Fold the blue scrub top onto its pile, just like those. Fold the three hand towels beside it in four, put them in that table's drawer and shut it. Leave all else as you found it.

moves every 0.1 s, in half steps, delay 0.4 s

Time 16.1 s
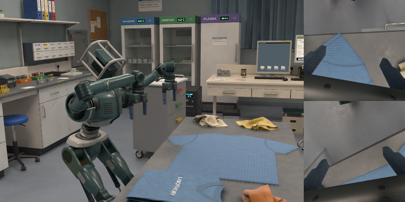C512 R481617692499600500556500583110e419574652 L529613766500600500556500583110e521570840

hold
B500498501
B501494505
B502489509
B503483514
B503477518
B504472523
B504469525
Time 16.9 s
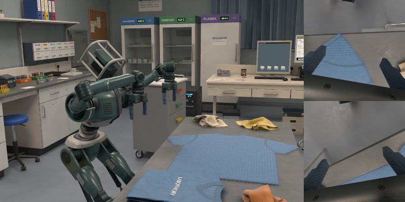C512 R481617691499600500555500584110e419574651 L529613766500600500555500583110e521570840

B505467527
B506465529
B506463531
B506463530
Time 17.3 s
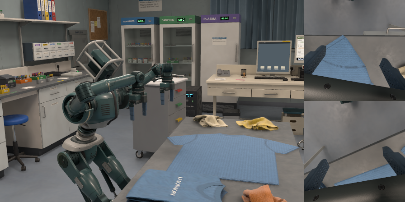C512 R481617685499600500550500587110e421574643 L525613763500600500550500586110e513570837

B506464529
B505467527
B505470525
B504473523
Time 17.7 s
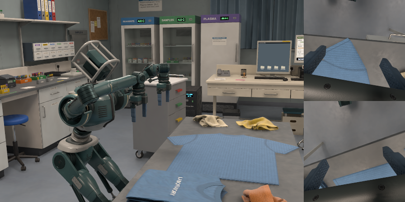C512 R482617677499600500542500591110e426574630 L519613759500600500543500590110e501570831

B503477519
B502482515
B502487510
B501493506
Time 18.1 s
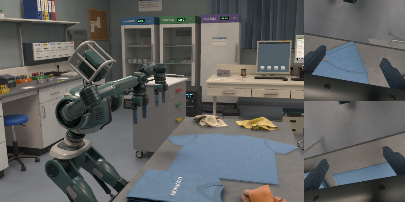C512 R483617670499600500535500594110e432574618 L514613754500600500536500593110e490570825

hold
hold
hold
hold
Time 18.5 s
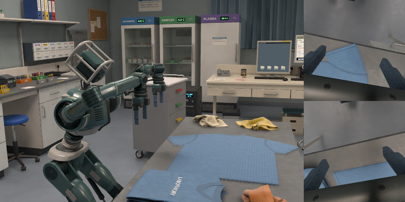C512 R484617666499600500531500595110e436574611 L511613751500600500532500595110e484570821

hold
hold
R513500481500500500496 L507502496500500500496
R528502462500500500487 L515506492500500500487
R544508441 L524512487
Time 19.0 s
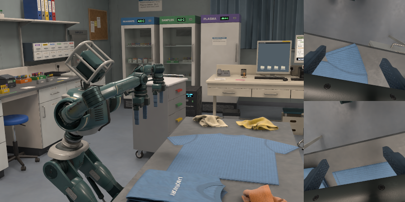C512 R484617666499600500531500595110e436574611 L511613751500600500532500595110e484570820

R553514427500500500491 L531516486500500500491
R555520423 L532522485
R552524426499500498492 L529528485500500500492
R548528434 L526532488
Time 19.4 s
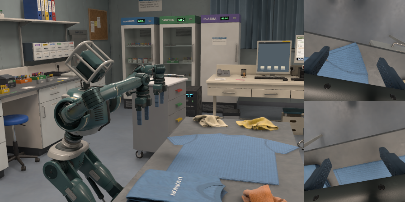C512 R488617661500600500531500595097e436575610 L513614750500600500532500595097e484570819

R547532438499500498491e508514501 L525536489500500500491
R544536443 L523540490
R539538447500500500491 L521544490499498498491e512508489
R536542453 L518546490
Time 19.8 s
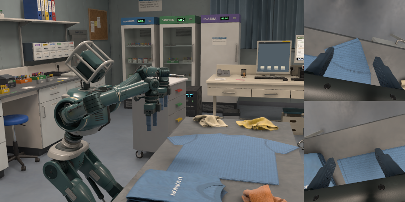C512 R500621646500600500531500595080e436580608 L520619747500600500532500595081e488571816

R531544460499500498492 L516548491500500500492
R528546465 L516550494500500500500
R525548470499500498495 L513552494500500500495
R521554476 L509556495
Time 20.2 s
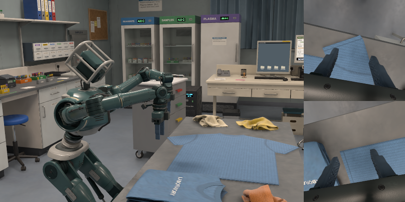C512 R509629634499600501531499595063e439584608 L524628745500600500531500595063e491573813

R520560480500500500497 L509562495500500500497e512518492
R515564484 L507566496e510518494
R511562488 L506560498
R506550492 L502546499
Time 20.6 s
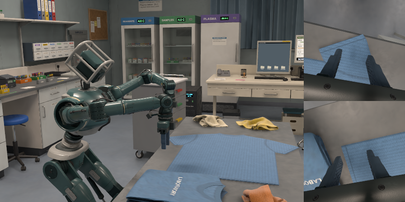C512 R514639627500600500531500595050e441589609 L527639744500600500531500595050e494577811

R505536496 L502534499
R502518499 L502518499
hold
hold
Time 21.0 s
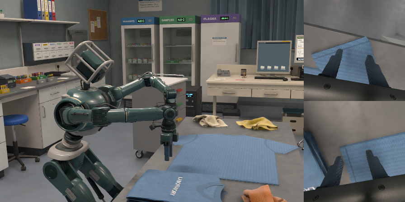C512 R517652624500600501531500595047e444595609 L529652743499600500531500595047e497581809

hold
R500504500 L501504502
R500510500 L501510502
R500520500 L501520502
R500524500 L501524502
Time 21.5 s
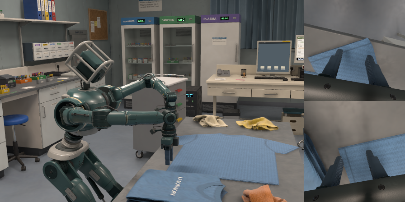C512 R518656623500600500531500595047e444597609 L529656743500600500531500595047e498583809

R501526502 L503526503
R501526502 L503526503
R501524502 L501524502
R500520500 L501520502
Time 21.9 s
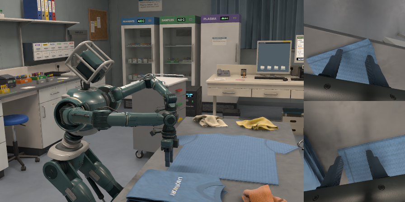C512 R518658623500600501531499595047e444598609 L529658743500600500531500595047e498584809

R500514500 L501514502
R500510500 L501510502
R500506500498500501497 L500506500
R500506500498500501508 L500502500500500500497
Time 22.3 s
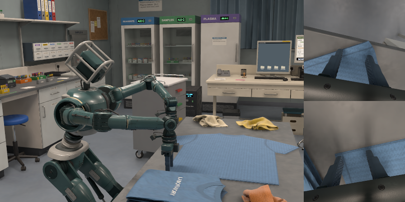C512 R518664624500600501531499595047e445601609 L529664744499600500531500595047e499586809

R500504500500500500500 L500500500500500500508
L500500500
hold
hold
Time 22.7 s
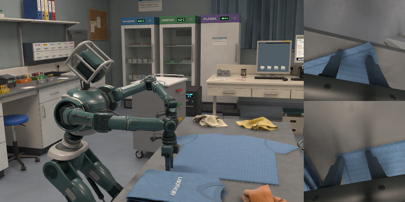C512 R518665624500600500531500595044e445601609 L530665744500600500531500595047e499587808

hold
R500504500500500500495 L500502500500500500495
hold
hold
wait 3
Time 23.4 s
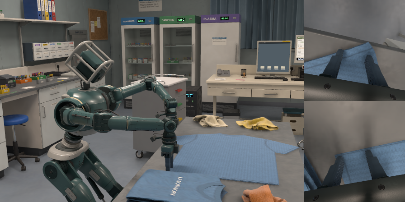C512 R518665624501600500531500595045e445601609 L530665744500600500531500595043e499587809

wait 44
R500504500500500503494 L500500500500500500494
hold
hold
R497504500500500500500
R499504498500500500494 L502502499500500500494
hold
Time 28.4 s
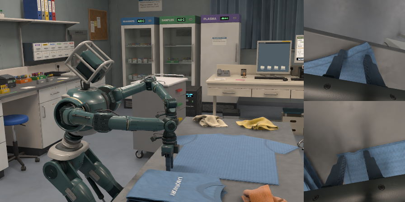C512 R518665624500600500531500595034e445601610 L529665744500600500531500595034e499587809

hold
hold
R500504500500500500494 L500502500500500500495
hold
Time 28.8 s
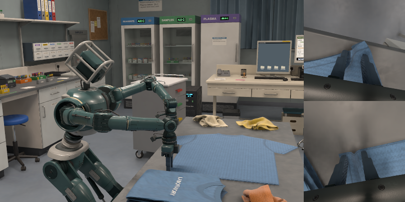C512 R518665624500600500531500595028e445601609 L530665744500600500531500595028e499587809

hold
hold
hold
hold
hold
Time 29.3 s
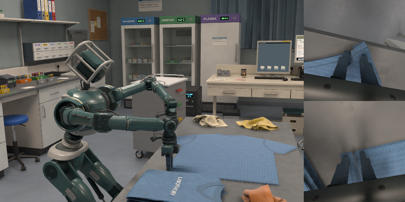C512 R518665624500600500531500595022e445601609 L530665744500600500531500595023e499588809

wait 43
R497504500501500502495 L500500500500500500494
hold
L500502500
R500504500500500500497
hold
hold
hold
hold
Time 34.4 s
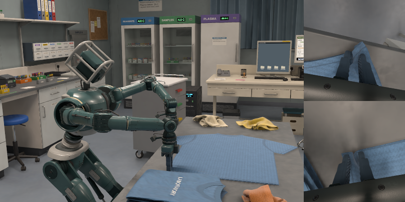C512 R518665624500600500531500595017e445601609 L529665744500600500531500595017e499588809

hold
R500504500498500501503
hold
R499504498500500500497
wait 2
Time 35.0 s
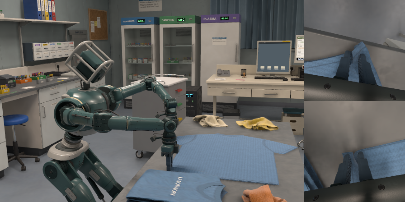C512 R518665624501600500531500595016e445601609 L529665744500600500531500595017e499588809

hold
hold
hold
hold
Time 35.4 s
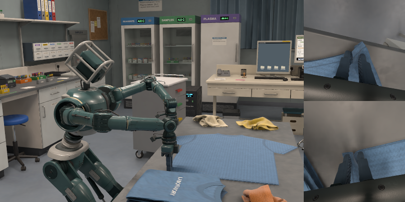C512 R518665624501600500531500595015e445601609 L529665744500600500531500595017e499588809

R500504500501500502503
hold
R498504501498500501497
hold
R500504500501498502491
hold
R499504498500500500509
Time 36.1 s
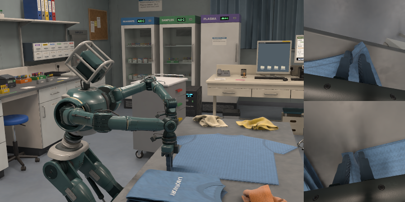C512 R518665624500600500531500595018e445602609 L529665744500600500531500595017e499588809

hold
hold
hold
hold
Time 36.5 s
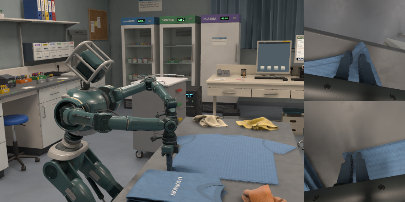C512 R518665624500600500530500595008e445602610 L529665744500600500531500595017e499588809

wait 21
R498504501501500502495 L500502500500500500494
hold
hold
hold
R500504500498500501496 L500502500501500502497
L500502500501500502497
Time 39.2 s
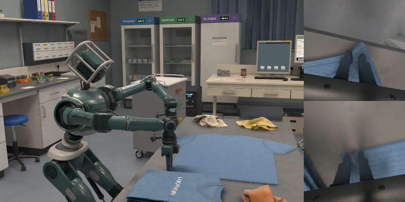C512 R518665624501600500531500595015e445601609 L529665744500600500531500595015e499588809

L500502500500500500497
hold
hold
L501502502500500500504
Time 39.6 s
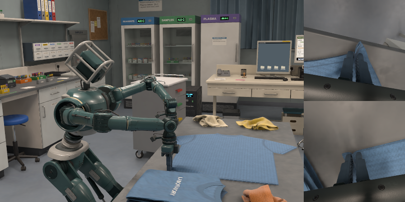C512 R518665624500600500531500595006e445601609 L529665744500600500531500595007e499588809

R499504498500500500495 L501502502500500500495
hold
hold
hold
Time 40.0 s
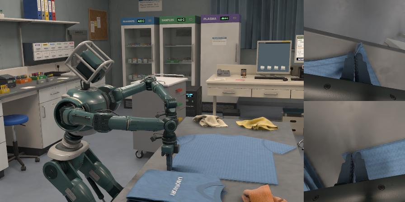C512 R518665624500600500531500595006e445601610 L529665744500600500531500595004e499588809

hold
hold
hold
hold
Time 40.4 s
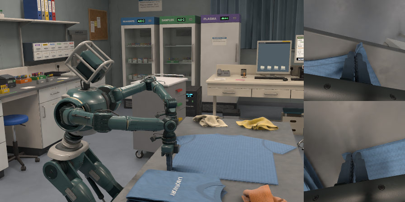C512 R518665624501600500531500595006e445601609 L529665744500600500531500595004e499588809

R497494500 L497490500e497486497
R494486500 L496478501e494484502
R489480502 L490474504
R481482506 L481478506501500502500
R470488511 L468484509503500503500
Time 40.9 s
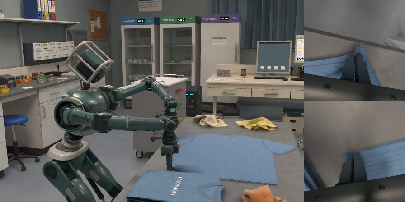C512 R518665624501600500531500595003e445601609 L529665744500600500531500595004e499588809

R459494514e467486478 L459490514
R452496515 L452494518501500504500
R448496516501500502500 L449496518
R449500515 L449498515501500504500
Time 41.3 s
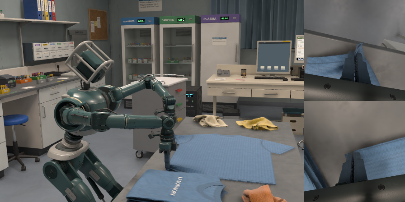C512 R515661625500600500531500595003e443600608 L526660745500600500531500595004e497585810

R454500514 L452498515501500504500
R455498515 L455498515501500504500e486496517
R455498515 L455498515501500504500
R455500513 L455500515502500506500
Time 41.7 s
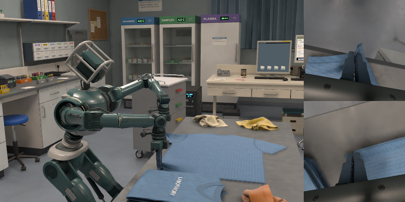C512 R505661628500600500531500595003e436598603 L516659748497600501531500595004e494584816

R455500513 L455500515
R455498515 L454500514501500504500
R455498515 L454498514501500504500
R455500515 L455498515502500506500
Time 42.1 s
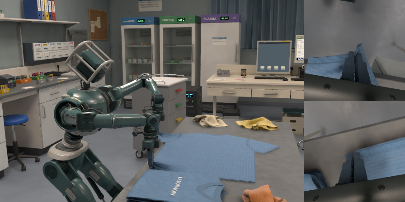C512 R495660631500600500531500595003e429597599 L506659751494600501531500595004e491584820

R457500514 L455500515e486498515
R454500514 L455500515501500504500
R455500513e471496491 L455500515501500504500
R461500513e475496493 L459500514502500506500
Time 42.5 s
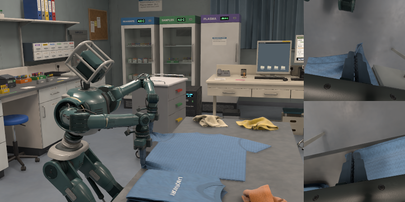C512 R485660634500600500531500595003e422598596 L497659754491600502531500595004e489585824

R465500512e479498494 L465500512
R473500508 L473500508
R481500506 L481500506501500502500
R490500504 L490500504
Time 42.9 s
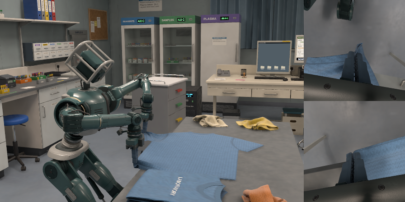C512 R477660637500600500531500595003e416598594 L488659757489599503531500595004e486586828

hold
hold
hold
hold
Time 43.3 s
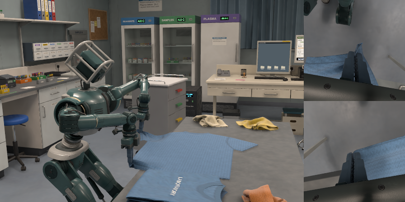C512 R471660639500600500531500595003e412598593 L482658759487599504531500595004e484586830

R503494500 L506486498
R506486498501500502500 L513472497
R510478496503500503500 L522456494
R513476497501500504500 L529446491
R514474495501500504500 L533444490
R516474494501500504500 L535446488e501474486
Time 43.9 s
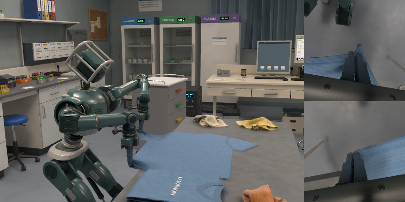C512 R471660639500600500531500595003e412598593 L482657759487599504531500595004e484586830

R519476494501500504500 L539450487e503472482
R520480493501500507500 L542452487
R523480493501500507500 L545454485501500502500
R525480492502500506500 L548456485501500504500
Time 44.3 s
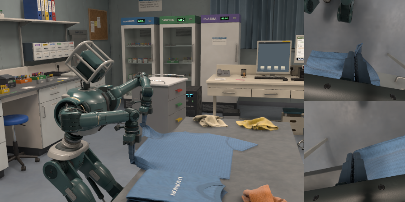C512 R473655638497600501531500595003e414596594 L488647757487599504531500595004e484583829

R525482492502498506500 L551460482
R527484492502500506500 L554464482500500503500
R527488492502500509500 L555470481503502503500e518480463
R529490491504500510500 L556476483502502506500e520482459
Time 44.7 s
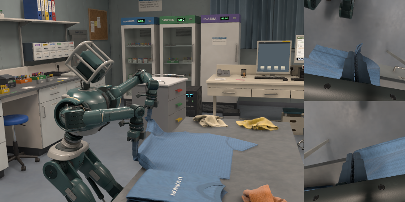C512 R478650637492600502531500595003e419594596 L497636754486599505531500595004e485577824

R529494491504500510500 L558482481502500506500
R529494491502500511500 L558484481501500507500
R526496490502500511500 L555486481502500506500
R523496493502500509500 L548492485502500506500
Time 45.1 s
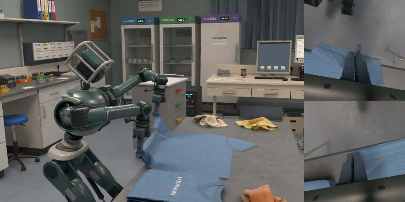C512 R483646635487599504531500595003e424593598 L508628751483598505531500595004e489574817

R518498493502500506500 L538496488501500504500
R513500497501498504500 L525498492500500503500
R506500498 L512498495501500502500
hold
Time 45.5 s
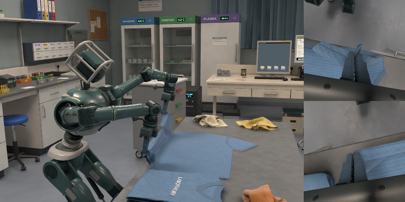C512 R489645633479598507531500595003e431592601 L520625747478597507531500595004e494573807

hold
hold
hold
hold
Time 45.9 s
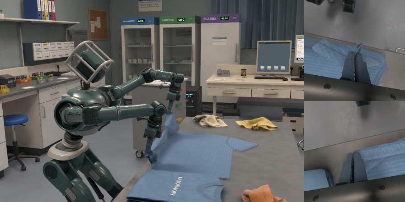C512 R492645632475597508531500595003e435592603 L526624745475597508531500595004e496573802

hold
R497500500 L498500501 B501500500
R494500502 L496500501 B503500500
R493500504e493492498 L493500504 B504500500
R490500504501500502500 L490500504e494492505 B505500500
R487500503 L487500503 B506500500
R484500503 L486500505 B508500500
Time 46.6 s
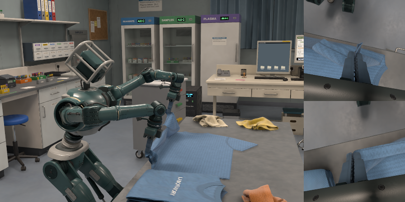C512 R492645632476597508531500595003e435592603 L526624745475597508531500595004e496573802

R483500504 L484500506 B509500500
R481498506 L481500506 B510500500
R480500507 L477500507 B511500500
R478500508 L478500508 B512500500
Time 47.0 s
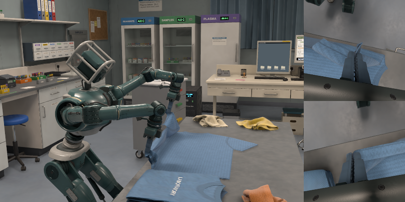C512 R492645632475597508531500595003e435591602 L526624745475597508531500595004e497572803

R475500508 L475500508 B513500500
R473500508 L473500508 B514500500
R473500508 L471500509 B515500501
R471500509 L471500509 B515500501
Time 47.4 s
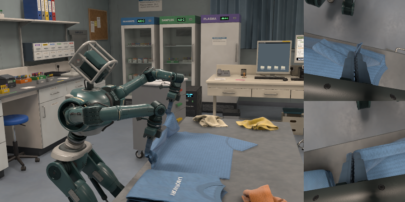C512 R492645632475597508531500595003e436592599 L526624745475597508531500595004e500572804

R470500511 L471500509 B516500500
R470500511 L470500511 B516501500
R468500509 L470500511e485494519 B517501500
R467500510 L470500511 B517500500
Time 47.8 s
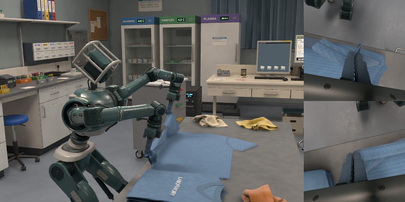C512 R492645632475597508531500595003e438592595 L526624745475597508531500595004e504573807

R467500510 L467498510 B517500500
R468500509 L467500510 B517500500
R467498510 L467500510 B517500500
R467500510 L467500510 B517500500
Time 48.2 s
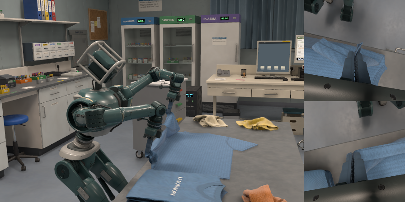C512 R492645632475597508531500595003e440592591 L526624745475597508531500595004e508573809

R467500510e475494493 L467500510 B517500501
R470500511 L470500511 B517500501
R470500511 L470500511 B516500500
R471500509 L471500509 B516500500
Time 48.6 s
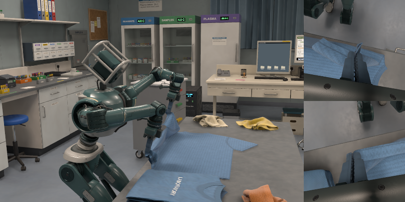C512 R492645632475597508531500595003e443593587 L526624745475597508531500595004e512573811

R471500509 L471500509 B515500500
R473500508 L473500508e486496512 B515500500
R473500508 L473500508 B514500500
R475498508 L475500508 B513500500
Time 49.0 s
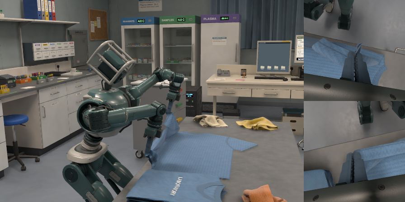C512 R492645633475597508530500595003e445593584 L526624745475597508531500595004e516574812

R477498507 L478500508 B512500500
R480500507 L480500507 B511500500
R481502506 L483500504 B509500500
R483500504 L483500504 B508500500
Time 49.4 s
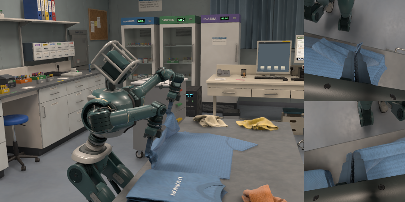C512 R492645632475597508531500595003e448594581 L526624745475597508531500595004e520574813

R486500505 L486500505 B508500500
R488500505 L488500505 B507500501
R490500504 L491500502 B505500501
L491500502 B504500500
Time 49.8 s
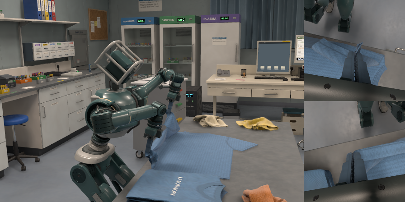C512 R492645632475597508531500595003e449594579 L526624745475596508531500595004e523575814

R496500501
L498500501
hold
hold
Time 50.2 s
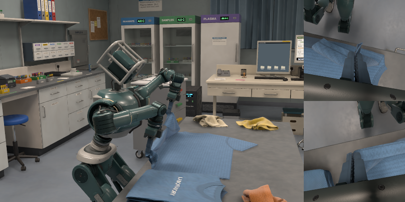C512 R492645633475597508530500595003e451595578 L526624745475596508531500595004e524576814

R500500500 L500500500502500499500
hold
hold
hold
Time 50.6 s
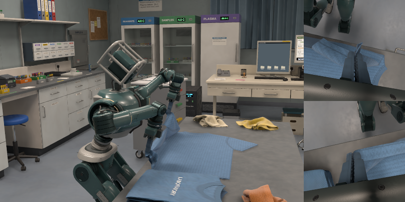C512 R492645632475597508530500595003e451595577 L526624745475596508531500595004e525576815

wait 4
R504502499501500504500 L510502496501500504500
R509504498502500509500 L522504492502500509500
R515506492503500513500 L536510487503500513500
R516508491505500514500 L543514486505500514500
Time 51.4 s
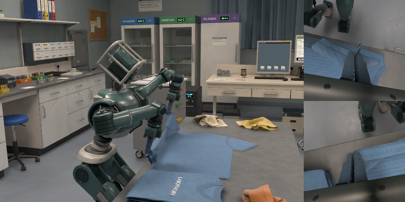C512 R492645632475597508530500595003e451595577 L526624745475597508531500595004e525575814

R518510493506500516500 L546518483506500516500
R519510494506500516500 L546518483506500516500e531496460
R518510493506500516500 L545520485504500517500
R516508494504500517500 L542522484504500517500
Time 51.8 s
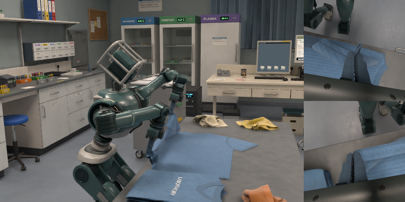C512 R494645632470595509531500595003e454595578 L530625744470595510531500595004e528575811

R514510495504500517500 L541524486504502517500
R514510495504500517500 L539526487505502514500
R513512494505500514500 L538526488503500513500
R513512494505500512500 L536528487503500513500
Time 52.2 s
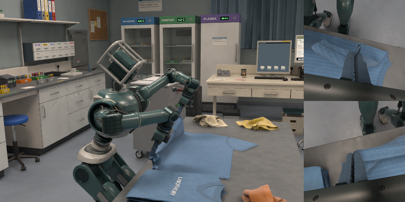C512 R497647630459590514531500595003e460596579 L540629740458590514531500595004e535575803

R512512495504500510500 L535532488505500512500
R513512497504500510500 L535534488504500510500e521516463
R513514497504500510500 L533536490502500509500e521518460
R512514495502500511500 L532540488504500510500e521524460
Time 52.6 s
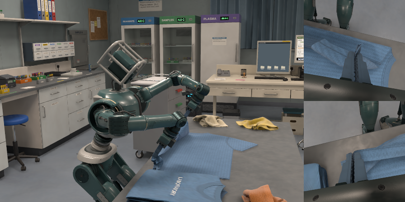C512 R501649629448584517531500595003e466597581 L548635737448584517531500595004e542579794

R510514496502500511500 L530544489504500510500e521528458
R510516496504500510500 L529544491504500510500e520532459
R507516496502498509500 L526542493502500509500
R506512498502498509500 L522538492502500509500
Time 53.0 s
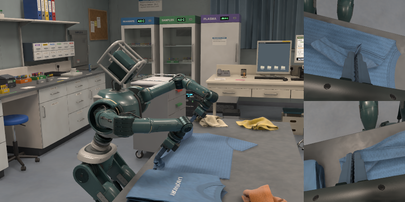C512 R503652628442579519531500595003e470599582 L555641735442579519531500595004e547583785

R504510499 L516530494502500506500
R504508499501500504500 L510522496
L506510500501500502500
hold
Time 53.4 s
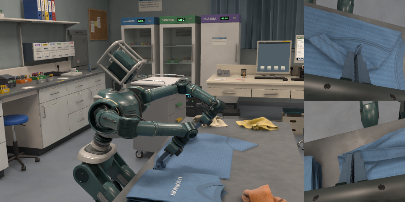C512 R506655627435573521531500595003e475601584 L562651733435573521531500595004e551590777

L500500500500500500500
hold
hold
hold
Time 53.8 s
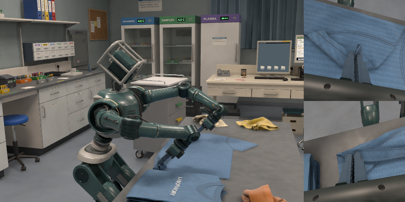C512 R506657627433571522531500595003e477602585 L564656732433571522531500595004e552594773

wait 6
R496496501501500502500 L502500499500500500510
R489490502 L502500499500500500522
R480484504501500502500 L502498499
R474482507501500504500e488486495 L503496500500500500518
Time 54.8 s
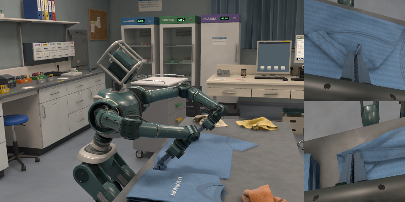C512 R506657627433571522531500595003e477602585 L564656732433571522531500595004e552594773

R471486507502500506500 L504494499499500498500
R470490508502500506500 L507492496499500496506
R467492508502500506500 L512484495498500494500
R467494508502500506500 L516474494498500491504
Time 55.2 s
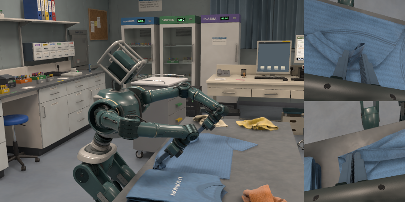C512 R504655628432570522531500595003e475602584 L564656732433571522531500595026e552594772

R467496508502500506500 L517468496498500491500
R468496506502498506500 L514466495496500490500
R473498505 L510468496496500490500
R478500506500500503500 L509468498495500488500e491470511
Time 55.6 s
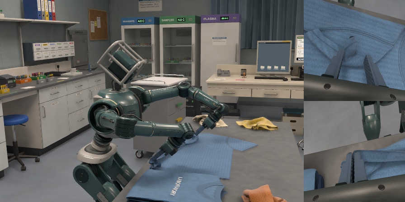C512 R497652629430567523531500595003e471600582 L566654731435573521531500595041e552593772

R480500504 L506470498497500487500
R480502504500500503500 L506470498497500487500
R481502506 L504470499497500487500
R483502504501500502500 L506468500495500486500
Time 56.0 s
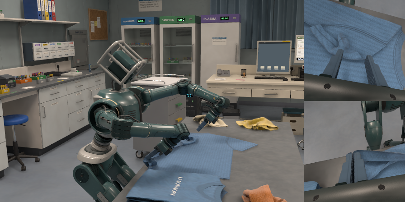C512 R491652631427564524531500595003e468601581 L569647731440578519531500595045e551589773

R484502503501500502500 L504466499495500486500
R487502503 L503468497495500488500
R490504504 L502472499496500490500
R494504502501500502500 L501474502496500490500
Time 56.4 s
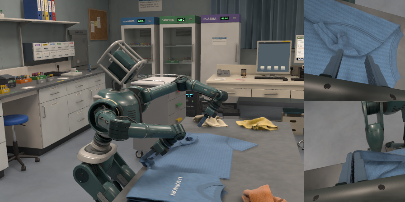C512 R487652632426563524531500595003e465602580 L571640730448584517531500595045e549583776

R496504501 L500480500498500491500
R497502500 L500486500
L500494500499500498500
L500498500
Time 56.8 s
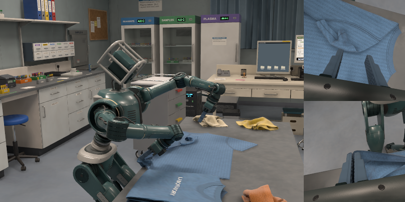C512 R484652633426563524531500595003e463602579 L571634730455588515531500595045e547579779

hold
hold
hold
R494508505
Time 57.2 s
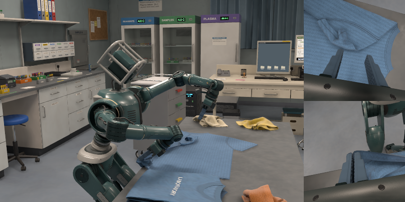C512 R483653633426562525531500595003e463603579 L571631730460591513531500595045e546577781

R491516511499500498500
R492522515497500497500
R498524515499500496500
R508518515
R519512510500500497500e524494509
R528506505e529492512
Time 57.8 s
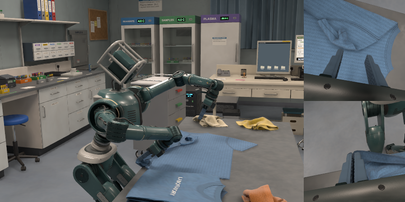C512 R482655634426562525531500595003e463603579 L571631730460591513531500595045e546577781

R531502499
R533498495
R534496494
R533498492
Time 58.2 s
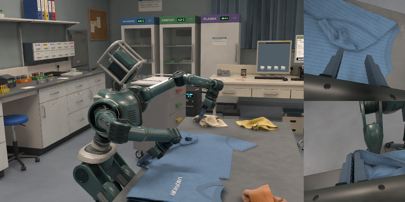C512 R484658637427564524531500595003e466604580 L571630730460591513531500595045e546577781

R532498491
R533498490
R533498490499498498500
R532500491
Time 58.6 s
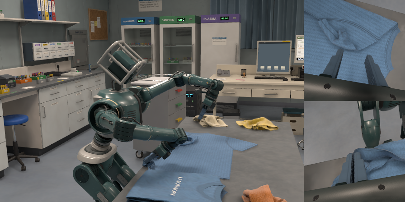C512 R491658636427564524531500595003e471603582 L571631730460591513531500595045e546577781

R530502489497500497500
R530502489
R530502489500500497500
R529502491500500497500
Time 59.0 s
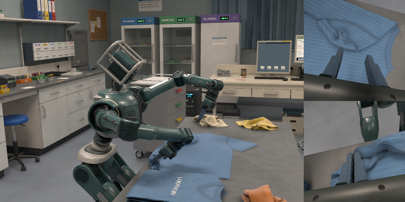C512 R498658634427564524531500595003e475604584 L571631730460591513531500595045e546577781

R525502492
R519502494499500498500e512492508
R513502497
hold
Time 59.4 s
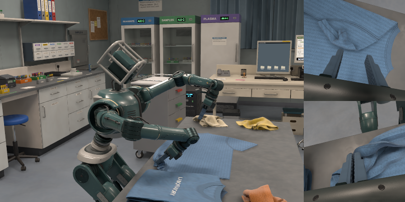C512 R504658632428566524531500595003e479604586 L571631730460591513531500595045e546577781

hold
hold
hold
R502500499
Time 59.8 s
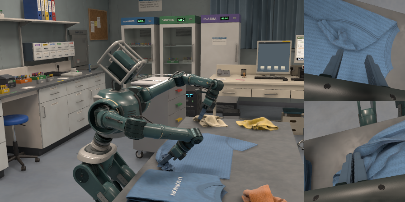C512 R509659631429567524531500595003e482603587 L571630730460591513531500595045e546577781

hold
R500500500 L496500498502494496500
L492500497503486495500
L488502495506478492500e491486511
L485504492506472489500e488482513
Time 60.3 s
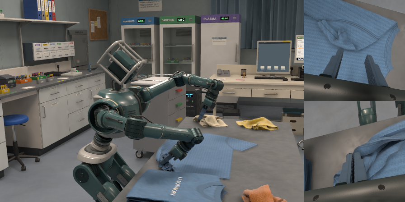C512 R509659630429567524532500595003e482603588 L571631730460591513531500595045e546577781

L485506492505468488500e488484516
L483506493505468488500
L483508493506468489500
L483508493508468488500
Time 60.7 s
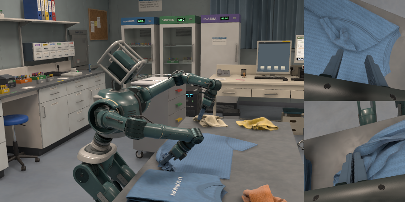C512 R509659631429567523531500595003e482603588 L569631729463592511519496598045e545576782

L485508495508466488500
L485510495506466489500
L483510493506468489500
L483510493505470488500
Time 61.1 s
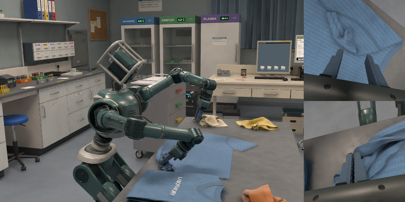C512 R509659631429567524531500595003e482603588 L566632727469595507495491599045e542573786

L485510495505468488500e486480505
L486512496506468489500e489482502
L486512496506468489500e495496507
L486512496504468489503e499508511
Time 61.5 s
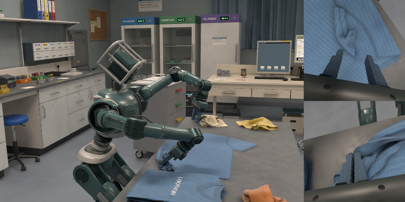C512 R509659631429567523531500595003e482603588 L562634726476597505471487595045e540571788

L486512496502466490500e498506513
L483514496501466492505e494498511
L485516498501466492500
L486518499501466492507
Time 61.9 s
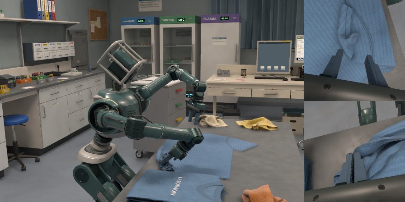C512 R509659630429567524531500595003e482603588 L559637725483598505448487585045e538568790

L487518498501466492500e498504510
L486520496501466492500e502512511
L487522498501466492500
L487520498501468492503
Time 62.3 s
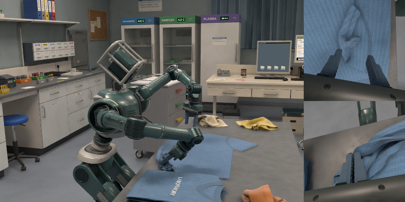C512 R509659631429567523531500595003e482603588 L556640725488599502430490571050e537568792

L489518499501470492500
L489516499499474493500e500504503
L492514499499480496500e501508504
L494510500500486497500
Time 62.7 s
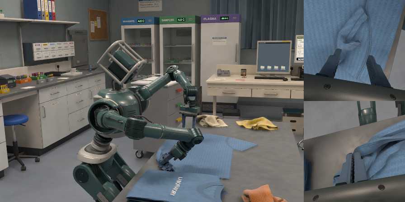C512 R509659631429567523531500595003e482603588 L554644724494600501414495551052e537569794

L498506501
hold
L500500500
hold
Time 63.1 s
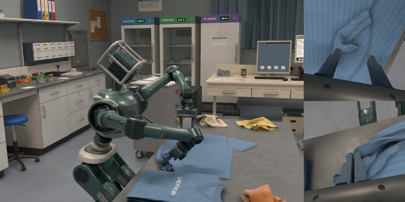C512 R509659631429567523531500595003e482603588 L551648724499600500406500533055e537570794

hold
L504506499
L509512498500500500503
L511520498e513520499
L513526499e517530501
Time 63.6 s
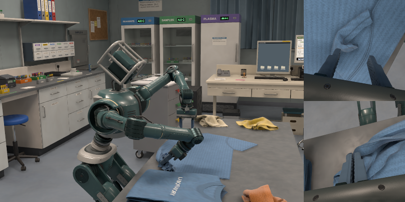C512 R509659631429567523531500595003e482603588 L551648724500600500405500531055e537570794

L513530499e516528500
L509530498
L504528499
L500528500500498500503
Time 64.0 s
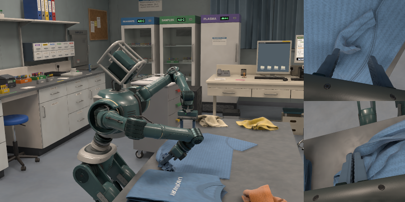C512 R509659630429567523531500595003e482603588 L553651723500600500405500531058e538572793

L500528500
L500526500
L500520500
L500512500
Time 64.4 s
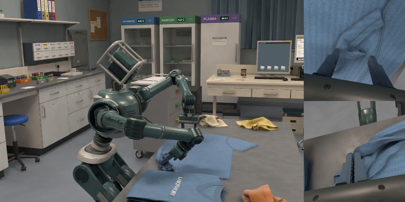C512 R509659630429567523531500595003e482603588 L554657723500600500405500531058e541576793

L500506500
hold
hold
hold
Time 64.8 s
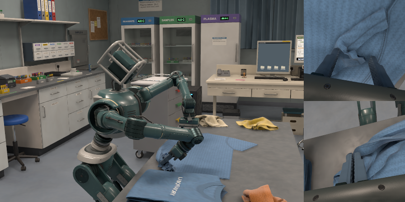C512 R509659631429567523531500595003e482603588 L554662723500600500405500531061e542578792

hold
L498500501500500500487
L497500500500500500475
L497500500
L497500500500502500490
L498500501500502500490
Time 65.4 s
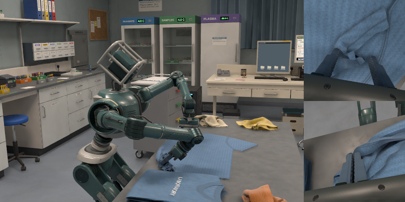C512 R509659631429567523531500595003e482603588 L554663723500600500405500531061e542579792

L498500501500500500490
L496500501500500500490
L496500501500500500490
L497500500500500500490
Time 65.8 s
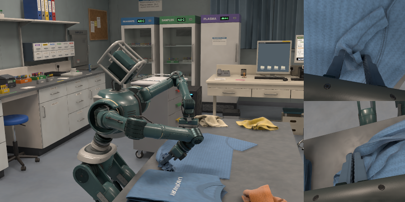C512 R509659631429567523531500595003e482603588 L554663723500600500405500531038e542579792

L498500501500500500491
L498500501500500500491
L498500501500500500495
hold
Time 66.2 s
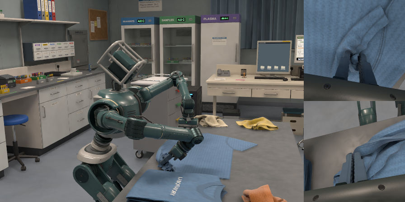C512 R509659631429567523531500595003e482603588 L553663724500600500405500531017e542579792

hold
hold
R494498500496502498500 L498490501500500503500
R487494501492506499500 L496478501502500506500
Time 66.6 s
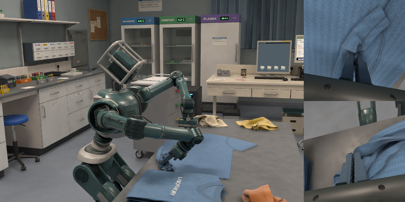C512 R509659631429567523531500595003e482603588 L553663724500600500405500531006e542579792

R480490504486512499500 L493464504502500509500
R474488504483516499500 L491454505504500510500
R471488504483518499500 L488450508505500512500e490480504
R473490505482518500500 L485454508506500513500e490480501
R473494505482518500500 L482456507505500512500e490484504
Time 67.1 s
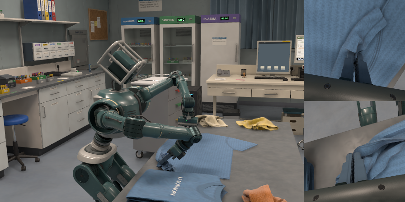C512 R507658631430568523534504594003e480602587 L552660724497600501405497531006e542578793

R471498507482518500500 L481458509504500510500e489488509
R470498505482520500500 L478458511502500509500e488488513
R473500505482520500500 L475462514502500509500e486488515
R473500505480520499500 L473462515502500509500
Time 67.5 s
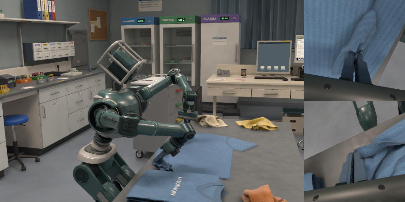C512 R501656632434572522546516587003e475600584 L550650726489599504406488531006e540575794

R471500504480520499500 L471464515504500507500
R470500505482520500500 L468466518504500507500
R471500507482522500500 L468468518504500507500
R473500508482522500500 L468472518502500509500
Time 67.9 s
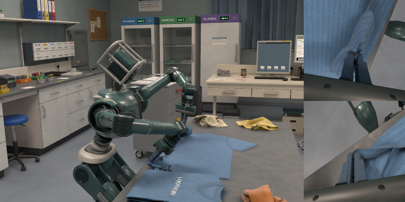C512 R495656633437575521558527577003e469598582 L545641728483598505407482530006e537572796

R473500505483520499500 L466478516502500509500
R471500507483522499500 L466480516502500509500
R471500507484522500500 L466482516504500507500
R471502507484522500500 L465482517504500507500
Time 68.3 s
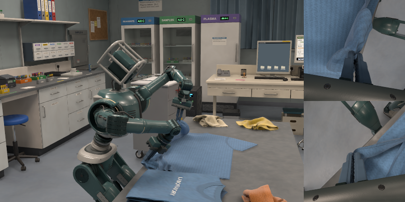C512 R489656634441578520569537562003e463597580 L538633732478597507408477530006e534570800

R471502507483522499500 L465484517502500509500e485496516
R470502508483522499500 L463486519502500509500e485496516
R470502508484522500500 L463488519504500507500e486500515
R473504505486520502500e479496497 L465490517502500506500e488502513
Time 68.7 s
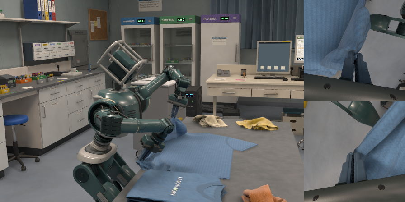C512 R483656636444580519577543546003e458597578 L531629735473596509409471529006e532570803

R477504504487518501500 L469494514502500506500
R483502504490514501500 L477496510
R487500503493510501500 L484498509501500504500
R493500501
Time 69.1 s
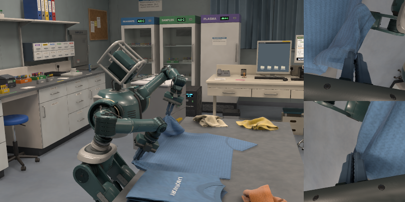C512 R476656637447583518584547528003e452597577 L523626739468594511411466529005e528570807

hold
L499500498
hold
L500500500
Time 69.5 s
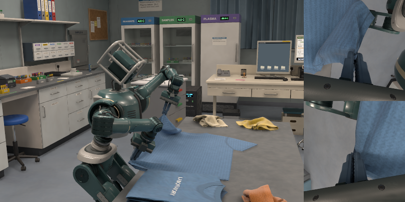C512 R473657638448584517585549517003e449596577 L519626741465593512412463528005e527571809

hold
hold
hold
hold
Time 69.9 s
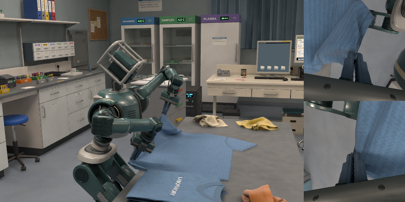C512 R473657638448584517585549517003e449597577 L518626741465593512412463528005e527571809

hold
hold
hold
R502496499497504500500 L500498500
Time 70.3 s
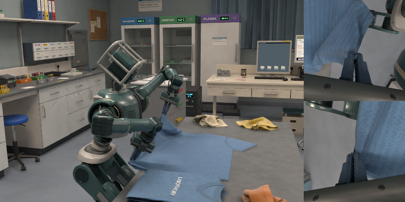C512 R473657638448584517585549517003e449597577 L519626741465593512412463529005e527571809

R504490499492510499500
R509486498489516499500 L502496499
R512484495487520501500 L504496499
R518484493486524502500 L506496500
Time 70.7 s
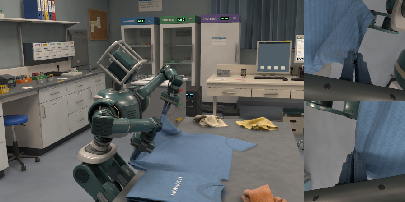C512 R473657638448584517585549517003e449597577 L519626741465593512412463529005e527571809

R522484492486524502500 L506496500
R523484490486522499500 L508496501
R525486489487520501500 L511498498
R532486488489518502500 L517500496501500504500
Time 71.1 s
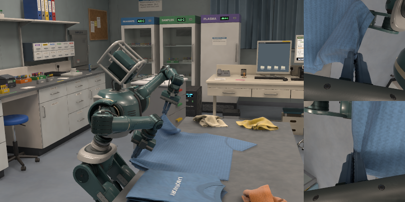C512 R475654637450585517586550502003e449595577 L519625741465593512412463528005e527570809

R538488486491514505500 L526500493502500506500
R544490483494512505500e529482509 L536500493502500506500
R544494483495510507500 L543500489502500506500
R539496484497506505500 L543502489502500506500e517496474
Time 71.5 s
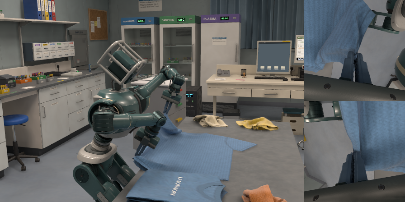C512 R480651635452586516585550483003e450593577 L521624741464593512412463529005e527571808

R532500488498504504500 L542506487501500504500e517496474
R526502490500502503500 L540510489501500504500e519502476
R523506493501500504500 L540516489501502504500e520504474
R522508492 L542522487502500506500
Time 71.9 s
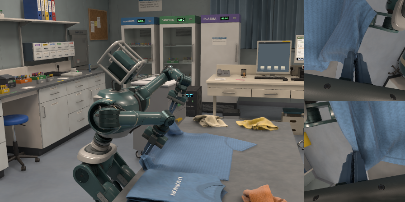C512 R489649632450585516581553475003e456590579 L529624739460591513414458528005e531571805

R520508493501500504500 L539526487502500506500
R520508493 L539528487501500504500
R519508494501500504500 L540530489501500504500
R518508493 L538530488501500504500
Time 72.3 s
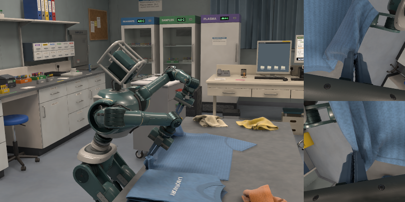C512 R495649630447583517579556474003e461590581 L538627736457589514415455528005e534571799

R518508493500500503500 L533530490501500504500
R516508494500500503500 L532530491501500507500
R514510495 L530530492501500507500
R513510494501500502500 L529532491502500506500
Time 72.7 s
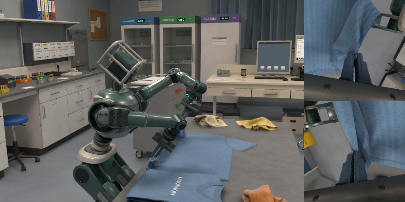C512 R499651629445581518577558475003e465590582 L546633734453587515417451527005e539574793

R513510494 L529534491502500506500e516514470
R514510495 L529536491502500506500
R514512495500500503500 L526538490501500507500
R512512495 L525538492501500507500
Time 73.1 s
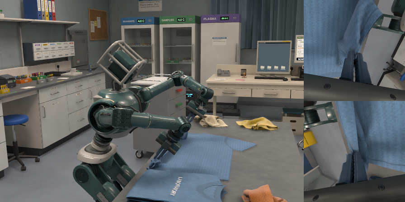C512 R502653627444580518577559475003e469591583 L553640732450585516419447526005e544578788

R512512495 L525540492502500506500
R509512495 L522536494502500506500
R507510496 L517532496502500506500
R506508498 L513526497
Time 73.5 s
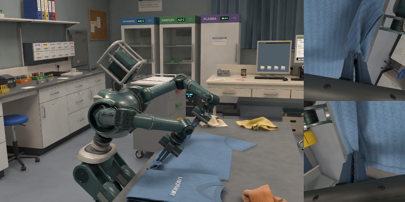C512 R505655626442579519576561476003e472592584 L559648730445582517422443526005e548582781

R504506499500500503500 L507518496501500502500
L504508499
hold
L500500500
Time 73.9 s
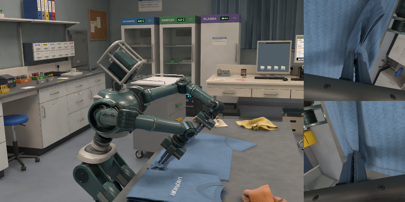C512 R507657625442579519576561476003e473593584 L563654729442579519424439525005e551588775

hold
hold
hold
hold
hold
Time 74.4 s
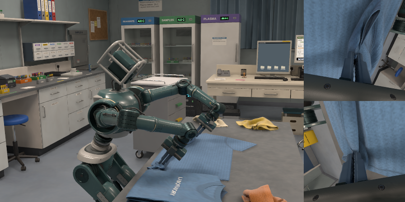C512 R507658625441579519575562476003e475594585 L564657728442579519425439524005e551590774

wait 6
R503502497 L507502499
R509502495 L514502498
R515502492 L521504497
R518502490 L526504496
R519502489 L530504495
R521502490e512494508 L530504495
R518502490 L529504496
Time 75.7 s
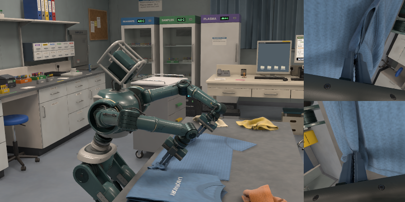C512 R509658625441579519575562476003e475594585 L566657728442579519425439524005e552590773

R516502491 L524504497
R510502494 L517504498
R507502496 L511502498
L507502499
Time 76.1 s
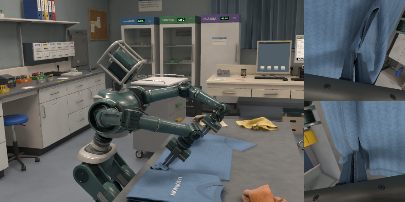C512 R513659623441579519575562476003e478594586 L572658727442579519425439524005e553593768

L503500500
hold
hold
hold
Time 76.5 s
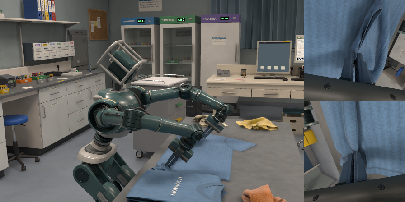C512 R515659621441579519575562476003e479594587 L575658726442579519425439524005e553595764

hold
R496494501499502498500 L494488502
R491488502 L488474505499500498500
R487480506500500497500 L480458507498500494500e489458533
R481476509 L471448509498500491500
R477474510497500497500 L467446510498500491500
R474476510497500497500 L464448510498500494500
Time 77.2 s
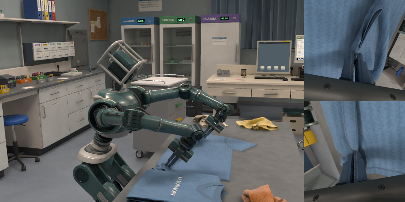C512 R515659622442579519575562476003e479594587 L575658726442579519425439524005e553594765

R475480511 L462452512498500494500
R472484511500500497500 L460456511499500493500
R472486511 L458464513498500491500
R472490511500500497500 L457468514498500491500
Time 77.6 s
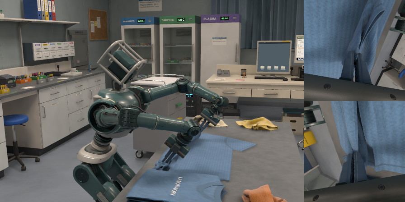C512 R511654623443580519576560475003e475591585 L570648728447583518421444526005e550585773

R471492512500498497500 L455470515498500494500e473474539
R466494513500496497500e475494493 L451472514498500494500e472474538
R465496512503496497500 L447476515499500493500
R465496512503496497500 L445476516499500493500
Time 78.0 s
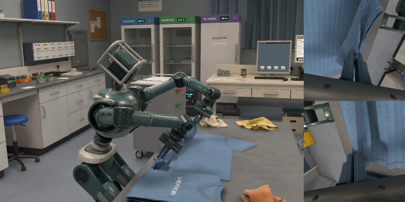C512 R505650625445582518578558475003e469590583 L561639731451586516418449527005e546578783

R464498513503494497500 L444480517498500494500
R462498514503494497500 L442486516498500494500
R462498514505492496500 L441492517499500496500
R461500513506490498500 L442496516499500496500e475496535
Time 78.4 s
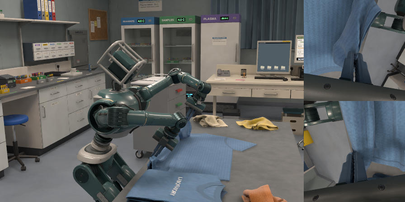C512 R498649628447583517580556478003e464589581 L551633734456589515416454527005e540573792

R462504512507488496500 L444504517e478498530
R461510513509486498500 L446510518501500502500e481502527
R461514513510484496500 L445516516e486506523
R461516513510484496500 L445520516
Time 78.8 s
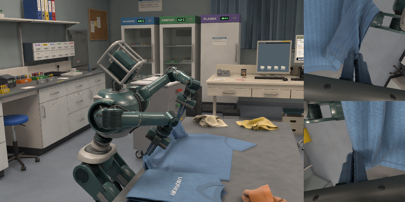C512 R490649631448584517582554483003e458591579 L538630737460591513414458528005e535572800

R465516512509486498500 L448522516
R470516511507486499500 L457522514500500503500
R477514507507490499500 L468518509
R483510504504494499500 L478514508
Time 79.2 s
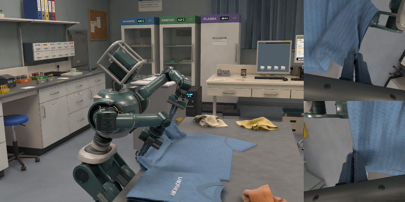C512 R482650634449584517585553495003e453593578 L527631741461591513413459528005e530573806

R490506504502496499500 L488508505
hold
L500500500
hold
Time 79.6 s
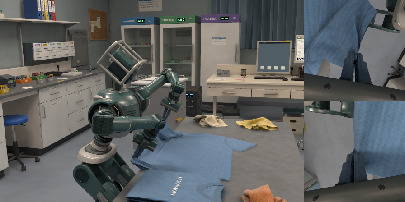C512 R476653636448584517585552505003e449596577 L518635743460591513414458528005e529575810

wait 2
R502500499
R506500498 B498500500
R509500498 B496500500
R510500496 B494500500
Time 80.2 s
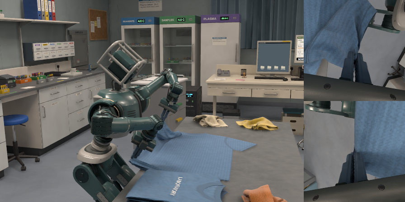C512 R474654637449584517586551508003e448596577 L516637744460591513414458528005e529576811

R512500495 B493500500
R516500494 B491500500
R520500493e514490504 B490500500
R523500493 B488500500
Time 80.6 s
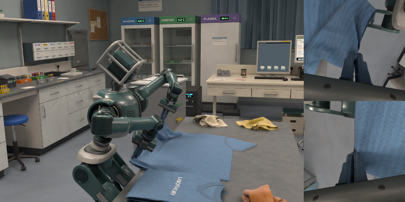C512 R474654636448584517586551508003e448596577 L515637745460591513414458528005e528576811

R525500492 B487500500
R526500490 B486500500
R529500491 B485500500
R532500491 B484500500
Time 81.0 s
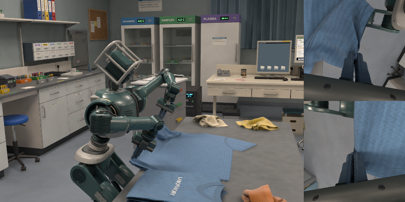C512 R474654636448584517586551508003e447595579 L511637746460591513414458528005e524576812

R529498491 B484500501
R530500489 B484500501
R533500490 B484500500
R533500490 B483500500
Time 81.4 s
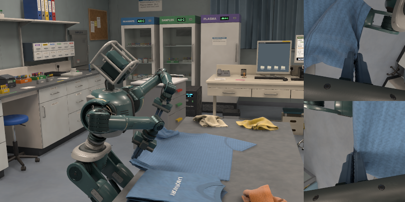C512 R475654636448584517586551508003e445594581 L505637748460591513414458528005e519576814

R530500489 B483500500
R529500491e519492507 B484500500
R529500491e521490508 B485500500
R529500491 B485500500
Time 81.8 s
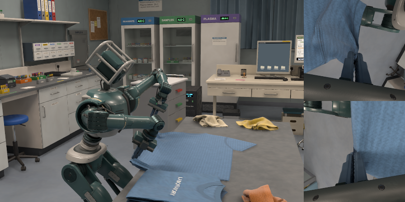C512 R475654636448584517586551508003e443594585 L498637750460591513414458528005e512576816

R526500490 B486500500
R525500492 B487500500
R522500492 L500500500 B489500500
R519500494 B490500500
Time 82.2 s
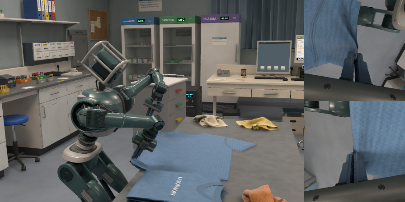C512 R475654636448584517586551508003e441592588 L493637752460591513414458528005e505576818

R516500494 B492500500
R512500495 B493500500
R510500496 B495500500
R507502496 B496500500
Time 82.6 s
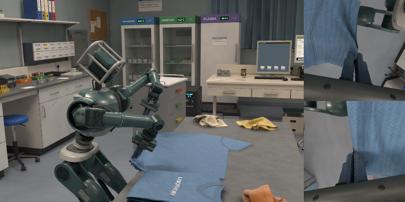C512 R475654636448584517586551508003e439592591 L487637754460591513414458528005e500576820

hold
hold
R500500500
hold
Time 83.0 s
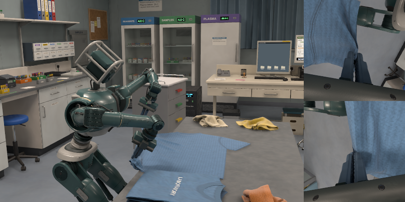C512 R475654636448584517586551508003e438592593 L484637754460591513414458528005e497576821

hold
R502498499499502498500 L507494496
R503496497497506500500 L518488493499500498500
R506494498494508500500 L529482488500500497500
R507492496493510498500 L538478486499500496500
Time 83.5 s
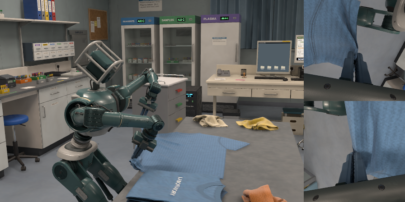C512 R475654636448584517586551508003e438592593 L484637755460591513414458528005e497576821

R509492495493510498500 L542476484499500496500
R509492495493512498500 L542478484499500496500
R510492496492512499500 L542484484499500496500
R512494495492512499500 L544488483499502496500e508486479
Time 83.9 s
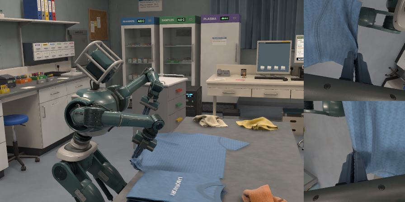C512 R476653636449585517586551503003e438592593 L488634753461591513413459528005e498575820

R512494495493510498500 L544492483e510486475
R512496492494508500500 L544494483500500500500
R513494494494510502500 L544494483
R514496495494510502500 L545496482501500502500
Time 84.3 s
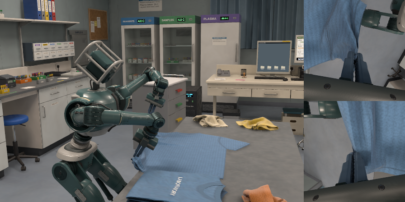C512 R478652635452586516586550492003e438591593 L498630749463592512412462529005e500573816

R516496494494508500500 L545496482501500502500
R516496491496508501500 L546498483500500503500
R515496492496508501500 L545498485500500503500
R515500492496508501500 L542500484e515496468
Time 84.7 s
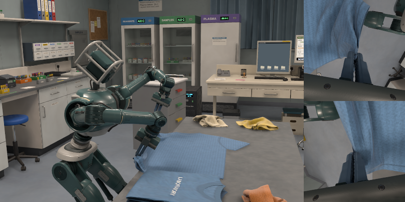C512 R480651634452586516585550484003e439590594 L507628746463592512412461529005e502571811

R516502494497506503500 L542504484503500503500
R516502494 L542510484
R518504493498502501500 L543520486501500504500
R518504493498502501500 L541524486501500504500
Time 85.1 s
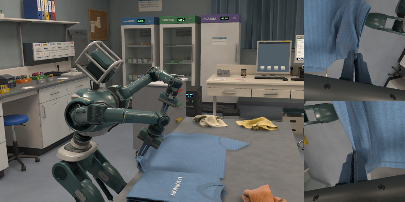C512 R484650632453587516584550478003e441589595 L517628742461591513413459529005e506572804

R518506493500502503500 L539528487501500504500
R518506493500502503500 L538530488
R516506494498502501500 L536532487500500503500
R516508494498502501500 L534534487501500504500
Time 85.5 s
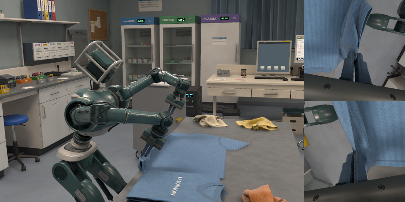C512 R487650631452586516582551475003e444589597 L526631739458590514415456528005e510573797

R515508492500502503500 L532534488501500504500
R513508494 L530532489503500503500
R514510495500500503500 L529534491501500504500e512518465
R514512495 L527538492501500504500
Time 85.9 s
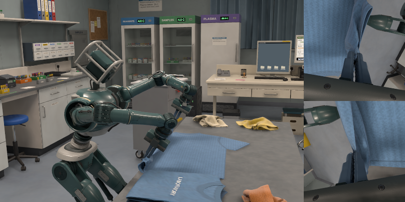C512 R491652630450585517581552474003e448590598 L533637736456589514416454528005e515577790

R514512495500500503500 L526540493501500504500
R513512494 L523540493
R512512495 L520538493501500504500
R509512495501500502500 L516534494
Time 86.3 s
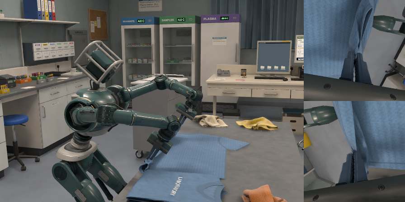C512 R494654628449584517580554474003e451592600 L540645734453587515417451527005e518582783

R507508496 L512528495
R504506499 L509518498501500502500
L504510499
L502504499500500500500
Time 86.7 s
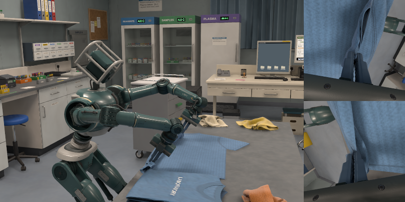C512 R497656627448583517579555474003e454593602 L545653733450585516419448527005e520588777

hold
L500498500
hold
hold
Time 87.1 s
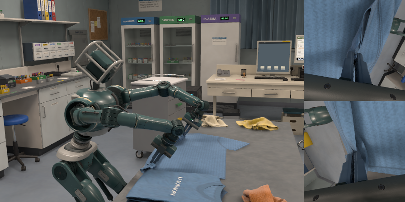C512 R498658627447583518579556475003e455595602 L546657732450585517420447526005e521592774

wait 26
R504502499 L504502499
R509502495 L509502498501500502500
R513504494 L513504497
R516504494 L517506496500500503500
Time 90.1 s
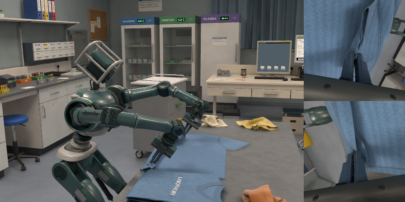C512 R498657627447583518579556475003e455595602 L546656732450585517419447527005e521592774

R518504493e517498514 L519508494501500504500
R518506493 L519508494
R518504493 L516506497501500502500
R513504494 L513504497
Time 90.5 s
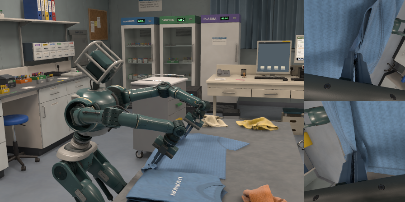C512 R500658626447583518579556475003e457595603 L548657732449585517420447526005e521593771

R510502496 L510504496501500502500
R507504496 L509504498
hold
hold
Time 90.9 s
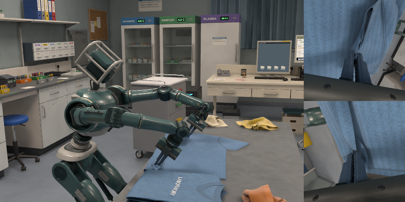C512 R503659625447583518579556475003e460595606 L552658730448583517421445526005e522597766

hold
hold
hold
hold
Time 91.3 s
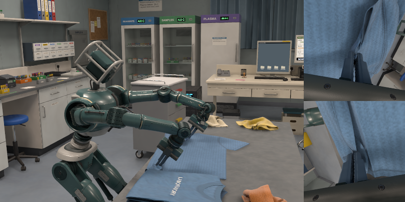C512 R504660624447583518579556475003e461596607 L553659730447583518421444526005e521599762

R506496498499500498528 L506496498500500500526
R513490497499500498532 L512490495499502498530
R519478494498498494500 L519480491495502494500
R520468493498496489521 L525470492494504490519
R522458492498496486500 L523462493494504487500
R522458494498496486504 L516462494494506487500
R520458496498492483500 L511460498492508488500
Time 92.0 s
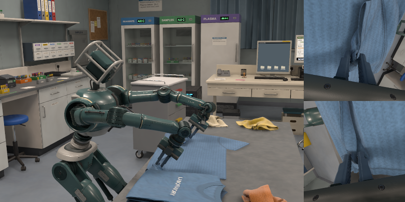C512 R506659624448583517579555474019e462596608 L554658730448583518421445526021e521599761

R517460496498488483500 L506462500491512489500
R517460496500486482500 L503462500489514488500
R517462498500486482500 L504462502491514487504
R514460498500486482500 L504460502491512487500
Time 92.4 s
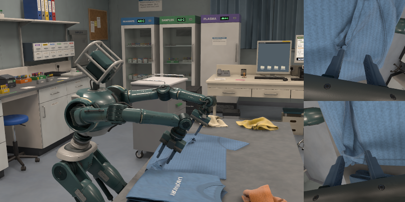C512 R510651622455588515585547476041e461592608 L559651728456588515417453531040e521595761

R514462498498486483503 L503462500491512489500e490466525
R513466499500488484500 L500466500491512489500e490466525
R510472499499490487500 L500470500492512491500
R507478499499492490500 L500476500495508494500
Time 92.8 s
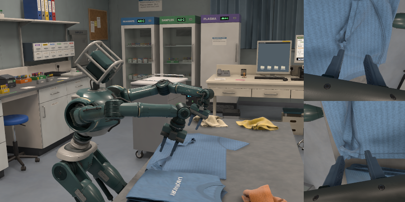C512 R514642621467594510592535484041e458587607 L560643728465593513417463542043e520587767

R506484500501494492500 L500484500496504495500
R503492500 L500492500
hold
R500500500
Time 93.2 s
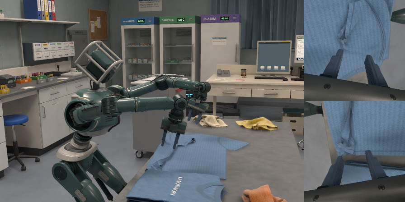C512 R517635621477597507597524492044e455583606 L560635728473596509419473551044e518581772

hold
L500500500500502500500 B501500500
B508499500
B520497500
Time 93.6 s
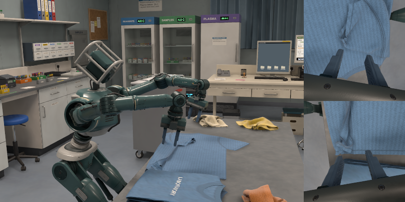C512 R517633621480598507598520495044e454582605 L560633728476597508419475553044e517579774

B535495500
B548494499
B556493499
B560492500
B561492500
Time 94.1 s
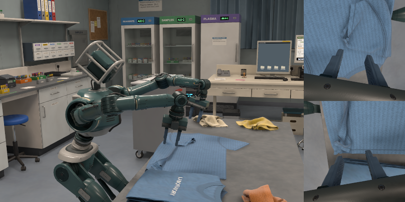C512 R520633620480598507598520495044e457582604 L563633727476597508420475554044e521579772

B556493499
B549494499
B538495500
B525496500
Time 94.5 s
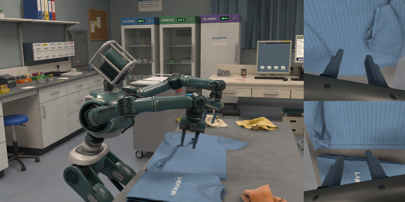C512 R541633610480598507598520495044e478582594 L584633717476597508420475554044e541579762

B510498500
R497498503499500498500
hold
hold
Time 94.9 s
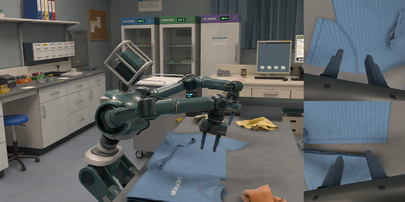C512 R560633600480598507598520495044e497582585 L604633707475597508420475554044e561579752

hold
hold
hold
R504504502499502496500 L512504505499496496500
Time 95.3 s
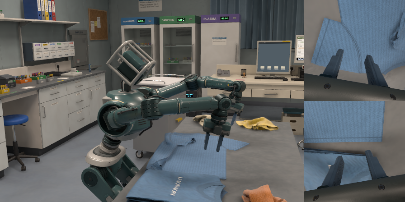C512 R562633599481598507598520495044e499582583 L606633706476597508420475554044e563579751

R508510501496506493500 L526510509498494491500
R513516502495510488500 L540516513497490484500
R515522502494514487500 L549522513496486480500
R517528501494514484500 L552528513496484480500
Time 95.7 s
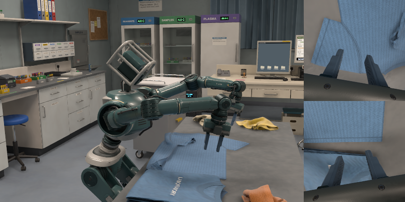C512 R562633599481598507598520495044e499582583 L606633706476597508420475554044e563579751

R517530498494514484500 L550532512496486480500
R516534497494514487500 L546534507494486481500
R514536495495514488496 L541536504496486483497
R514540495496512493500 L538540501498488489500
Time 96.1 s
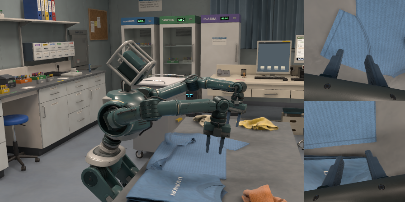C512 R565637600490599504598511486044e498583582 L615637709487599504413487548044e563580753

R515544492497510497500 L537544500499490496497
R515546492500508500500 L533546498500492500500
R510542494500508500497 L526542496500492500500
R506532495500506500500 L517532496500494500500
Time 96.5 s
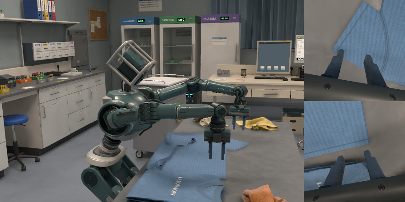C512 R568643599499600501597501477040e496585580 L623643710498600500408498540041e564584755

R505522496500504500500 L511522498500496500500
L506512498
R503504500
hold
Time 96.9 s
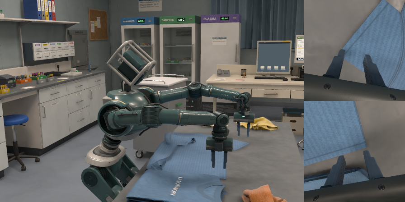C512 R571653598500600500595500470037e499589581 L630653710500600500405500533038e566591749

R500500500
hold
hold
hold
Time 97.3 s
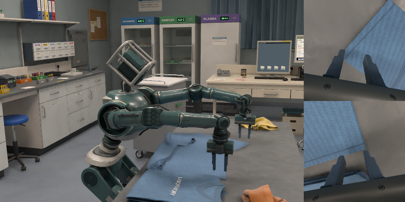C512 R572656597500600500595500468037e499590581 L632656709500600500405500532038e567594747

hold
R498500501
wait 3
R503504500 L503504503
R507510502 L507510508
R510518505 L508518509
R511524506 L509524511
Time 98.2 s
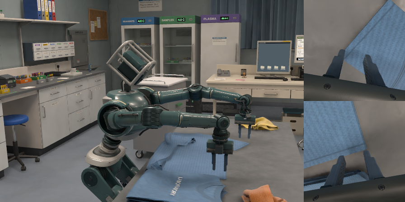C512 R571655597500600500595500469037e499590581 L632656709500600500405500532038e567594747

R508526503 L507528508
R504526502 L504528505
R501524502 L503524503
R501520502 L503522503
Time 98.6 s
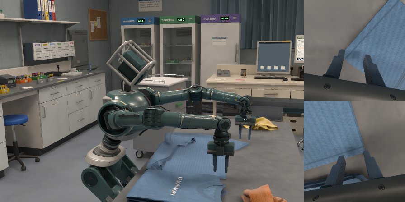C512 R573658598500600500595500469037e501591581 L633658711500600500405500532038e567595746

R501516502e503500503 L501516502
R500512500 L500512500
L500506500
L500504500500500500497
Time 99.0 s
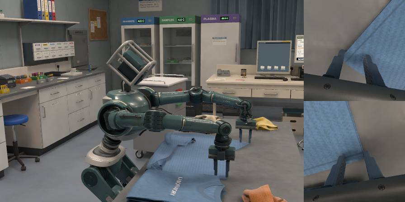C512 R574663599500600500595500468037e502594582 L634664712500600500405500532038e567599746

hold
hold
hold
hold
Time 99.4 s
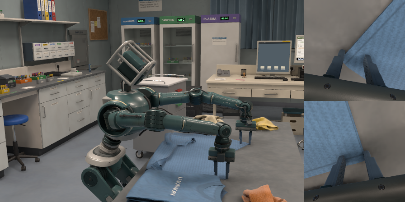C512 R574665599500600500595500468037e503594582 L634665712500600500405500532038e567600746

R500504500500500500493 L502502499500500500496
R498504501500500500490 L502502499500500500490
R497504500500500500490 L504502499
R497504500500500500490 L504502499500500500493
R497504500 L504502499
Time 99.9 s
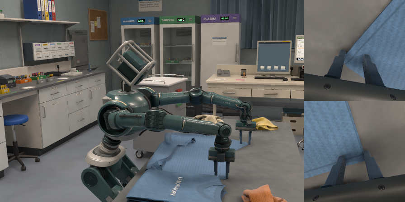C512 R574665599500600500595500468037e503594582 L634665712500600500405500532032e567600746

R497504500500500500495 L504502499500500500494
R497504500
R497504500500500500495 L503504497500500500495
hold
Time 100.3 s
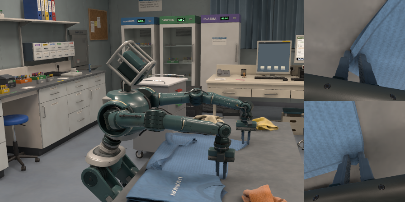C512 R573665599500600500595500469018e502594582 L634665712500600500405500532019e567601745

R497504500500500500495 L504502499500500500495
L504504499
R497504500 L504504499
hold
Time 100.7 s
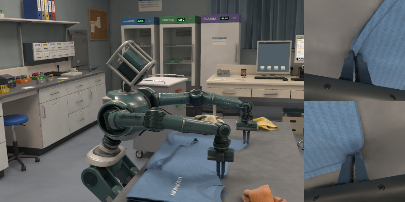C512 R573665599500600500595500469006e502594582 L635665712500600500405500532006e567601743

hold
hold
hold
R500500500500500500500 L503496500500500497500
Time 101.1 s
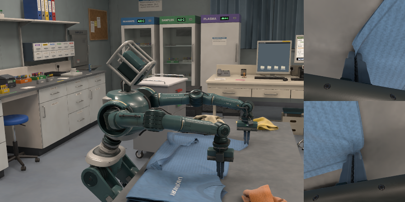C512 R573665599500600500595500469002e502594582 L636665711500600500405500532003e567602742

R503494500499500496500 L504490499499500496500
R504486499498500494500 L507482499498500491500
R506482498498500491500 L509478498495500488500
R506486500498500491500 L511480498495500486500
R506492500498500491500 L513488497497498487500
R504494499496500493500 L514494495495498488500
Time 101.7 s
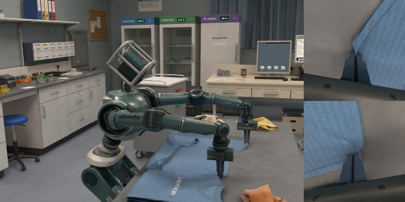C512 R573664599502600499595498469002e501594581 L636664711502600499405502532003e567601743

R504494499496500493500 L514494495495500488500
R504494499499500493500 L517494496495500486500e498484513
R503496500499500493500 L517494496495500486500
R502498499499500493500 L517498496497500487500
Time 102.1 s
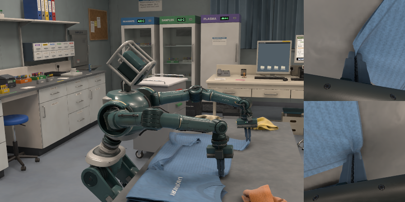C512 R574661599508600497595491469002e499592580 L638661711511599497406512531003e567596749

R502500499498500494500 L516498497496500490500
R502500499498500494500 L513500497498500491500
L509500498498500494500
L506500500
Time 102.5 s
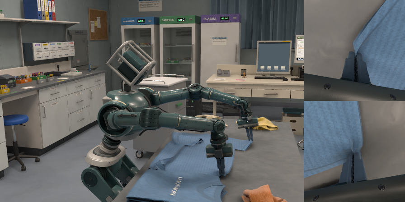C512 R575660599513599496594486469002e498591579 L642660710521598493407522530003e567594751

L503500500499500498500
hold
hold
hold
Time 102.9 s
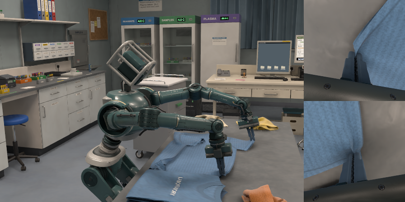C512 R575660599517598495593483469002e496591578 L644660709526596491409527530003e567594752

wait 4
R498496501 L496488501
R496490501499500498500 L491472502501500502500
R494484502 L484456506
R493482501 L480448507501500504500
R491480502499500498500 L477444510501500504500
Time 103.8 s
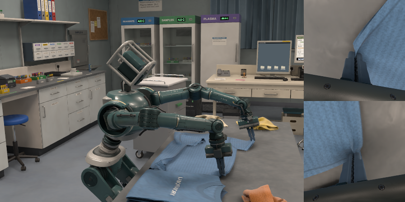C512 R575660599516598495593483469002e496591578 L644660709526596491409528530003e567594753

R490480504500500497500 L473446508501500504500
R491482502500500497500 L471450509501500504500
R490484501 L470452511501502504500
R489486502499500498500 L467458510501502504500
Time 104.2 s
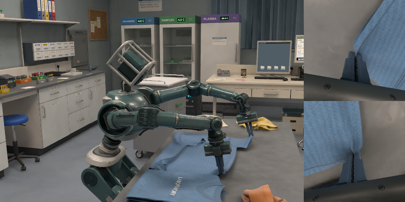C512 R574658599517598494593482469002e495590578 L641652710525597492408526530003e566589756

R488488505 L464462510503500503500
R488490505499500496500 L462464512503500503500
R487490503498500494500 L462466514
R487490503498500494500 L458466516500500503500
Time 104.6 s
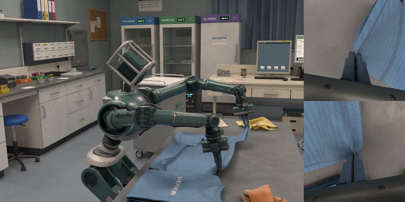C512 R572654600519598494593480469002e492588577 L636642712522597492408523530003e563582761

R487490503498500494500 L452468515e476470537
R486492505499500493500 L449468515501500502500
R486492505499500493500 L448470516501500502500
R484494503498500494500 L446474518
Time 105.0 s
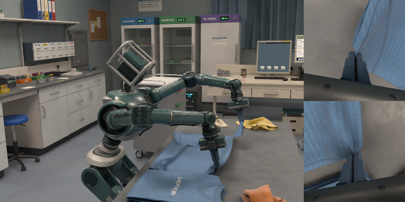C512 R569651600522597493592477469002e489587575 L628633715520598494407521531003e560576767

R486494505498500494500 L446478518501500504500
R486496505499500493500 L446482518
R484496506498500491500 L446486518
R483498504496500493500 L446494518
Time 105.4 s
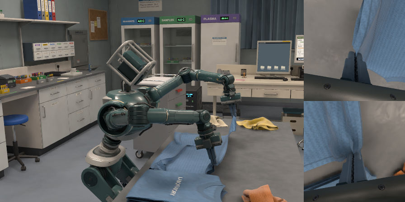C512 R567650601526596492591473470002e485587573 L619627717519598494407520531003e554571775

R486500505496500493500e482494495 L446500518e475494535
R486502505498500491500 L446504518
R484502503498500491500 L446508518500500500500
R483504504496500493500 L444514517e482524543
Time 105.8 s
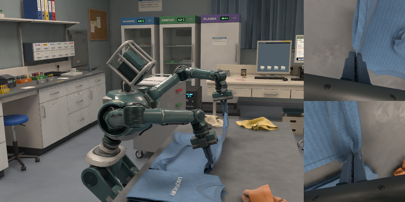C512 R563649602531594490590467470002e481587572 L606622722517598494407518531003e549569784

R484506503496500493500 L444518517500500497500e484530543
R484506503498500491500 L445520519e482526540
R484506503496500490500 L446520518499500498500e478520535
R486508505496500490500 L451524517e479518531
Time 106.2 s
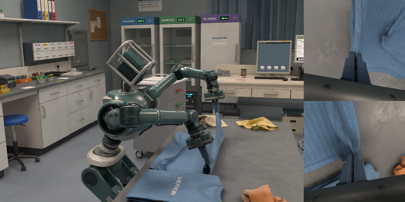C512 R560649603537592488587461471002e477586570 L594623725517598494407518531003e544569792

R487508506498500491500 L455526515500500500500
R488508505499500493500 L458526513
R487508503498500494500 L460530511
R489508502498500494500 L462534512
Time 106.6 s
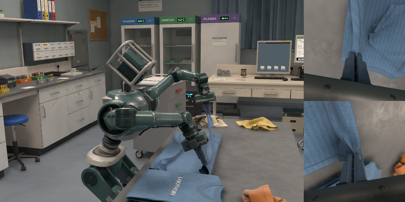C512 R556650604543589486585455472002e473588569 L583627729519598494407520531003e540574801

R489510502498500494500 L465536512e494536521
R490512504499500496500 L468542512
R490512504499500496500 L468546512
R491512502499500496500 L471550509
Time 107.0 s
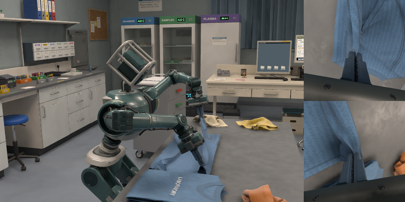C512 R553651605548586484582450473002e470590568 L573632732519598494407520531003e537578806

R491512502499500496500 L473554508501500502500
R493514501499500496500 L477552507e501534510
R493512501499500496500 L481546506e499532511
R496508501497500497500 L487536506e497520508
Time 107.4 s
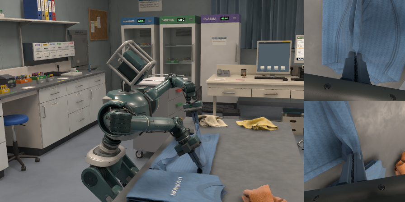C512 R551654606551584483580446473002e468592567 L566641735519598494407520531003e535585810

R496506501 L491524502
L496512501
hold
hold
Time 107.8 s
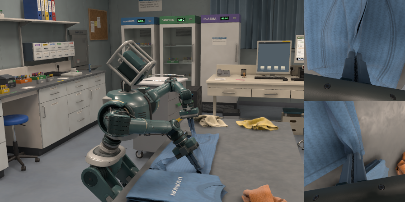C512 R550656606554583483578444474002e466594566 L561652736518598494407519531003e535592812

hold
hold
hold
hold
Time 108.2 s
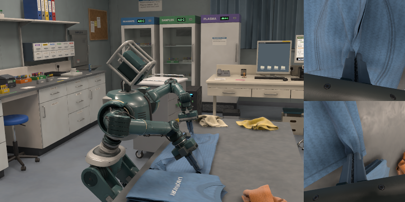C512 R549657606554582482578443474002e467594566 L560655737518598494407519531003e535593813

R496502501 L500502500
R491502502
R484504503501500502500 L498504501500500503500
R478504506 L498504501
R476504505501500502500 L498506501
R477504504500500503500 L497506500
R478504506500500503500 Le502506499
R483504504 L498504501501500502500
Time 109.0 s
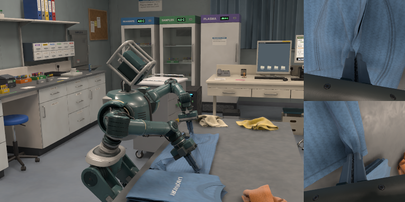C512 R547658607554582482578443474002e465595566 L560656737518598494407519531003e535593813

R487504503501500502500 L498504501
R490502501
hold
R497500500
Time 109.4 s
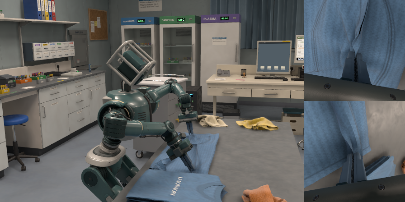C512 R542658608552583482579445474002e462596565 L559657737517598494407518531003e535594813

hold
hold
hold
hold
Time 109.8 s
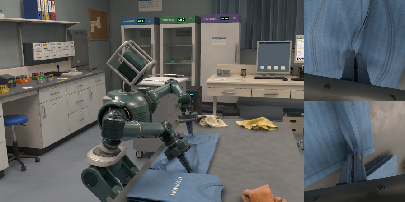C512 R540659608552584483580445474002e461597565 L559657737517598495407517531003e535594813

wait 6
R494496502501500504527 L497496500500500503526
R488492505502498511530 L494490502501502504529
R484478506503496516500e497478503 L493478504502506506500
R482466507503492519522 L493466504504510507522
R482456510501490520500 L494460502505512506500
R484454512500488521506 L497458500504514505506
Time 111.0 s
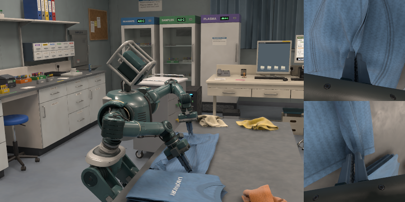C512 R539658609550585484581447474009e461596565 L559657737515599495406516531008e535594813

R484456512500484518500 L497462500503516503500
R486458512500480516500 L497462500503520503500
R488460513499478514500 L499462498503522503500
R490460516498478515503 L500462497503522503504
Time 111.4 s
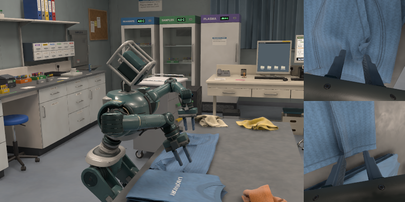C512 R535651610539591487589459478037e460592566 L557650737511599497408511538037e535592813

R490460519498478515500 L500464497504522502500
R490460519499478514500 L500464497504522502500
R493464519499478514500 L500466497503524503500
R496464520498480513504e519468513 L502466496501524502504
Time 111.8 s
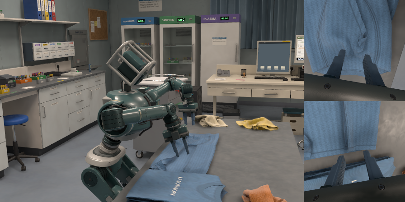C512 R532642613529595492595470492040e461588567 L557641737508600497415509552041e535590812

R497466521499482511500 L503470497501520502500
R497472518499484511500 L505472496501516502500
R499480514499486508500 L502480496503512503500
R499486508500490506500 L503488497501510502500
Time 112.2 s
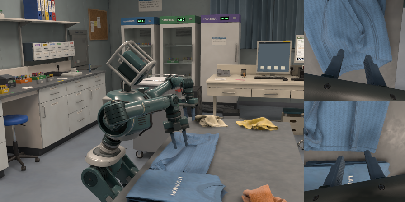C512 R531634617520598495598480508044e464583569 L557634736506600498425506566045e535587810

R500492506 L502494499
hold
hold
L500500500
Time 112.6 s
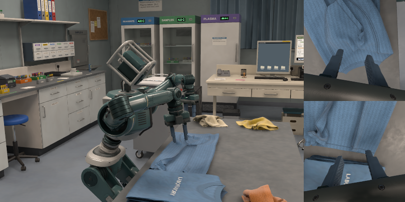C512 R530629620514599496597487518044e468578571 L558629736505600498432505573045e536584809

hold
R500500500
B499499500
B498495500
B496489500
B495482500
B494477500
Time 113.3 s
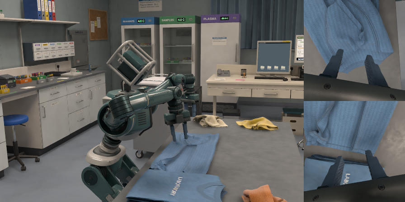C512 R530628621513599496597488520044e469577572 L558628736505600498434505575045e537584809

B492473500
B491469500
B490466500
B490464500
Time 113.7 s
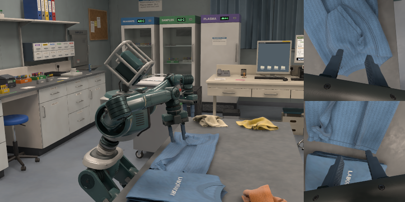C512 R527628617513599496597488520044e466577568 L555628731505600498434505575045e534584805

B489464500
B489464500
B490465500
B491467500
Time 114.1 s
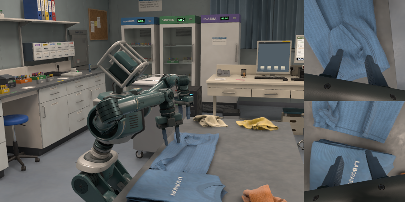C512 R519628605513599496597488520044e459577557 L547628719505600498434505575045e526584794

B492470500
B493475500
B494480500
B495485500
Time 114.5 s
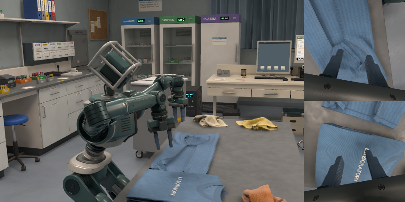C512 R510628592513599496597488520044e450577544 L538628706505600498434505575045e517584781

B497491500
hold
hold
hold
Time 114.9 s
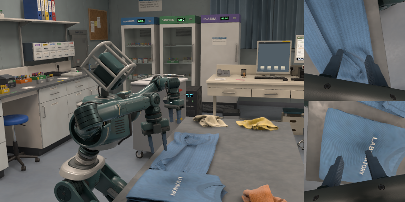C512 R504628583513599496597488520044e443577534 L532628698505600498434505575045e511584771

hold
L502500496
R498500507500494500500 L510500484500506500500
R496500517500490503500 L521500466501510502500
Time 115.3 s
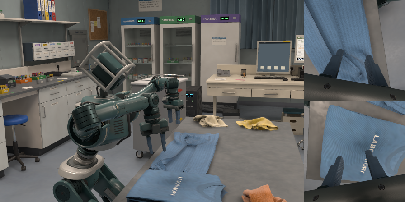C512 R503628582513599496597488520044e442577532 L531628697505600498434505575045e509584769

R494502527500484506500 L532500445501516502500
R493504535500478506500 L540500430501522502500
R493504538501474504500 L541502422501526502500
R493504538501474504500 L539502420501526502500e545474424
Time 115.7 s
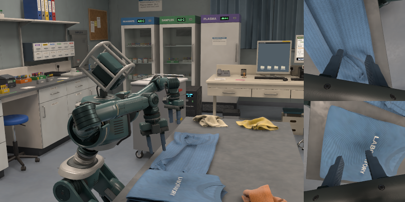C512 R503628583513599496597488523044e442577532 L532628694505600498436504576045e511583768

R492506536500476506500 L537502420500524500500e539478423
R492506536500476506500 L534502423500524500500e535484424
R493506535500476506500 L531504426498524501500
R496508535501476507500 L529504424501524502500
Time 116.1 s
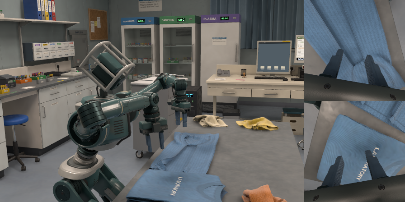C512 R501628590510599498592492538044e446575534 L540628679503600499449502586045e520577755

R496510535501476507500 L525504425501524502500
R496510535500476506500 L522504425501524502500
R495510534501476504500e527490519 L519506428500524500500
R498512534501476504500 L518508429500524500500
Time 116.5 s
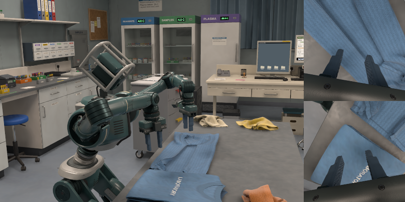C512 R500630596507600499585495552044e452574537 L546629665502600499463502593045e528574739

R496514532503476503500 L513508430501526502500
R498516534503474500503 L509512428503526500500
R498520531504476499500 L508518430504524499500
R498526531506476498500 L506526428504524499500e497512418
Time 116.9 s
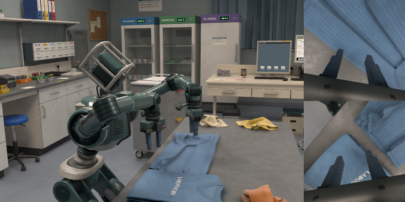C512 R499632605502600500573499568044e459572540 L552630647500600500482500598045e533574722

R501530531506476498500 L503534428504524499500
R501534531505476496500 L501540428506524498500
R501538531505476496500 L499544429506524498500
R499540530506476498500 L496548429504524499500
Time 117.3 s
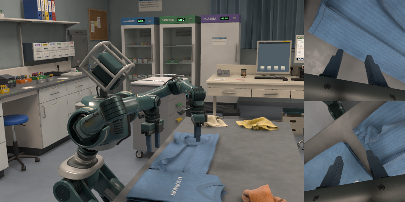C512 R499636611501600502560498580047e464573543 L554633632500600503500497600045e535577706

R500538527506478498503e523514512 L494546436504522499500
R501534523503482497500 L494540447504518499500
R502526517503486497500 L491530460503514500500
R502518511503490497500 L493522471502510499500
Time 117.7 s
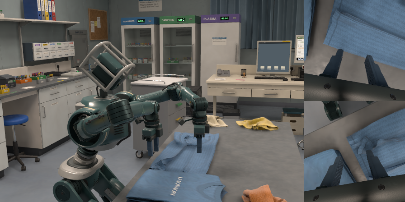C512 R499643618503600506545493589047e470576545 L554642617502600507518493598045e533582688

R500508506502494499500 L498512486
hold
R500500500
hold
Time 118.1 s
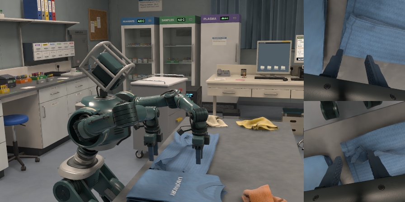C512 R499650622503599510533490594050e474579547 L552650606503599510530490595045e529589673

hold
hold
R501500502
R503500500
hold
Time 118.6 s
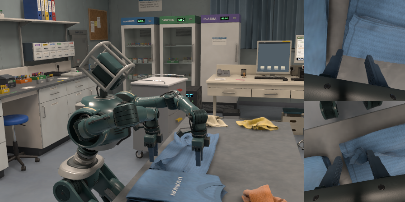C512 R499650623503599510531489594050e475580547 L552651605504599510531490594045e528590672

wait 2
R499506498 L502506496
R499514498 L503512495
R499522496 L503520492
R499526496 L505526490
R498530494 L505530490
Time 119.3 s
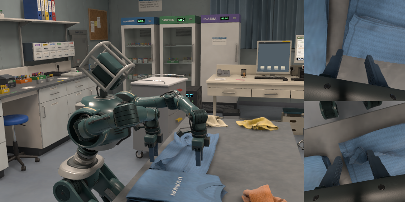C512 R499650623503599510531489594050e475580548 L552651605504599510531490594045e528590672

R497530497 L505530493
R499528498 L503530497
R499526498 L502530499
R499526498 L500528497
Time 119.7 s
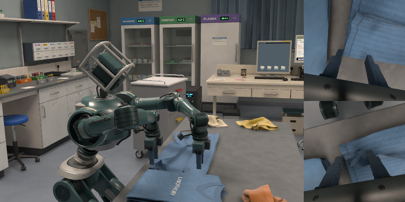C512 R499654622503599510531489594050e476582547 L553654604503599510531490594045e527593669

R499524498 L500524497
R500516500 L500516500
R500510500e503498503 L500512500
R502506499
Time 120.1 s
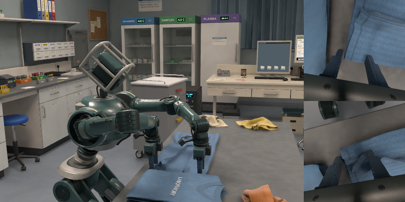C512 R499660622503599510531489594050e477586547 L553661603504599510531489594045e527597668

R502502499500500500497 L500502500
R500502500500500500496
R500502500500500500490
R500502500500500500503
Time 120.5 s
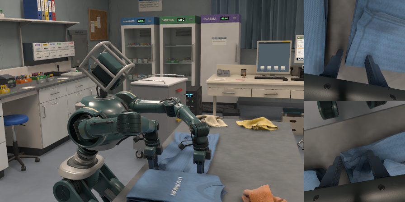C512 R498664622503599510531489594050e478587547 L553665603504599510531489594045e527599667

hold
hold
hold
hold
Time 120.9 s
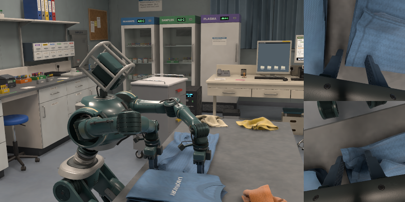C512 R499664622504599510531489594040e478587547 L553665603504599510531489594045e527599667

R500502500498500501492 L501502502501500502493
R500502503498500501490 L503502503501500502486
R501504504500500500490 L500502503500500500500
R503504503500500500490 L500500503500500500490
R501502502500500500490 L503500503
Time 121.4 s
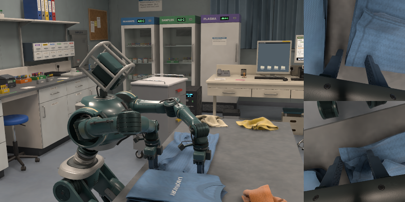C512 R499664622504599510531489594049e478587547 L553665603504599510531489594045e527599667

R500504503500500500490 L503502503500500500490
R500504503500500500490 L501502504
R500504503498500501490 L500502503500500500493
L501502502
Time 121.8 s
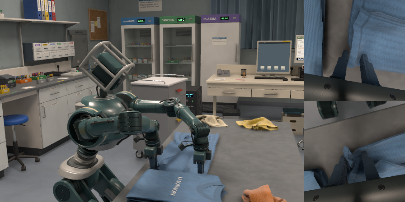C512 R499664622504599510531489594027e479587548 L554665603503599510531489594024e527599668

R500506503500500500494 L503502503500500500495
R501506504501500502494 L501502504500500500495
hold
L501504502
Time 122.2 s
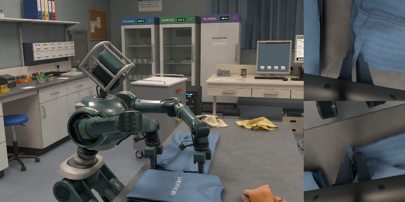C512 R499664623504599510531490594011e479587548 L554665604503599510531489594009e527599669

hold
R500508500498500501490
hold
hold
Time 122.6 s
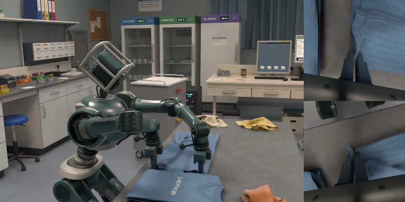C512 R499664624504599510531489594005e480587549 L554665605503599510531489594006e528599669

hold
R500494503 L503490503498500501500
R501480504498500501500 L502476506496500501500
R502462509496500501500 L504458507496500501500
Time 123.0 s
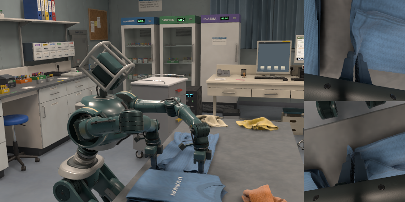C512 R499664624504599510531490594004e480587549 L554665605503599510531489594006e528599669

R502446511496500501500 L502448509496500501500
R503440513494500502500 L503440513494500502500
R506442516494500502500 L503442516494500502500
R507446520494500502500e505464524 L506444519494500502500
R506446522494500502500e505464527 L507444520494500502500
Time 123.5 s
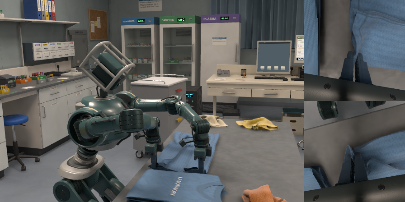C512 R500660624503600508531491595004e480584550 L554661606503600508531491595006e529596672

R507446523e505466530 L507446523494500502500
R508448525494500502500 L508448525494500502500
R508452527494500502500 L510450526494500502500
R509452529493500504500 L509452529493500504500
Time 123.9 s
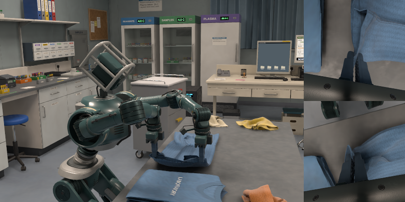C512 R501648628501600504531496595004e481577555 L555648609502600504531495595006e531589678

R509454532491500502500 L511452530491500502500e504474541
R510454533491500502500 L510454533491500502500
R510458536490500504500 L510456536490500504500
R512458538490500504500 L512458535490500504500
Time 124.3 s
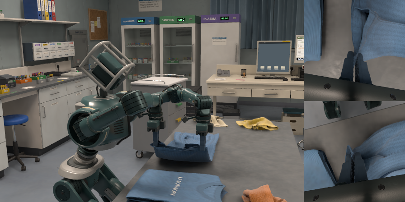C512 R502637633500600500531500595004e483570562 L557637614500600500531500595006e533584685

R510462536491500502500 L512462535491500502500
R509468532494500502500 L509468532494502502500
R508478525494500502500 L508476525494502502500
R506486516496500501500e501488528 L507484518
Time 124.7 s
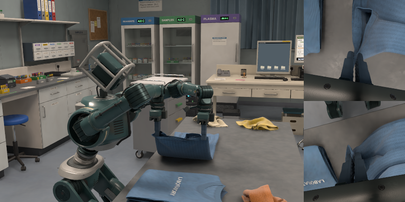C512 R505627640498600493531507595004e485565572 L559627621498600493531507595006e534579695

R504492507
L498498501
hold
hold
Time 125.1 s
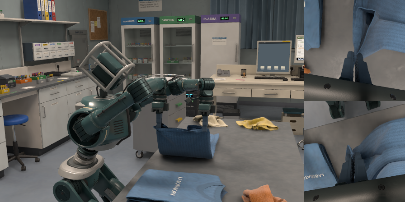C512 R507621646496599488531512594004e487562582 L561621627496599488532512594006e535577702

hold
hold
hold
hold
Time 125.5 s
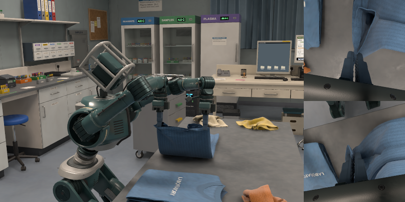C512 R507619648496599487531514594004e487561583 L562619629496599487532513594006e535577704

hold
B500501500
B500503500
B500507500
B500510500
R500500503 B500514500
B500517500
B500520500
B501523500
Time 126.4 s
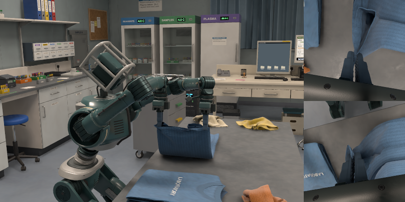C512 R508619649496599487531513594004e488561584 L562619630496599487532513594006e535577705

B501526500
B500528500
B500530500
B500533500
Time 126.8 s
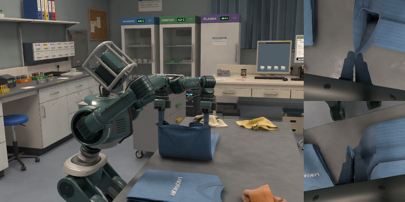C512 R510619656496599487531514594004e490561591 L565619636496599487532513594006e537577711

B501535500
L501500502 B500537500
B500537500
B500539500
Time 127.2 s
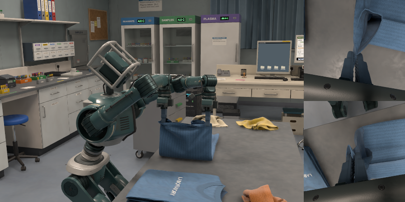C512 R513619667496599487531514594004e494561602 L568619648496599487532513594006e541577722

B501540500
B501540500
B501540500
B500540500
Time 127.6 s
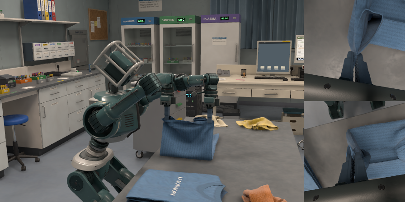C512 R518619681496599487531513594004e499561617 L573619662496599487532513594006e546577737

R500500500 B500539500
B500538500
B500537500
B500536500
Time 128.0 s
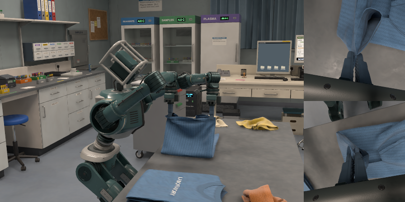C512 R524619697496599487531514594004e504561633 L579619678496599487532513594006e552577753

B501534500
B501532500
B500530500
B500528500
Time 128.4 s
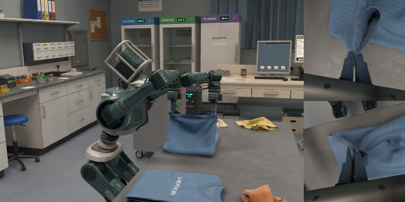C512 R529619713496599487531514594004e509561649 L584619694496599487532513594006e557577769

B500525500
B501522500
B500519500
B500516500
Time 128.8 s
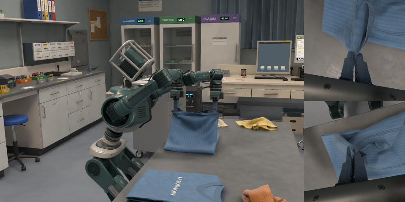C512 R534619726496599487531514594004e514561662 L589619707496599487532513594006e561577782

B500512500
B500509500
B500506500
hold
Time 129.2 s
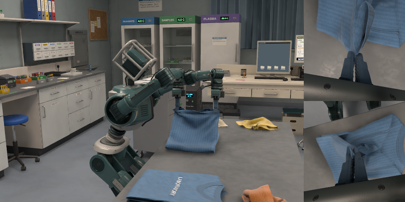C512 R537619735496599487531514594004e517561671 L592619716496599487532513594006e565577791

hold
hold
hold
hold
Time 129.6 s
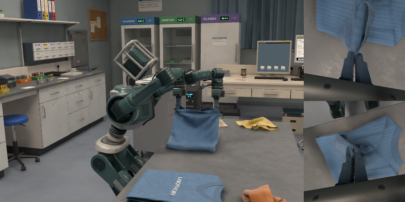C512 R538619739496599487531514594004e518561675 L593619720496599487532513594006e566577795

hold
hold
R501506504498500501500 L502506506497500500500
R502516511496500501500 L503514513494500502500
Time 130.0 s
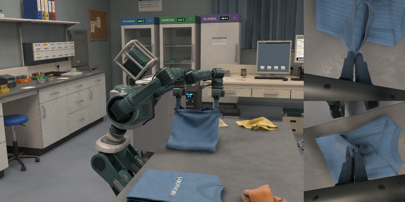C512 R538619739496599487531514594004e518561675 L593619720496599487532513594006e566577795

R503526519493500501500 L504526520490500504500
R504532523493500501500 L507532523488500505500
R505534524491500502500 L508536525488500505500
R504536523491500502500 L508536525488500505500
R504538520493500504500 L507536523487500503500
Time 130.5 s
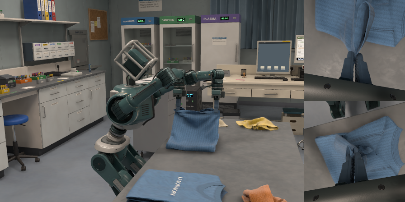C512 R539621741495599485531516594004e519562677 L594621722495599485532516594006e566578798

R504538520493500504500 L507536523487500503500
R504536520491500502500 L506536522488500505500
R503538519491500502500 L504538520488500505500
R502540517493500501500 L504538517490500504500
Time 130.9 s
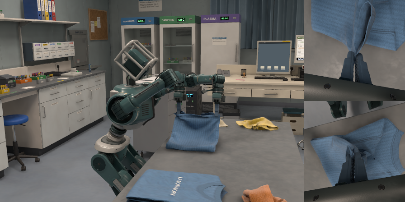C512 R540629746493598479531522593004e523564685 L595629727492597476531525592006e569584807

R503540516496500501500e508514533 L506538516490500504500
R503540516496500501500 L504540517491500502500
R503540516494500502500 L504540517491500502500
R503542516494500502500 L505542514491500502500
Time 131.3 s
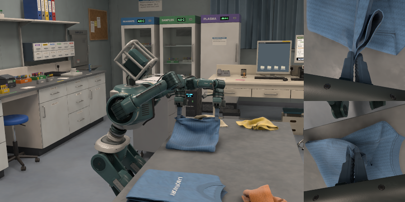C512 R541637750491596474530528591004e526568693 L596637732489594468530534589006e569590816

R503540513494500502500 L505540514490500504500e495522525
R504538510494500500500 L503538513491500502500
R502532509496500501500 L504532510494500502500
R501524507 L502526506496500501500
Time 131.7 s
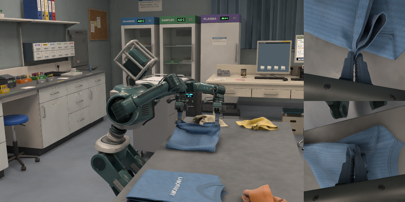C512 R541646753490595470530532590004e528572699 L597645735487591462529540587005e569596822

R501518504497500500500 L501518504496500501500
R500510503 L500508503
hold
hold
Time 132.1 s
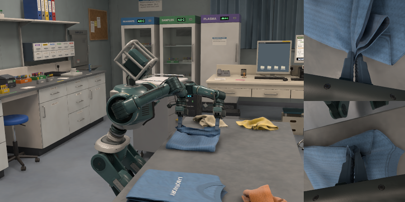C512 R542653755489594467530535589004e530577705 L598653738485589457529545584005e568601826

hold
hold
hold
hold
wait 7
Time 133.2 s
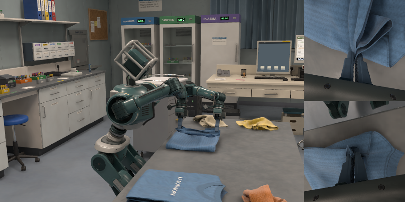C512 R542655756489593466530536589004e530579706 L598655738485588456528547584005e568603827

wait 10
R502504506 L502504506
R503508513503500500531 L503508513500500500530
R507506520504500499500 L508506522
R510498526506502498530e505518506 L510500526504500499528
R508490527509504498500e506516500 L510490526509496498500
R506484522510506496516e500500494 L508482522513494499515
R507476518510506494500e498490491 L507476520514494498500
R506470516510506494505 L509472519514492498505
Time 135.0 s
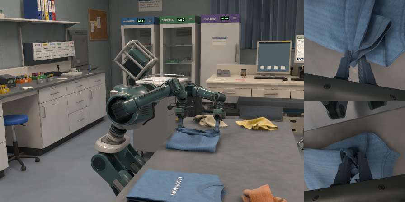C512 R543656758489594468530534589019e530580708 L599656741485588456529547584021e568603829

R503468513512508495500 L506468516514492498500
R502470509512508495500 L506468513514492498500
R500470506510514494500 L506470510513488499500
R498470504508520493504 L506472510513482502504
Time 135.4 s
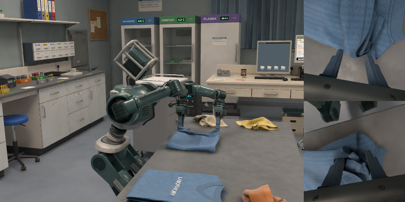C512 R544653763491596474534527590044e531581707 L601653746488592463526539588045e567600830

R498470501506522495500 L506472510511478504500
R497470500506522495500 L508470509510478502500
R497470500506524495500 L507470508510478502500
R496470501507524496504 L505470506510476502504
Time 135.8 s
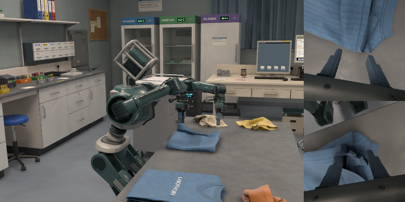C512 R545646765494598483542518589049e530577704 L602646749491595471520530593050e567595828

R496470498507524496500 L507470505510476502500
R497470497506522495500 L505470503511478501500
R495472497505520496500 L506472500510480502500
R496476498505518496500 L504476502510482502500
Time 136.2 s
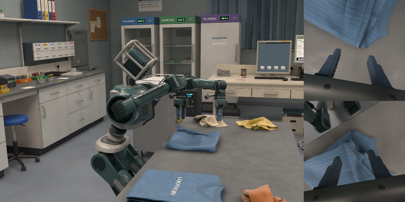C512 R544640766496599488557513581053e528573701 L604640751493597477504523597054e567591826

R497482497505514496500 L504482502507486502500e498480486
R497486497503510497503 L503488500503492500503
L502494499501496502500
hold
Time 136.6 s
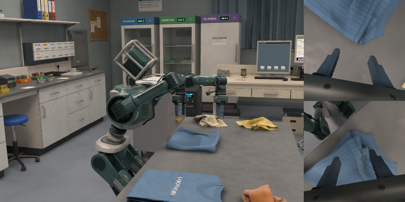C512 R543633765497600493570507572057e527569697 L605633751495599484488516598058e567586823

hold
hold
hold
hold
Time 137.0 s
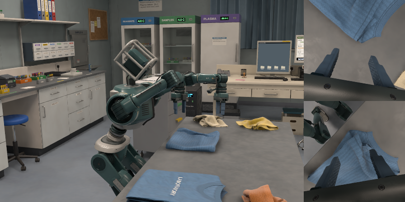C512 R543630765499600495575504566060e525567695 L606631751495599487480512597061e566583821

R501500502500508500500 L500500500500492500500
R501500502500516500500 L500500500501484502500
R501502502499526498500e491488508 L498502501503474503500
R501504502499534498500 L497502500503466503500
R503502503499538498500 L497502500501462504500
R503502503499538498500 L499502498501462504500
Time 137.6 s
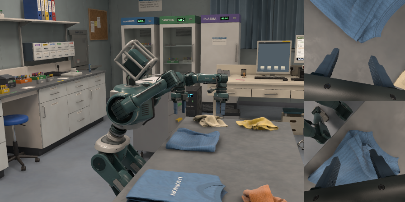C512 R543630765499600495576504564060e525567696 L606631751495599487478512597061e566583821

R504504502499538496500 L499506498501462504500
R501504502499538496500 L496504498501464504500
R501504502499536498500 L496504501502464506500
R503504503499536498500 L497506500502462506500
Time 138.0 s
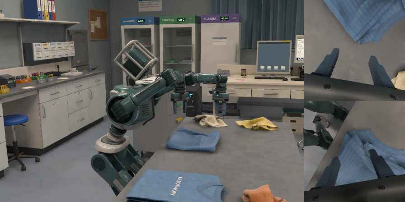C512 R543631765498600494589504545060e524565697 L605631751496599487456510589061e566583821

R503506503499538498500 L497506500501462504500e497490500
R501506502499538498500 L496504498501462504500
R501506502500538497500e491486511 L497504500503462503500
R503506503500538497500 L497508500502464506500
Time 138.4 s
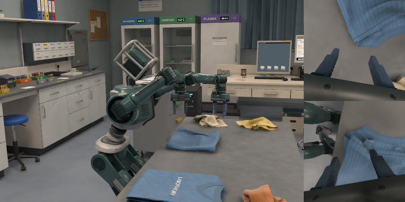C512 R544632766498600493598503519060e523563699 L605632751496599487433507574061e566583821

R501506502497536497500 L497508500501464504500
R501506502499536498500 L497508500501462504500
R501506502499538498500 L497506500501462504500
R503506500500538497500 L497506500502462506500
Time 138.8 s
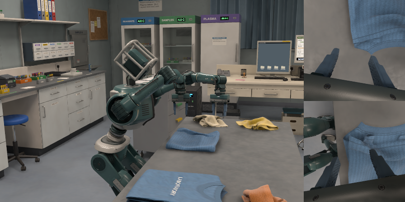C512 R544633766498600493600502494060e521561701 L604633751496599487417504555061e565581821

R503506503499538496500 L497506500502462506500
R501506502497538497500 L496506498503462503500
R501506502499536498500 L496506498503464503500
R503506500500536497500 L497506500501464504500
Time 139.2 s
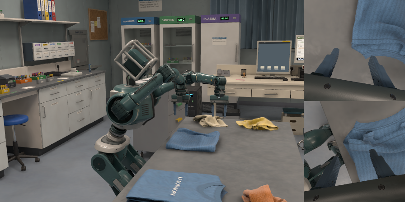C512 R544634766497600492594500467060e520560703 L604634751496599488405500530061e565581821

R503508500499538496500 L497508500501462504500
R501510502499538496503e501504504 L497510500501462504500
R501510502500536497500e510512499 L497510500503464503500e496490498
R501510502499536498500e514516495 L496510498503464503500
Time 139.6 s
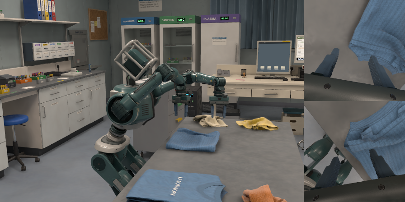C512 R545636767497600492579497439060e519559706 L603636751496599489400496499061e565580821

R501510502497538497500e513516497 L494510500501462504500
R501512502499538496500e512516495 L496510501501462504503
R503512500500538497500e507510499 L497510500501462504500
R502510499500538497500e506508500 L496510498501462504500
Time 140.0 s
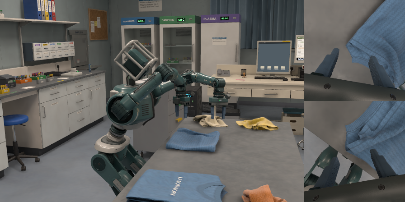C512 R545638767498600491559495420063e519559706 L602638751497599489404494472061e565579821

R501512502497538497503e508512501 L494512500501462504500
R501514502497538497500e511518498 L496514501503462503500
R501512502499538496500e507510499 L497514500503464503500
R500514500500538497500e507510499 L496514498502464506500
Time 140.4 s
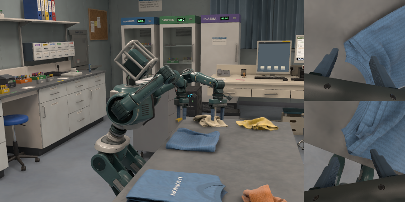C512 R546640767497600491538493408063e521562706 L601640751497599489414492450064e564578821

R500514500500538497500e503504503 L496512498501462504500
R503514500497536497500e505510503 L494514500501462504500
R503512500497534497500e505510503 L494512500503466503500
R501510502500530497500e507510499 L496510498503472503500
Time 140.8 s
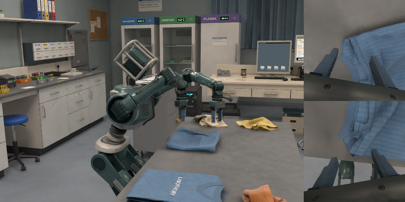C512 R546643767497599490507491401066e523565706 L600643751497599490434490425064e564577821

R502508499500522497500e503506497 L497508500501478502500
R500506500499514498500 L498506501500484503500
R500504500500508500500
L500500500500498500500
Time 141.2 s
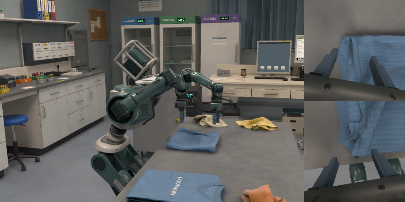C512 R546645768497599490480489403066e524567706 L599645751497599490457490410064e564577820

hold
hold
R499504498500500500503 L501506502500500500503
R497512497500500500505 L503514503500500500508
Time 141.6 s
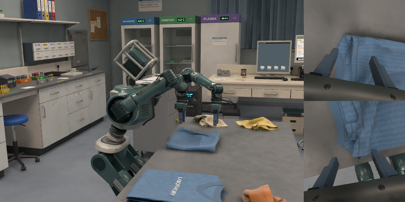C512 R546647768497599490468489406066e524567706 L599647751496599490468489406064e564577820

R496520495 L504522505
R495524494 L502528506500500500504
R495526494 L501530504
R496528495 L503532503
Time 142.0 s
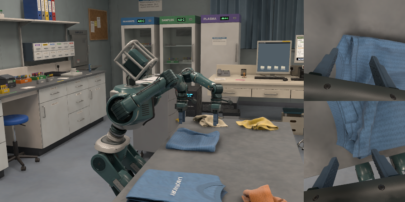C512 R546647767497599490468490406069e524567706 L599647751497599490468490406067e564577820

R499530498 L503530503
R500530500e513522499 L500530503
R499530498e517530496 L500530500
R500530497e514528495 L500530500
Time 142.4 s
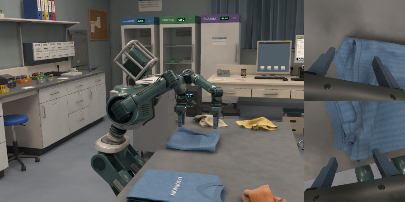C512 R545652766496599490468490406071e525569706 L599652752497599490468490406076e565579820

R502528499e510522499 L500526500
R500524500e510522499 L500522500
R500518500e510522496 L500516500
R500514500e509520495 L500514500
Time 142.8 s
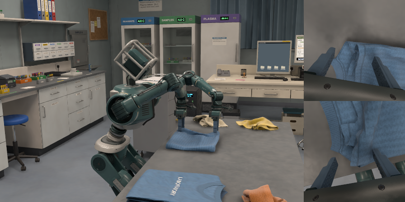C512 R545658766496599490468490406071e528573706 L600659752497599490468490406076e566582820

R500508500e506512498
hold
hold
hold
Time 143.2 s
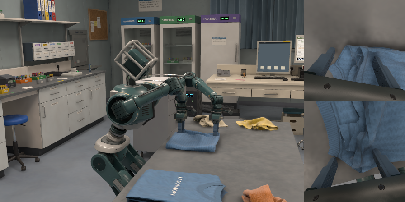C512 R545663766496599490468490406071e530578705 L600664752497599490468490406076e567584819

hold
R499502498500500500493 L499502498500500500492
R499502498500500500490 L499502498500500500483
R500502497500500500490 L499502496
R500502497500500500490 L499502496500500500490
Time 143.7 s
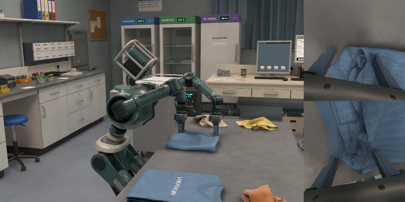C512 R545664766496599490468490406071e531579705 L600665752497599490468490406076e567584819

R499502496500500500490
R499502496500500500490 L500502497500500500490
R500502497500500500490 L500502497501500502490
R500502497500500500490 L500504497503500500490
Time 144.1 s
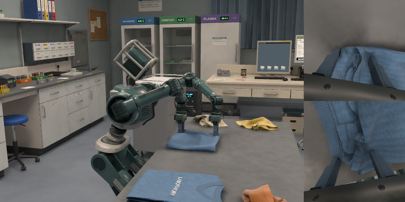C512 R545664765497599490468489406061e531579704 L599665752497599490468489406059e567584819

L500504497
R500504497502500499490 L499504498500500500490
R500504497 L499506498
R500504497501500502490 L499506498500500500490
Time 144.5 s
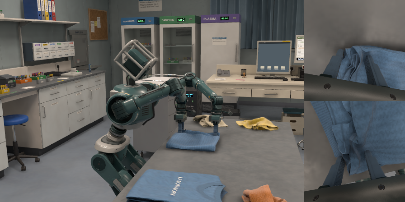C512 R545664765497599490468489406037e531579704 L599665751496599490468489406040e567584819

R499506496 L500506497
R497508497500500500493 L500506497503500500491
L500508497
R499508498500500500494 L500508497500500500495
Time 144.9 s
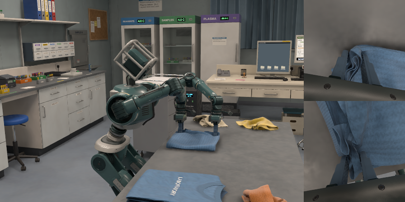C512 R545664764497599490468490406020e530578703 L599665750497599489468489406022e567584818

R499508496501500502494 L500508497500500500495
L500510497
hold
hold
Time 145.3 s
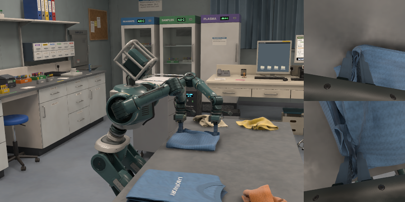C512 R544664763497599490468489406008e530578703 L599664749497599490468490406009e568584817

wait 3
R499502496 L500500497
R499492496 L499490496
R498478494 L498476491
R496466493 L496462490
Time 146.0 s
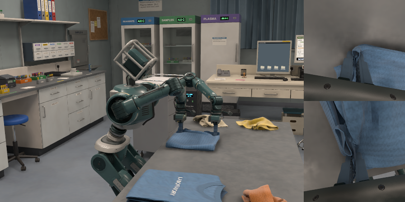C512 R544664763497600490468490406007e530578702 L598664749497599490468490406008e568584817

R495460491 L498456489
R496460490 L498458489
R497460487 L495460486
R494460487 L496460483502500499500
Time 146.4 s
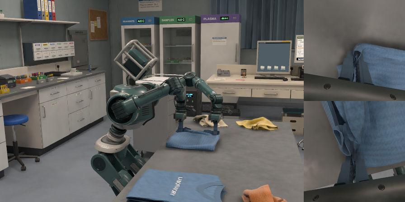C512 R544661762497599490468490406006e530577701 L598661748497599490468490406008e567583816

R494462484503500500500 L496460483
R494464484 L494462481
R493464482503500500500 L496464480503500500500
R493462482 L494464478e493478474
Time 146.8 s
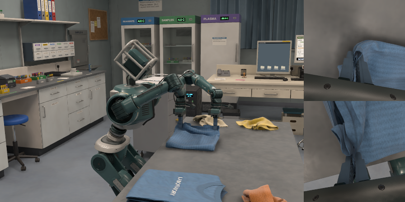C512 R543652760497599490468490406006e528572697 L597652745497599490468490406008e566579816

R494466481 L494468478
R493472482502500499500 L494472481502502499500
R494480487 L495480486
R496486490 L498486489
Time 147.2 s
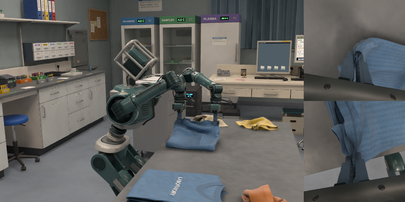C512 R542644756497600492468492406006e526568692 L596644741497600492469492405008e565576812

R499492496
hold
L500500500
hold
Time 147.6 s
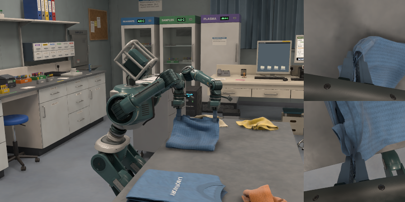C512 R540639753498600493468493406006e523565687 L595639737498600493468493406008e564572808

hold
R499498498 L499498498
R498490494 L496490490
R497480487503500500500 L494480481502500499500
R493468480 L491468471
R490458474 L488458462502500499500
R489452472502500499500 L486454462
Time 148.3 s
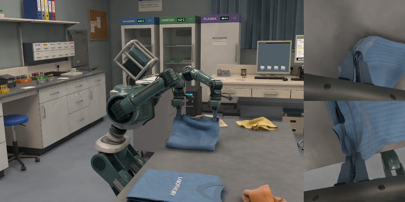C512 R540638752498600493468493406006e523564686 L595638737498600493468493406008e564572807

R486450472503500500500 L485452465503500500500
R486450472503500500500 L486452469
R485450473 L486452472502500499500
R483450475503498500500 L486450478502498499500
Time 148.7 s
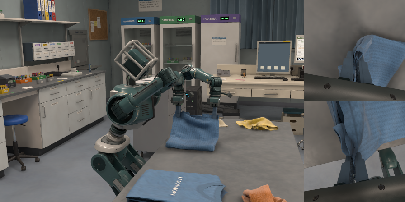C512 R539632748498600494468494405006e520562681 L593632731498600494468494406008e563569802

R482450476503496500500 L486450481503496497500
R480448475503494500500 L484448482504494499500
R480446475503492500500 L483446483503494500500
R479446476503492500500 L484446488502494499500
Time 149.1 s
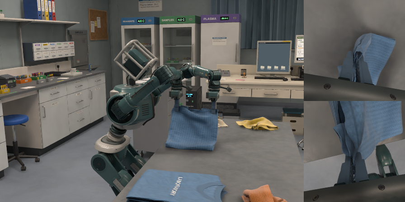C512 R536621742499600496468496405006e515558673 L590621724498600496468496405008e560566795

R479448476502492499500 L485448492502492499500
R480452475502490499500 L487452498503488500500
R480454475503486500500 L490456504503486500500
R485458473501480502500 L491460511502482499500
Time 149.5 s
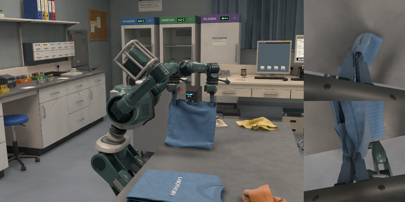C512 R533611738499600498471498404006e510555667 L587611721499600498471498404008e556562789

R486460472500476500500 L493460517500476500500
R488462471500474500500 L493462522500474500500e482476513
R489464470498474501500 L494464524500474500500
R489466470498474501500 L493466525500474500500
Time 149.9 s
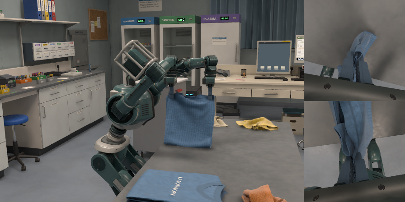C512 R528600732500600500479500402006e505554661 L584600719500600500479500402008e553558787

R491470471500474500500 L491468526500474500500
R495472473500474500500 L491472526500474500500
R496474474500474500500e481496487 L488474526500474500500
R496474474498474501500e472486490 L488476526500474500500
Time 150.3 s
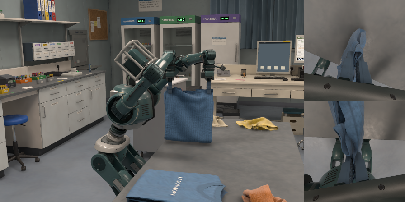C512 R526591726500600500497500400006e502554657 L582591724500600500497500400007e549553789

R496476474498474501500e470486489 L485476526500474500500
R497478476500474500500e472488490 L484478524500474500500
R500480476500474500500e474490491 L485480526500474500500
R502480477499474498500e475490493 L483480526500474500500
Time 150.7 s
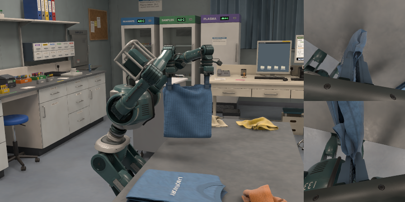C512 R524586721500600500514500401006e499555653 L581586728500600500514500401007e547550794

R503482479499474498500e476490494 L483482526500474500500
R506484479500474500500e480492496 L481486524500474500500
R506488479500474500500e489498494 L480488523501474502500
R508490479500474500500e492500494 L482488521501474502500
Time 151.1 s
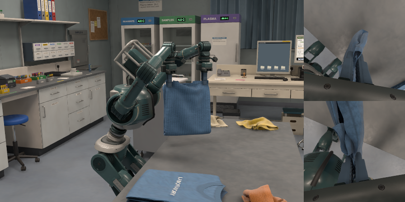C512 R524581715500600500535500406006e494552652 L577581734500600500535500406007e544547799

R508490479500474500500e489498496 L482490521502474499500
R510490481500474500500e492500497 L480492523500474500500
R510492481499472498500e495498497 L477490523500474500500
R512492484499474498500e493496498 L479492521500474500500
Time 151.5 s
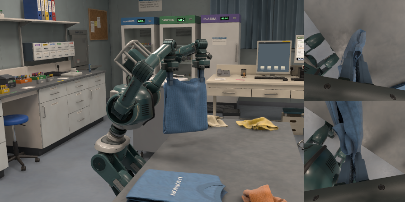C512 R525577710500600500552500414006e490551650 L573577740500600499552500415007e540544804

R512494484500474500500e497498500 L477494520500474500500
R514494485498474501500e498498501 L476494521500474500500
R515494487498474501500e497496503 L475494520500474500500
R515494490499474498500e498498504 L473494518500474500500e486496520
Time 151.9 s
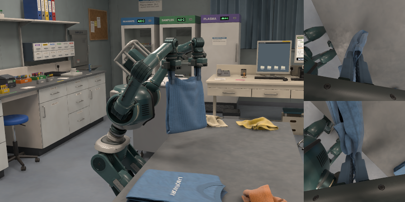C512 R527575706500600500567500426006e488551649 L569575744500600500567500426007e536542809

R515496490500474500500e498498504 L473496515500474500500e494502521
R516498488500474500500e498496504 L472496514500474500500e490500519
R516496488500474500500e503498503 L472496514500474500500e486494517
R513496491499476498500e507502502 L474496512501476502500e490498516
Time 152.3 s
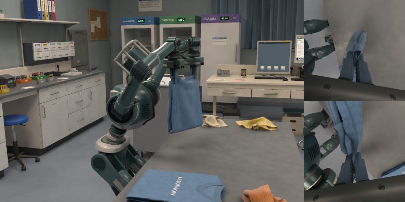C512 R529574703500600500579500438006e487550650 L564574748500600499579500438007e532539814

R512498492499480498500e503498503 L478498511501480502500e500504516
R512500495500484500500e497494505 L484500509500486500500e501504513
R507498496500490500500e494494505 L487500506500490500500e495500507
R503498497500494500500e497496503 L491500502500494500500e496498501
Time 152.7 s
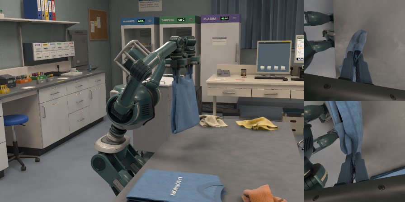C512 R533573701500600500590500457006e487550650 L558573752500600499590499456007e530539819

hold
hold
hold
hold
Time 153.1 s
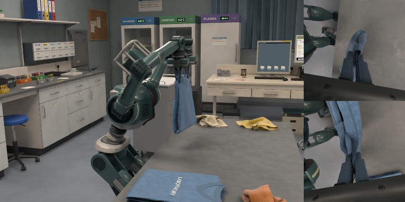C512 R535573700500600500594500467006e487549651 L554573753500600499594500466007e529540821

hold
R499500498
hold
hold
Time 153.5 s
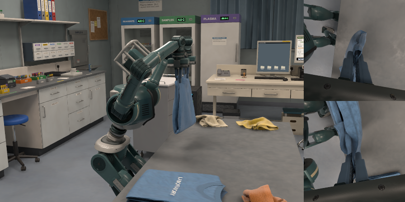C512 R536573700500600500595500468006e487549651 L554573753500600500595500468007e529540821

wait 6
B500498500
B500496500
R499500498 B500493500
B501490500
B501488500
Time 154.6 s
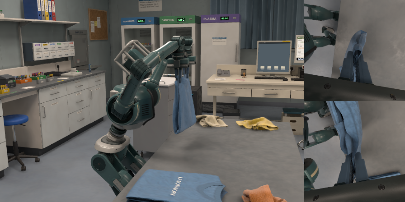C512 R535573699500600500595500468006e487549651 L554573753500600499595500468007e529540821

B501485500
B501482500
L500498500 B501479500
B501477500
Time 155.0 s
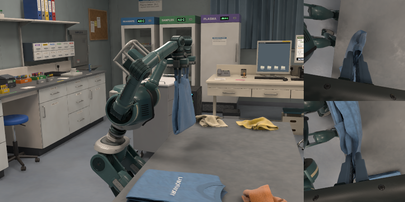C512 R535573696500600500595500468006e486549649 L553573750500600499595500468007e528540819

B502475500
B502473500
B502471500
B502468501
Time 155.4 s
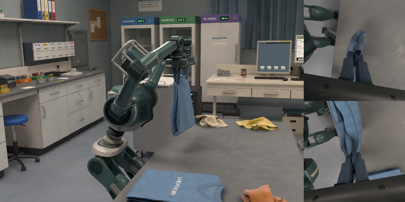C512 R532573689500600500595500468006e484549641 L551573743500600499595500468007e526540812

B502467501
B502465500
B502464500
B502462500
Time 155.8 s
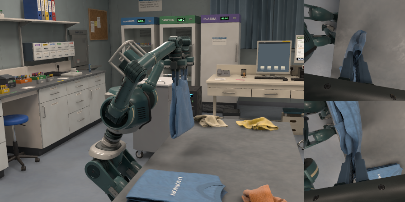C512 R530573677500600500595500468006e481549630 L548573731500600499595500468007e523540801

B502462500
B502461500
B503460500
B503459500
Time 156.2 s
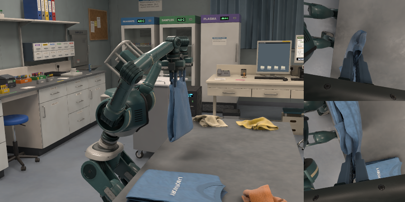C512 R526573662500600500595500468006e478549616 L544573716500600499595500468007e520540786

B503459500
B502460501
B502460501
B502460500
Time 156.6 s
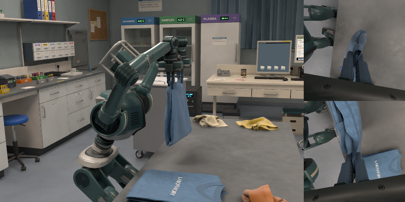C512 R521573646500600500595500468006e474549600 L540573700500600499595500468007e515540770

B502460500
B502460500
B503462500
B503464500
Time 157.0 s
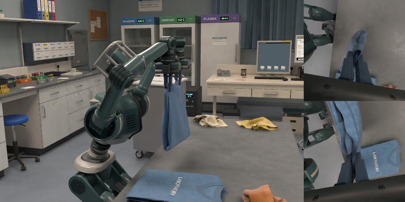C512 R517573630500600500595500469006e469549583 L535573684500600499595500468007e511540754

B502465500
B502466500
B502467500
B502469501
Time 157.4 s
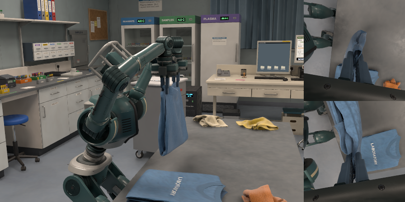C512 R513573613500600500595500469006e465549567 L531573667500600499595500468007e507540737

B501471501
B501474500
B502476500
B502478500
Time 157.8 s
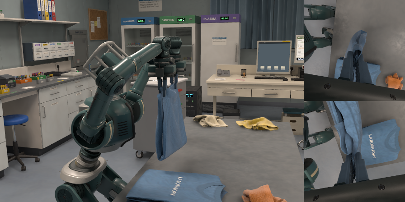C512 R509573599500600500595500469006e461549553 L527573653500600500595500468007e503540723

B501480500
B501483500
B501486500
B501489500
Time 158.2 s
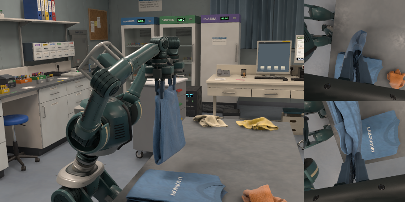C512 R507573589500600500595500469006e459549542 L525573643500600499595500468007e500540712

B500491500
B500494500
hold
hold
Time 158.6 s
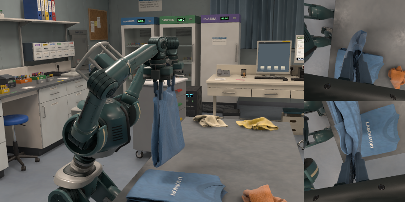C512 R505573582500600500595500469006e457549534 L523573636500600500595500468007e498540705

B500499500
B500498500
B500497500
B500496500
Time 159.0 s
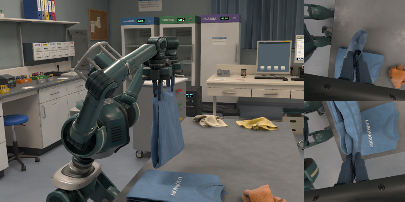C512 R504573580500600500595500469006e456549532 L522573634500600500595500468007e497540702

B501495500
B501494500
B500493500
B500493500
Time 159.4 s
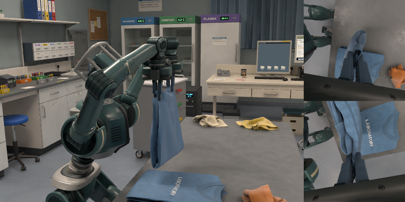C512 R504573580500600500595500469006e456549531 L522573634500600499595500468007e497540702

B500492500
B501492500
B501491500
B501491500
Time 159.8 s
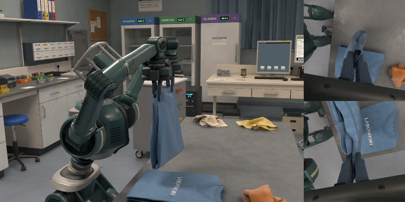C512 R503573577500600500595500469006e455549529 L521573631500600499595500468007e496540699

B500490500
B500489500
B501489500
B501489500
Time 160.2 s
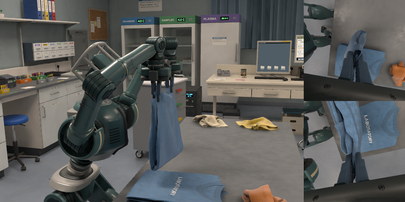C512 R503573573500600500595500469006e454549525 L521573627500600499595500468007e496540696

B501489500
B501489501
B501489501
B500490500
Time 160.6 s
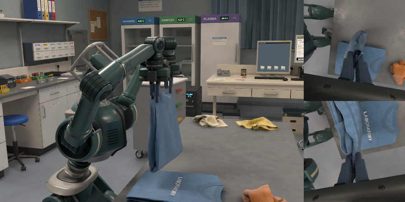C512 R501573569500600500595500469006e453549521 L519573623500600499595500468007e494540692

B500490500
B500490500
B501490500
B501490500
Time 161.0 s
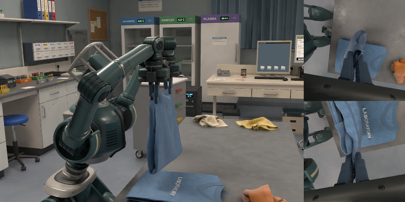C512 R500573565500600500595500469006e452549517 L518573619500600499595500468007e493540687

B501491500
B500492500
B500492500
B500493500
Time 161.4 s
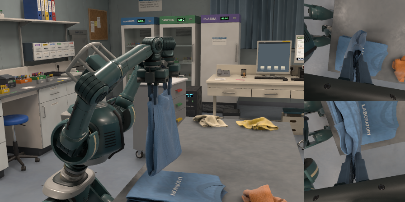C512 R499573561500600500595500469006e451549512 L517573615500600499595500468007e492540683

B501494500
B501495500
B500495500
B500496500
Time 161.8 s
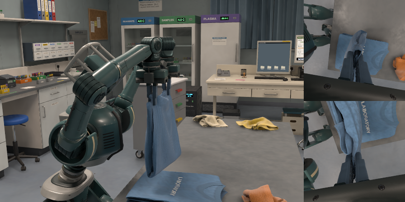C512 R498573557500600500595500469006e450549509 L516573611500600499595500468007e491540679

hold
B500499500
hold
hold
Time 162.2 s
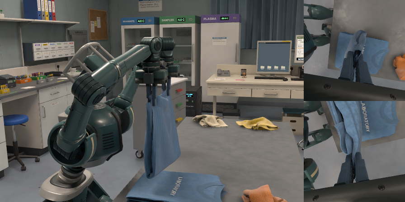C512 R498573555500600500595500469006e450549507 L516573609500600499595500468007e491540677

hold
hold
hold
hold
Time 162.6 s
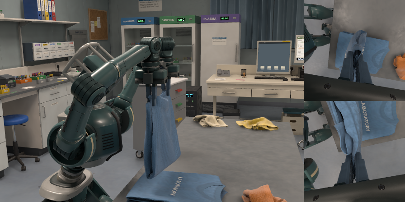C512 R498573555500600500595500469006e449549506 L516573609500600499595500468007e490540676

hold
L500500500
hold
hold
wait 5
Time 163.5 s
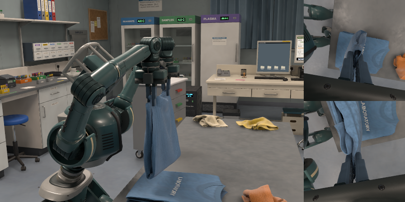C512 R498573555500600500595500469006e449549506 L516573609500600499595500468007e490540676

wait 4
R495500497 L493500498
R486500493500498503500 L485500495501498502500
R478500490501496504500 L474500491501496504500
R474502485502496506500 L467502489502496506500
R471504485502496506500 L462504490502496506500
R473504487502494506500 L462506490502496506500
R472504490502494506500 L464506492502494506500
R472506490501496507500 L465504493502494506500
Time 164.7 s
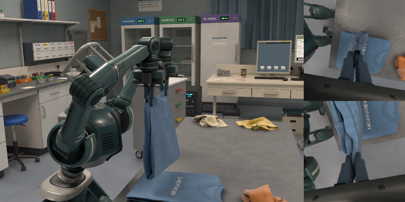C512 R496573554499600500595501469006e448549505 L513573608499600500595501469007e490539676

R472506490501496507500 L465506496502494506500
R474506491502496506500 L465508496502496506500
R473508494502494506500 L465508496502496506500
R472508495502494506500 L463508498505496506500
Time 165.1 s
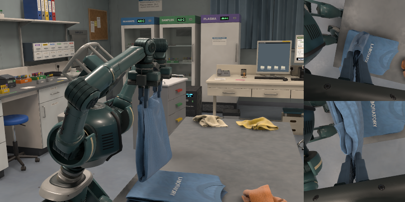C512 R489574551495600503596506473006e445551501 L505574605494600501596506472007e488538675

R469508498502496506500 L459508499504494507500
R468510496501496507500e481504487 L456510501502494506500
R468512496501494507500 L457512503502496506500
R470514499504494507500 L460514503504496507500
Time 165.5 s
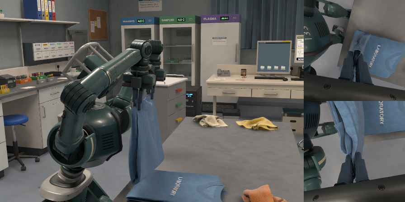C512 R484576549490599504597510476006e443553497 L497576604490599503596510476007e486537674

R476516500504496507500 L467516502504496507500
R480516499502496506500 L474516501502496506500
R489518499502496506500 L484520500502496506500
R496522498502498506500 L497522500
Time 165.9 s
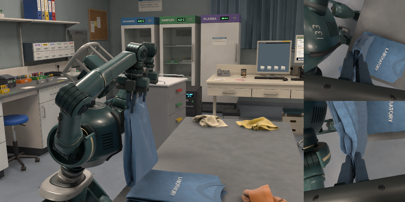C512 R477578548486599505597515480006e440555495 L488578604486599505597515479007e483536675

R505526496 L507524499501500504500
R507526496500502503500 L511524498501502504500
R509520498 L513520497
R507514496 L510514496
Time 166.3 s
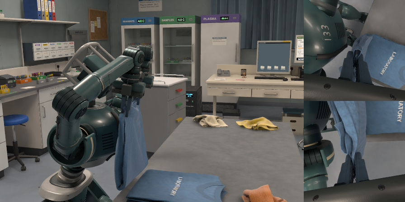C512 R473581548482598506597519482006e439557492 L483581604482598506596519482007e482536675

L504508499
hold
hold
R500500500
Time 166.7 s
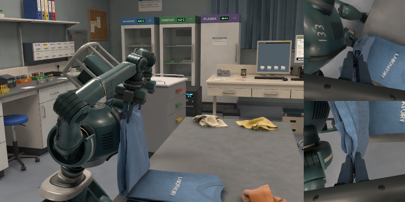C512 R474587548479597507596522482006e440559490 L484587604479597507596522482007e485537674

hold
hold
hold
hold
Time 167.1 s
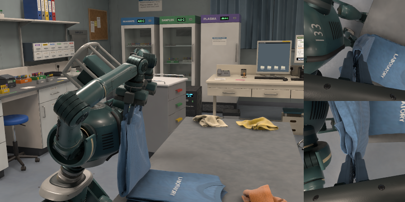C512 R474588548479598507596522482006e440560490 L485588604479598507596522482007e486537674

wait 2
R509500498 L511500498
R519500494498502501500 L523500496501502502500
R530502492e512496508 L536502490501504502500e512504484
R536504490500502503500e515498508 L545504487
R539506487500504503500 L546506489498502501500
R539508487 L546508489498504501500
R540510489498504501500 L548508488500504503500
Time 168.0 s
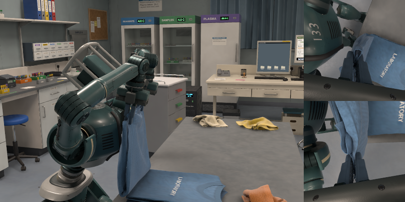C512 R476588547479598507596522481006e441560490 L487588603479597507596522481007e487537673

R538510488 L546508486501504502500
R539512487498502501500 L545510487
R539512487500502503500 L545512487500502503500
R539514487500502503500e521502508 L545514487500502503500
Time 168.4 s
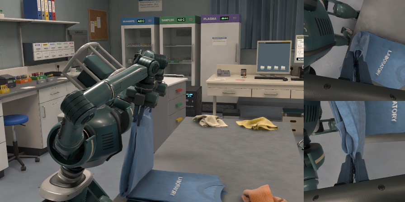C512 R484589545478597508595524479006e445560492 L497589600478597507595523479007e491539670

R538518488500502503500e513494512 L543518486500502503500
R538520488500502503500e512492514 L542520487500502503500
R536522487500502503500e516498512 L540522489501504504500
R536524487500502503500 L540524489
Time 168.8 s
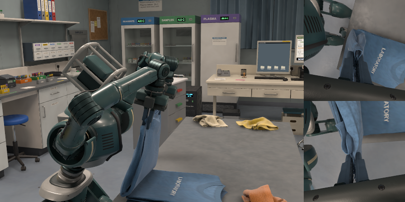C512 R492591542476597508594525477006e450561493 L506591598476597508594525477007e497541665

R536526487501502504500 L539526487500502503500
R535526488501502504500 L539526487501502504500
R533528490500502503500 L538528488
R533530490500502503500 L536528490501502504500
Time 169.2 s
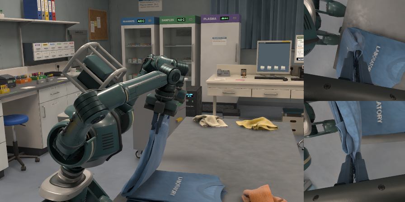C512 R500595540474596509593527475006e453561496 L515595595474596509593527475007e503545660

R532530491501500504500 L535528491
R533532490500500506500 L536532490501500504500
R530534489500502506500 L533534490501500504500
R530536489 L533536490501502504500
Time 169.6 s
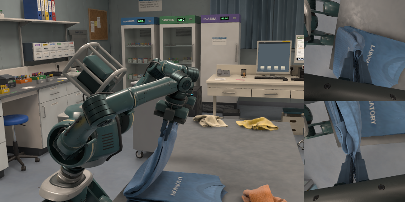C512 R508601537472595510592530474006e459564497 L524601592472595510592530474007e508549655

R529536491501500504500 L532534491501502504500
R527536492501500504500e523514512 L530536492501500504500
R527536492501500504500 L529536493501500504500
R526538490501500504500 L527538492502500506500
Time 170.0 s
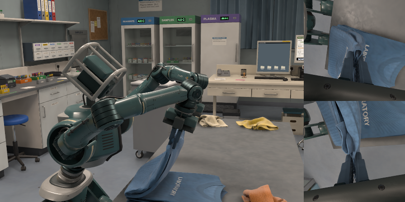C512 R514607536469595510591533473006e465567499 L530607590469595510591533473007e513554651

R526540490502500506500 L527540492502500506500
R525542492502500506500 L526542493502500506500
R523540493502500506500 L523540493501500504500
R523540493500500506500 L522540494502500506500
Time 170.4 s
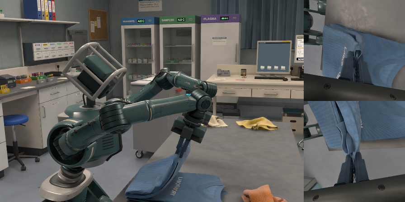C512 R520615534466593511589536473006e470571501 L537615588466593511589536473007e517560646

R520542493500500506500 L522542494502500506500
R519544494502500506500 L520544496502500506500
R517544496502500506500 L517544496502500506500
R516546497501500507500 L516544494502500506500
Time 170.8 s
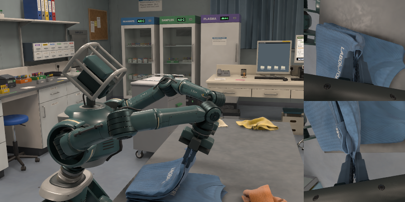C512 R526624532462591514588540474006e476577503 L543624586462592513588540474007e521568641

R514546495501500507500 L516544497502500506500
R512542495502500506500 L513542497502500506500
R509536495502500506500 L510536496502500506500
R506526498 L507528499
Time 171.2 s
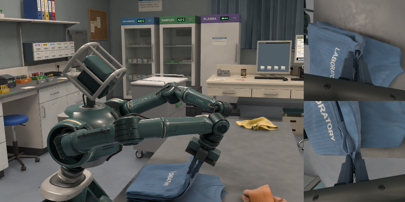C512 R530632531459590515586544474006e481583506 L547632585458590514586544474007e524576636

R504518499 L504520499500500503500
hold
R500504500 L500502500
hold
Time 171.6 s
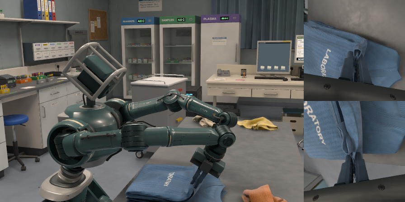C512 R533642530454587516584549475006e485589509 L550642584454587516584549475007e525584631

hold
hold
hold
hold
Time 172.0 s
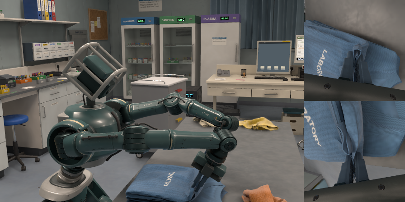C512 R534645530453587516583549475006e486591509 L551645584453587516583550475007e526587630

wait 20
R504502499 L504502499500502500500
R507502499 L510504499
R511504498499500498500 L514506498500502497500
R513506497 L516506497
R513506497499502498500 L516504497497502497500
R513506497499502498500 L517504498
R509504498 L513504499
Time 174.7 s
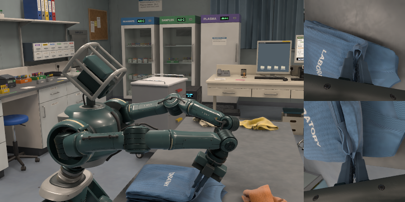C512 R535645530454587516583549475006e486591510 L552645584453587516583549474007e526588629

R506502498499500498500 L509504498
L504502499500500497500
hold
R500500500 L501498502500500500500
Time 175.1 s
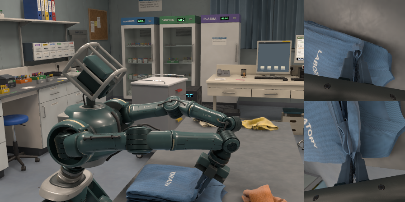C512 R538646529455588516584548473006e488592513 L555646583455588515584547473007e525591627

hold
L500500500
hold
R500500500498500501511 L500500500500500500510
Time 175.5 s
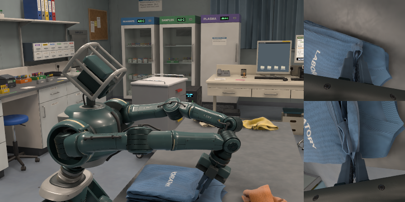C512 R538646529456588516584547473006e488593513 L556647583456589515584546473007e525592625

R504500499499500498500 L504500499499500498500
R510500496499500496523 L510500496499500496523
R519498494498500491500 L516498494498500491500
R523498493496500490511 L522498492496500490512
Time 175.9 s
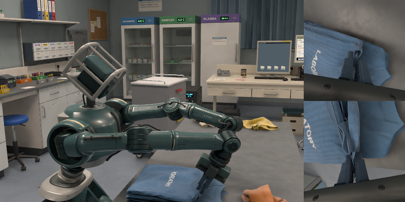C512 R538646529456588516584547473006e488593513 L556646583456588515584547473007e525592625

R525496492495500488500 L526496493497500487500
R525494492494500487500 L525498492497500487500
R523492493495500486500 L522494492497500487500
R520494493497500487504 L520494493495500488503
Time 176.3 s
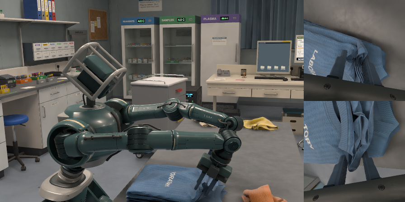C512 R540646528458589515585545473030e489593514 L558646583457589514585545473030e525592624

R520492493497500487500 L520490493495500486500
R520490493497500487500 L520490493495500486500
R520486493494500487500e494480502 L520486493495500488500
R520484493494500487503 L520484493495500488504
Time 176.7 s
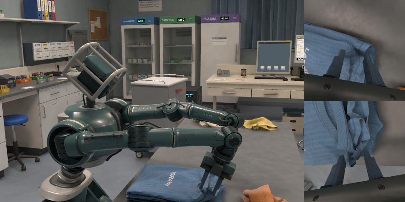C512 R546645527467594511589535471037e489591515 L563645581467594512589535472038e524592623

R519480494497500487500 L519482494495500486500
R516478494497500487500 L517478496495500486500
R512478495495500488500 L513476497495500488500
R507476499496500490500 L506476498496502490500
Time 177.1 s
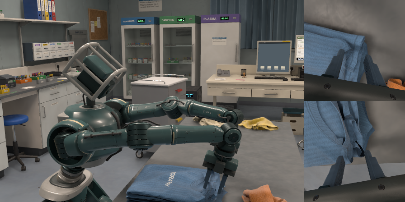C512 R550643525476597508592525470041e488589515 L567643579476597508592526470041e523590623

R502474499498502491500 L502476499498502491500e501478520
R500474500498502494500 L500474500498502494500
R497472500498504494500 L500472500498502494500
R497472503498504494500 L498472501498504494500
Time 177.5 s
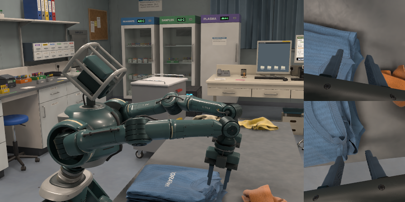C512 R553640524484599506594517469044e487585514 L571639578484599505594517470045e523585626

R494468502498502494500 L497470500498504494500
R491470502498502494500 L497468500498504494500
R489470502498502494500 L497470500499502496500
R488472505499502496500 L496472501499502496500
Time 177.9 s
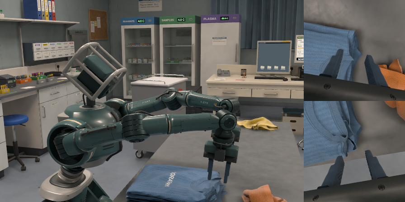C512 R553633524490599503594510467044e484581513 L571633578491599503594510468045e523580629

R490476504500502497500 L497478503
R491484502500502497500 L498482501499502498500
R494490502 L500490500499502498500
hold
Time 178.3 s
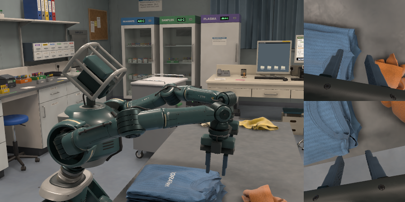C512 R552627524495600502594505466044e481577510 L571627578495600502594506465045e522575632

hold
hold
hold
hold
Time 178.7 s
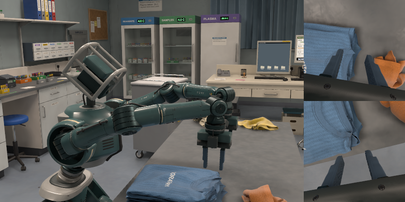C512 R550623525497600501593503464044e478574509 L570623578496600501593504464045e521573633

hold
hold
R501500502
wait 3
R497500500 L503500497500506497500
R494498502 L506500495500514494500
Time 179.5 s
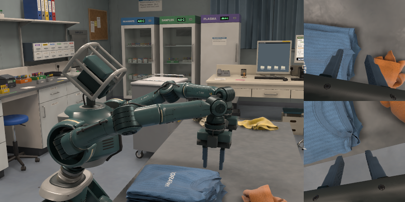C512 R550623525497600501593503464044e479574509 L570623578497600501593504464045e521573633

R488494505499500498500 L511502491499522490500
R484492506499498498500 L516502488499528487500
R482492507 L518504490499532487500
R482492507 L518506487498534486500
R481492509499498498500 L518508487498532486500
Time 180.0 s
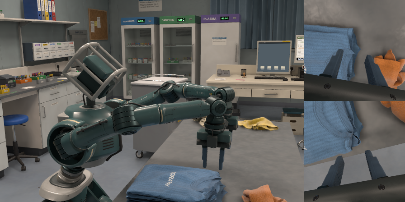C512 R549623526497600501593504464044e478574508 L571623578499600501591502460045e521573633

R481492509 L518506487499532487500
R480492507 L516508488499532487500
R480494507502500499500 L519510489500532484500
R478492508500498497500 L519510489500532484500
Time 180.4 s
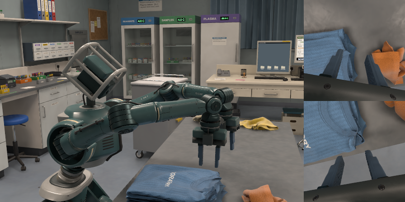C512 R546622527498600501594503465044e475572506 L574624576507600501582495443045e521573633

R478492508 L519510489499532487500
R478492508 L519512489499532487500
R478492508500498500500e483486493 L521512487501530486500
R477492510 L519512486504532486500
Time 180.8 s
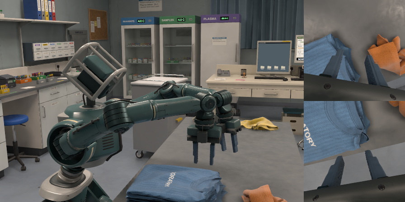C512 R541620529499600500594501466044e472570503 L578626573518598497562486423045e522573634

R477494510 L518514487508532488500
R475494508 L521518487509530486500
R475492508 L521520487508530485500
R474492510 L521522487508530485500
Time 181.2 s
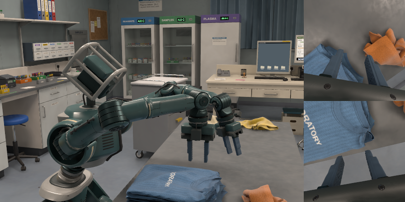C512 R537618530500600500595500467044e468568501 L583628570526596492541481411045e523574635

R474492510 L521522487509530486500
R471492509 L521524487509530486500
R471492509 L522526486509530486500
R470492511 L522528486509532486500
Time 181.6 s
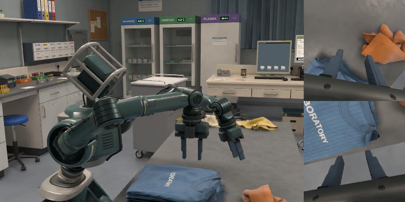C512 R531617532500600500595500468044e465566499 L587632567534594491518484403045e523576633

R471494509 L521528487509530486497
R474494510 L519526489507528486500
R475494508 L518524490506524489500
R481496506 L515518492505518493500
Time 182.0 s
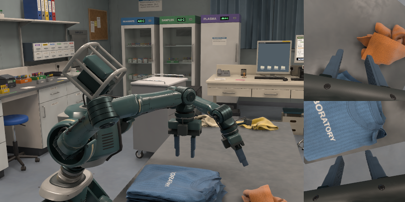C512 R525615535500600500595500468044e461565497 L591637565541591489494490401045e524580631

R487498503e489492499 L509512495503512495500
R494498502 L505506496
hold
L500500500
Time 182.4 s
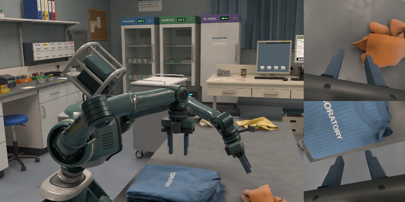C512 R520614536500600500595500468044e457564495 L595642562546588485475497403042e525584630

hold
L500500500
L506504498
L510510496499500498500
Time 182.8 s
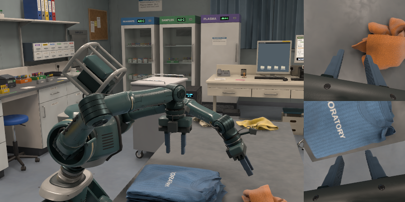C512 R518613537500600500595500468044e456563496 L597644561547587484468500405042e525586629

L514518495499502496500
L520524496
L520526493499500496500
L519526494499498496497
L516526494499500496500
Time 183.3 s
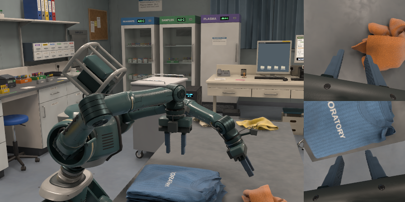C512 R518613537500600500595500468044e456563496 L597645561548586484468500405042e525587629

L512528495497500497500
L509528495
L507530496
L506530495
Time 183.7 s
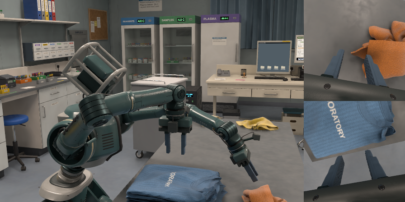C512 R518613537500600500595500468044e456563496 L601650560550585483468500405039e525593626

L505532496
L503528497
L503524497
L502520499
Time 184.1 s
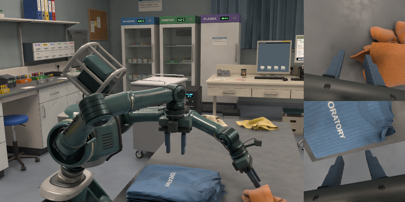C512 R518613537500600500595500468044e456563496 L603656559551584482468499405039e525598623

L500514500
L501508502
hold
hold
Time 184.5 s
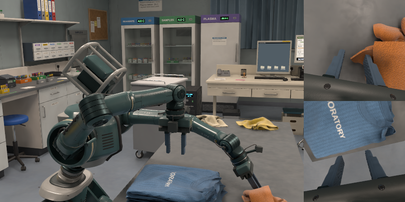C512 R518613537500600500595500468044e456563496 L604662558551584482468500405039e524603621

L499506498503500500493
L497506497503500500485
L498506494
L497506497500500500487
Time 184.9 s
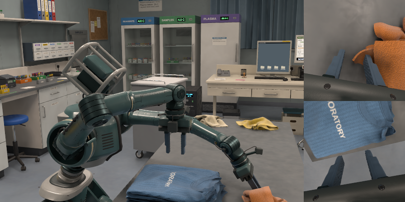C512 R518613537500600500595500468044e456563496 L604664558552584482467499405039e524604621

L496506495
L497506497501500502493
L498506494
L498504494501500502495
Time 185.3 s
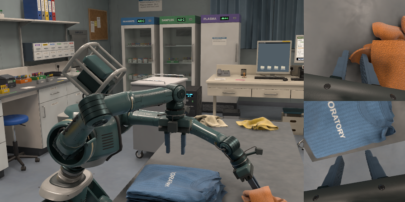C512 R518613537500600500595500468044e456563496 L604664557552584482467500405024e523605619

L496504493
hold
L496504495
hold
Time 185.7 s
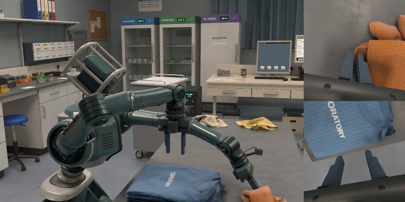C512 R518613537500600500595500468044e456563496 L604664556552584482467500406007e523605618

hold
hold
hold
L502496509500500500500
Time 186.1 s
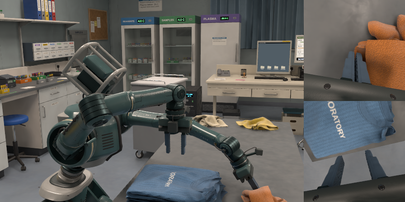C512 R518613537500600500595500468044e456563496 L603663555552584482467500406003e522606617

L506484519500500497500
L512466532499500496500
L514454541498500494500
L514448543498500494500
L513446542498500494500
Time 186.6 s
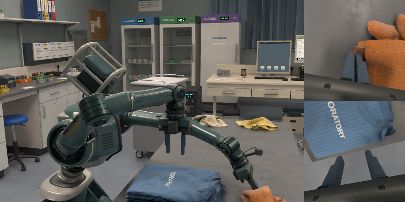C512 R518613537500600500595500468044e456563496 L603663555552584482467500405003e523605618

L511446540498500494500
L511444540498500494500
L509444537498500494500
L509442537498500494500
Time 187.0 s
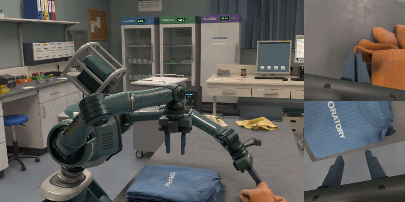C512 R518613537500600500595500468044e456563496 L606655563555581481467500405003e527595629

L507444536498500494500
L507444536499500493500
L507444536499500493500
L506442537498500494500
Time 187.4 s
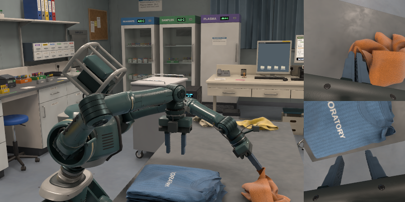C512 R518613537500600500595500468044e456563496 L609643572559578479467500406003e528585639

L503442537498500494500
L502442536498500494500
L502444536498500491500
L503442537498500491500
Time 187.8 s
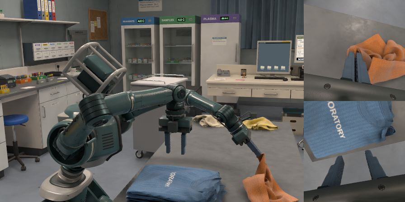C512 R518613537500600500595500468044e456563496 L610631579563575478467500406003e527578648

L502442538498500491500
L500442537496500493500
L498444537496500493500
L498442537498500491500
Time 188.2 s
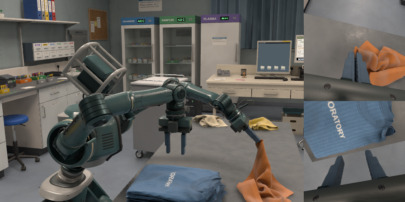C512 R518613537500600500595500468044e456563496 L611619587566571477467500406003e525571656

L496442538498500491500
L495442536498500491500
L493444538496500490500
L493444538496500490500
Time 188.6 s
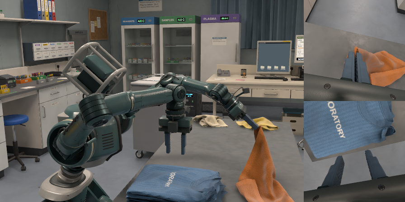C512 R518613537500600500595500468044e456563496 L611606595570567475467500406003e522567665

L492444536496500493500e475482532
L489444536498500494500
L489446536499500493500
L488446537499498493500
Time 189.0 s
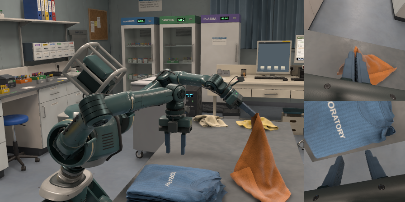C512 R518613537500600500595500468044e456563496 L610594603575561474467500406003e518563673

L485446537498500494500
L483446539498500494500
L482448540498500494500
L482448540498500494500
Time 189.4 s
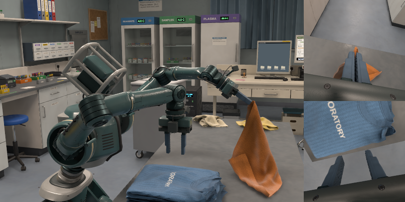C512 R518613537500600500595500468044e456563496 L608582611578557473467500406003e514560680

L479448540498500494500
L478450538498500494500
L479452534498500494500
L481460530499500496500e490506522
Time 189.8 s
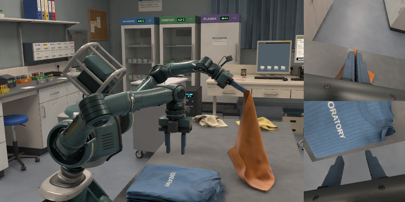C512 R518613537500600500595500468044e456563496 L605571619580553472467500405003e509558687

L486470523500500497500e495508518
L490480516500500497500
L495488507
hold
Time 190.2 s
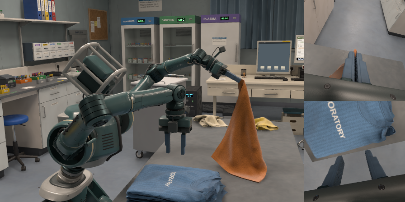C512 R518613537500600500595500468044e456563496 L600560627583549471467499406003e505558694

L500500500
hold
hold
hold
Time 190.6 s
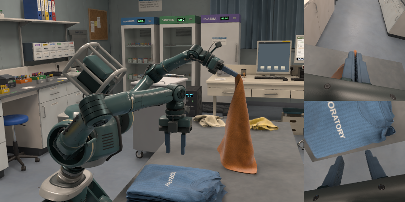C512 R518613537500600500595500468044e456563496 L598556631583547471467500406003e504559697

hold
hold
hold
hold
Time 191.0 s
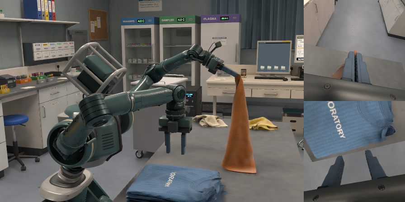C512 R518613537500600500595500468044e456563496 L598556631583547471467500406003e504559696

hold
hold
hold
hold
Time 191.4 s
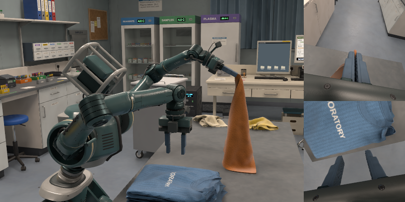C512 R518613537500600500595500468044e456563496 L598556631583547471467500406003e504559696

hold
hold
hold
hold
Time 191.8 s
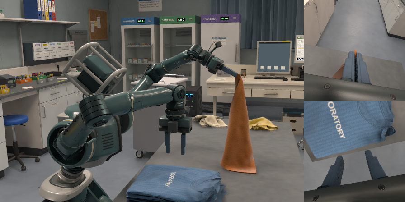C512 R518613537500600500595500468044e456563496 L598556631583547471467500406003e504559696

hold
hold
hold
hold
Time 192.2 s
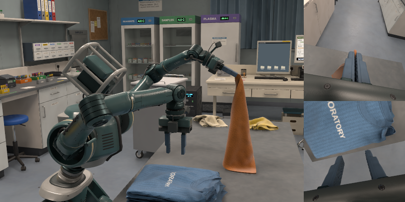C512 R518613537500600500595500468044e456563496 L598556631583547471467500406003e504559696

hold
hold
hold
hold
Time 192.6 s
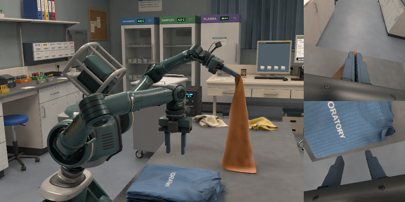C512 R518613537500600500595500468044e456563496 L598556631583547471467500406003e504559696

hold
hold
hold
hold
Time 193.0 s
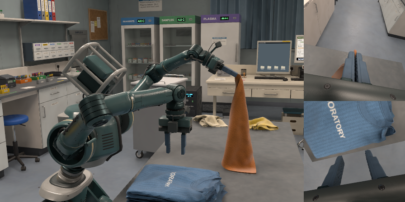C512 R518613537500600500595500468044e456563496 L598556631583547471467500406003e504559696

hold
hold
R500494500 L500494500
R500484500e499484498 L500484500e500484500
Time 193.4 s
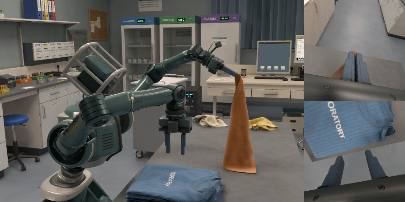C512 R518613537500600500595500468044e456563496 L598556631583547471467500406003e504559696

R500470500e499470498 L500470500e500468503
R500460500e499458498 L498460501e500458503
R500454500e500456500 L498452501e499456498
R500446500e498454501 L500446500e500454494
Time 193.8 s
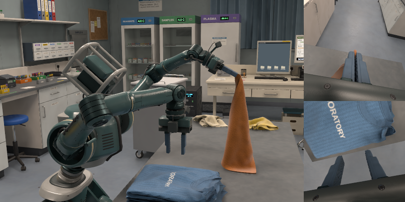C512 R518613537500600500595500468044e456563496 L598555631583547471467500406003e504559696

R500450500e498456501 L500450500e500456497
R500456500e500458500 L500456500e500458500
R500460500e499460498 L500458500e500458500
R500460500e499458498 L500460500e500458500
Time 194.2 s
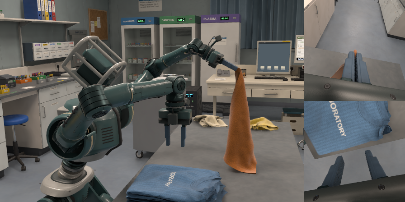C512 R518605537500600500595500468044e456555496 L598547631583547471467500406003e504551696

R500460500e499460498 L500460500e500460500
R500458500e500458500 L500458500e500458500
R500460500e500458500 L500458500e500458500
R500460500e499458498 L500458500e500458500
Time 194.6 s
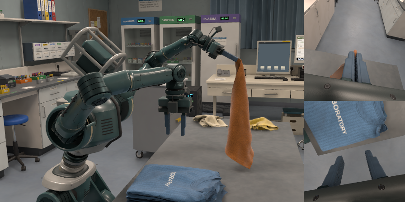C512 R518594537500600500595500468044e456546496 L598537631583547471467500406003e504541696

R500458500e500458500 L500458500e500458500
R500458500e499458498 L500458500e500458500
R500458500e499458498 L500458500e500458500
R500460500e499458498 L500458500e501458502
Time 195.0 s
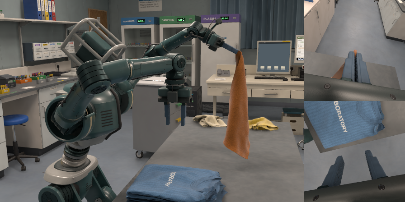C512 R518586537500600500595500468044e456537496 L598528631583547471467500406003e504533696

R500464500e500460497 L500464500e500460503
R500472500e500462497 L500472500e500462506
R500484500e500476497 L500484500e500478506
L500494500
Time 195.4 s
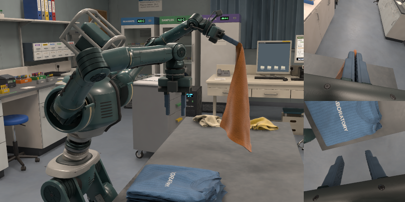C512 R518578537500600500595500468044e456528496 L598520631583547471467500406003e504524696

hold
hold
hold
hold
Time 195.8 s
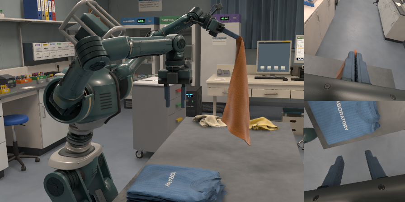C512 R518571537500600500595500468044e456520495 L598513631583547471467500406003e504516697

hold
hold
B500502500
B500504500
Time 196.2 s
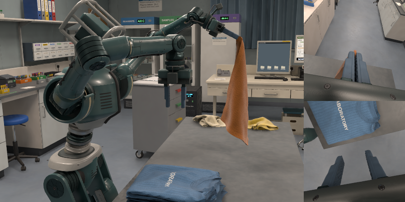C512 R518571537500600500595500468044e456520495 L598513631583547471467500406003e504516697

B499507500
B499510500
B499514500
B499517500
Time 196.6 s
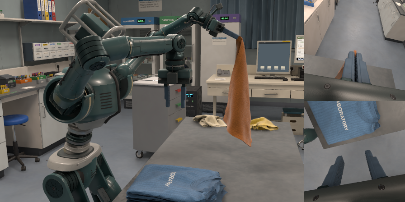C512 R518571537500600500595500468044e456520496 L598513631583547471467500406003e504516697

B498520500
B498522500
B497524499
B497527499
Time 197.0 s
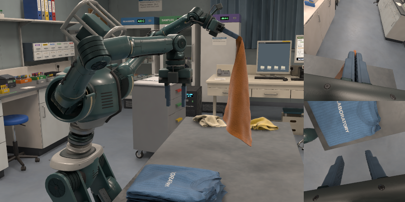C512 R519571541500600500595500468044e457520500 L599513635583547471467500406003e505516701

B497529500
B498531500
B497533500
B497536499
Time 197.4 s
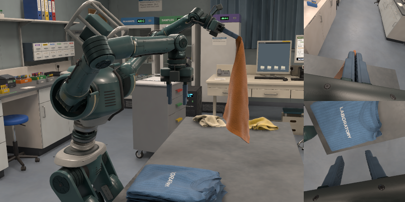C512 R521571550500600500595500468044e459520509 L601513644583547471467500406003e507516710

B497537500
B497538500
B496538500
B496539499
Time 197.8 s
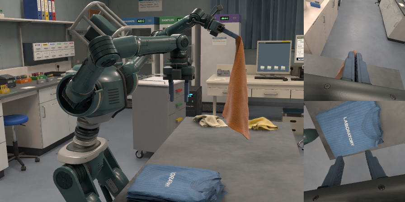C512 R524571563500600500595500468044e462520521 L604513657583547471467500406003e510516723

B496540499
B496541499
B496540500
B497540500
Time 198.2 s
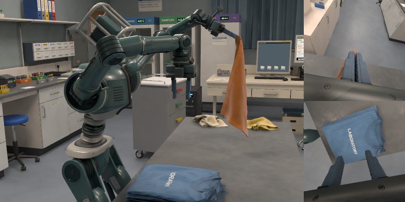C512 R527571578500600500595500468044e465520537 L608513672583547471467500406003e513516738

B497540500
B496540499
B496538499
B497537500
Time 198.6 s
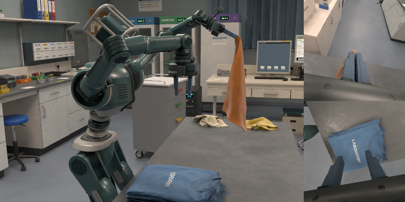C512 R530571593500600500594500467044e469520554 L611513687583547471467500406003e517516755

B497536500
B497534500
B497532500
B497531500
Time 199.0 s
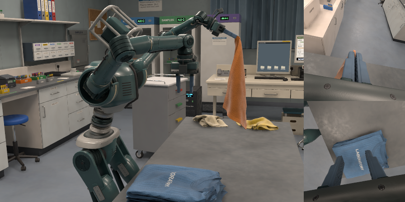C512 R535571612500600500594500467044e472520570 L615513705583547471467500406003e521516771

B497529499
B498526499
B498523500
B498521500
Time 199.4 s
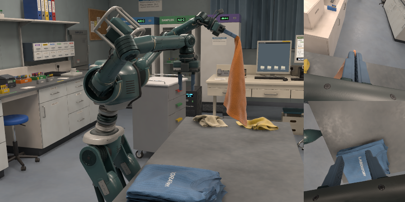C512 R538571626500600500594500467044e476520585 L618513720583547471467500406003e525516785

R500500500 B498519500
B499516500
B499512500
B499509500
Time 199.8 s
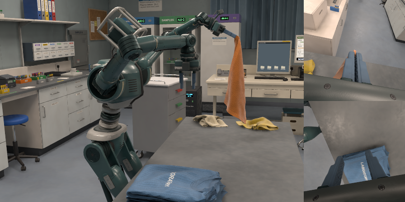C512 R540571637500600500594500467044e478520596 L621513730583547471467500406003e527516796

B499506500
B500503500
hold
hold
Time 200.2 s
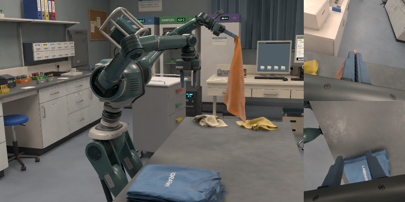C512 R542571643500600499594500467044e480520603 L623513737583547471467500406003e529516803

hold
hold
hold
hold
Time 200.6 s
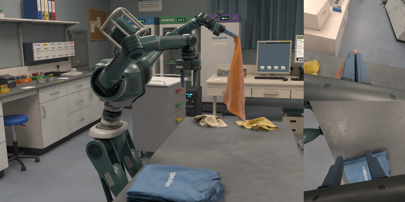C512 R542571645500600500594500467044e480520604 L623513739583547471467500406003e529516805

hold
hold
hold
hold
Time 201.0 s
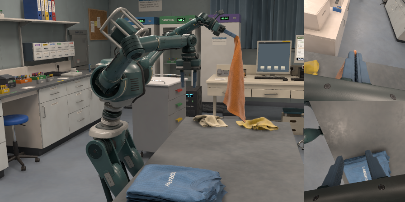C512 R542571645500600500594500467044e480520604 L623513739583547471467500406003e529516805

hold
hold
hold
hold
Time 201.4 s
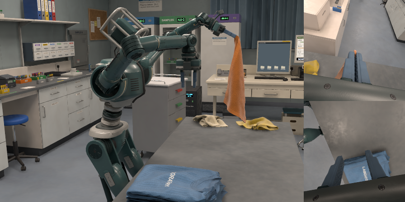C512 R542571645500600500594500467044e480520604 L623513739583547471467500406003e529516805

hold
hold
hold
hold
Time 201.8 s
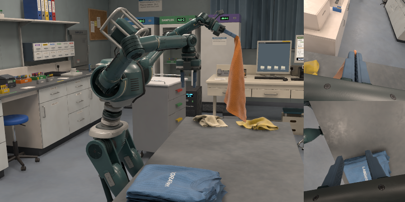C512 R542571645500600500594500467044e480520604 L623513739583547471467500406003e529516805

hold
hold
hold
hold
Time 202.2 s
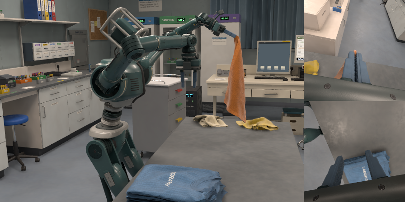C512 R542571645500600500594500467044e480520604 L623513739583547471467500406003e529516805

hold
hold
hold
hold
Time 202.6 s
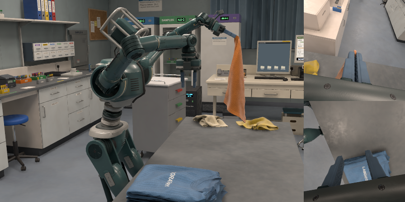C512 R542571645500600500594500467044e480520604 L623513739583547471467500406003e529516805

hold
hold
R499502498504502499500 L493500492497496503500
R496502498509504495500 L487502485494494508500
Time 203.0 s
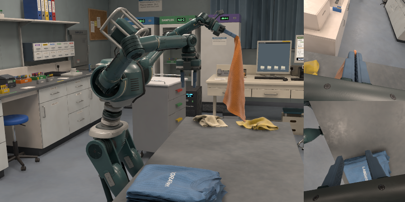C512 R542571645500600500594500467044e480520604 L623513739583547471467500406003e529516805

R495504497515506492500 L478502474491490514500
R493504495521506490500 L474502467488486516500
R493506495523508490500 L471502464487484519500
R493506495523508490500 L471502464487486519500
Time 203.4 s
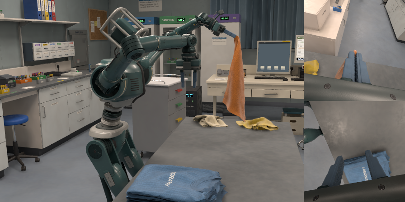C512 R542571645500600501594500467044e480521604 L623513738583548471467499405003e529516804

R495506497521508490500 L471502467487486519500
R495508497521508490500 L472504468485484519500
R495508497522508489500 L471504467485484519500
R495506497522506489500 L473504466487484519500
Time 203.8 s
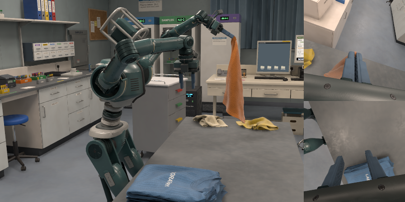C512 R541572644507599514592499462044e474525597 L617514732580555474477488403003e529512799

R495506497521506490500 L474502467487486519500
R495508497522508492500 L474504467487486519500
R496508498522508492500 L475504469486484517500
R496508498522508489503 L474504467486484517500
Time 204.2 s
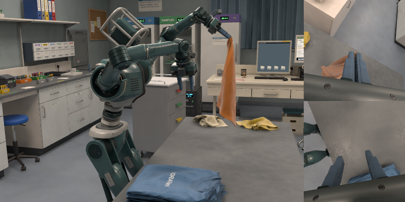C512 R540573644516595529590498456044e467531591 L611514725574563477490476403003e529509793

R496508498521508487500 L474504467487484519500
R497508500521508487503 L474504467489482518500e494486463
R497508500518508487500e461524489 L475504469490480516500e491484463
R496508501518510487503 L477502470492480515500
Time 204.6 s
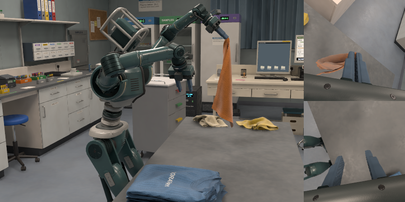C512 R539575643524587542587499451044e460538586 L606515718568570478505466406003e529506786

R496508501518510487500 L475504469492480515500
R497510500518510487504 L475504469490478516500
R499508498518510484500 L477504470490478516500
R497510500518508484503 L477504470492478515500
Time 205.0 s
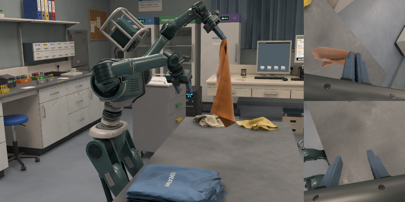C512 R538576643535578552584499446050e452545583 L600516711561577480521460411003e528503779

R496510501517508486500 L475504469492478515500
R496510501517510486503 L475504469492480515500
R497510500517510486500 L477506470492480515500
R497510500518510487503 L479506470492478515500
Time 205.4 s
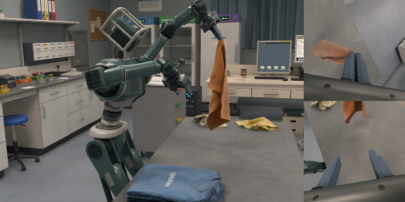C512 R538578644547566559579498439057e444551581 L595517704554582484539458418003e528502771

R496510501518508487500 L478504469490478516500
R497512500517508486503 L477504470490480516500
R498510501517508486500 L480504475492482512500
R497510503514508488500 L483504478494484511500
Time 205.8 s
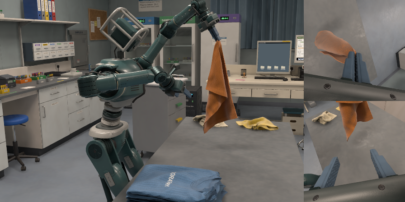C512 R537580644556554562575498434063e436557581 L590517698548587486554459427003e527501762

R497508500511506491500 L488504484495486510500
R497504500508504493500 L491502487497490508500
R500502500
hold
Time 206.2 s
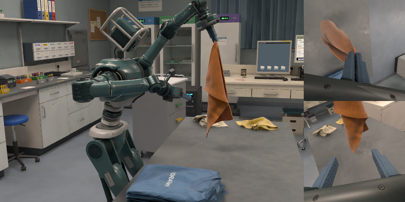C512 R536582644566538565570499429069e430562582 L585519691539591487570461440003e527502755

hold
hold
hold
hold
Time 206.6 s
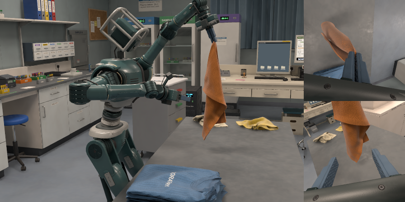C512 R536583644570531564568500427069e427564582 L583519688535593488576464446003e527503750

hold
hold
hold
hold
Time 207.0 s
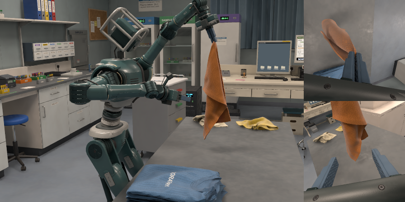C512 R536583644570531564568500427069e427564582 L583519689535593488576464446003e527503751

hold
hold
hold
hold
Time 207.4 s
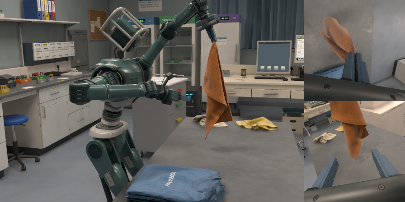C512 R536583644570531564568500427069e427564582 L583519689535593488576464446003e527503751

hold
hold
hold
hold
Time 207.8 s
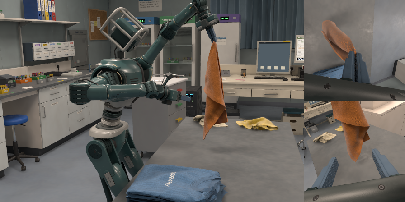C512 R536583644570531564568500427069e428564582 L583519689535593488576464446003e527503751

hold
hold
hold
hold
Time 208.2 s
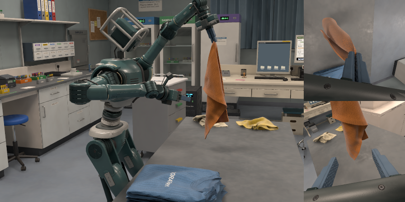C512 R536583644570531565568500427069e428564582 L583519689535593488576464446003e527503751

hold
hold
hold
hold
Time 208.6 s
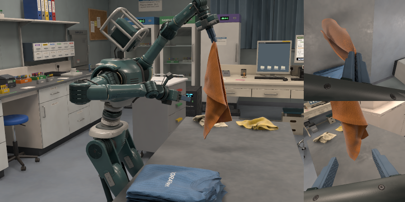C512 R536583644570531565568500427069e428564582 L583519689535593488576464446003e527503751

hold
hold
hold
hold
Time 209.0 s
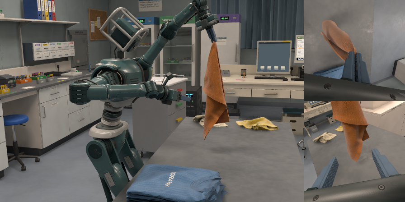C512 R536583644570531565568500427069e428564582 L583519689535593488576464446003e527503751

hold
hold
hold
hold
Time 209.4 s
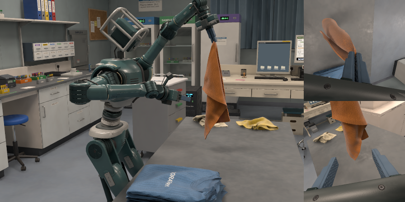C512 R536583644570531564568500427069e428564582 L583519689535593488576464446003e527503751

hold
hold
hold
hold
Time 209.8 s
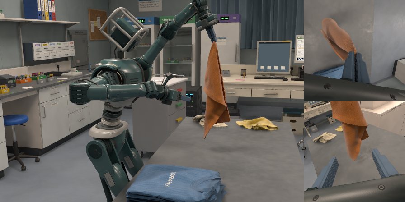C512 R536583644570531564568500427069e428564582 L583519689535593488576464446003e527503751

hold
hold
hold
hold
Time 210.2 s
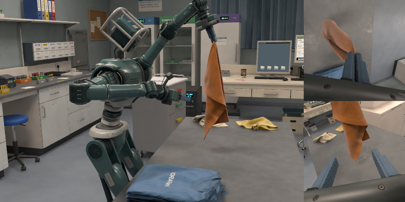C512 R536583644570531564568500427069e428564582 L583519689535593488576464446003e527503751

hold
hold
hold
hold
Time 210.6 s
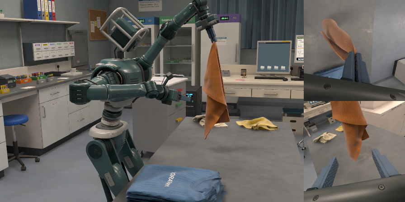C512 R536583644570531564568500427069e428564582 L583519689535593488576464446003e527503751

hold
hold
hold
hold
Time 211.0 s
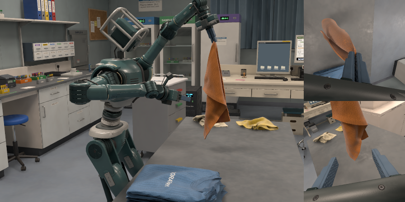C512 R536583644570531565568500427069e428564582 L583519689535593488576464446003e527503751

hold
hold
hold
hold
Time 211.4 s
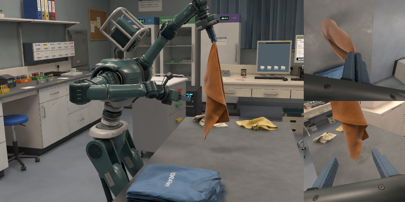C512 R536583644570531564568500427069e428564582 L583519689535593488576464446003e527503751

hold
hold
hold
hold
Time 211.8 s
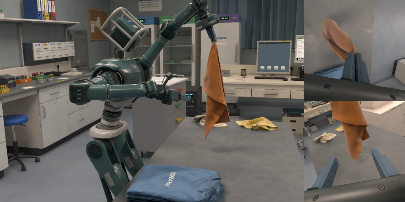C512 R536583644570531564568500427069e428564582 L583519689535593488576464446003e527503751

hold
hold
hold
R501504504 L498500501500504500500
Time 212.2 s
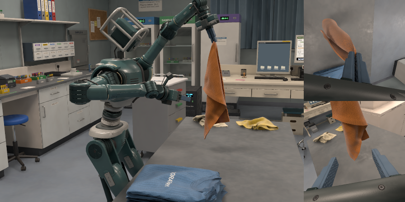C512 R536583644570531564568500427069e428564582 L583519689535593488576464446003e527503751

R502506506502500499500 L497500505500510500500
R504510510503500497500 L497500508500516500500
R506514513 L495500510498520501500
R506516513503500497500 L496500511498522501500
R508516512 L495500512500522500500
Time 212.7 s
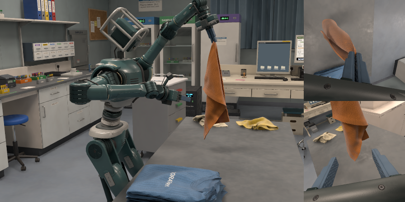C512 R536584645570531565568500427069e428563582 L583519689535593487575464444003e527503751

R506516513503500497500 L494500511500522500500
R506514513503500497497 L495500510500524500500
R506516513503500497497 L496502511500524500500
R508516512502500496500 L496502511500524500500
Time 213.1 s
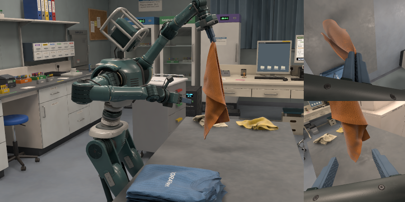C512 R537586647570528565568500427069e430563582 L583519691533593482567464436003e528503756

R508516512502500496500 L495500510500524500500
R506514513503500497500 L495500510500522500500
R506514513503500497500 L495500510500522500500
R506516513503500497500 L496500511500524500500
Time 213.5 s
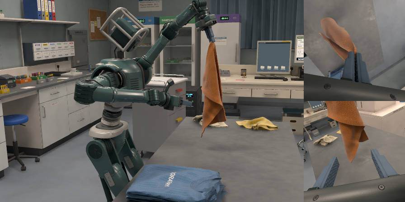C512 R539590650571525566568500427066e433563581 L581520693529593477554464424003e530503762

R508516512503500497500 L495500512500524500500
R508516512503500497500 L495500512500522500500
R506516513503500497500 L495500510500522500500
R506516513503500497497 L495500510500524500500
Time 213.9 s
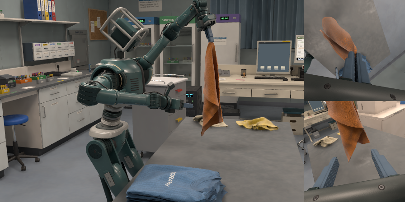C512 R540593652572522566568500427066e436564581 L580520695525593472540464416003e532505766

R506516513502500496500 L496502511500524500500
R508514515502500496500 L496502511500522500500
R508514515503500497500 L496500511500522500500
R506514513503500497500 L495500510500522500500
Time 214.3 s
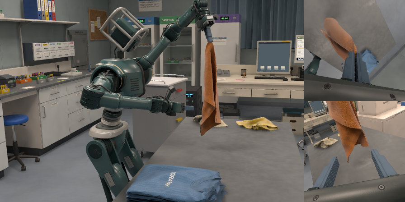C512 R542596655572520567568500427066e439568581 L580520698520593468526464410003e533506770

R505516512503500497500 L495500510500524500500e501502507
R506516513 L495500510500524500500
R506516513503500497500 L495498512500522500500
R508514515 L495500512500522500500
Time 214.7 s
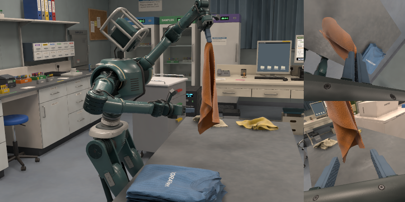C512 R544599658572517567568500427063e442573581 L579520700514593465510464407003e535508772

R506516513503500497500 L496500511500524500500
R508514512502500496497 L495500510500524500500
R506516510503500497500 L495502510500522500500
R506516513503500497500 L495500510500522500500
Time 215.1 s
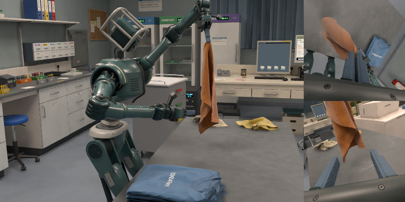C512 R545602661573514567568500427063e444579582 L578520702508593463495464407003e536509774

R505514512503500497500 L496500511500520500500
R506512510 L498500510500518500500
R504510507502500499500 L498500507500514500500
R502506506 L498500504500510500500
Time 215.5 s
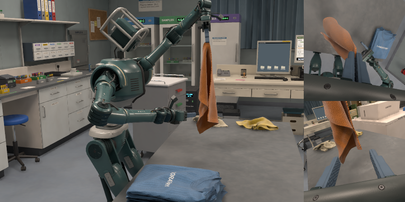C512 R546606663573511568568500427060e446586583 L577520704502593462479464409003e537510775

R500502503
hold
hold
hold
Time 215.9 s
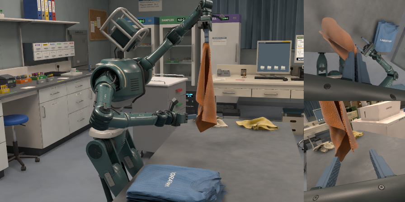C512 R548608665573509568568500427060e447591585 L576520706497593462469464412003e538512775

hold
hold
hold
hold
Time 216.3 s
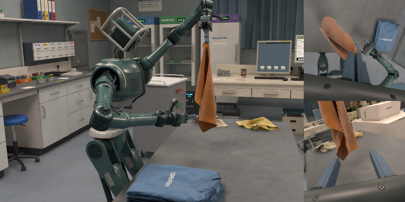C512 R548608665573509568568500427060e447591585 L576520706497593462468464413003e538512775

hold
hold
hold
hold
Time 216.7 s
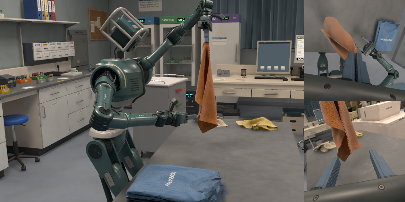C512 R547608665573509568568500427060e447591585 L576520706497593462468464413003e538512775

hold
hold
hold
hold
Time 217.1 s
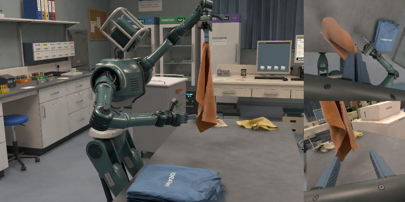C512 R547608665573509568568500427060e447591585 L576520706497593462468464413003e538512775

hold
hold
hold
hold
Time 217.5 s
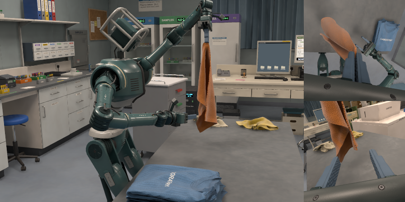C512 R548608665573509568568500427060e447591585 L576520706497593462468464413003e538512775

hold
hold
hold
hold
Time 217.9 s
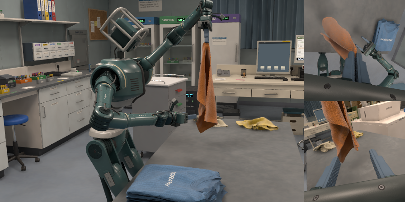C512 R547608665573509568568500427060e447591585 L576520706497593462468464413003e538512775

hold
hold
hold
hold
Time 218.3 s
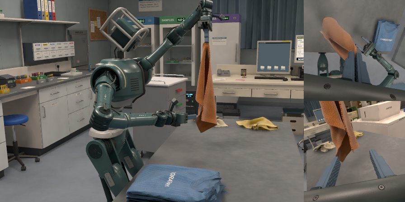C512 R547608665573509568568500427060e447591585 L576520706497593462468464413003e538512775

hold
hold
hold
hold
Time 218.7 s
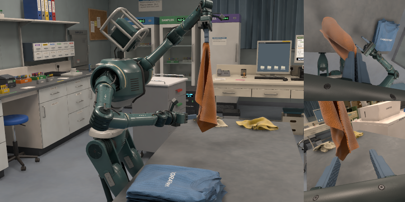C512 R547608665573509568568500427060e447591585 L576520706497593462468464413003e538512775

hold
hold
hold
hold
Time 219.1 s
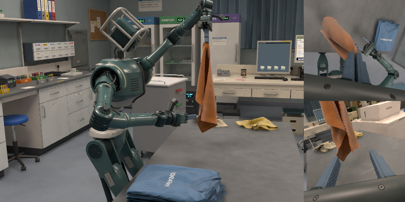C512 R547608665573509568568500427060e447591585 L576520706497593462468464413003e538512775

hold
hold
hold
hold
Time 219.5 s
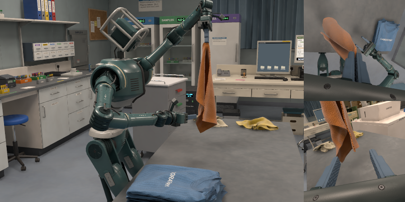C512 R547608665573509568568500427060e447591585 L576520706497593462468464413003e538512775

hold
hold
hold
hold
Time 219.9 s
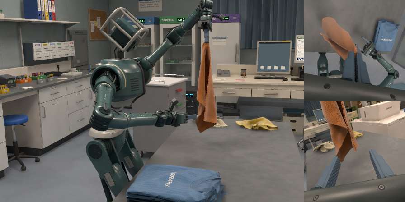C512 R547608665573509568568500427060e447591585 L576520706497593462468464413003e538512775

hold
hold
hold
hold
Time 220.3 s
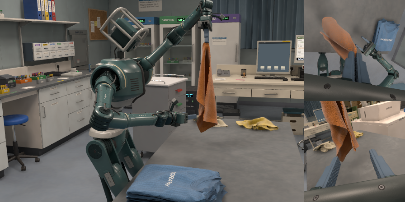C512 R547608665573509568568500427060e447591585 L576520706497593462468464413003e538512775

hold
hold
hold
hold
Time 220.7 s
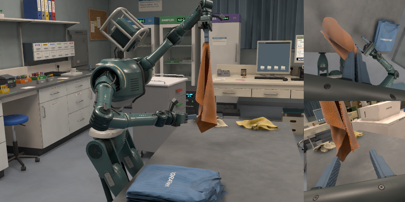C512 R547608665573509568568500427060e447591585 L576520706497593462468464413003e538512775

hold
hold
hold
hold
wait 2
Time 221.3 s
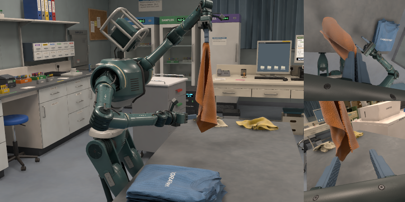C512 R547608665573509568568500427060e447591585 L576520706497593462468464413003e538512775

hold
hold
hold
hold
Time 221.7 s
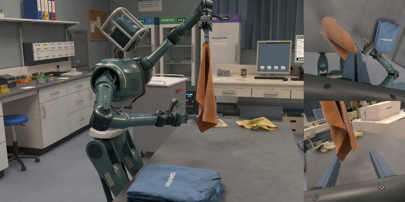C512 R547608665573509568568500427060e447591585 L576520706497593462468464413003e538512775

hold
hold
R504508507502502499500
R509516516502504499500
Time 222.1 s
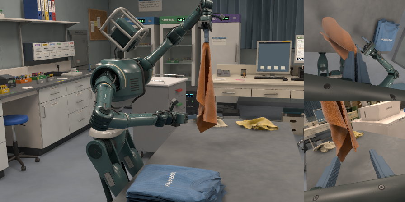C512 R547608665573509568568500427060e447591585 L576520706497593462468464413003e538512775

R515524527503506497500
R520528533502506496500
R523528536502506496500
R523522536503506497500
R524516537503504497500
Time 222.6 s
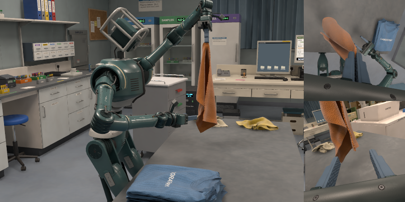C512 R549610667574508566567500425060e448595587 L576520706497593462468464413003e538512775

R527510537502504499500
R530508535
R532506533
R536504532
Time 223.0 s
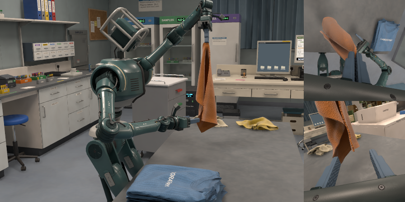C512 R554615675577504563563500423060e452607593 L576520706497593463468464413003e538512775

R539504532e542516527
R538502528
R535502522
R526500515
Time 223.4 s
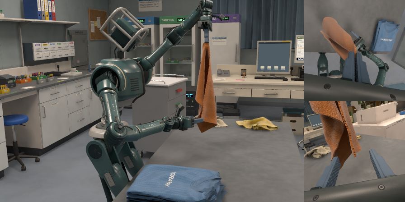C512 R560617682578504562562500422060e459612599 L576520706497593463468464413003e538512775

R518500511
R508500506
hold
R500500500
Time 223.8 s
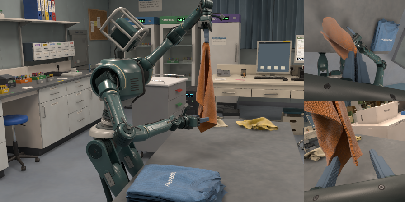C512 R568617687578504562562500422060e468615604 L576520706497593462468464413003e538512775

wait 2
R500500500500500500460
R500500500500500500460
R500500500500500500460
R500500500500500500460
R500498500500500500460
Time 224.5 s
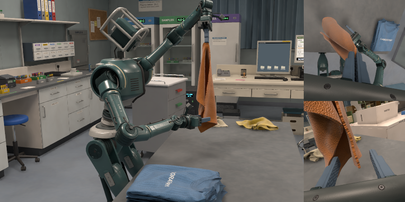C512 R570617689578504562562500422060e471615605 L576520706497593462468464413003e538512775

hold
R500500500
hold
hold
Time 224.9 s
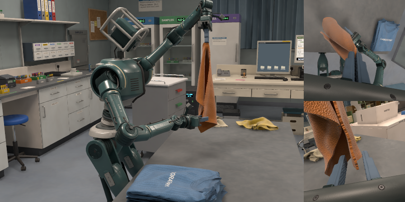C512 R570617689578504562562500422027e471615605 L576520706497593462468464413003e538512775

hold
hold
hold
hold
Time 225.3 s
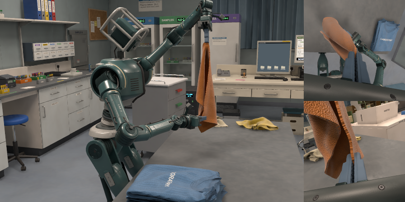C512 R570617689578504562562500422003e471615605 L576520706497593462468464413003e538512775

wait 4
R493498492496498501500 L498502507499506496500
R487494482493494504500 L498506515498512494500
R481490469487492509500 L495508525495518491500
R477488462484492512500 L495512531494522490500
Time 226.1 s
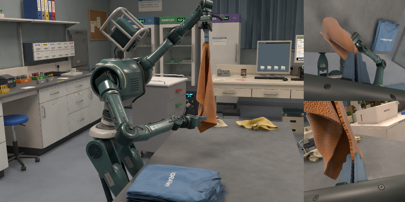C512 R570617689578504562562500422003e471615605 L576520706497593462468464413003e538512775

R473486457481492511500 L493514535494524490500
R472486458481490511500 L493516535492524491500
R474484461481490511500 L494516532492522491500
R476482463481490514500 L495518531494522490500
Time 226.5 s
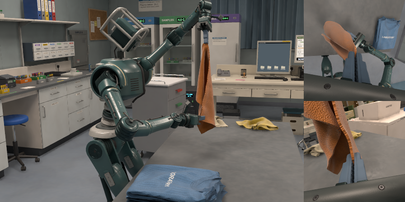C512 R567616684575512565565498424003e472607599 L576522710498592460458463417003e539513780

R476480463481490514500 L494520529494524490500
R476478463481492511500 L494520529494524490500
R475478466482490510500 L494522529494522490500
R475476466481490511500 L492524528494522490500
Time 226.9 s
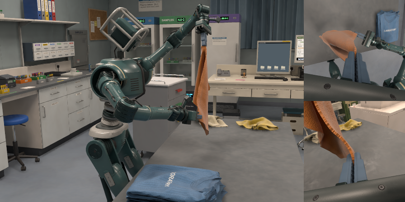C512 R561613676570527567570494429003e472584588 L574525717498590456442463427003e539518790

R477474467481490511500 L493524525494524490500
R477472467481492511500 L493526525494524490500
R482476473485492510500e487416525 L494522521495518491500
R487482482488494508500e482458510 L495516515495514494500
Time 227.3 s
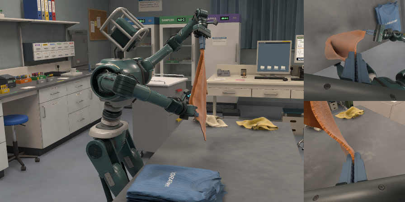C512 R555609669562541567575492435003e472558585 L573530723497588452428465440003e539523799

R490488485490496506500e486488502 L495512510496512495500
R490488485490496506500e483490499 L497512508499510496500
R488486484490494506500e482488500 L495516512498512494500
R483478480487494509500e477480501 L495524518495516491500e490518525
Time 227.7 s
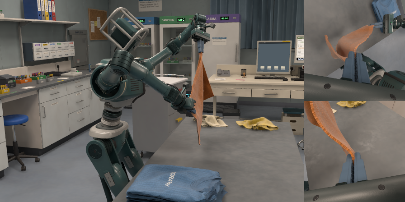C512 R551604663555553564580491440003e470535590 L572535728496586449418468453003e538529807

R479472476484492512500e473476505 L492530521494522490500
R478468474481492514500e474472507 L490532519494524490500
R478468474481492514500e475474508 L490534519494524490500
R477464477482490513500e480478507 L490534516494524490500
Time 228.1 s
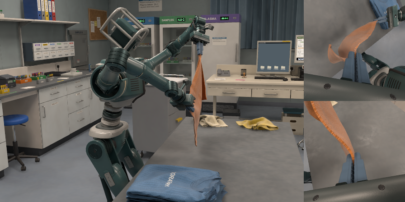C512 R548601659550561562582490444003e466532590 L571538730495585447413470461003e538533810

R476466479482490513500e483486504 L488536516494524490500
R479464479482490513500e486490502 L488536513494524490500
R479464482482492513500e490492504 L488536513494524490500
R480462483482492513500e495492504 L489538512492524491500
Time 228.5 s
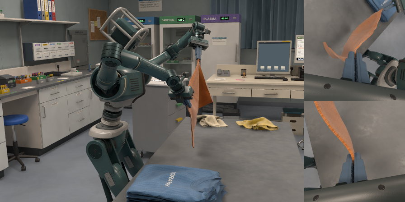C512 R543595654540573555586491450003e460527591 L569545735492583444406476478003e535538816

R480462486482490513500e500494503 L489538512492522491500
R481462487482490513500e504494505 L488540511494522490500
R481464487482490513500e508492506 L487540506492524488500
R481462490481490514500e509490508 L486540505492524488500
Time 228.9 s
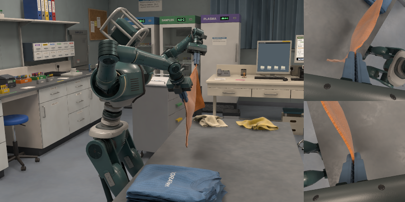C512 R539588650531582548589492456003e457524592 L566552737489581442402482493003e533544821

R482462492482490513500e514492509 L486540505494522490500
R483466493484492512500e514496507 L487538503495520491500
R486470493487494509500e515496505 L490530501495518491500
R489478496491494508500e511492506 L492522499496514493500
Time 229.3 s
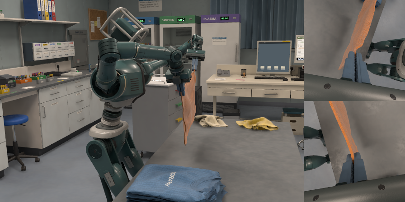C512 R534579646519591537593496464003e457523593 L564562739485578439401491513003e530550826

R493484498494496505500e507492508 L493516501499510496500
hold
hold
hold
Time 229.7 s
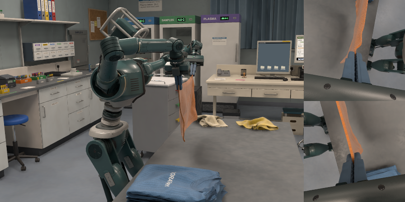C512 R531572645510596527595499469003e460521595 L561569740482577439404499527003e528554828

hold
hold
hold
hold
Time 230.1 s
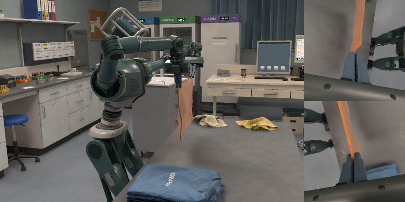C512 R531571645508597525595500470003e460520596 L560570740481577439405500530003e527554829

hold
hold
hold
hold
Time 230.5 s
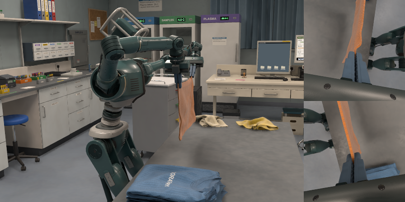C512 R531571645508596525595500470003e460520596 L560570740481577439405500530003e527554829

hold
hold
hold
hold
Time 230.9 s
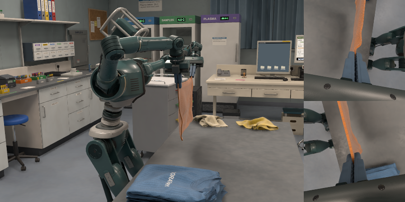C512 R531571645508596525595500470003e460520596 L560570740481577439405500530003e527554829

hold
hold
hold
hold
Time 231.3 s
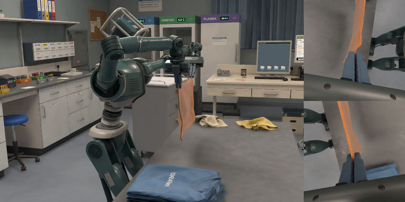C512 R531571645508596525595500470003e460520596 L560570740481577439405500530003e527554829

hold
hold
hold
hold
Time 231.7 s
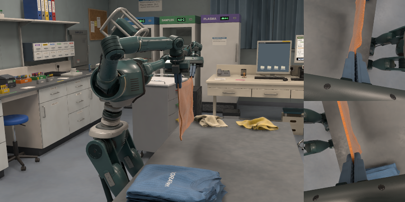C512 R531571645508596525595500470003e460520595 L560570740481577439405500530003e527554829

hold
hold
hold
hold
hold
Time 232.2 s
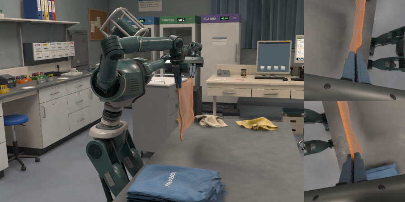C512 R531571645508596525595500470003e460520596 L560570740481577439405500530003e527554829

hold
hold
hold
R512504495 L513504497499500498500
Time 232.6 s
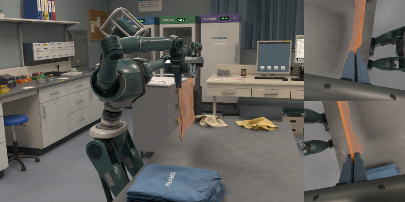C512 R531571645508596525595500470003e460520596 L560570740481577439405500530003e527554829

R526510490499500498500 L527510492500500497500
R541520486 L543520489502500496500
R549526483497498497500 L549524486502500496500
R551530482 L550530488503500495500
R544532483499500496500 L546532489503500495500
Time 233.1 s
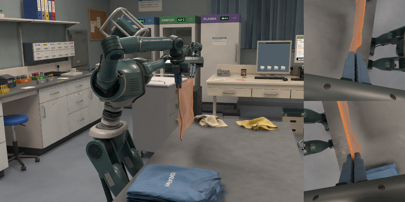C512 R531571644508596525595500470003e461521596 L561571740481577439404500530003e528554828

R538534486498500494500 L540534489503500495500
R532534488 L533534490503500495500
R526536490499500496500 L527536495502500493500
R518540493499500496500e513524491 L520538496502500493500e503502497
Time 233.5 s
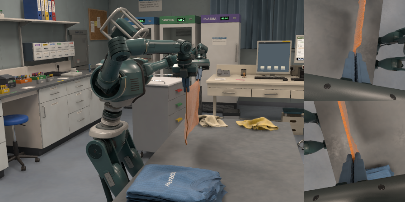C512 R541576641509597524595498470003e468522597 L571576737483578440404502530003e533554824

R509542495498500494500 L511540498502500493500
R503544497498500494500 L504542499502500493500
R500546500496498493500 L501548502502500493500
R500550500498498491500 L498550501502500490500
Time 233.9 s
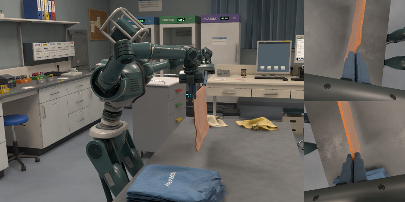C512 R548583639512596523595495470003e473525597 L578583735486580441405505530003e536555821

R497550500498500491500e497526484 L498550501502500490500
R494546500498500491500e496530483 L496546501502498490500
R487540503496500493500e490524485 L487540503502498490500
R478538506498500494500 L477538507502498490500
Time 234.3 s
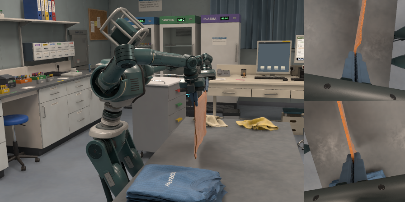C512 R550591638516596522595491470003e473529594 L580591734489581442405509530003e536557822

R470534508498500494500e481520485 L468534512502500490500
R461534510498500491500e474528480 L462532514503500492500
R457534511498500491500e473528481 L459534514503500492500
R458532513498500494500e474528483 L458532513502500493500
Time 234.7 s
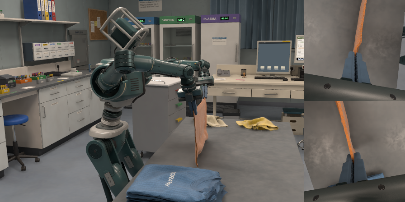C512 R549602638522595520594485470003e472535591 L579602734495582444406515529003e533560824

R458532513e477530483 L459532514502498496500
R460532511499500498500 L461532513503498497500
R464534510500500500500 L462532512503500500500
R464534510501498502500 L465534512
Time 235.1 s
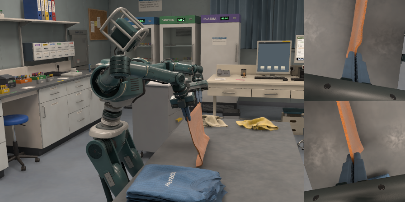C512 R541610641528594519593479471003e467540587 L571610737502584445407521529003e527562829

R462534512501500504500e491526492 L465534512501500504500
R462534512501500504500e489530491 L462532512501500504500
R462532512501500504500e492526494 L462532512502500506500
R463532509501500504500 L464534513502500506500
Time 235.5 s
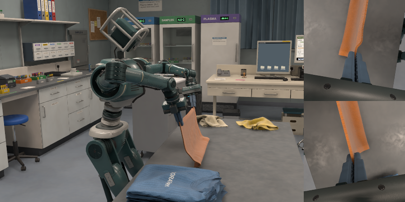C512 R532617644529594518593477471003e463545585 L562617740504584446407523529003e521564833

R463532509502500509500 L464532513504500507500
R464532510503500513500 L465532512505500512500
R468530509503500516500 L468528509505500514500
R473526508503498516500e503524497 L474524510505500514500
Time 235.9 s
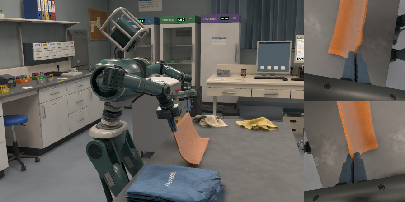C512 R524624646526595519594481470003e461550583 L554624742501585447406519529003e517565836

R478520506503498513500e500522497 L480518507503500513500
R486512505504500510500e502512499 L486512505504500510500
R494506502e507500502
L498502501
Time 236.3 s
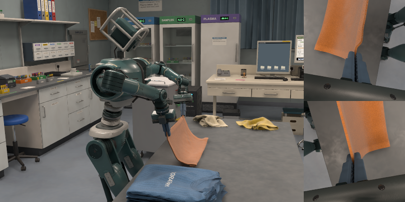C512 R517631648518596521595489470003e461553583 L547630745495586449405511529003e515566837

hold
R499500498
hold
hold
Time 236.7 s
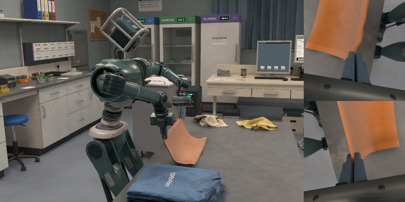C512 R514633649511597524595496470003e462556582 L544633746489586451405504529003e516566836

hold
R506500495502500506500 L509500498502500506500
R515500490504500510500 L516500494505502509500
R524500485503500516500 L525500489509502513500
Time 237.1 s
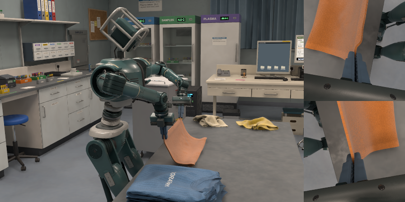C512 R514634649511597524595496470003e462556582 L544633746489586451405504529003e516566836

R528500481506500519500 L529500485510500518500
R531500478506500519500 L534500484511500519500
R533502480506500519500 L535500485510500518500
R534504484506500519500 L536504487509500516500e549494462
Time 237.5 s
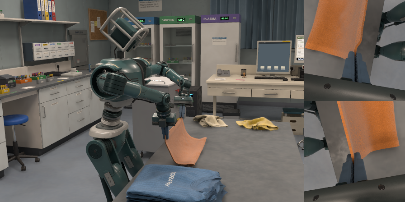C512 R516634648507597525595501470003e463556583 L546633745485587453405499530003e519566835

R535508485504500517500 L535508488506500516500
R536512487503500516500 L536512490508500515500
R536514490503500516500 L536516493508500515500
R533518490503500516500 L536518493508500515500
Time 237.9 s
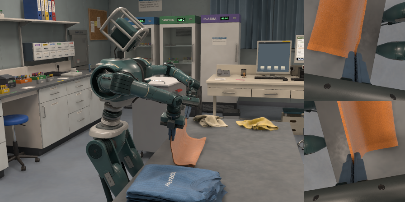C512 R523634644494595530594515471003e469556584 L553633741473587459406485530003e530566827

R532520491505500514500 L535520491508500515500
R530522489505500514500e541514523 L532522491506502513500
R529526488502500514500e544518526 L530524492508502512500
R528530489502500514500e542520527 L529528493508502512500
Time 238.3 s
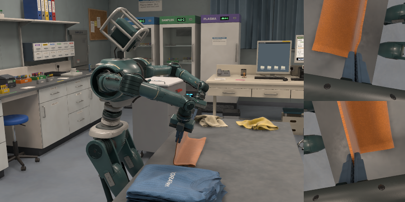C512 R530636642482593533592528472003e478558588 L560636739463585463408473529003e539566819

R525532492503500513500 L526530493508502512500
R522532492503500513500 L523534493508502512500
R520532493503500513500 L522534494508500512500
R519534494502500511500 L520536496508500512500
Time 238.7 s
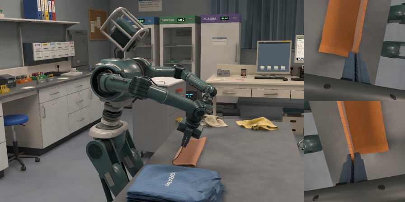C512 R536641640474590535589537472003e487562593 L566640737455583467411464528003e546569810

R516536494502500511500 L519536497508502509500
R513534494504500510500 L513532497507502508500
R509532495502500509500 L510530496507502508500
R505524496501500507500 L507524499505502506500
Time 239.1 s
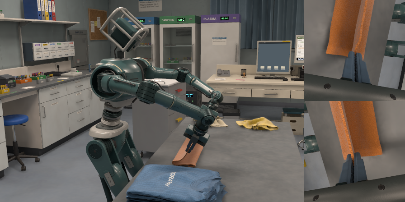C512 R542648638464585539584547474003e495568598 L572648735447580472416453526003e551574800

R503516497 L504518499
R503508497500500503500 L503508500501500502500
hold
L501500502
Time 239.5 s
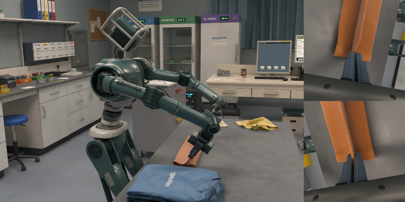C512 R544655637459582540581553475003e501575605 L575655734442578477419447525003e554579790

hold
R497500500500500500528 L500500503500500500528
R497496500500500497500 L497496503500502497500
R497488500498500494527 L496488501500502494532
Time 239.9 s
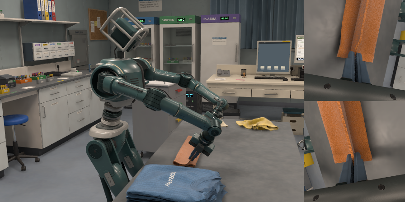C512 R545657637458581540580554475003e502577607 L575657734441577477420446525003e554580788

R503472500495500488500 L502472499502502487500
R509462498494500484513 L509462498503504482518
R511456498496498483500 L510458496504506480500
R509458498496496483500 L507458496504506480500e500458516
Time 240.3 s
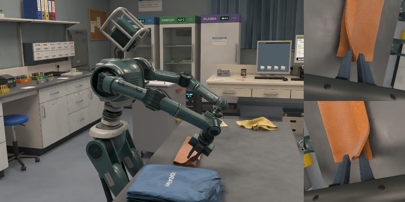C512 R544656637459582540581553475023e502577606 L575656735442578478419447526018e554580788

R506462498495492486500 L506462498503508482500
R503466500497486487500 L503466500501510486500
R501466502495484488500 L500468500499512487500
R500468500495482488503e492470494 L500468500499512487503
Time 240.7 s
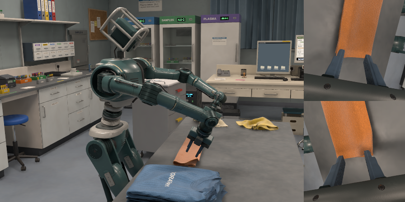C512 R546648637468587537586543474040e498570601 L576648734451585481414457527040e554574793

R500470500495482488500e493472495 L498470501499510487500
R500472500495484488500e493474495 L498472501499510487500
R500474500495484488500 L500474500499510487500
R500474500495482488500 L500474500499510487500
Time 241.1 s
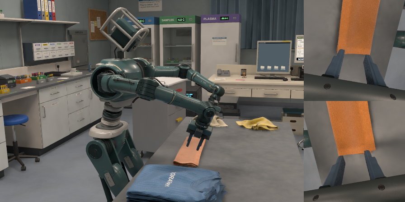C512 R546641636473591530592533481040e495564598 L577641734460590485412467534040e553567796

R500476500495482488500 L500476500502512487500
R500476500495484488500 L500476500501512486500
R502478499495484488500 L500480500499512487500
R500482500495482488500 L500482500499510487500
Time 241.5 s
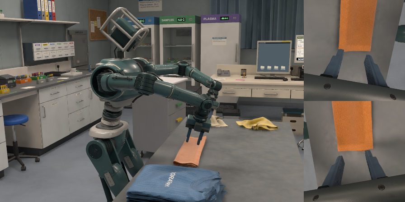C512 R546635636478595524597524492043e493558597 L577635734468594487412475540043e552563799

R501484502495484488500 L500486500499510490500
R500488500496486490503 L500488500499508490503
R500492500496490493500 L500492500501506492500
R500496500499494496500 L500496500500504494500
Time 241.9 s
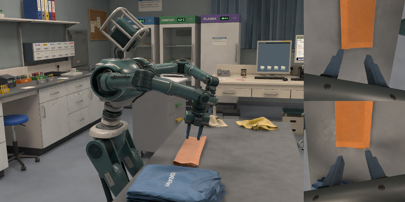C512 R546630636484597518599515503043e491555596 L577630734476597490414484548043e551560801

hold
hold
R500500500
hold
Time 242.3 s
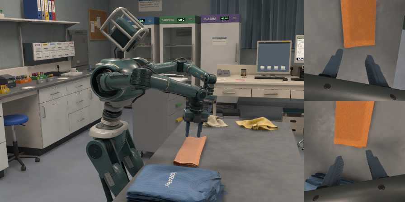C512 R546628636489598514599509512046e489553595 L577628734482598491415489552046e550558803

hold
B500502500
B501507500
B501512501
L501500502 B502517501
B502521501
B502525501
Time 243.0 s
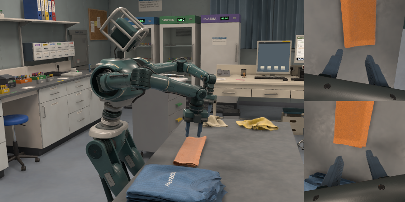C512 R546628636490598515599508513046e489552595 L577628734483598491416490553046e550558803

B502528501
B503531501
B504534501
B504537502
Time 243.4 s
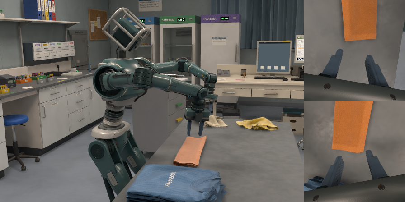C512 R549628643490598515599508513046e492552601 L580628740483598491416490553046e553558809

B504538502
B503538502
B503538501
B503537501
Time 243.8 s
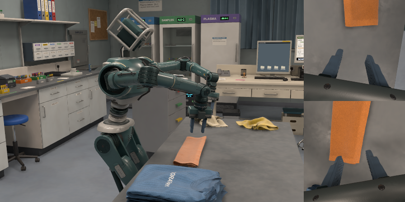C512 R555628655490598514599508513046e498552613 L585628753483598491415490552046e558558821

B504537502
B504535502
B503532501
B503529501
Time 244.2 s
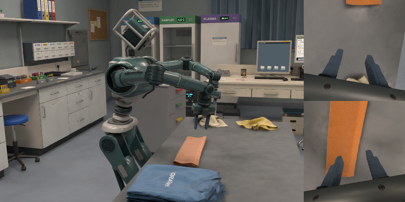C512 R561628669490598514599508514046e505552628 L590628766483598490415490552046e563558837

B502525501
B502521501
B502517501
B501512501
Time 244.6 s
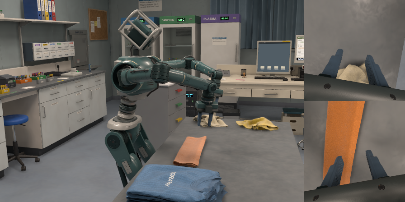C512 R568628685489598514599509514046e511552642 L597628783483598490415490552046e569558851

B500508500
hold
hold
hold
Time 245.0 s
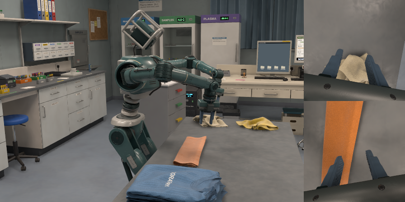C512 R572628694489598514599508515046e515552651 L601628792483598490415490551046e572558860

hold
hold
R499500511499494498500 L500498500500506497500
R497502524497486497500 L500498500502514496500
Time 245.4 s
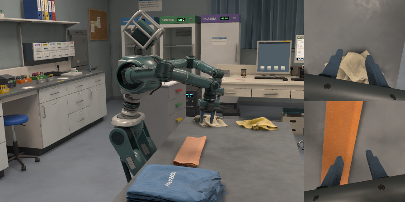C512 R572628696489598514599508515046e516552653 L601628794483598490415490551046e573558862

R495504539496478495500 L500494503500524494500
R492508549495472494500 L500492506501530492500
R492510552493468495500 L498488507501532492500
R494512551493468495500 L499486508502534490500
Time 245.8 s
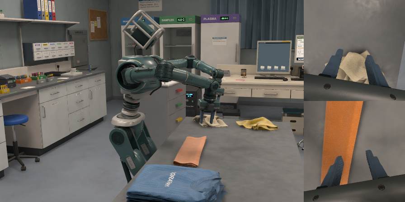C512 R572628696490598514598508516046e516552653 L601628793483598491415491553046e573558862

R494514548495468494500 L501486510502534490500
R493518546495468494500 L499484511502532490500
R494518545495470494500 L498482513501532492500
R496520544495470494500 L498482515501532492500
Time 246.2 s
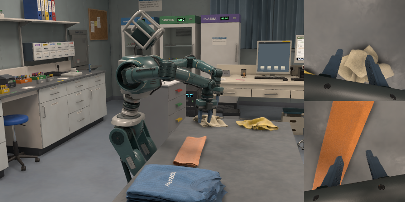C512 R571630706491599508594506534046e520552656 L601626794487599494427494568046e573557862

R496520541495470494500 L497482518503532492500
R493522538493468495500e525500529 L499480517503532492500
R495522536495468497500e527500534 L497478518502534496500
R496524535496468498500 L497478521500532500500
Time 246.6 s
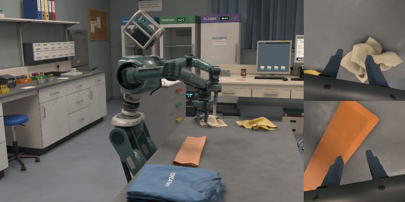C512 R570633715494600502583504555046e526552662 L601623797493600498446498584046e571555864

R498526534496468501500 L495476528500532506500
R497530530494468502500 L495472534499532508500e483488520
R495534528495468504500 L493468541501532510500
R495536528495468504500 L491466545502532511500
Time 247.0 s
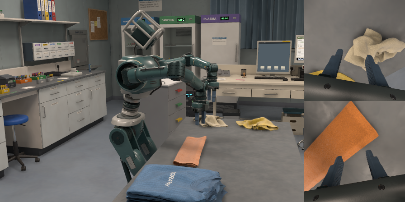C512 R568638724498600497569504572046e532553668 L600618800498600500467499595046e569554868

R497536524497472503500 L493468543501530510500
R499532520497476503500 L495472539501526507500
R499524514497480503500 L495478531502518506500
R499516508498486501500 L496486522501512504500
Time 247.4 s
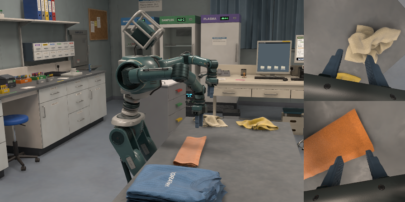C512 R568644730497600493550507587046e537556675 L599613807493600501491499600046e566552872

R498510504 L498494513500508503500
L498498504
R500500500500500500500
hold
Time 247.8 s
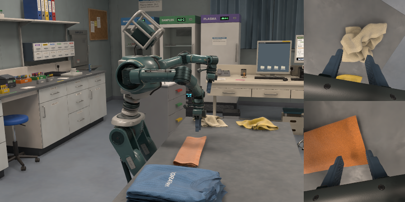C512 R567651735497599490532510594046e540561680 L598606816488599503510498599046e562552876

hold
hold
R500506500
R498516501
R500526503
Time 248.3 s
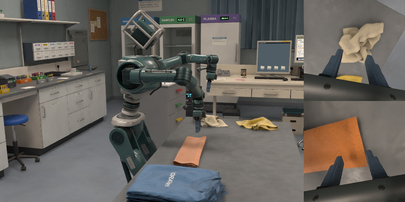C512 R567652735497599490530511595046e541561681 L598606817487599504513498599046e562552877

R500530503
R500532503
R498534501
R500530500
R498526501
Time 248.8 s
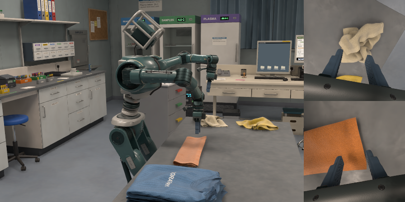C512 R567655735497599490530511595046e541563682 L598606817487599504513498599046e562552877

R500520503
R498514501
R500508500
hold
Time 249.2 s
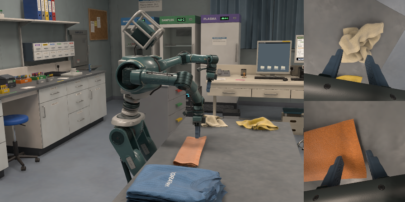C512 R567662736497599490530511595046e542568683 L598606817487599504513498599046e562552877

hold
R499504498500500500492
R499504496500500500484
R499504496
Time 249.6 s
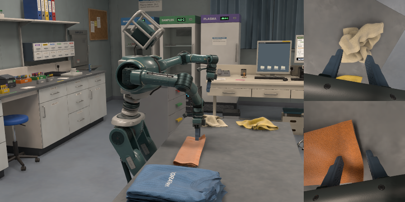C512 R567664736497599490530511595046e542570684 L598606817487599504513498599046e562552877

R497504497503500500490
R497506497
R498506494500500500490
R496506493
R498506494501500502493
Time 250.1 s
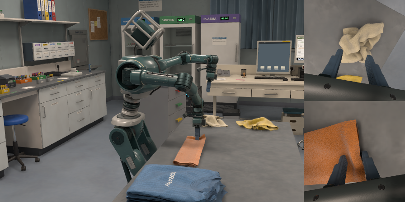C512 R567664735497599489530511595030e542569684 L597606817487599504513498599046e562552877

R498508494501500502500
R499508496500500500494
R498508494500500500494
R498508494
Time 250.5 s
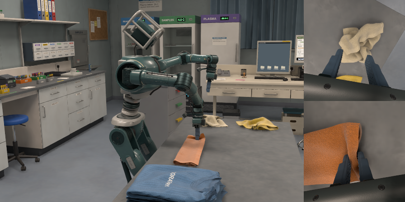C512 R567664735497599489530511595015e542569683 L597606817487599504513498599046e562552877

hold
hold
R498496494
R498480491498500501500
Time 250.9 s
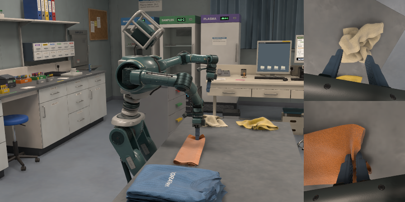C512 R566664734497599489530511595008e541569682 L597606817487599504513498599046e562552877

R498460489
R497446487496500501500
R494442484
R494440481e487456479
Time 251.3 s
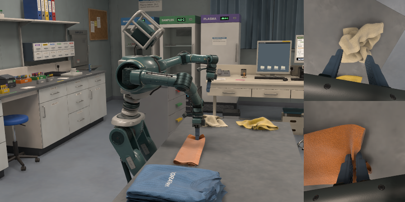C512 R566663733497599490530511595008e541569682 L598606817487599504513498599046e562552877

R493442477e482456473
R492442473503500500500e475460466
R488444468e469464458
R490446464503500500500e467464462 L500500500
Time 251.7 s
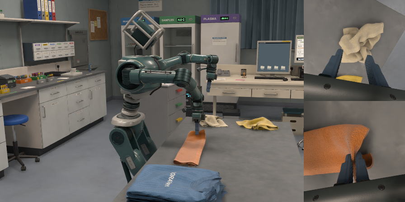C512 R565653731497599488530513595007e539562678 L598606817487599504513498599046e562552877

R488452462503500500500e464468462
R487456461503500500500e460476458
R487462458504500499500e456482456
R487466455506500498500
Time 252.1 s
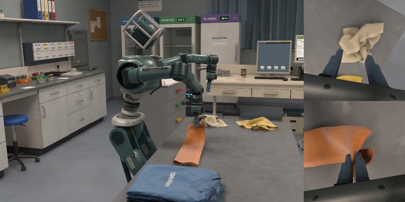C512 R563641725497599489530511595007e534553671 L598606817487599504513498599046e562552877

R485472452507500499500
R485472449509500498500
R485474447510500496500
R484478445511500498500
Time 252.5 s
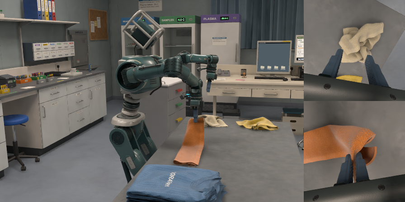C512 R561632717498600492529508595007e526548662 L598605817487599504513498599046e562552877

R484482442511502498500
R483486441510500496500
R484492442510500496500
R484498442509500498500e434510473
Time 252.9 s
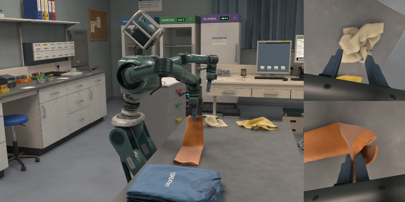C512 R558626706500600499529501596007e513547652 L598606817487599504513498599046e562552877

R484504445509500498500
R483510444510500499500
R483518441511500498500
R483522441510500496500
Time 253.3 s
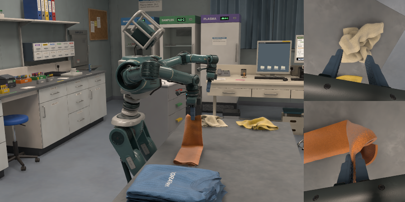C512 R554622694503600507529492595007e497550643 L598606817487599504513498599046e562552877

R484524445509500498500
R484526448509500498500
R485528449510502496490
R485530452510502496500
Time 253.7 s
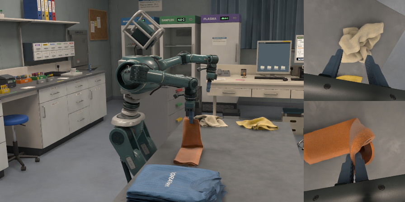C512 R551624682504599515529484594005e484554639 L598606817487599504513498599046e562552877

R487534455510500496500
R487540458511500498500
R489544460511502498500
R488548462510502496500
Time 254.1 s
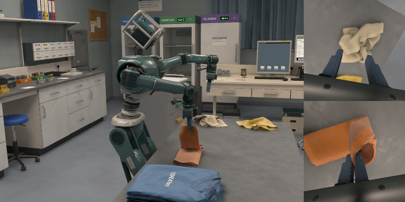C512 R548629672506598521529478593005e474559638 L598606817487599504513498599046e562552877

R490548467510502496500
R491548471510502496500
R494540478509502498500
R497532487e503516500 Le500498500
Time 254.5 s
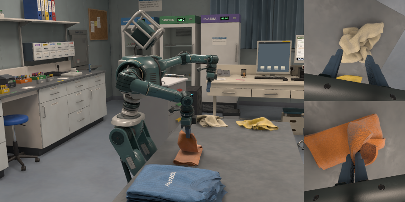C512 R545638662509595530529469590005e469562638 L598606817487599504513498599046e562552877

R498526491504502499500e497530503
R496524495506500500500e491542502 Le502502499
R497518497504500499500e488546505
R496514495503502500500e488538505
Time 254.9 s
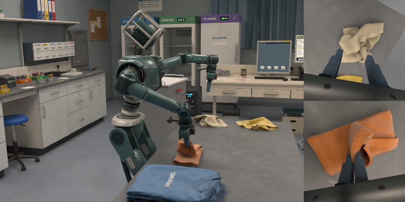C512 R543648656512593536530462588005e469565638 L598606817487599504513498599046e562552877

R496508495e490522504
hold
R500500500
hold
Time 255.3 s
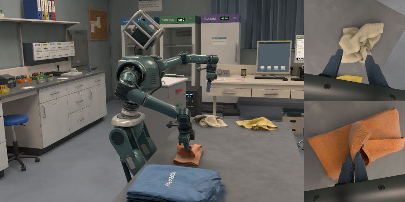C512 R543652654512592538530460587005e468572638 L598605817487599504513498599046e562552877

hold
R502488506499500498500 L498500491498494504500
R506474513496500498500 L497502481494490508500
R510456521492502499500 L496504471491486514500
R510446526490502501500 L494504466489480518503
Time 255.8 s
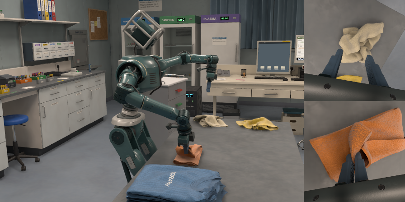C512 R542654653512592539531460586005e467575639 L598606817487599504513498599046e562552877

R509440529489502499500 L494504463487478519500
R509440529489502499500 L493504464486478517500
R509440529489502499500 L494504466486480517500
R511438530489502499500 L494504466486478517500
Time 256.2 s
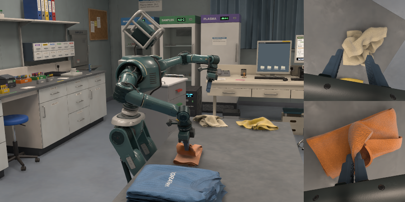C512 R543648656513593535531463588005e465573638 L597606814481598499507502600046e563552875

R511440530489502499500 L495504467486480517500
R509438532490502498500 L494504468488482516500
R509440532490500498500 L493504471489482515500
R512438535489500496500 L495502473489484515503
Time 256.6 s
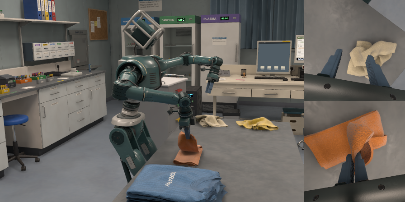C512 R545636662513595527532470590005e464571638 L595607806469594486490511599049e566554873

R513438536489502496500 L496502474491484514500e502504499
R510438536492502497500 L496504474491484514500e502504499
R510438536492500497500 L496504474489484512500e502506499
R510438536489500496500 L495504476489486512500
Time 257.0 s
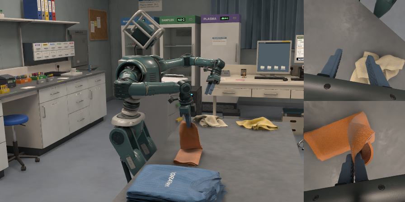C512 R547623668515597519532477592005e466569638 L594608799461588473474518595049e567556871

R512436535489502496500 L495502476491486514500
R510436533490502495500 L497502476489484515500
R509436529492500497500e548478506 L496502474491484514500
R510436526490500498500 L495502476489484512500
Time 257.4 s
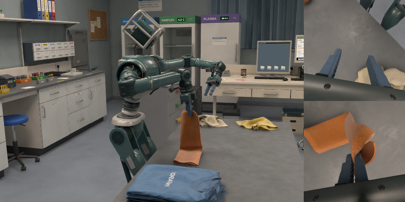C512 R549610676518598512533483593005e472568638 L593609794456581462461521590052e567558871

R510432526490498498500 L493502474489484512500
R508434525492496497500 L495504476489484515503
R508434522493496495500e540468513 L496504474489484515500
R510430521493494495500e533450514 L496504474491484514500
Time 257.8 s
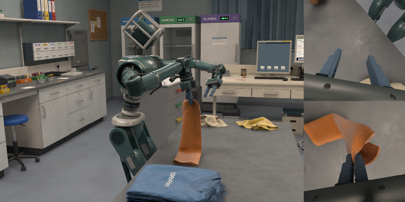C512 R551596683521598504533489594005e482566638 L593609789454574451449523583052e568560871

R509430519493494498500e526438515 L496502474491484514500
R509430519493494498500e519434515 L496502474489484515500
R509428516493494495500e513434518 L495504473489484515500
R508428515493494495500e506434519 L493502474489484512500
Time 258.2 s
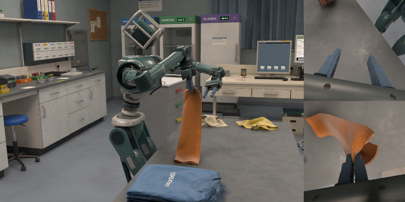C512 R553582687524597499531494595005e492560641 L591610783453565440438523574055e567563871

R505428514492492497500e503434521 L493502474489484512500
R505430512492492497500e497432524 L495502473491484514503
R505430509493494495500e491436524 L496504471489484515500
R504428507493492495500e487438525 L495502470489484515500
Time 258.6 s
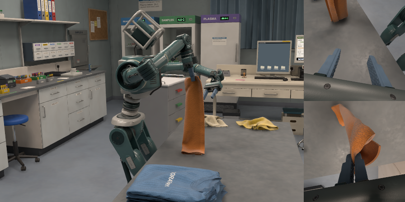C512 R555567691526596495527498596005e496547644 L590611777454555430427521565055e567566871

R501430507493490495500e484440527 L493504471488482516500
R501428507492490494500e484444527 L495502470488480516500
R501428507493490492500e487450527 L496504471488480516500
R502428506495490494500e487452530 L495504470488482516500
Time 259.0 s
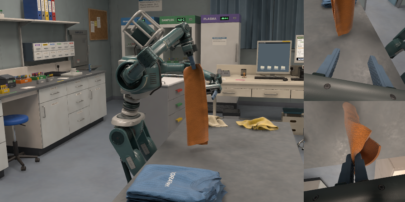C512 R556552694529595492522502597005e495533649 L589611771458545421418518554058e567569872

R501428504493490495500e491458529 L494504468488482516500
R501430504493490495500e501466528 L494502468488482516500
R501436504496490495500e503474524 L496502471489482515500
R500444503496492495500 L496502474491484514500
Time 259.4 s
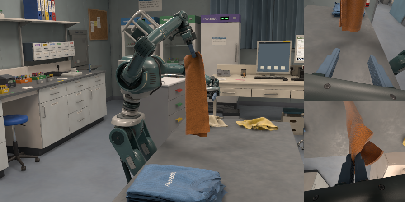C512 R557537695533594489516506599005e492521654 L588612765465534413410512541058e566573872

R498456501495494497500 L496502480492488509500
R500470500496496498500 L495502486495492507500
R502486499
R502496499
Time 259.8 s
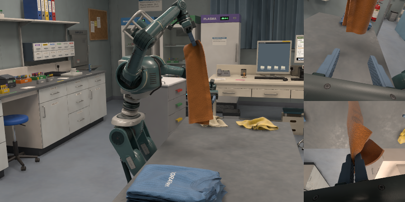C512 R557524696537592488510509599005e491513660 L587613759473523407405505529058e565578872

hold
hold
hold
hold
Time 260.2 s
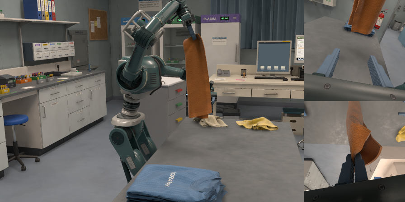C512 R557515696539591488506511599005e492511663 L586613755479518404402500521058e565580872

hold
hold
hold
hold
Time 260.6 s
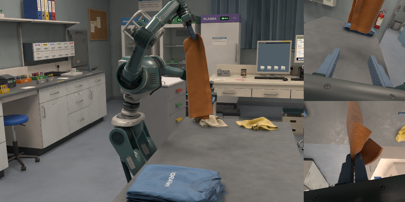C512 R557515696539591488507511599005e492511663 L586613755479518404402500521058e565580872

hold
hold
hold
hold
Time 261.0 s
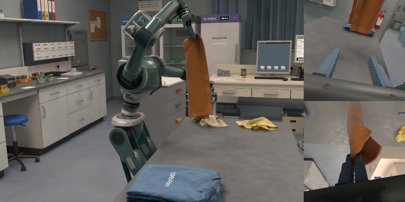C512 R557515696539591488507511599005e492511663 L586613756479518404402500521058e565580872

hold
hold
hold
hold
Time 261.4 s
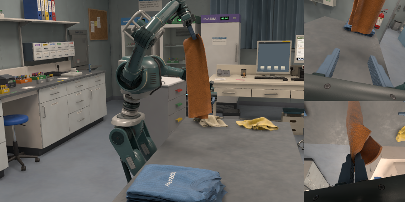C512 R557516696539591488507511599005e492511663 L586613756479518404402500521058e565580872

hold
hold
hold
hold
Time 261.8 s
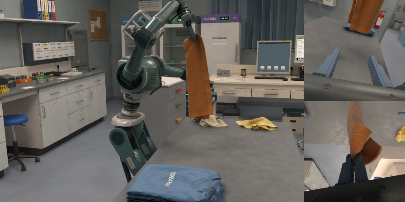C512 R557516696539591488507511599005e492511663 L586613756479518404402500521058e565580872

hold
hold
hold
hold
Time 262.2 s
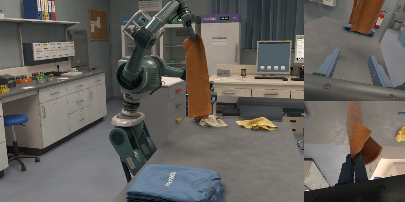C512 R557515696539591488507511599005e492511663 L586613756479518404402500521058e565580872

hold
hold
hold
hold
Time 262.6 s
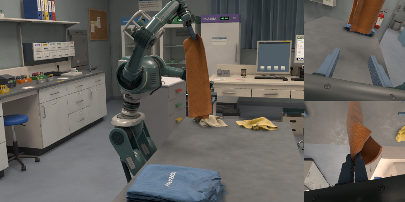C512 R557515696539591488507511599005e492511663 L586613756479518404402500521058e565580872

hold
hold
hold
hold
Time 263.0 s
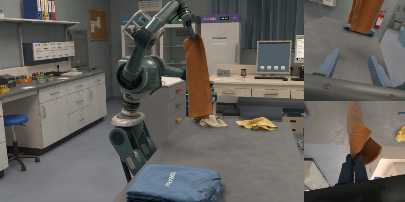C512 R557515696539591488507511599005e492511663 L586613756479518404402500521058e565580872

hold
hold
hold
hold
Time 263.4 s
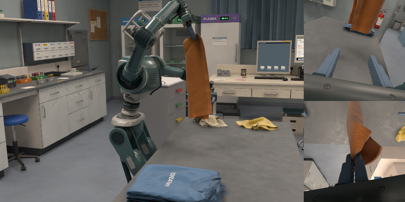C512 R557516696539591488507511599005e492511663 L586613756479518404402500521058e565580872

hold
hold
hold
hold
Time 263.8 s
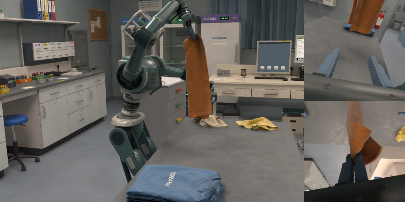C512 R557515696539591488507511599005e492511663 L586613756479518404402500521058e565580872

hold
hold
hold
hold
R500500500500496500500 L501502492498504501500
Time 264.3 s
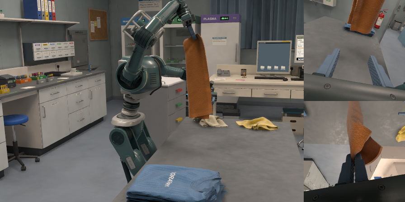C512 R557515696539591488507511599005e492511663 L586613756479518404402500521058e565580872

R500500500500492500500 L501502483494508502500
R500500500500488500500 L502504472493512504500
R500500500500484500500 L501504465491516505497
R500500500500484500500 L501504462490518504500
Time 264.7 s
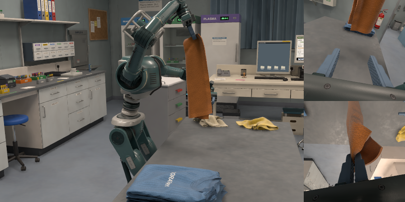C512 R557515696539591488506511599005e492511663 L586613755479517404402500522058e565580872

R500500500500484500500 L503506460488518505500
R500498500500484500500 L504506462490518506500e525520438
R500498500500482500500 L502504463491518505497e524516436
R500500500500482500500 L501504462490518504500e520516435
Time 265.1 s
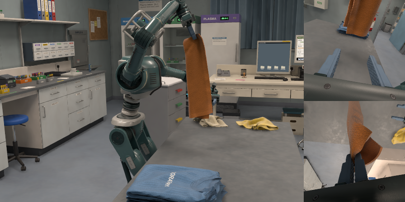C512 R557515697540591491497510599005e492512662 L586614749468511406405499532055e568584865

R500502500500484500500 L501506462491518505500
R500500500500484500500 L503506460491518505500
R500498500500484500500 L503506460490518506496
R500498500500484500500 L503506460488518505500
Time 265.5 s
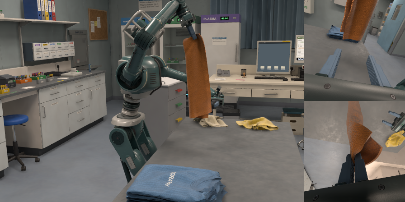C512 R557515696540591496486510598005e492513661 L587615741456503410410498544052e573589852

R500500500500484500500 L502506463490518504500
R500500500500486500500 L502504466491516505500
R500500500500488500500 L501504470493514504500
R498500501500490500500 L502504477494510502500
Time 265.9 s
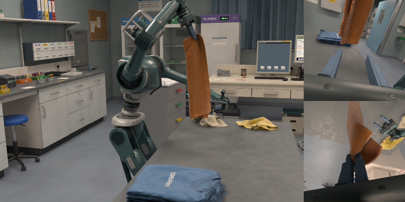C512 R557515696540591501475510596005e493514659 L587616733444494417417498556048e576593837

R500500500500492500500 L501504483496506501497
L501502492498504501497
hold
hold
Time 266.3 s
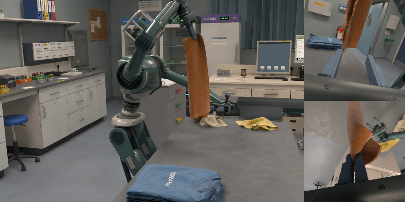C512 R557515696540591504466510593005e493515658 L587617726435487425425500566048e576596819

hold
hold
hold
hold
hold
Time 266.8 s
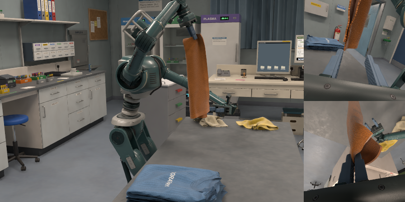C512 R557515696540591505464510593005e493516658 L587617724433486427426500568045e575597813

hold
hold
hold
hold
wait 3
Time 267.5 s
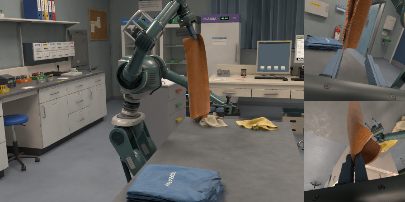C512 R557515696540591505464510593005e493516658 L587617724433486427426500568045e575597813

L499498490
L500496479
L498494467
L496494461
L490492461
L484492463
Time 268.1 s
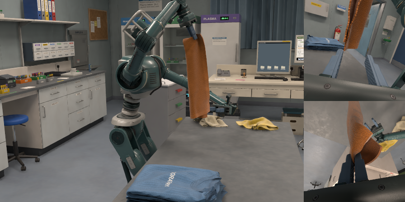C512 R557515697540592505464511593005e493516658 L587617723433486427426500568045e575597812

L478494466
L475494466500500500497
L474494470
L476496476
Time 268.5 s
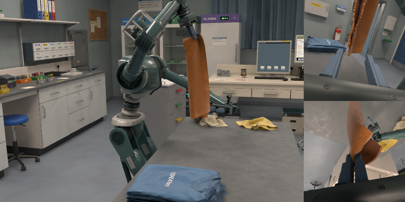C512 R557515696540592505464511593005e493516658 L586616716433486427426500568045e573596805

L483498483
L488498489
L493500495
L497500500
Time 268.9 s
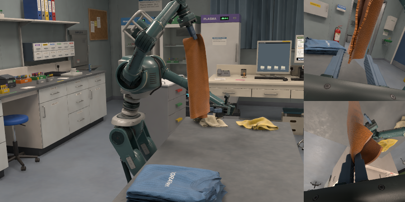C512 R557515696540591505464510593005e493516658 L581615709433486427427500568042e572596802

L500500500
L500500500
hold
hold
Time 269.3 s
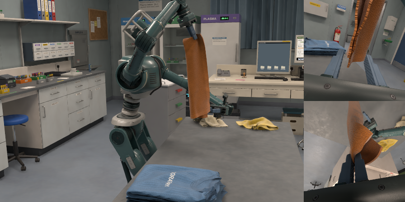C512 R557515696540591505464510593005e493516658 L578614706433486427426500568042e572596802

L500500500500500500492
hold
hold
hold
L500500500500500500491
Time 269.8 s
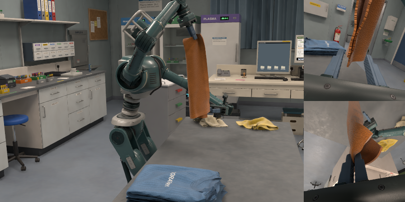C512 R557515696540591505464510593005e493516658 L578614706433486427426500568041e572597803

hold
hold
hold
L500500500500500500492
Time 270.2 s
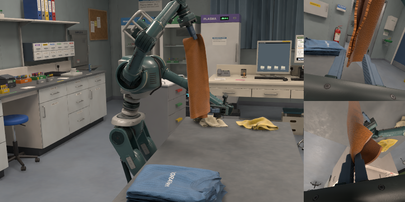C512 R557515696540591505464510593005e493516658 L578614706433486427426500568030e572597803

hold
L500498500
hold
L500500500500500500492
L500500500
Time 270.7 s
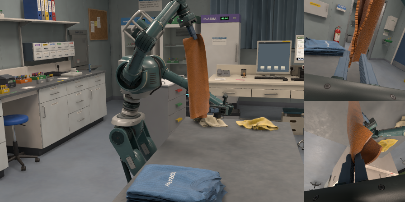C512 R557515696540591505464510593005e493516658 L578614706433486427426500568017e572597803

hold
hold
L500500500500498500495
L500500500500500500492
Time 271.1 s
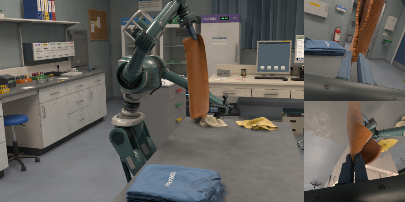C512 R557515696540591505464510593005e493516658 L578614706433486427426500568008e572596803

L501500502500500500500
hold
L500500500
hold
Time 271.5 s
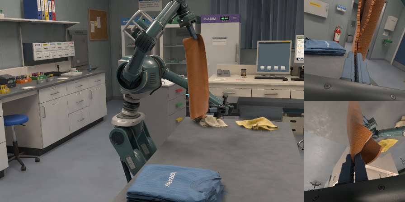C512 R557515696540591505464510593005e493516658 L578614706433486427426500567002e572596803

hold
hold
hold
hold
hold
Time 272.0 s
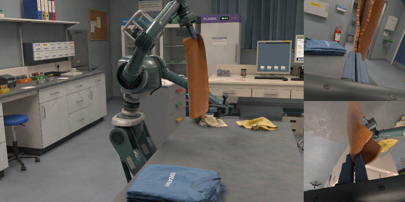C512 R557515696540591505464510593005e493516658 L578614706433486427426500567002e572596803

R496504490503504500500 L502494511503500497500
R493508477507512499500 L506488522506498495500e521480543
R491514463510522499500 L509480535511496491500
R489518454513528499500e470520475 L510474542512496489500
R488520450514530501500e466522474 L511470546515496490500
R486520451516530500500e468524475 L510468545515496490500
R488522452516532500500 L508468543514494488500
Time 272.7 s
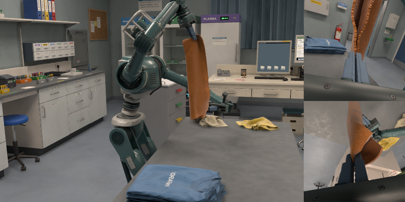C512 R556517693541591506470508595005e492517657 L579612709434490426425500567002e574595807

R487524455514534501500 L508468543515494487500
R487526458514532501500 L507466539516496488500
R487526458513532499500 L509464535515496490500
R487528461513532499500 L506466532514496488500
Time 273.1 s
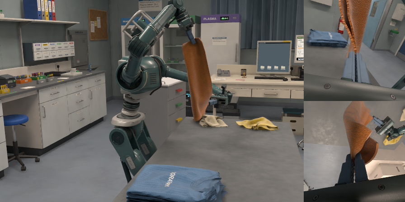C512 R554520684542591506488499599005e485522651 L581607718436502423423499564002e580586822

R487528466514532501500 L505466530514496488500
R488528471516532500500 L504462529515496487500
R488528474516532500500 L503462524515494487500
R485530476518528500500 L501462520514494488500
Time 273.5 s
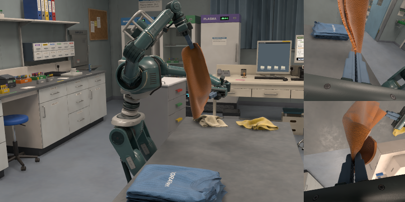C512 R551527674544590505515488598005e480528647 L583599727440517422421499561002e581576834

R484532479521526500500 L502462517511496488500
R484536479524526500500 L502460517512496487500e492444518
R484538479524524500500 L500458518512496487500e490442516
R484538479524524500500 L500456518509496486500
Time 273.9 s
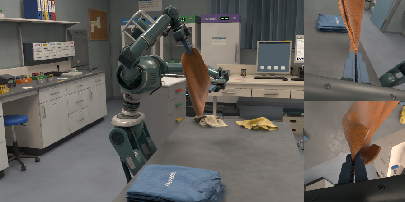C512 R549532669545589504534478591005e474534644 L584592732444529422419500558002e581565841

R486540481524524500500 L500456516509496486500
R487542482524524500500 L500454516511494485500
R487542482526524499500 L499452514511494485500
R487542485526524499500 L498452513511496485500
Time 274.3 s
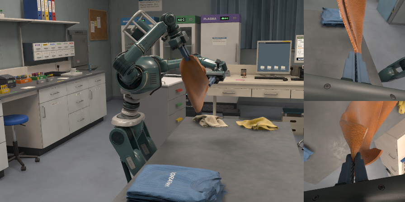C512 R545540664546588511552463577005e468542641 L584582736451542424417504555002e579554845

R488542486524524500500 L499452511512496487500
R489544488524526500500 L499452508512496487500e482448500
R491542489524526500500 L501452507509496486500e480450499
R493542492526524499500 L500450506509496486500
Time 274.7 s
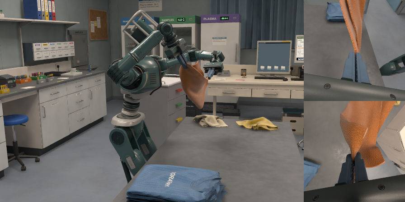C512 R542549660549585519563450559004e461551639 L585572739459553425415509553002e576544849

R496540495524524500500 L500450503511496485500
R496538498524522503500 L500450500513496481500
R496538501524522503500 L499448498513498478500
R497538505525520505500 L496448495514498477500
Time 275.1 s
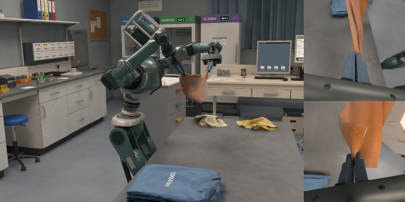C512 R540558658553581524572442537004e453559640 L585561741467562429415513551002e573534849

R497536508524520506500 L494448490513498475500
R496536511524520506500e484526509 L492448485513500475500
R495536512525520505500 L491446484513500475500
R495534515524518503500 L489446481515500474500e464448459
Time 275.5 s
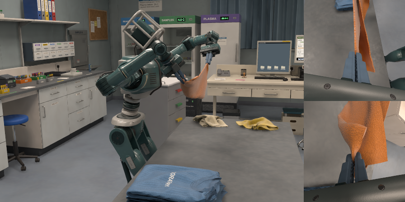C512 R539567658557577529577438514004e447565642 L584550741477572435416520551002e568524846

R495536518524518506500 L487444479515498474500e461448455
R496534522524520506500 L487446476513498475500e461454452
R498534523524520506500 L488446474513500475500
R498530523522518504500 L488450474512500477500
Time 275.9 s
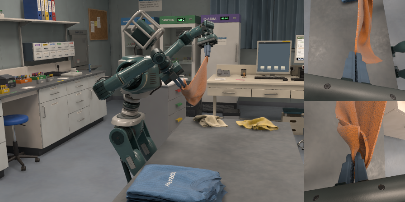C512 R539574660558574535580441492004e443571643 L583539738492581442421530553002e563514839

R499528520520516504500 L489456475510500481500
R499520517514512504500 L491466481508500485500
R499514511510508502500 L494476487505500490500
L498488494503500495500
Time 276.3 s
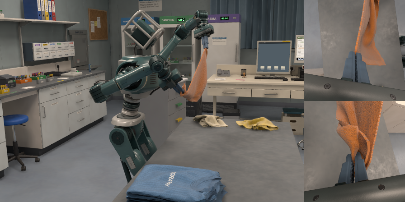C512 R538581665560570539580447472004e438575646 L580527733507587451426538556002e555504829

L499496498500500497500
R500500500
hold
hold
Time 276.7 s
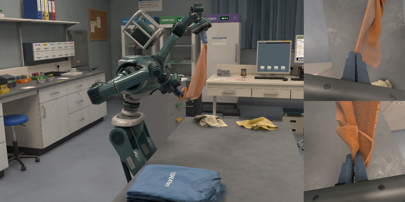C512 R538585668562567541578452461005e435577648 L578521729516588456430542558002e549500821

hold
hold
hold
hold
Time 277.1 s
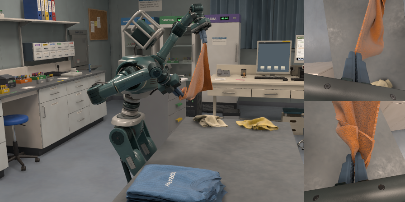C512 R538585668562567541578452461005e434577648 L578521729516588456430542558002e549500821

hold
hold
hold
hold
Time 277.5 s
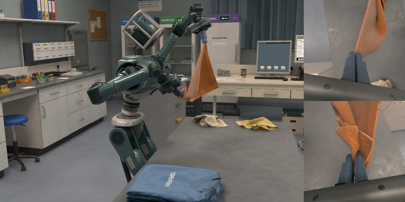C512 R538585668562567541578451461005e434577648 L578521729516588456430542558002e549500821

hold
hold
hold
hold
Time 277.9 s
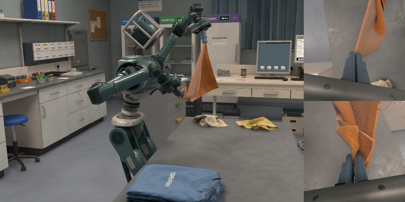C512 R538585668562567541578451461005e435577648 L578521729516588456430542558002e549500821

hold
hold
hold
hold
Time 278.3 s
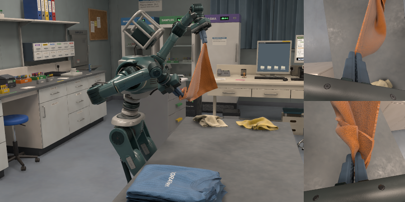C512 R538585668562567541578451461005e435577648 L578521729516588456430542558002e549500821

hold
hold
hold
hold
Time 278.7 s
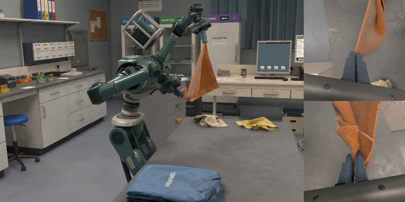C512 R538585668562567541578451461005e435577648 L578521729516588456430542558002e549500821

hold
hold
hold
hold
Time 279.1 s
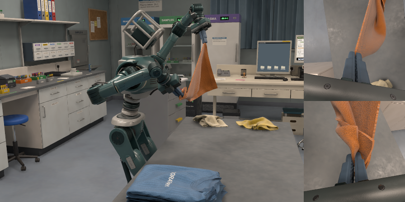C512 R538585668562567541578451461005e435577648 L578521729516588456430542558002e549500821

hold
hold
hold
hold
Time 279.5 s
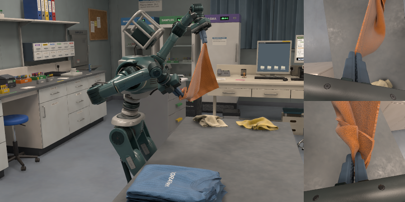C512 R538585668562567541578451461005e434577648 L578521729516588456430542558002e549500821

hold
hold
hold
hold
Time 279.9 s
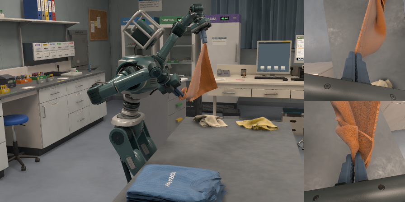C512 R538585668562567541578451461005e434577648 L578521729516588456430542558002e549500821

hold
hold
hold
hold
hold
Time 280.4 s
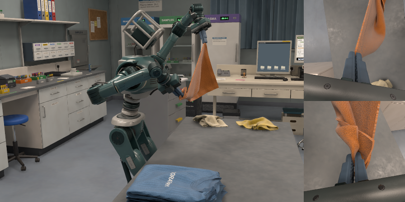C512 R538585668562567541578451461005e435577648 L578521729516588456430542558002e549500821

hold
hold
R505504506506502500508
R509510513510504499510
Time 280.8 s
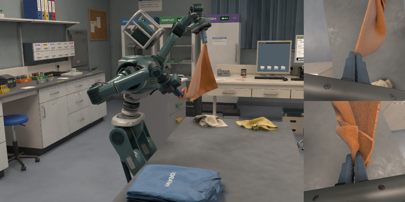C512 R538585668562567541578451461005e435577648 L578521729516588456430542558002e549500821

R511518522514504498503
R512522529521504497500
R511524530524506497504
R507524526523506496510
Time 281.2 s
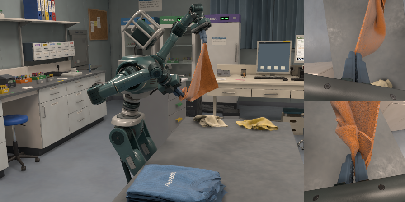C512 R539586669562566542578452459011e435577648 L578521729516588456430542558002e549500821

R503524521523506496500
R499526517523504496506
R492526512523504496500e482524519
R488526511523504499506e479530521
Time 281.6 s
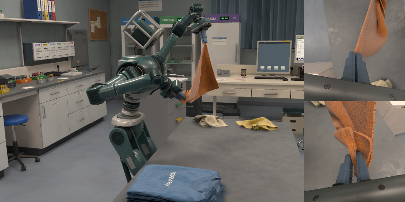C512 R541590675565558549575458450014e433578649 L578521729516588456430542558002e549500821

R484526512523506499500e477528525
R482526513523506496507e472524529
R479528513523504496500e471526531
R479530513523504499505e474526531
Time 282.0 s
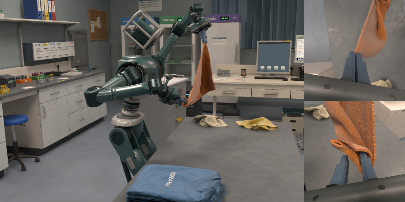C512 R540596678569547556572465440028e429581652 L578521729516588456430542558002e549500821

R481530514523504499500
R481528514523506496506
R482530513523506496500
R482530513523504499506
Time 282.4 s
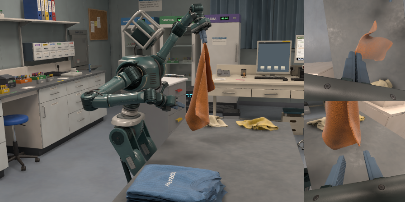C512 R537601681571535560569474433041e424587658 L578521729516588456430542558002e549500821

R482530513523504499500
R482530513521504497504e484518530
R484528512520504496500e486506520
R487526509517504498500e489498512
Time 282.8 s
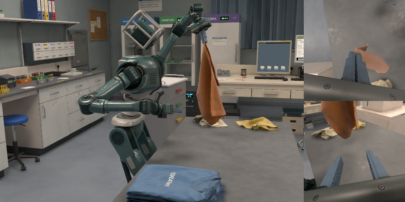C512 R533607684575523562566485426052e419593666 L578521729516588456430542558002e549500821

R490520506513504499500e492494507
R491512505510502499500e494494502
R495506504
R500502500503500500503
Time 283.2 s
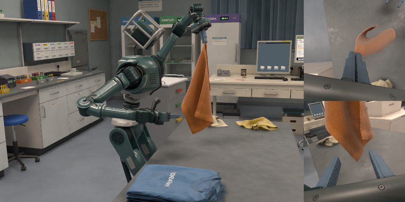C512 R529613686577511563563495423058e416596672 L578521729516588456430542558002e549500821

R500500500500500500500
R500500500
hold
hold
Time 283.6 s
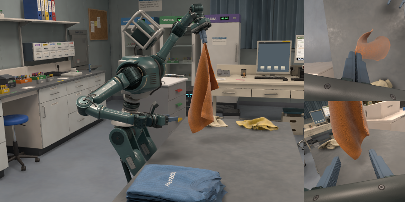C512 R528615687578507562562500422058e414596673 L578521729516588456430542558002e549500821

hold
hold
hold
hold
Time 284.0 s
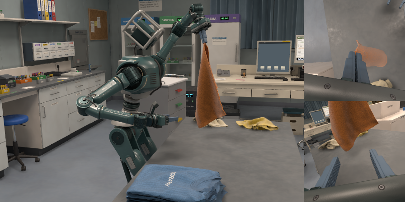C512 R528615687578507562562500422061e415596673 L578521729516588456430542558002e549500821

hold
hold
hold
hold
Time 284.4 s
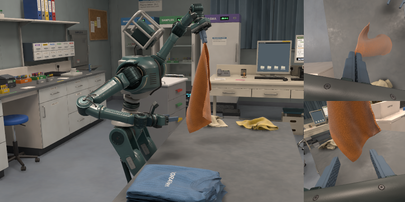C512 R528615687578507562562500422061e415596673 L578521729516588456430542558002e549500821

hold
hold
hold
hold
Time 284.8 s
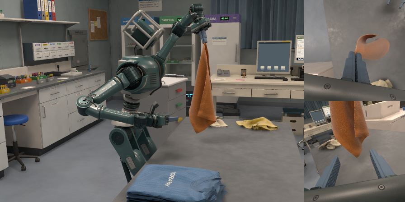C512 R528615687578507562562500422061e415596672 L578521729516588456430542558002e549500821

hold
hold
hold
hold
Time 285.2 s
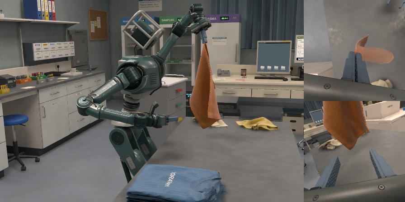C512 R528615687578507562562500422061e415596672 L578521729516588456430542558002e549500821

hold
hold
hold
hold
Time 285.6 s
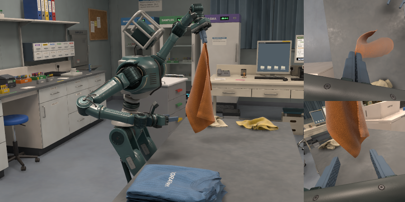C512 R528615687578507562562500422061e415596672 L578521729516588456430542558002e549500821

hold
hold
hold
hold
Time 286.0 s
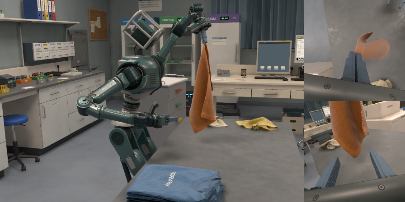C512 R528615687578507562562500422061e415596673 L578521729516588456430542558002e549500821

hold
hold
hold
hold
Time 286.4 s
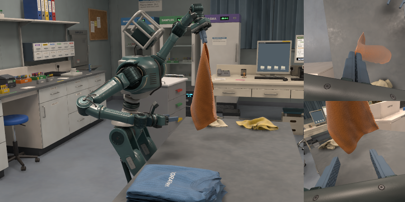C512 R528615687578507562562500422061e415596673 L578521729516588456430542558002e549500821

hold
hold
hold
hold
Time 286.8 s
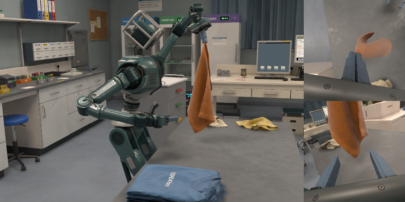C512 R528615687578507562562500422061e415596673 L578521729516588456430542558002e549500821

hold
hold
hold
hold
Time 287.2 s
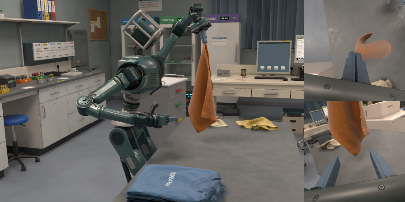C512 R528615687578507562562500422061e415596673 L578521729516588456430542558002e549500821

hold
hold
hold
hold
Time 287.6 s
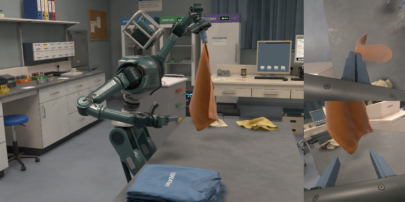C512 R528615687578507562562500422061e415596673 L578521729516588456430542558002e549500821

hold
hold
hold
hold
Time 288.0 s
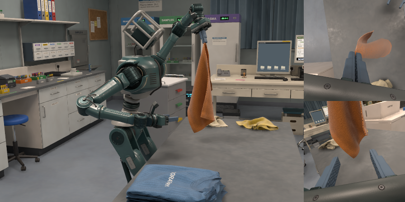C512 R528615687578507562562500422061e415596673 L578521729516588456430542558002e549500821

hold
hold
hold
hold
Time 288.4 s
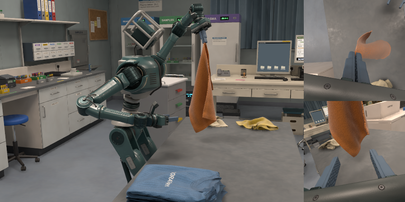C512 R528615687578507562562500422061e415596673 L578521729516588456430542558002e549500821

hold
hold
hold
hold
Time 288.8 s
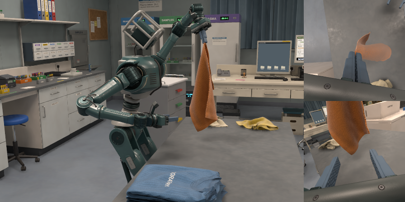C512 R528615687578507562562500422061e415596673 L578521729516588456430542558002e549500821

hold
hold
hold
hold
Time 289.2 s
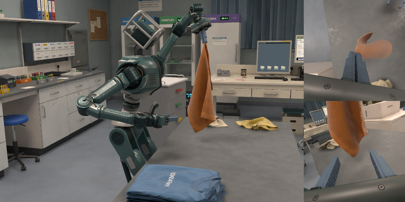C512 R528615687578507562562500422061e415596673 L578521729516588456430542558002e549500821

hold
hold
hold
hold
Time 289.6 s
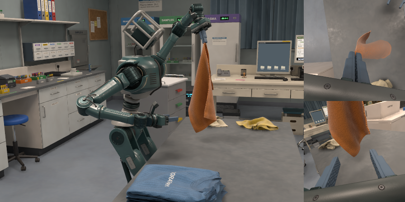C512 R528615687578507562562500422061e415596673 L578521729516588456430542558002e549500821

hold
hold
hold
hold
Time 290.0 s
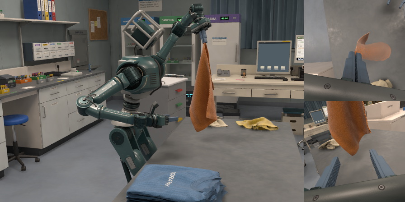C512 R528615687578507562562500422061e415596673 L578521729516588456430542558002e549500821

hold
hold
hold
hold
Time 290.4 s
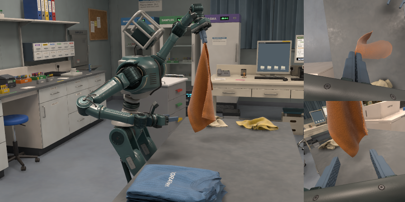C512 R528615687578507562562500422061e415596673 L578521729516588456430542558002e549500821

hold
hold
hold
hold
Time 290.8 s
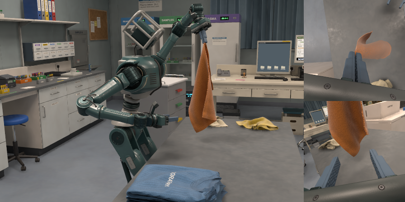C512 R528615687578507562562500422061e415596673 L578521729516588456430542558002e549500821

hold
hold
hold
hold
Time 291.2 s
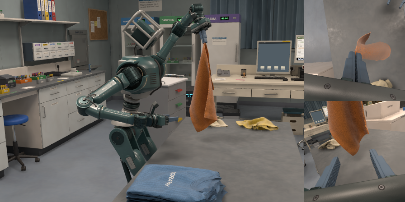C512 R528615687578507562562500422061e415596673 L578521729516588456430542558002e549500821

hold
hold
hold
hold
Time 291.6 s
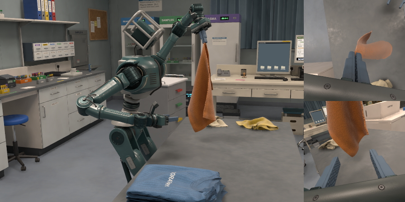C512 R528615687578507562562500422061e415596673 L578521729516588456430542558002e549500821

hold
hold
hold
hold
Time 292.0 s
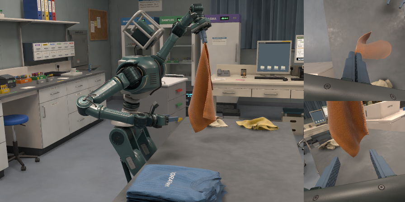C512 R528615687578507562562500422061e415596673 L578521729516588456430542558002e549500821

hold
hold
hold
hold
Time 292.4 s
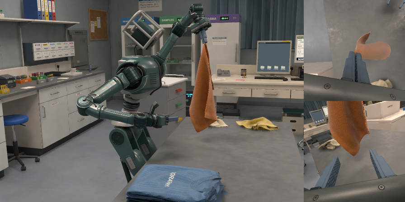C512 R528615687578507562562500422061e415596673 L578521729516588456430542558002e549500821

hold
hold
hold
hold
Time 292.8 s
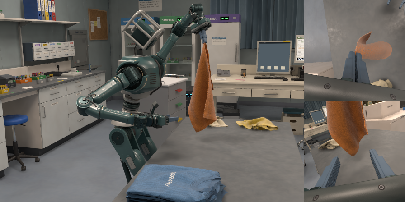C512 R528615687578507562562500422061e415596673 L578521729516588456430542558002e549500821

hold
hold
hold
hold
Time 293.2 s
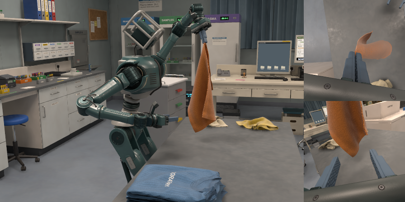C512 R528615687578507562562500422061e415596673 L578521729516588456430542558002e549500821

hold
hold
hold
hold
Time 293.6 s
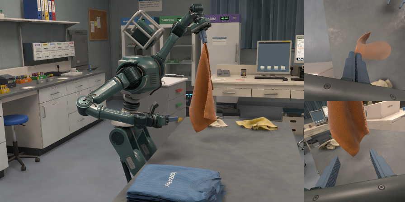C512 R528615687578507562562500422061e415596673 L578521729516588456430542558002e549500821

hold
hold
hold
hold
hold
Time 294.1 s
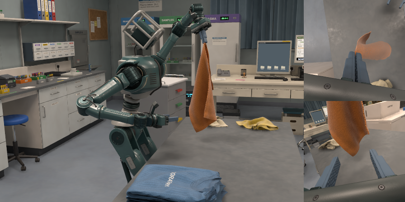C512 R528615687578507562562500422061e415596673 L578521729516588456430542558002e549500821

hold
hold
hold
hold
hold
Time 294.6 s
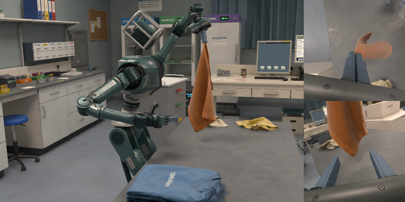C512 R528615687578507562562500422061e415596673 L578521729516588456430542558002e549500821

hold
hold
hold
R510500499e507488483
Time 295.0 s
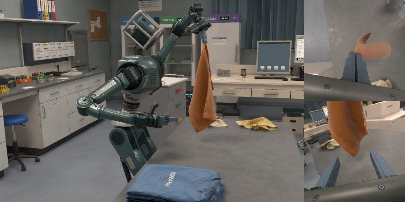C512 R528615687578507562562500422061e415596673 L578521729516588456430542558002e549500821

R517498498499500498500e519444443
R528500499e545402405
R548504500500502500500e569400397
R565504504500504500500e593418406
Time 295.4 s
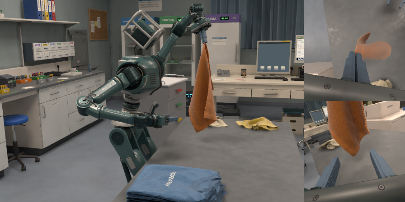C512 R528615687578507562562500422061e415596673 L578521729516588456430542558002e549500821

R570502508500506500500e603438423
R570502510e603452439
R569502512499506498500e599464456
R566502514499506498500
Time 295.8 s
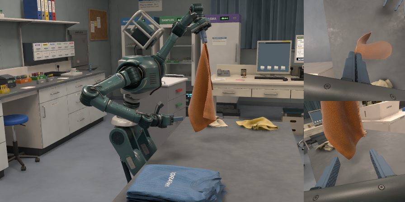C512 R536616687579507562562500421061e424580656 L578521729516588456430542558002e549500821

R561502518500506500500
R558502524500504500496e579492484 Le498500501
R552502523e560504493
R544502523e540520497 Le500500500
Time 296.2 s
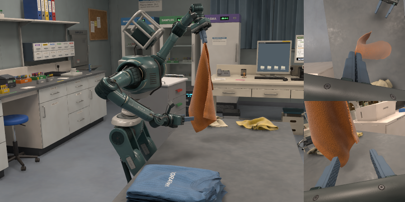C512 R551616690581507559559500419061e446569642 L578521729516588456430542558002e549500821

R541500523500502500497e525532502
R537504524e518540503
R537504524e515548505
R538502525502500499497e517550507
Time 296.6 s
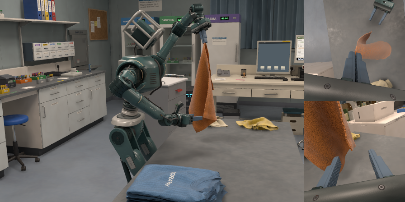C512 R562617694582507557557500418057e463567638 L578521729516588456430542558002e549500821

R538502528e521548508
R536502529e519548510
R528502523e514540509
R519502515e509528508
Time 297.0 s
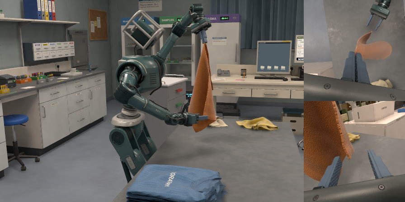C512 R571618699582508557557500418051e468575639 L578521729516588456430542558002e549500821

hold
hold
hold
hold
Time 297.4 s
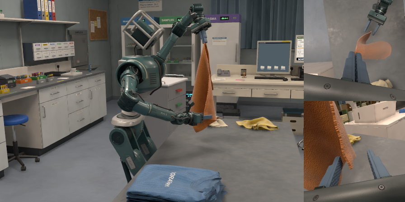C512 R577619705582507557557500418051e472585640 L578521729516588456430542558002e549500821

hold
R500498500
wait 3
R499500498500500500489
hold
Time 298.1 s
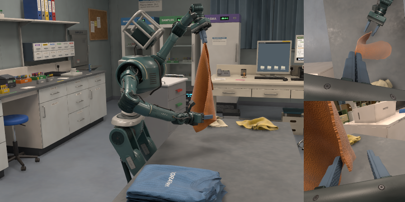C512 R578619705582507557557500418051e472586641 L578521729516588456430542558002e549500821

hold
hold
R501500502500500500490
hold
R500500500e494508502
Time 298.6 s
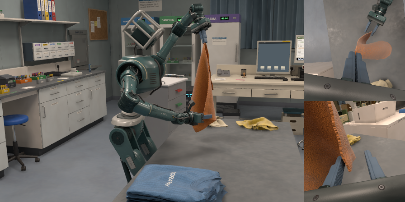C512 R578618705582507557557500418040e472586641 L578521729516588456430542558002e549500821

hold
hold
hold
R500500500500500500490
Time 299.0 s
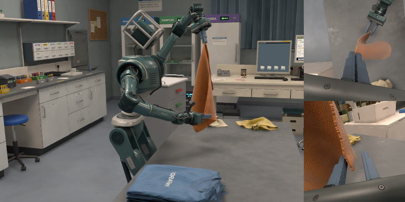C512 R578618705582507557557500418030e472586641 L578521729516588456430542558002e549500821

hold
hold
hold
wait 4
R500500500500500500490
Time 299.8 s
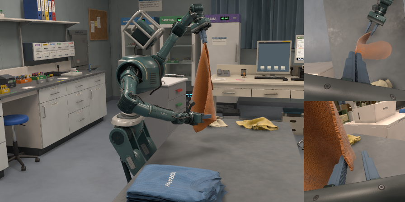C512 R578618705582507557557500418030e471587641 L578521729516588456430542558002e549500821

hold
Re494508502
R500498500
hold
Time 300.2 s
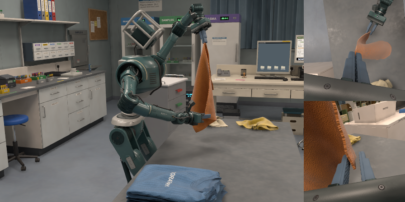C512 R578618705582507557557500418016e471587641 L578521729516588456430542558002e549500821

hold
R500500500500500500495
R500500500500500500495
R500500500500502500495
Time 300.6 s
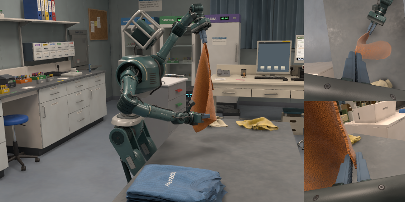C512 R578618705582507557557500418010e471588641 L578521729516588456430542558002e549500821

hold
R500500500500500500500
R500500500
hold
hold
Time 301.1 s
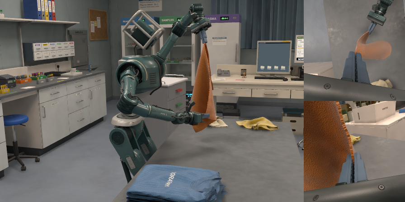C512 R578618705582507557557500418003e470588642 L578521729516588456430542558002e549500821

hold
hold
hold
hold
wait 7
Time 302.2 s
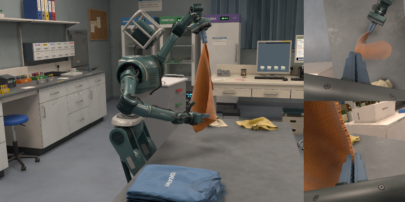C512 R578618705582507557557500418003e470588642 L578521729516588456430542558002e549500821

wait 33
R496498490497498503500 L503502503501500502500
R494496478493496504500 L505504506500498503500
R494490463488494508500 L509508511501496504500
R490488453485492510500 L509512513501494504500
R490486445482492510500 L510514515502494506500
R488486447484492512500 L511516512502494506500
R488484450484492512500 L511516512502494506500
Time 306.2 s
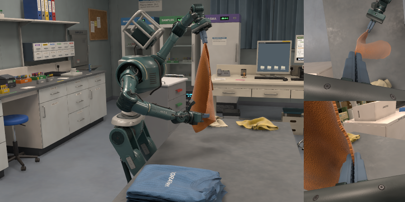C512 R577618702581511558558498419003e470585641 L579521730516588456429541557002e549500821

R488484450484492512500 L511518512501494504500
R488482450484490512500 L511518512501494504500
R489480448482490513500 L509520511502494506500
R491480450482492513500 L509522511502494506500
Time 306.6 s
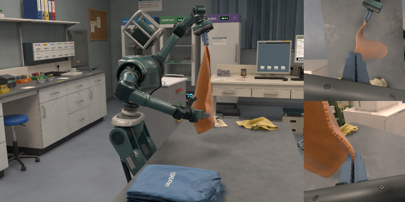C512 R574615691576524560563494423003e468572638 L581524733514590458425537555002e551501823

R489480451482492513500 L511524509501494507500
R489478451481492511500 L511524509501494507500
R489476451481492511500 L509526508502494506500e504504505
R490474453482490513500 L508528506502494506500e501502504
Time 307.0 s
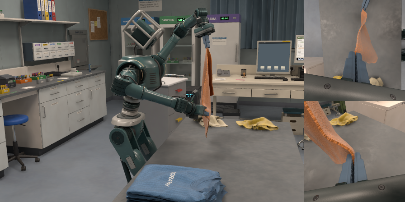C512 R572611681569538561569490428003e464566638 L583529735512591460421533552002e552502824

R489472454482490513500 L510528505501492504500
R490470455482490513500 L510530505502492506500
R490468455482492513500 L510532505501494507500
R490468455481492511500 L510532502501494507500
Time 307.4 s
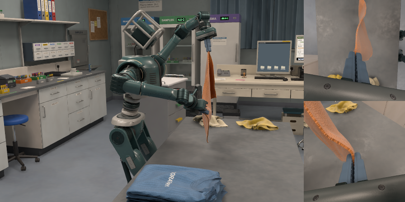C512 R569607670562552559574487434003e462563638 L585534737509592462418529549002e554503826

R489468457481490511500 L510534502502494506500
R489466460482490513500 L507536499502494506500
R491464460482490513500 L507536496502492506500
R493464461481490514500 L506538495501492507500
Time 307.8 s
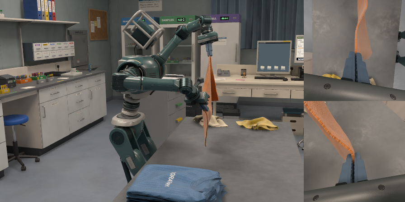C512 R567600660552565555579486441003e464561638 L587541738507593463414524545002e556505827

R490462461479490513500 L506542495501492507500
R491460463479490513500 L508542493501492507500
R493462464481490514500 L508540493502494506500
R492462467481490514500 L508540491502494506500e508508485
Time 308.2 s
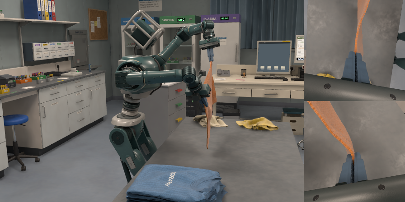C512 R565593651542577549585486449003e468558638 L589548738505594465411520541002e558507826

R492462467479490513500 L508540491504492507500
R492464470479490513500 L505538488502492509500
R495466473482490513500e530466511 L504536486501494507500
R496470477484490512500e526464512 L505534485501494504500
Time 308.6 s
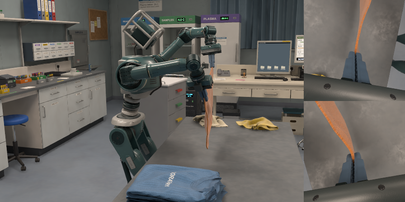C512 R563585643531587539590488457003e474553638 L590557736502594466408515537002e561510825

R496472480484492512500 L504528486501494504500
R494480484487494509500 L501520489501496504500
R496486490491496505500 L501514492
L500508494501498502500
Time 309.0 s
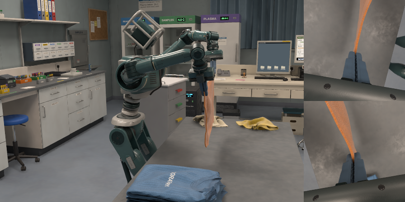C512 R562578637520594528593491466003e480547640 L591566733498595468406509533002e563512821

hold
hold
hold
R500500500
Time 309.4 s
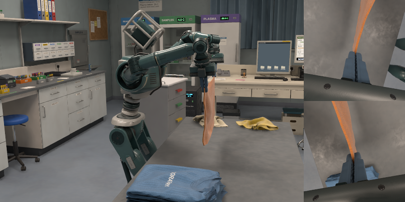C512 R561574634514597521595493470003e484543642 L592570731497595468405507530002e565514818

hold
hold
hold
hold
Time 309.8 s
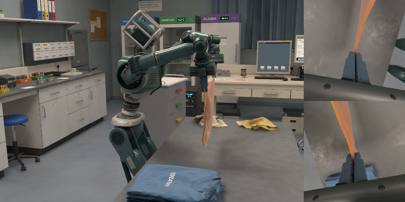C512 R561574634514597521595493470003e484542642 L592570731497595469405507530002e565514818

hold
hold
hold
hold
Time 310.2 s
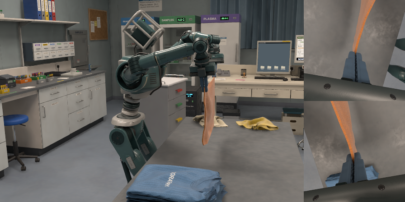C512 R561574634514597521595493470003e484542642 L592570731497595469405507530002e565514818

hold
hold
hold
hold
hold
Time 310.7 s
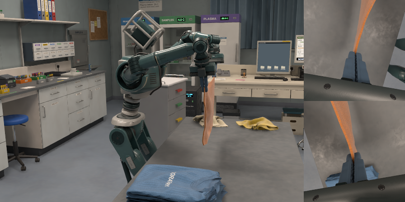C512 R561574634514597521595493470003e484542642 L592570731497595469405507530002e565514818

hold
hold
Le511514506
Le526532512
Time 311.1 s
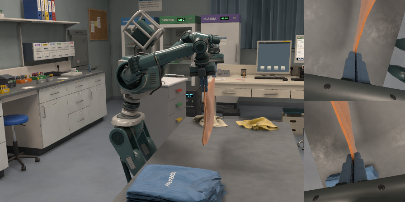C512 R561574634514597521595493470003e484542642 L592570731497595469405507530002e565514818

Le533544514
Le532546509
L500498500e529550506
Le527550503
Le527554500
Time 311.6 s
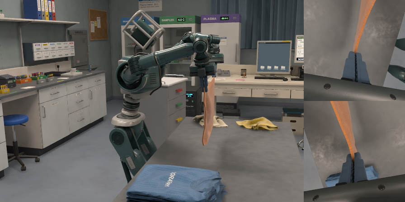C512 R561573634514597521595493470003e484542642 L592570731497595469405507530002e567518819

Le524554497
L501500502500500500500e522554494
R500504500 L500502500499500498500e519552494
R500512500 L500512500e514542495
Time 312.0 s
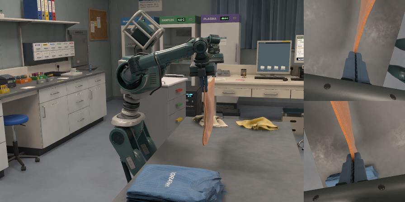C512 R561574634514597521595493470003e484543642 L592570731497595469405507530002e574528820

R499524498499500498500 L500522500500500497500e508528503
R499536498499500496500 L500534500499500496500
R499542498499500496500 L497540500499500496500
R497546500498500494500 L496544501499500496500
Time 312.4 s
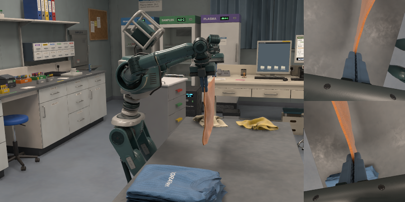C512 R561574634514597521595493470003e484543642 L592570731497595468405507530002e579539819

R496544501498498494500 L497544503498500494500
R494542500498498494500 L495542504498500494500
R493540501498500494500 L493540504498500494500
R489540502498500491500 L490538504498500494500
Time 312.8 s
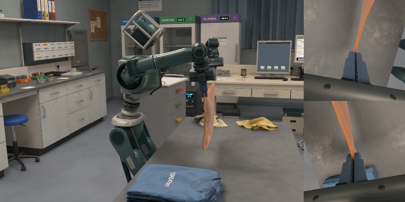C512 R561581634516597520595490470003e482546641 L591576731500595468405510530002e580544820

R484540503498500491500 L486540505498500491500
R478538506496500490500 L478538506496500490500
R475534508496500490500 L475536508496498490500
R473532508496500490500 L473532508496498490500
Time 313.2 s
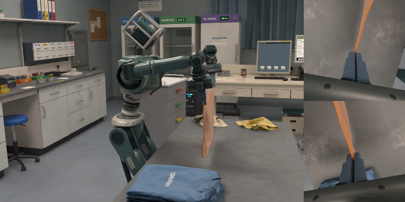C512 R560589634520596519595486471003e477550639 L591585732503594467406514530002e581549823

R471528509498500491500 L471528509498500491500
R468526509498500491500 L470524511498500491500
R467522510499498493500 L467524510499500493500
R464520510499498493500 L464522510499500493500
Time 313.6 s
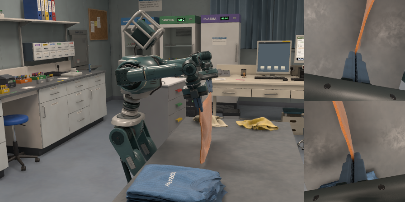C512 R556598635527595516593478471003e467556638 L586594733510593464407521529002e582552827

R464520510499500493500 L462520512498500494500
R461522510496500493500 L462520514496500493500
R460522511498500494500 L464520513498500494500
R462522512499500496500 L464522510499500496500
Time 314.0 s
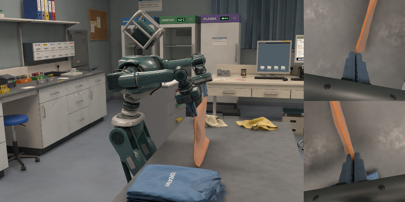C512 R549604638533593515592472471003e457561639 L580599735516591463408528529002e582553830

R464524510 L464524510
R464524510e462526517 L462524512
R462524512 L462524512
R462524512 L464526510e501502492
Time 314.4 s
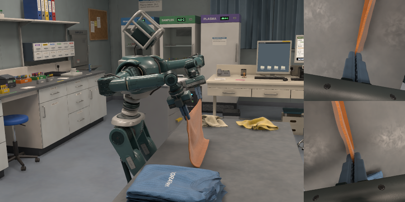C512 R541608640538592513590467472003e446567642 L572604738520590461410533528002e582554831

R462528512 L465526512e501506492
R464528510 L465526512e502510493
R465528509 L465528512
R467528510501500504500 L467528510503500503500
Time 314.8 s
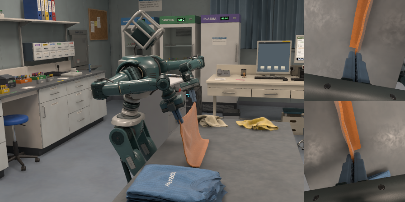C512 R533613642539591513590466472003e438572645 L564609740521589461410534528002e582556830

R465532512502500509500 L467530510502500506500
R465532509504500510500 L467534510502500509500
R467534510504500510500 L468534509504498510500
R471534509504500510500 L471534509505500512500
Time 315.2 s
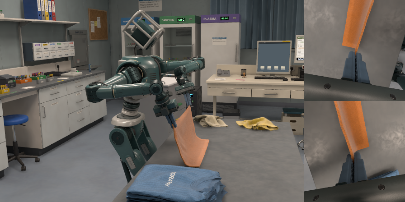C512 R526619645539591513590466472003e431575650 L556614742521589461410534528002e583558828

R474536507503500513500e497502503 L475534508503500513500
R480532504505500514500 L481532506503500516500
R487530503504500517500 L487530503504500517500
R491526502504500517500 L491526502506500516500
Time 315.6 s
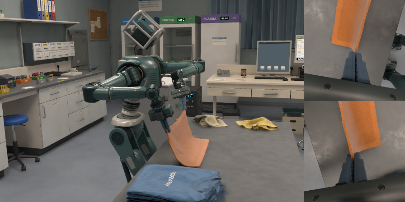C512 R518626647533593515592472471003e427576653 L549621744516591463408528529002e583563826

R496520501503500516500 L496520501505500514500
R497516503503500513500 L497516503503498513500
R498510501502500509500 L498510501502500509500
L500504500501500504500
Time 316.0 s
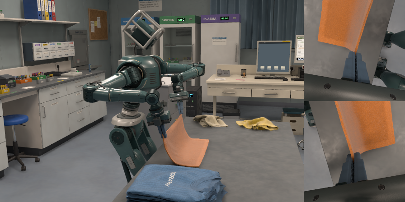C512 R514633648523596518594483471003e428575652 L545628746506594466406517530002e583568827

R500500500501500502500
L500500500
R500500500
hold
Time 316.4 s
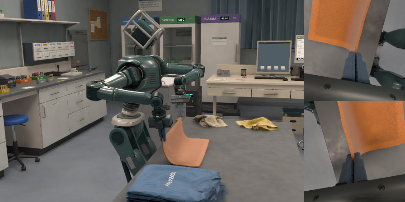C512 R513636649514597520595492470003e432573649 L544632746497595468405507530002e582571828

hold
hold
hold
hold
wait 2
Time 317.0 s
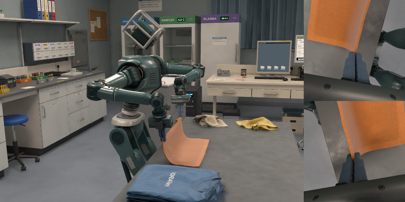C512 R513636649514597521595493470003e433572648 L544632746497595468405507530002e582571828

hold
R506496498501500504500 L506496498501500504500
R514492495502500509500 L514492495504500510500
R526490493503500513500 L523490493505500514500
R532490491506500516500 L529490491504500517500
R532490491506500519500 L532490491506500519500
R532492491506500519500 L532492491506500519500
R532496491504500517500 L532496491504500517500
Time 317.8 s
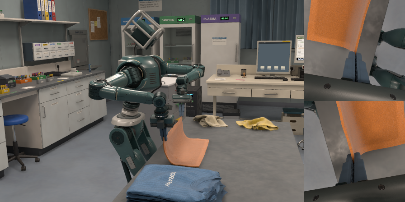C512 R515636648511597522595496470003e435571647 L545631746494595469405504530002e582571829

R529502491504500517500 L533502490505500514500
R529504491505500514500 L533504490505500514500
R532506491503500513500 L533506490505500514500
R532508491502500511500 L533510490503500513500
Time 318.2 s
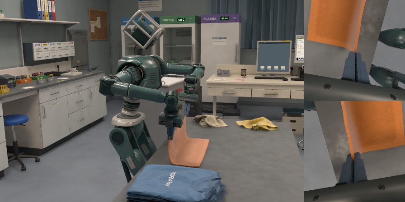C512 R522634646497596526595511470003e449566641 L553629743480594474405488530002e582571830

R529510491503500513500 L533512490505500512500
R527510492505500512500 L532512488505500512500
R526512493505500512500 L530514489502500511500
R525514492504500510500 L532518491502500511500
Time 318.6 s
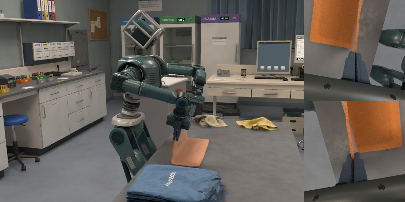C512 R528634644488595529593521471003e463562638 L559630741471593476407479529002e582573829

R525516492502500511500 L530518492504500510500
R525520492502500511500 L529522491504500510500
R523522493504500510500 L526526490504500510500
R522524494502500509500 L525528492504498510500
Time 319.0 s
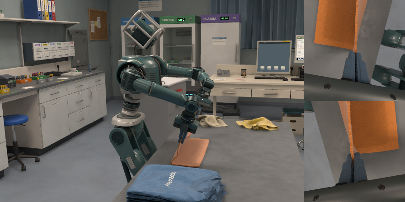C512 R534637642478592533591531472003e476561638 L566633739462590479410469529002e582576825

R520524496502500509500 L525528492504500510500
R517524496504500510500 L523528493504500510500
R516524494504500510500 L520530493504500510500
R514526495502500509500 L516532494502500509500
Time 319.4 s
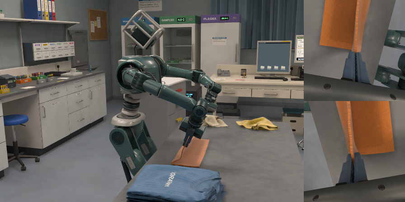C512 R539641641472590534588538472003e488562639 L572638737456588481412462528002e581579821

R513528497502500509500 L514532495502500509500
R510528496502500509500 L514534495502500509500
R510528496502500509500 L514534495504500507500
R507526496501500507500 L510532496502500506500
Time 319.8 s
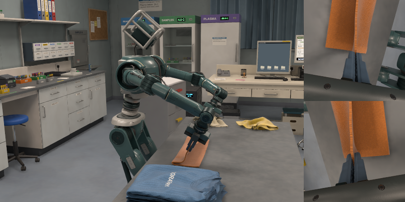C512 R543647639465586537585546474003e498566643 L577645736449584484416453527002e580584814

R506524498501500507500 L509528498502500506500
R504518499 L506522498501500504500
R503514500500500503500 L504516499
hold
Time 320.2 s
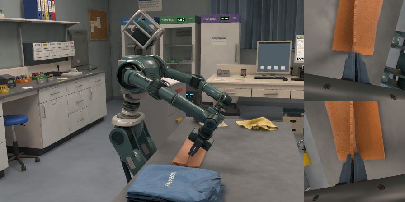C512 R546653639460583538582552475003e507572647 L580652735444581485418448526002e577588808

L500502500
R500500500 L500500500501500502500
hold
hold
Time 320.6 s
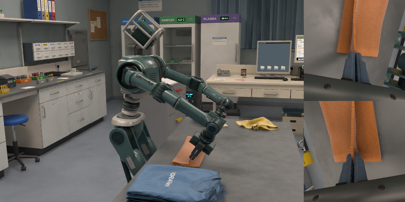C512 R546656638457582539580554474003e512577651 L581656735442580486420446525002e575590803

R498500501500500500512 L497498500499500498513
R496498501502500499527 L496498501499500498528
R496494501499500496500 L497494503499500496500
R497490500498500494500 L497492500498500494500
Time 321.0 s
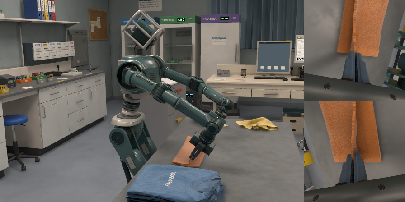C512 R546657638457582539580554474003e512577651 L581656735441580486420445525002e575590803

R499488498498500494500 L500488500498500494500
R502488499499500493500 L500486500498500494500
R503484500498500491500 L503484500498498491500
R503482500498500491500 L503482500498500491500
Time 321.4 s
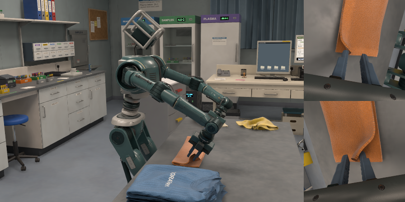C512 R546656639459583538581552474026e510576649 L581655735443581486419448526029e575590805

R504480499498500491500 L503480500498500491500
R506478498498500494500 L504478499498500494500
R506478498498500494500 L506478498498500494500
R506480498498500494500 L507480499498500494500
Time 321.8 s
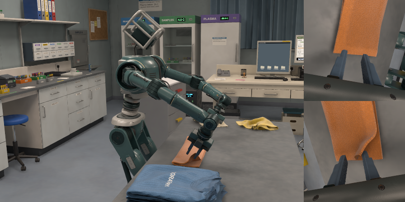C512 R546653639463585537584547474030e506572646 L581652735448584484416453526030e577588808

R504484499499500496500 L506484498499500496500
R504488499500500497500 L504488499500500497500
hold
R502498499 L502498499
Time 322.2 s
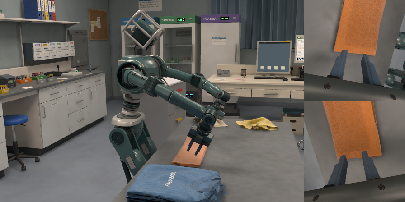C512 R547648638468588535586543473030e502568644 L582648734452586482414457527030e579585811

hold
hold
R502488511496504498500 L501486513499504496503
R507474523492510497504 L502468527499508490505
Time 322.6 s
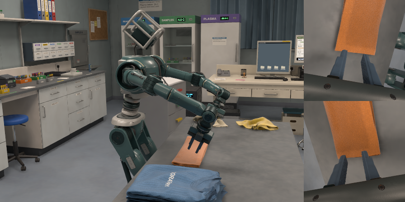C512 R548646638469589535587541473030e501567644 L583646734454587482413459527030e579583812

R510458536488516495500 L508448543500510484500e515456548
R512448548483522493505 L509440553500514482503e515446556
R515448553481524493500 L512438559501516480500e510448557
R515454556482524495500 L514444559501516480500
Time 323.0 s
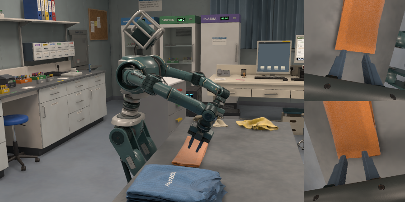C512 R548644639471589534587540470030e500566643 L583644736455588483413461529035e580583813

R516468558483524496500 L522454555501516480500
R516480561482524495504e496478501 L525466553501516480504
R514490562486526496500e503480503 L526478551502518485500
R514496565487530498500 L529484552504518489500
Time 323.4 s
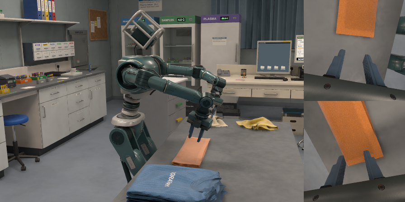C512 R551634649479594526582531453037e492559641 L585631747466593487411473538038e582573824

R514500565489532499500 L531486550503518492500
R514502568489534499500 L532488552503518492500
R514500570489534499500 L533490550503518492500
R513500573489534499503 L535490552503518492503
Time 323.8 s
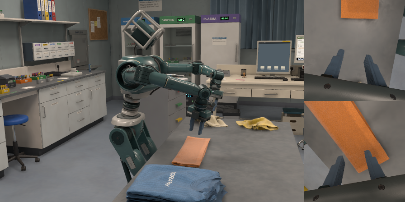C512 R554630662486597518573522435041e491554641 L591625758477597491414484549042e582566834

R513500573490532498500e541480520 L535492552503516492500
R513500576490532498504 L535494552503516492500
R513498576489534499500 L533496550505518490500
R515498572489534499500 L533496550505518490500
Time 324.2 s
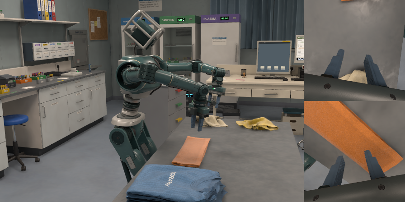C512 R556630677490599512555515418041e496552643 L597622769482598496421488560042e581564841

R515500572490532498500 L535498549503518492500
R516504573490532498500 L534500548502516493500
R518510572492532497500e561488548 L536504548500516494500
R519516571492532497500e559490552 L538506547499516496500
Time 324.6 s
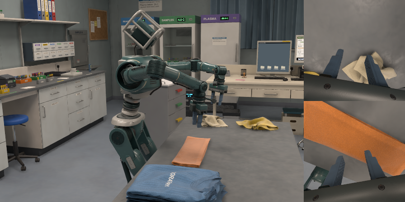C512 R559630693492600505533508406041e506548648 L605621780489599501428491569045e580563847

R518522569492532497500e559498555 L540512542498516494500
R518528569492532497500e560504562 L538514541498514494500
R519534571493530495500e558514563 L541516541498514494500
R519540571493530495500e554520565 L541520538499516496500
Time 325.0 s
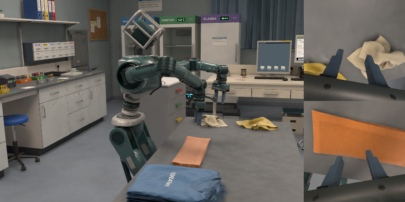C512 R563632708494600500511500401045e518546656 L613621790493600502437494577045e578562852

R518538564493528495500e547520563 L537520534499514496500
R515534553493524495500 L532518531497512497500
R511524540495518497500 L525514523497508497500
R508518527497512500500 L517510514500506497500
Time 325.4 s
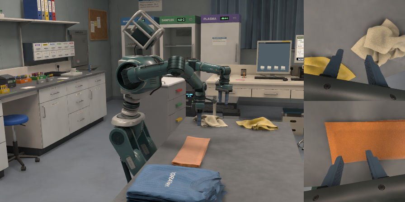C512 R567638723496600494488494401045e531546669 L621624799497600501446498584045e576563857

R505510514499508498500 L508504506
L501502502500502500500
R500500500 L500500500
hold
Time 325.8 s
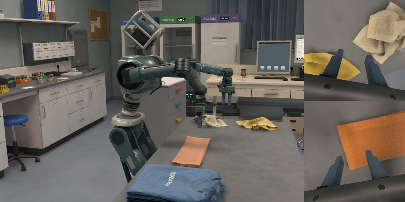C512 R570645733497599490472489405045e540551682 L627628805499600500453500588045e575565858

hold
R498506501
R498514501
R496524501
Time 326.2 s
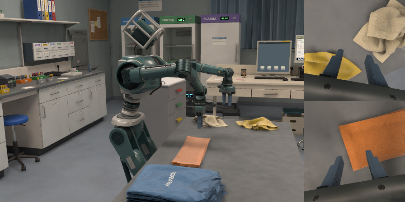C512 R570645734497599490470489405045e541552684 L628628805500600500454500589045e575565858

R496528501500500500497
R497532503
R497532503
R498532501
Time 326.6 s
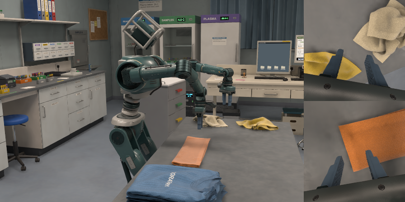C512 R570647734497599490470489405045e541553684 L628628805500600500454500589045e575565858

R498532501
R500532500
R500532500
R500530500
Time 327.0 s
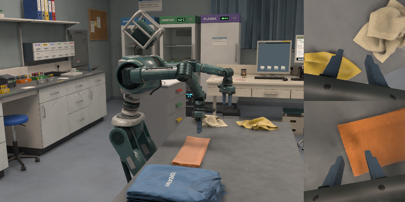C512 R569654735497599490470489405042e542557685 L628628805500600500454500589045e575565858

R500524500500498500500
R500518500
R500512500
hold
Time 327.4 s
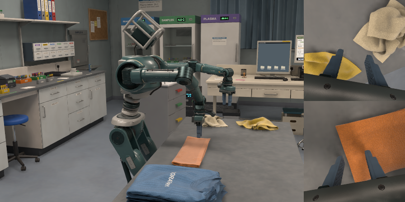C512 R569661735497599490470489405042e543561686 L628628805500600500454500589045e575565858

hold
R500502500
hold
R500502500500500500492
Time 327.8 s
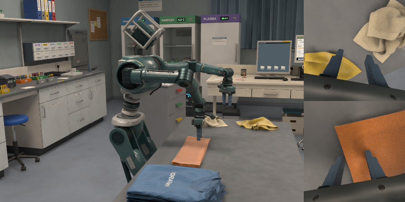C512 R569664735497599490471489405043e544564687 L628628805500600500454500589045e575565858

R499502498
R499502496500500500490
R499502496
R499502496503500500493
R498504494
R498504494500500500493
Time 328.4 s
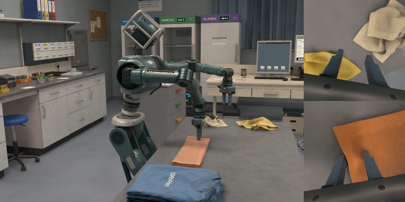C512 R569664735497599489471489405031e544564687 L628628805500600500454500589045e575565858

hold
R499504496500500500494
R498506494
R498506494500500500494
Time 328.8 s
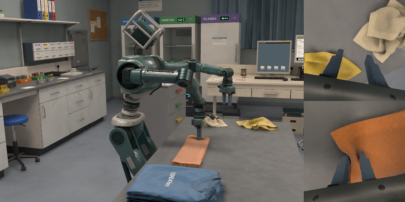C512 R569664734497599490471490405017e543564686 L628628805500600500454500589045e575565858

R499506493500500500495
R499506493
hold
hold
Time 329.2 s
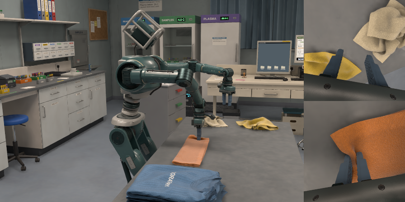C512 R568664733497599490471489405009e543564686 L628628805500600500454500589045e575565858

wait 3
R499496496
R498484494498502501500
R498468494e499474498
R498456494496500501500
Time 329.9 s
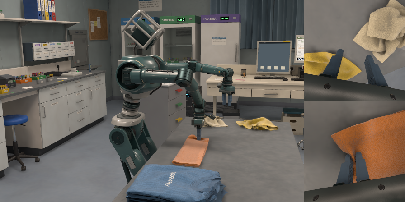C512 R568664732497599490471489405008e543564685 L628628805500600500454500589045e575565858

R498450491
R496452490497500503500
R497452487
R495454486
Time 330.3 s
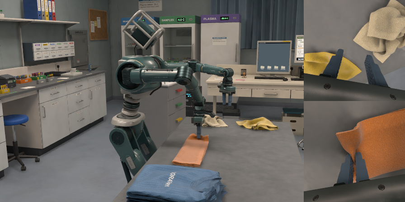C512 R568659731497599489470488405007e542561684 L628628805500600500454500589045e575565858

R494454481
R494456478
R492456475
R490458474
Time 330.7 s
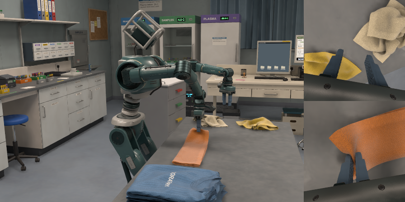C512 R567649729496599487470486405007e541553682 L628628805500600500454500589045e575565858

R492460473
R492464470500500500500
R492468470504500499500
R491468468506500498500
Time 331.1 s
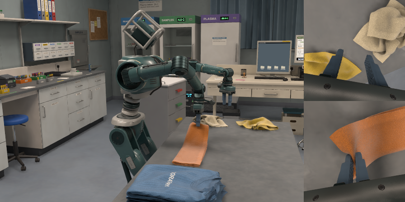C512 R566640724496599487470486405007e536547677 L628628805500600500454500589045e575565858

R488470465509500498500e459478462
R488472462509500498500e456486459
R488474462509500498500e455492457
R489476460507500499500
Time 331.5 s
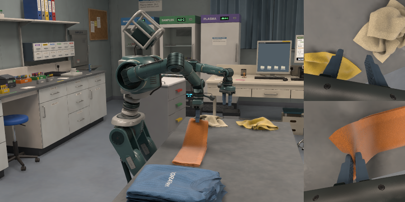C512 R564632718497599489470488405007e530542670 L628628805500600500454500589045e575565858

R488480462507500499500
R488486465506500498500
R490490474504500499500
R494494481503500500500
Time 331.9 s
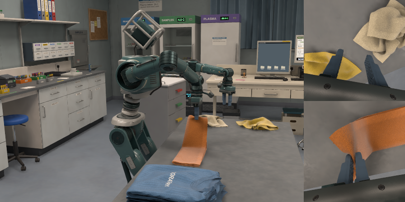C512 R561626710499600495470495405007e521539661 L628628805500600500454500589045e575565858

R498496491
hold
R500500500
hold
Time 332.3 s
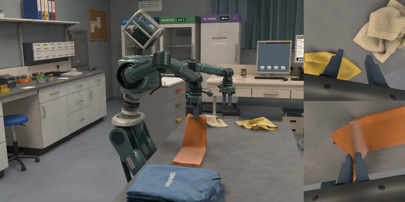C512 R559623704500600500470500405007e512539654 L628628805500600500454500589045e575565858

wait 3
R496498490503500497500
R494494478506500498500
R491492465510500496500
R489492457513500497500
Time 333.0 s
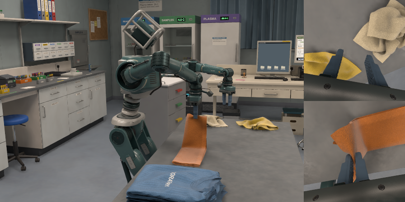C512 R559623703500600500470500405007e511540653 L628628805500600500454500589045e575565858

R486494454514500495500
R486496454514500495500
R486498454516500497500
R486500454516500497490e438538475
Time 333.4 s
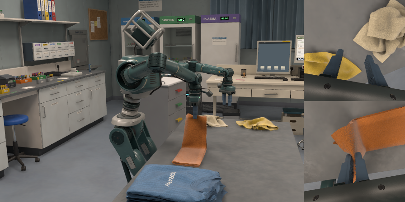C512 R558622699502600504470504405006e505541649 L628628805500600500454500589045e575565858

R486502454514500495500e438540477
R486502457514500495500
R486506457517500496500
R486512457519500494500
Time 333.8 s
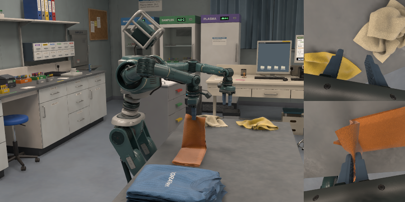C512 R555621689505599515471516406006e492546642 L628628805500600500454500589045e575565858

R486516457519500494500
R486518457519500494500
R487522458517500496500
R489524460517500496500
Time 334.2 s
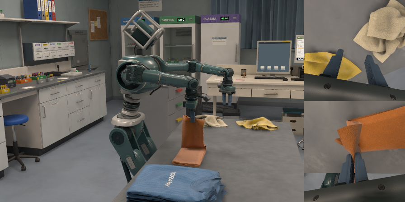C512 R552621680508596526472528408005e480554639 L628628805500600500454500589045e575565858

R488524462517500496500
R488524465516502494500
R488528465518500493500
R488530468519500494500
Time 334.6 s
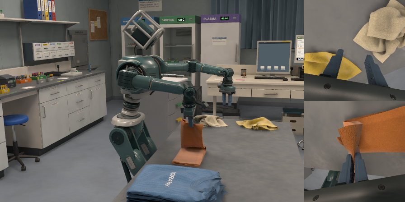C512 R550625671512591539473541413005e471559638 L628628805500600500454500589045e575565858

R489534470517500496500
R491536471517500496500
R491536471517500496500
R492538473518500493500
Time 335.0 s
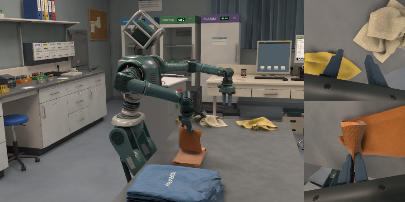C512 R547631663516585550475552419005e467562638 L628628805500600500454500589045e575565858

R492540475516500494500
R493540477514500495500
R494538478514500495500e533516501
R494540478514500495500e537520502
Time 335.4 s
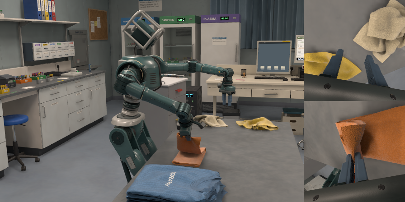C512 R545638657519577561477563426005e468564638 L628628805500600500454500589045e575565858

R494538481513500497500e535524504
R495534486510500496500e532526504
R498526491509500498500
R498518494506500498500
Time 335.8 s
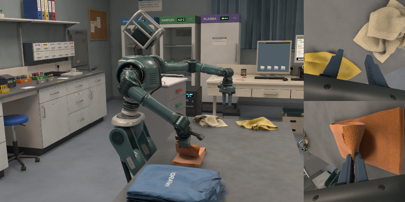C512 R544646652522569569479572434005e473568638 L628628805500600500454500589045e575565858

R500508497
hold
R500500500
hold
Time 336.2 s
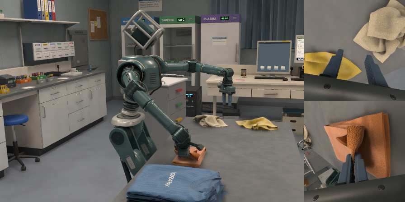C512 R543654648523563574481578440005e480573639 L628628805500600500454500589045e575565858

R499500498501500502527
R498498494
R495494488500500500524
R493486477496500501500
R491480465491500502507
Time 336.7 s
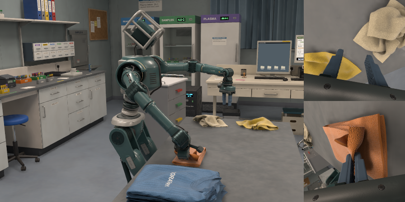C512 R543655648524562575482578441005e481574639 L628628805500600500454500589045e575565858

R490474464488500505500
R491470468487500503500
R494470481486498502500
R496472493484496503500
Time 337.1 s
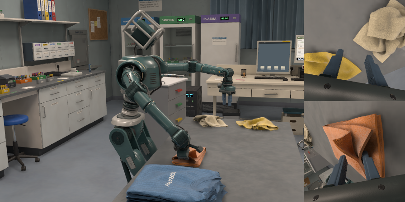C512 R542654646524562575481578441031e481573639 L628628805500600500454500589045e575565858

R500472500483494502503
R501472502483494502500
R501472502483494502500
R500474500483494502500
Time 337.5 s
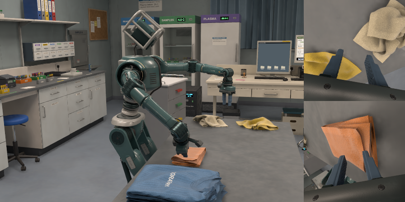C512 R540648639522570568480571433033e477569638 L628628805500600500454500589045e575565858

R500474503483494502500
R501472504483496502500
R501472507483494502500
R501472507483494502503
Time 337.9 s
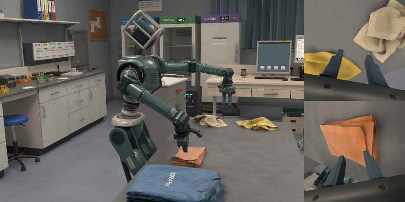C512 R540642639518578560481563424036e471565638 L628628805500600500454500589045e575565858

R504472510481494503500
R502472511481494503500
R501476513486494502500
R501480513487496501500
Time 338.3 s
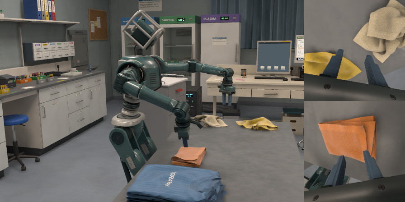C512 R540636640515586549484551415036e466563638 L628628805500600500454500589045e575565858

R501484510490498501500
R501488507493498501500
R501494504
hold
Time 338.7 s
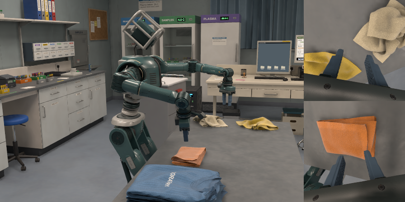C512 R540630642511592538488539409039e464562638 L628628805500600500454500589045e575565858

hold
hold
L498510501500504500500
L500520503500508500497
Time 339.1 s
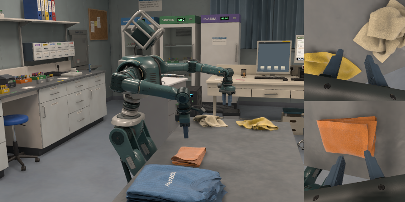C512 R541628644510594533489534407039e462562638 L628628805500600500454500589045e575565858

L498534504503514500500
L501542504503518500496
L501546504503520500500
L500546506503520500500
L498546504503520500500
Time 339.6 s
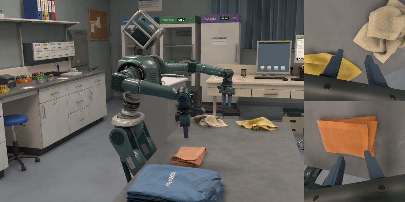C512 R541628644510594533489534407039e463562638 L628630806500600500456500590044e575566858

L498546504503520500495
L500546503503520500500e504512489
L498546501503522500500
L500546503501520502500
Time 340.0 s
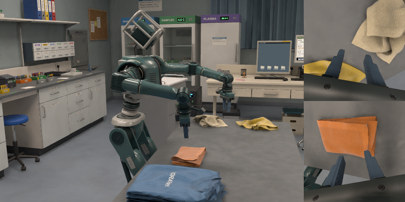C512 R541628644510594533489534407039e463562638 L628639807500600502469498595040e576570857

L498548501501518502500
L500546500502512499500
R500500500 L500546500502506499497
L500542503
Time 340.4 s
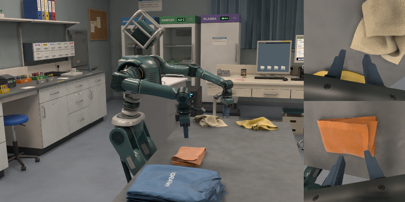C512 R541628644510594533489534407039e463561638 L628649807500600505484495599035e576573855

L500536500
L500526500
L500518500
L500510500
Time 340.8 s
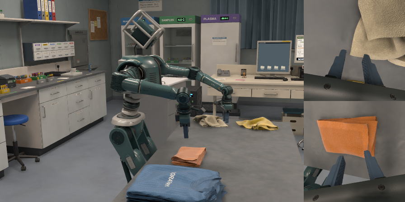C512 R541628644510594533489534407039e463561638 L627658808500600506494494600034e576578853

hold
hold
hold
hold
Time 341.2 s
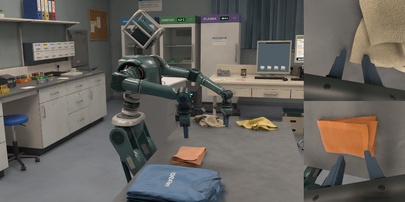C512 R541628644510594533489534407039e463561638 L627665808500600506494494600032e576581851

L500502500498500501497
hold
L500504500
hold
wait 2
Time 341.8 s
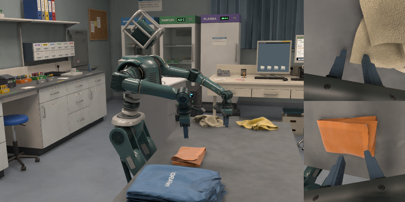C512 R541628644510594533489534407039e463561638 L627666808500600506494494600032e576581851

L500504503499500498495
hold
L500504503500500500500
hold
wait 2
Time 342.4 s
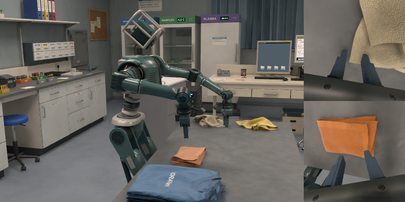C512 R541628644510594533489534407039e463561638 L627666808500600505494495600028e576581851

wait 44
L500504500500500500491
L500504503
L500504506500500500490
L498504507500500500493
L499506508500500500493
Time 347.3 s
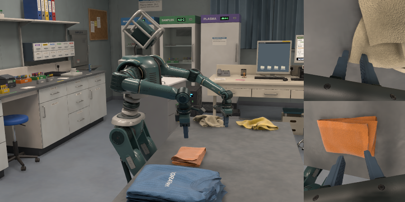C512 R541628644510594533489534407039e463561638 L627666808500600506494494600024e576581851

L501506510500500500495
hold
L501508507
L500508506
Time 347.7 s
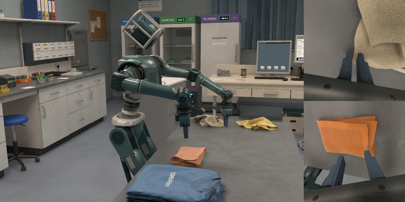C512 R541628644510594533489534407039e463561638 L627665809500600506494494600008e576581851

hold
L500508506500500500490
hold
hold
L500508500
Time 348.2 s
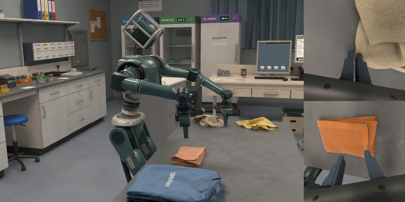C512 R541628644510594533489534407039e463561638 L627665809500600505494495600005e576581852

hold
R501500502499500498500
R502500511500498494500 L500498500
R505498524499496487503 L498484501
R507494539500492479500 L498466501497498500500
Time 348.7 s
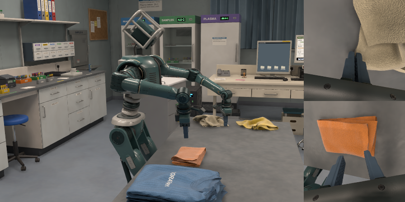C512 R540628644510594533489534407039e463561638 L627665810500600505494495600003e576580853

R505492549502490472504 L500450500
R507492550502490469500 L500442500499498498500
R507492547503492470500 L499440498499498498500
R507494542503492473500 L497440500497496500500
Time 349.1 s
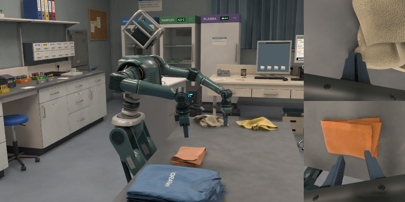C512 R541627647516593533493534406042e460562638 L627663810500600505494495600003e576580853

R506494537502492477500 L496438498497494500500
R504496531501492480500 L495436497496492498500
R504496529501494483503 L493434492495492497500
R502496527501496486500 L492428491495490497500
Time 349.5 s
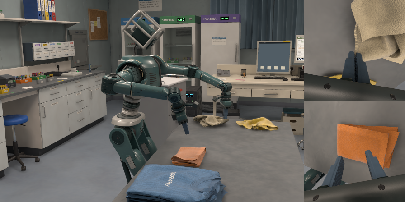C512 R542626656531588535505535407044e452565640 L627653810501600504493496600003e575575857

R503496524501496486500e484512506 L488428489495490497500e493466514
R504498523501496486500 L487430488495490497500
R503496521501496486500 L487428485496490498500
R503496521501496486500 L486424483496490498500
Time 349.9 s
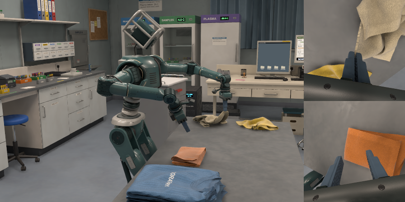C512 R544624664543582538516534408047e447566642 L626637809503600500487500599003e573569862

R503498521502494485503 L486426483495490497500
R501498520502494485500 L484428482493490498500
R503498519501496486500 L484430482493490498500
R504498520501496486500 L484430482495490497500
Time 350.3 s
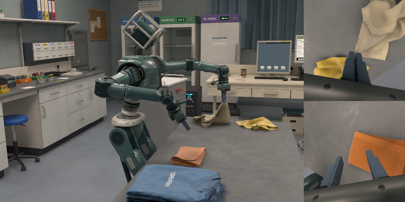C512 R544624669550577540523533408047e443568643 L623621806505600497480504598003e572563864

R503498521501496486500 L484432482495490497500
R501496520499496487500 L484434479494490500500
R503496519499496487500 L485434476494490500500
R503498519501496489500 L483434475493490498500
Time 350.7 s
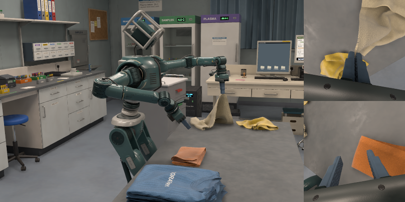C512 R545623673556571542528531409050e441569644 L620608802507600493474508596003e571558866

R503498519501496489503 L479436473493488498500e499470493
R503498519501496489500 L479436473492488499500
R502498517501496489500 L479436470492488499500
R502498517501496489500 L478438469493490498500
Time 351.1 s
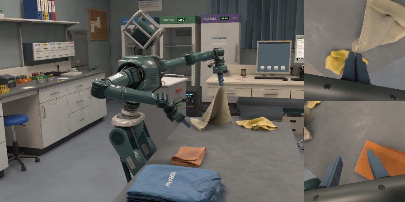C512 R546622678562565544535528410050e439569645 L616592797509599490466513593003e571553865

R502496517501496489500 L477436467493490498500
R502498517501496489500e499494498 L477438467494488500500
R502498517501496489500e502494499 L477438467493488498500
R503498519501496489500 L475440466493488498500
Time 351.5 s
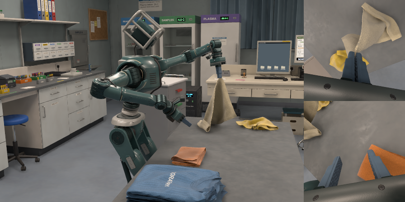C512 R546622681566559546539525412053e438569645 L612578791512598485458519589003e571547863

R503496519499496487500 L475438466492488499500
R503496519501496486500 L475440466492490499500
R503496521502496487503 L475442466493490498500
R501498523501496489500 L475442466493490498500e495462476
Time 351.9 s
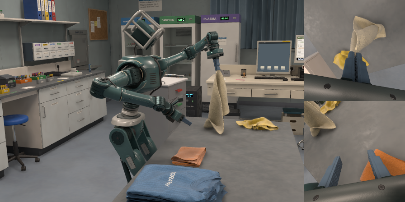C512 R547621685569553549544522413053e438569645 L607565784514597481452523584003e572542858

R501498523499496487500e506500498 L475440466492488499500
R504496523501494486500e507502496 L478442466492490499500
R504498523502494485500e504512499 L481444463490490498500
R504496526501494483500e504512499 L483442459490490498500
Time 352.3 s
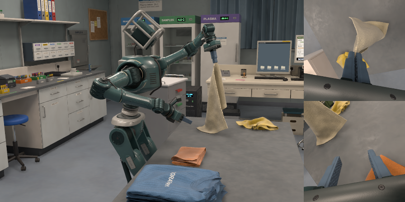C512 R547620689573546551548519414056e438570645 L602552777517596478446528579003e572535853

R501496523500496484500e507508499 L484446461490492498500
R502498514499496490500e512498495 L490468474
Re509492495 L499490490497498500500
R501500502e509488495
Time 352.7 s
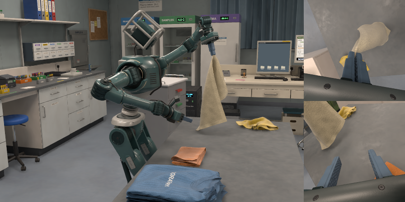C512 R548620694575538554553514416056e440571645 L597539769519594473440533573002e570528847

Re509486495 L501500502
Re509486495
hold
Re506490495
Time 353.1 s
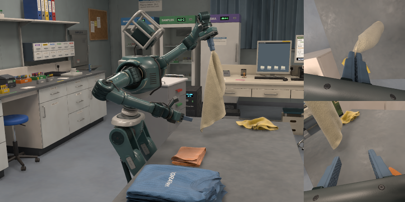C512 R548619697576533555555510417056e442571644 L595534764521593470438536570002e569523842

hold
Re507488496 Le500502500
hold
Re505492496
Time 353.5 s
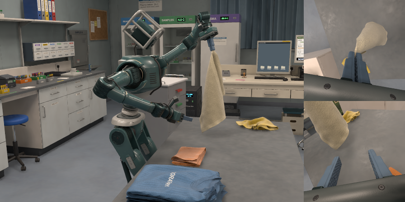C512 R548619697576533555555510417056e443568643 L596534765521593470438536570002e569523842

hold
Re506490498 Le500500500
hold
R499500508502498496503 L496486490497498500500
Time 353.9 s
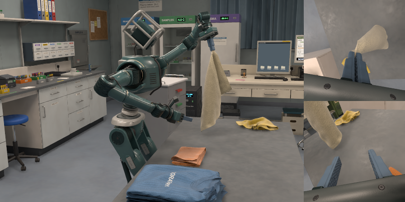C512 R548619697576533555555510417056e444566642 L596534765521593470438536570002e569523842

R503496519501496489500 L491464471493494498500
R502496527501494483500 L487448455492492497500
R504496529501494483500 L489444451492490497500
R503496521499496487500 L493458461493492498500
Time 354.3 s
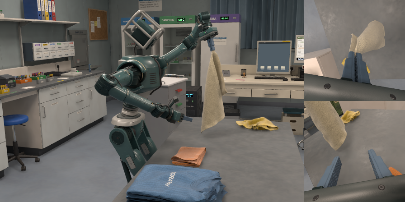C512 R548619697576533555555510417056e445565642 L596534765520593470438536570002e569523842

L497480481494496500500
R500500503500500497500
hold
hold
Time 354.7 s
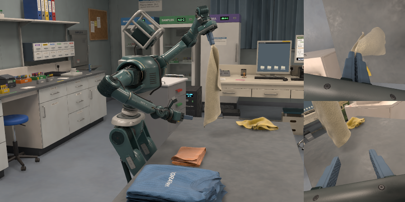C512 R549619702578524558559505419059e449567641 L593523756524591467435541564002e567518834

R500500500
hold
hold
hold
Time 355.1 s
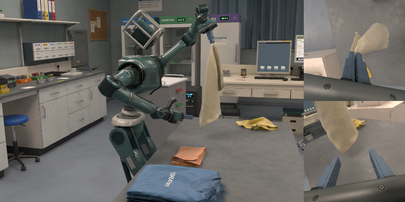C512 R549618703578523558559504420059e450567641 L593522754524591465434542563002e567517832

hold
R500500503 L499494496
R501498510500498494500 L496480483497496500500
R502498517501496492500 L492468470496494498500
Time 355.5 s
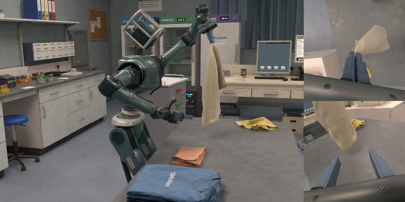C512 R549618703578523558559504420059e450567641 L593522754524591465434542563002e567517832

R503498516501496492500e516506497 L492470470495494497500
R502498511502498493500e511506498 L496480480
Re506504500 L501488492497498500500
Re502500499 L500496497
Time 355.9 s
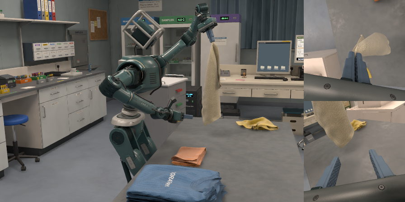C512 R549618704578521559560502420059e451567640 L593519752524590465433542561002e566516831

Re500498500
Re500498500
hold
hold
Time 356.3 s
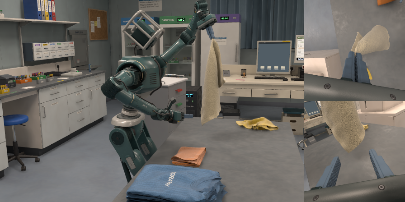C512 R550618706578517560561501421059e453568640 L592515748526589463432544559002e564513825

hold
hold
hold
hold
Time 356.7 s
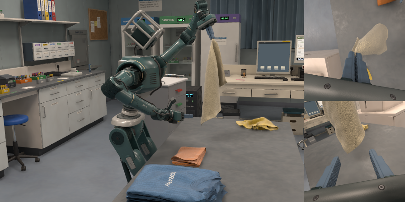C512 R550618706578517560561501421059e453568640 L592516748526589463432544559002e564513826

hold
hold
hold
hold
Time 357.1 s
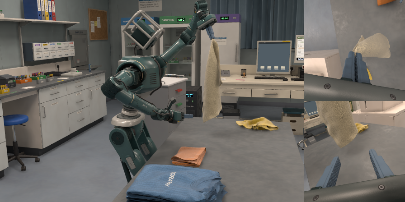C512 R550618706578517560561501421059e453568640 L592516748526589463432544559002e564513826

hold
hold
hold
hold
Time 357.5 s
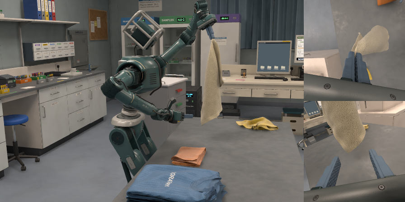C512 R550618706578517560561501421059e453568640 L592516748526589463432544559002e564513826

hold
hold
hold
hold
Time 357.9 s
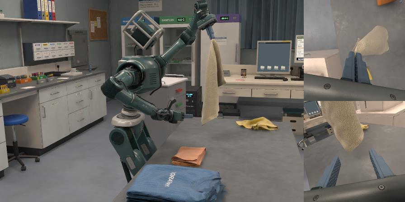C512 R550618706578517560561501421059e453568640 L592516748526589463432544559002e564513826

hold
hold
hold
hold
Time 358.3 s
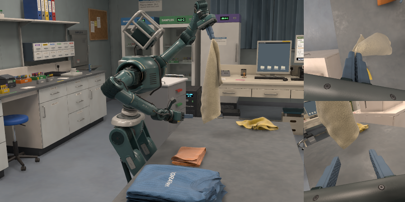C512 R550618706578517560561501421059e453568640 L592516748526589463432544559002e564513826

hold
hold
hold
hold
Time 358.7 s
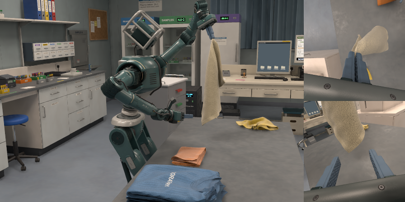C512 R550618706578517560561501421059e453568640 L592516748526589463432544559002e564513826

hold
hold
hold
hold
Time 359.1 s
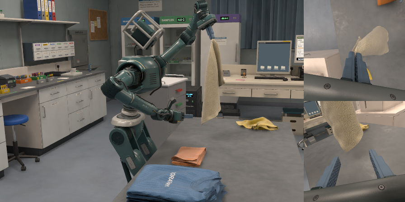C512 R550618706578517560561501421059e453568640 L592516748526589463432544559002e564513826

hold
hold
hold
hold
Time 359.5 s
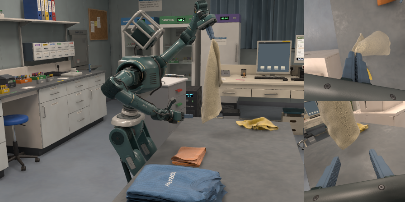C512 R550618706578517560561501421059e453568640 L592516748526589463432544559002e564513826

hold
hold
hold
hold
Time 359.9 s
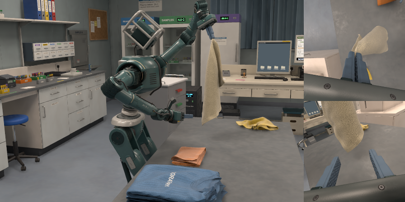C512 R550618706578517560561501421059e453568640 L592516748526589463432544559002e564513826

hold
hold
hold
hold
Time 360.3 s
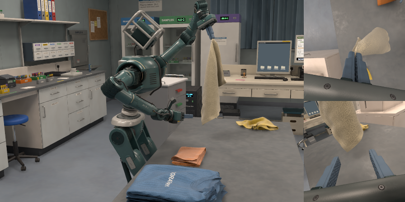C512 R550618706578517560561501421059e453568640 L592516748526589463432544559002e564513826

hold
hold
hold
hold
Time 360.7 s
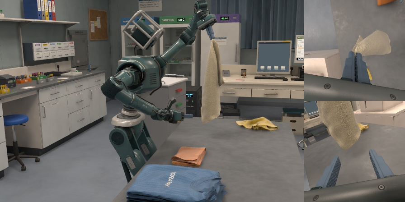C512 R550618706578517560561501421059e453568640 L592516748526589463432544559002e564513826

hold
hold
hold
hold
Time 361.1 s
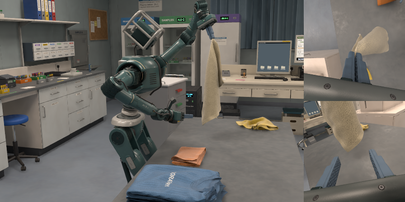C512 R550618706578517560561501421059e453568640 L592516748526589463432544559002e564513826

hold
hold
hold
hold
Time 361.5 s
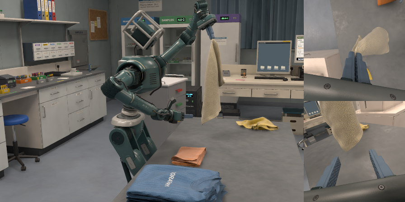C512 R550618706578517560561501421059e453568640 L592516748526589463432544559002e564513826

hold
hold
hold
hold
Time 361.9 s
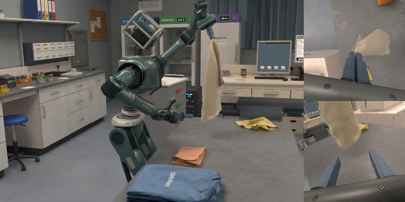C512 R550618706578517560561501421059e453568640 L592516748526589463432544559002e564513826

hold
hold
hold
hold
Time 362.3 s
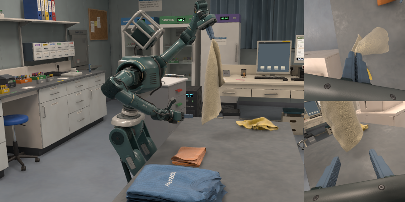C512 R550618706578517560561501421059e453568640 L592516748526589463432544559002e564513826

hold
hold
hold
hold
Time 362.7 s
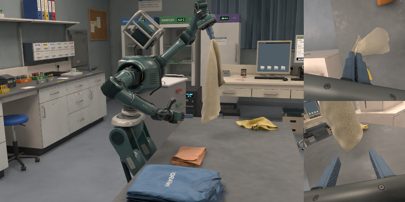C512 R550618706578517560561501421059e453568640 L592516748526589463432544559002e564513826

hold
hold
hold
hold
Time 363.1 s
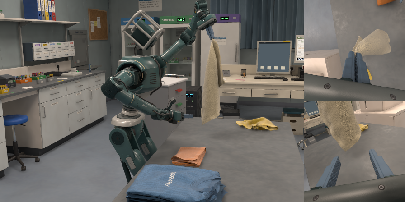C512 R550618706578517560561501421059e453568640 L592516748526589463432544559002e564513826

hold
hold
hold
hold
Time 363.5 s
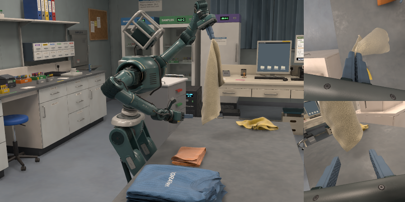C512 R550618706578517560561501421059e453568640 L592516748526589463432544559002e564513826

hold
hold
hold
hold
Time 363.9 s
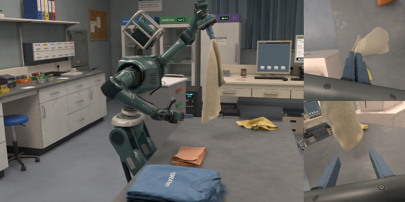C512 R550618706578517560561501421059e453568640 L592516748526589463432544559002e564513826

hold
hold
hold
hold
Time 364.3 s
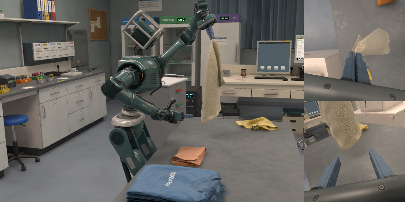C512 R550618706578517560561501421059e453568640 L592516748526589463432544559002e564513826

hold
hold
hold
hold
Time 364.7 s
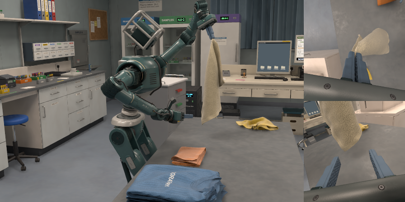C512 R550618706578517560561501421059e453568640 L592516748526589463432544559002e564513826

hold
hold
hold
hold
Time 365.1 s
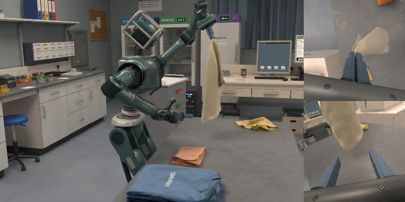C512 R550618706578517560561501421059e453568640 L592516748526589463432544559002e564513826

hold
hold
hold
hold
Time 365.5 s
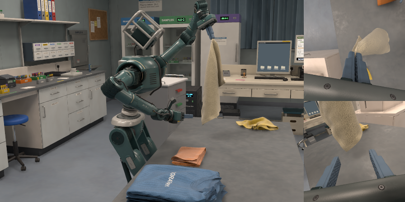C512 R550618706578517560561501421059e453568640 L592516748526589463432544559002e564513826

L500500500497494503500
L500498500495486507500
L500500500492476509500
L500500500492470512500
L500500500493468514500
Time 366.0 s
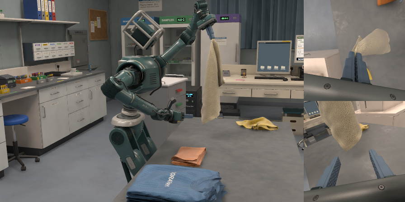C512 R550618706578517560561501421059e453568640 L592516748526589463432544559002e564513826

L500498500493468514500
L500500500492468512500
L500500500491468514500
L500500500492468515500
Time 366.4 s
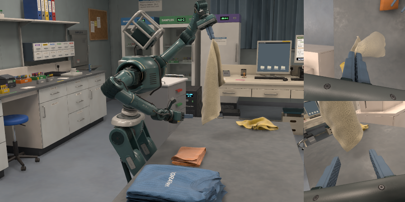C512 R550618706578517560561501421059e453568640 L592516748526590464420541543002e564513826

L500498500492468515500
L500498500492466512500
L500500500492468512500
L500500500493468514500
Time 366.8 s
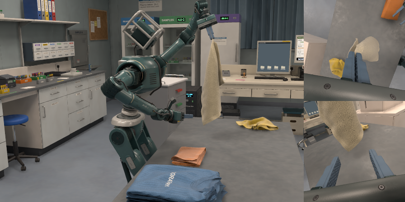C512 R550618706578517560561501421059e453568640 L592516748525590464408534521002e563512825

L500500500492468515500
L500500500492468512500
L500500500492468512500
L498500501492466512500
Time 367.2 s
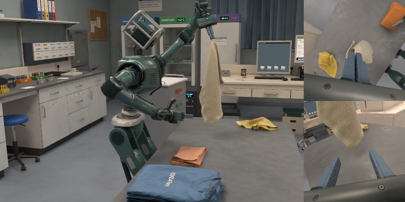C512 R550618706578517560561501421059e453568640 L592515748524591465403525496002e562512825

L500500500492466512500
L500500500492468512500
L500498500492468512500
L500498500492466512500
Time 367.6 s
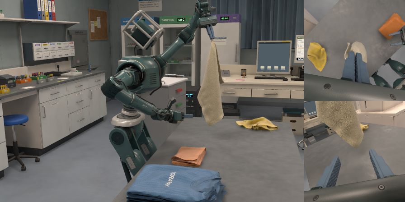C512 R550618706578517560561501421059e453568640 L592516748524591466405514472002e562511824

L500500500492466512500
L500500500492468512500
L500500500492468512500
L500500500493466514500
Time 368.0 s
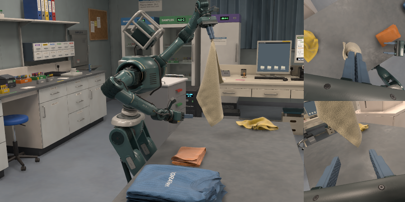C512 R550618706578517560561501421059e453568640 L592515749524591467414504450002e561510824

L500500500493466514500
L500500500492468512500
L500500500492468512500
L500500500492466512500
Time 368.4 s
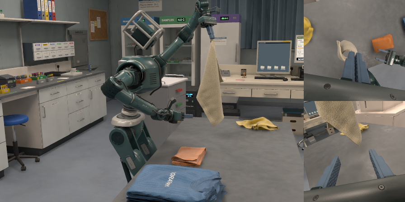C512 R550618706578517560561501421059e453568640 L592515748523591467426495433002e560510824

L500500500494466511500
L499498498494466511500e490490501
L500498500494468511500
L500500500492468512500
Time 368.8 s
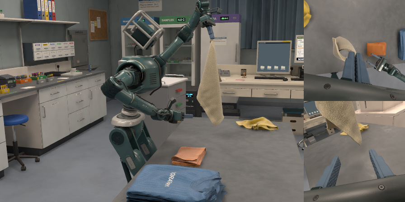C512 R550618706578517560561501421059e453568640 L592516748522592468448483416002e560509824

L500500500492466512500
L500500500492466512500
L498500501494468511500
L500500500494470511500
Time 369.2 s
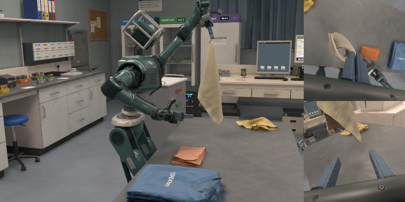C512 R550618706578517560561501421059e453568640 L592515748523592469471476407002e558508824

L500500500494474508500
L500500500495480507500
L500498500498486504500
L500500500500492503500
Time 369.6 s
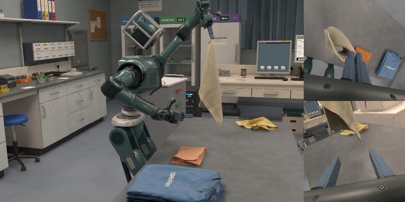C512 R550618706578517560561501421059e453568640 L592516749522593469497469405002e558507824

L500500500
hold
hold
hold
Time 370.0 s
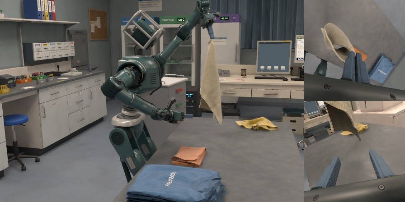C512 R550618706578517560561501421059e453568640 L592515748522593470511467406002e557506823

hold
hold
hold
hold
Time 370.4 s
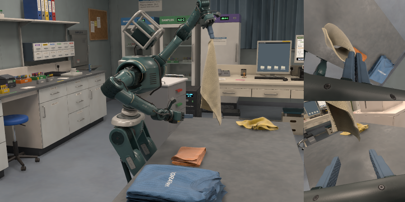C512 R550618706578517560561501421059e453568640 L592515748522593470511467406002e557506823

hold
hold
hold
hold
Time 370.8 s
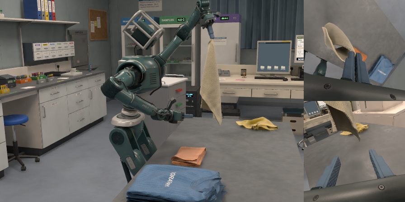C512 R550618706578517560561501421059e453568640 L592516748522593470511467406002e557506823

hold
hold
hold
hold
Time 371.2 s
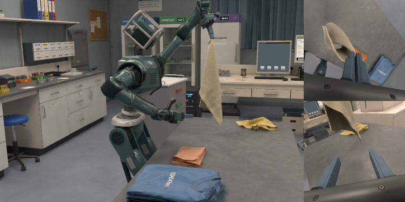C512 R550618706578517560561501421059e453568640 L592516748522593470511467406002e557506823

hold
hold
hold
hold
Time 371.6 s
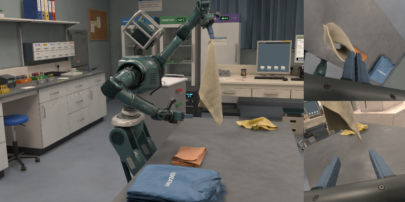C512 R550618706578517560561501421059e453568640 L592516748522593470511467406002e557506823

hold
hold
hold
hold
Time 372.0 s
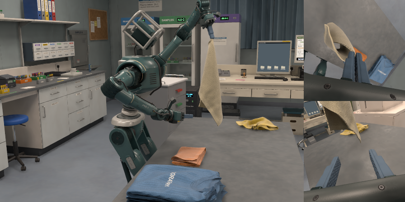C512 R550618706578517560561501421059e453568640 L592515748522593470511467406002e557506823

hold
hold
hold
hold
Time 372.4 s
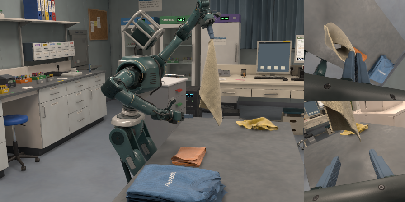C512 R550618706578517560561501421059e453568640 L592515748522593470511467406002e557506823

hold
hold
hold
hold
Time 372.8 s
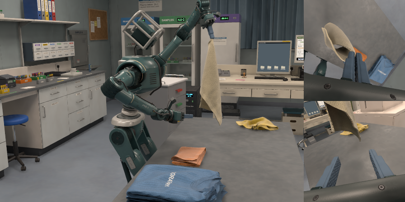C512 R550618706578517560561501421059e453568640 L592515748522593470511467406002e557506823

hold
hold
hold
hold
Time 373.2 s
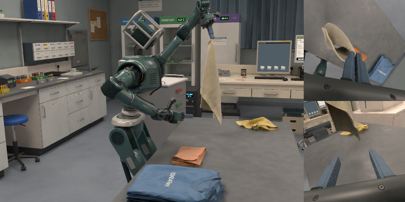C512 R550618706578517560561501421059e453568640 L592516748522593470511467406002e557506823

hold
hold
hold
hold
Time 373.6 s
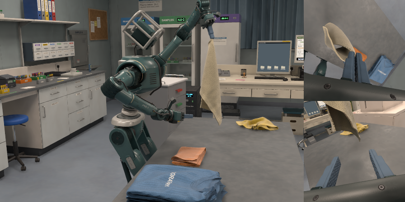C512 R550618706578517560561501421059e453568640 L592516748522593470511467406002e557506823

hold
hold
hold
hold
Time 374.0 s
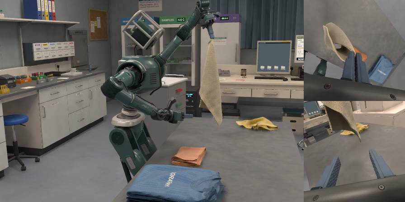C512 R550618706578517560561501421059e453568640 L592515748522593470511467406002e557506823

hold
hold
R502498509500498500500
R506498516500496500500
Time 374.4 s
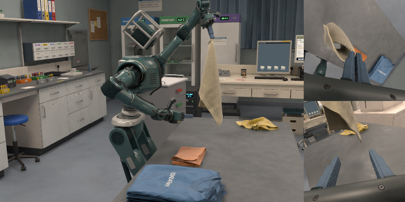C512 R550618706578517560561501421059e453568640 L592516748522593470511467406002e557506823

R511496528502494499500e521514497
R517494541503492497500e526528496
R519492550503490497500e530536498
R520492554503488497500e536536498
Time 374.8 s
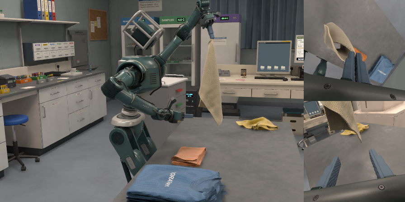C512 R550617707577517561562501422059e453568640 L592515748522593470511467406002e557506823

R522492553502488499500e540534500
R521492551502488499500e538538504
R519492550503488497500
R518492551503488497500
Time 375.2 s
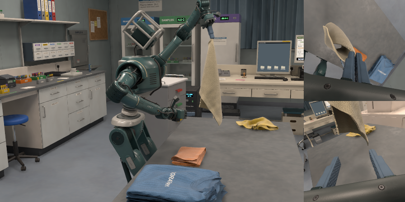C512 R553616716573515566567501426059e459573639 L592515748522593470511467406002e557507823

R521492551500488497500
R521492551502488499500
R518492548502488499500e546526510
R516494542502490499500
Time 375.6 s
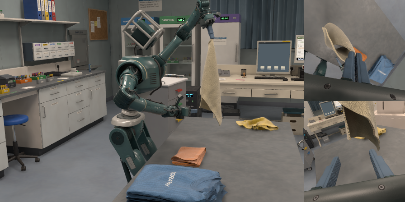C512 R558615727567513573574501432059e467581640 L592516748522593470511467406002e557506823

R513496534502492499500
R510496526502494499500
R506496516
hold
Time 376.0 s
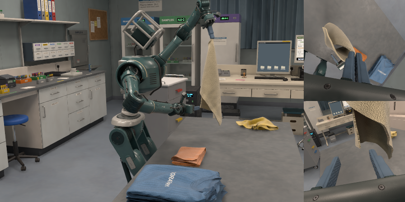C512 R562613737560511579579501439059e478587641 L592516749522593470511467406002e557507823

hold
hold
hold
hold
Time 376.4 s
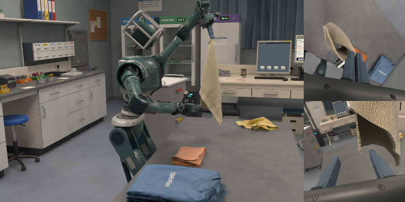C512 R564612742558510581581501442059e483589643 L592515748522593470511467406002e557507823

hold
hold
hold
R507502508
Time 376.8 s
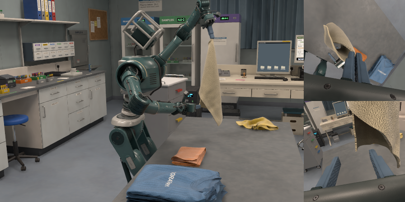C512 R564612742558510581581501442059e483589643 L592516748522593470511467406002e557507823

R513502518500500500495
R521504530
R526504536500500500496
R530504537
R530504537
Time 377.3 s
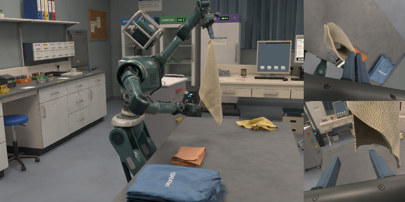C512 R564612743558510581581501442057e484590643 L592515748522593470511467406002e557507823

R526506536
R521504530500500500496
R517502522
R513500515
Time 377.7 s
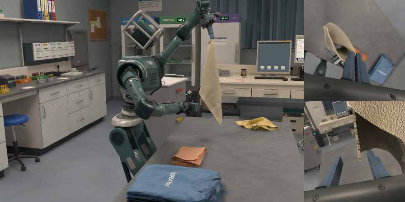C512 R570613750558510581582501442050e491596647 L592515748522593470511467406002e557507823

R507500508
hold
hold
R500500500500500500491
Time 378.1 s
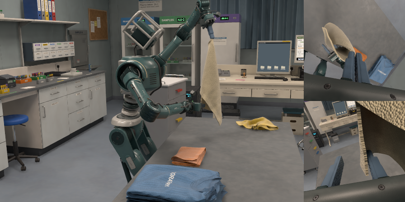C512 R574614756557510581582501442046e497601652 L592515748522593470511467406002e557507823

hold
hold
hold
R500500500500500500491
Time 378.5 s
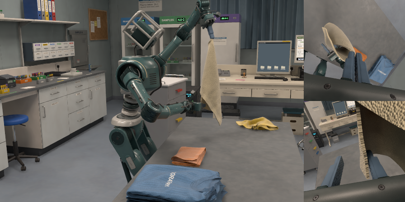C512 R575614757558510581582501442045e498601653 L592515748522593470511467406002e557507823

hold
hold
hold
R500500500500500500491
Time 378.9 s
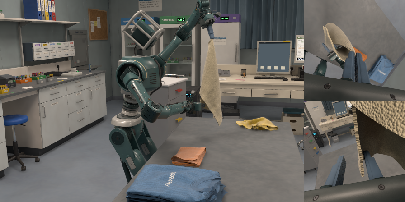C512 R575614757558510581582501442037e498601653 L592516748522593470511467406002e557507823

hold
hold
hold
R500500500500500500491
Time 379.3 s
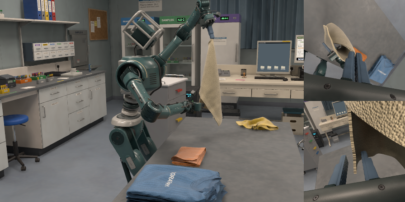C512 R575614757558510581582501442024e498601653 L592516748522593470511467406002e557507823

hold
hold
hold
hold
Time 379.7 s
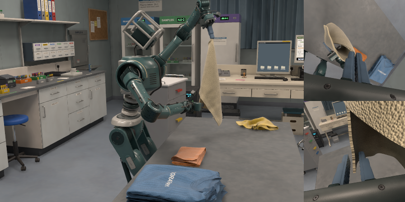C512 R575614757558510581582501442015e498601653 L592515748522593470511467406002e557507823

hold
hold
hold
hold
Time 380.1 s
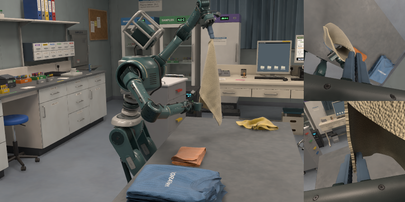C512 R575614757558510581582501442010e498601653 L592515748522593470511467406002e557507823

hold
hold
hold
hold
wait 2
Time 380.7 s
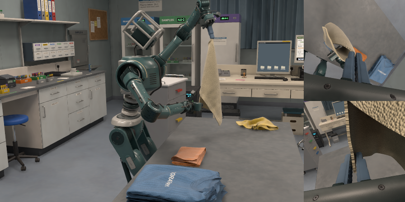C512 R575614757558510581582501442010e498601653 L592515748522593470511467406002e557507823

hold
hold
hold
hold
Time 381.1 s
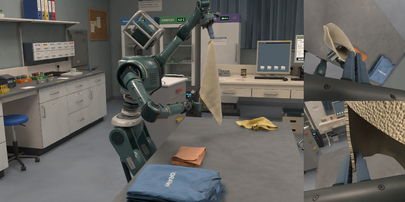C512 R575614757558510581582501442010e498601653 L592515748522593470511467406002e557507823

hold
hold
hold
hold
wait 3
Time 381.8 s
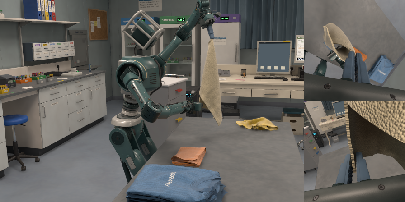C512 R575614757558510581582501442010e498601653 L592516748522593470511467406002e557507823

hold
hold
hold
hold
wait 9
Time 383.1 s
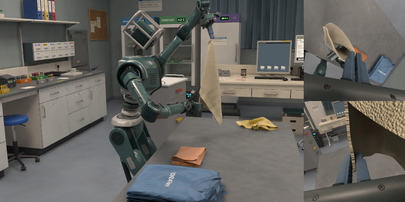C512 R575614757558510581582501442010e498601653 L592515748522593470511467406002e557507823

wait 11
R500498500500500500495
R500498500500500500495
hold
hold
hold
hold
hold
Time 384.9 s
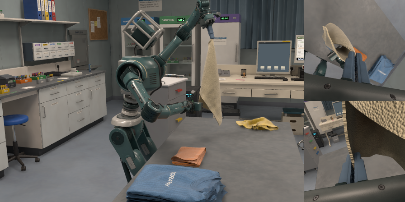C512 R575614757558510581582501442003e498601653 L592515748522593470511467406002e557507823

hold
hold
hold
hold
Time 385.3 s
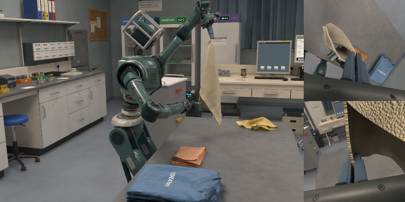C512 R575614757558510581582501442003e498601653 L592515748522593470511467406002e557507823

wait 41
R498500491496498501500 L504500507500506500500
R497500481493498504500 L509502516502512499500
R498498470488498505500 L514504528502520496500
R497498463484498506500 L516506534503526495500
R496496459482496507500 L517508538505528493500
R496496459481496509500 L516510537506528495500
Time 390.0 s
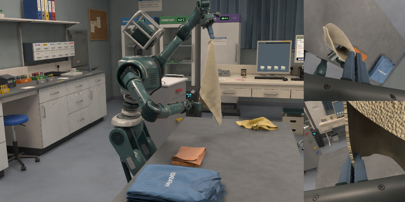C512 R575614757557511581582501442003e499599652 L592515749522593470511467406002e557507823

R499496459481496509500 L517510535505528496500
R499496459482496507500 L517512535505530496500
R499492459482496507500 L516514537506530495500
R499492459481498509500 L515514535505530493500
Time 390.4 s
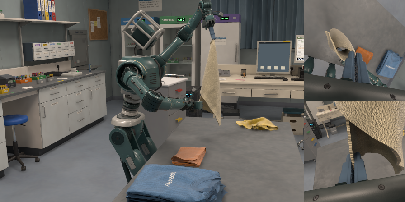C512 R574614749555522581583498444003e500584646 L596517756520593468492469405002e560509829

R500490460480498507500 L515516532505528493500
R500486463481496506500 L515518532506528495500
R501482462482496507500 L513520534506528495500
R501482462481496509500e499412530 L513522534503528495500
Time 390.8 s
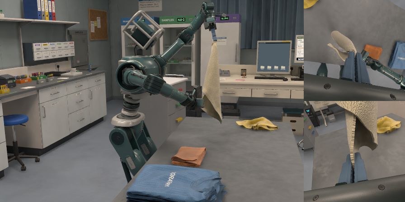C512 R573613740551536578585496447003e502563644 L599520763516593468471473408002e562513834

R501482465482496507500e490440519 L514522531503528495500
R502484469484498506500e485470508 L512520526505526496500
R502484469485498508500e481480503 L511520525505524496500
R501480467482498507500e481478503 L510524526506526495500
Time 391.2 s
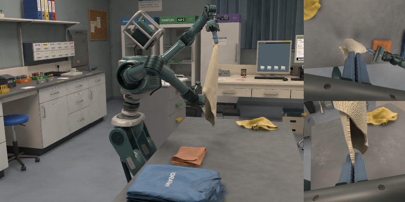C512 R573610732547548574586494449003e503541648 L602523770513594468452478415002e565517840

R502480466481498509500e483476504 L511528530506528495500
R504478468481498509500e488478508 L511528530505528493500
R504478468481498509500e489474512 L511530528503528495500
R504474468481496509500e491470514 L510532526505530496500
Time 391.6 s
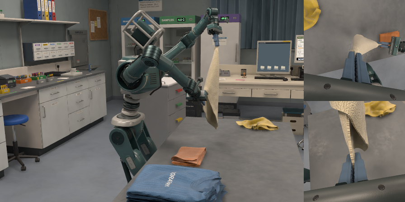C512 R573607725542559568587492452003e500532651 L605528776510594468435482426002e566521844

R503472470481496509500e495470515 L510534526506530495500
R505472472482496507500e496476514 L510532523506528495500
R506472473482498507500e498480513 L508534522506528495500
R505472475482498507500e499486511 L508534522503528495500
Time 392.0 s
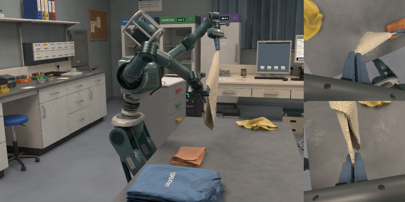C512 R574602718538571560589491455003e496527652 L607534782508595470421488440003e567525849

R507468475482496507500e501488510 L507536520503530495500
R506468476482496507500e504492507 L507538520506530495500
R507468478482498510500e507492508 L507538518506528495500
R508468479481498509500e511494509 L506540516506528495500
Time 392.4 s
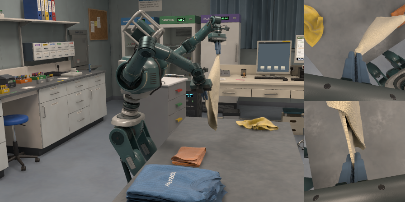C512 R574597713532579552590491458003e495522655 L609541787506596472411492455003e569530853

R510468484482496507500e514496509 L505538514505530493500
R509470486482496507500e515496511 L503536513503528495500
R511468485482496507500e520496514 L504536510505528496500
R512468487482496507500e522498513 L504538510506528495500
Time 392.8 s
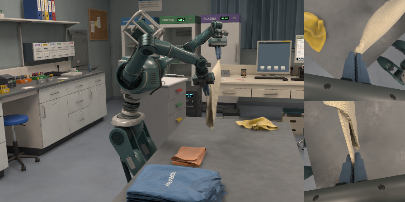C512 R576590707525588541592491462003e496519657 L611550791503597474403497477003e569534857

R511470488482498507500e523498514 L504536510505530493500
R511472488481498509500e526500515 L502536509505530493500
R509472489484496509500e524498516 L502532506505526496500
R509476492485496508500e523496517 L501530504505522496500
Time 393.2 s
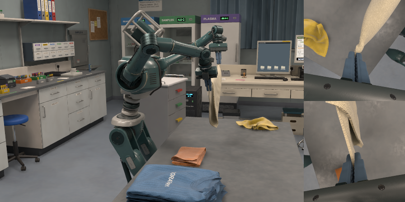C512 R578583703519594529593491465003e499519659 L611558794502597477400501498003e570539860

R508482493488498505500e517498514 L500524503505520496500
R505486496491500502500e514502509 L500518503503514497500
R503490497494500502500e508502503 L501510502502508499500
R502496499e504500502
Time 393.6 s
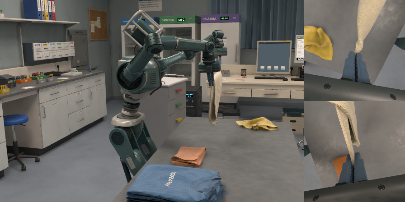C512 R580577701513598517595493469003e504518662 L612565796501598480402505519003e570542862

hold
hold
hold
hold
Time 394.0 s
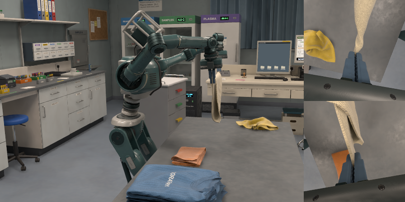C512 R582574700510599510595493470003e507518664 L612569796501598481405507529003e570544862

hold
hold
hold
hold
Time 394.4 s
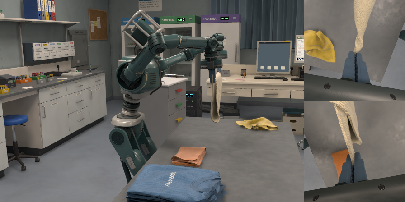C512 R582574700510599510595494470003e508518664 L612569796501598481405507530003e570544862

hold
hold
hold
hold
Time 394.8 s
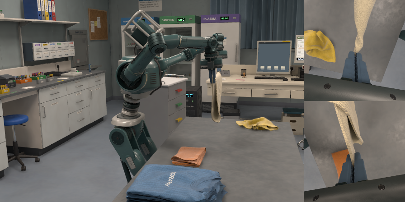C512 R582574700510599510595494470003e508518664 L612569796501598481405507530003e570544862

hold
hold
hold
R500498500 L500502500
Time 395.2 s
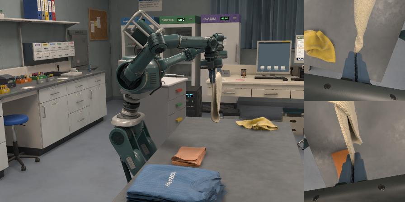C512 R582574700510599510595494470003e508518664 L612569796501598481405507530003e570544862

R500488500502498499500 L497510497497500500500
R498476501500496497500 L493520492493498501500
R497462503500496494500 L489530488487496501500
R497452505500494494500 L487538485483496502500
R497448505502494493500 L486542483482496500500
R498450507502494493500 L486540483482494500500
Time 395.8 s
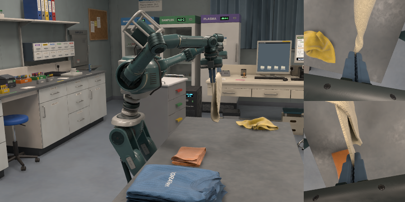C512 R582572700510599511595493471003e507518664 L612571796501598480405507529003e570544863

R497450508502494493500 L484540482483494502500
R498450513500494494500 L483540480481494503500
R498452513500494494500e493484514 L483538480480494501500
R498452513502494493500e492484512 L484536482482494500500e481518527
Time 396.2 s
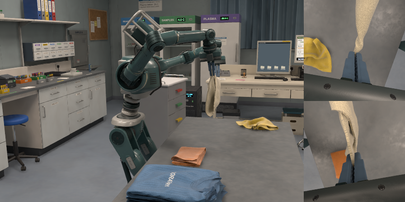C512 R581564700514598511596489474003e505516665 L609578793501595470404509525002e568550868

R498454513502492493500e494486511 L483534483482494500500
R499456514502492493500 L480534480482494500500
R501456520500492494500 L479536479480494501500
R503454524500492494500 L480536480480494501500
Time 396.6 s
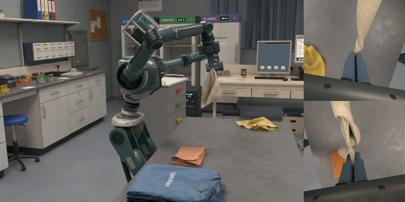C512 R581553703518598513596485478003e503513666 L606586789502590457403511519002e565556873

R504456529501492492500 L480536480480494501500
R504458531501490492500 L479534479482494500500
R505460533501490492500 L477530480483494502500
R506460534501492492500 L476528481481494503500
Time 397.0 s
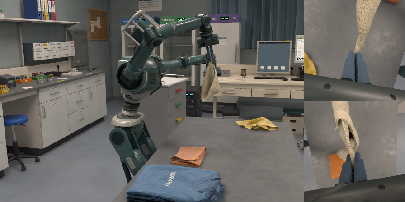C512 R581543707522596515597480484003e503511669 L601595784504583444402513512002e562560878

R505462536499492493500 L477526483480494501500
R505462536500492494500 L478522484482494500510
R505464536502492493500 L481518487480492501506
R505466536501492492500e502484527 L481514487477492501506
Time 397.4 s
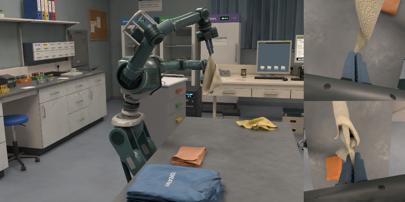C512 R582534713527595517596475490003e504508673 L596602780505574433401513506002e558564882

R506468540499492493500 L478510487477492501500
R506468543499492493500 L477508488479494500507
R506470543501492492500 L479506492480494501500
R504472539501492492500 L481508493479492503507
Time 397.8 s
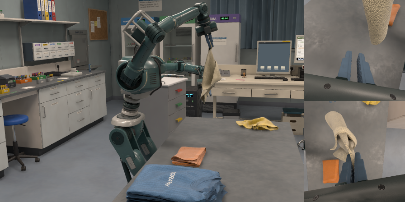C512 R583526721530593519595470496003e506506678 L592606776508564423401512499011e554567885

R504476531499492493500 L480508496476492503500
R504482526500494494500 L480508501477494501507
R503490519499494496500 L482506507480494501500
R504494510 L485506513480494501506
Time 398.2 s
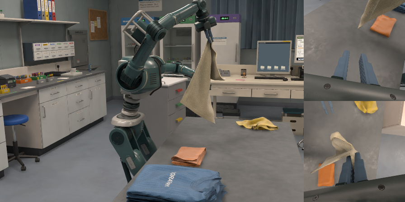C512 R584520729534592520594465501003e507503684 L587608774512551415401511492026e550569888

R502496506 L483508520482496500500
R502498506502498499500 L485508526484496500506
R501498504 L485508529484496500500
R500498503499498498500 L487508530484496500500
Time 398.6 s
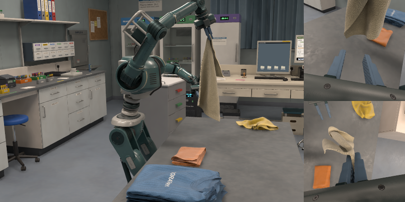C512 R585516734537591521592461506003e508502688 L584609775516537409401508486040e545571891

R501496504 L488508535484496500506
L488508545483494502500
R503498503500498500500 L487508552483494502504
L488508553484494500500
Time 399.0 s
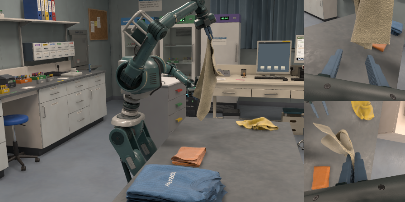C512 R585516735537590522592461506003e509502689 L580611781519527406402505482048e537572895

L491506548486494499500
R498500501 L493506538489496499500
L495504525492498499500
R500498500499498498500 L496502514
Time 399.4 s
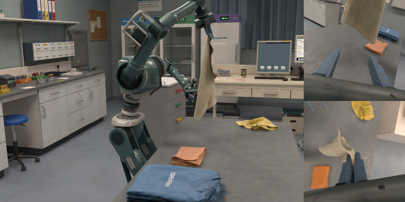C512 R586515736537590521592461508003e509502690 L577613791522516404403502478058e532566898

L498500504498500501503
R500500500500500500500
hold
hold
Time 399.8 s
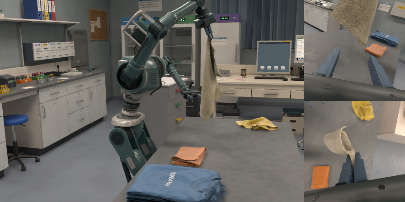C512 R586515736537590521592461508003e509502690 L576614798525509404403500475058e530561898

hold
hold
hold
hold
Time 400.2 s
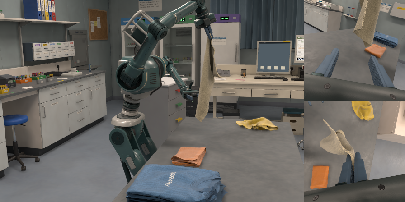C512 R586515736537590521591460508003e509502690 L576614798525509404403500475061e530561898

hold
hold
hold
hold
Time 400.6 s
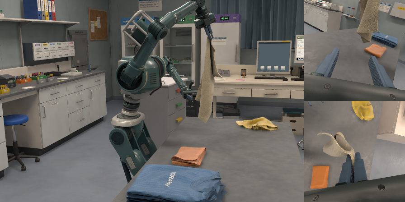C512 R586515736537590521591460508003e509502690 L576614798525509404403500475061e530561898

hold
hold
hold
hold
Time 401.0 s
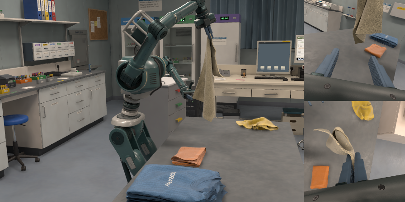C512 R586515736537590521591460508003e509502690 L576614798525509404403500475061e530561898

hold
hold
hold
hold
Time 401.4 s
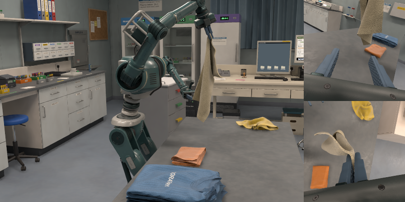C512 R586515736537590521591460508003e509502690 L576614798525509404403500475061e530561898

hold
hold
hold
hold
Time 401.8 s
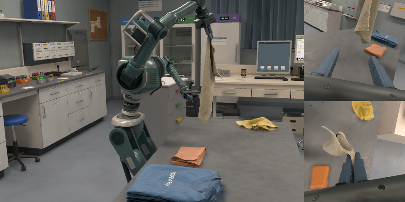C512 R586515736537590521591460508003e509502690 L576614798525509404403500475061e530561898

hold
hold
hold
hold
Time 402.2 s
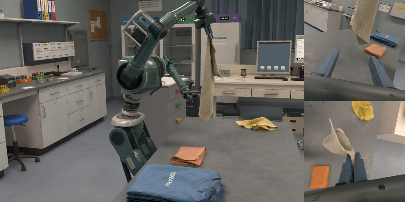C512 R586515736537590521591460508003e509502690 L576614798525509404403500475061e530561898

hold
hold
hold
hold
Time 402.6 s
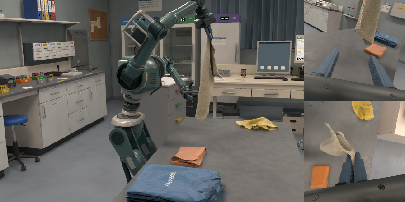C512 R586515736537590521591460508003e509502690 L576614798525509404403500475061e530561898

hold
hold
hold
hold
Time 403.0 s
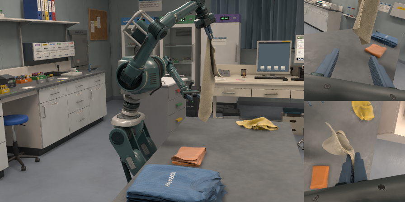C512 R586515736537590521591460508003e509502690 L576614798525509404403500475061e530561898

hold
hold
hold
hold
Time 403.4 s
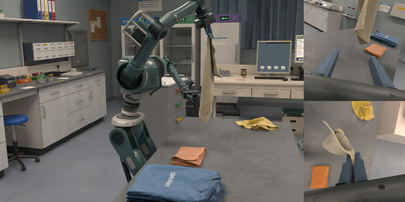C512 R586515736537590521591460508003e509502690 L576614798525509404403500475061e530561898

hold
hold
hold
hold
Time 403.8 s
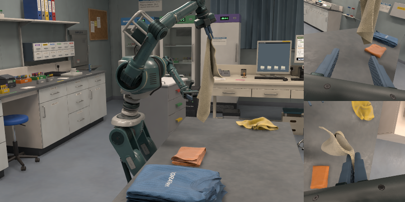C512 R586515736537590521591460508003e509502690 L576614798525509404403500475061e530561898

hold
hold
hold
hold
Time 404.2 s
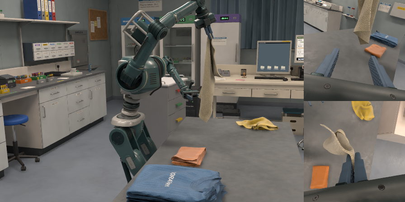C512 R586515736537590521591460508003e509502690 L576614798525509404403500475061e530561898

hold
hold
hold
hold
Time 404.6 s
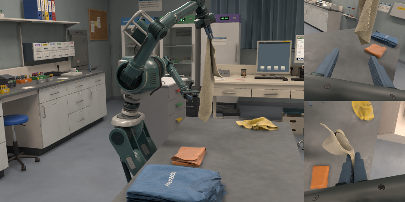C512 R586515736537590521591460508003e509502690 L576614798525509404403500475061e530561898

hold
hold
hold
hold
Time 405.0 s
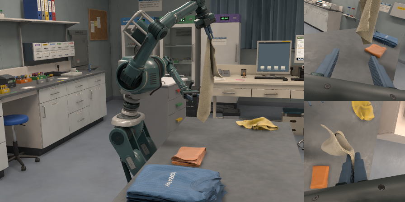C512 R586515736537590521591460508003e509502690 L576614798525509404403500475061e530561898

hold
hold
hold
hold
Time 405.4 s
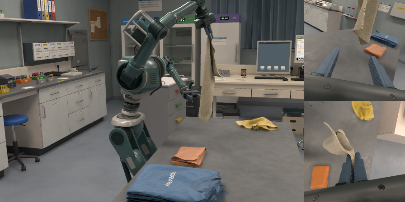C512 R586515736537590521591460508003e509502690 L576614798525509404403500475061e530561898

hold
hold
hold
hold
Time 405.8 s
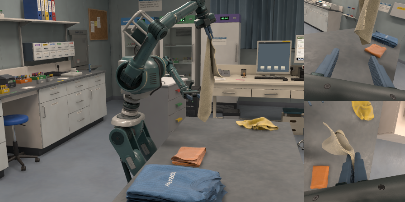C512 R586515736537590521591460508003e509502690 L576614798525509404403500475061e530561898

hold
hold
hold
hold
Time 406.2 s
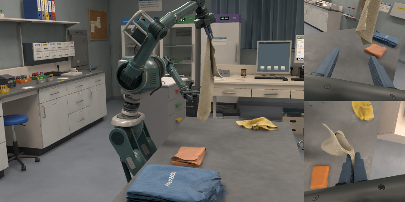C512 R586515736537590521591460508003e509502690 L576614798525509404403500475061e530561898

hold
hold
hold
hold
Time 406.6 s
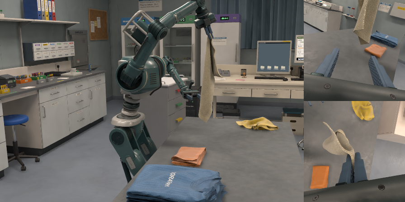C512 R586515736537590521591460508003e509502690 L576614798525509404403500475061e530561898

hold
hold
hold
hold
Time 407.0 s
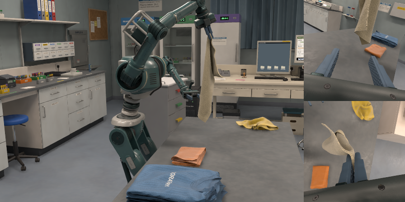C512 R586515736537590521591460508003e509502690 L576614798525509404403500475061e530561898

L498492491
L494484481
L493476471
L493470461503502500500
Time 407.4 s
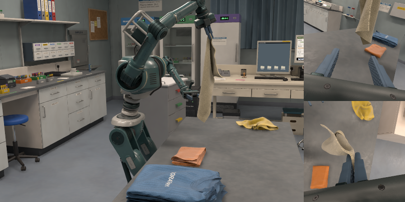C512 R586515736537590521591460508003e509502690 L576614798525509404403500475061e530561898

L494468457
L494472457
L497478457
L499484456
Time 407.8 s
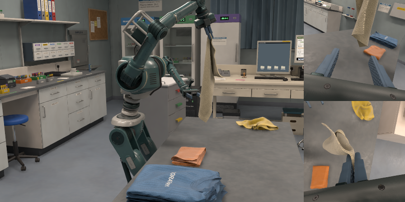C512 R586515736537590521591460508003e509502690 L575611793525509404403500475061e530561898

L500488457500502500500
L502494456501502502497
L504498456
L506500455
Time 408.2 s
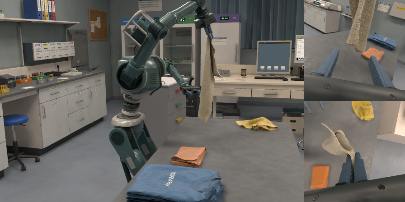C512 R586515736537590521591460508003e509502690 L574605784524510403403500476061e531565898

L510502454
L513504454500500500497
L513506457
L511506464
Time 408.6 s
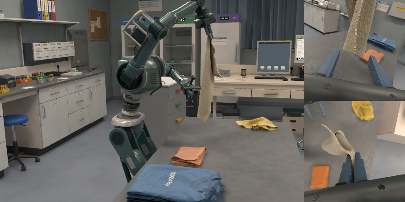C512 R586515736537590521591460508003e509502690 L575604774523510403403499477058e535575895

L509506474
L507504481
hold
hold
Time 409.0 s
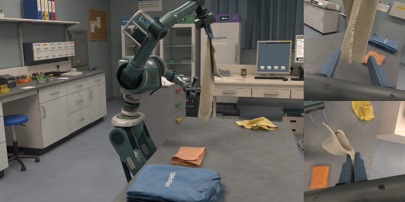C512 R586515736537590521591460508003e509502690 L577605765523510403403499477055e542586890

L500500500
hold
hold
hold
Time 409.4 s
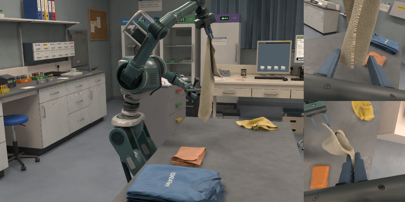C512 R586515736537590521591460508003e509502690 L578606761523510403403499477055e545591886

L500500500500500500488
hold
hold
hold
L501500502500500500490
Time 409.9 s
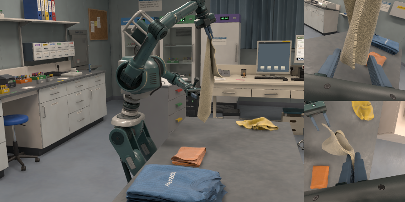C512 R586515736537590521591460508003e509502690 L578606761523510403403499477055e545591886

hold
L500500500
hold
L500500500500500500490
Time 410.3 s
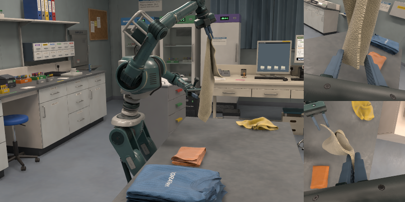C512 R586515736537590521591460508003e509502690 L578606761523510403403499477039e545591886

L500500500500500500489
hold
hold
hold
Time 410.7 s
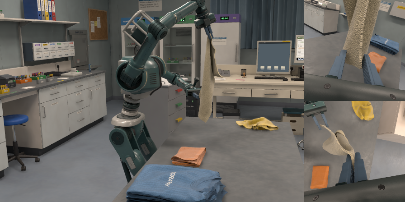C512 R586515736537590521591460508003e509502690 L578606761523511403403499477029e545591886

hold
hold
hold
hold
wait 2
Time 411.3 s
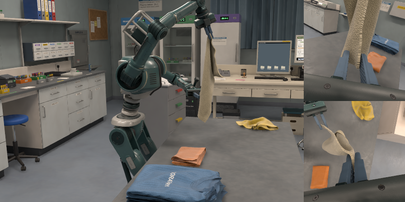C512 R586515736537590521591460508003e509502690 L578606761523511403403499477022e545591886

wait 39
L500500500500500500490
hold
hold
L500500500500500500497
hold
L500500500500500500503
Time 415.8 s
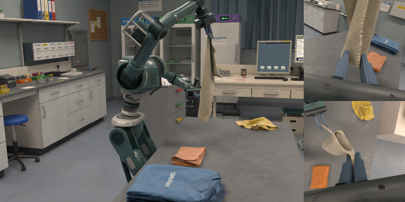C512 R586515736537590521591460508003e509502690 L578606761523511403403499477019e545591886

L500500500500500500495
hold
hold
hold
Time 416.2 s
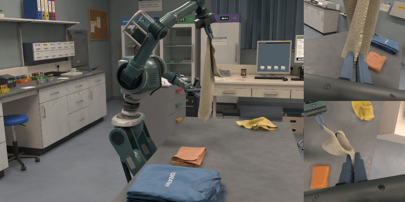C512 R586515736537590521591460508003e509502690 L578606761523511403403499477008e545591886

L500498500
hold
hold
hold
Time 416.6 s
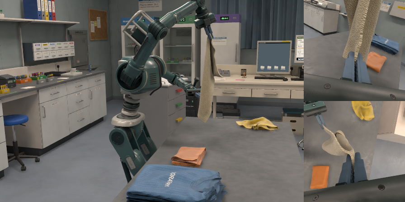C512 R586515736537590521591460508003e509502690 L578606761523511403403499477003e545591886

hold
hold
hold
hold
hold
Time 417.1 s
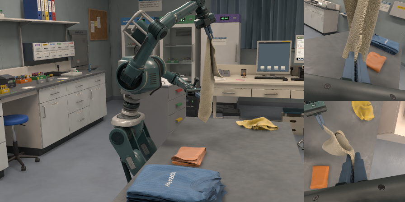C512 R586515736537590521591460508003e509502690 L578605761523511403403499477003e545591886

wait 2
R499504493498502501500 L504500507506502498500
R498508483500502503500 L509500516511504498500
R497510479500504503500 L510500518513504499500
R499510480500504503500 L512500516511504501500
R498508483500504503500 L510500515510504499500
R498510483500502503500 L510498518511504498500
R498510483500502503500 L510498518511504498500
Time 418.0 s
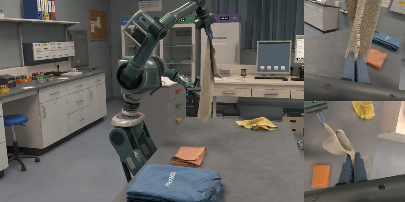C512 R586516734536591521592462507003e509502689 L579605764522515404402502478003e547585887

R497510481500504503500 L512496516513504499500
R497512481500504503500 L512498516513504499500
R499512480501504504500 L512498516513504499500e503450497
R499512480501504504500 L513498518514504498500e502454493
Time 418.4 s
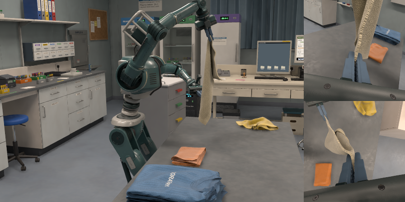C512 R585519730535592520593464505003e509503686 L582605767519522404402504481003e550572888

R497516481498504504500 L513496518514506498500e500452494
R497518479498504504500 L513494521514506498500e498456494
R499518477500506506500 L514494522517506498500e491474502
R498524473500506506500 L520492525520506499500e490480504
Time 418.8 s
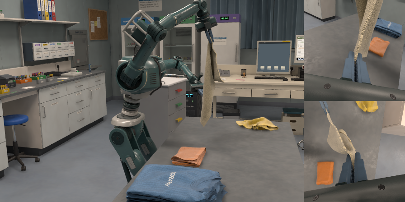C512 R585521727533592519594466503003e508504684 L584604770517529406401505484003e551560888

R496532469500508506500 L525490531524506497500e488484505
R495536464501508507500 L526486533527508498500e493474498
R495536467501508507500 L525484531527508498500e498472494
R496538469499508508500 L526482530527508498500e502474490
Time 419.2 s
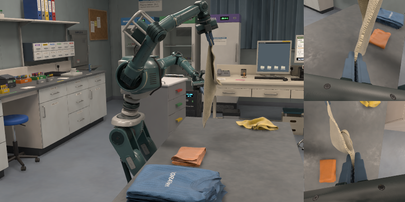C512 R584525722531594517595469499003e507505681 L587603775513541410401508489003e550552887

R498540470499508508500 L526480530527508498500e503478492
R498542470499510508500 L525478529527510498500e508480488
R496544471500510506500 L525474526526510499500e511478485
R495546473500508506500 L524472524526508499500e512480484
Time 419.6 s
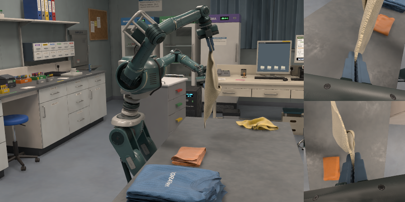C512 R583532715527595516596474494003e506507676 L593600782509557418401511497003e548547887

R496546477499508508500 L523472523526508496500e515482481
R499546477499508508500 L523474520526510496500e518482479
R499548477499508508500 L524472519526510499500e521482476
R499550480500508506500 L523470517526508499500e522480473
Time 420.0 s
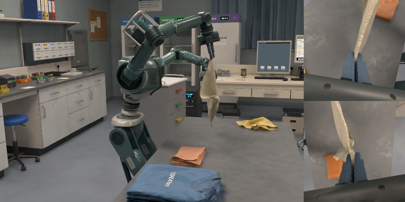C512 R583542709523596514597479487003e505510671 L598595788505571430401512505003e549543885

R498552483500508506500 L522468516527508498500e522480470
R498552486501508507500 L520468514524510497500e523484469
R499550487501508507500 L520468511524508497500e522482467
R499552490498508507500 L521466508524508497500e521476463
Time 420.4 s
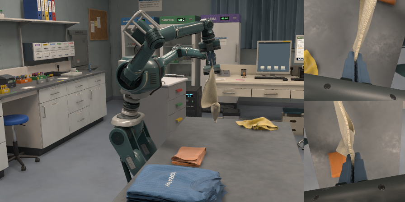C512 R582552704518598512597484482003e505513668 L603589792502583444402512514003e553539881

R501552492498508507500 L518466505524508497500e518468460
R500548494500506506500 L517468504520508499500
R500542494501506504500 L515470502517508498500
R500534497501506504500 L511476504516506500500
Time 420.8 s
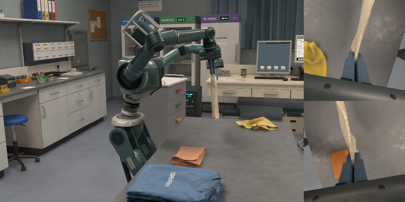C512 R582562701515598512597488477003e505516665 L607582795501591458403511521003e557535874

R500524497500504503500 L507482502511504498500
R500514500
hold
L500500500501500502500
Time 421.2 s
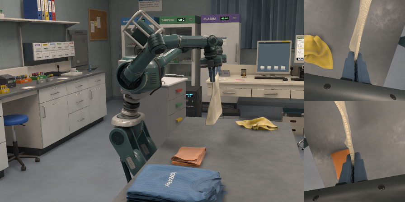C512 R582573700511599511596493471003e507519663 L611575796500597474404508529003e561529866

hold
hold
hold
hold
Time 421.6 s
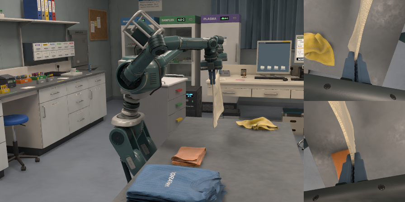C512 R582575700510599510595493470003e508520663 L612573796501597478405507530003e561527864

hold
hold
hold
hold
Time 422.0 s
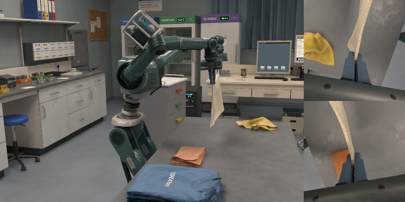C512 R582575700510599510595493470003e508520663 L612573796500598478405507530003e561527863

hold
hold
hold
hold
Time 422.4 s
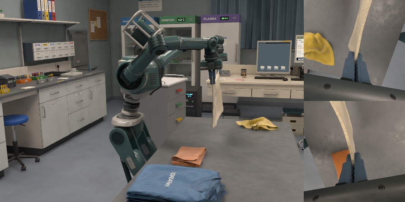C512 R582575700510599510595493470003e508520663 L612573796500598478405507530003e561527863

hold
hold
hold
hold
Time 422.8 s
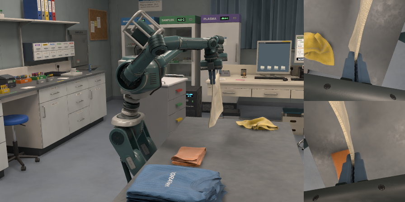C512 R582575700510599510595493470003e508520663 L612573796500598478405507530003e561527863

hold
hold
hold
hold
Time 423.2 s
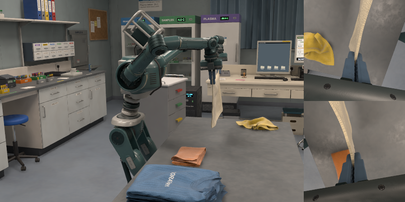C512 R582575700510599510595493470003e508520663 L612573796500598478405507530003e561527863

hold
hold
hold
hold
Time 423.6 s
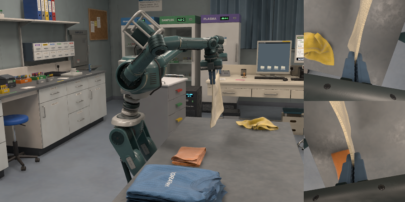C512 R582575700510599510595493470003e508520663 L612573796500598478405507530003e561527863

hold
hold
hold
hold
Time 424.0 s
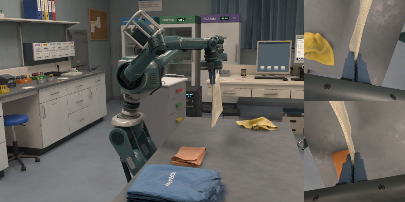C512 R582575700510599510595493470003e508520663 L612573796500598478405507530003e561527863

R500510500 L500510500499500498500
R500520500499500498500 L500522500
R500534500e497504497 L500536500500500497500
R500540500499500496500e496504495 L501544502499500496500
R498544501499500496500 L498546501498502494500
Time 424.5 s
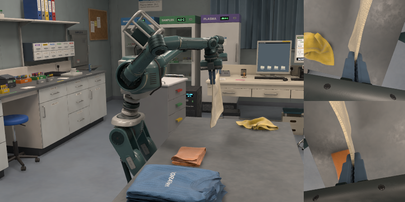C512 R582575700510599510595493470003e508520663 L612573796500598478405507530003e561527863

R497544500499502496500 L498546501498502494500
R497544500499500496500 L498546501499500496500
R497544500498500494500 L497544503499500496500
R496544501498500494500 L494542502498500494500
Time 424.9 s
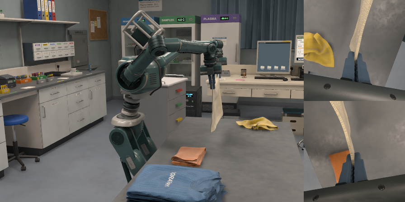C512 R582582700512599509595491471003e508521662 L612580796502597478405509529003e562530865

R491542502499500493500e497524481 L491542502498500491500
R486540505498500491500e492524478 L487540503498500491500e494526524
R480540504498500491500e489518481 L481540506498500491500
R477536507498500491500e487516482 L475536508498500491500
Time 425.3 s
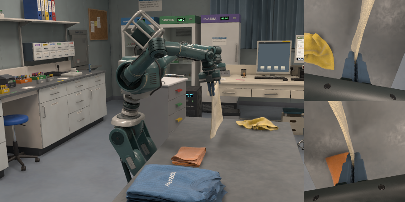C512 R581592700516598508595487471003e508524660 L611591796506597476405513530003e562534868

R473534508498500491500e487522479 L473534508498500491500e485526529
R470530511e488518484 L470528508e485534529
R467526510 L467526510
R464522510499502498500 L464524513499502498500
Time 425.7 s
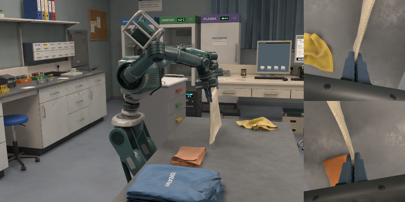C512 R578601701522597507594481471003e506528657 L608600797512596475406519529003e560539873

R461520513e488512486 L461522513
R458522513e489524481 L459522514499500498500
R460524511 L459522514
R461524513 L460522511501500502500
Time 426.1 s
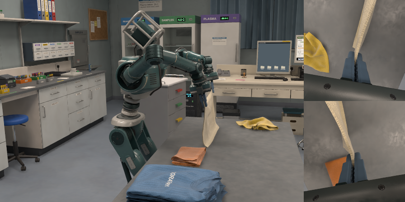C512 R571607703525597506593478471003e504531653 L601606799515595474407523529003e557544879

R461524513501500504500 L462524512503500503500e486526517
R462526512502500506500 L462526512502500506500
R464526510502500506500 L464526513502500506500
R462526512501500507500e499520490 L462524512502500506500
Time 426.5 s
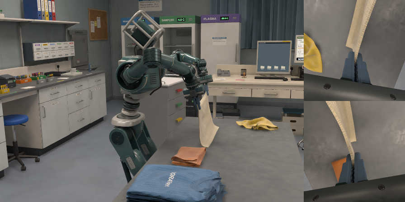C512 R563612706526596505593477471003e501535650 L593610802516595473407524529003e553548884

R462526512502500509500e501530489 L462526512502500506500
R464528510504500507500 L465528512502502509500
R464530510502500506500 L467530510502502509500
R467532510501500507500 L467530510502500509500e491522508
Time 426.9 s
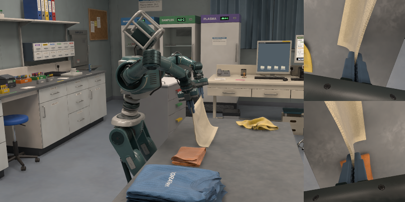C512 R554617708522597506594481470003e500537649 L585616805512596474406520529003e550553887

R467532510502500509500 L467532510502500509500
R467534510504500510500 L468534509502500509500
R468534509504500510500e506534495 L470534508502500509500
R473538508504500510500e508536493 L471536509504500510500
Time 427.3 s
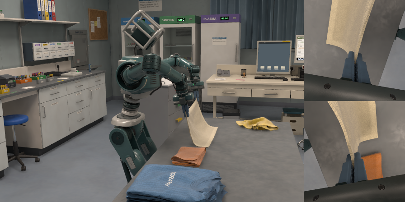C512 R547623711517598508594486470003e500542647 L577622807507597476406514530003e547556889

R477538507504500510500 L475536508504500510500
R483536504504500510500 L483536504504500510500e509512498
R488534505502500509500 L490534504504500510500
R493526504501500507500 L494526502
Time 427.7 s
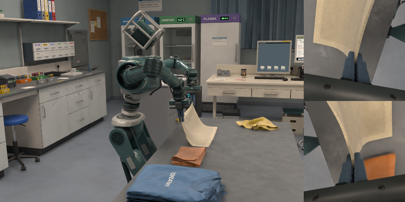C512 R540630713510599510595493470003e501546646 L570629809501597478405507530003e546559891

R496518501502500506500 L496516501501500504500
R497510500 L498510501
L500504500
hold
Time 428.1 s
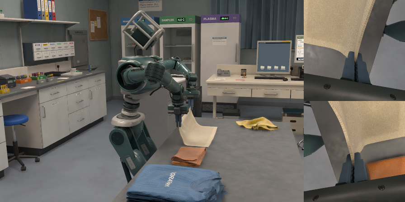C512 R537638714504599512595500470003e504552646 L567637810494598480405500530003e547562890

hold
hold
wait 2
R509498498500500503500 L507496499501500504500
R517494496501500507500 L516494497502500509500
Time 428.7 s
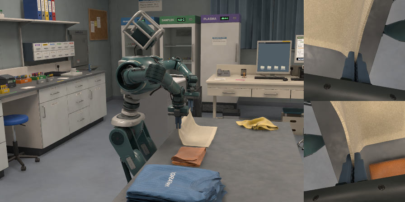C512 R536639714502599513595502470003e505553646 L567638810493598480404499530003e548562889

R526492493502500511500 L526492493505500512500
R532492491505500514500 L532492491505502514500
R535494491506500516500 L535494491505500514500
R533496492505500514500 L535496491505500514500
R532500494505500514500 L535500491505500514500
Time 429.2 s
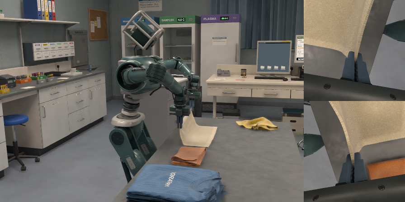C512 R539639713499599514595506470003e505553647 L569638810489598481405495529003e550561888

R533506492505500514500 L536504490503500516500
R532510491505500514500 L536508490505500514500
R530512492503500513500 L535512491505500514500
R529514493503500513500e530510519 L532514491505500514500
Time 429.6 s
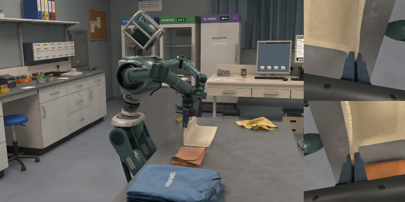C512 R545637712489598517594515470003e509553648 L575636808480597485406485529003e557559882

R526516493505500514500 L532516491505500514500
R526518493505500514500 L532518491503500513500
R523520493503500513500 L530520492503500513500
R523522493503500513500 L527524492505500514500
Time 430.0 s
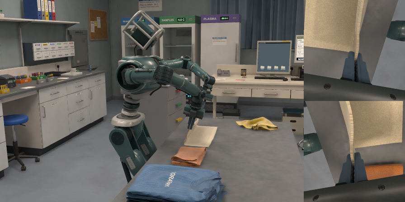C512 R552640710478595520592527471003e514556651 L584638806468594488408473529003e565559874

R522526494503500513500 L526526493505500514500
R519528494503500513500 L526530493503500513500
R516528497503500513500 L522530494505500512500
R514528495505500512500 L519532494505500512500
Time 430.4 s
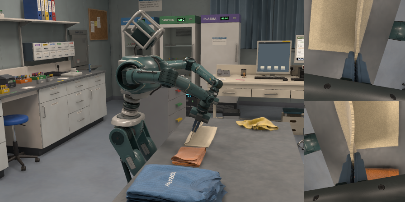C512 R558643708468592523588538472003e520560655 L590642804459591491411463528003e571561866

R513530497505500512500 L517532496505500512500
R510528496504500510500 L514532498504500510500
R507526499502500509500 L511528498502500509500
R504518499501500507500 L509522498501500507500
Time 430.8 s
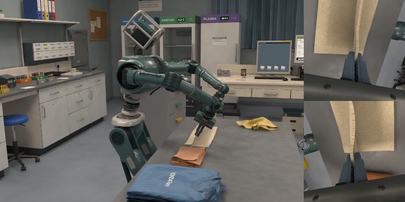C512 R562649708459588526584547474003e526566660 L595649803450587494415453526003e576566856

R503514500 L504516499
L502508499501500502500
hold
R502500499
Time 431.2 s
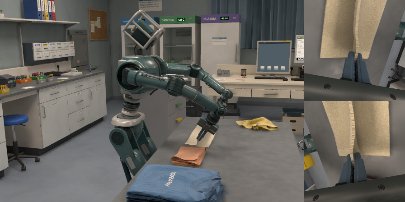C512 R564655707453584528581554475003e530572665 L598655802444583495419447525003e579572848

hold
R500500500501500502500
hold
hold
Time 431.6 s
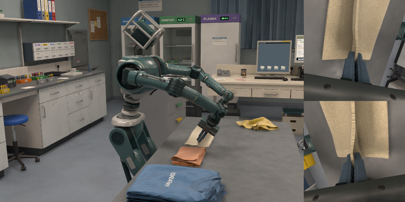C512 R564656707452583528580554475003e530574666 L598657802443582496420446525003e579574846

hold
R498498501499500498514 L498498501500500500515
R496496501499500498527 L494496502499500498527
R496494501499500496500 L494494502499500496500
R496490501498500494500 L496490501498500494500
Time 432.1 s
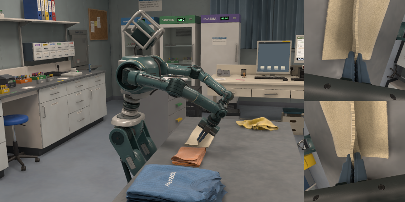C512 R564656707452583529580555475003e531574666 L598657802443582496420446525003e579574846

R499486498498500494500 L498486501498500494500
R502484499499500493500 L500482500499500493500e499478511
R503482500498500491500 L502482499499500493500
R503478500498500491500 L503478497496500493500
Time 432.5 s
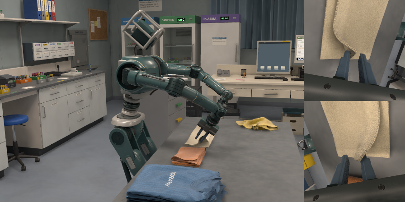C512 R564656707453584528581553475027e530573665 L598656802445583495419447525023e579573848

R504474499498500494500 L504476499496500493500
R506474498498500494500e493474492 L506474500498500491500
R507474496499500493500 L507474499499500493500
R509476498499500493500 L507476499498500494500
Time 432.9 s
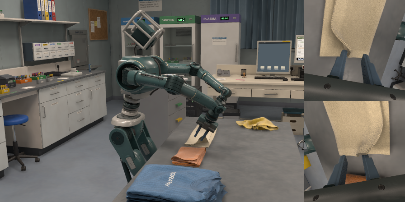C512 R564652707458587526584548474030e528569663 L598652802449586494416452526030e578569851

R507480499499500496500 L506482498
R504486499 L506486498500500497500
R504492499499500498500
R502498499
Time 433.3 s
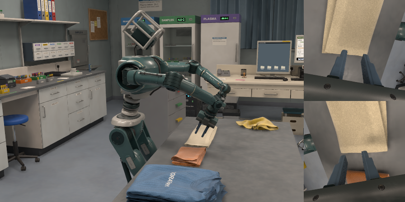C512 R565647706463589525586544473030e526565661 L599647802454588493414457527030e577565854

hold
L500500500
R498500501 L500498500500502500500
R501496504497506500500 L503494497497506497500
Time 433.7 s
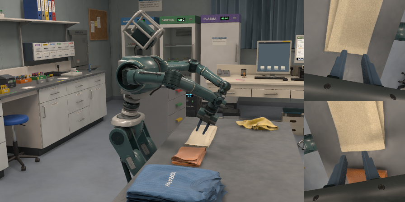C512 R566644706464590524587542473030e526562660 L600644802456589492413459527030e577564855

R504490510493514498503 L506486495496514493500
R506484516489522496500 L512478492495522488500
R506480522486528496503 L515472490492528485500
R508480525485530498500 L518472487491528484500
R507482526485530498500 L518472487493530482503
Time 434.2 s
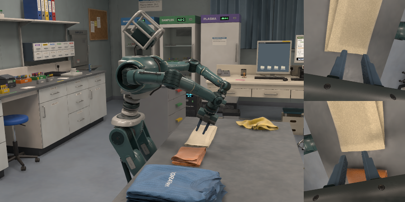C512 R566643707465591524587541471030e526562660 L600644801456590493413460529030e577564855

R508484525483530496500 L519474486493530482500
R507486523483530496503e511468519 L518478484491530484500
R508488527485532498500 L520480483491530484500
R508488527485532498500 L521482484493530482500e502484493
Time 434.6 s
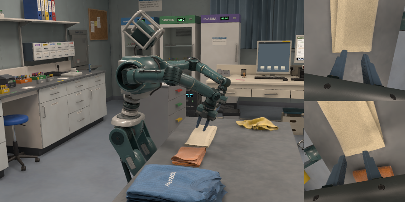C512 R567640711471593521580535452034e526558661 L603638799464593495416470546030e577561855

R508490527485530498500 L521484484493530482500
R507494526483530496503 L521488484494530484500
R508496527485532495500 L522494483492530485500
R507498529486532496500 L525498483494528484500
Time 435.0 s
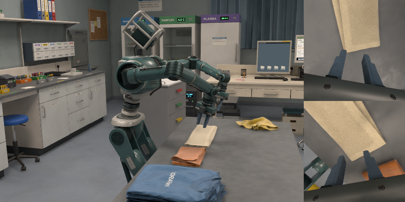C512 R569637716477596515568526431037e529552665 L607633796475597496426484565033e577558855

R507500529488532495500 L524500482496528483500
R507502529489532494500 L524500482497530484500
R507502529492532494500 L525500480497530484500
R508504530492534494500 L527500479498530483500
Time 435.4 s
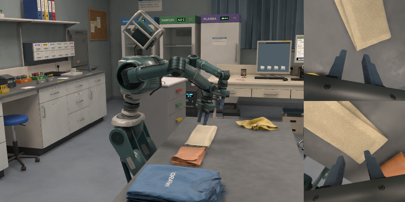C512 R570635722482598508550516415040e532547671 L612631792486599495442495581033e577556853

R508506530492534494500 L527502479500530484500
R508508530491534492500 L527502479500530484500
R508510530491532492500 L527502476498528483500
R506512532492532494500e517490546 L528502478498528483500
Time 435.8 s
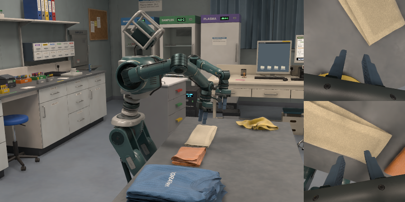C512 R572636728487599503529507405040e536544677 L617631788497600494461504592033e578556851

R508514533492534494500 L530504477498530483500
R506516532492534494503 L530506477500530484500
R505516530492530494500 L528508478500526484500
R505514524493526495500 L524506479499522487500e502498487
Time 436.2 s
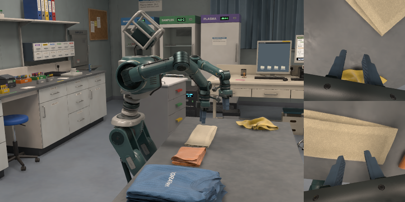C512 R573637734492600499505499400040e539542685 L623631784507600493482508598033e579557848

R504512520495520497500 L518504484499518490500
R502508514497512497500 L512502489499512493500
R501504507497506497500 L506504495
hold
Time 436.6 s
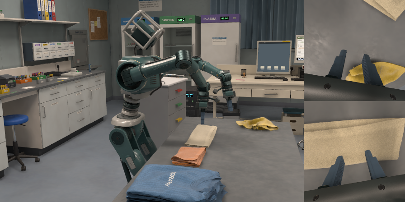C512 R575641741495600494481493402043e542541695 L629632779517598490504509600033e580558845

hold
hold
B500501500
B500504500
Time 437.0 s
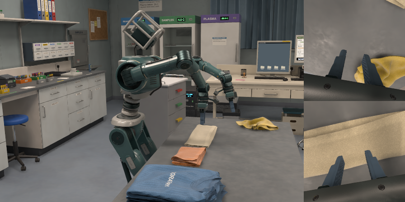C512 R575643744497600491470490405043e544542700 L632633776521597488514509599033e580558843

B500509500
B500514500
B500519500
B500523500
B500527500
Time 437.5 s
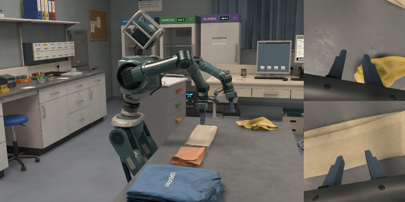C512 R575643744497600490470490405043e544541701 L632633777521597488514509599033e581558844

B500530500
B500533500
B500535500
B500537500
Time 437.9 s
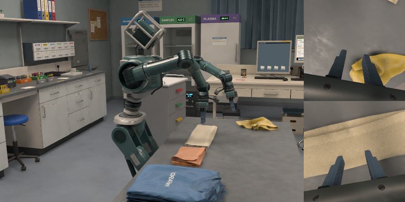C512 R578643751497600491470490405043e546541708 L634633784521597488514509599033e583558851

B500538500
B500538500
B500538500
B500537500
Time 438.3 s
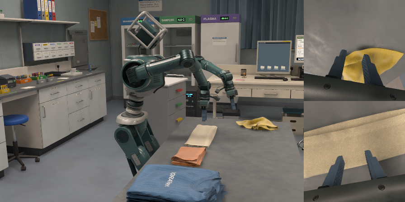C512 R582643765497599490470490405043e550541721 L638633797521597488514509599033e587558864

B500535500
B500533500
B500530500
B500527500
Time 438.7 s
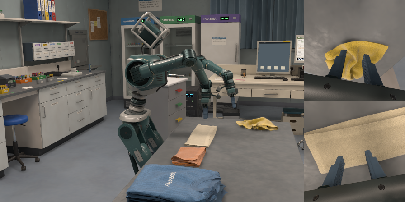C512 R587643780497599490470490405043e555541737 L643633813521597488514509599033e592558879

R500500500 B500523500
B500520500
B500515500
B500510500
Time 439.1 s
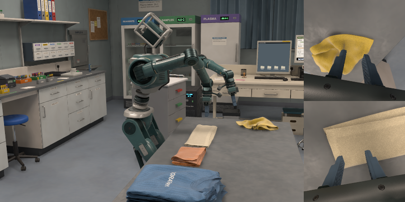C512 R591643794497599490471490405043e559541750 L648633826521597488514509599033e596558893

hold
hold
hold
hold
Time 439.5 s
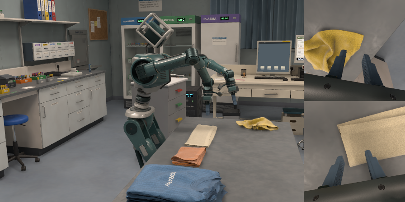C512 R593643802497599490471490405043e562541759 L650633835521597488514509599033e598558901

hold
R500502500
R500508500
R498516501e505520493
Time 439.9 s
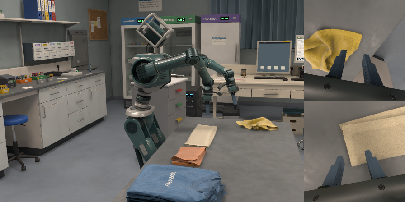C512 R594643803497599490470490405043e562542760 L650633835521597488514509599033e599558902

R497526503e506532489
R496534501e507532496
R496536501e507528502
R497536503e507534499
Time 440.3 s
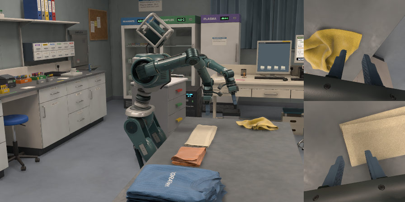C512 R594643803497599490470490405043e562542760 L650633835521597488514509599033e599558902

R498536501e507542496
R500538500e506540498
R500536500e505540496
R498536501e503542495
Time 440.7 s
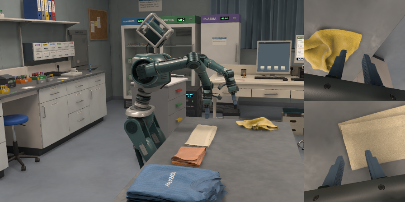C512 R593650803497599490471490405043e564548759 L650633835521597488514509599033e599558902

R499532498e502534496
R500528500e501524502
R502522499e502518506
R500516500e502514506
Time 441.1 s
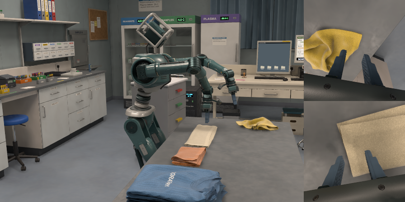C512 R593657804497599490471490405043e565557758 L650633836521597488514509599033e599558902

Re501508502
hold
hold
hold
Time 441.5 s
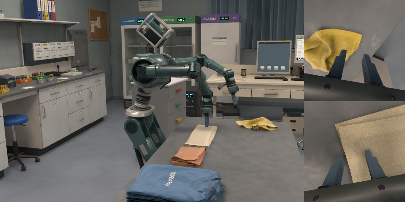C512 R593664804497599490470490405043e565563758 L650633836521597488514509599033e599558902

R499502498500500500492
R497502497500500500485
R498502494
R499502496500500500490
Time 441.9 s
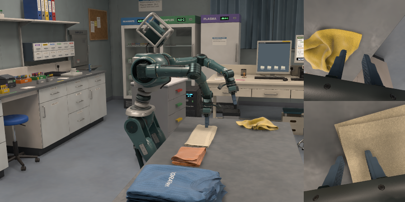C512 R593664804497599490470490405043e565563758 L650633836521597488514509599033e599558902

R499502496500500500493
R499504496500500500490
R499504496
R499504496500500500493e498510489
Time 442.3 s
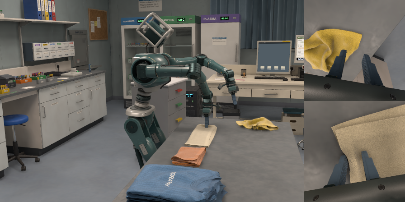C512 R592664803497599490470490405028e565563757 L650633836521597488514509599033e599558902

R499504493
R498506494501500502495
R498506494501500502495
R498506494
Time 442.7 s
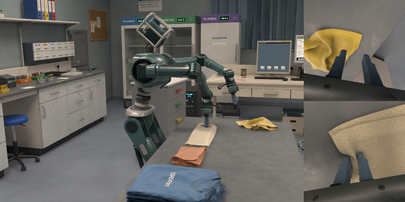C512 R592664802497599490470489405015e565563757 L650633836521597488514509599033e599558902

R498506494
hold
hold
hold
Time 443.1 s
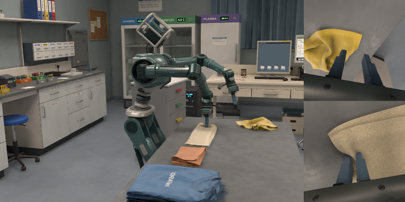C512 R592664801497599490470489405009e565564755 L650633836521597488514509599033e599558902

R499494496
R499482496497500500500
R499464493
R498452494497500503500
R499446490
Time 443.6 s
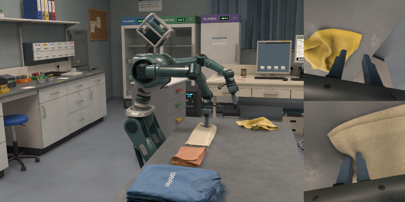C512 R592664801497599490470489405009e565564755 L650633836521597488514509599033e599558902

R496448490497500500500
R497448484497502500500
R494448481
R493450477
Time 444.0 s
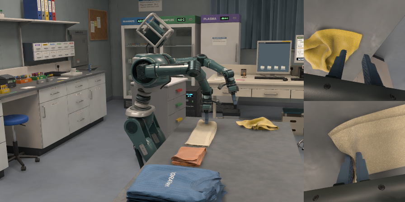C512 R591656799496599488471487405008e564559753 L650633836521597488514509599033e599558902

R492452473
R491454471
R489456470
R490460467503500500500
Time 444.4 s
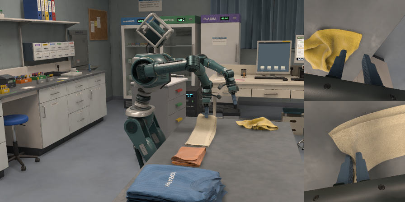C512 R590645796496599487470486406008e562551749 L650633836521597488514509599033e599558902

R491464465504500499500
R488464462507500499500
R487466461509500498500
R487470458509500498500
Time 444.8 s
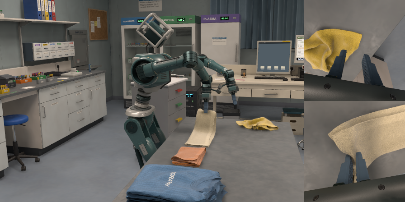C512 R588635790496599487470487406008e557544742 L650633836521597488514509599033e599558902

R487472455509500498500
R486476454509500498500e451488450
R486480454510500496500e451492453
R486486454511500498500
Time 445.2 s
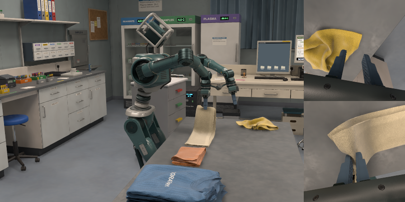C512 R586628782498600493470493405008e550540732 L650633836521597488514509599033e599558902

R488490452513500497500
R486494451514500495500
R487494448516500497500
R487494448516500497500
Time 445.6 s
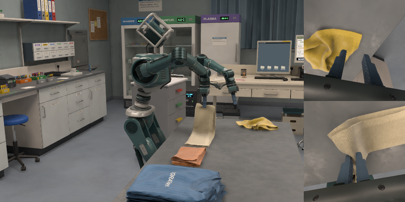C512 R583623772500600500470500405008e540538721 L650633836521597488514509599033e599558902

R488496450514500495500
R488498452516500494500
R486500454517500496500
R485504452517500496500
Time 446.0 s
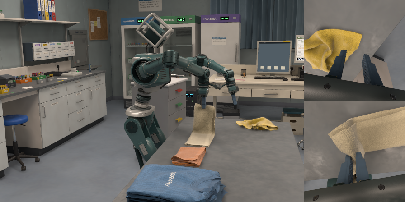C512 R580621762503599511470512405008e527541710 L650633836521597488514509599033e599558902

R485508452517500496500
R486512454519500494500
R486518454519500494500
R485522455519500494500
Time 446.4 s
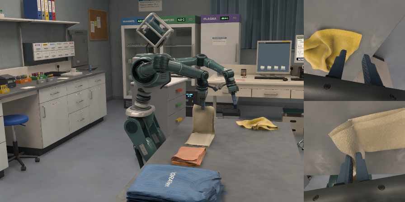C512 R578621752507597523471524407008e513547703 L650633836521597488514509599033e599558902

R486524457519500494500
R487524458519500494500
R486524459517500496500
R486528462517500496500
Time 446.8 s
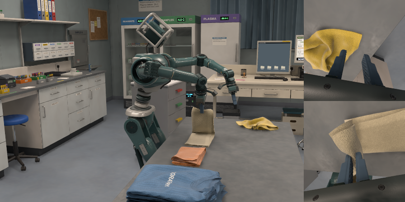C512 R575624742511593536472538412007e501554698 L650633836521597488514509599033e599558902

R487532464519500494500
R488534465519500494500
R490536467518500493500
R489538470516500494500
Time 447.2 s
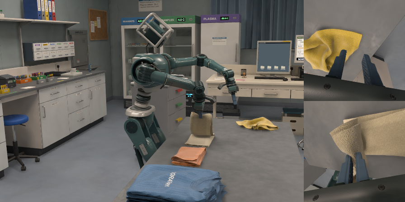C512 R572629733515587548474550417007e493559697 L650633836521597488514509599033e599558902

R489540470517500496500
R492540473517500496500
R493542474516500494500e524514500
R493542474516500494500
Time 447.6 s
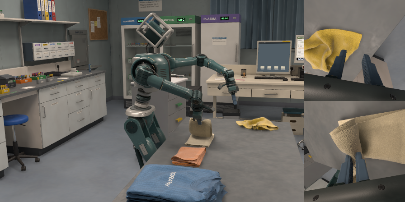C512 R569636726519579559476562425007e490563697 L650633836521597488514509599033e599558902

R495542476514500495500
R494540478512498495500
R496534483510498496500
R498526489509500498500
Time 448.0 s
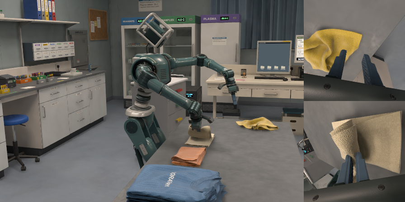C512 R568645720522570568479571433007e493567697 L650633836521597488514509599033e599558902

R499518493506500498500
R499510496
hold
hold
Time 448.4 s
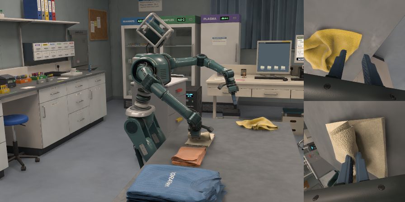C512 R567653715523563574481577440007e499572698 L650633836521597488514509599033e599558902

hold
R500500497501500502509 L502510499
R498498491501500502525 L504520499
R494496484498500501500 L506534498
R492492475496500501510 L507542496500498500500
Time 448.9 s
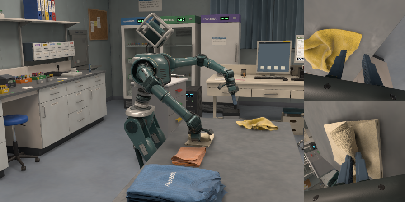C512 R567655715524562575482579441007e501574698 L650633836521597488514509599033e599558902

R490482467491500502500 L510548496
R488472462487500503500 L510548496
R491466468486500505500 L507540496
R494466481484498503500 L504532499499500498500
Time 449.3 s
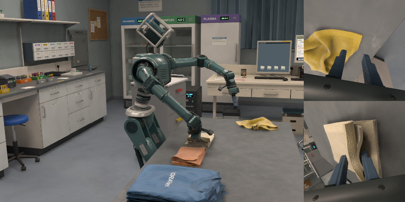C512 R566654713523562575481578441032e501574698 L651637835521597488514509599033e599560901

R498468491483496502500 L504524499
R500468497483496502503 L506522500
R501468502483494502500 L504518499498500501500
R503468503481494503500 L504518499
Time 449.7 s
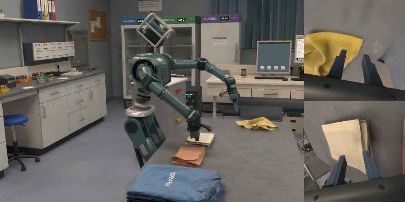C512 R564649706522569569480573434034e497570697 L653647835521597488513509599033e600566897

R504468505480494501500 L503516500
R505468506480494501500 L503514500
R506468510483494502500 L503514500
R509468513483494502500 L502512499
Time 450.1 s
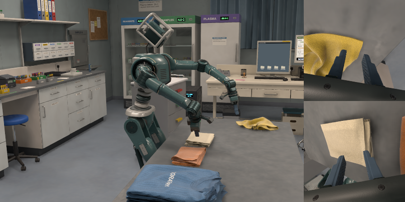C512 R564643705518577561481563425037e492566697 L654652834521597488513510599033e600569896

R512466516481494503503 L502510499497502500500
R513466521481494503500 L503506500
R515468524483494502500 L503506500
R515474524486494502500e510480502
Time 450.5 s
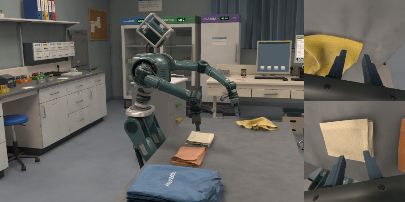C512 R565636706515586550484552416037e488563697 L654655834521597487513510599033e600571895

R513480518490496501500
R509484513493498501500
R504492507
hold
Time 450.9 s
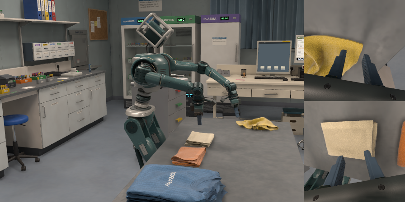C512 R567629711512592538487539409040e489561697 L655656834521597486514511598033e600572895

R500502500500500500500
hold
L500502500
L501506502
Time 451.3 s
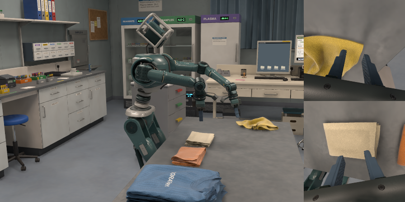C512 R569625714510594533488534407040e490558697 L655657834521597486514511598033e600572895

L503514500
L502522499
L503526497
L504524499
L503522500
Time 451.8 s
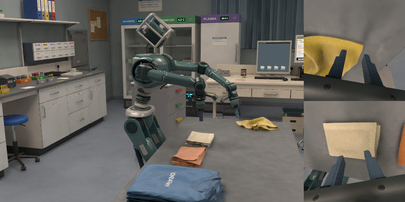C512 R569626714510594533489534407040e490558697 L655657834521597486514511598033e600572895

L503518500
L502512499
L502506499
hold
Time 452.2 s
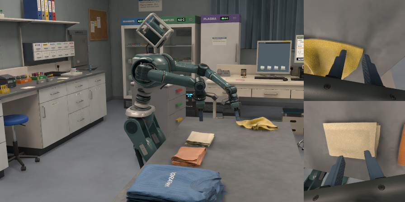C512 R569626714510594533488534407040e490558697 L656663834521597486514511598033e600576893

hold
L500500500500500500497
hold
L500502500
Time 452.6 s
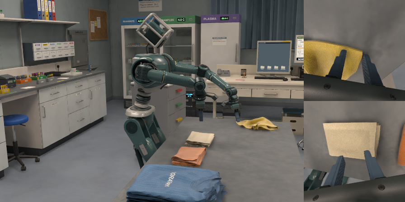C512 R569626714510594533488534407040e490558697 L656665834521597486514511598033e600577892

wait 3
L500502500500500500497
L500502500500500500509
L499502498
hold
hold
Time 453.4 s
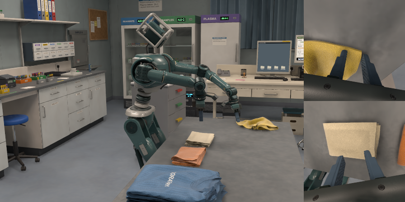C512 R569626714510594533488534407040e490558697 L656665834521597486514511598030e600578891

L500502500500500500496
hold
L500502497500500500497
L500502497500500500490
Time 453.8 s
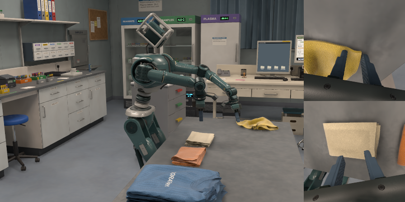C512 R569626714510594533488534407040e490558697 L656665834521597486514511598029e600578891

hold
hold
L500502497500500500494
L499502496
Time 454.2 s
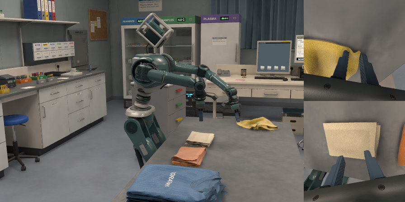C512 R569626714510594533488534407040e490558697 L656665834521597486514511598023e600578891

L499502493500500500495
L499502493500500500495
L500504494
hold
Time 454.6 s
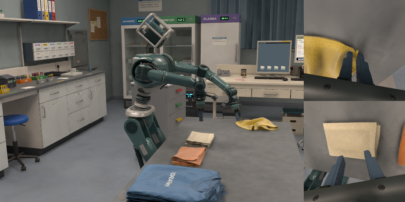C512 R569626714510594533489534407040e490558697 L656665833521597486514511598010e600578891

L499502496
L499502498500500503490
hold
L500504500500500500500
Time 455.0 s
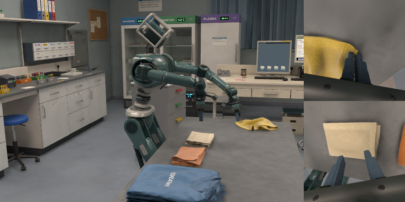C512 R569626714510594533489534407040e490558697 L656665832522597486514511598004e600578890

hold
hold
R499498508500496494500 L500494500
R500494518502494487503 L500482500
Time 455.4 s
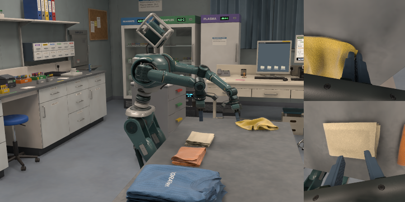C512 R569626713510594533488534407040e490558697 L656665832521597486514511598003e600578890

R498492528503492479500 L498466501
R496490535503490473500 L497454500
R496490535505488472500 L498450501e502466514
R498492534506488471500 L497450503e500464516
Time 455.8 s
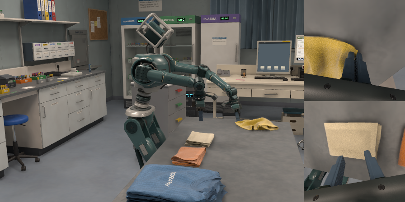C512 R569625715512594533491534406040e490558697 L656664832521597486514511598003e600578890

R498494531506488473500 L497448503
R497494530505490475503 L497444500498498501500
R497494524503492479500 L496444498
R497494521504494483500 L495442497498498501500
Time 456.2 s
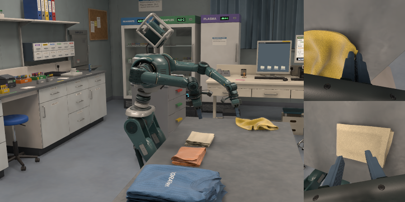C512 R569623722527589537505537407043e481561697 L655655832521597486514511598003e600572893

R499496520504494486500 L492438497497498500500
R499496520502494487500 L489436494497496500500
R499496517501494486500 L485436489
R498496515501494486500 L485434489498498501500
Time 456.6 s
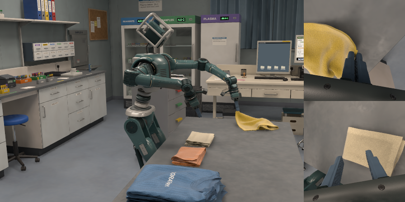C512 R568622728539582542518538409046e473564698 L655643832521597486513512598003e600566896

R498496515502494487503 L484434488498498501500
R498496515502494487500 L484434485497496500500
R499498514504494486500 L483432483497496500500e494462500
R499498514504494486500 L481432485e495462497
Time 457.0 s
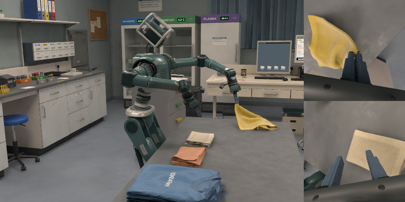C512 R568621731546577545525537411046e470566699 L652629830521597485511513599003e600559899

R499496514502494487500 L481434485498498501500e493466498
R499496514501496486500 L481434485496496501500
R499496514501496486500 L481436485
R498496515502494487503 L481436485497498500500
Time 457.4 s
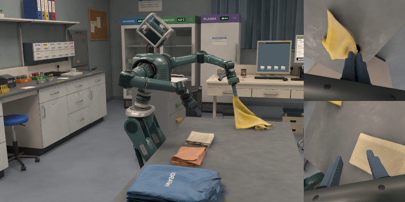C512 R567620735551571548533536413049e466567700 L649615827522596484508515599003e599552900

R498498515504494489500 L481438485497496500500
R498498513504496489500 L480438486497496503500
R498496513502496487500 L480438486497496503500
R499496514502494487500 L480438486496496501500
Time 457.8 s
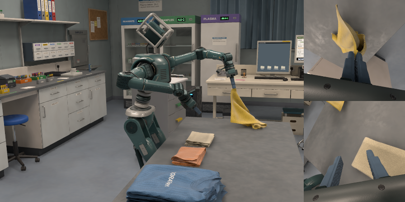C512 R567619738556565551539533414049e464568701 L645601824522596482506517598003e597545900

R499498514502494487500 L478438484496496501500
R499498514501496489500 L477438483496496501500
R498496513501496489500 L476438481497496500500e488466489
R498496513502494487500e497494500 L476438484497496500500e486466491
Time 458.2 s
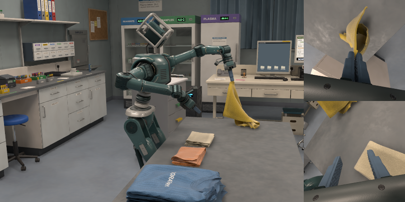C512 R567619740559560554544532416052e462569702 L641589821521596481503519598003e596539899

R498496513502494487500 L474438483496496501500e488468489
R499498514502496490503 L476440481496496501500
R499496514501496489500 L476440481496496501500
R499498514502494487500 L474440483496496501500
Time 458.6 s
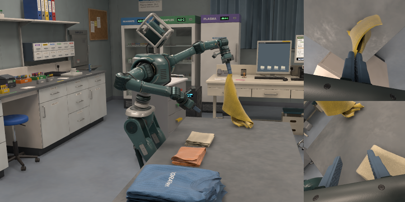C512 R567618743563553557551528418052e460570703 L636574817522595479500521598003e594533897

R499496514502494487500 L474440483497496500500
R498496515501496489500 L473442481497496500500
R497496518502494487500e503496497 L474442480496496501500
R499496517502494487500e506494498 L473442481496496501500
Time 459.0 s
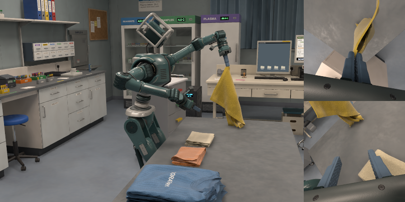C512 R566617746565547560556524421055e460569703 L630562813521595477497524597003e591527894

R499498517504494486500e506498498 L474442480494496500500
R497494518504494483503e506498498 L472442480494496500500
R497496518503492482500e507496496 L470442478496496501500
R499496520501492483500e510498496 L470442478497496500500
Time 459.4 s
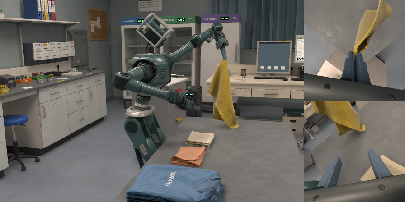C512 R566616750566540564561520424055e460569703 L625549809522594475494527596003e588522890

R499496520501492483500e512500495 L472446477496496501500
R498494523503492482500e513498494 L470444478496496501500
R497494524503492482500e516496494 L470444478494496500500
R497494524503492482503e518496493 L469444477494496500500
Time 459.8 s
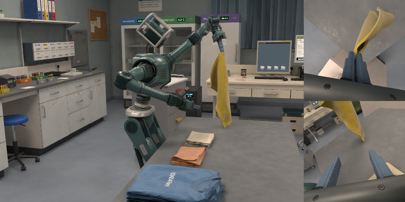C512 R566615754567530567567514427058e461568702 L619536805522594473492530595003e585516886

R497494521502494485500e518498493 L473452478496496501500
R499496517502494487500 L476460481497496500500
R499496514501496489500 L481468485497496500500
R499498508501498492500 L486476491
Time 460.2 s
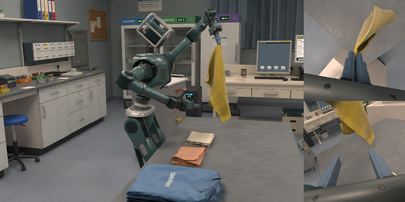C512 R565614758567520572572506431058e464568701 L612525800523593470489533594003e580511880

R498500507 L495488494
R500500503
hold
hold
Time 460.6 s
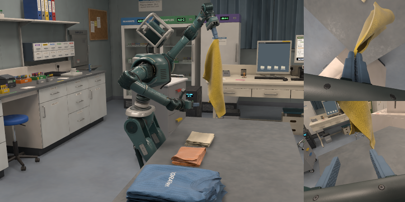C512 R565613762566513574574500433061e468567700 L607516797523592469486534593003e575507874

hold
hold
hold
hold
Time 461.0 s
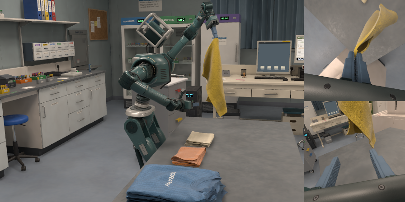C512 R565613762566512574575500433061e468567700 L607515796523592469486535593003e574506872

hold
hold
hold
hold
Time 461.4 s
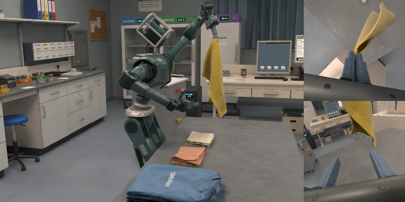C512 R565613762566512574575500433061e468567700 L607516796523592469486535593003e574506872

hold
hold
hold
hold
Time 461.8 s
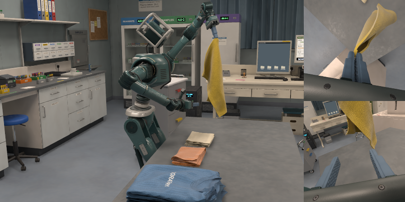C512 R565613762566512574575500433061e468567700 L607516796523592469486535593003e574506872

hold
hold
hold
hold
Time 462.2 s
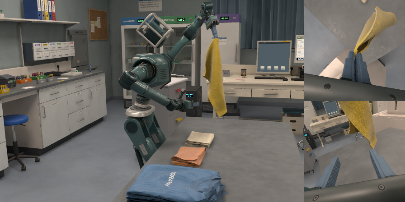C512 R565613762566512574575500433061e468567700 L607516796523592469486535593003e574506872

hold
hold
hold
hold
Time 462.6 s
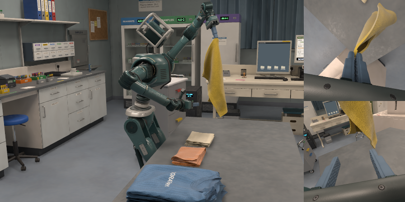C512 R565613762566512574575500433061e468567700 L607516796523592469486535593003e574506872

hold
hold
hold
hold
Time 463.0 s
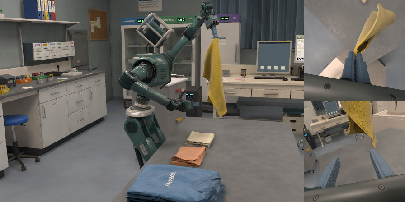C512 R565613762566512574575500433061e468567700 L607516796523592469486535593003e574506872

hold
hold
hold
hold
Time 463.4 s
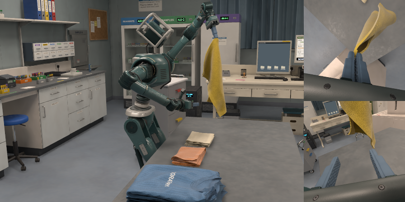C512 R565613762566512574575500433061e468567700 L607516796523592469486535593003e574506872

hold
hold
hold
hold
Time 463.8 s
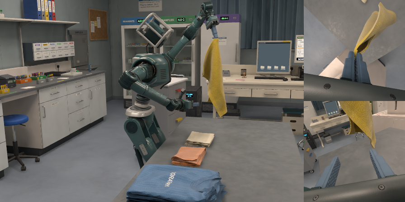C512 R565613762566512574575500433061e468567700 L607516796523592469486535593003e574506872

hold
hold
hold
hold
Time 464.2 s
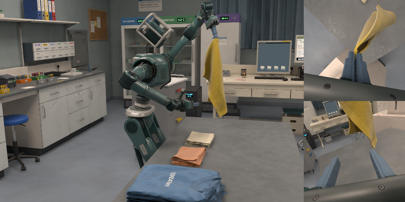C512 R565613762566512574575500433061e468567700 L607516796523592469486535593003e574506872

hold
hold
hold
hold
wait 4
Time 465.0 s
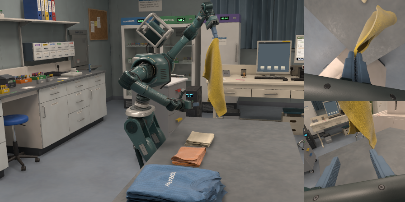C512 R565613762566512574575500433061e468567700 L607516796523592469486535593003e574506872

hold
hold
hold
hold
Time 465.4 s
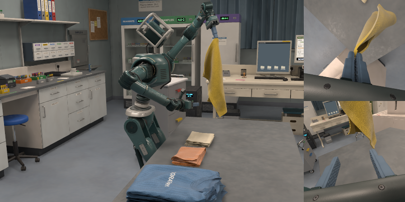C512 R565613762566512574575500433061e468567700 L607516796523592469486535593003e574506872

hold
hold
hold
hold
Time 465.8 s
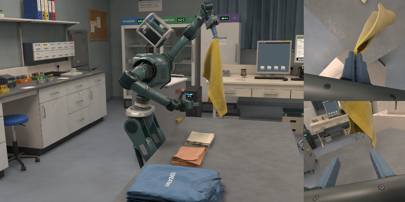C512 R565613762566512574575500433061e468567700 L607516796523592469486535593003e574506872

R505500509
R511500519502502499497
R519500534
R524502543500504500500e540506491
R525502547500506500500e542514493 Le498498501
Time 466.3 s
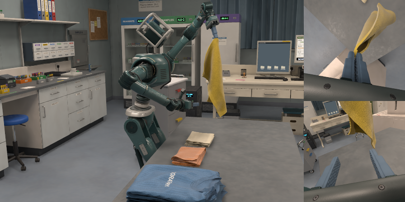C512 R565613762566512574575500433061e468567700 L607516796523592469486535593003e574506872

R524502546e539518496
R519502540502504499500
R516502531
R514500525499504498500e514524501 L500500500
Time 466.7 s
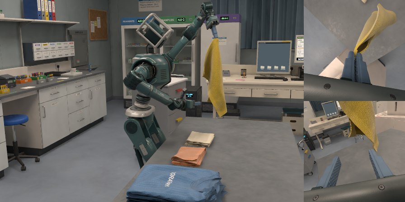C512 R569613770568512573573500432058e475568698 L607516796523592469486535593003e574507872

R512500526e504538505
R511502525500502500500e495548507
R511500522503504500500e492552509
R513500521e492554512
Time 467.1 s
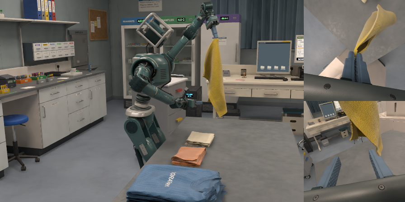C512 R573613777570511571571500430058e482571697 L607516796523592469486535593003e574506872

R513500521500504500497e496552514
R515500527
R516500531502504499500
R514500525
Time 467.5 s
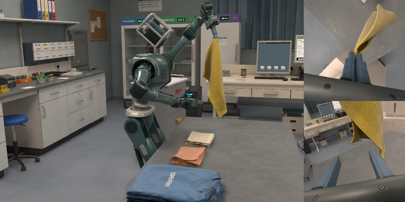C512 R576614782571511570570500429058e483581699 L607516796523592469486535593003e574506872

R510500515500504500500
R507500508
hold
R500500500
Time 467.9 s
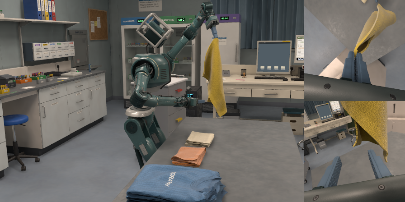C512 R579614788573510568568500427055e482593703 L607516796523592469486535593003e574506872

hold
R501500502
R508502506
R517502514500500500497
R527504522
R532506528e540528515
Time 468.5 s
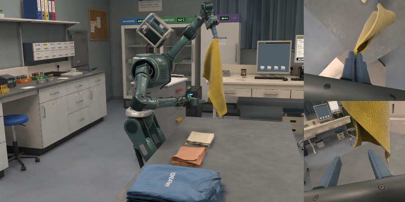C512 R580614789573511567567500426055e482599705 L607516796523592469486535593003e574506872

R536506529e546526516
R538504531500500500497
R538506531
R535506528
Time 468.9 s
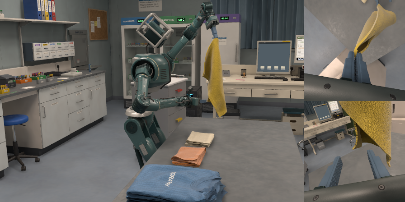C512 R583614792573511567567500426052e486603707 L607516796523592469486535593003e574506872

R532506525e542512514
R528504523500500500497
R520504517
R513502512
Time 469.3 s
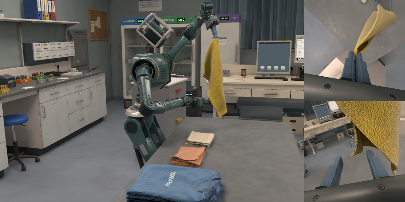C512 R591615798573510567567500426049e495609711 L607516796523592469486535593003e574506872

hold
hold
hold
hold
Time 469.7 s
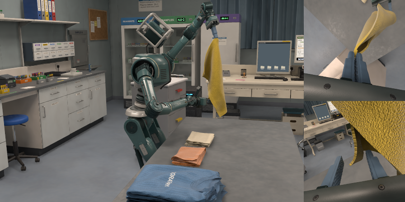C512 R597616803573510567567500426046e503612714 L607516796523592469486535593003e574506872

R500500500500500500491
hold
hold
Re506492495
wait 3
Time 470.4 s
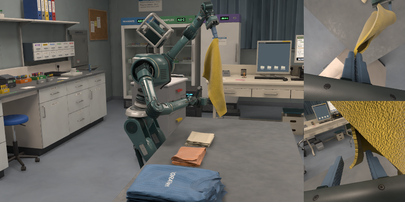C512 R598616804573511567567500426046e504612715 L607516796523592469486535593003e574506872

R500500500500500500491
hold
hold
hold
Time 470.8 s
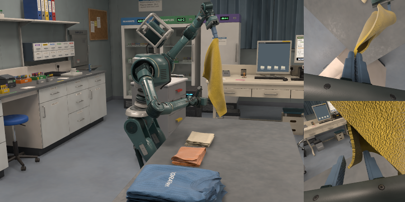C512 R598616804573510567567500426037e504611714 L607516796523592469486535593003e574506872

R500500500500500500490
hold
hold
hold
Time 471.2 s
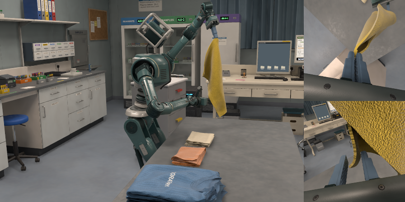C512 R598616804573510567567500426028e504611714 L607516796523592469486535593003e574506872

R500498500500500500492
hold
hold
hold
R500500500500500500495
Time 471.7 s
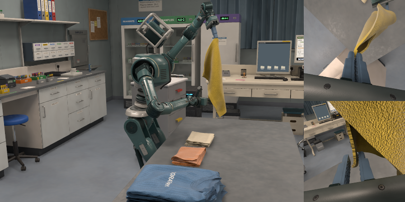C512 R598616804573510567567500426018e504611714 L607516796523592469486535593003e574506872

R500500500500500500495
hold
hold
hold
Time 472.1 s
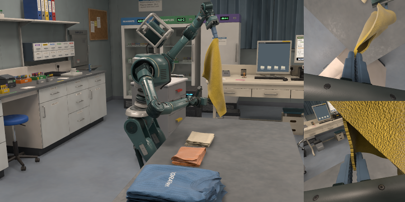C512 R598616804573510567567500426009e505611714 L607516796523592469486535593003e574506872

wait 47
L500500500495486504500
L500500500492470509500
R499498498498498501500 L501500502492464512500
L501500502491466514500
R500498497 L501502502491466511500
L501502504491464511500
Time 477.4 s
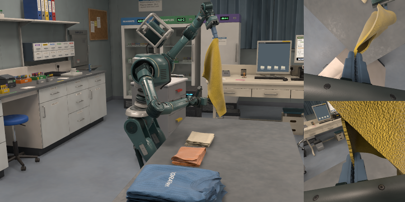C512 R598616804573510567567500426003e505611714 L607516796524592469483535592003e574506872

R500500497497500500500 L500500503492464512500
R500500497 L500500503492466512500
R500500497 L501502502491466511500
R500500497 L501502504491466511500
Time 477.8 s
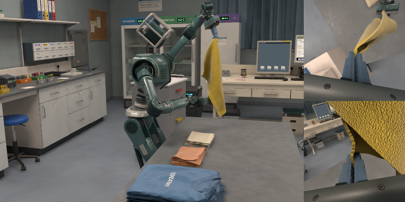C512 R598616803573511568568500427003e505610713 L607516796523592469457538582003e574506873

R500498497498500501500 L502500506491464514500
R499498496 L501500504492466512500
R499500496498500501500 L501502504492466512500
R499500496498498501500 L501502504492464512500e494492508
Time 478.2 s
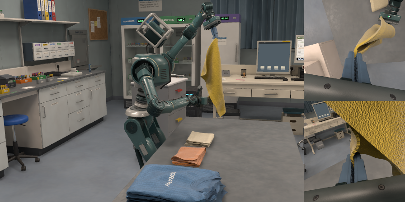C512 R598616803573512567568499427003e505609713 L607516797524592469435538566003e573506874

R500498497497498503500 L502500506492464512500
R500500494 L502500506491466511500
R500500494496500501500 L502502506491466511500
R500500494496498501500 L504500507492464512500
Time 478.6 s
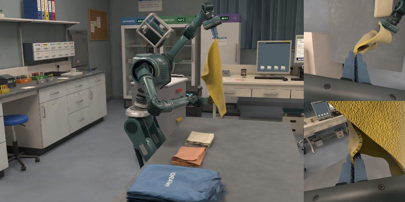C512 R598616802573513567568499427003e505607712 L608516798523592470418535545003e573505874

R499498496497498503500 L502500509492464512500
R499500493 L502502509492466512500
R499498493497500503500 L504502510492466512500
R499500493496498501500 L505502509492464512500
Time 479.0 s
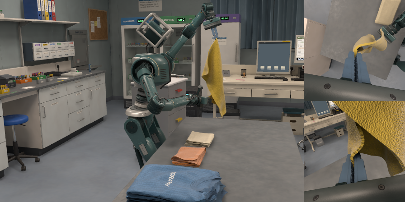C512 R598616801572516568569498427003e506604710 L608517799523592469407530520003e572504876

R499500493496498501500 L505502509492464512500
R498500491 L504502510492466512500
R498498491496498501500 L505502512492466512500
R499498490493498504500 L505502512492466512500
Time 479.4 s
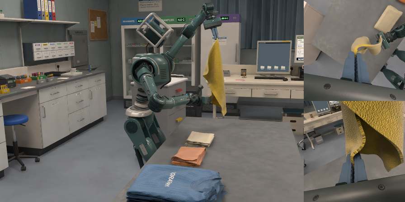C512 R598616800571518568569498428003e507601708 L609517801522593470403522497003e572504878

R501498489491498505500 L505504512492466512500
R499498490494496505500 L506504513494464511500
R498498489493496504500 L507504518494464511500e492494512
R498498486493498504500 L506504519492466512500
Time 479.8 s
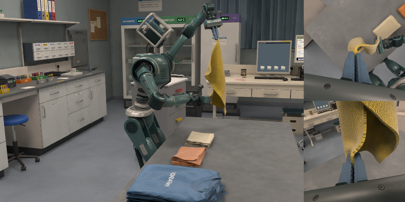C512 R597616798570521568570497429003e508597707 L610517803521593470406511468003e572503879

R498496486491498505500 L507504520492464512500
R500496484491498505500 L509506519493464514500
R500496484493496504500e509448489 L509506519495466512500
R498498483493496504500e511442491 L508506522495466512500
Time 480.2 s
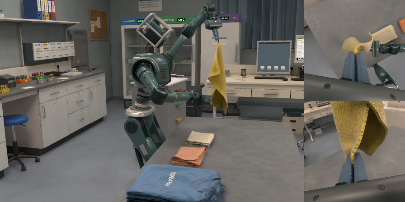C512 R597615796568527568572495431003e510589704 L611518806521593471417502445003e571503882

R500496482493498504500e512444495 L508506522494464511500
R498496483493498504500 L508506522494468511500
R498498489494498502500 L506504513495480507500
hold
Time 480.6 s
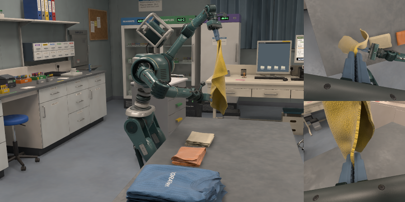C512 R597615793566533568573494432003e511580702 L613520810520594471434491425003e571503885

L500500500500498500500
hold
R500500500
hold
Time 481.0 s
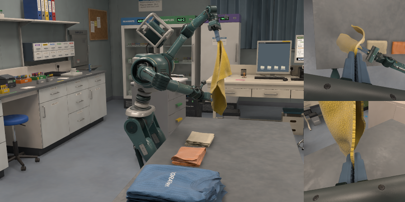C512 R597614789564538567574493433003e513570701 L615521814519594472452484414003e571503888

hold
Re503492500
Re507486502
Re506484500
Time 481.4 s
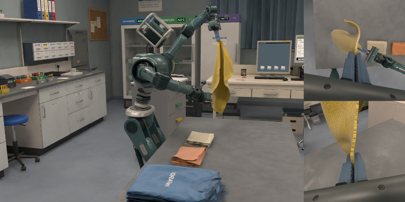C512 R596614789564538567574492434003e513570701 L615521814519594472453484413003e571503888

Re506486500
Re506486500
Re510484502
hold
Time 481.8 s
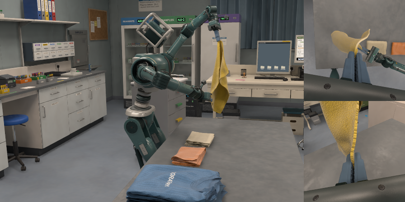C512 R597614789564538567574492434003e513568701 L615521814519594472453484414003e571502888

Re506488500
hold
Re507486502 Le500500503
R500500500
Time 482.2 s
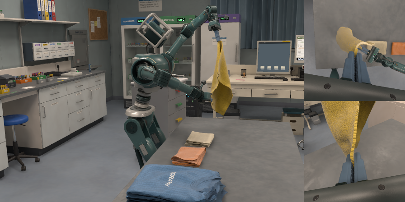C512 R596614789564538567574492434003e515565701 L615521814519594472453484413003e571503888

Re508482503 Le497502500
Re510480505
Re511482506
Re510478505
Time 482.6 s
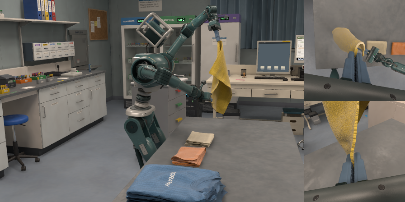C512 R596614789564538567574493434003e516563701 L615521814519594472453484413003e571502888

Re511476506
Re518468511
R500498500e522458516
Re520456517 L501500502498498501500
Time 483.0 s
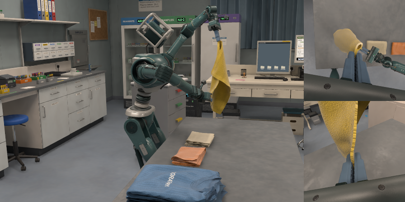C512 R596614789564538567574493434003e517559702 L615521814519594472453484414003e570503888

R500500494497498500500e512466514 L502502506500492503500
R499498490494498502500 L505502512498486504500
R500494484490498506500 L507504520497478508500
R497494481488496508500 L510510526496472511500
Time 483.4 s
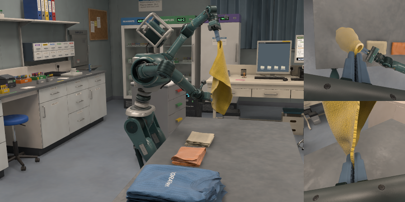C512 R596614789564538567574493433003e521553704 L615521814519594472453484414003e571502888

R499492477485494508500 L512512529496470511500
R499492474487496509500 L511514528496470511500
R499488477487496509500 L511516530496468511500
R499488477487496509500e474520485 L512518532496468511500
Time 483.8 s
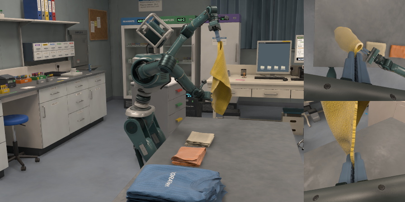C512 R596614787562542566575492435003e521546706 L616522817518594472462481410003e570503890

R500488476487496506500e480522489 L514518531496468511500
R500486476487496506500e482510492 L512520529496468511500
R499484477485496508500 L511522530496468511500
R500482479487496509500 L511522530496470511500
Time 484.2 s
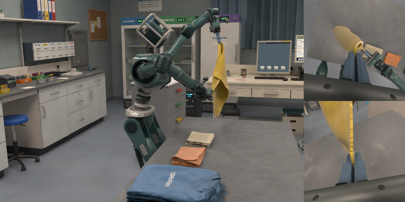C512 R596612783557552563578490438003e515548703 L618525823516595474485476404003e571504894

R503480479487494509500 L511524530496470511500
R502480477485494508500 L512526529498468513500
R502478477482494510500 L512528532499468511500
R500476476481494511500 L513530534499468511500e508516525
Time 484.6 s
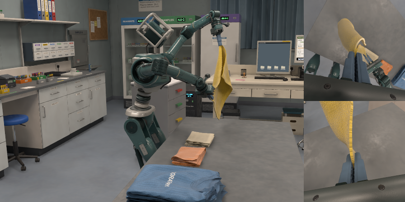C512 R596609778552562559581488442003e511550701 L621529829515596475509473404003e571505899

R502472477482494510500 L513532534499468511500
R503470476482494510500 L513536534499468511500
R503468476481494511500 L512538532499470511500
R502466477481494511500 L513540534498470510500e507520529
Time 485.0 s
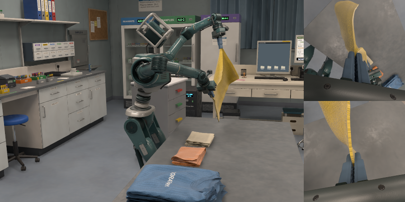C512 R596605773545571554584487447003e511547702 L623535836512596476533473409003e571506904

R504464480481494511500 L512542532499468511500e512526529
R507466483481492511500 L511544530499468511500e510524526
R508466488481492511500 L510542526499468511500e507518520
R509464489479494510500 L510544523501470510500e509522519
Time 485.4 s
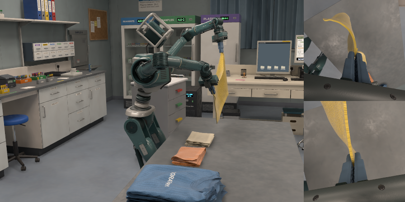C512 R596600768538580547587487452003e513542704 L626541842510597477552476418003e573510909

R509462492479494510500 L508544522501470510500e513526518
R510460494479494513500 L508546522501470510500
R510460494479494513500 L507548518501470510500
R509458492479492510500 L507548518501470510500e509522513
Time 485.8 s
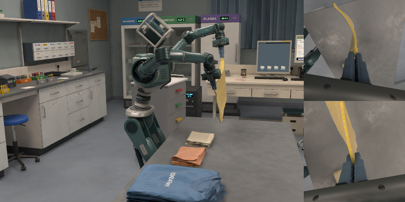C512 R597591764527590535590489459003e517535708 L628551849507597478573480435003e575515915

R508462493482494510500 L505544514501474510500e513528515
R507466496484496509500 L505538512501478507500
R506474498488496508500 L504532507501482504500
R503482497493496504500 L502522506501488504500
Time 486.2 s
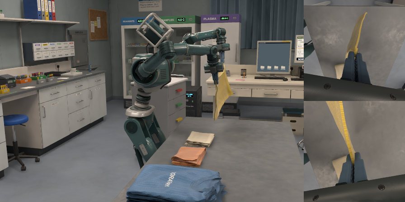C512 R600583762518596522593491464003e524528715 L630561854504598480587487452003e577519918

L500510503500494503500
R500496500
L500500500
hold
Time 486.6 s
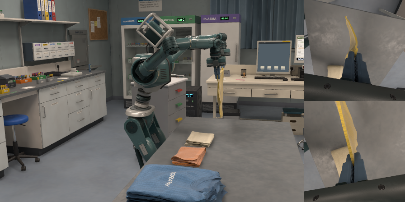C512 R601576761511599511595493469003e528523721 L631570856502598481594492468003e579523921

hold
hold
hold
hold
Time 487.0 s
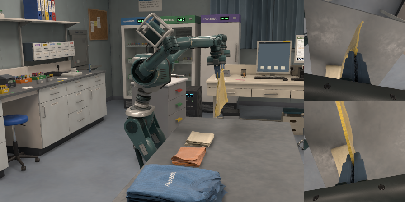C512 R601575761511599510595493470003e529522722 L631571857501598481595493470003e579524921

hold
hold
hold
hold
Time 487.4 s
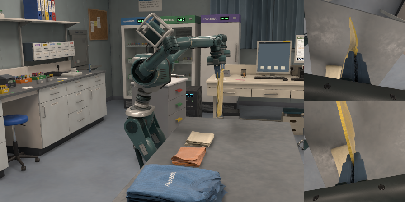C512 R601575761511599510595493470003e529522722 L631571856501598481595493470003e579524921

hold
hold
hold
hold
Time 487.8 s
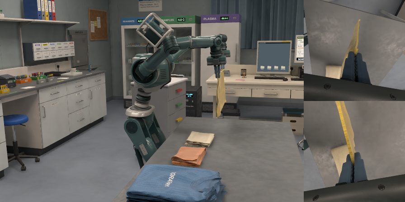C512 R601575761511599510595493470003e529522722 L631571856501598481595493470003e579524921

hold
hold
hold
hold
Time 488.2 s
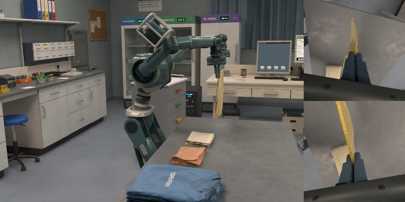C512 R601575761511599510595493470003e528522722 L631571856501598481595493470003e579524921

hold
hold
hold
hold
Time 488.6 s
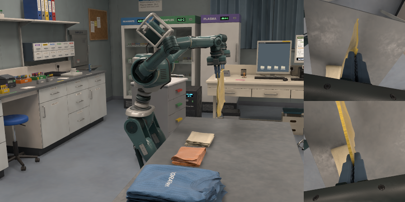C512 R601575761511599510595493470003e528522722 L631571856501598481595493470003e579524921

hold
hold
hold
hold
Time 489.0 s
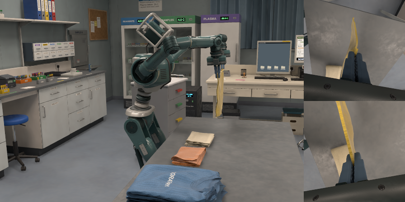C512 R601575761511599510595493470003e528522722 L631571856501598481595493470003e579524921

hold
hold
hold
hold
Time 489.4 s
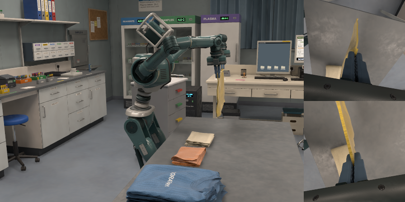C512 R601575761511599510595493470003e528522722 L631571856501598481595493470003e579524921

hold
R499510498 L500510500
R499522498499500498500 L500522500
R500536500497500497500 L498534501500498497500
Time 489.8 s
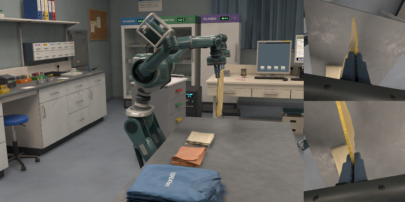C512 R601575761511599510595493470003e528522722 L631571856501598481595493470003e579524921

R500544500 L500542500498498494500e503524519
R499546498499500496500 L498546501498500494500e506534522
R499544498498500494500e495508491 L498546501499500496500
R497544500498500494500e496506493 L497544500499500496500
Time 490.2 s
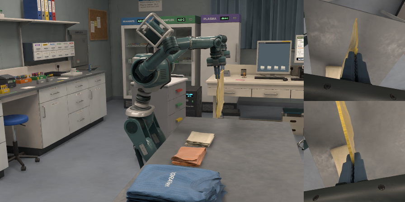C512 R601577761511599510595492470003e528523721 L631574856501598481595493470003e579525921

R496544498499500496500e498508491 L496544501498500494500
R494544500499498493500 L494544502498500494500
R491542502498498491500 L491542502498500491500
R486540505498500491500 L486542505498498491500e494530527
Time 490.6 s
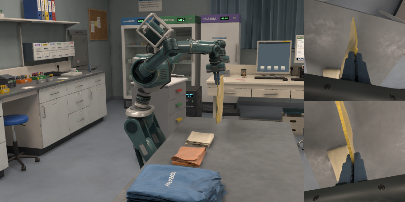C512 R601586761514599508595489470003e528526719 L631583857505598480595489470003e580530925

R478538506498500491500 L480540507498498491500e491538532
R475536508498500491500 L477536510498500491500
R473532508498500494500 L473530508496500493500
R468528509499500496500 L468526509
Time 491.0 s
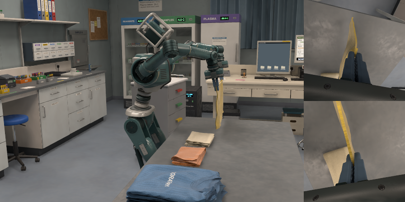C512 R600596761519598507594484471003e527528717 L630592857510597479594484470003e579533928

R465526512 L465526512500500497500
R464522510499500498500e488516484 L464522513
R461522510499500498500e488518484 L461522513e484530527
R460522511 L460522511499500498500
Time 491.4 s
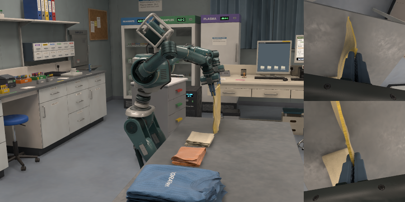C512 R595603762524597505593478471003e525529715 L625600858516596477593478471003e577540935

R459522514 L459522514
R461522513 L461522513501500502500
R462524512501500504500e495518488 L462524512501500504500
R462526512502500506500e498528486 L464526510502498506500
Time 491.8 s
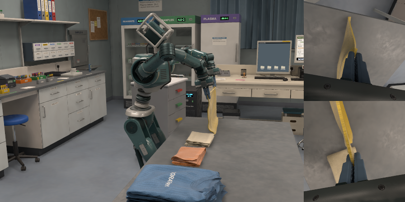C512 R587608765526596505593476471003e522532712 L617605861517596477593477471003e573544940

R462526512504500507500e499524490 L465526512502500506500
R464526510501500507500 L464526513502500506500e488524513
R464528510501500507500 L464526513502500509500e489526512
R465528512501500507500 L465528512502500509500
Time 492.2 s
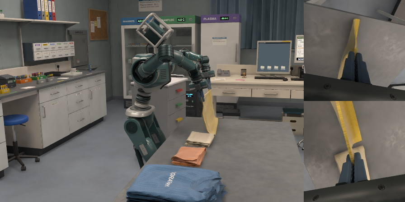C512 R578613768525597505593477471003e521534710 L608610864516596477593478471003e569549945

R464530510504500507500 L467530510501500507500
R467532510502500509500 L467530510504498507500
R467532510502498509500e506524495 L467530510504500507500
R468534509502500509500e505538490 L468532509504500510500
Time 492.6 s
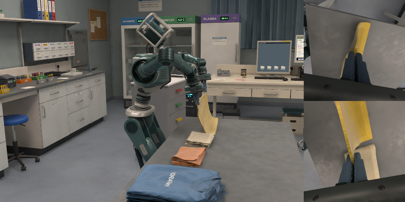C512 R571619770520598506594482470003e521537709 L601615866511597478594483470003e567554947

R470534508502500509500 L470534508504500510500
R473536508504500510500 L473536508504500510500
R475538508504500510500 L475538508502500509500
R481536506504500510500 L482534507502500509500
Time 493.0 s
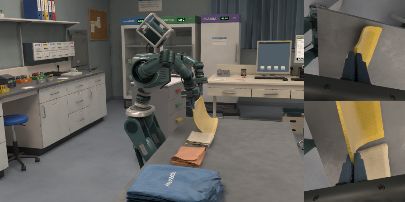C512 R563625772514599508595489470003e522541708 L593622868506598480595488470003e565557949

R487532503502500509500e509528498 L488532505504500510500e509514498
R493526501504500507500e504530499 L493526501502498509500
R496518501502500506500e499524493 L496518501502498506500
R497510500e499514496 L498508501
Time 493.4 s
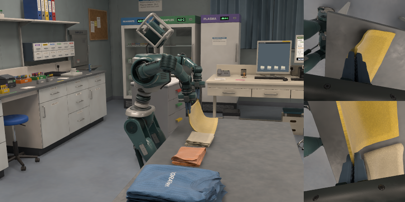C512 R557633774508599510595496470003e524547707 L588630870499598482595495470003e565559949

Re501506502
hold
hold
hold
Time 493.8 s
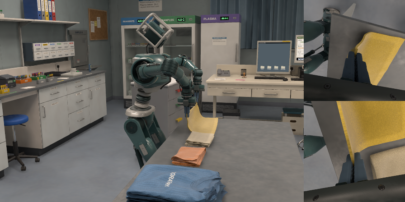C512 R555639775502599512595502470003e525553706 L586635871494599484595501470003e567561948

hold
R506496498501500504500 L504500499501500504500
R514494495501500507500 L512500495501500507500
R526492493504500510500 L522500494502500511500
R533492492505500514500 L526502493505500514500
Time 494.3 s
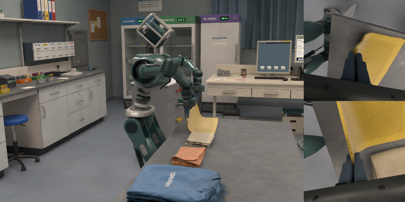C512 R555639775502599512595502470003e525554706 L586636871494599484595501470003e567561948

R535494491505500514500 L527502492506500516500
R533498490505500514500 L530502492505500514500
R533500490505500514500 L530504492505500514500
R535504491505500514500 L530508492505500514500
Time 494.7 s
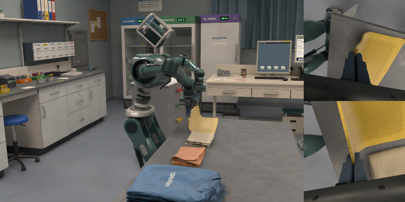C512 R558638774498599513595506470003e526553707 L588636870489598485595506470003e570560946

R536508490505500514500 L530512492505500514500
R535510488505500514500 L532514491505500514500
R533512490503500513500 L529514491505500514500
R532514491503500513500 L527516492503500513500
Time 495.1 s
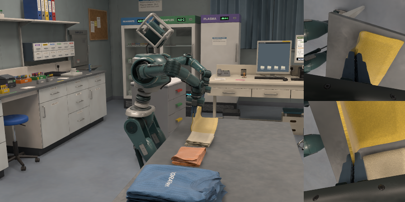C512 R565637772487598517594518470003e530554709 L594636868478597489594518471003e577558940

R529518491503500513500 L526520493503500513500
R527520492505500514500 L523522493505500514500
R526524493505500514500 L523524493505500514500
R525528492503500513500 L522526494505500514500
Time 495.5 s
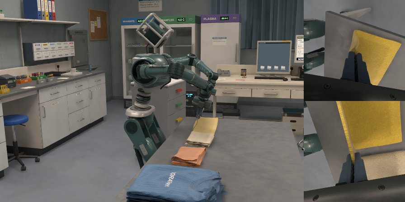C512 R573639770477595520591528471003e535557712 L601639867468594492591529471003e584559932

R523530493503500513500 L520528496503500513500
R522530494505500512500 L517528496505500512500
R519530494505500512500 L517530496505500512500
R516530494502500511500 L516532497505500512500
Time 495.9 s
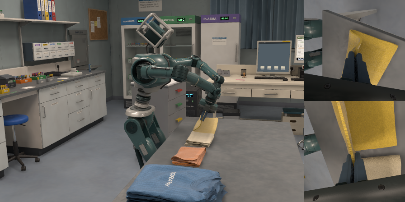C512 R579643768467591523588539472003e541562716 L606643865459591494588538472003e590562924

R514530495501500510500 L513530497504500510500
R511528498502500509500 L510528499502500509500
R509522498502500506500 L507520499502500506500
R504516499501500504500 L504514499502500506500
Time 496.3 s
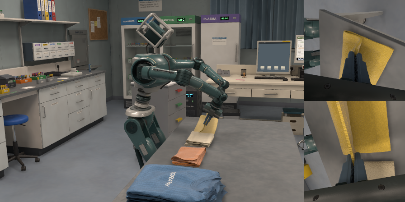C512 R584650767459587526584548474003e546569722 L610650864450587497584547474003e594567916

L503508500
hold
hold
hold
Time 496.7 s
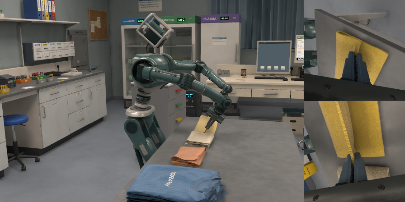C512 R586656766453584527581554475003e550575727 L612655864445583499581553475003e596571910

hold
R497498500500500500514 L497498500500500500515
R497496500499500498527e500490497 L496496501499500498527
R497494500499500496500e496482493 L496492501499500496500
R497490503500500494500e492484488 L497490500499500493500
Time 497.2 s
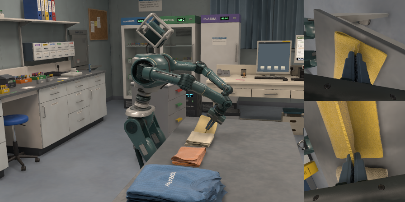C512 R587656766452583528580554475003e551576728 L612657863444583499580554475003e597572909

R500486500499500493500 L498486501499500493500
R502484499496500493500 L500484500496500493500
R503480500496500493500 L502482499496500493500
R503478500499500493500 L503478500498500491500
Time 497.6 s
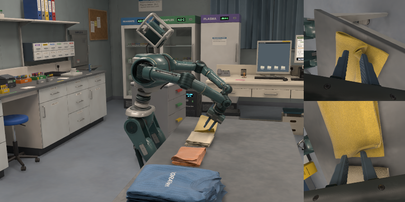C512 R586656766454585527581552474029e550574727 L612655864445584499581553475028e596571910

R504476499499500493500 L504474499499500493500
R506474498498500491500 L506474498498500494500
R507474499498500494500 L507474499498500494500
R509476498498500494500 L507476499498500494500
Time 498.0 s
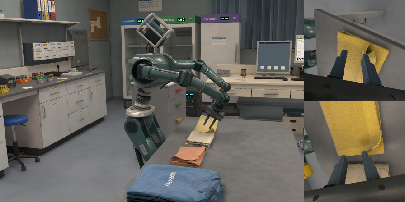C512 R586652766459587525584547474030e549570724 L612652864450587497584547474030e595568914

R507480499499500496500 L506480498499502496500
R504486499 L506488498500500497500
L504494499
R502498499
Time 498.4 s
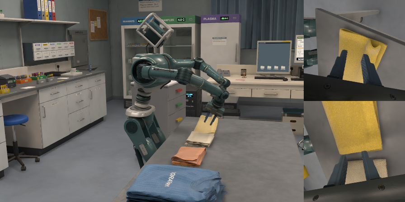C512 R588646766463590524586543473030e547566722 L613646863455589496586543473030e594565917

R500500500499500498500
R500500500
R500500500500500500500
hold
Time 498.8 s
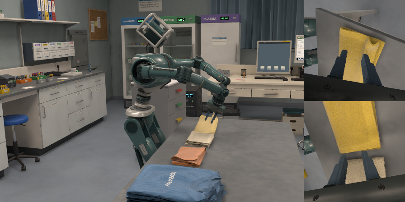C512 R588644765465590524587541473030e546564722 L614644863456590496587541473030e594563917

R499500498 L499498498499502498500
R495492491500500497500 L496492493497506497500
R491480484499500496500 L494484484496512493503
R486468475498500491500 L492474473495520488500
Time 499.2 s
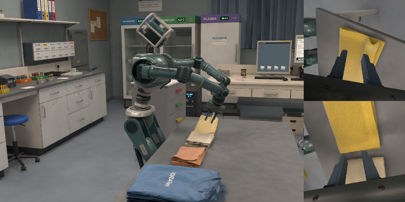C512 R589644765465591524587541473030e546564721 L614644863456590496587541473030e594563917

R480460467496500490500 L488466462494526487500
R476460463496500490500 L486464457492530485500
R476460463496500490500 L485468455492530485504
R476464463496500490500 L483472454492530485500
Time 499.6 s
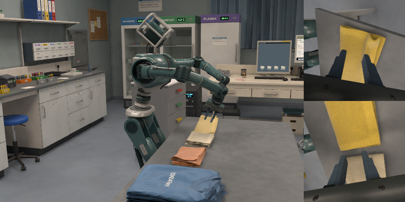C512 R587641763467592523588539472030e544563719 L613642861459591496587537467033e593562918

R474466461496500490500e451472471 L483474451492528485500
R473470460496500490500 L483480451492528485500e507476475
R474470461496500490500 L482486449492530485503e509482471
R473476460498500491500 L481492445494530487500e512492463
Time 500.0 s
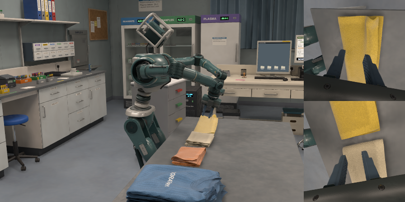C512 R582633756475595521591530471030e535557712 L610635852469595499581526447037e594558915

R472478458498500491500 L481496442495530488500e515494453
R467480457498500494500 L480500441498532491500
R466480455498500494500 L479500436499532493500
R465482454498500494500 L478500432499532493500
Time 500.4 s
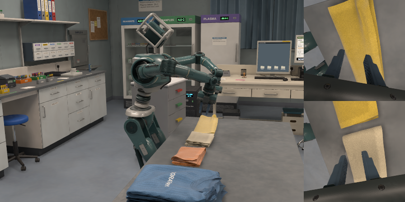C512 R577626747483597518593522471030e523552706 L607631841479598499569514429040e596554910

R466482452498500494500 L475500429499532493500
R465484454498500494500 L474500427499532493500
R465486456498500494500 L474500427499532493503
R466490458498500494500 L475500429498532494500
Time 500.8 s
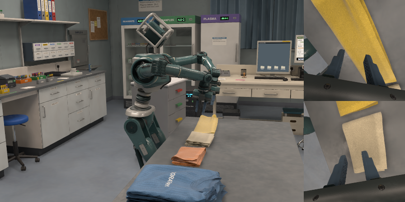C512 R570622738488598517594516470030e511552701 L602630827486599502552509415040e599553899

R469492458496500493500 L475500429499532493500
R470496463498500494500 L475502429500532494500
R473498466498500494500 L476504430502530496500
R474500467498500494500 L478510432500528497500
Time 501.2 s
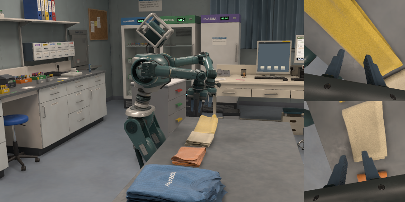C512 R563619730492599515595512470030e497554698 L597630814491600504533507406040e600553883

R474500470498500494500 L478514432500526497500
R474500473499500496500 L478522432503526497500
R475500474499500496500 L478530432503526497500
R475500474498500494500 L478536432503526497500
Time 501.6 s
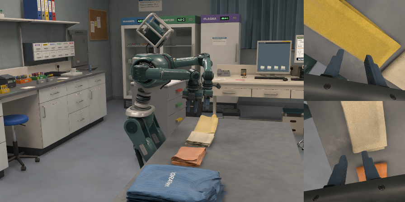C512 R556618721498599513595506470030e486558697 L591631797496600506508507401043e599554867

R476500476498500494500 L477538435500524497500
R479500482499500496500 L480538441500522497500
R484500485499500496500 L485534449502520499500
R488500489499500496500 L487526461502516499500
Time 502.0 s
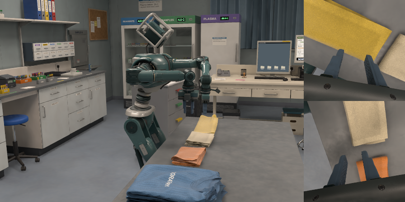C512 R551618715502599512595502470030e477562698 L587636782499600509489509401043e594559851

R491500492 L490518474500510497500
L497510487
hold
L500500500498500501500
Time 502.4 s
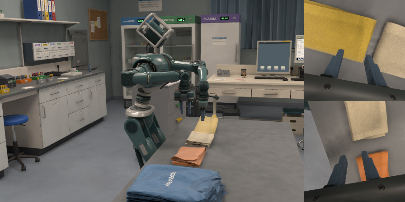C512 R547618711506599511595497470030e469565699 L583644770502599510473510404043e586566838

hold
L500500500
L503508500
L503518500
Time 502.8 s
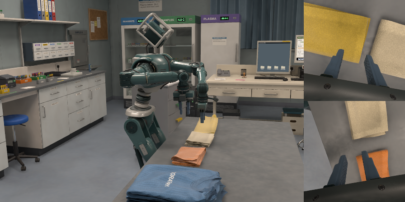C512 R546618710507599511595497470030e467566700 L582646768504599510470511405043e583568834

L503528500
L506534500
L506538500
L503540500
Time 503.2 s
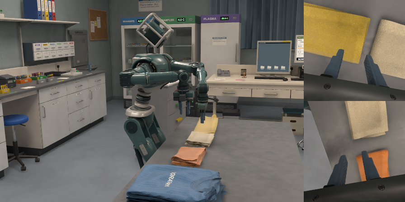C512 R546618710507599511595497470030e468566700 L582647768503599510470510405043e583568834

L500540500
L500538500
L500534500
L502530499
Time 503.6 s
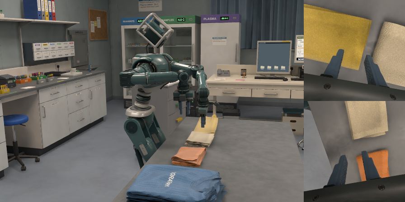C512 R546618710507599511595497470030e468566700 L583654768503599510470510405043e582573833

L500522500e494522500
L500516500e496522501
L500508500
L500502500500500500497
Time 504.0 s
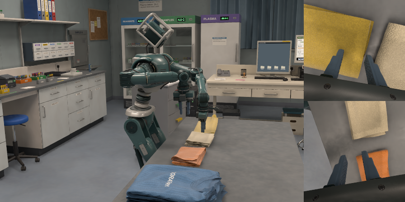C512 R546618710507599511595497470030e468566700 L583662768503599510470510405043e580578832

hold
hold
L500502500
hold
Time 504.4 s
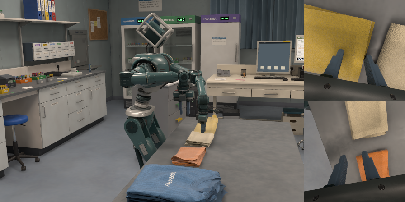C512 R546618710507599511595497470030e468566700 L583665768503599510470510405043e579581832

hold
L500500500500500500503
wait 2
L501502502500500500492
L501502504500500500490
L501502504500500500490
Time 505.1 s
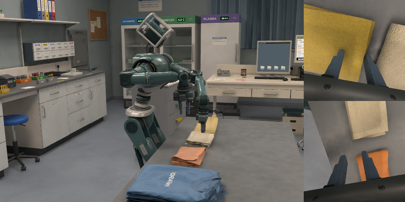C512 R546618710507599511595497470030e468566700 L583665768503599510470510405043e579581832

L501502504500500500490
L502502506
L502502506500500500490
L502502506
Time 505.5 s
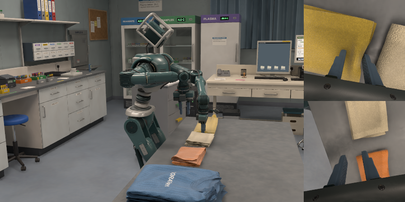C512 R546618710507599511595497470030e468566700 L583665769503599510470510405033e579581833

L501502504500500500494
L501504504
L502504506500500500495
L502504506500500500495
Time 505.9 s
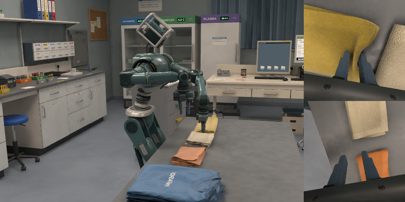C512 R546618710507599511595497470030e468566700 L583665769503599510470510405019e580581834

L501506507
hold
hold
L501504502
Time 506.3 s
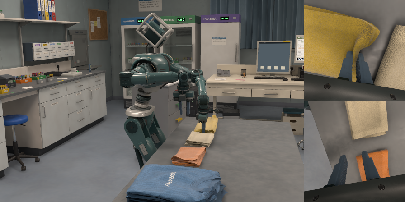C512 R546618710507599511595497470030e468566700 L583665770503599510470510405009e581581834

hold
L501502502
L501494502
L501480504503500500500
L502464506
L504452507502500499500
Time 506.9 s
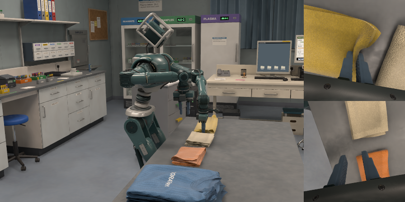C512 R546618710507599511595497470030e468566700 L584665771503599510470511405009e582581835

L504448510503500497500
L503448513504500499500
L504448517
L506448519
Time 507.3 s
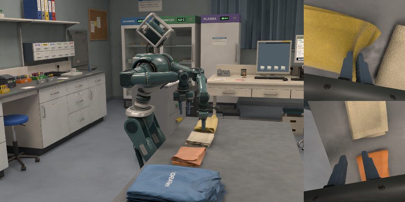C512 R546618710507599511595497470030e468566700 L584659772503599511470512405008e583578835

L505450524
L505452527
L508454530
L508456530500498500500
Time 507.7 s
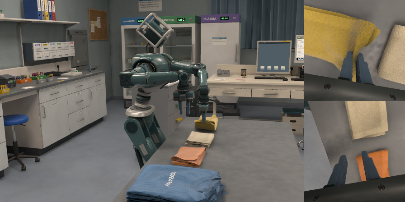C512 R546618710507599511595497470030e468566700 L585648775504599513470514406008e586571838

L508460530498498501500
L509462535496500501500
L510464539494500502500
L511466540491500502500
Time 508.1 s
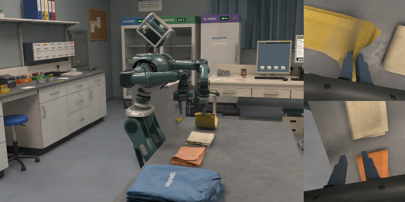C512 R546618710507599511595497470030e468566700 L586638781504599513470514405008e591563845

L511470540490500504500
L513472542490498504500
L513476545491498505500
L512480548491500505500
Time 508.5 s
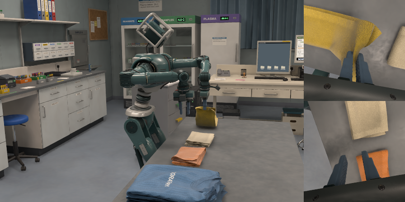C512 R546618710507599511595497470030e468566700 L588630788503600509471510405008e595558854

L511486546490500504500
L513488545487500503500
L514492546486500505500
L512494548484500506500
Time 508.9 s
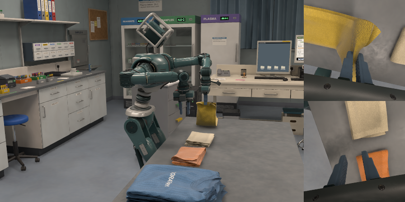C512 R546618710507599511595497470030e468566700 L591624798500600502471502404008e599555868

L512494548484498506500
L514494549484500506500
L512496548484500506500
L512500548484500506500
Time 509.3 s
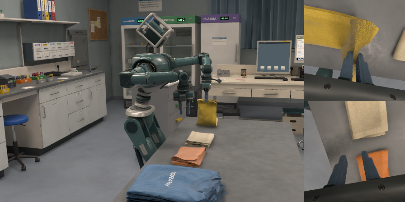C512 R546618710507599511595497470030e468566700 L594622808498600492471492405008e601554884

L512504548483500504500
L512508548481500506500
L513512545481498506500
L513516545481498506500
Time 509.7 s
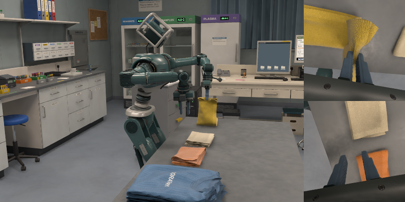C512 R546618710507599511595497470030e468566700 L597621818494598480473479406008e599557901

L513520545481500506500e466520564
L511522543482500507500e463516558
L511522540482500507500
L510524539481500506500
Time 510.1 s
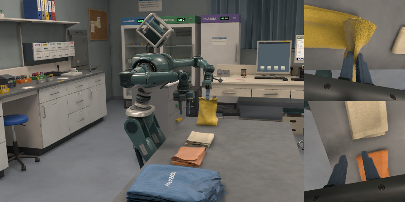C512 R546618710507599511595497470030e468566700 L599623828490594468474466409008e594562918

L512526538481500506500
L510530536481500506500
L510532533481498506500
L509536532481498506500
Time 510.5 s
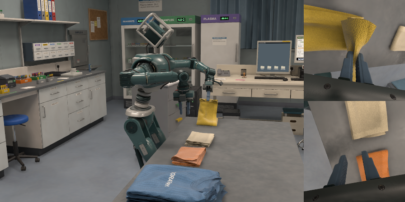C512 R546618710507599511595497470030e468566700 L602627836486589457476455414008e586566930

L509538532481500506500
L508538530481500506500
L509538529483500504500
L508540527484500506500
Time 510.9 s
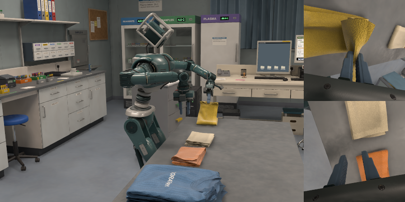C512 R546618710507599511595497470030e468566700 L604634845483581444479441422007e579570938

L507542526484500506500
L507540523486500505500
L507538520487500503500
L506534516489500502500
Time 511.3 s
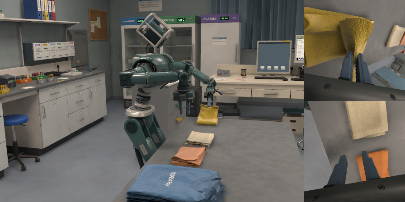C512 R546618710507599511595497470030e468566700 L606643851480572434482431430007e574575942

L503528513491500502500
L501518507494500502500
L500508503496500501500
hold
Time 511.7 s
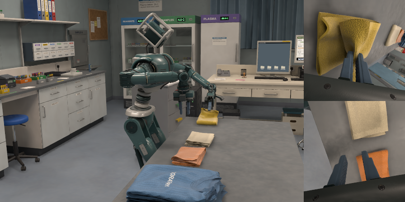C512 R546618710507599511595497470030e468566700 L607651856477565427484424437007e572579942

hold
hold
L502500509500500500525
L506496519502500499526
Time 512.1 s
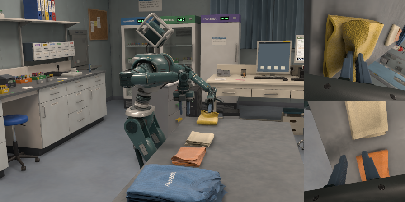C512 R546618710507599511595497470030e468566700 L608654858476561425485421440007e572582942

L511488530506500498500
L512478538510500496512
L510472536513500497500
L508468530513502497500
L504466517513504494500
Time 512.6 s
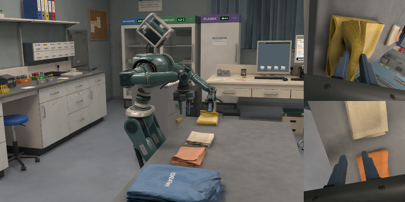C512 R546618710507599511595497470030e468566700 L608654860477562425485422439026e572581942

L501468504513508491500
L500468500515510490500
L500468497516510488503
L499468496515508490500
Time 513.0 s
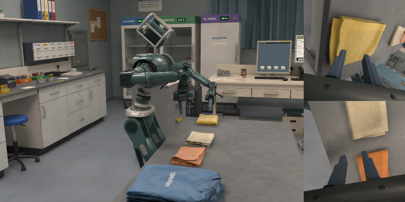C512 R546618710507599511595497470030e468566700 L611648867478570431482428433034e569577946

L499470496515510490500
L498470494515510490500
L496468490514510488500
L495468486514510488500e512484492
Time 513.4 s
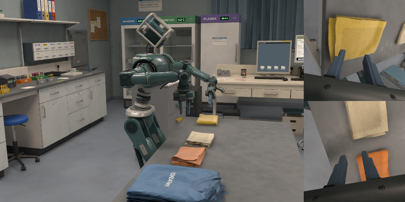C512 R546618710507599511595497470030e468566700 L611641867480578441472438427037e568573947

L496468483515510490503e516480491
L494468478515510490500e519488486
L492468475515510490500e519492486
L492470473513508491500
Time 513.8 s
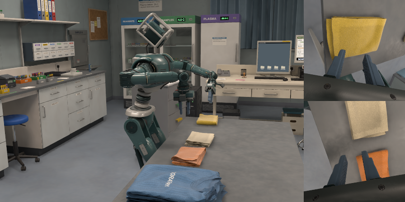C512 R546618710507599511595497470030e468566700 L610634866483585451462448423037e569571946

L492474473512506492500
L495480476509506492500
L494486484506504495500
L498492491
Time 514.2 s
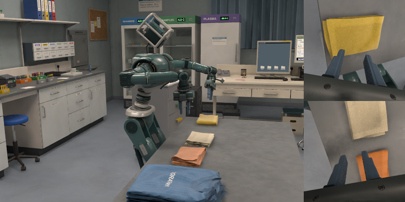C512 R546618710507599511595497470030e468566700 L609627861487591461453460422040e573568944

hold
hold
hold
B500499500
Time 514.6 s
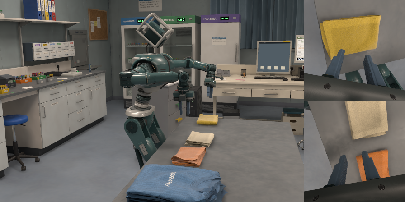C512 R546618710507599511595497470030e468566700 L608623856490594467448467421040e577566940

B499497500
B499494500
B498491500
B498488500
B497485500
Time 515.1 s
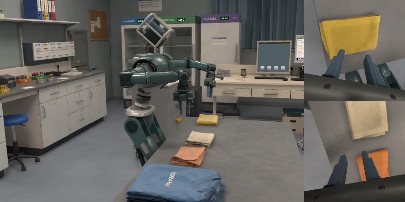C512 R546618710507599511595497470030e468566700 L608623856490594467448467421040e577566940

B496482500
B495480500
B495478499
B495475499
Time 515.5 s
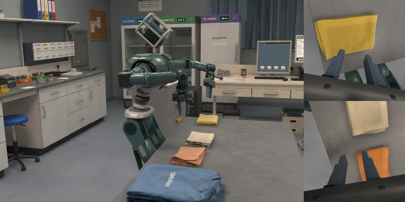C512 R544618707507599511595497470030e466566697 L606623852490594467448467421040e575566937

B495472500
B494470500
B493468500
B493467500
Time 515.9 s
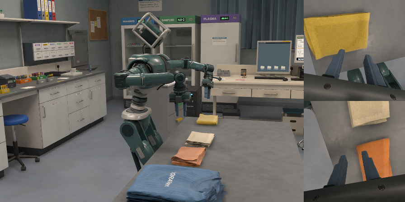C512 R539618699507599511595497470030e461566689 L601623844490594467448467421040e571566929

B493465500
B492463499
B492461499
B492461499
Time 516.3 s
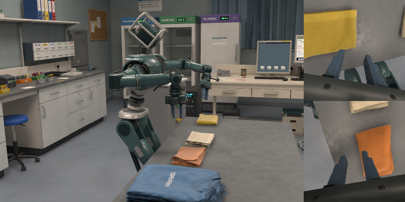C512 R533618687507599511595497470030e455566678 L595623833490594467448467421040e565566918

B492461500
B491460500
B491460500
B491460499
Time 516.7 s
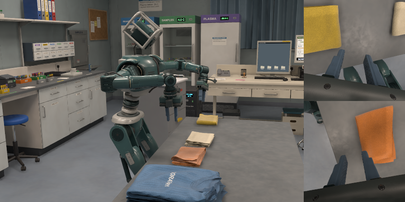C512 R524618673507599511595497469030e447566664 L587623818490594467448467421040e558566904

B492460499
B492460500
B492460500
B492461500
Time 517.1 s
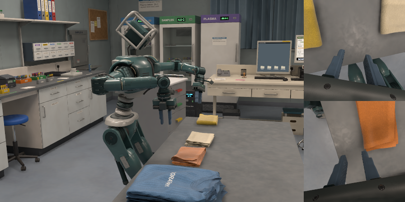C512 R516618657507599511595497469030e438566649 L578623803490594467448467421040e549566889

B492463499
B492464500
B492465500
B493467500
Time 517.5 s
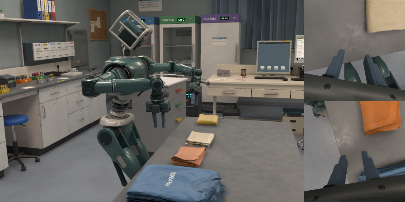C512 R507618642507599511595497469030e430566634 L570623787490594467448467421040e541566873

B494469499
B494471499
B494473500
B495476500
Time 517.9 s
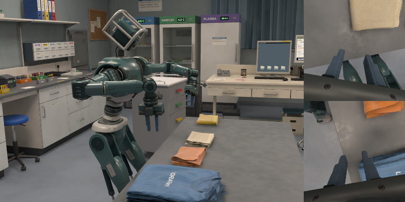C512 R499618628507599511595497469030e422566620 L562623774490594467448467421040e533566859

B496478500
B496481500
B496484500
B497486500
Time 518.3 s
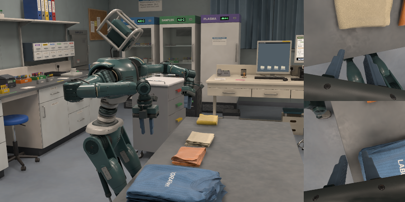C512 R493618618507599511595497469030e415566609 L556623763490594467448467421040e527566848

B498489500
B499492500
B499495500
hold
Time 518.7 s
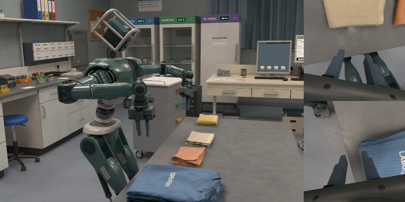C512 R489618611507599511595497469030e411566602 L552623756490594467448467421040e522566841

hold
hold
L495500515502504496500
L491500532502510490500
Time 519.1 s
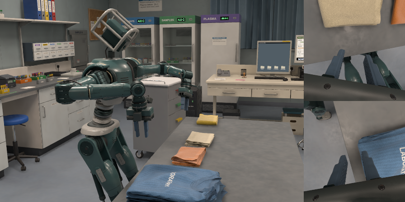C512 R488618608507599511595497469030e409566598 L550623753490594467448467421040e521566837

L484500551502516485500
L479500564504522480500
L478500569506524479500
L478500569507524478500
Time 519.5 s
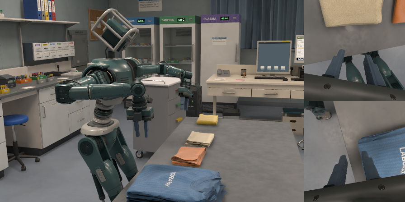C512 R488618608507599511595497469030e409566598 L550623755491594468445469422040e520566838

L478502567506524479500
L479502564506524479500
L477500562506524479500
L478500559506524479500
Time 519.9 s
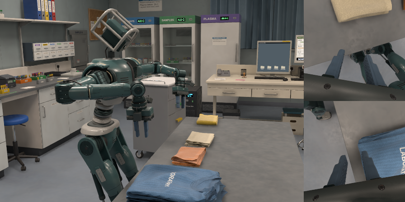C512 R488618608507599511595497469030e409566598 L546623769500596472430480431040e508565847

L478502559506524476500
L479502558507522478500
L479504555507520478500e407498512
L479508552507518475500e406498505
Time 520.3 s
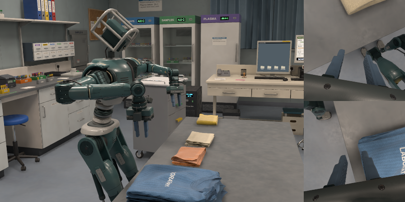C512 R488618608507599511595497469030e409566598 L542623781509596474418492443040e492564855

L478514551507518475500e404494499
L477520549507518475500e406488492
L475530551509518474500e405490485
L477532549509518474500
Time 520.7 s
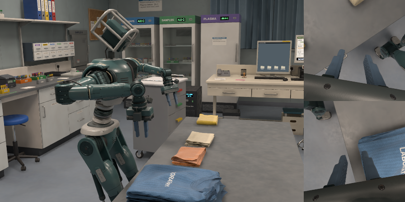C512 R488618608507599511595497469030e409566598 L536624795523594477410512459040e472563859

L477536547509518474500
L479540545507516475500
L480544544506516473500
L483546544508518472500
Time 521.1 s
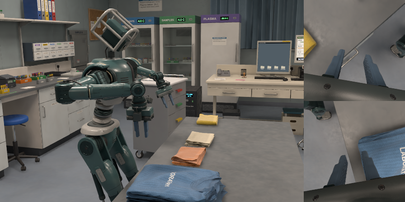C512 R488618608507599511595497469030e409566598 L531629806538590478409532472040e452561858

L485546540509518474500
L485546540509516474500
L485548537507514475500
L486550536507510475500
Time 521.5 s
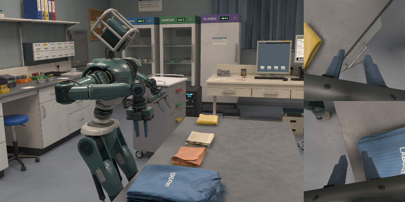C512 R488618608507599511595497469030e409566598 L527636814550583477414548484040e437558853

L486554536508508472500
L488554535508508472500
L490544525507506481500
L495530512502506487500e543508516
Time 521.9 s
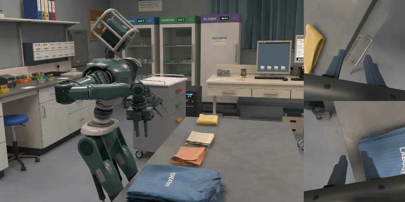C512 R488618608507599511595497469030e409566598 L523648823564573475425566499040e436555852

L498524507499504490500e624474532
L496530514503502492500e676470532
L497536518506500489500e672498514
L499544517507500483500e663544495
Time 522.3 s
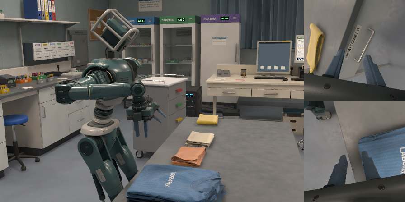C512 R488618608507599511595497469030e409566598 L520658830574562474437577506040e439561854

L500554516506502479500
L506562510504504480500
L515564502501502483500e582598463
L521560497499500487500e548586466
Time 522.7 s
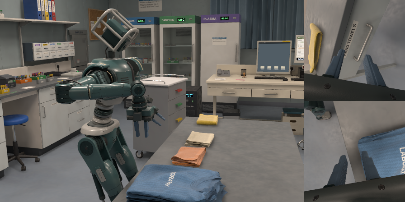C512 R488618608507599511595497469030e409566598 L520664833578557474443582509040e469558859

L523554493499500490500e523572472
L523542493501502492500e511552480
L516530494e504536486
L510516496e502518493
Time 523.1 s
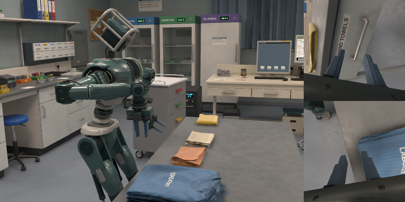C512 R488618608507599511595497469030e409566598 L522677834584547473455588512040e495577853

L503506497e499508498
L500502497500500500500
hold
hold
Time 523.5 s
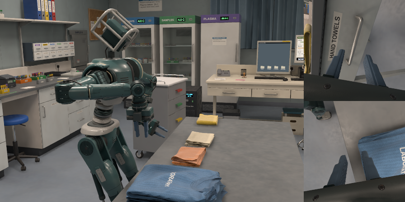C512 R488618608507599511595497469030e409566598 L526685833586542472460591513040e498589848

L506502500
L513504497500500500497
L523508493e497504500
L530512492e491506502
L532514494e494506500
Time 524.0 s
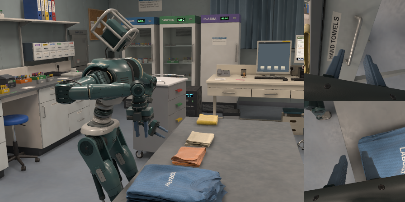C512 R488618608507599511595497469030e409566598 L526686833586542472460591513040e498590848

L533514492500500500497e496510498
L533514490
L532516491500500500497
L533516490
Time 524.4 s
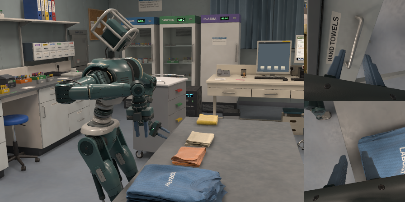C512 R488618608507599511595497469030e409566598 L529687832586542472460591513037e498590848

L533516490
L530512492
L526512493500498500497
L520510493
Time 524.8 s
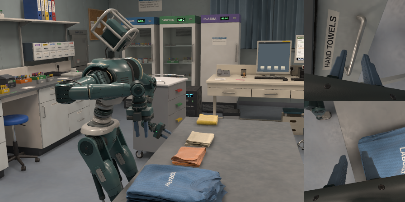C512 R488618608507599511595497469030e409566598 L537690830586542472460591513031e498593847

L514508495
hold
L502502499
hold
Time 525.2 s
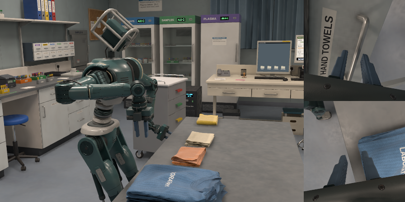C512 R488618608507599511595497469030e409566598 L544693828586542472460591513028e500595844

hold
L500500500501502502493
hold
L500500500500500500500
L500500500
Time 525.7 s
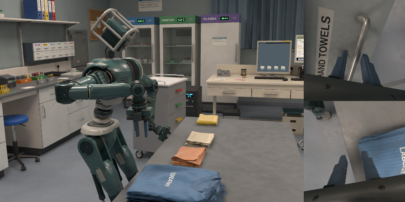C512 R488618608507599511595497469030e409566598 L546695827587542473460591512028e500596844

hold
L500500500500500500493
hold
hold
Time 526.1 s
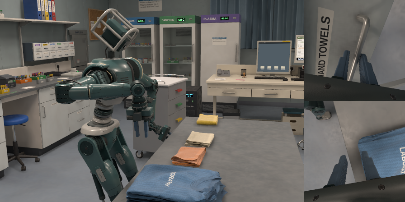C512 R488618608507599511595497469030e409566598 L546695827586542472460591513021e500596844

L502496499500500500494
hold
hold
hold
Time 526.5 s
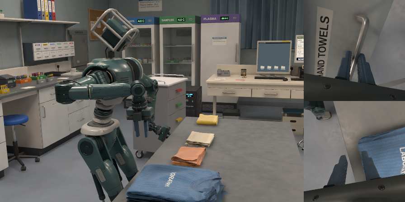C512 R488618608507599511595497469030e409566598 L545695827586543472459590513014e500596844

L503494500497500497495
hold
hold
hold
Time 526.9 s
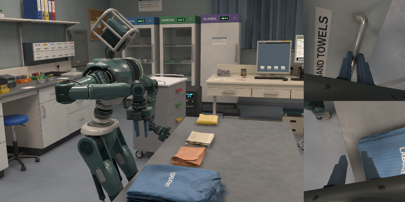C512 R488618608507599511595497469030e409566598 L545695827586543473459590514011e500596844

L496496501
L488496505
L474498510
L459498514
L449498518498498501500
L446500518
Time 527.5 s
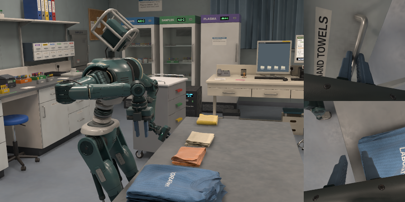C512 R488618608507599511595497469030e409566598 L545695827586543472459590514011e500596844

L449500518
L449500518
L449500518
L449500518
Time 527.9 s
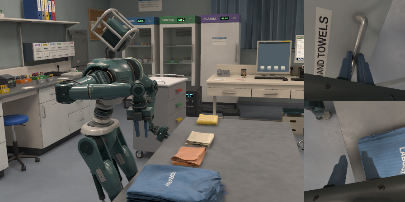C512 R488618608507599511595497469030e409566598 L541695828587541472461591514011e499597844

L449500518
L449500518
L449500518
L449500518
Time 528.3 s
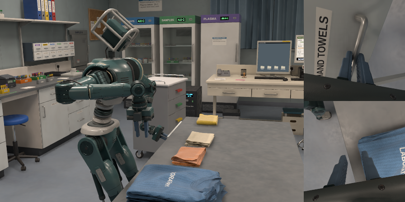C512 R488618608507599511595497469030e409566598 L533695831587541472461591514011e497598845

L448500516
L448500516e492508499
L449500518
L449500518
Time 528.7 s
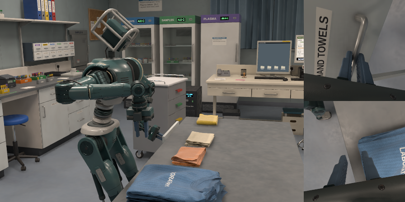C512 R488618608507599511595497469030e409566598 L526695833587541472461591513011e494599845

L449502518
L448502516
L449502518
L449502518
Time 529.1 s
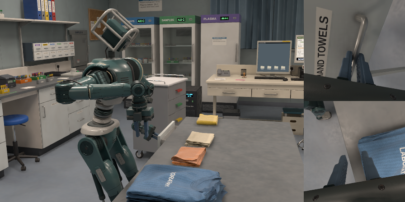C512 R488618608507599511595497469030e409566598 L518695836587541472461591513011e493601845

L449502518
L449502518e476504505
L449502518e471504507
L448502516e476506503
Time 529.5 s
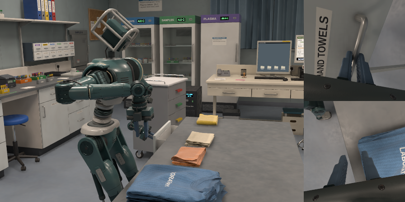C512 R488618608507599511595497469030e409566598 L511695838587541471462591513011e490603845

L449502518
L448502516
L449502518
L451502517
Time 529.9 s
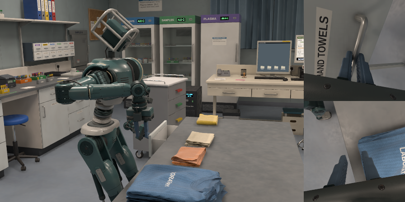C512 R488618608507599511595497469030e409566598 L503695841587540471462591513011e485605845

L452502515
L457502514
L464502513
L471502509
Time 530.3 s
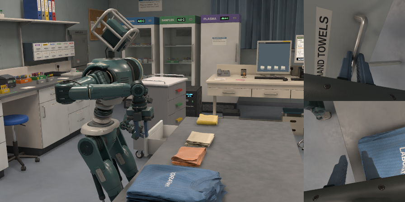C512 R488618608507599511595497469030e409566598 L496695843587540471462591513011e482607845

L478502508
hold
hold
hold
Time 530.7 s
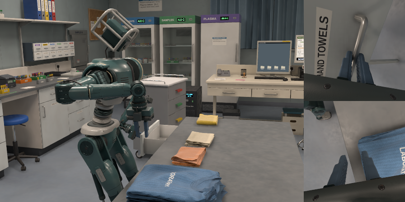C512 R488618608507599511595497469030e409566598 L490695845587540471462591513011e478609844

L488502505501498504509
L490502504501498504510
L493502504501498504508
L500500500500498503508
L504500499
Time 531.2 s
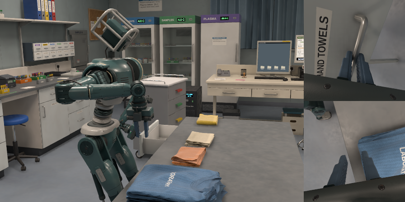C512 R488618608507599511595497469030e409566598 L488695845587540471462591513011e477609844

L503500497
hold
hold
hold
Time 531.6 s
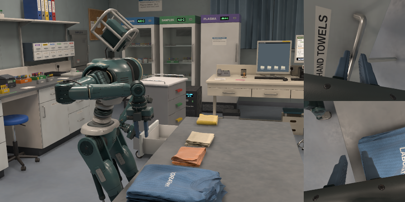C512 R488618608507599511595497469030e409566598 L488695846586542472460591513024e478608844

L486494505500500500503
L470488511501500502507e482492507
L457478514501500504500
L457470514501500507500
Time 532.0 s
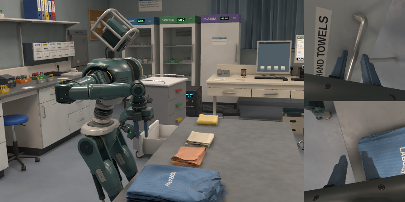C512 R488618608507599511595497469030e409566598 L488695846586543473460591513028e478608844

L471458507501498513500
L487448498497496518503
L499440496497494521500
L502434496497494521500
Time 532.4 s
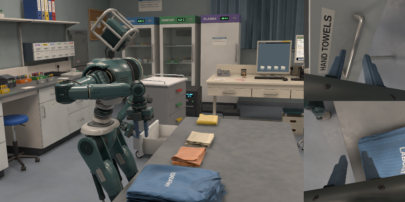C512 R488618608507599511595497469030e409566598 L481691848585544473458590514035e476607846

L502430496497496521500
L503430495496496520503
L503434495496494522500
L503444495496490522500
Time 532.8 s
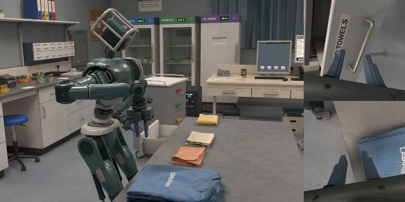C512 R488618608507599511595497469030e409566598 L479680848579556476445583511038e481594852

L510448494494486524500
L519450489491484524504
L527450485491484524500
L531452481494482524500
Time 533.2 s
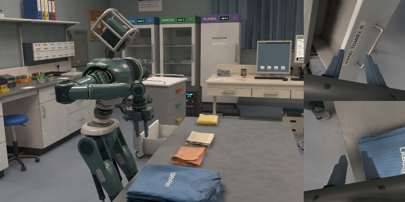C512 R488618608507599511595497469030e409566598 L479666847571567478432573506041e487573856

L537454478494482524500
L540458476493482525504
L540462476493484525500
L540464473494482527500
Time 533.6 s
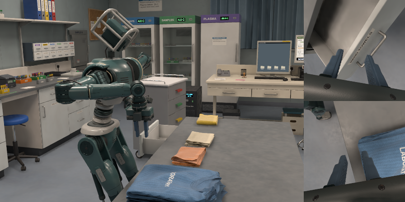C512 R488618608507599511595497469030e409566598 L484655844560578483420560494045e489551855

L540468473493482525500
L542472472493482522500
L540476473494480521500
L542476472496478520503
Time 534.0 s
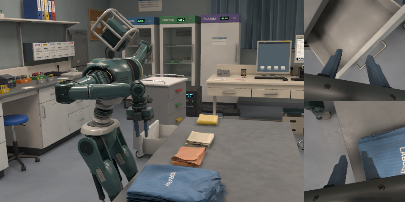C512 R488618608507599511595497469030e409566598 L492646839547587487412544481049e491529847

L546476471495478518500
L547478469496478517500
L550482467496478517500
L551484464495478518500e445490513
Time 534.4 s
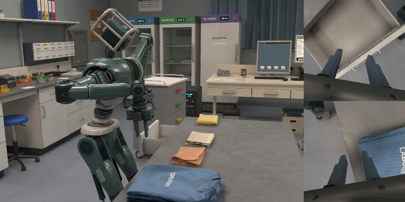C512 R488618608507599511595497469030e409566598 L501641833533594489410528466050e493516837

L555484465495478518500e416514547
L553484467496480517503e447526546
L550488469499480517500e495524525
L546492471498482515500e520520511
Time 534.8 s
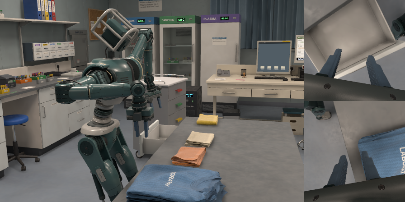C512 R488618608507599511595497469030e409566598 L511636826522597491415515450052e493509829

L534496475496486511500
L522498483498492507500
L512500492498496504500
L503500497
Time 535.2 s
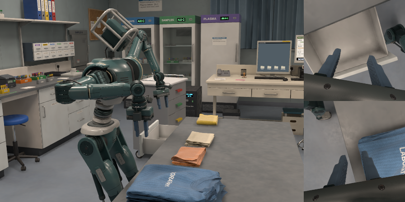C512 R488618608507599511595497469030e409566598 L523633819512599491422504437055e483512837

hold
hold
hold
Le488510513
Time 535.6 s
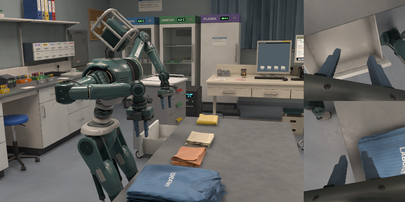C512 R488618608507599511595497469030e409566598 L527633816507599490426499433055e486515838

Le476524527
Le468532533
Le468534533
Le469536532
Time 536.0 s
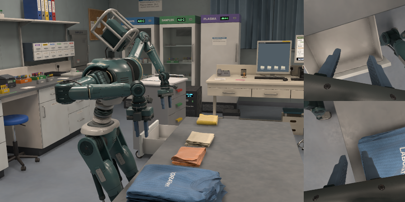C512 R488618608507599511595497469030e409566598 L527633816507599490426499433055e486515838

Le470538529
Le470538526
Le473538524
Le474538522
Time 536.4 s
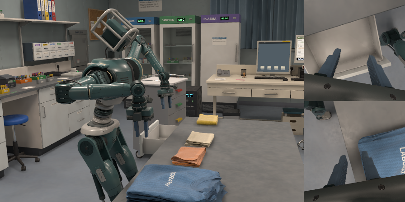C512 R488618608507599511595497469030e409566598 L527633816508599490426499433055e480521844

Le476540521
L505500496e485538519
L512500484500496500500e503532513
L520500472500492503500
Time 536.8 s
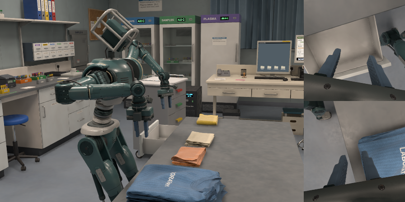C512 R488618608507599511595497469030e409566598 L527633816507599490426499433055e474529850

L533500455498488504500
L542498445497484505500
L545500439498482507500
L544500441498484507500
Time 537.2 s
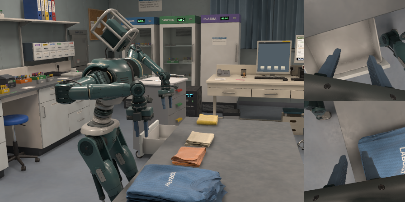C512 R488618608507599511595497469030e409566598 L528633815508599490427499432055e471537854

L544500441497484505500
L545498442497484505500
L545498442497482505500
L545500442497482505500
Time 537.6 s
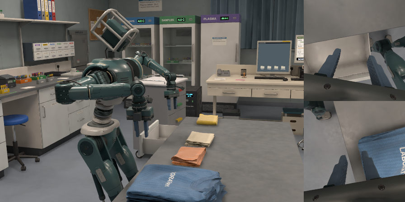C512 R488618608507599511595497469030e409566598 L537633802504599489436494424055e482548856

L545500442497484505500
L546500444497486505500
L545504448498488504500e556556454
L545508448498490504500e554548450
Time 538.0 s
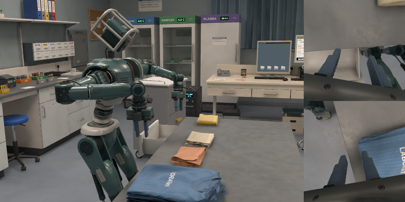C512 R488618608507599511595497469030e409566598 L546633789501599487446490416055e495566854

L545514445500490503500e550544448
L546520446500490503500
L545524448500492503500
L545530448498492504500
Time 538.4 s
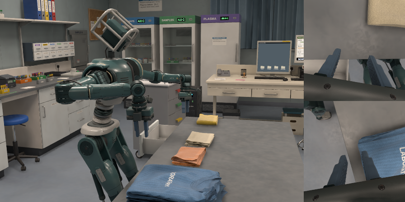C512 R488618608507599511595497469030e409566598 L556634778498599485455486412055e508582845

L544534451497492503500
L544536451498490501500
L540532457498492501500
L532528464500494503500
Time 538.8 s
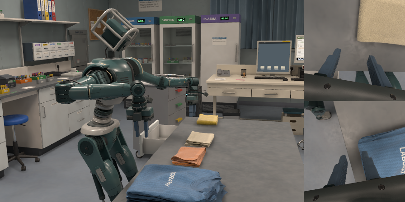C512 R488618608507599511595497469030e409566598 L565638766496599485462485409055e518591833

L526522472498494501500
L518514481500496500500
hold
L502502499
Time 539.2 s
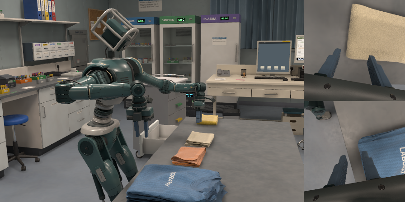C512 R488618608507599511595497469030e409566598 L574645756495599484468483407055e525596821

hold
L500500500
L500502500
L500510500
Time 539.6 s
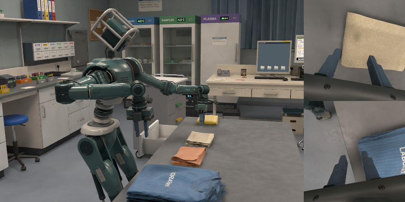C512 R488618608507599511595497469030e409566598 L577648753494599484470483406055e528598815

L500520500
L500530500
L500538500
L500540500
L500538500
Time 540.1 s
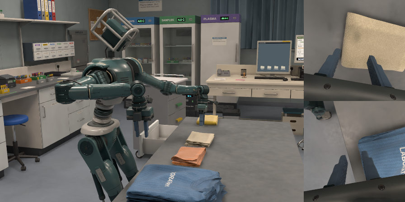C512 R488618608507599511595497469030e409566598 L577649753495599484470483406055e527598815

L500536500
L501530502
L501522502
L500514500
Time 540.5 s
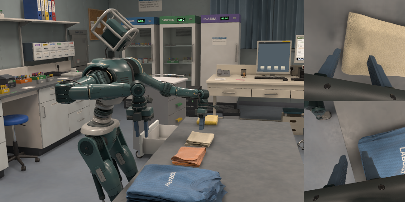C512 R488618608507599511595497469030e409566598 L577656753495599484470483406055e527601814

hold
L500502500
hold
hold
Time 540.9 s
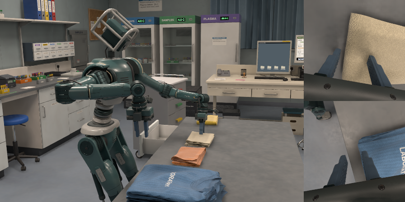C512 R488618608507599511595497469030e409566598 L577663753495599484470483406055e526603813

L500500497500500500492
L499500496500500500485
L498500494
L498500494500500500490
L498502494500500500491
L499502496500500500490
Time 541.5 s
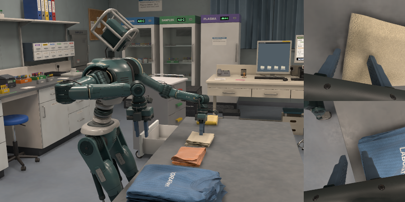C512 R488618608507599511595497469030e409566598 L577664753495599484470483406054e526603813

L499502496
L499502496500500500490
L498502494
L499502496500500500491
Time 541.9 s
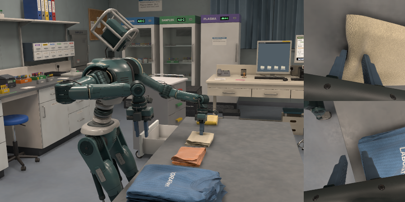C512 R488618608507599511595497469030e409566598 L577663752495599484470483406031e526603813

L499502496
L499502496500500500493
L499502496500500500493
L499502496500500500494
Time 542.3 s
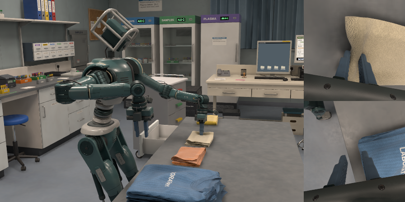C512 R488618608507599511595497469030e409566598 L576663751495598483470483406018e526603812

L499502496500500500494
L500502497500500500494
hold
hold
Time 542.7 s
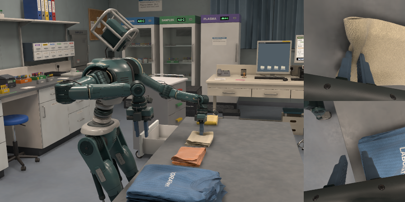C512 R488618608507599511595497469030e409566598 L576663750495598483470482406012e526604812

hold
L499488498
L496472495
L496452495
L496438495
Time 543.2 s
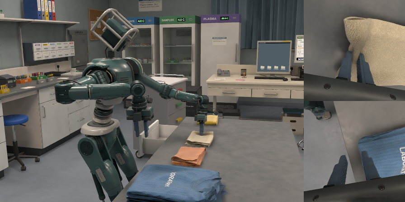C512 R488618608507599511595497469030e409566598 L576663749495598483470482406012e526604812

L496432495
L496434498
L497432503
L497432508
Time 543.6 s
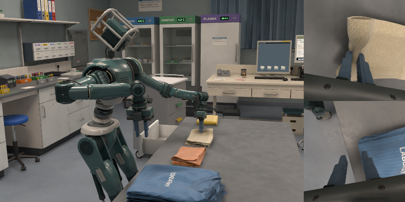C512 R488618608507599511595497469030e409566598 L575656749495598483470482406012e527602812

L495430512
L495432515
L493436519
L491438524
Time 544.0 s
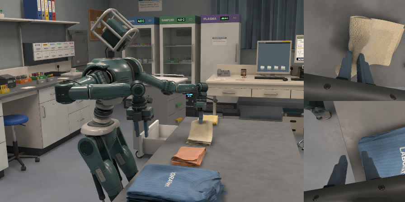C512 R488618608507599511595497469030e409566598 L575644748495598483470482406012e529597814

L490446528
L489450530
L486454539502500499500e491468535
L483454547e484462543
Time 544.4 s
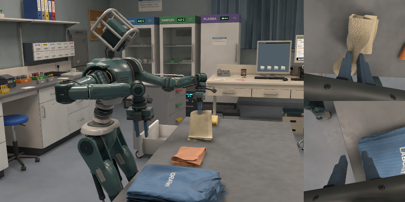C512 R488618608507599511595497469030e409566598 L573628752495598483470482406012e530592817

L479458555
L476462558
L473470558
L471476555
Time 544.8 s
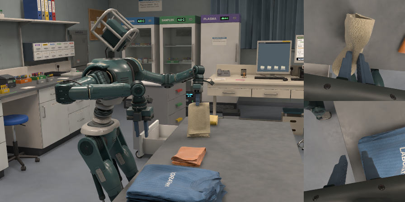C512 R488618608507599511595497469030e409566598 L571617759496598483470483406012e529586823

L468484555499502498500
L465490552
L463492551502500499500
L460494551
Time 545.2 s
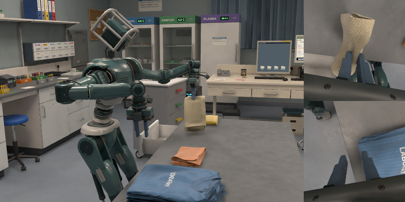C512 R488618608507599511595497469030e409566598 L566609772496598483470483406012e523581833

L457494551500500500500
L455496552
L453496552
L450496549
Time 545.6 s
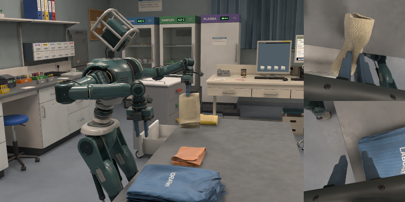C512 R488618608507599511595497469030e409566598 L558607783497599483470483406012e512576843

L450496546499500498500
L449500545
L446504542
L444508539
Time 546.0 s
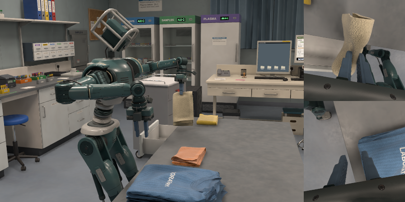C512 R488618608507599511595497469030e409566598 L549606794497598483470483406012e498566853

L441514539
L439522537499500498500
L445528532
L456530525500500497500
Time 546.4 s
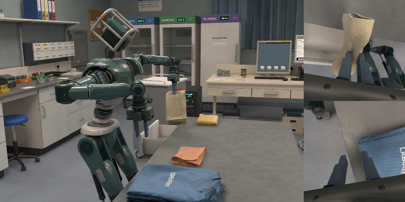C512 R488618608507599511595497469030e409566598 L537606803498598482470483406012e480551857

L466536516
L474542507
L479550500
L480558496499500498500
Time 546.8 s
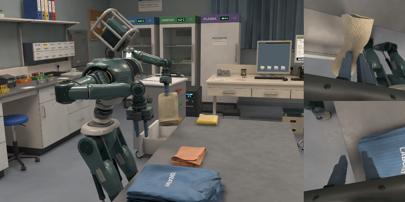C512 R488618608507599511595497469030e409566598 L525611811499598481470482406012e463540855

L482560492
L485554492e515510505
L491544492
L495530494
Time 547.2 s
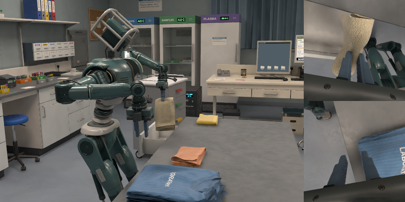C512 R488618608507599511595497469030e409566598 L520621812500598482469483406012e458538854

L496516495
hold
hold
L500500500
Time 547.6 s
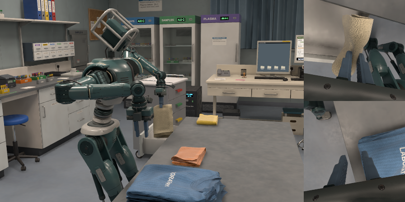C512 R488618608507599511595497469030e409566598 L517632810501598481469482406012e461539855

hold
hold
L500500500500502497500
hold
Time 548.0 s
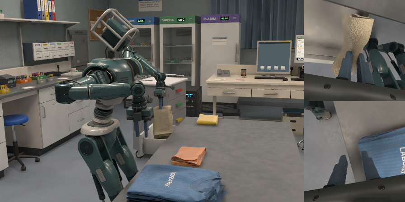C512 R488618608507599511595497469030e409566598 L517633810501598481469482406012e462540855

L500500500500500500500
hold
hold
hold
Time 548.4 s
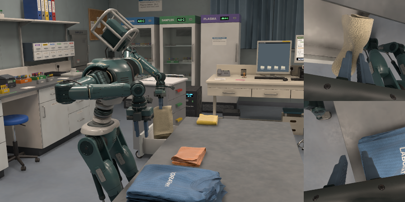C512 R488618608507599511595497469030e409566598 L517633810501598481468483407012e462540855

hold
hold
hold
hold
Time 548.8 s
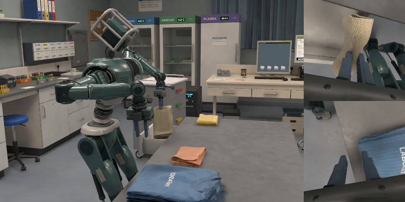C512 R488618608507599511595497469030e409566598 L517633810501598481469483407012e462540855

hold
hold
hold
hold
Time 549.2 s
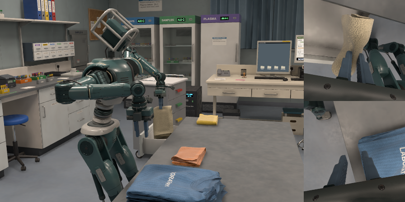C512 R488618608507599511595497469030e409566598 L517633810501598481469483407012e462540855

hold
hold
hold
hold
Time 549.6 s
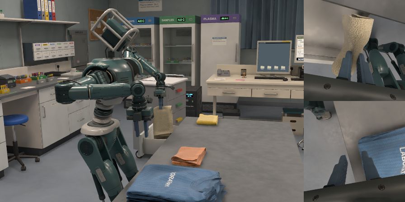C512 R488618608507599511595497469030e409566598 L517633810501598481469483407012e462540855

hold
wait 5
L499510498
L498522494
L498536491
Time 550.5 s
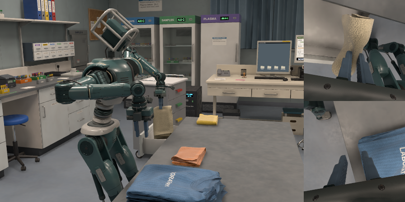C512 R488618608507599511595497469030e409566598 L517633810501598481469483407012e462540855

L499544493
L500548497
L501546502
L503544513
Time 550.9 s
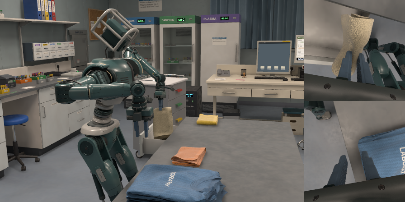C512 R488618608507599511595497469030e409566598 L516636809501598481469483407012e464540855

L507544523
L509542529
L511538530
L512536532
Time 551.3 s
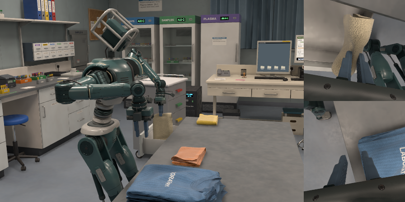C512 R488618608507599511595497469030e409566598 L516646809501598481469482407012e471544856

L512534535
L513532536
L513532539
L513532536
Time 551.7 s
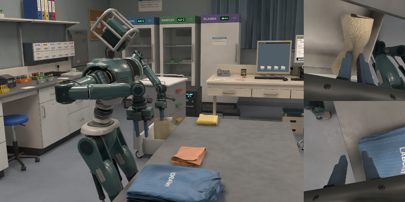C512 R488618608507599511595497469030e409566598 L518655815501598481469482407012e475548857

L513532536
L514532538500500497500
L513532536
L513532536
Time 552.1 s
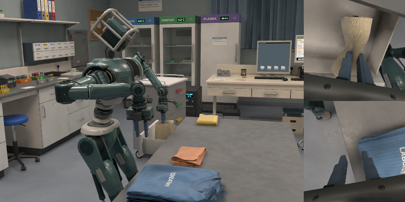C512 R488618608507599511595497469030e409566598 L521662822501598481469483407011e478551857

L513534536502500499500
L512534535
L512534535503500497500
L512534535
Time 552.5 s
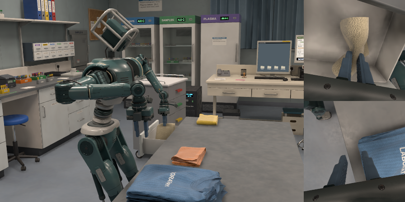C512 R488618608507599511595497469030e409566598 L523668830502598481468483407011e481554857

L512534535503500497500
L510536533
L510538533503498497500
L510538533504498499500
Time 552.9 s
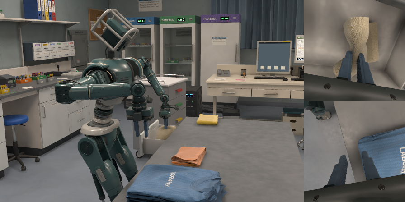C512 R488618608507599511595497469030e409566598 L526677838503598482468484406011e485559857

L510538533504500499500
L509538532504500499500
L509540529504500499500
L510542526504500499500
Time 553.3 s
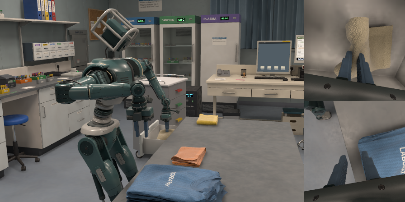C512 R488618608507599511595497469030e409566598 L529685845504599484469486406011e489564856

L508542527506500498500
L508538525506500498500
L506534522506500498500
L505526514504498499500
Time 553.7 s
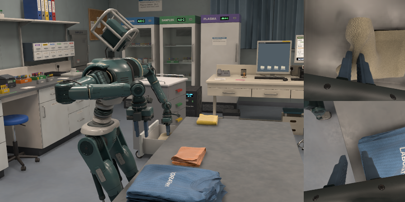C512 R488618608507599511595497469030e409566598 L531693852504599486469489406011e494571854

L504518510
L502510506
hold
hold
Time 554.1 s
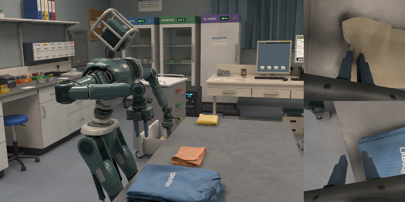C512 R488618608507599511595497469030e409566598 L532701857506599490469492405011e497578851

hold
L500500503502500499510
L500500503502500499511
L500500503
L501500502500500500511
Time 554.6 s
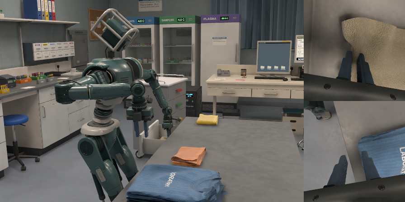C512 R488618608507599511595497469030e409566598 L532702857506599490469492405011e498580851

L503498503
L501498502500500500514
L501498504
hold
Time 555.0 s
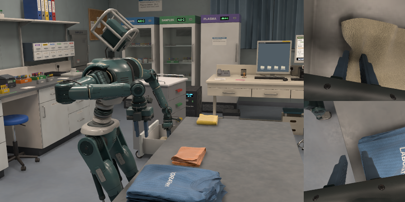C512 R488618608507599511595497469030e409566598 L532702858506599491469493405023e498580851

hold
hold
L500488500500500500503
L500470500501500502509
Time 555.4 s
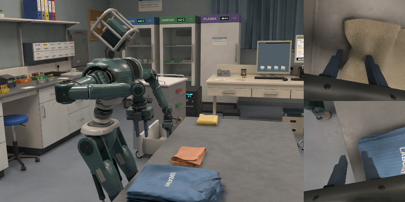C512 R488618608507599511595497469030e409566598 L533702858507599491469493405045e498580851

L500452500503500500500
L500440500
L500434500504500499500
L499432498
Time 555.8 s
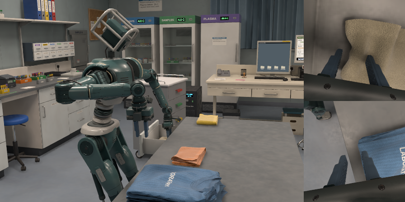C512 R488618608507599511595497469030e409566598 L533702859506599491469493405048e498579851

L500432494503500500500
L500432494503500500500e458458513
L502432493506500500500
L501434492
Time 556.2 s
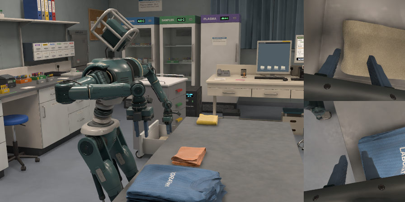C512 R488618608507599511595497469030e409566598 L533689859507600493469495405054e493569854

L502436490504500502500
L505440488504500502500
L512442484504500502500
L520442477504500502500
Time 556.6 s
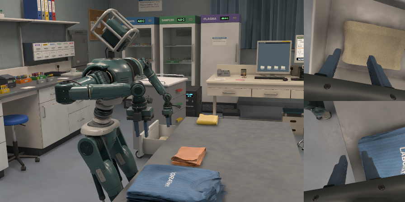C512 R488618608507599511595497469030e409566598 L533675857507600496469498405054e484560857

L527444474504500502500
L535446470504500502500
L539452469506500500500
L540460467
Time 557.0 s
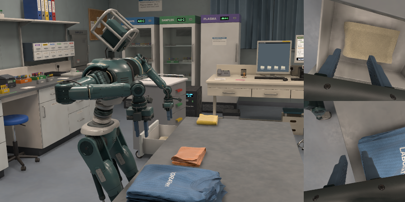C512 R488618608507599511595497469030e409566598 L534661855506600499470501405054e478553857

L542466469504500502500
L545472469504500502500
L549476471504500502500
L553480472506500500500
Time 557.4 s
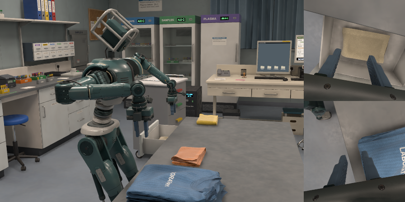C512 R488618608507599511595497469030e409566598 L541650848505600503470505405054e478552857

L551484474506500500500
L548488476504500502500
L538492483504500502500
L525496489
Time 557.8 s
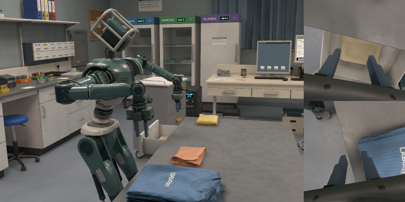C512 R488618608507599511595497469030e409566598 L551643842504600506470507405054e483556857

L513498494
hold
hold
hold
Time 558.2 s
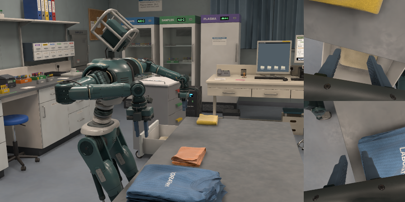C512 R488618608507599511595497469030e409566598 L561641837503600509470510405054e491563855

L513502494
L529502488503500500500
L547500480
L555498478504500499500
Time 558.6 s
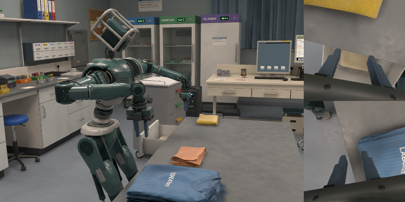C512 R488618608507599511595497469030e409566598 L562640836503599510470510405054e493564855

L558500476504500499500e553530472
L560500474506500498500
L561500476
L557504477503500497500
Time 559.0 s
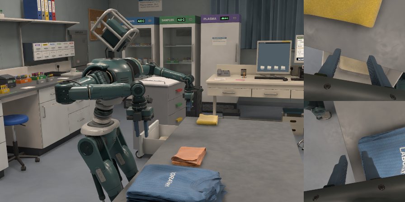C512 R488618608507599511595497469030e409566598 L568641834503599511470511405054e498568853

L557510477
L557518477503500497500
L550526481
L542528484
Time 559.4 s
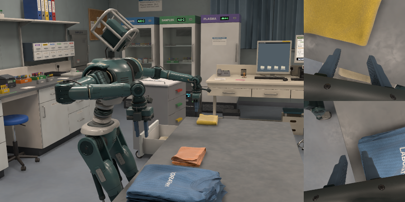C512 R488618608507599511595497469030e409566598 L582641828504599514470515406054e509574846

L532524488502500499500
L522518492
L510508496
hold
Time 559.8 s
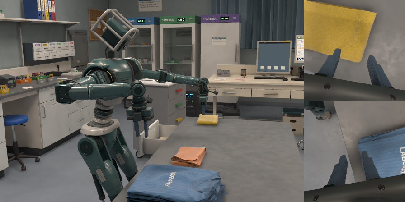C512 R488618608507599511595497469030e409566598 L593645823505599516470517406054e518580837

L500500500
hold
L500502500
L500508500
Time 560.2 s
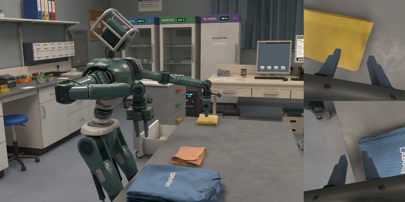C512 R488618608507599511595497469030e409566598 L597648822505598516470517406054e522582832

L500518503
L501530504
L501536504
L500540503
L498540504
L498536504
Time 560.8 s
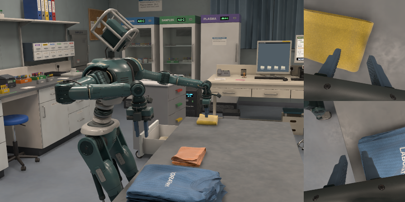C512 R488618608507599511595497469030e409566598 L597650822506598516470517406054e523583832

L500530503
L501524502
L501516502
L500508503
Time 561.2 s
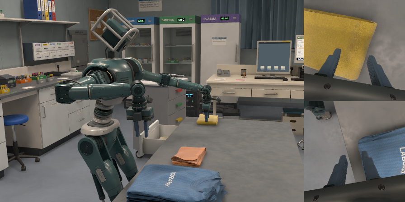C512 R488618608507599511595497469030e409566598 L597658823505598516470517406054e523586830

L498504501
hold
hold
L500500503500500500493
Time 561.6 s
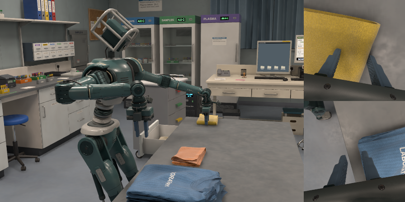C512 R488618608507599511595497469030e409566598 L597663823506598516470517406054e523588829

L501500504500500500485
L502502506
L503502503498500501490
L501500504
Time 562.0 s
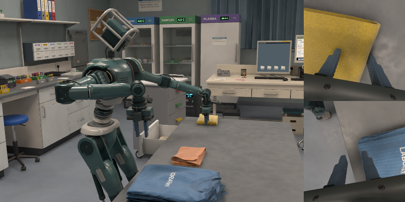C512 R488618608507599511595497469030e409566598 L597664824506598517470518406054e523588829

L503502503500500500492
L502502506
L501502504500500500492
L502502506
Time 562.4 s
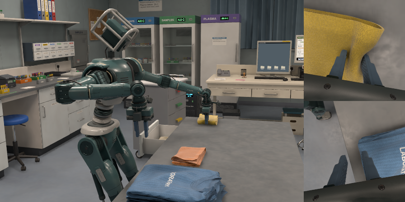C512 R488618608507599511595497469030e409566598 L597663825505598516470517406031e523588829

L502504506500500500491
L502504506
L501502504500500500493
L502502506500500500493
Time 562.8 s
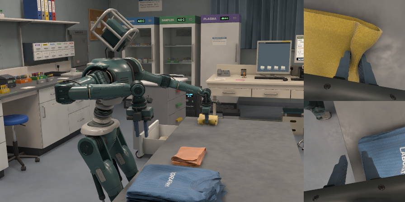C512 R488618608507599511595497469030e409566598 L598663826506598517470518406018e524588829

L501504507500500500494
L501504504500500500494
L500504503500500500494
hold
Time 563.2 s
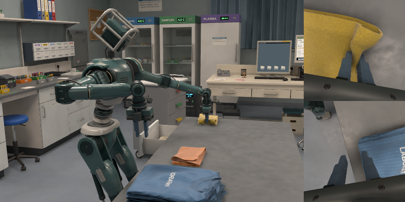C512 R488618608507599511595497469030e409566598 L598663826506598517470518406012e524588828

hold
L501490504
L502474506
L502454509
L499440508
L501430510
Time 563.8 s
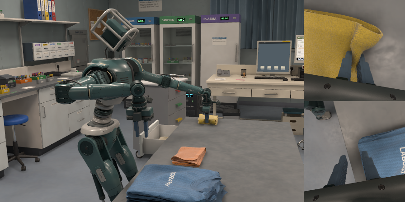C512 R488618608507599511595497469030e409566598 L598663827506598517470517406012e524588828

L499430511
L499432511
L498432513
L496432517
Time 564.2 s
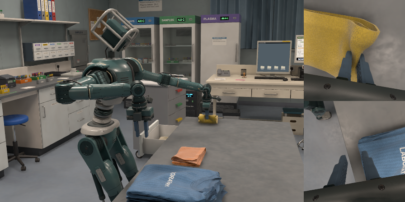C512 R488618608507599511595497469030e409566598 L598654828506598517470518406011e523584831

L495432518
L493434519
L490438519
L486438520
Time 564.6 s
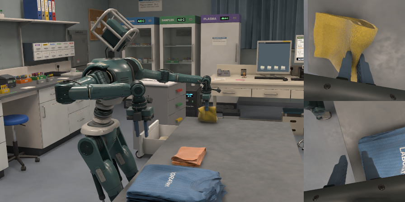C512 R488618608507599511595497469030e409566598 L598640831506598516470517406011e521579834

L480440523
L473442526
L465444530
L460450533499500498500
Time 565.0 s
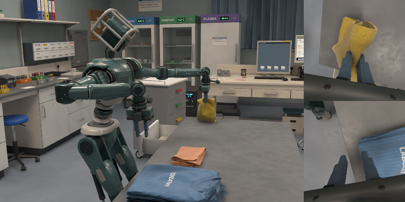C512 R488618608507599511595497469030e409566598 L597626835506598516470517406011e520574837

L458458534
L454468535
L451480532502502499500
L447488530
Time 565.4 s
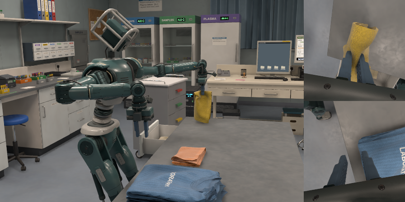C512 R488618608507599511595497469030e409566598 L592615839506598516470517406011e515570842

L444492530
L438494530
L437494528499500498500
L436496527
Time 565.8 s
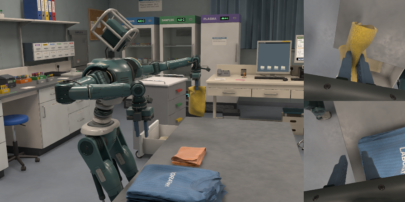C512 R488618608507599511595497469030e409566598 L582606847507598516470517406011e505567849

L434498528
L434502525e430482514
L436504527499500498500e431484510
L434510525e426486506
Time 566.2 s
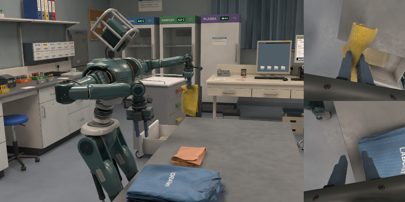C512 R488618608507599511595497469030e409566598 L569605854508598516470518406011e491562855

L433518527
L436524524
L443528520500500500500
L455534515499500498500
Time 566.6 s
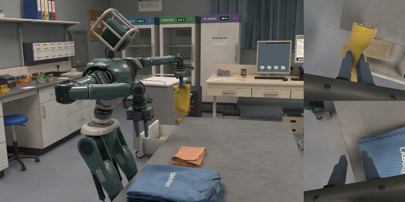C512 R488618608507599511595497469030e409566598 L555605860509598515470517406011e476557858

L467538510
L475548508500500497500
L481558506
L486560505
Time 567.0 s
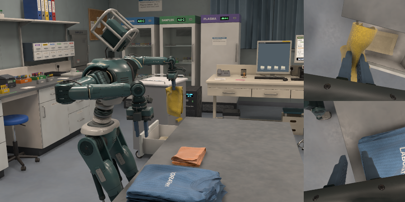C512 R488618608507599511595497469030e409566598 L542610865510598515471517406011e461554858

L493556504499500498500e498508501
L496546501e501510502
L498534501
L500518500
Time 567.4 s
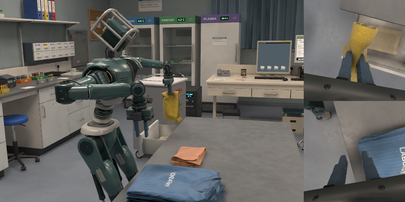C512 R488618608507599511595497469030e409566598 L536620867511598515471517406011e456553858

hold
hold
hold
hold
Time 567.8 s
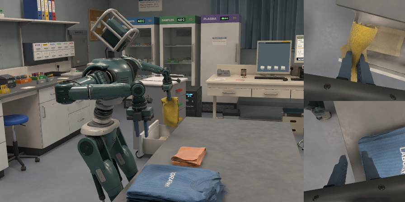C512 R488618608507599511595497469030e409566598 L534629867512598514471517406011e456554858

hold
hold
hold
hold
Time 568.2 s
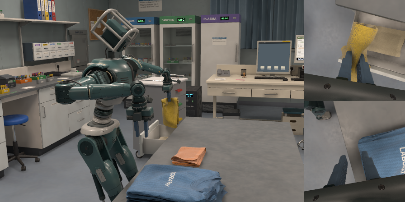C512 R488618608507599511595497469030e409566598 L535631867512598514471517406011e457554858

hold
hold
hold
hold
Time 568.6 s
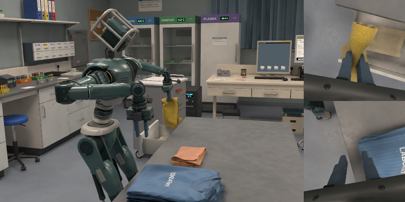C512 R488618608507599511595497469030e409566598 L535631867512598514471517406011e457554858

hold
hold
hold
hold
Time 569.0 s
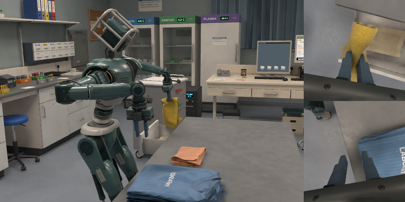C512 R488618608507599511595497469030e409566598 L535631867512598514471517406011e457554858

hold
L495500488
L490502474
L488506465
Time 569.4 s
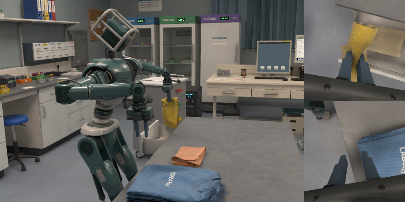C512 R488618608507599511595497469030e409566598 L535631867512598514471517406011e457554858

L488512462
L492524470
L494534478
L495544486e508510503
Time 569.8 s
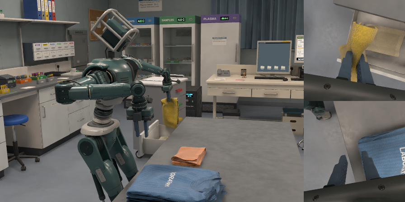C512 R488618608507599511595497469030e409566598 L534631865512598514471517406011e456554858

L495550486
L497548484
L494548481
L494544478
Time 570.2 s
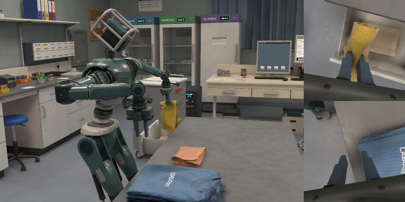C512 R488618608507599511595497469030e409566598 L532636859512598514471517406011e456553858

L493540477
L492538473
L491538471
L491536468
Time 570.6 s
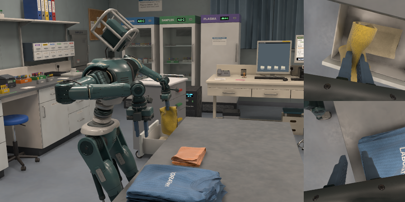C512 R488618608507599511595497469030e409566598 L531646855512598514471517406011e460555858

L490536467
L491536465
L491536468
L491536468499500498500e521520500
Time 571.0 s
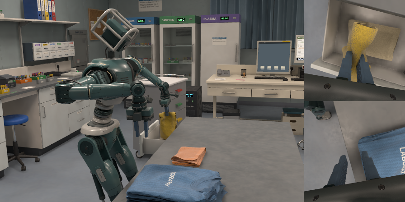C512 R488618608507599511595497469030e409566598 L529655850512598514471517406011e465556859

L491536468e521520500
L492536467499500498500e527514500
L491536468497500500500
L492538470
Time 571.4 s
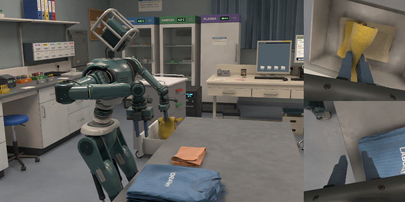C512 R488618608507599511595497469030e409566598 L527662843512598514471517406011e470558859

L491538471497500500500
L491538471
L492538470497500500500
L492540470497500500500
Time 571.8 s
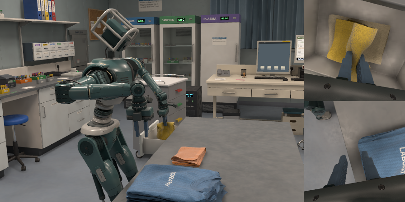C512 R488618608507599511595497469030e409566598 L525670836512598513471516406011e476562859

L491540471496500501500
L493540474496500501500
L493542474496500501500
L493542477496500501500
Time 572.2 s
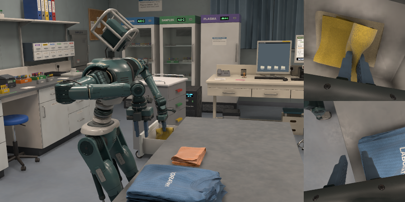C512 R488618608507599511595497469030e409566598 L523678830512599511471515405011e485565857

L494542478e532530482
L496540483496500501500
L495536486
L498526489
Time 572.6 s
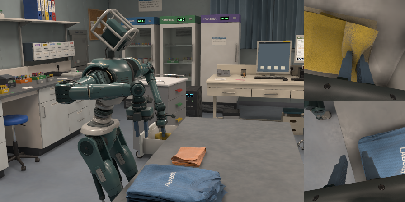C512 R488618608507599511595497469030e409566598 L521687824512599509471512405011e494570854

L499518493
L499510496
Le496506501
hold
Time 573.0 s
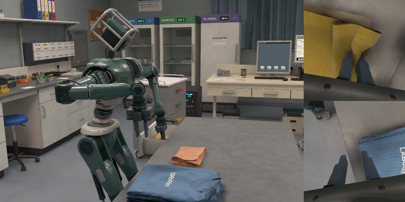C512 R488618608507599511595497469030e409566598 L520696820511599506471509405011e501576850

hold
hold
L500500494496502501500
L498500489493502501500
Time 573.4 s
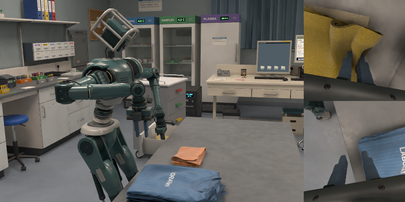C512 R488618608507599511595497469030e409566598 L520698819511599507471510405011e502578849

L497500487491502502500
L495500486491500502500
L497498484491500502500
L497498487
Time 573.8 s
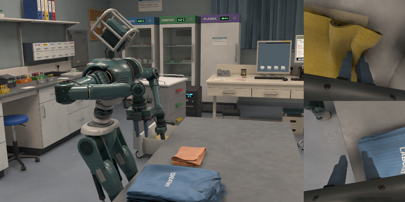C512 R488618608507599511595497469030e409566598 L520698818511599505470508405011e501578850

L498498491496502501500
hold
hold
hold
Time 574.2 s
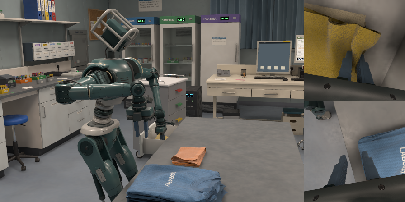C512 R488618608507599511595497469030e409566598 L519698816510600501470504405011e501577850

L499502496498500501510
L498500494498500501512
L499500493497500500500
L499500496497500500511
L498500494
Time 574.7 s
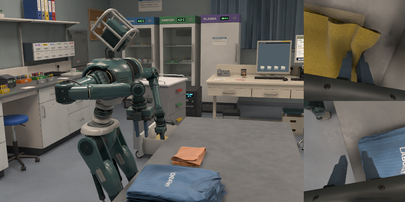C512 R488618608507599511595497469030e409566598 L519697815509600500469502405011e501577850

L498500494498500501513
L498500494
L499498496
hold
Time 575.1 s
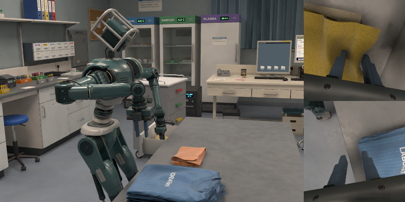C512 R488618608507599511595497469030e409566598 L518697813509600498469501405034e501577850

hold
hold
L500488500500500500503
L500472500500500500509
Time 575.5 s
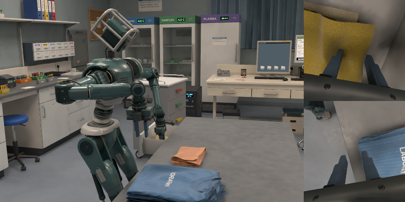C512 R488618608507599511595497469030e409566598 L518697812508600498469500405045e501577850

L500456500
L500444500
L500438500
L502436499500500503500
L502438499
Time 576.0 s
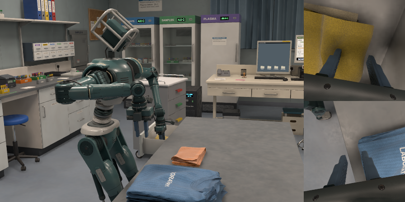C512 R488618608507599511595497469030e409566598 L518694812508600498469500405054e500576851

L504436499
L504436499501500502500
L506438498501500504500
L509442498
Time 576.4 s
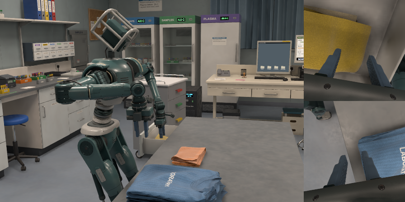C512 R488618608507599511595497469030e409566598 L518683812508600498470500405054e492568855

L510442496500502503500
L516442494501500504500
L521444490500500506500
L525452486
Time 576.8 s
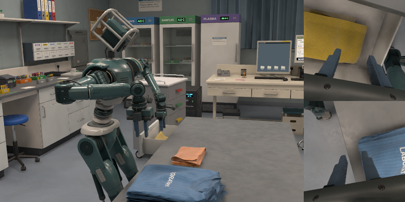C512 R488618608507599511595497469030e409566598 L519669812507600498470500405054e483562857

L524460487500500503500e498512501
L521470490500500503500e501512502
L515478492e507502499
L507488496e503500500
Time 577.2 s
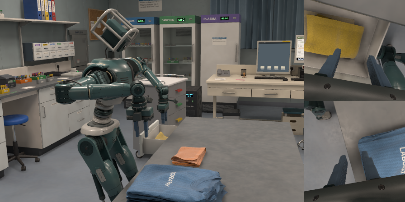C512 R488618608507599511595497469030e409566598 L522655810503600498470499405054e479559858

Le502502499
hold
hold
L509496486
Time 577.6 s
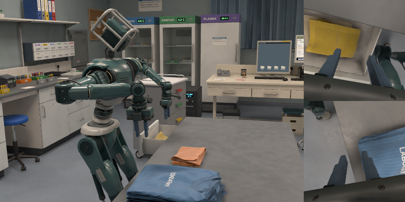C512 R488618608507599511595497469030e409566598 L526649808501600498470498405054e479560858

L519490470498500501500
L529484454497500503500
L537480442497500503500
L540478433497500503500
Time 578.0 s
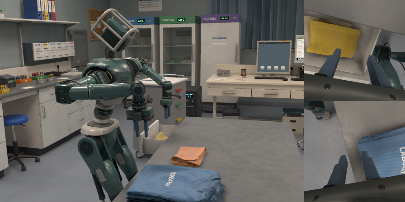C512 R488618608507599511595497469030e409566598 L527648808501600498470498405054e479561858

L537480430
L533484431497500503500
L532486430
L529488430496500501500
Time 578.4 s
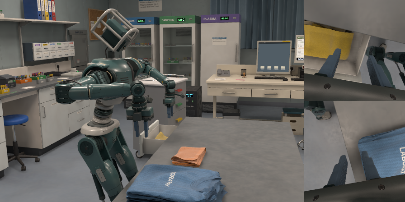C512 R488618608507599511595497469030e409566598 L533645799500600496470496405054e489564856

L525492428
L522494428497500500500
L519494425496500501500e560510453
L518494426
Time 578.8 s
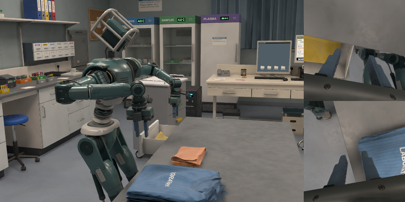C512 R488618608507599511595497469030e409566598 L540641784498600494470494405054e503569850

L515494423
L511496421497500500500
L511496421496500501500
L508496421
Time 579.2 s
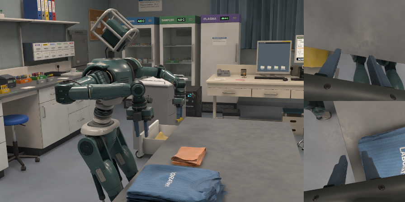C512 R488618608507599511595497469030e409566598 L545640769497600492470492405054e516572841

L507496420497500500500
L507498420497500500500
L508498418496500501500
L510498420496500501500e531502433
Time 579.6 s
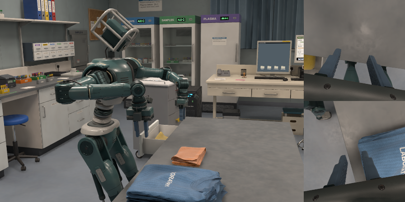C512 R488618608507599511595497469030e409566598 L547639752497599490470490405054e527575829

L511498421
L510500420497500500500
L510502420
L508504418496500501500
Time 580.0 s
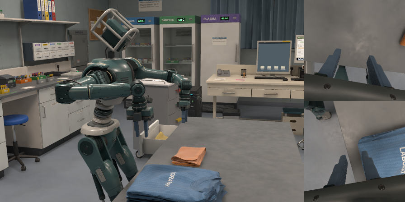C512 R488618608507599511595497469030e409566598 L549638735496599488470488405054e536578814

L508504418
L507506420497500500500
L508506421497500500500
L508510424
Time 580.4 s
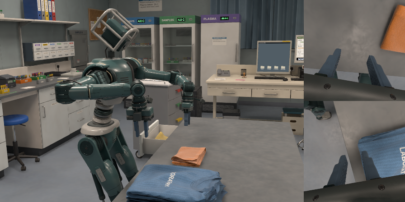C512 R488618608507599511595497469030e409566598 L551638718495599487470486406054e541578799

L506516431497500500500
L504526441
L503534452
L504532465
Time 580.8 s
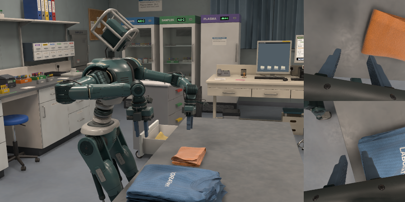C512 R488618608507599511595497469030e409566598 L552639702495599485470484406054e543580783

L503524476
L501514489
L500506497
hold
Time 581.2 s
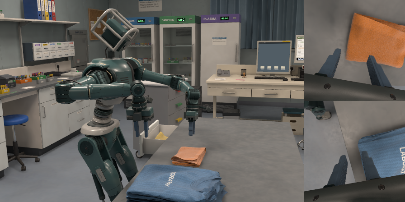C512 R488618608507599511595497469030e409566598 L554645688495599484470483406054e541583769

hold
L500508500
L501518502
L501528502
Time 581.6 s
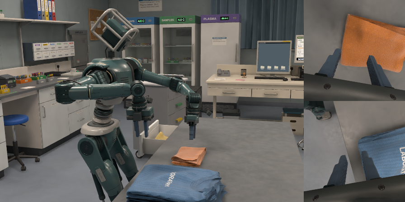C512 R488618608507599511595497469030e409566598 L554648684495599484470483406054e540584766

L502536499
L502540499
L501540502
L501536502
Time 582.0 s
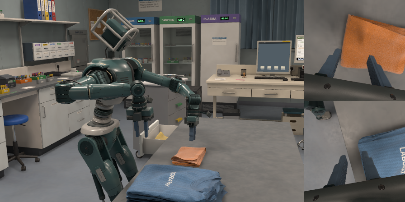C512 R488618608507599511595497469030e409566598 L554651685495599484470483406054e540585766

L501530502
L500524500
L500518500
hold
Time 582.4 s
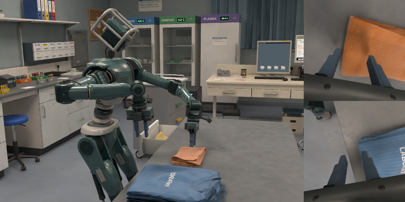C512 R488618608507599511595497469030e409566598 L554659685495599484470483406054e538589765

hold
hold
L500500497500500500493
L499500496500500500486
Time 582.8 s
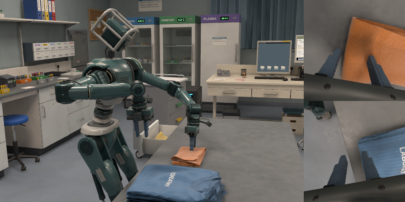C512 R488618608507599511595497469030e409566598 L554664685495599484470483406054e537592764

L498500494
L499502496500500500490
L499502496
L499502496500500500490
L499500496
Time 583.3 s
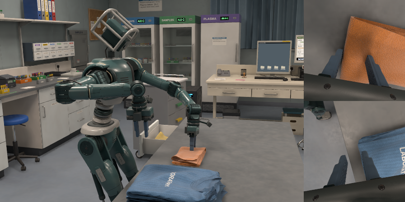C512 R488618608507599511595497469030e409566598 L554663684495599484470483406043e537592763

L499502496500498500490
L499502496
L499502496501500502492
L498502494
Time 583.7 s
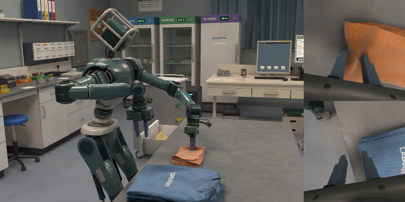C512 R488618608507599511595497469030e409566598 L554663683495598483469483406029e537592763

L498504494500500500493
L498506494500500500493
L498506494500500500494
L497506497500500500494
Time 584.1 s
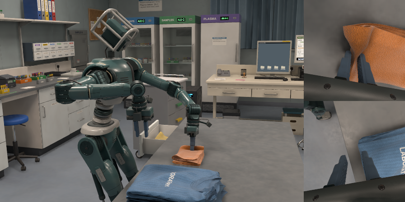C512 R488618608507599511595497469030e409566598 L554663682495598483470482406014e536592762

L499506498500500500494
hold
hold
L499490498
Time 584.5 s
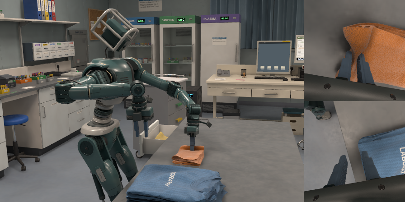C512 R488618608507599511595497469030e409566598 L553663681495598483470482406012e536592760

L497472497
L496452498
L496434498
L497426500
L497426500
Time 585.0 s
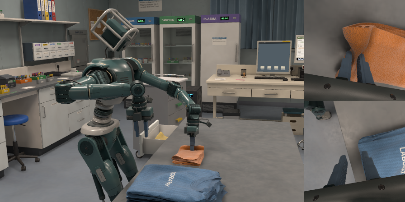C512 R488618608507599511595497469030e409566598 L553662681495598483470482406012e536591760

L500424506
L501424513
L499424520
L500428524
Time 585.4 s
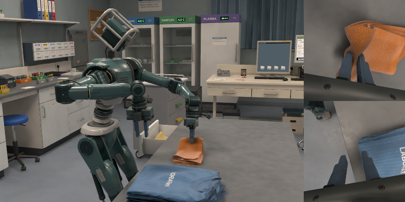C512 R488618608507599511595497469030e409566598 L553650680495598483470483406011e539585762

L500432527500502500500
L499438530
L500440537
L501442544
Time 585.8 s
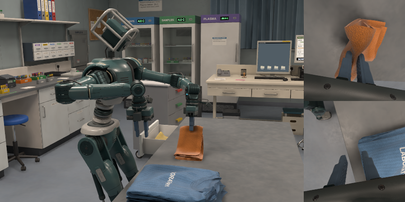C512 R488618608507599511595497469030e409566598 L553634683495598483470483406011e541578766

L502444551
L503446558
L503454564
L501460565
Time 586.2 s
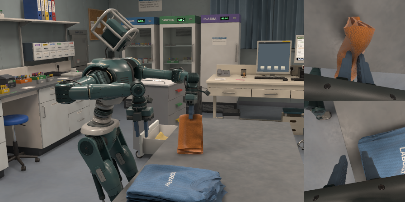C512 R488618608507599511595497469030e409566598 L553620689495598483470483406011e543571772

L501470565
L501480565
L501488568
L500490569500500500500
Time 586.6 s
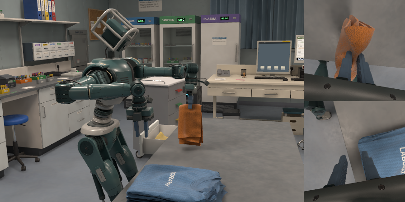C512 R488618608507599511595497469030e409566598 L553608701495598483470482406011e544566784

L501492571
L499494572
L498494574
L498492576500500500500
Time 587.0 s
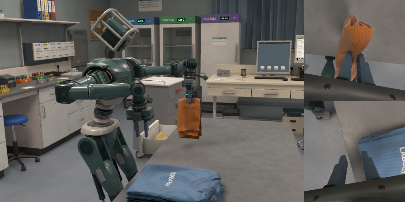C512 R488618608507599511595497469030e409566598 L554604715495598483470482406011e543565797

L498494576e467494571
L496496575
L495496576
L495496576499500498500
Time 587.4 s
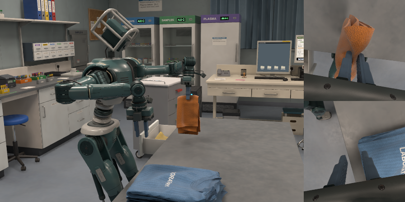C512 R488618608507599511595497469030e409566598 L553602731495598483470482406011e538565811

L492498576
L489500573
L488500571
L487500573502502499500
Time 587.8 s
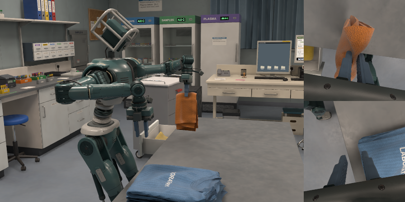C512 R488618608507599511595497469030e409566598 L553601747496598483470482406011e531564825

L488500574
L486500576500500500500
L485500577
L482500577500500500500
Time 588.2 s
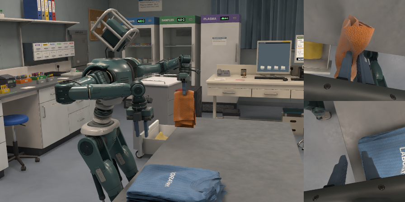C512 R488618608507599511595497469030e409566598 L551601763496598482470482406011e520565838

L480500571
L476500566
L469500562
L463500558499500498500
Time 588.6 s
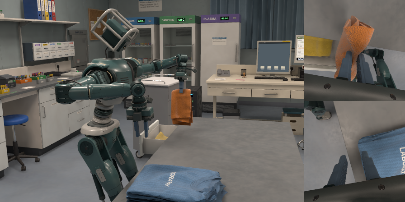C512 R488618608507599511595497469030e409566598 L548601779497598483470483406011e507564848

L456504557
L448510553e411496519
L444518551e408500514
L444524549499500498500
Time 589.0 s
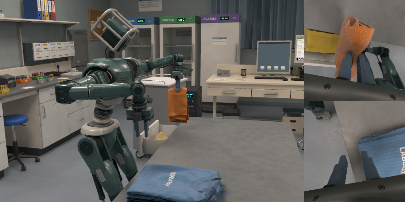C512 R488618608507599511595497469030e409566598 L543601794497598483470483406011e492563855

L450530543
L458536534
L467544523500502497500
L472554514
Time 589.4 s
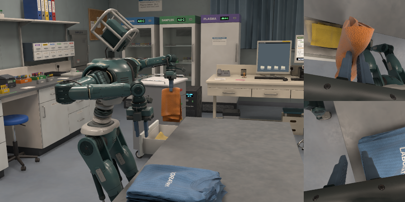C512 R488618608507599511595497469030e409566598 L533603806499598482470483406011e473562859

L477558504499500498500
L483556499e477504498
L489546496
L493534495
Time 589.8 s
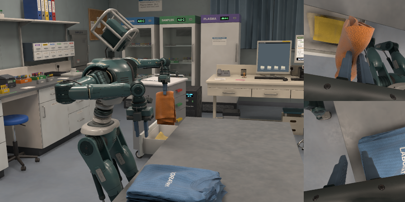C512 R488618608507599511595497469030e409566598 L523610813500598482469483406011e457560858

L497518497
hold
L500500500499500498500
hold
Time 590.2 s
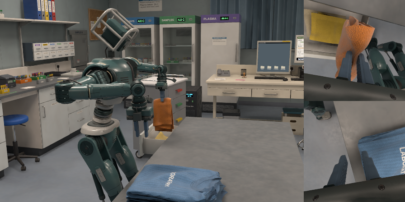C512 R488618608507599511595497469030e409566598 L519621814501598482469483406011e452560858

hold
hold
hold
hold
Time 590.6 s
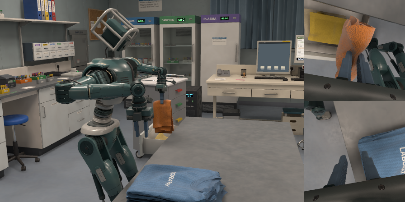C512 R488618608507599511595497469030e409566598 L519624813501598481469483406011e452560858

hold
hold
hold
hold
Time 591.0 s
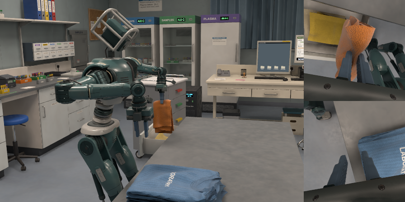C512 R488618608507599511595497469030e409566598 L519624813501598481469483406011e452560858

hold
hold
hold
hold
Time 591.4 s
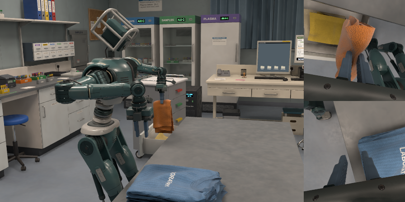C512 R488618608507599511595497469030e409566598 L519624813501598481469483406011e452560858

hold
hold
hold
hold
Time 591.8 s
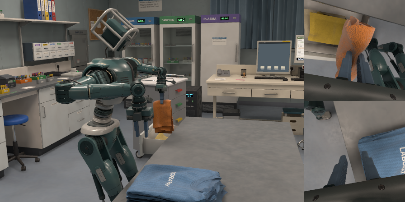C512 R488618608507599511595497469030e409566598 L519624813501598481469483406011e452560858

hold
hold
hold
hold
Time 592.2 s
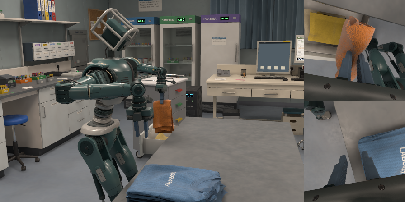C512 R488618608507599511595497469030e409566598 L519624813501598481469483406011e452560858

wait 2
L498508494498502501500
L495516486496502501500
L494528481493500501500
L493538480491500502500
L495544486491502502500
L498546491491502502500
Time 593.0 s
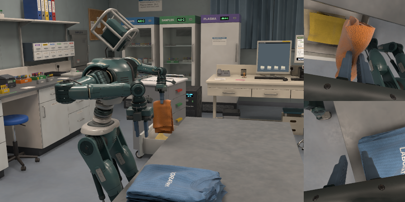C512 R488618608507599511595497469030e409566598 L519625813501598481469482407011e452560858

L502544499
L504542507496500501500e513508502
L507538520
L510534533
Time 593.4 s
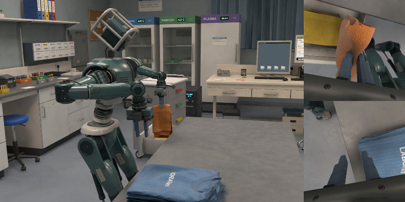C512 R488618608507599511595497469030e409566598 L517631809500597477469478408011e455559858

L513532536
L512532535500500500500
L512530535
L512530535502500499500
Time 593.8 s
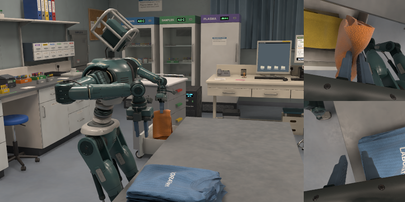C512 R488618608507599511595497469030e409566598 L518642811498596473469474409011e458560859

L512530535
L512530535
L512532535e517510501
L512532532502500499500e514514501
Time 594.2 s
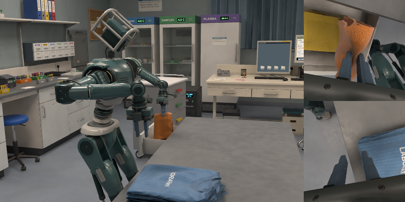C512 R488618608507599511595497469030e409566598 L521649819499596474469475408011e460561859

L512532532503500497500
L510534533
L510534533502500499500
L512534532503500497500
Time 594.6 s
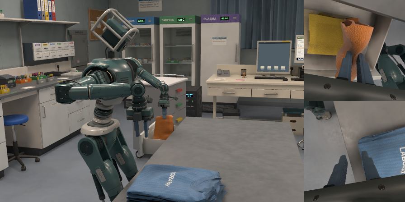C512 R488618608507599511595497469030e409566598 L523655826499597474469475408011e463562859

L511534530
L511534530503500497500
L510534533503500497500
L512534535503500497500
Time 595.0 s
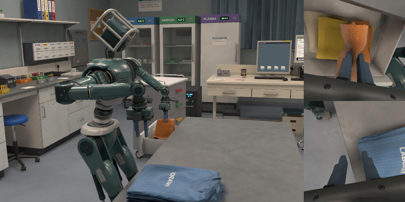C512 R488618608507599511595497469030e409566598 L525662832500597476469477408011e467563859

L513534534504500499500
L512534532504500499500e543498497
L512534532506500498500e543498494
L510534533e543502494
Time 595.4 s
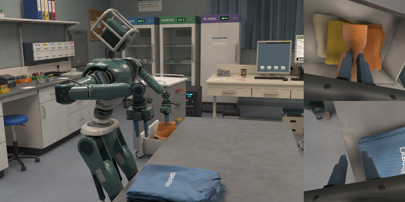C512 R488618608507599511595497469030e409566598 L528670840502598478468480407011e473564859

L510534533506500498500e540508491
L510534533506498498500
L510536533507498496500
L510536533507500496500
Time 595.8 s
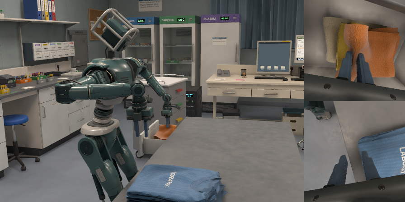C512 R488618608507599511595497469030e409566598 L530676846502598480468482407011e481565858

L509532529507500499500
L508528525
L507522520504500499500e515516490
L503514516506500498500
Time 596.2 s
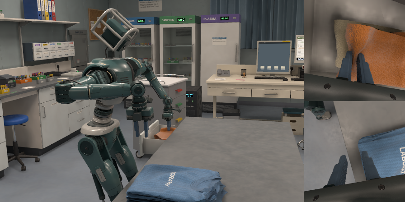C512 R488618608507599511595497469030e409566598 L532684854504599484469486406011e490567856

L501508510
L503502503
hold
hold
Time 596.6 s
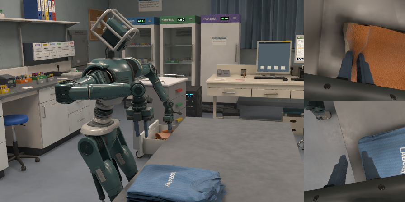C512 R488618608507599511595497469030e409566598 L534690859505599487468489406011e496571853

hold
L501500504502498499500
L502500506502498499510
L501500507
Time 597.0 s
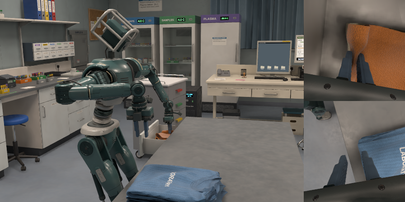C512 R488618608507599511595497469030e409566598 L534691860505599489468491406011e496572853

L502500506503500500511
L502500506
L501500504500500500513
L500498506500500500500
L501498504502500499500
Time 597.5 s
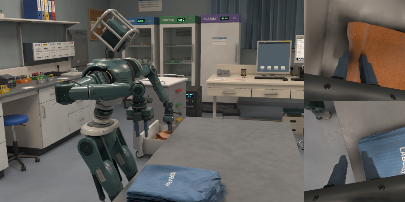C512 R488618608507599511595497469030e409566598 L535691861506599489469492405026e496572853

hold
L501500502
hold
hold
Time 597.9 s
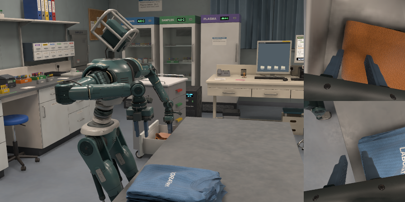C512 R488618608507599511595497469030e409566598 L535691862506599490469493405043e496572853

hold
hold
hold
L500488500
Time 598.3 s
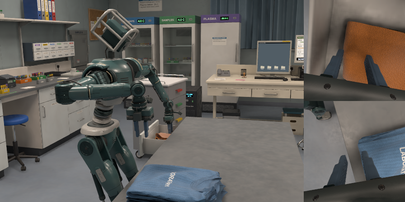C512 R488618608507599511595497469030e409566598 L535691863506599491469493405043e496572853

L500472500501500502503
L500454500503500500500
L499442498
L497438497502500499500e449468515
Re500494500 L498438494e457468511
L498438489501500502500e458472507
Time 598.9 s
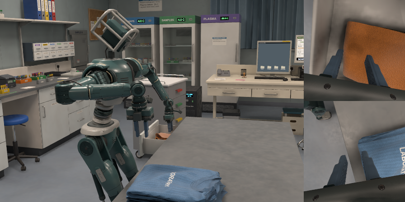C512 R488618608507599511595497469030e409566598 L535687863506599491469494405046e494570854

L494440484
L493440482500500503500
L493442482
L492444478
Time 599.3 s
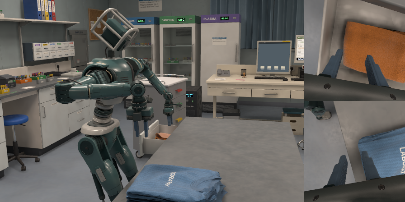C512 R488618608507599511595497469030e409565598 L535674862507599492469495405046e483563857

L490446477
L487450476
L489460478
L491470481
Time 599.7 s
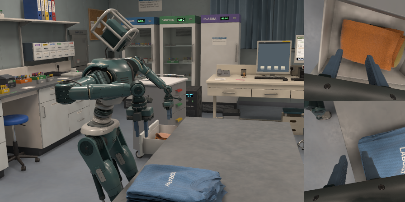C512 R488618608507599511595497469030e409566598 L533661858505600493470495405046e475558859

L494480487e479498500
L496490493
L499498496500500500500
L500500500
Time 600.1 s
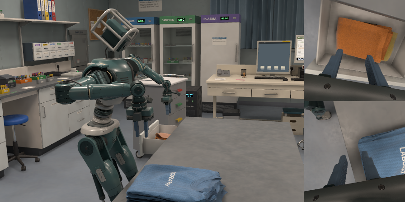C512 R488618608507599511595497469030e409566598 L531651853505600493470495405046e467554858

hold
L497500503500500500497
L487504503500500497500
L474506507499500493497
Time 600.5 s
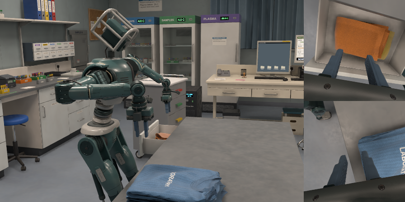C512 R488618608507599511595497469030e409566598 L530649851505600493470495405046e465553858

L458510513499500487500
L448514516500500484497
L442518519498500483500
L445518519498498483497
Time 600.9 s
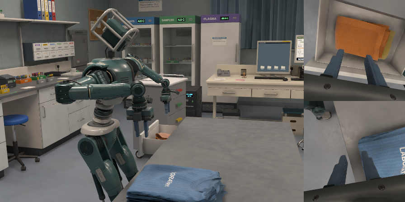C512 R488618608507599511595497469030e409566598 L529650852507600493469495405041e464553858

L444520517498498483500e436500484
L445522516498500483496e432512483
L442522519497500484500e429524480
L442524522496500483496e429532477
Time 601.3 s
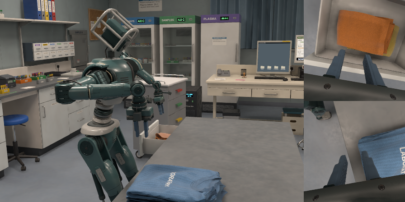C512 R488618608507599511595497469030e409566598 L518653856518598492469498405035e453549857

L443528520494500484500e432534474
L446532518496500483497e439538473
L458536513496500483500e449546475
Re500496500 L470542511494500481497e456560474
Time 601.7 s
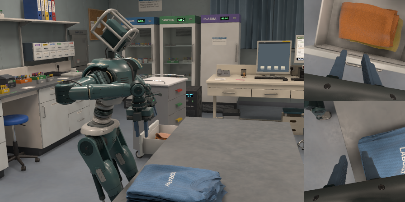C512 R488618608507599511595497469030e409566598 L505657860530595490470500405027e439552853

L480552507494500481500e466574476
L488560505494502481500e481576482
L498556501497502487500e500554494
L509548498e514538504
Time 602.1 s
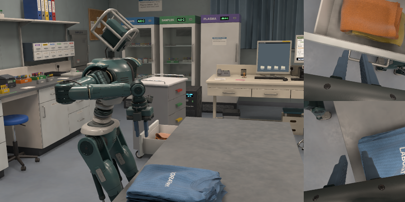C512 R488618608507599511595497469030e409566598 L495665863542590487470500405021e426560848

L513536497e517526507
L513524497500500500500e512516505
L509512498e508508503
Le504502502
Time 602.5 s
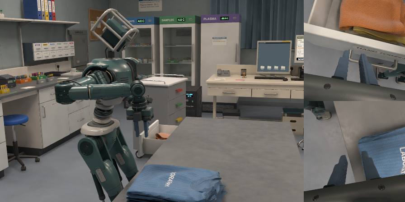C512 R488618608507599511595497469030e409566598 L493677863552584483469500405021e422575844

L500500500
hold
hold
hold
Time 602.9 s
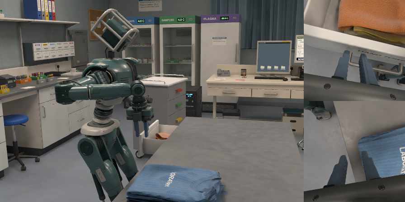C512 R488618608507599511595497469030e409566598 L495681863552584483469500405021e424579845

L509500498
L516500494
L528500489
L536500487
L549500483
L551500482
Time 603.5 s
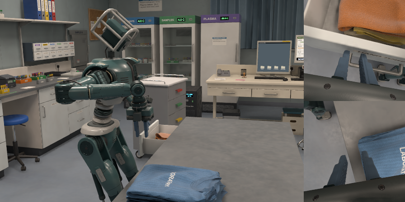C512 R488618608507599511595497469030e409566598 L496681862552584483469500405021e425579845

L551500482
L549500483e526510512
L549500483e518518505
L549500483e515522502
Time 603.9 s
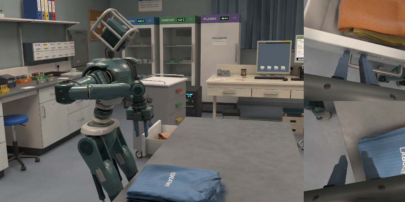C512 R488618608507599511595497469030e409566598 L501681861551584484469500405021e429578848

L549500483e518524503
L549500483e517526501
L551500485e516528500
L551500485e513530497
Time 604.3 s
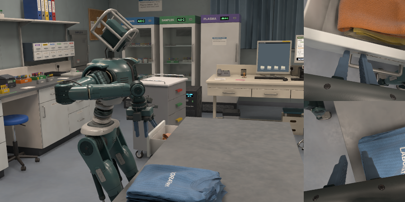C512 R487618608507599511595497469030e409566598 L510681858551585484469500405021e434579851

L549498483e512534495
L549498483e509536492
L551498485e512536492
L551498485e515542490
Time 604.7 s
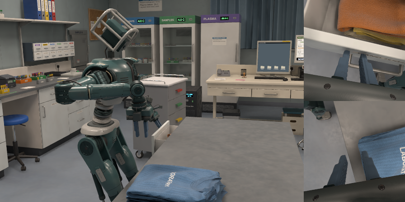C512 R487618608507599511595497469030e409566598 L518681855551585483469500405021e437583851

L549498486e512542487
L549498486500498497500e514544485
L549498486e515546484
L549498486e517548483
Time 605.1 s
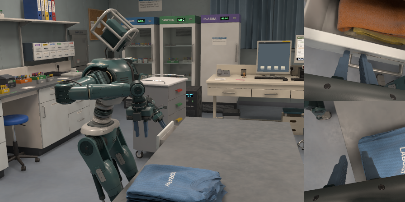C512 R487618608507599511595497469030e409566598 L527681853551585483469500405021e440589850

L549498486e518546481
L549498486e521546479
L549498486e524548476
L548498488e524546476
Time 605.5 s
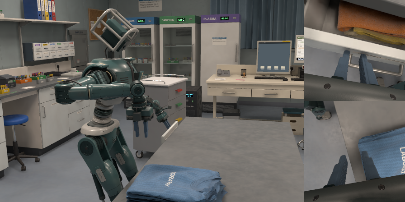C512 R487618608507599511595497469030e409566598 L535682850550585484469500405021e442598847

L549498486e527546474
L549498486e530544474
L546498489e529538475
L540498491e526532478
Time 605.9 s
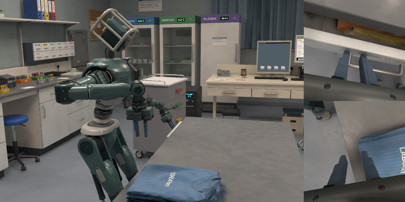C512 R488618608507599511595497469030e409566598 L542682848550585483469500405021e446607843

L533498492e521524482
L527498495e515518487
Le509512492
hold
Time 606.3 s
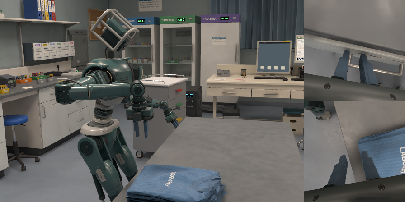C512 R487618608507599511595497469030e409566598 L550682845550585483469500405021e452615839

hold
L497494505500498497506
L485492510500498497519e479484510
L465492515e467468520
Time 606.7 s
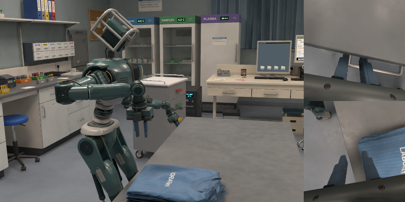C512 R488618608507599511595497469030e409566598 L554682844551585483469500405021e455618836

L455488518500500500521e460458524
L450484522e459456523
L452482521500500500510e460454521
L452482521e463450522
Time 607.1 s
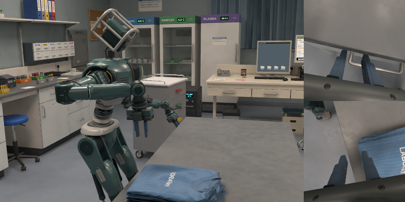C512 R488618608507599511595497469030e409566598 L552681845552584484470500405035e453617837

L455480521500500500507e465448520
L457478521e469450516
L455476521500502500507e469450514
L457474521e470450511
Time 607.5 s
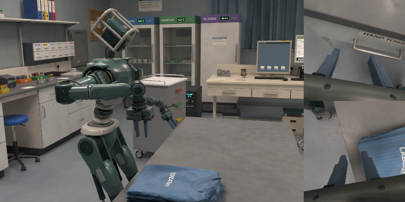C512 R488618608507599511595497469030e409566598 L541677850552584484470500405058e445608842

L457474521499500498505e471452509
L462474520e475452508
L466478516e482456507
L476482513e488466505
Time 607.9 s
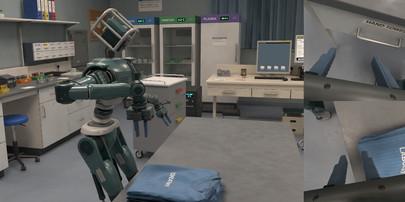C512 R488618608507599511595497469030e409566598 L532672854552584484469500405073e438597846

L484488509e493478504
L491492505e496488501
L498498501500500500503e501496502
L500500500
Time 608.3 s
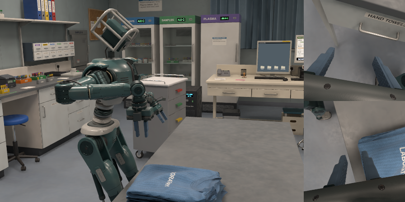C512 R488618608507599511595497469030e409566598 L525667858552584483470500405078e432587848

hold
hold
hold
hold
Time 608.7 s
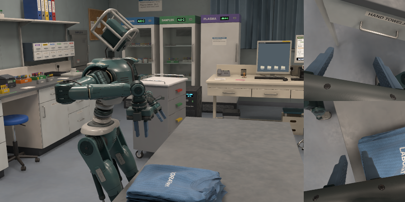C512 R488618608507599511595497469030e409566598 L523665859552584483469500405081e431583848

hold
hold
hold
hold
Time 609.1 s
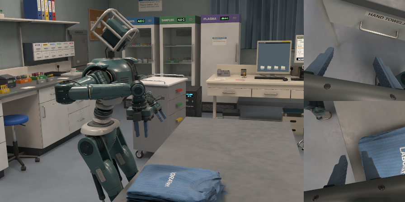C512 R488618608507599511595497469030e409566598 L522665859552584483470500405081e431583848

hold
hold
hold
hold
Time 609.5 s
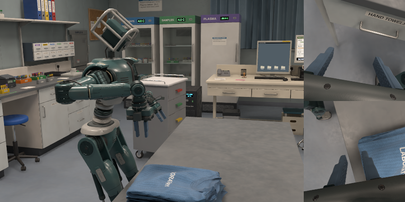C512 R488618608507599511595497469030e409566598 L522665859552584483470500405081e431583848

done
